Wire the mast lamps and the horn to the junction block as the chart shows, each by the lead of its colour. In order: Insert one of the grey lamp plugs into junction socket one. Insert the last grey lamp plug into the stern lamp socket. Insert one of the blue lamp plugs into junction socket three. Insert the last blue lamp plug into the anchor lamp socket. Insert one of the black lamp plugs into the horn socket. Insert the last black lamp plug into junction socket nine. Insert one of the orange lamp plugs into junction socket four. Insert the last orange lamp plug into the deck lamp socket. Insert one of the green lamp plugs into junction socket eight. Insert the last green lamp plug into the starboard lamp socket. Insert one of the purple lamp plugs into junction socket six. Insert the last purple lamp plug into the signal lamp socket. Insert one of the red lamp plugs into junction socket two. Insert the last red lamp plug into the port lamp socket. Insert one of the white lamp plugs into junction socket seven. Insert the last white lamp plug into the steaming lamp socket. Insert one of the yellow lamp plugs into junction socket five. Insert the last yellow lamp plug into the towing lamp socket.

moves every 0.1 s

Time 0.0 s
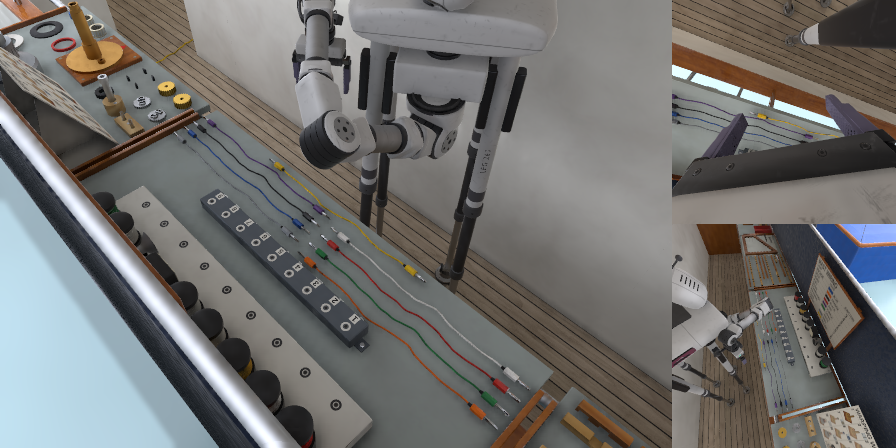C550 R488692526500600501597501477110e494661439

hold
B495498498
B484492493
B469485488
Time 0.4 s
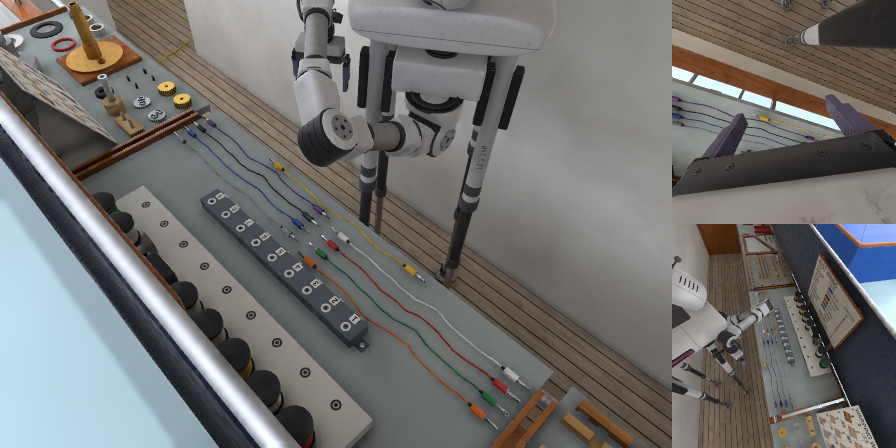C550 R487692530499600501597501476110e493661442

B459481484
B457480483
B464483486
B478490492
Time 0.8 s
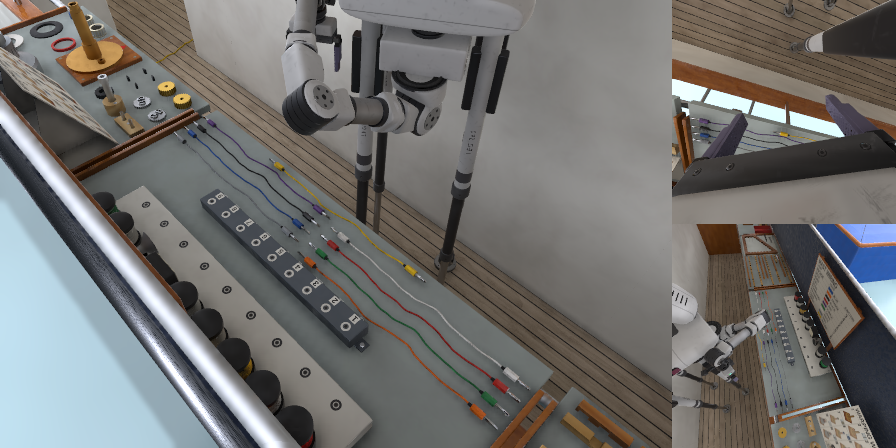C550 R483692552500600500596500471110e485661464

hold
hold
hold
hold
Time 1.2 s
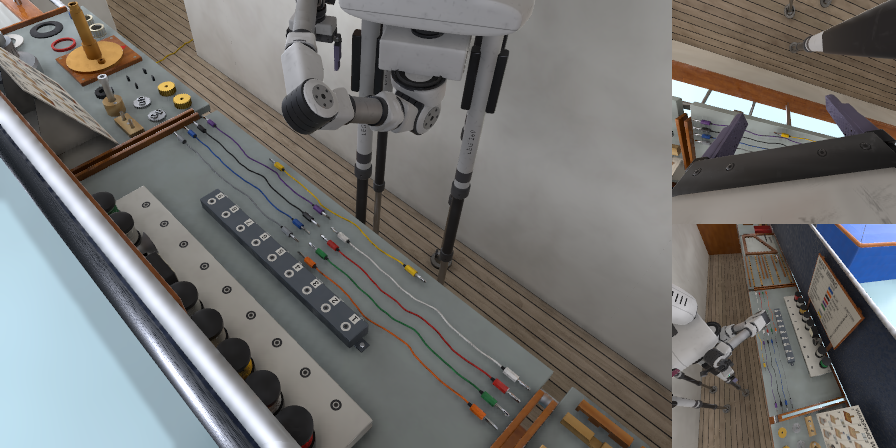C550 R483692552500600501596501471110e484661466

hold
hold
hold
hold
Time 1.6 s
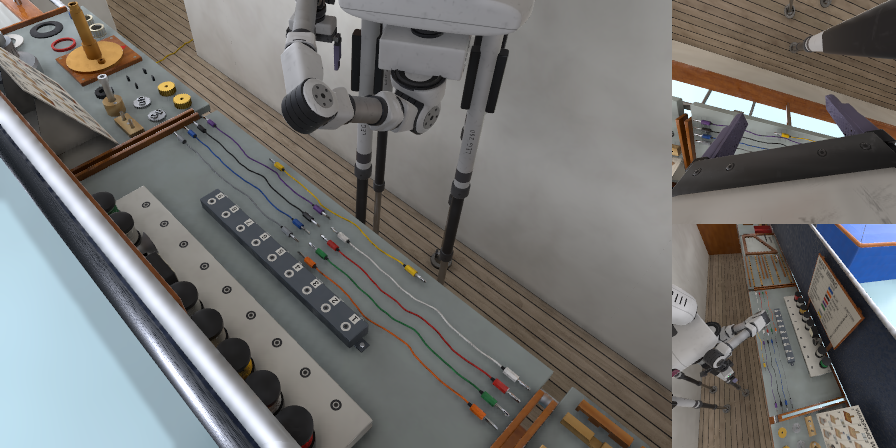C550 R483692552500600501596501471110e484661466

hold
R499503490499498500460
R497507479498496501460
R495512463495492501460
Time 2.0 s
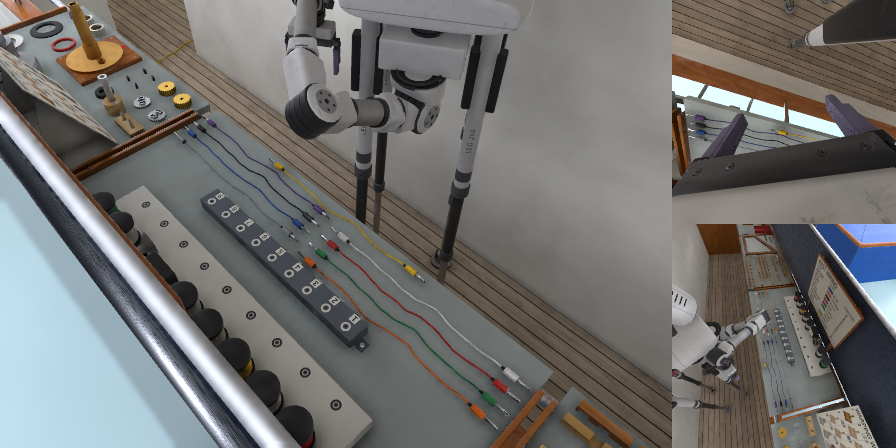C550 R482694547499600499597501475109e486662463

R493516451492487501500
R493519442490484501460
R493521439489482501460e542502469
R492521438488482500460e548495472
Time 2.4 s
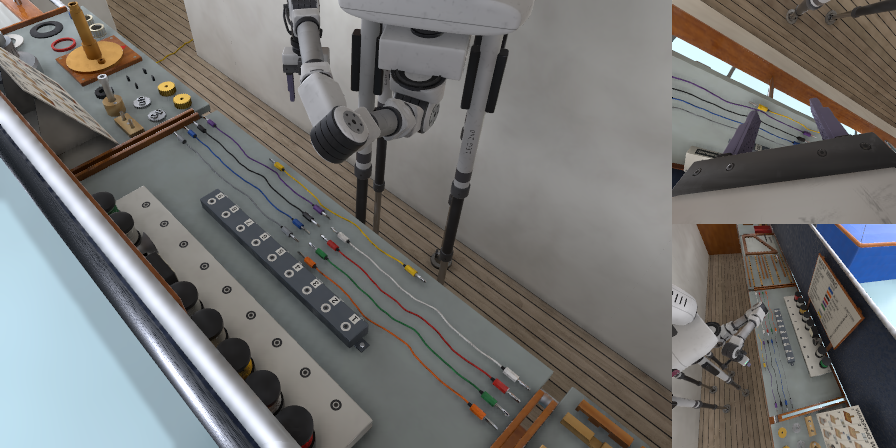C550 R478702523499599485600500498070e499666449

R492521438488482499460
R492521439488482498460e540497482
R492522439488481498500e541489489
R492522439488481498500e535490492
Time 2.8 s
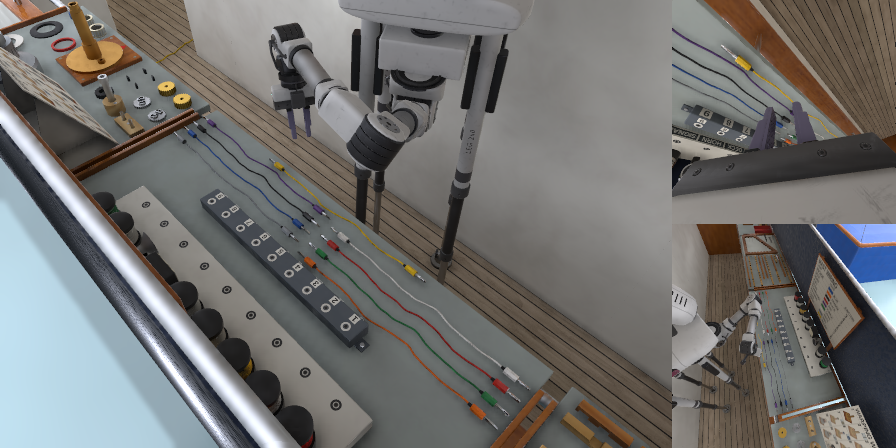C550 R474711498508595469597500525025e517663441

R493522440489482497500
R492523440489482496500
R492525441489482495500
R492525442490483495500
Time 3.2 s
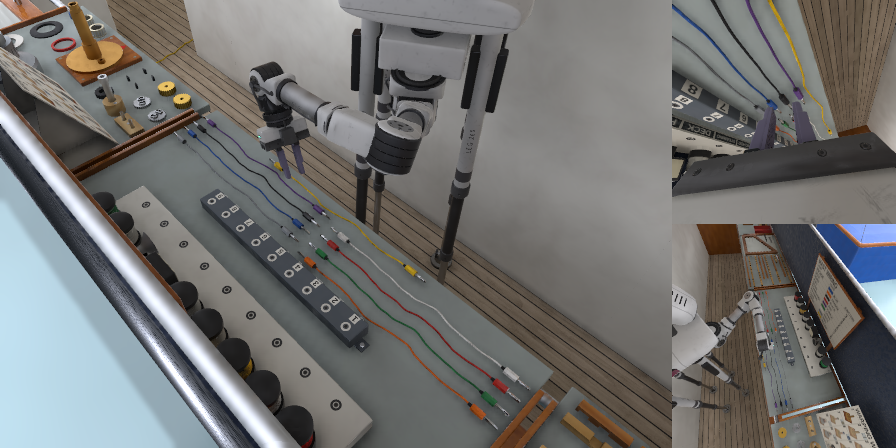C550 R471721474523589460587499549025e525664437

R493525445490483495500
R493524452492485495500
R494522461493488495500e493501502
R496517473495492497500e495492505
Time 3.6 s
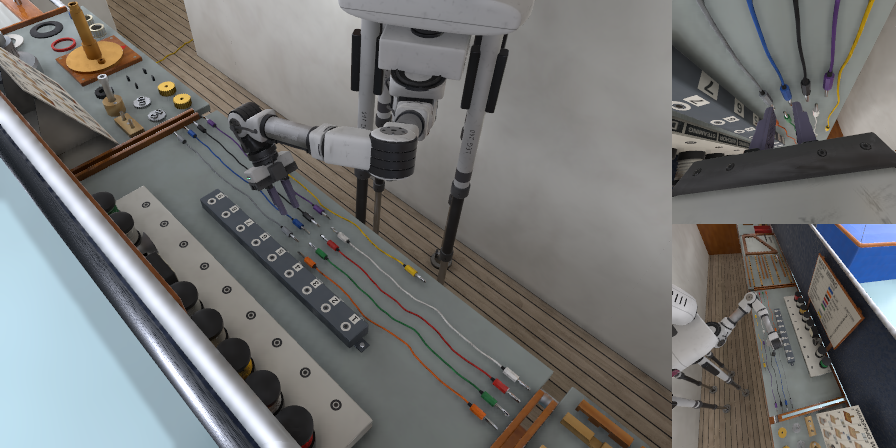C550 R468730455538582457576499565025e524667437

R497511483497495498500e495492505
R498505492
hold
hold
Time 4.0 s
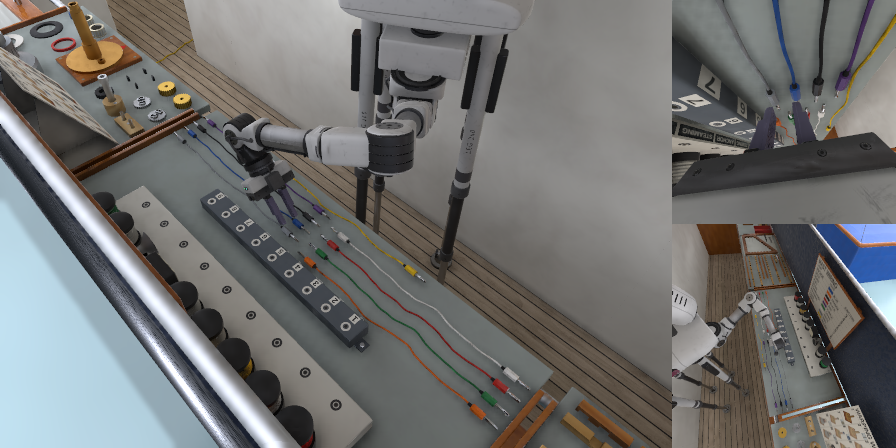C550 R468732452540581457574499568025e523665438

hold
R498501498
R497504495499500501500
R496509493
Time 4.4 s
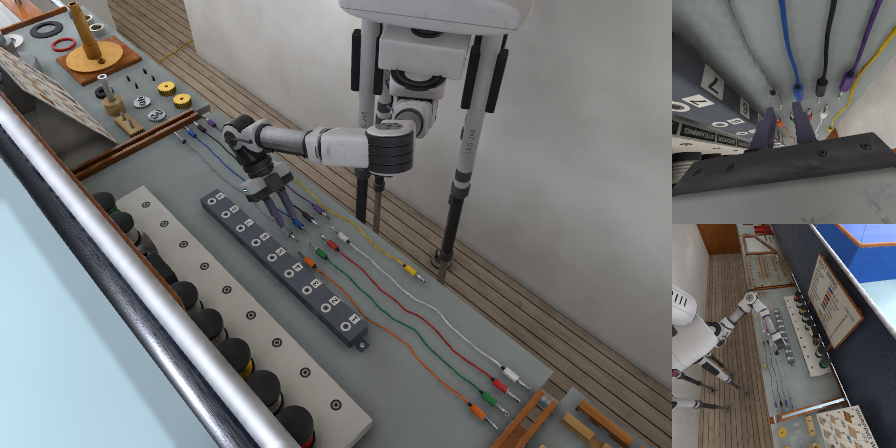C550 R467733451539581456574501568025e523665438

R496512492500501501500
R497513494
R498511496
R499509499
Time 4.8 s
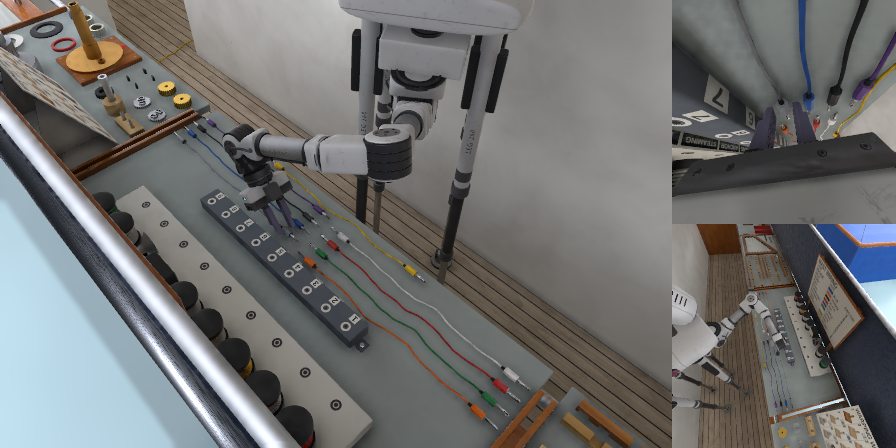C550 R466738449539581456574501567025e522668437

R500505499
R500502500
hold
R500500500500500500475
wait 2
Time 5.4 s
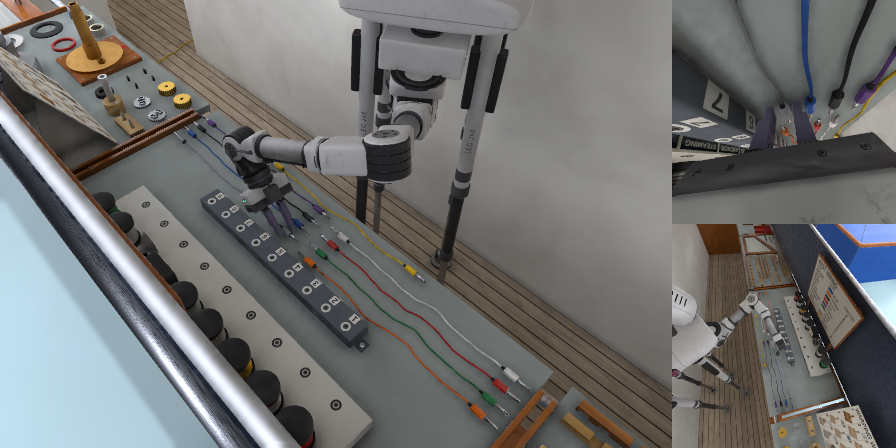C550 R466739449539581456574501567025e522669436

hold
hold
hold
hold
hold
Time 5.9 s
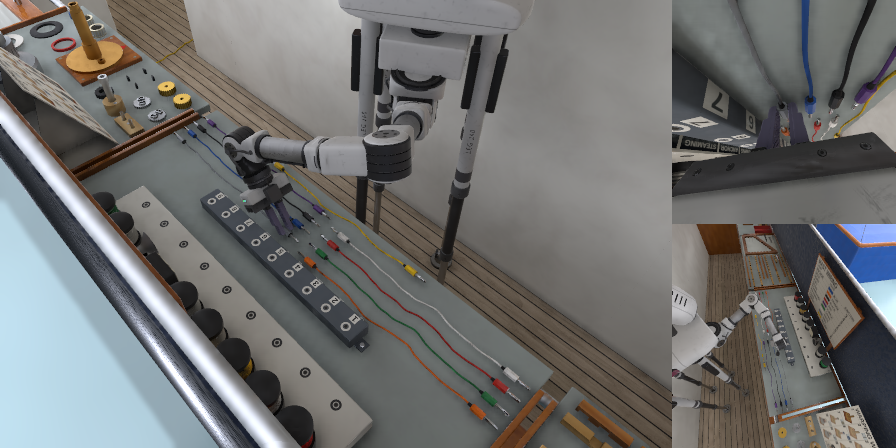C550 R466739448539581456574501567014e522669436

R501492499500498501500
R503482498502495503500
R510473494506488507500
R517470489509480511500
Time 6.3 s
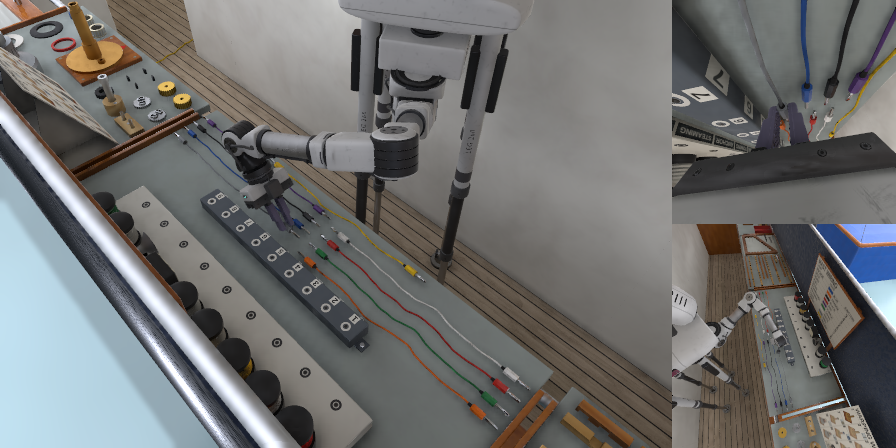C550 R466734448538583460571501570014e527666436

R525472483510475514500
R530477479510473516500
R533483476509472518500
R534487473507472519500
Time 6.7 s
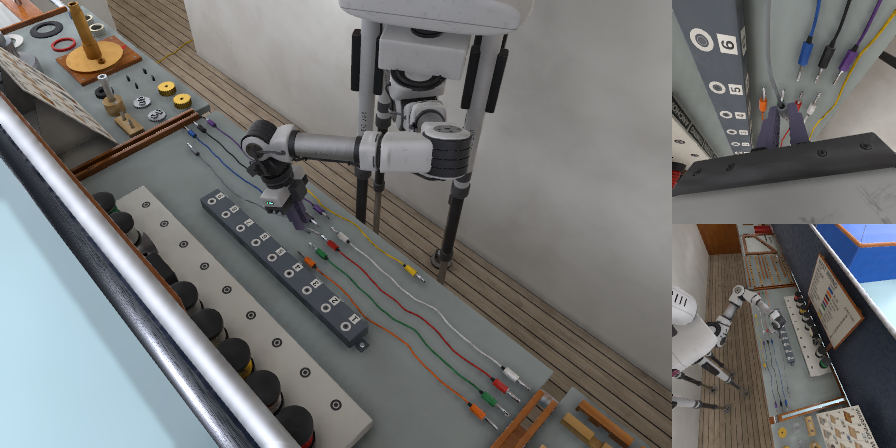C550 R477724440529594485542502591014e553665435

R533490471505472520500
R532491470503472520500
R532491469501472520500
R532492468498472520500
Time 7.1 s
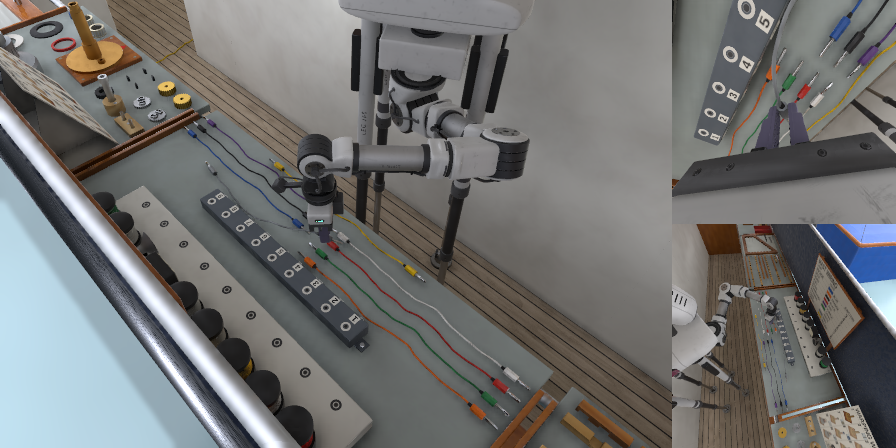C550 R490719428504600499502501600014e581671439

R533493466496472520500
R533493465495472520500e552522528
R532493463493472519500e547523529
R530492462490472518500
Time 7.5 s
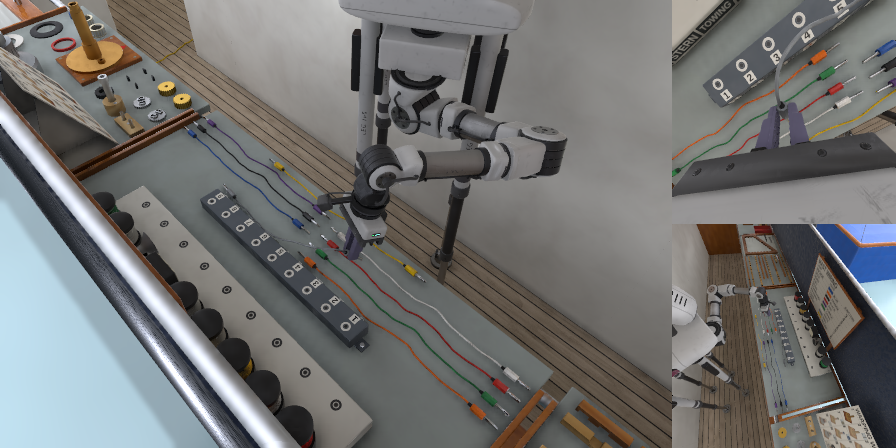C550 R504716413477597490462500593014e603679450

R526491460488471517500
R520489459486471516500
R507488458484470515500
R494487459483470513500
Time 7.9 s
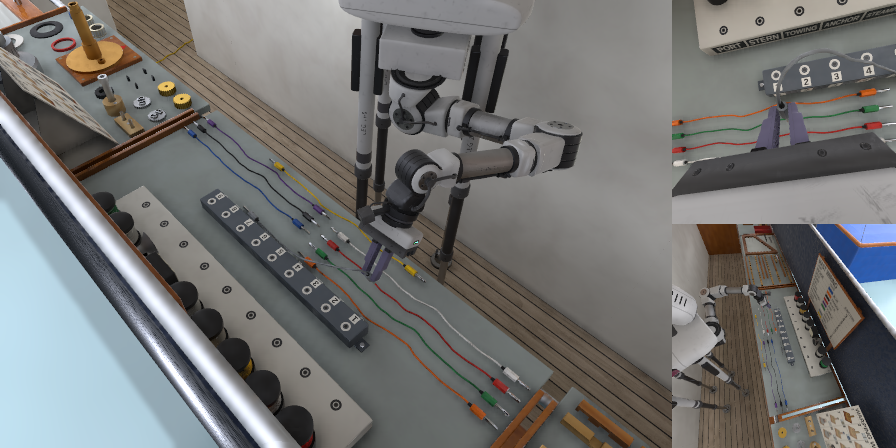C550 R513711394464583458424500565014e613683459

R478490464482471511500e483488485
R468495471481472509500e470488473
R468507479483476507500
R476517485486481504500
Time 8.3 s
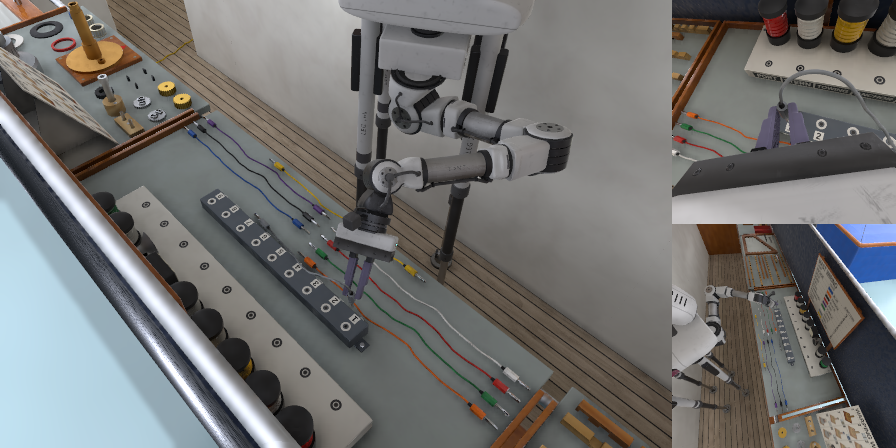C550 R504709383474567430406500535014e603679451

R486521491491489502500
R493518496495495501500
R497511499
hold
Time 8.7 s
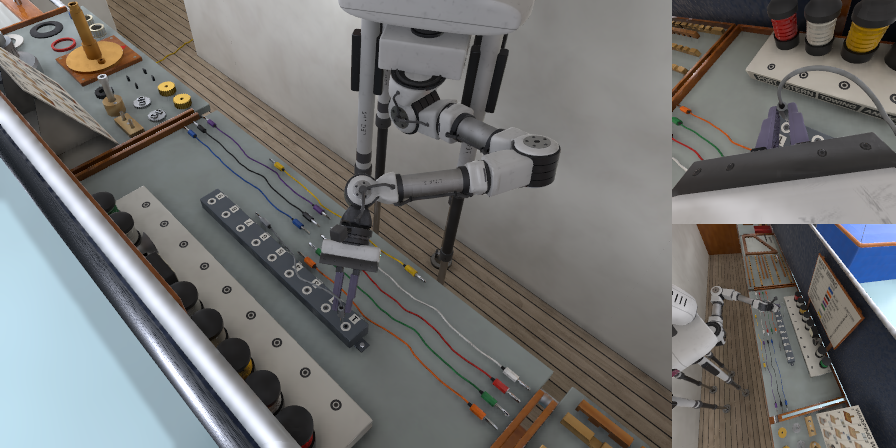C550 R499716379482558420402499521014e598682445

hold
hold
R505500501497500500500
R508501501494500501500
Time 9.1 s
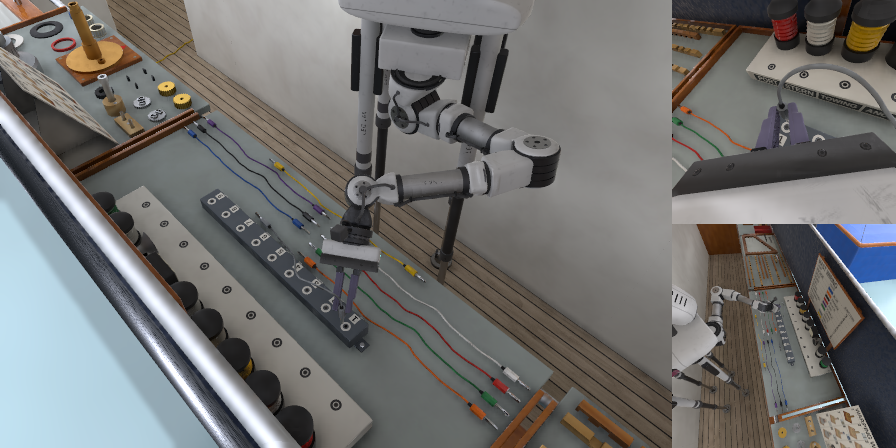C550 R500717380482556419402500521014e598682446

R507505501495500501500
R503509501
R500510500
R499509500
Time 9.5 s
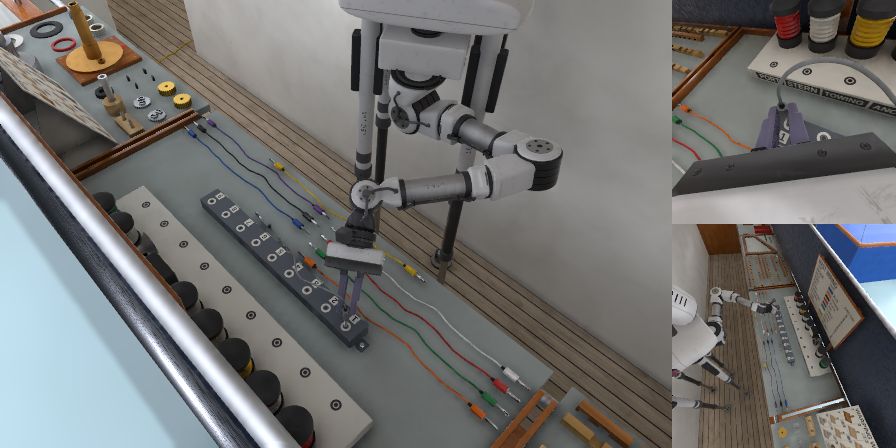C550 R501720380482553417402500521014e600685447

R500508500
R500507500e500500500
hold
hold
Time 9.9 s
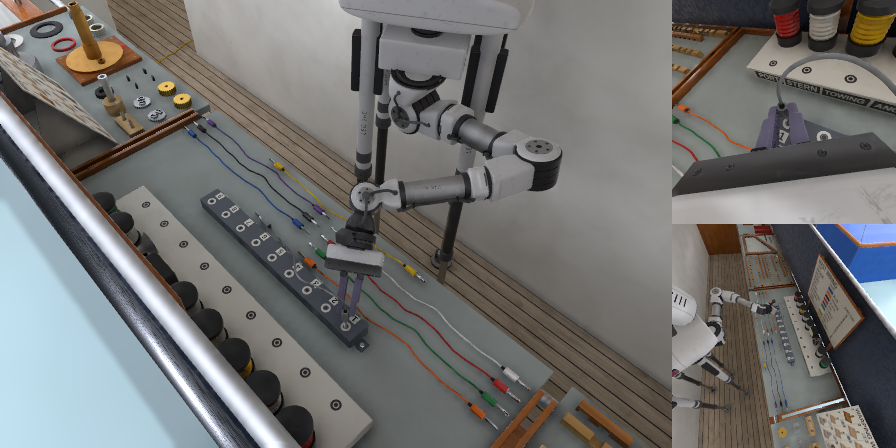C550 R501721380482552417402500522014e600686446

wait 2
R500505500
hold
R501504499
R500504498
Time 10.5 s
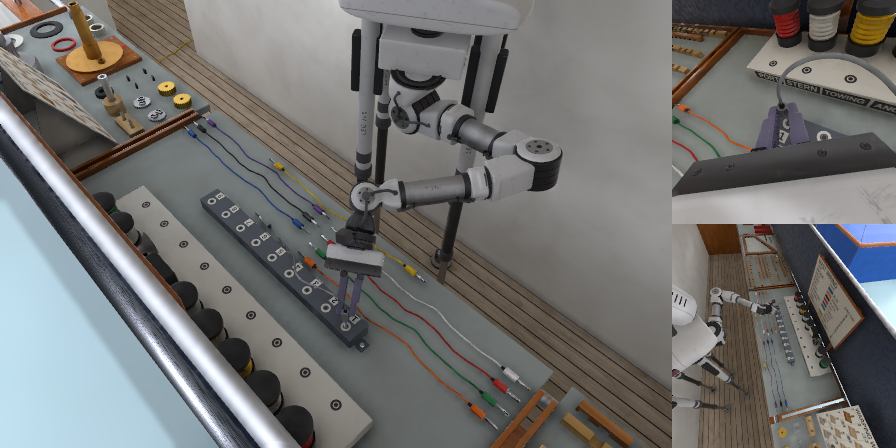C550 R501721380481552417402500522014e600686447

R499504499
R499504500
hold
R500504500
R501504501
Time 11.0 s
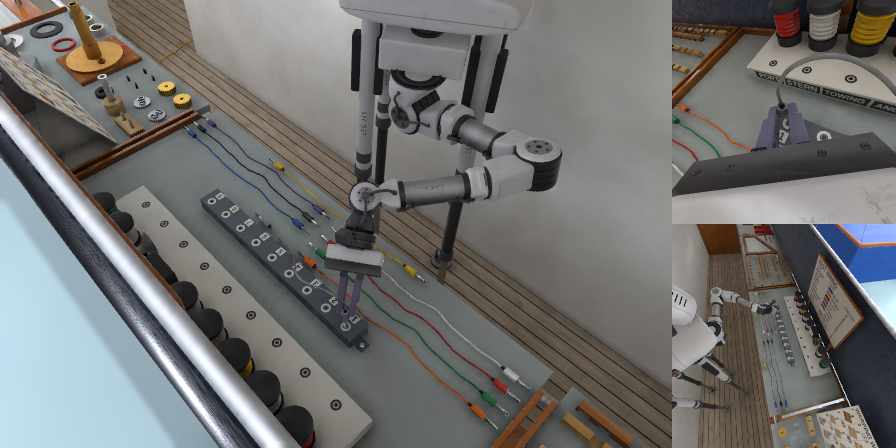C550 R501721380482552416402500521014e600685446

hold
R501504500
R500502498
R499500498
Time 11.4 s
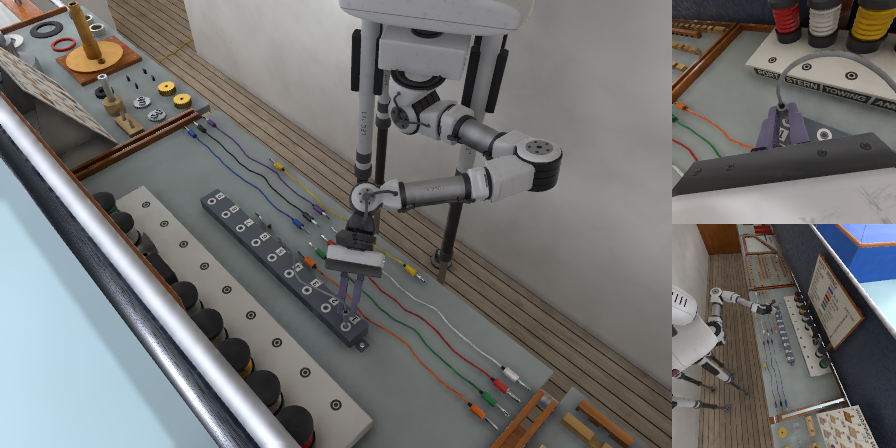C550 R501722380482553417402500522014e601686447

R499501499
R500503500500500500500
R500506500502501500500
R500506500
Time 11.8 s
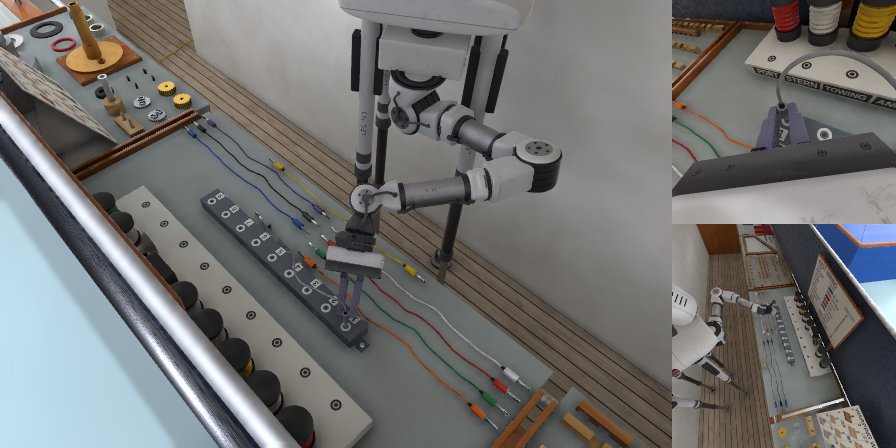C550 R501724380482554418402500522014e600686446

R500507501502500500500
R500508501
R500509501
R500507501
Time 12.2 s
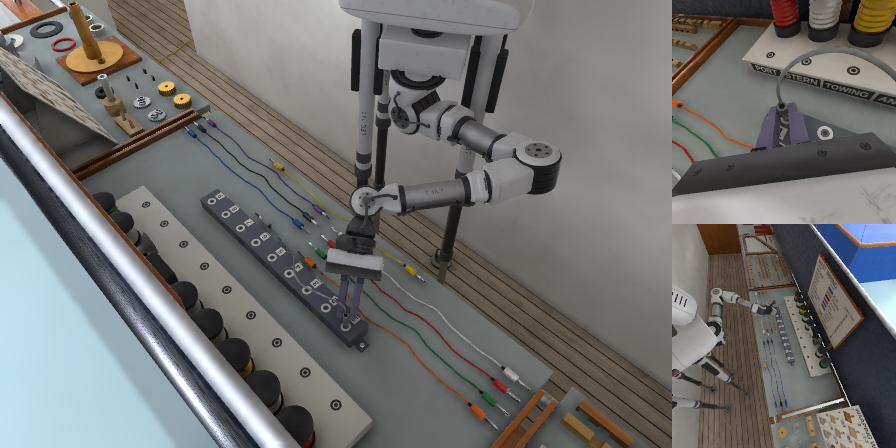C550 R501725380482555419402500522014e600687446

R500506500
R500508500
R500510500
R500511501
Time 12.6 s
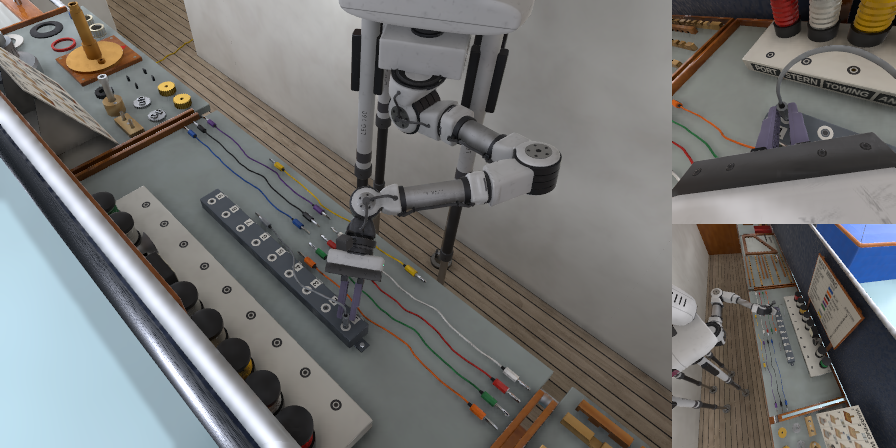C550 R501726380481554418402500522014e601688446

R500511501
R500511501
R500511500
R500512500502500499500
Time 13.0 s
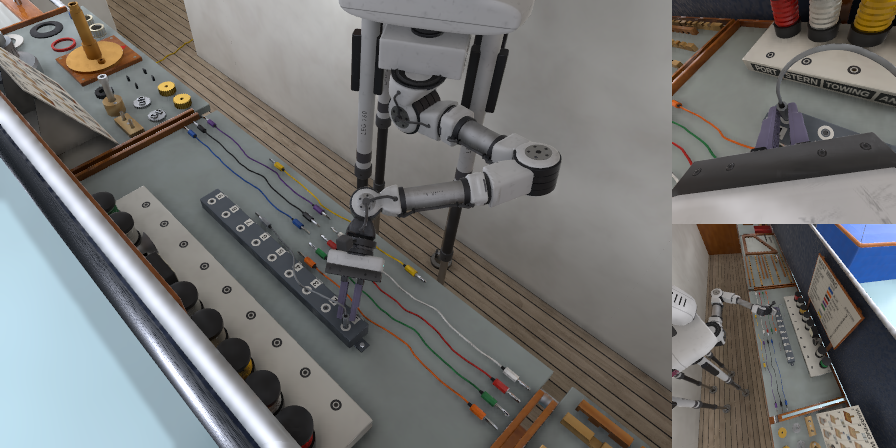C550 R501726380481553417402500522014e601689446

hold
R500511500501500500500
R500508500
R500507499
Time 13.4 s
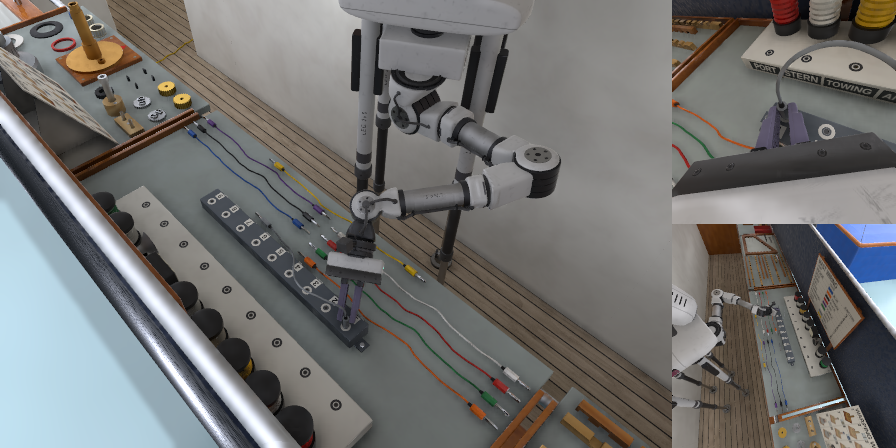C550 R501728380481553417402500522014e601690446

R500509499
R500509499
R500509499
R500509500501501499500
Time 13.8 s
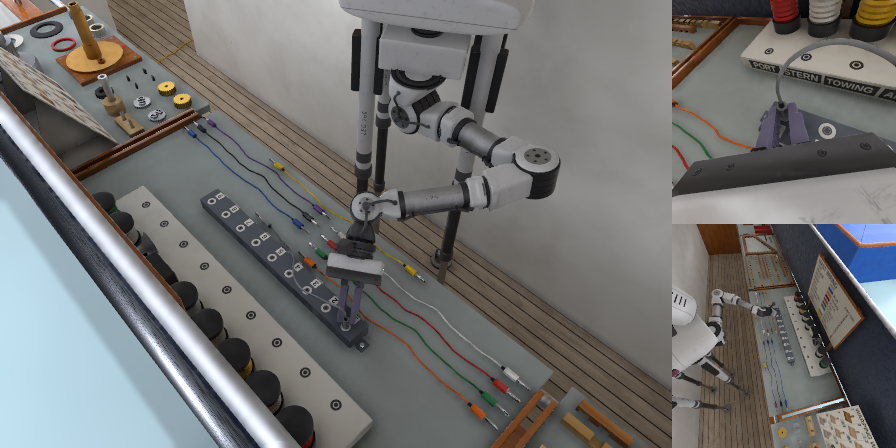C550 R501729380481552417402500522014e601691446

R500510500
R500511500
R500512500502500500500
hold
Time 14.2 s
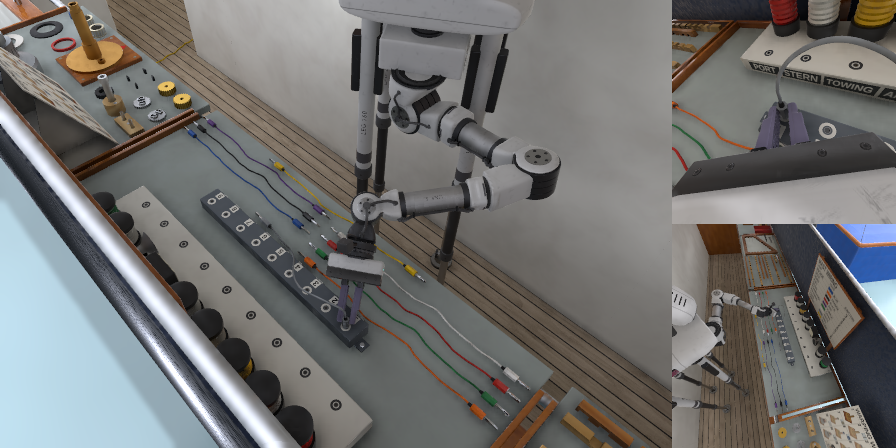C550 R501729380480550416403500523014e601691446

R500513499502500500500
hold
R500512499502500499500
R500512499502500499500
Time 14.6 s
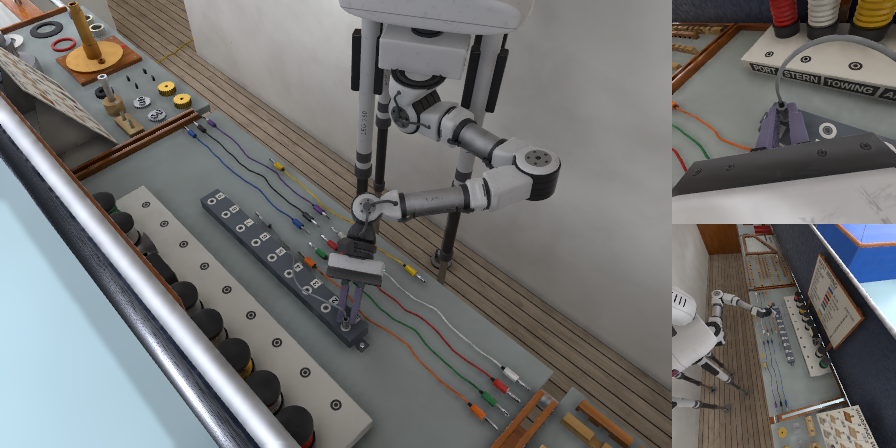C550 R501729380480549415403500523014e601692446

R500502499501500500500
hold
R499502499501500500500
hold
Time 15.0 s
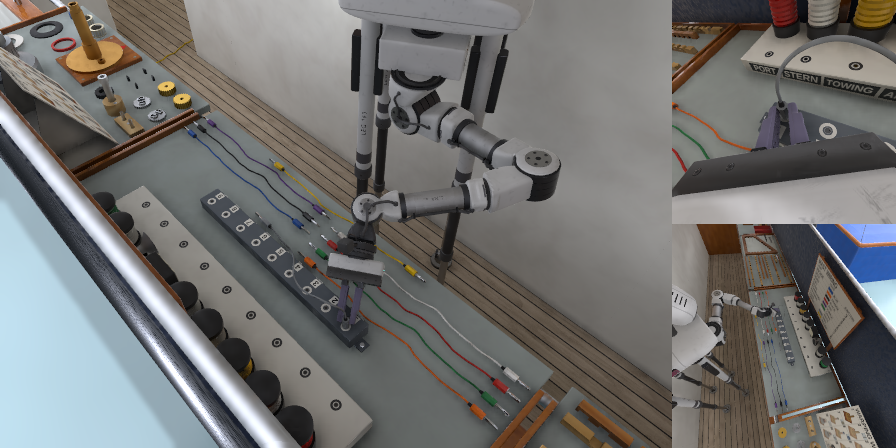C550 R501729380480549415403500523014e602692446

hold
R500500499
hold
R500499499
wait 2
R499499499500500500510
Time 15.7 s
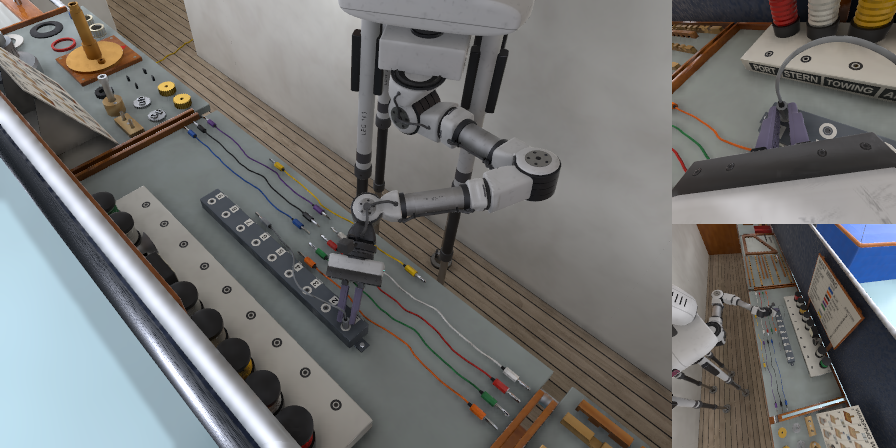C550 R501729380480550416403500523014e602692446

hold
hold
hold
hold
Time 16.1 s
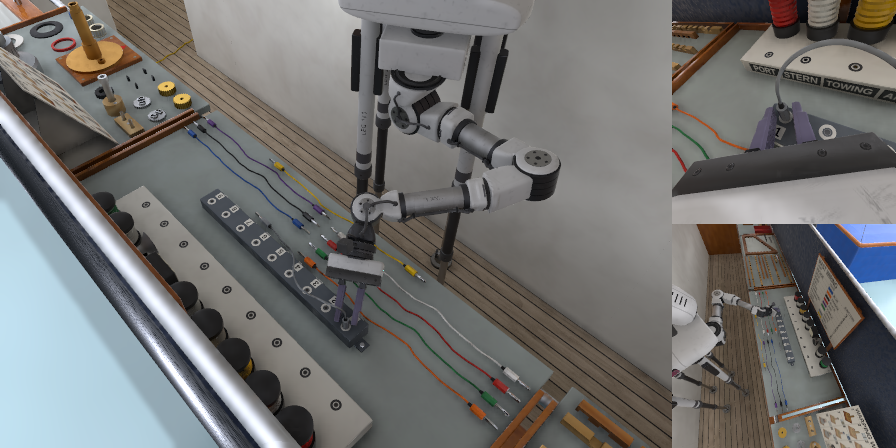C550 R501729380480550416403500523024e601692446

hold
R501497504
R503492511
R505481519505497499500
R507471527513493498500
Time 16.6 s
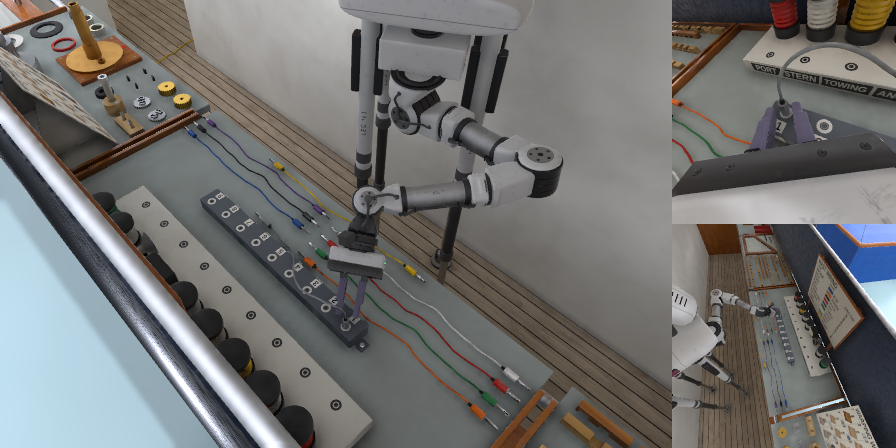C550 R502725384481552416402500522024e602689447

R502467534521489497500e483459497
R491471540527486497500
R478479543531485498500
R468489546532485499500
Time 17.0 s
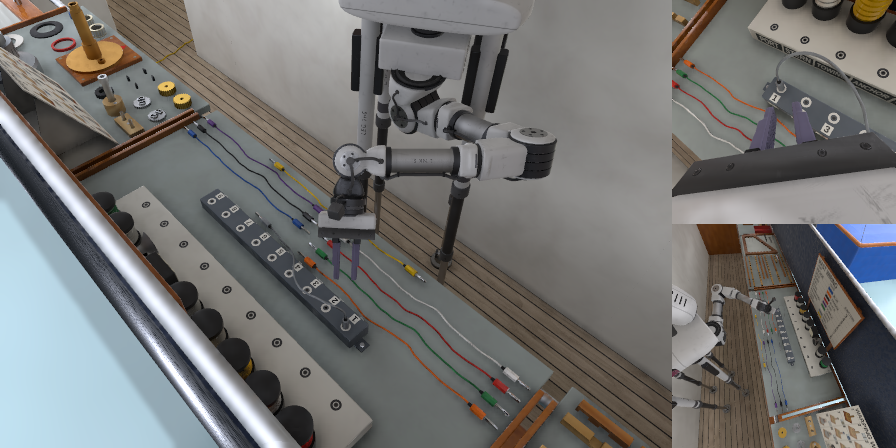C550 R499713399497578437400499504024e591675444

R463496548531485501500
R461500549531485502500
R460503549531485504500
R458506549531485506500
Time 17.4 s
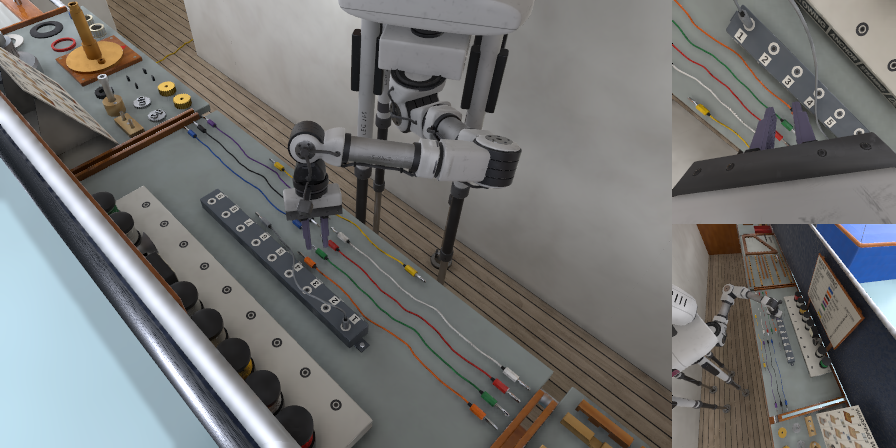C550 R484713419504597476402499483024e571673435

R458508548530484508500
R459510547530484510500
R460513546529485512500
R460517545529485514500
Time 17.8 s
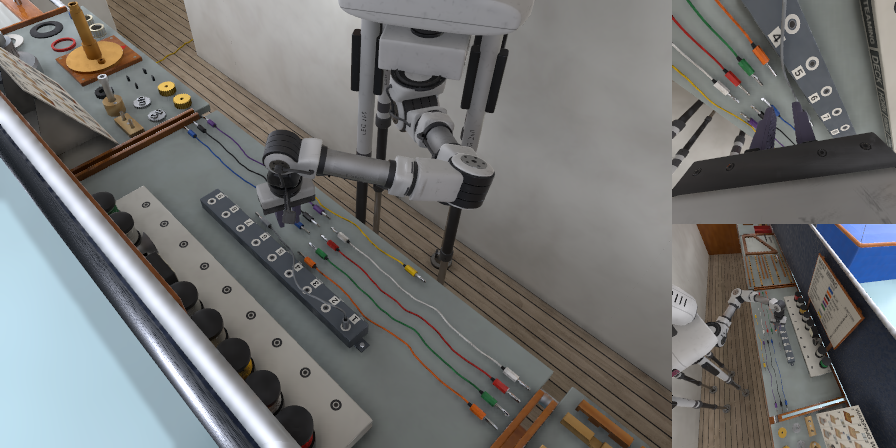C550 R468717439492598518408499461024e560682430

R463520541526486514500e496548492
R469521535523487513500
R477520526517490511500
R484517517511494508500
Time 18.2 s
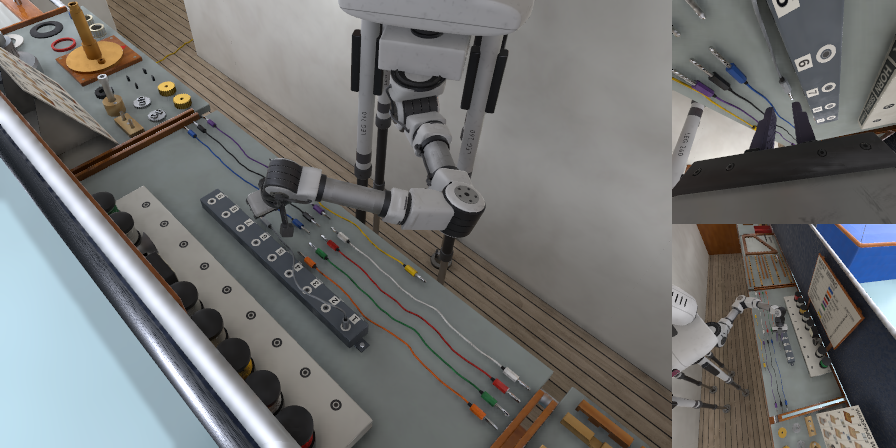C550 R455725454471585545416500446024e560700428

R491511510505497505500
R496505504502498502500
R499501501
hold
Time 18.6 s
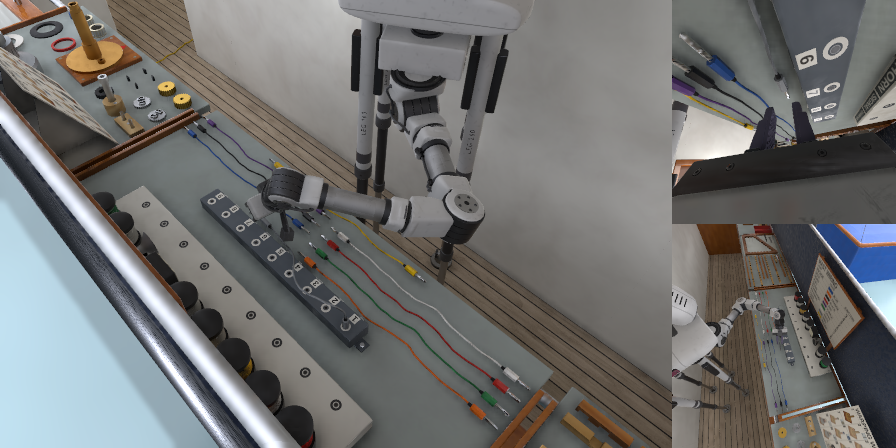C550 R453728456466581548418500443024e560704428

hold
R500504499500499500500
R500509499500497500500
R500516499500494500500
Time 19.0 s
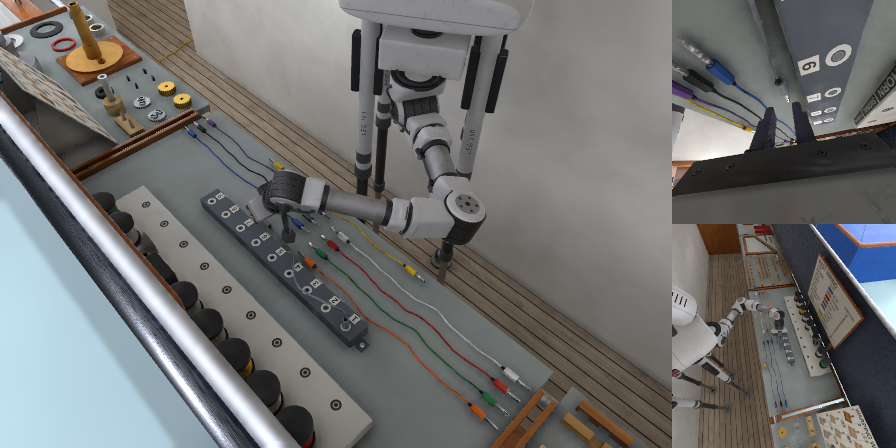C550 R453730456465581547420500440024e561705428

R500520499500492500500
R501520499500494500500
R500517499
R500512500
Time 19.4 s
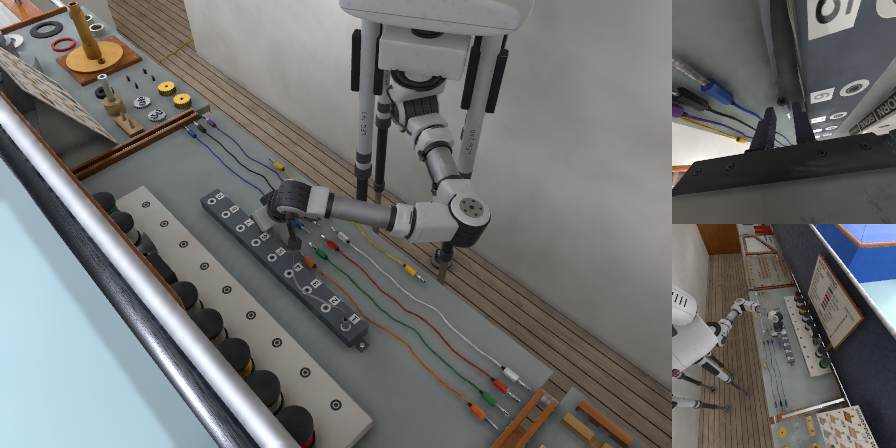C550 R453738456462581544424500435024e564708429

R500508500
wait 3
R500500500500500500476
hold
hold
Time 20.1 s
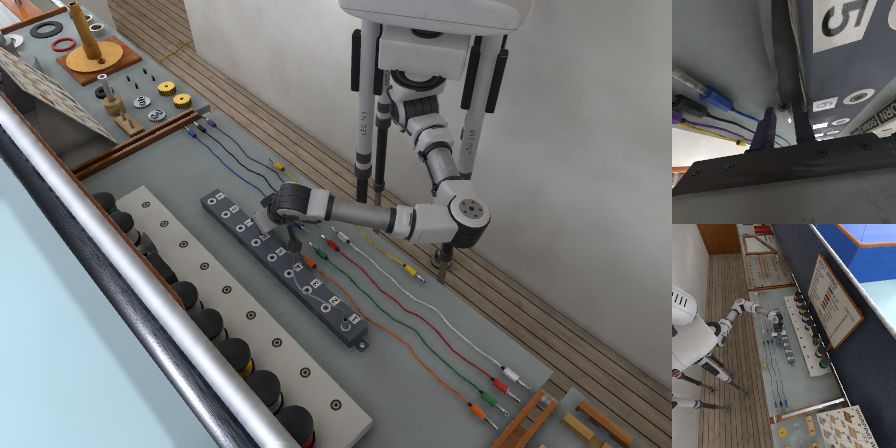C550 R453739456462581544424500435024e564709429

hold
hold
hold
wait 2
R502491497499501499500
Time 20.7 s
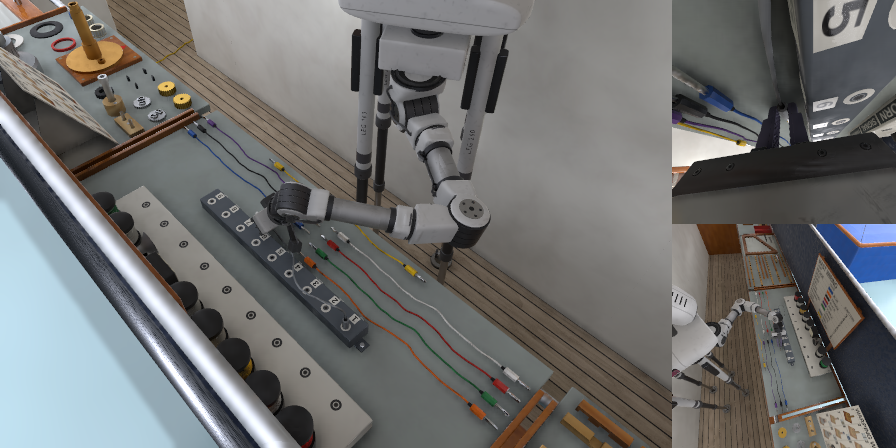C550 R453739456462581544424500435014e564709429

R506481493496502497500
R517470482491505493500
R528465471485508488500e497458500
R537464461481510485500
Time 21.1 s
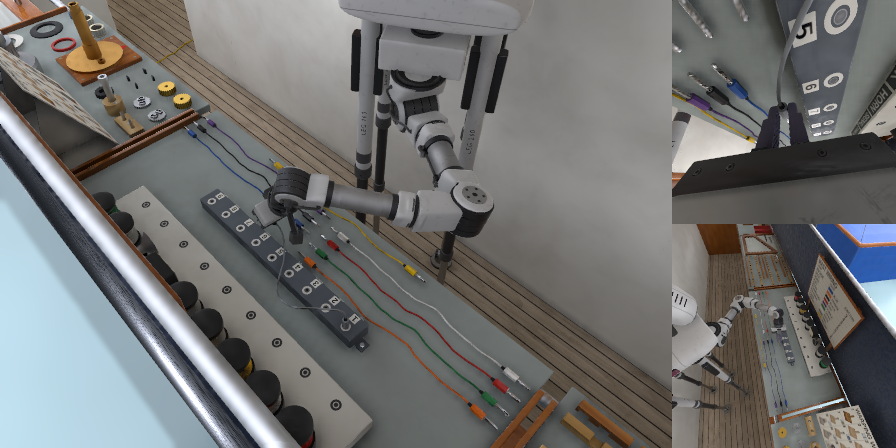C550 R459729448472589536420499440014e564697428

R541468456479511484500
R544471452478511485500
R545473449477511486500
R543475446476511487500
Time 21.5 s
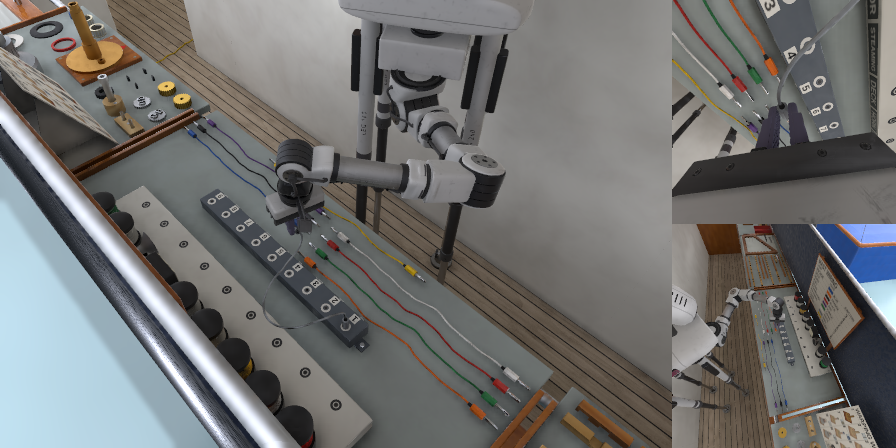C550 R476716429494599509411499454014e567679432

R539476443475511487500
R533478439474511488500
R525481435473511489500
R513486431472512491500
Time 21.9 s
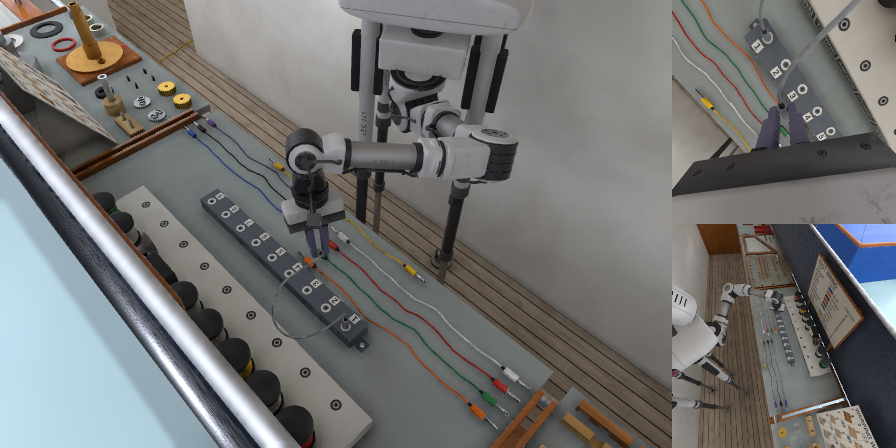C550 R488708408507597478406499466014e572668437

R501489428472512492500
R492493428472512493500e490500497
R487495429472512494500e489516490
R483500430472511496500e489522488
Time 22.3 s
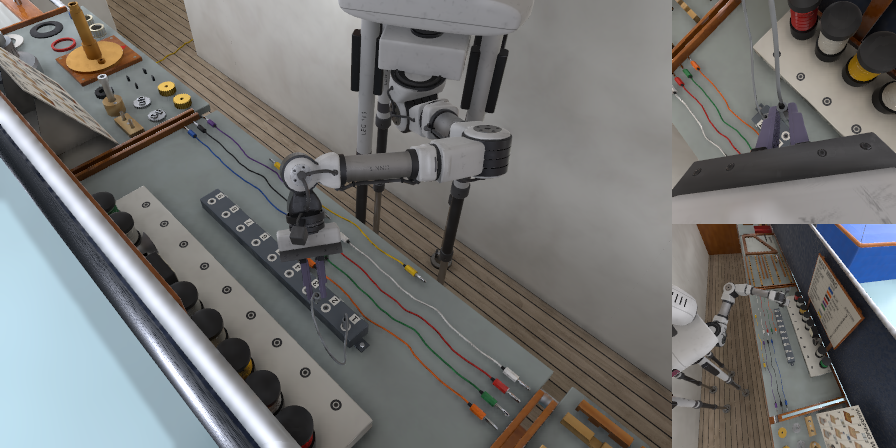C550 R487703376510578438401500484014e568668436

R482508435474510497500e489521489
R485523451482508498500
R490537470491505499500
R494537486
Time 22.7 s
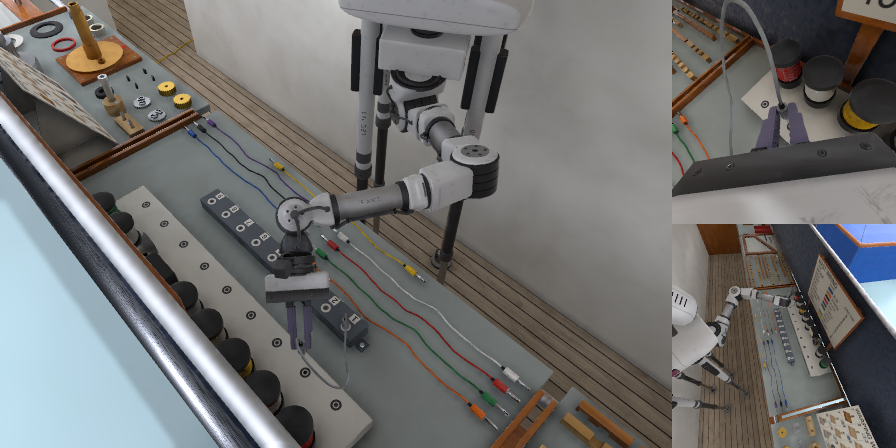C550 R481709357505560420400500494014e564677432

R497528495
R499514499
hold
hold
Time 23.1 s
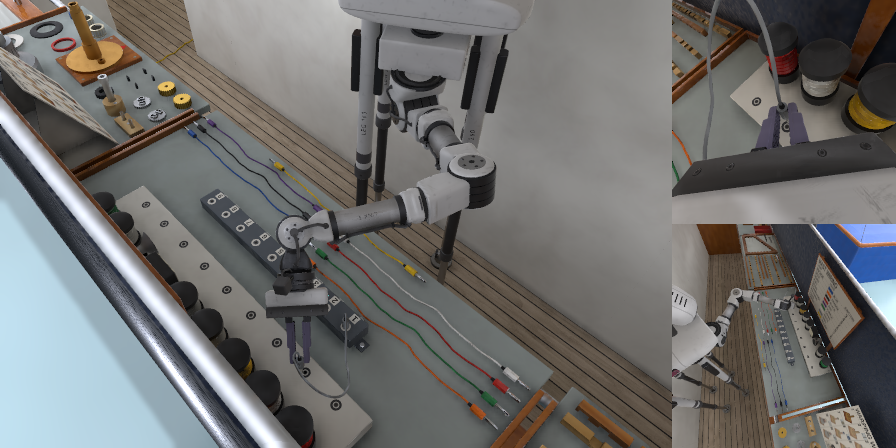C550 R480718354504559419400500495014e564681431

hold
hold
hold
R503501502496500500500
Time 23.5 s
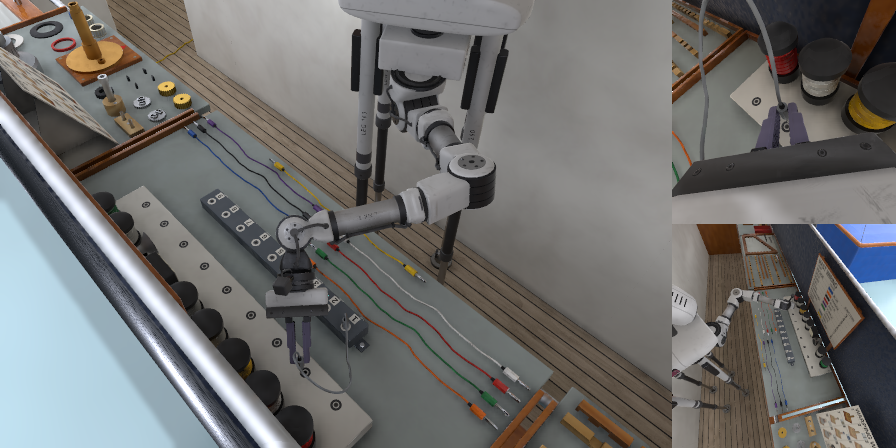C550 R480718354504559419400500495014e564681431

R506501504493500499500
R505503503494500499500
R501504501
R499507500
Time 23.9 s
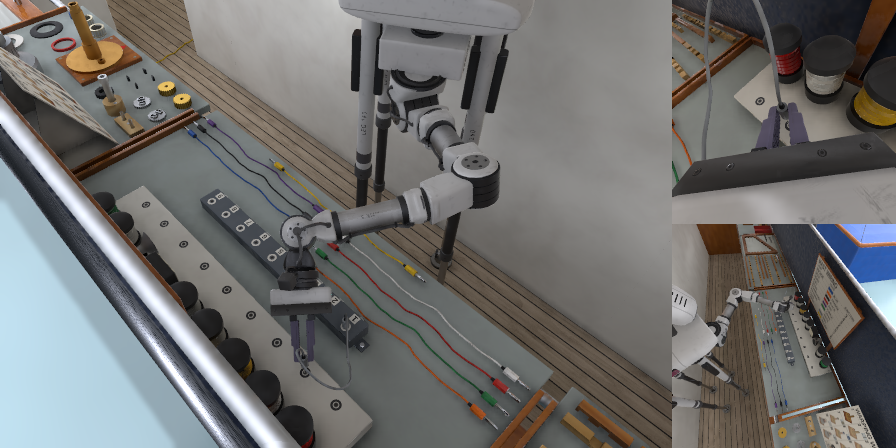C550 R482719355504553415400500495014e566681431

R500508500
R500508500
R500506500
R500506500
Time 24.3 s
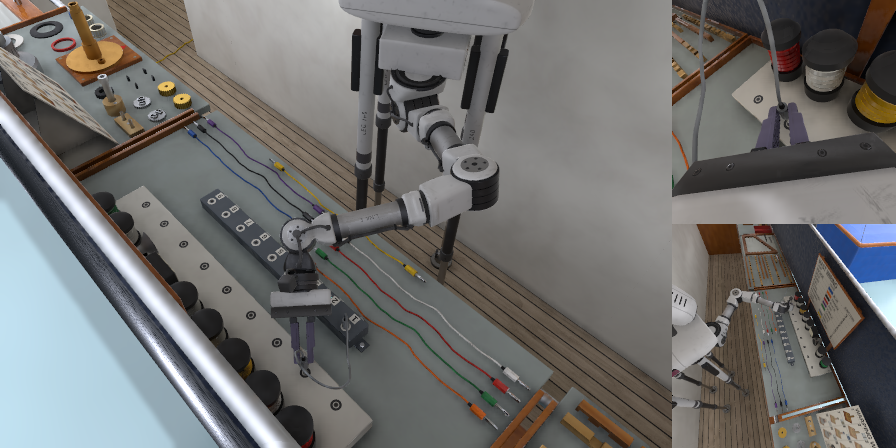C550 R482721355504552415400500495014e566682431

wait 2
R500507500
hold
R500506499
R500505499
R499505500
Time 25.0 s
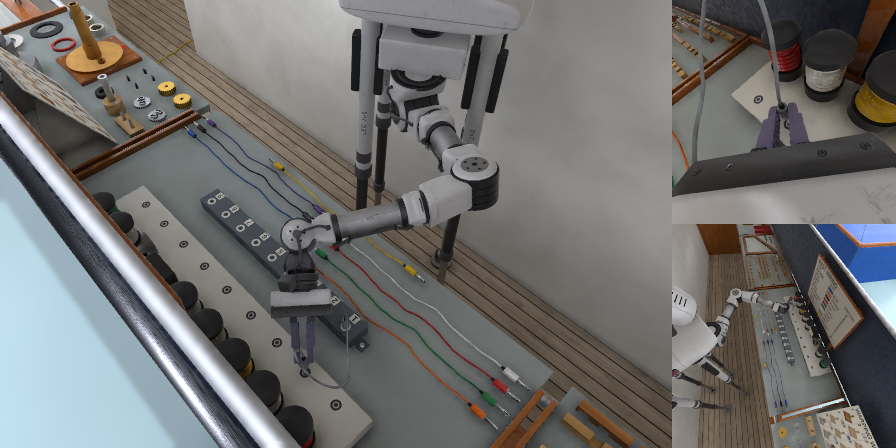C550 R481721355504552415400500495014e566683431

R500505501
hold
R501505500
hold
R501504499
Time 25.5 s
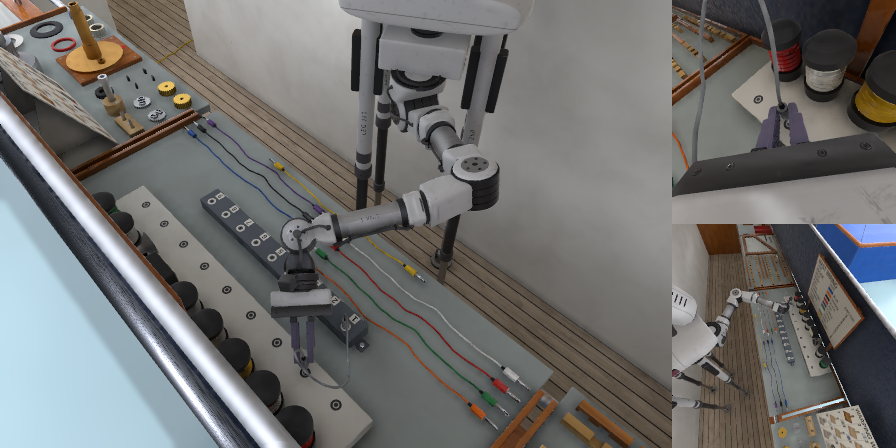C550 R482721355504552415400500495014e566683431

R501505499
R500505499
R500505498
R499504498
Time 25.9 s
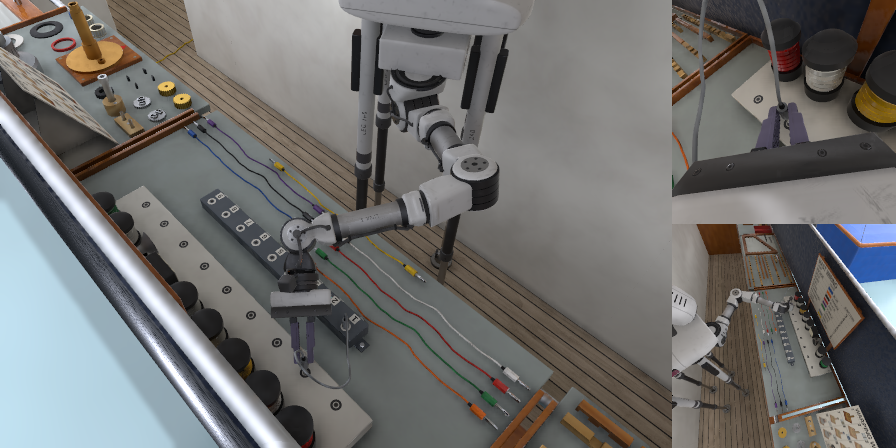C550 R482721355504552415400500495014e566683431

R499505499
hold
R498504499
R498504500
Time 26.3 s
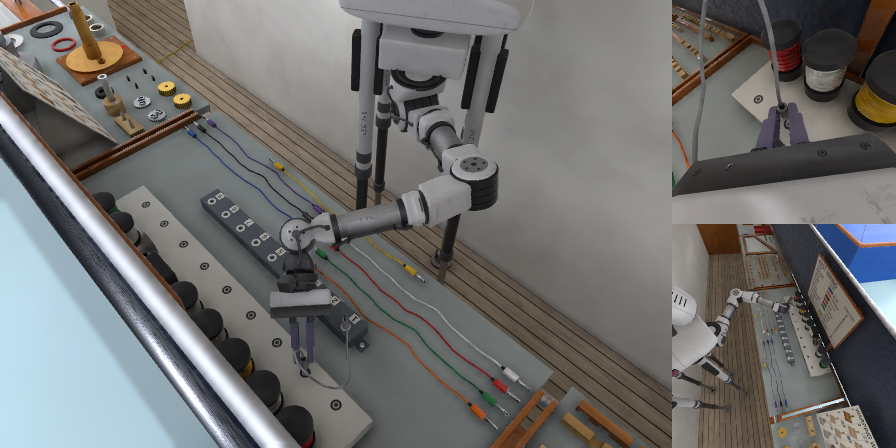C550 R481721355505552415400500495014e565682431

R498505501501500501500
R499505501
R499504502
R499504502
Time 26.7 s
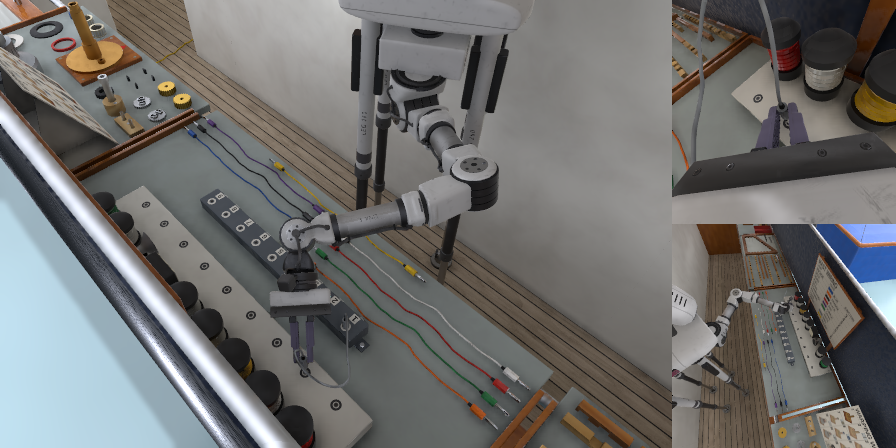C550 R481722356504553415400500495014e565683431

R500504500
hold
R500502499501500500500
R500503500
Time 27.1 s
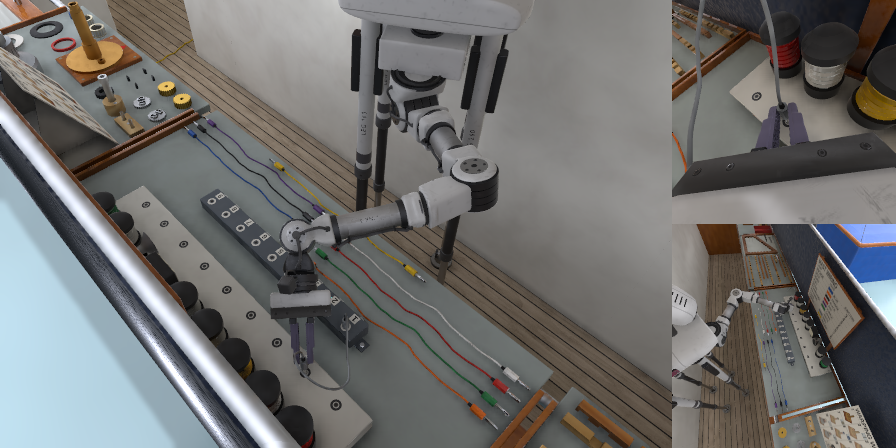C550 R481723356504554416400500495014e565683431

R500506500502500500500
R500507500502500500500
R500508500502500500500
R500509501502500500500
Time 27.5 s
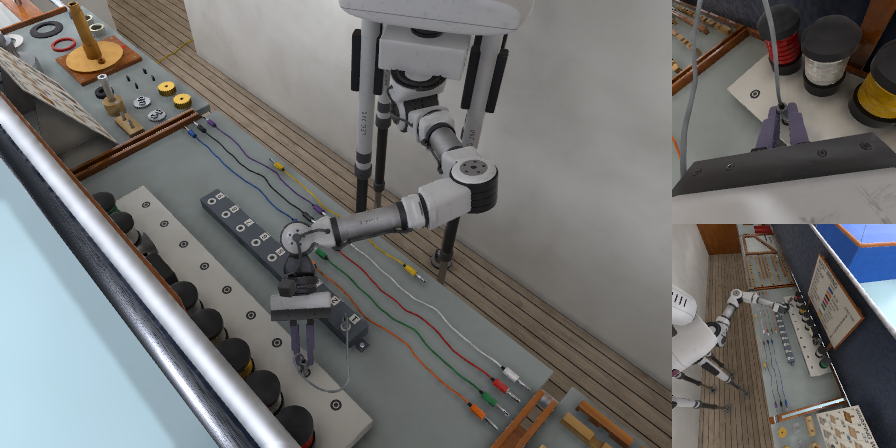C550 R481725356504555417400500495014e565684430

R500509501503500500500
R500507501
R500508501
R500510501502500500500
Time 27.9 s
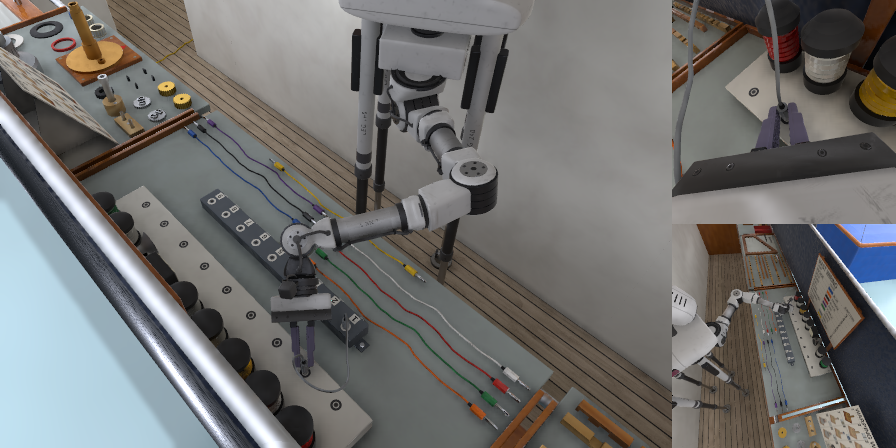C550 R481726356504556417400500495014e565685430

R500512501
R500512500
R500512501
R500512500
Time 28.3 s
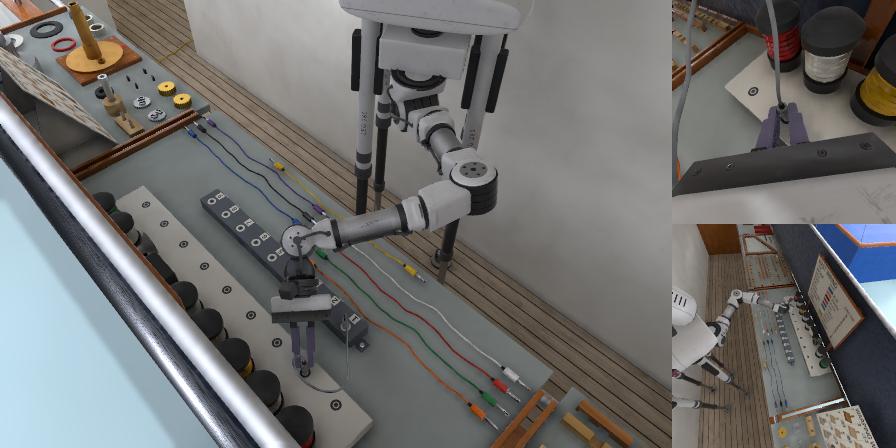C550 R481726356504555417400499495014e565685430

R500513500
R500513500502500500500
hold
R500508500
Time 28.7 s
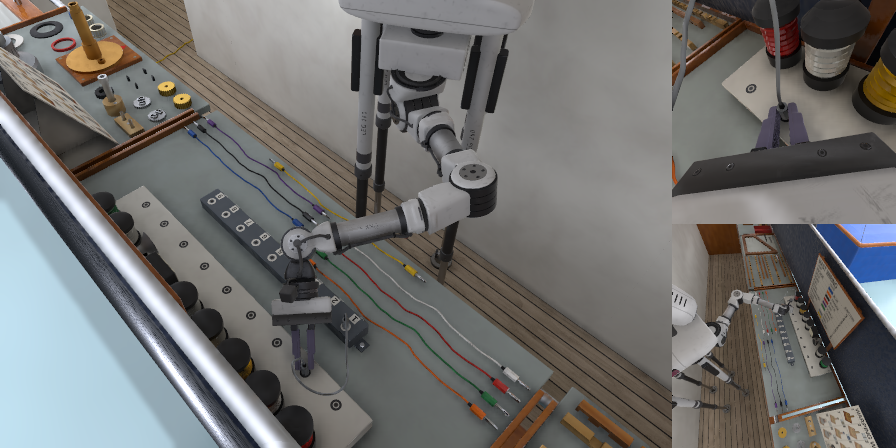C550 R481728356504556417400499495014e565686430

R500510500
R500511500
R500512500
R500513500502500499500
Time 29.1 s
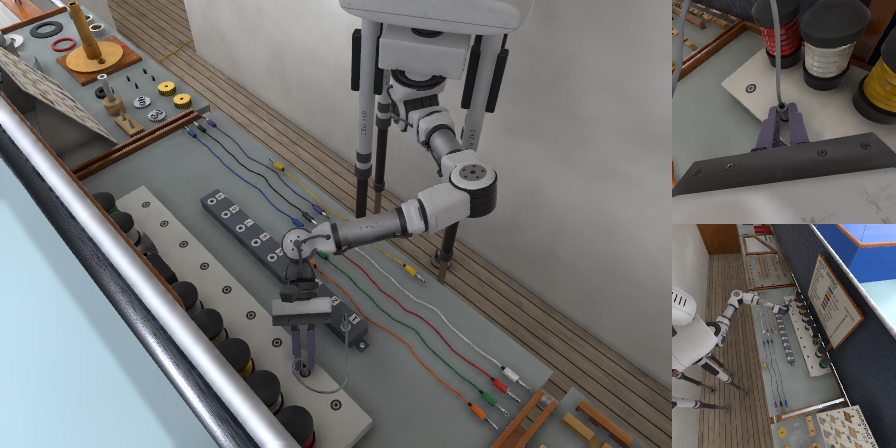C550 R481729356504554416400499495014e565687430

hold
R500514500
R500514500503499499500
R501515500502499499500
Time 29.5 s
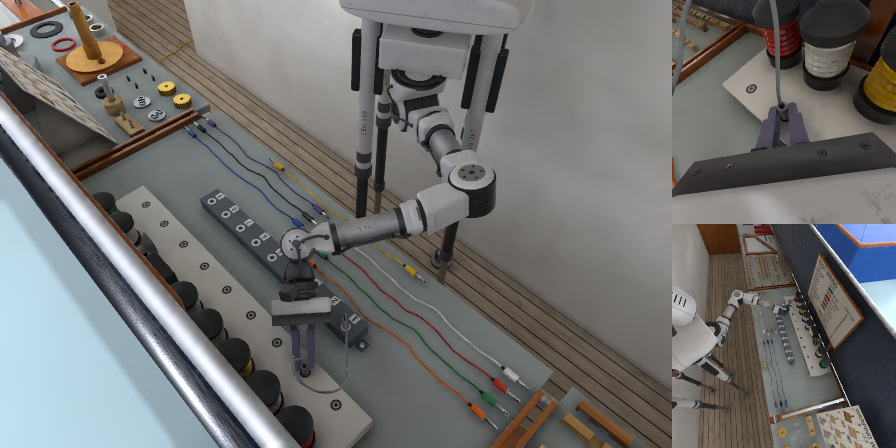C550 R481729356505553416400500494014e565687430

R501514499
R501514499502500500500
hold
R501514499502500500500
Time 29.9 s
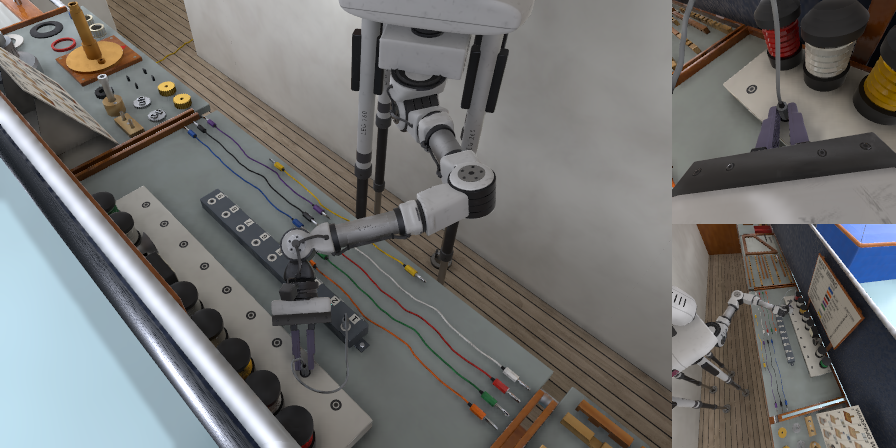C550 R481729356505551414400499494014e565687430

R501514499502500499500
R499502498501500500500
hold
hold
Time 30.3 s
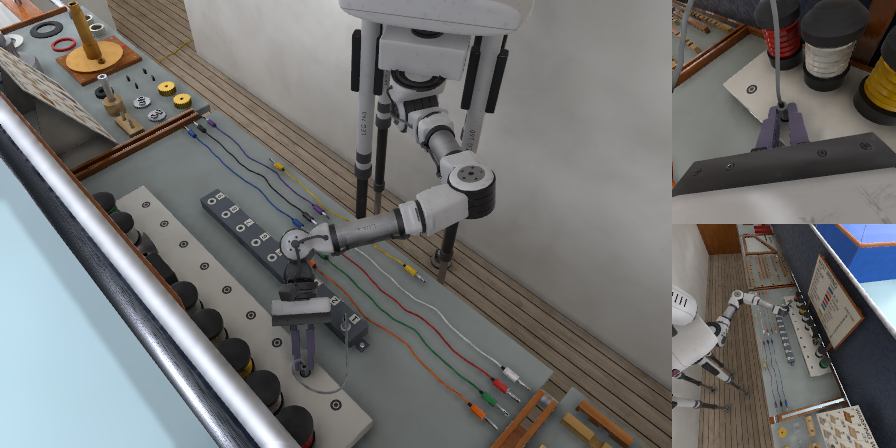C550 R481729355505552415400500493014e565687430

R500502499
hold
hold
R500501499
R500500499
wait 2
R499500499500500500511
hold
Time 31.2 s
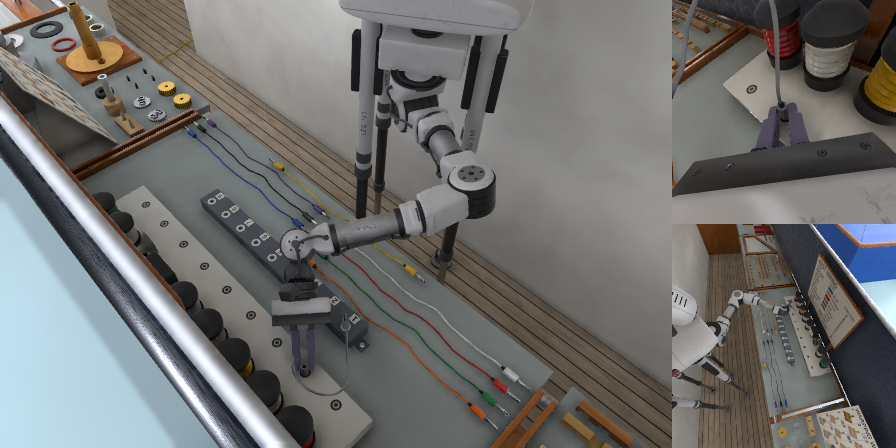C550 R481729355505552415400500494014e565687430

hold
hold
R500500499
hold
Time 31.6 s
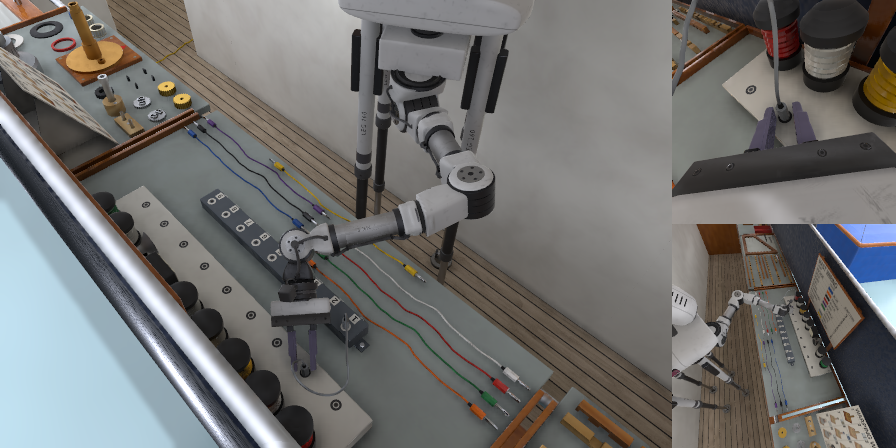C550 R481729355505552415400500494025e565687430

R500496504
R499491511500501500500
R498483520504507500500
R498476529511516500500
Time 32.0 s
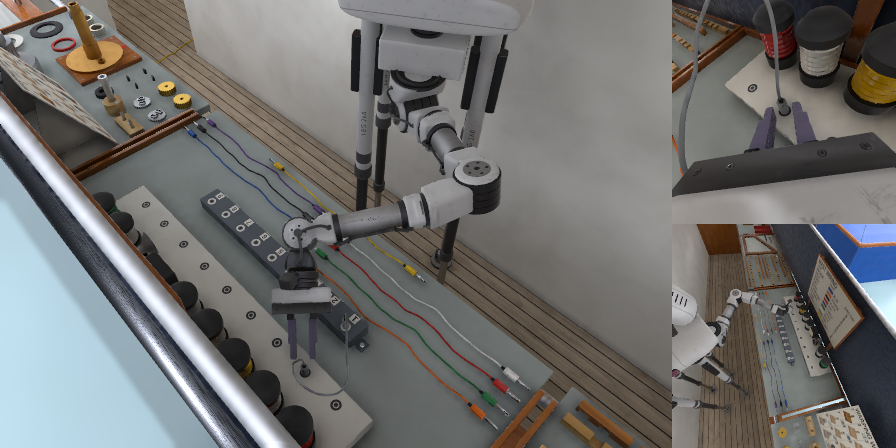C550 R481724361500555416400500500025e567685431

R497471534517524499500
R497469535521529497500
R496470536522532494500
R495472538521533492500
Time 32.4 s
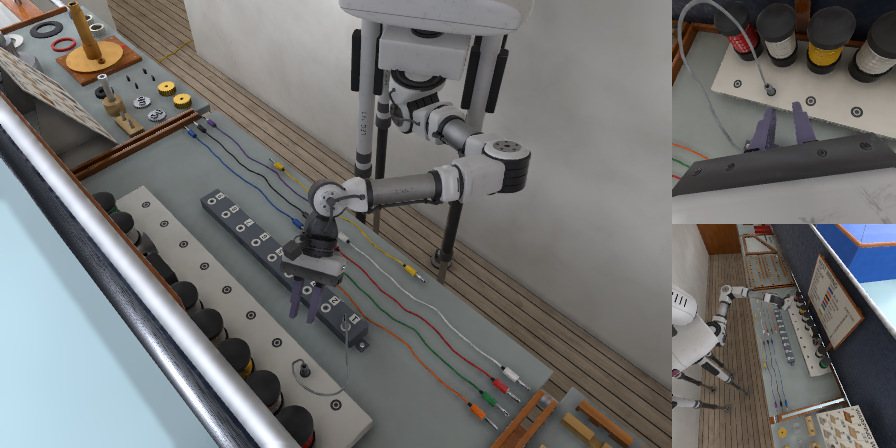C550 R480712376475576441408501540025e580677437

R494477542520533491500
R494485545519533489500
R495492547518533486500
R494498548516533483500
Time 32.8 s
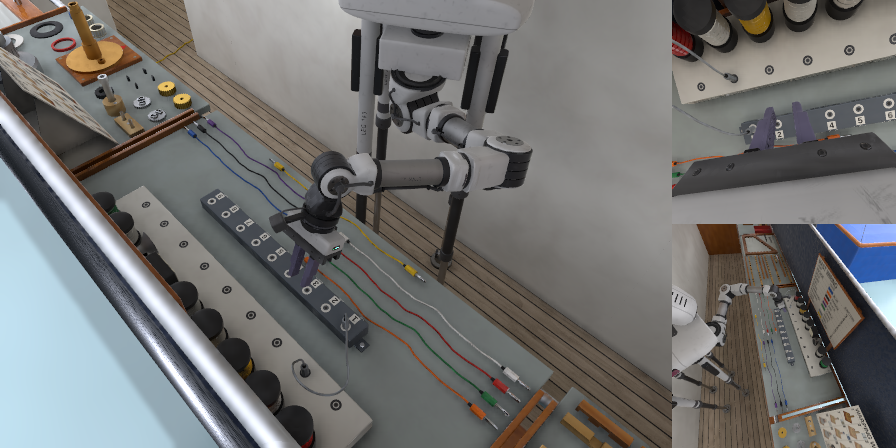C550 R479706391470591471431501573025e580675438

R494502549514533482500
R494505548512533481500
R495508548509532480500
R495510548507532478500
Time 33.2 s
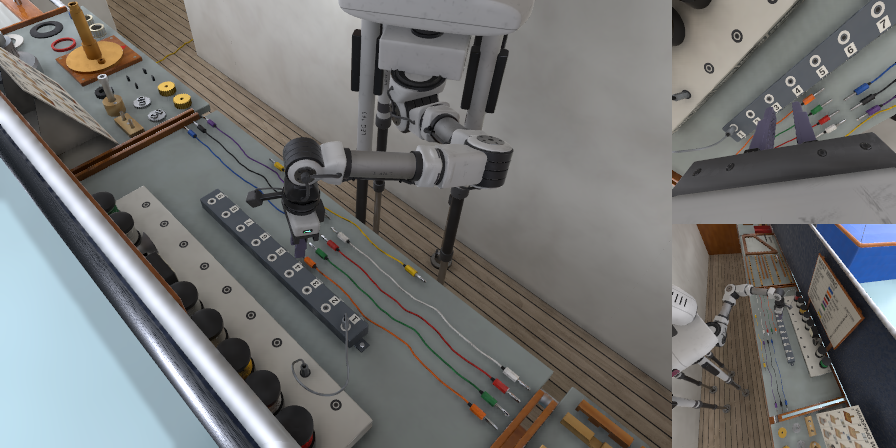C550 R477709414492600497477501597025e569672435

R495512547504532478500
R495512545502532478500
R496514544499531478500
R496516542497531479500e461495498
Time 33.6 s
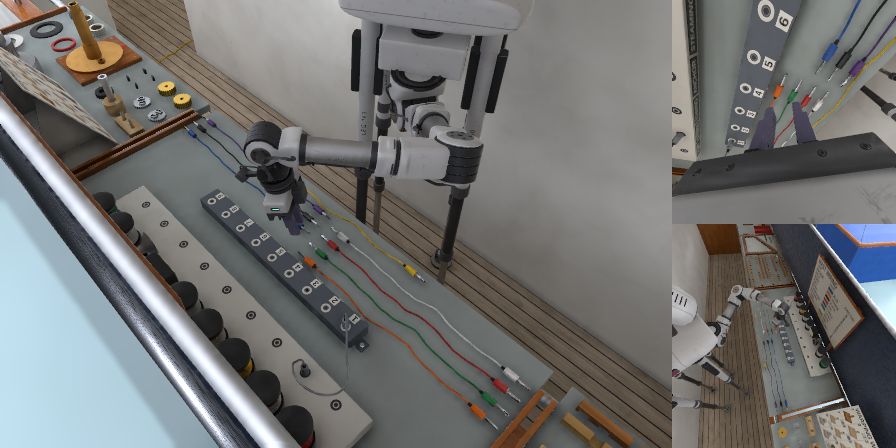C550 R475714432522597494522501598025e554668434

R496518541495531480500
R496520539493530480500
R496521535491528482500
R496521530491525486500
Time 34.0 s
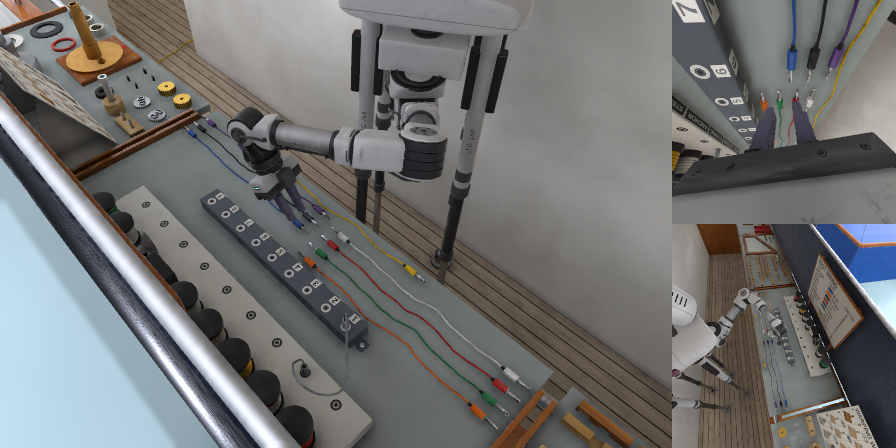C550 R474723448539587470560501580025e538666435

R497519524493520490500
R498515517495513493500
R499510510497507496500
R499505504
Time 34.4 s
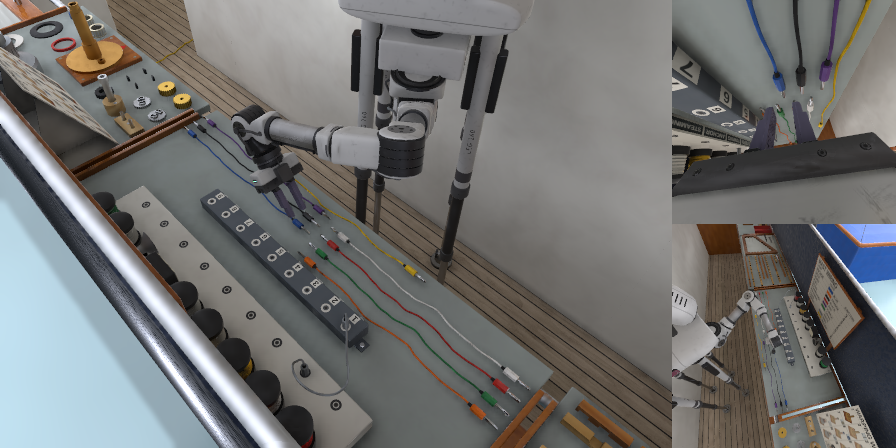C550 R473728454540581457573500569025e528666436

hold
hold
hold
R499504501
R499509501
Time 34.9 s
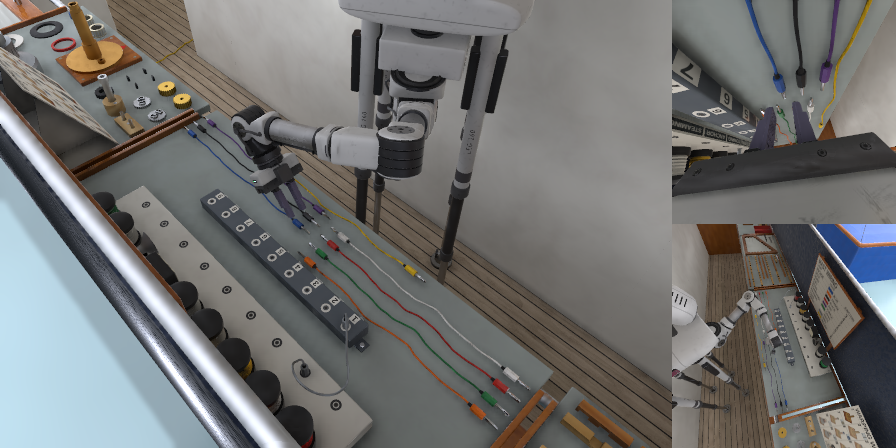C550 R473729454540581457573500569025e527666436

R498516502500501501500
R498520502
R499519501
R500516500e496501501
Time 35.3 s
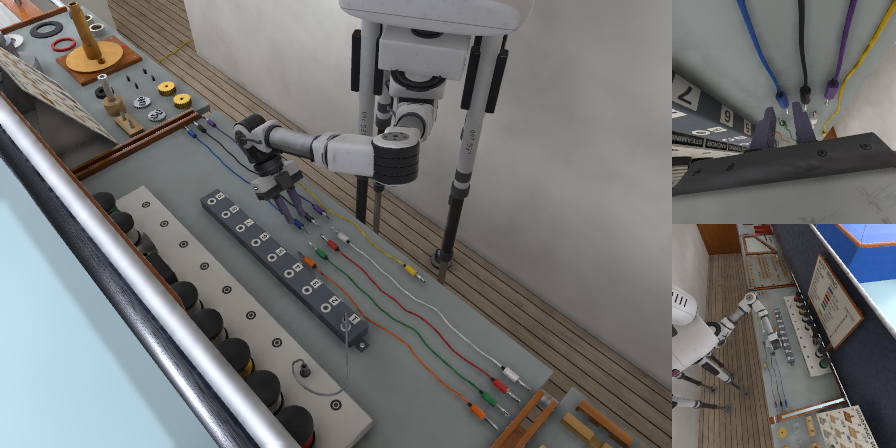C550 R472736455539581457573501568025e526670435

R500512500e496493504
R500507501e497491504
R500503501e498494503
hold
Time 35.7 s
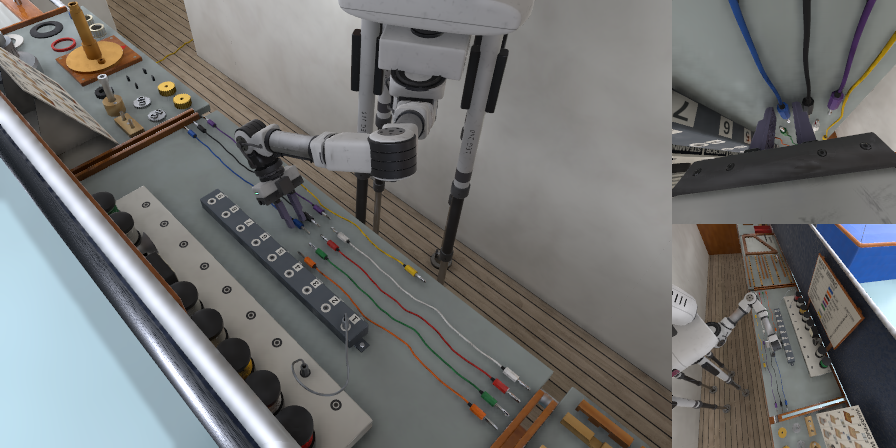C550 R472739455539581457573501568025e524667436

hold
hold
R500500500500500500476
hold
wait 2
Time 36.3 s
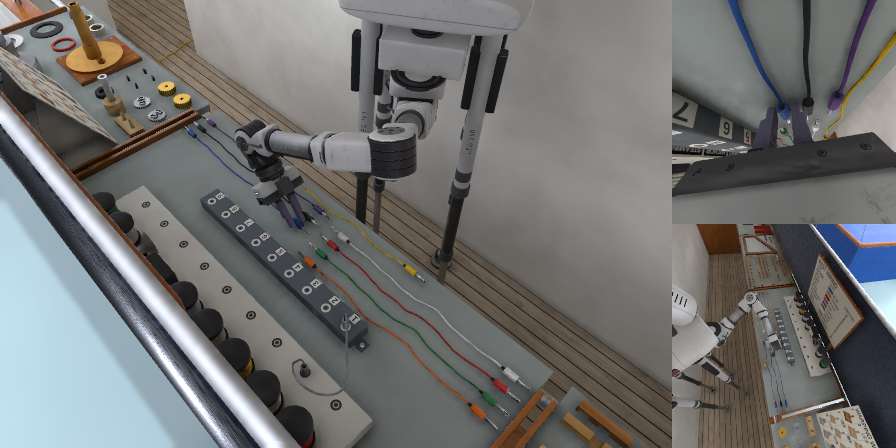C550 R472740455539581457573500568019e524667437

hold
hold
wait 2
R501491499501498501500
R503482497503495503500
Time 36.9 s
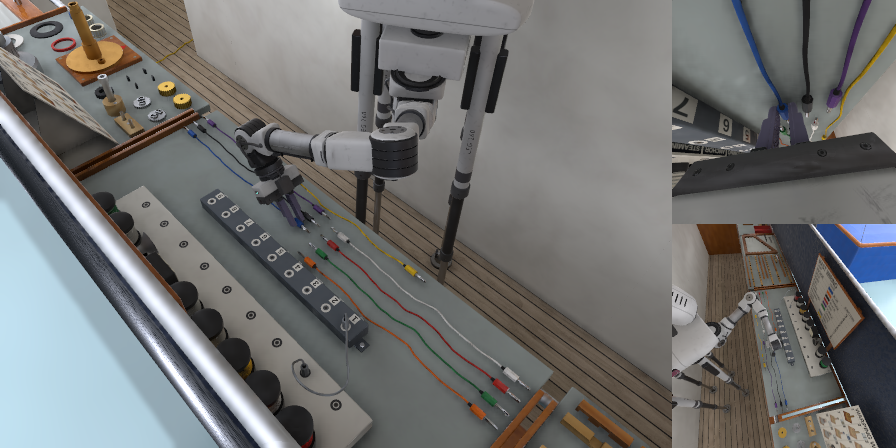C550 R472737455539582458572500569014e525666437

R506475493507486509500
R511473489511478514500
R515473485513473518500
R518475482512471521500
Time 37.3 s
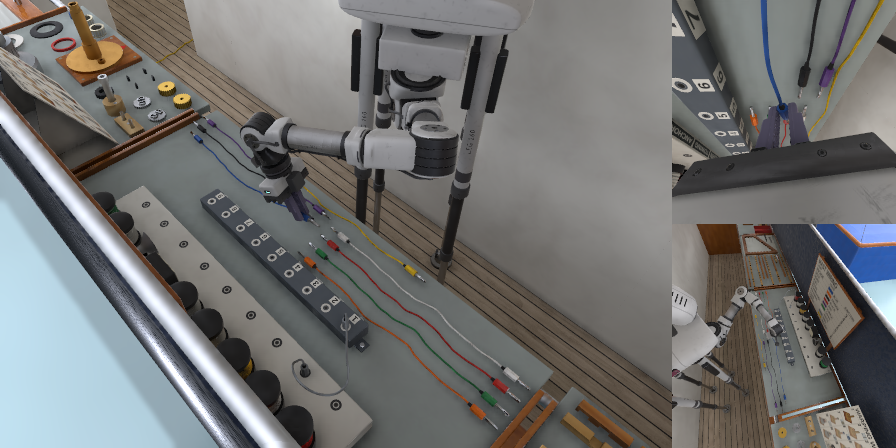C550 R477726450530594483547501588014e543664435

R519478479509470523500
R520480477507470523500
R518482475504470524500
R515482472502470524500
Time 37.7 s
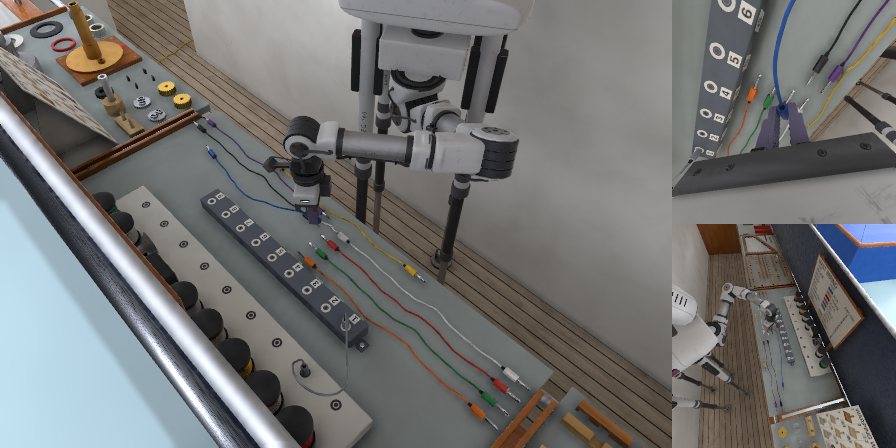C550 R484718439499600499506501600014e572668437

R510484469499470525500
R505485467496470525500e547518517
R500487465493469524500e538514517
R496488463490469523500e529511515
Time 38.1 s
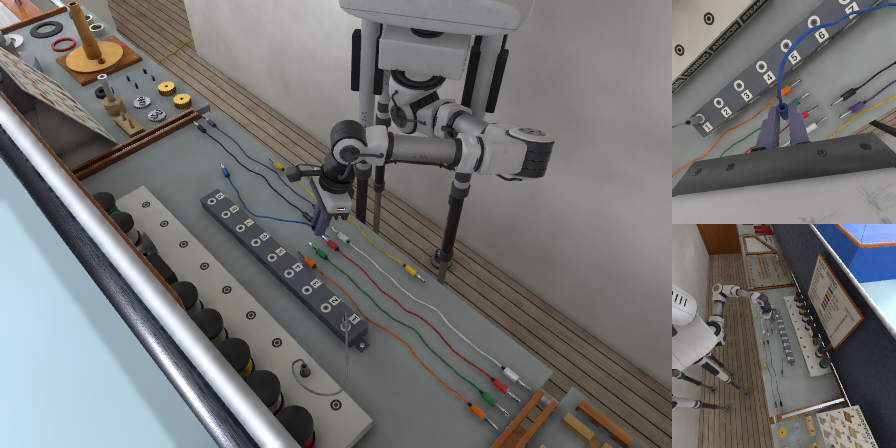C550 R486712427471595490467500595014e592675444

R491490463487470522500e520504513
R488492462485470521500
R487497463483470519500
R488502465482470517500e494493498
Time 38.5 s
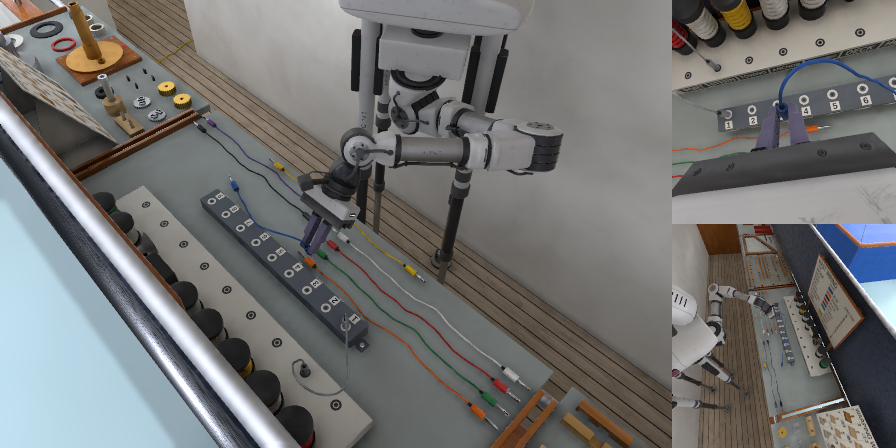C550 R482709412456578456430501572014e597674448

R489511471482473514500e485500489
R491519478484479510500e479506484
R493521487489487506500e483508486
R496518494495494502500
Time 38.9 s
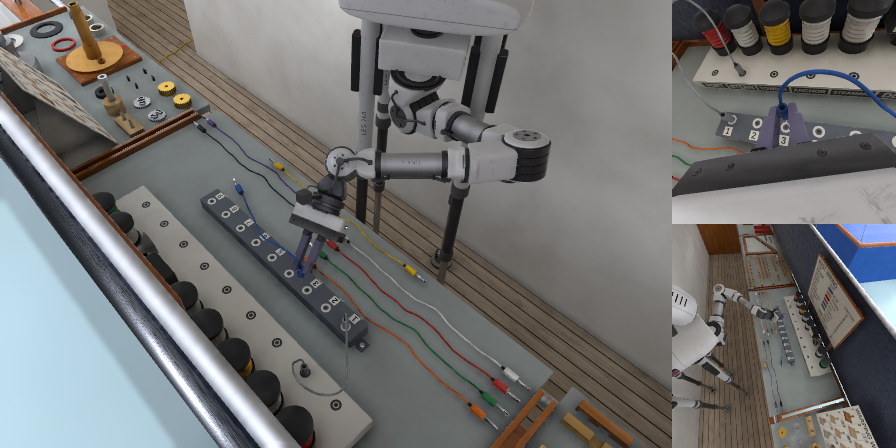C550 R478716402462559429412500547014e591676443

R499511498
hold
R500501500
hold
R501500500499500500500
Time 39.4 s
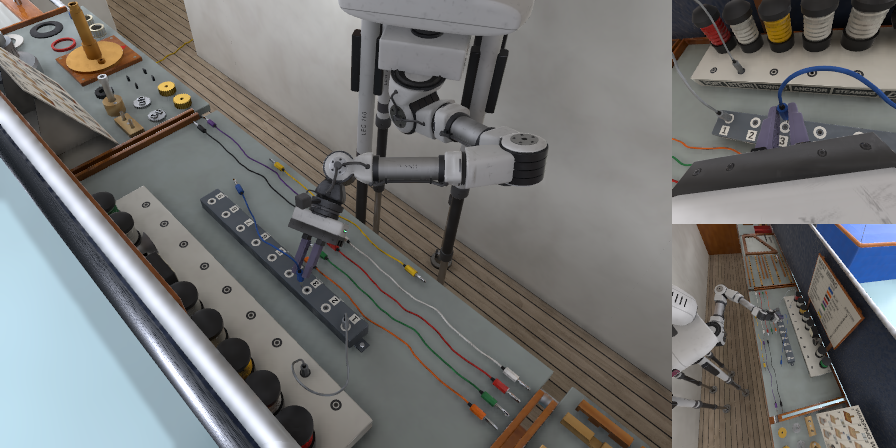C550 R478718402463559428411500546014e590677442

R505500499497500502500
R508501500495500503500
R506503500
R502505500
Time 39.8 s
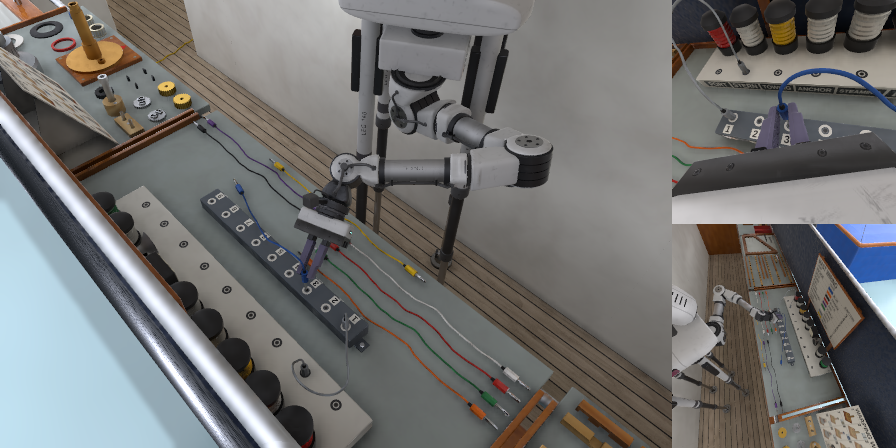C550 R480719402461554425411500546014e593679443

R500507500
R500508501
R500508500
R500506500
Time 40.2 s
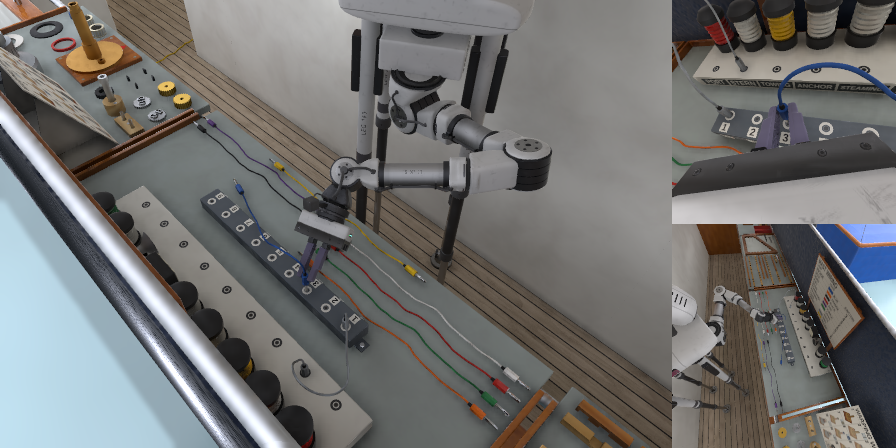C550 R480721402461554425411500546014e593681442

R500505500
hold
hold
hold
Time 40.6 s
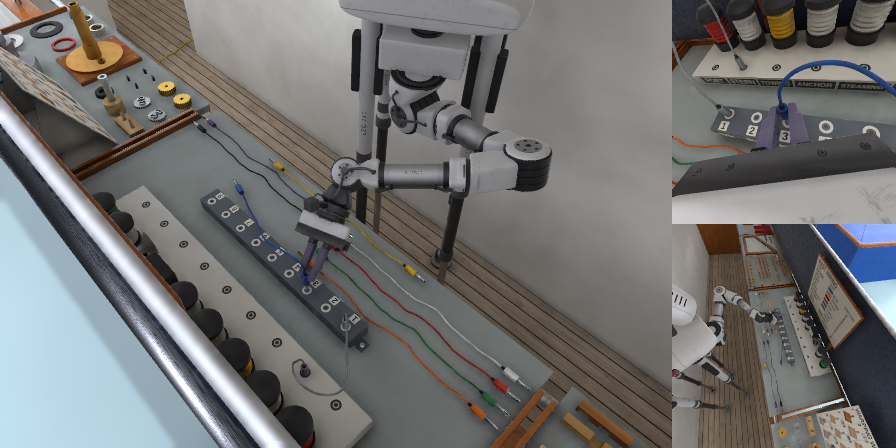C550 R480722402461554426411500546014e593682442

R499503498
R499501499
R499502499
hold
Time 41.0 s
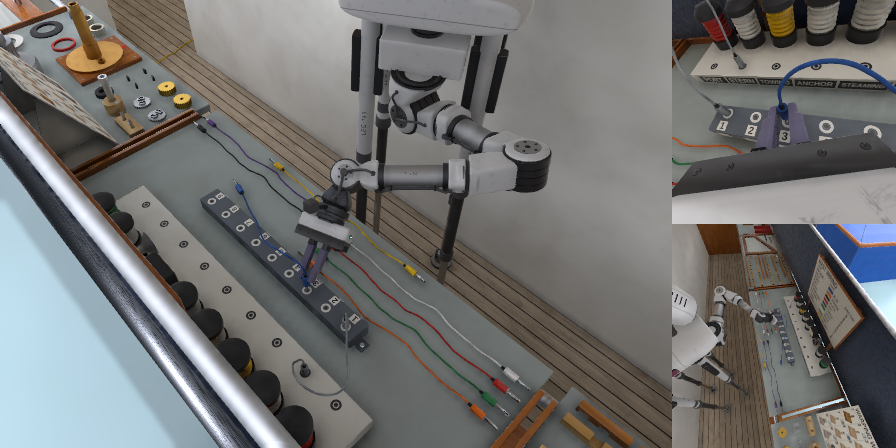C550 R480723402462555426411500546014e593682442

R499502499
R500502499
hold
R500503499
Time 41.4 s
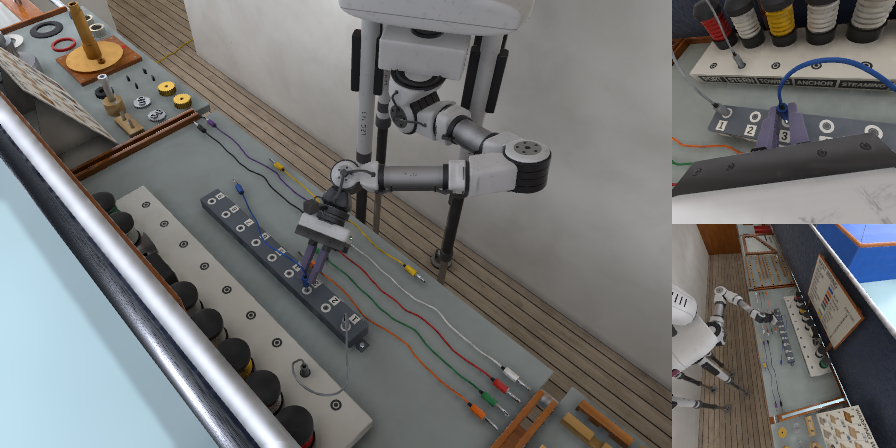C550 R480723402461555426411500546014e593682442

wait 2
R499502499
hold
R499503499
hold
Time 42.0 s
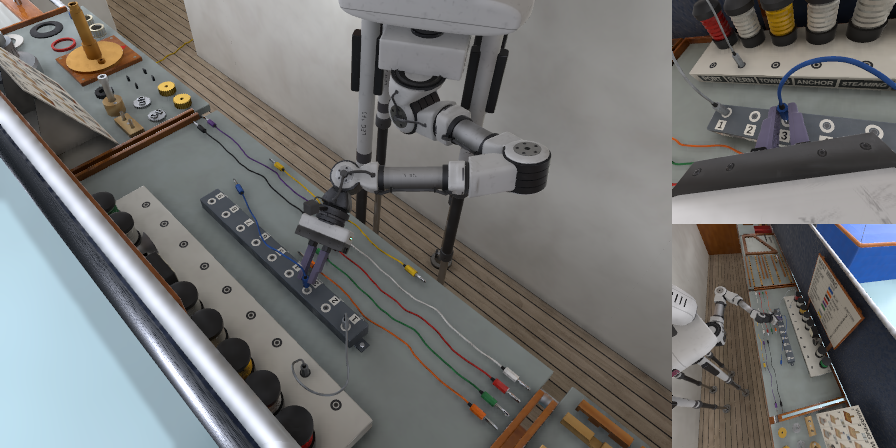C550 R480724402461554425411500546014e593683442

R500502499
hold
R499503498
R499503499
R499504500
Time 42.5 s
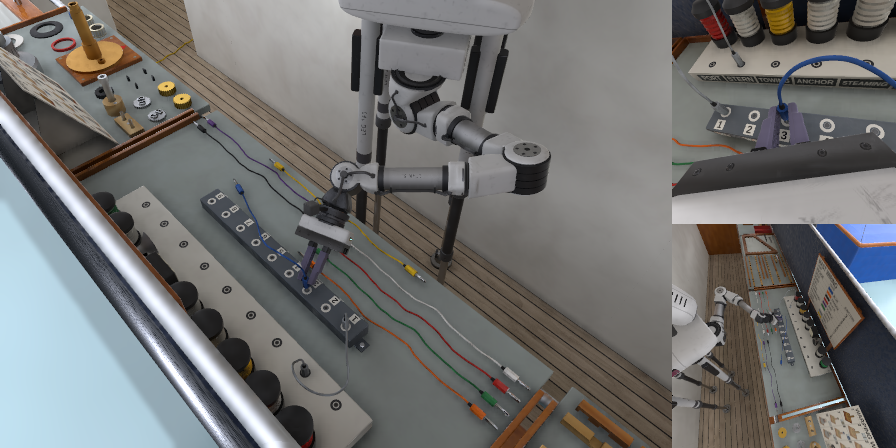C550 R480724402461554426411500546014e593683442

hold
R500502500
R500503500
hold
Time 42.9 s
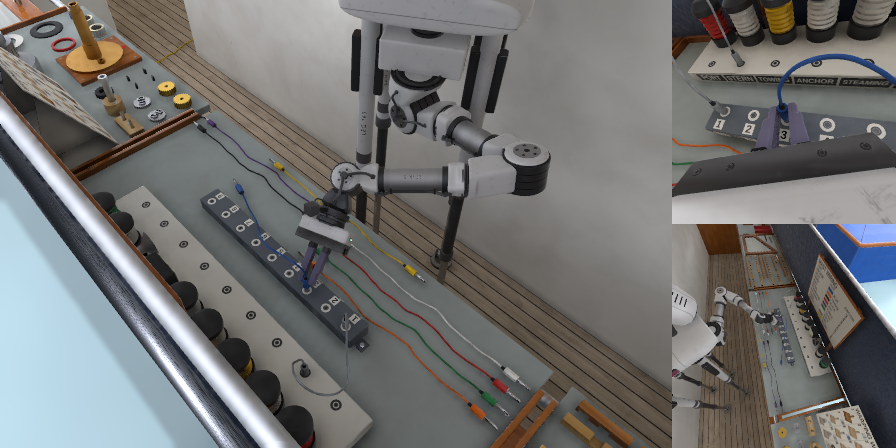C550 R480725402461554425411500546014e593684442

R500504500501500499500
R500504500
R500505500
R500507500
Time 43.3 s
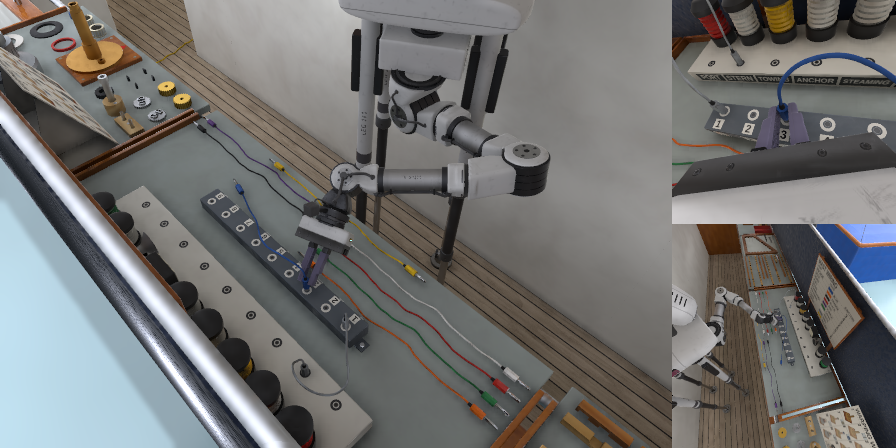C550 R480725402462554425411501546014e593684442

R500508500501500500500
R500508500
R500509499
R500510499
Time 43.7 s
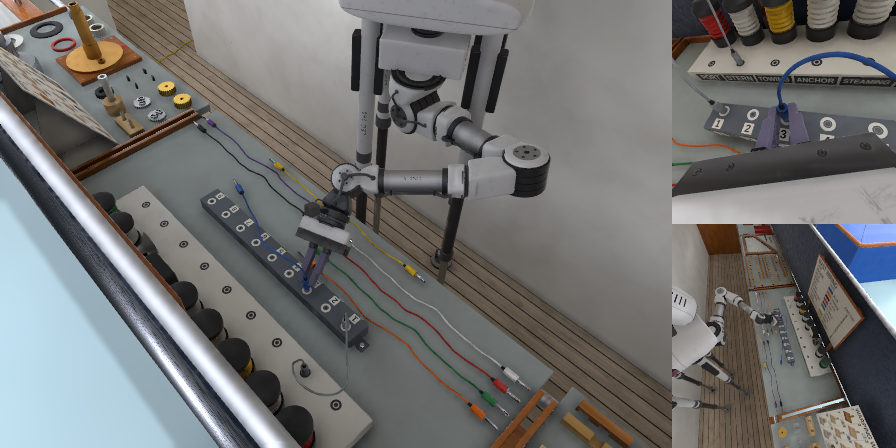C550 R480726402461553425411500546014e593685441

R499510499501500500500
R499510499
hold
R500507499501500501500
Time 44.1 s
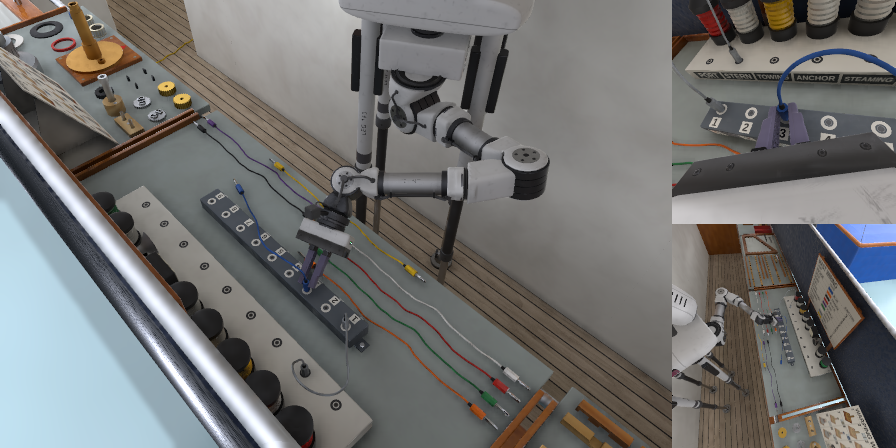C550 R480727402461553425411500546014e593686441

R500507499
R500508499
R499508499
R499508500
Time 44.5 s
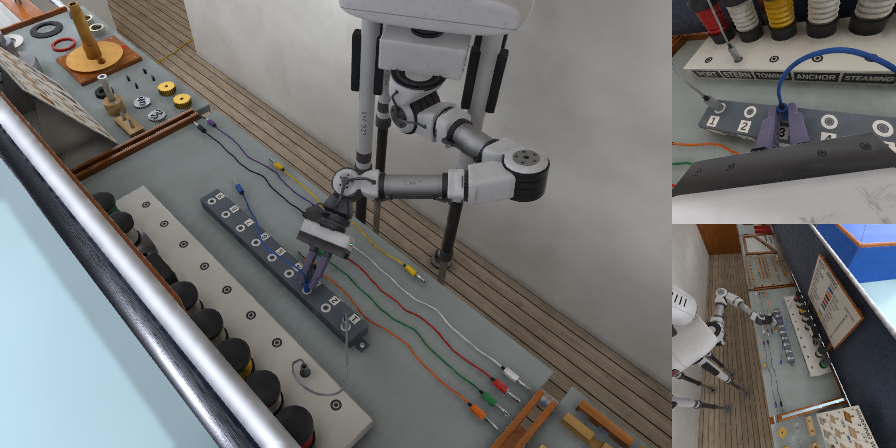C550 R480728402460552424411499546014e593688441

R500509500501500499500
R500510500
hold
R500511499502500499500
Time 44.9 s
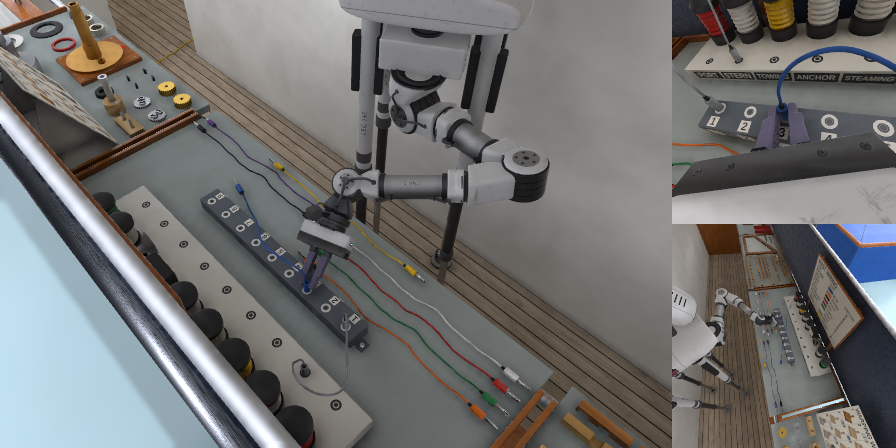C550 R480728402460551424411500546014e593688441

hold
R499512499502500500500
R499512499501500500500
R499502499500500500500
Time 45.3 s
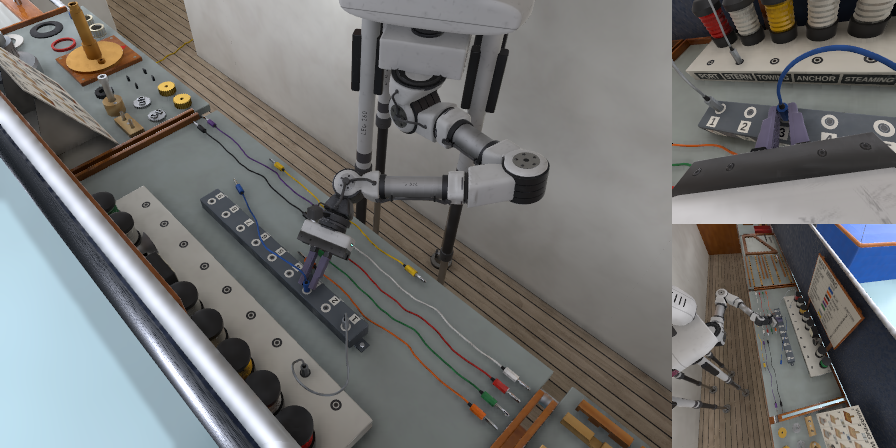C550 R480729402460549423411499546014e594689441

hold
hold
hold
hold
R500500499
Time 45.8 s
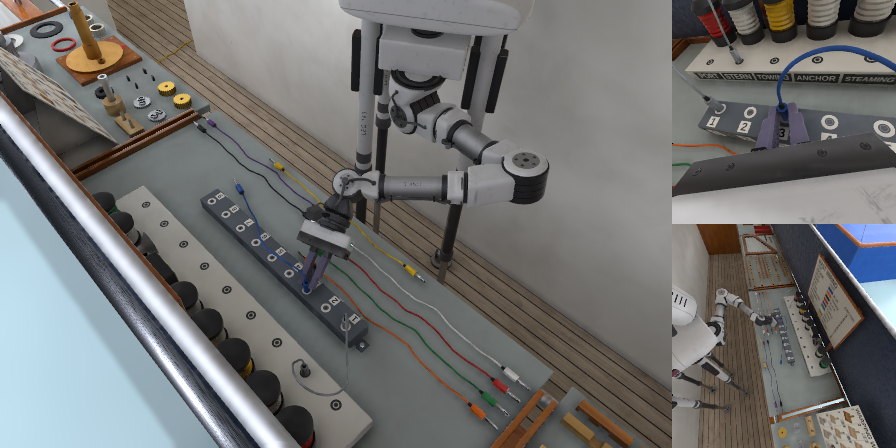C550 R480729402460550423411500546014e593689441

R500499499
hold
hold
R500499500500500500510
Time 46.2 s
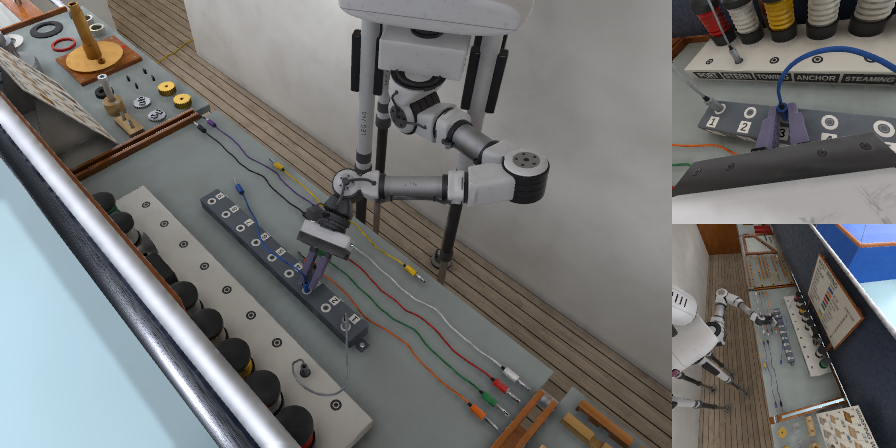C550 R480729402460551424411499546014e594689441

hold
hold
hold
hold
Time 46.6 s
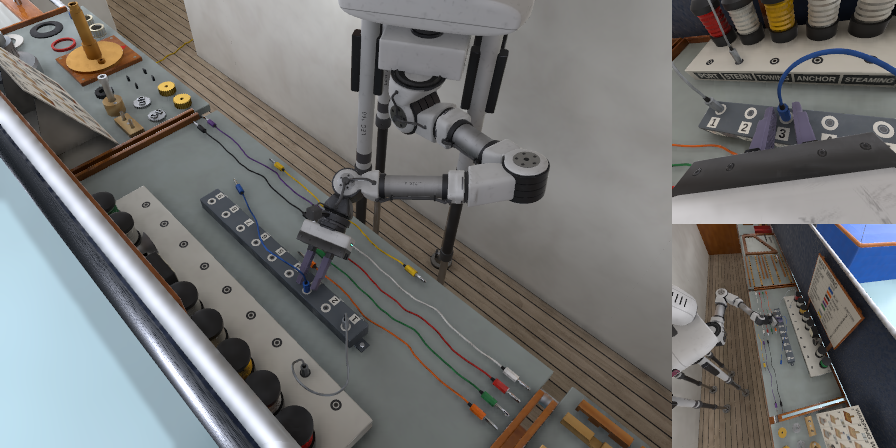C550 R480728401460551424411499546024e594688441

hold
R502497503
R505491510
R509480518505496498500
R513468526513491494500e495460506
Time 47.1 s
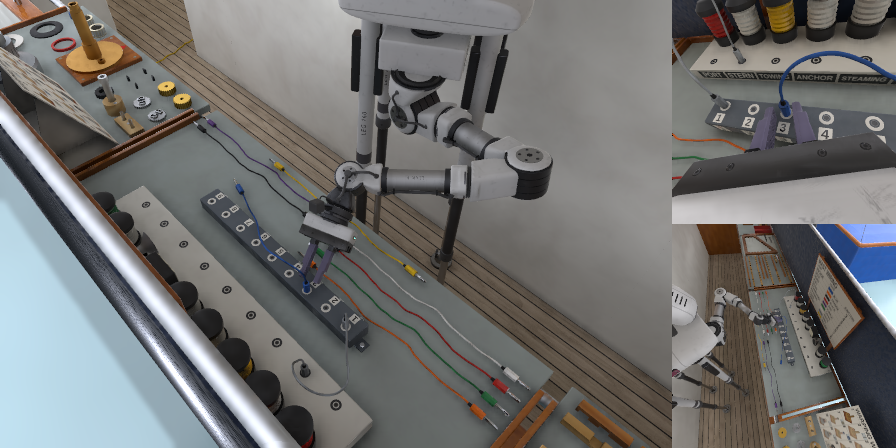C550 R482724405462553424410499544024e595685443

R507465534521487491500e478451500
R493471542526485491500e457460489
R478482548528484492500e439475479
R468492551529483492500e430483477
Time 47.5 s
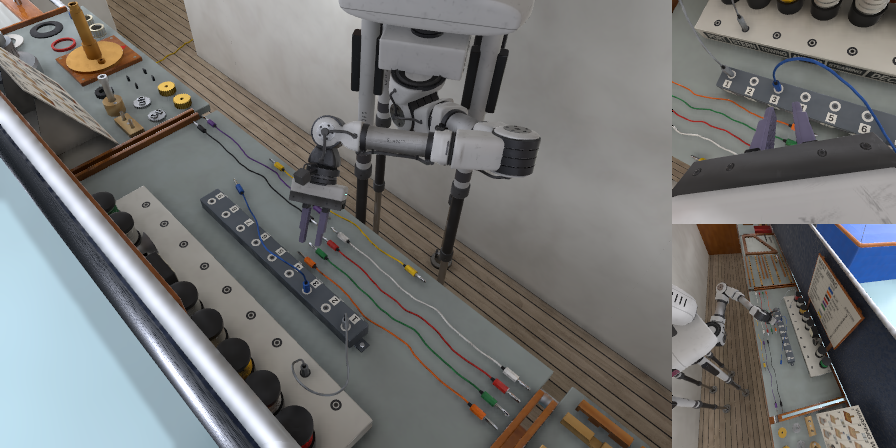C550 R481713421483579441403498526024e580670440

R462498552530483494500
R459501552531483496500
R459504552530483498500
R459506552530483500500
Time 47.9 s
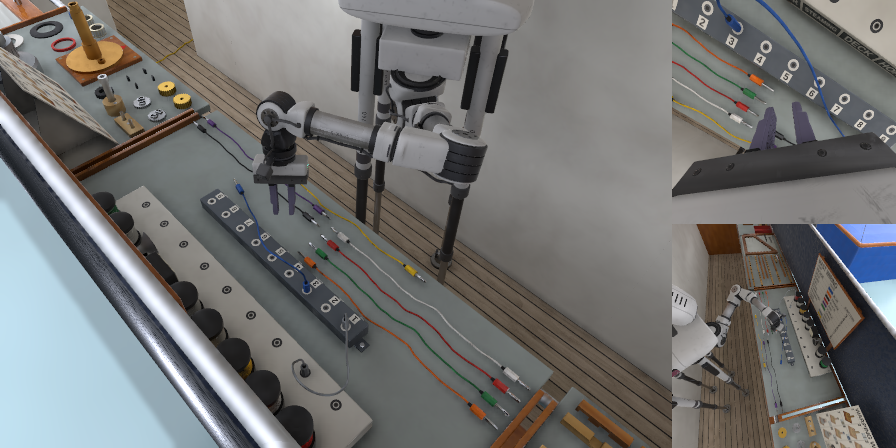C550 R467713440498596472400499504024e553668434

R458507551530483503500
R458509551530483505500
R459513550530483507500e473536490
R459517549530483509500
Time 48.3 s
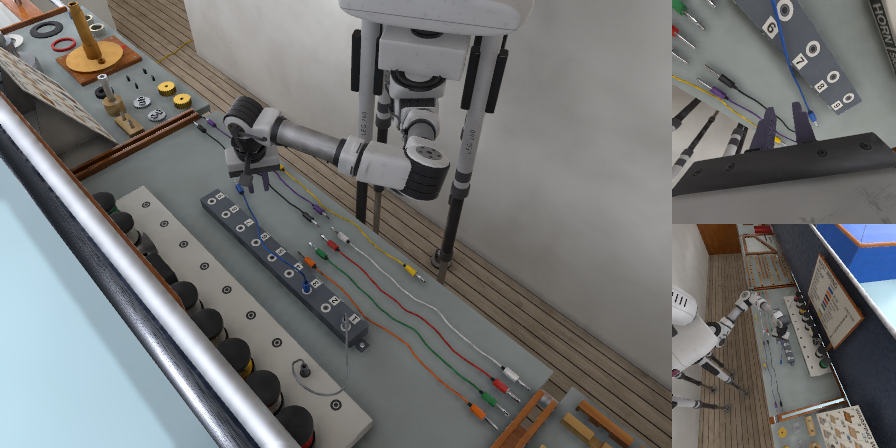C550 R451716462497599514402500480024e537677430

R462520545528484510500
R467522539524486510500
R475521531519489509500
R483517520512492507500
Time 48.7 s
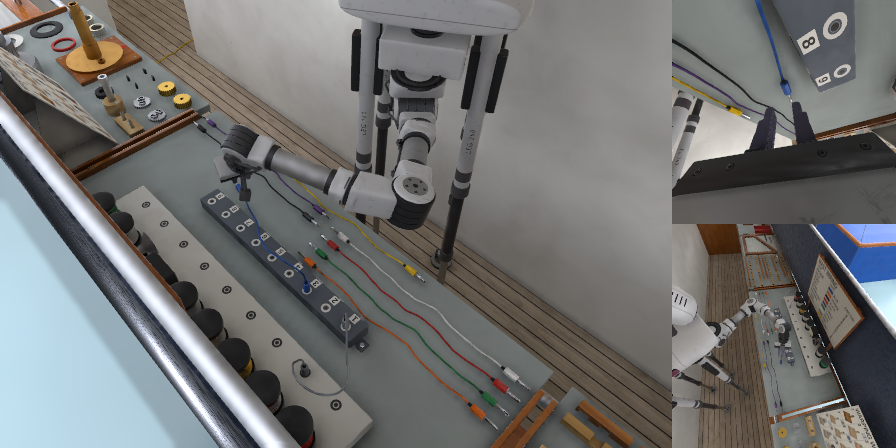C550 R437724480480586546409500460024e534694428

R490511511506496504500
R496505504
hold
hold
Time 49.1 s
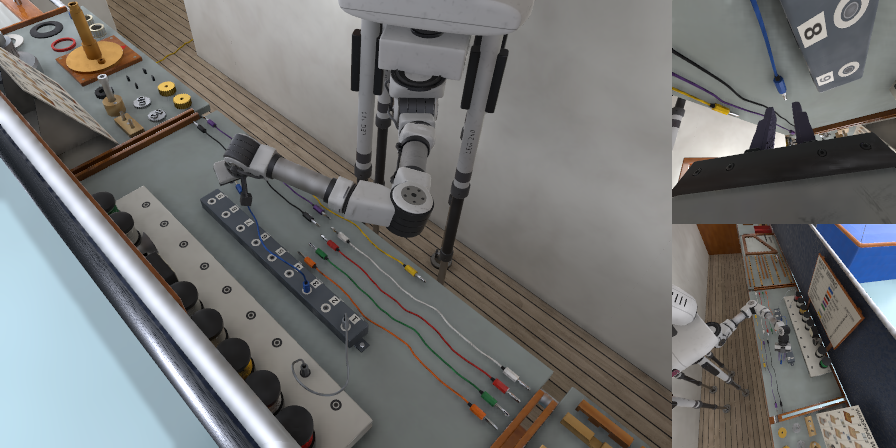C550 R433728484474581552411500455024e534698428

hold
hold
R500505500500499501500
R500510500
R500516500501499500500
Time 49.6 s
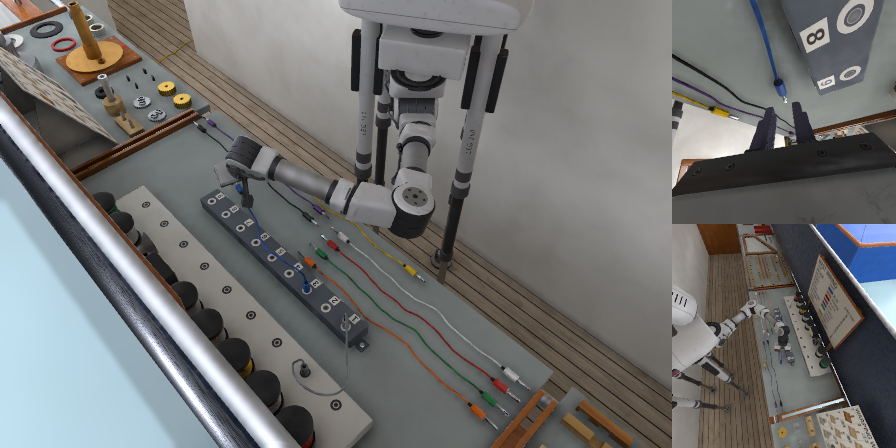C550 R433730484473581552411499454024e535699427

R499519501501498500500
R499520501
R500517500e502511500
R500512500e501511500
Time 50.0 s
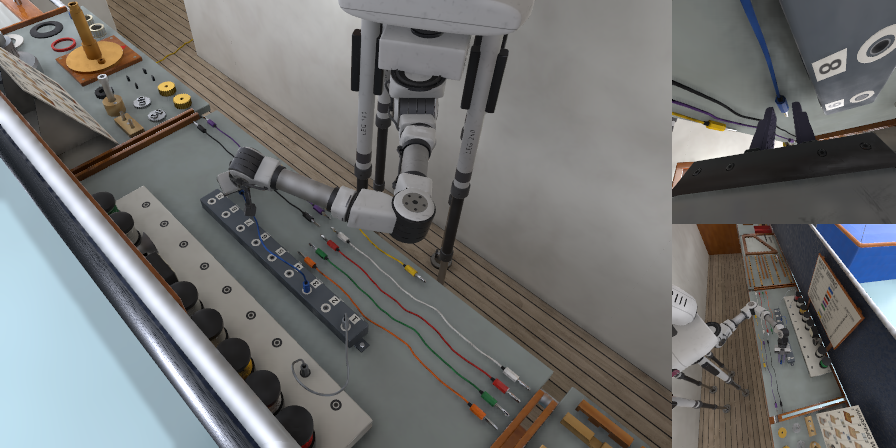C550 R433737484472581552412500453024e535703427

R500508500e501507500
Re500503500
hold
R500500500500500500476
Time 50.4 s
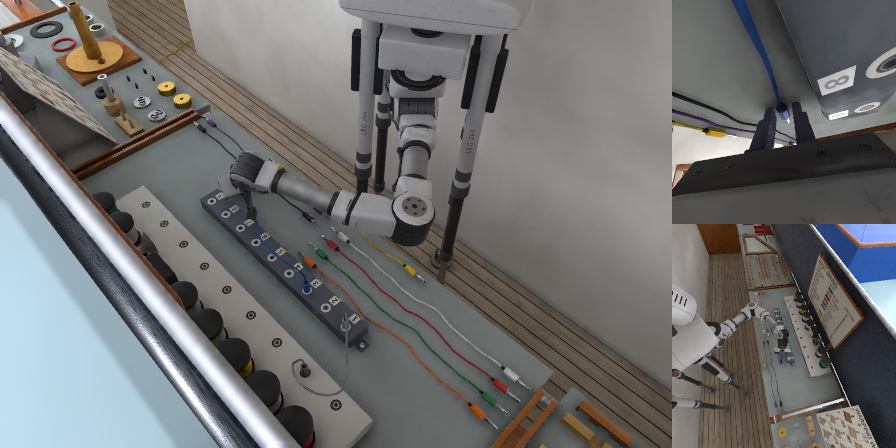C550 R433739484472581552412500453024e535705427

hold
hold
hold
hold
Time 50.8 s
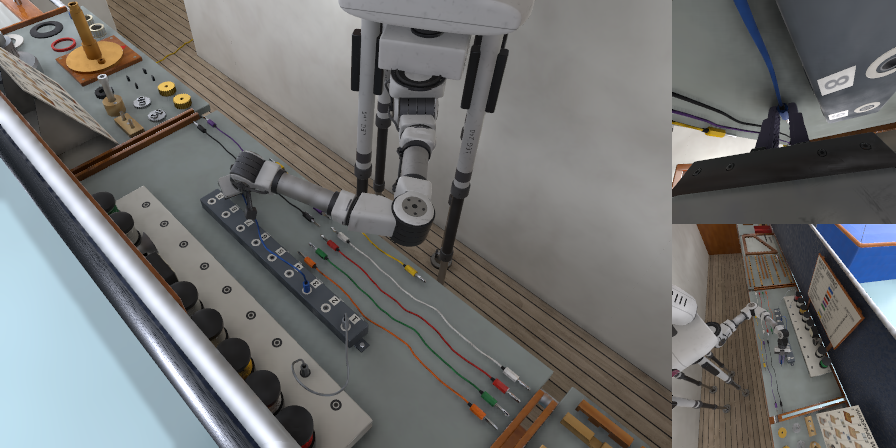C550 R433739484472580552412500453014e535705427

hold
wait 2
R502491497498501499500
R506480493495503498500
R515470482489506495500
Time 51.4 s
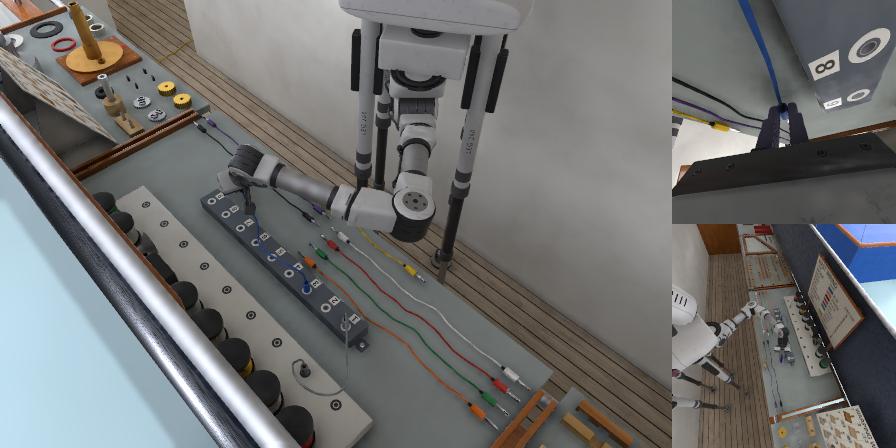C550 R435734482475583549411499455014e535702427

R525466469483509492500
R532465458478512490500
R537468453475513490500
R539472449474513490500
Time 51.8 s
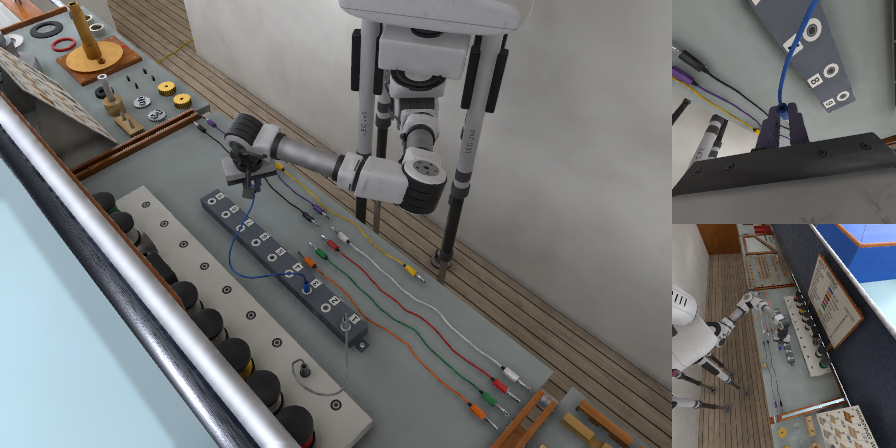C550 R448721465491597523404498471014e538682429

R540474447474513492500
R539476445474514493500e525470510
R536477443473514494500e528475510
R531479440472514495500e529477511
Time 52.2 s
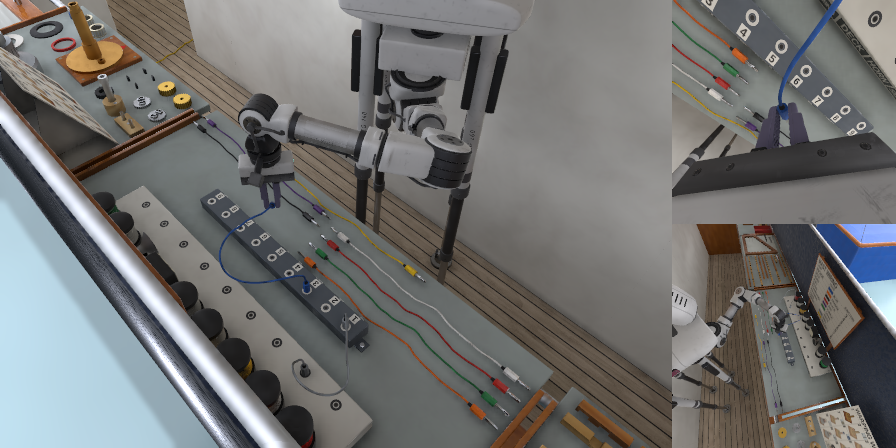C550 R462711442500599486401499490014e548669433

R526480437471514497500e530481511
R516483434471514499500
R505486432471514500500e520496505
R491491431471514502500e511513496
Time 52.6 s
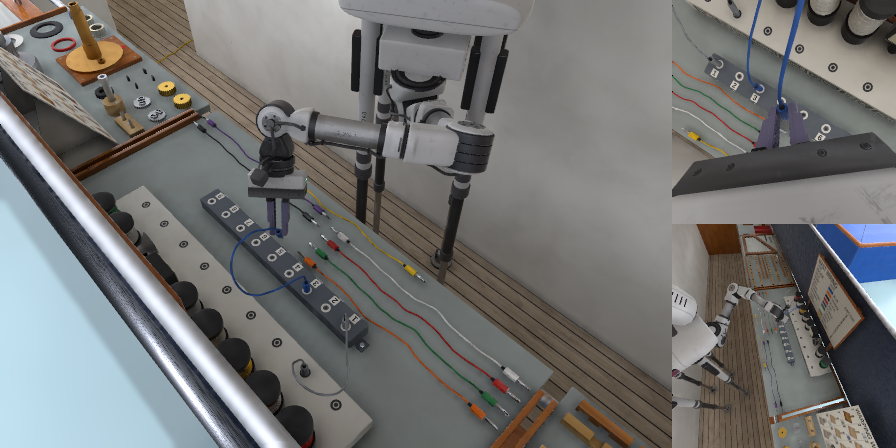C550 R467704419496588453400499508014e559664436

R480495433471514503500e504519492
R470501438472513505500
R465508445475512505500
R470523459483509504500
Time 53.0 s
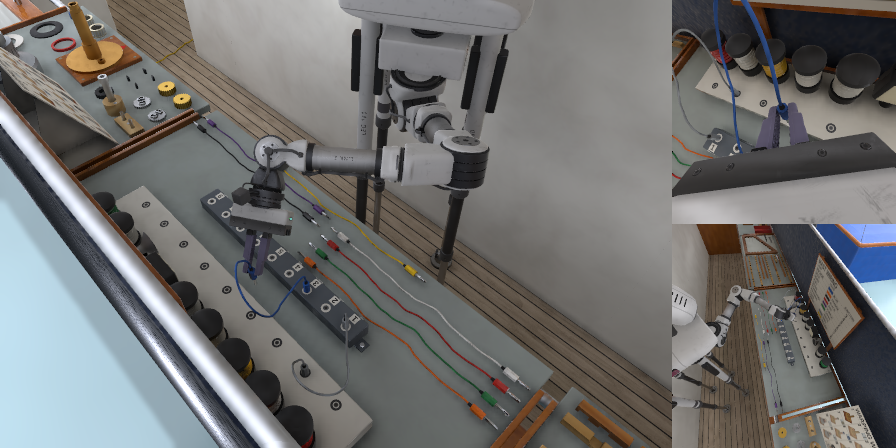C550 R456704394481565426403499525014e558670433

R480536473491505502500
R489535486
R495526495
R499514500
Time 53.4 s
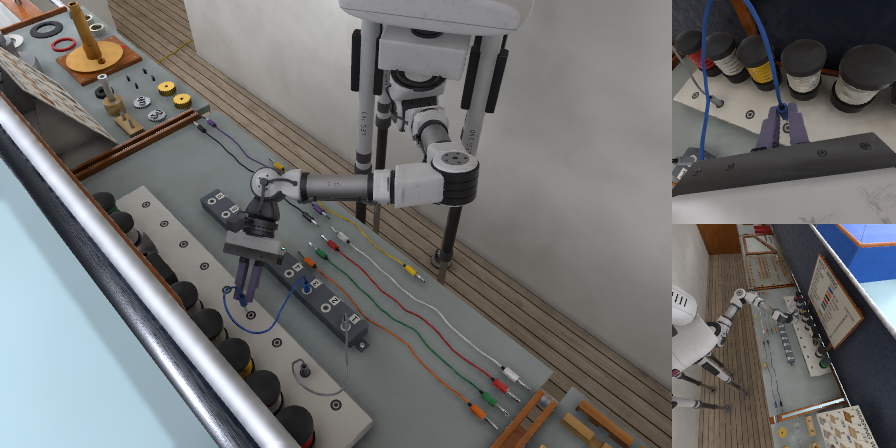C550 R450717386476558422404500529014e555678430

R500506501500501500500
hold
hold
hold
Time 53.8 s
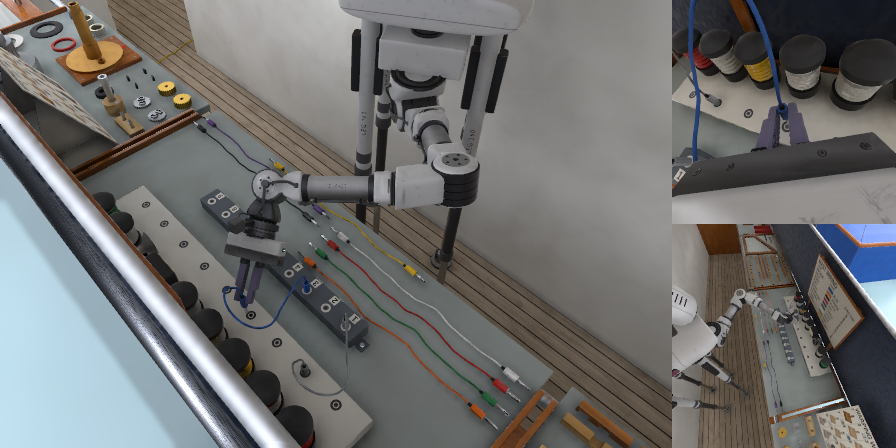C550 R450718386476558422405500530014e555679430

hold
R503503501
R506506501
R505509501
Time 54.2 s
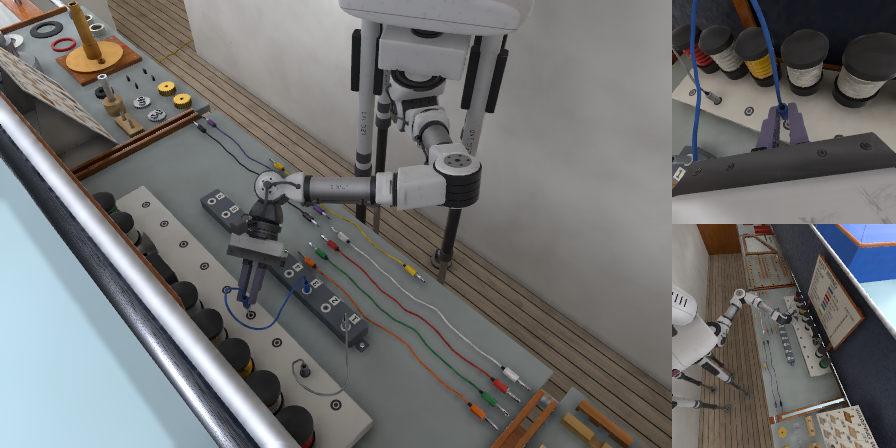C550 R452719387476558422405500530014e556679430

R502511500
R500514500
R500516500
R500516500
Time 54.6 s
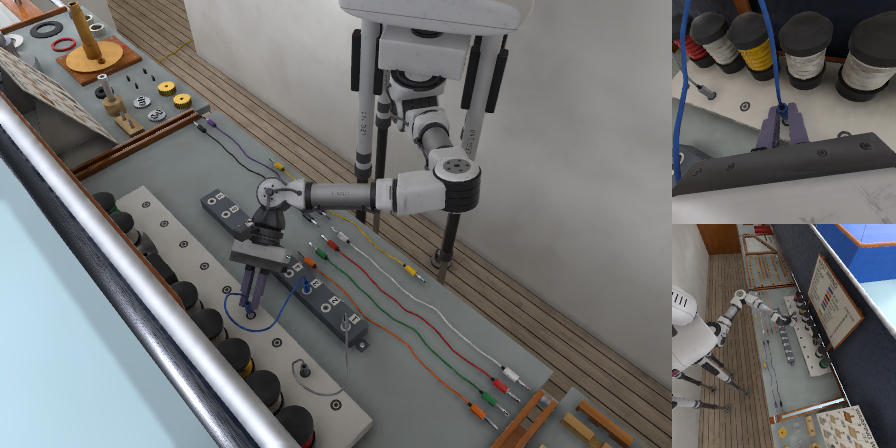C550 R452725387476558422405500530014e556682429

R500518500
R500518500501500500500
R500518500
R500515499
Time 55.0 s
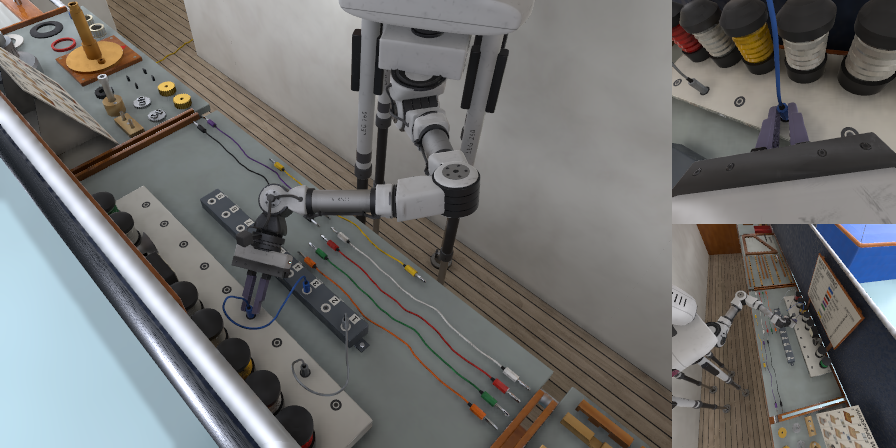C550 R452729387475557421405499530014e556685429

R500508500
R500503500
R500498500
R500497500
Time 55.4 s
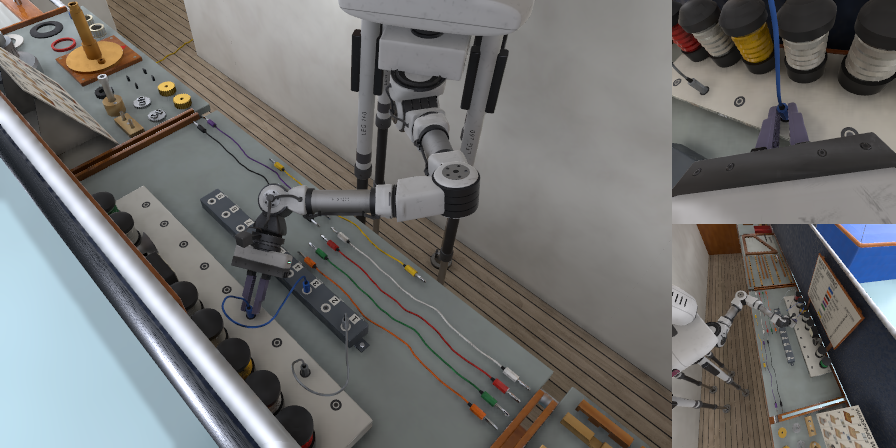C550 R452729387476558422405500530014e556685429

hold
hold
R500497500499500500511
hold
hold
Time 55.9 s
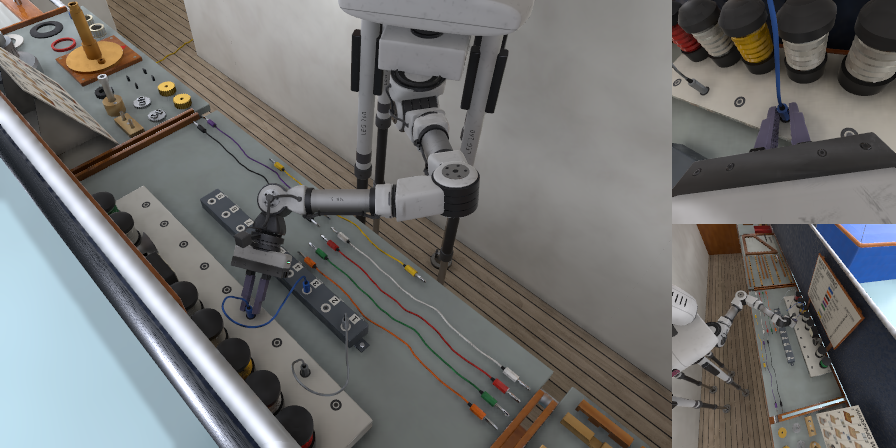C550 R452728387476558422405500530023e556685429

hold
hold
R500501500
R501497504
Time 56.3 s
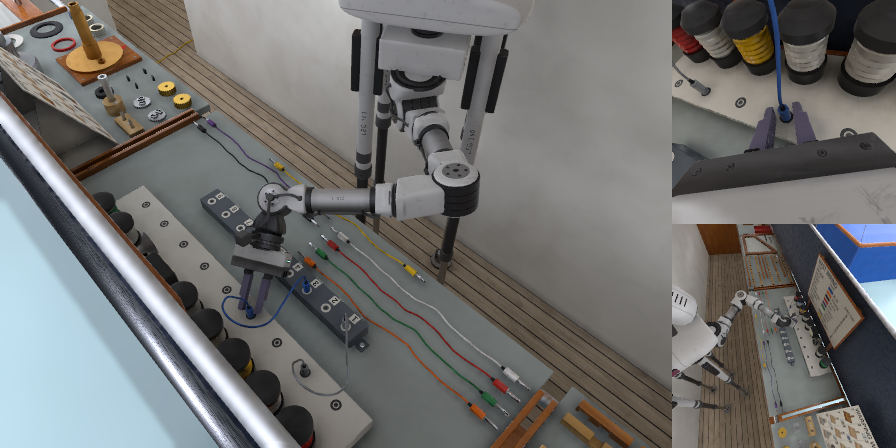C550 R452728387476558422405500530025e556684429

R503491510501501500500e504490503
R505483517505506499500e514484506
R507477525511515496500e525483509
R508473529516522492500e531485510
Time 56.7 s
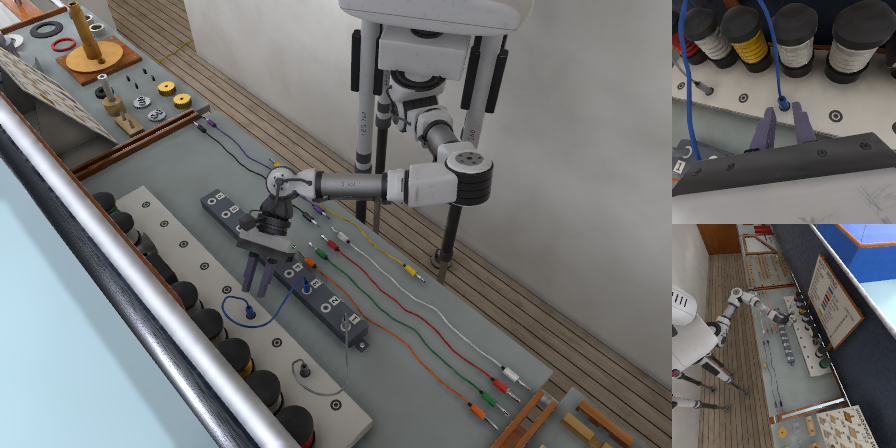C550 R454722393470564429408500539025e562679431

R508472531519527490500
R508473532519529487500
R508474533518531486500
R509477536517531484500
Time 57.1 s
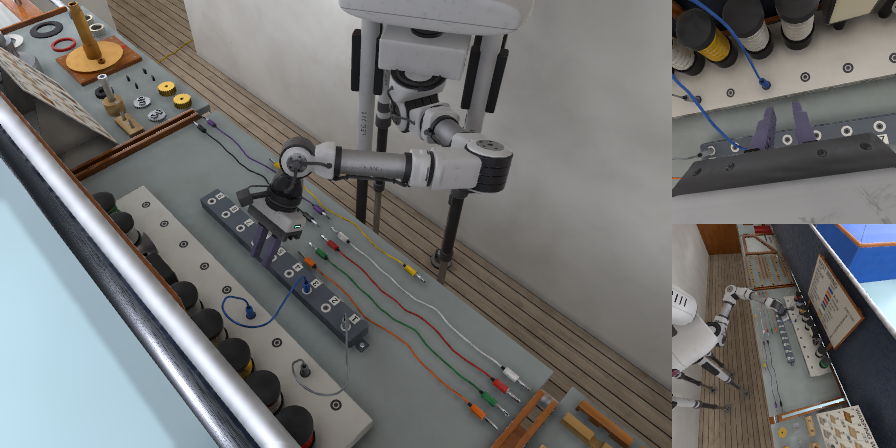C550 R457711406462584461430501571025e569674434

R511482538515531482500
R512489540513531480500
R513496541511531478500
R514503541508531477500
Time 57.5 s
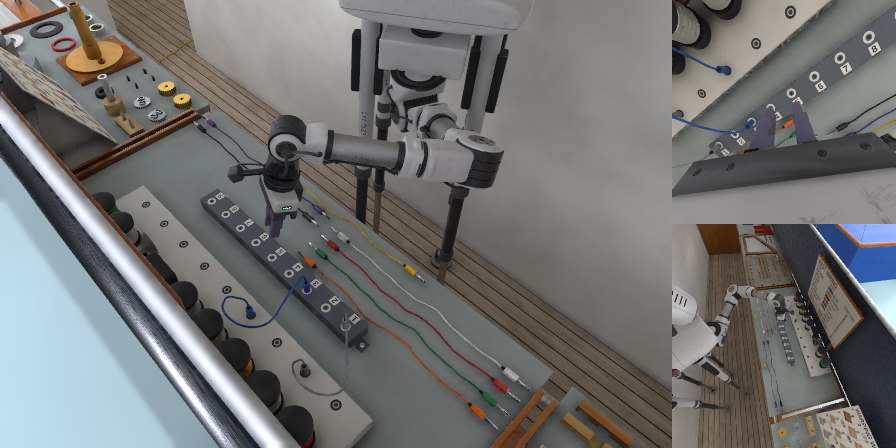C550 R464705424480598493472501596025e564671434

R515508540506530477500e474496497
R515511540503530477500
R515514539501530476500
R514516538498530476500
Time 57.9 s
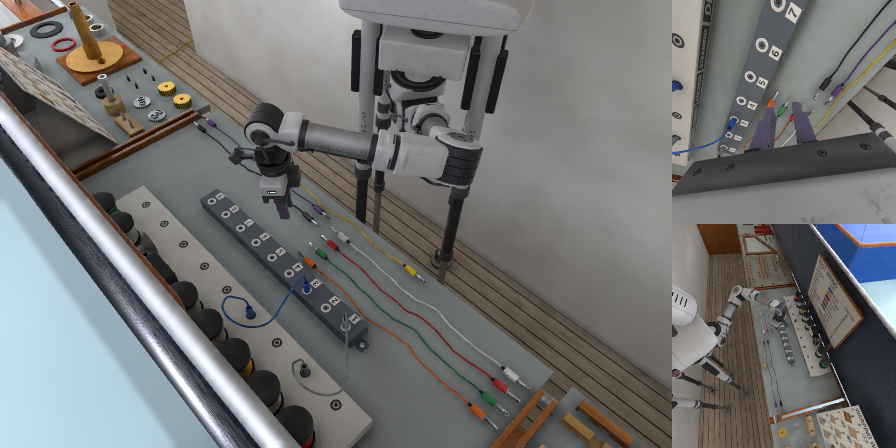C550 R469710438507600498509501600025e554668433

R514519536496530477500
R513521533494530478500
R512523531491529479500
R510523527490527482500
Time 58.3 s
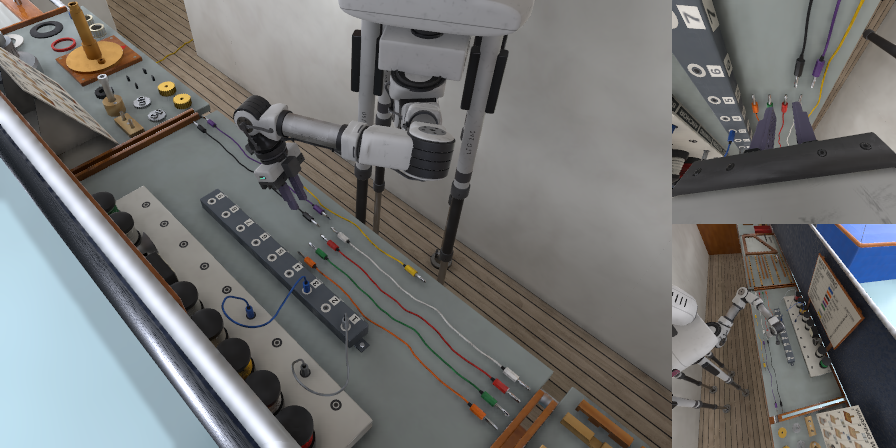C550 R475719453535590475555501584025e541665435

R509523522490523485500
R506520516492518489500
R504516511495512493500
R502510507497506496500
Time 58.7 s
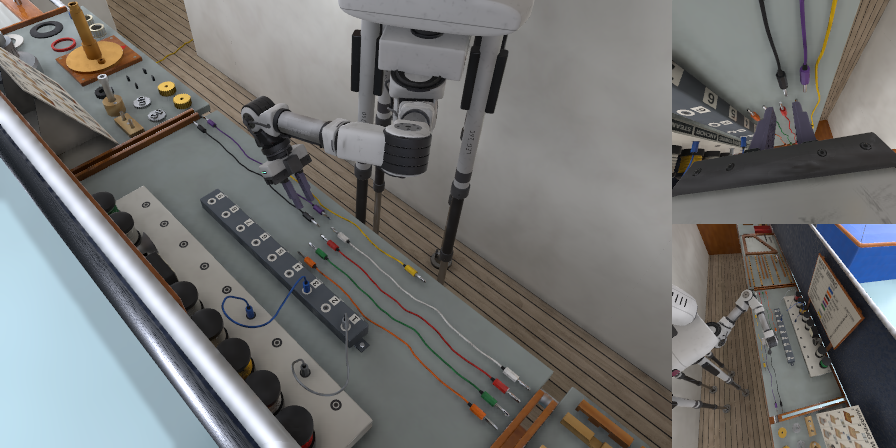C550 R478727460540581458572501569025e530665436

R501505503499502499500
hold
hold
R500505500
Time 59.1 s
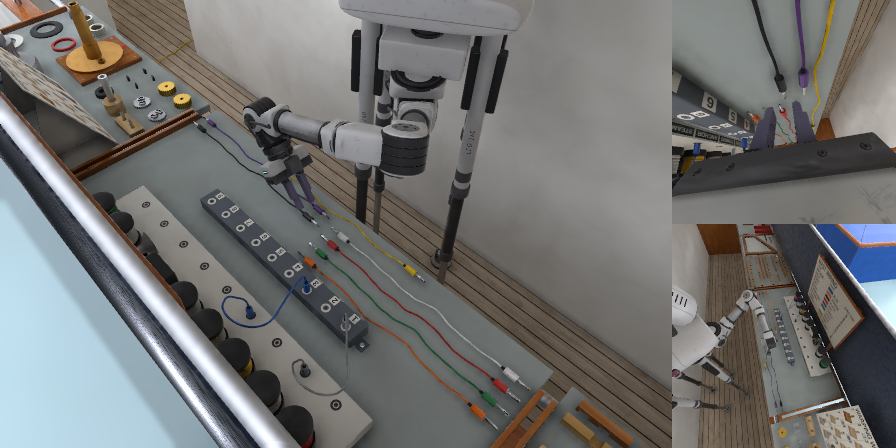C550 R478728460540581457573501568025e529665436

R500510501
R500516501
R501520501501501500500
R500521501
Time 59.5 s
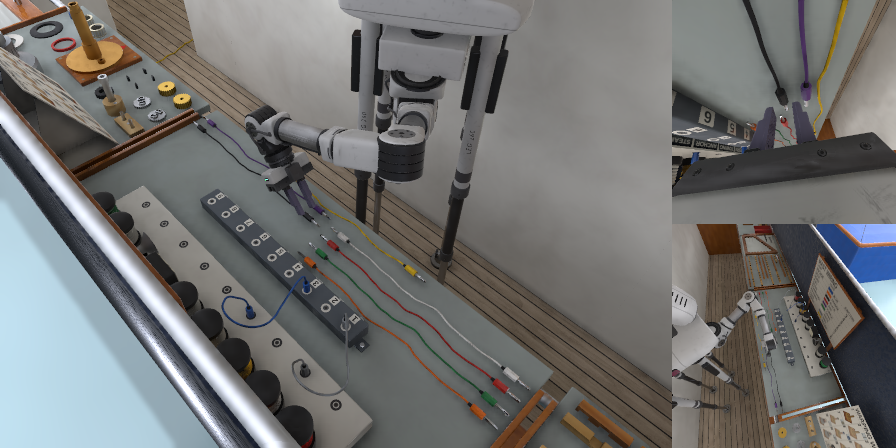C550 R478735460539581457574500568025e528668435

R500518501
R500512500
R500507500e497497502
R500503500500500500500e497494503
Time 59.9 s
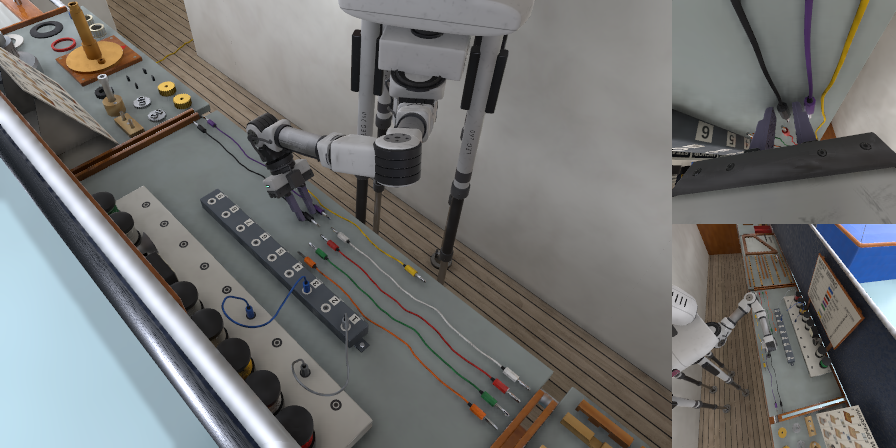C550 R478739460539581457574500568025e527670435

R500501500
hold
hold
R500500500500500500476
hold
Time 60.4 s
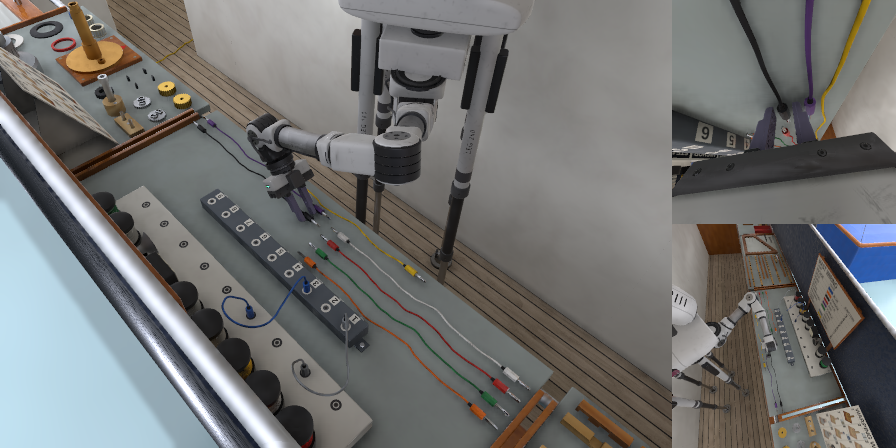C550 R478740460539581457574500568025e527669435

hold
hold
hold
hold
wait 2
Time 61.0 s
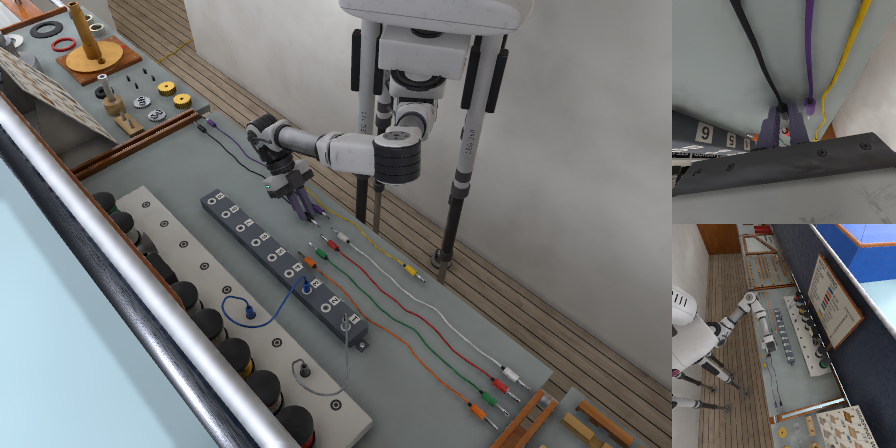C550 R478740460539581457574500568014e526669435

R499491501501499501500
R497481501503496503500
R490469503508490509500
R482463505512484514500
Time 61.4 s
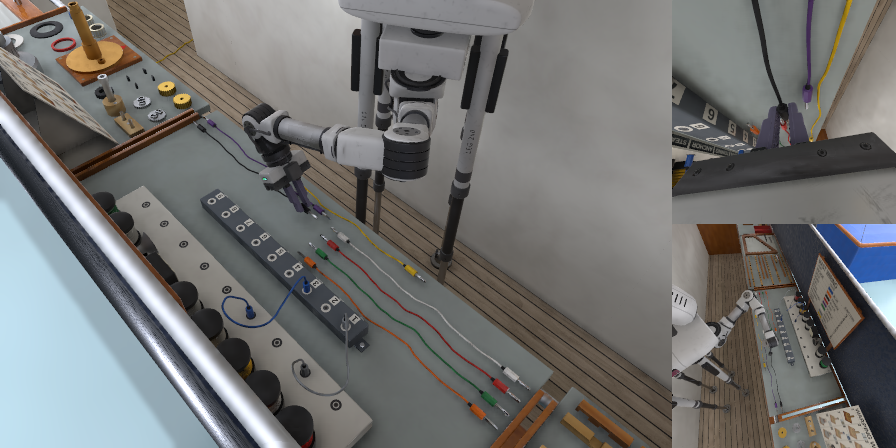C550 R475730461536587467567501574014e530666435

R473460508514480519500
R467462509514478521500
R461465508513478524500
R457468504511478525500
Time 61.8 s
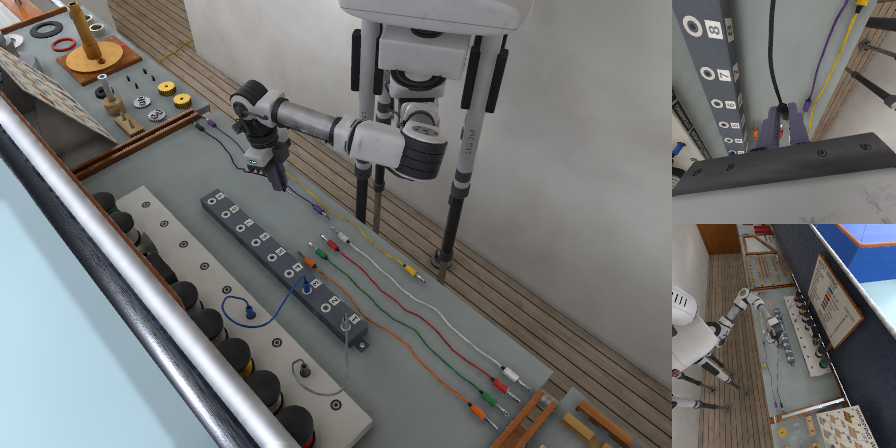C550 R461715465513599494541501591014e537666435

R455472498509477526500
R453476491507477527500
R451483484505477528500
R451488477502477529500
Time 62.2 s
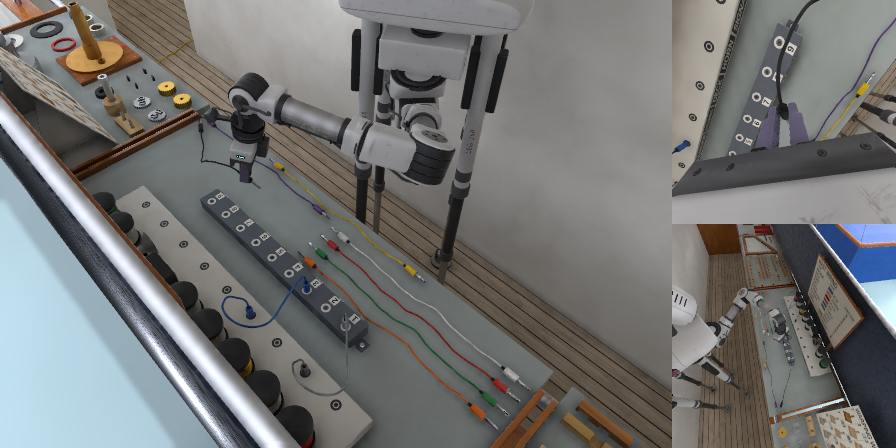C550 R442706461476597502509500600014e540667434

R452491472500477529500
R453493470497477529500
R454496468495476528500e503506498
R455498467492476528500e497505498
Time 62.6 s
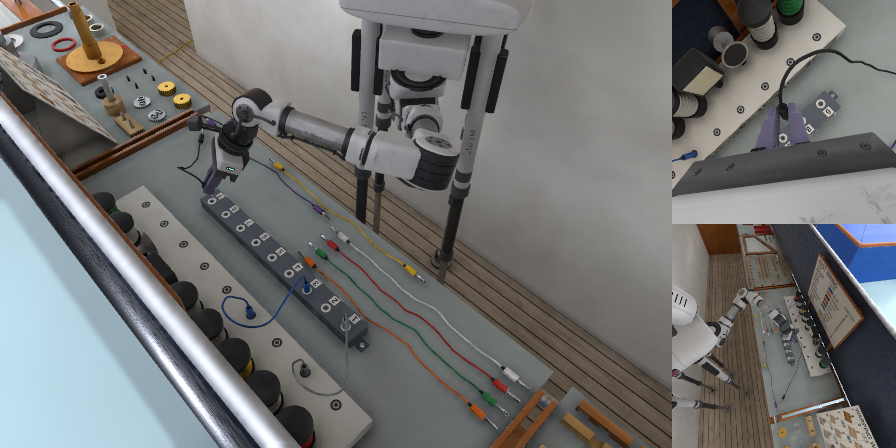C550 R423703449442580485475500597014e543670432

R456504465490478526500
R460512466490481523500
R470526475493488516500
R481536484496494508500
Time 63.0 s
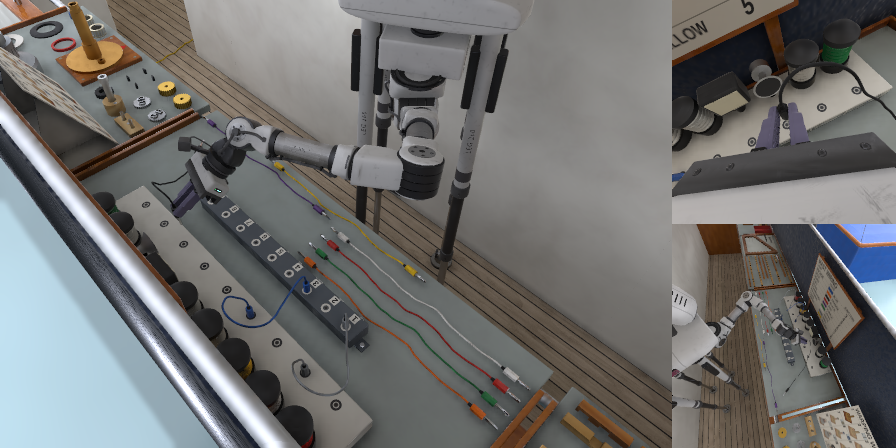C550 R409707438429561464455500589014e537675431

R490534493
R496525498
R500513501
hold
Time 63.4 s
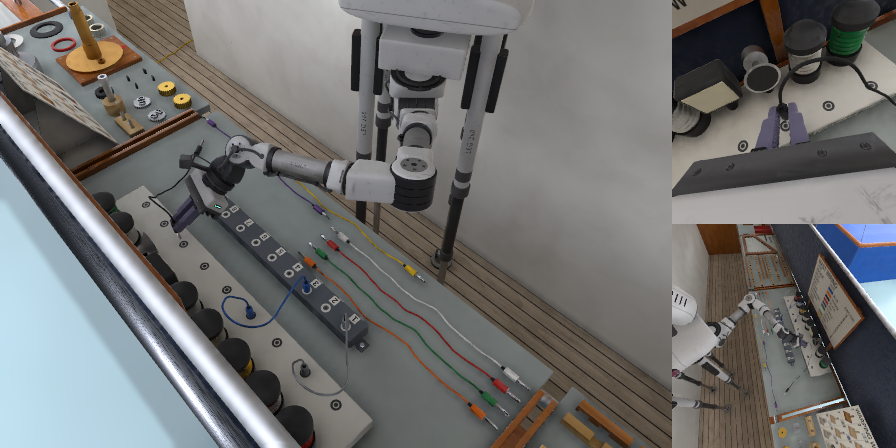C550 R406718436428558462453500588014e534681430

hold
R500500500
R500500499
R502503497
R504506494
R503508495
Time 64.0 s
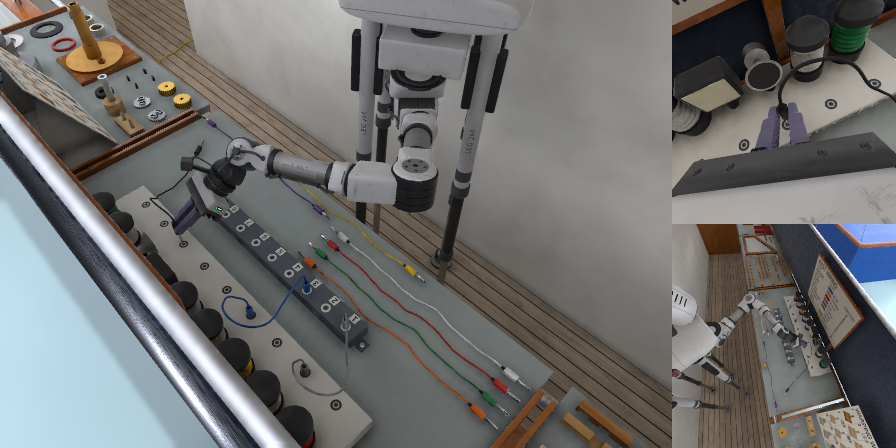C550 R407719435428559462453500588014e535682429

R501508498
R500507500
R500506501
R501504500
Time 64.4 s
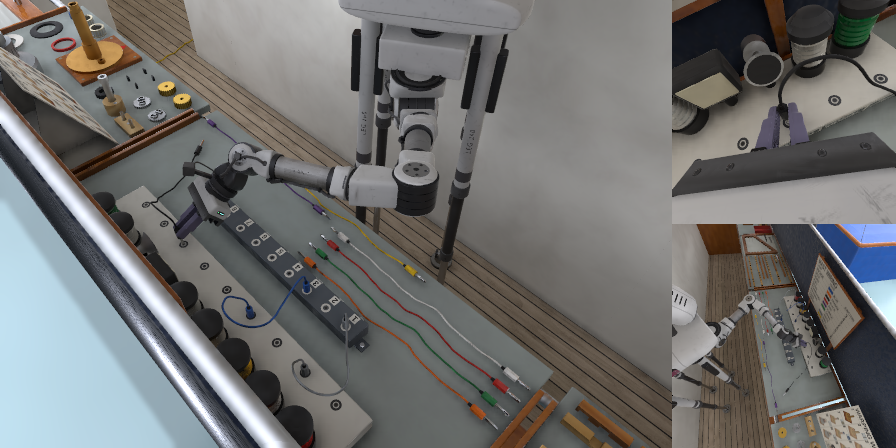C550 R407722434428559462453500588014e536684429

R500502500
hold
hold
R500505500e501499500
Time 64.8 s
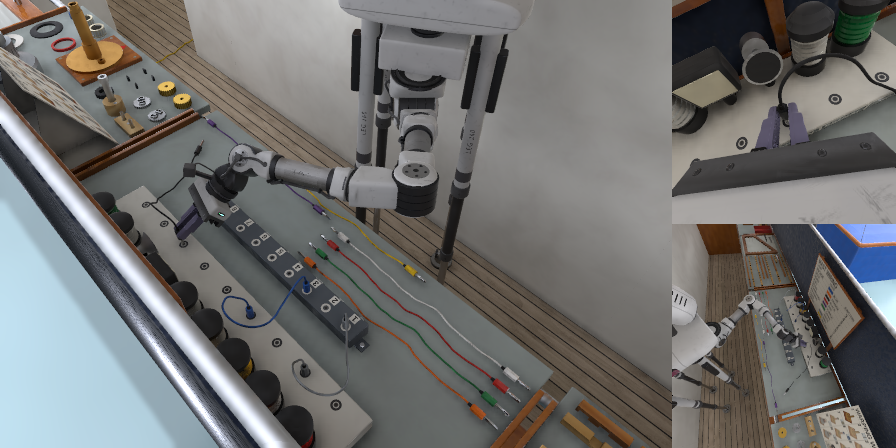C550 R407722434428559462453500588014e536684429

R500511500
R500515500
R500518500
R500518500
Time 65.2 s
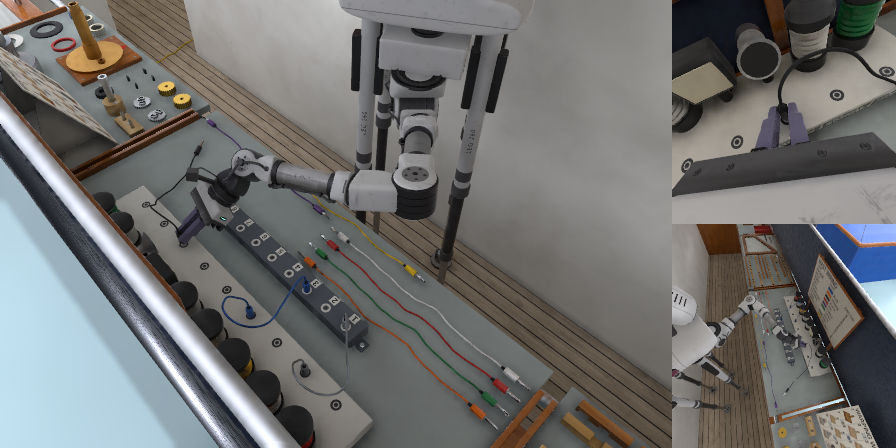C550 R407726434428557462453500588014e536686429

R500519499
R500515499
R500508500
R500504500
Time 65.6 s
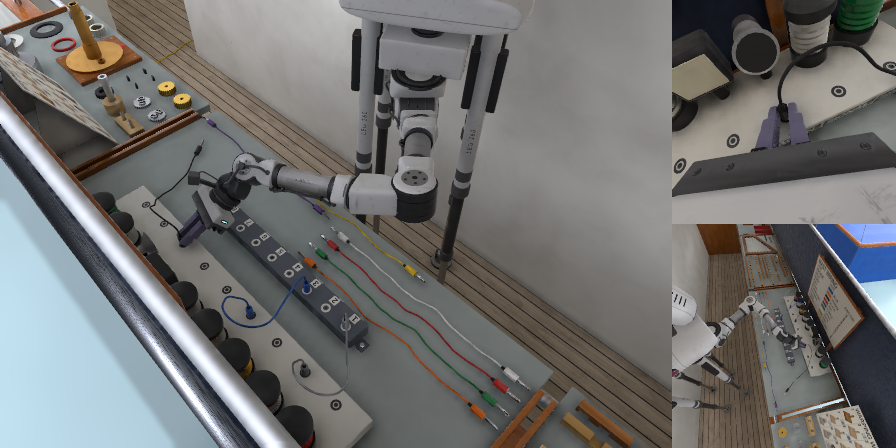C550 R407728434427557462453500588014e536688428

R500499500
R500497500
hold
hold
R500499500
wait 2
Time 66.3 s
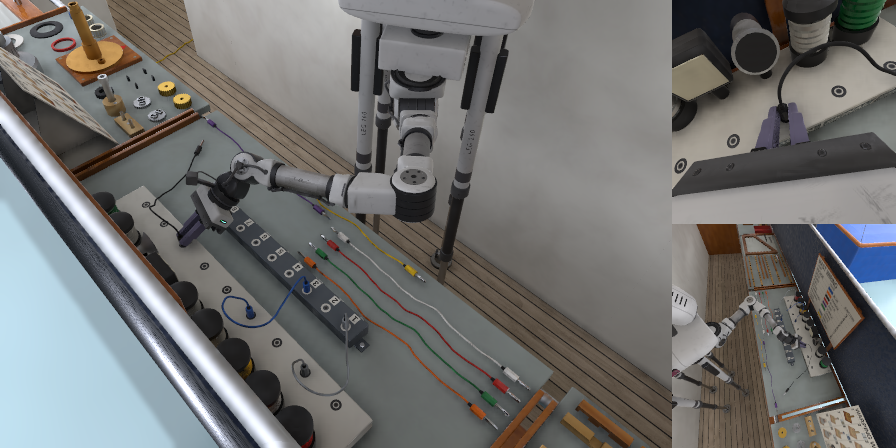C550 R407728434428559462453500588014e535687428

hold
R500500500
hold
hold
hold
R500500500500500500510
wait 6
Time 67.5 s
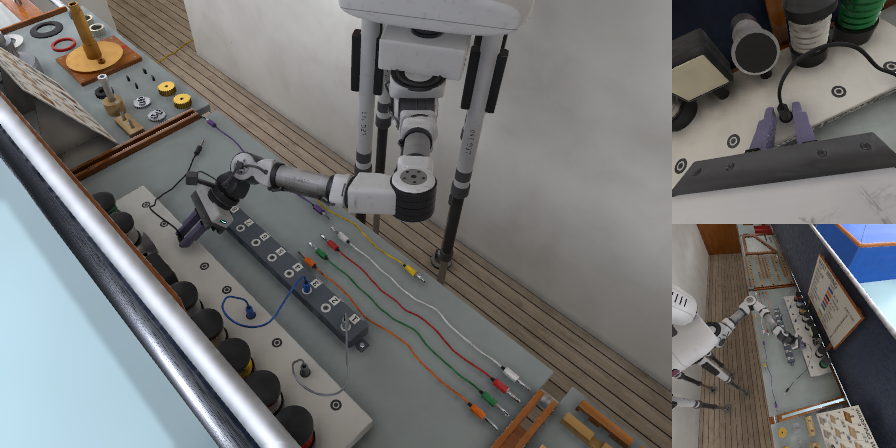C550 R407728434428559462453500588024e535687428

R504495502
R509488505500500499500
R518478510503496495500
R528470515506492490500
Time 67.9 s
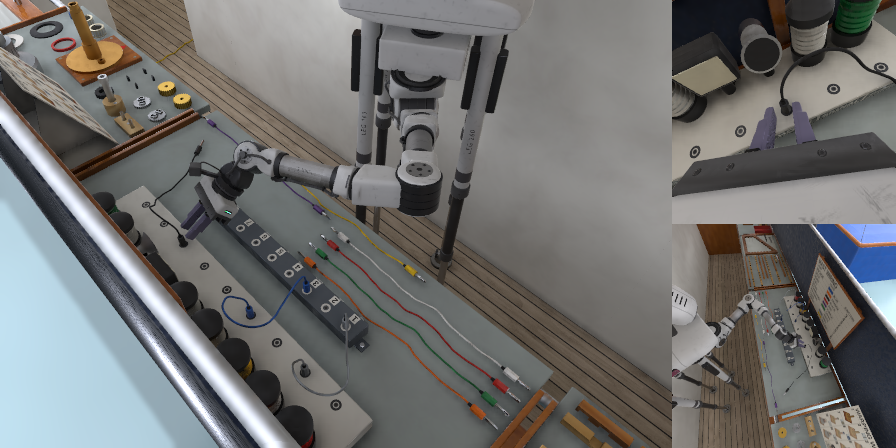C550 R412722437432563461450500587024e537683429

R535464519510488485500
R538462522513486482500e496466511
R531466531516484480500e479480509
R520474544518484480500e459496507
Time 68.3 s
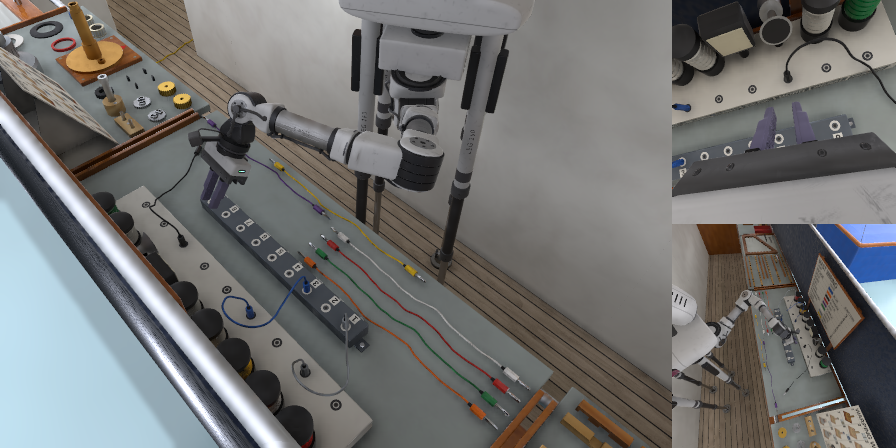C550 R426708447458583464434499575024e536671433

R505485554518484480500e445496512
R492496559519484481500
R483504560520484483500
R478508559521484485500e443498525
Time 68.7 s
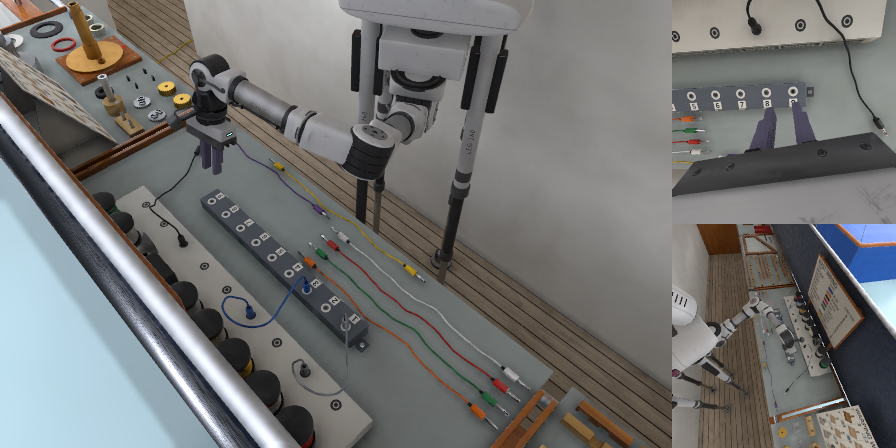C550 R423707471487598483419500558024e512669440

R475511557521484487500
R473513556522484488500
R472516555523484489500
R472518555524484491500
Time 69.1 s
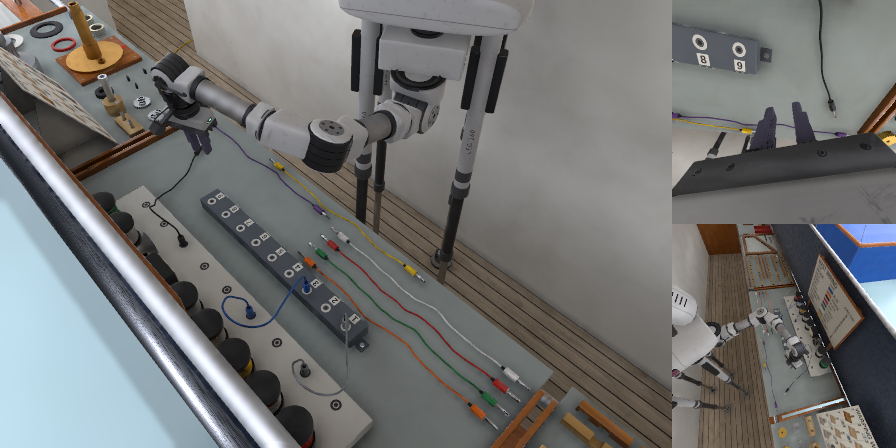C550 R413712494506599514407500538024e492674450

R473521554524484492500
R474523552525484494500
R476525547523485496500
R480524539520487497500
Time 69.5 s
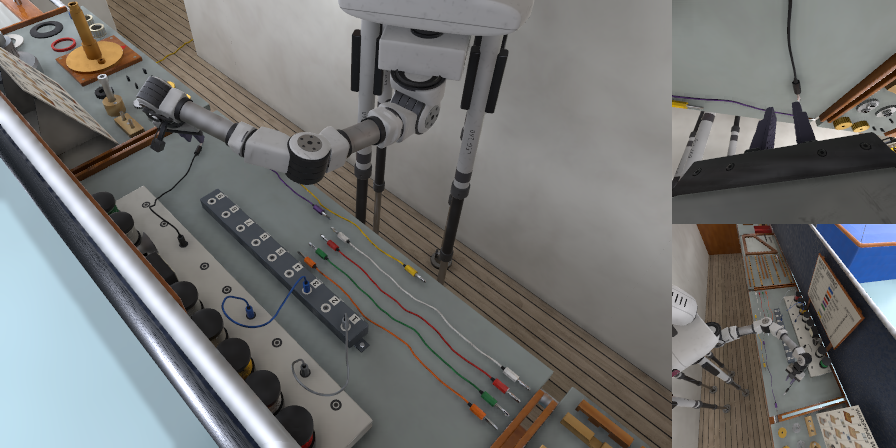C550 R403722515508588547401500517024e481687456

R485521529515490499500
R490516519510494500500
R495510511506497501500
hold
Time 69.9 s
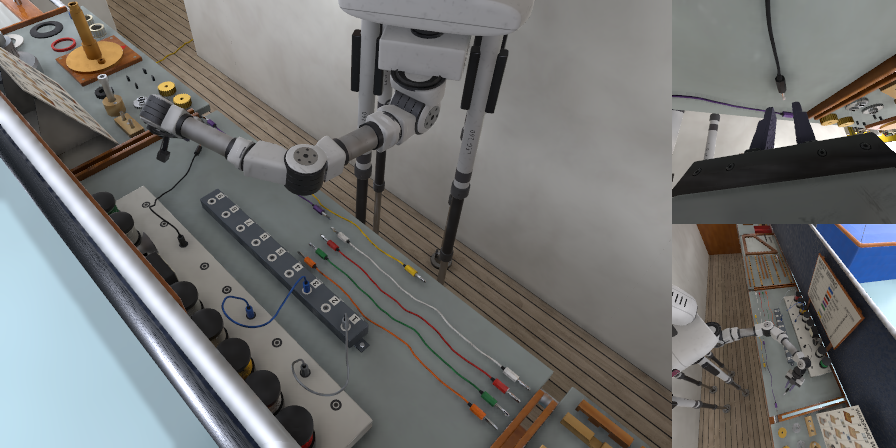C550 R399728523505581559400500509024e479696456

hold
hold
hold
R499504500500501500500
R499510500500503500500
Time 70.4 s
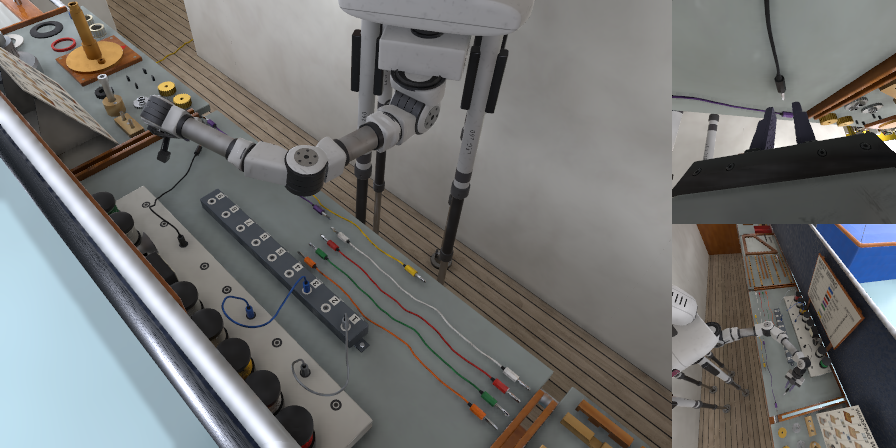C550 R399728523505581559400499510024e479697456

R500517500500505499500
R500521500500507500500
R499520501500505500500
R500517500
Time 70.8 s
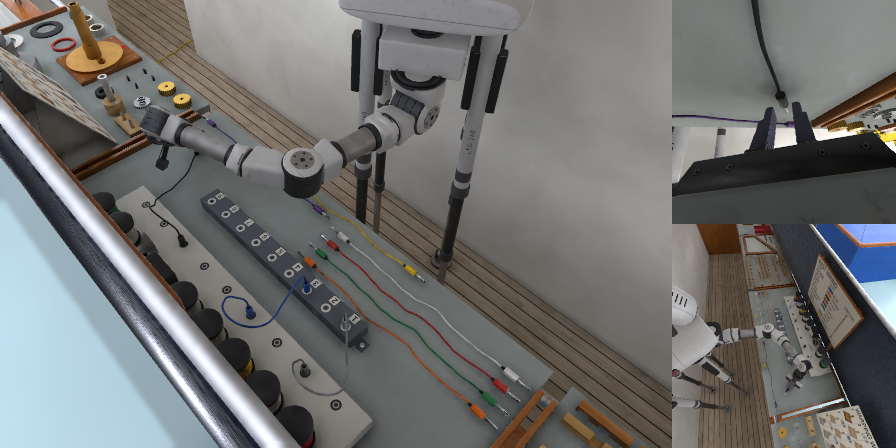C550 R399736523510581558402500517024e478701458

R500513500
R500508500
R500503500
R500501500
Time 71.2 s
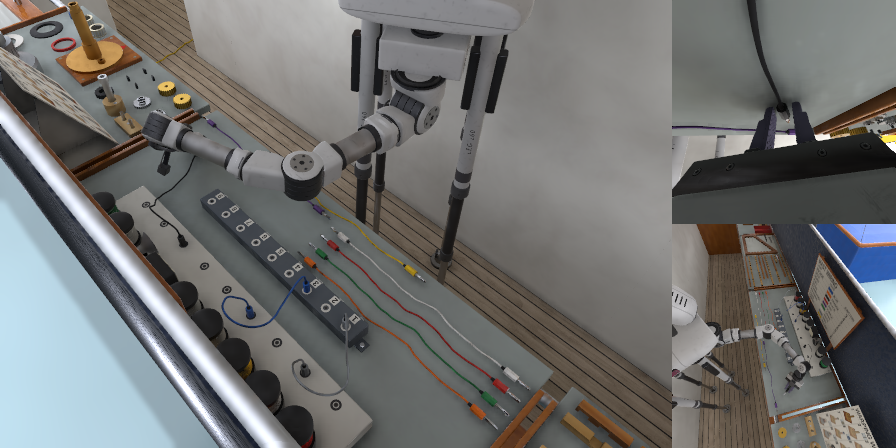C550 R399739523510581558402500517024e478702458

hold
R500500500500500500476
hold
hold
hold
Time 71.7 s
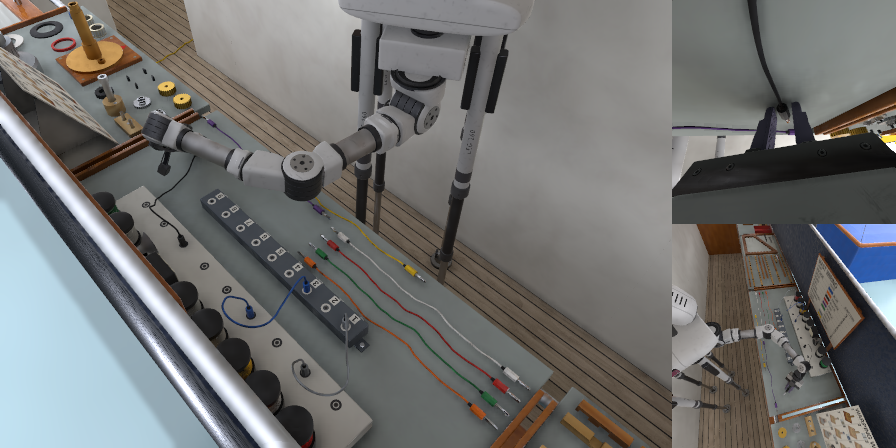C550 R399739523510581558402500517023e478702458

hold
hold
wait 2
R501492498498501500500
R502484495495502501500
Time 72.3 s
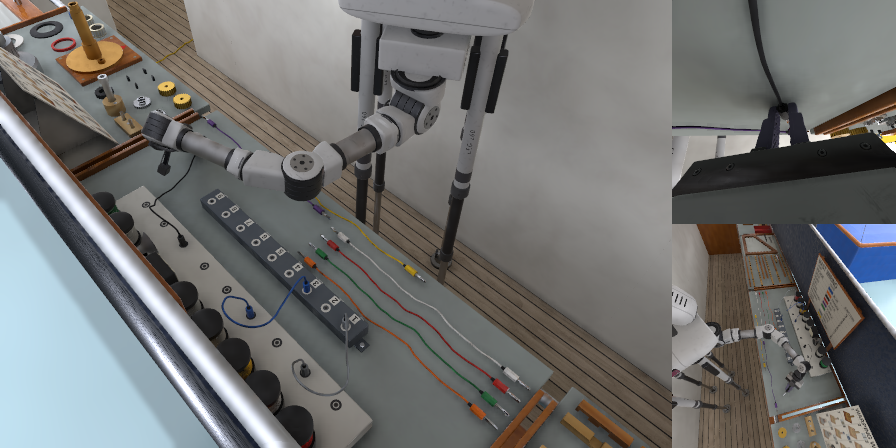C550 R399739522510581557402500518014e478702458

R505476487487505503500
R509474478478508504500
R511473470471510507500
R513475465468511508500e510456501
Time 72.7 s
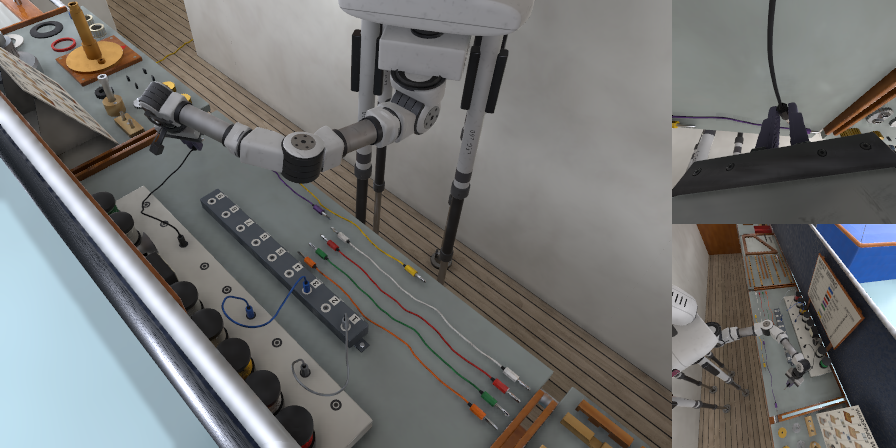C550 R402728514508594532404499528014e479687459

R514477461468512510500
R514479460468512511500
R515480459468512513500
R515481459469512514500e528472488
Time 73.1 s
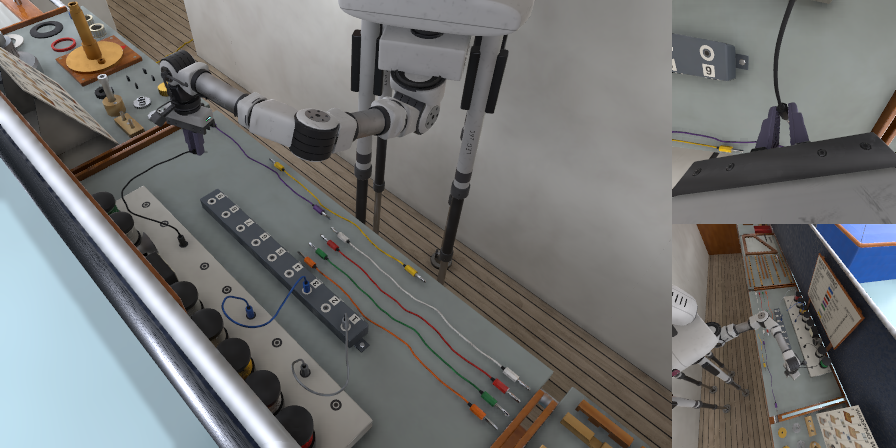C550 R407719498493599487410499544014e487670456

R515483458470512515500e531484482
R515486458471512516500e532494479
R514489459472512518500e535501476
R514493460473511518500e535511473
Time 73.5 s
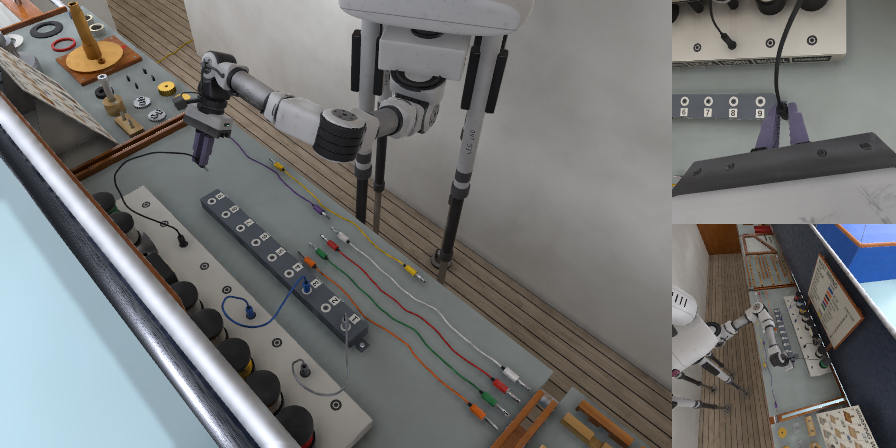C550 R413713481465581453419500559014e501666447

R511501465478509516500e531514476
R508510472484507513500
R504515482491504508500
R502514492496502503500
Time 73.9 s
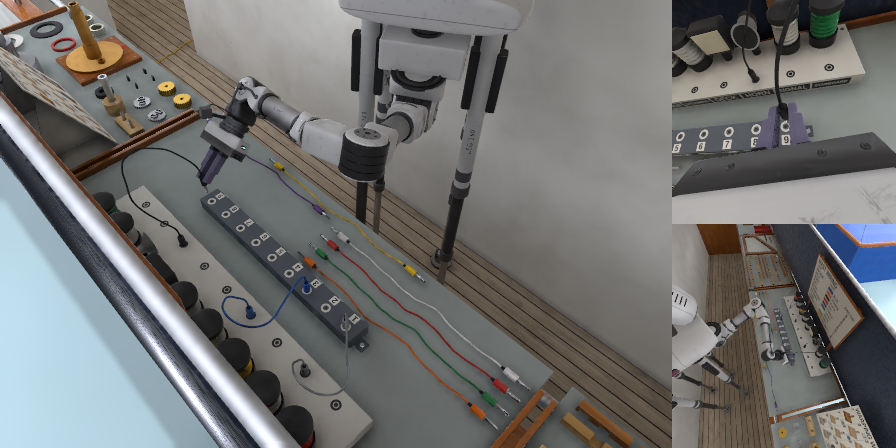C550 R417715469447560440425500567014e511671440

R500509498
hold
hold
hold
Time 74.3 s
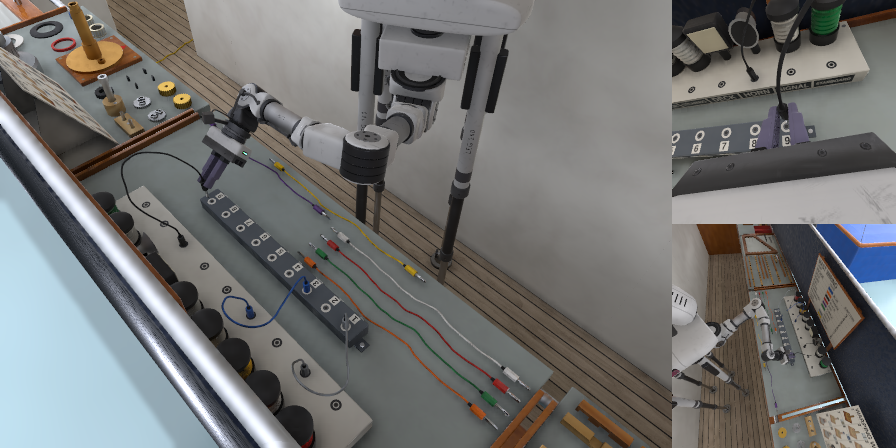C550 R417718468445558440426500567014e511672439

hold
hold
R504503499
R506506498
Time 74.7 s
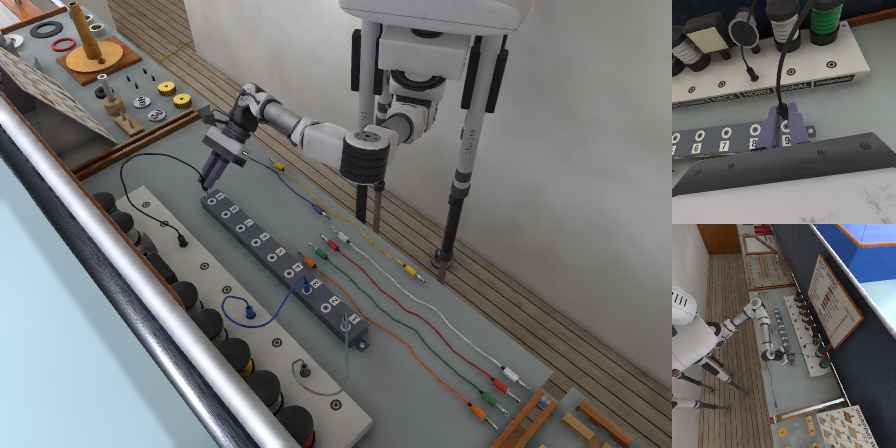C550 R417719468445559440426500567014e512672439

R505508498
R502510499
R501513500
R500516501
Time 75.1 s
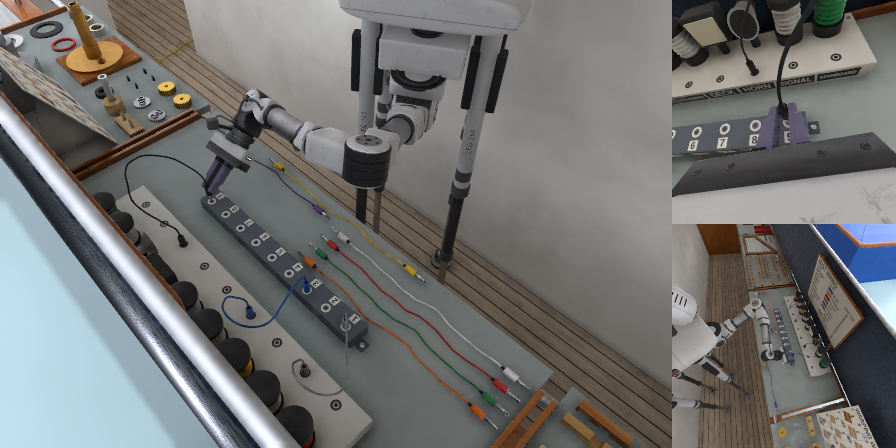C550 R418723468445558440426500567014e512674438

R500517500
R500518500
R500517500
R500518499
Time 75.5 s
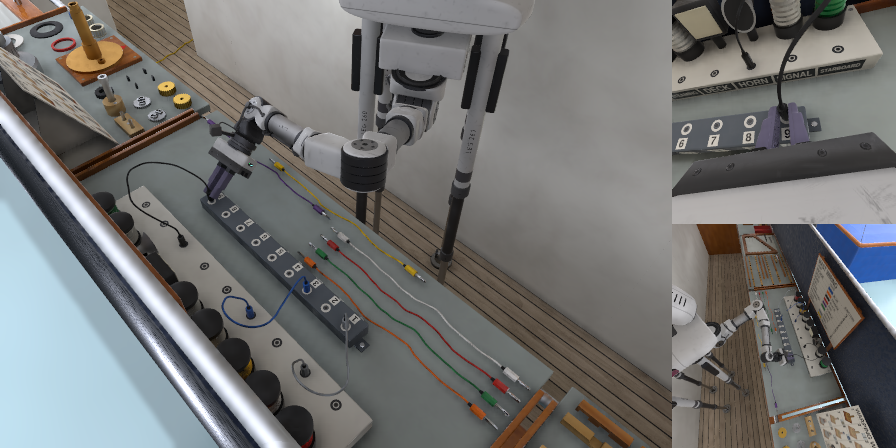C550 R418727468445557439426500567014e511677438

R500513499
R500508499
R500503499
R500498499
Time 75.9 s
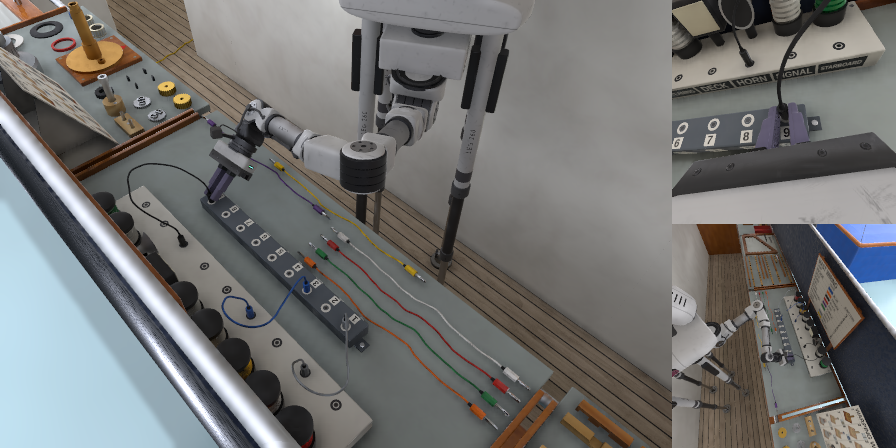C550 R418729468445557439426500567014e510677438

R500497500
hold
hold
hold
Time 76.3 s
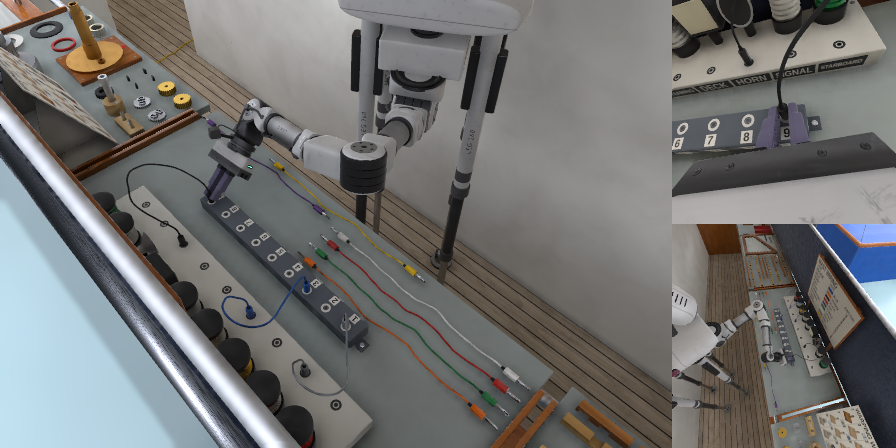C550 R418729468446559440426500567014e511677438

hold
R500500500
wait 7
R500500500500500500510
hold
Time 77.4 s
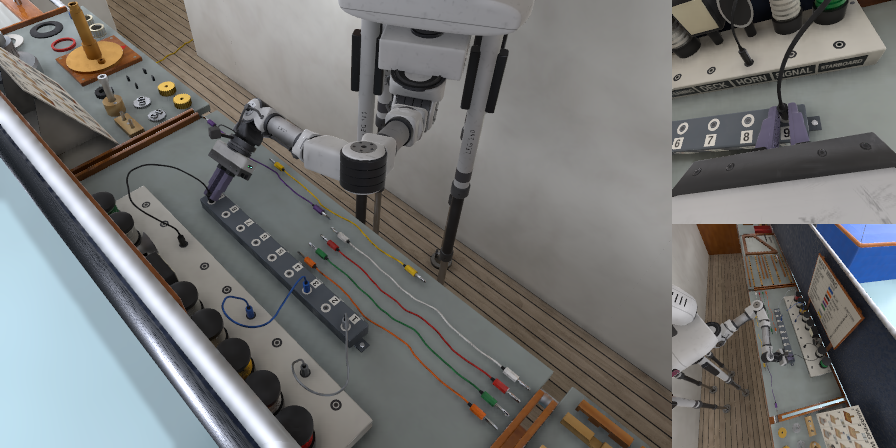C550 R418729468446559440426500567014e511677438

hold
hold
hold
R503495503
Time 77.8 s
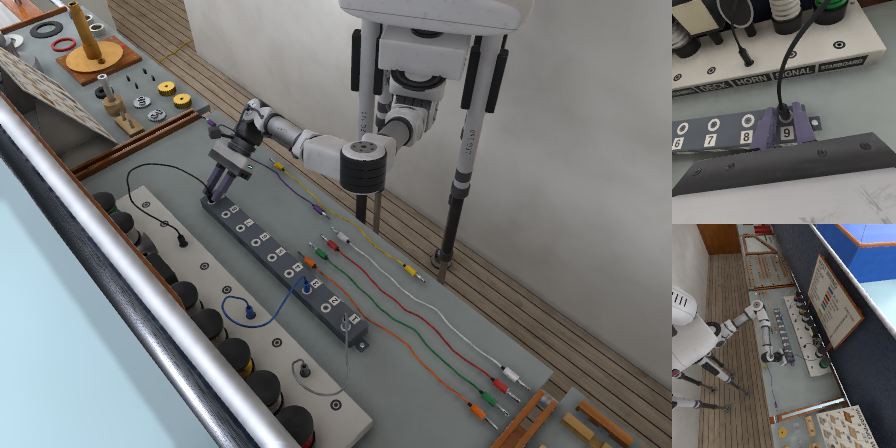C550 R418729468445559440426500567024e511677438

R508486508501499499500
R514476515505494496500
R519469520511486492500
R524468515517480489500
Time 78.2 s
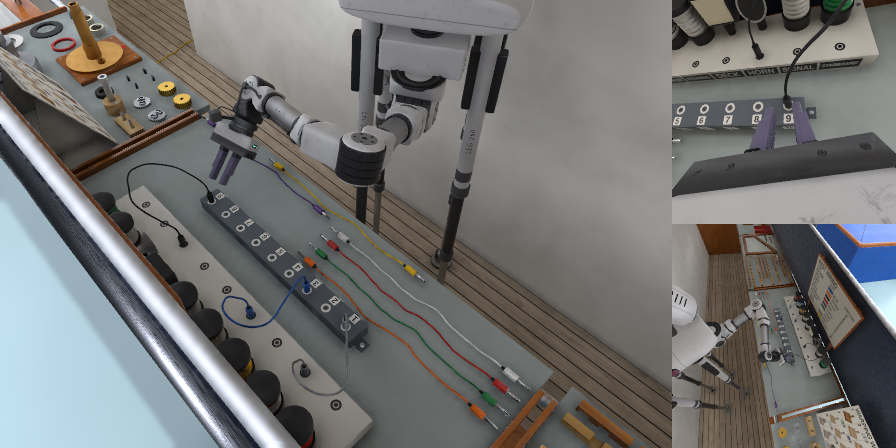C550 R425718474458568441418499557024e509673440

R530471504521476488500e500489504
R535481488523474489500e519486497
R539490476524474490500e531494490
R540498468525474493500e543498486
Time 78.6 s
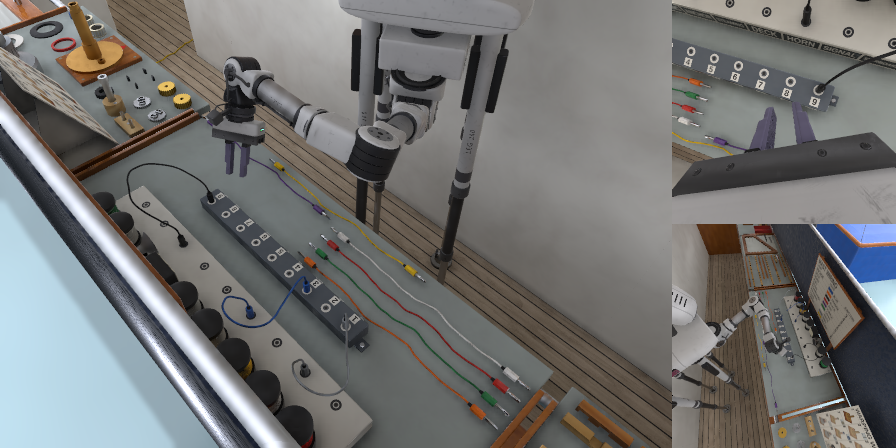C550 R439711468488590457403499525024e515669439

R539502465526474495500e548503485
R537503465526475498500
R537504465525476500500e554513487
R536505465524475503500e557513491
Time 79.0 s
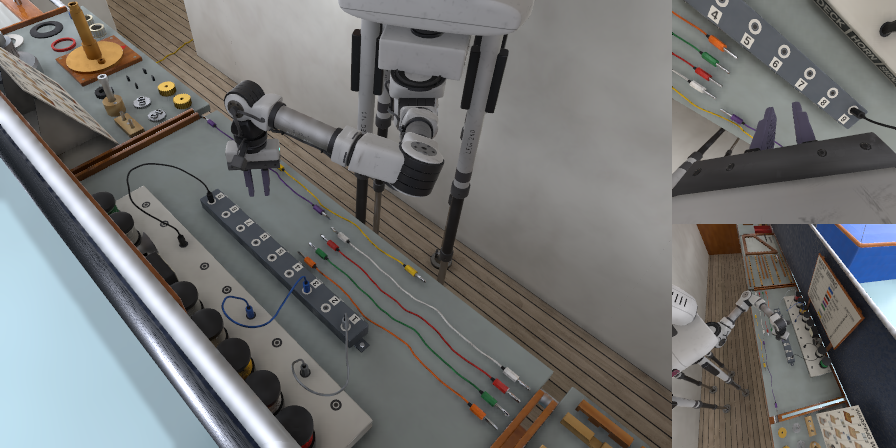C550 R454713453500600490401499490024e536673432

R535507466524475505500
R534509467524476507500
R534511467523476508500
R532513467522476511500
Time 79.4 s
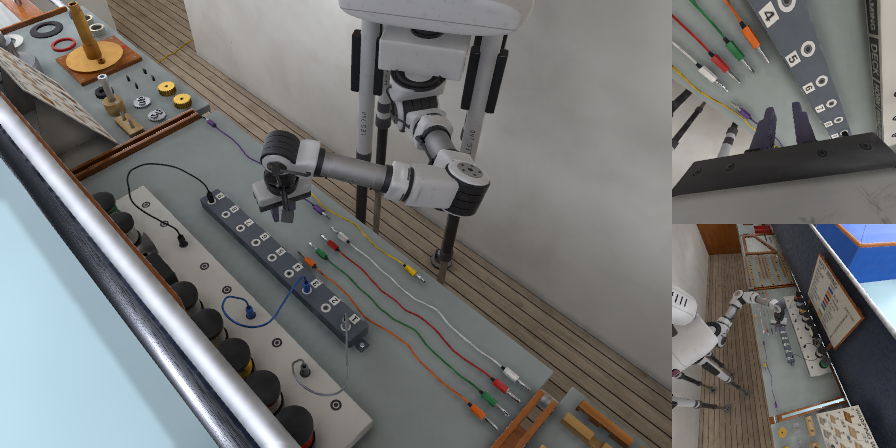C550 R468717439488597522410499456024e559684429

R531516468521476513500
R528519472519478513500
R523520476515481512500
R517518482510486509500
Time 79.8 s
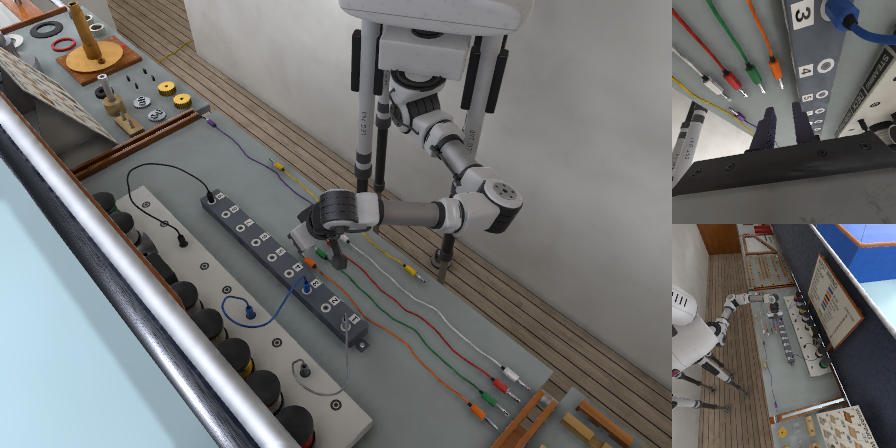C550 R479724427462584538428499431024e580702433

R512514488506491506500
R506509494503496503500
hold
hold
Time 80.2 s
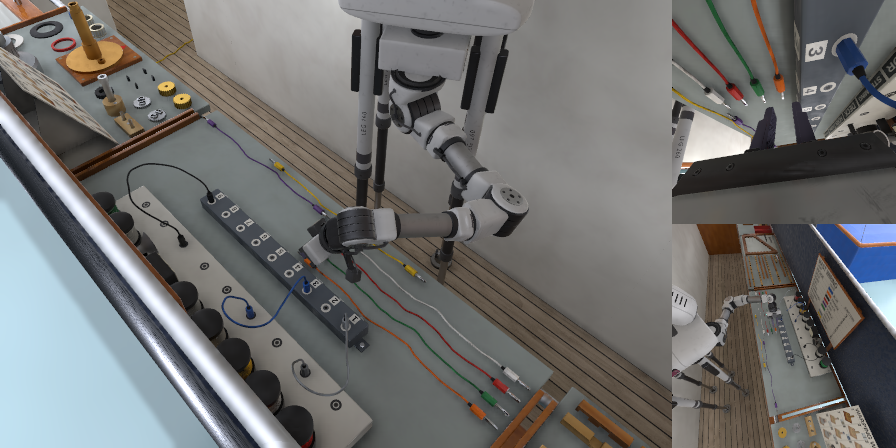C550 R481727425457581539432499427024e585709436

R500500500500500500500
hold
R501503500500501500500
R501507501500502500500
R501514501500504500500e497513500
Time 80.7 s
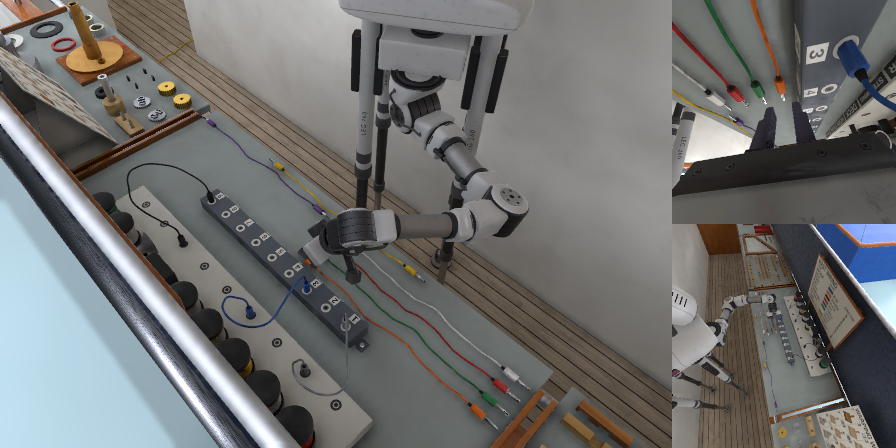C550 R481729425457581540431499428024e585709436

R501520501500505500500e496516500
R501522501500505500500e499512501
R501520501e501510502
R501514500
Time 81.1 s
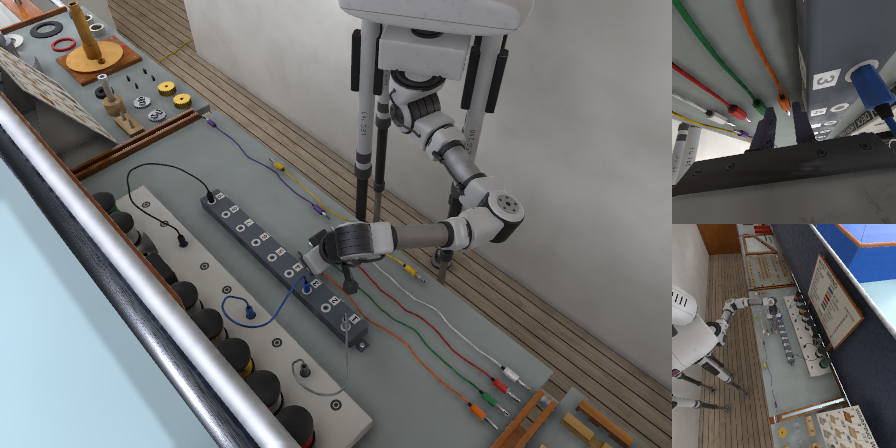C550 R482737425460581542427499432024e585715436

R500509500
R500505500
hold
hold
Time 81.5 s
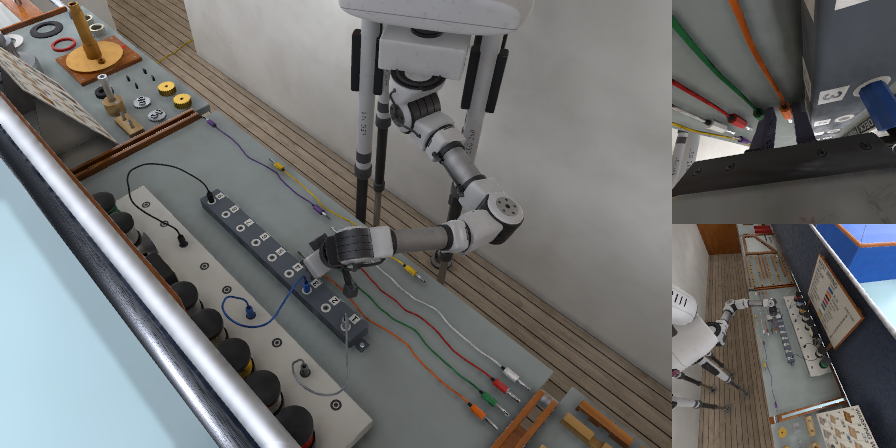C550 R482739425460581542427499432024e585716437

R500500500500500500476
hold
hold
hold
hold
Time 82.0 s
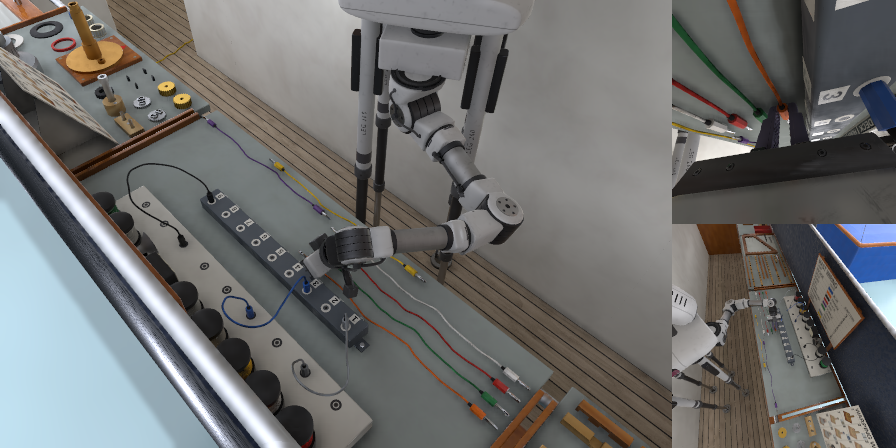C550 R482739425460581542427499432014e585716437

hold
R499493500499502498500
R499485499496506496500
R499482498491515493500
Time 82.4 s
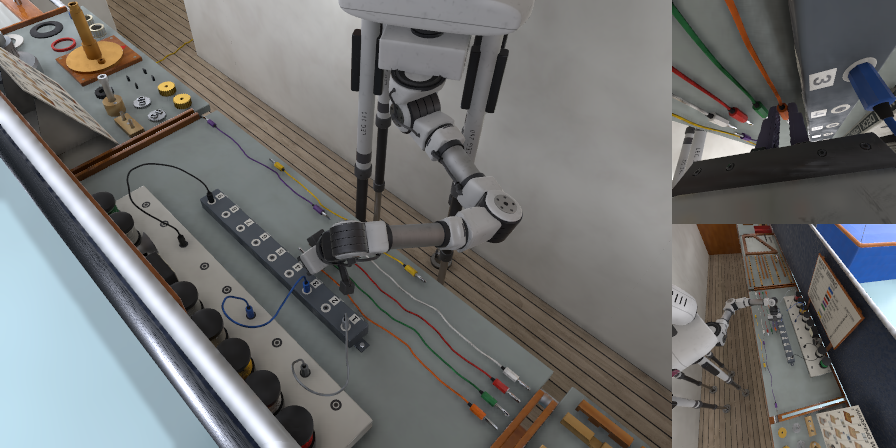C550 R481736425465584541423499437014e583713435

R499482498485523490500
R498483497480529489500e470454487
R498484496478531489500e473447492
R497484495477531492500e479447498
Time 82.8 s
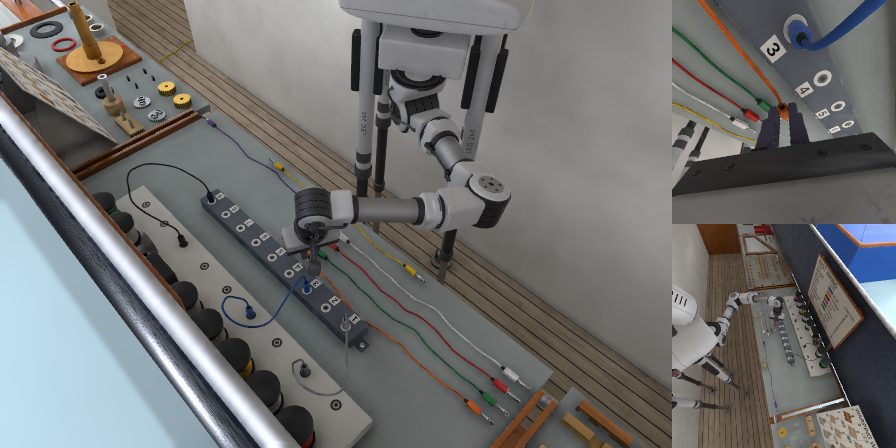C550 R481729424492597524404499473014e572695431

R497484495475531494500e487449504
R496485494475532498500e495462506
R495485494475532500500
R494485493475531504500
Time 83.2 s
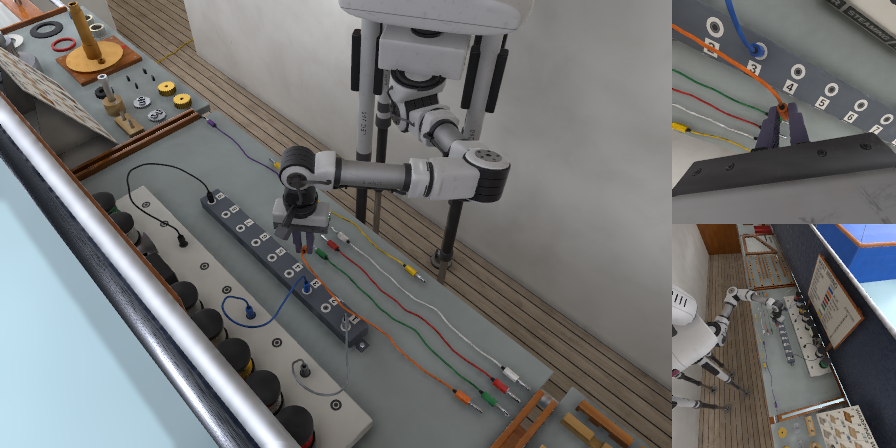C550 R479723422498599490402500519014e569679433

R494485493476531506500
R493485493477531509500
R492485494478532511500
R491486493479532514500
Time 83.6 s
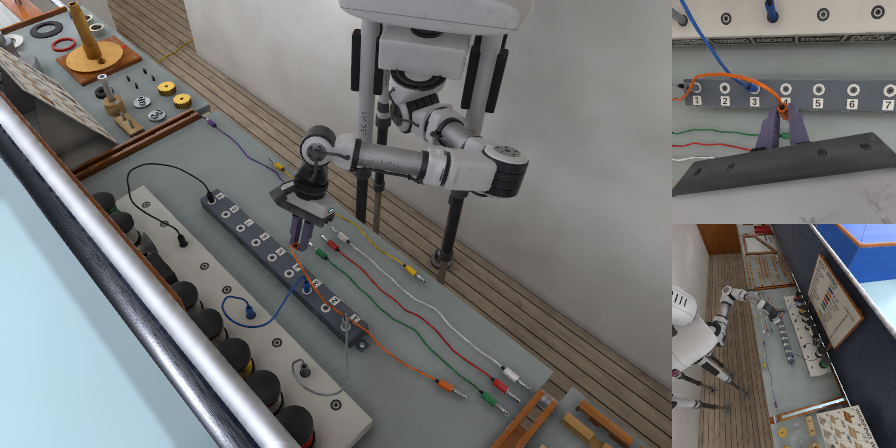C550 R475716419473590464420500560014e578679436

R491487493481532517500
R490489492483531519500
R489492492485531520500
R489499492489528519500
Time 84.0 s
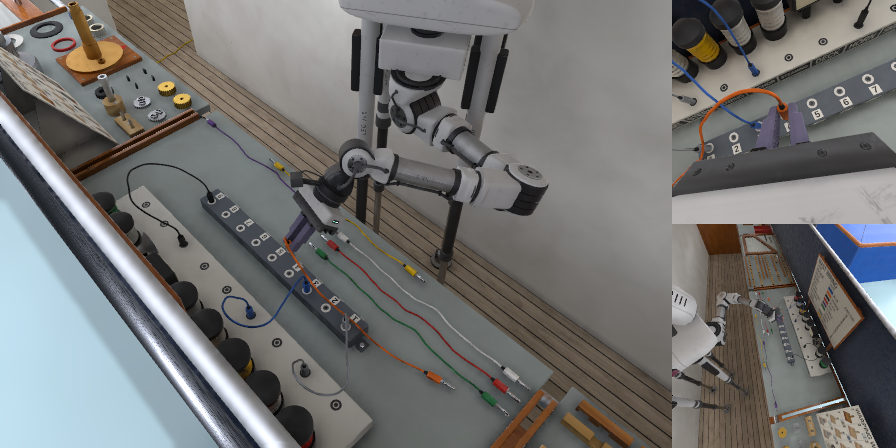C550 R471712416436569466454500589014e594697440

R491508494492523516500
R494514496496513510500
R497516498498505505500
R499511499
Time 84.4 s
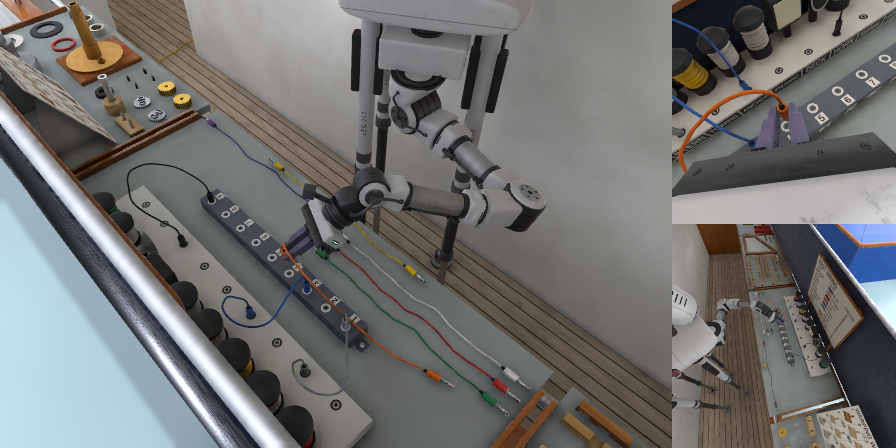C550 R469717414423558474469500595014e598715444

hold
R500500500500500499500
hold
R500501500
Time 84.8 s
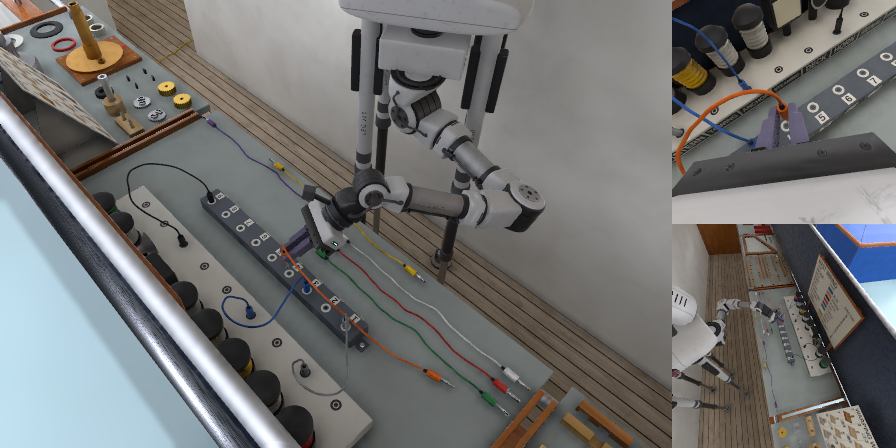C550 R469718414423558474469501595014e598715444

R502504497
R503507494
R502509495
R500510498
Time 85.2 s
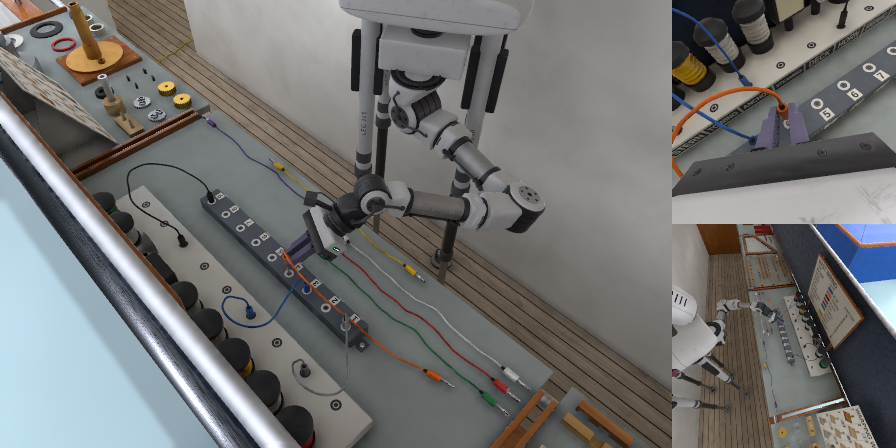C550 R470721413423559474469501595014e599717445

R500513500
R500515500
R500517500
R500519500
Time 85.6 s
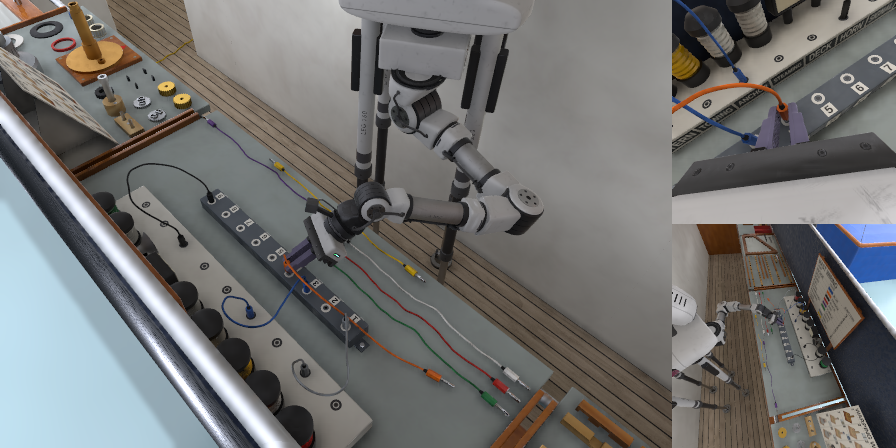C550 R470726413422557474469501595014e599720446

R500518500
R499519500
R499513500
R500508500
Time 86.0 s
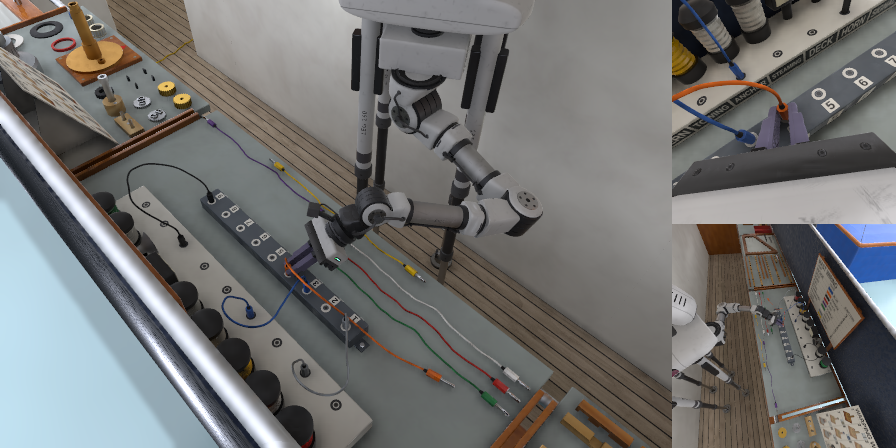C550 R470729413422556474469501595014e600723448

R499503500
R499498500
R499497500
hold
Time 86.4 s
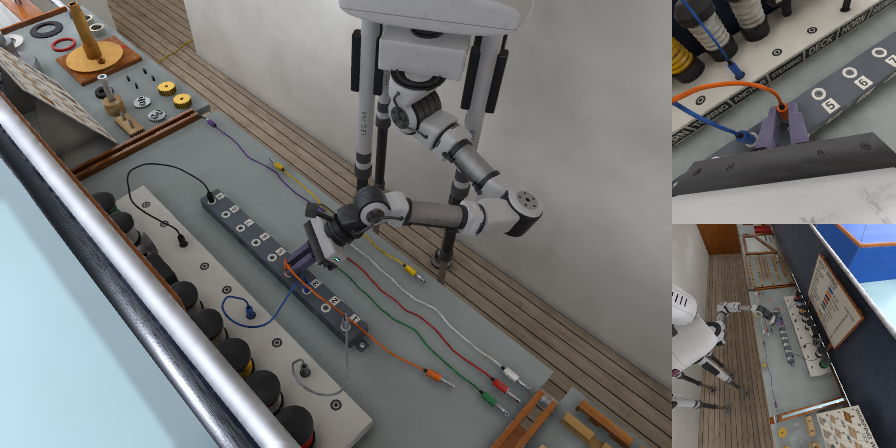C550 R470729413423559475469500595014e599722447

hold
R500500500
hold
hold
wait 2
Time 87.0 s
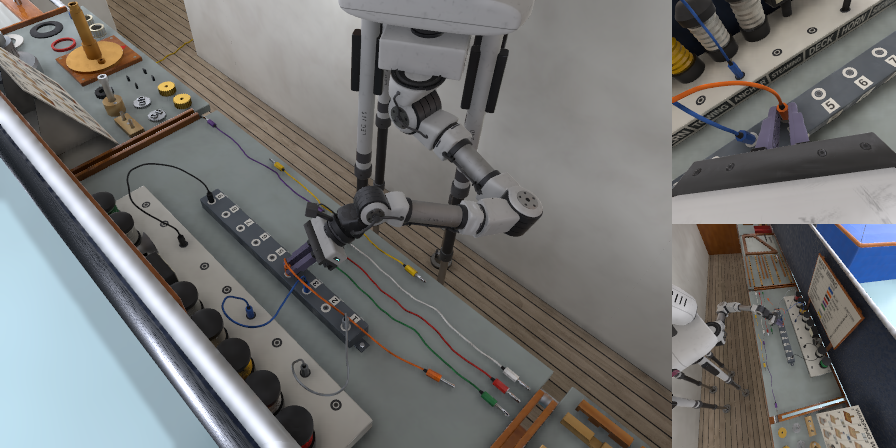C550 R470729413423558474469501595014e599722447

hold
hold
hold
R500500500500500500510
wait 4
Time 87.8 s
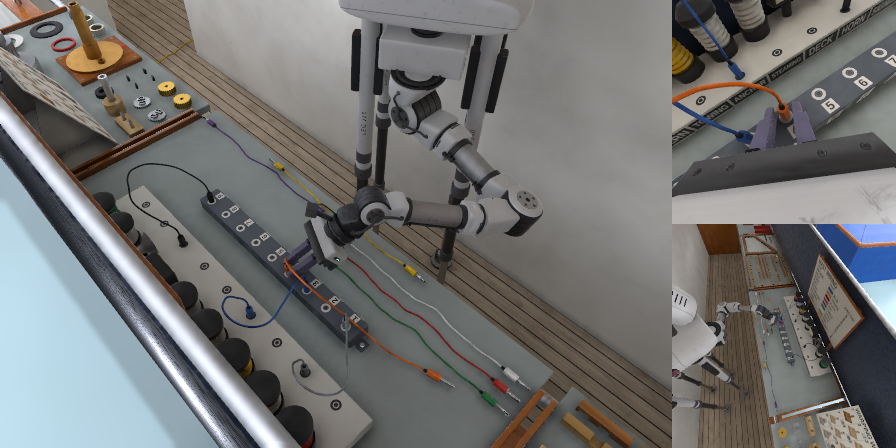C550 R470729413423558474469501595024e599722447

hold
R501499500
R507491502
R515482505501502497500
R524471508503506490500
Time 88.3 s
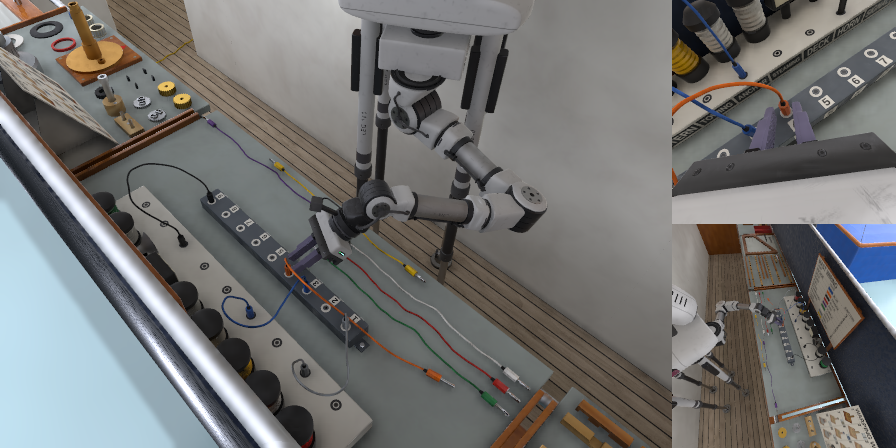C550 R473725413424560475470501595024e601719448

R531465507505509483500
R539468496506512477500
R543476482506515473500
R546487470505516471500
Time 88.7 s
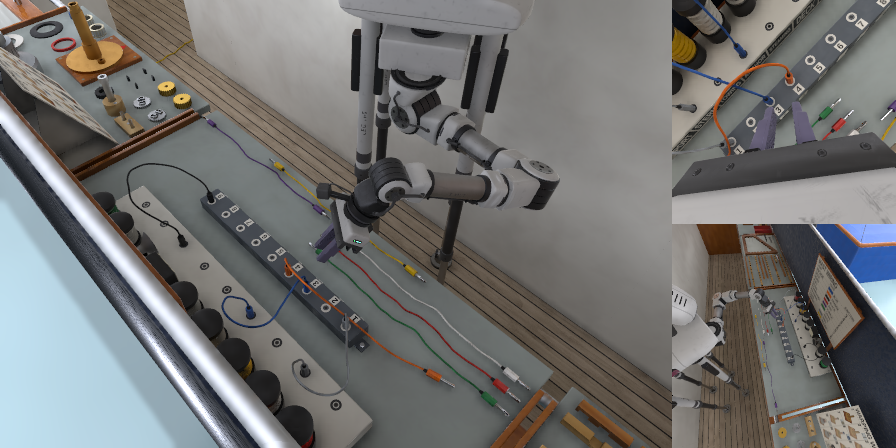C550 R490712410446584493488501599024e601699445

R546495462503516471500
R547501458501516471500
R547503455500516471500
R547505454498515471500e472464492
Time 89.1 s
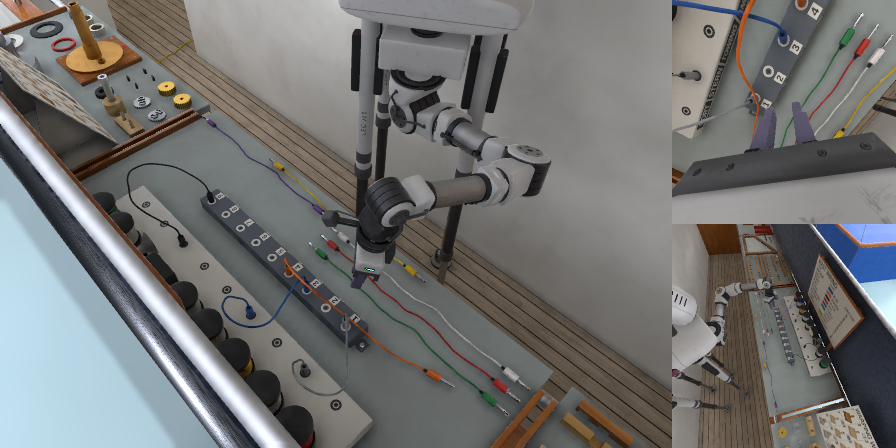C550 R508712393482598502511500599024e592684441

R548506454496515471500e473464495
R549508454494515470500e475472496
R548511454492516470500
R546515454491516471500
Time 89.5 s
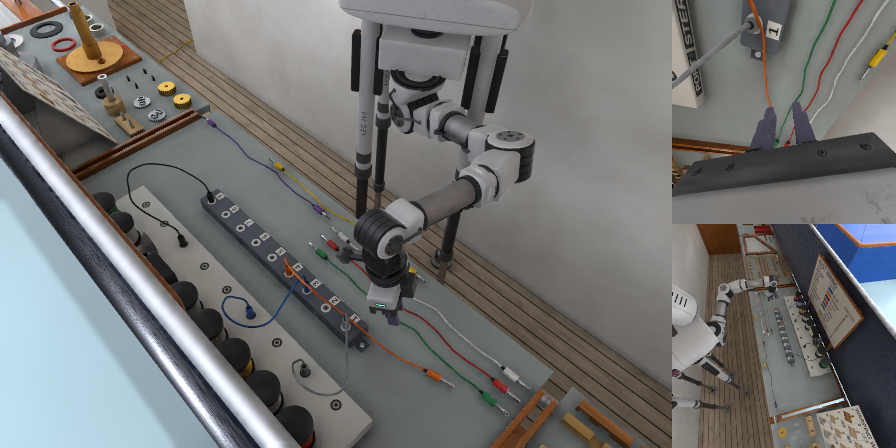C550 R527716374522597492533501594024e582673439

R543518456490516472500
R538520462489514476500
R531521469490512480500
R522519478492508486500e503510497
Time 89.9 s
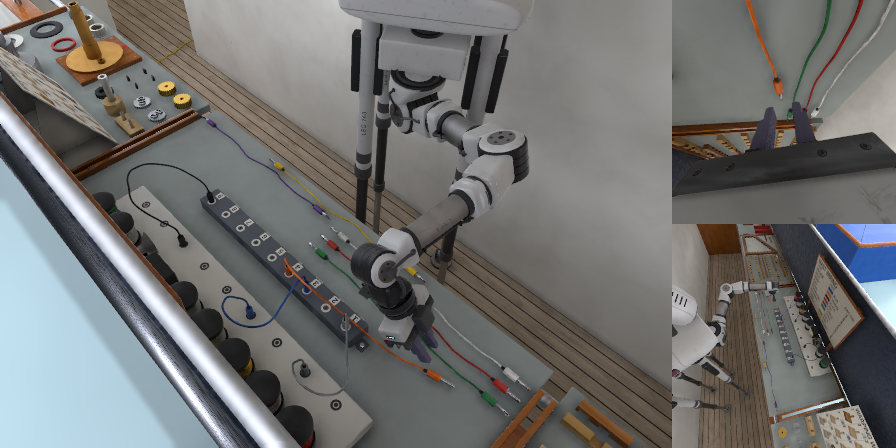C550 R541724359547584473550500587024e579672438

R513515486495505492500e503511497
R506508493
hold
hold
R500501500
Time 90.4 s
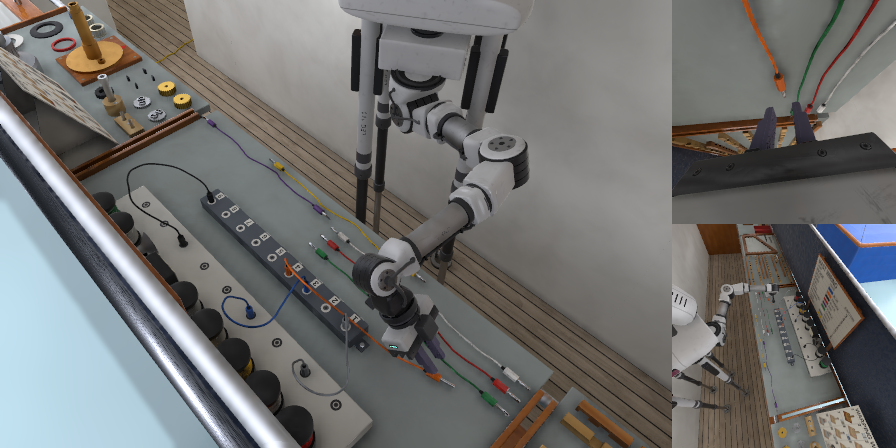C550 R543727357550581469552501585024e580675437

hold
hold
hold
R501501500
hold
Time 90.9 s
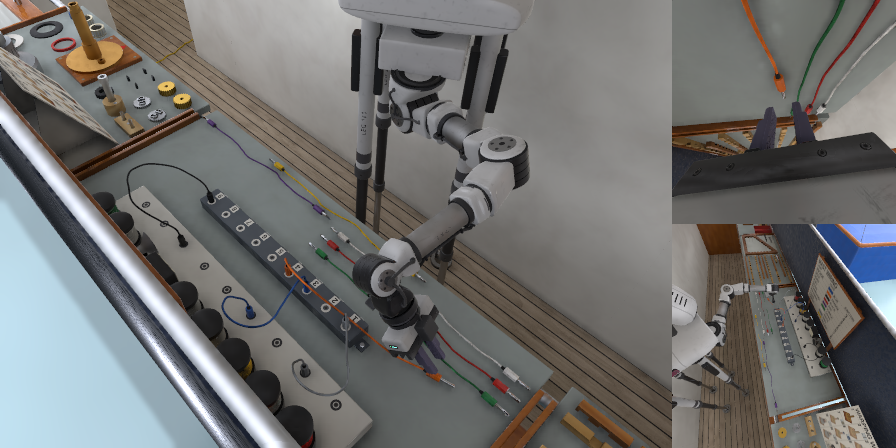C550 R544727357550581469552501585024e580675437

hold
hold
R499504500500501499500
R499510500
R499517500500502500500
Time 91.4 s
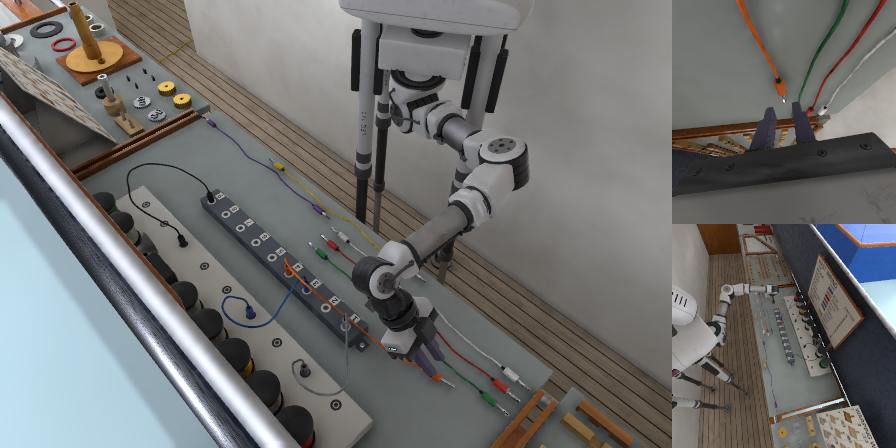C550 R543730357550581468553501585024e580676437

R499521500500502500500
R500521500
R500518500
R500513500
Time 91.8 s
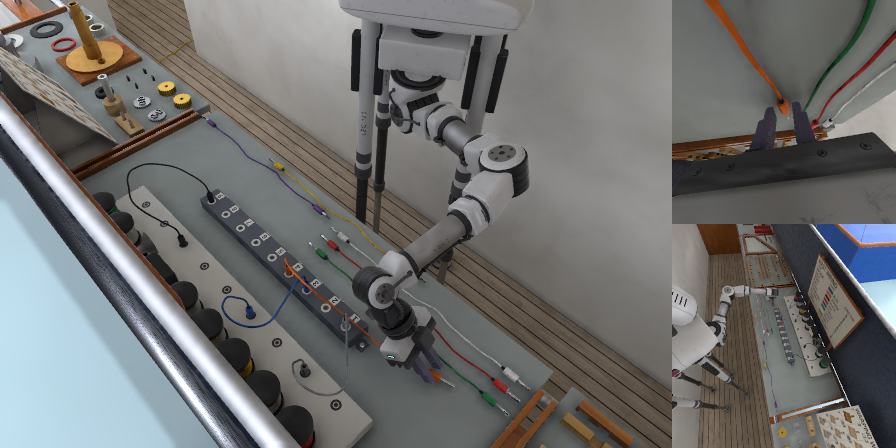C550 R543738357550581468554500584024e581680436

R500507500
R500503500
hold
hold
R500500500500501500476
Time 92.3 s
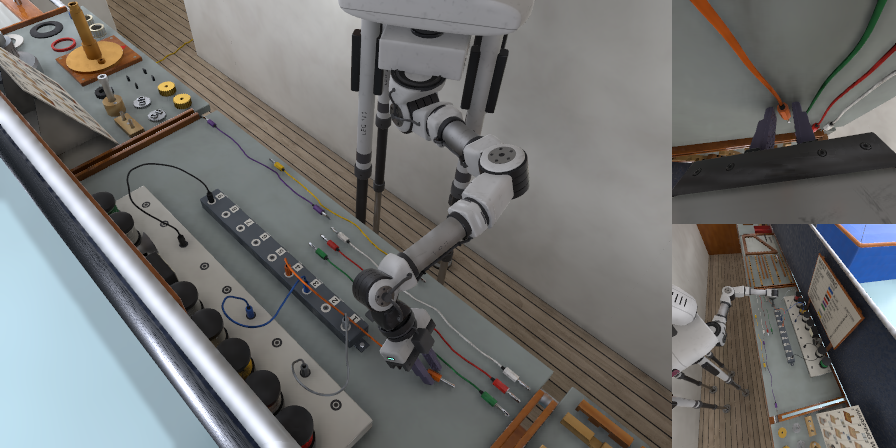C550 R543739357549581468554500584024e581680436

hold
hold
hold
hold
hold
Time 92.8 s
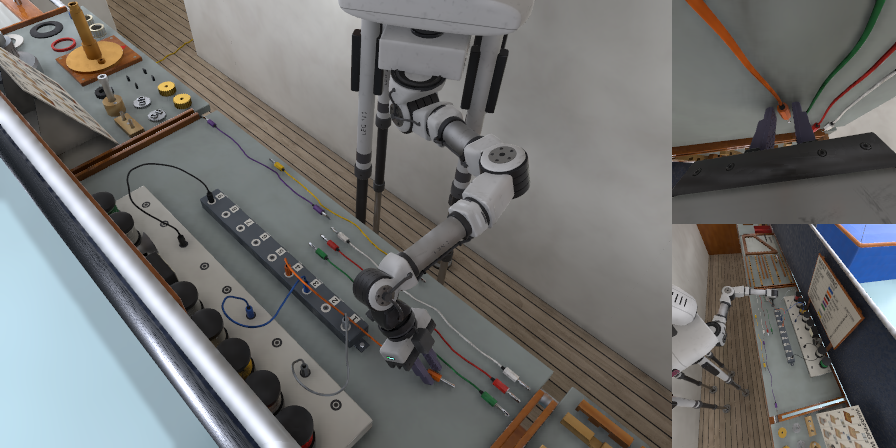C550 R543739357549581467555500584022e581680436

hold
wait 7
R499499500
hold
hold
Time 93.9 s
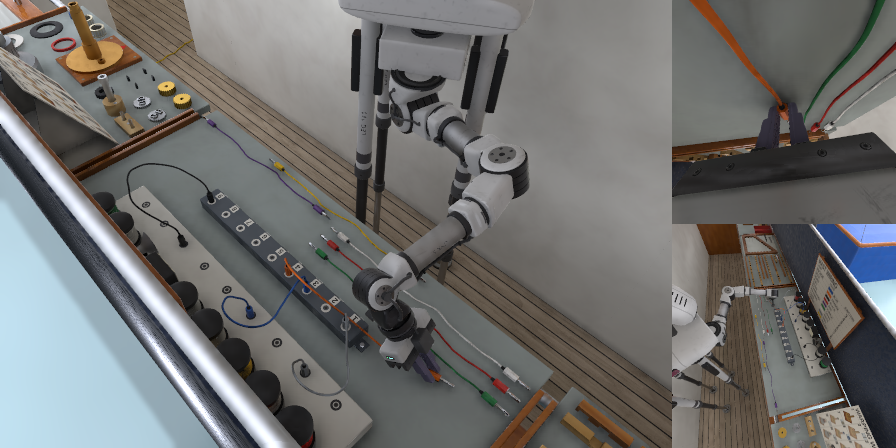C550 R543739357549581467555500584014e581680436

hold
R498491502501499501500
R495480505502498503500
R486467514504496507500
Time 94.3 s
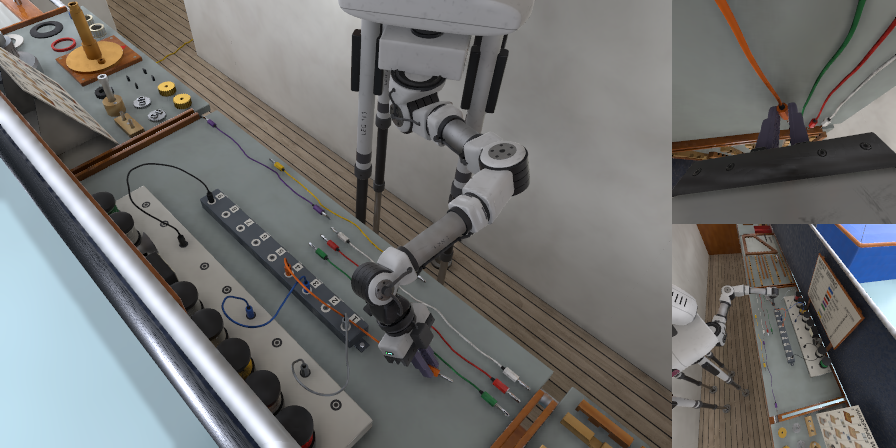C550 R542734358547583470553500585014e580679437

R478459523506494510500
R470455531507493514500
R465456536508492516500
R463458539508491516500e498490503
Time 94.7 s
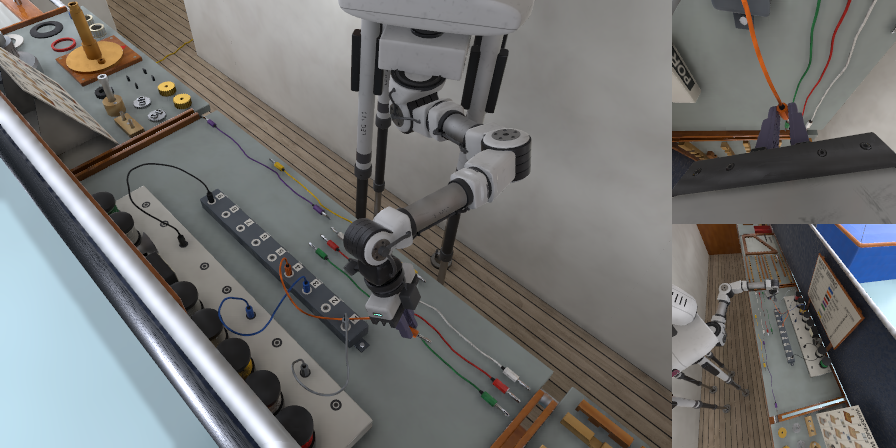C550 R529716372532593482544501590014e580672439

R461459540508492516500
R458460540508492517500
R456461540507492517500
R454462538507491517500
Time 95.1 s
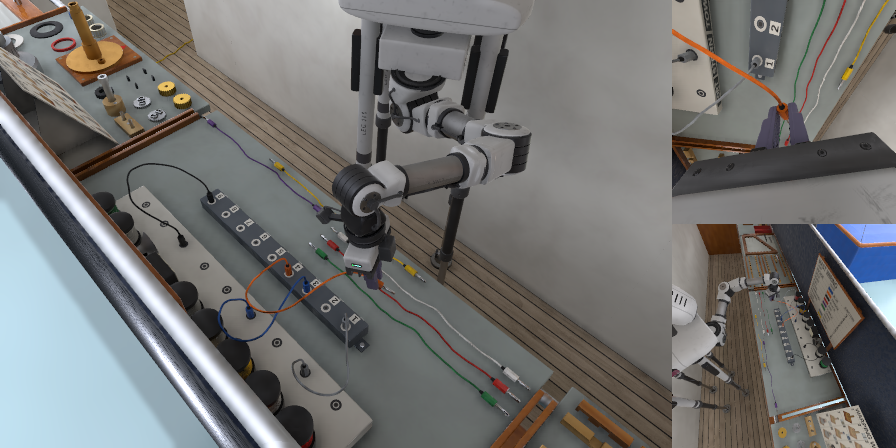C550 R515701386514599493535501594014e578668440

R451464535506491518500
R446466530506491519500
R441469525505492519500
R436475514504492519500
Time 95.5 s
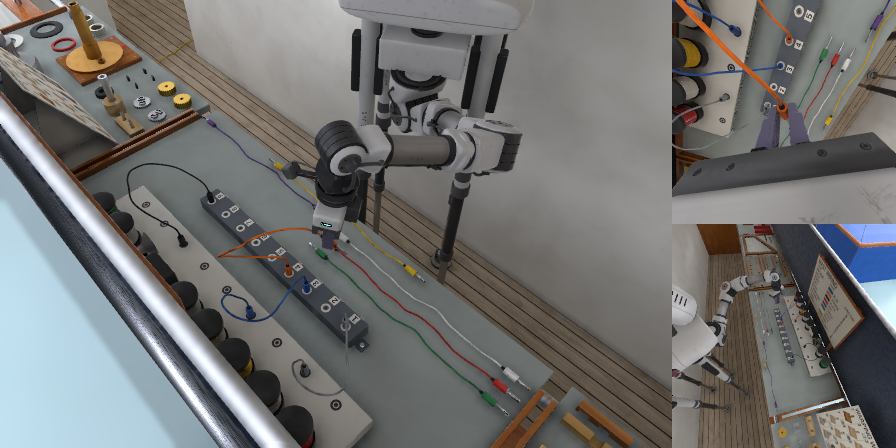C550 R490686400486599503522501598014e573665439

R432482505503491520500
R430488502503491520500
R429492505502491520500
R429495512501491520500
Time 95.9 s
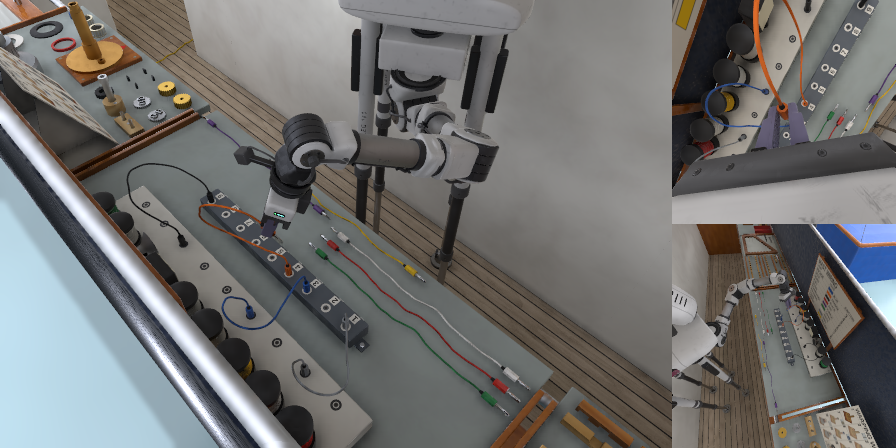C550 R462681403459591503509500600014e561667435

R431497517500491519500
R434501523500492519500
R437508525499492519500
R444522524499492520500
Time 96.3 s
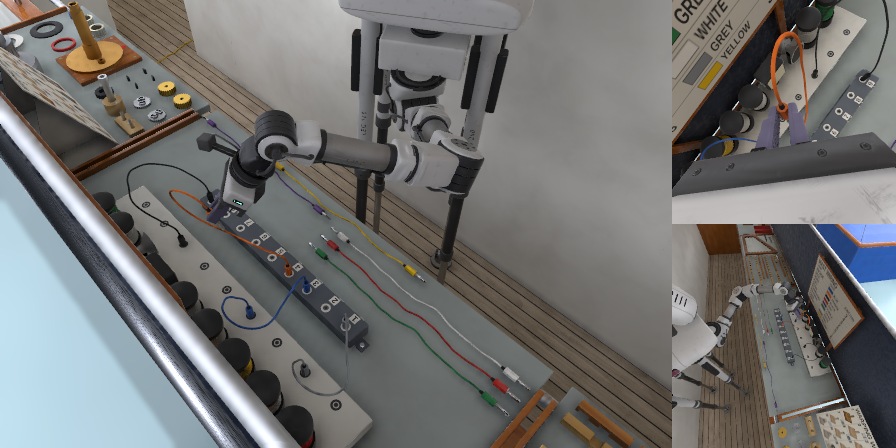C550 R435682413437578498497501600014e554672432

R453537521499492519500
R466551516499493517500
R476558511498494514500
R486558507498496510500
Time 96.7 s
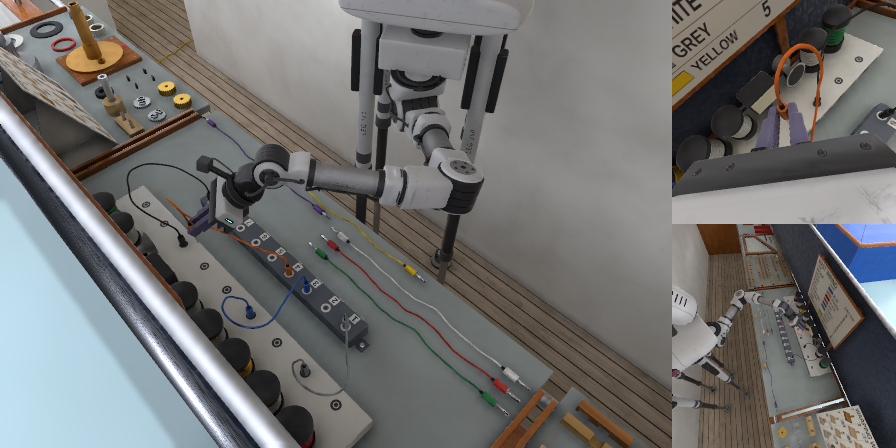C550 R423700419423564491488501599014e556683429

R493552504499498507500
R498541502
R499528501500499501500
R500515500
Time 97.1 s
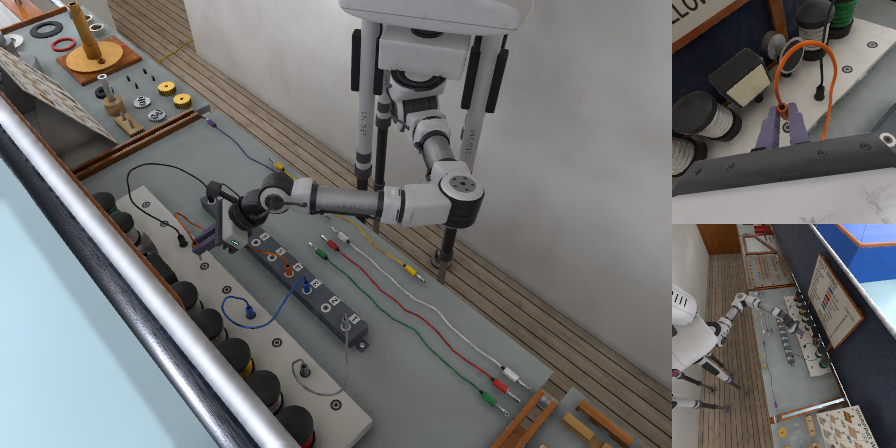C550 R421717420420559488486500599014e558692428

hold
hold
hold
hold
R502502498
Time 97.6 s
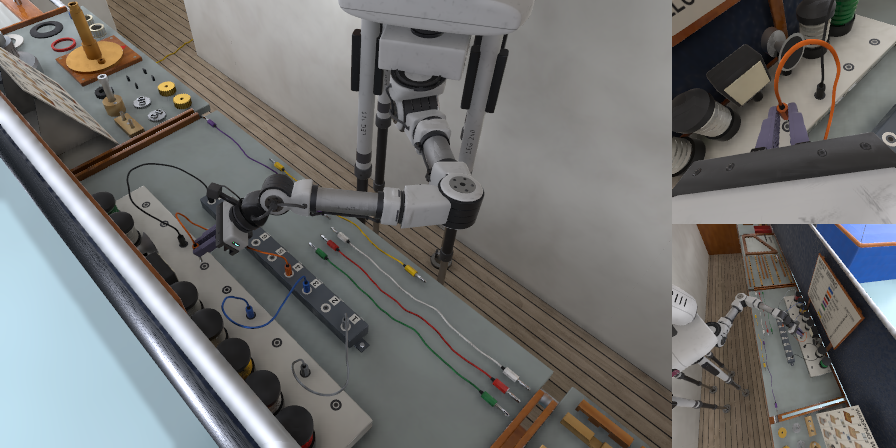C550 R421718420420559488486501599014e558692428

R505505496
R504508497
R502510499
R500513500
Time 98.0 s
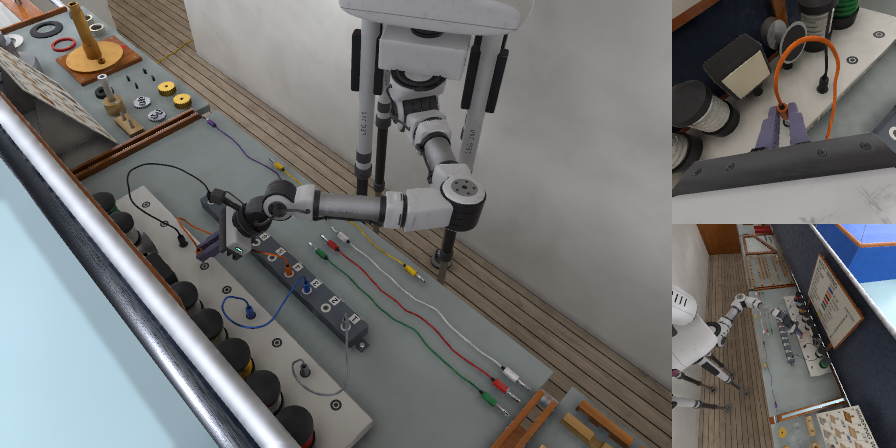C550 R422721418420559488486500599014e560694428

R500515500
R500517500
R500518500500500500500
R500518500
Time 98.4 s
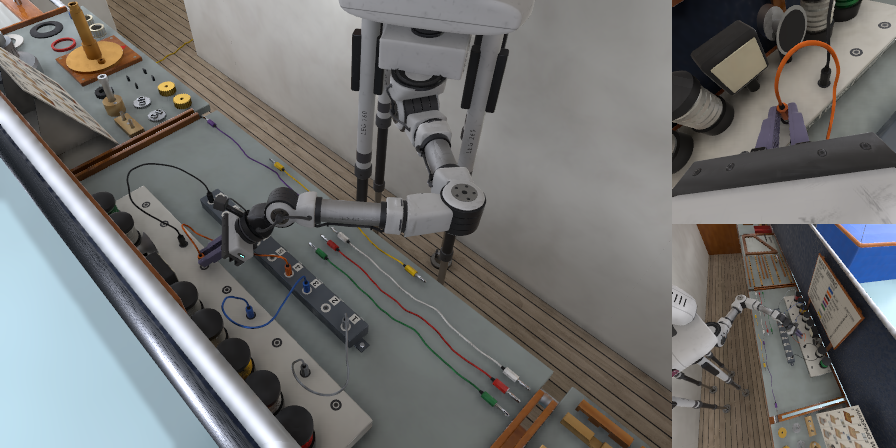C550 R422726418419557488486501599014e560698428

R500518500
R499516500
R500509500
R500503500
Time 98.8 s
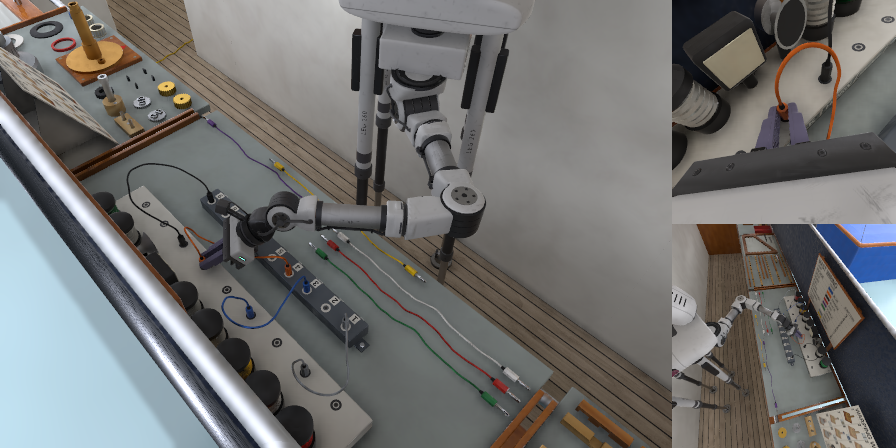C550 R422729418419557488486501599014e560699428

R500498500
R500496500
hold
hold
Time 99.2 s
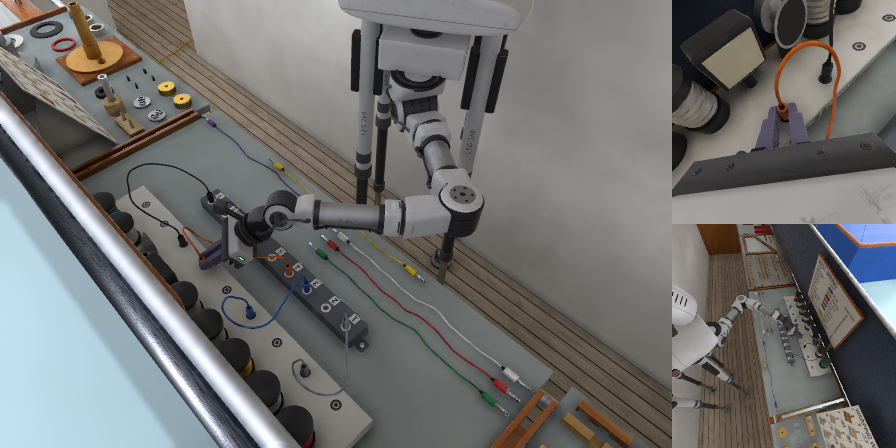C550 R422729418420559488486500599014e560698428

R501499500500500500500
hold
hold
hold
R500500500
hold
hold
hold
R500500500500500500510
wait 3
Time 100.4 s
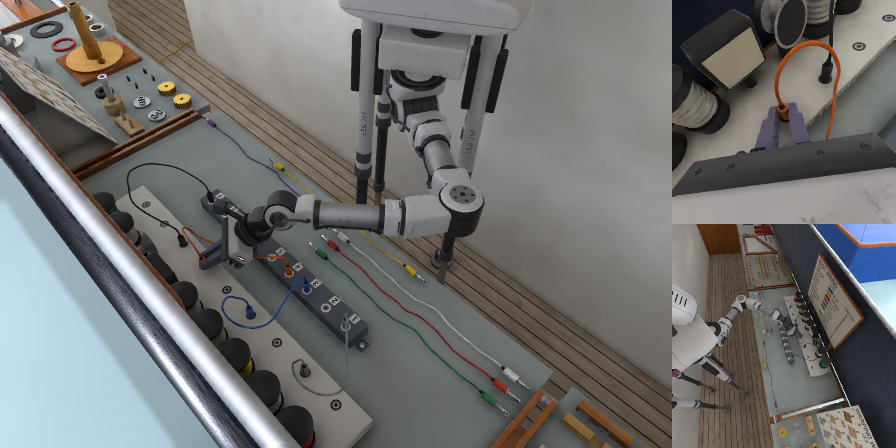C550 R422728418420559488486500599022e560698428

hold
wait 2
R504495501
R511488502500499500500
R519480503501492495500
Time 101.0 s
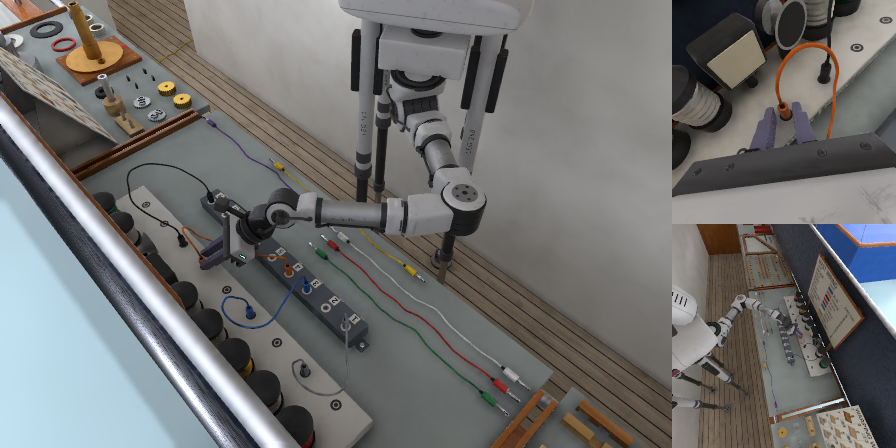C550 R424726419420559488485500599024e561697428

R525476503503483488500
R528474504505476483500
R529475504508471481500
R529475504511469480500
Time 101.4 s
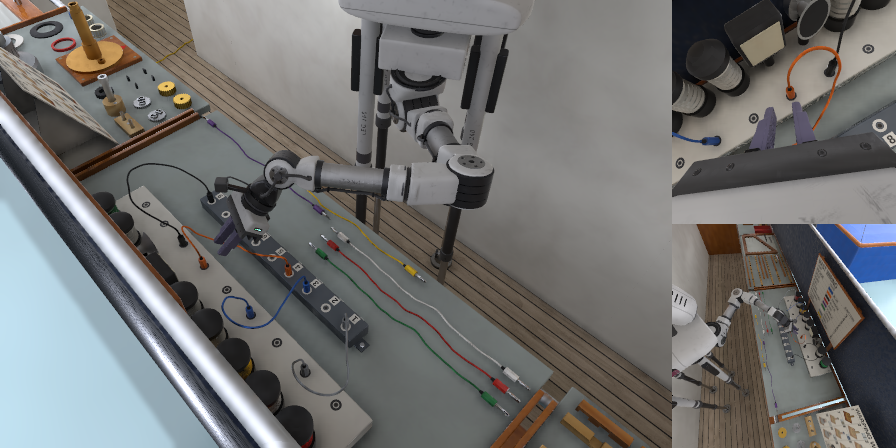C550 R433718420436572473461500592024e560678431

R529475504513468481500e474470506
R530477506515469483500e474491500
R532482507517469484500e479494500
R535487507519468486500e486488503
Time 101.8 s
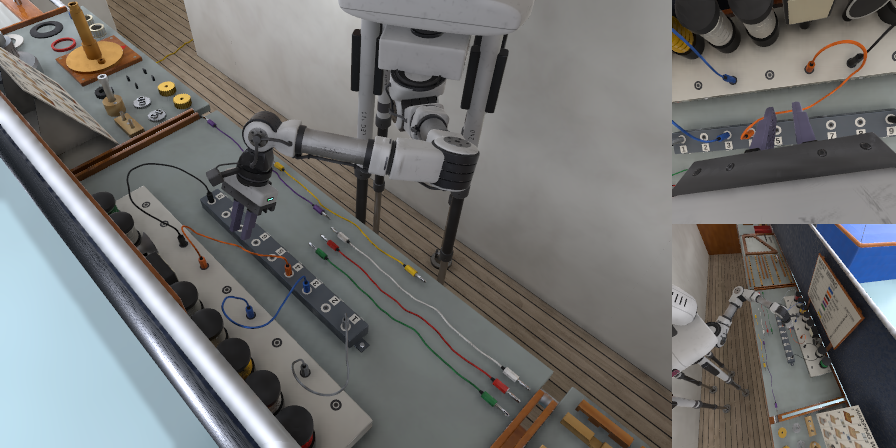C550 R447707422474592470422499563024e552670433

R536492508520468488500
R537499509522469491500
R537505509523469493500
R536511509523469495500
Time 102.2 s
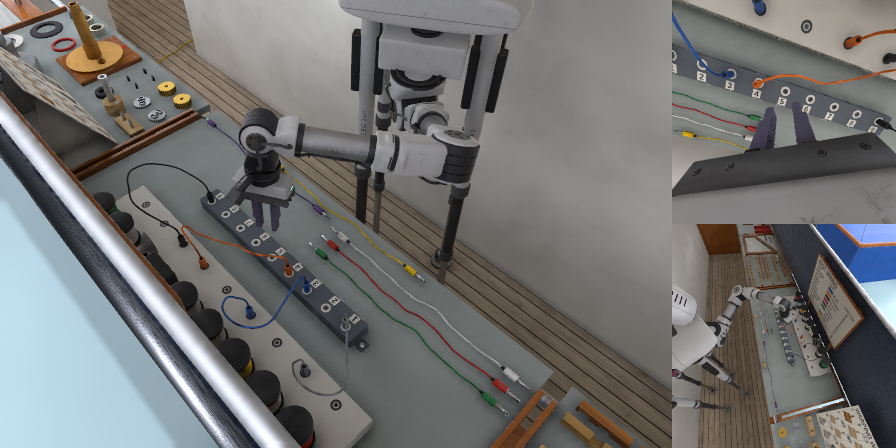C550 R461706425495599488404498528024e553668433

R534514509523469498500e527510500
R532518509523469501500e535515501
R530520508523469503500e541522502
R528522508522470506500e547529504
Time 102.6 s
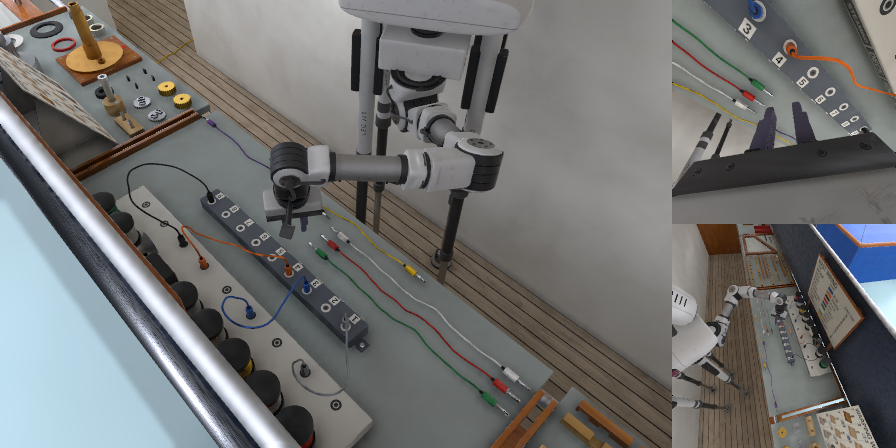C550 R476713428493597523402498478024e567674434

R525524507521471508500
R521524506519473509500
R517524505516476510500
R512520503511482508500
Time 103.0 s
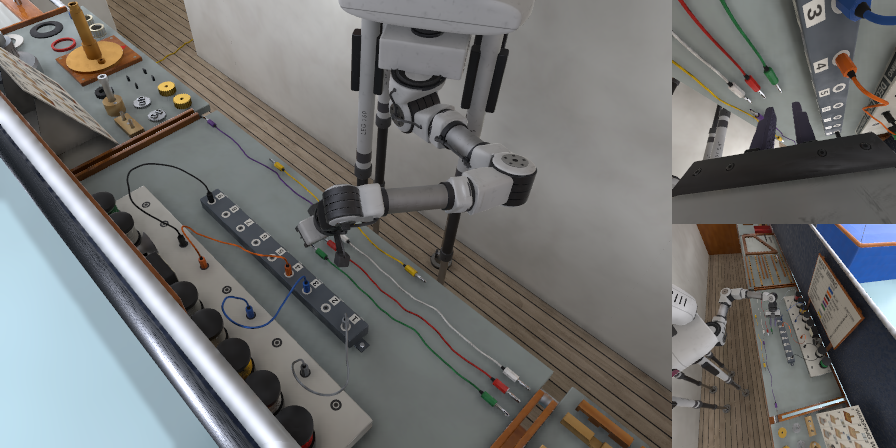C550 R485723431469586541418499442024e587688437

R508516502507488506500
R504510501504494503500
R502505501
hold
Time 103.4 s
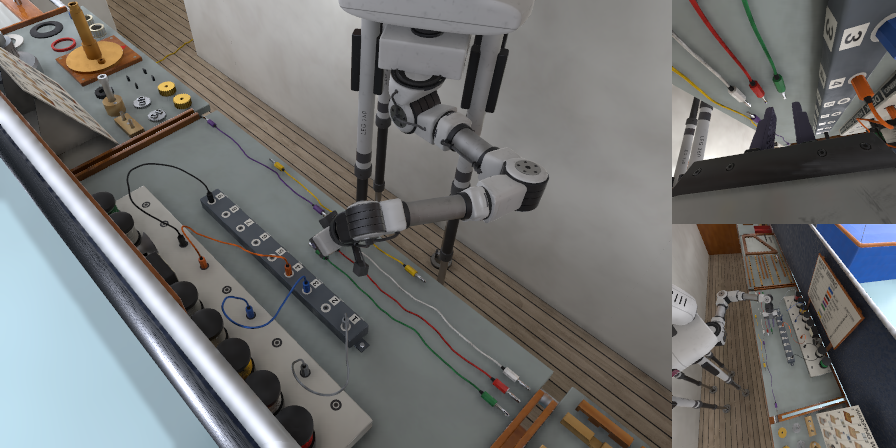C550 R487728431460581543426499433024e593694440

hold
hold
R500504499500499500500
R501509499
R501517499
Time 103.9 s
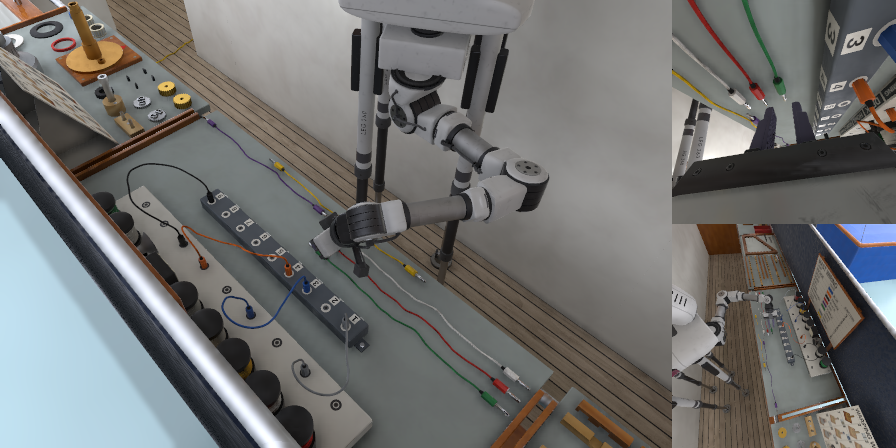C550 R487729431460581543426499433024e594694441

R501521500500499500500
R500521500
R500517500
R500512500
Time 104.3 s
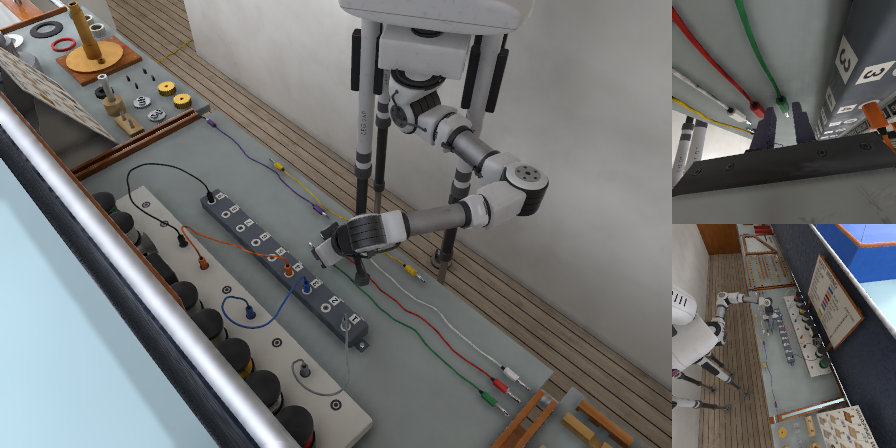C550 R487737431459581542427499432024e595698441

R500508500
hold
hold
R500500500500500499476
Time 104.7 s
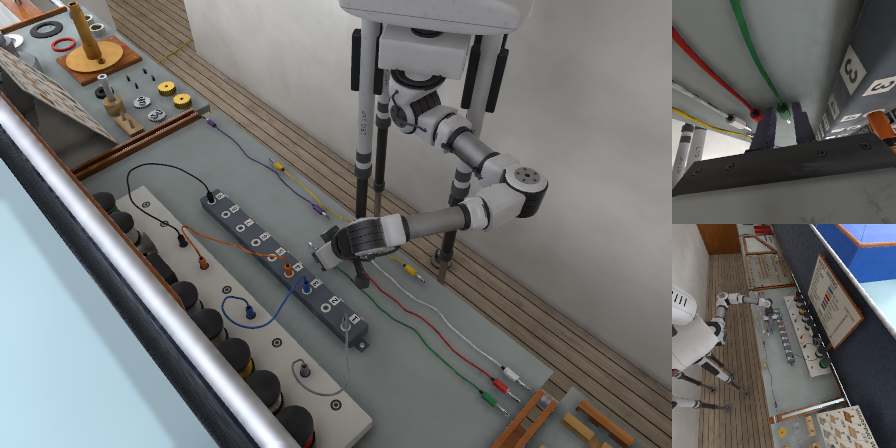C550 R488739431459581542427499432024e595699441

hold
R500500500500500500500
hold
hold
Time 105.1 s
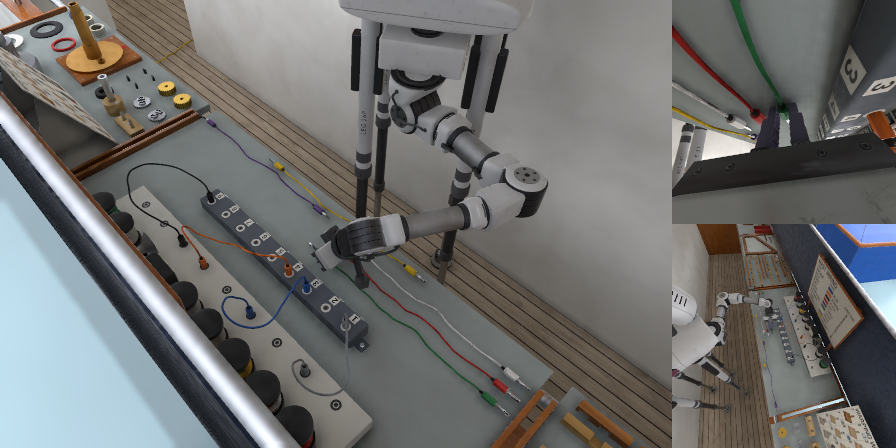C550 R488740431460581542427499432014e595699441

hold
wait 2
R499491501499502499500
R498481503497505497500
R494473508492513494500
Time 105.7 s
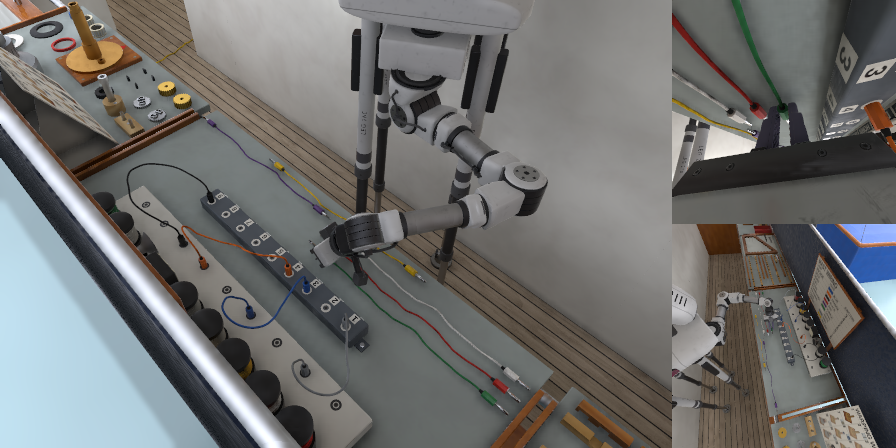C550 R487736431462583542425499434014e593696440

R489469514487520491500
R483472522483525489500e459460486
R478478528481527489500
R474483530480528491500
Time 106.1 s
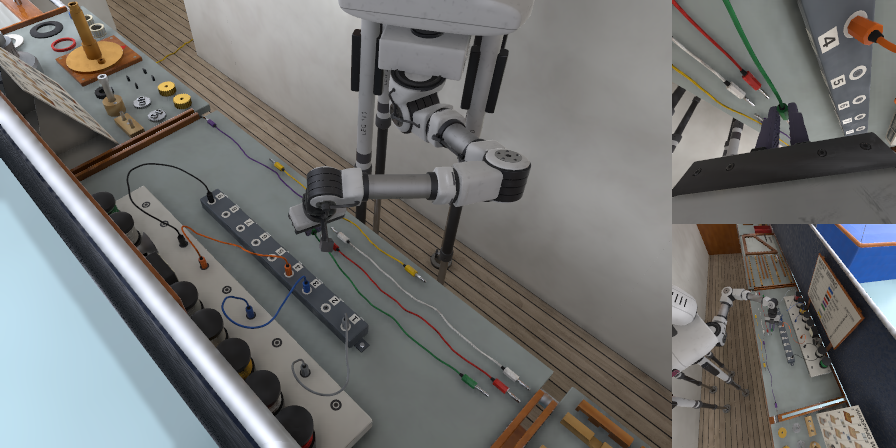C550 R482726438483593533409499457014e578680435

R472486531479528493500
R471489531478528496500e453472497
R470491532478529498500e453488494
R469491532478529501500e454491496
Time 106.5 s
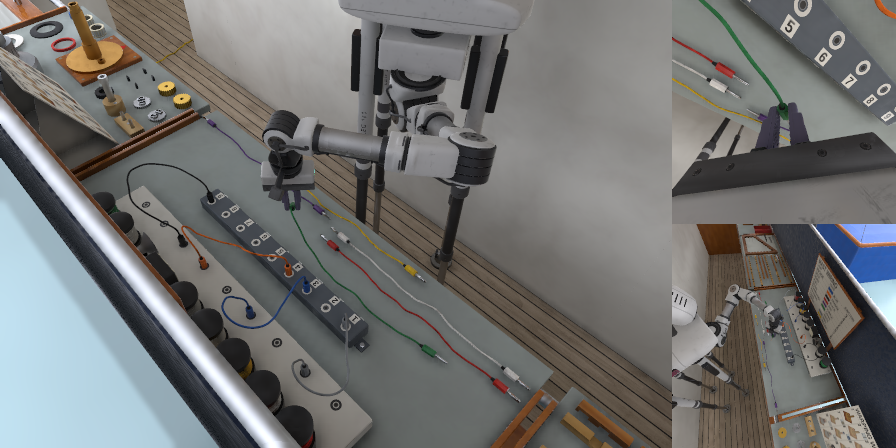C550 R471720451499600505400500497014e558669434

R468492532478528503500e454494498
R466491532478528505500e456496500
R464492531479528507500e459494503
R462490526480529510500e464499503
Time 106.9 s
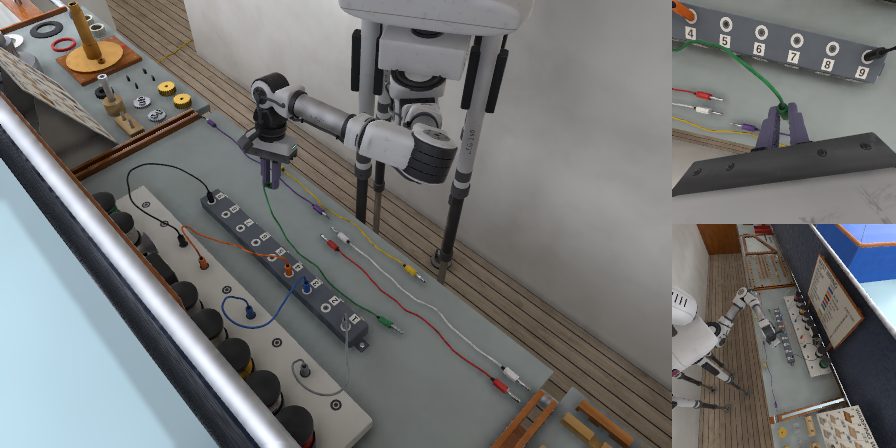C550 R457717465490597476407500537014e539666434

R461489520481530512500e471508500
R460487507482530515500e488512497
R460486493483530517500e506513495
R465489478485529518500
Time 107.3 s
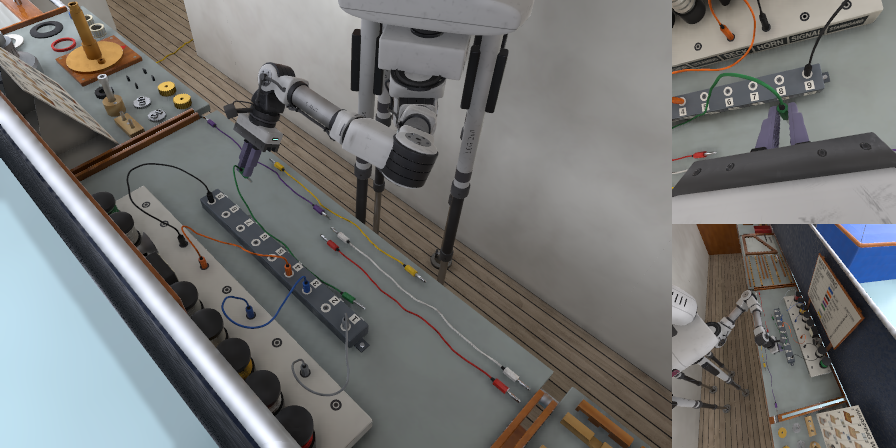C550 R439711471455581461435500576014e533670433

R471495469487528518500
R478507469491525517500
R484518476494520515500
R491521486496512510500
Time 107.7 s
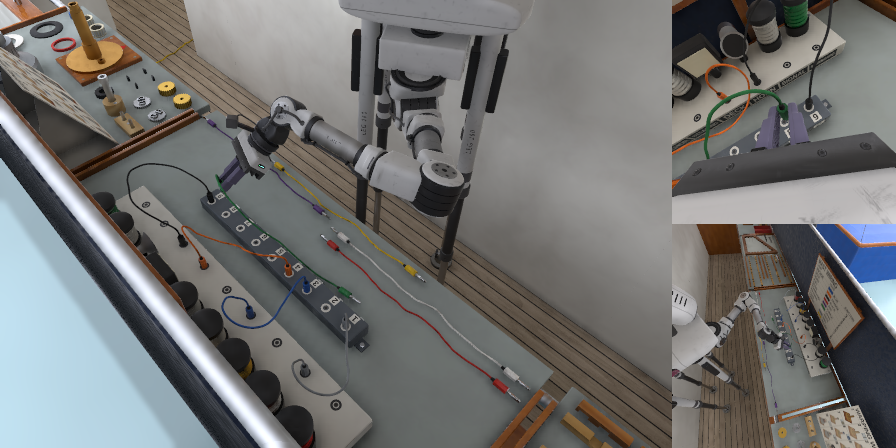C550 R430712461429564471462500593014e548686428

R496519494498505505500
R499512498500502501500
hold
hold
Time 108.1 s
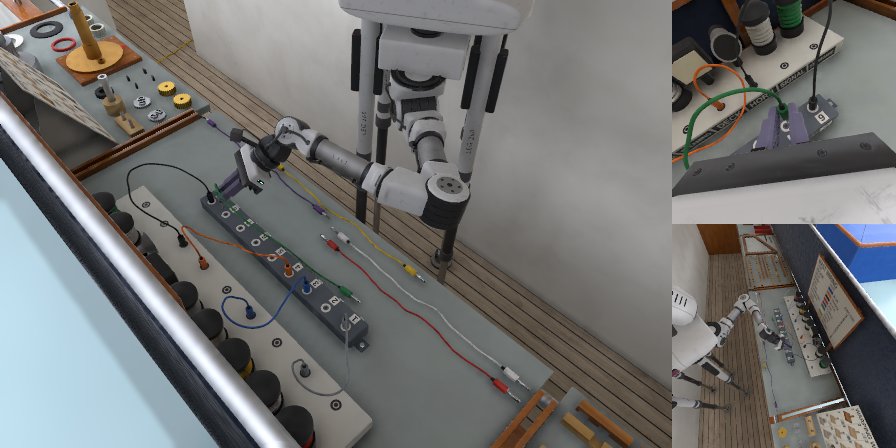C550 R428718458423558475470501595014e551692427

hold
R502503497
R503506494
R503509495
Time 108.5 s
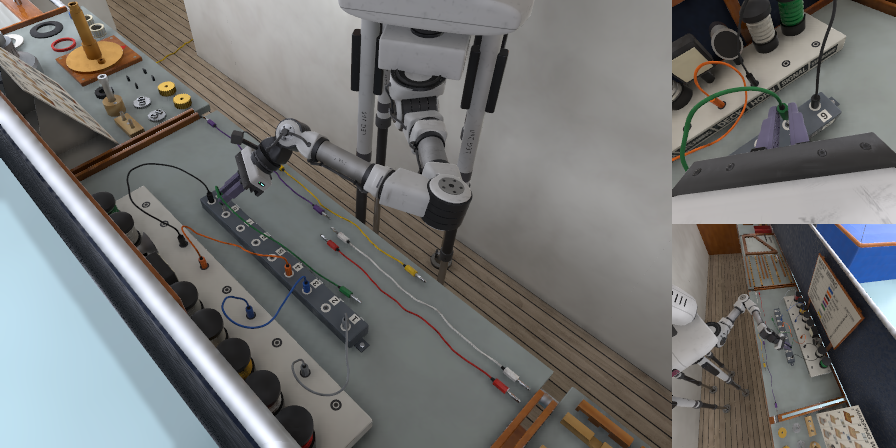C550 R428719457423558475470500595014e552693427

R501510498
R500513500
R500516500
R500517499
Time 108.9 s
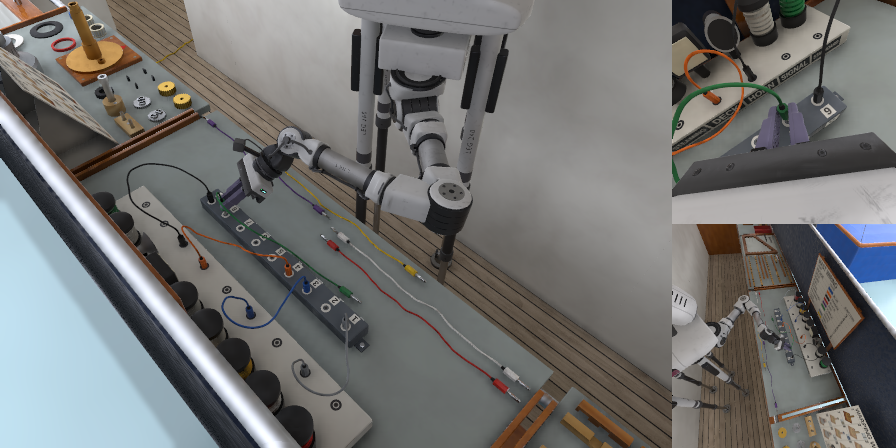C550 R429724457422558475470500595014e553696427

R500518499
R500517499
R500518499
R500513499
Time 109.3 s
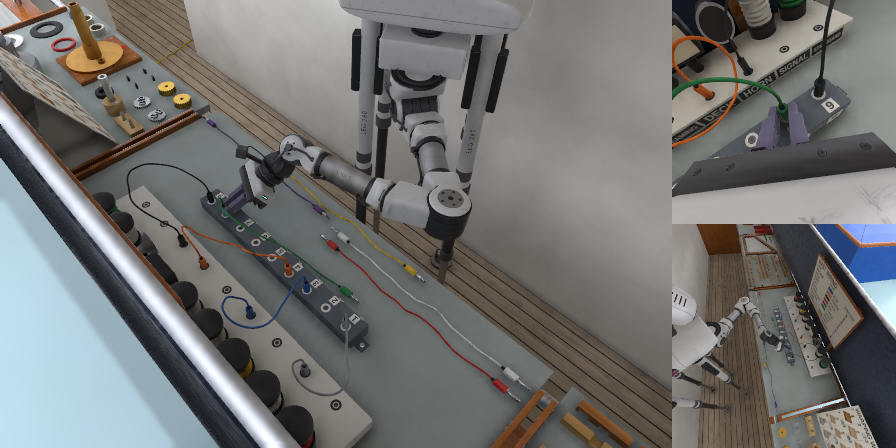C550 R429729457422557475470500595014e553701427

R500508499
R500503499
R500498499e499490500
R500497500
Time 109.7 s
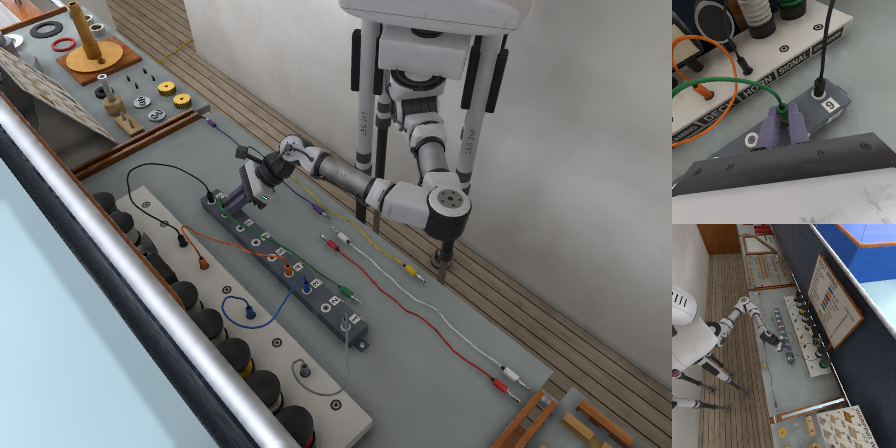C550 R429729457422558475470500595014e553700427

hold
hold
R500500500
hold
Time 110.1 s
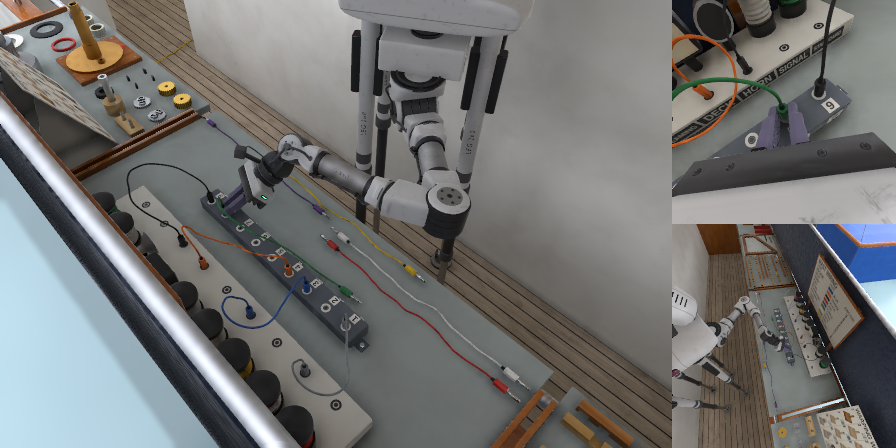C550 R429729457423559475470500595014e553699427

hold
hold
R501500500500500500510
hold
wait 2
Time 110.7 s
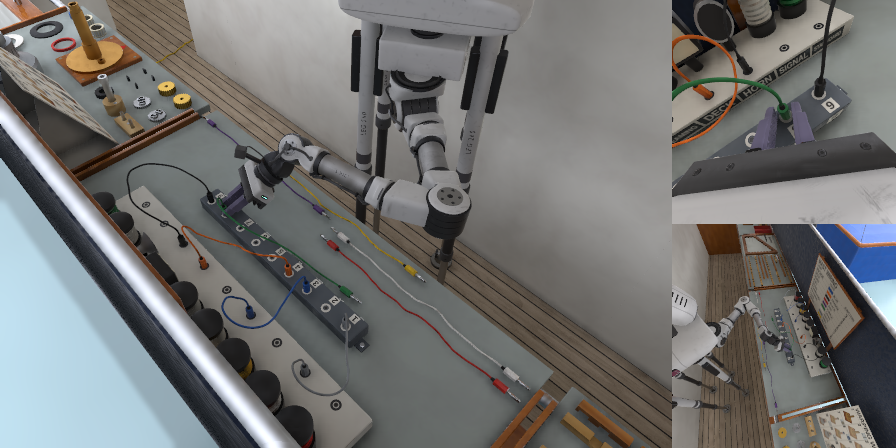C550 R429728457423558475470500595024e553699427

R500499500
R505494502
R512486504500501499500
R521475506502505493500
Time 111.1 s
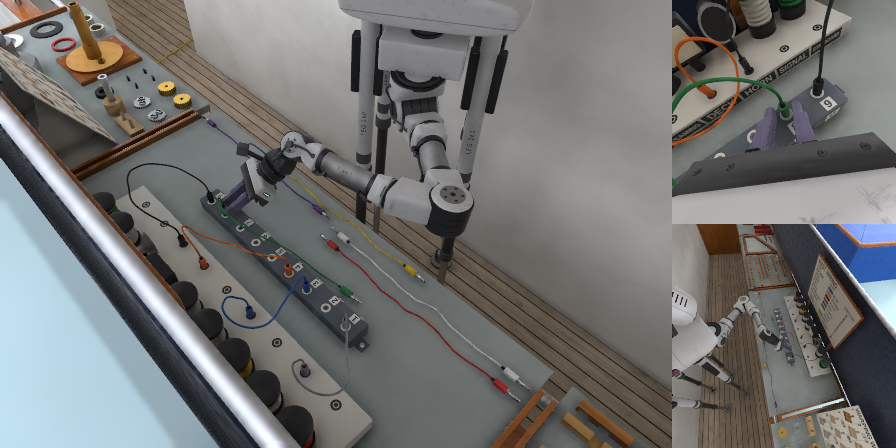C550 R431726457423559476470500595024e555697427

R529467508504510485500
R536467501505514478500e522457512
R540473490505517473500e519470510
R544483477504519471500e513483507
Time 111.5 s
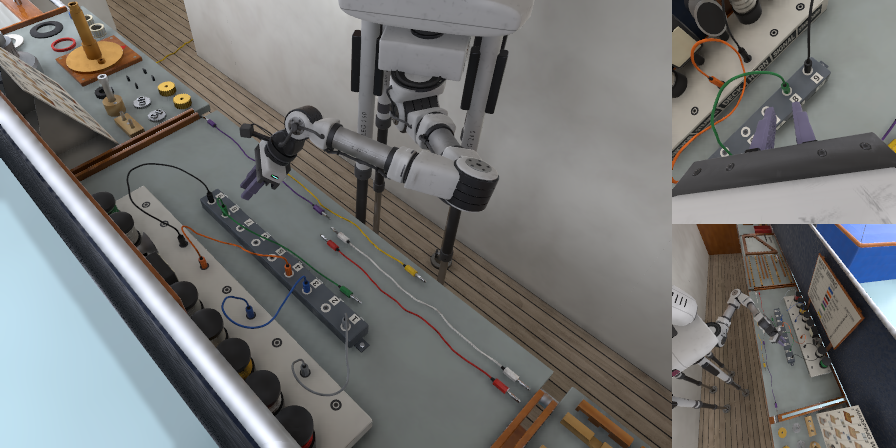C550 R445714457439579491487502599024e564682431

R546492469502520471500
R547499463500519471500
R546502460499519471500
R546504459497519471500
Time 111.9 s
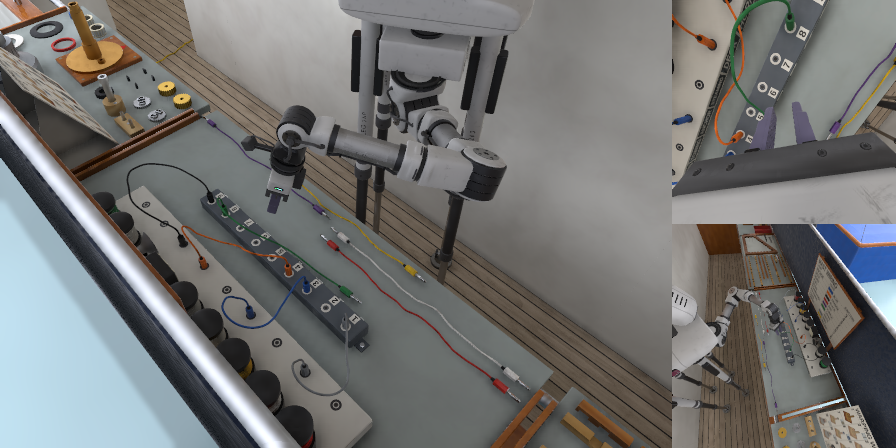C550 R461712445469595502511502599024e566677433

R547506458494519471500
R547508457491519471500
R546510457490519471500
R545514458488519472500
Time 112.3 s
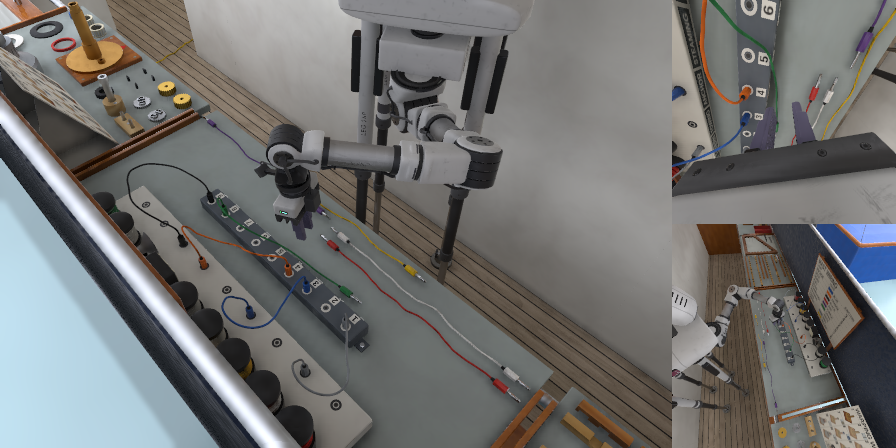C550 R482715425513599493541501591024e564671434

R543518459486519473500
R539520463485517476500
R532521469487515480500
R523519478490511486500
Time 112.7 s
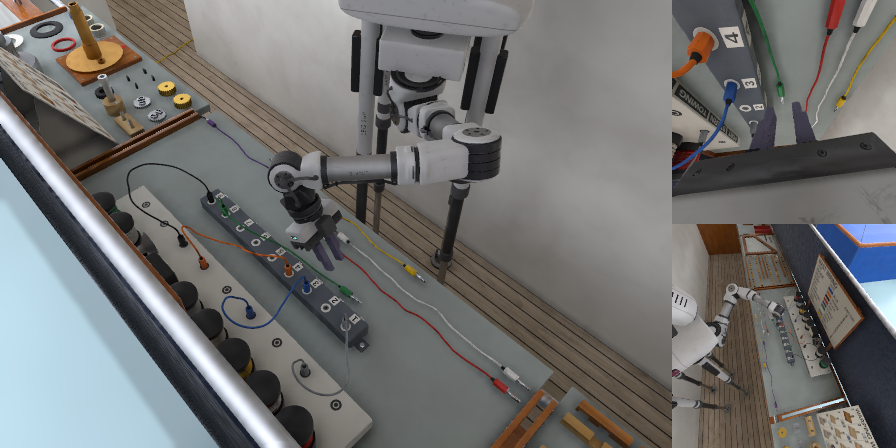C550 R496722411537588471560501580024e564667436

R515516485493507492500
R508509492496504496500
hold
hold
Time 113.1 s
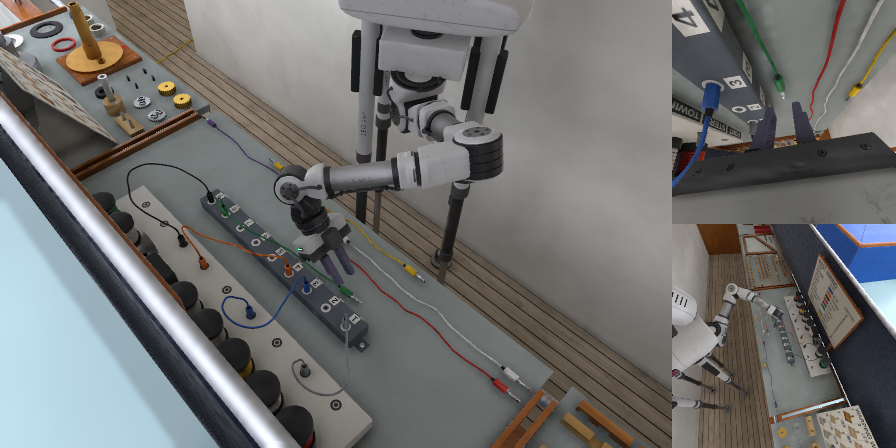C550 R501727406543581460568501574024e565667436

R500500500
hold
R500504500
R500509499
R500516499
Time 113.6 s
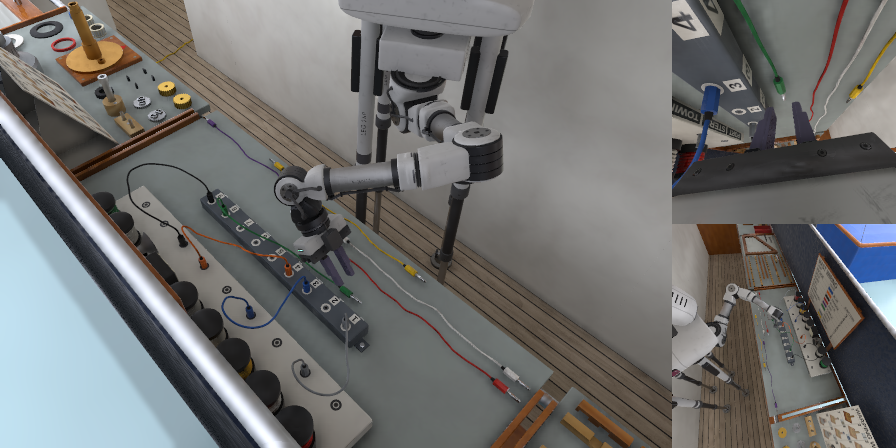C550 R501728406543581460568501574024e565668436

R500521499500501500500
R500522499
R500519500
R500514500e501511496
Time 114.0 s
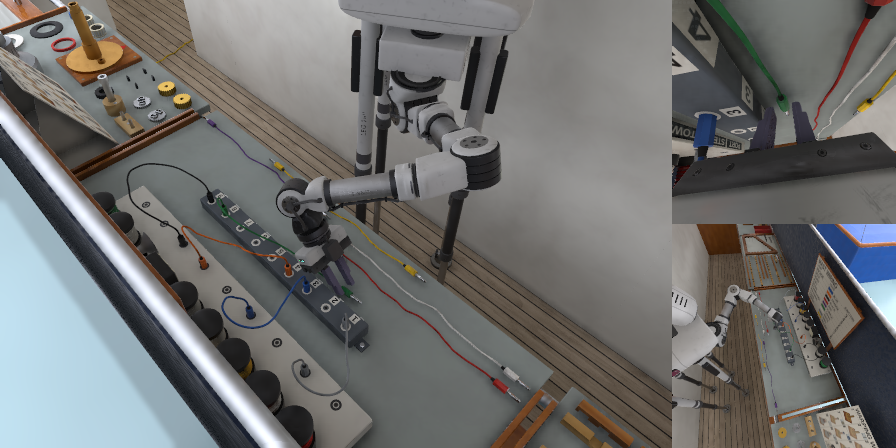C550 R501736405543581459568501573024e565672434

R500509500e501509497
R500505500e501504499
hold
hold
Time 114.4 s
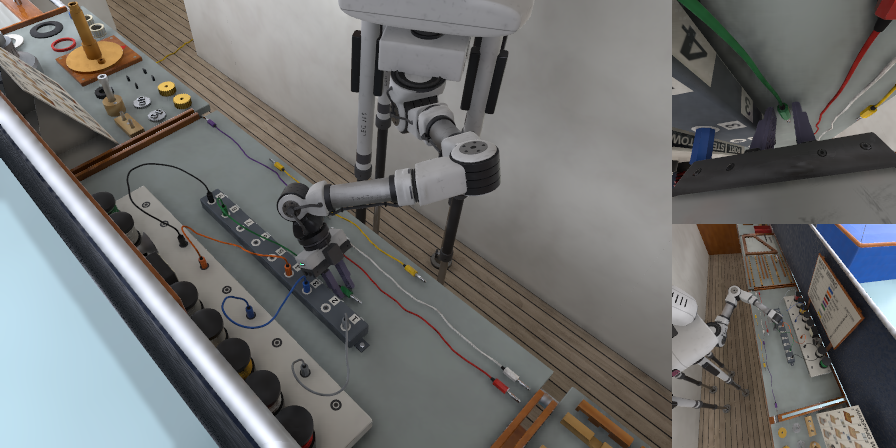C550 R501739405543581459568501573024e565674433

R500500500501500500476
hold
hold
hold
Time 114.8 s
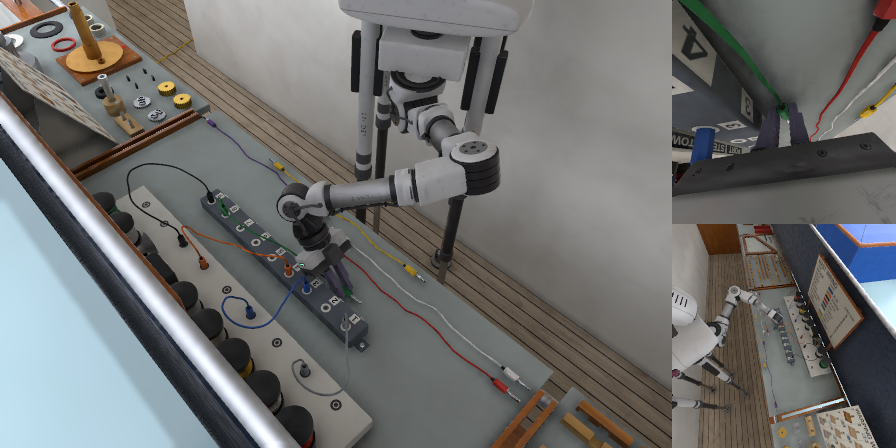C550 R501739405543581460568500573014e565674433

hold
hold
R498491502500499501500
R495480505502498503500
R487467513505496506500
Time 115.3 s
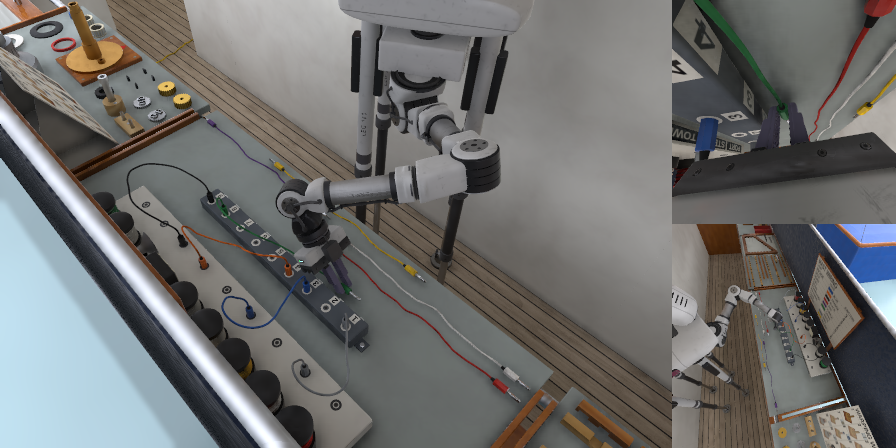C550 R500737406542582460568501574014e565673434

R478459521508494510500
R469454529509492512500
R464454534510491514500
R462456536511491514500
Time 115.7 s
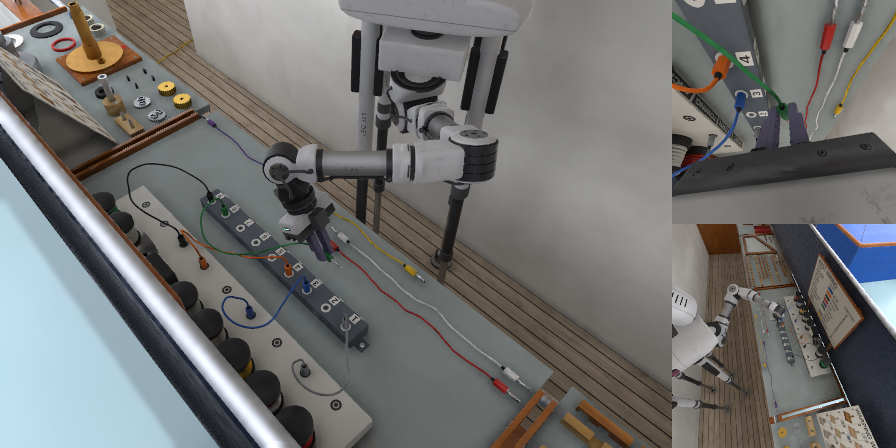C550 R489718418531592476559502580014e561668435

R460458537510491515500
R458459537509491515500
R456460537509491516500
R453461534509491516500
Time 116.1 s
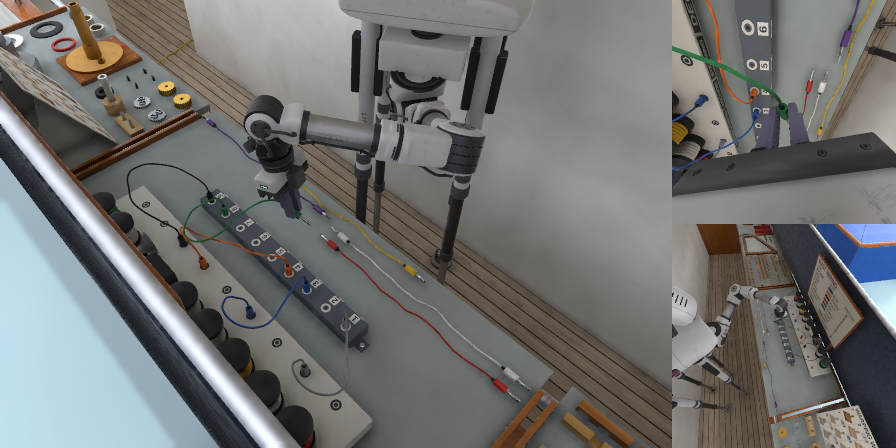C550 R474703431515598490550501587014e553664436

R450463531508491517500
R444466525507491518500
R439470519507490518500
R435477509506490518500
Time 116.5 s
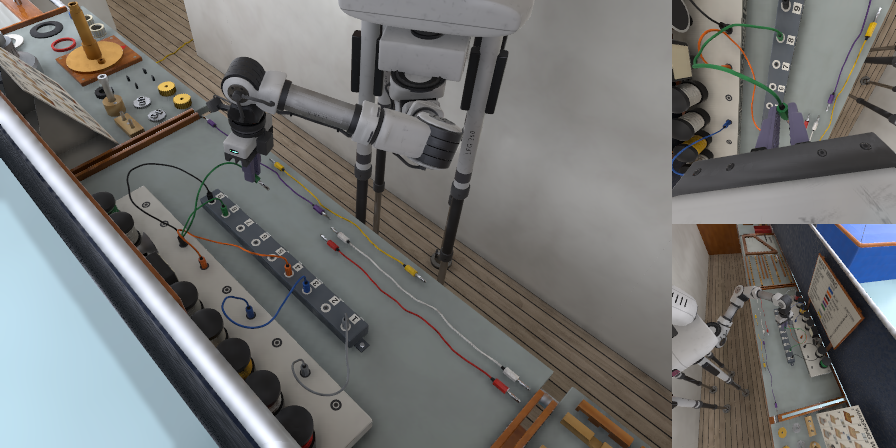C550 R450686445488599504536501593014e541660437

R431485502505490519500e462513497
R429491502505491520500e460522495
R429495508504491520500e463519498
R431496515503490519500
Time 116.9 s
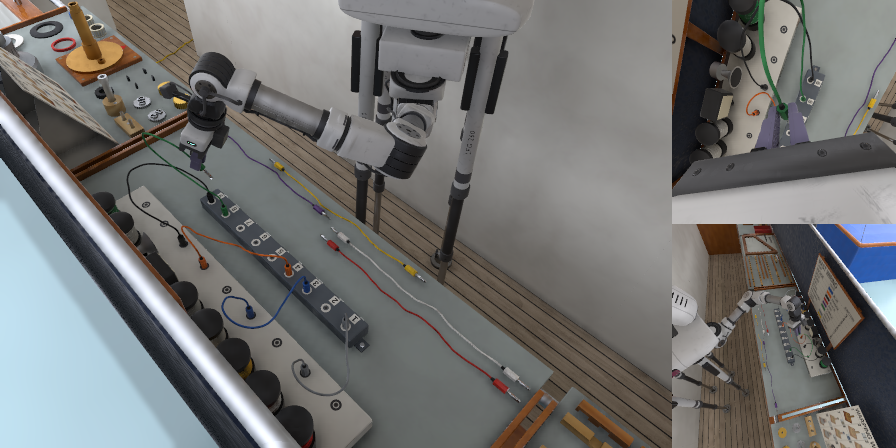C550 R422681448463592509523500597014e525666437

R433498522502490519500
R435502526502490519500
R437509527501491519500
R444522526500491520500
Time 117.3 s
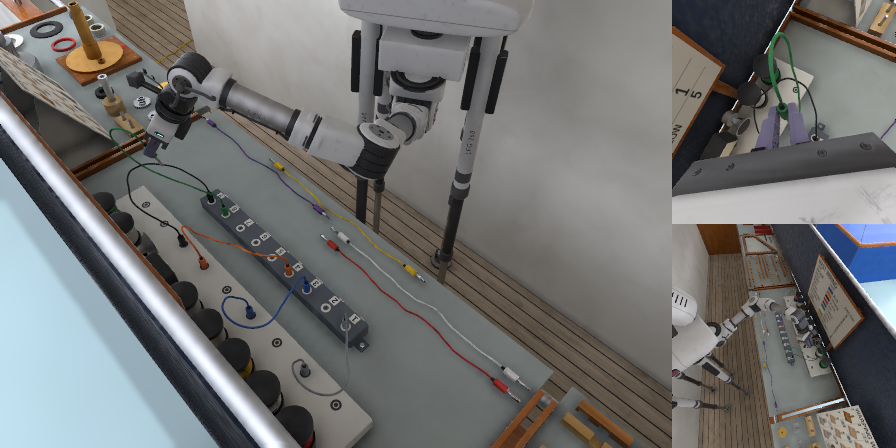C550 R395681458440580506509500600014e513669440

R453536523500491519500
R465550517500492517500e495528492
R475558512499494514500
R485559507499496510500
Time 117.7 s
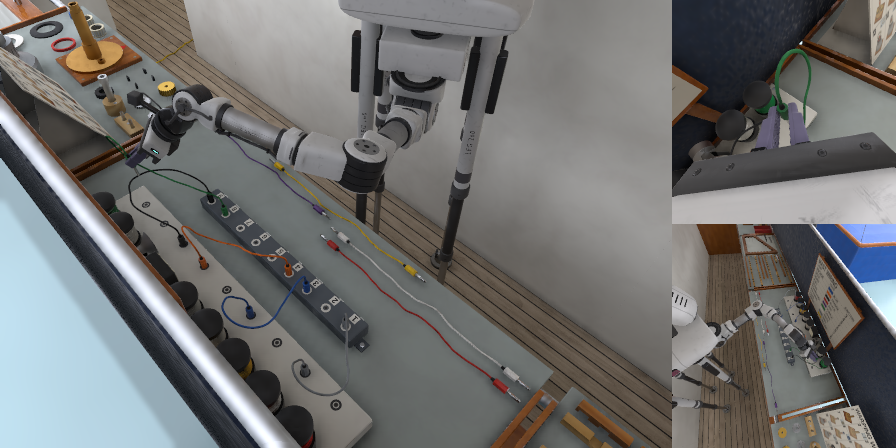C550 R381696466424565499499500600014e509678438

R493554504499497507500
R498542501
R499529501
R500515500500500500500
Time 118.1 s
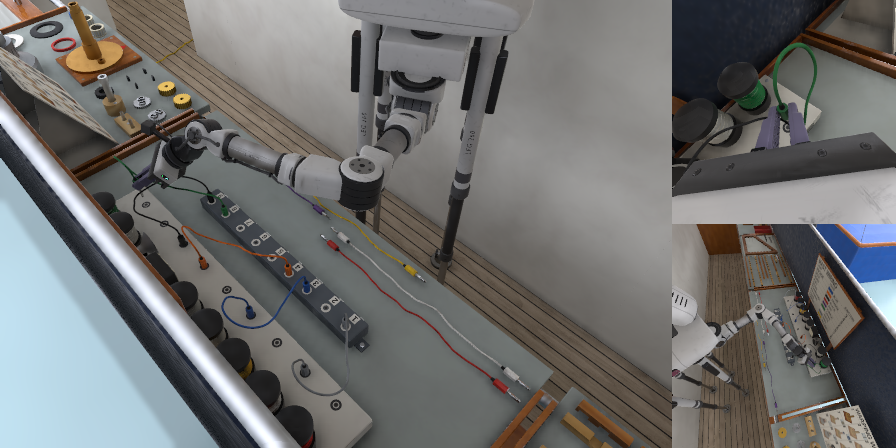C550 R377716467419558495495501600014e509687436

hold
hold
hold
hold
R502503497
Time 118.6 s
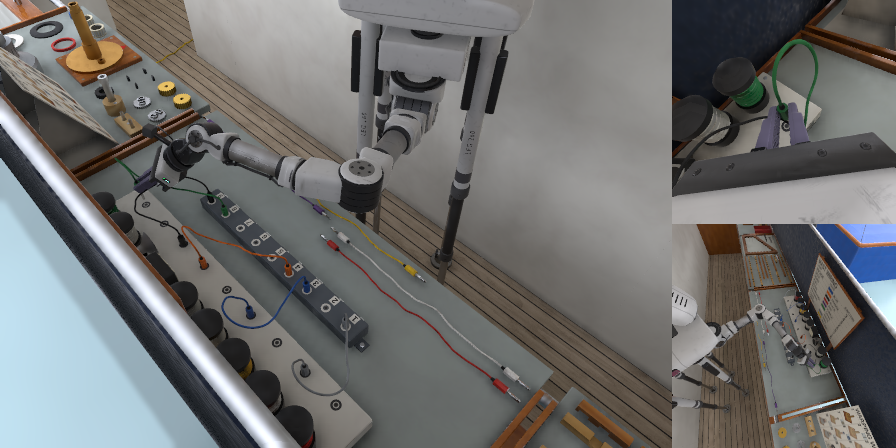C550 R377718467419558495495501600014e509688436

R503507494
R502509494
R501508497
R500507500
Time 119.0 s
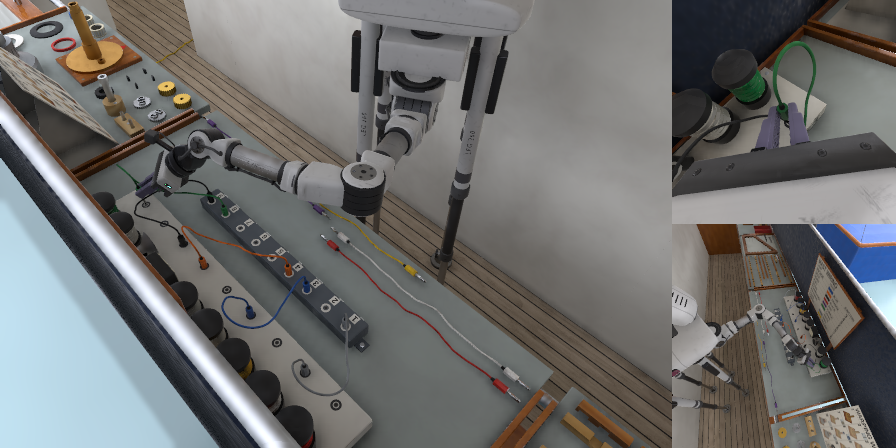C550 R378721465419558495495501600014e510690435

R500506501
hold
hold
hold
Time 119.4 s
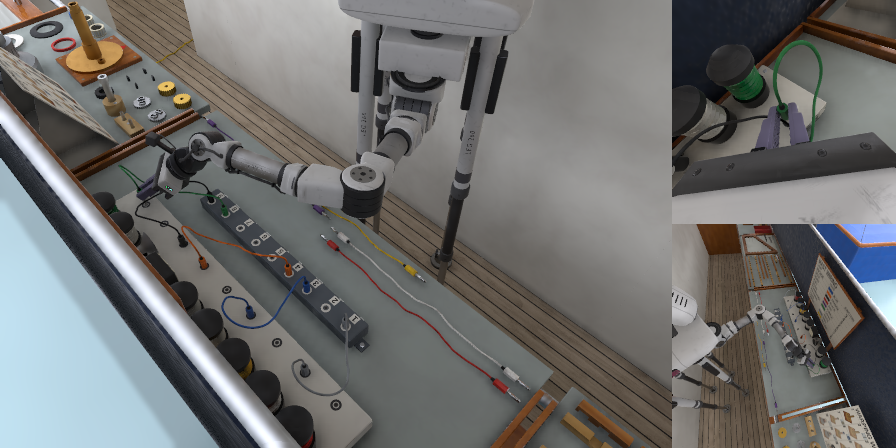C550 R378722466419558496495500600014e510691435

hold
R501505499
R501511499
R500516499
R500519499
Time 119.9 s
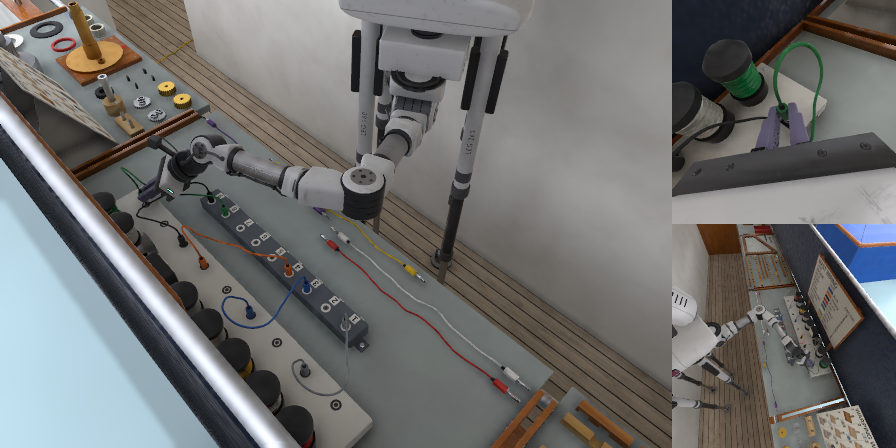C550 R378725466418558496495500600014e510693435

R500518499
R500519499
R500516499
R500509499
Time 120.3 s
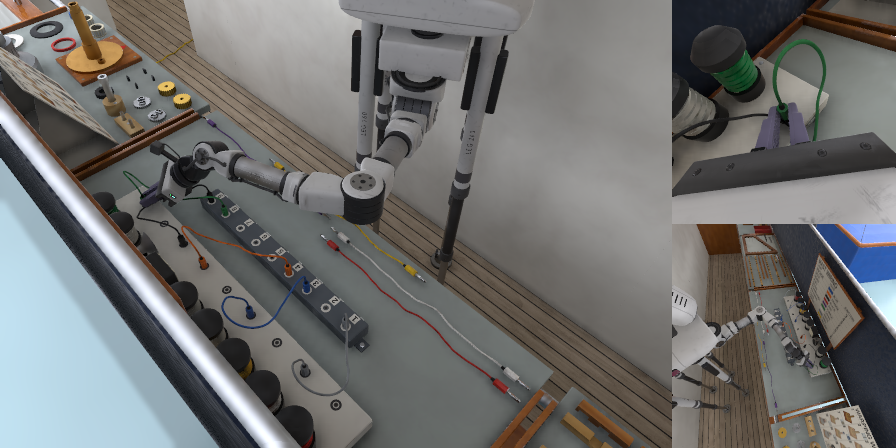C550 R378728466418557496495501600014e510696434

R500503499
R500498499
R500497499
hold
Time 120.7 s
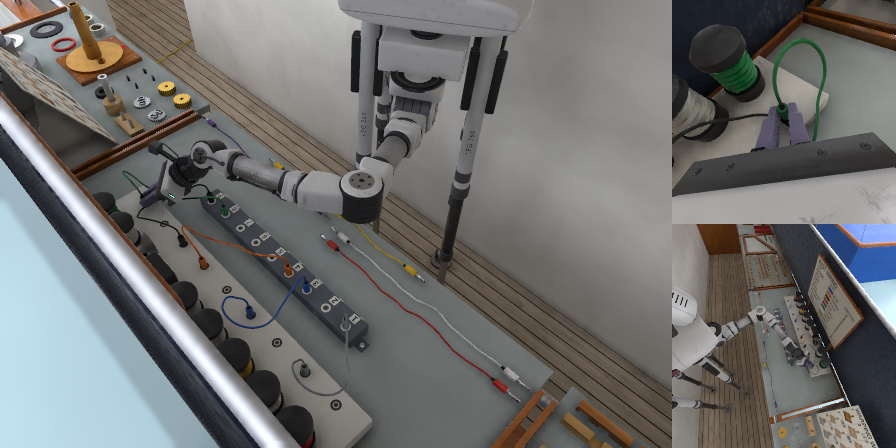C550 R378728466419559496495500600014e510695435

hold
R501499500500500500500
hold
hold
hold
R500500500
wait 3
R500500500500500500510
hold
hold
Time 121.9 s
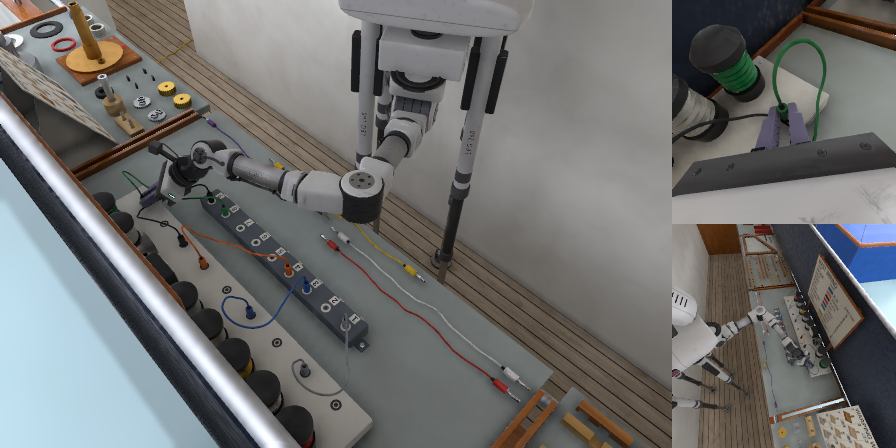C550 R378728466419558496495500600014e510695435

hold
hold
hold
R502498500
R508492500
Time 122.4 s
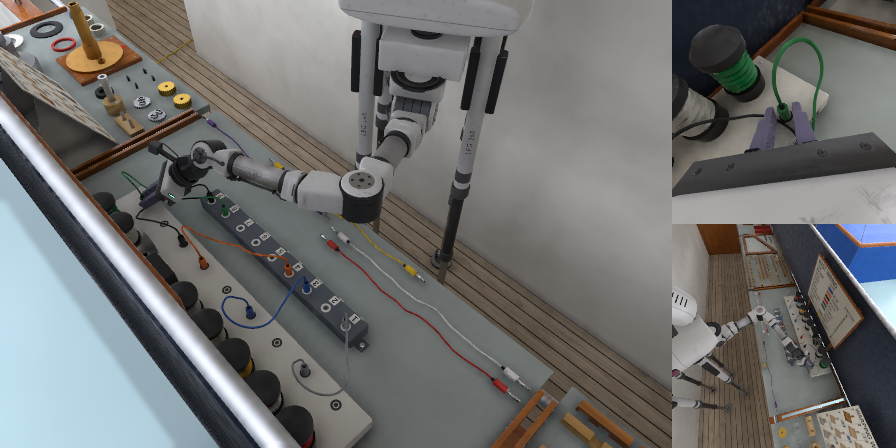C550 R378728466419559496495500600024e510695435

R515484501500501498500
R526474502500504492500
R535468502500508485500
R542463503500511479500
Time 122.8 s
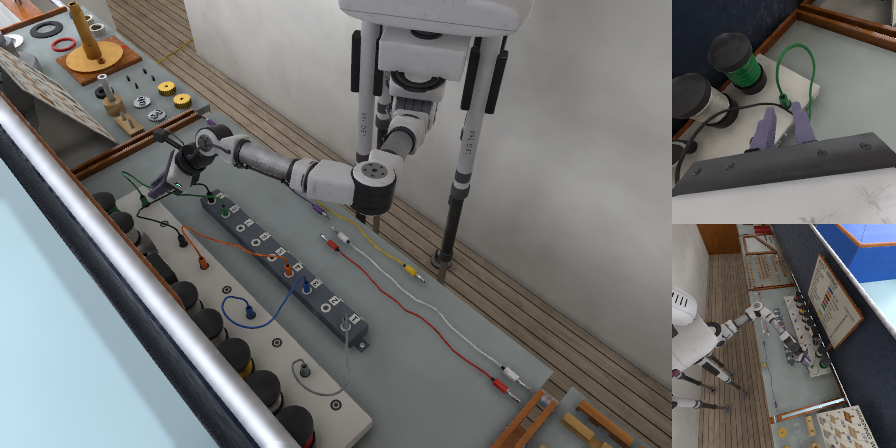C550 R388719466425566500500501600024e516685433

R546463504499513476500
R553469505498515474500
R558479504497515473500
R562489503495515473500
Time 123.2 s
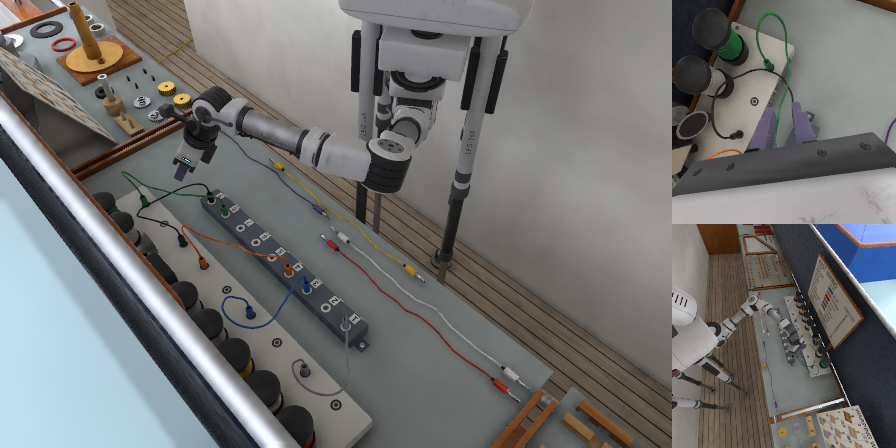C550 R409707467453588508520501598024e521673435

R564498502494515473500e507493501
R566504502493515474500e506501498
R565510500491514474500e508498499
R565513500489514475500
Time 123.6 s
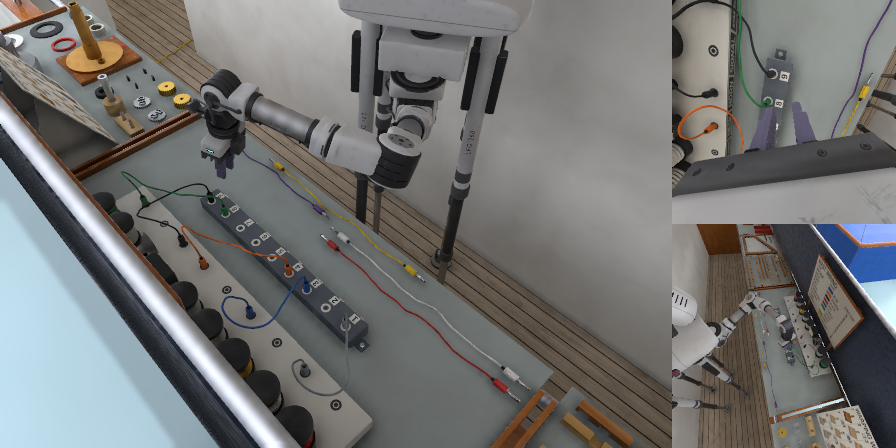C550 R435707467488599504540501592024e525670435

R564515501489514475500
R564517500488514476500
R562520500487514476500
R559522500485514477500e509483506
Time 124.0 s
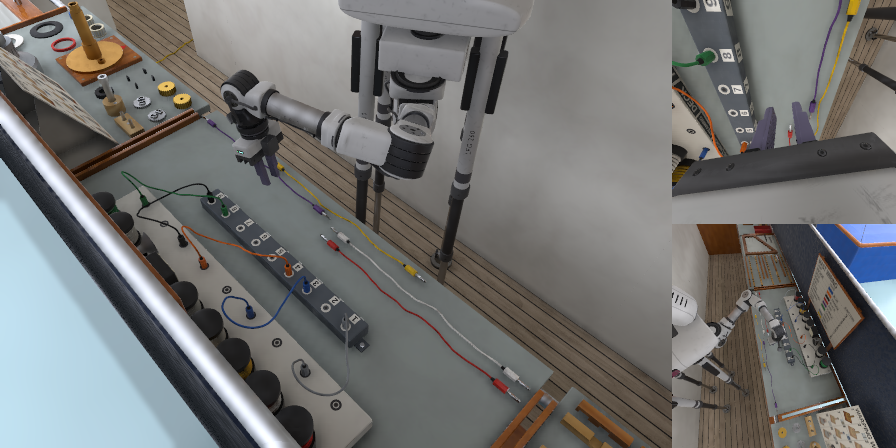C550 R458713467515598488555502583024e531665436

R555524500485513479500e506483507
R547525499486512482500e502487506
R537524499489510486500e497495503
R525519500492506491500
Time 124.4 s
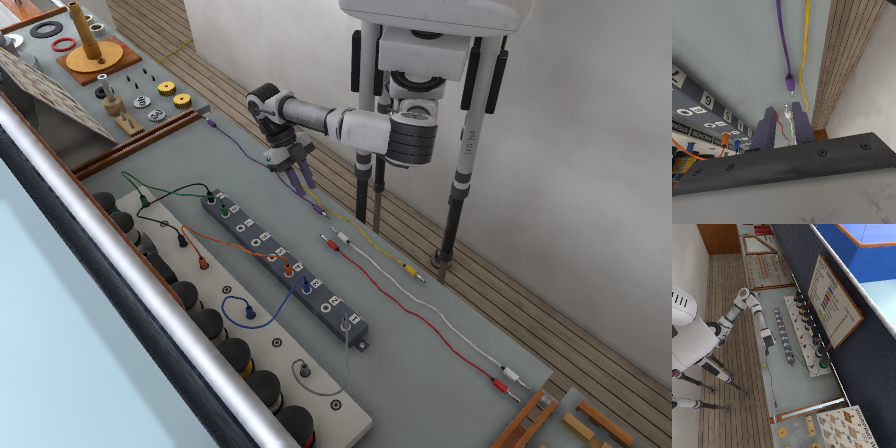C550 R480725466537585462571501570024e532660438

R516514501495503495500
hold
R502503500500501499500
hold
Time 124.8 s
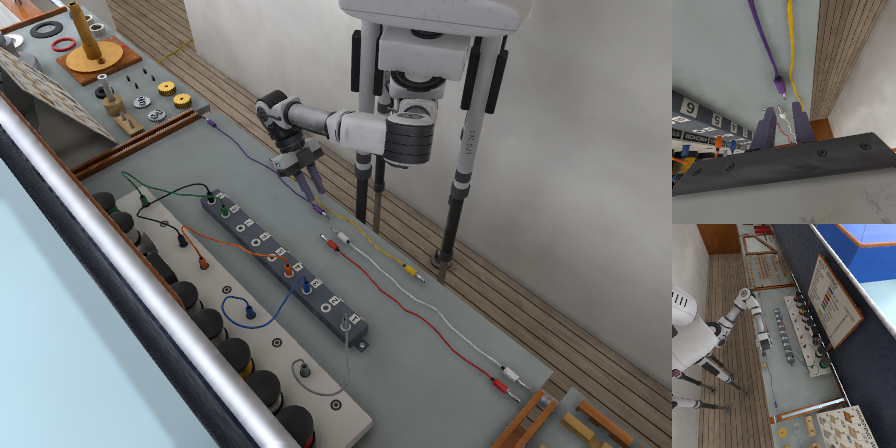C550 R484728467539581457573501568024e531660438

hold
R500504500
R500509500
R500516500500501500500
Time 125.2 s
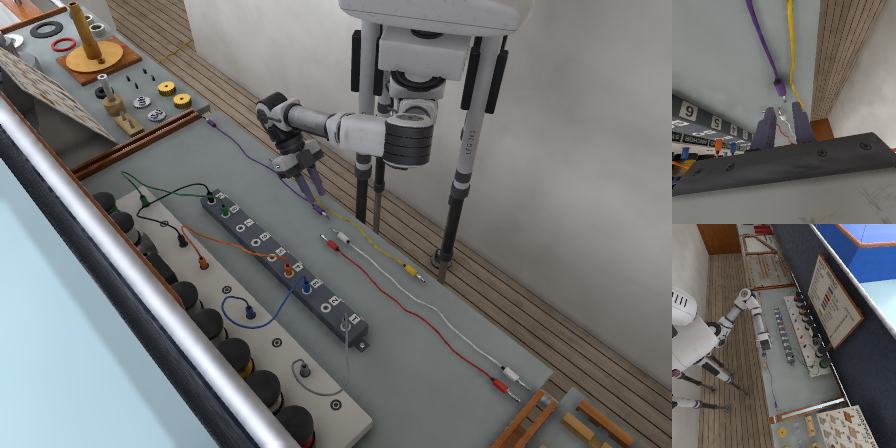C550 R484730466540581457573501568024e531661438

R500520500
R500519500
R500516499
R500512500
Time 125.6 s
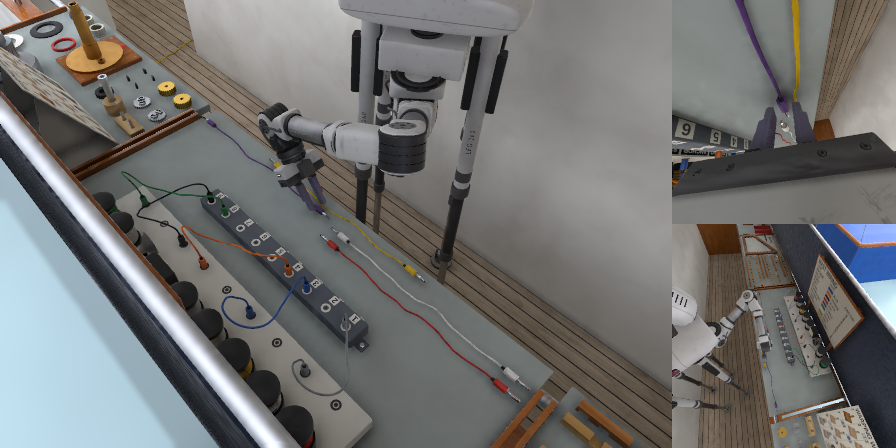C550 R484737466539581456574501567024e529665437

R500508500
hold
hold
R500502500500500500476
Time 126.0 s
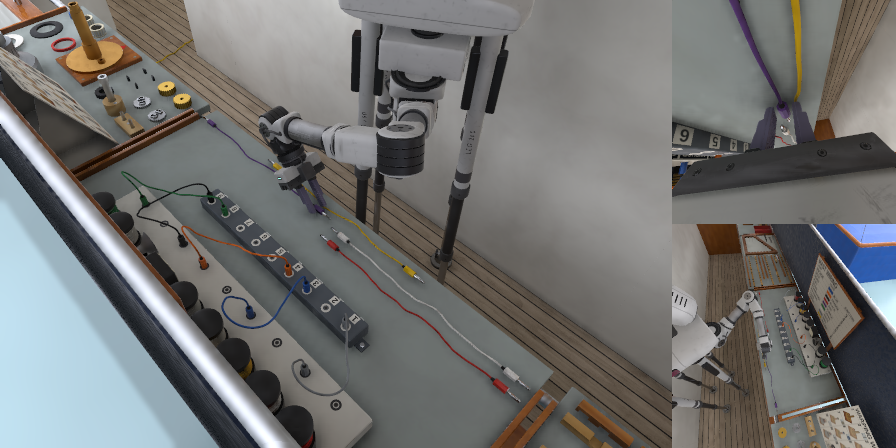C550 R484739466539581456574501567024e528666436

hold
hold
hold
hold
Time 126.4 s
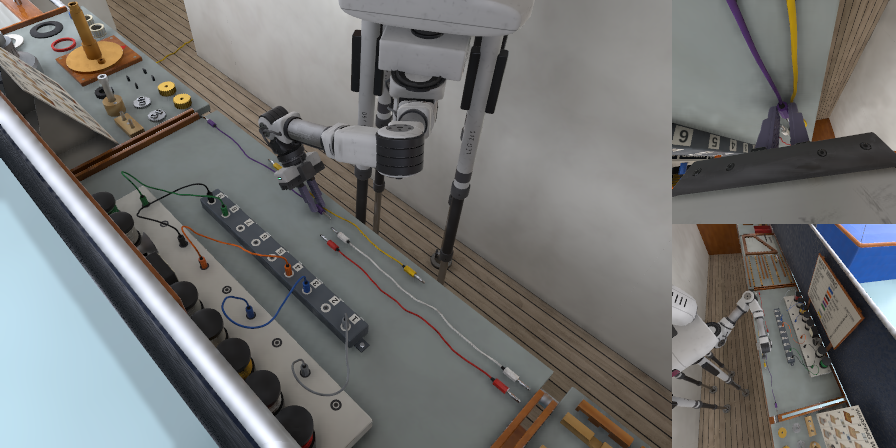C550 R485739467540581456574500567014e528666437

hold
hold
hold
R498494498501499502500
R496486496503497504500
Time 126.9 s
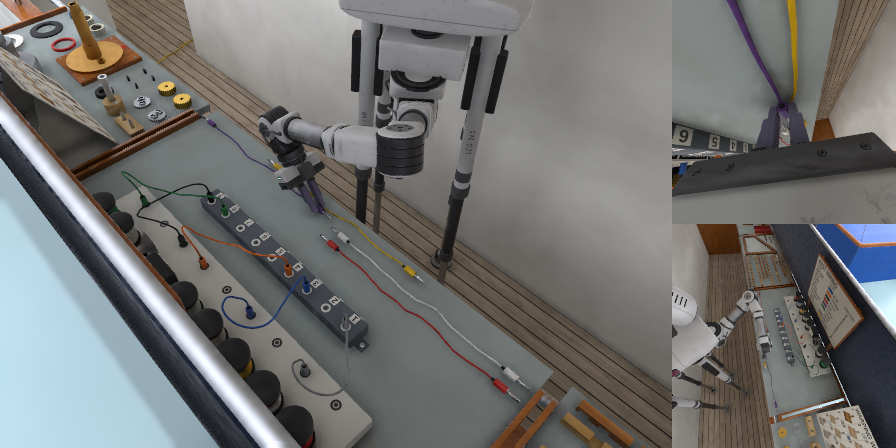C550 R484738466539581457574500568014e528665437

R493480493508490510500
R489477491513483515500
R485477488516479520500
R482478485515477523500
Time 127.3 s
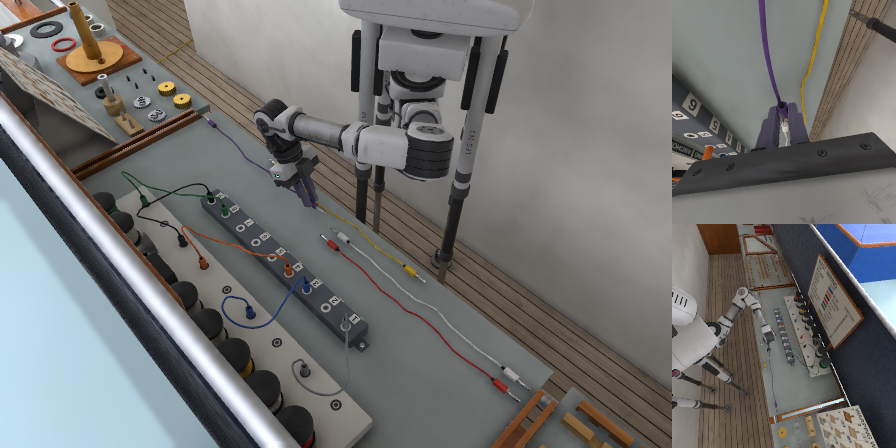C550 R480729463529593478558501581014e543666434

R480480483513476526500
R479481483512476527500
R478483482509477528500
R477484481507476528500
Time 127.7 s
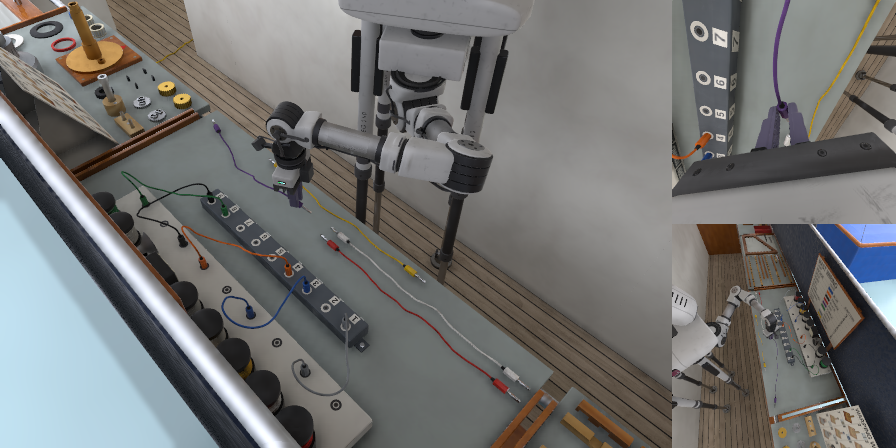C550 R471721456496600501527500596014e561674433

R476484480504476529500e535523502
R476485479502476530500e533525503
R476486479499476530500
R476488478497476529500
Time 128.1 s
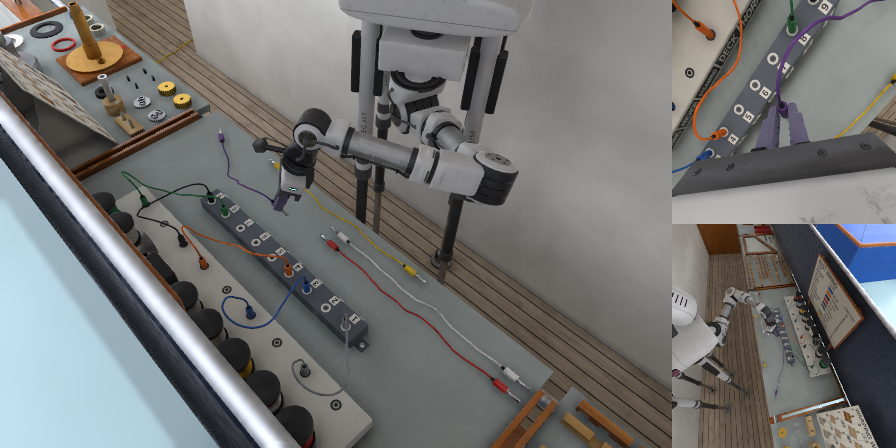C550 R461715447456590497493500600014e574682434

R475492478494476528500
R475496478492476527500e510514501
R478504481491479524500
R482511485491484519500
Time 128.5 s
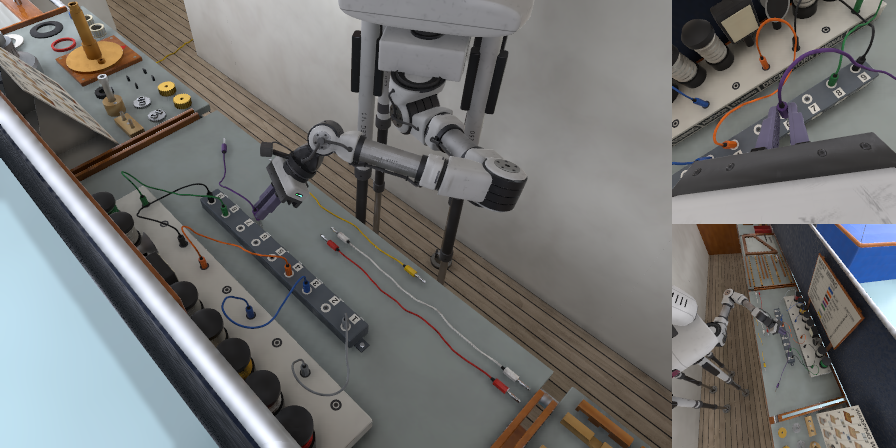C550 R452713438431566471461499592014e579688434

R488514492494491511500
R494515497
R498510499
hold
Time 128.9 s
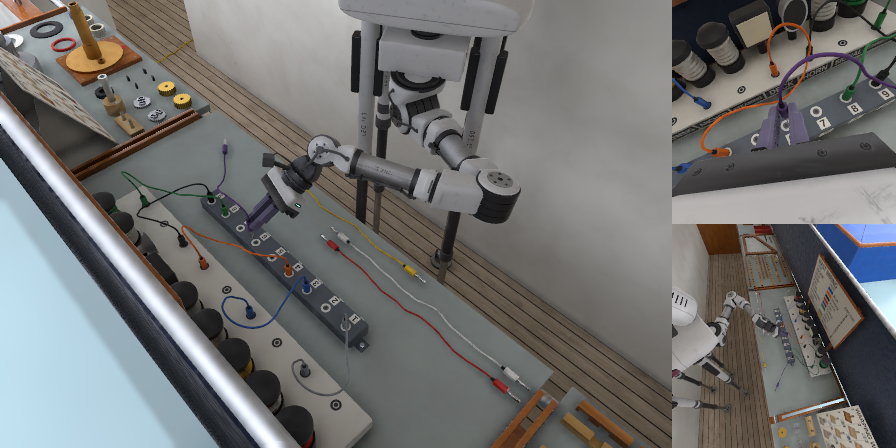C550 R448718436428558462453499588014e577694433

hold
hold
R503504498
R505507496
R505509497
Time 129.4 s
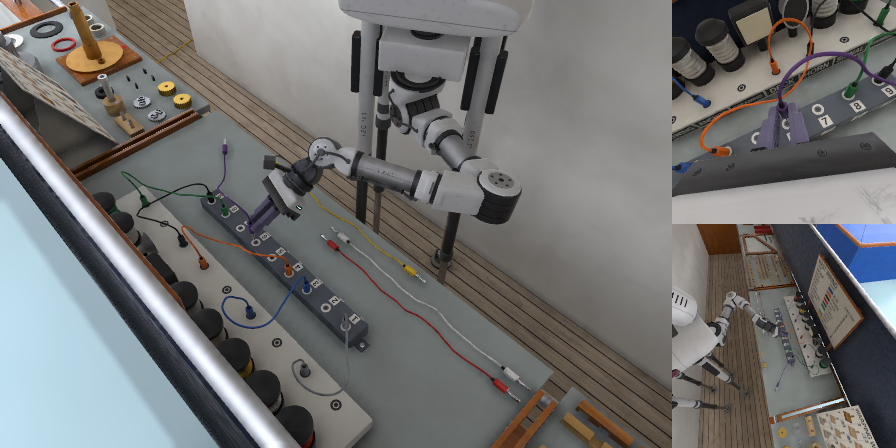C550 R449720435428558462454500589014e578695433

R502510499
R500513500
R500516500
R500517500
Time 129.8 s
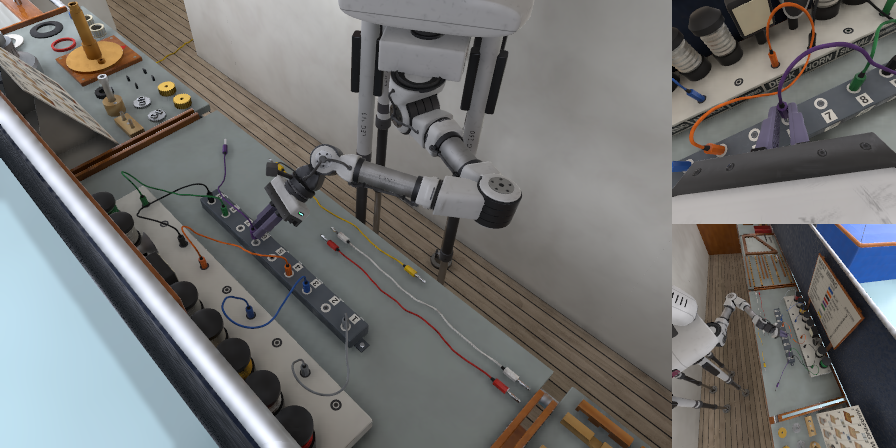C550 R450724435428557462453500589014e579699433

R500519500
R500517500
R500518500
R500513500
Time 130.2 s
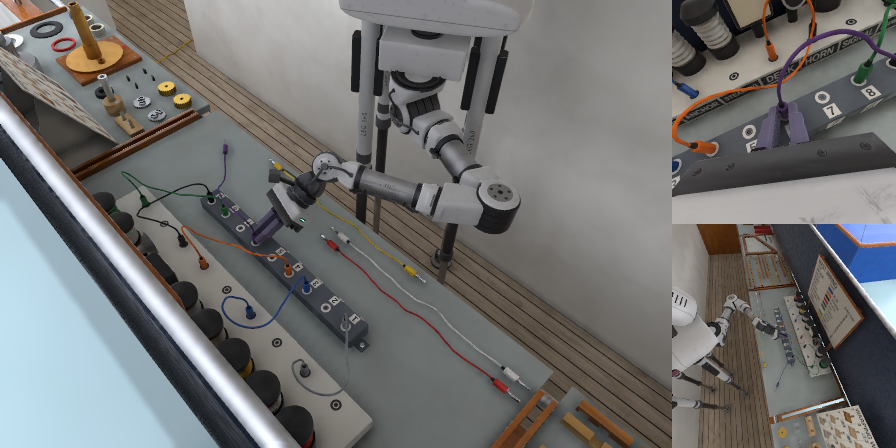C550 R450729435427556461453500589014e580703433

R500509500e499497499
R500504500
R500499500
R500498500
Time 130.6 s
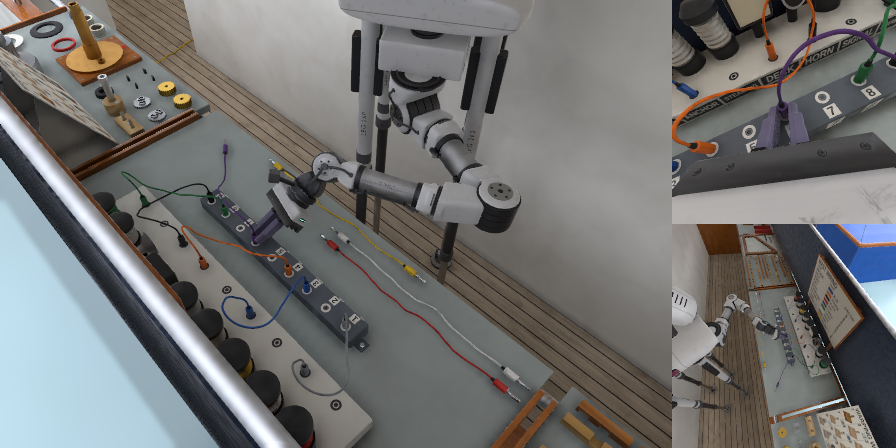C550 R450729435427557462454500589014e580702433

hold
hold
R500498500500500500510
hold
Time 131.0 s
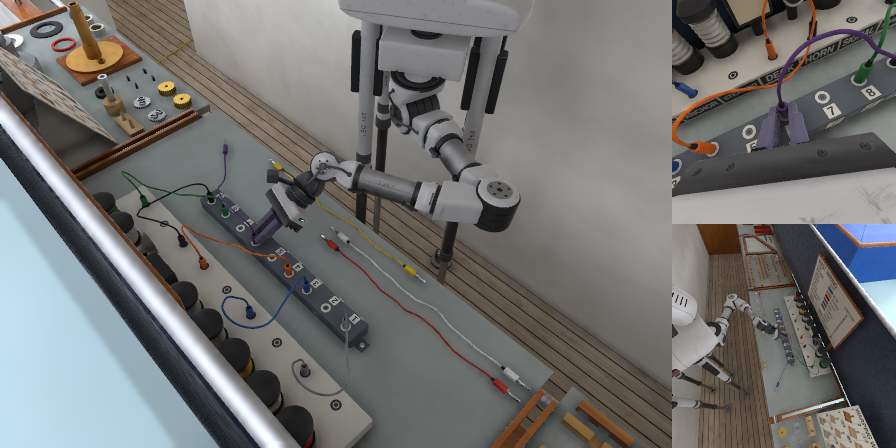C550 R450729435428558462453500589014e579701433

hold
hold
R503497502
R509491505
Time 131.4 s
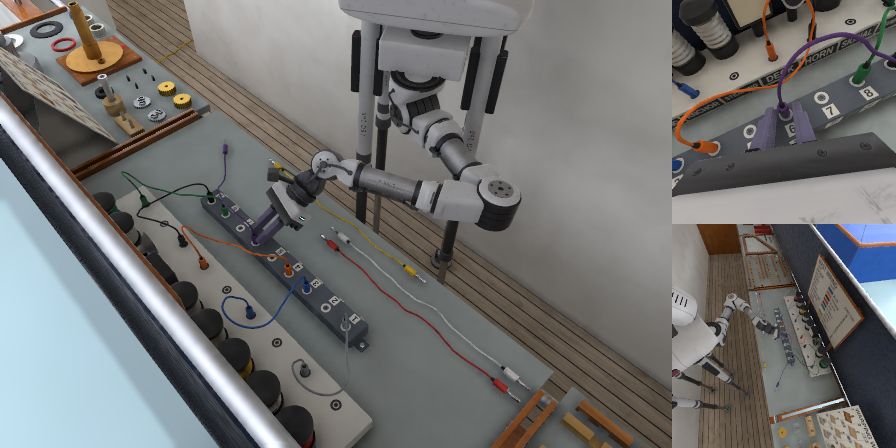C550 R451727435428558462453500589024e580700433

R517481508502496496500
R524470512506491490500
R521467521511486485500e481440502
R509471532514482482500e457435498
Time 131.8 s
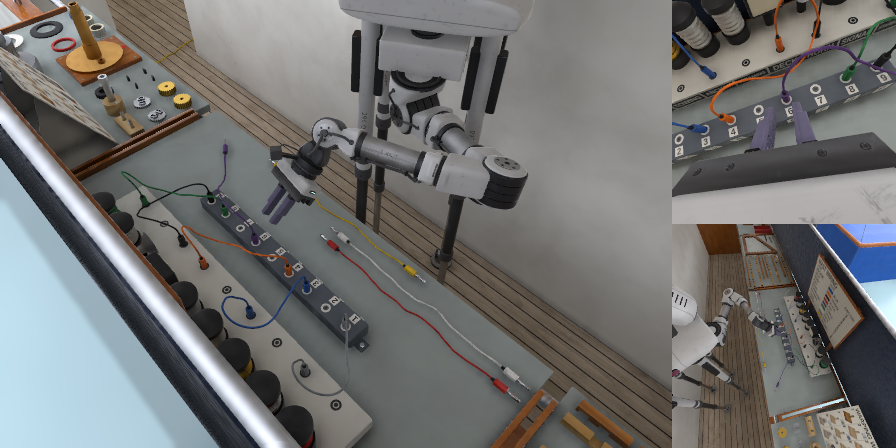C550 R459716442443572460441499581024e579686434

R494480542516481481500e432444495
R482490549517480481500e414467491
R475497552519480482500e410479496
R472501553520480484500e415484504
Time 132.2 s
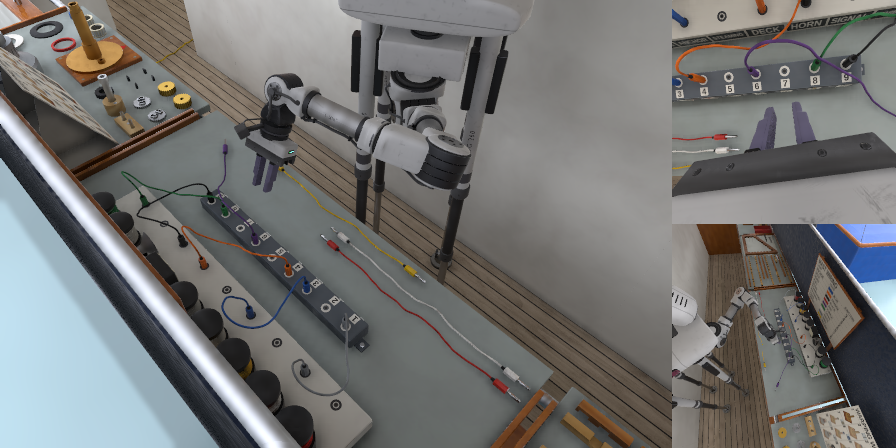C550 R452712462474592469421499561024e548670433

R471502553521481485500
R470503554521481487500
R469505553522481489500
R469507553524481491500
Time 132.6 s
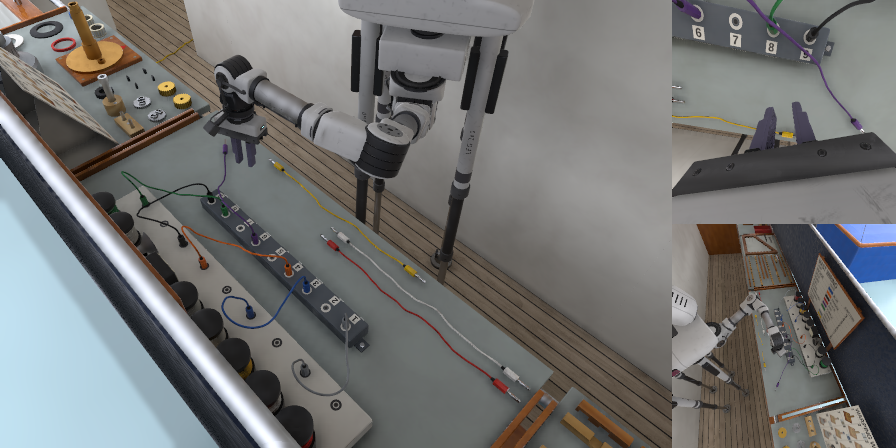C550 R441713482496599491408500540024e519667438

R469509552525480493500
R469511552525480494500
R469513552526480496500e471532503
R470517551526480499500e480535499
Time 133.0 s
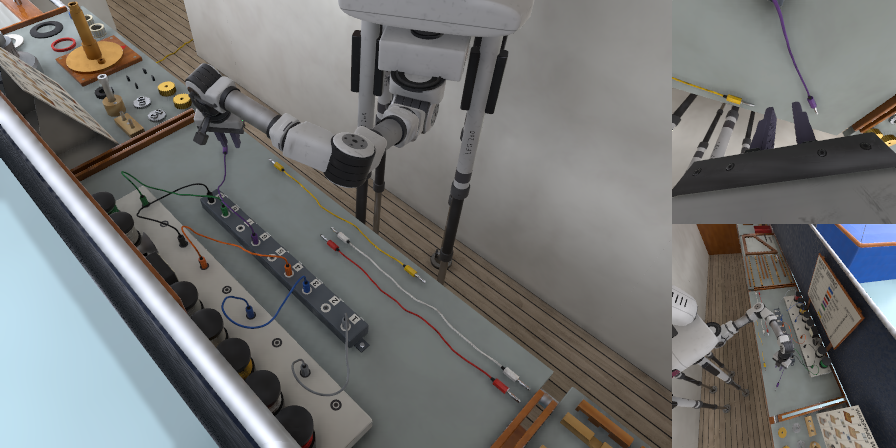C550 R428718506503595531400500509024e504676442

R472519547525481501500e487531498
R476520540522484502500
R482519530517488502500
R487516520511492502500
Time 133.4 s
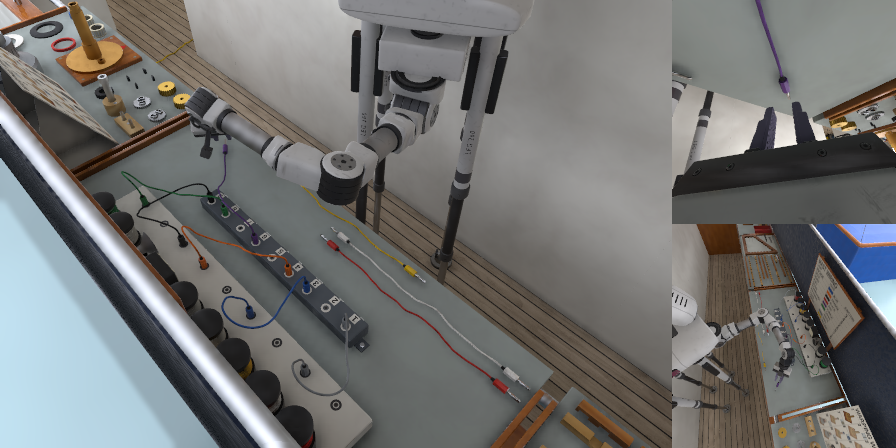C550 R420725521495584554401500490024e499688441

R492510511506495502500
R497504505
hold
hold
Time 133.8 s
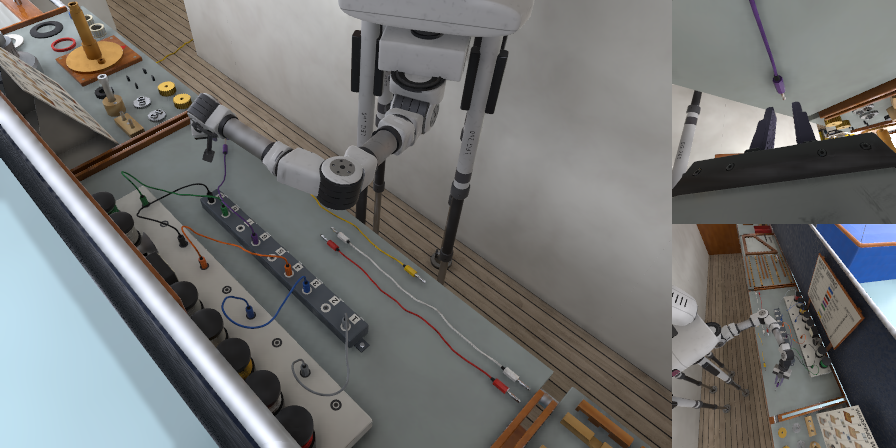C550 R418728524491581558401500485024e499691441

hold
R500504500
R500509500
R501516500
R501521499500499500500
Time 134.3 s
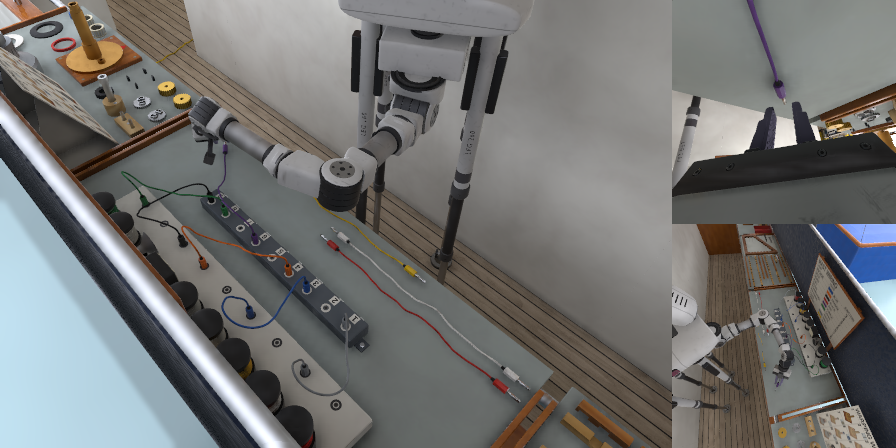C550 R418731524491581558401499486024e499693441

R500521499
R500517500
R500512500
R500507500
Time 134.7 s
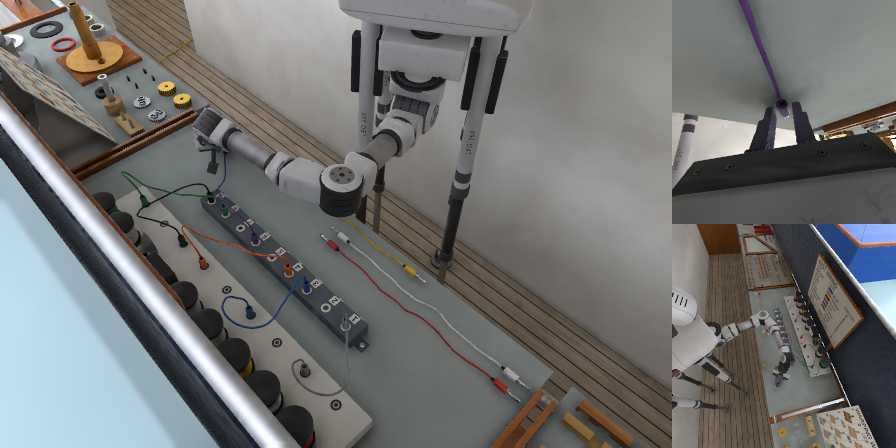C550 R418738524490581558401499485024e499696440

hold
R500501500
R500501500500500500476
hold
hold
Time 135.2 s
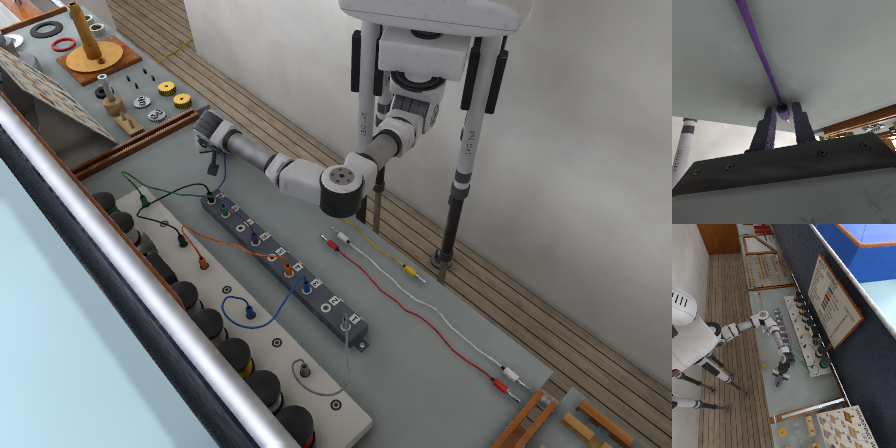C550 R418739523490581558401499485019e499696440

R500500500
hold
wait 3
R500491499498501500500
R501479496496502499500
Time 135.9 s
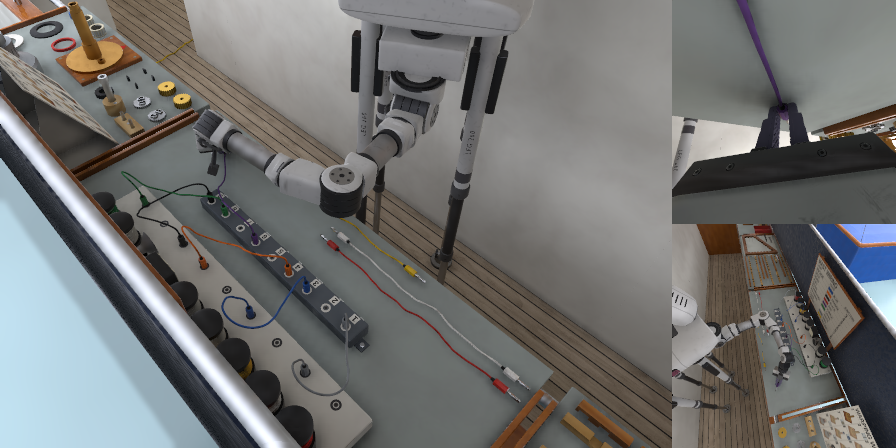C550 R418738523491581558401499485014e499696440

R504463489490505499500
R506452482484508498500
R508445475479511498500
R509444470477512498500e496449520
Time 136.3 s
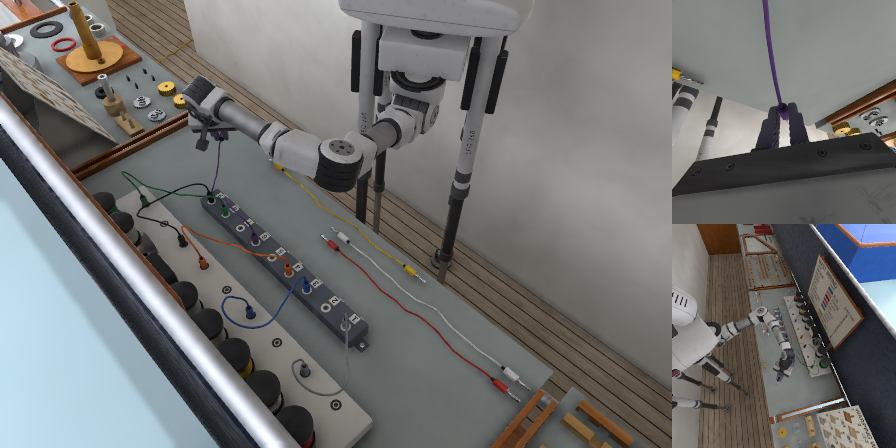C550 R420723518496590544400499493014e498678445

R509444465476512499500e497463517
R508445461476512500500e498469516
R504448456475512501500e502466517
R498451452474513503500e505464518
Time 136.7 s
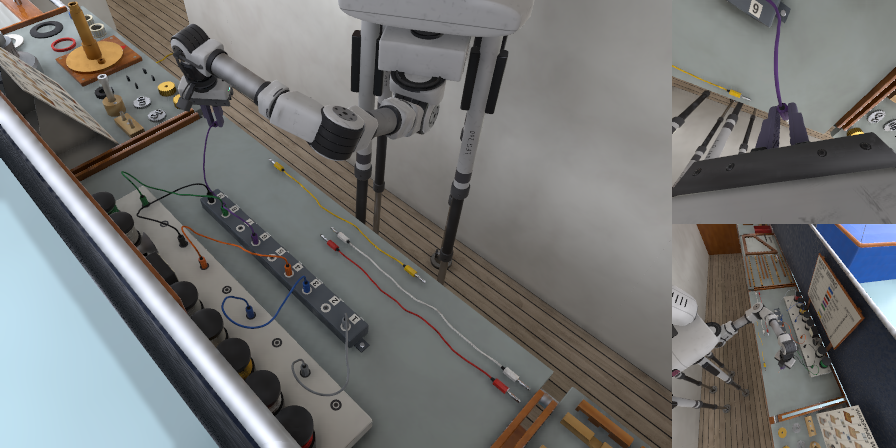C550 R423698501500600509401499513014e498663451

R489458448474513504500
R480467443475513505500
R471477440475513506500e498489510
R465484440475513508500e494501504
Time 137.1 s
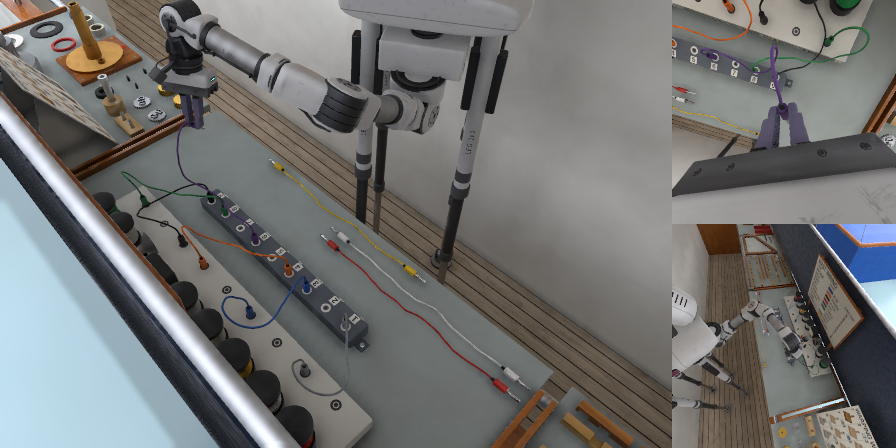C550 R417684482493597479404499529014e499654457

R459490442475513509500e492509499
R457497444475513510500e493515494
R461516452476513511500e497528483
R468536463477513512500e504535475
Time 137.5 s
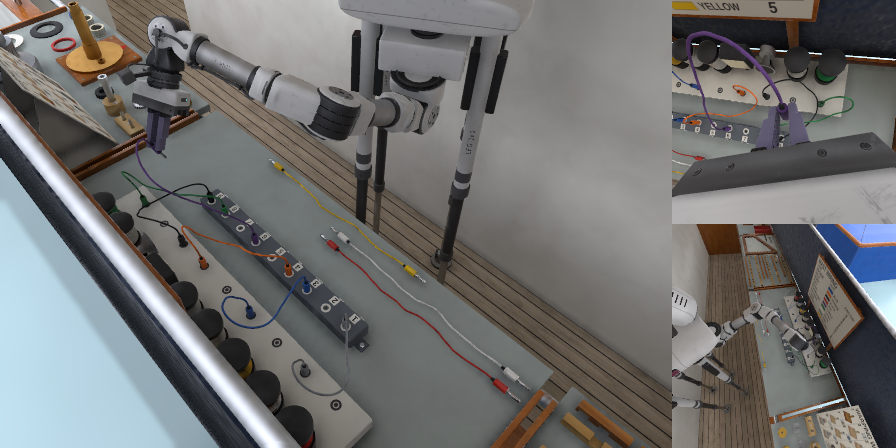C550 R399683458472581448412500547014e496660455

R477553475480511512500e510533474
R486561486484510511500e512530477
R493561494489507508500
R497554497494505504500
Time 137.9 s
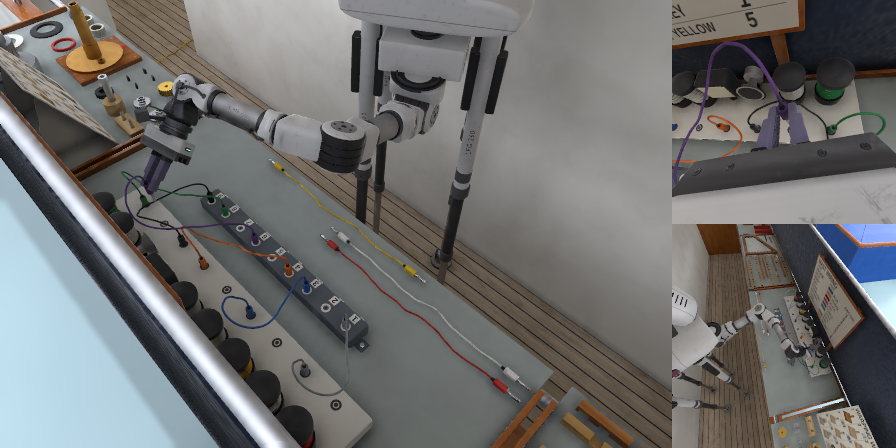C550 R392705450454561436419500558014e499673446

R498541499497503502500
R499529500
R500515500
hold
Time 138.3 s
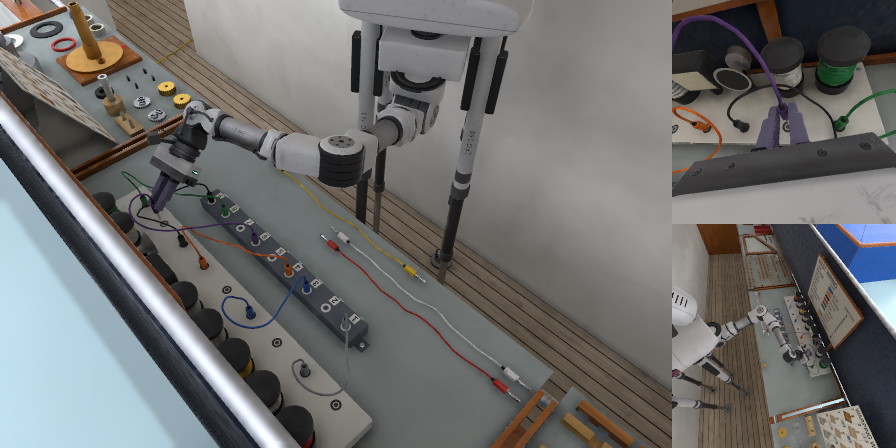C550 R391718450451559435420500560014e499679444

hold
hold
R503503500
R505506500
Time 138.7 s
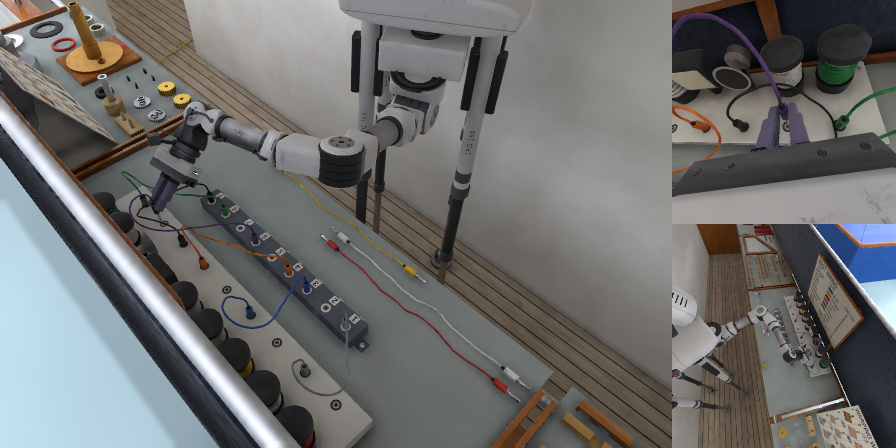C550 R392718450451559436420500561014e500679443

R505509500
R502510500
R500513500
R500515500
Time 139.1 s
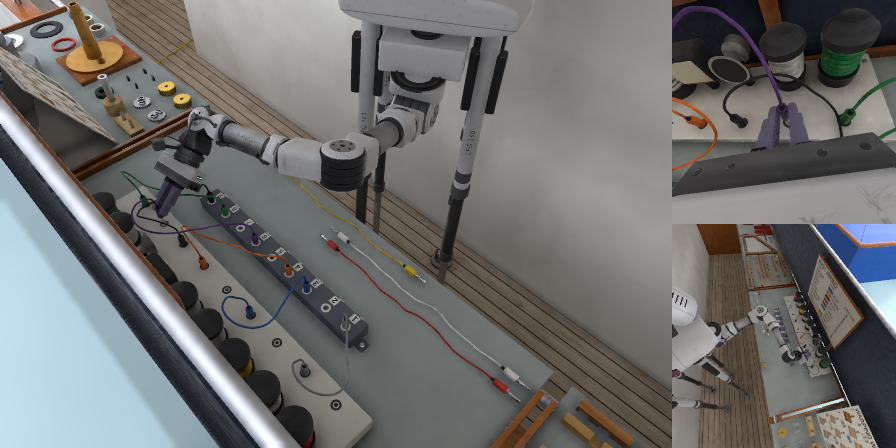C550 R393722450451558435420500561014e500681442

R501518500
R501519500
R500518500
R500518500
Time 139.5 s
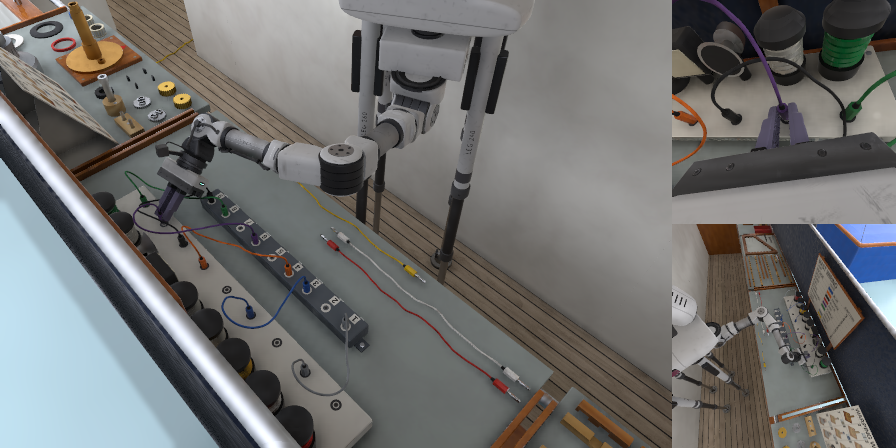C550 R393727450450557435420499561014e499684442

R500514500
hold
R500503500
R501498500
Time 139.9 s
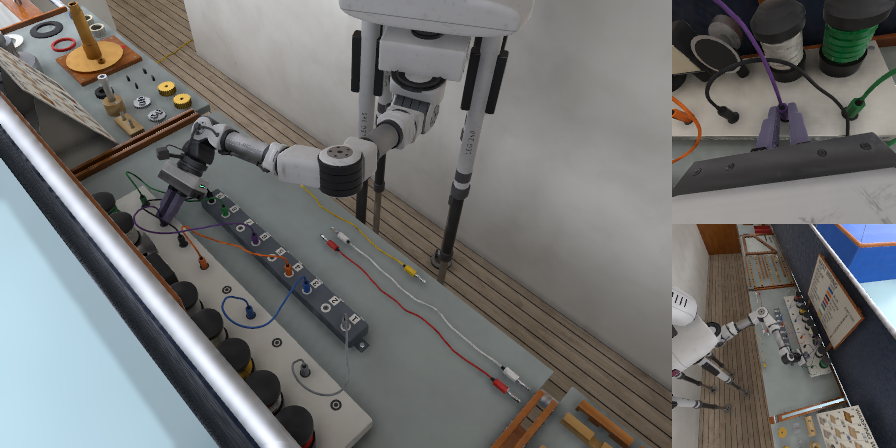C550 R393729450450557435420500560014e499684442

R501497500
hold
hold
R501499500
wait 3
R500500500
hold
hold
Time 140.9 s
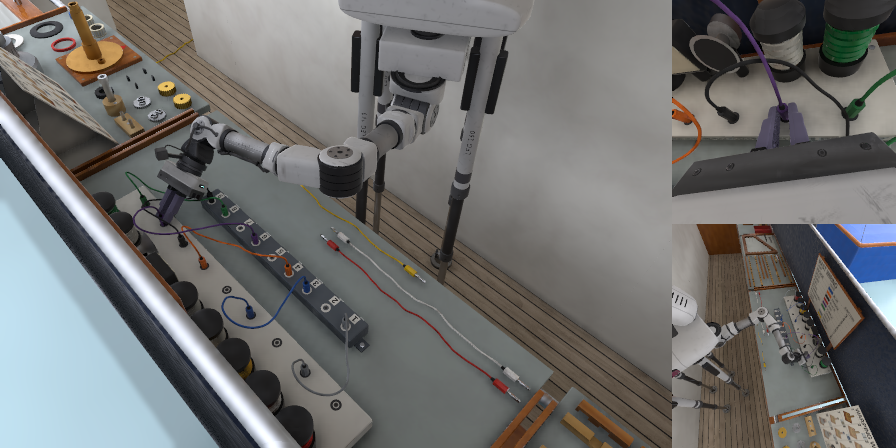C550 R393729450451559436420500560014e499684442

hold
R500500500500500500510
hold
hold
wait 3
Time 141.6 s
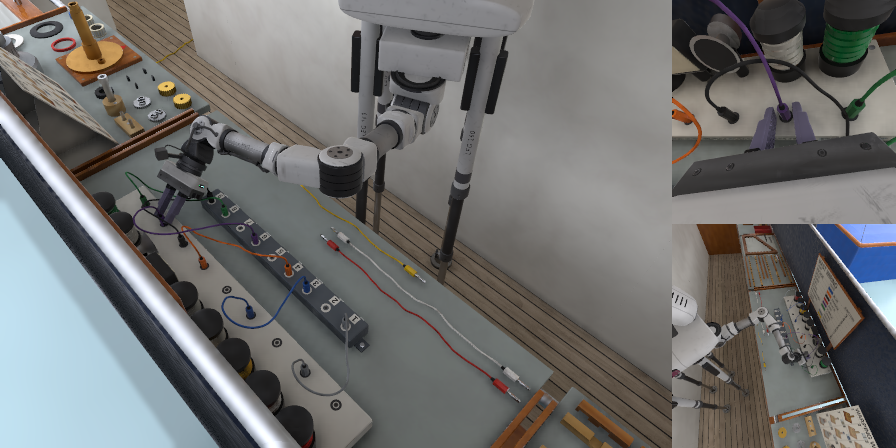C550 R393729450451559436420500560024e499684442

R501498501
R505491506
R510483513502498499500
R517472522507492496500
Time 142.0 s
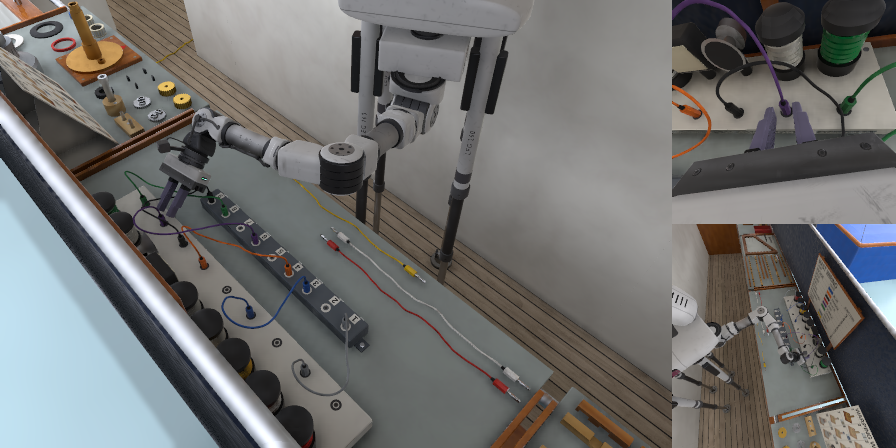C550 R395725452452560436420499560024e500682442

R522465530512487492500
R526461535517483490500
R531462533520480490500
R543470523522479491500e503480506
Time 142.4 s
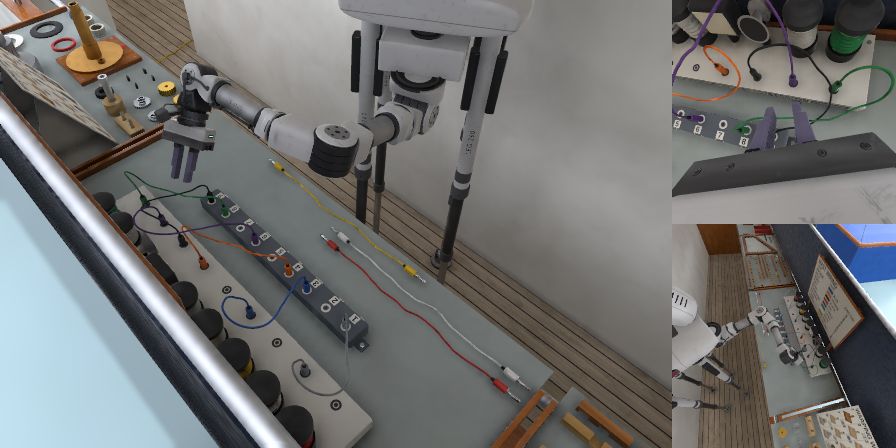C550 R406710465474578443409499541024e495675447

R553480511523478492500e521482494
R560491497524478494500e539483484
R561499489524478496500e548494477
R560505483524479498500e557501474
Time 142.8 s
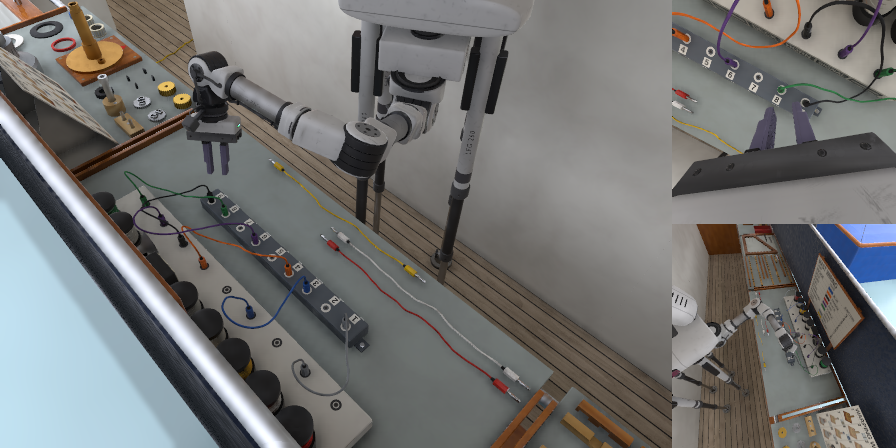C550 R432706464496595470400499508024e509669442

R559508481524479499500e563505476
R557510479523480501500
R556511478522480502500e570521481
R555513478522480504500e576519488
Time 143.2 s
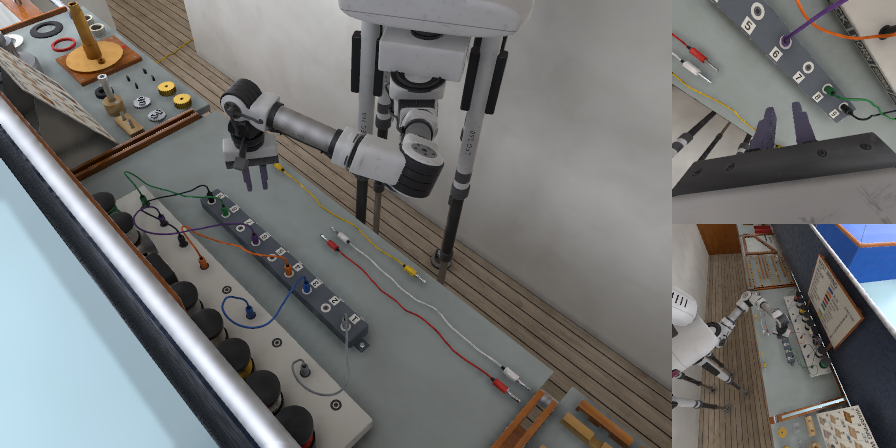C550 R454710455499600501402499480024e536674432

R554514478522480506500e578523494
R553515479522480507500e576536498
R551517479521481509500e573546504
R549520479520481510500
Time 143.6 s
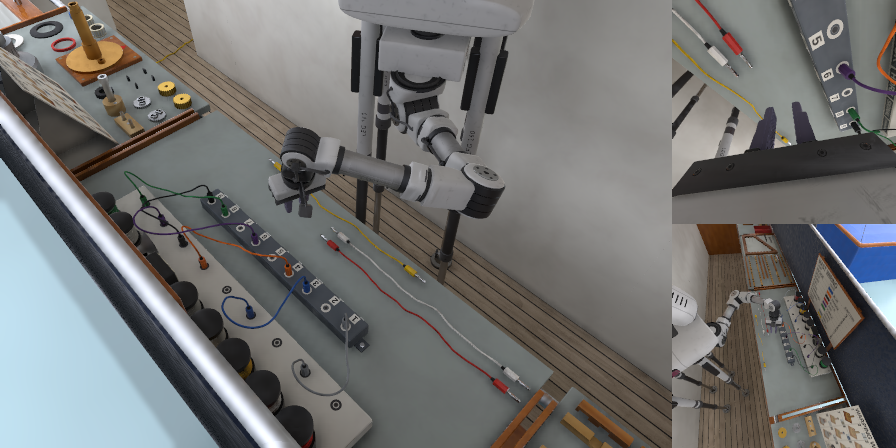C550 R476716446484595528411498454024e567688430

R547521481519481511500
R541521483516483511500
R533521486512487509500
R524518490508491506500
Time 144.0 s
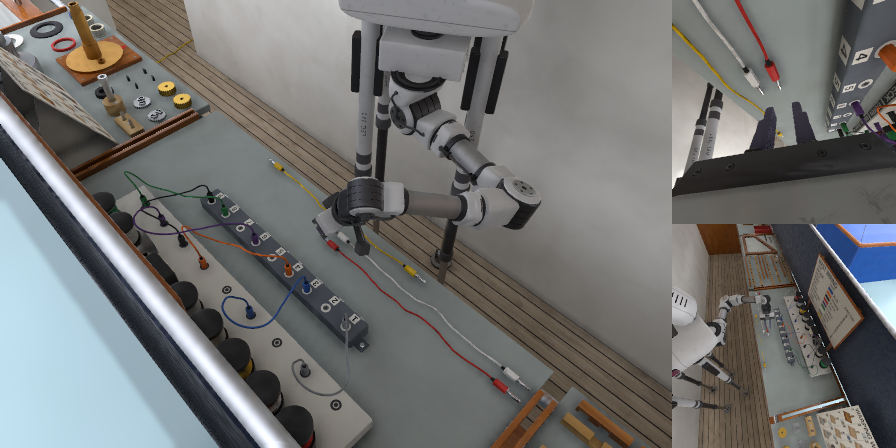C550 R490724439465584541423499436024e592707439

R515513494505495504500
R507506497
hold
R500500500
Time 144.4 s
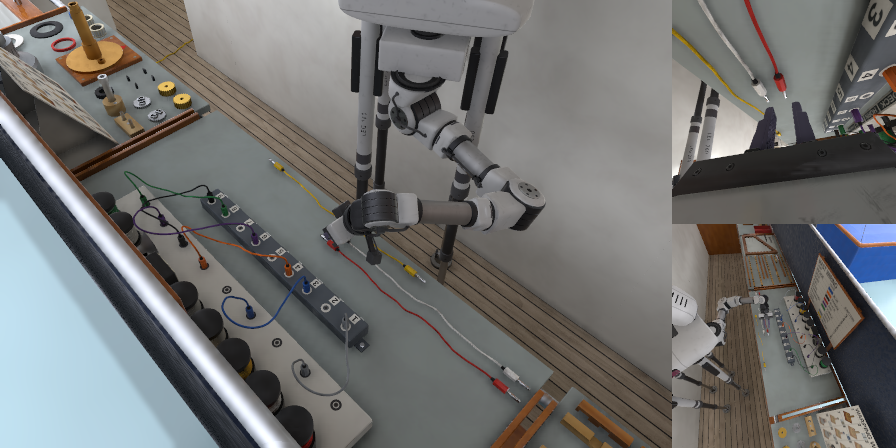C550 R494727438460581543426499433024e597712443

hold
R500501500
R500505499
R500511499
R500517499500499500500
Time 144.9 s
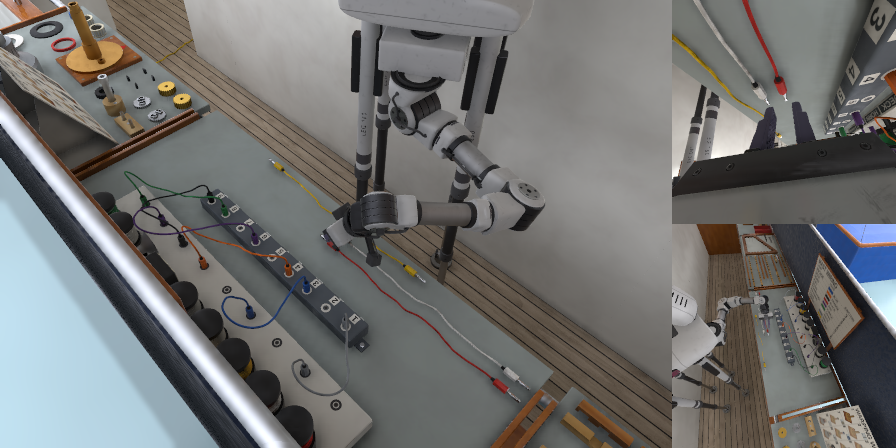C550 R494729437460581543426499433024e597713443

R500521499e502516504
R500521499
R500518500
R500512500
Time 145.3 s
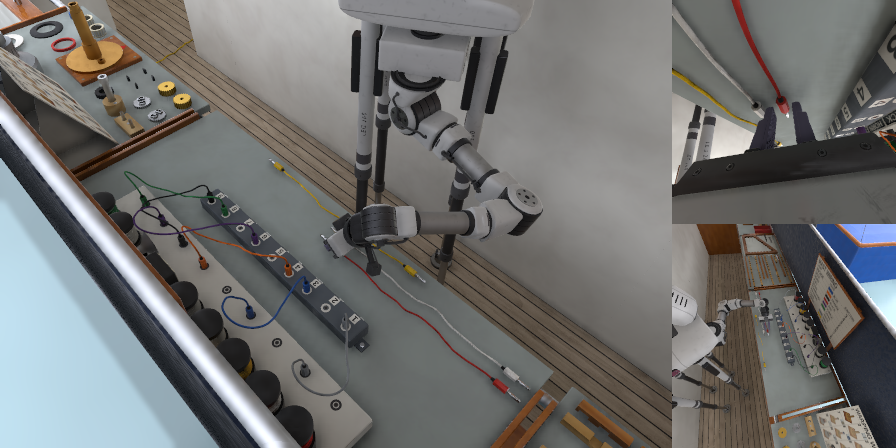C550 R494737437460581543426499432024e598718444

R500507500
hold
hold
R500501500500500500476
hold
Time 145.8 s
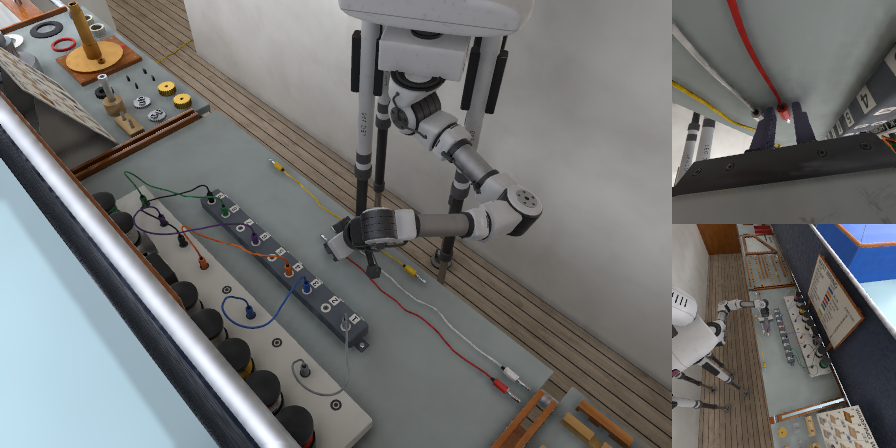C550 R494740437460581543427499432024e598719445

hold
hold
hold
hold
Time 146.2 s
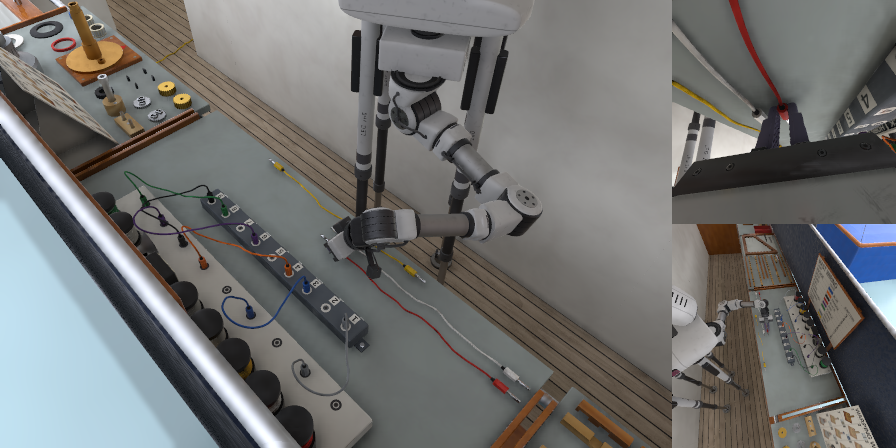C550 R494740437460581543427499432014e598719445

hold
hold
R500492499498501498500
R499483497496504496500
R498474494491510492500
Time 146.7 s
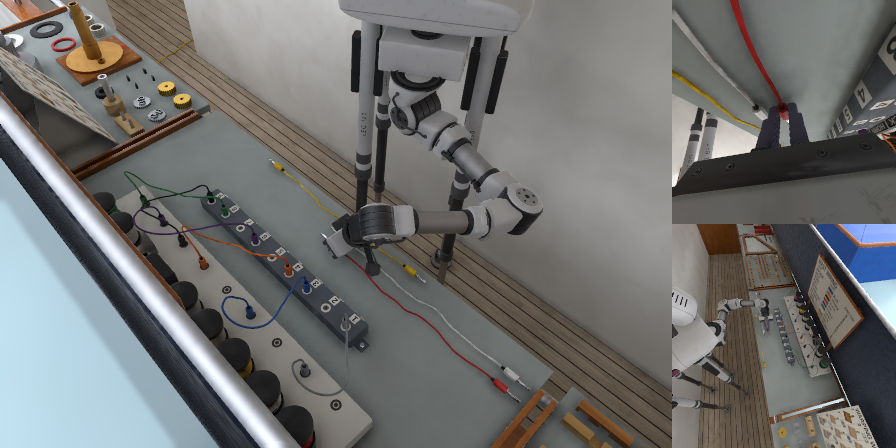C550 R494736437463583541425499434014e597715443

R496469490485516488500
R494466486479521486500
R492467482476523486500e466429487
R491468478474523487500e471419499
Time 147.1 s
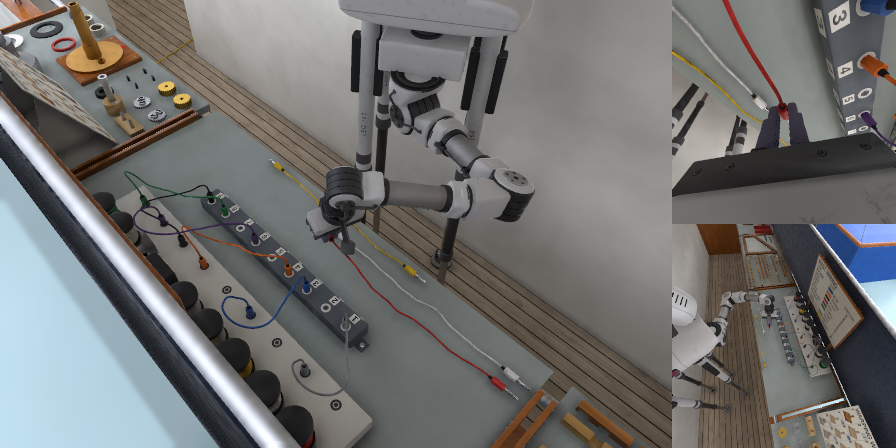C550 R492723431488596523410499457014e584692436

R491469475473523489500e475431505
R492471472472524492500
R493474468472524495500
R496479465471524497500e500490504
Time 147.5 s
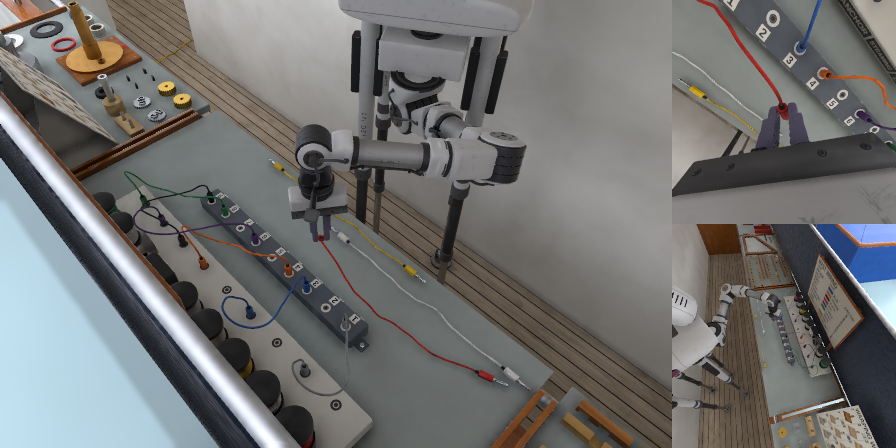C550 R488711420501599485401500490014e576671438

R499484463471524499500e511500505
R502490461471524502500e525510507
R504496459471524505500e535516511
R505504460472523508500e543529513
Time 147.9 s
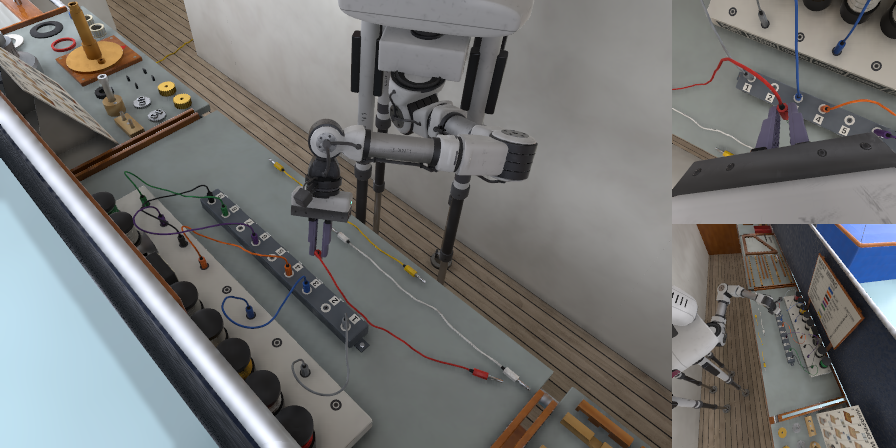C550 R488706406491587452402500520014e584673440

R505512464473523509500
R503520473478520509500
R501524482483516509500
R500523491490509506500
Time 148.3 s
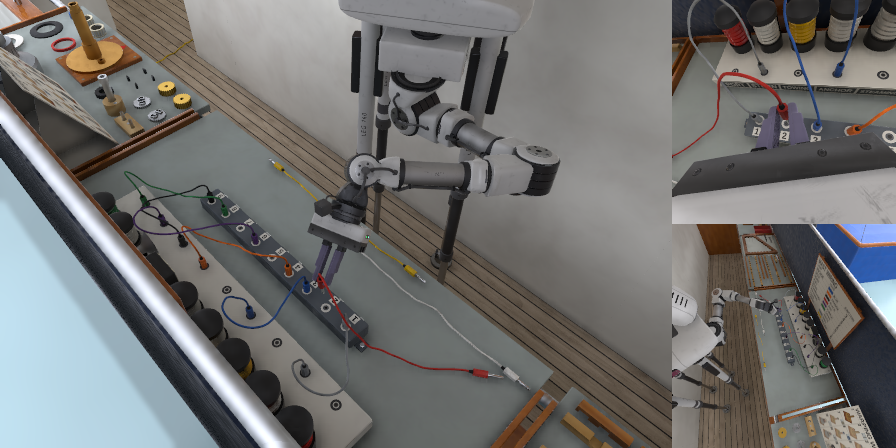C550 R489712393464564432412501548014e600690446

R499518496495504503500
R499511499
hold
hold
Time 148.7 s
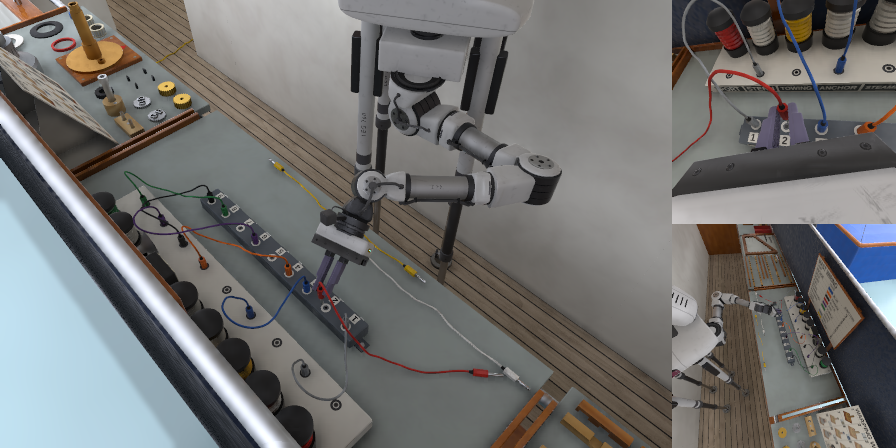C550 R489718391457558430415501553014e602696447

hold
hold
R503503499
R506506498
R505509499
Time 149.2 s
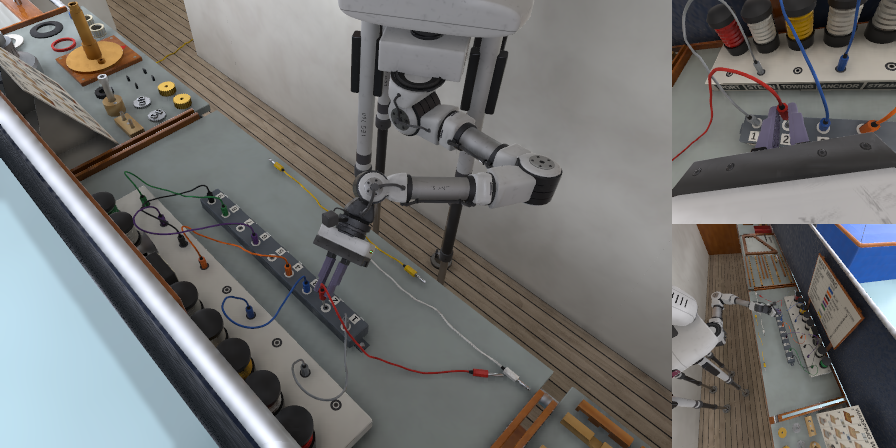C550 R490719391458558431415501553014e603697447

R502511500
R500513500
R500515500
R500517500
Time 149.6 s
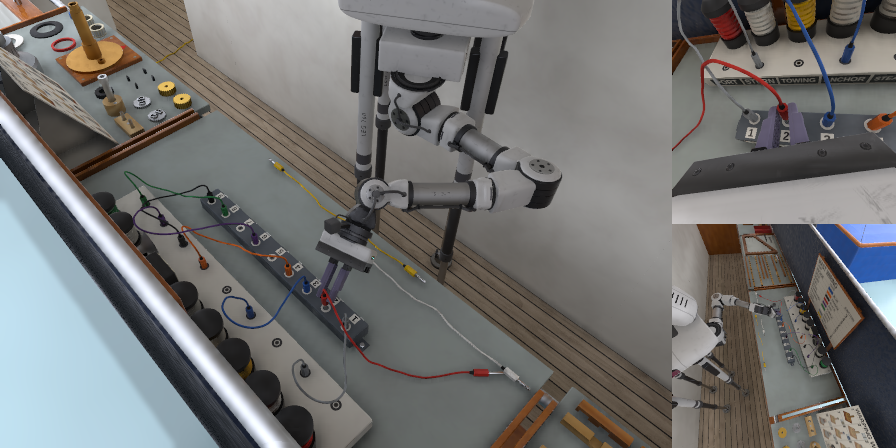C550 R490723390458558431415501553014e604700448

R500519500
R500517500
R500518500502500500500
R500514500
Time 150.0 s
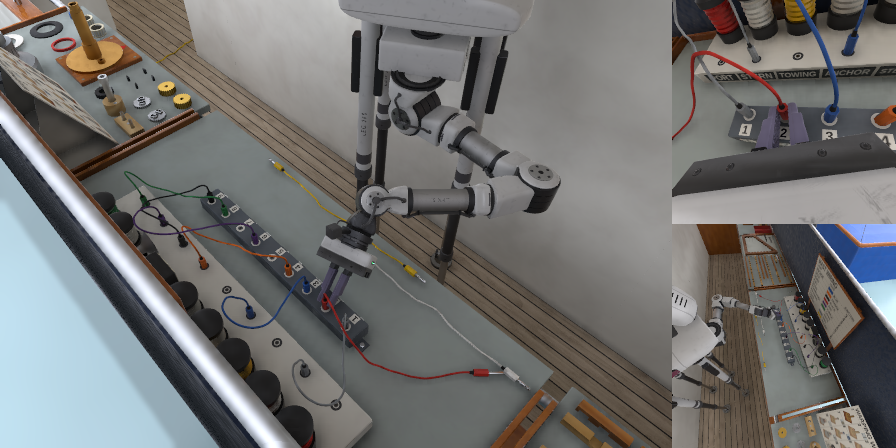C550 R491729391457556430415501553014e605704448

R500508500
R500503500
R499498500
R499497500
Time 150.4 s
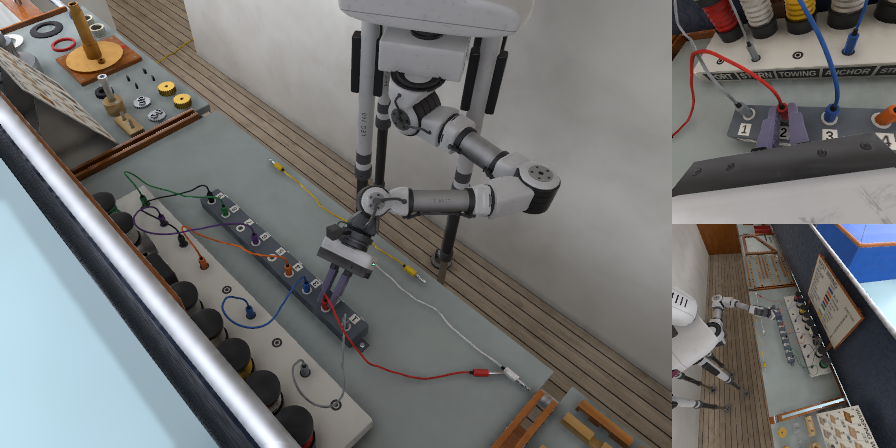C550 R491729391457557430415500553013e605704448

hold
hold
R500499501
hold
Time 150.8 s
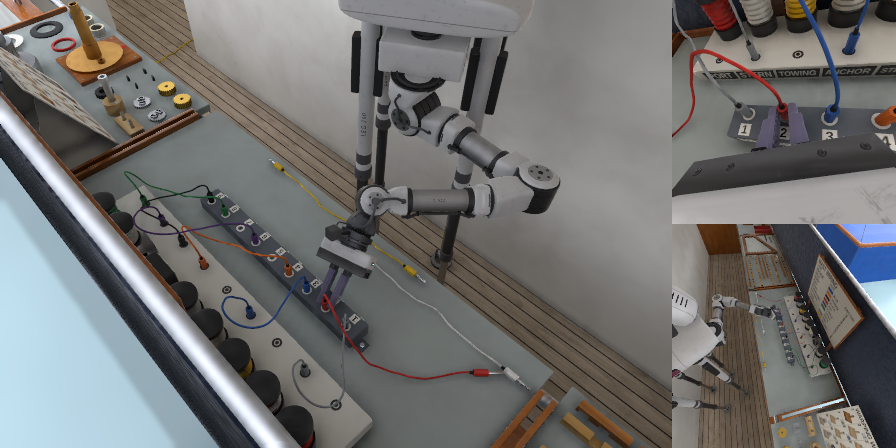C550 R491729391457558431415501553013e604704448

hold
hold
R500500500500500500511
hold
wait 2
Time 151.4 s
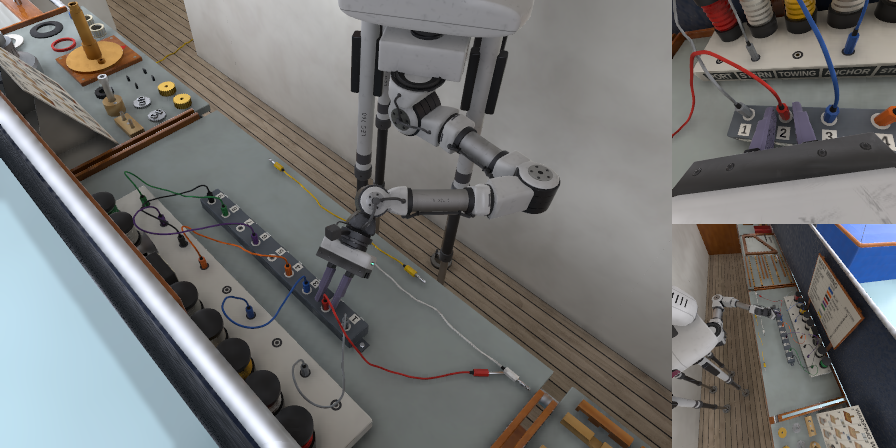C550 R490729391457558430415501553024e604704448

R501497503
R505490508501501500500
R509480515503503497500
R514470522510508493500
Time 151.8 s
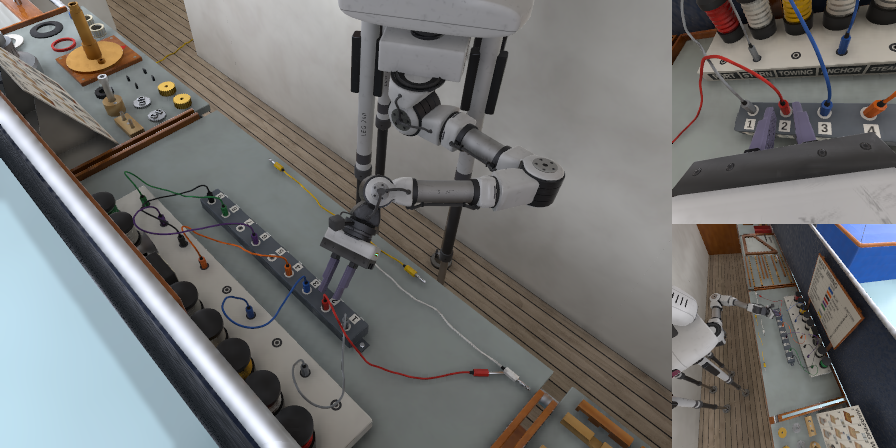C550 R492724394457559432416501554024e606700450

R521466522516513488500
R532469510520516484500e509463515
R541478495521518482500e501476507
R547489481521519480500e492485496
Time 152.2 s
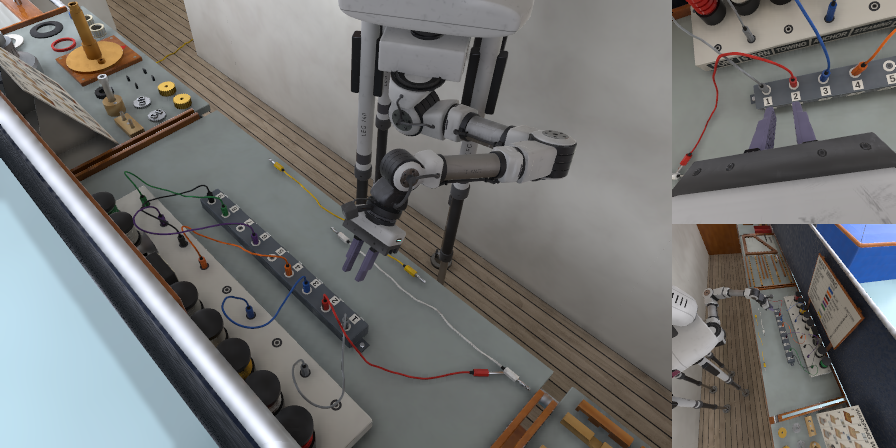C550 R505712398461582458429502570024e610686455

R549497474520520479500e484486488
R551501470518520478500
R552504468516519476500
R553505466514519474500
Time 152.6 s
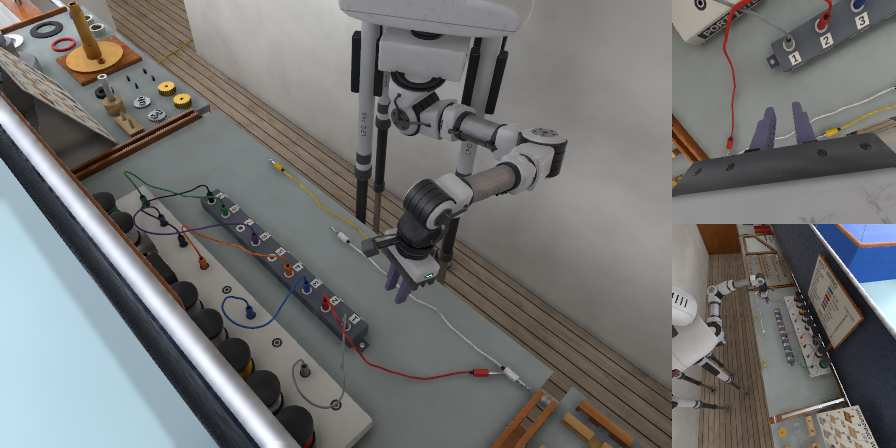C550 R525712386482598488452501588024e602680449

R552507466513519473500
R553509466511519472500
R552512466509519471500
R552516467506519470500
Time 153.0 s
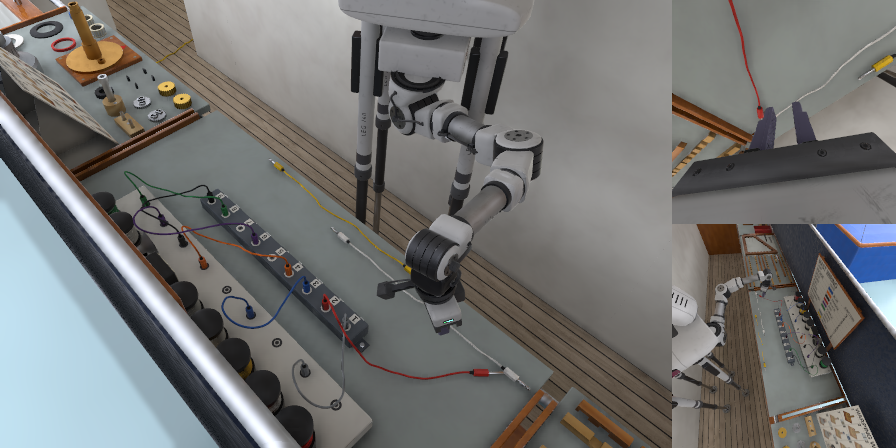C550 R545716372519598504478501597024e587674441

R548519469504519471500
R542520473503517474500
R534520478501514479500
R524518484500509485500
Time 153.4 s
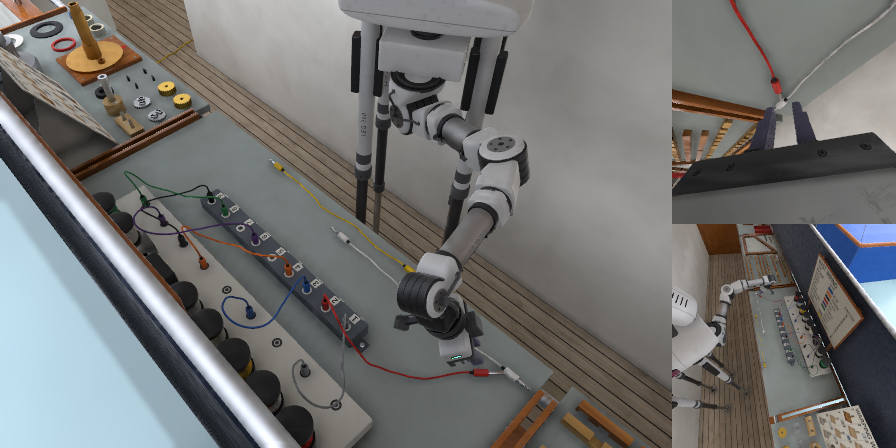C550 R563724360554584498503500600024e580675438

R515513490499505491500
R507506495
R503502499500501499500
hold
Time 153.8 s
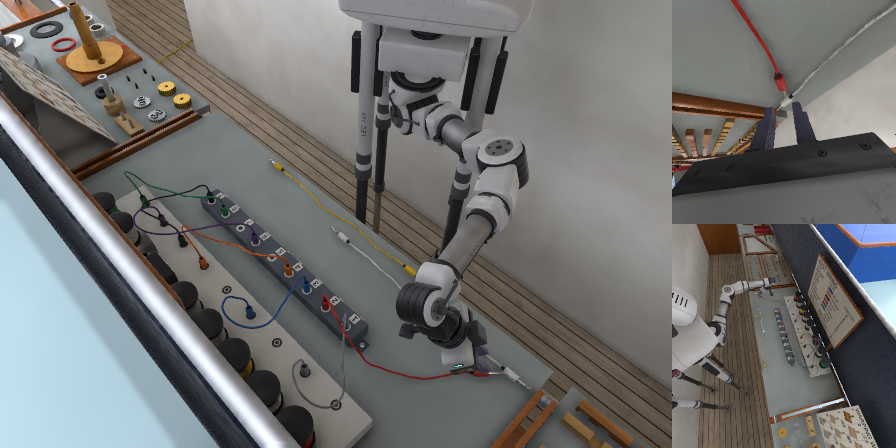C550 R566727358558581496506501600024e579677437

hold
R500505500
R500511500
R501519500500499499500
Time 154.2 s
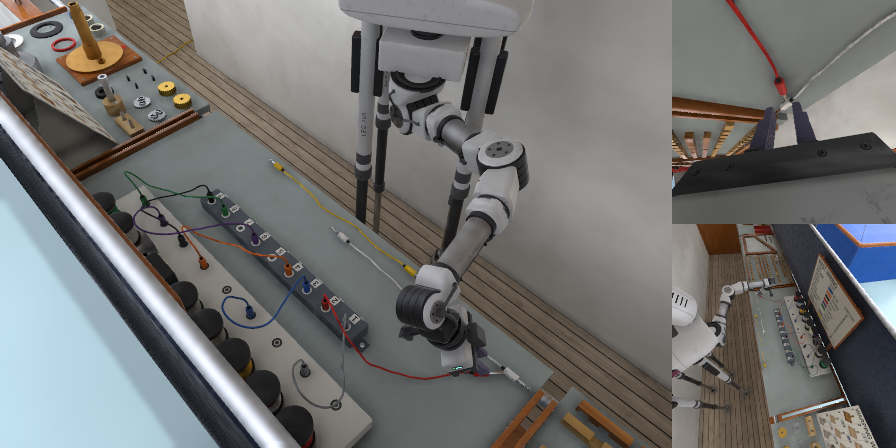C550 R566729358558581496506501600024e580678437

R501523500500498499500
R500523500
R500519500
R500513500
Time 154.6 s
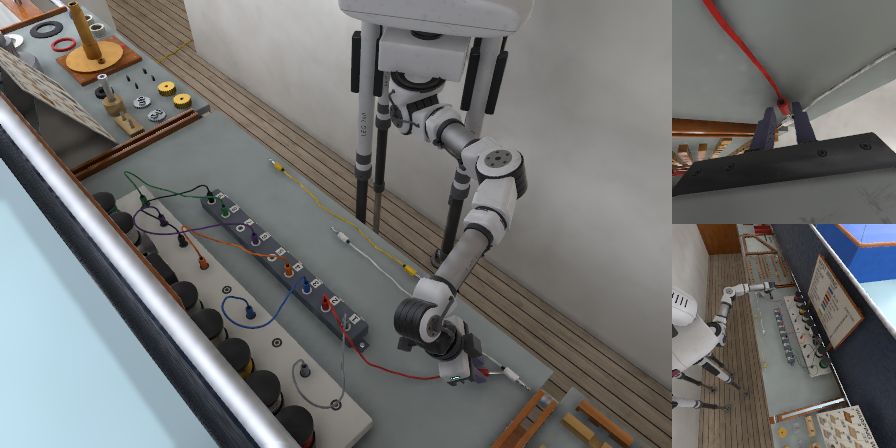C550 R566738358559581497504501600024e580682436

R500508500
R500504500
hold
R500501500500500501476
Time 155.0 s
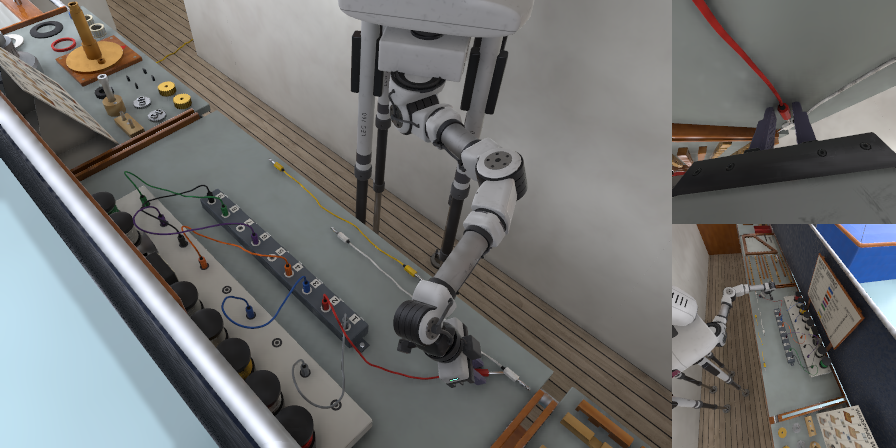C550 R566739358559581497504501600024e580683436

hold
R500501500500500500500
hold
hold
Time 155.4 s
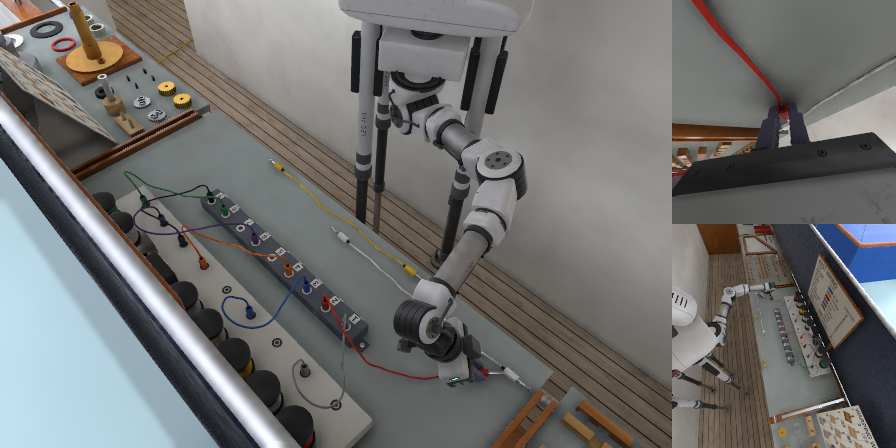C550 R566739358559581497504501600014e580683436

hold
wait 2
R499492500500499502500
R497481501500498504500
R491464503499496510500
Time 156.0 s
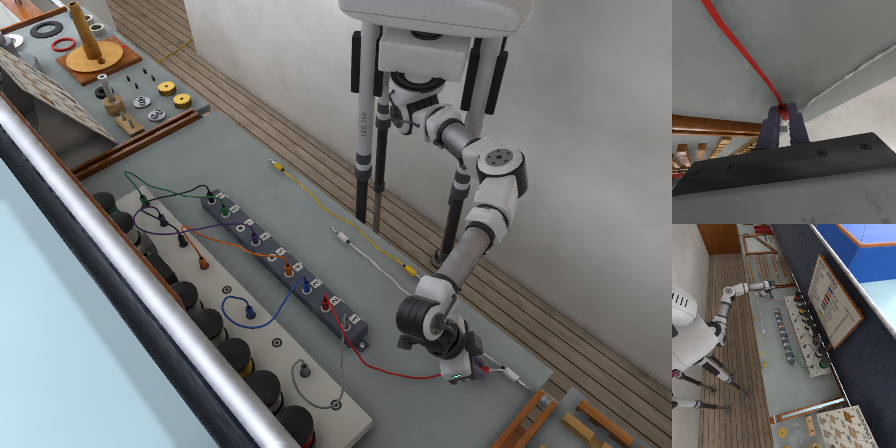C550 R566736358557582498503501600014e580681436

R483453506499494516500
R476446509499492521500
R471446510499491523500
R467446511498491524500
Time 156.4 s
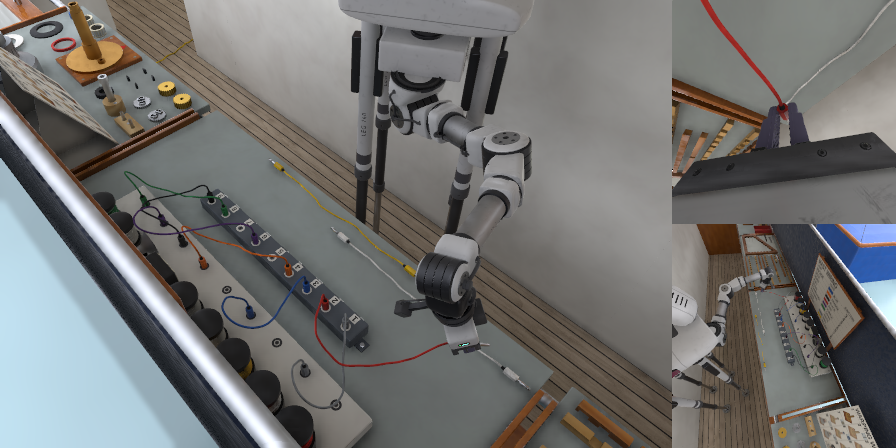C550 R555713362529596501491501600014e581673439

R464446511497491524500
R460448508496490524500
R456451503495490524500
R450457495494491524500
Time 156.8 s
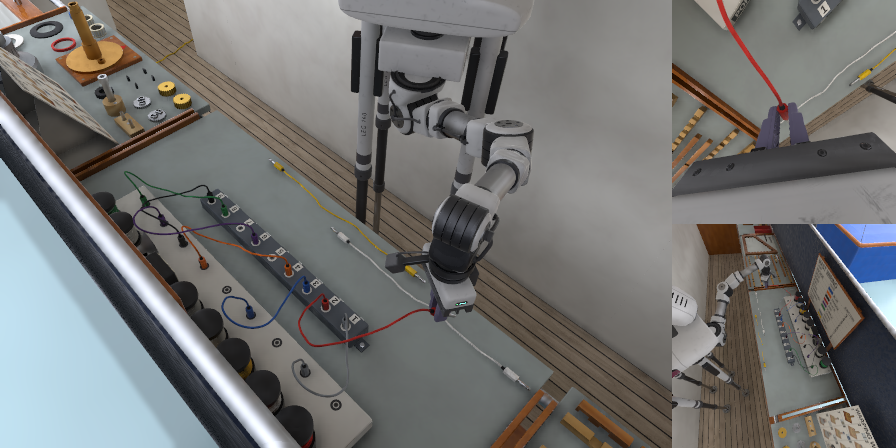C550 R538692365495600498477501597014e580668441

R446463487493491525500
R443473478492490525500
R442482470491490525500
R442490464490490524500
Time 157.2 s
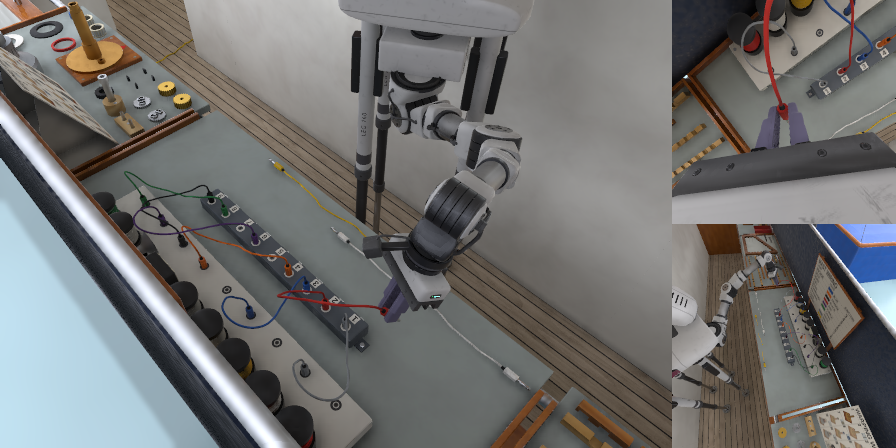C550 R514681356462591485464500593014e573668438

R445499461489490524500
R456519464487490523500
R468539471487490522500e530552495
R480554481488491519500
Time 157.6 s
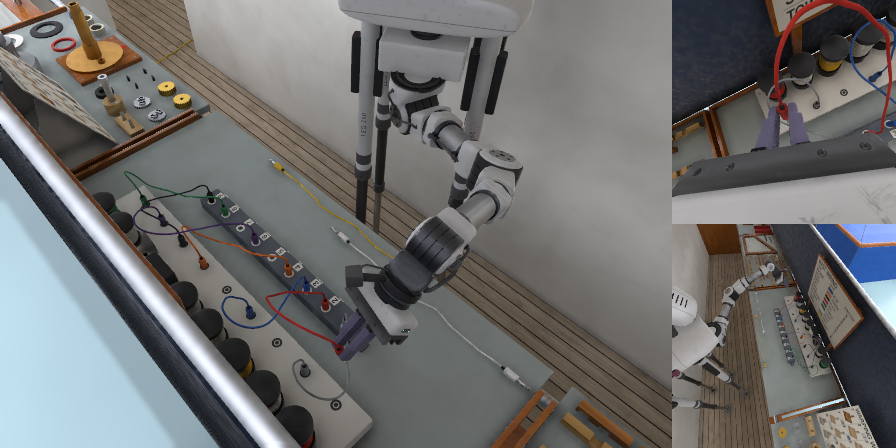C550 R499688344441574467452501588014e575681434

R487560489490494516500
R493558495493496511500
R497552498496497507500
R499540499
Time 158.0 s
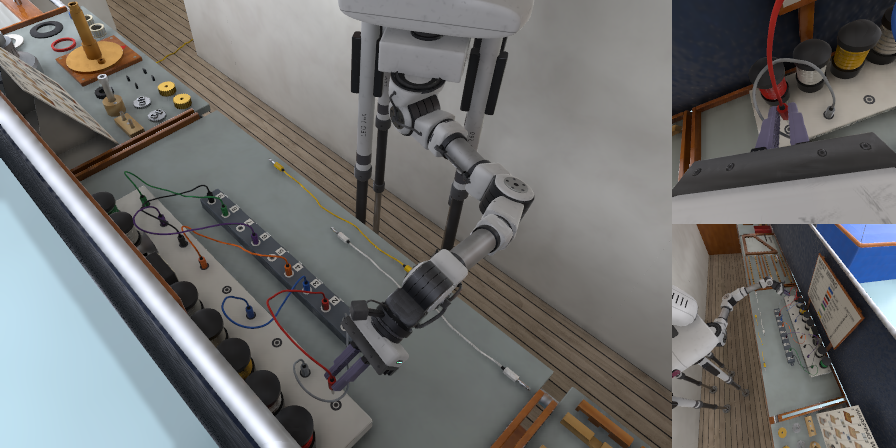C550 R495712341432559456445500584014e587701436

R499528500499500501500
R500515500499500500500
hold
hold
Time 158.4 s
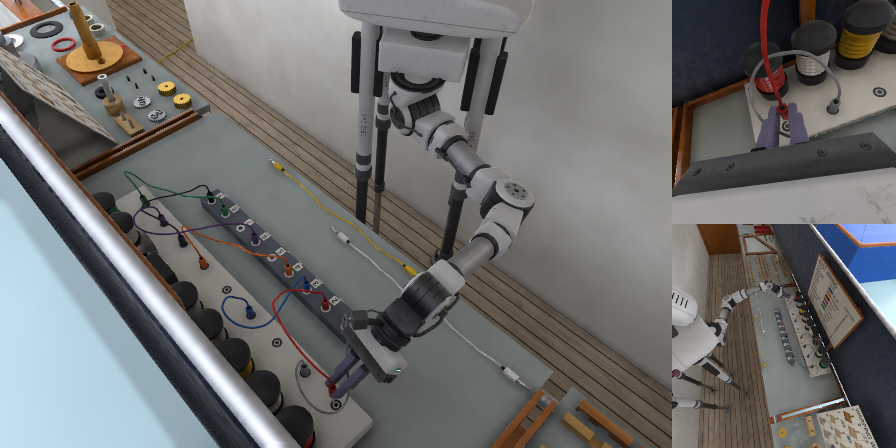C550 R495718341432558455445501584014e588706437

hold
hold
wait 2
R502503499
R504506497
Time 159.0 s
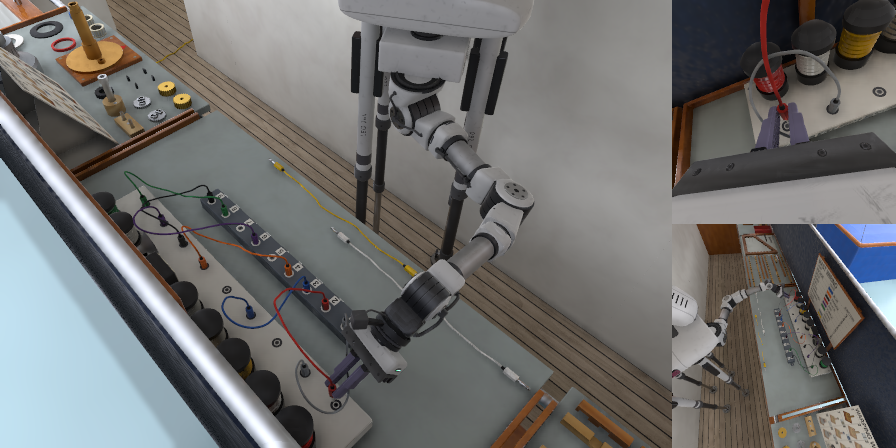C550 R495718341432558455445501584014e588706437

R504509497
R502511499
R501514500
R500516500
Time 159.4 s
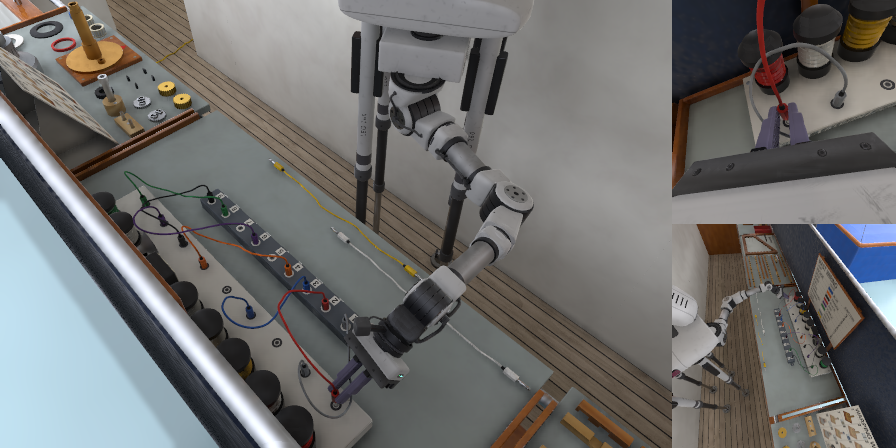C550 R496722340432558455445501584014e588709437

R500517500
R500518500
R500518499
R500519499
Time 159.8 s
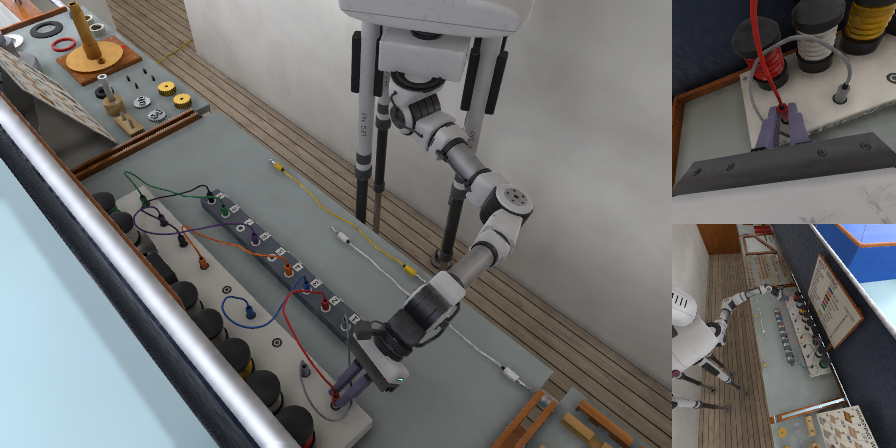C550 R496726340431556454445502583014e589712438

R499519499
R500513500
R500503500
R500498500
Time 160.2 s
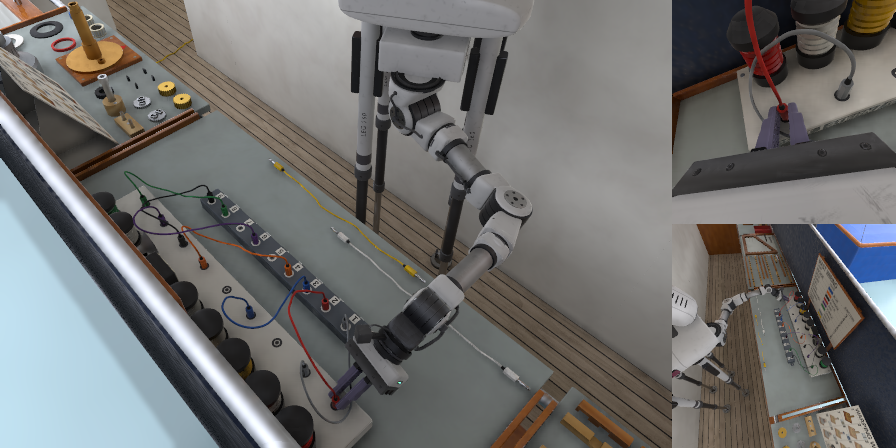C550 R496728340432557454445501584014e589713438

R500497500
hold
hold
hold
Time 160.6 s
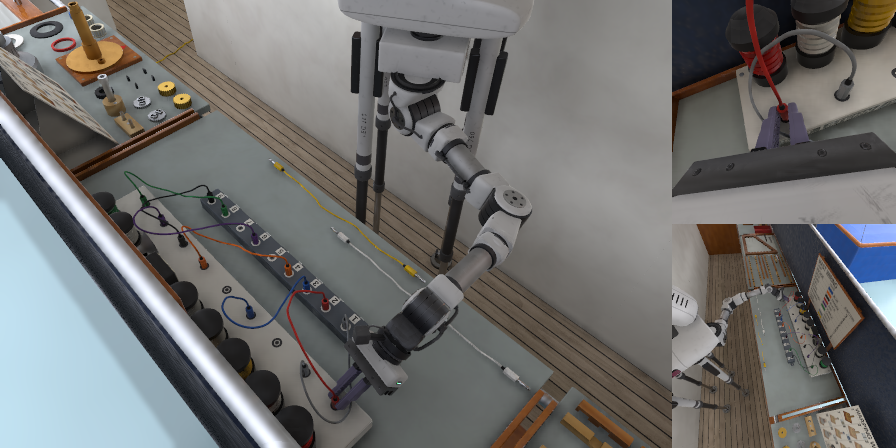C550 R496728340432558455445501584014e589712438

hold
hold
hold
R500499501
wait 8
R500500500500500500510
hold
hold
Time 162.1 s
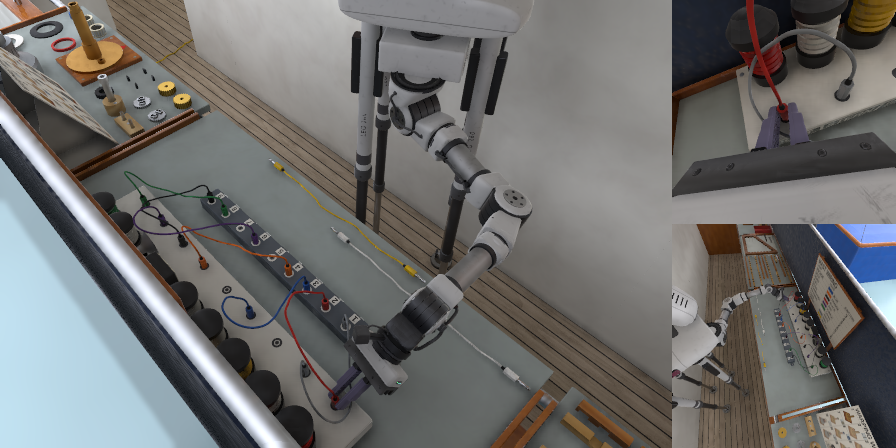C550 R496728340433558455445501584014e589712438

hold
hold
R500500500
R503497502
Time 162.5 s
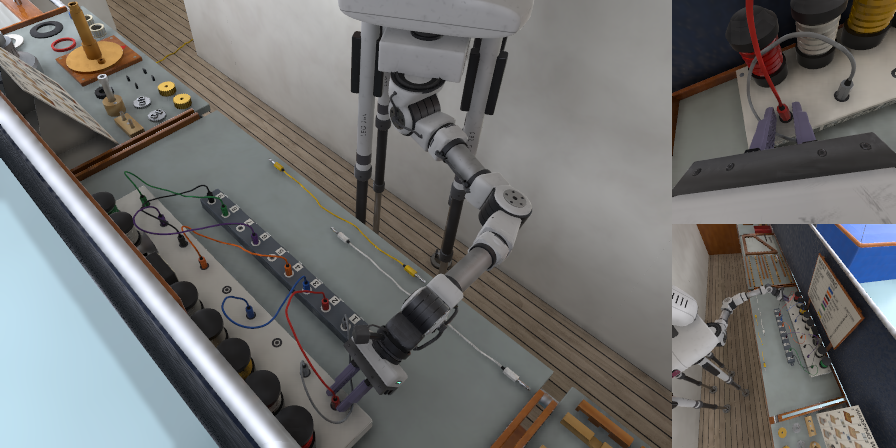C550 R496728340432558455445501584024e589712438

R508489506
R517480511503496497500
R525471516507489492500
R531466521510482488500
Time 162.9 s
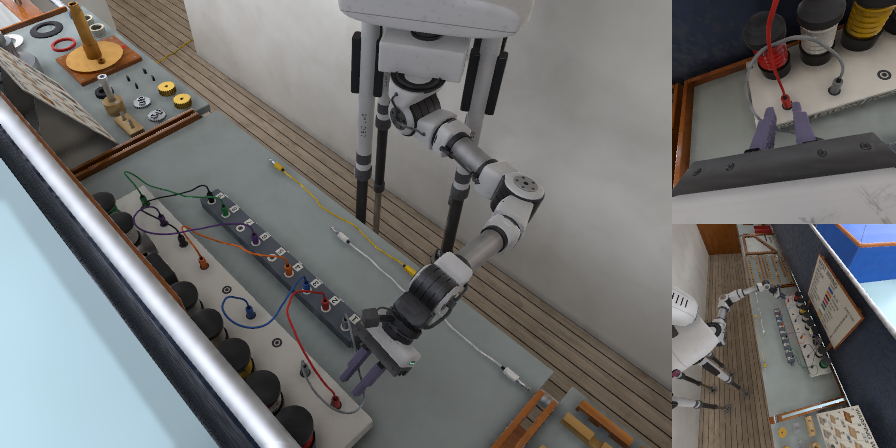C550 R504719345441565452437501578024e594704440

R535463524514478486500
R533466530517476486500
R526473540519475487500
R515483549520475488500
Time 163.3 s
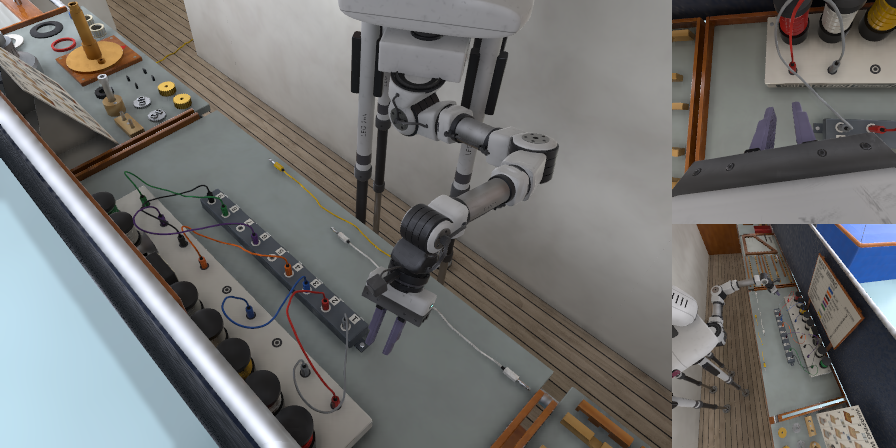C550 R515707356468583453417500556024e596680445

R505492555521475489500e488466505
R497499559522475491500e485482497
R491504560523475493500e484488495
R488508560524475496500
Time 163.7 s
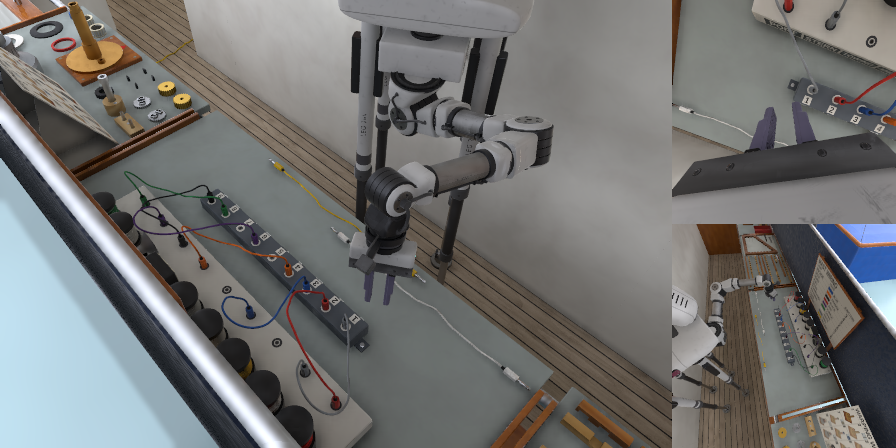C550 R515706382495597477402500519024e592670446

R486510560524475498500
R484512561524475500500
R483514560524476502500
R483515559524476504500
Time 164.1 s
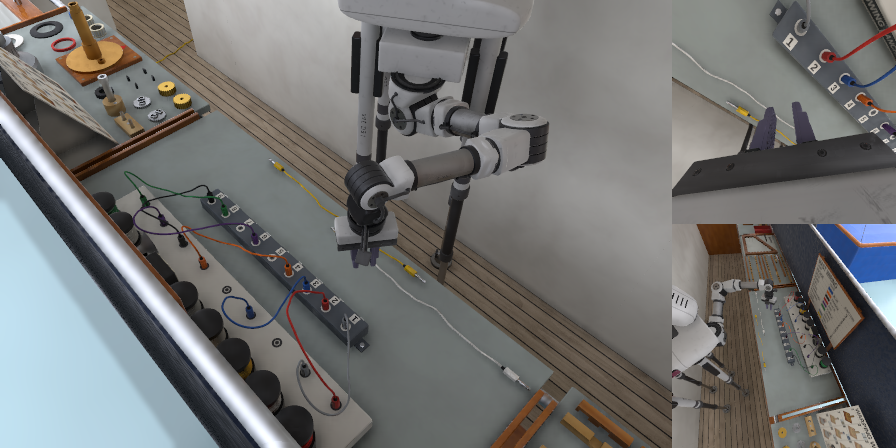C550 R510712407498600508401499483024e589668446

R483517558524475507500
R483519557523475509500
R484521555522475511500
R484522551520477512500
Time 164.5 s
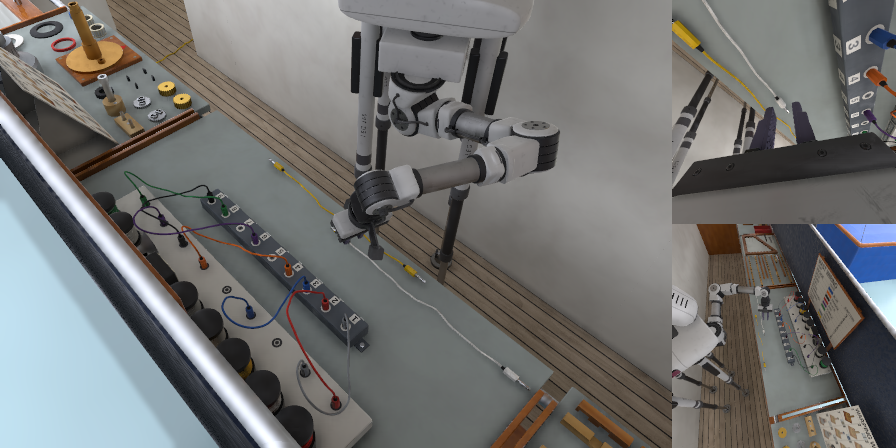C550 R504720429479592534414499450024e596674448

R486522544517479512500
R489520534513484510500
R492516523509489507500
R494510514505494505500
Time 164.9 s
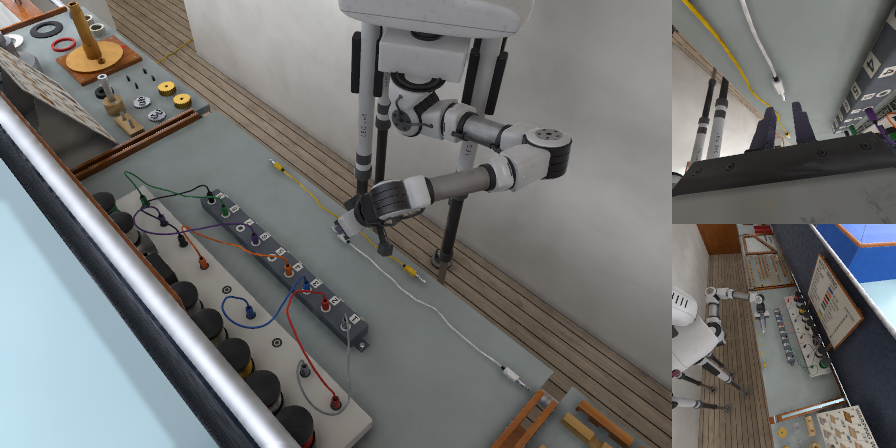C550 R500727442461582542426499433024e606683452

R497505506
R499501502501500501500
hold
hold
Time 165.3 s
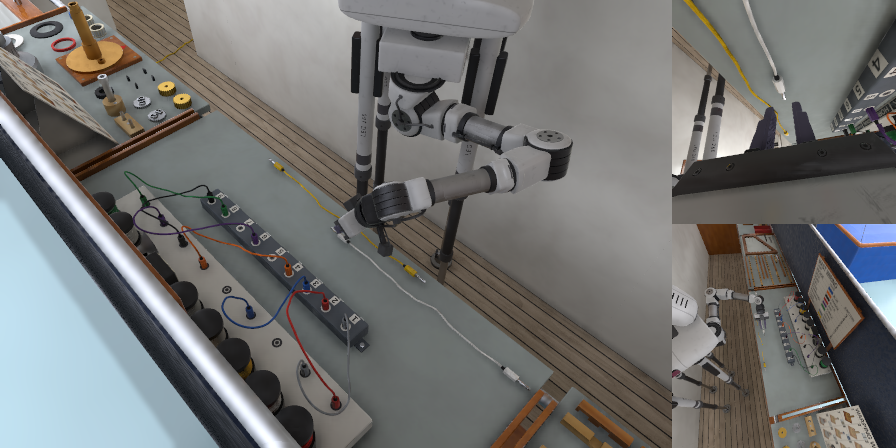C550 R500728443460581542426499432024e607685453

R500505500
R500510500
R500516500
R500520501
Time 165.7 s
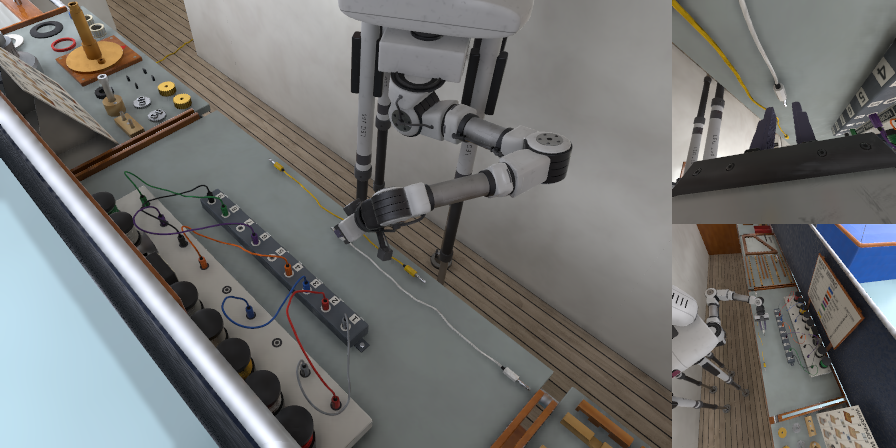C550 R500733443460581543426499432024e607686453

R500520501
R500517500
R501512500
R500508500
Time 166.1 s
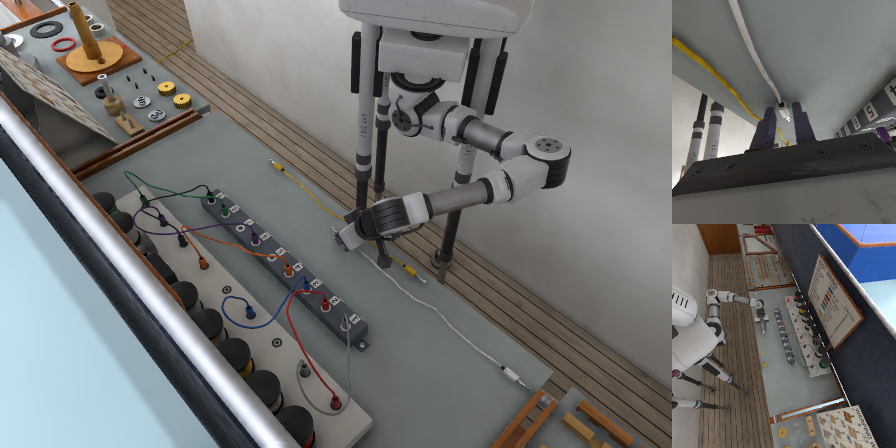C550 R500739443460581543426499432024e608689452

hold
R500501500
R500501500500499500476
hold
hold
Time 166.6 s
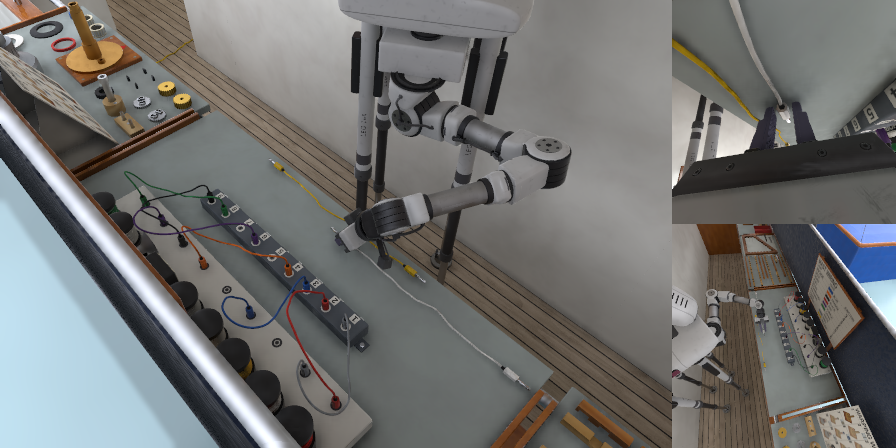C550 R500740443459581542427499432024e608689452

hold
hold
hold
hold
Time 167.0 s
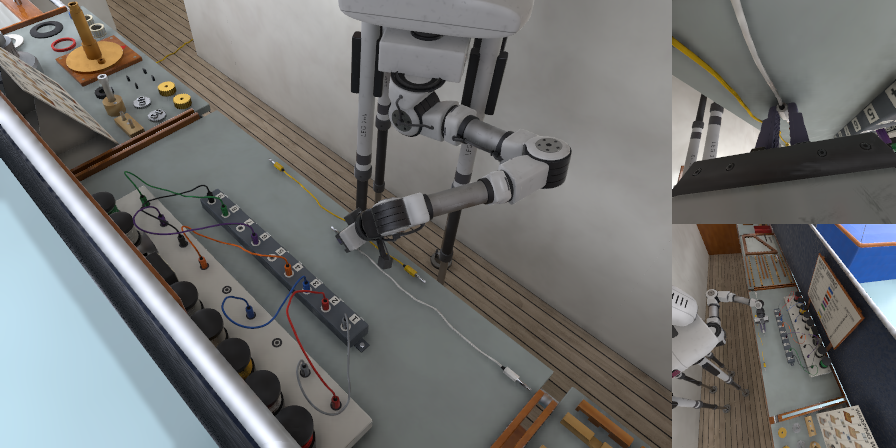C550 R500740443460581542427499432014e608689452

hold
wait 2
R498492501499502499500
R496482503497504497500
R491472509491510492500
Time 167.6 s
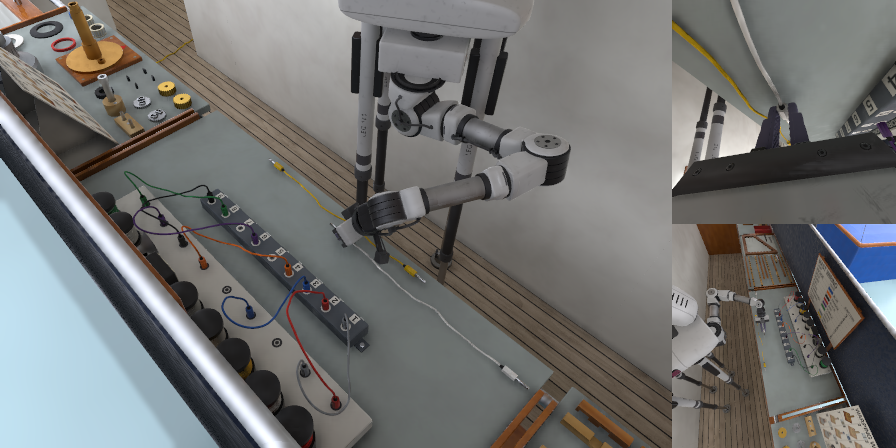C550 R499735444464583541424499435014e606686452

R486468516484516488500e467455487
R479469523479521486500e456464479
R474472526477522486500e448480472
R470476526476523487500e438490468
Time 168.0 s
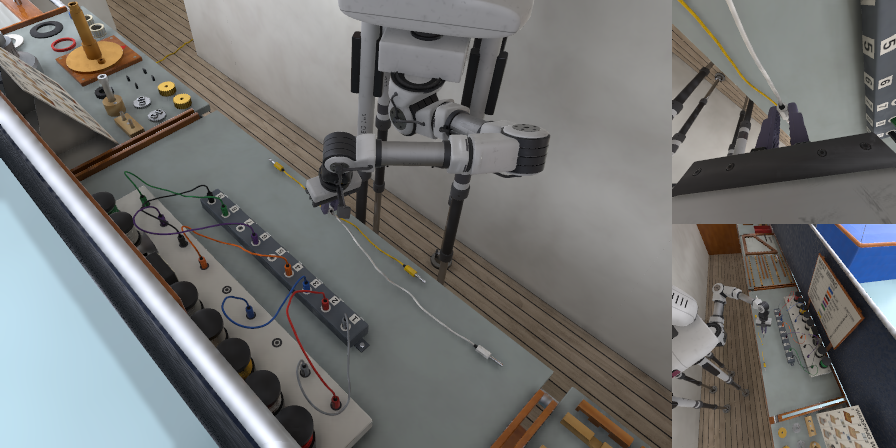C550 R490722454490597520408499460014e590672444

R466478522475523489500e431490471
R461480516473523492500e428481481
R456481508472523495500e428480489
R454483499471523497500e435480497
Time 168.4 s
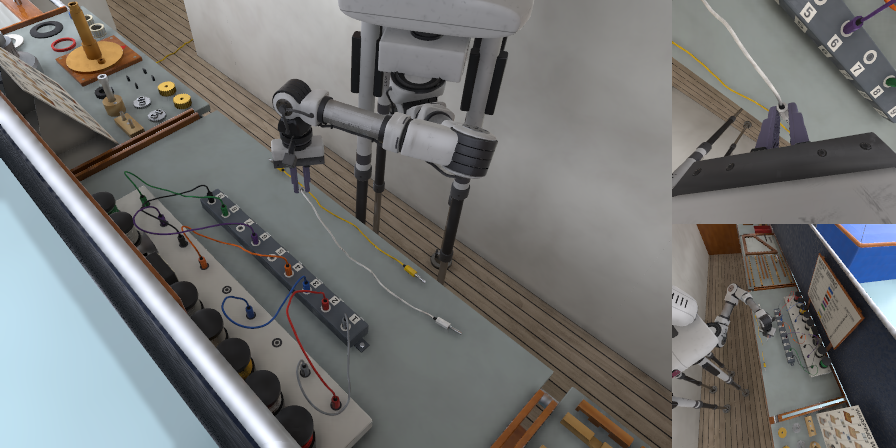C550 R474714460501598482400499492014e560666436

R452486491471524499500e443488500
R451489483471524502500e454494501
R451491479471524504500e466498501
R452496477471524507500e476509497
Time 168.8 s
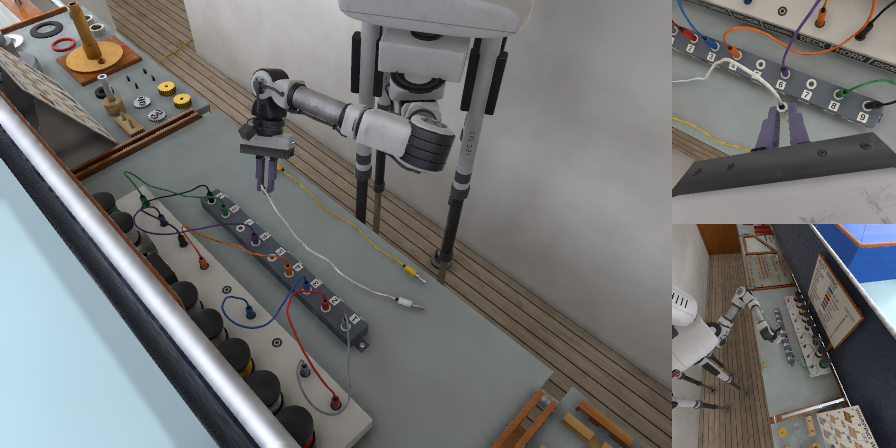C550 R453709454485583446403500526014e540662437

R454502478473524509500e485513495
R461512480477521509500e493518492
R470519484482517509500e497527489
R482522490489511506500e499528489
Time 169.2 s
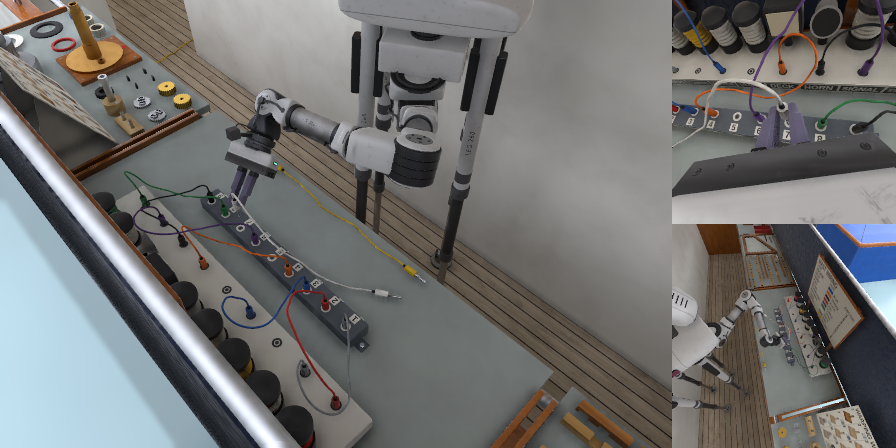C550 R439713447462563432413500549014e535670434

R491520495495506503500
R498513498
hold
R501501499
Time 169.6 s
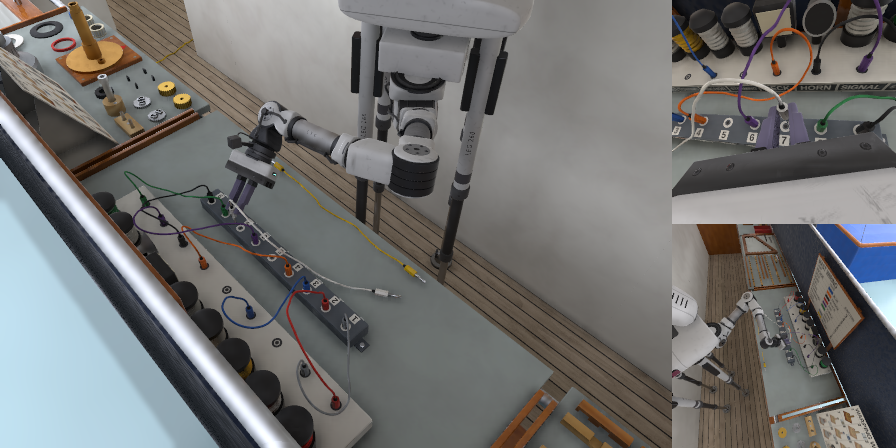C550 R437718446456558432416500554014e535674432

hold
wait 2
R504503499e503497498
R507505498
R506508499
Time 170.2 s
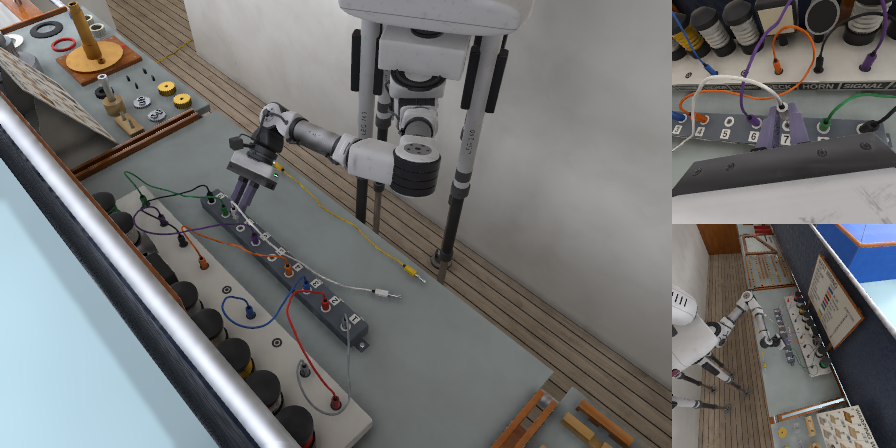C550 R438719446457558432415500553014e536674432

R503511500
R500513500
R500516500
R500517500
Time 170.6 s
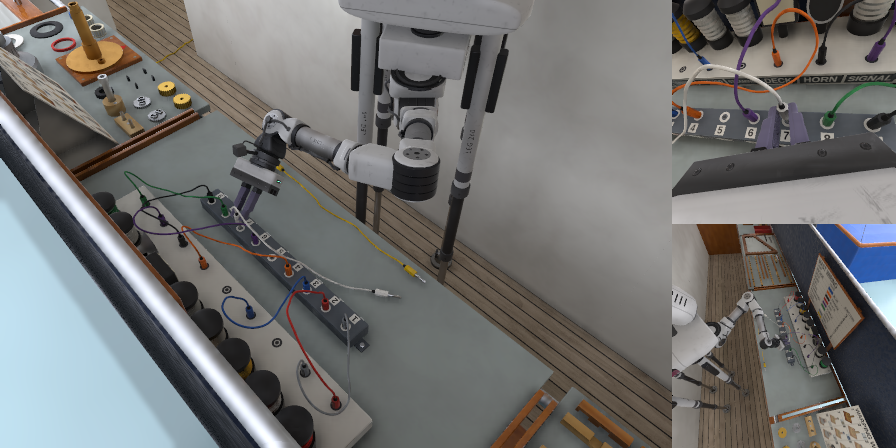C550 R439724446456558431416500553014e535676431

R500518500
R500517500
R500518499
hold
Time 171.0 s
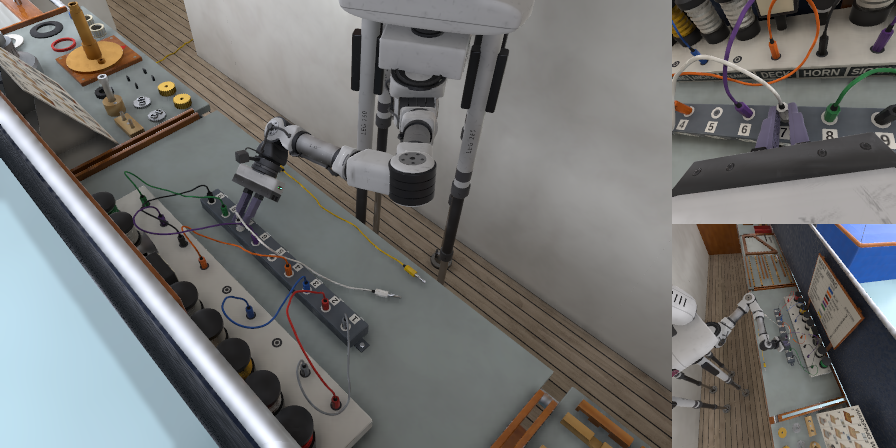C550 R439729446456557431415500553014e534679430

hold
R500503499
R500498500
R500496500
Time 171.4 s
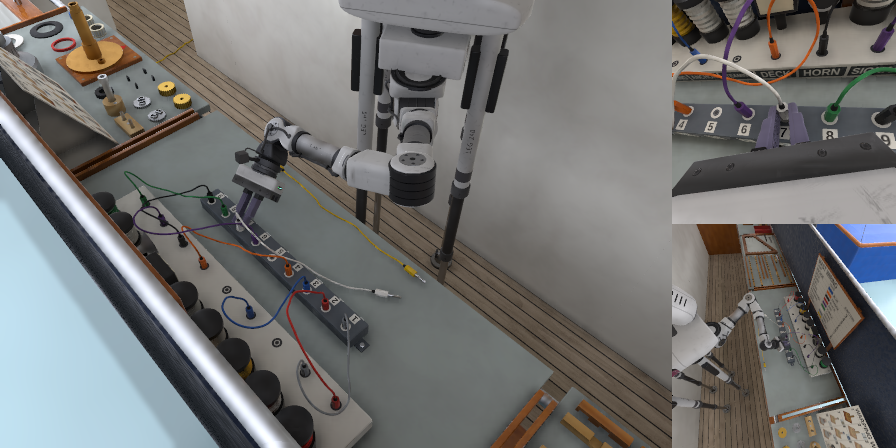C550 R439729446456558431416500554014e534679430

hold
hold
R500499500500500500500
hold
hold
hold
R500500500
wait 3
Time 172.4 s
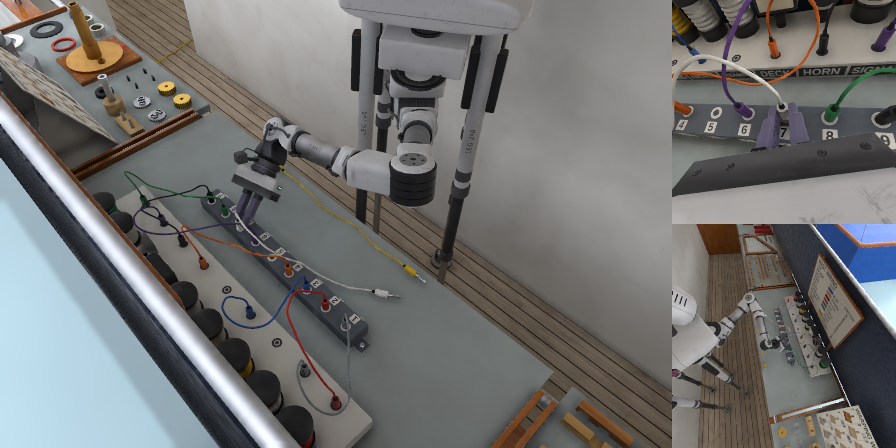C550 R439729446457559432416500554014e534679430

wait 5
R500500500500500500510
hold
hold
hold
hold
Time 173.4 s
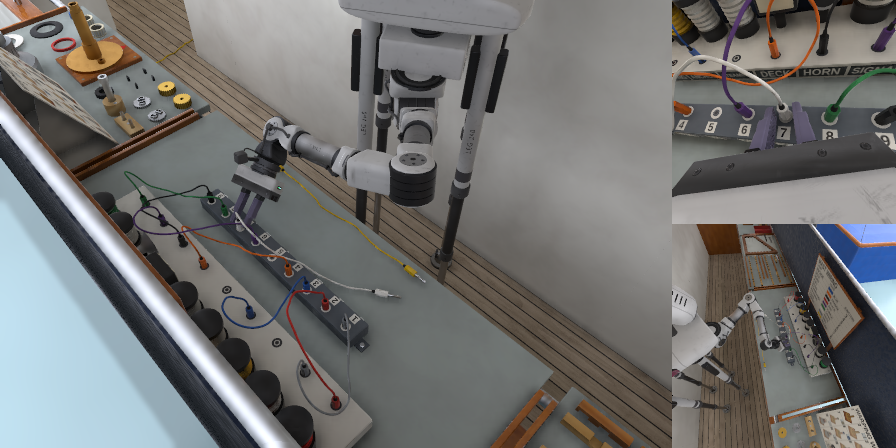C550 R439729446457559432416500554024e534679430

hold
R502496503
R505489508
R509479515503503498500
R514470522508508494500
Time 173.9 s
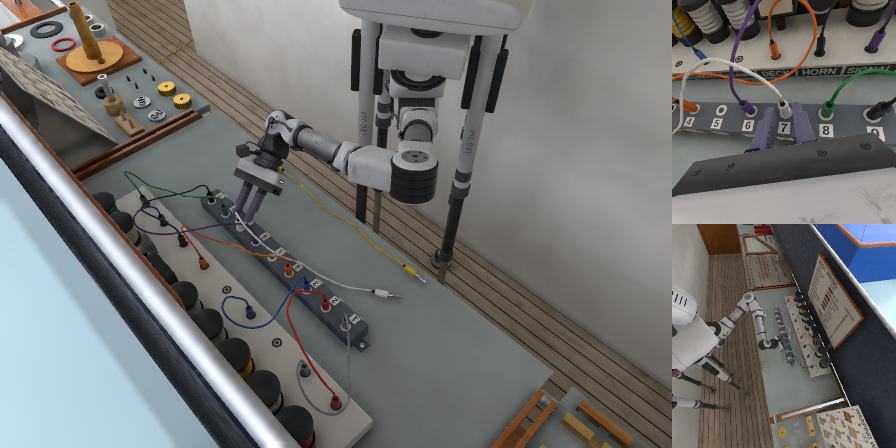C550 R441725449456560433416500555024e536677431

R521467521514514489500
R530470510517518486500
R538478494518519484500
R544489481518520482500e558525500
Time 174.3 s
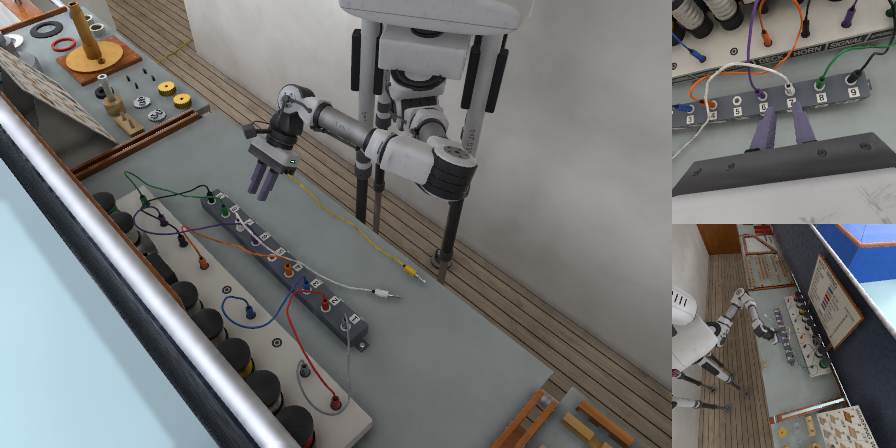C550 R453713453457580458431501572024e555676431

R547497473517520481500e548528502
R549501469516521479500e537521504
R549502467514521478500
R549503466512520477500e522490509
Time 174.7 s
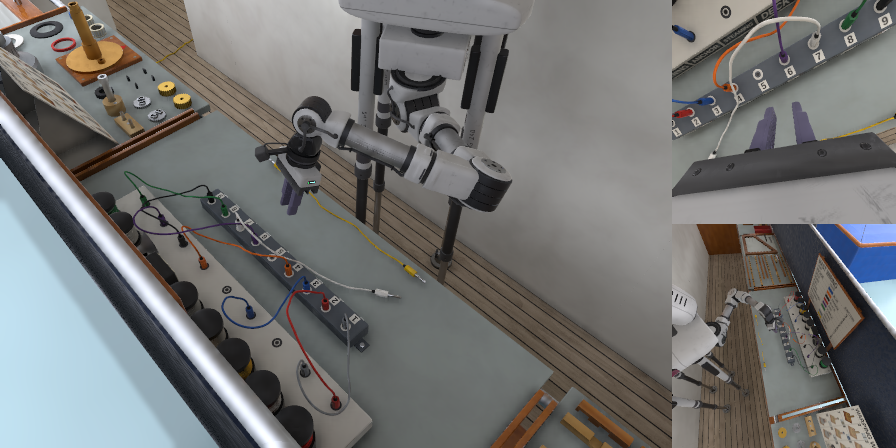C550 R472712441475596487455501589024e571684432

R550506465510520476500e519470514
R551506465508520475500e510469512
R550507465506520475500e502471510
R549510465505520474500e496479506
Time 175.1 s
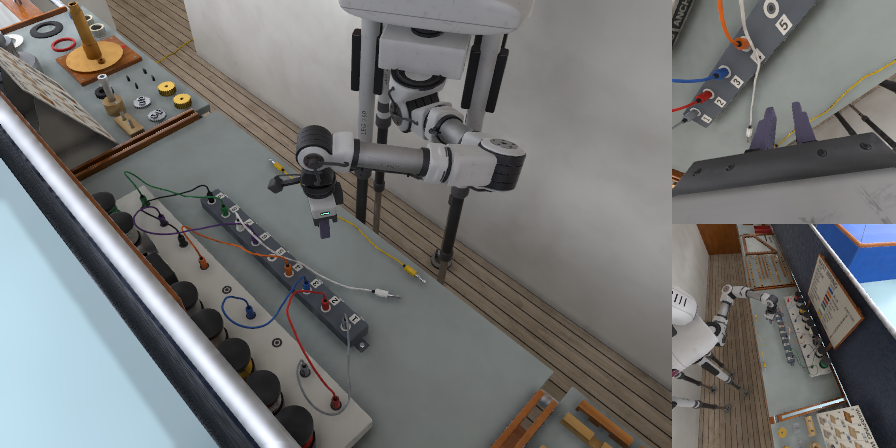C550 R492714426507600500483501598024e576673436

R548513465503520473500e493483504
R547516466501521473500e492481505
R544518468498520475500e494481506
R538519472497517478500
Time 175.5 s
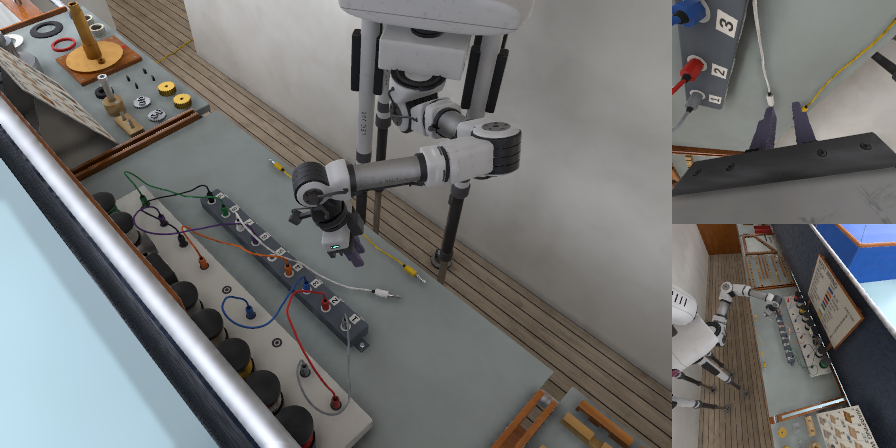C550 R511721412542591495511501599024e574666439

R529519478497514483500
R520516485497509489500
R512511491498505494500
R505505496
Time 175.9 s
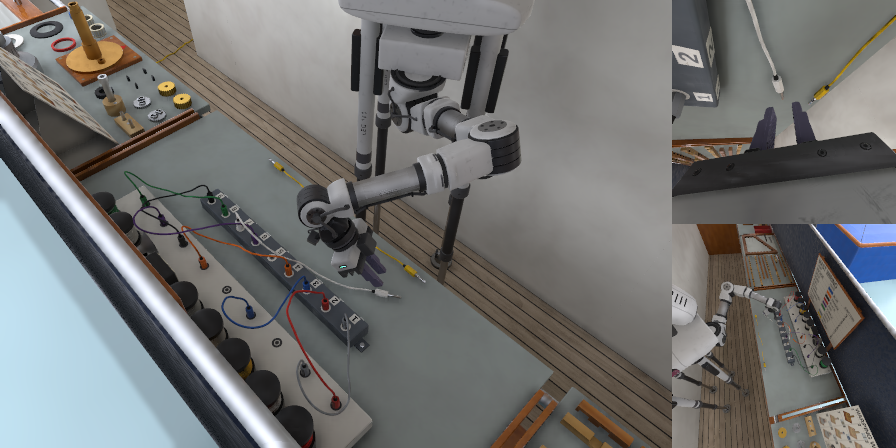C550 R520727405555582485525501597024e573666439

hold
hold
hold
R500505499
R500510499500501500500
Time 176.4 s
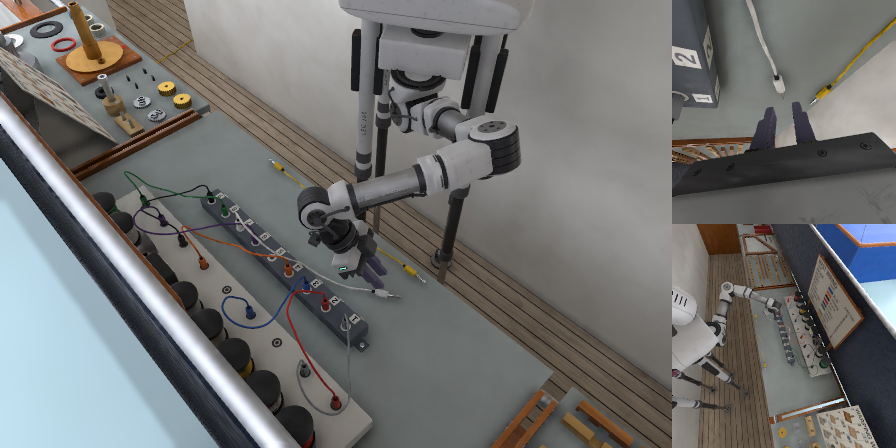C550 R520728404556581484526501597024e573666438

R500517499
R500521499500501500500
R500522499500501500500
R500518499
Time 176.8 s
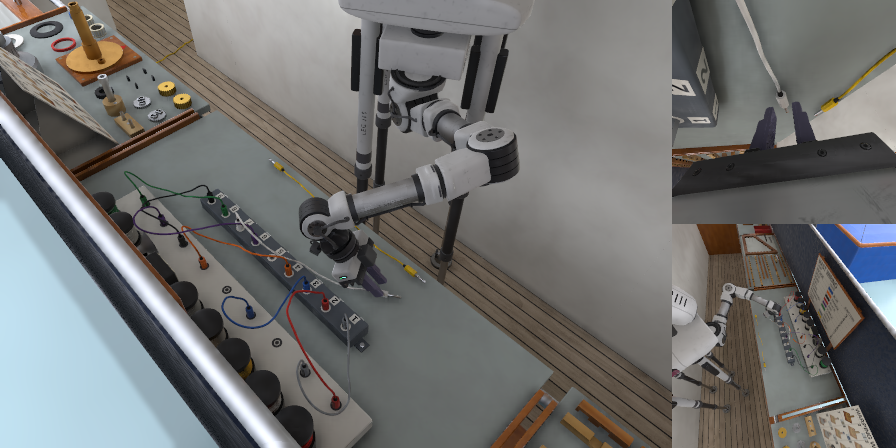C550 R520736404556581483527501596024e573670437

R500513500
R500508500
R500504500
hold
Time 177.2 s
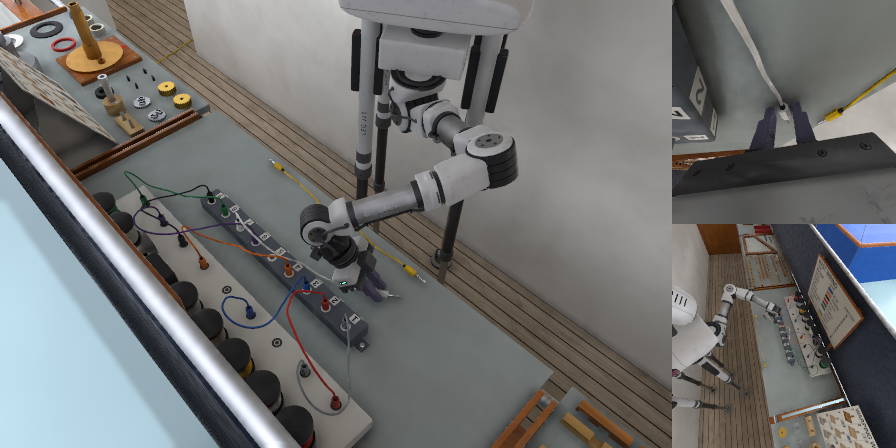C550 R520740404556581483527501596024e573672436

hold
R500500500500500500476
hold
hold
hold
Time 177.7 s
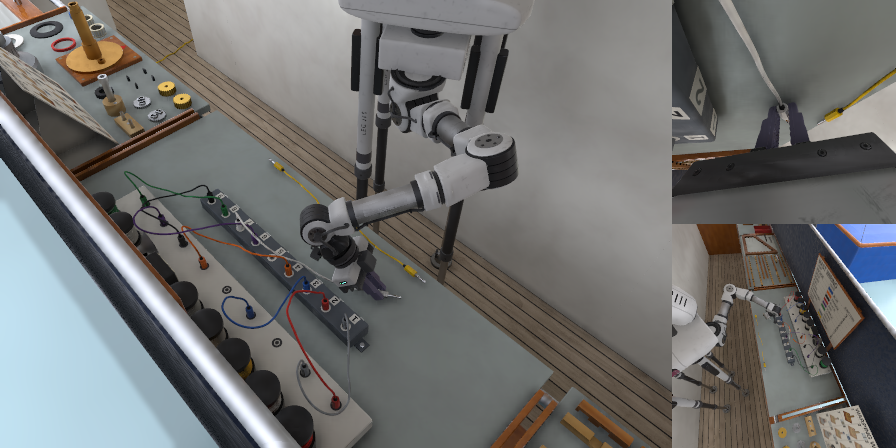C550 R520739404556581483527501596014e573672436

hold
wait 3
R498491501500499501500
R495479503501498504500
R486464507502494510500
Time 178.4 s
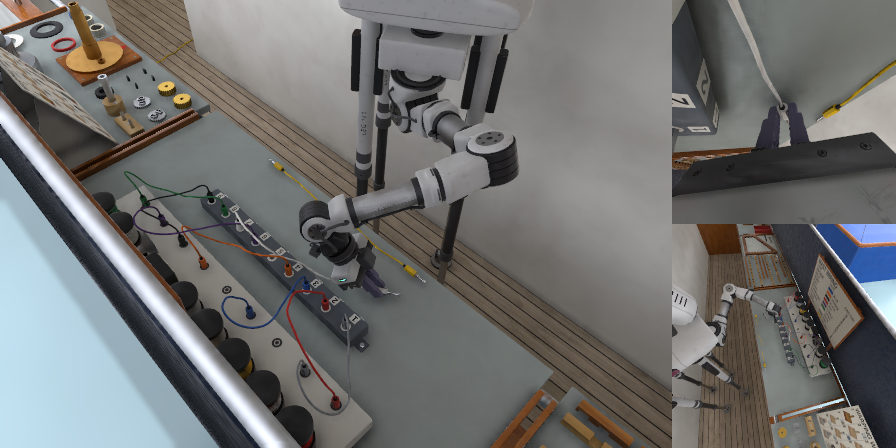C550 R519736404554582484526501597014e573670437

R477454513503491516500
R467449518504489521500
R461448520503488523500
R458450522502487523500
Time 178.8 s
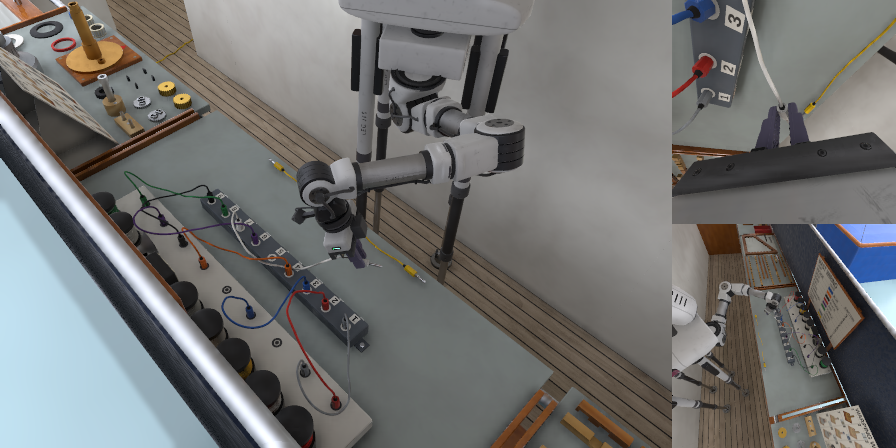C550 R509718410535593494514501599014e576665440

R455451522501487523500
R452453521500487524500
R449455518499487525500
R445458513498487525500
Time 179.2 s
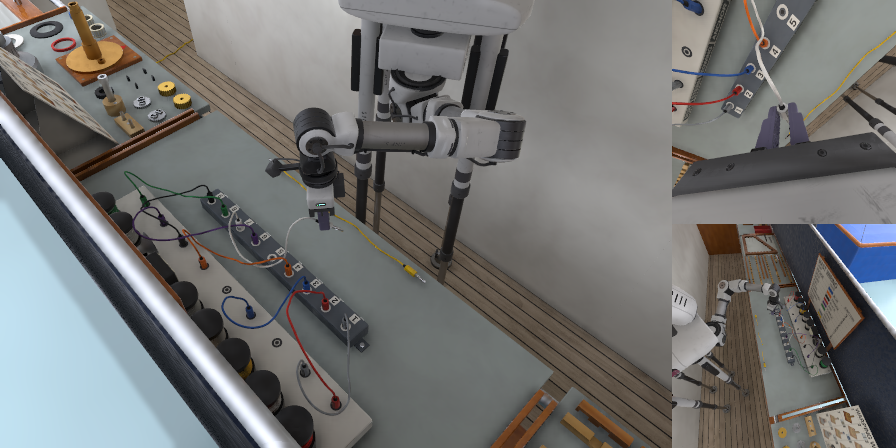C550 R491698419503600499495502600014e574661441

R441462506497487525500e484508490
R436470496495487525500e478519483
R434479485493487525500e473525480
R434487475492487524500e474519485
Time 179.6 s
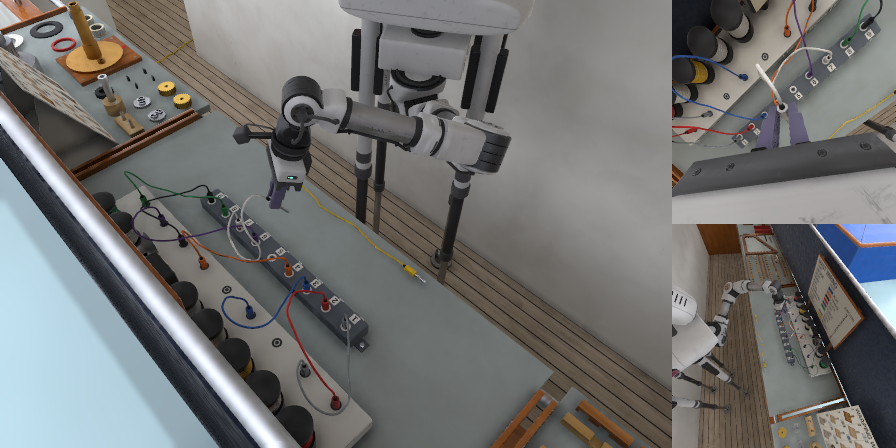C550 R463683420466593490474501597014e565666436

R437494468491487524500e479516489
R447513466490486524500e492522490
R458533468489486523500
R473551476488488520500
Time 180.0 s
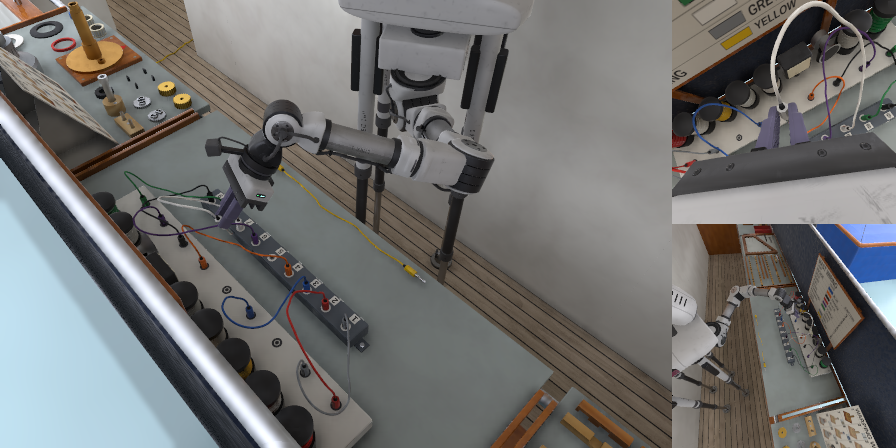C550 R440686408441576471455500589014e560674432

R484561486489491517500
R492562495492494512500
R496557498496496507500
R499544499498498504500
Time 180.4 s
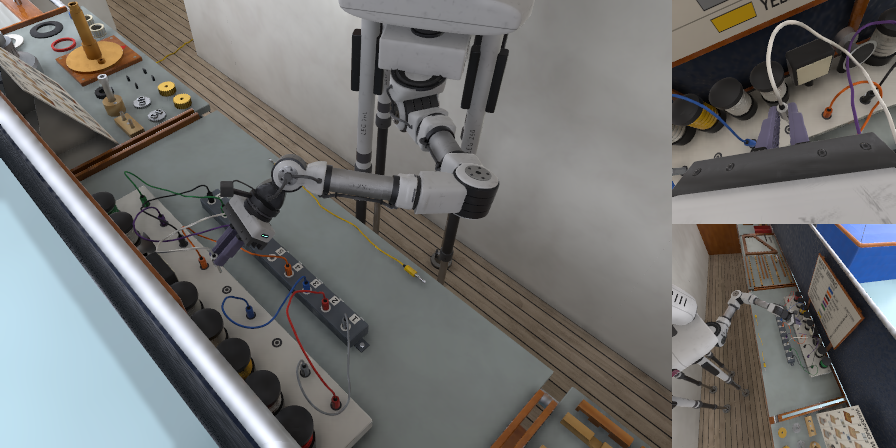C550 R436710404433560457446500584014e565689429

R500530500
R500516500
hold
hold
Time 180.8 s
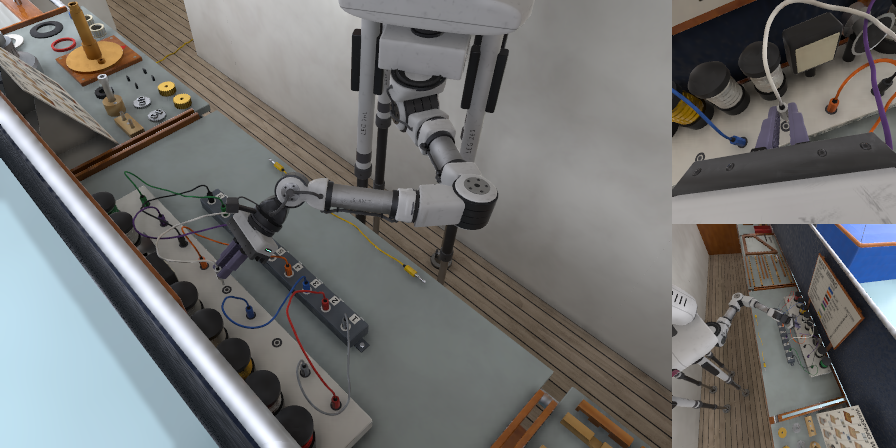C550 R435718404432559456446500584014e566694429

hold
hold
R504503498
R506506495
R505509496
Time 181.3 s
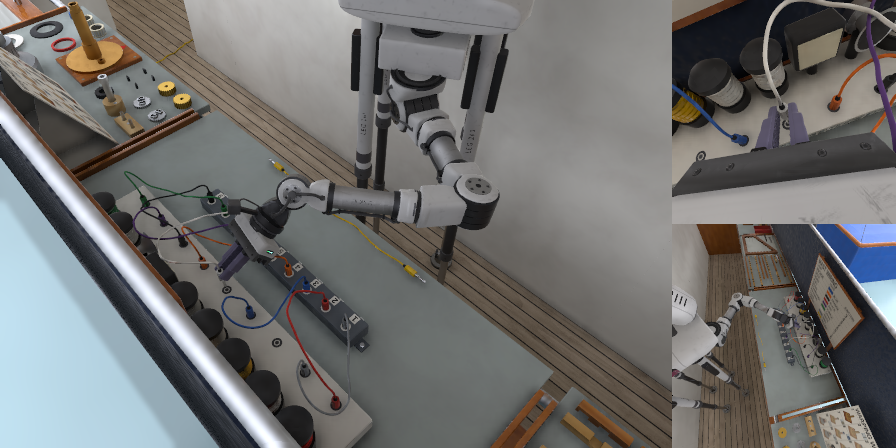C550 R436719403432559456446500584014e567695429

R501510498
R500513500
R500515500
R500517500
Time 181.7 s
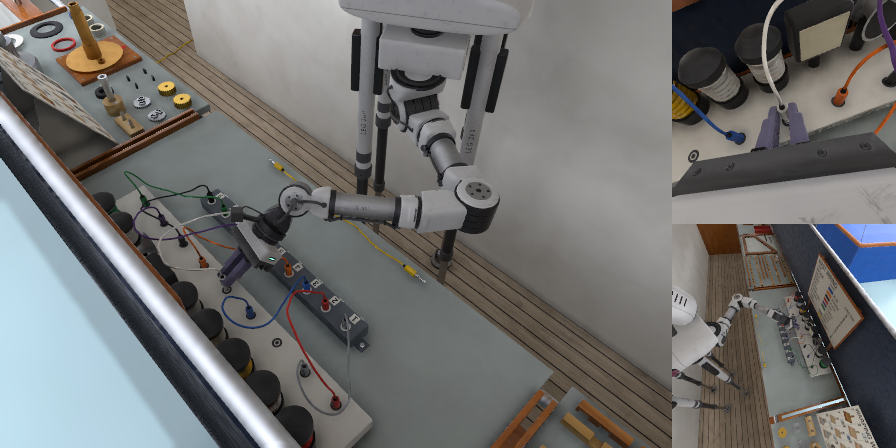C550 R437724402432558456446500584014e567698429

R500519500
R500518500
R500519499
R500515499
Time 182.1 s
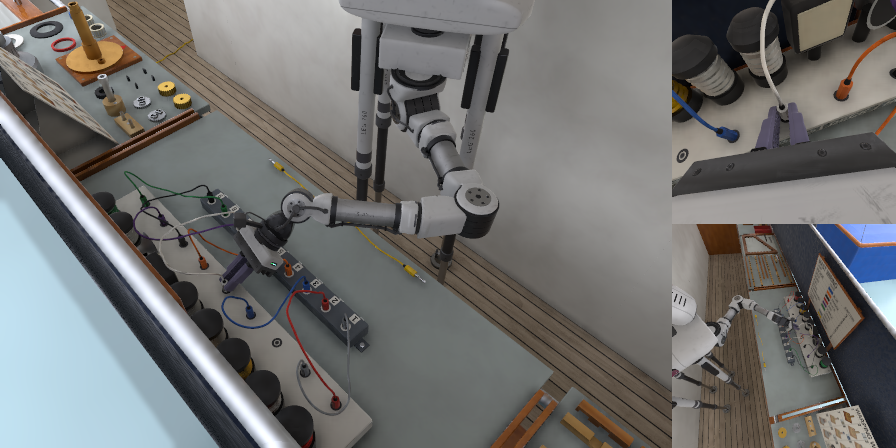C550 R437728403431557455446501584014e568702429

R500508499
R500504499
R500499499
R500497500
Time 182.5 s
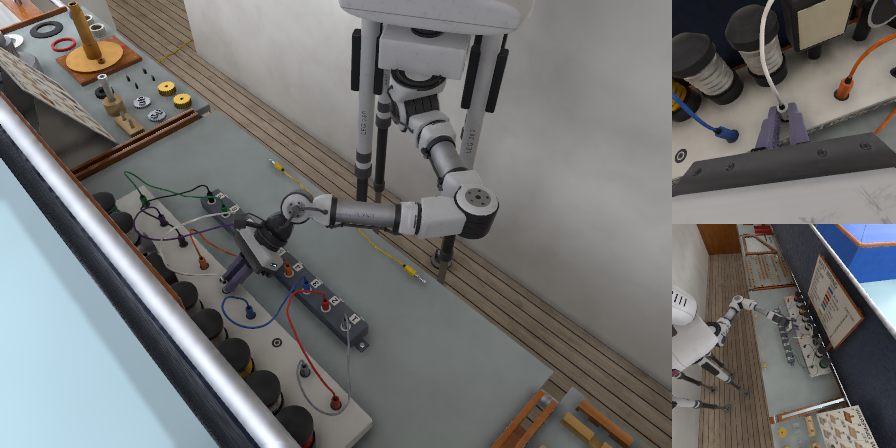C550 R437728402431558456446500584014e568702429

hold
hold
R500499500
hold
hold
hold
R500500500
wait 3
R500500500500500500510
hold
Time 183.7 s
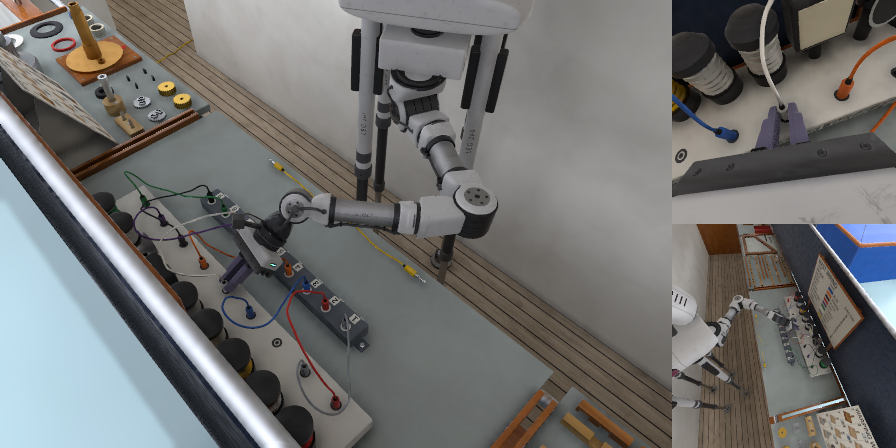C550 R437728402432559456446500584014e567701429

hold
hold
hold
hold
hold
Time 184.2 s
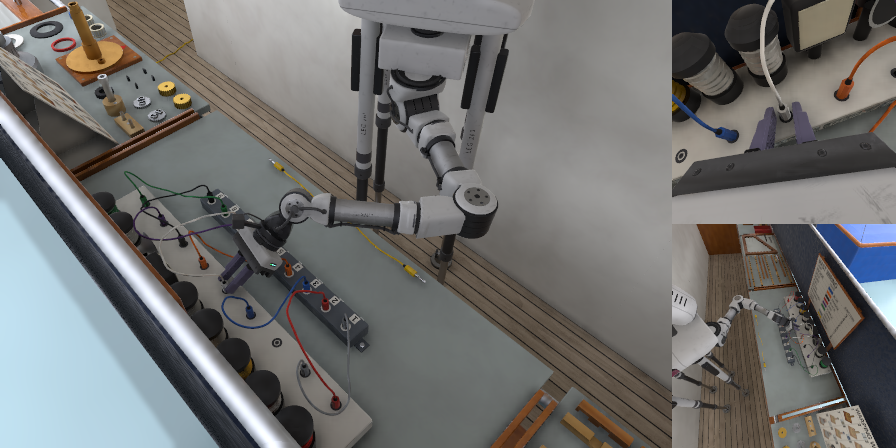C550 R437728402432559456446500584024e567701429

R504495502
R510488506500501499500
R519478512502505495500
R527470518506511489500
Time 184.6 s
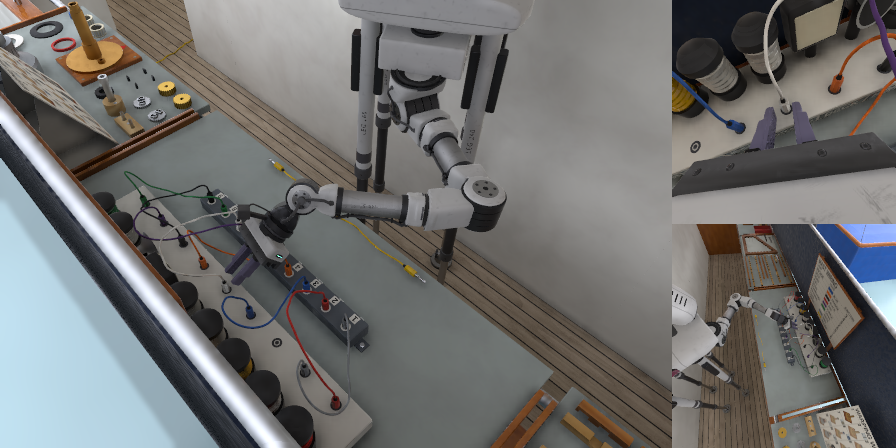C550 R442722406433563460450501586024e571697430

R533464522509516483500
R536462525510519479500e511461510
R541467525509522477500e505471508
R548474522508523475500e504477507
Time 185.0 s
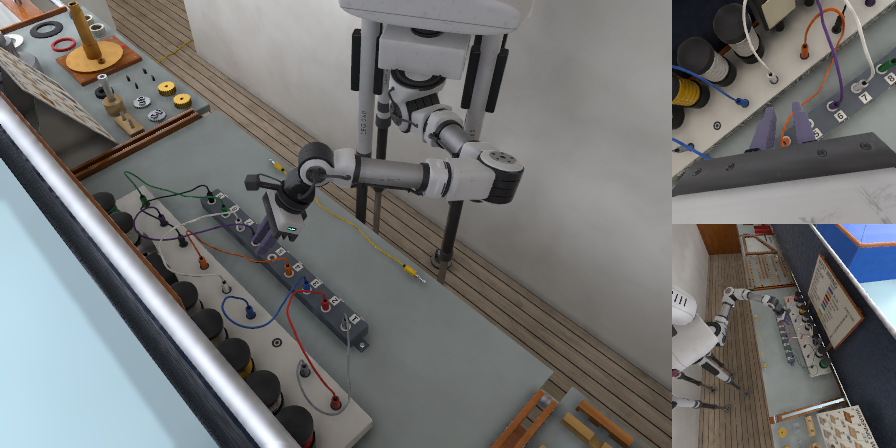C550 R458708415448584485475502597024e576682434

R555484517506523474500
R559493513504523474500
R562502509502523473500
R563507505500523473500
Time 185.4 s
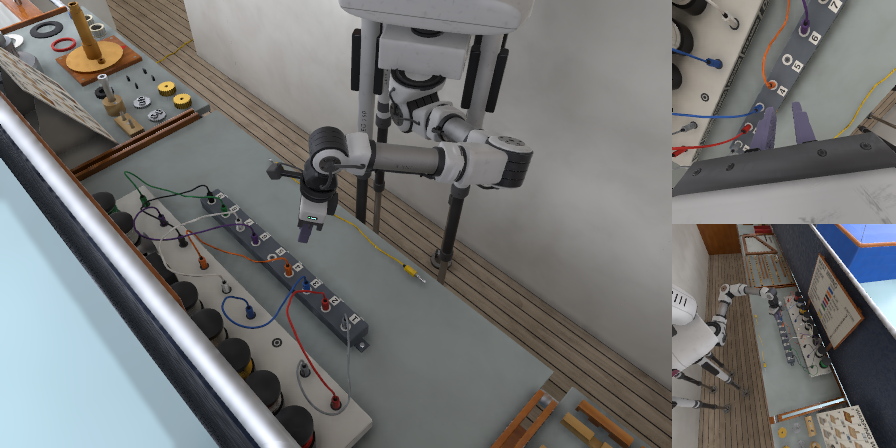C550 R483706419479598499508502600024e580675437

R564510503498523473500
R563513502496523473500
R562516501493522474500
R561518501491522475500
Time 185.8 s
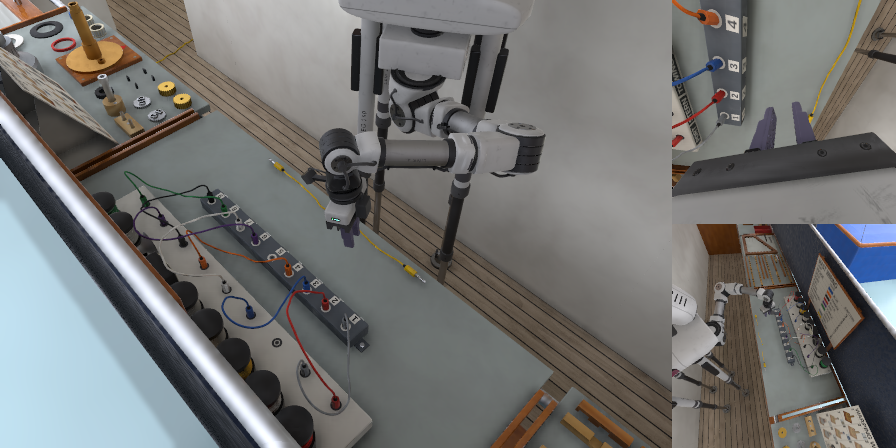C550 R508712419514599492539502592024e586670442

R559520500489522476500
R557523500488522477500
R551525500488520480500
R542525500488518483500
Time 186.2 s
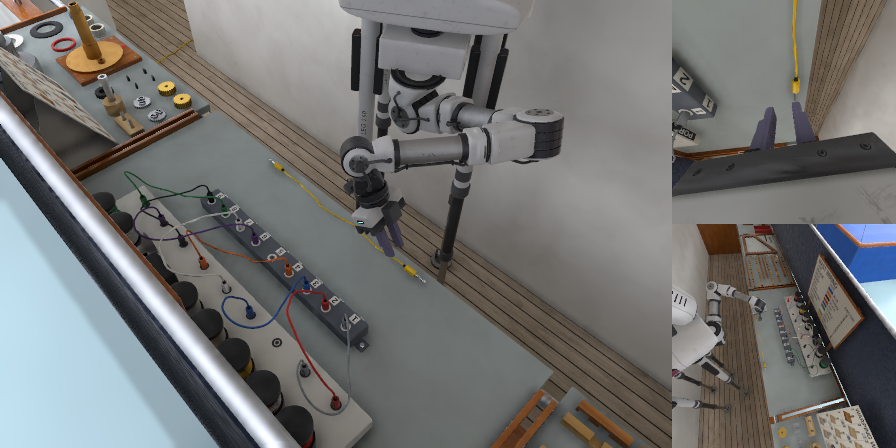C550 R530722419536587467565502576024e597668450

R530521500490513488500
R520517501494508493500
R511510501497504496500
R505505500
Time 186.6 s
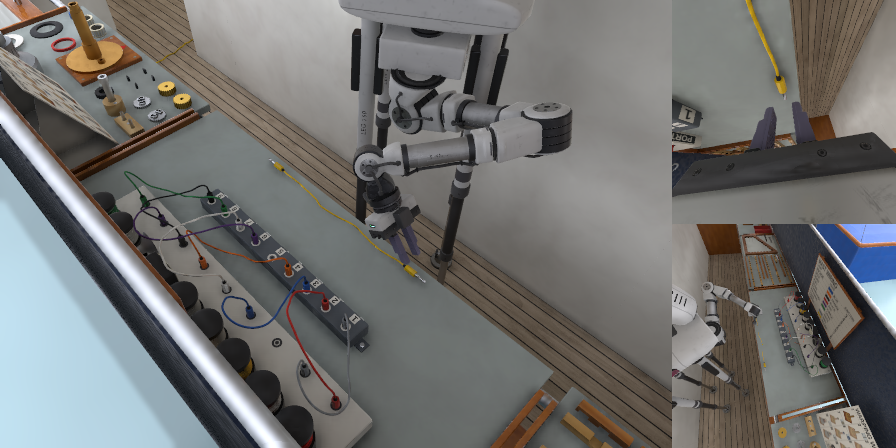C550 R537728419540580456573501568024e603668455

R501501500
hold
hold
R500502500
R500507499500501500500
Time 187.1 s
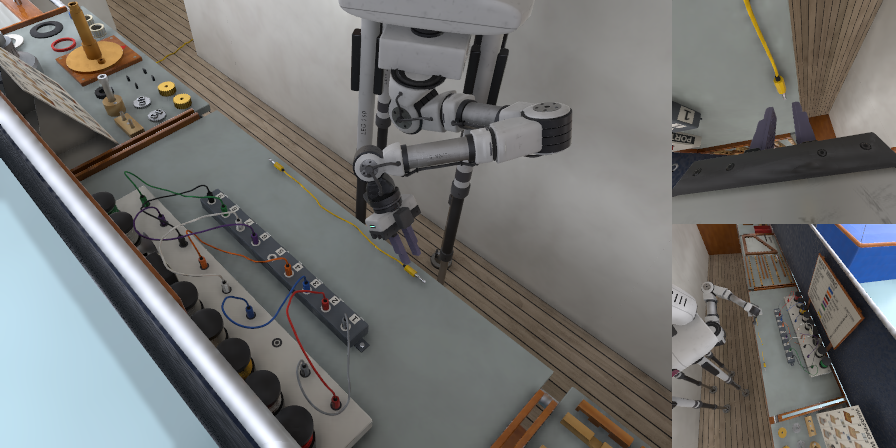C550 R538728419540580456573501568024e603668455

R500513499
R500519499501501501500
R500520500501501501500e500514495
R500519500
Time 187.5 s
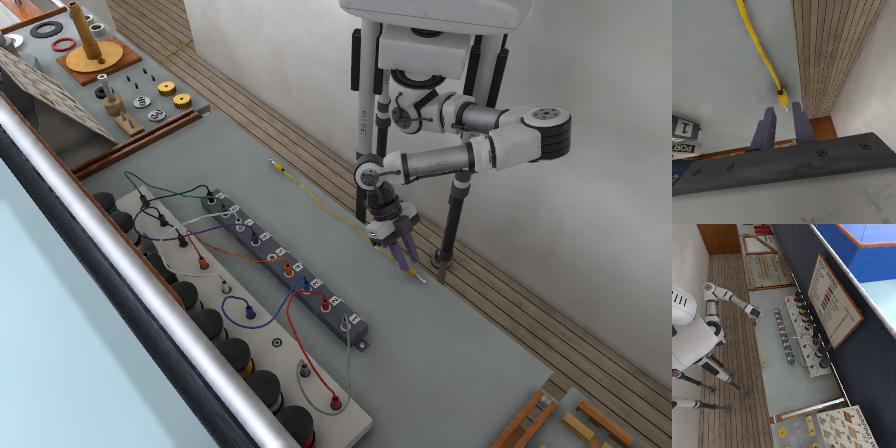C550 R538735418539581456574501567024e603672454

R500514500
R500509500
R499505500
hold
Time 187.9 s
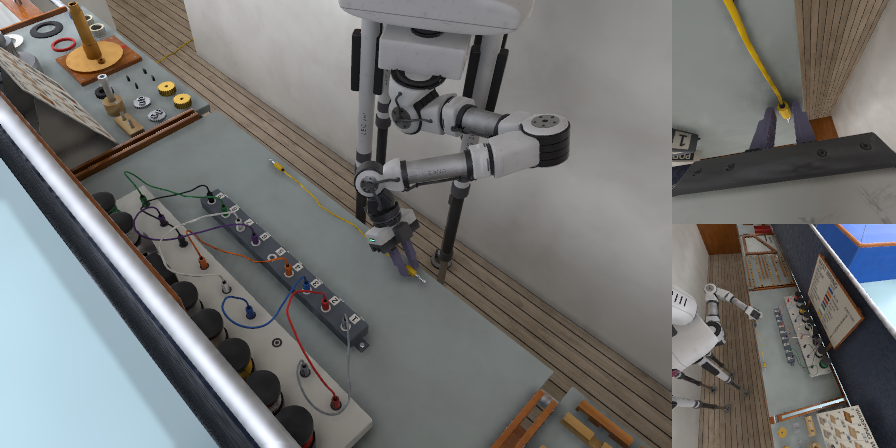C550 R538739418539581456574501567024e603674452

hold
R500499500500500500476
hold
hold
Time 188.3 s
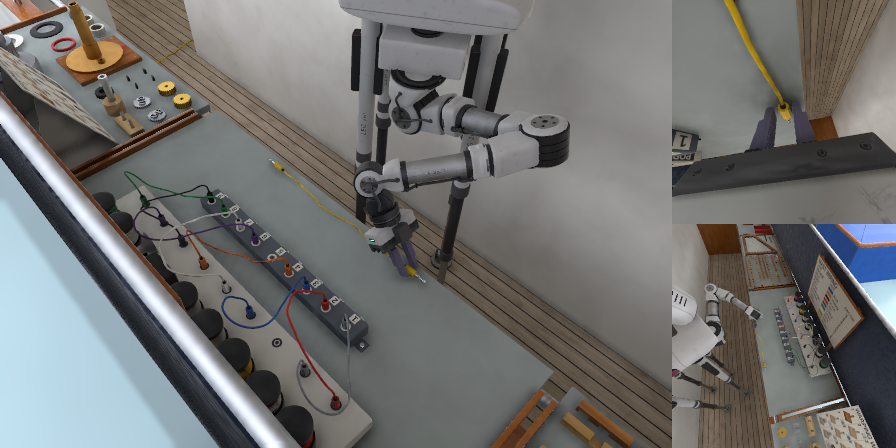C550 R537739418539581456574501567024e603674452

hold
hold
hold
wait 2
R499492500501498501500
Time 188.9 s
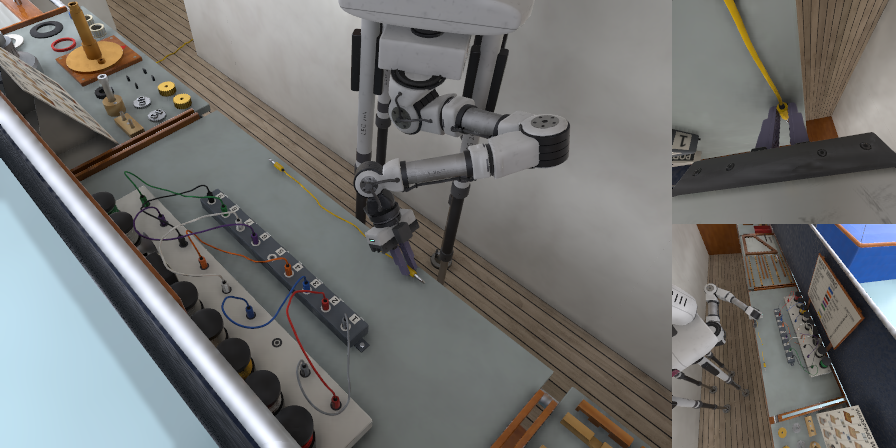C550 R537739418539581456574501567014e603674452

R496482499503495503500
R490473497506488507500
R483468495510480512500
R475467493512474516500e484483494
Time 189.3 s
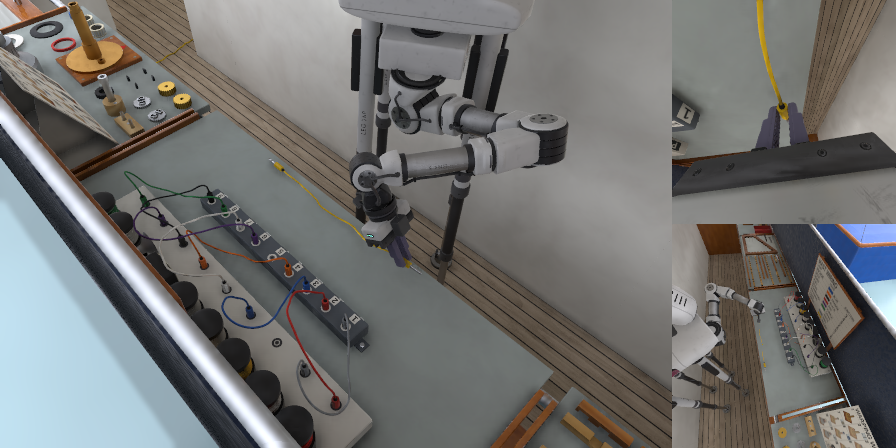C550 R532728417535590473559501581014e601672451

R469468491511472519500e482483493
R465470490508471520500
R463473490507471522500
R460476491505471523500
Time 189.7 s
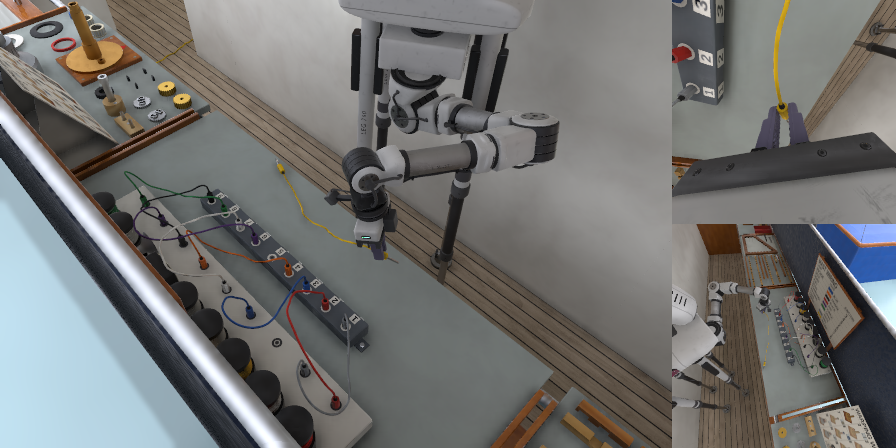C550 R518716414513599496520501598014e594669448

R458479494502471523500
R456483498499471523500e499513494
R455485501497471523500
R454489504495471523500
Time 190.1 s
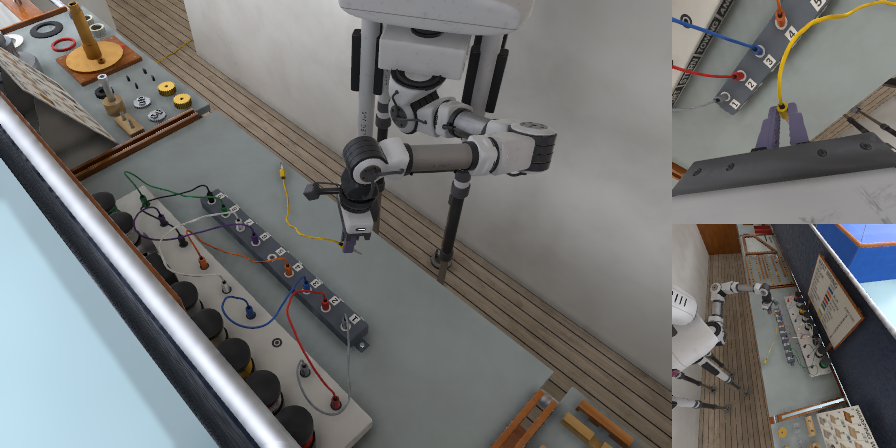C550 R499708413482598495479501598014e593672445

R454491507493471523500
R454495510490471522500
R454498511488471520500e497489502
R455501513486471518500e485496492
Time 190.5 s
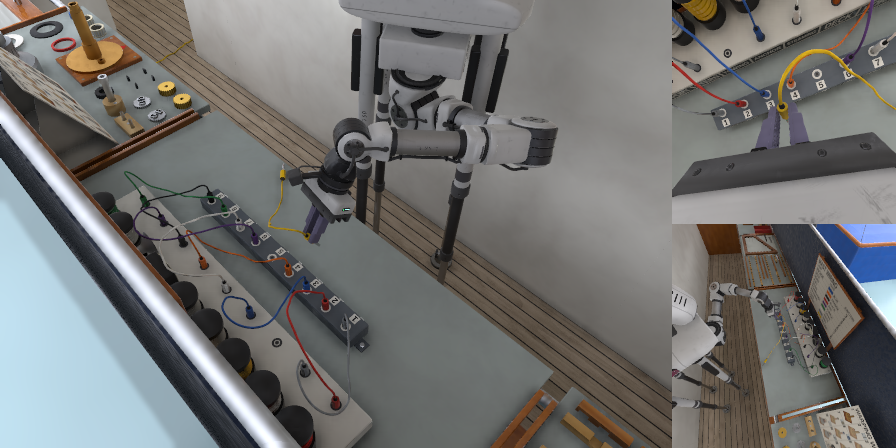C550 R481706418461587470440501580014e593670446

R455504513484471517500e472501482
R457508513482472515500e456503475
R460511511482473513500e441504471
R466517509483476511500e435507473
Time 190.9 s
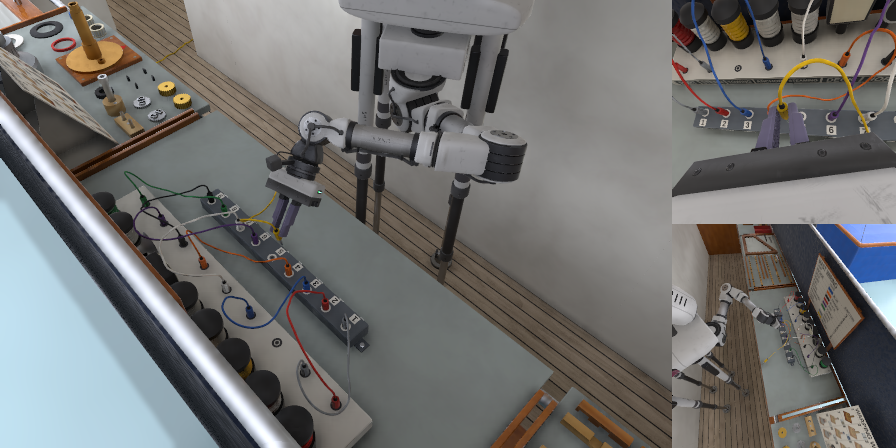C550 R463710423463568437414501551014e576671437

R474521506486481508500e440506480
R485521504491489505500e460505489
R493517502496495502500
R498511500
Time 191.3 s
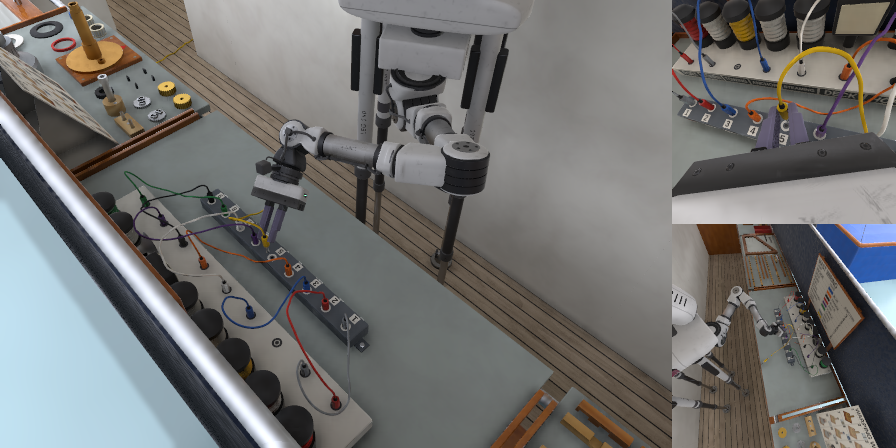C550 R458718424469558425408500538014e559673432

hold
hold
hold
R505502499
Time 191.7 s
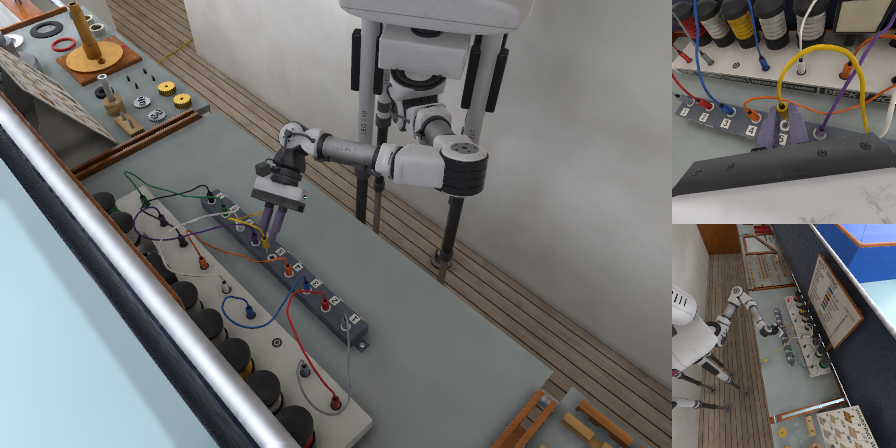C550 R458718424469559425408500538014e558674432

R508505499
R507508499
R503510499
R500513500
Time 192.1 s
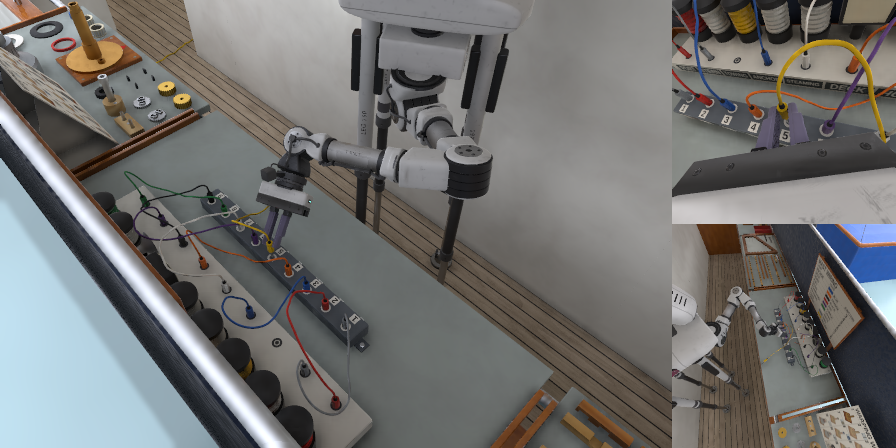C550 R460722424469558425408500538014e560675432

R500515500
R501518500
R501518500
R500517500
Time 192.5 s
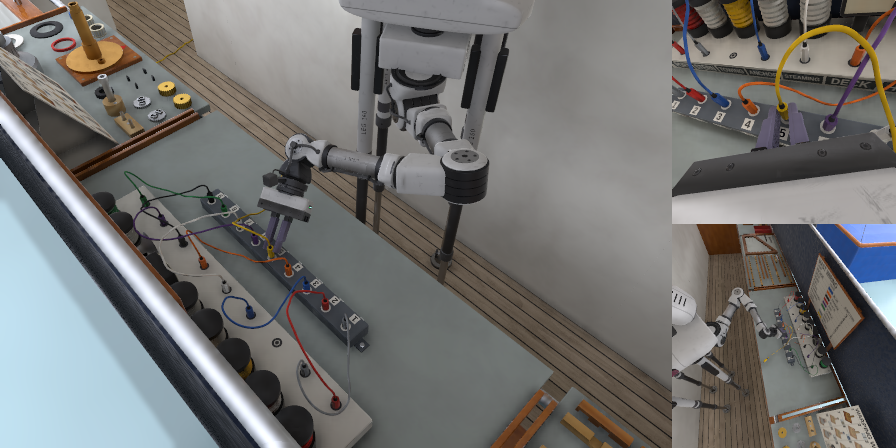C550 R460727424468557424408500538014e559678431

R500518500
R500513500
R501508500
R501504499
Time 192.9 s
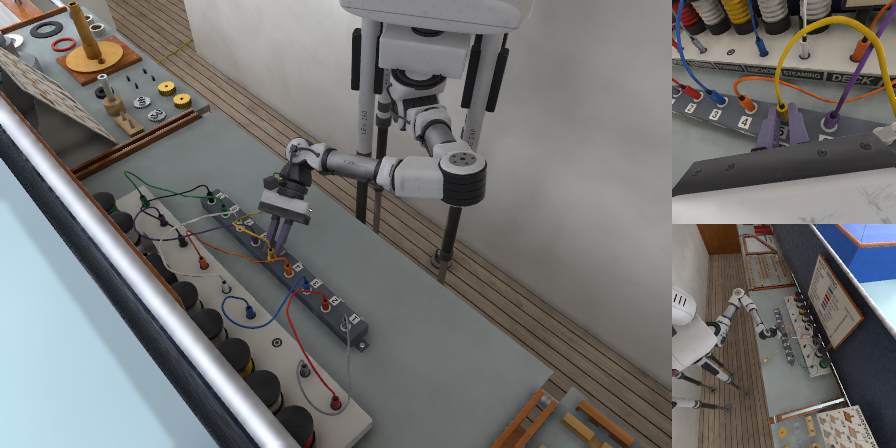C550 R460729424468556424408500538014e558679430

R501499499
R501497500
hold
hold
R500499500500500500500
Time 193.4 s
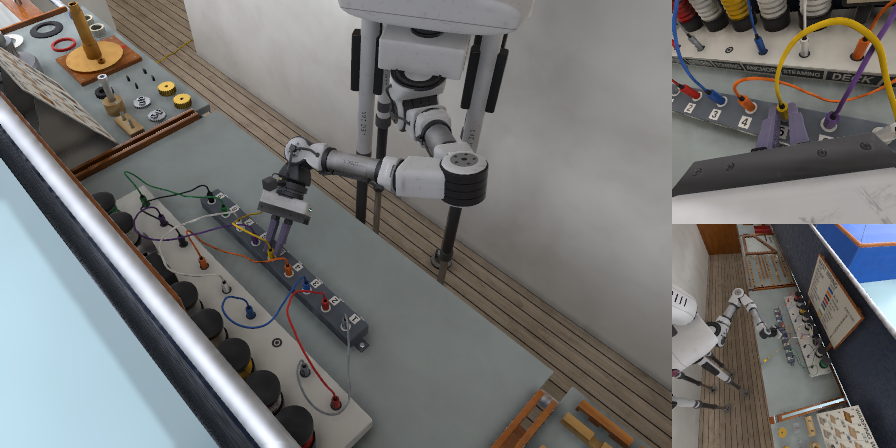C550 R460729424469559425408500538014e559679430

hold
hold
hold
R500500500
hold
hold
hold
R500500500500500500511
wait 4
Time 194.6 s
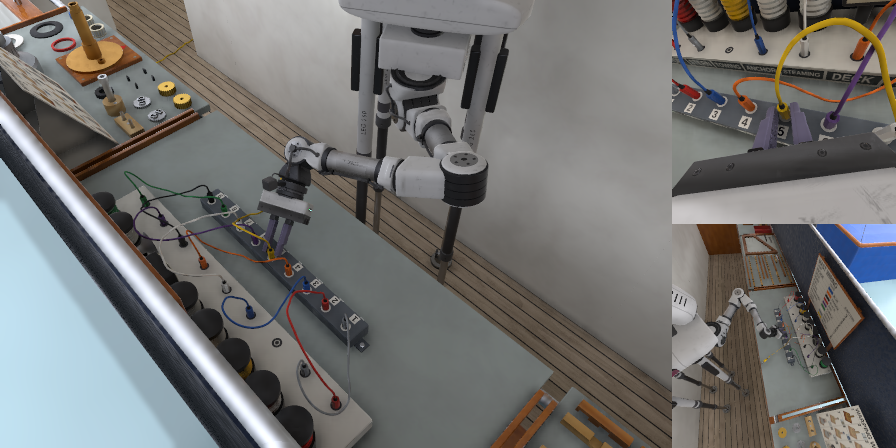C550 R460729424469559425408500538024e559679430

hold
hold
R502496503
R504488509500499500500
R507479517505498498500
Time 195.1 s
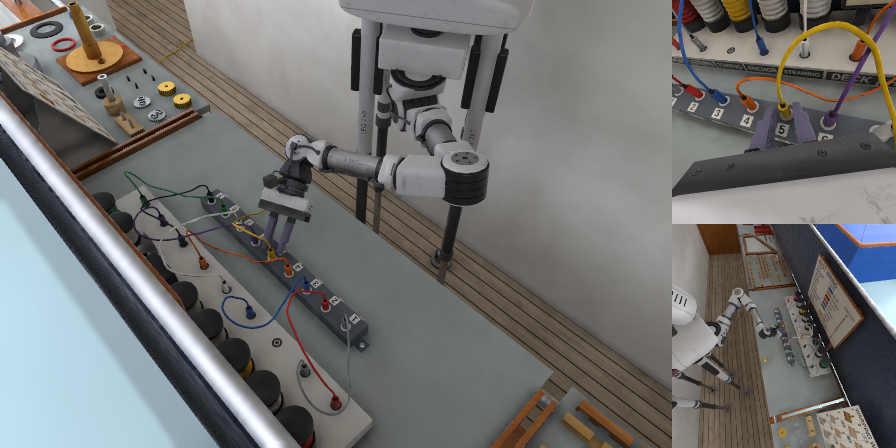C550 R460727425469559425408500538025e559678431

R509471525513498495500
R509468531522497492500
R507470538528496490500
R503479546531496489500
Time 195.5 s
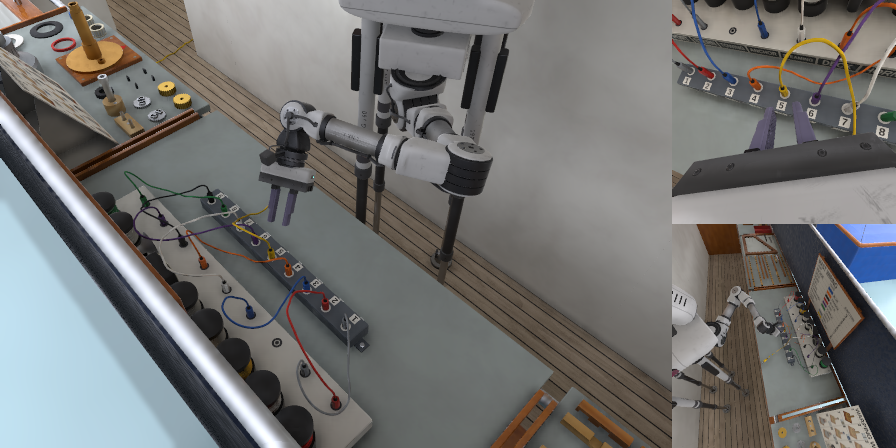C550 R464715438479579443406500534025e558673432

R499490553533496489500
R496499557533496490500e472496499
R494504559533495491500e474496500
R494507559533495491500
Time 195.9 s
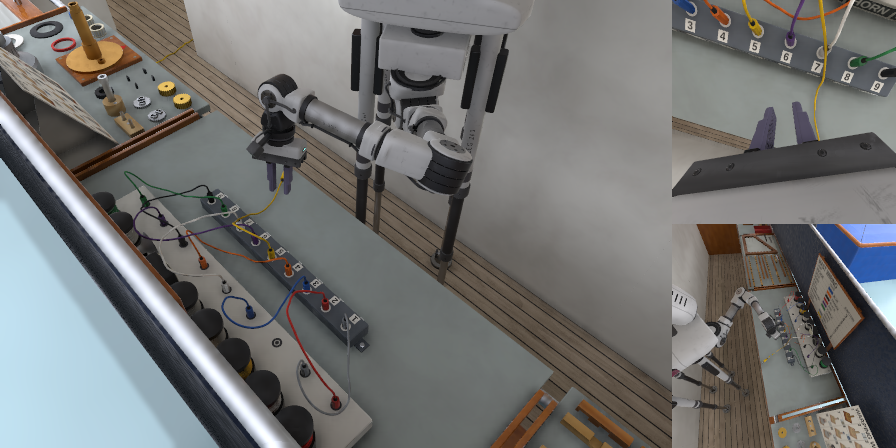C550 R464713460494598483404500529025e547672432

R494510558534495491500
R494515556534496492500
R494520554534496493500
R494522547531496494500
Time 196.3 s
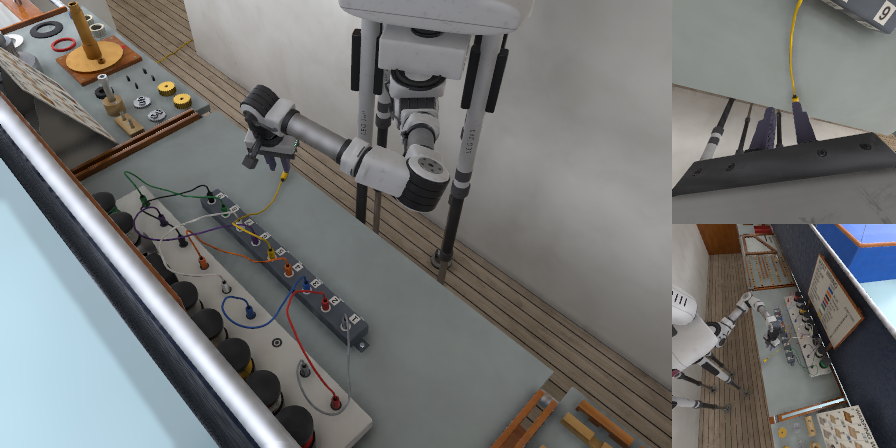C550 R462718483506596529403500523025e538683429

R495524538527496495500
R497522527520497496500
R498517518513498498500
R499510510506499499500e499519499
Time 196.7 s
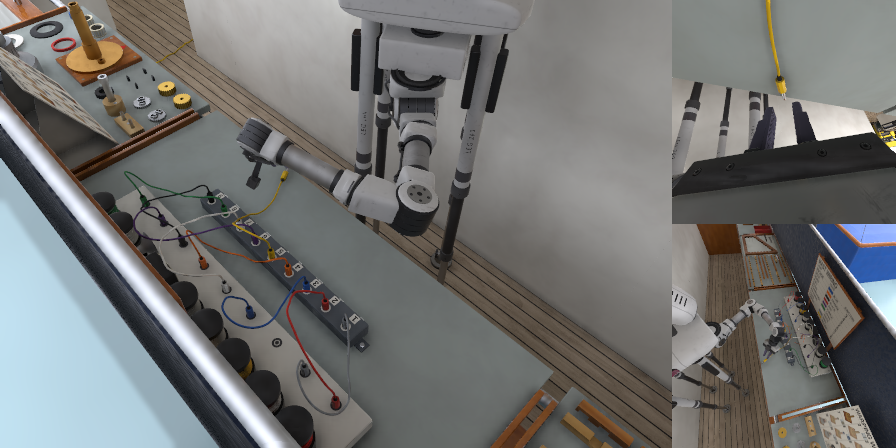C550 R461727495510583555402500519025e536698427

Re498510500
R500501501501500500500
hold
hold
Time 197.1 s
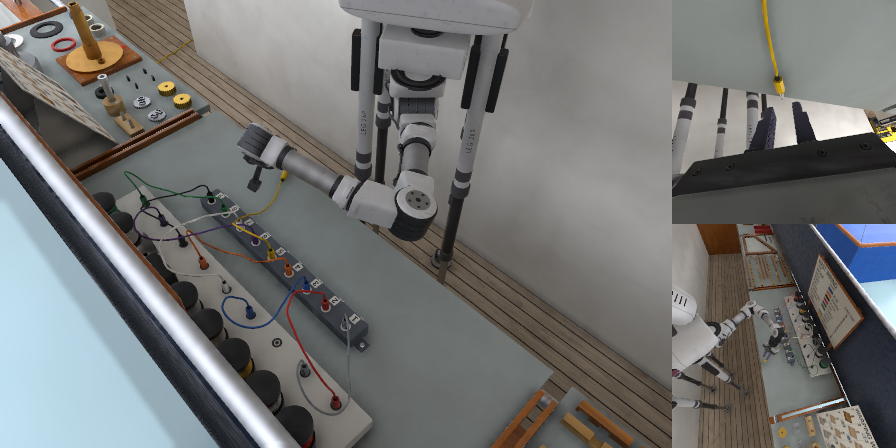C550 R461728496511581557402500518025e536701427

R500503500500501500500
R500507500500502500500
R501513500500504500500
R501519500500505500500
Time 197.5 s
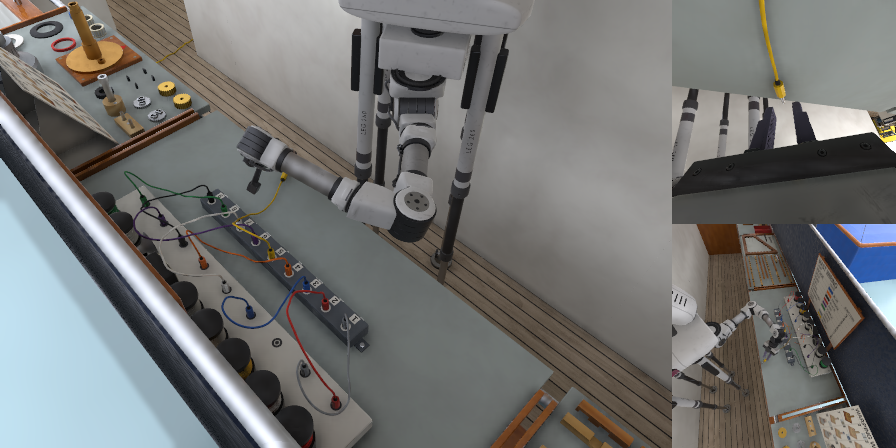C550 R461731496512581557402500521025e535702427

R501521501501505500500
R500519501
R500514500
R500509500
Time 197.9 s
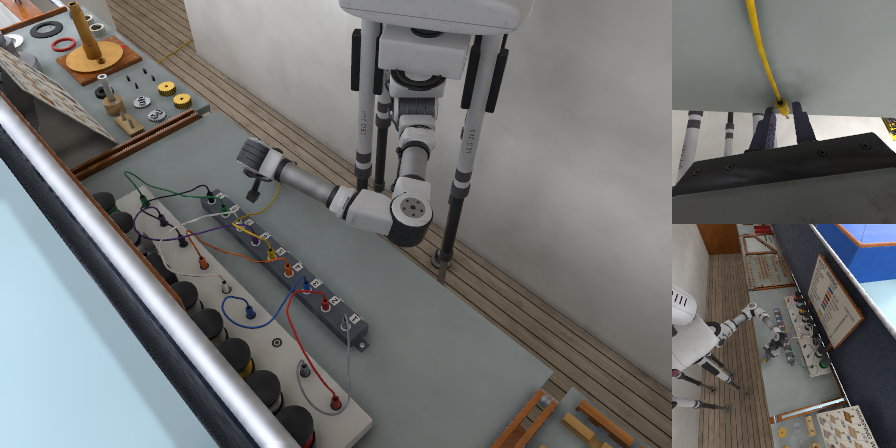C550 R461738496515581557403500526025e534706427

R501505500
hold
hold
R500500500500500500476
hold
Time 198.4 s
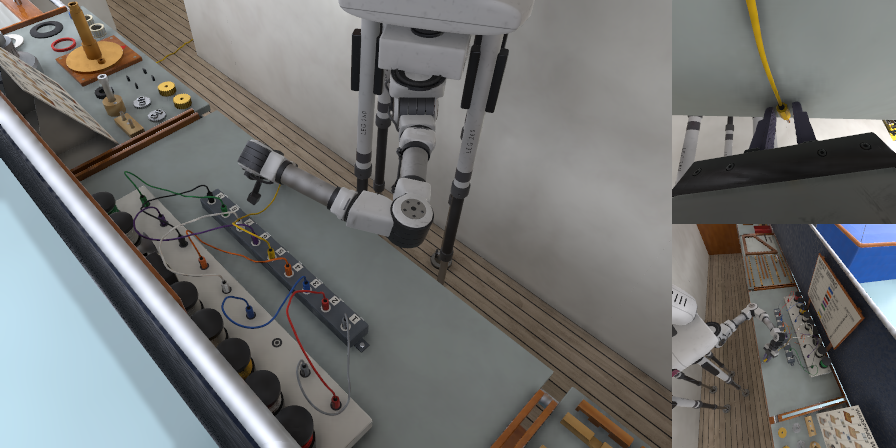C550 R461740496515581557403499525025e535707427

hold
hold
hold
hold
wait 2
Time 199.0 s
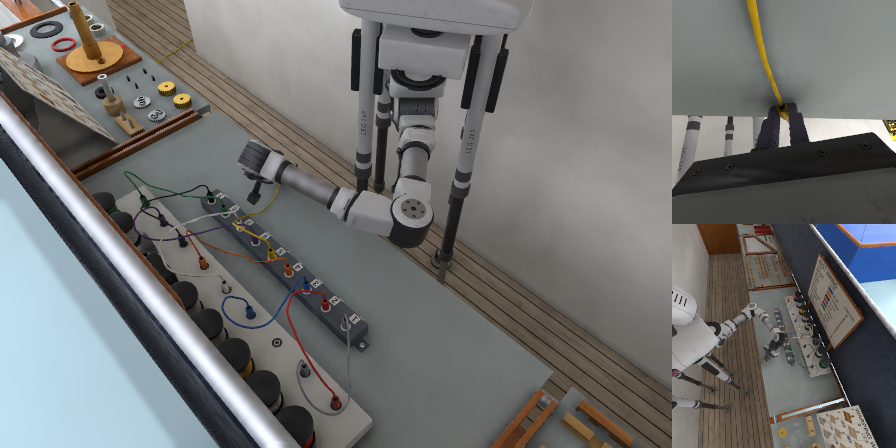C550 R461740496515581557403499525014e535707427

R500491499498500501500
R501480496497499501500
R503465490493499502500
R505453483488498502500
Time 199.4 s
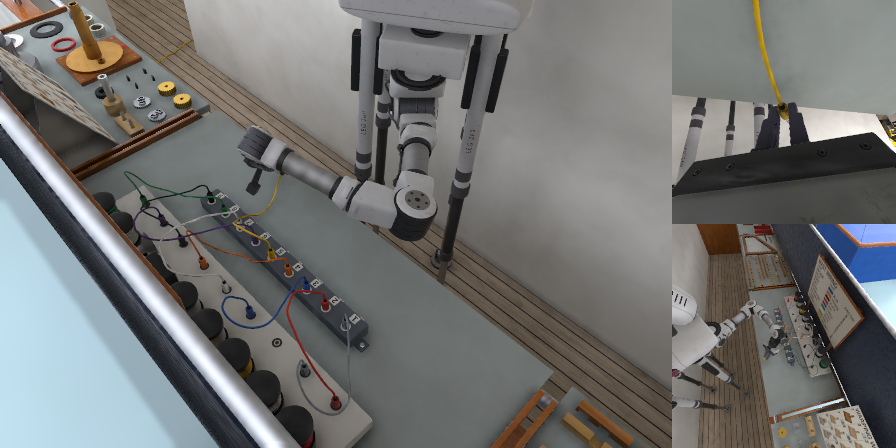C550 R462729493512585551403499524014e536701427

R507445477485498503500e508452503
R508443472483498503500e512453505
R509443467483498503500e513454508
R508445464483497503500
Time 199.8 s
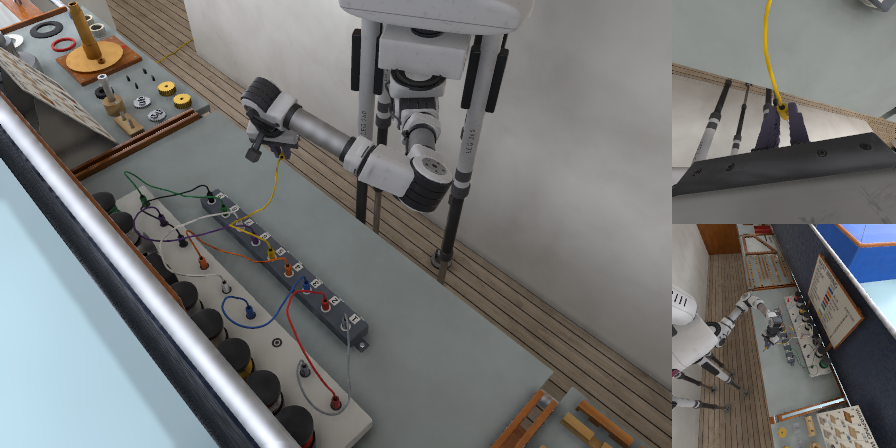C550 R465706481506595530402499521014e540681429

R504449458482497503500
R499454451481498503500
R492462444481498503500
R486470440481497503500e496477510
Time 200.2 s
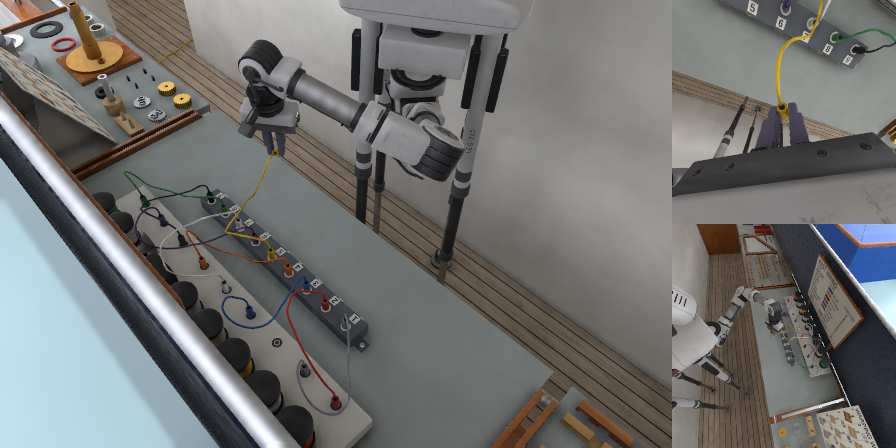C550 R463688461500600505402499518014e544665434

R480479437481497502500e491483508
R477486435481497502500e488487507
R478491432480497503500
R481494431480498503500
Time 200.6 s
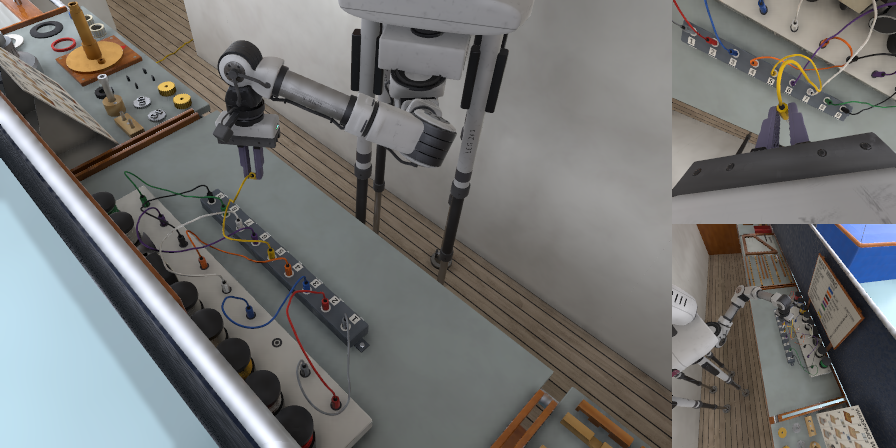C550 R454682434497598479401499513014e540659437

R488496429480498502500
R495497428480497502500
R505498428480497502500
R513500430480498502500
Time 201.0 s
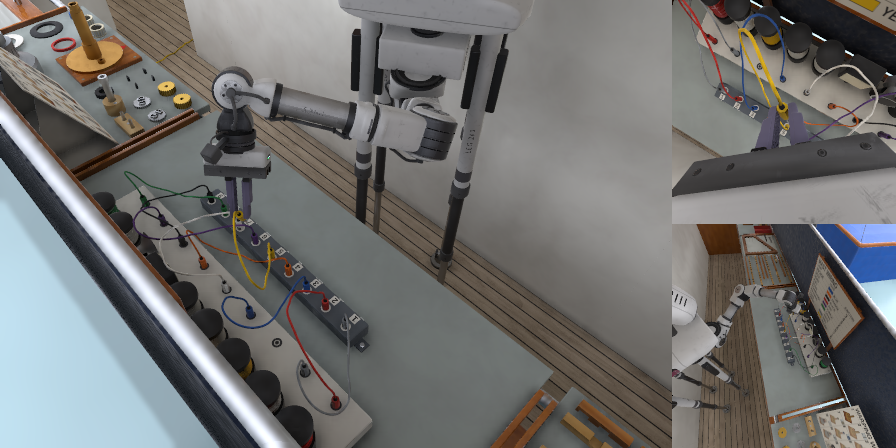C550 R453680406495589454400500509014e541657438

R520504433480498502500e522512493
R523510436480498501500e524523488
R523524443480497501500e526527488
R520539451481497501500
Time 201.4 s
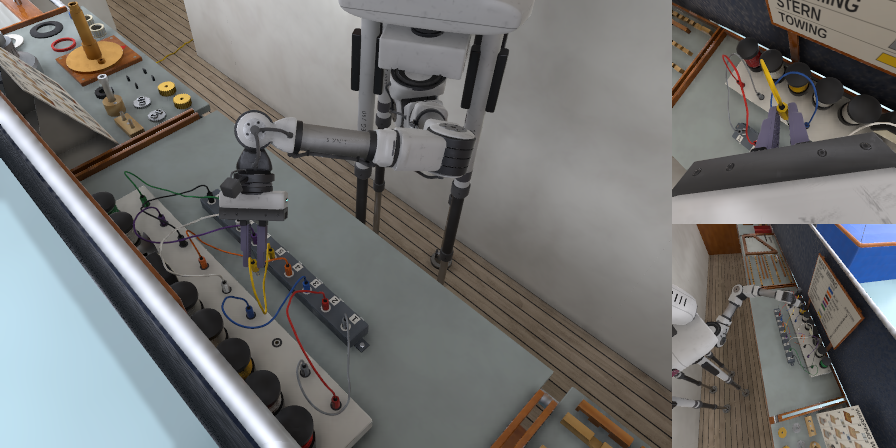C550 R462686381496573431400499505014e550664435

R515552464483498501500
R510558475487499500500
R505558486491500500500
R503552493494500500500
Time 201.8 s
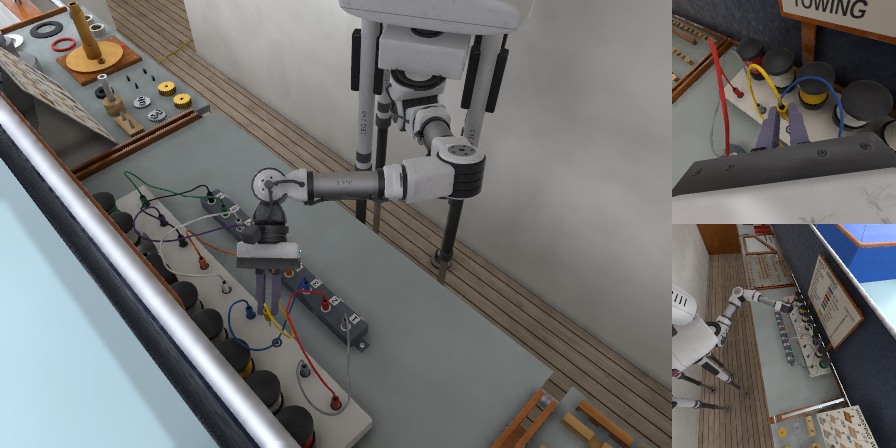C550 R465708371497560420400499504014e557674431

R501540498
R500527499
R500514500500500500500
hold
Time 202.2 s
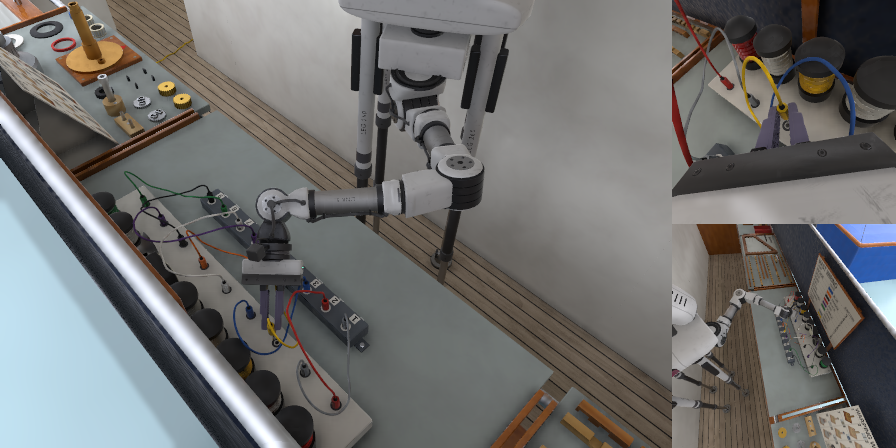C550 R466718371497558419400499504014e557680430

hold
hold
hold
R502503500
R503506501
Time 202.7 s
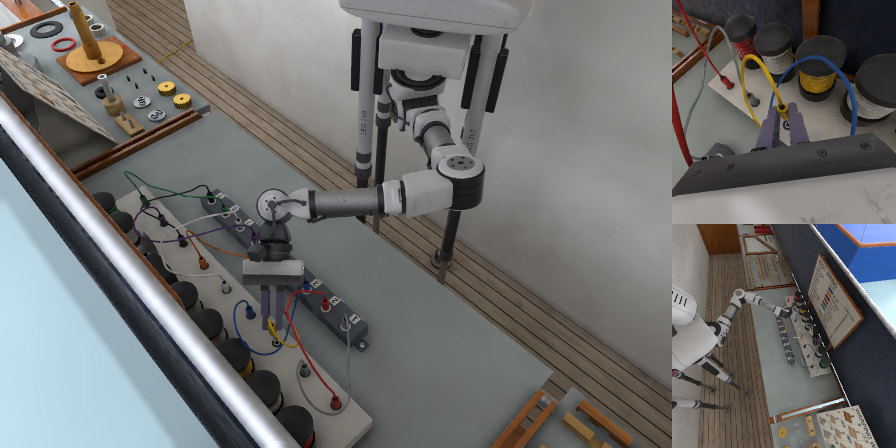C550 R466719371497558419400499504014e558681430

R503509501
R501511500
R500514500
R500516500
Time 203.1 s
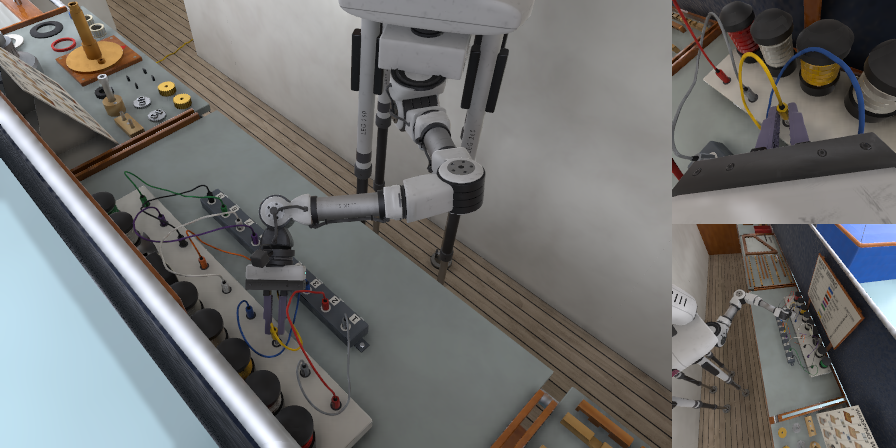C550 R467723371497558419400499504014e558683429

R500517500
R500518500
R500518500
R500518500
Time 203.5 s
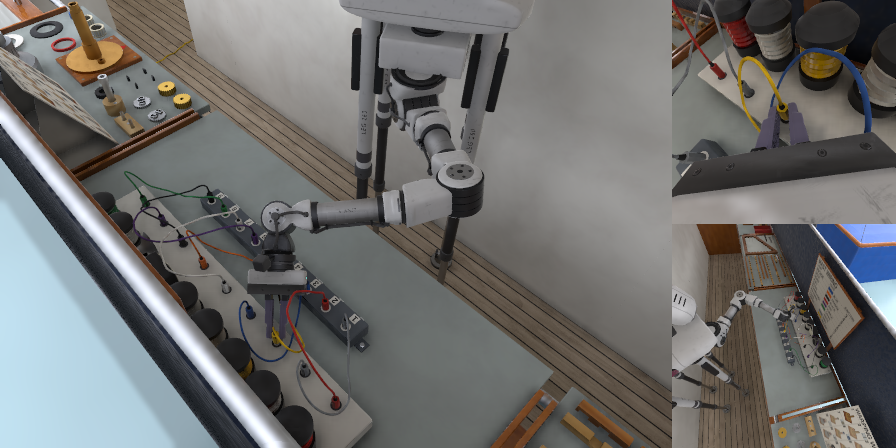C550 R467727371497557418400499504014e558685429

R500515499
hold
R500502500
R500497500
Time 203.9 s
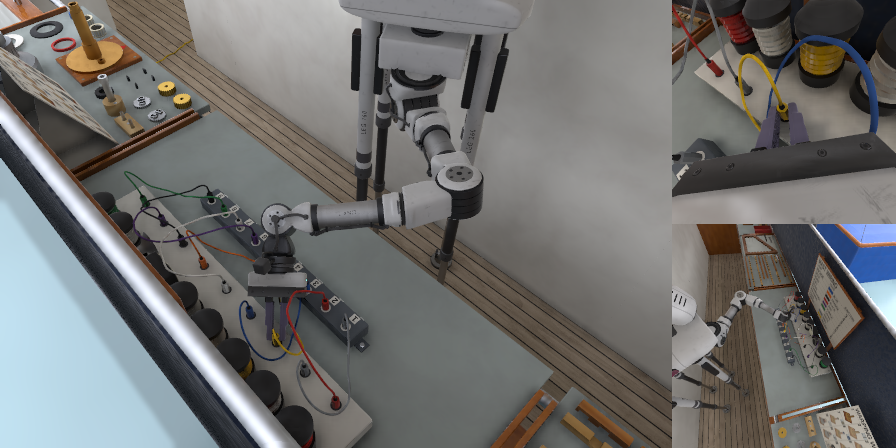C550 R467729371497558418400499504014e558686429

R500496500
hold
hold
R500499501
hold
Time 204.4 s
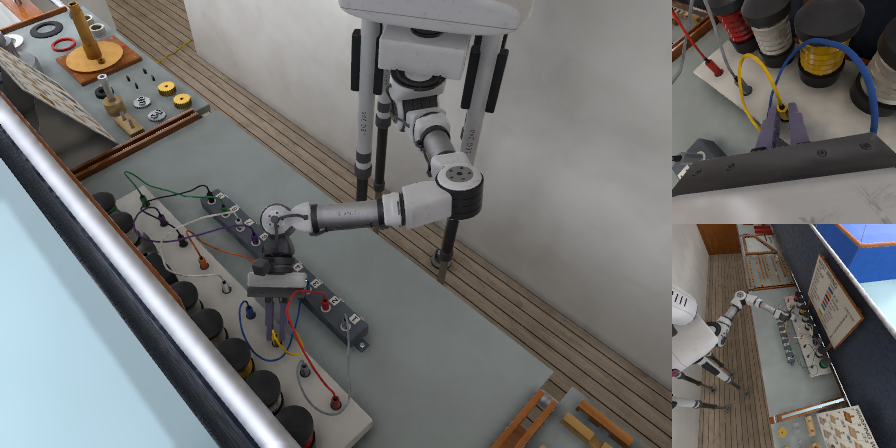C550 R467729371497559419400500504014e558686429

hold
hold
R500500500
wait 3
R500500500500500500510
hold
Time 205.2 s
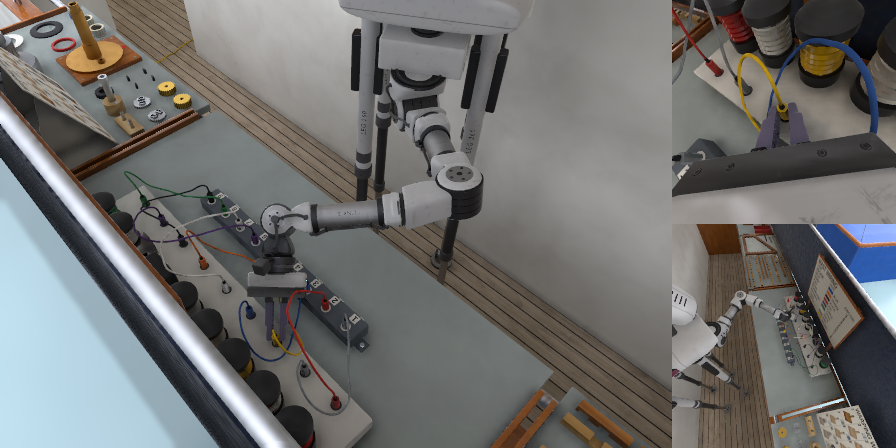C550 R467729371497559419400500504015e558686429

hold
hold
R500498502
R500492507
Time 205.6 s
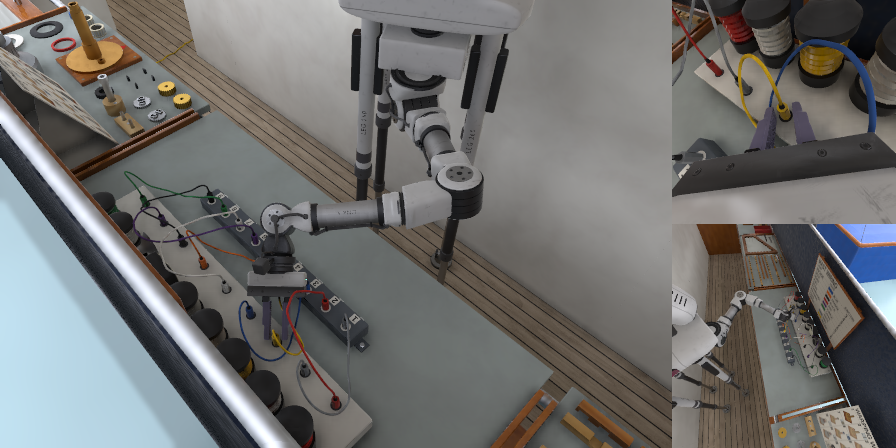C550 R467728371497559419400500504024e558686429

R500484514500501500500
R501475524501506500500
R500468534502511500500
R500462541503516500500
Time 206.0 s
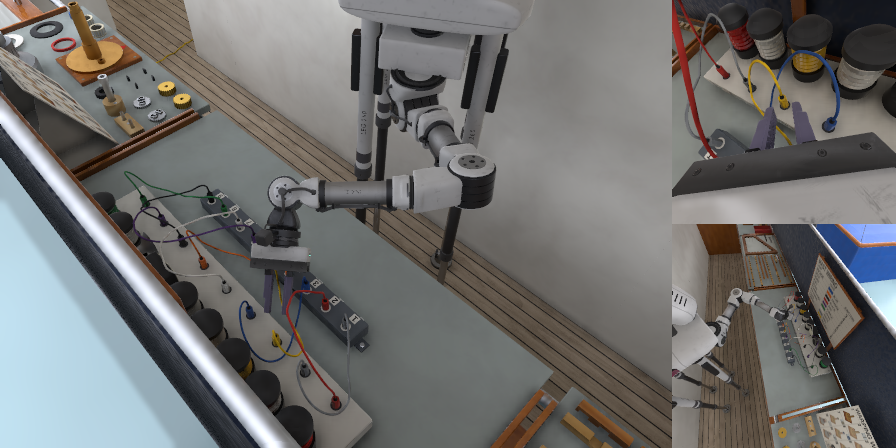C550 R467717383488560421401499514024e563681431

R500461546504519499500
R500463550504520498500
R499466552504520498500
R499469555504520498500
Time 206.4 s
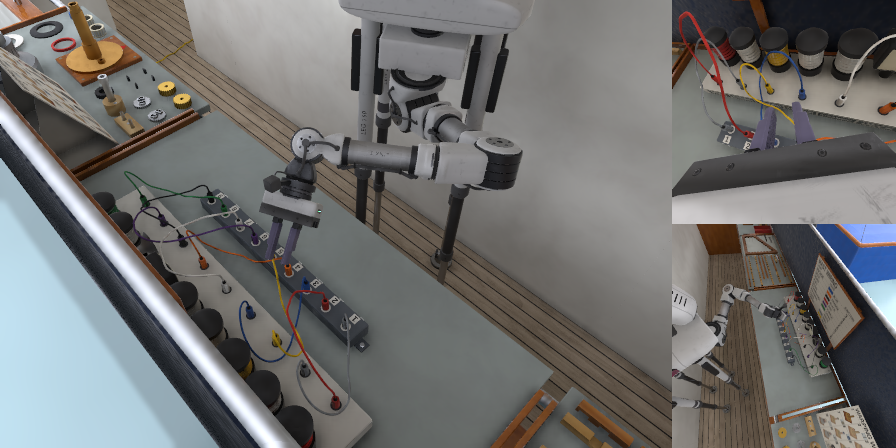C550 R467704400471563428407500538024e574674436

R499471556504520498540
R498473557504521498540
R498476556504520498540
R498480551503517498540
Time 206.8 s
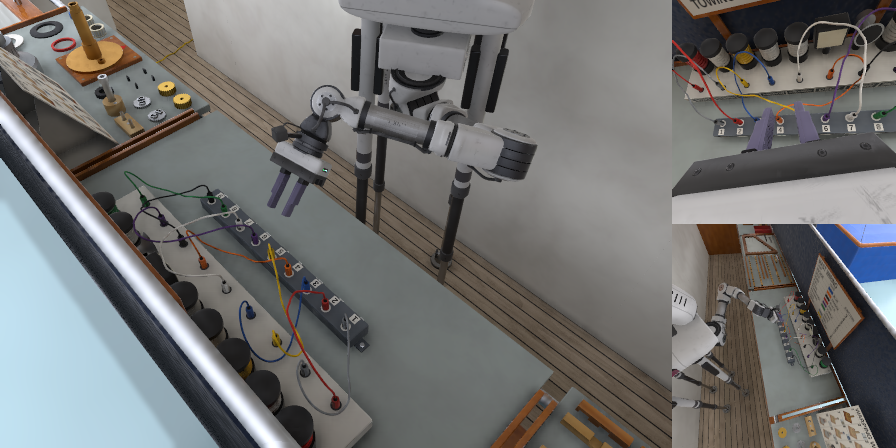C550 R467692426453568444424500565036e581671439

R498484543502514498540
R498488531502509499534
R499492521501505499500
R499496510
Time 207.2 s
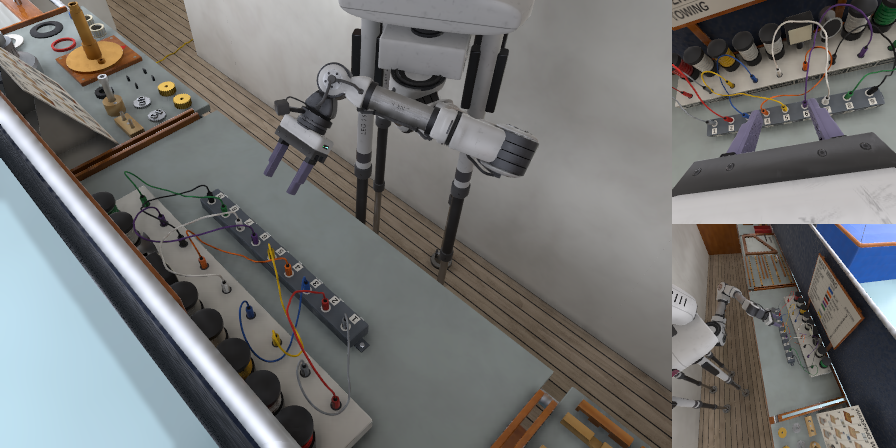C550 R467687438448570450431501573064e581669440

hold
R500500500
hold
hold
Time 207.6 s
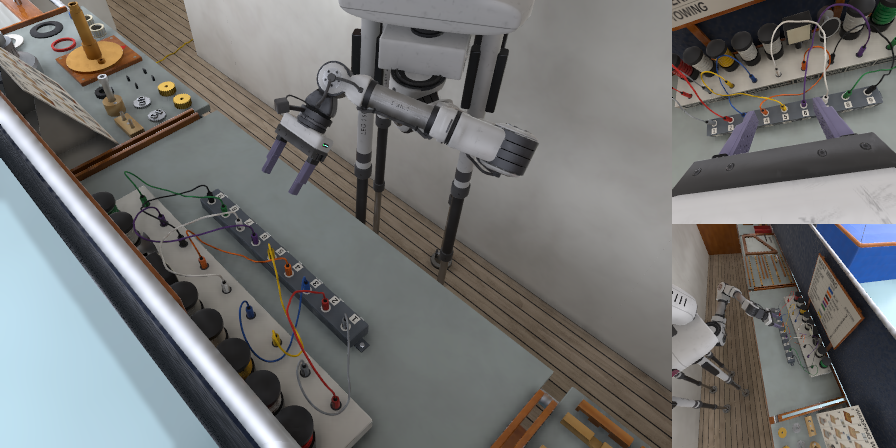C550 R467687438448570450432501573078e581669440

hold
hold
hold
hold
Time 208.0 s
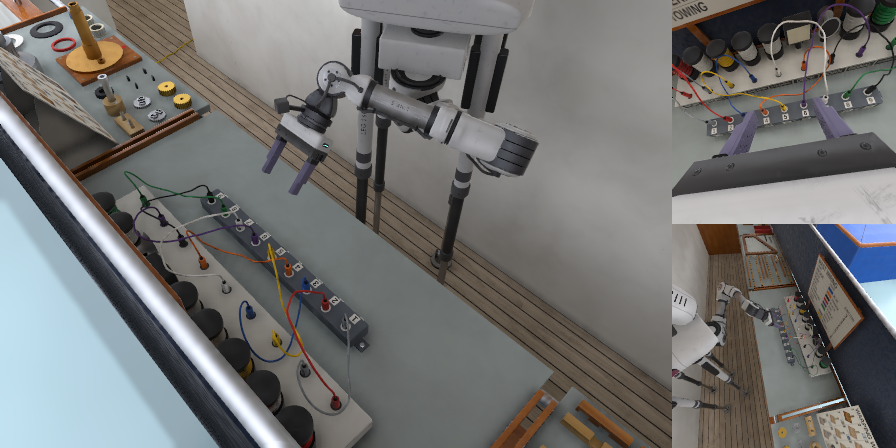C550 R467687438448570450432501573078e581669440

hold
hold
hold
hold
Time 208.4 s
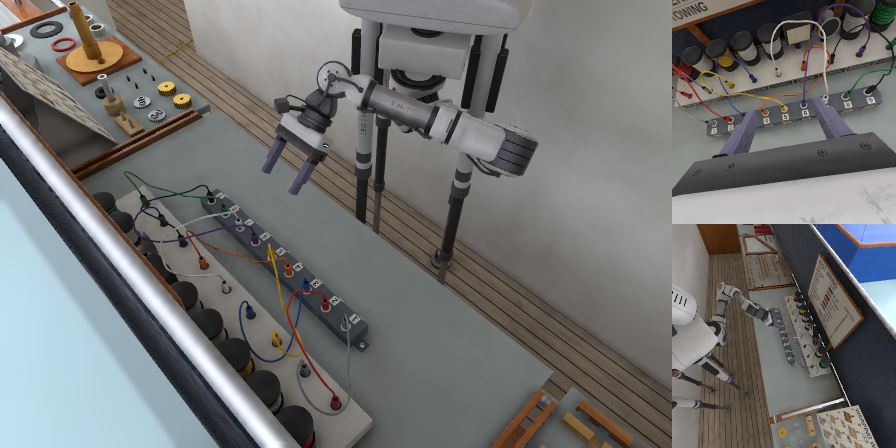C550 R467687438448570450432501573078e581669440

done
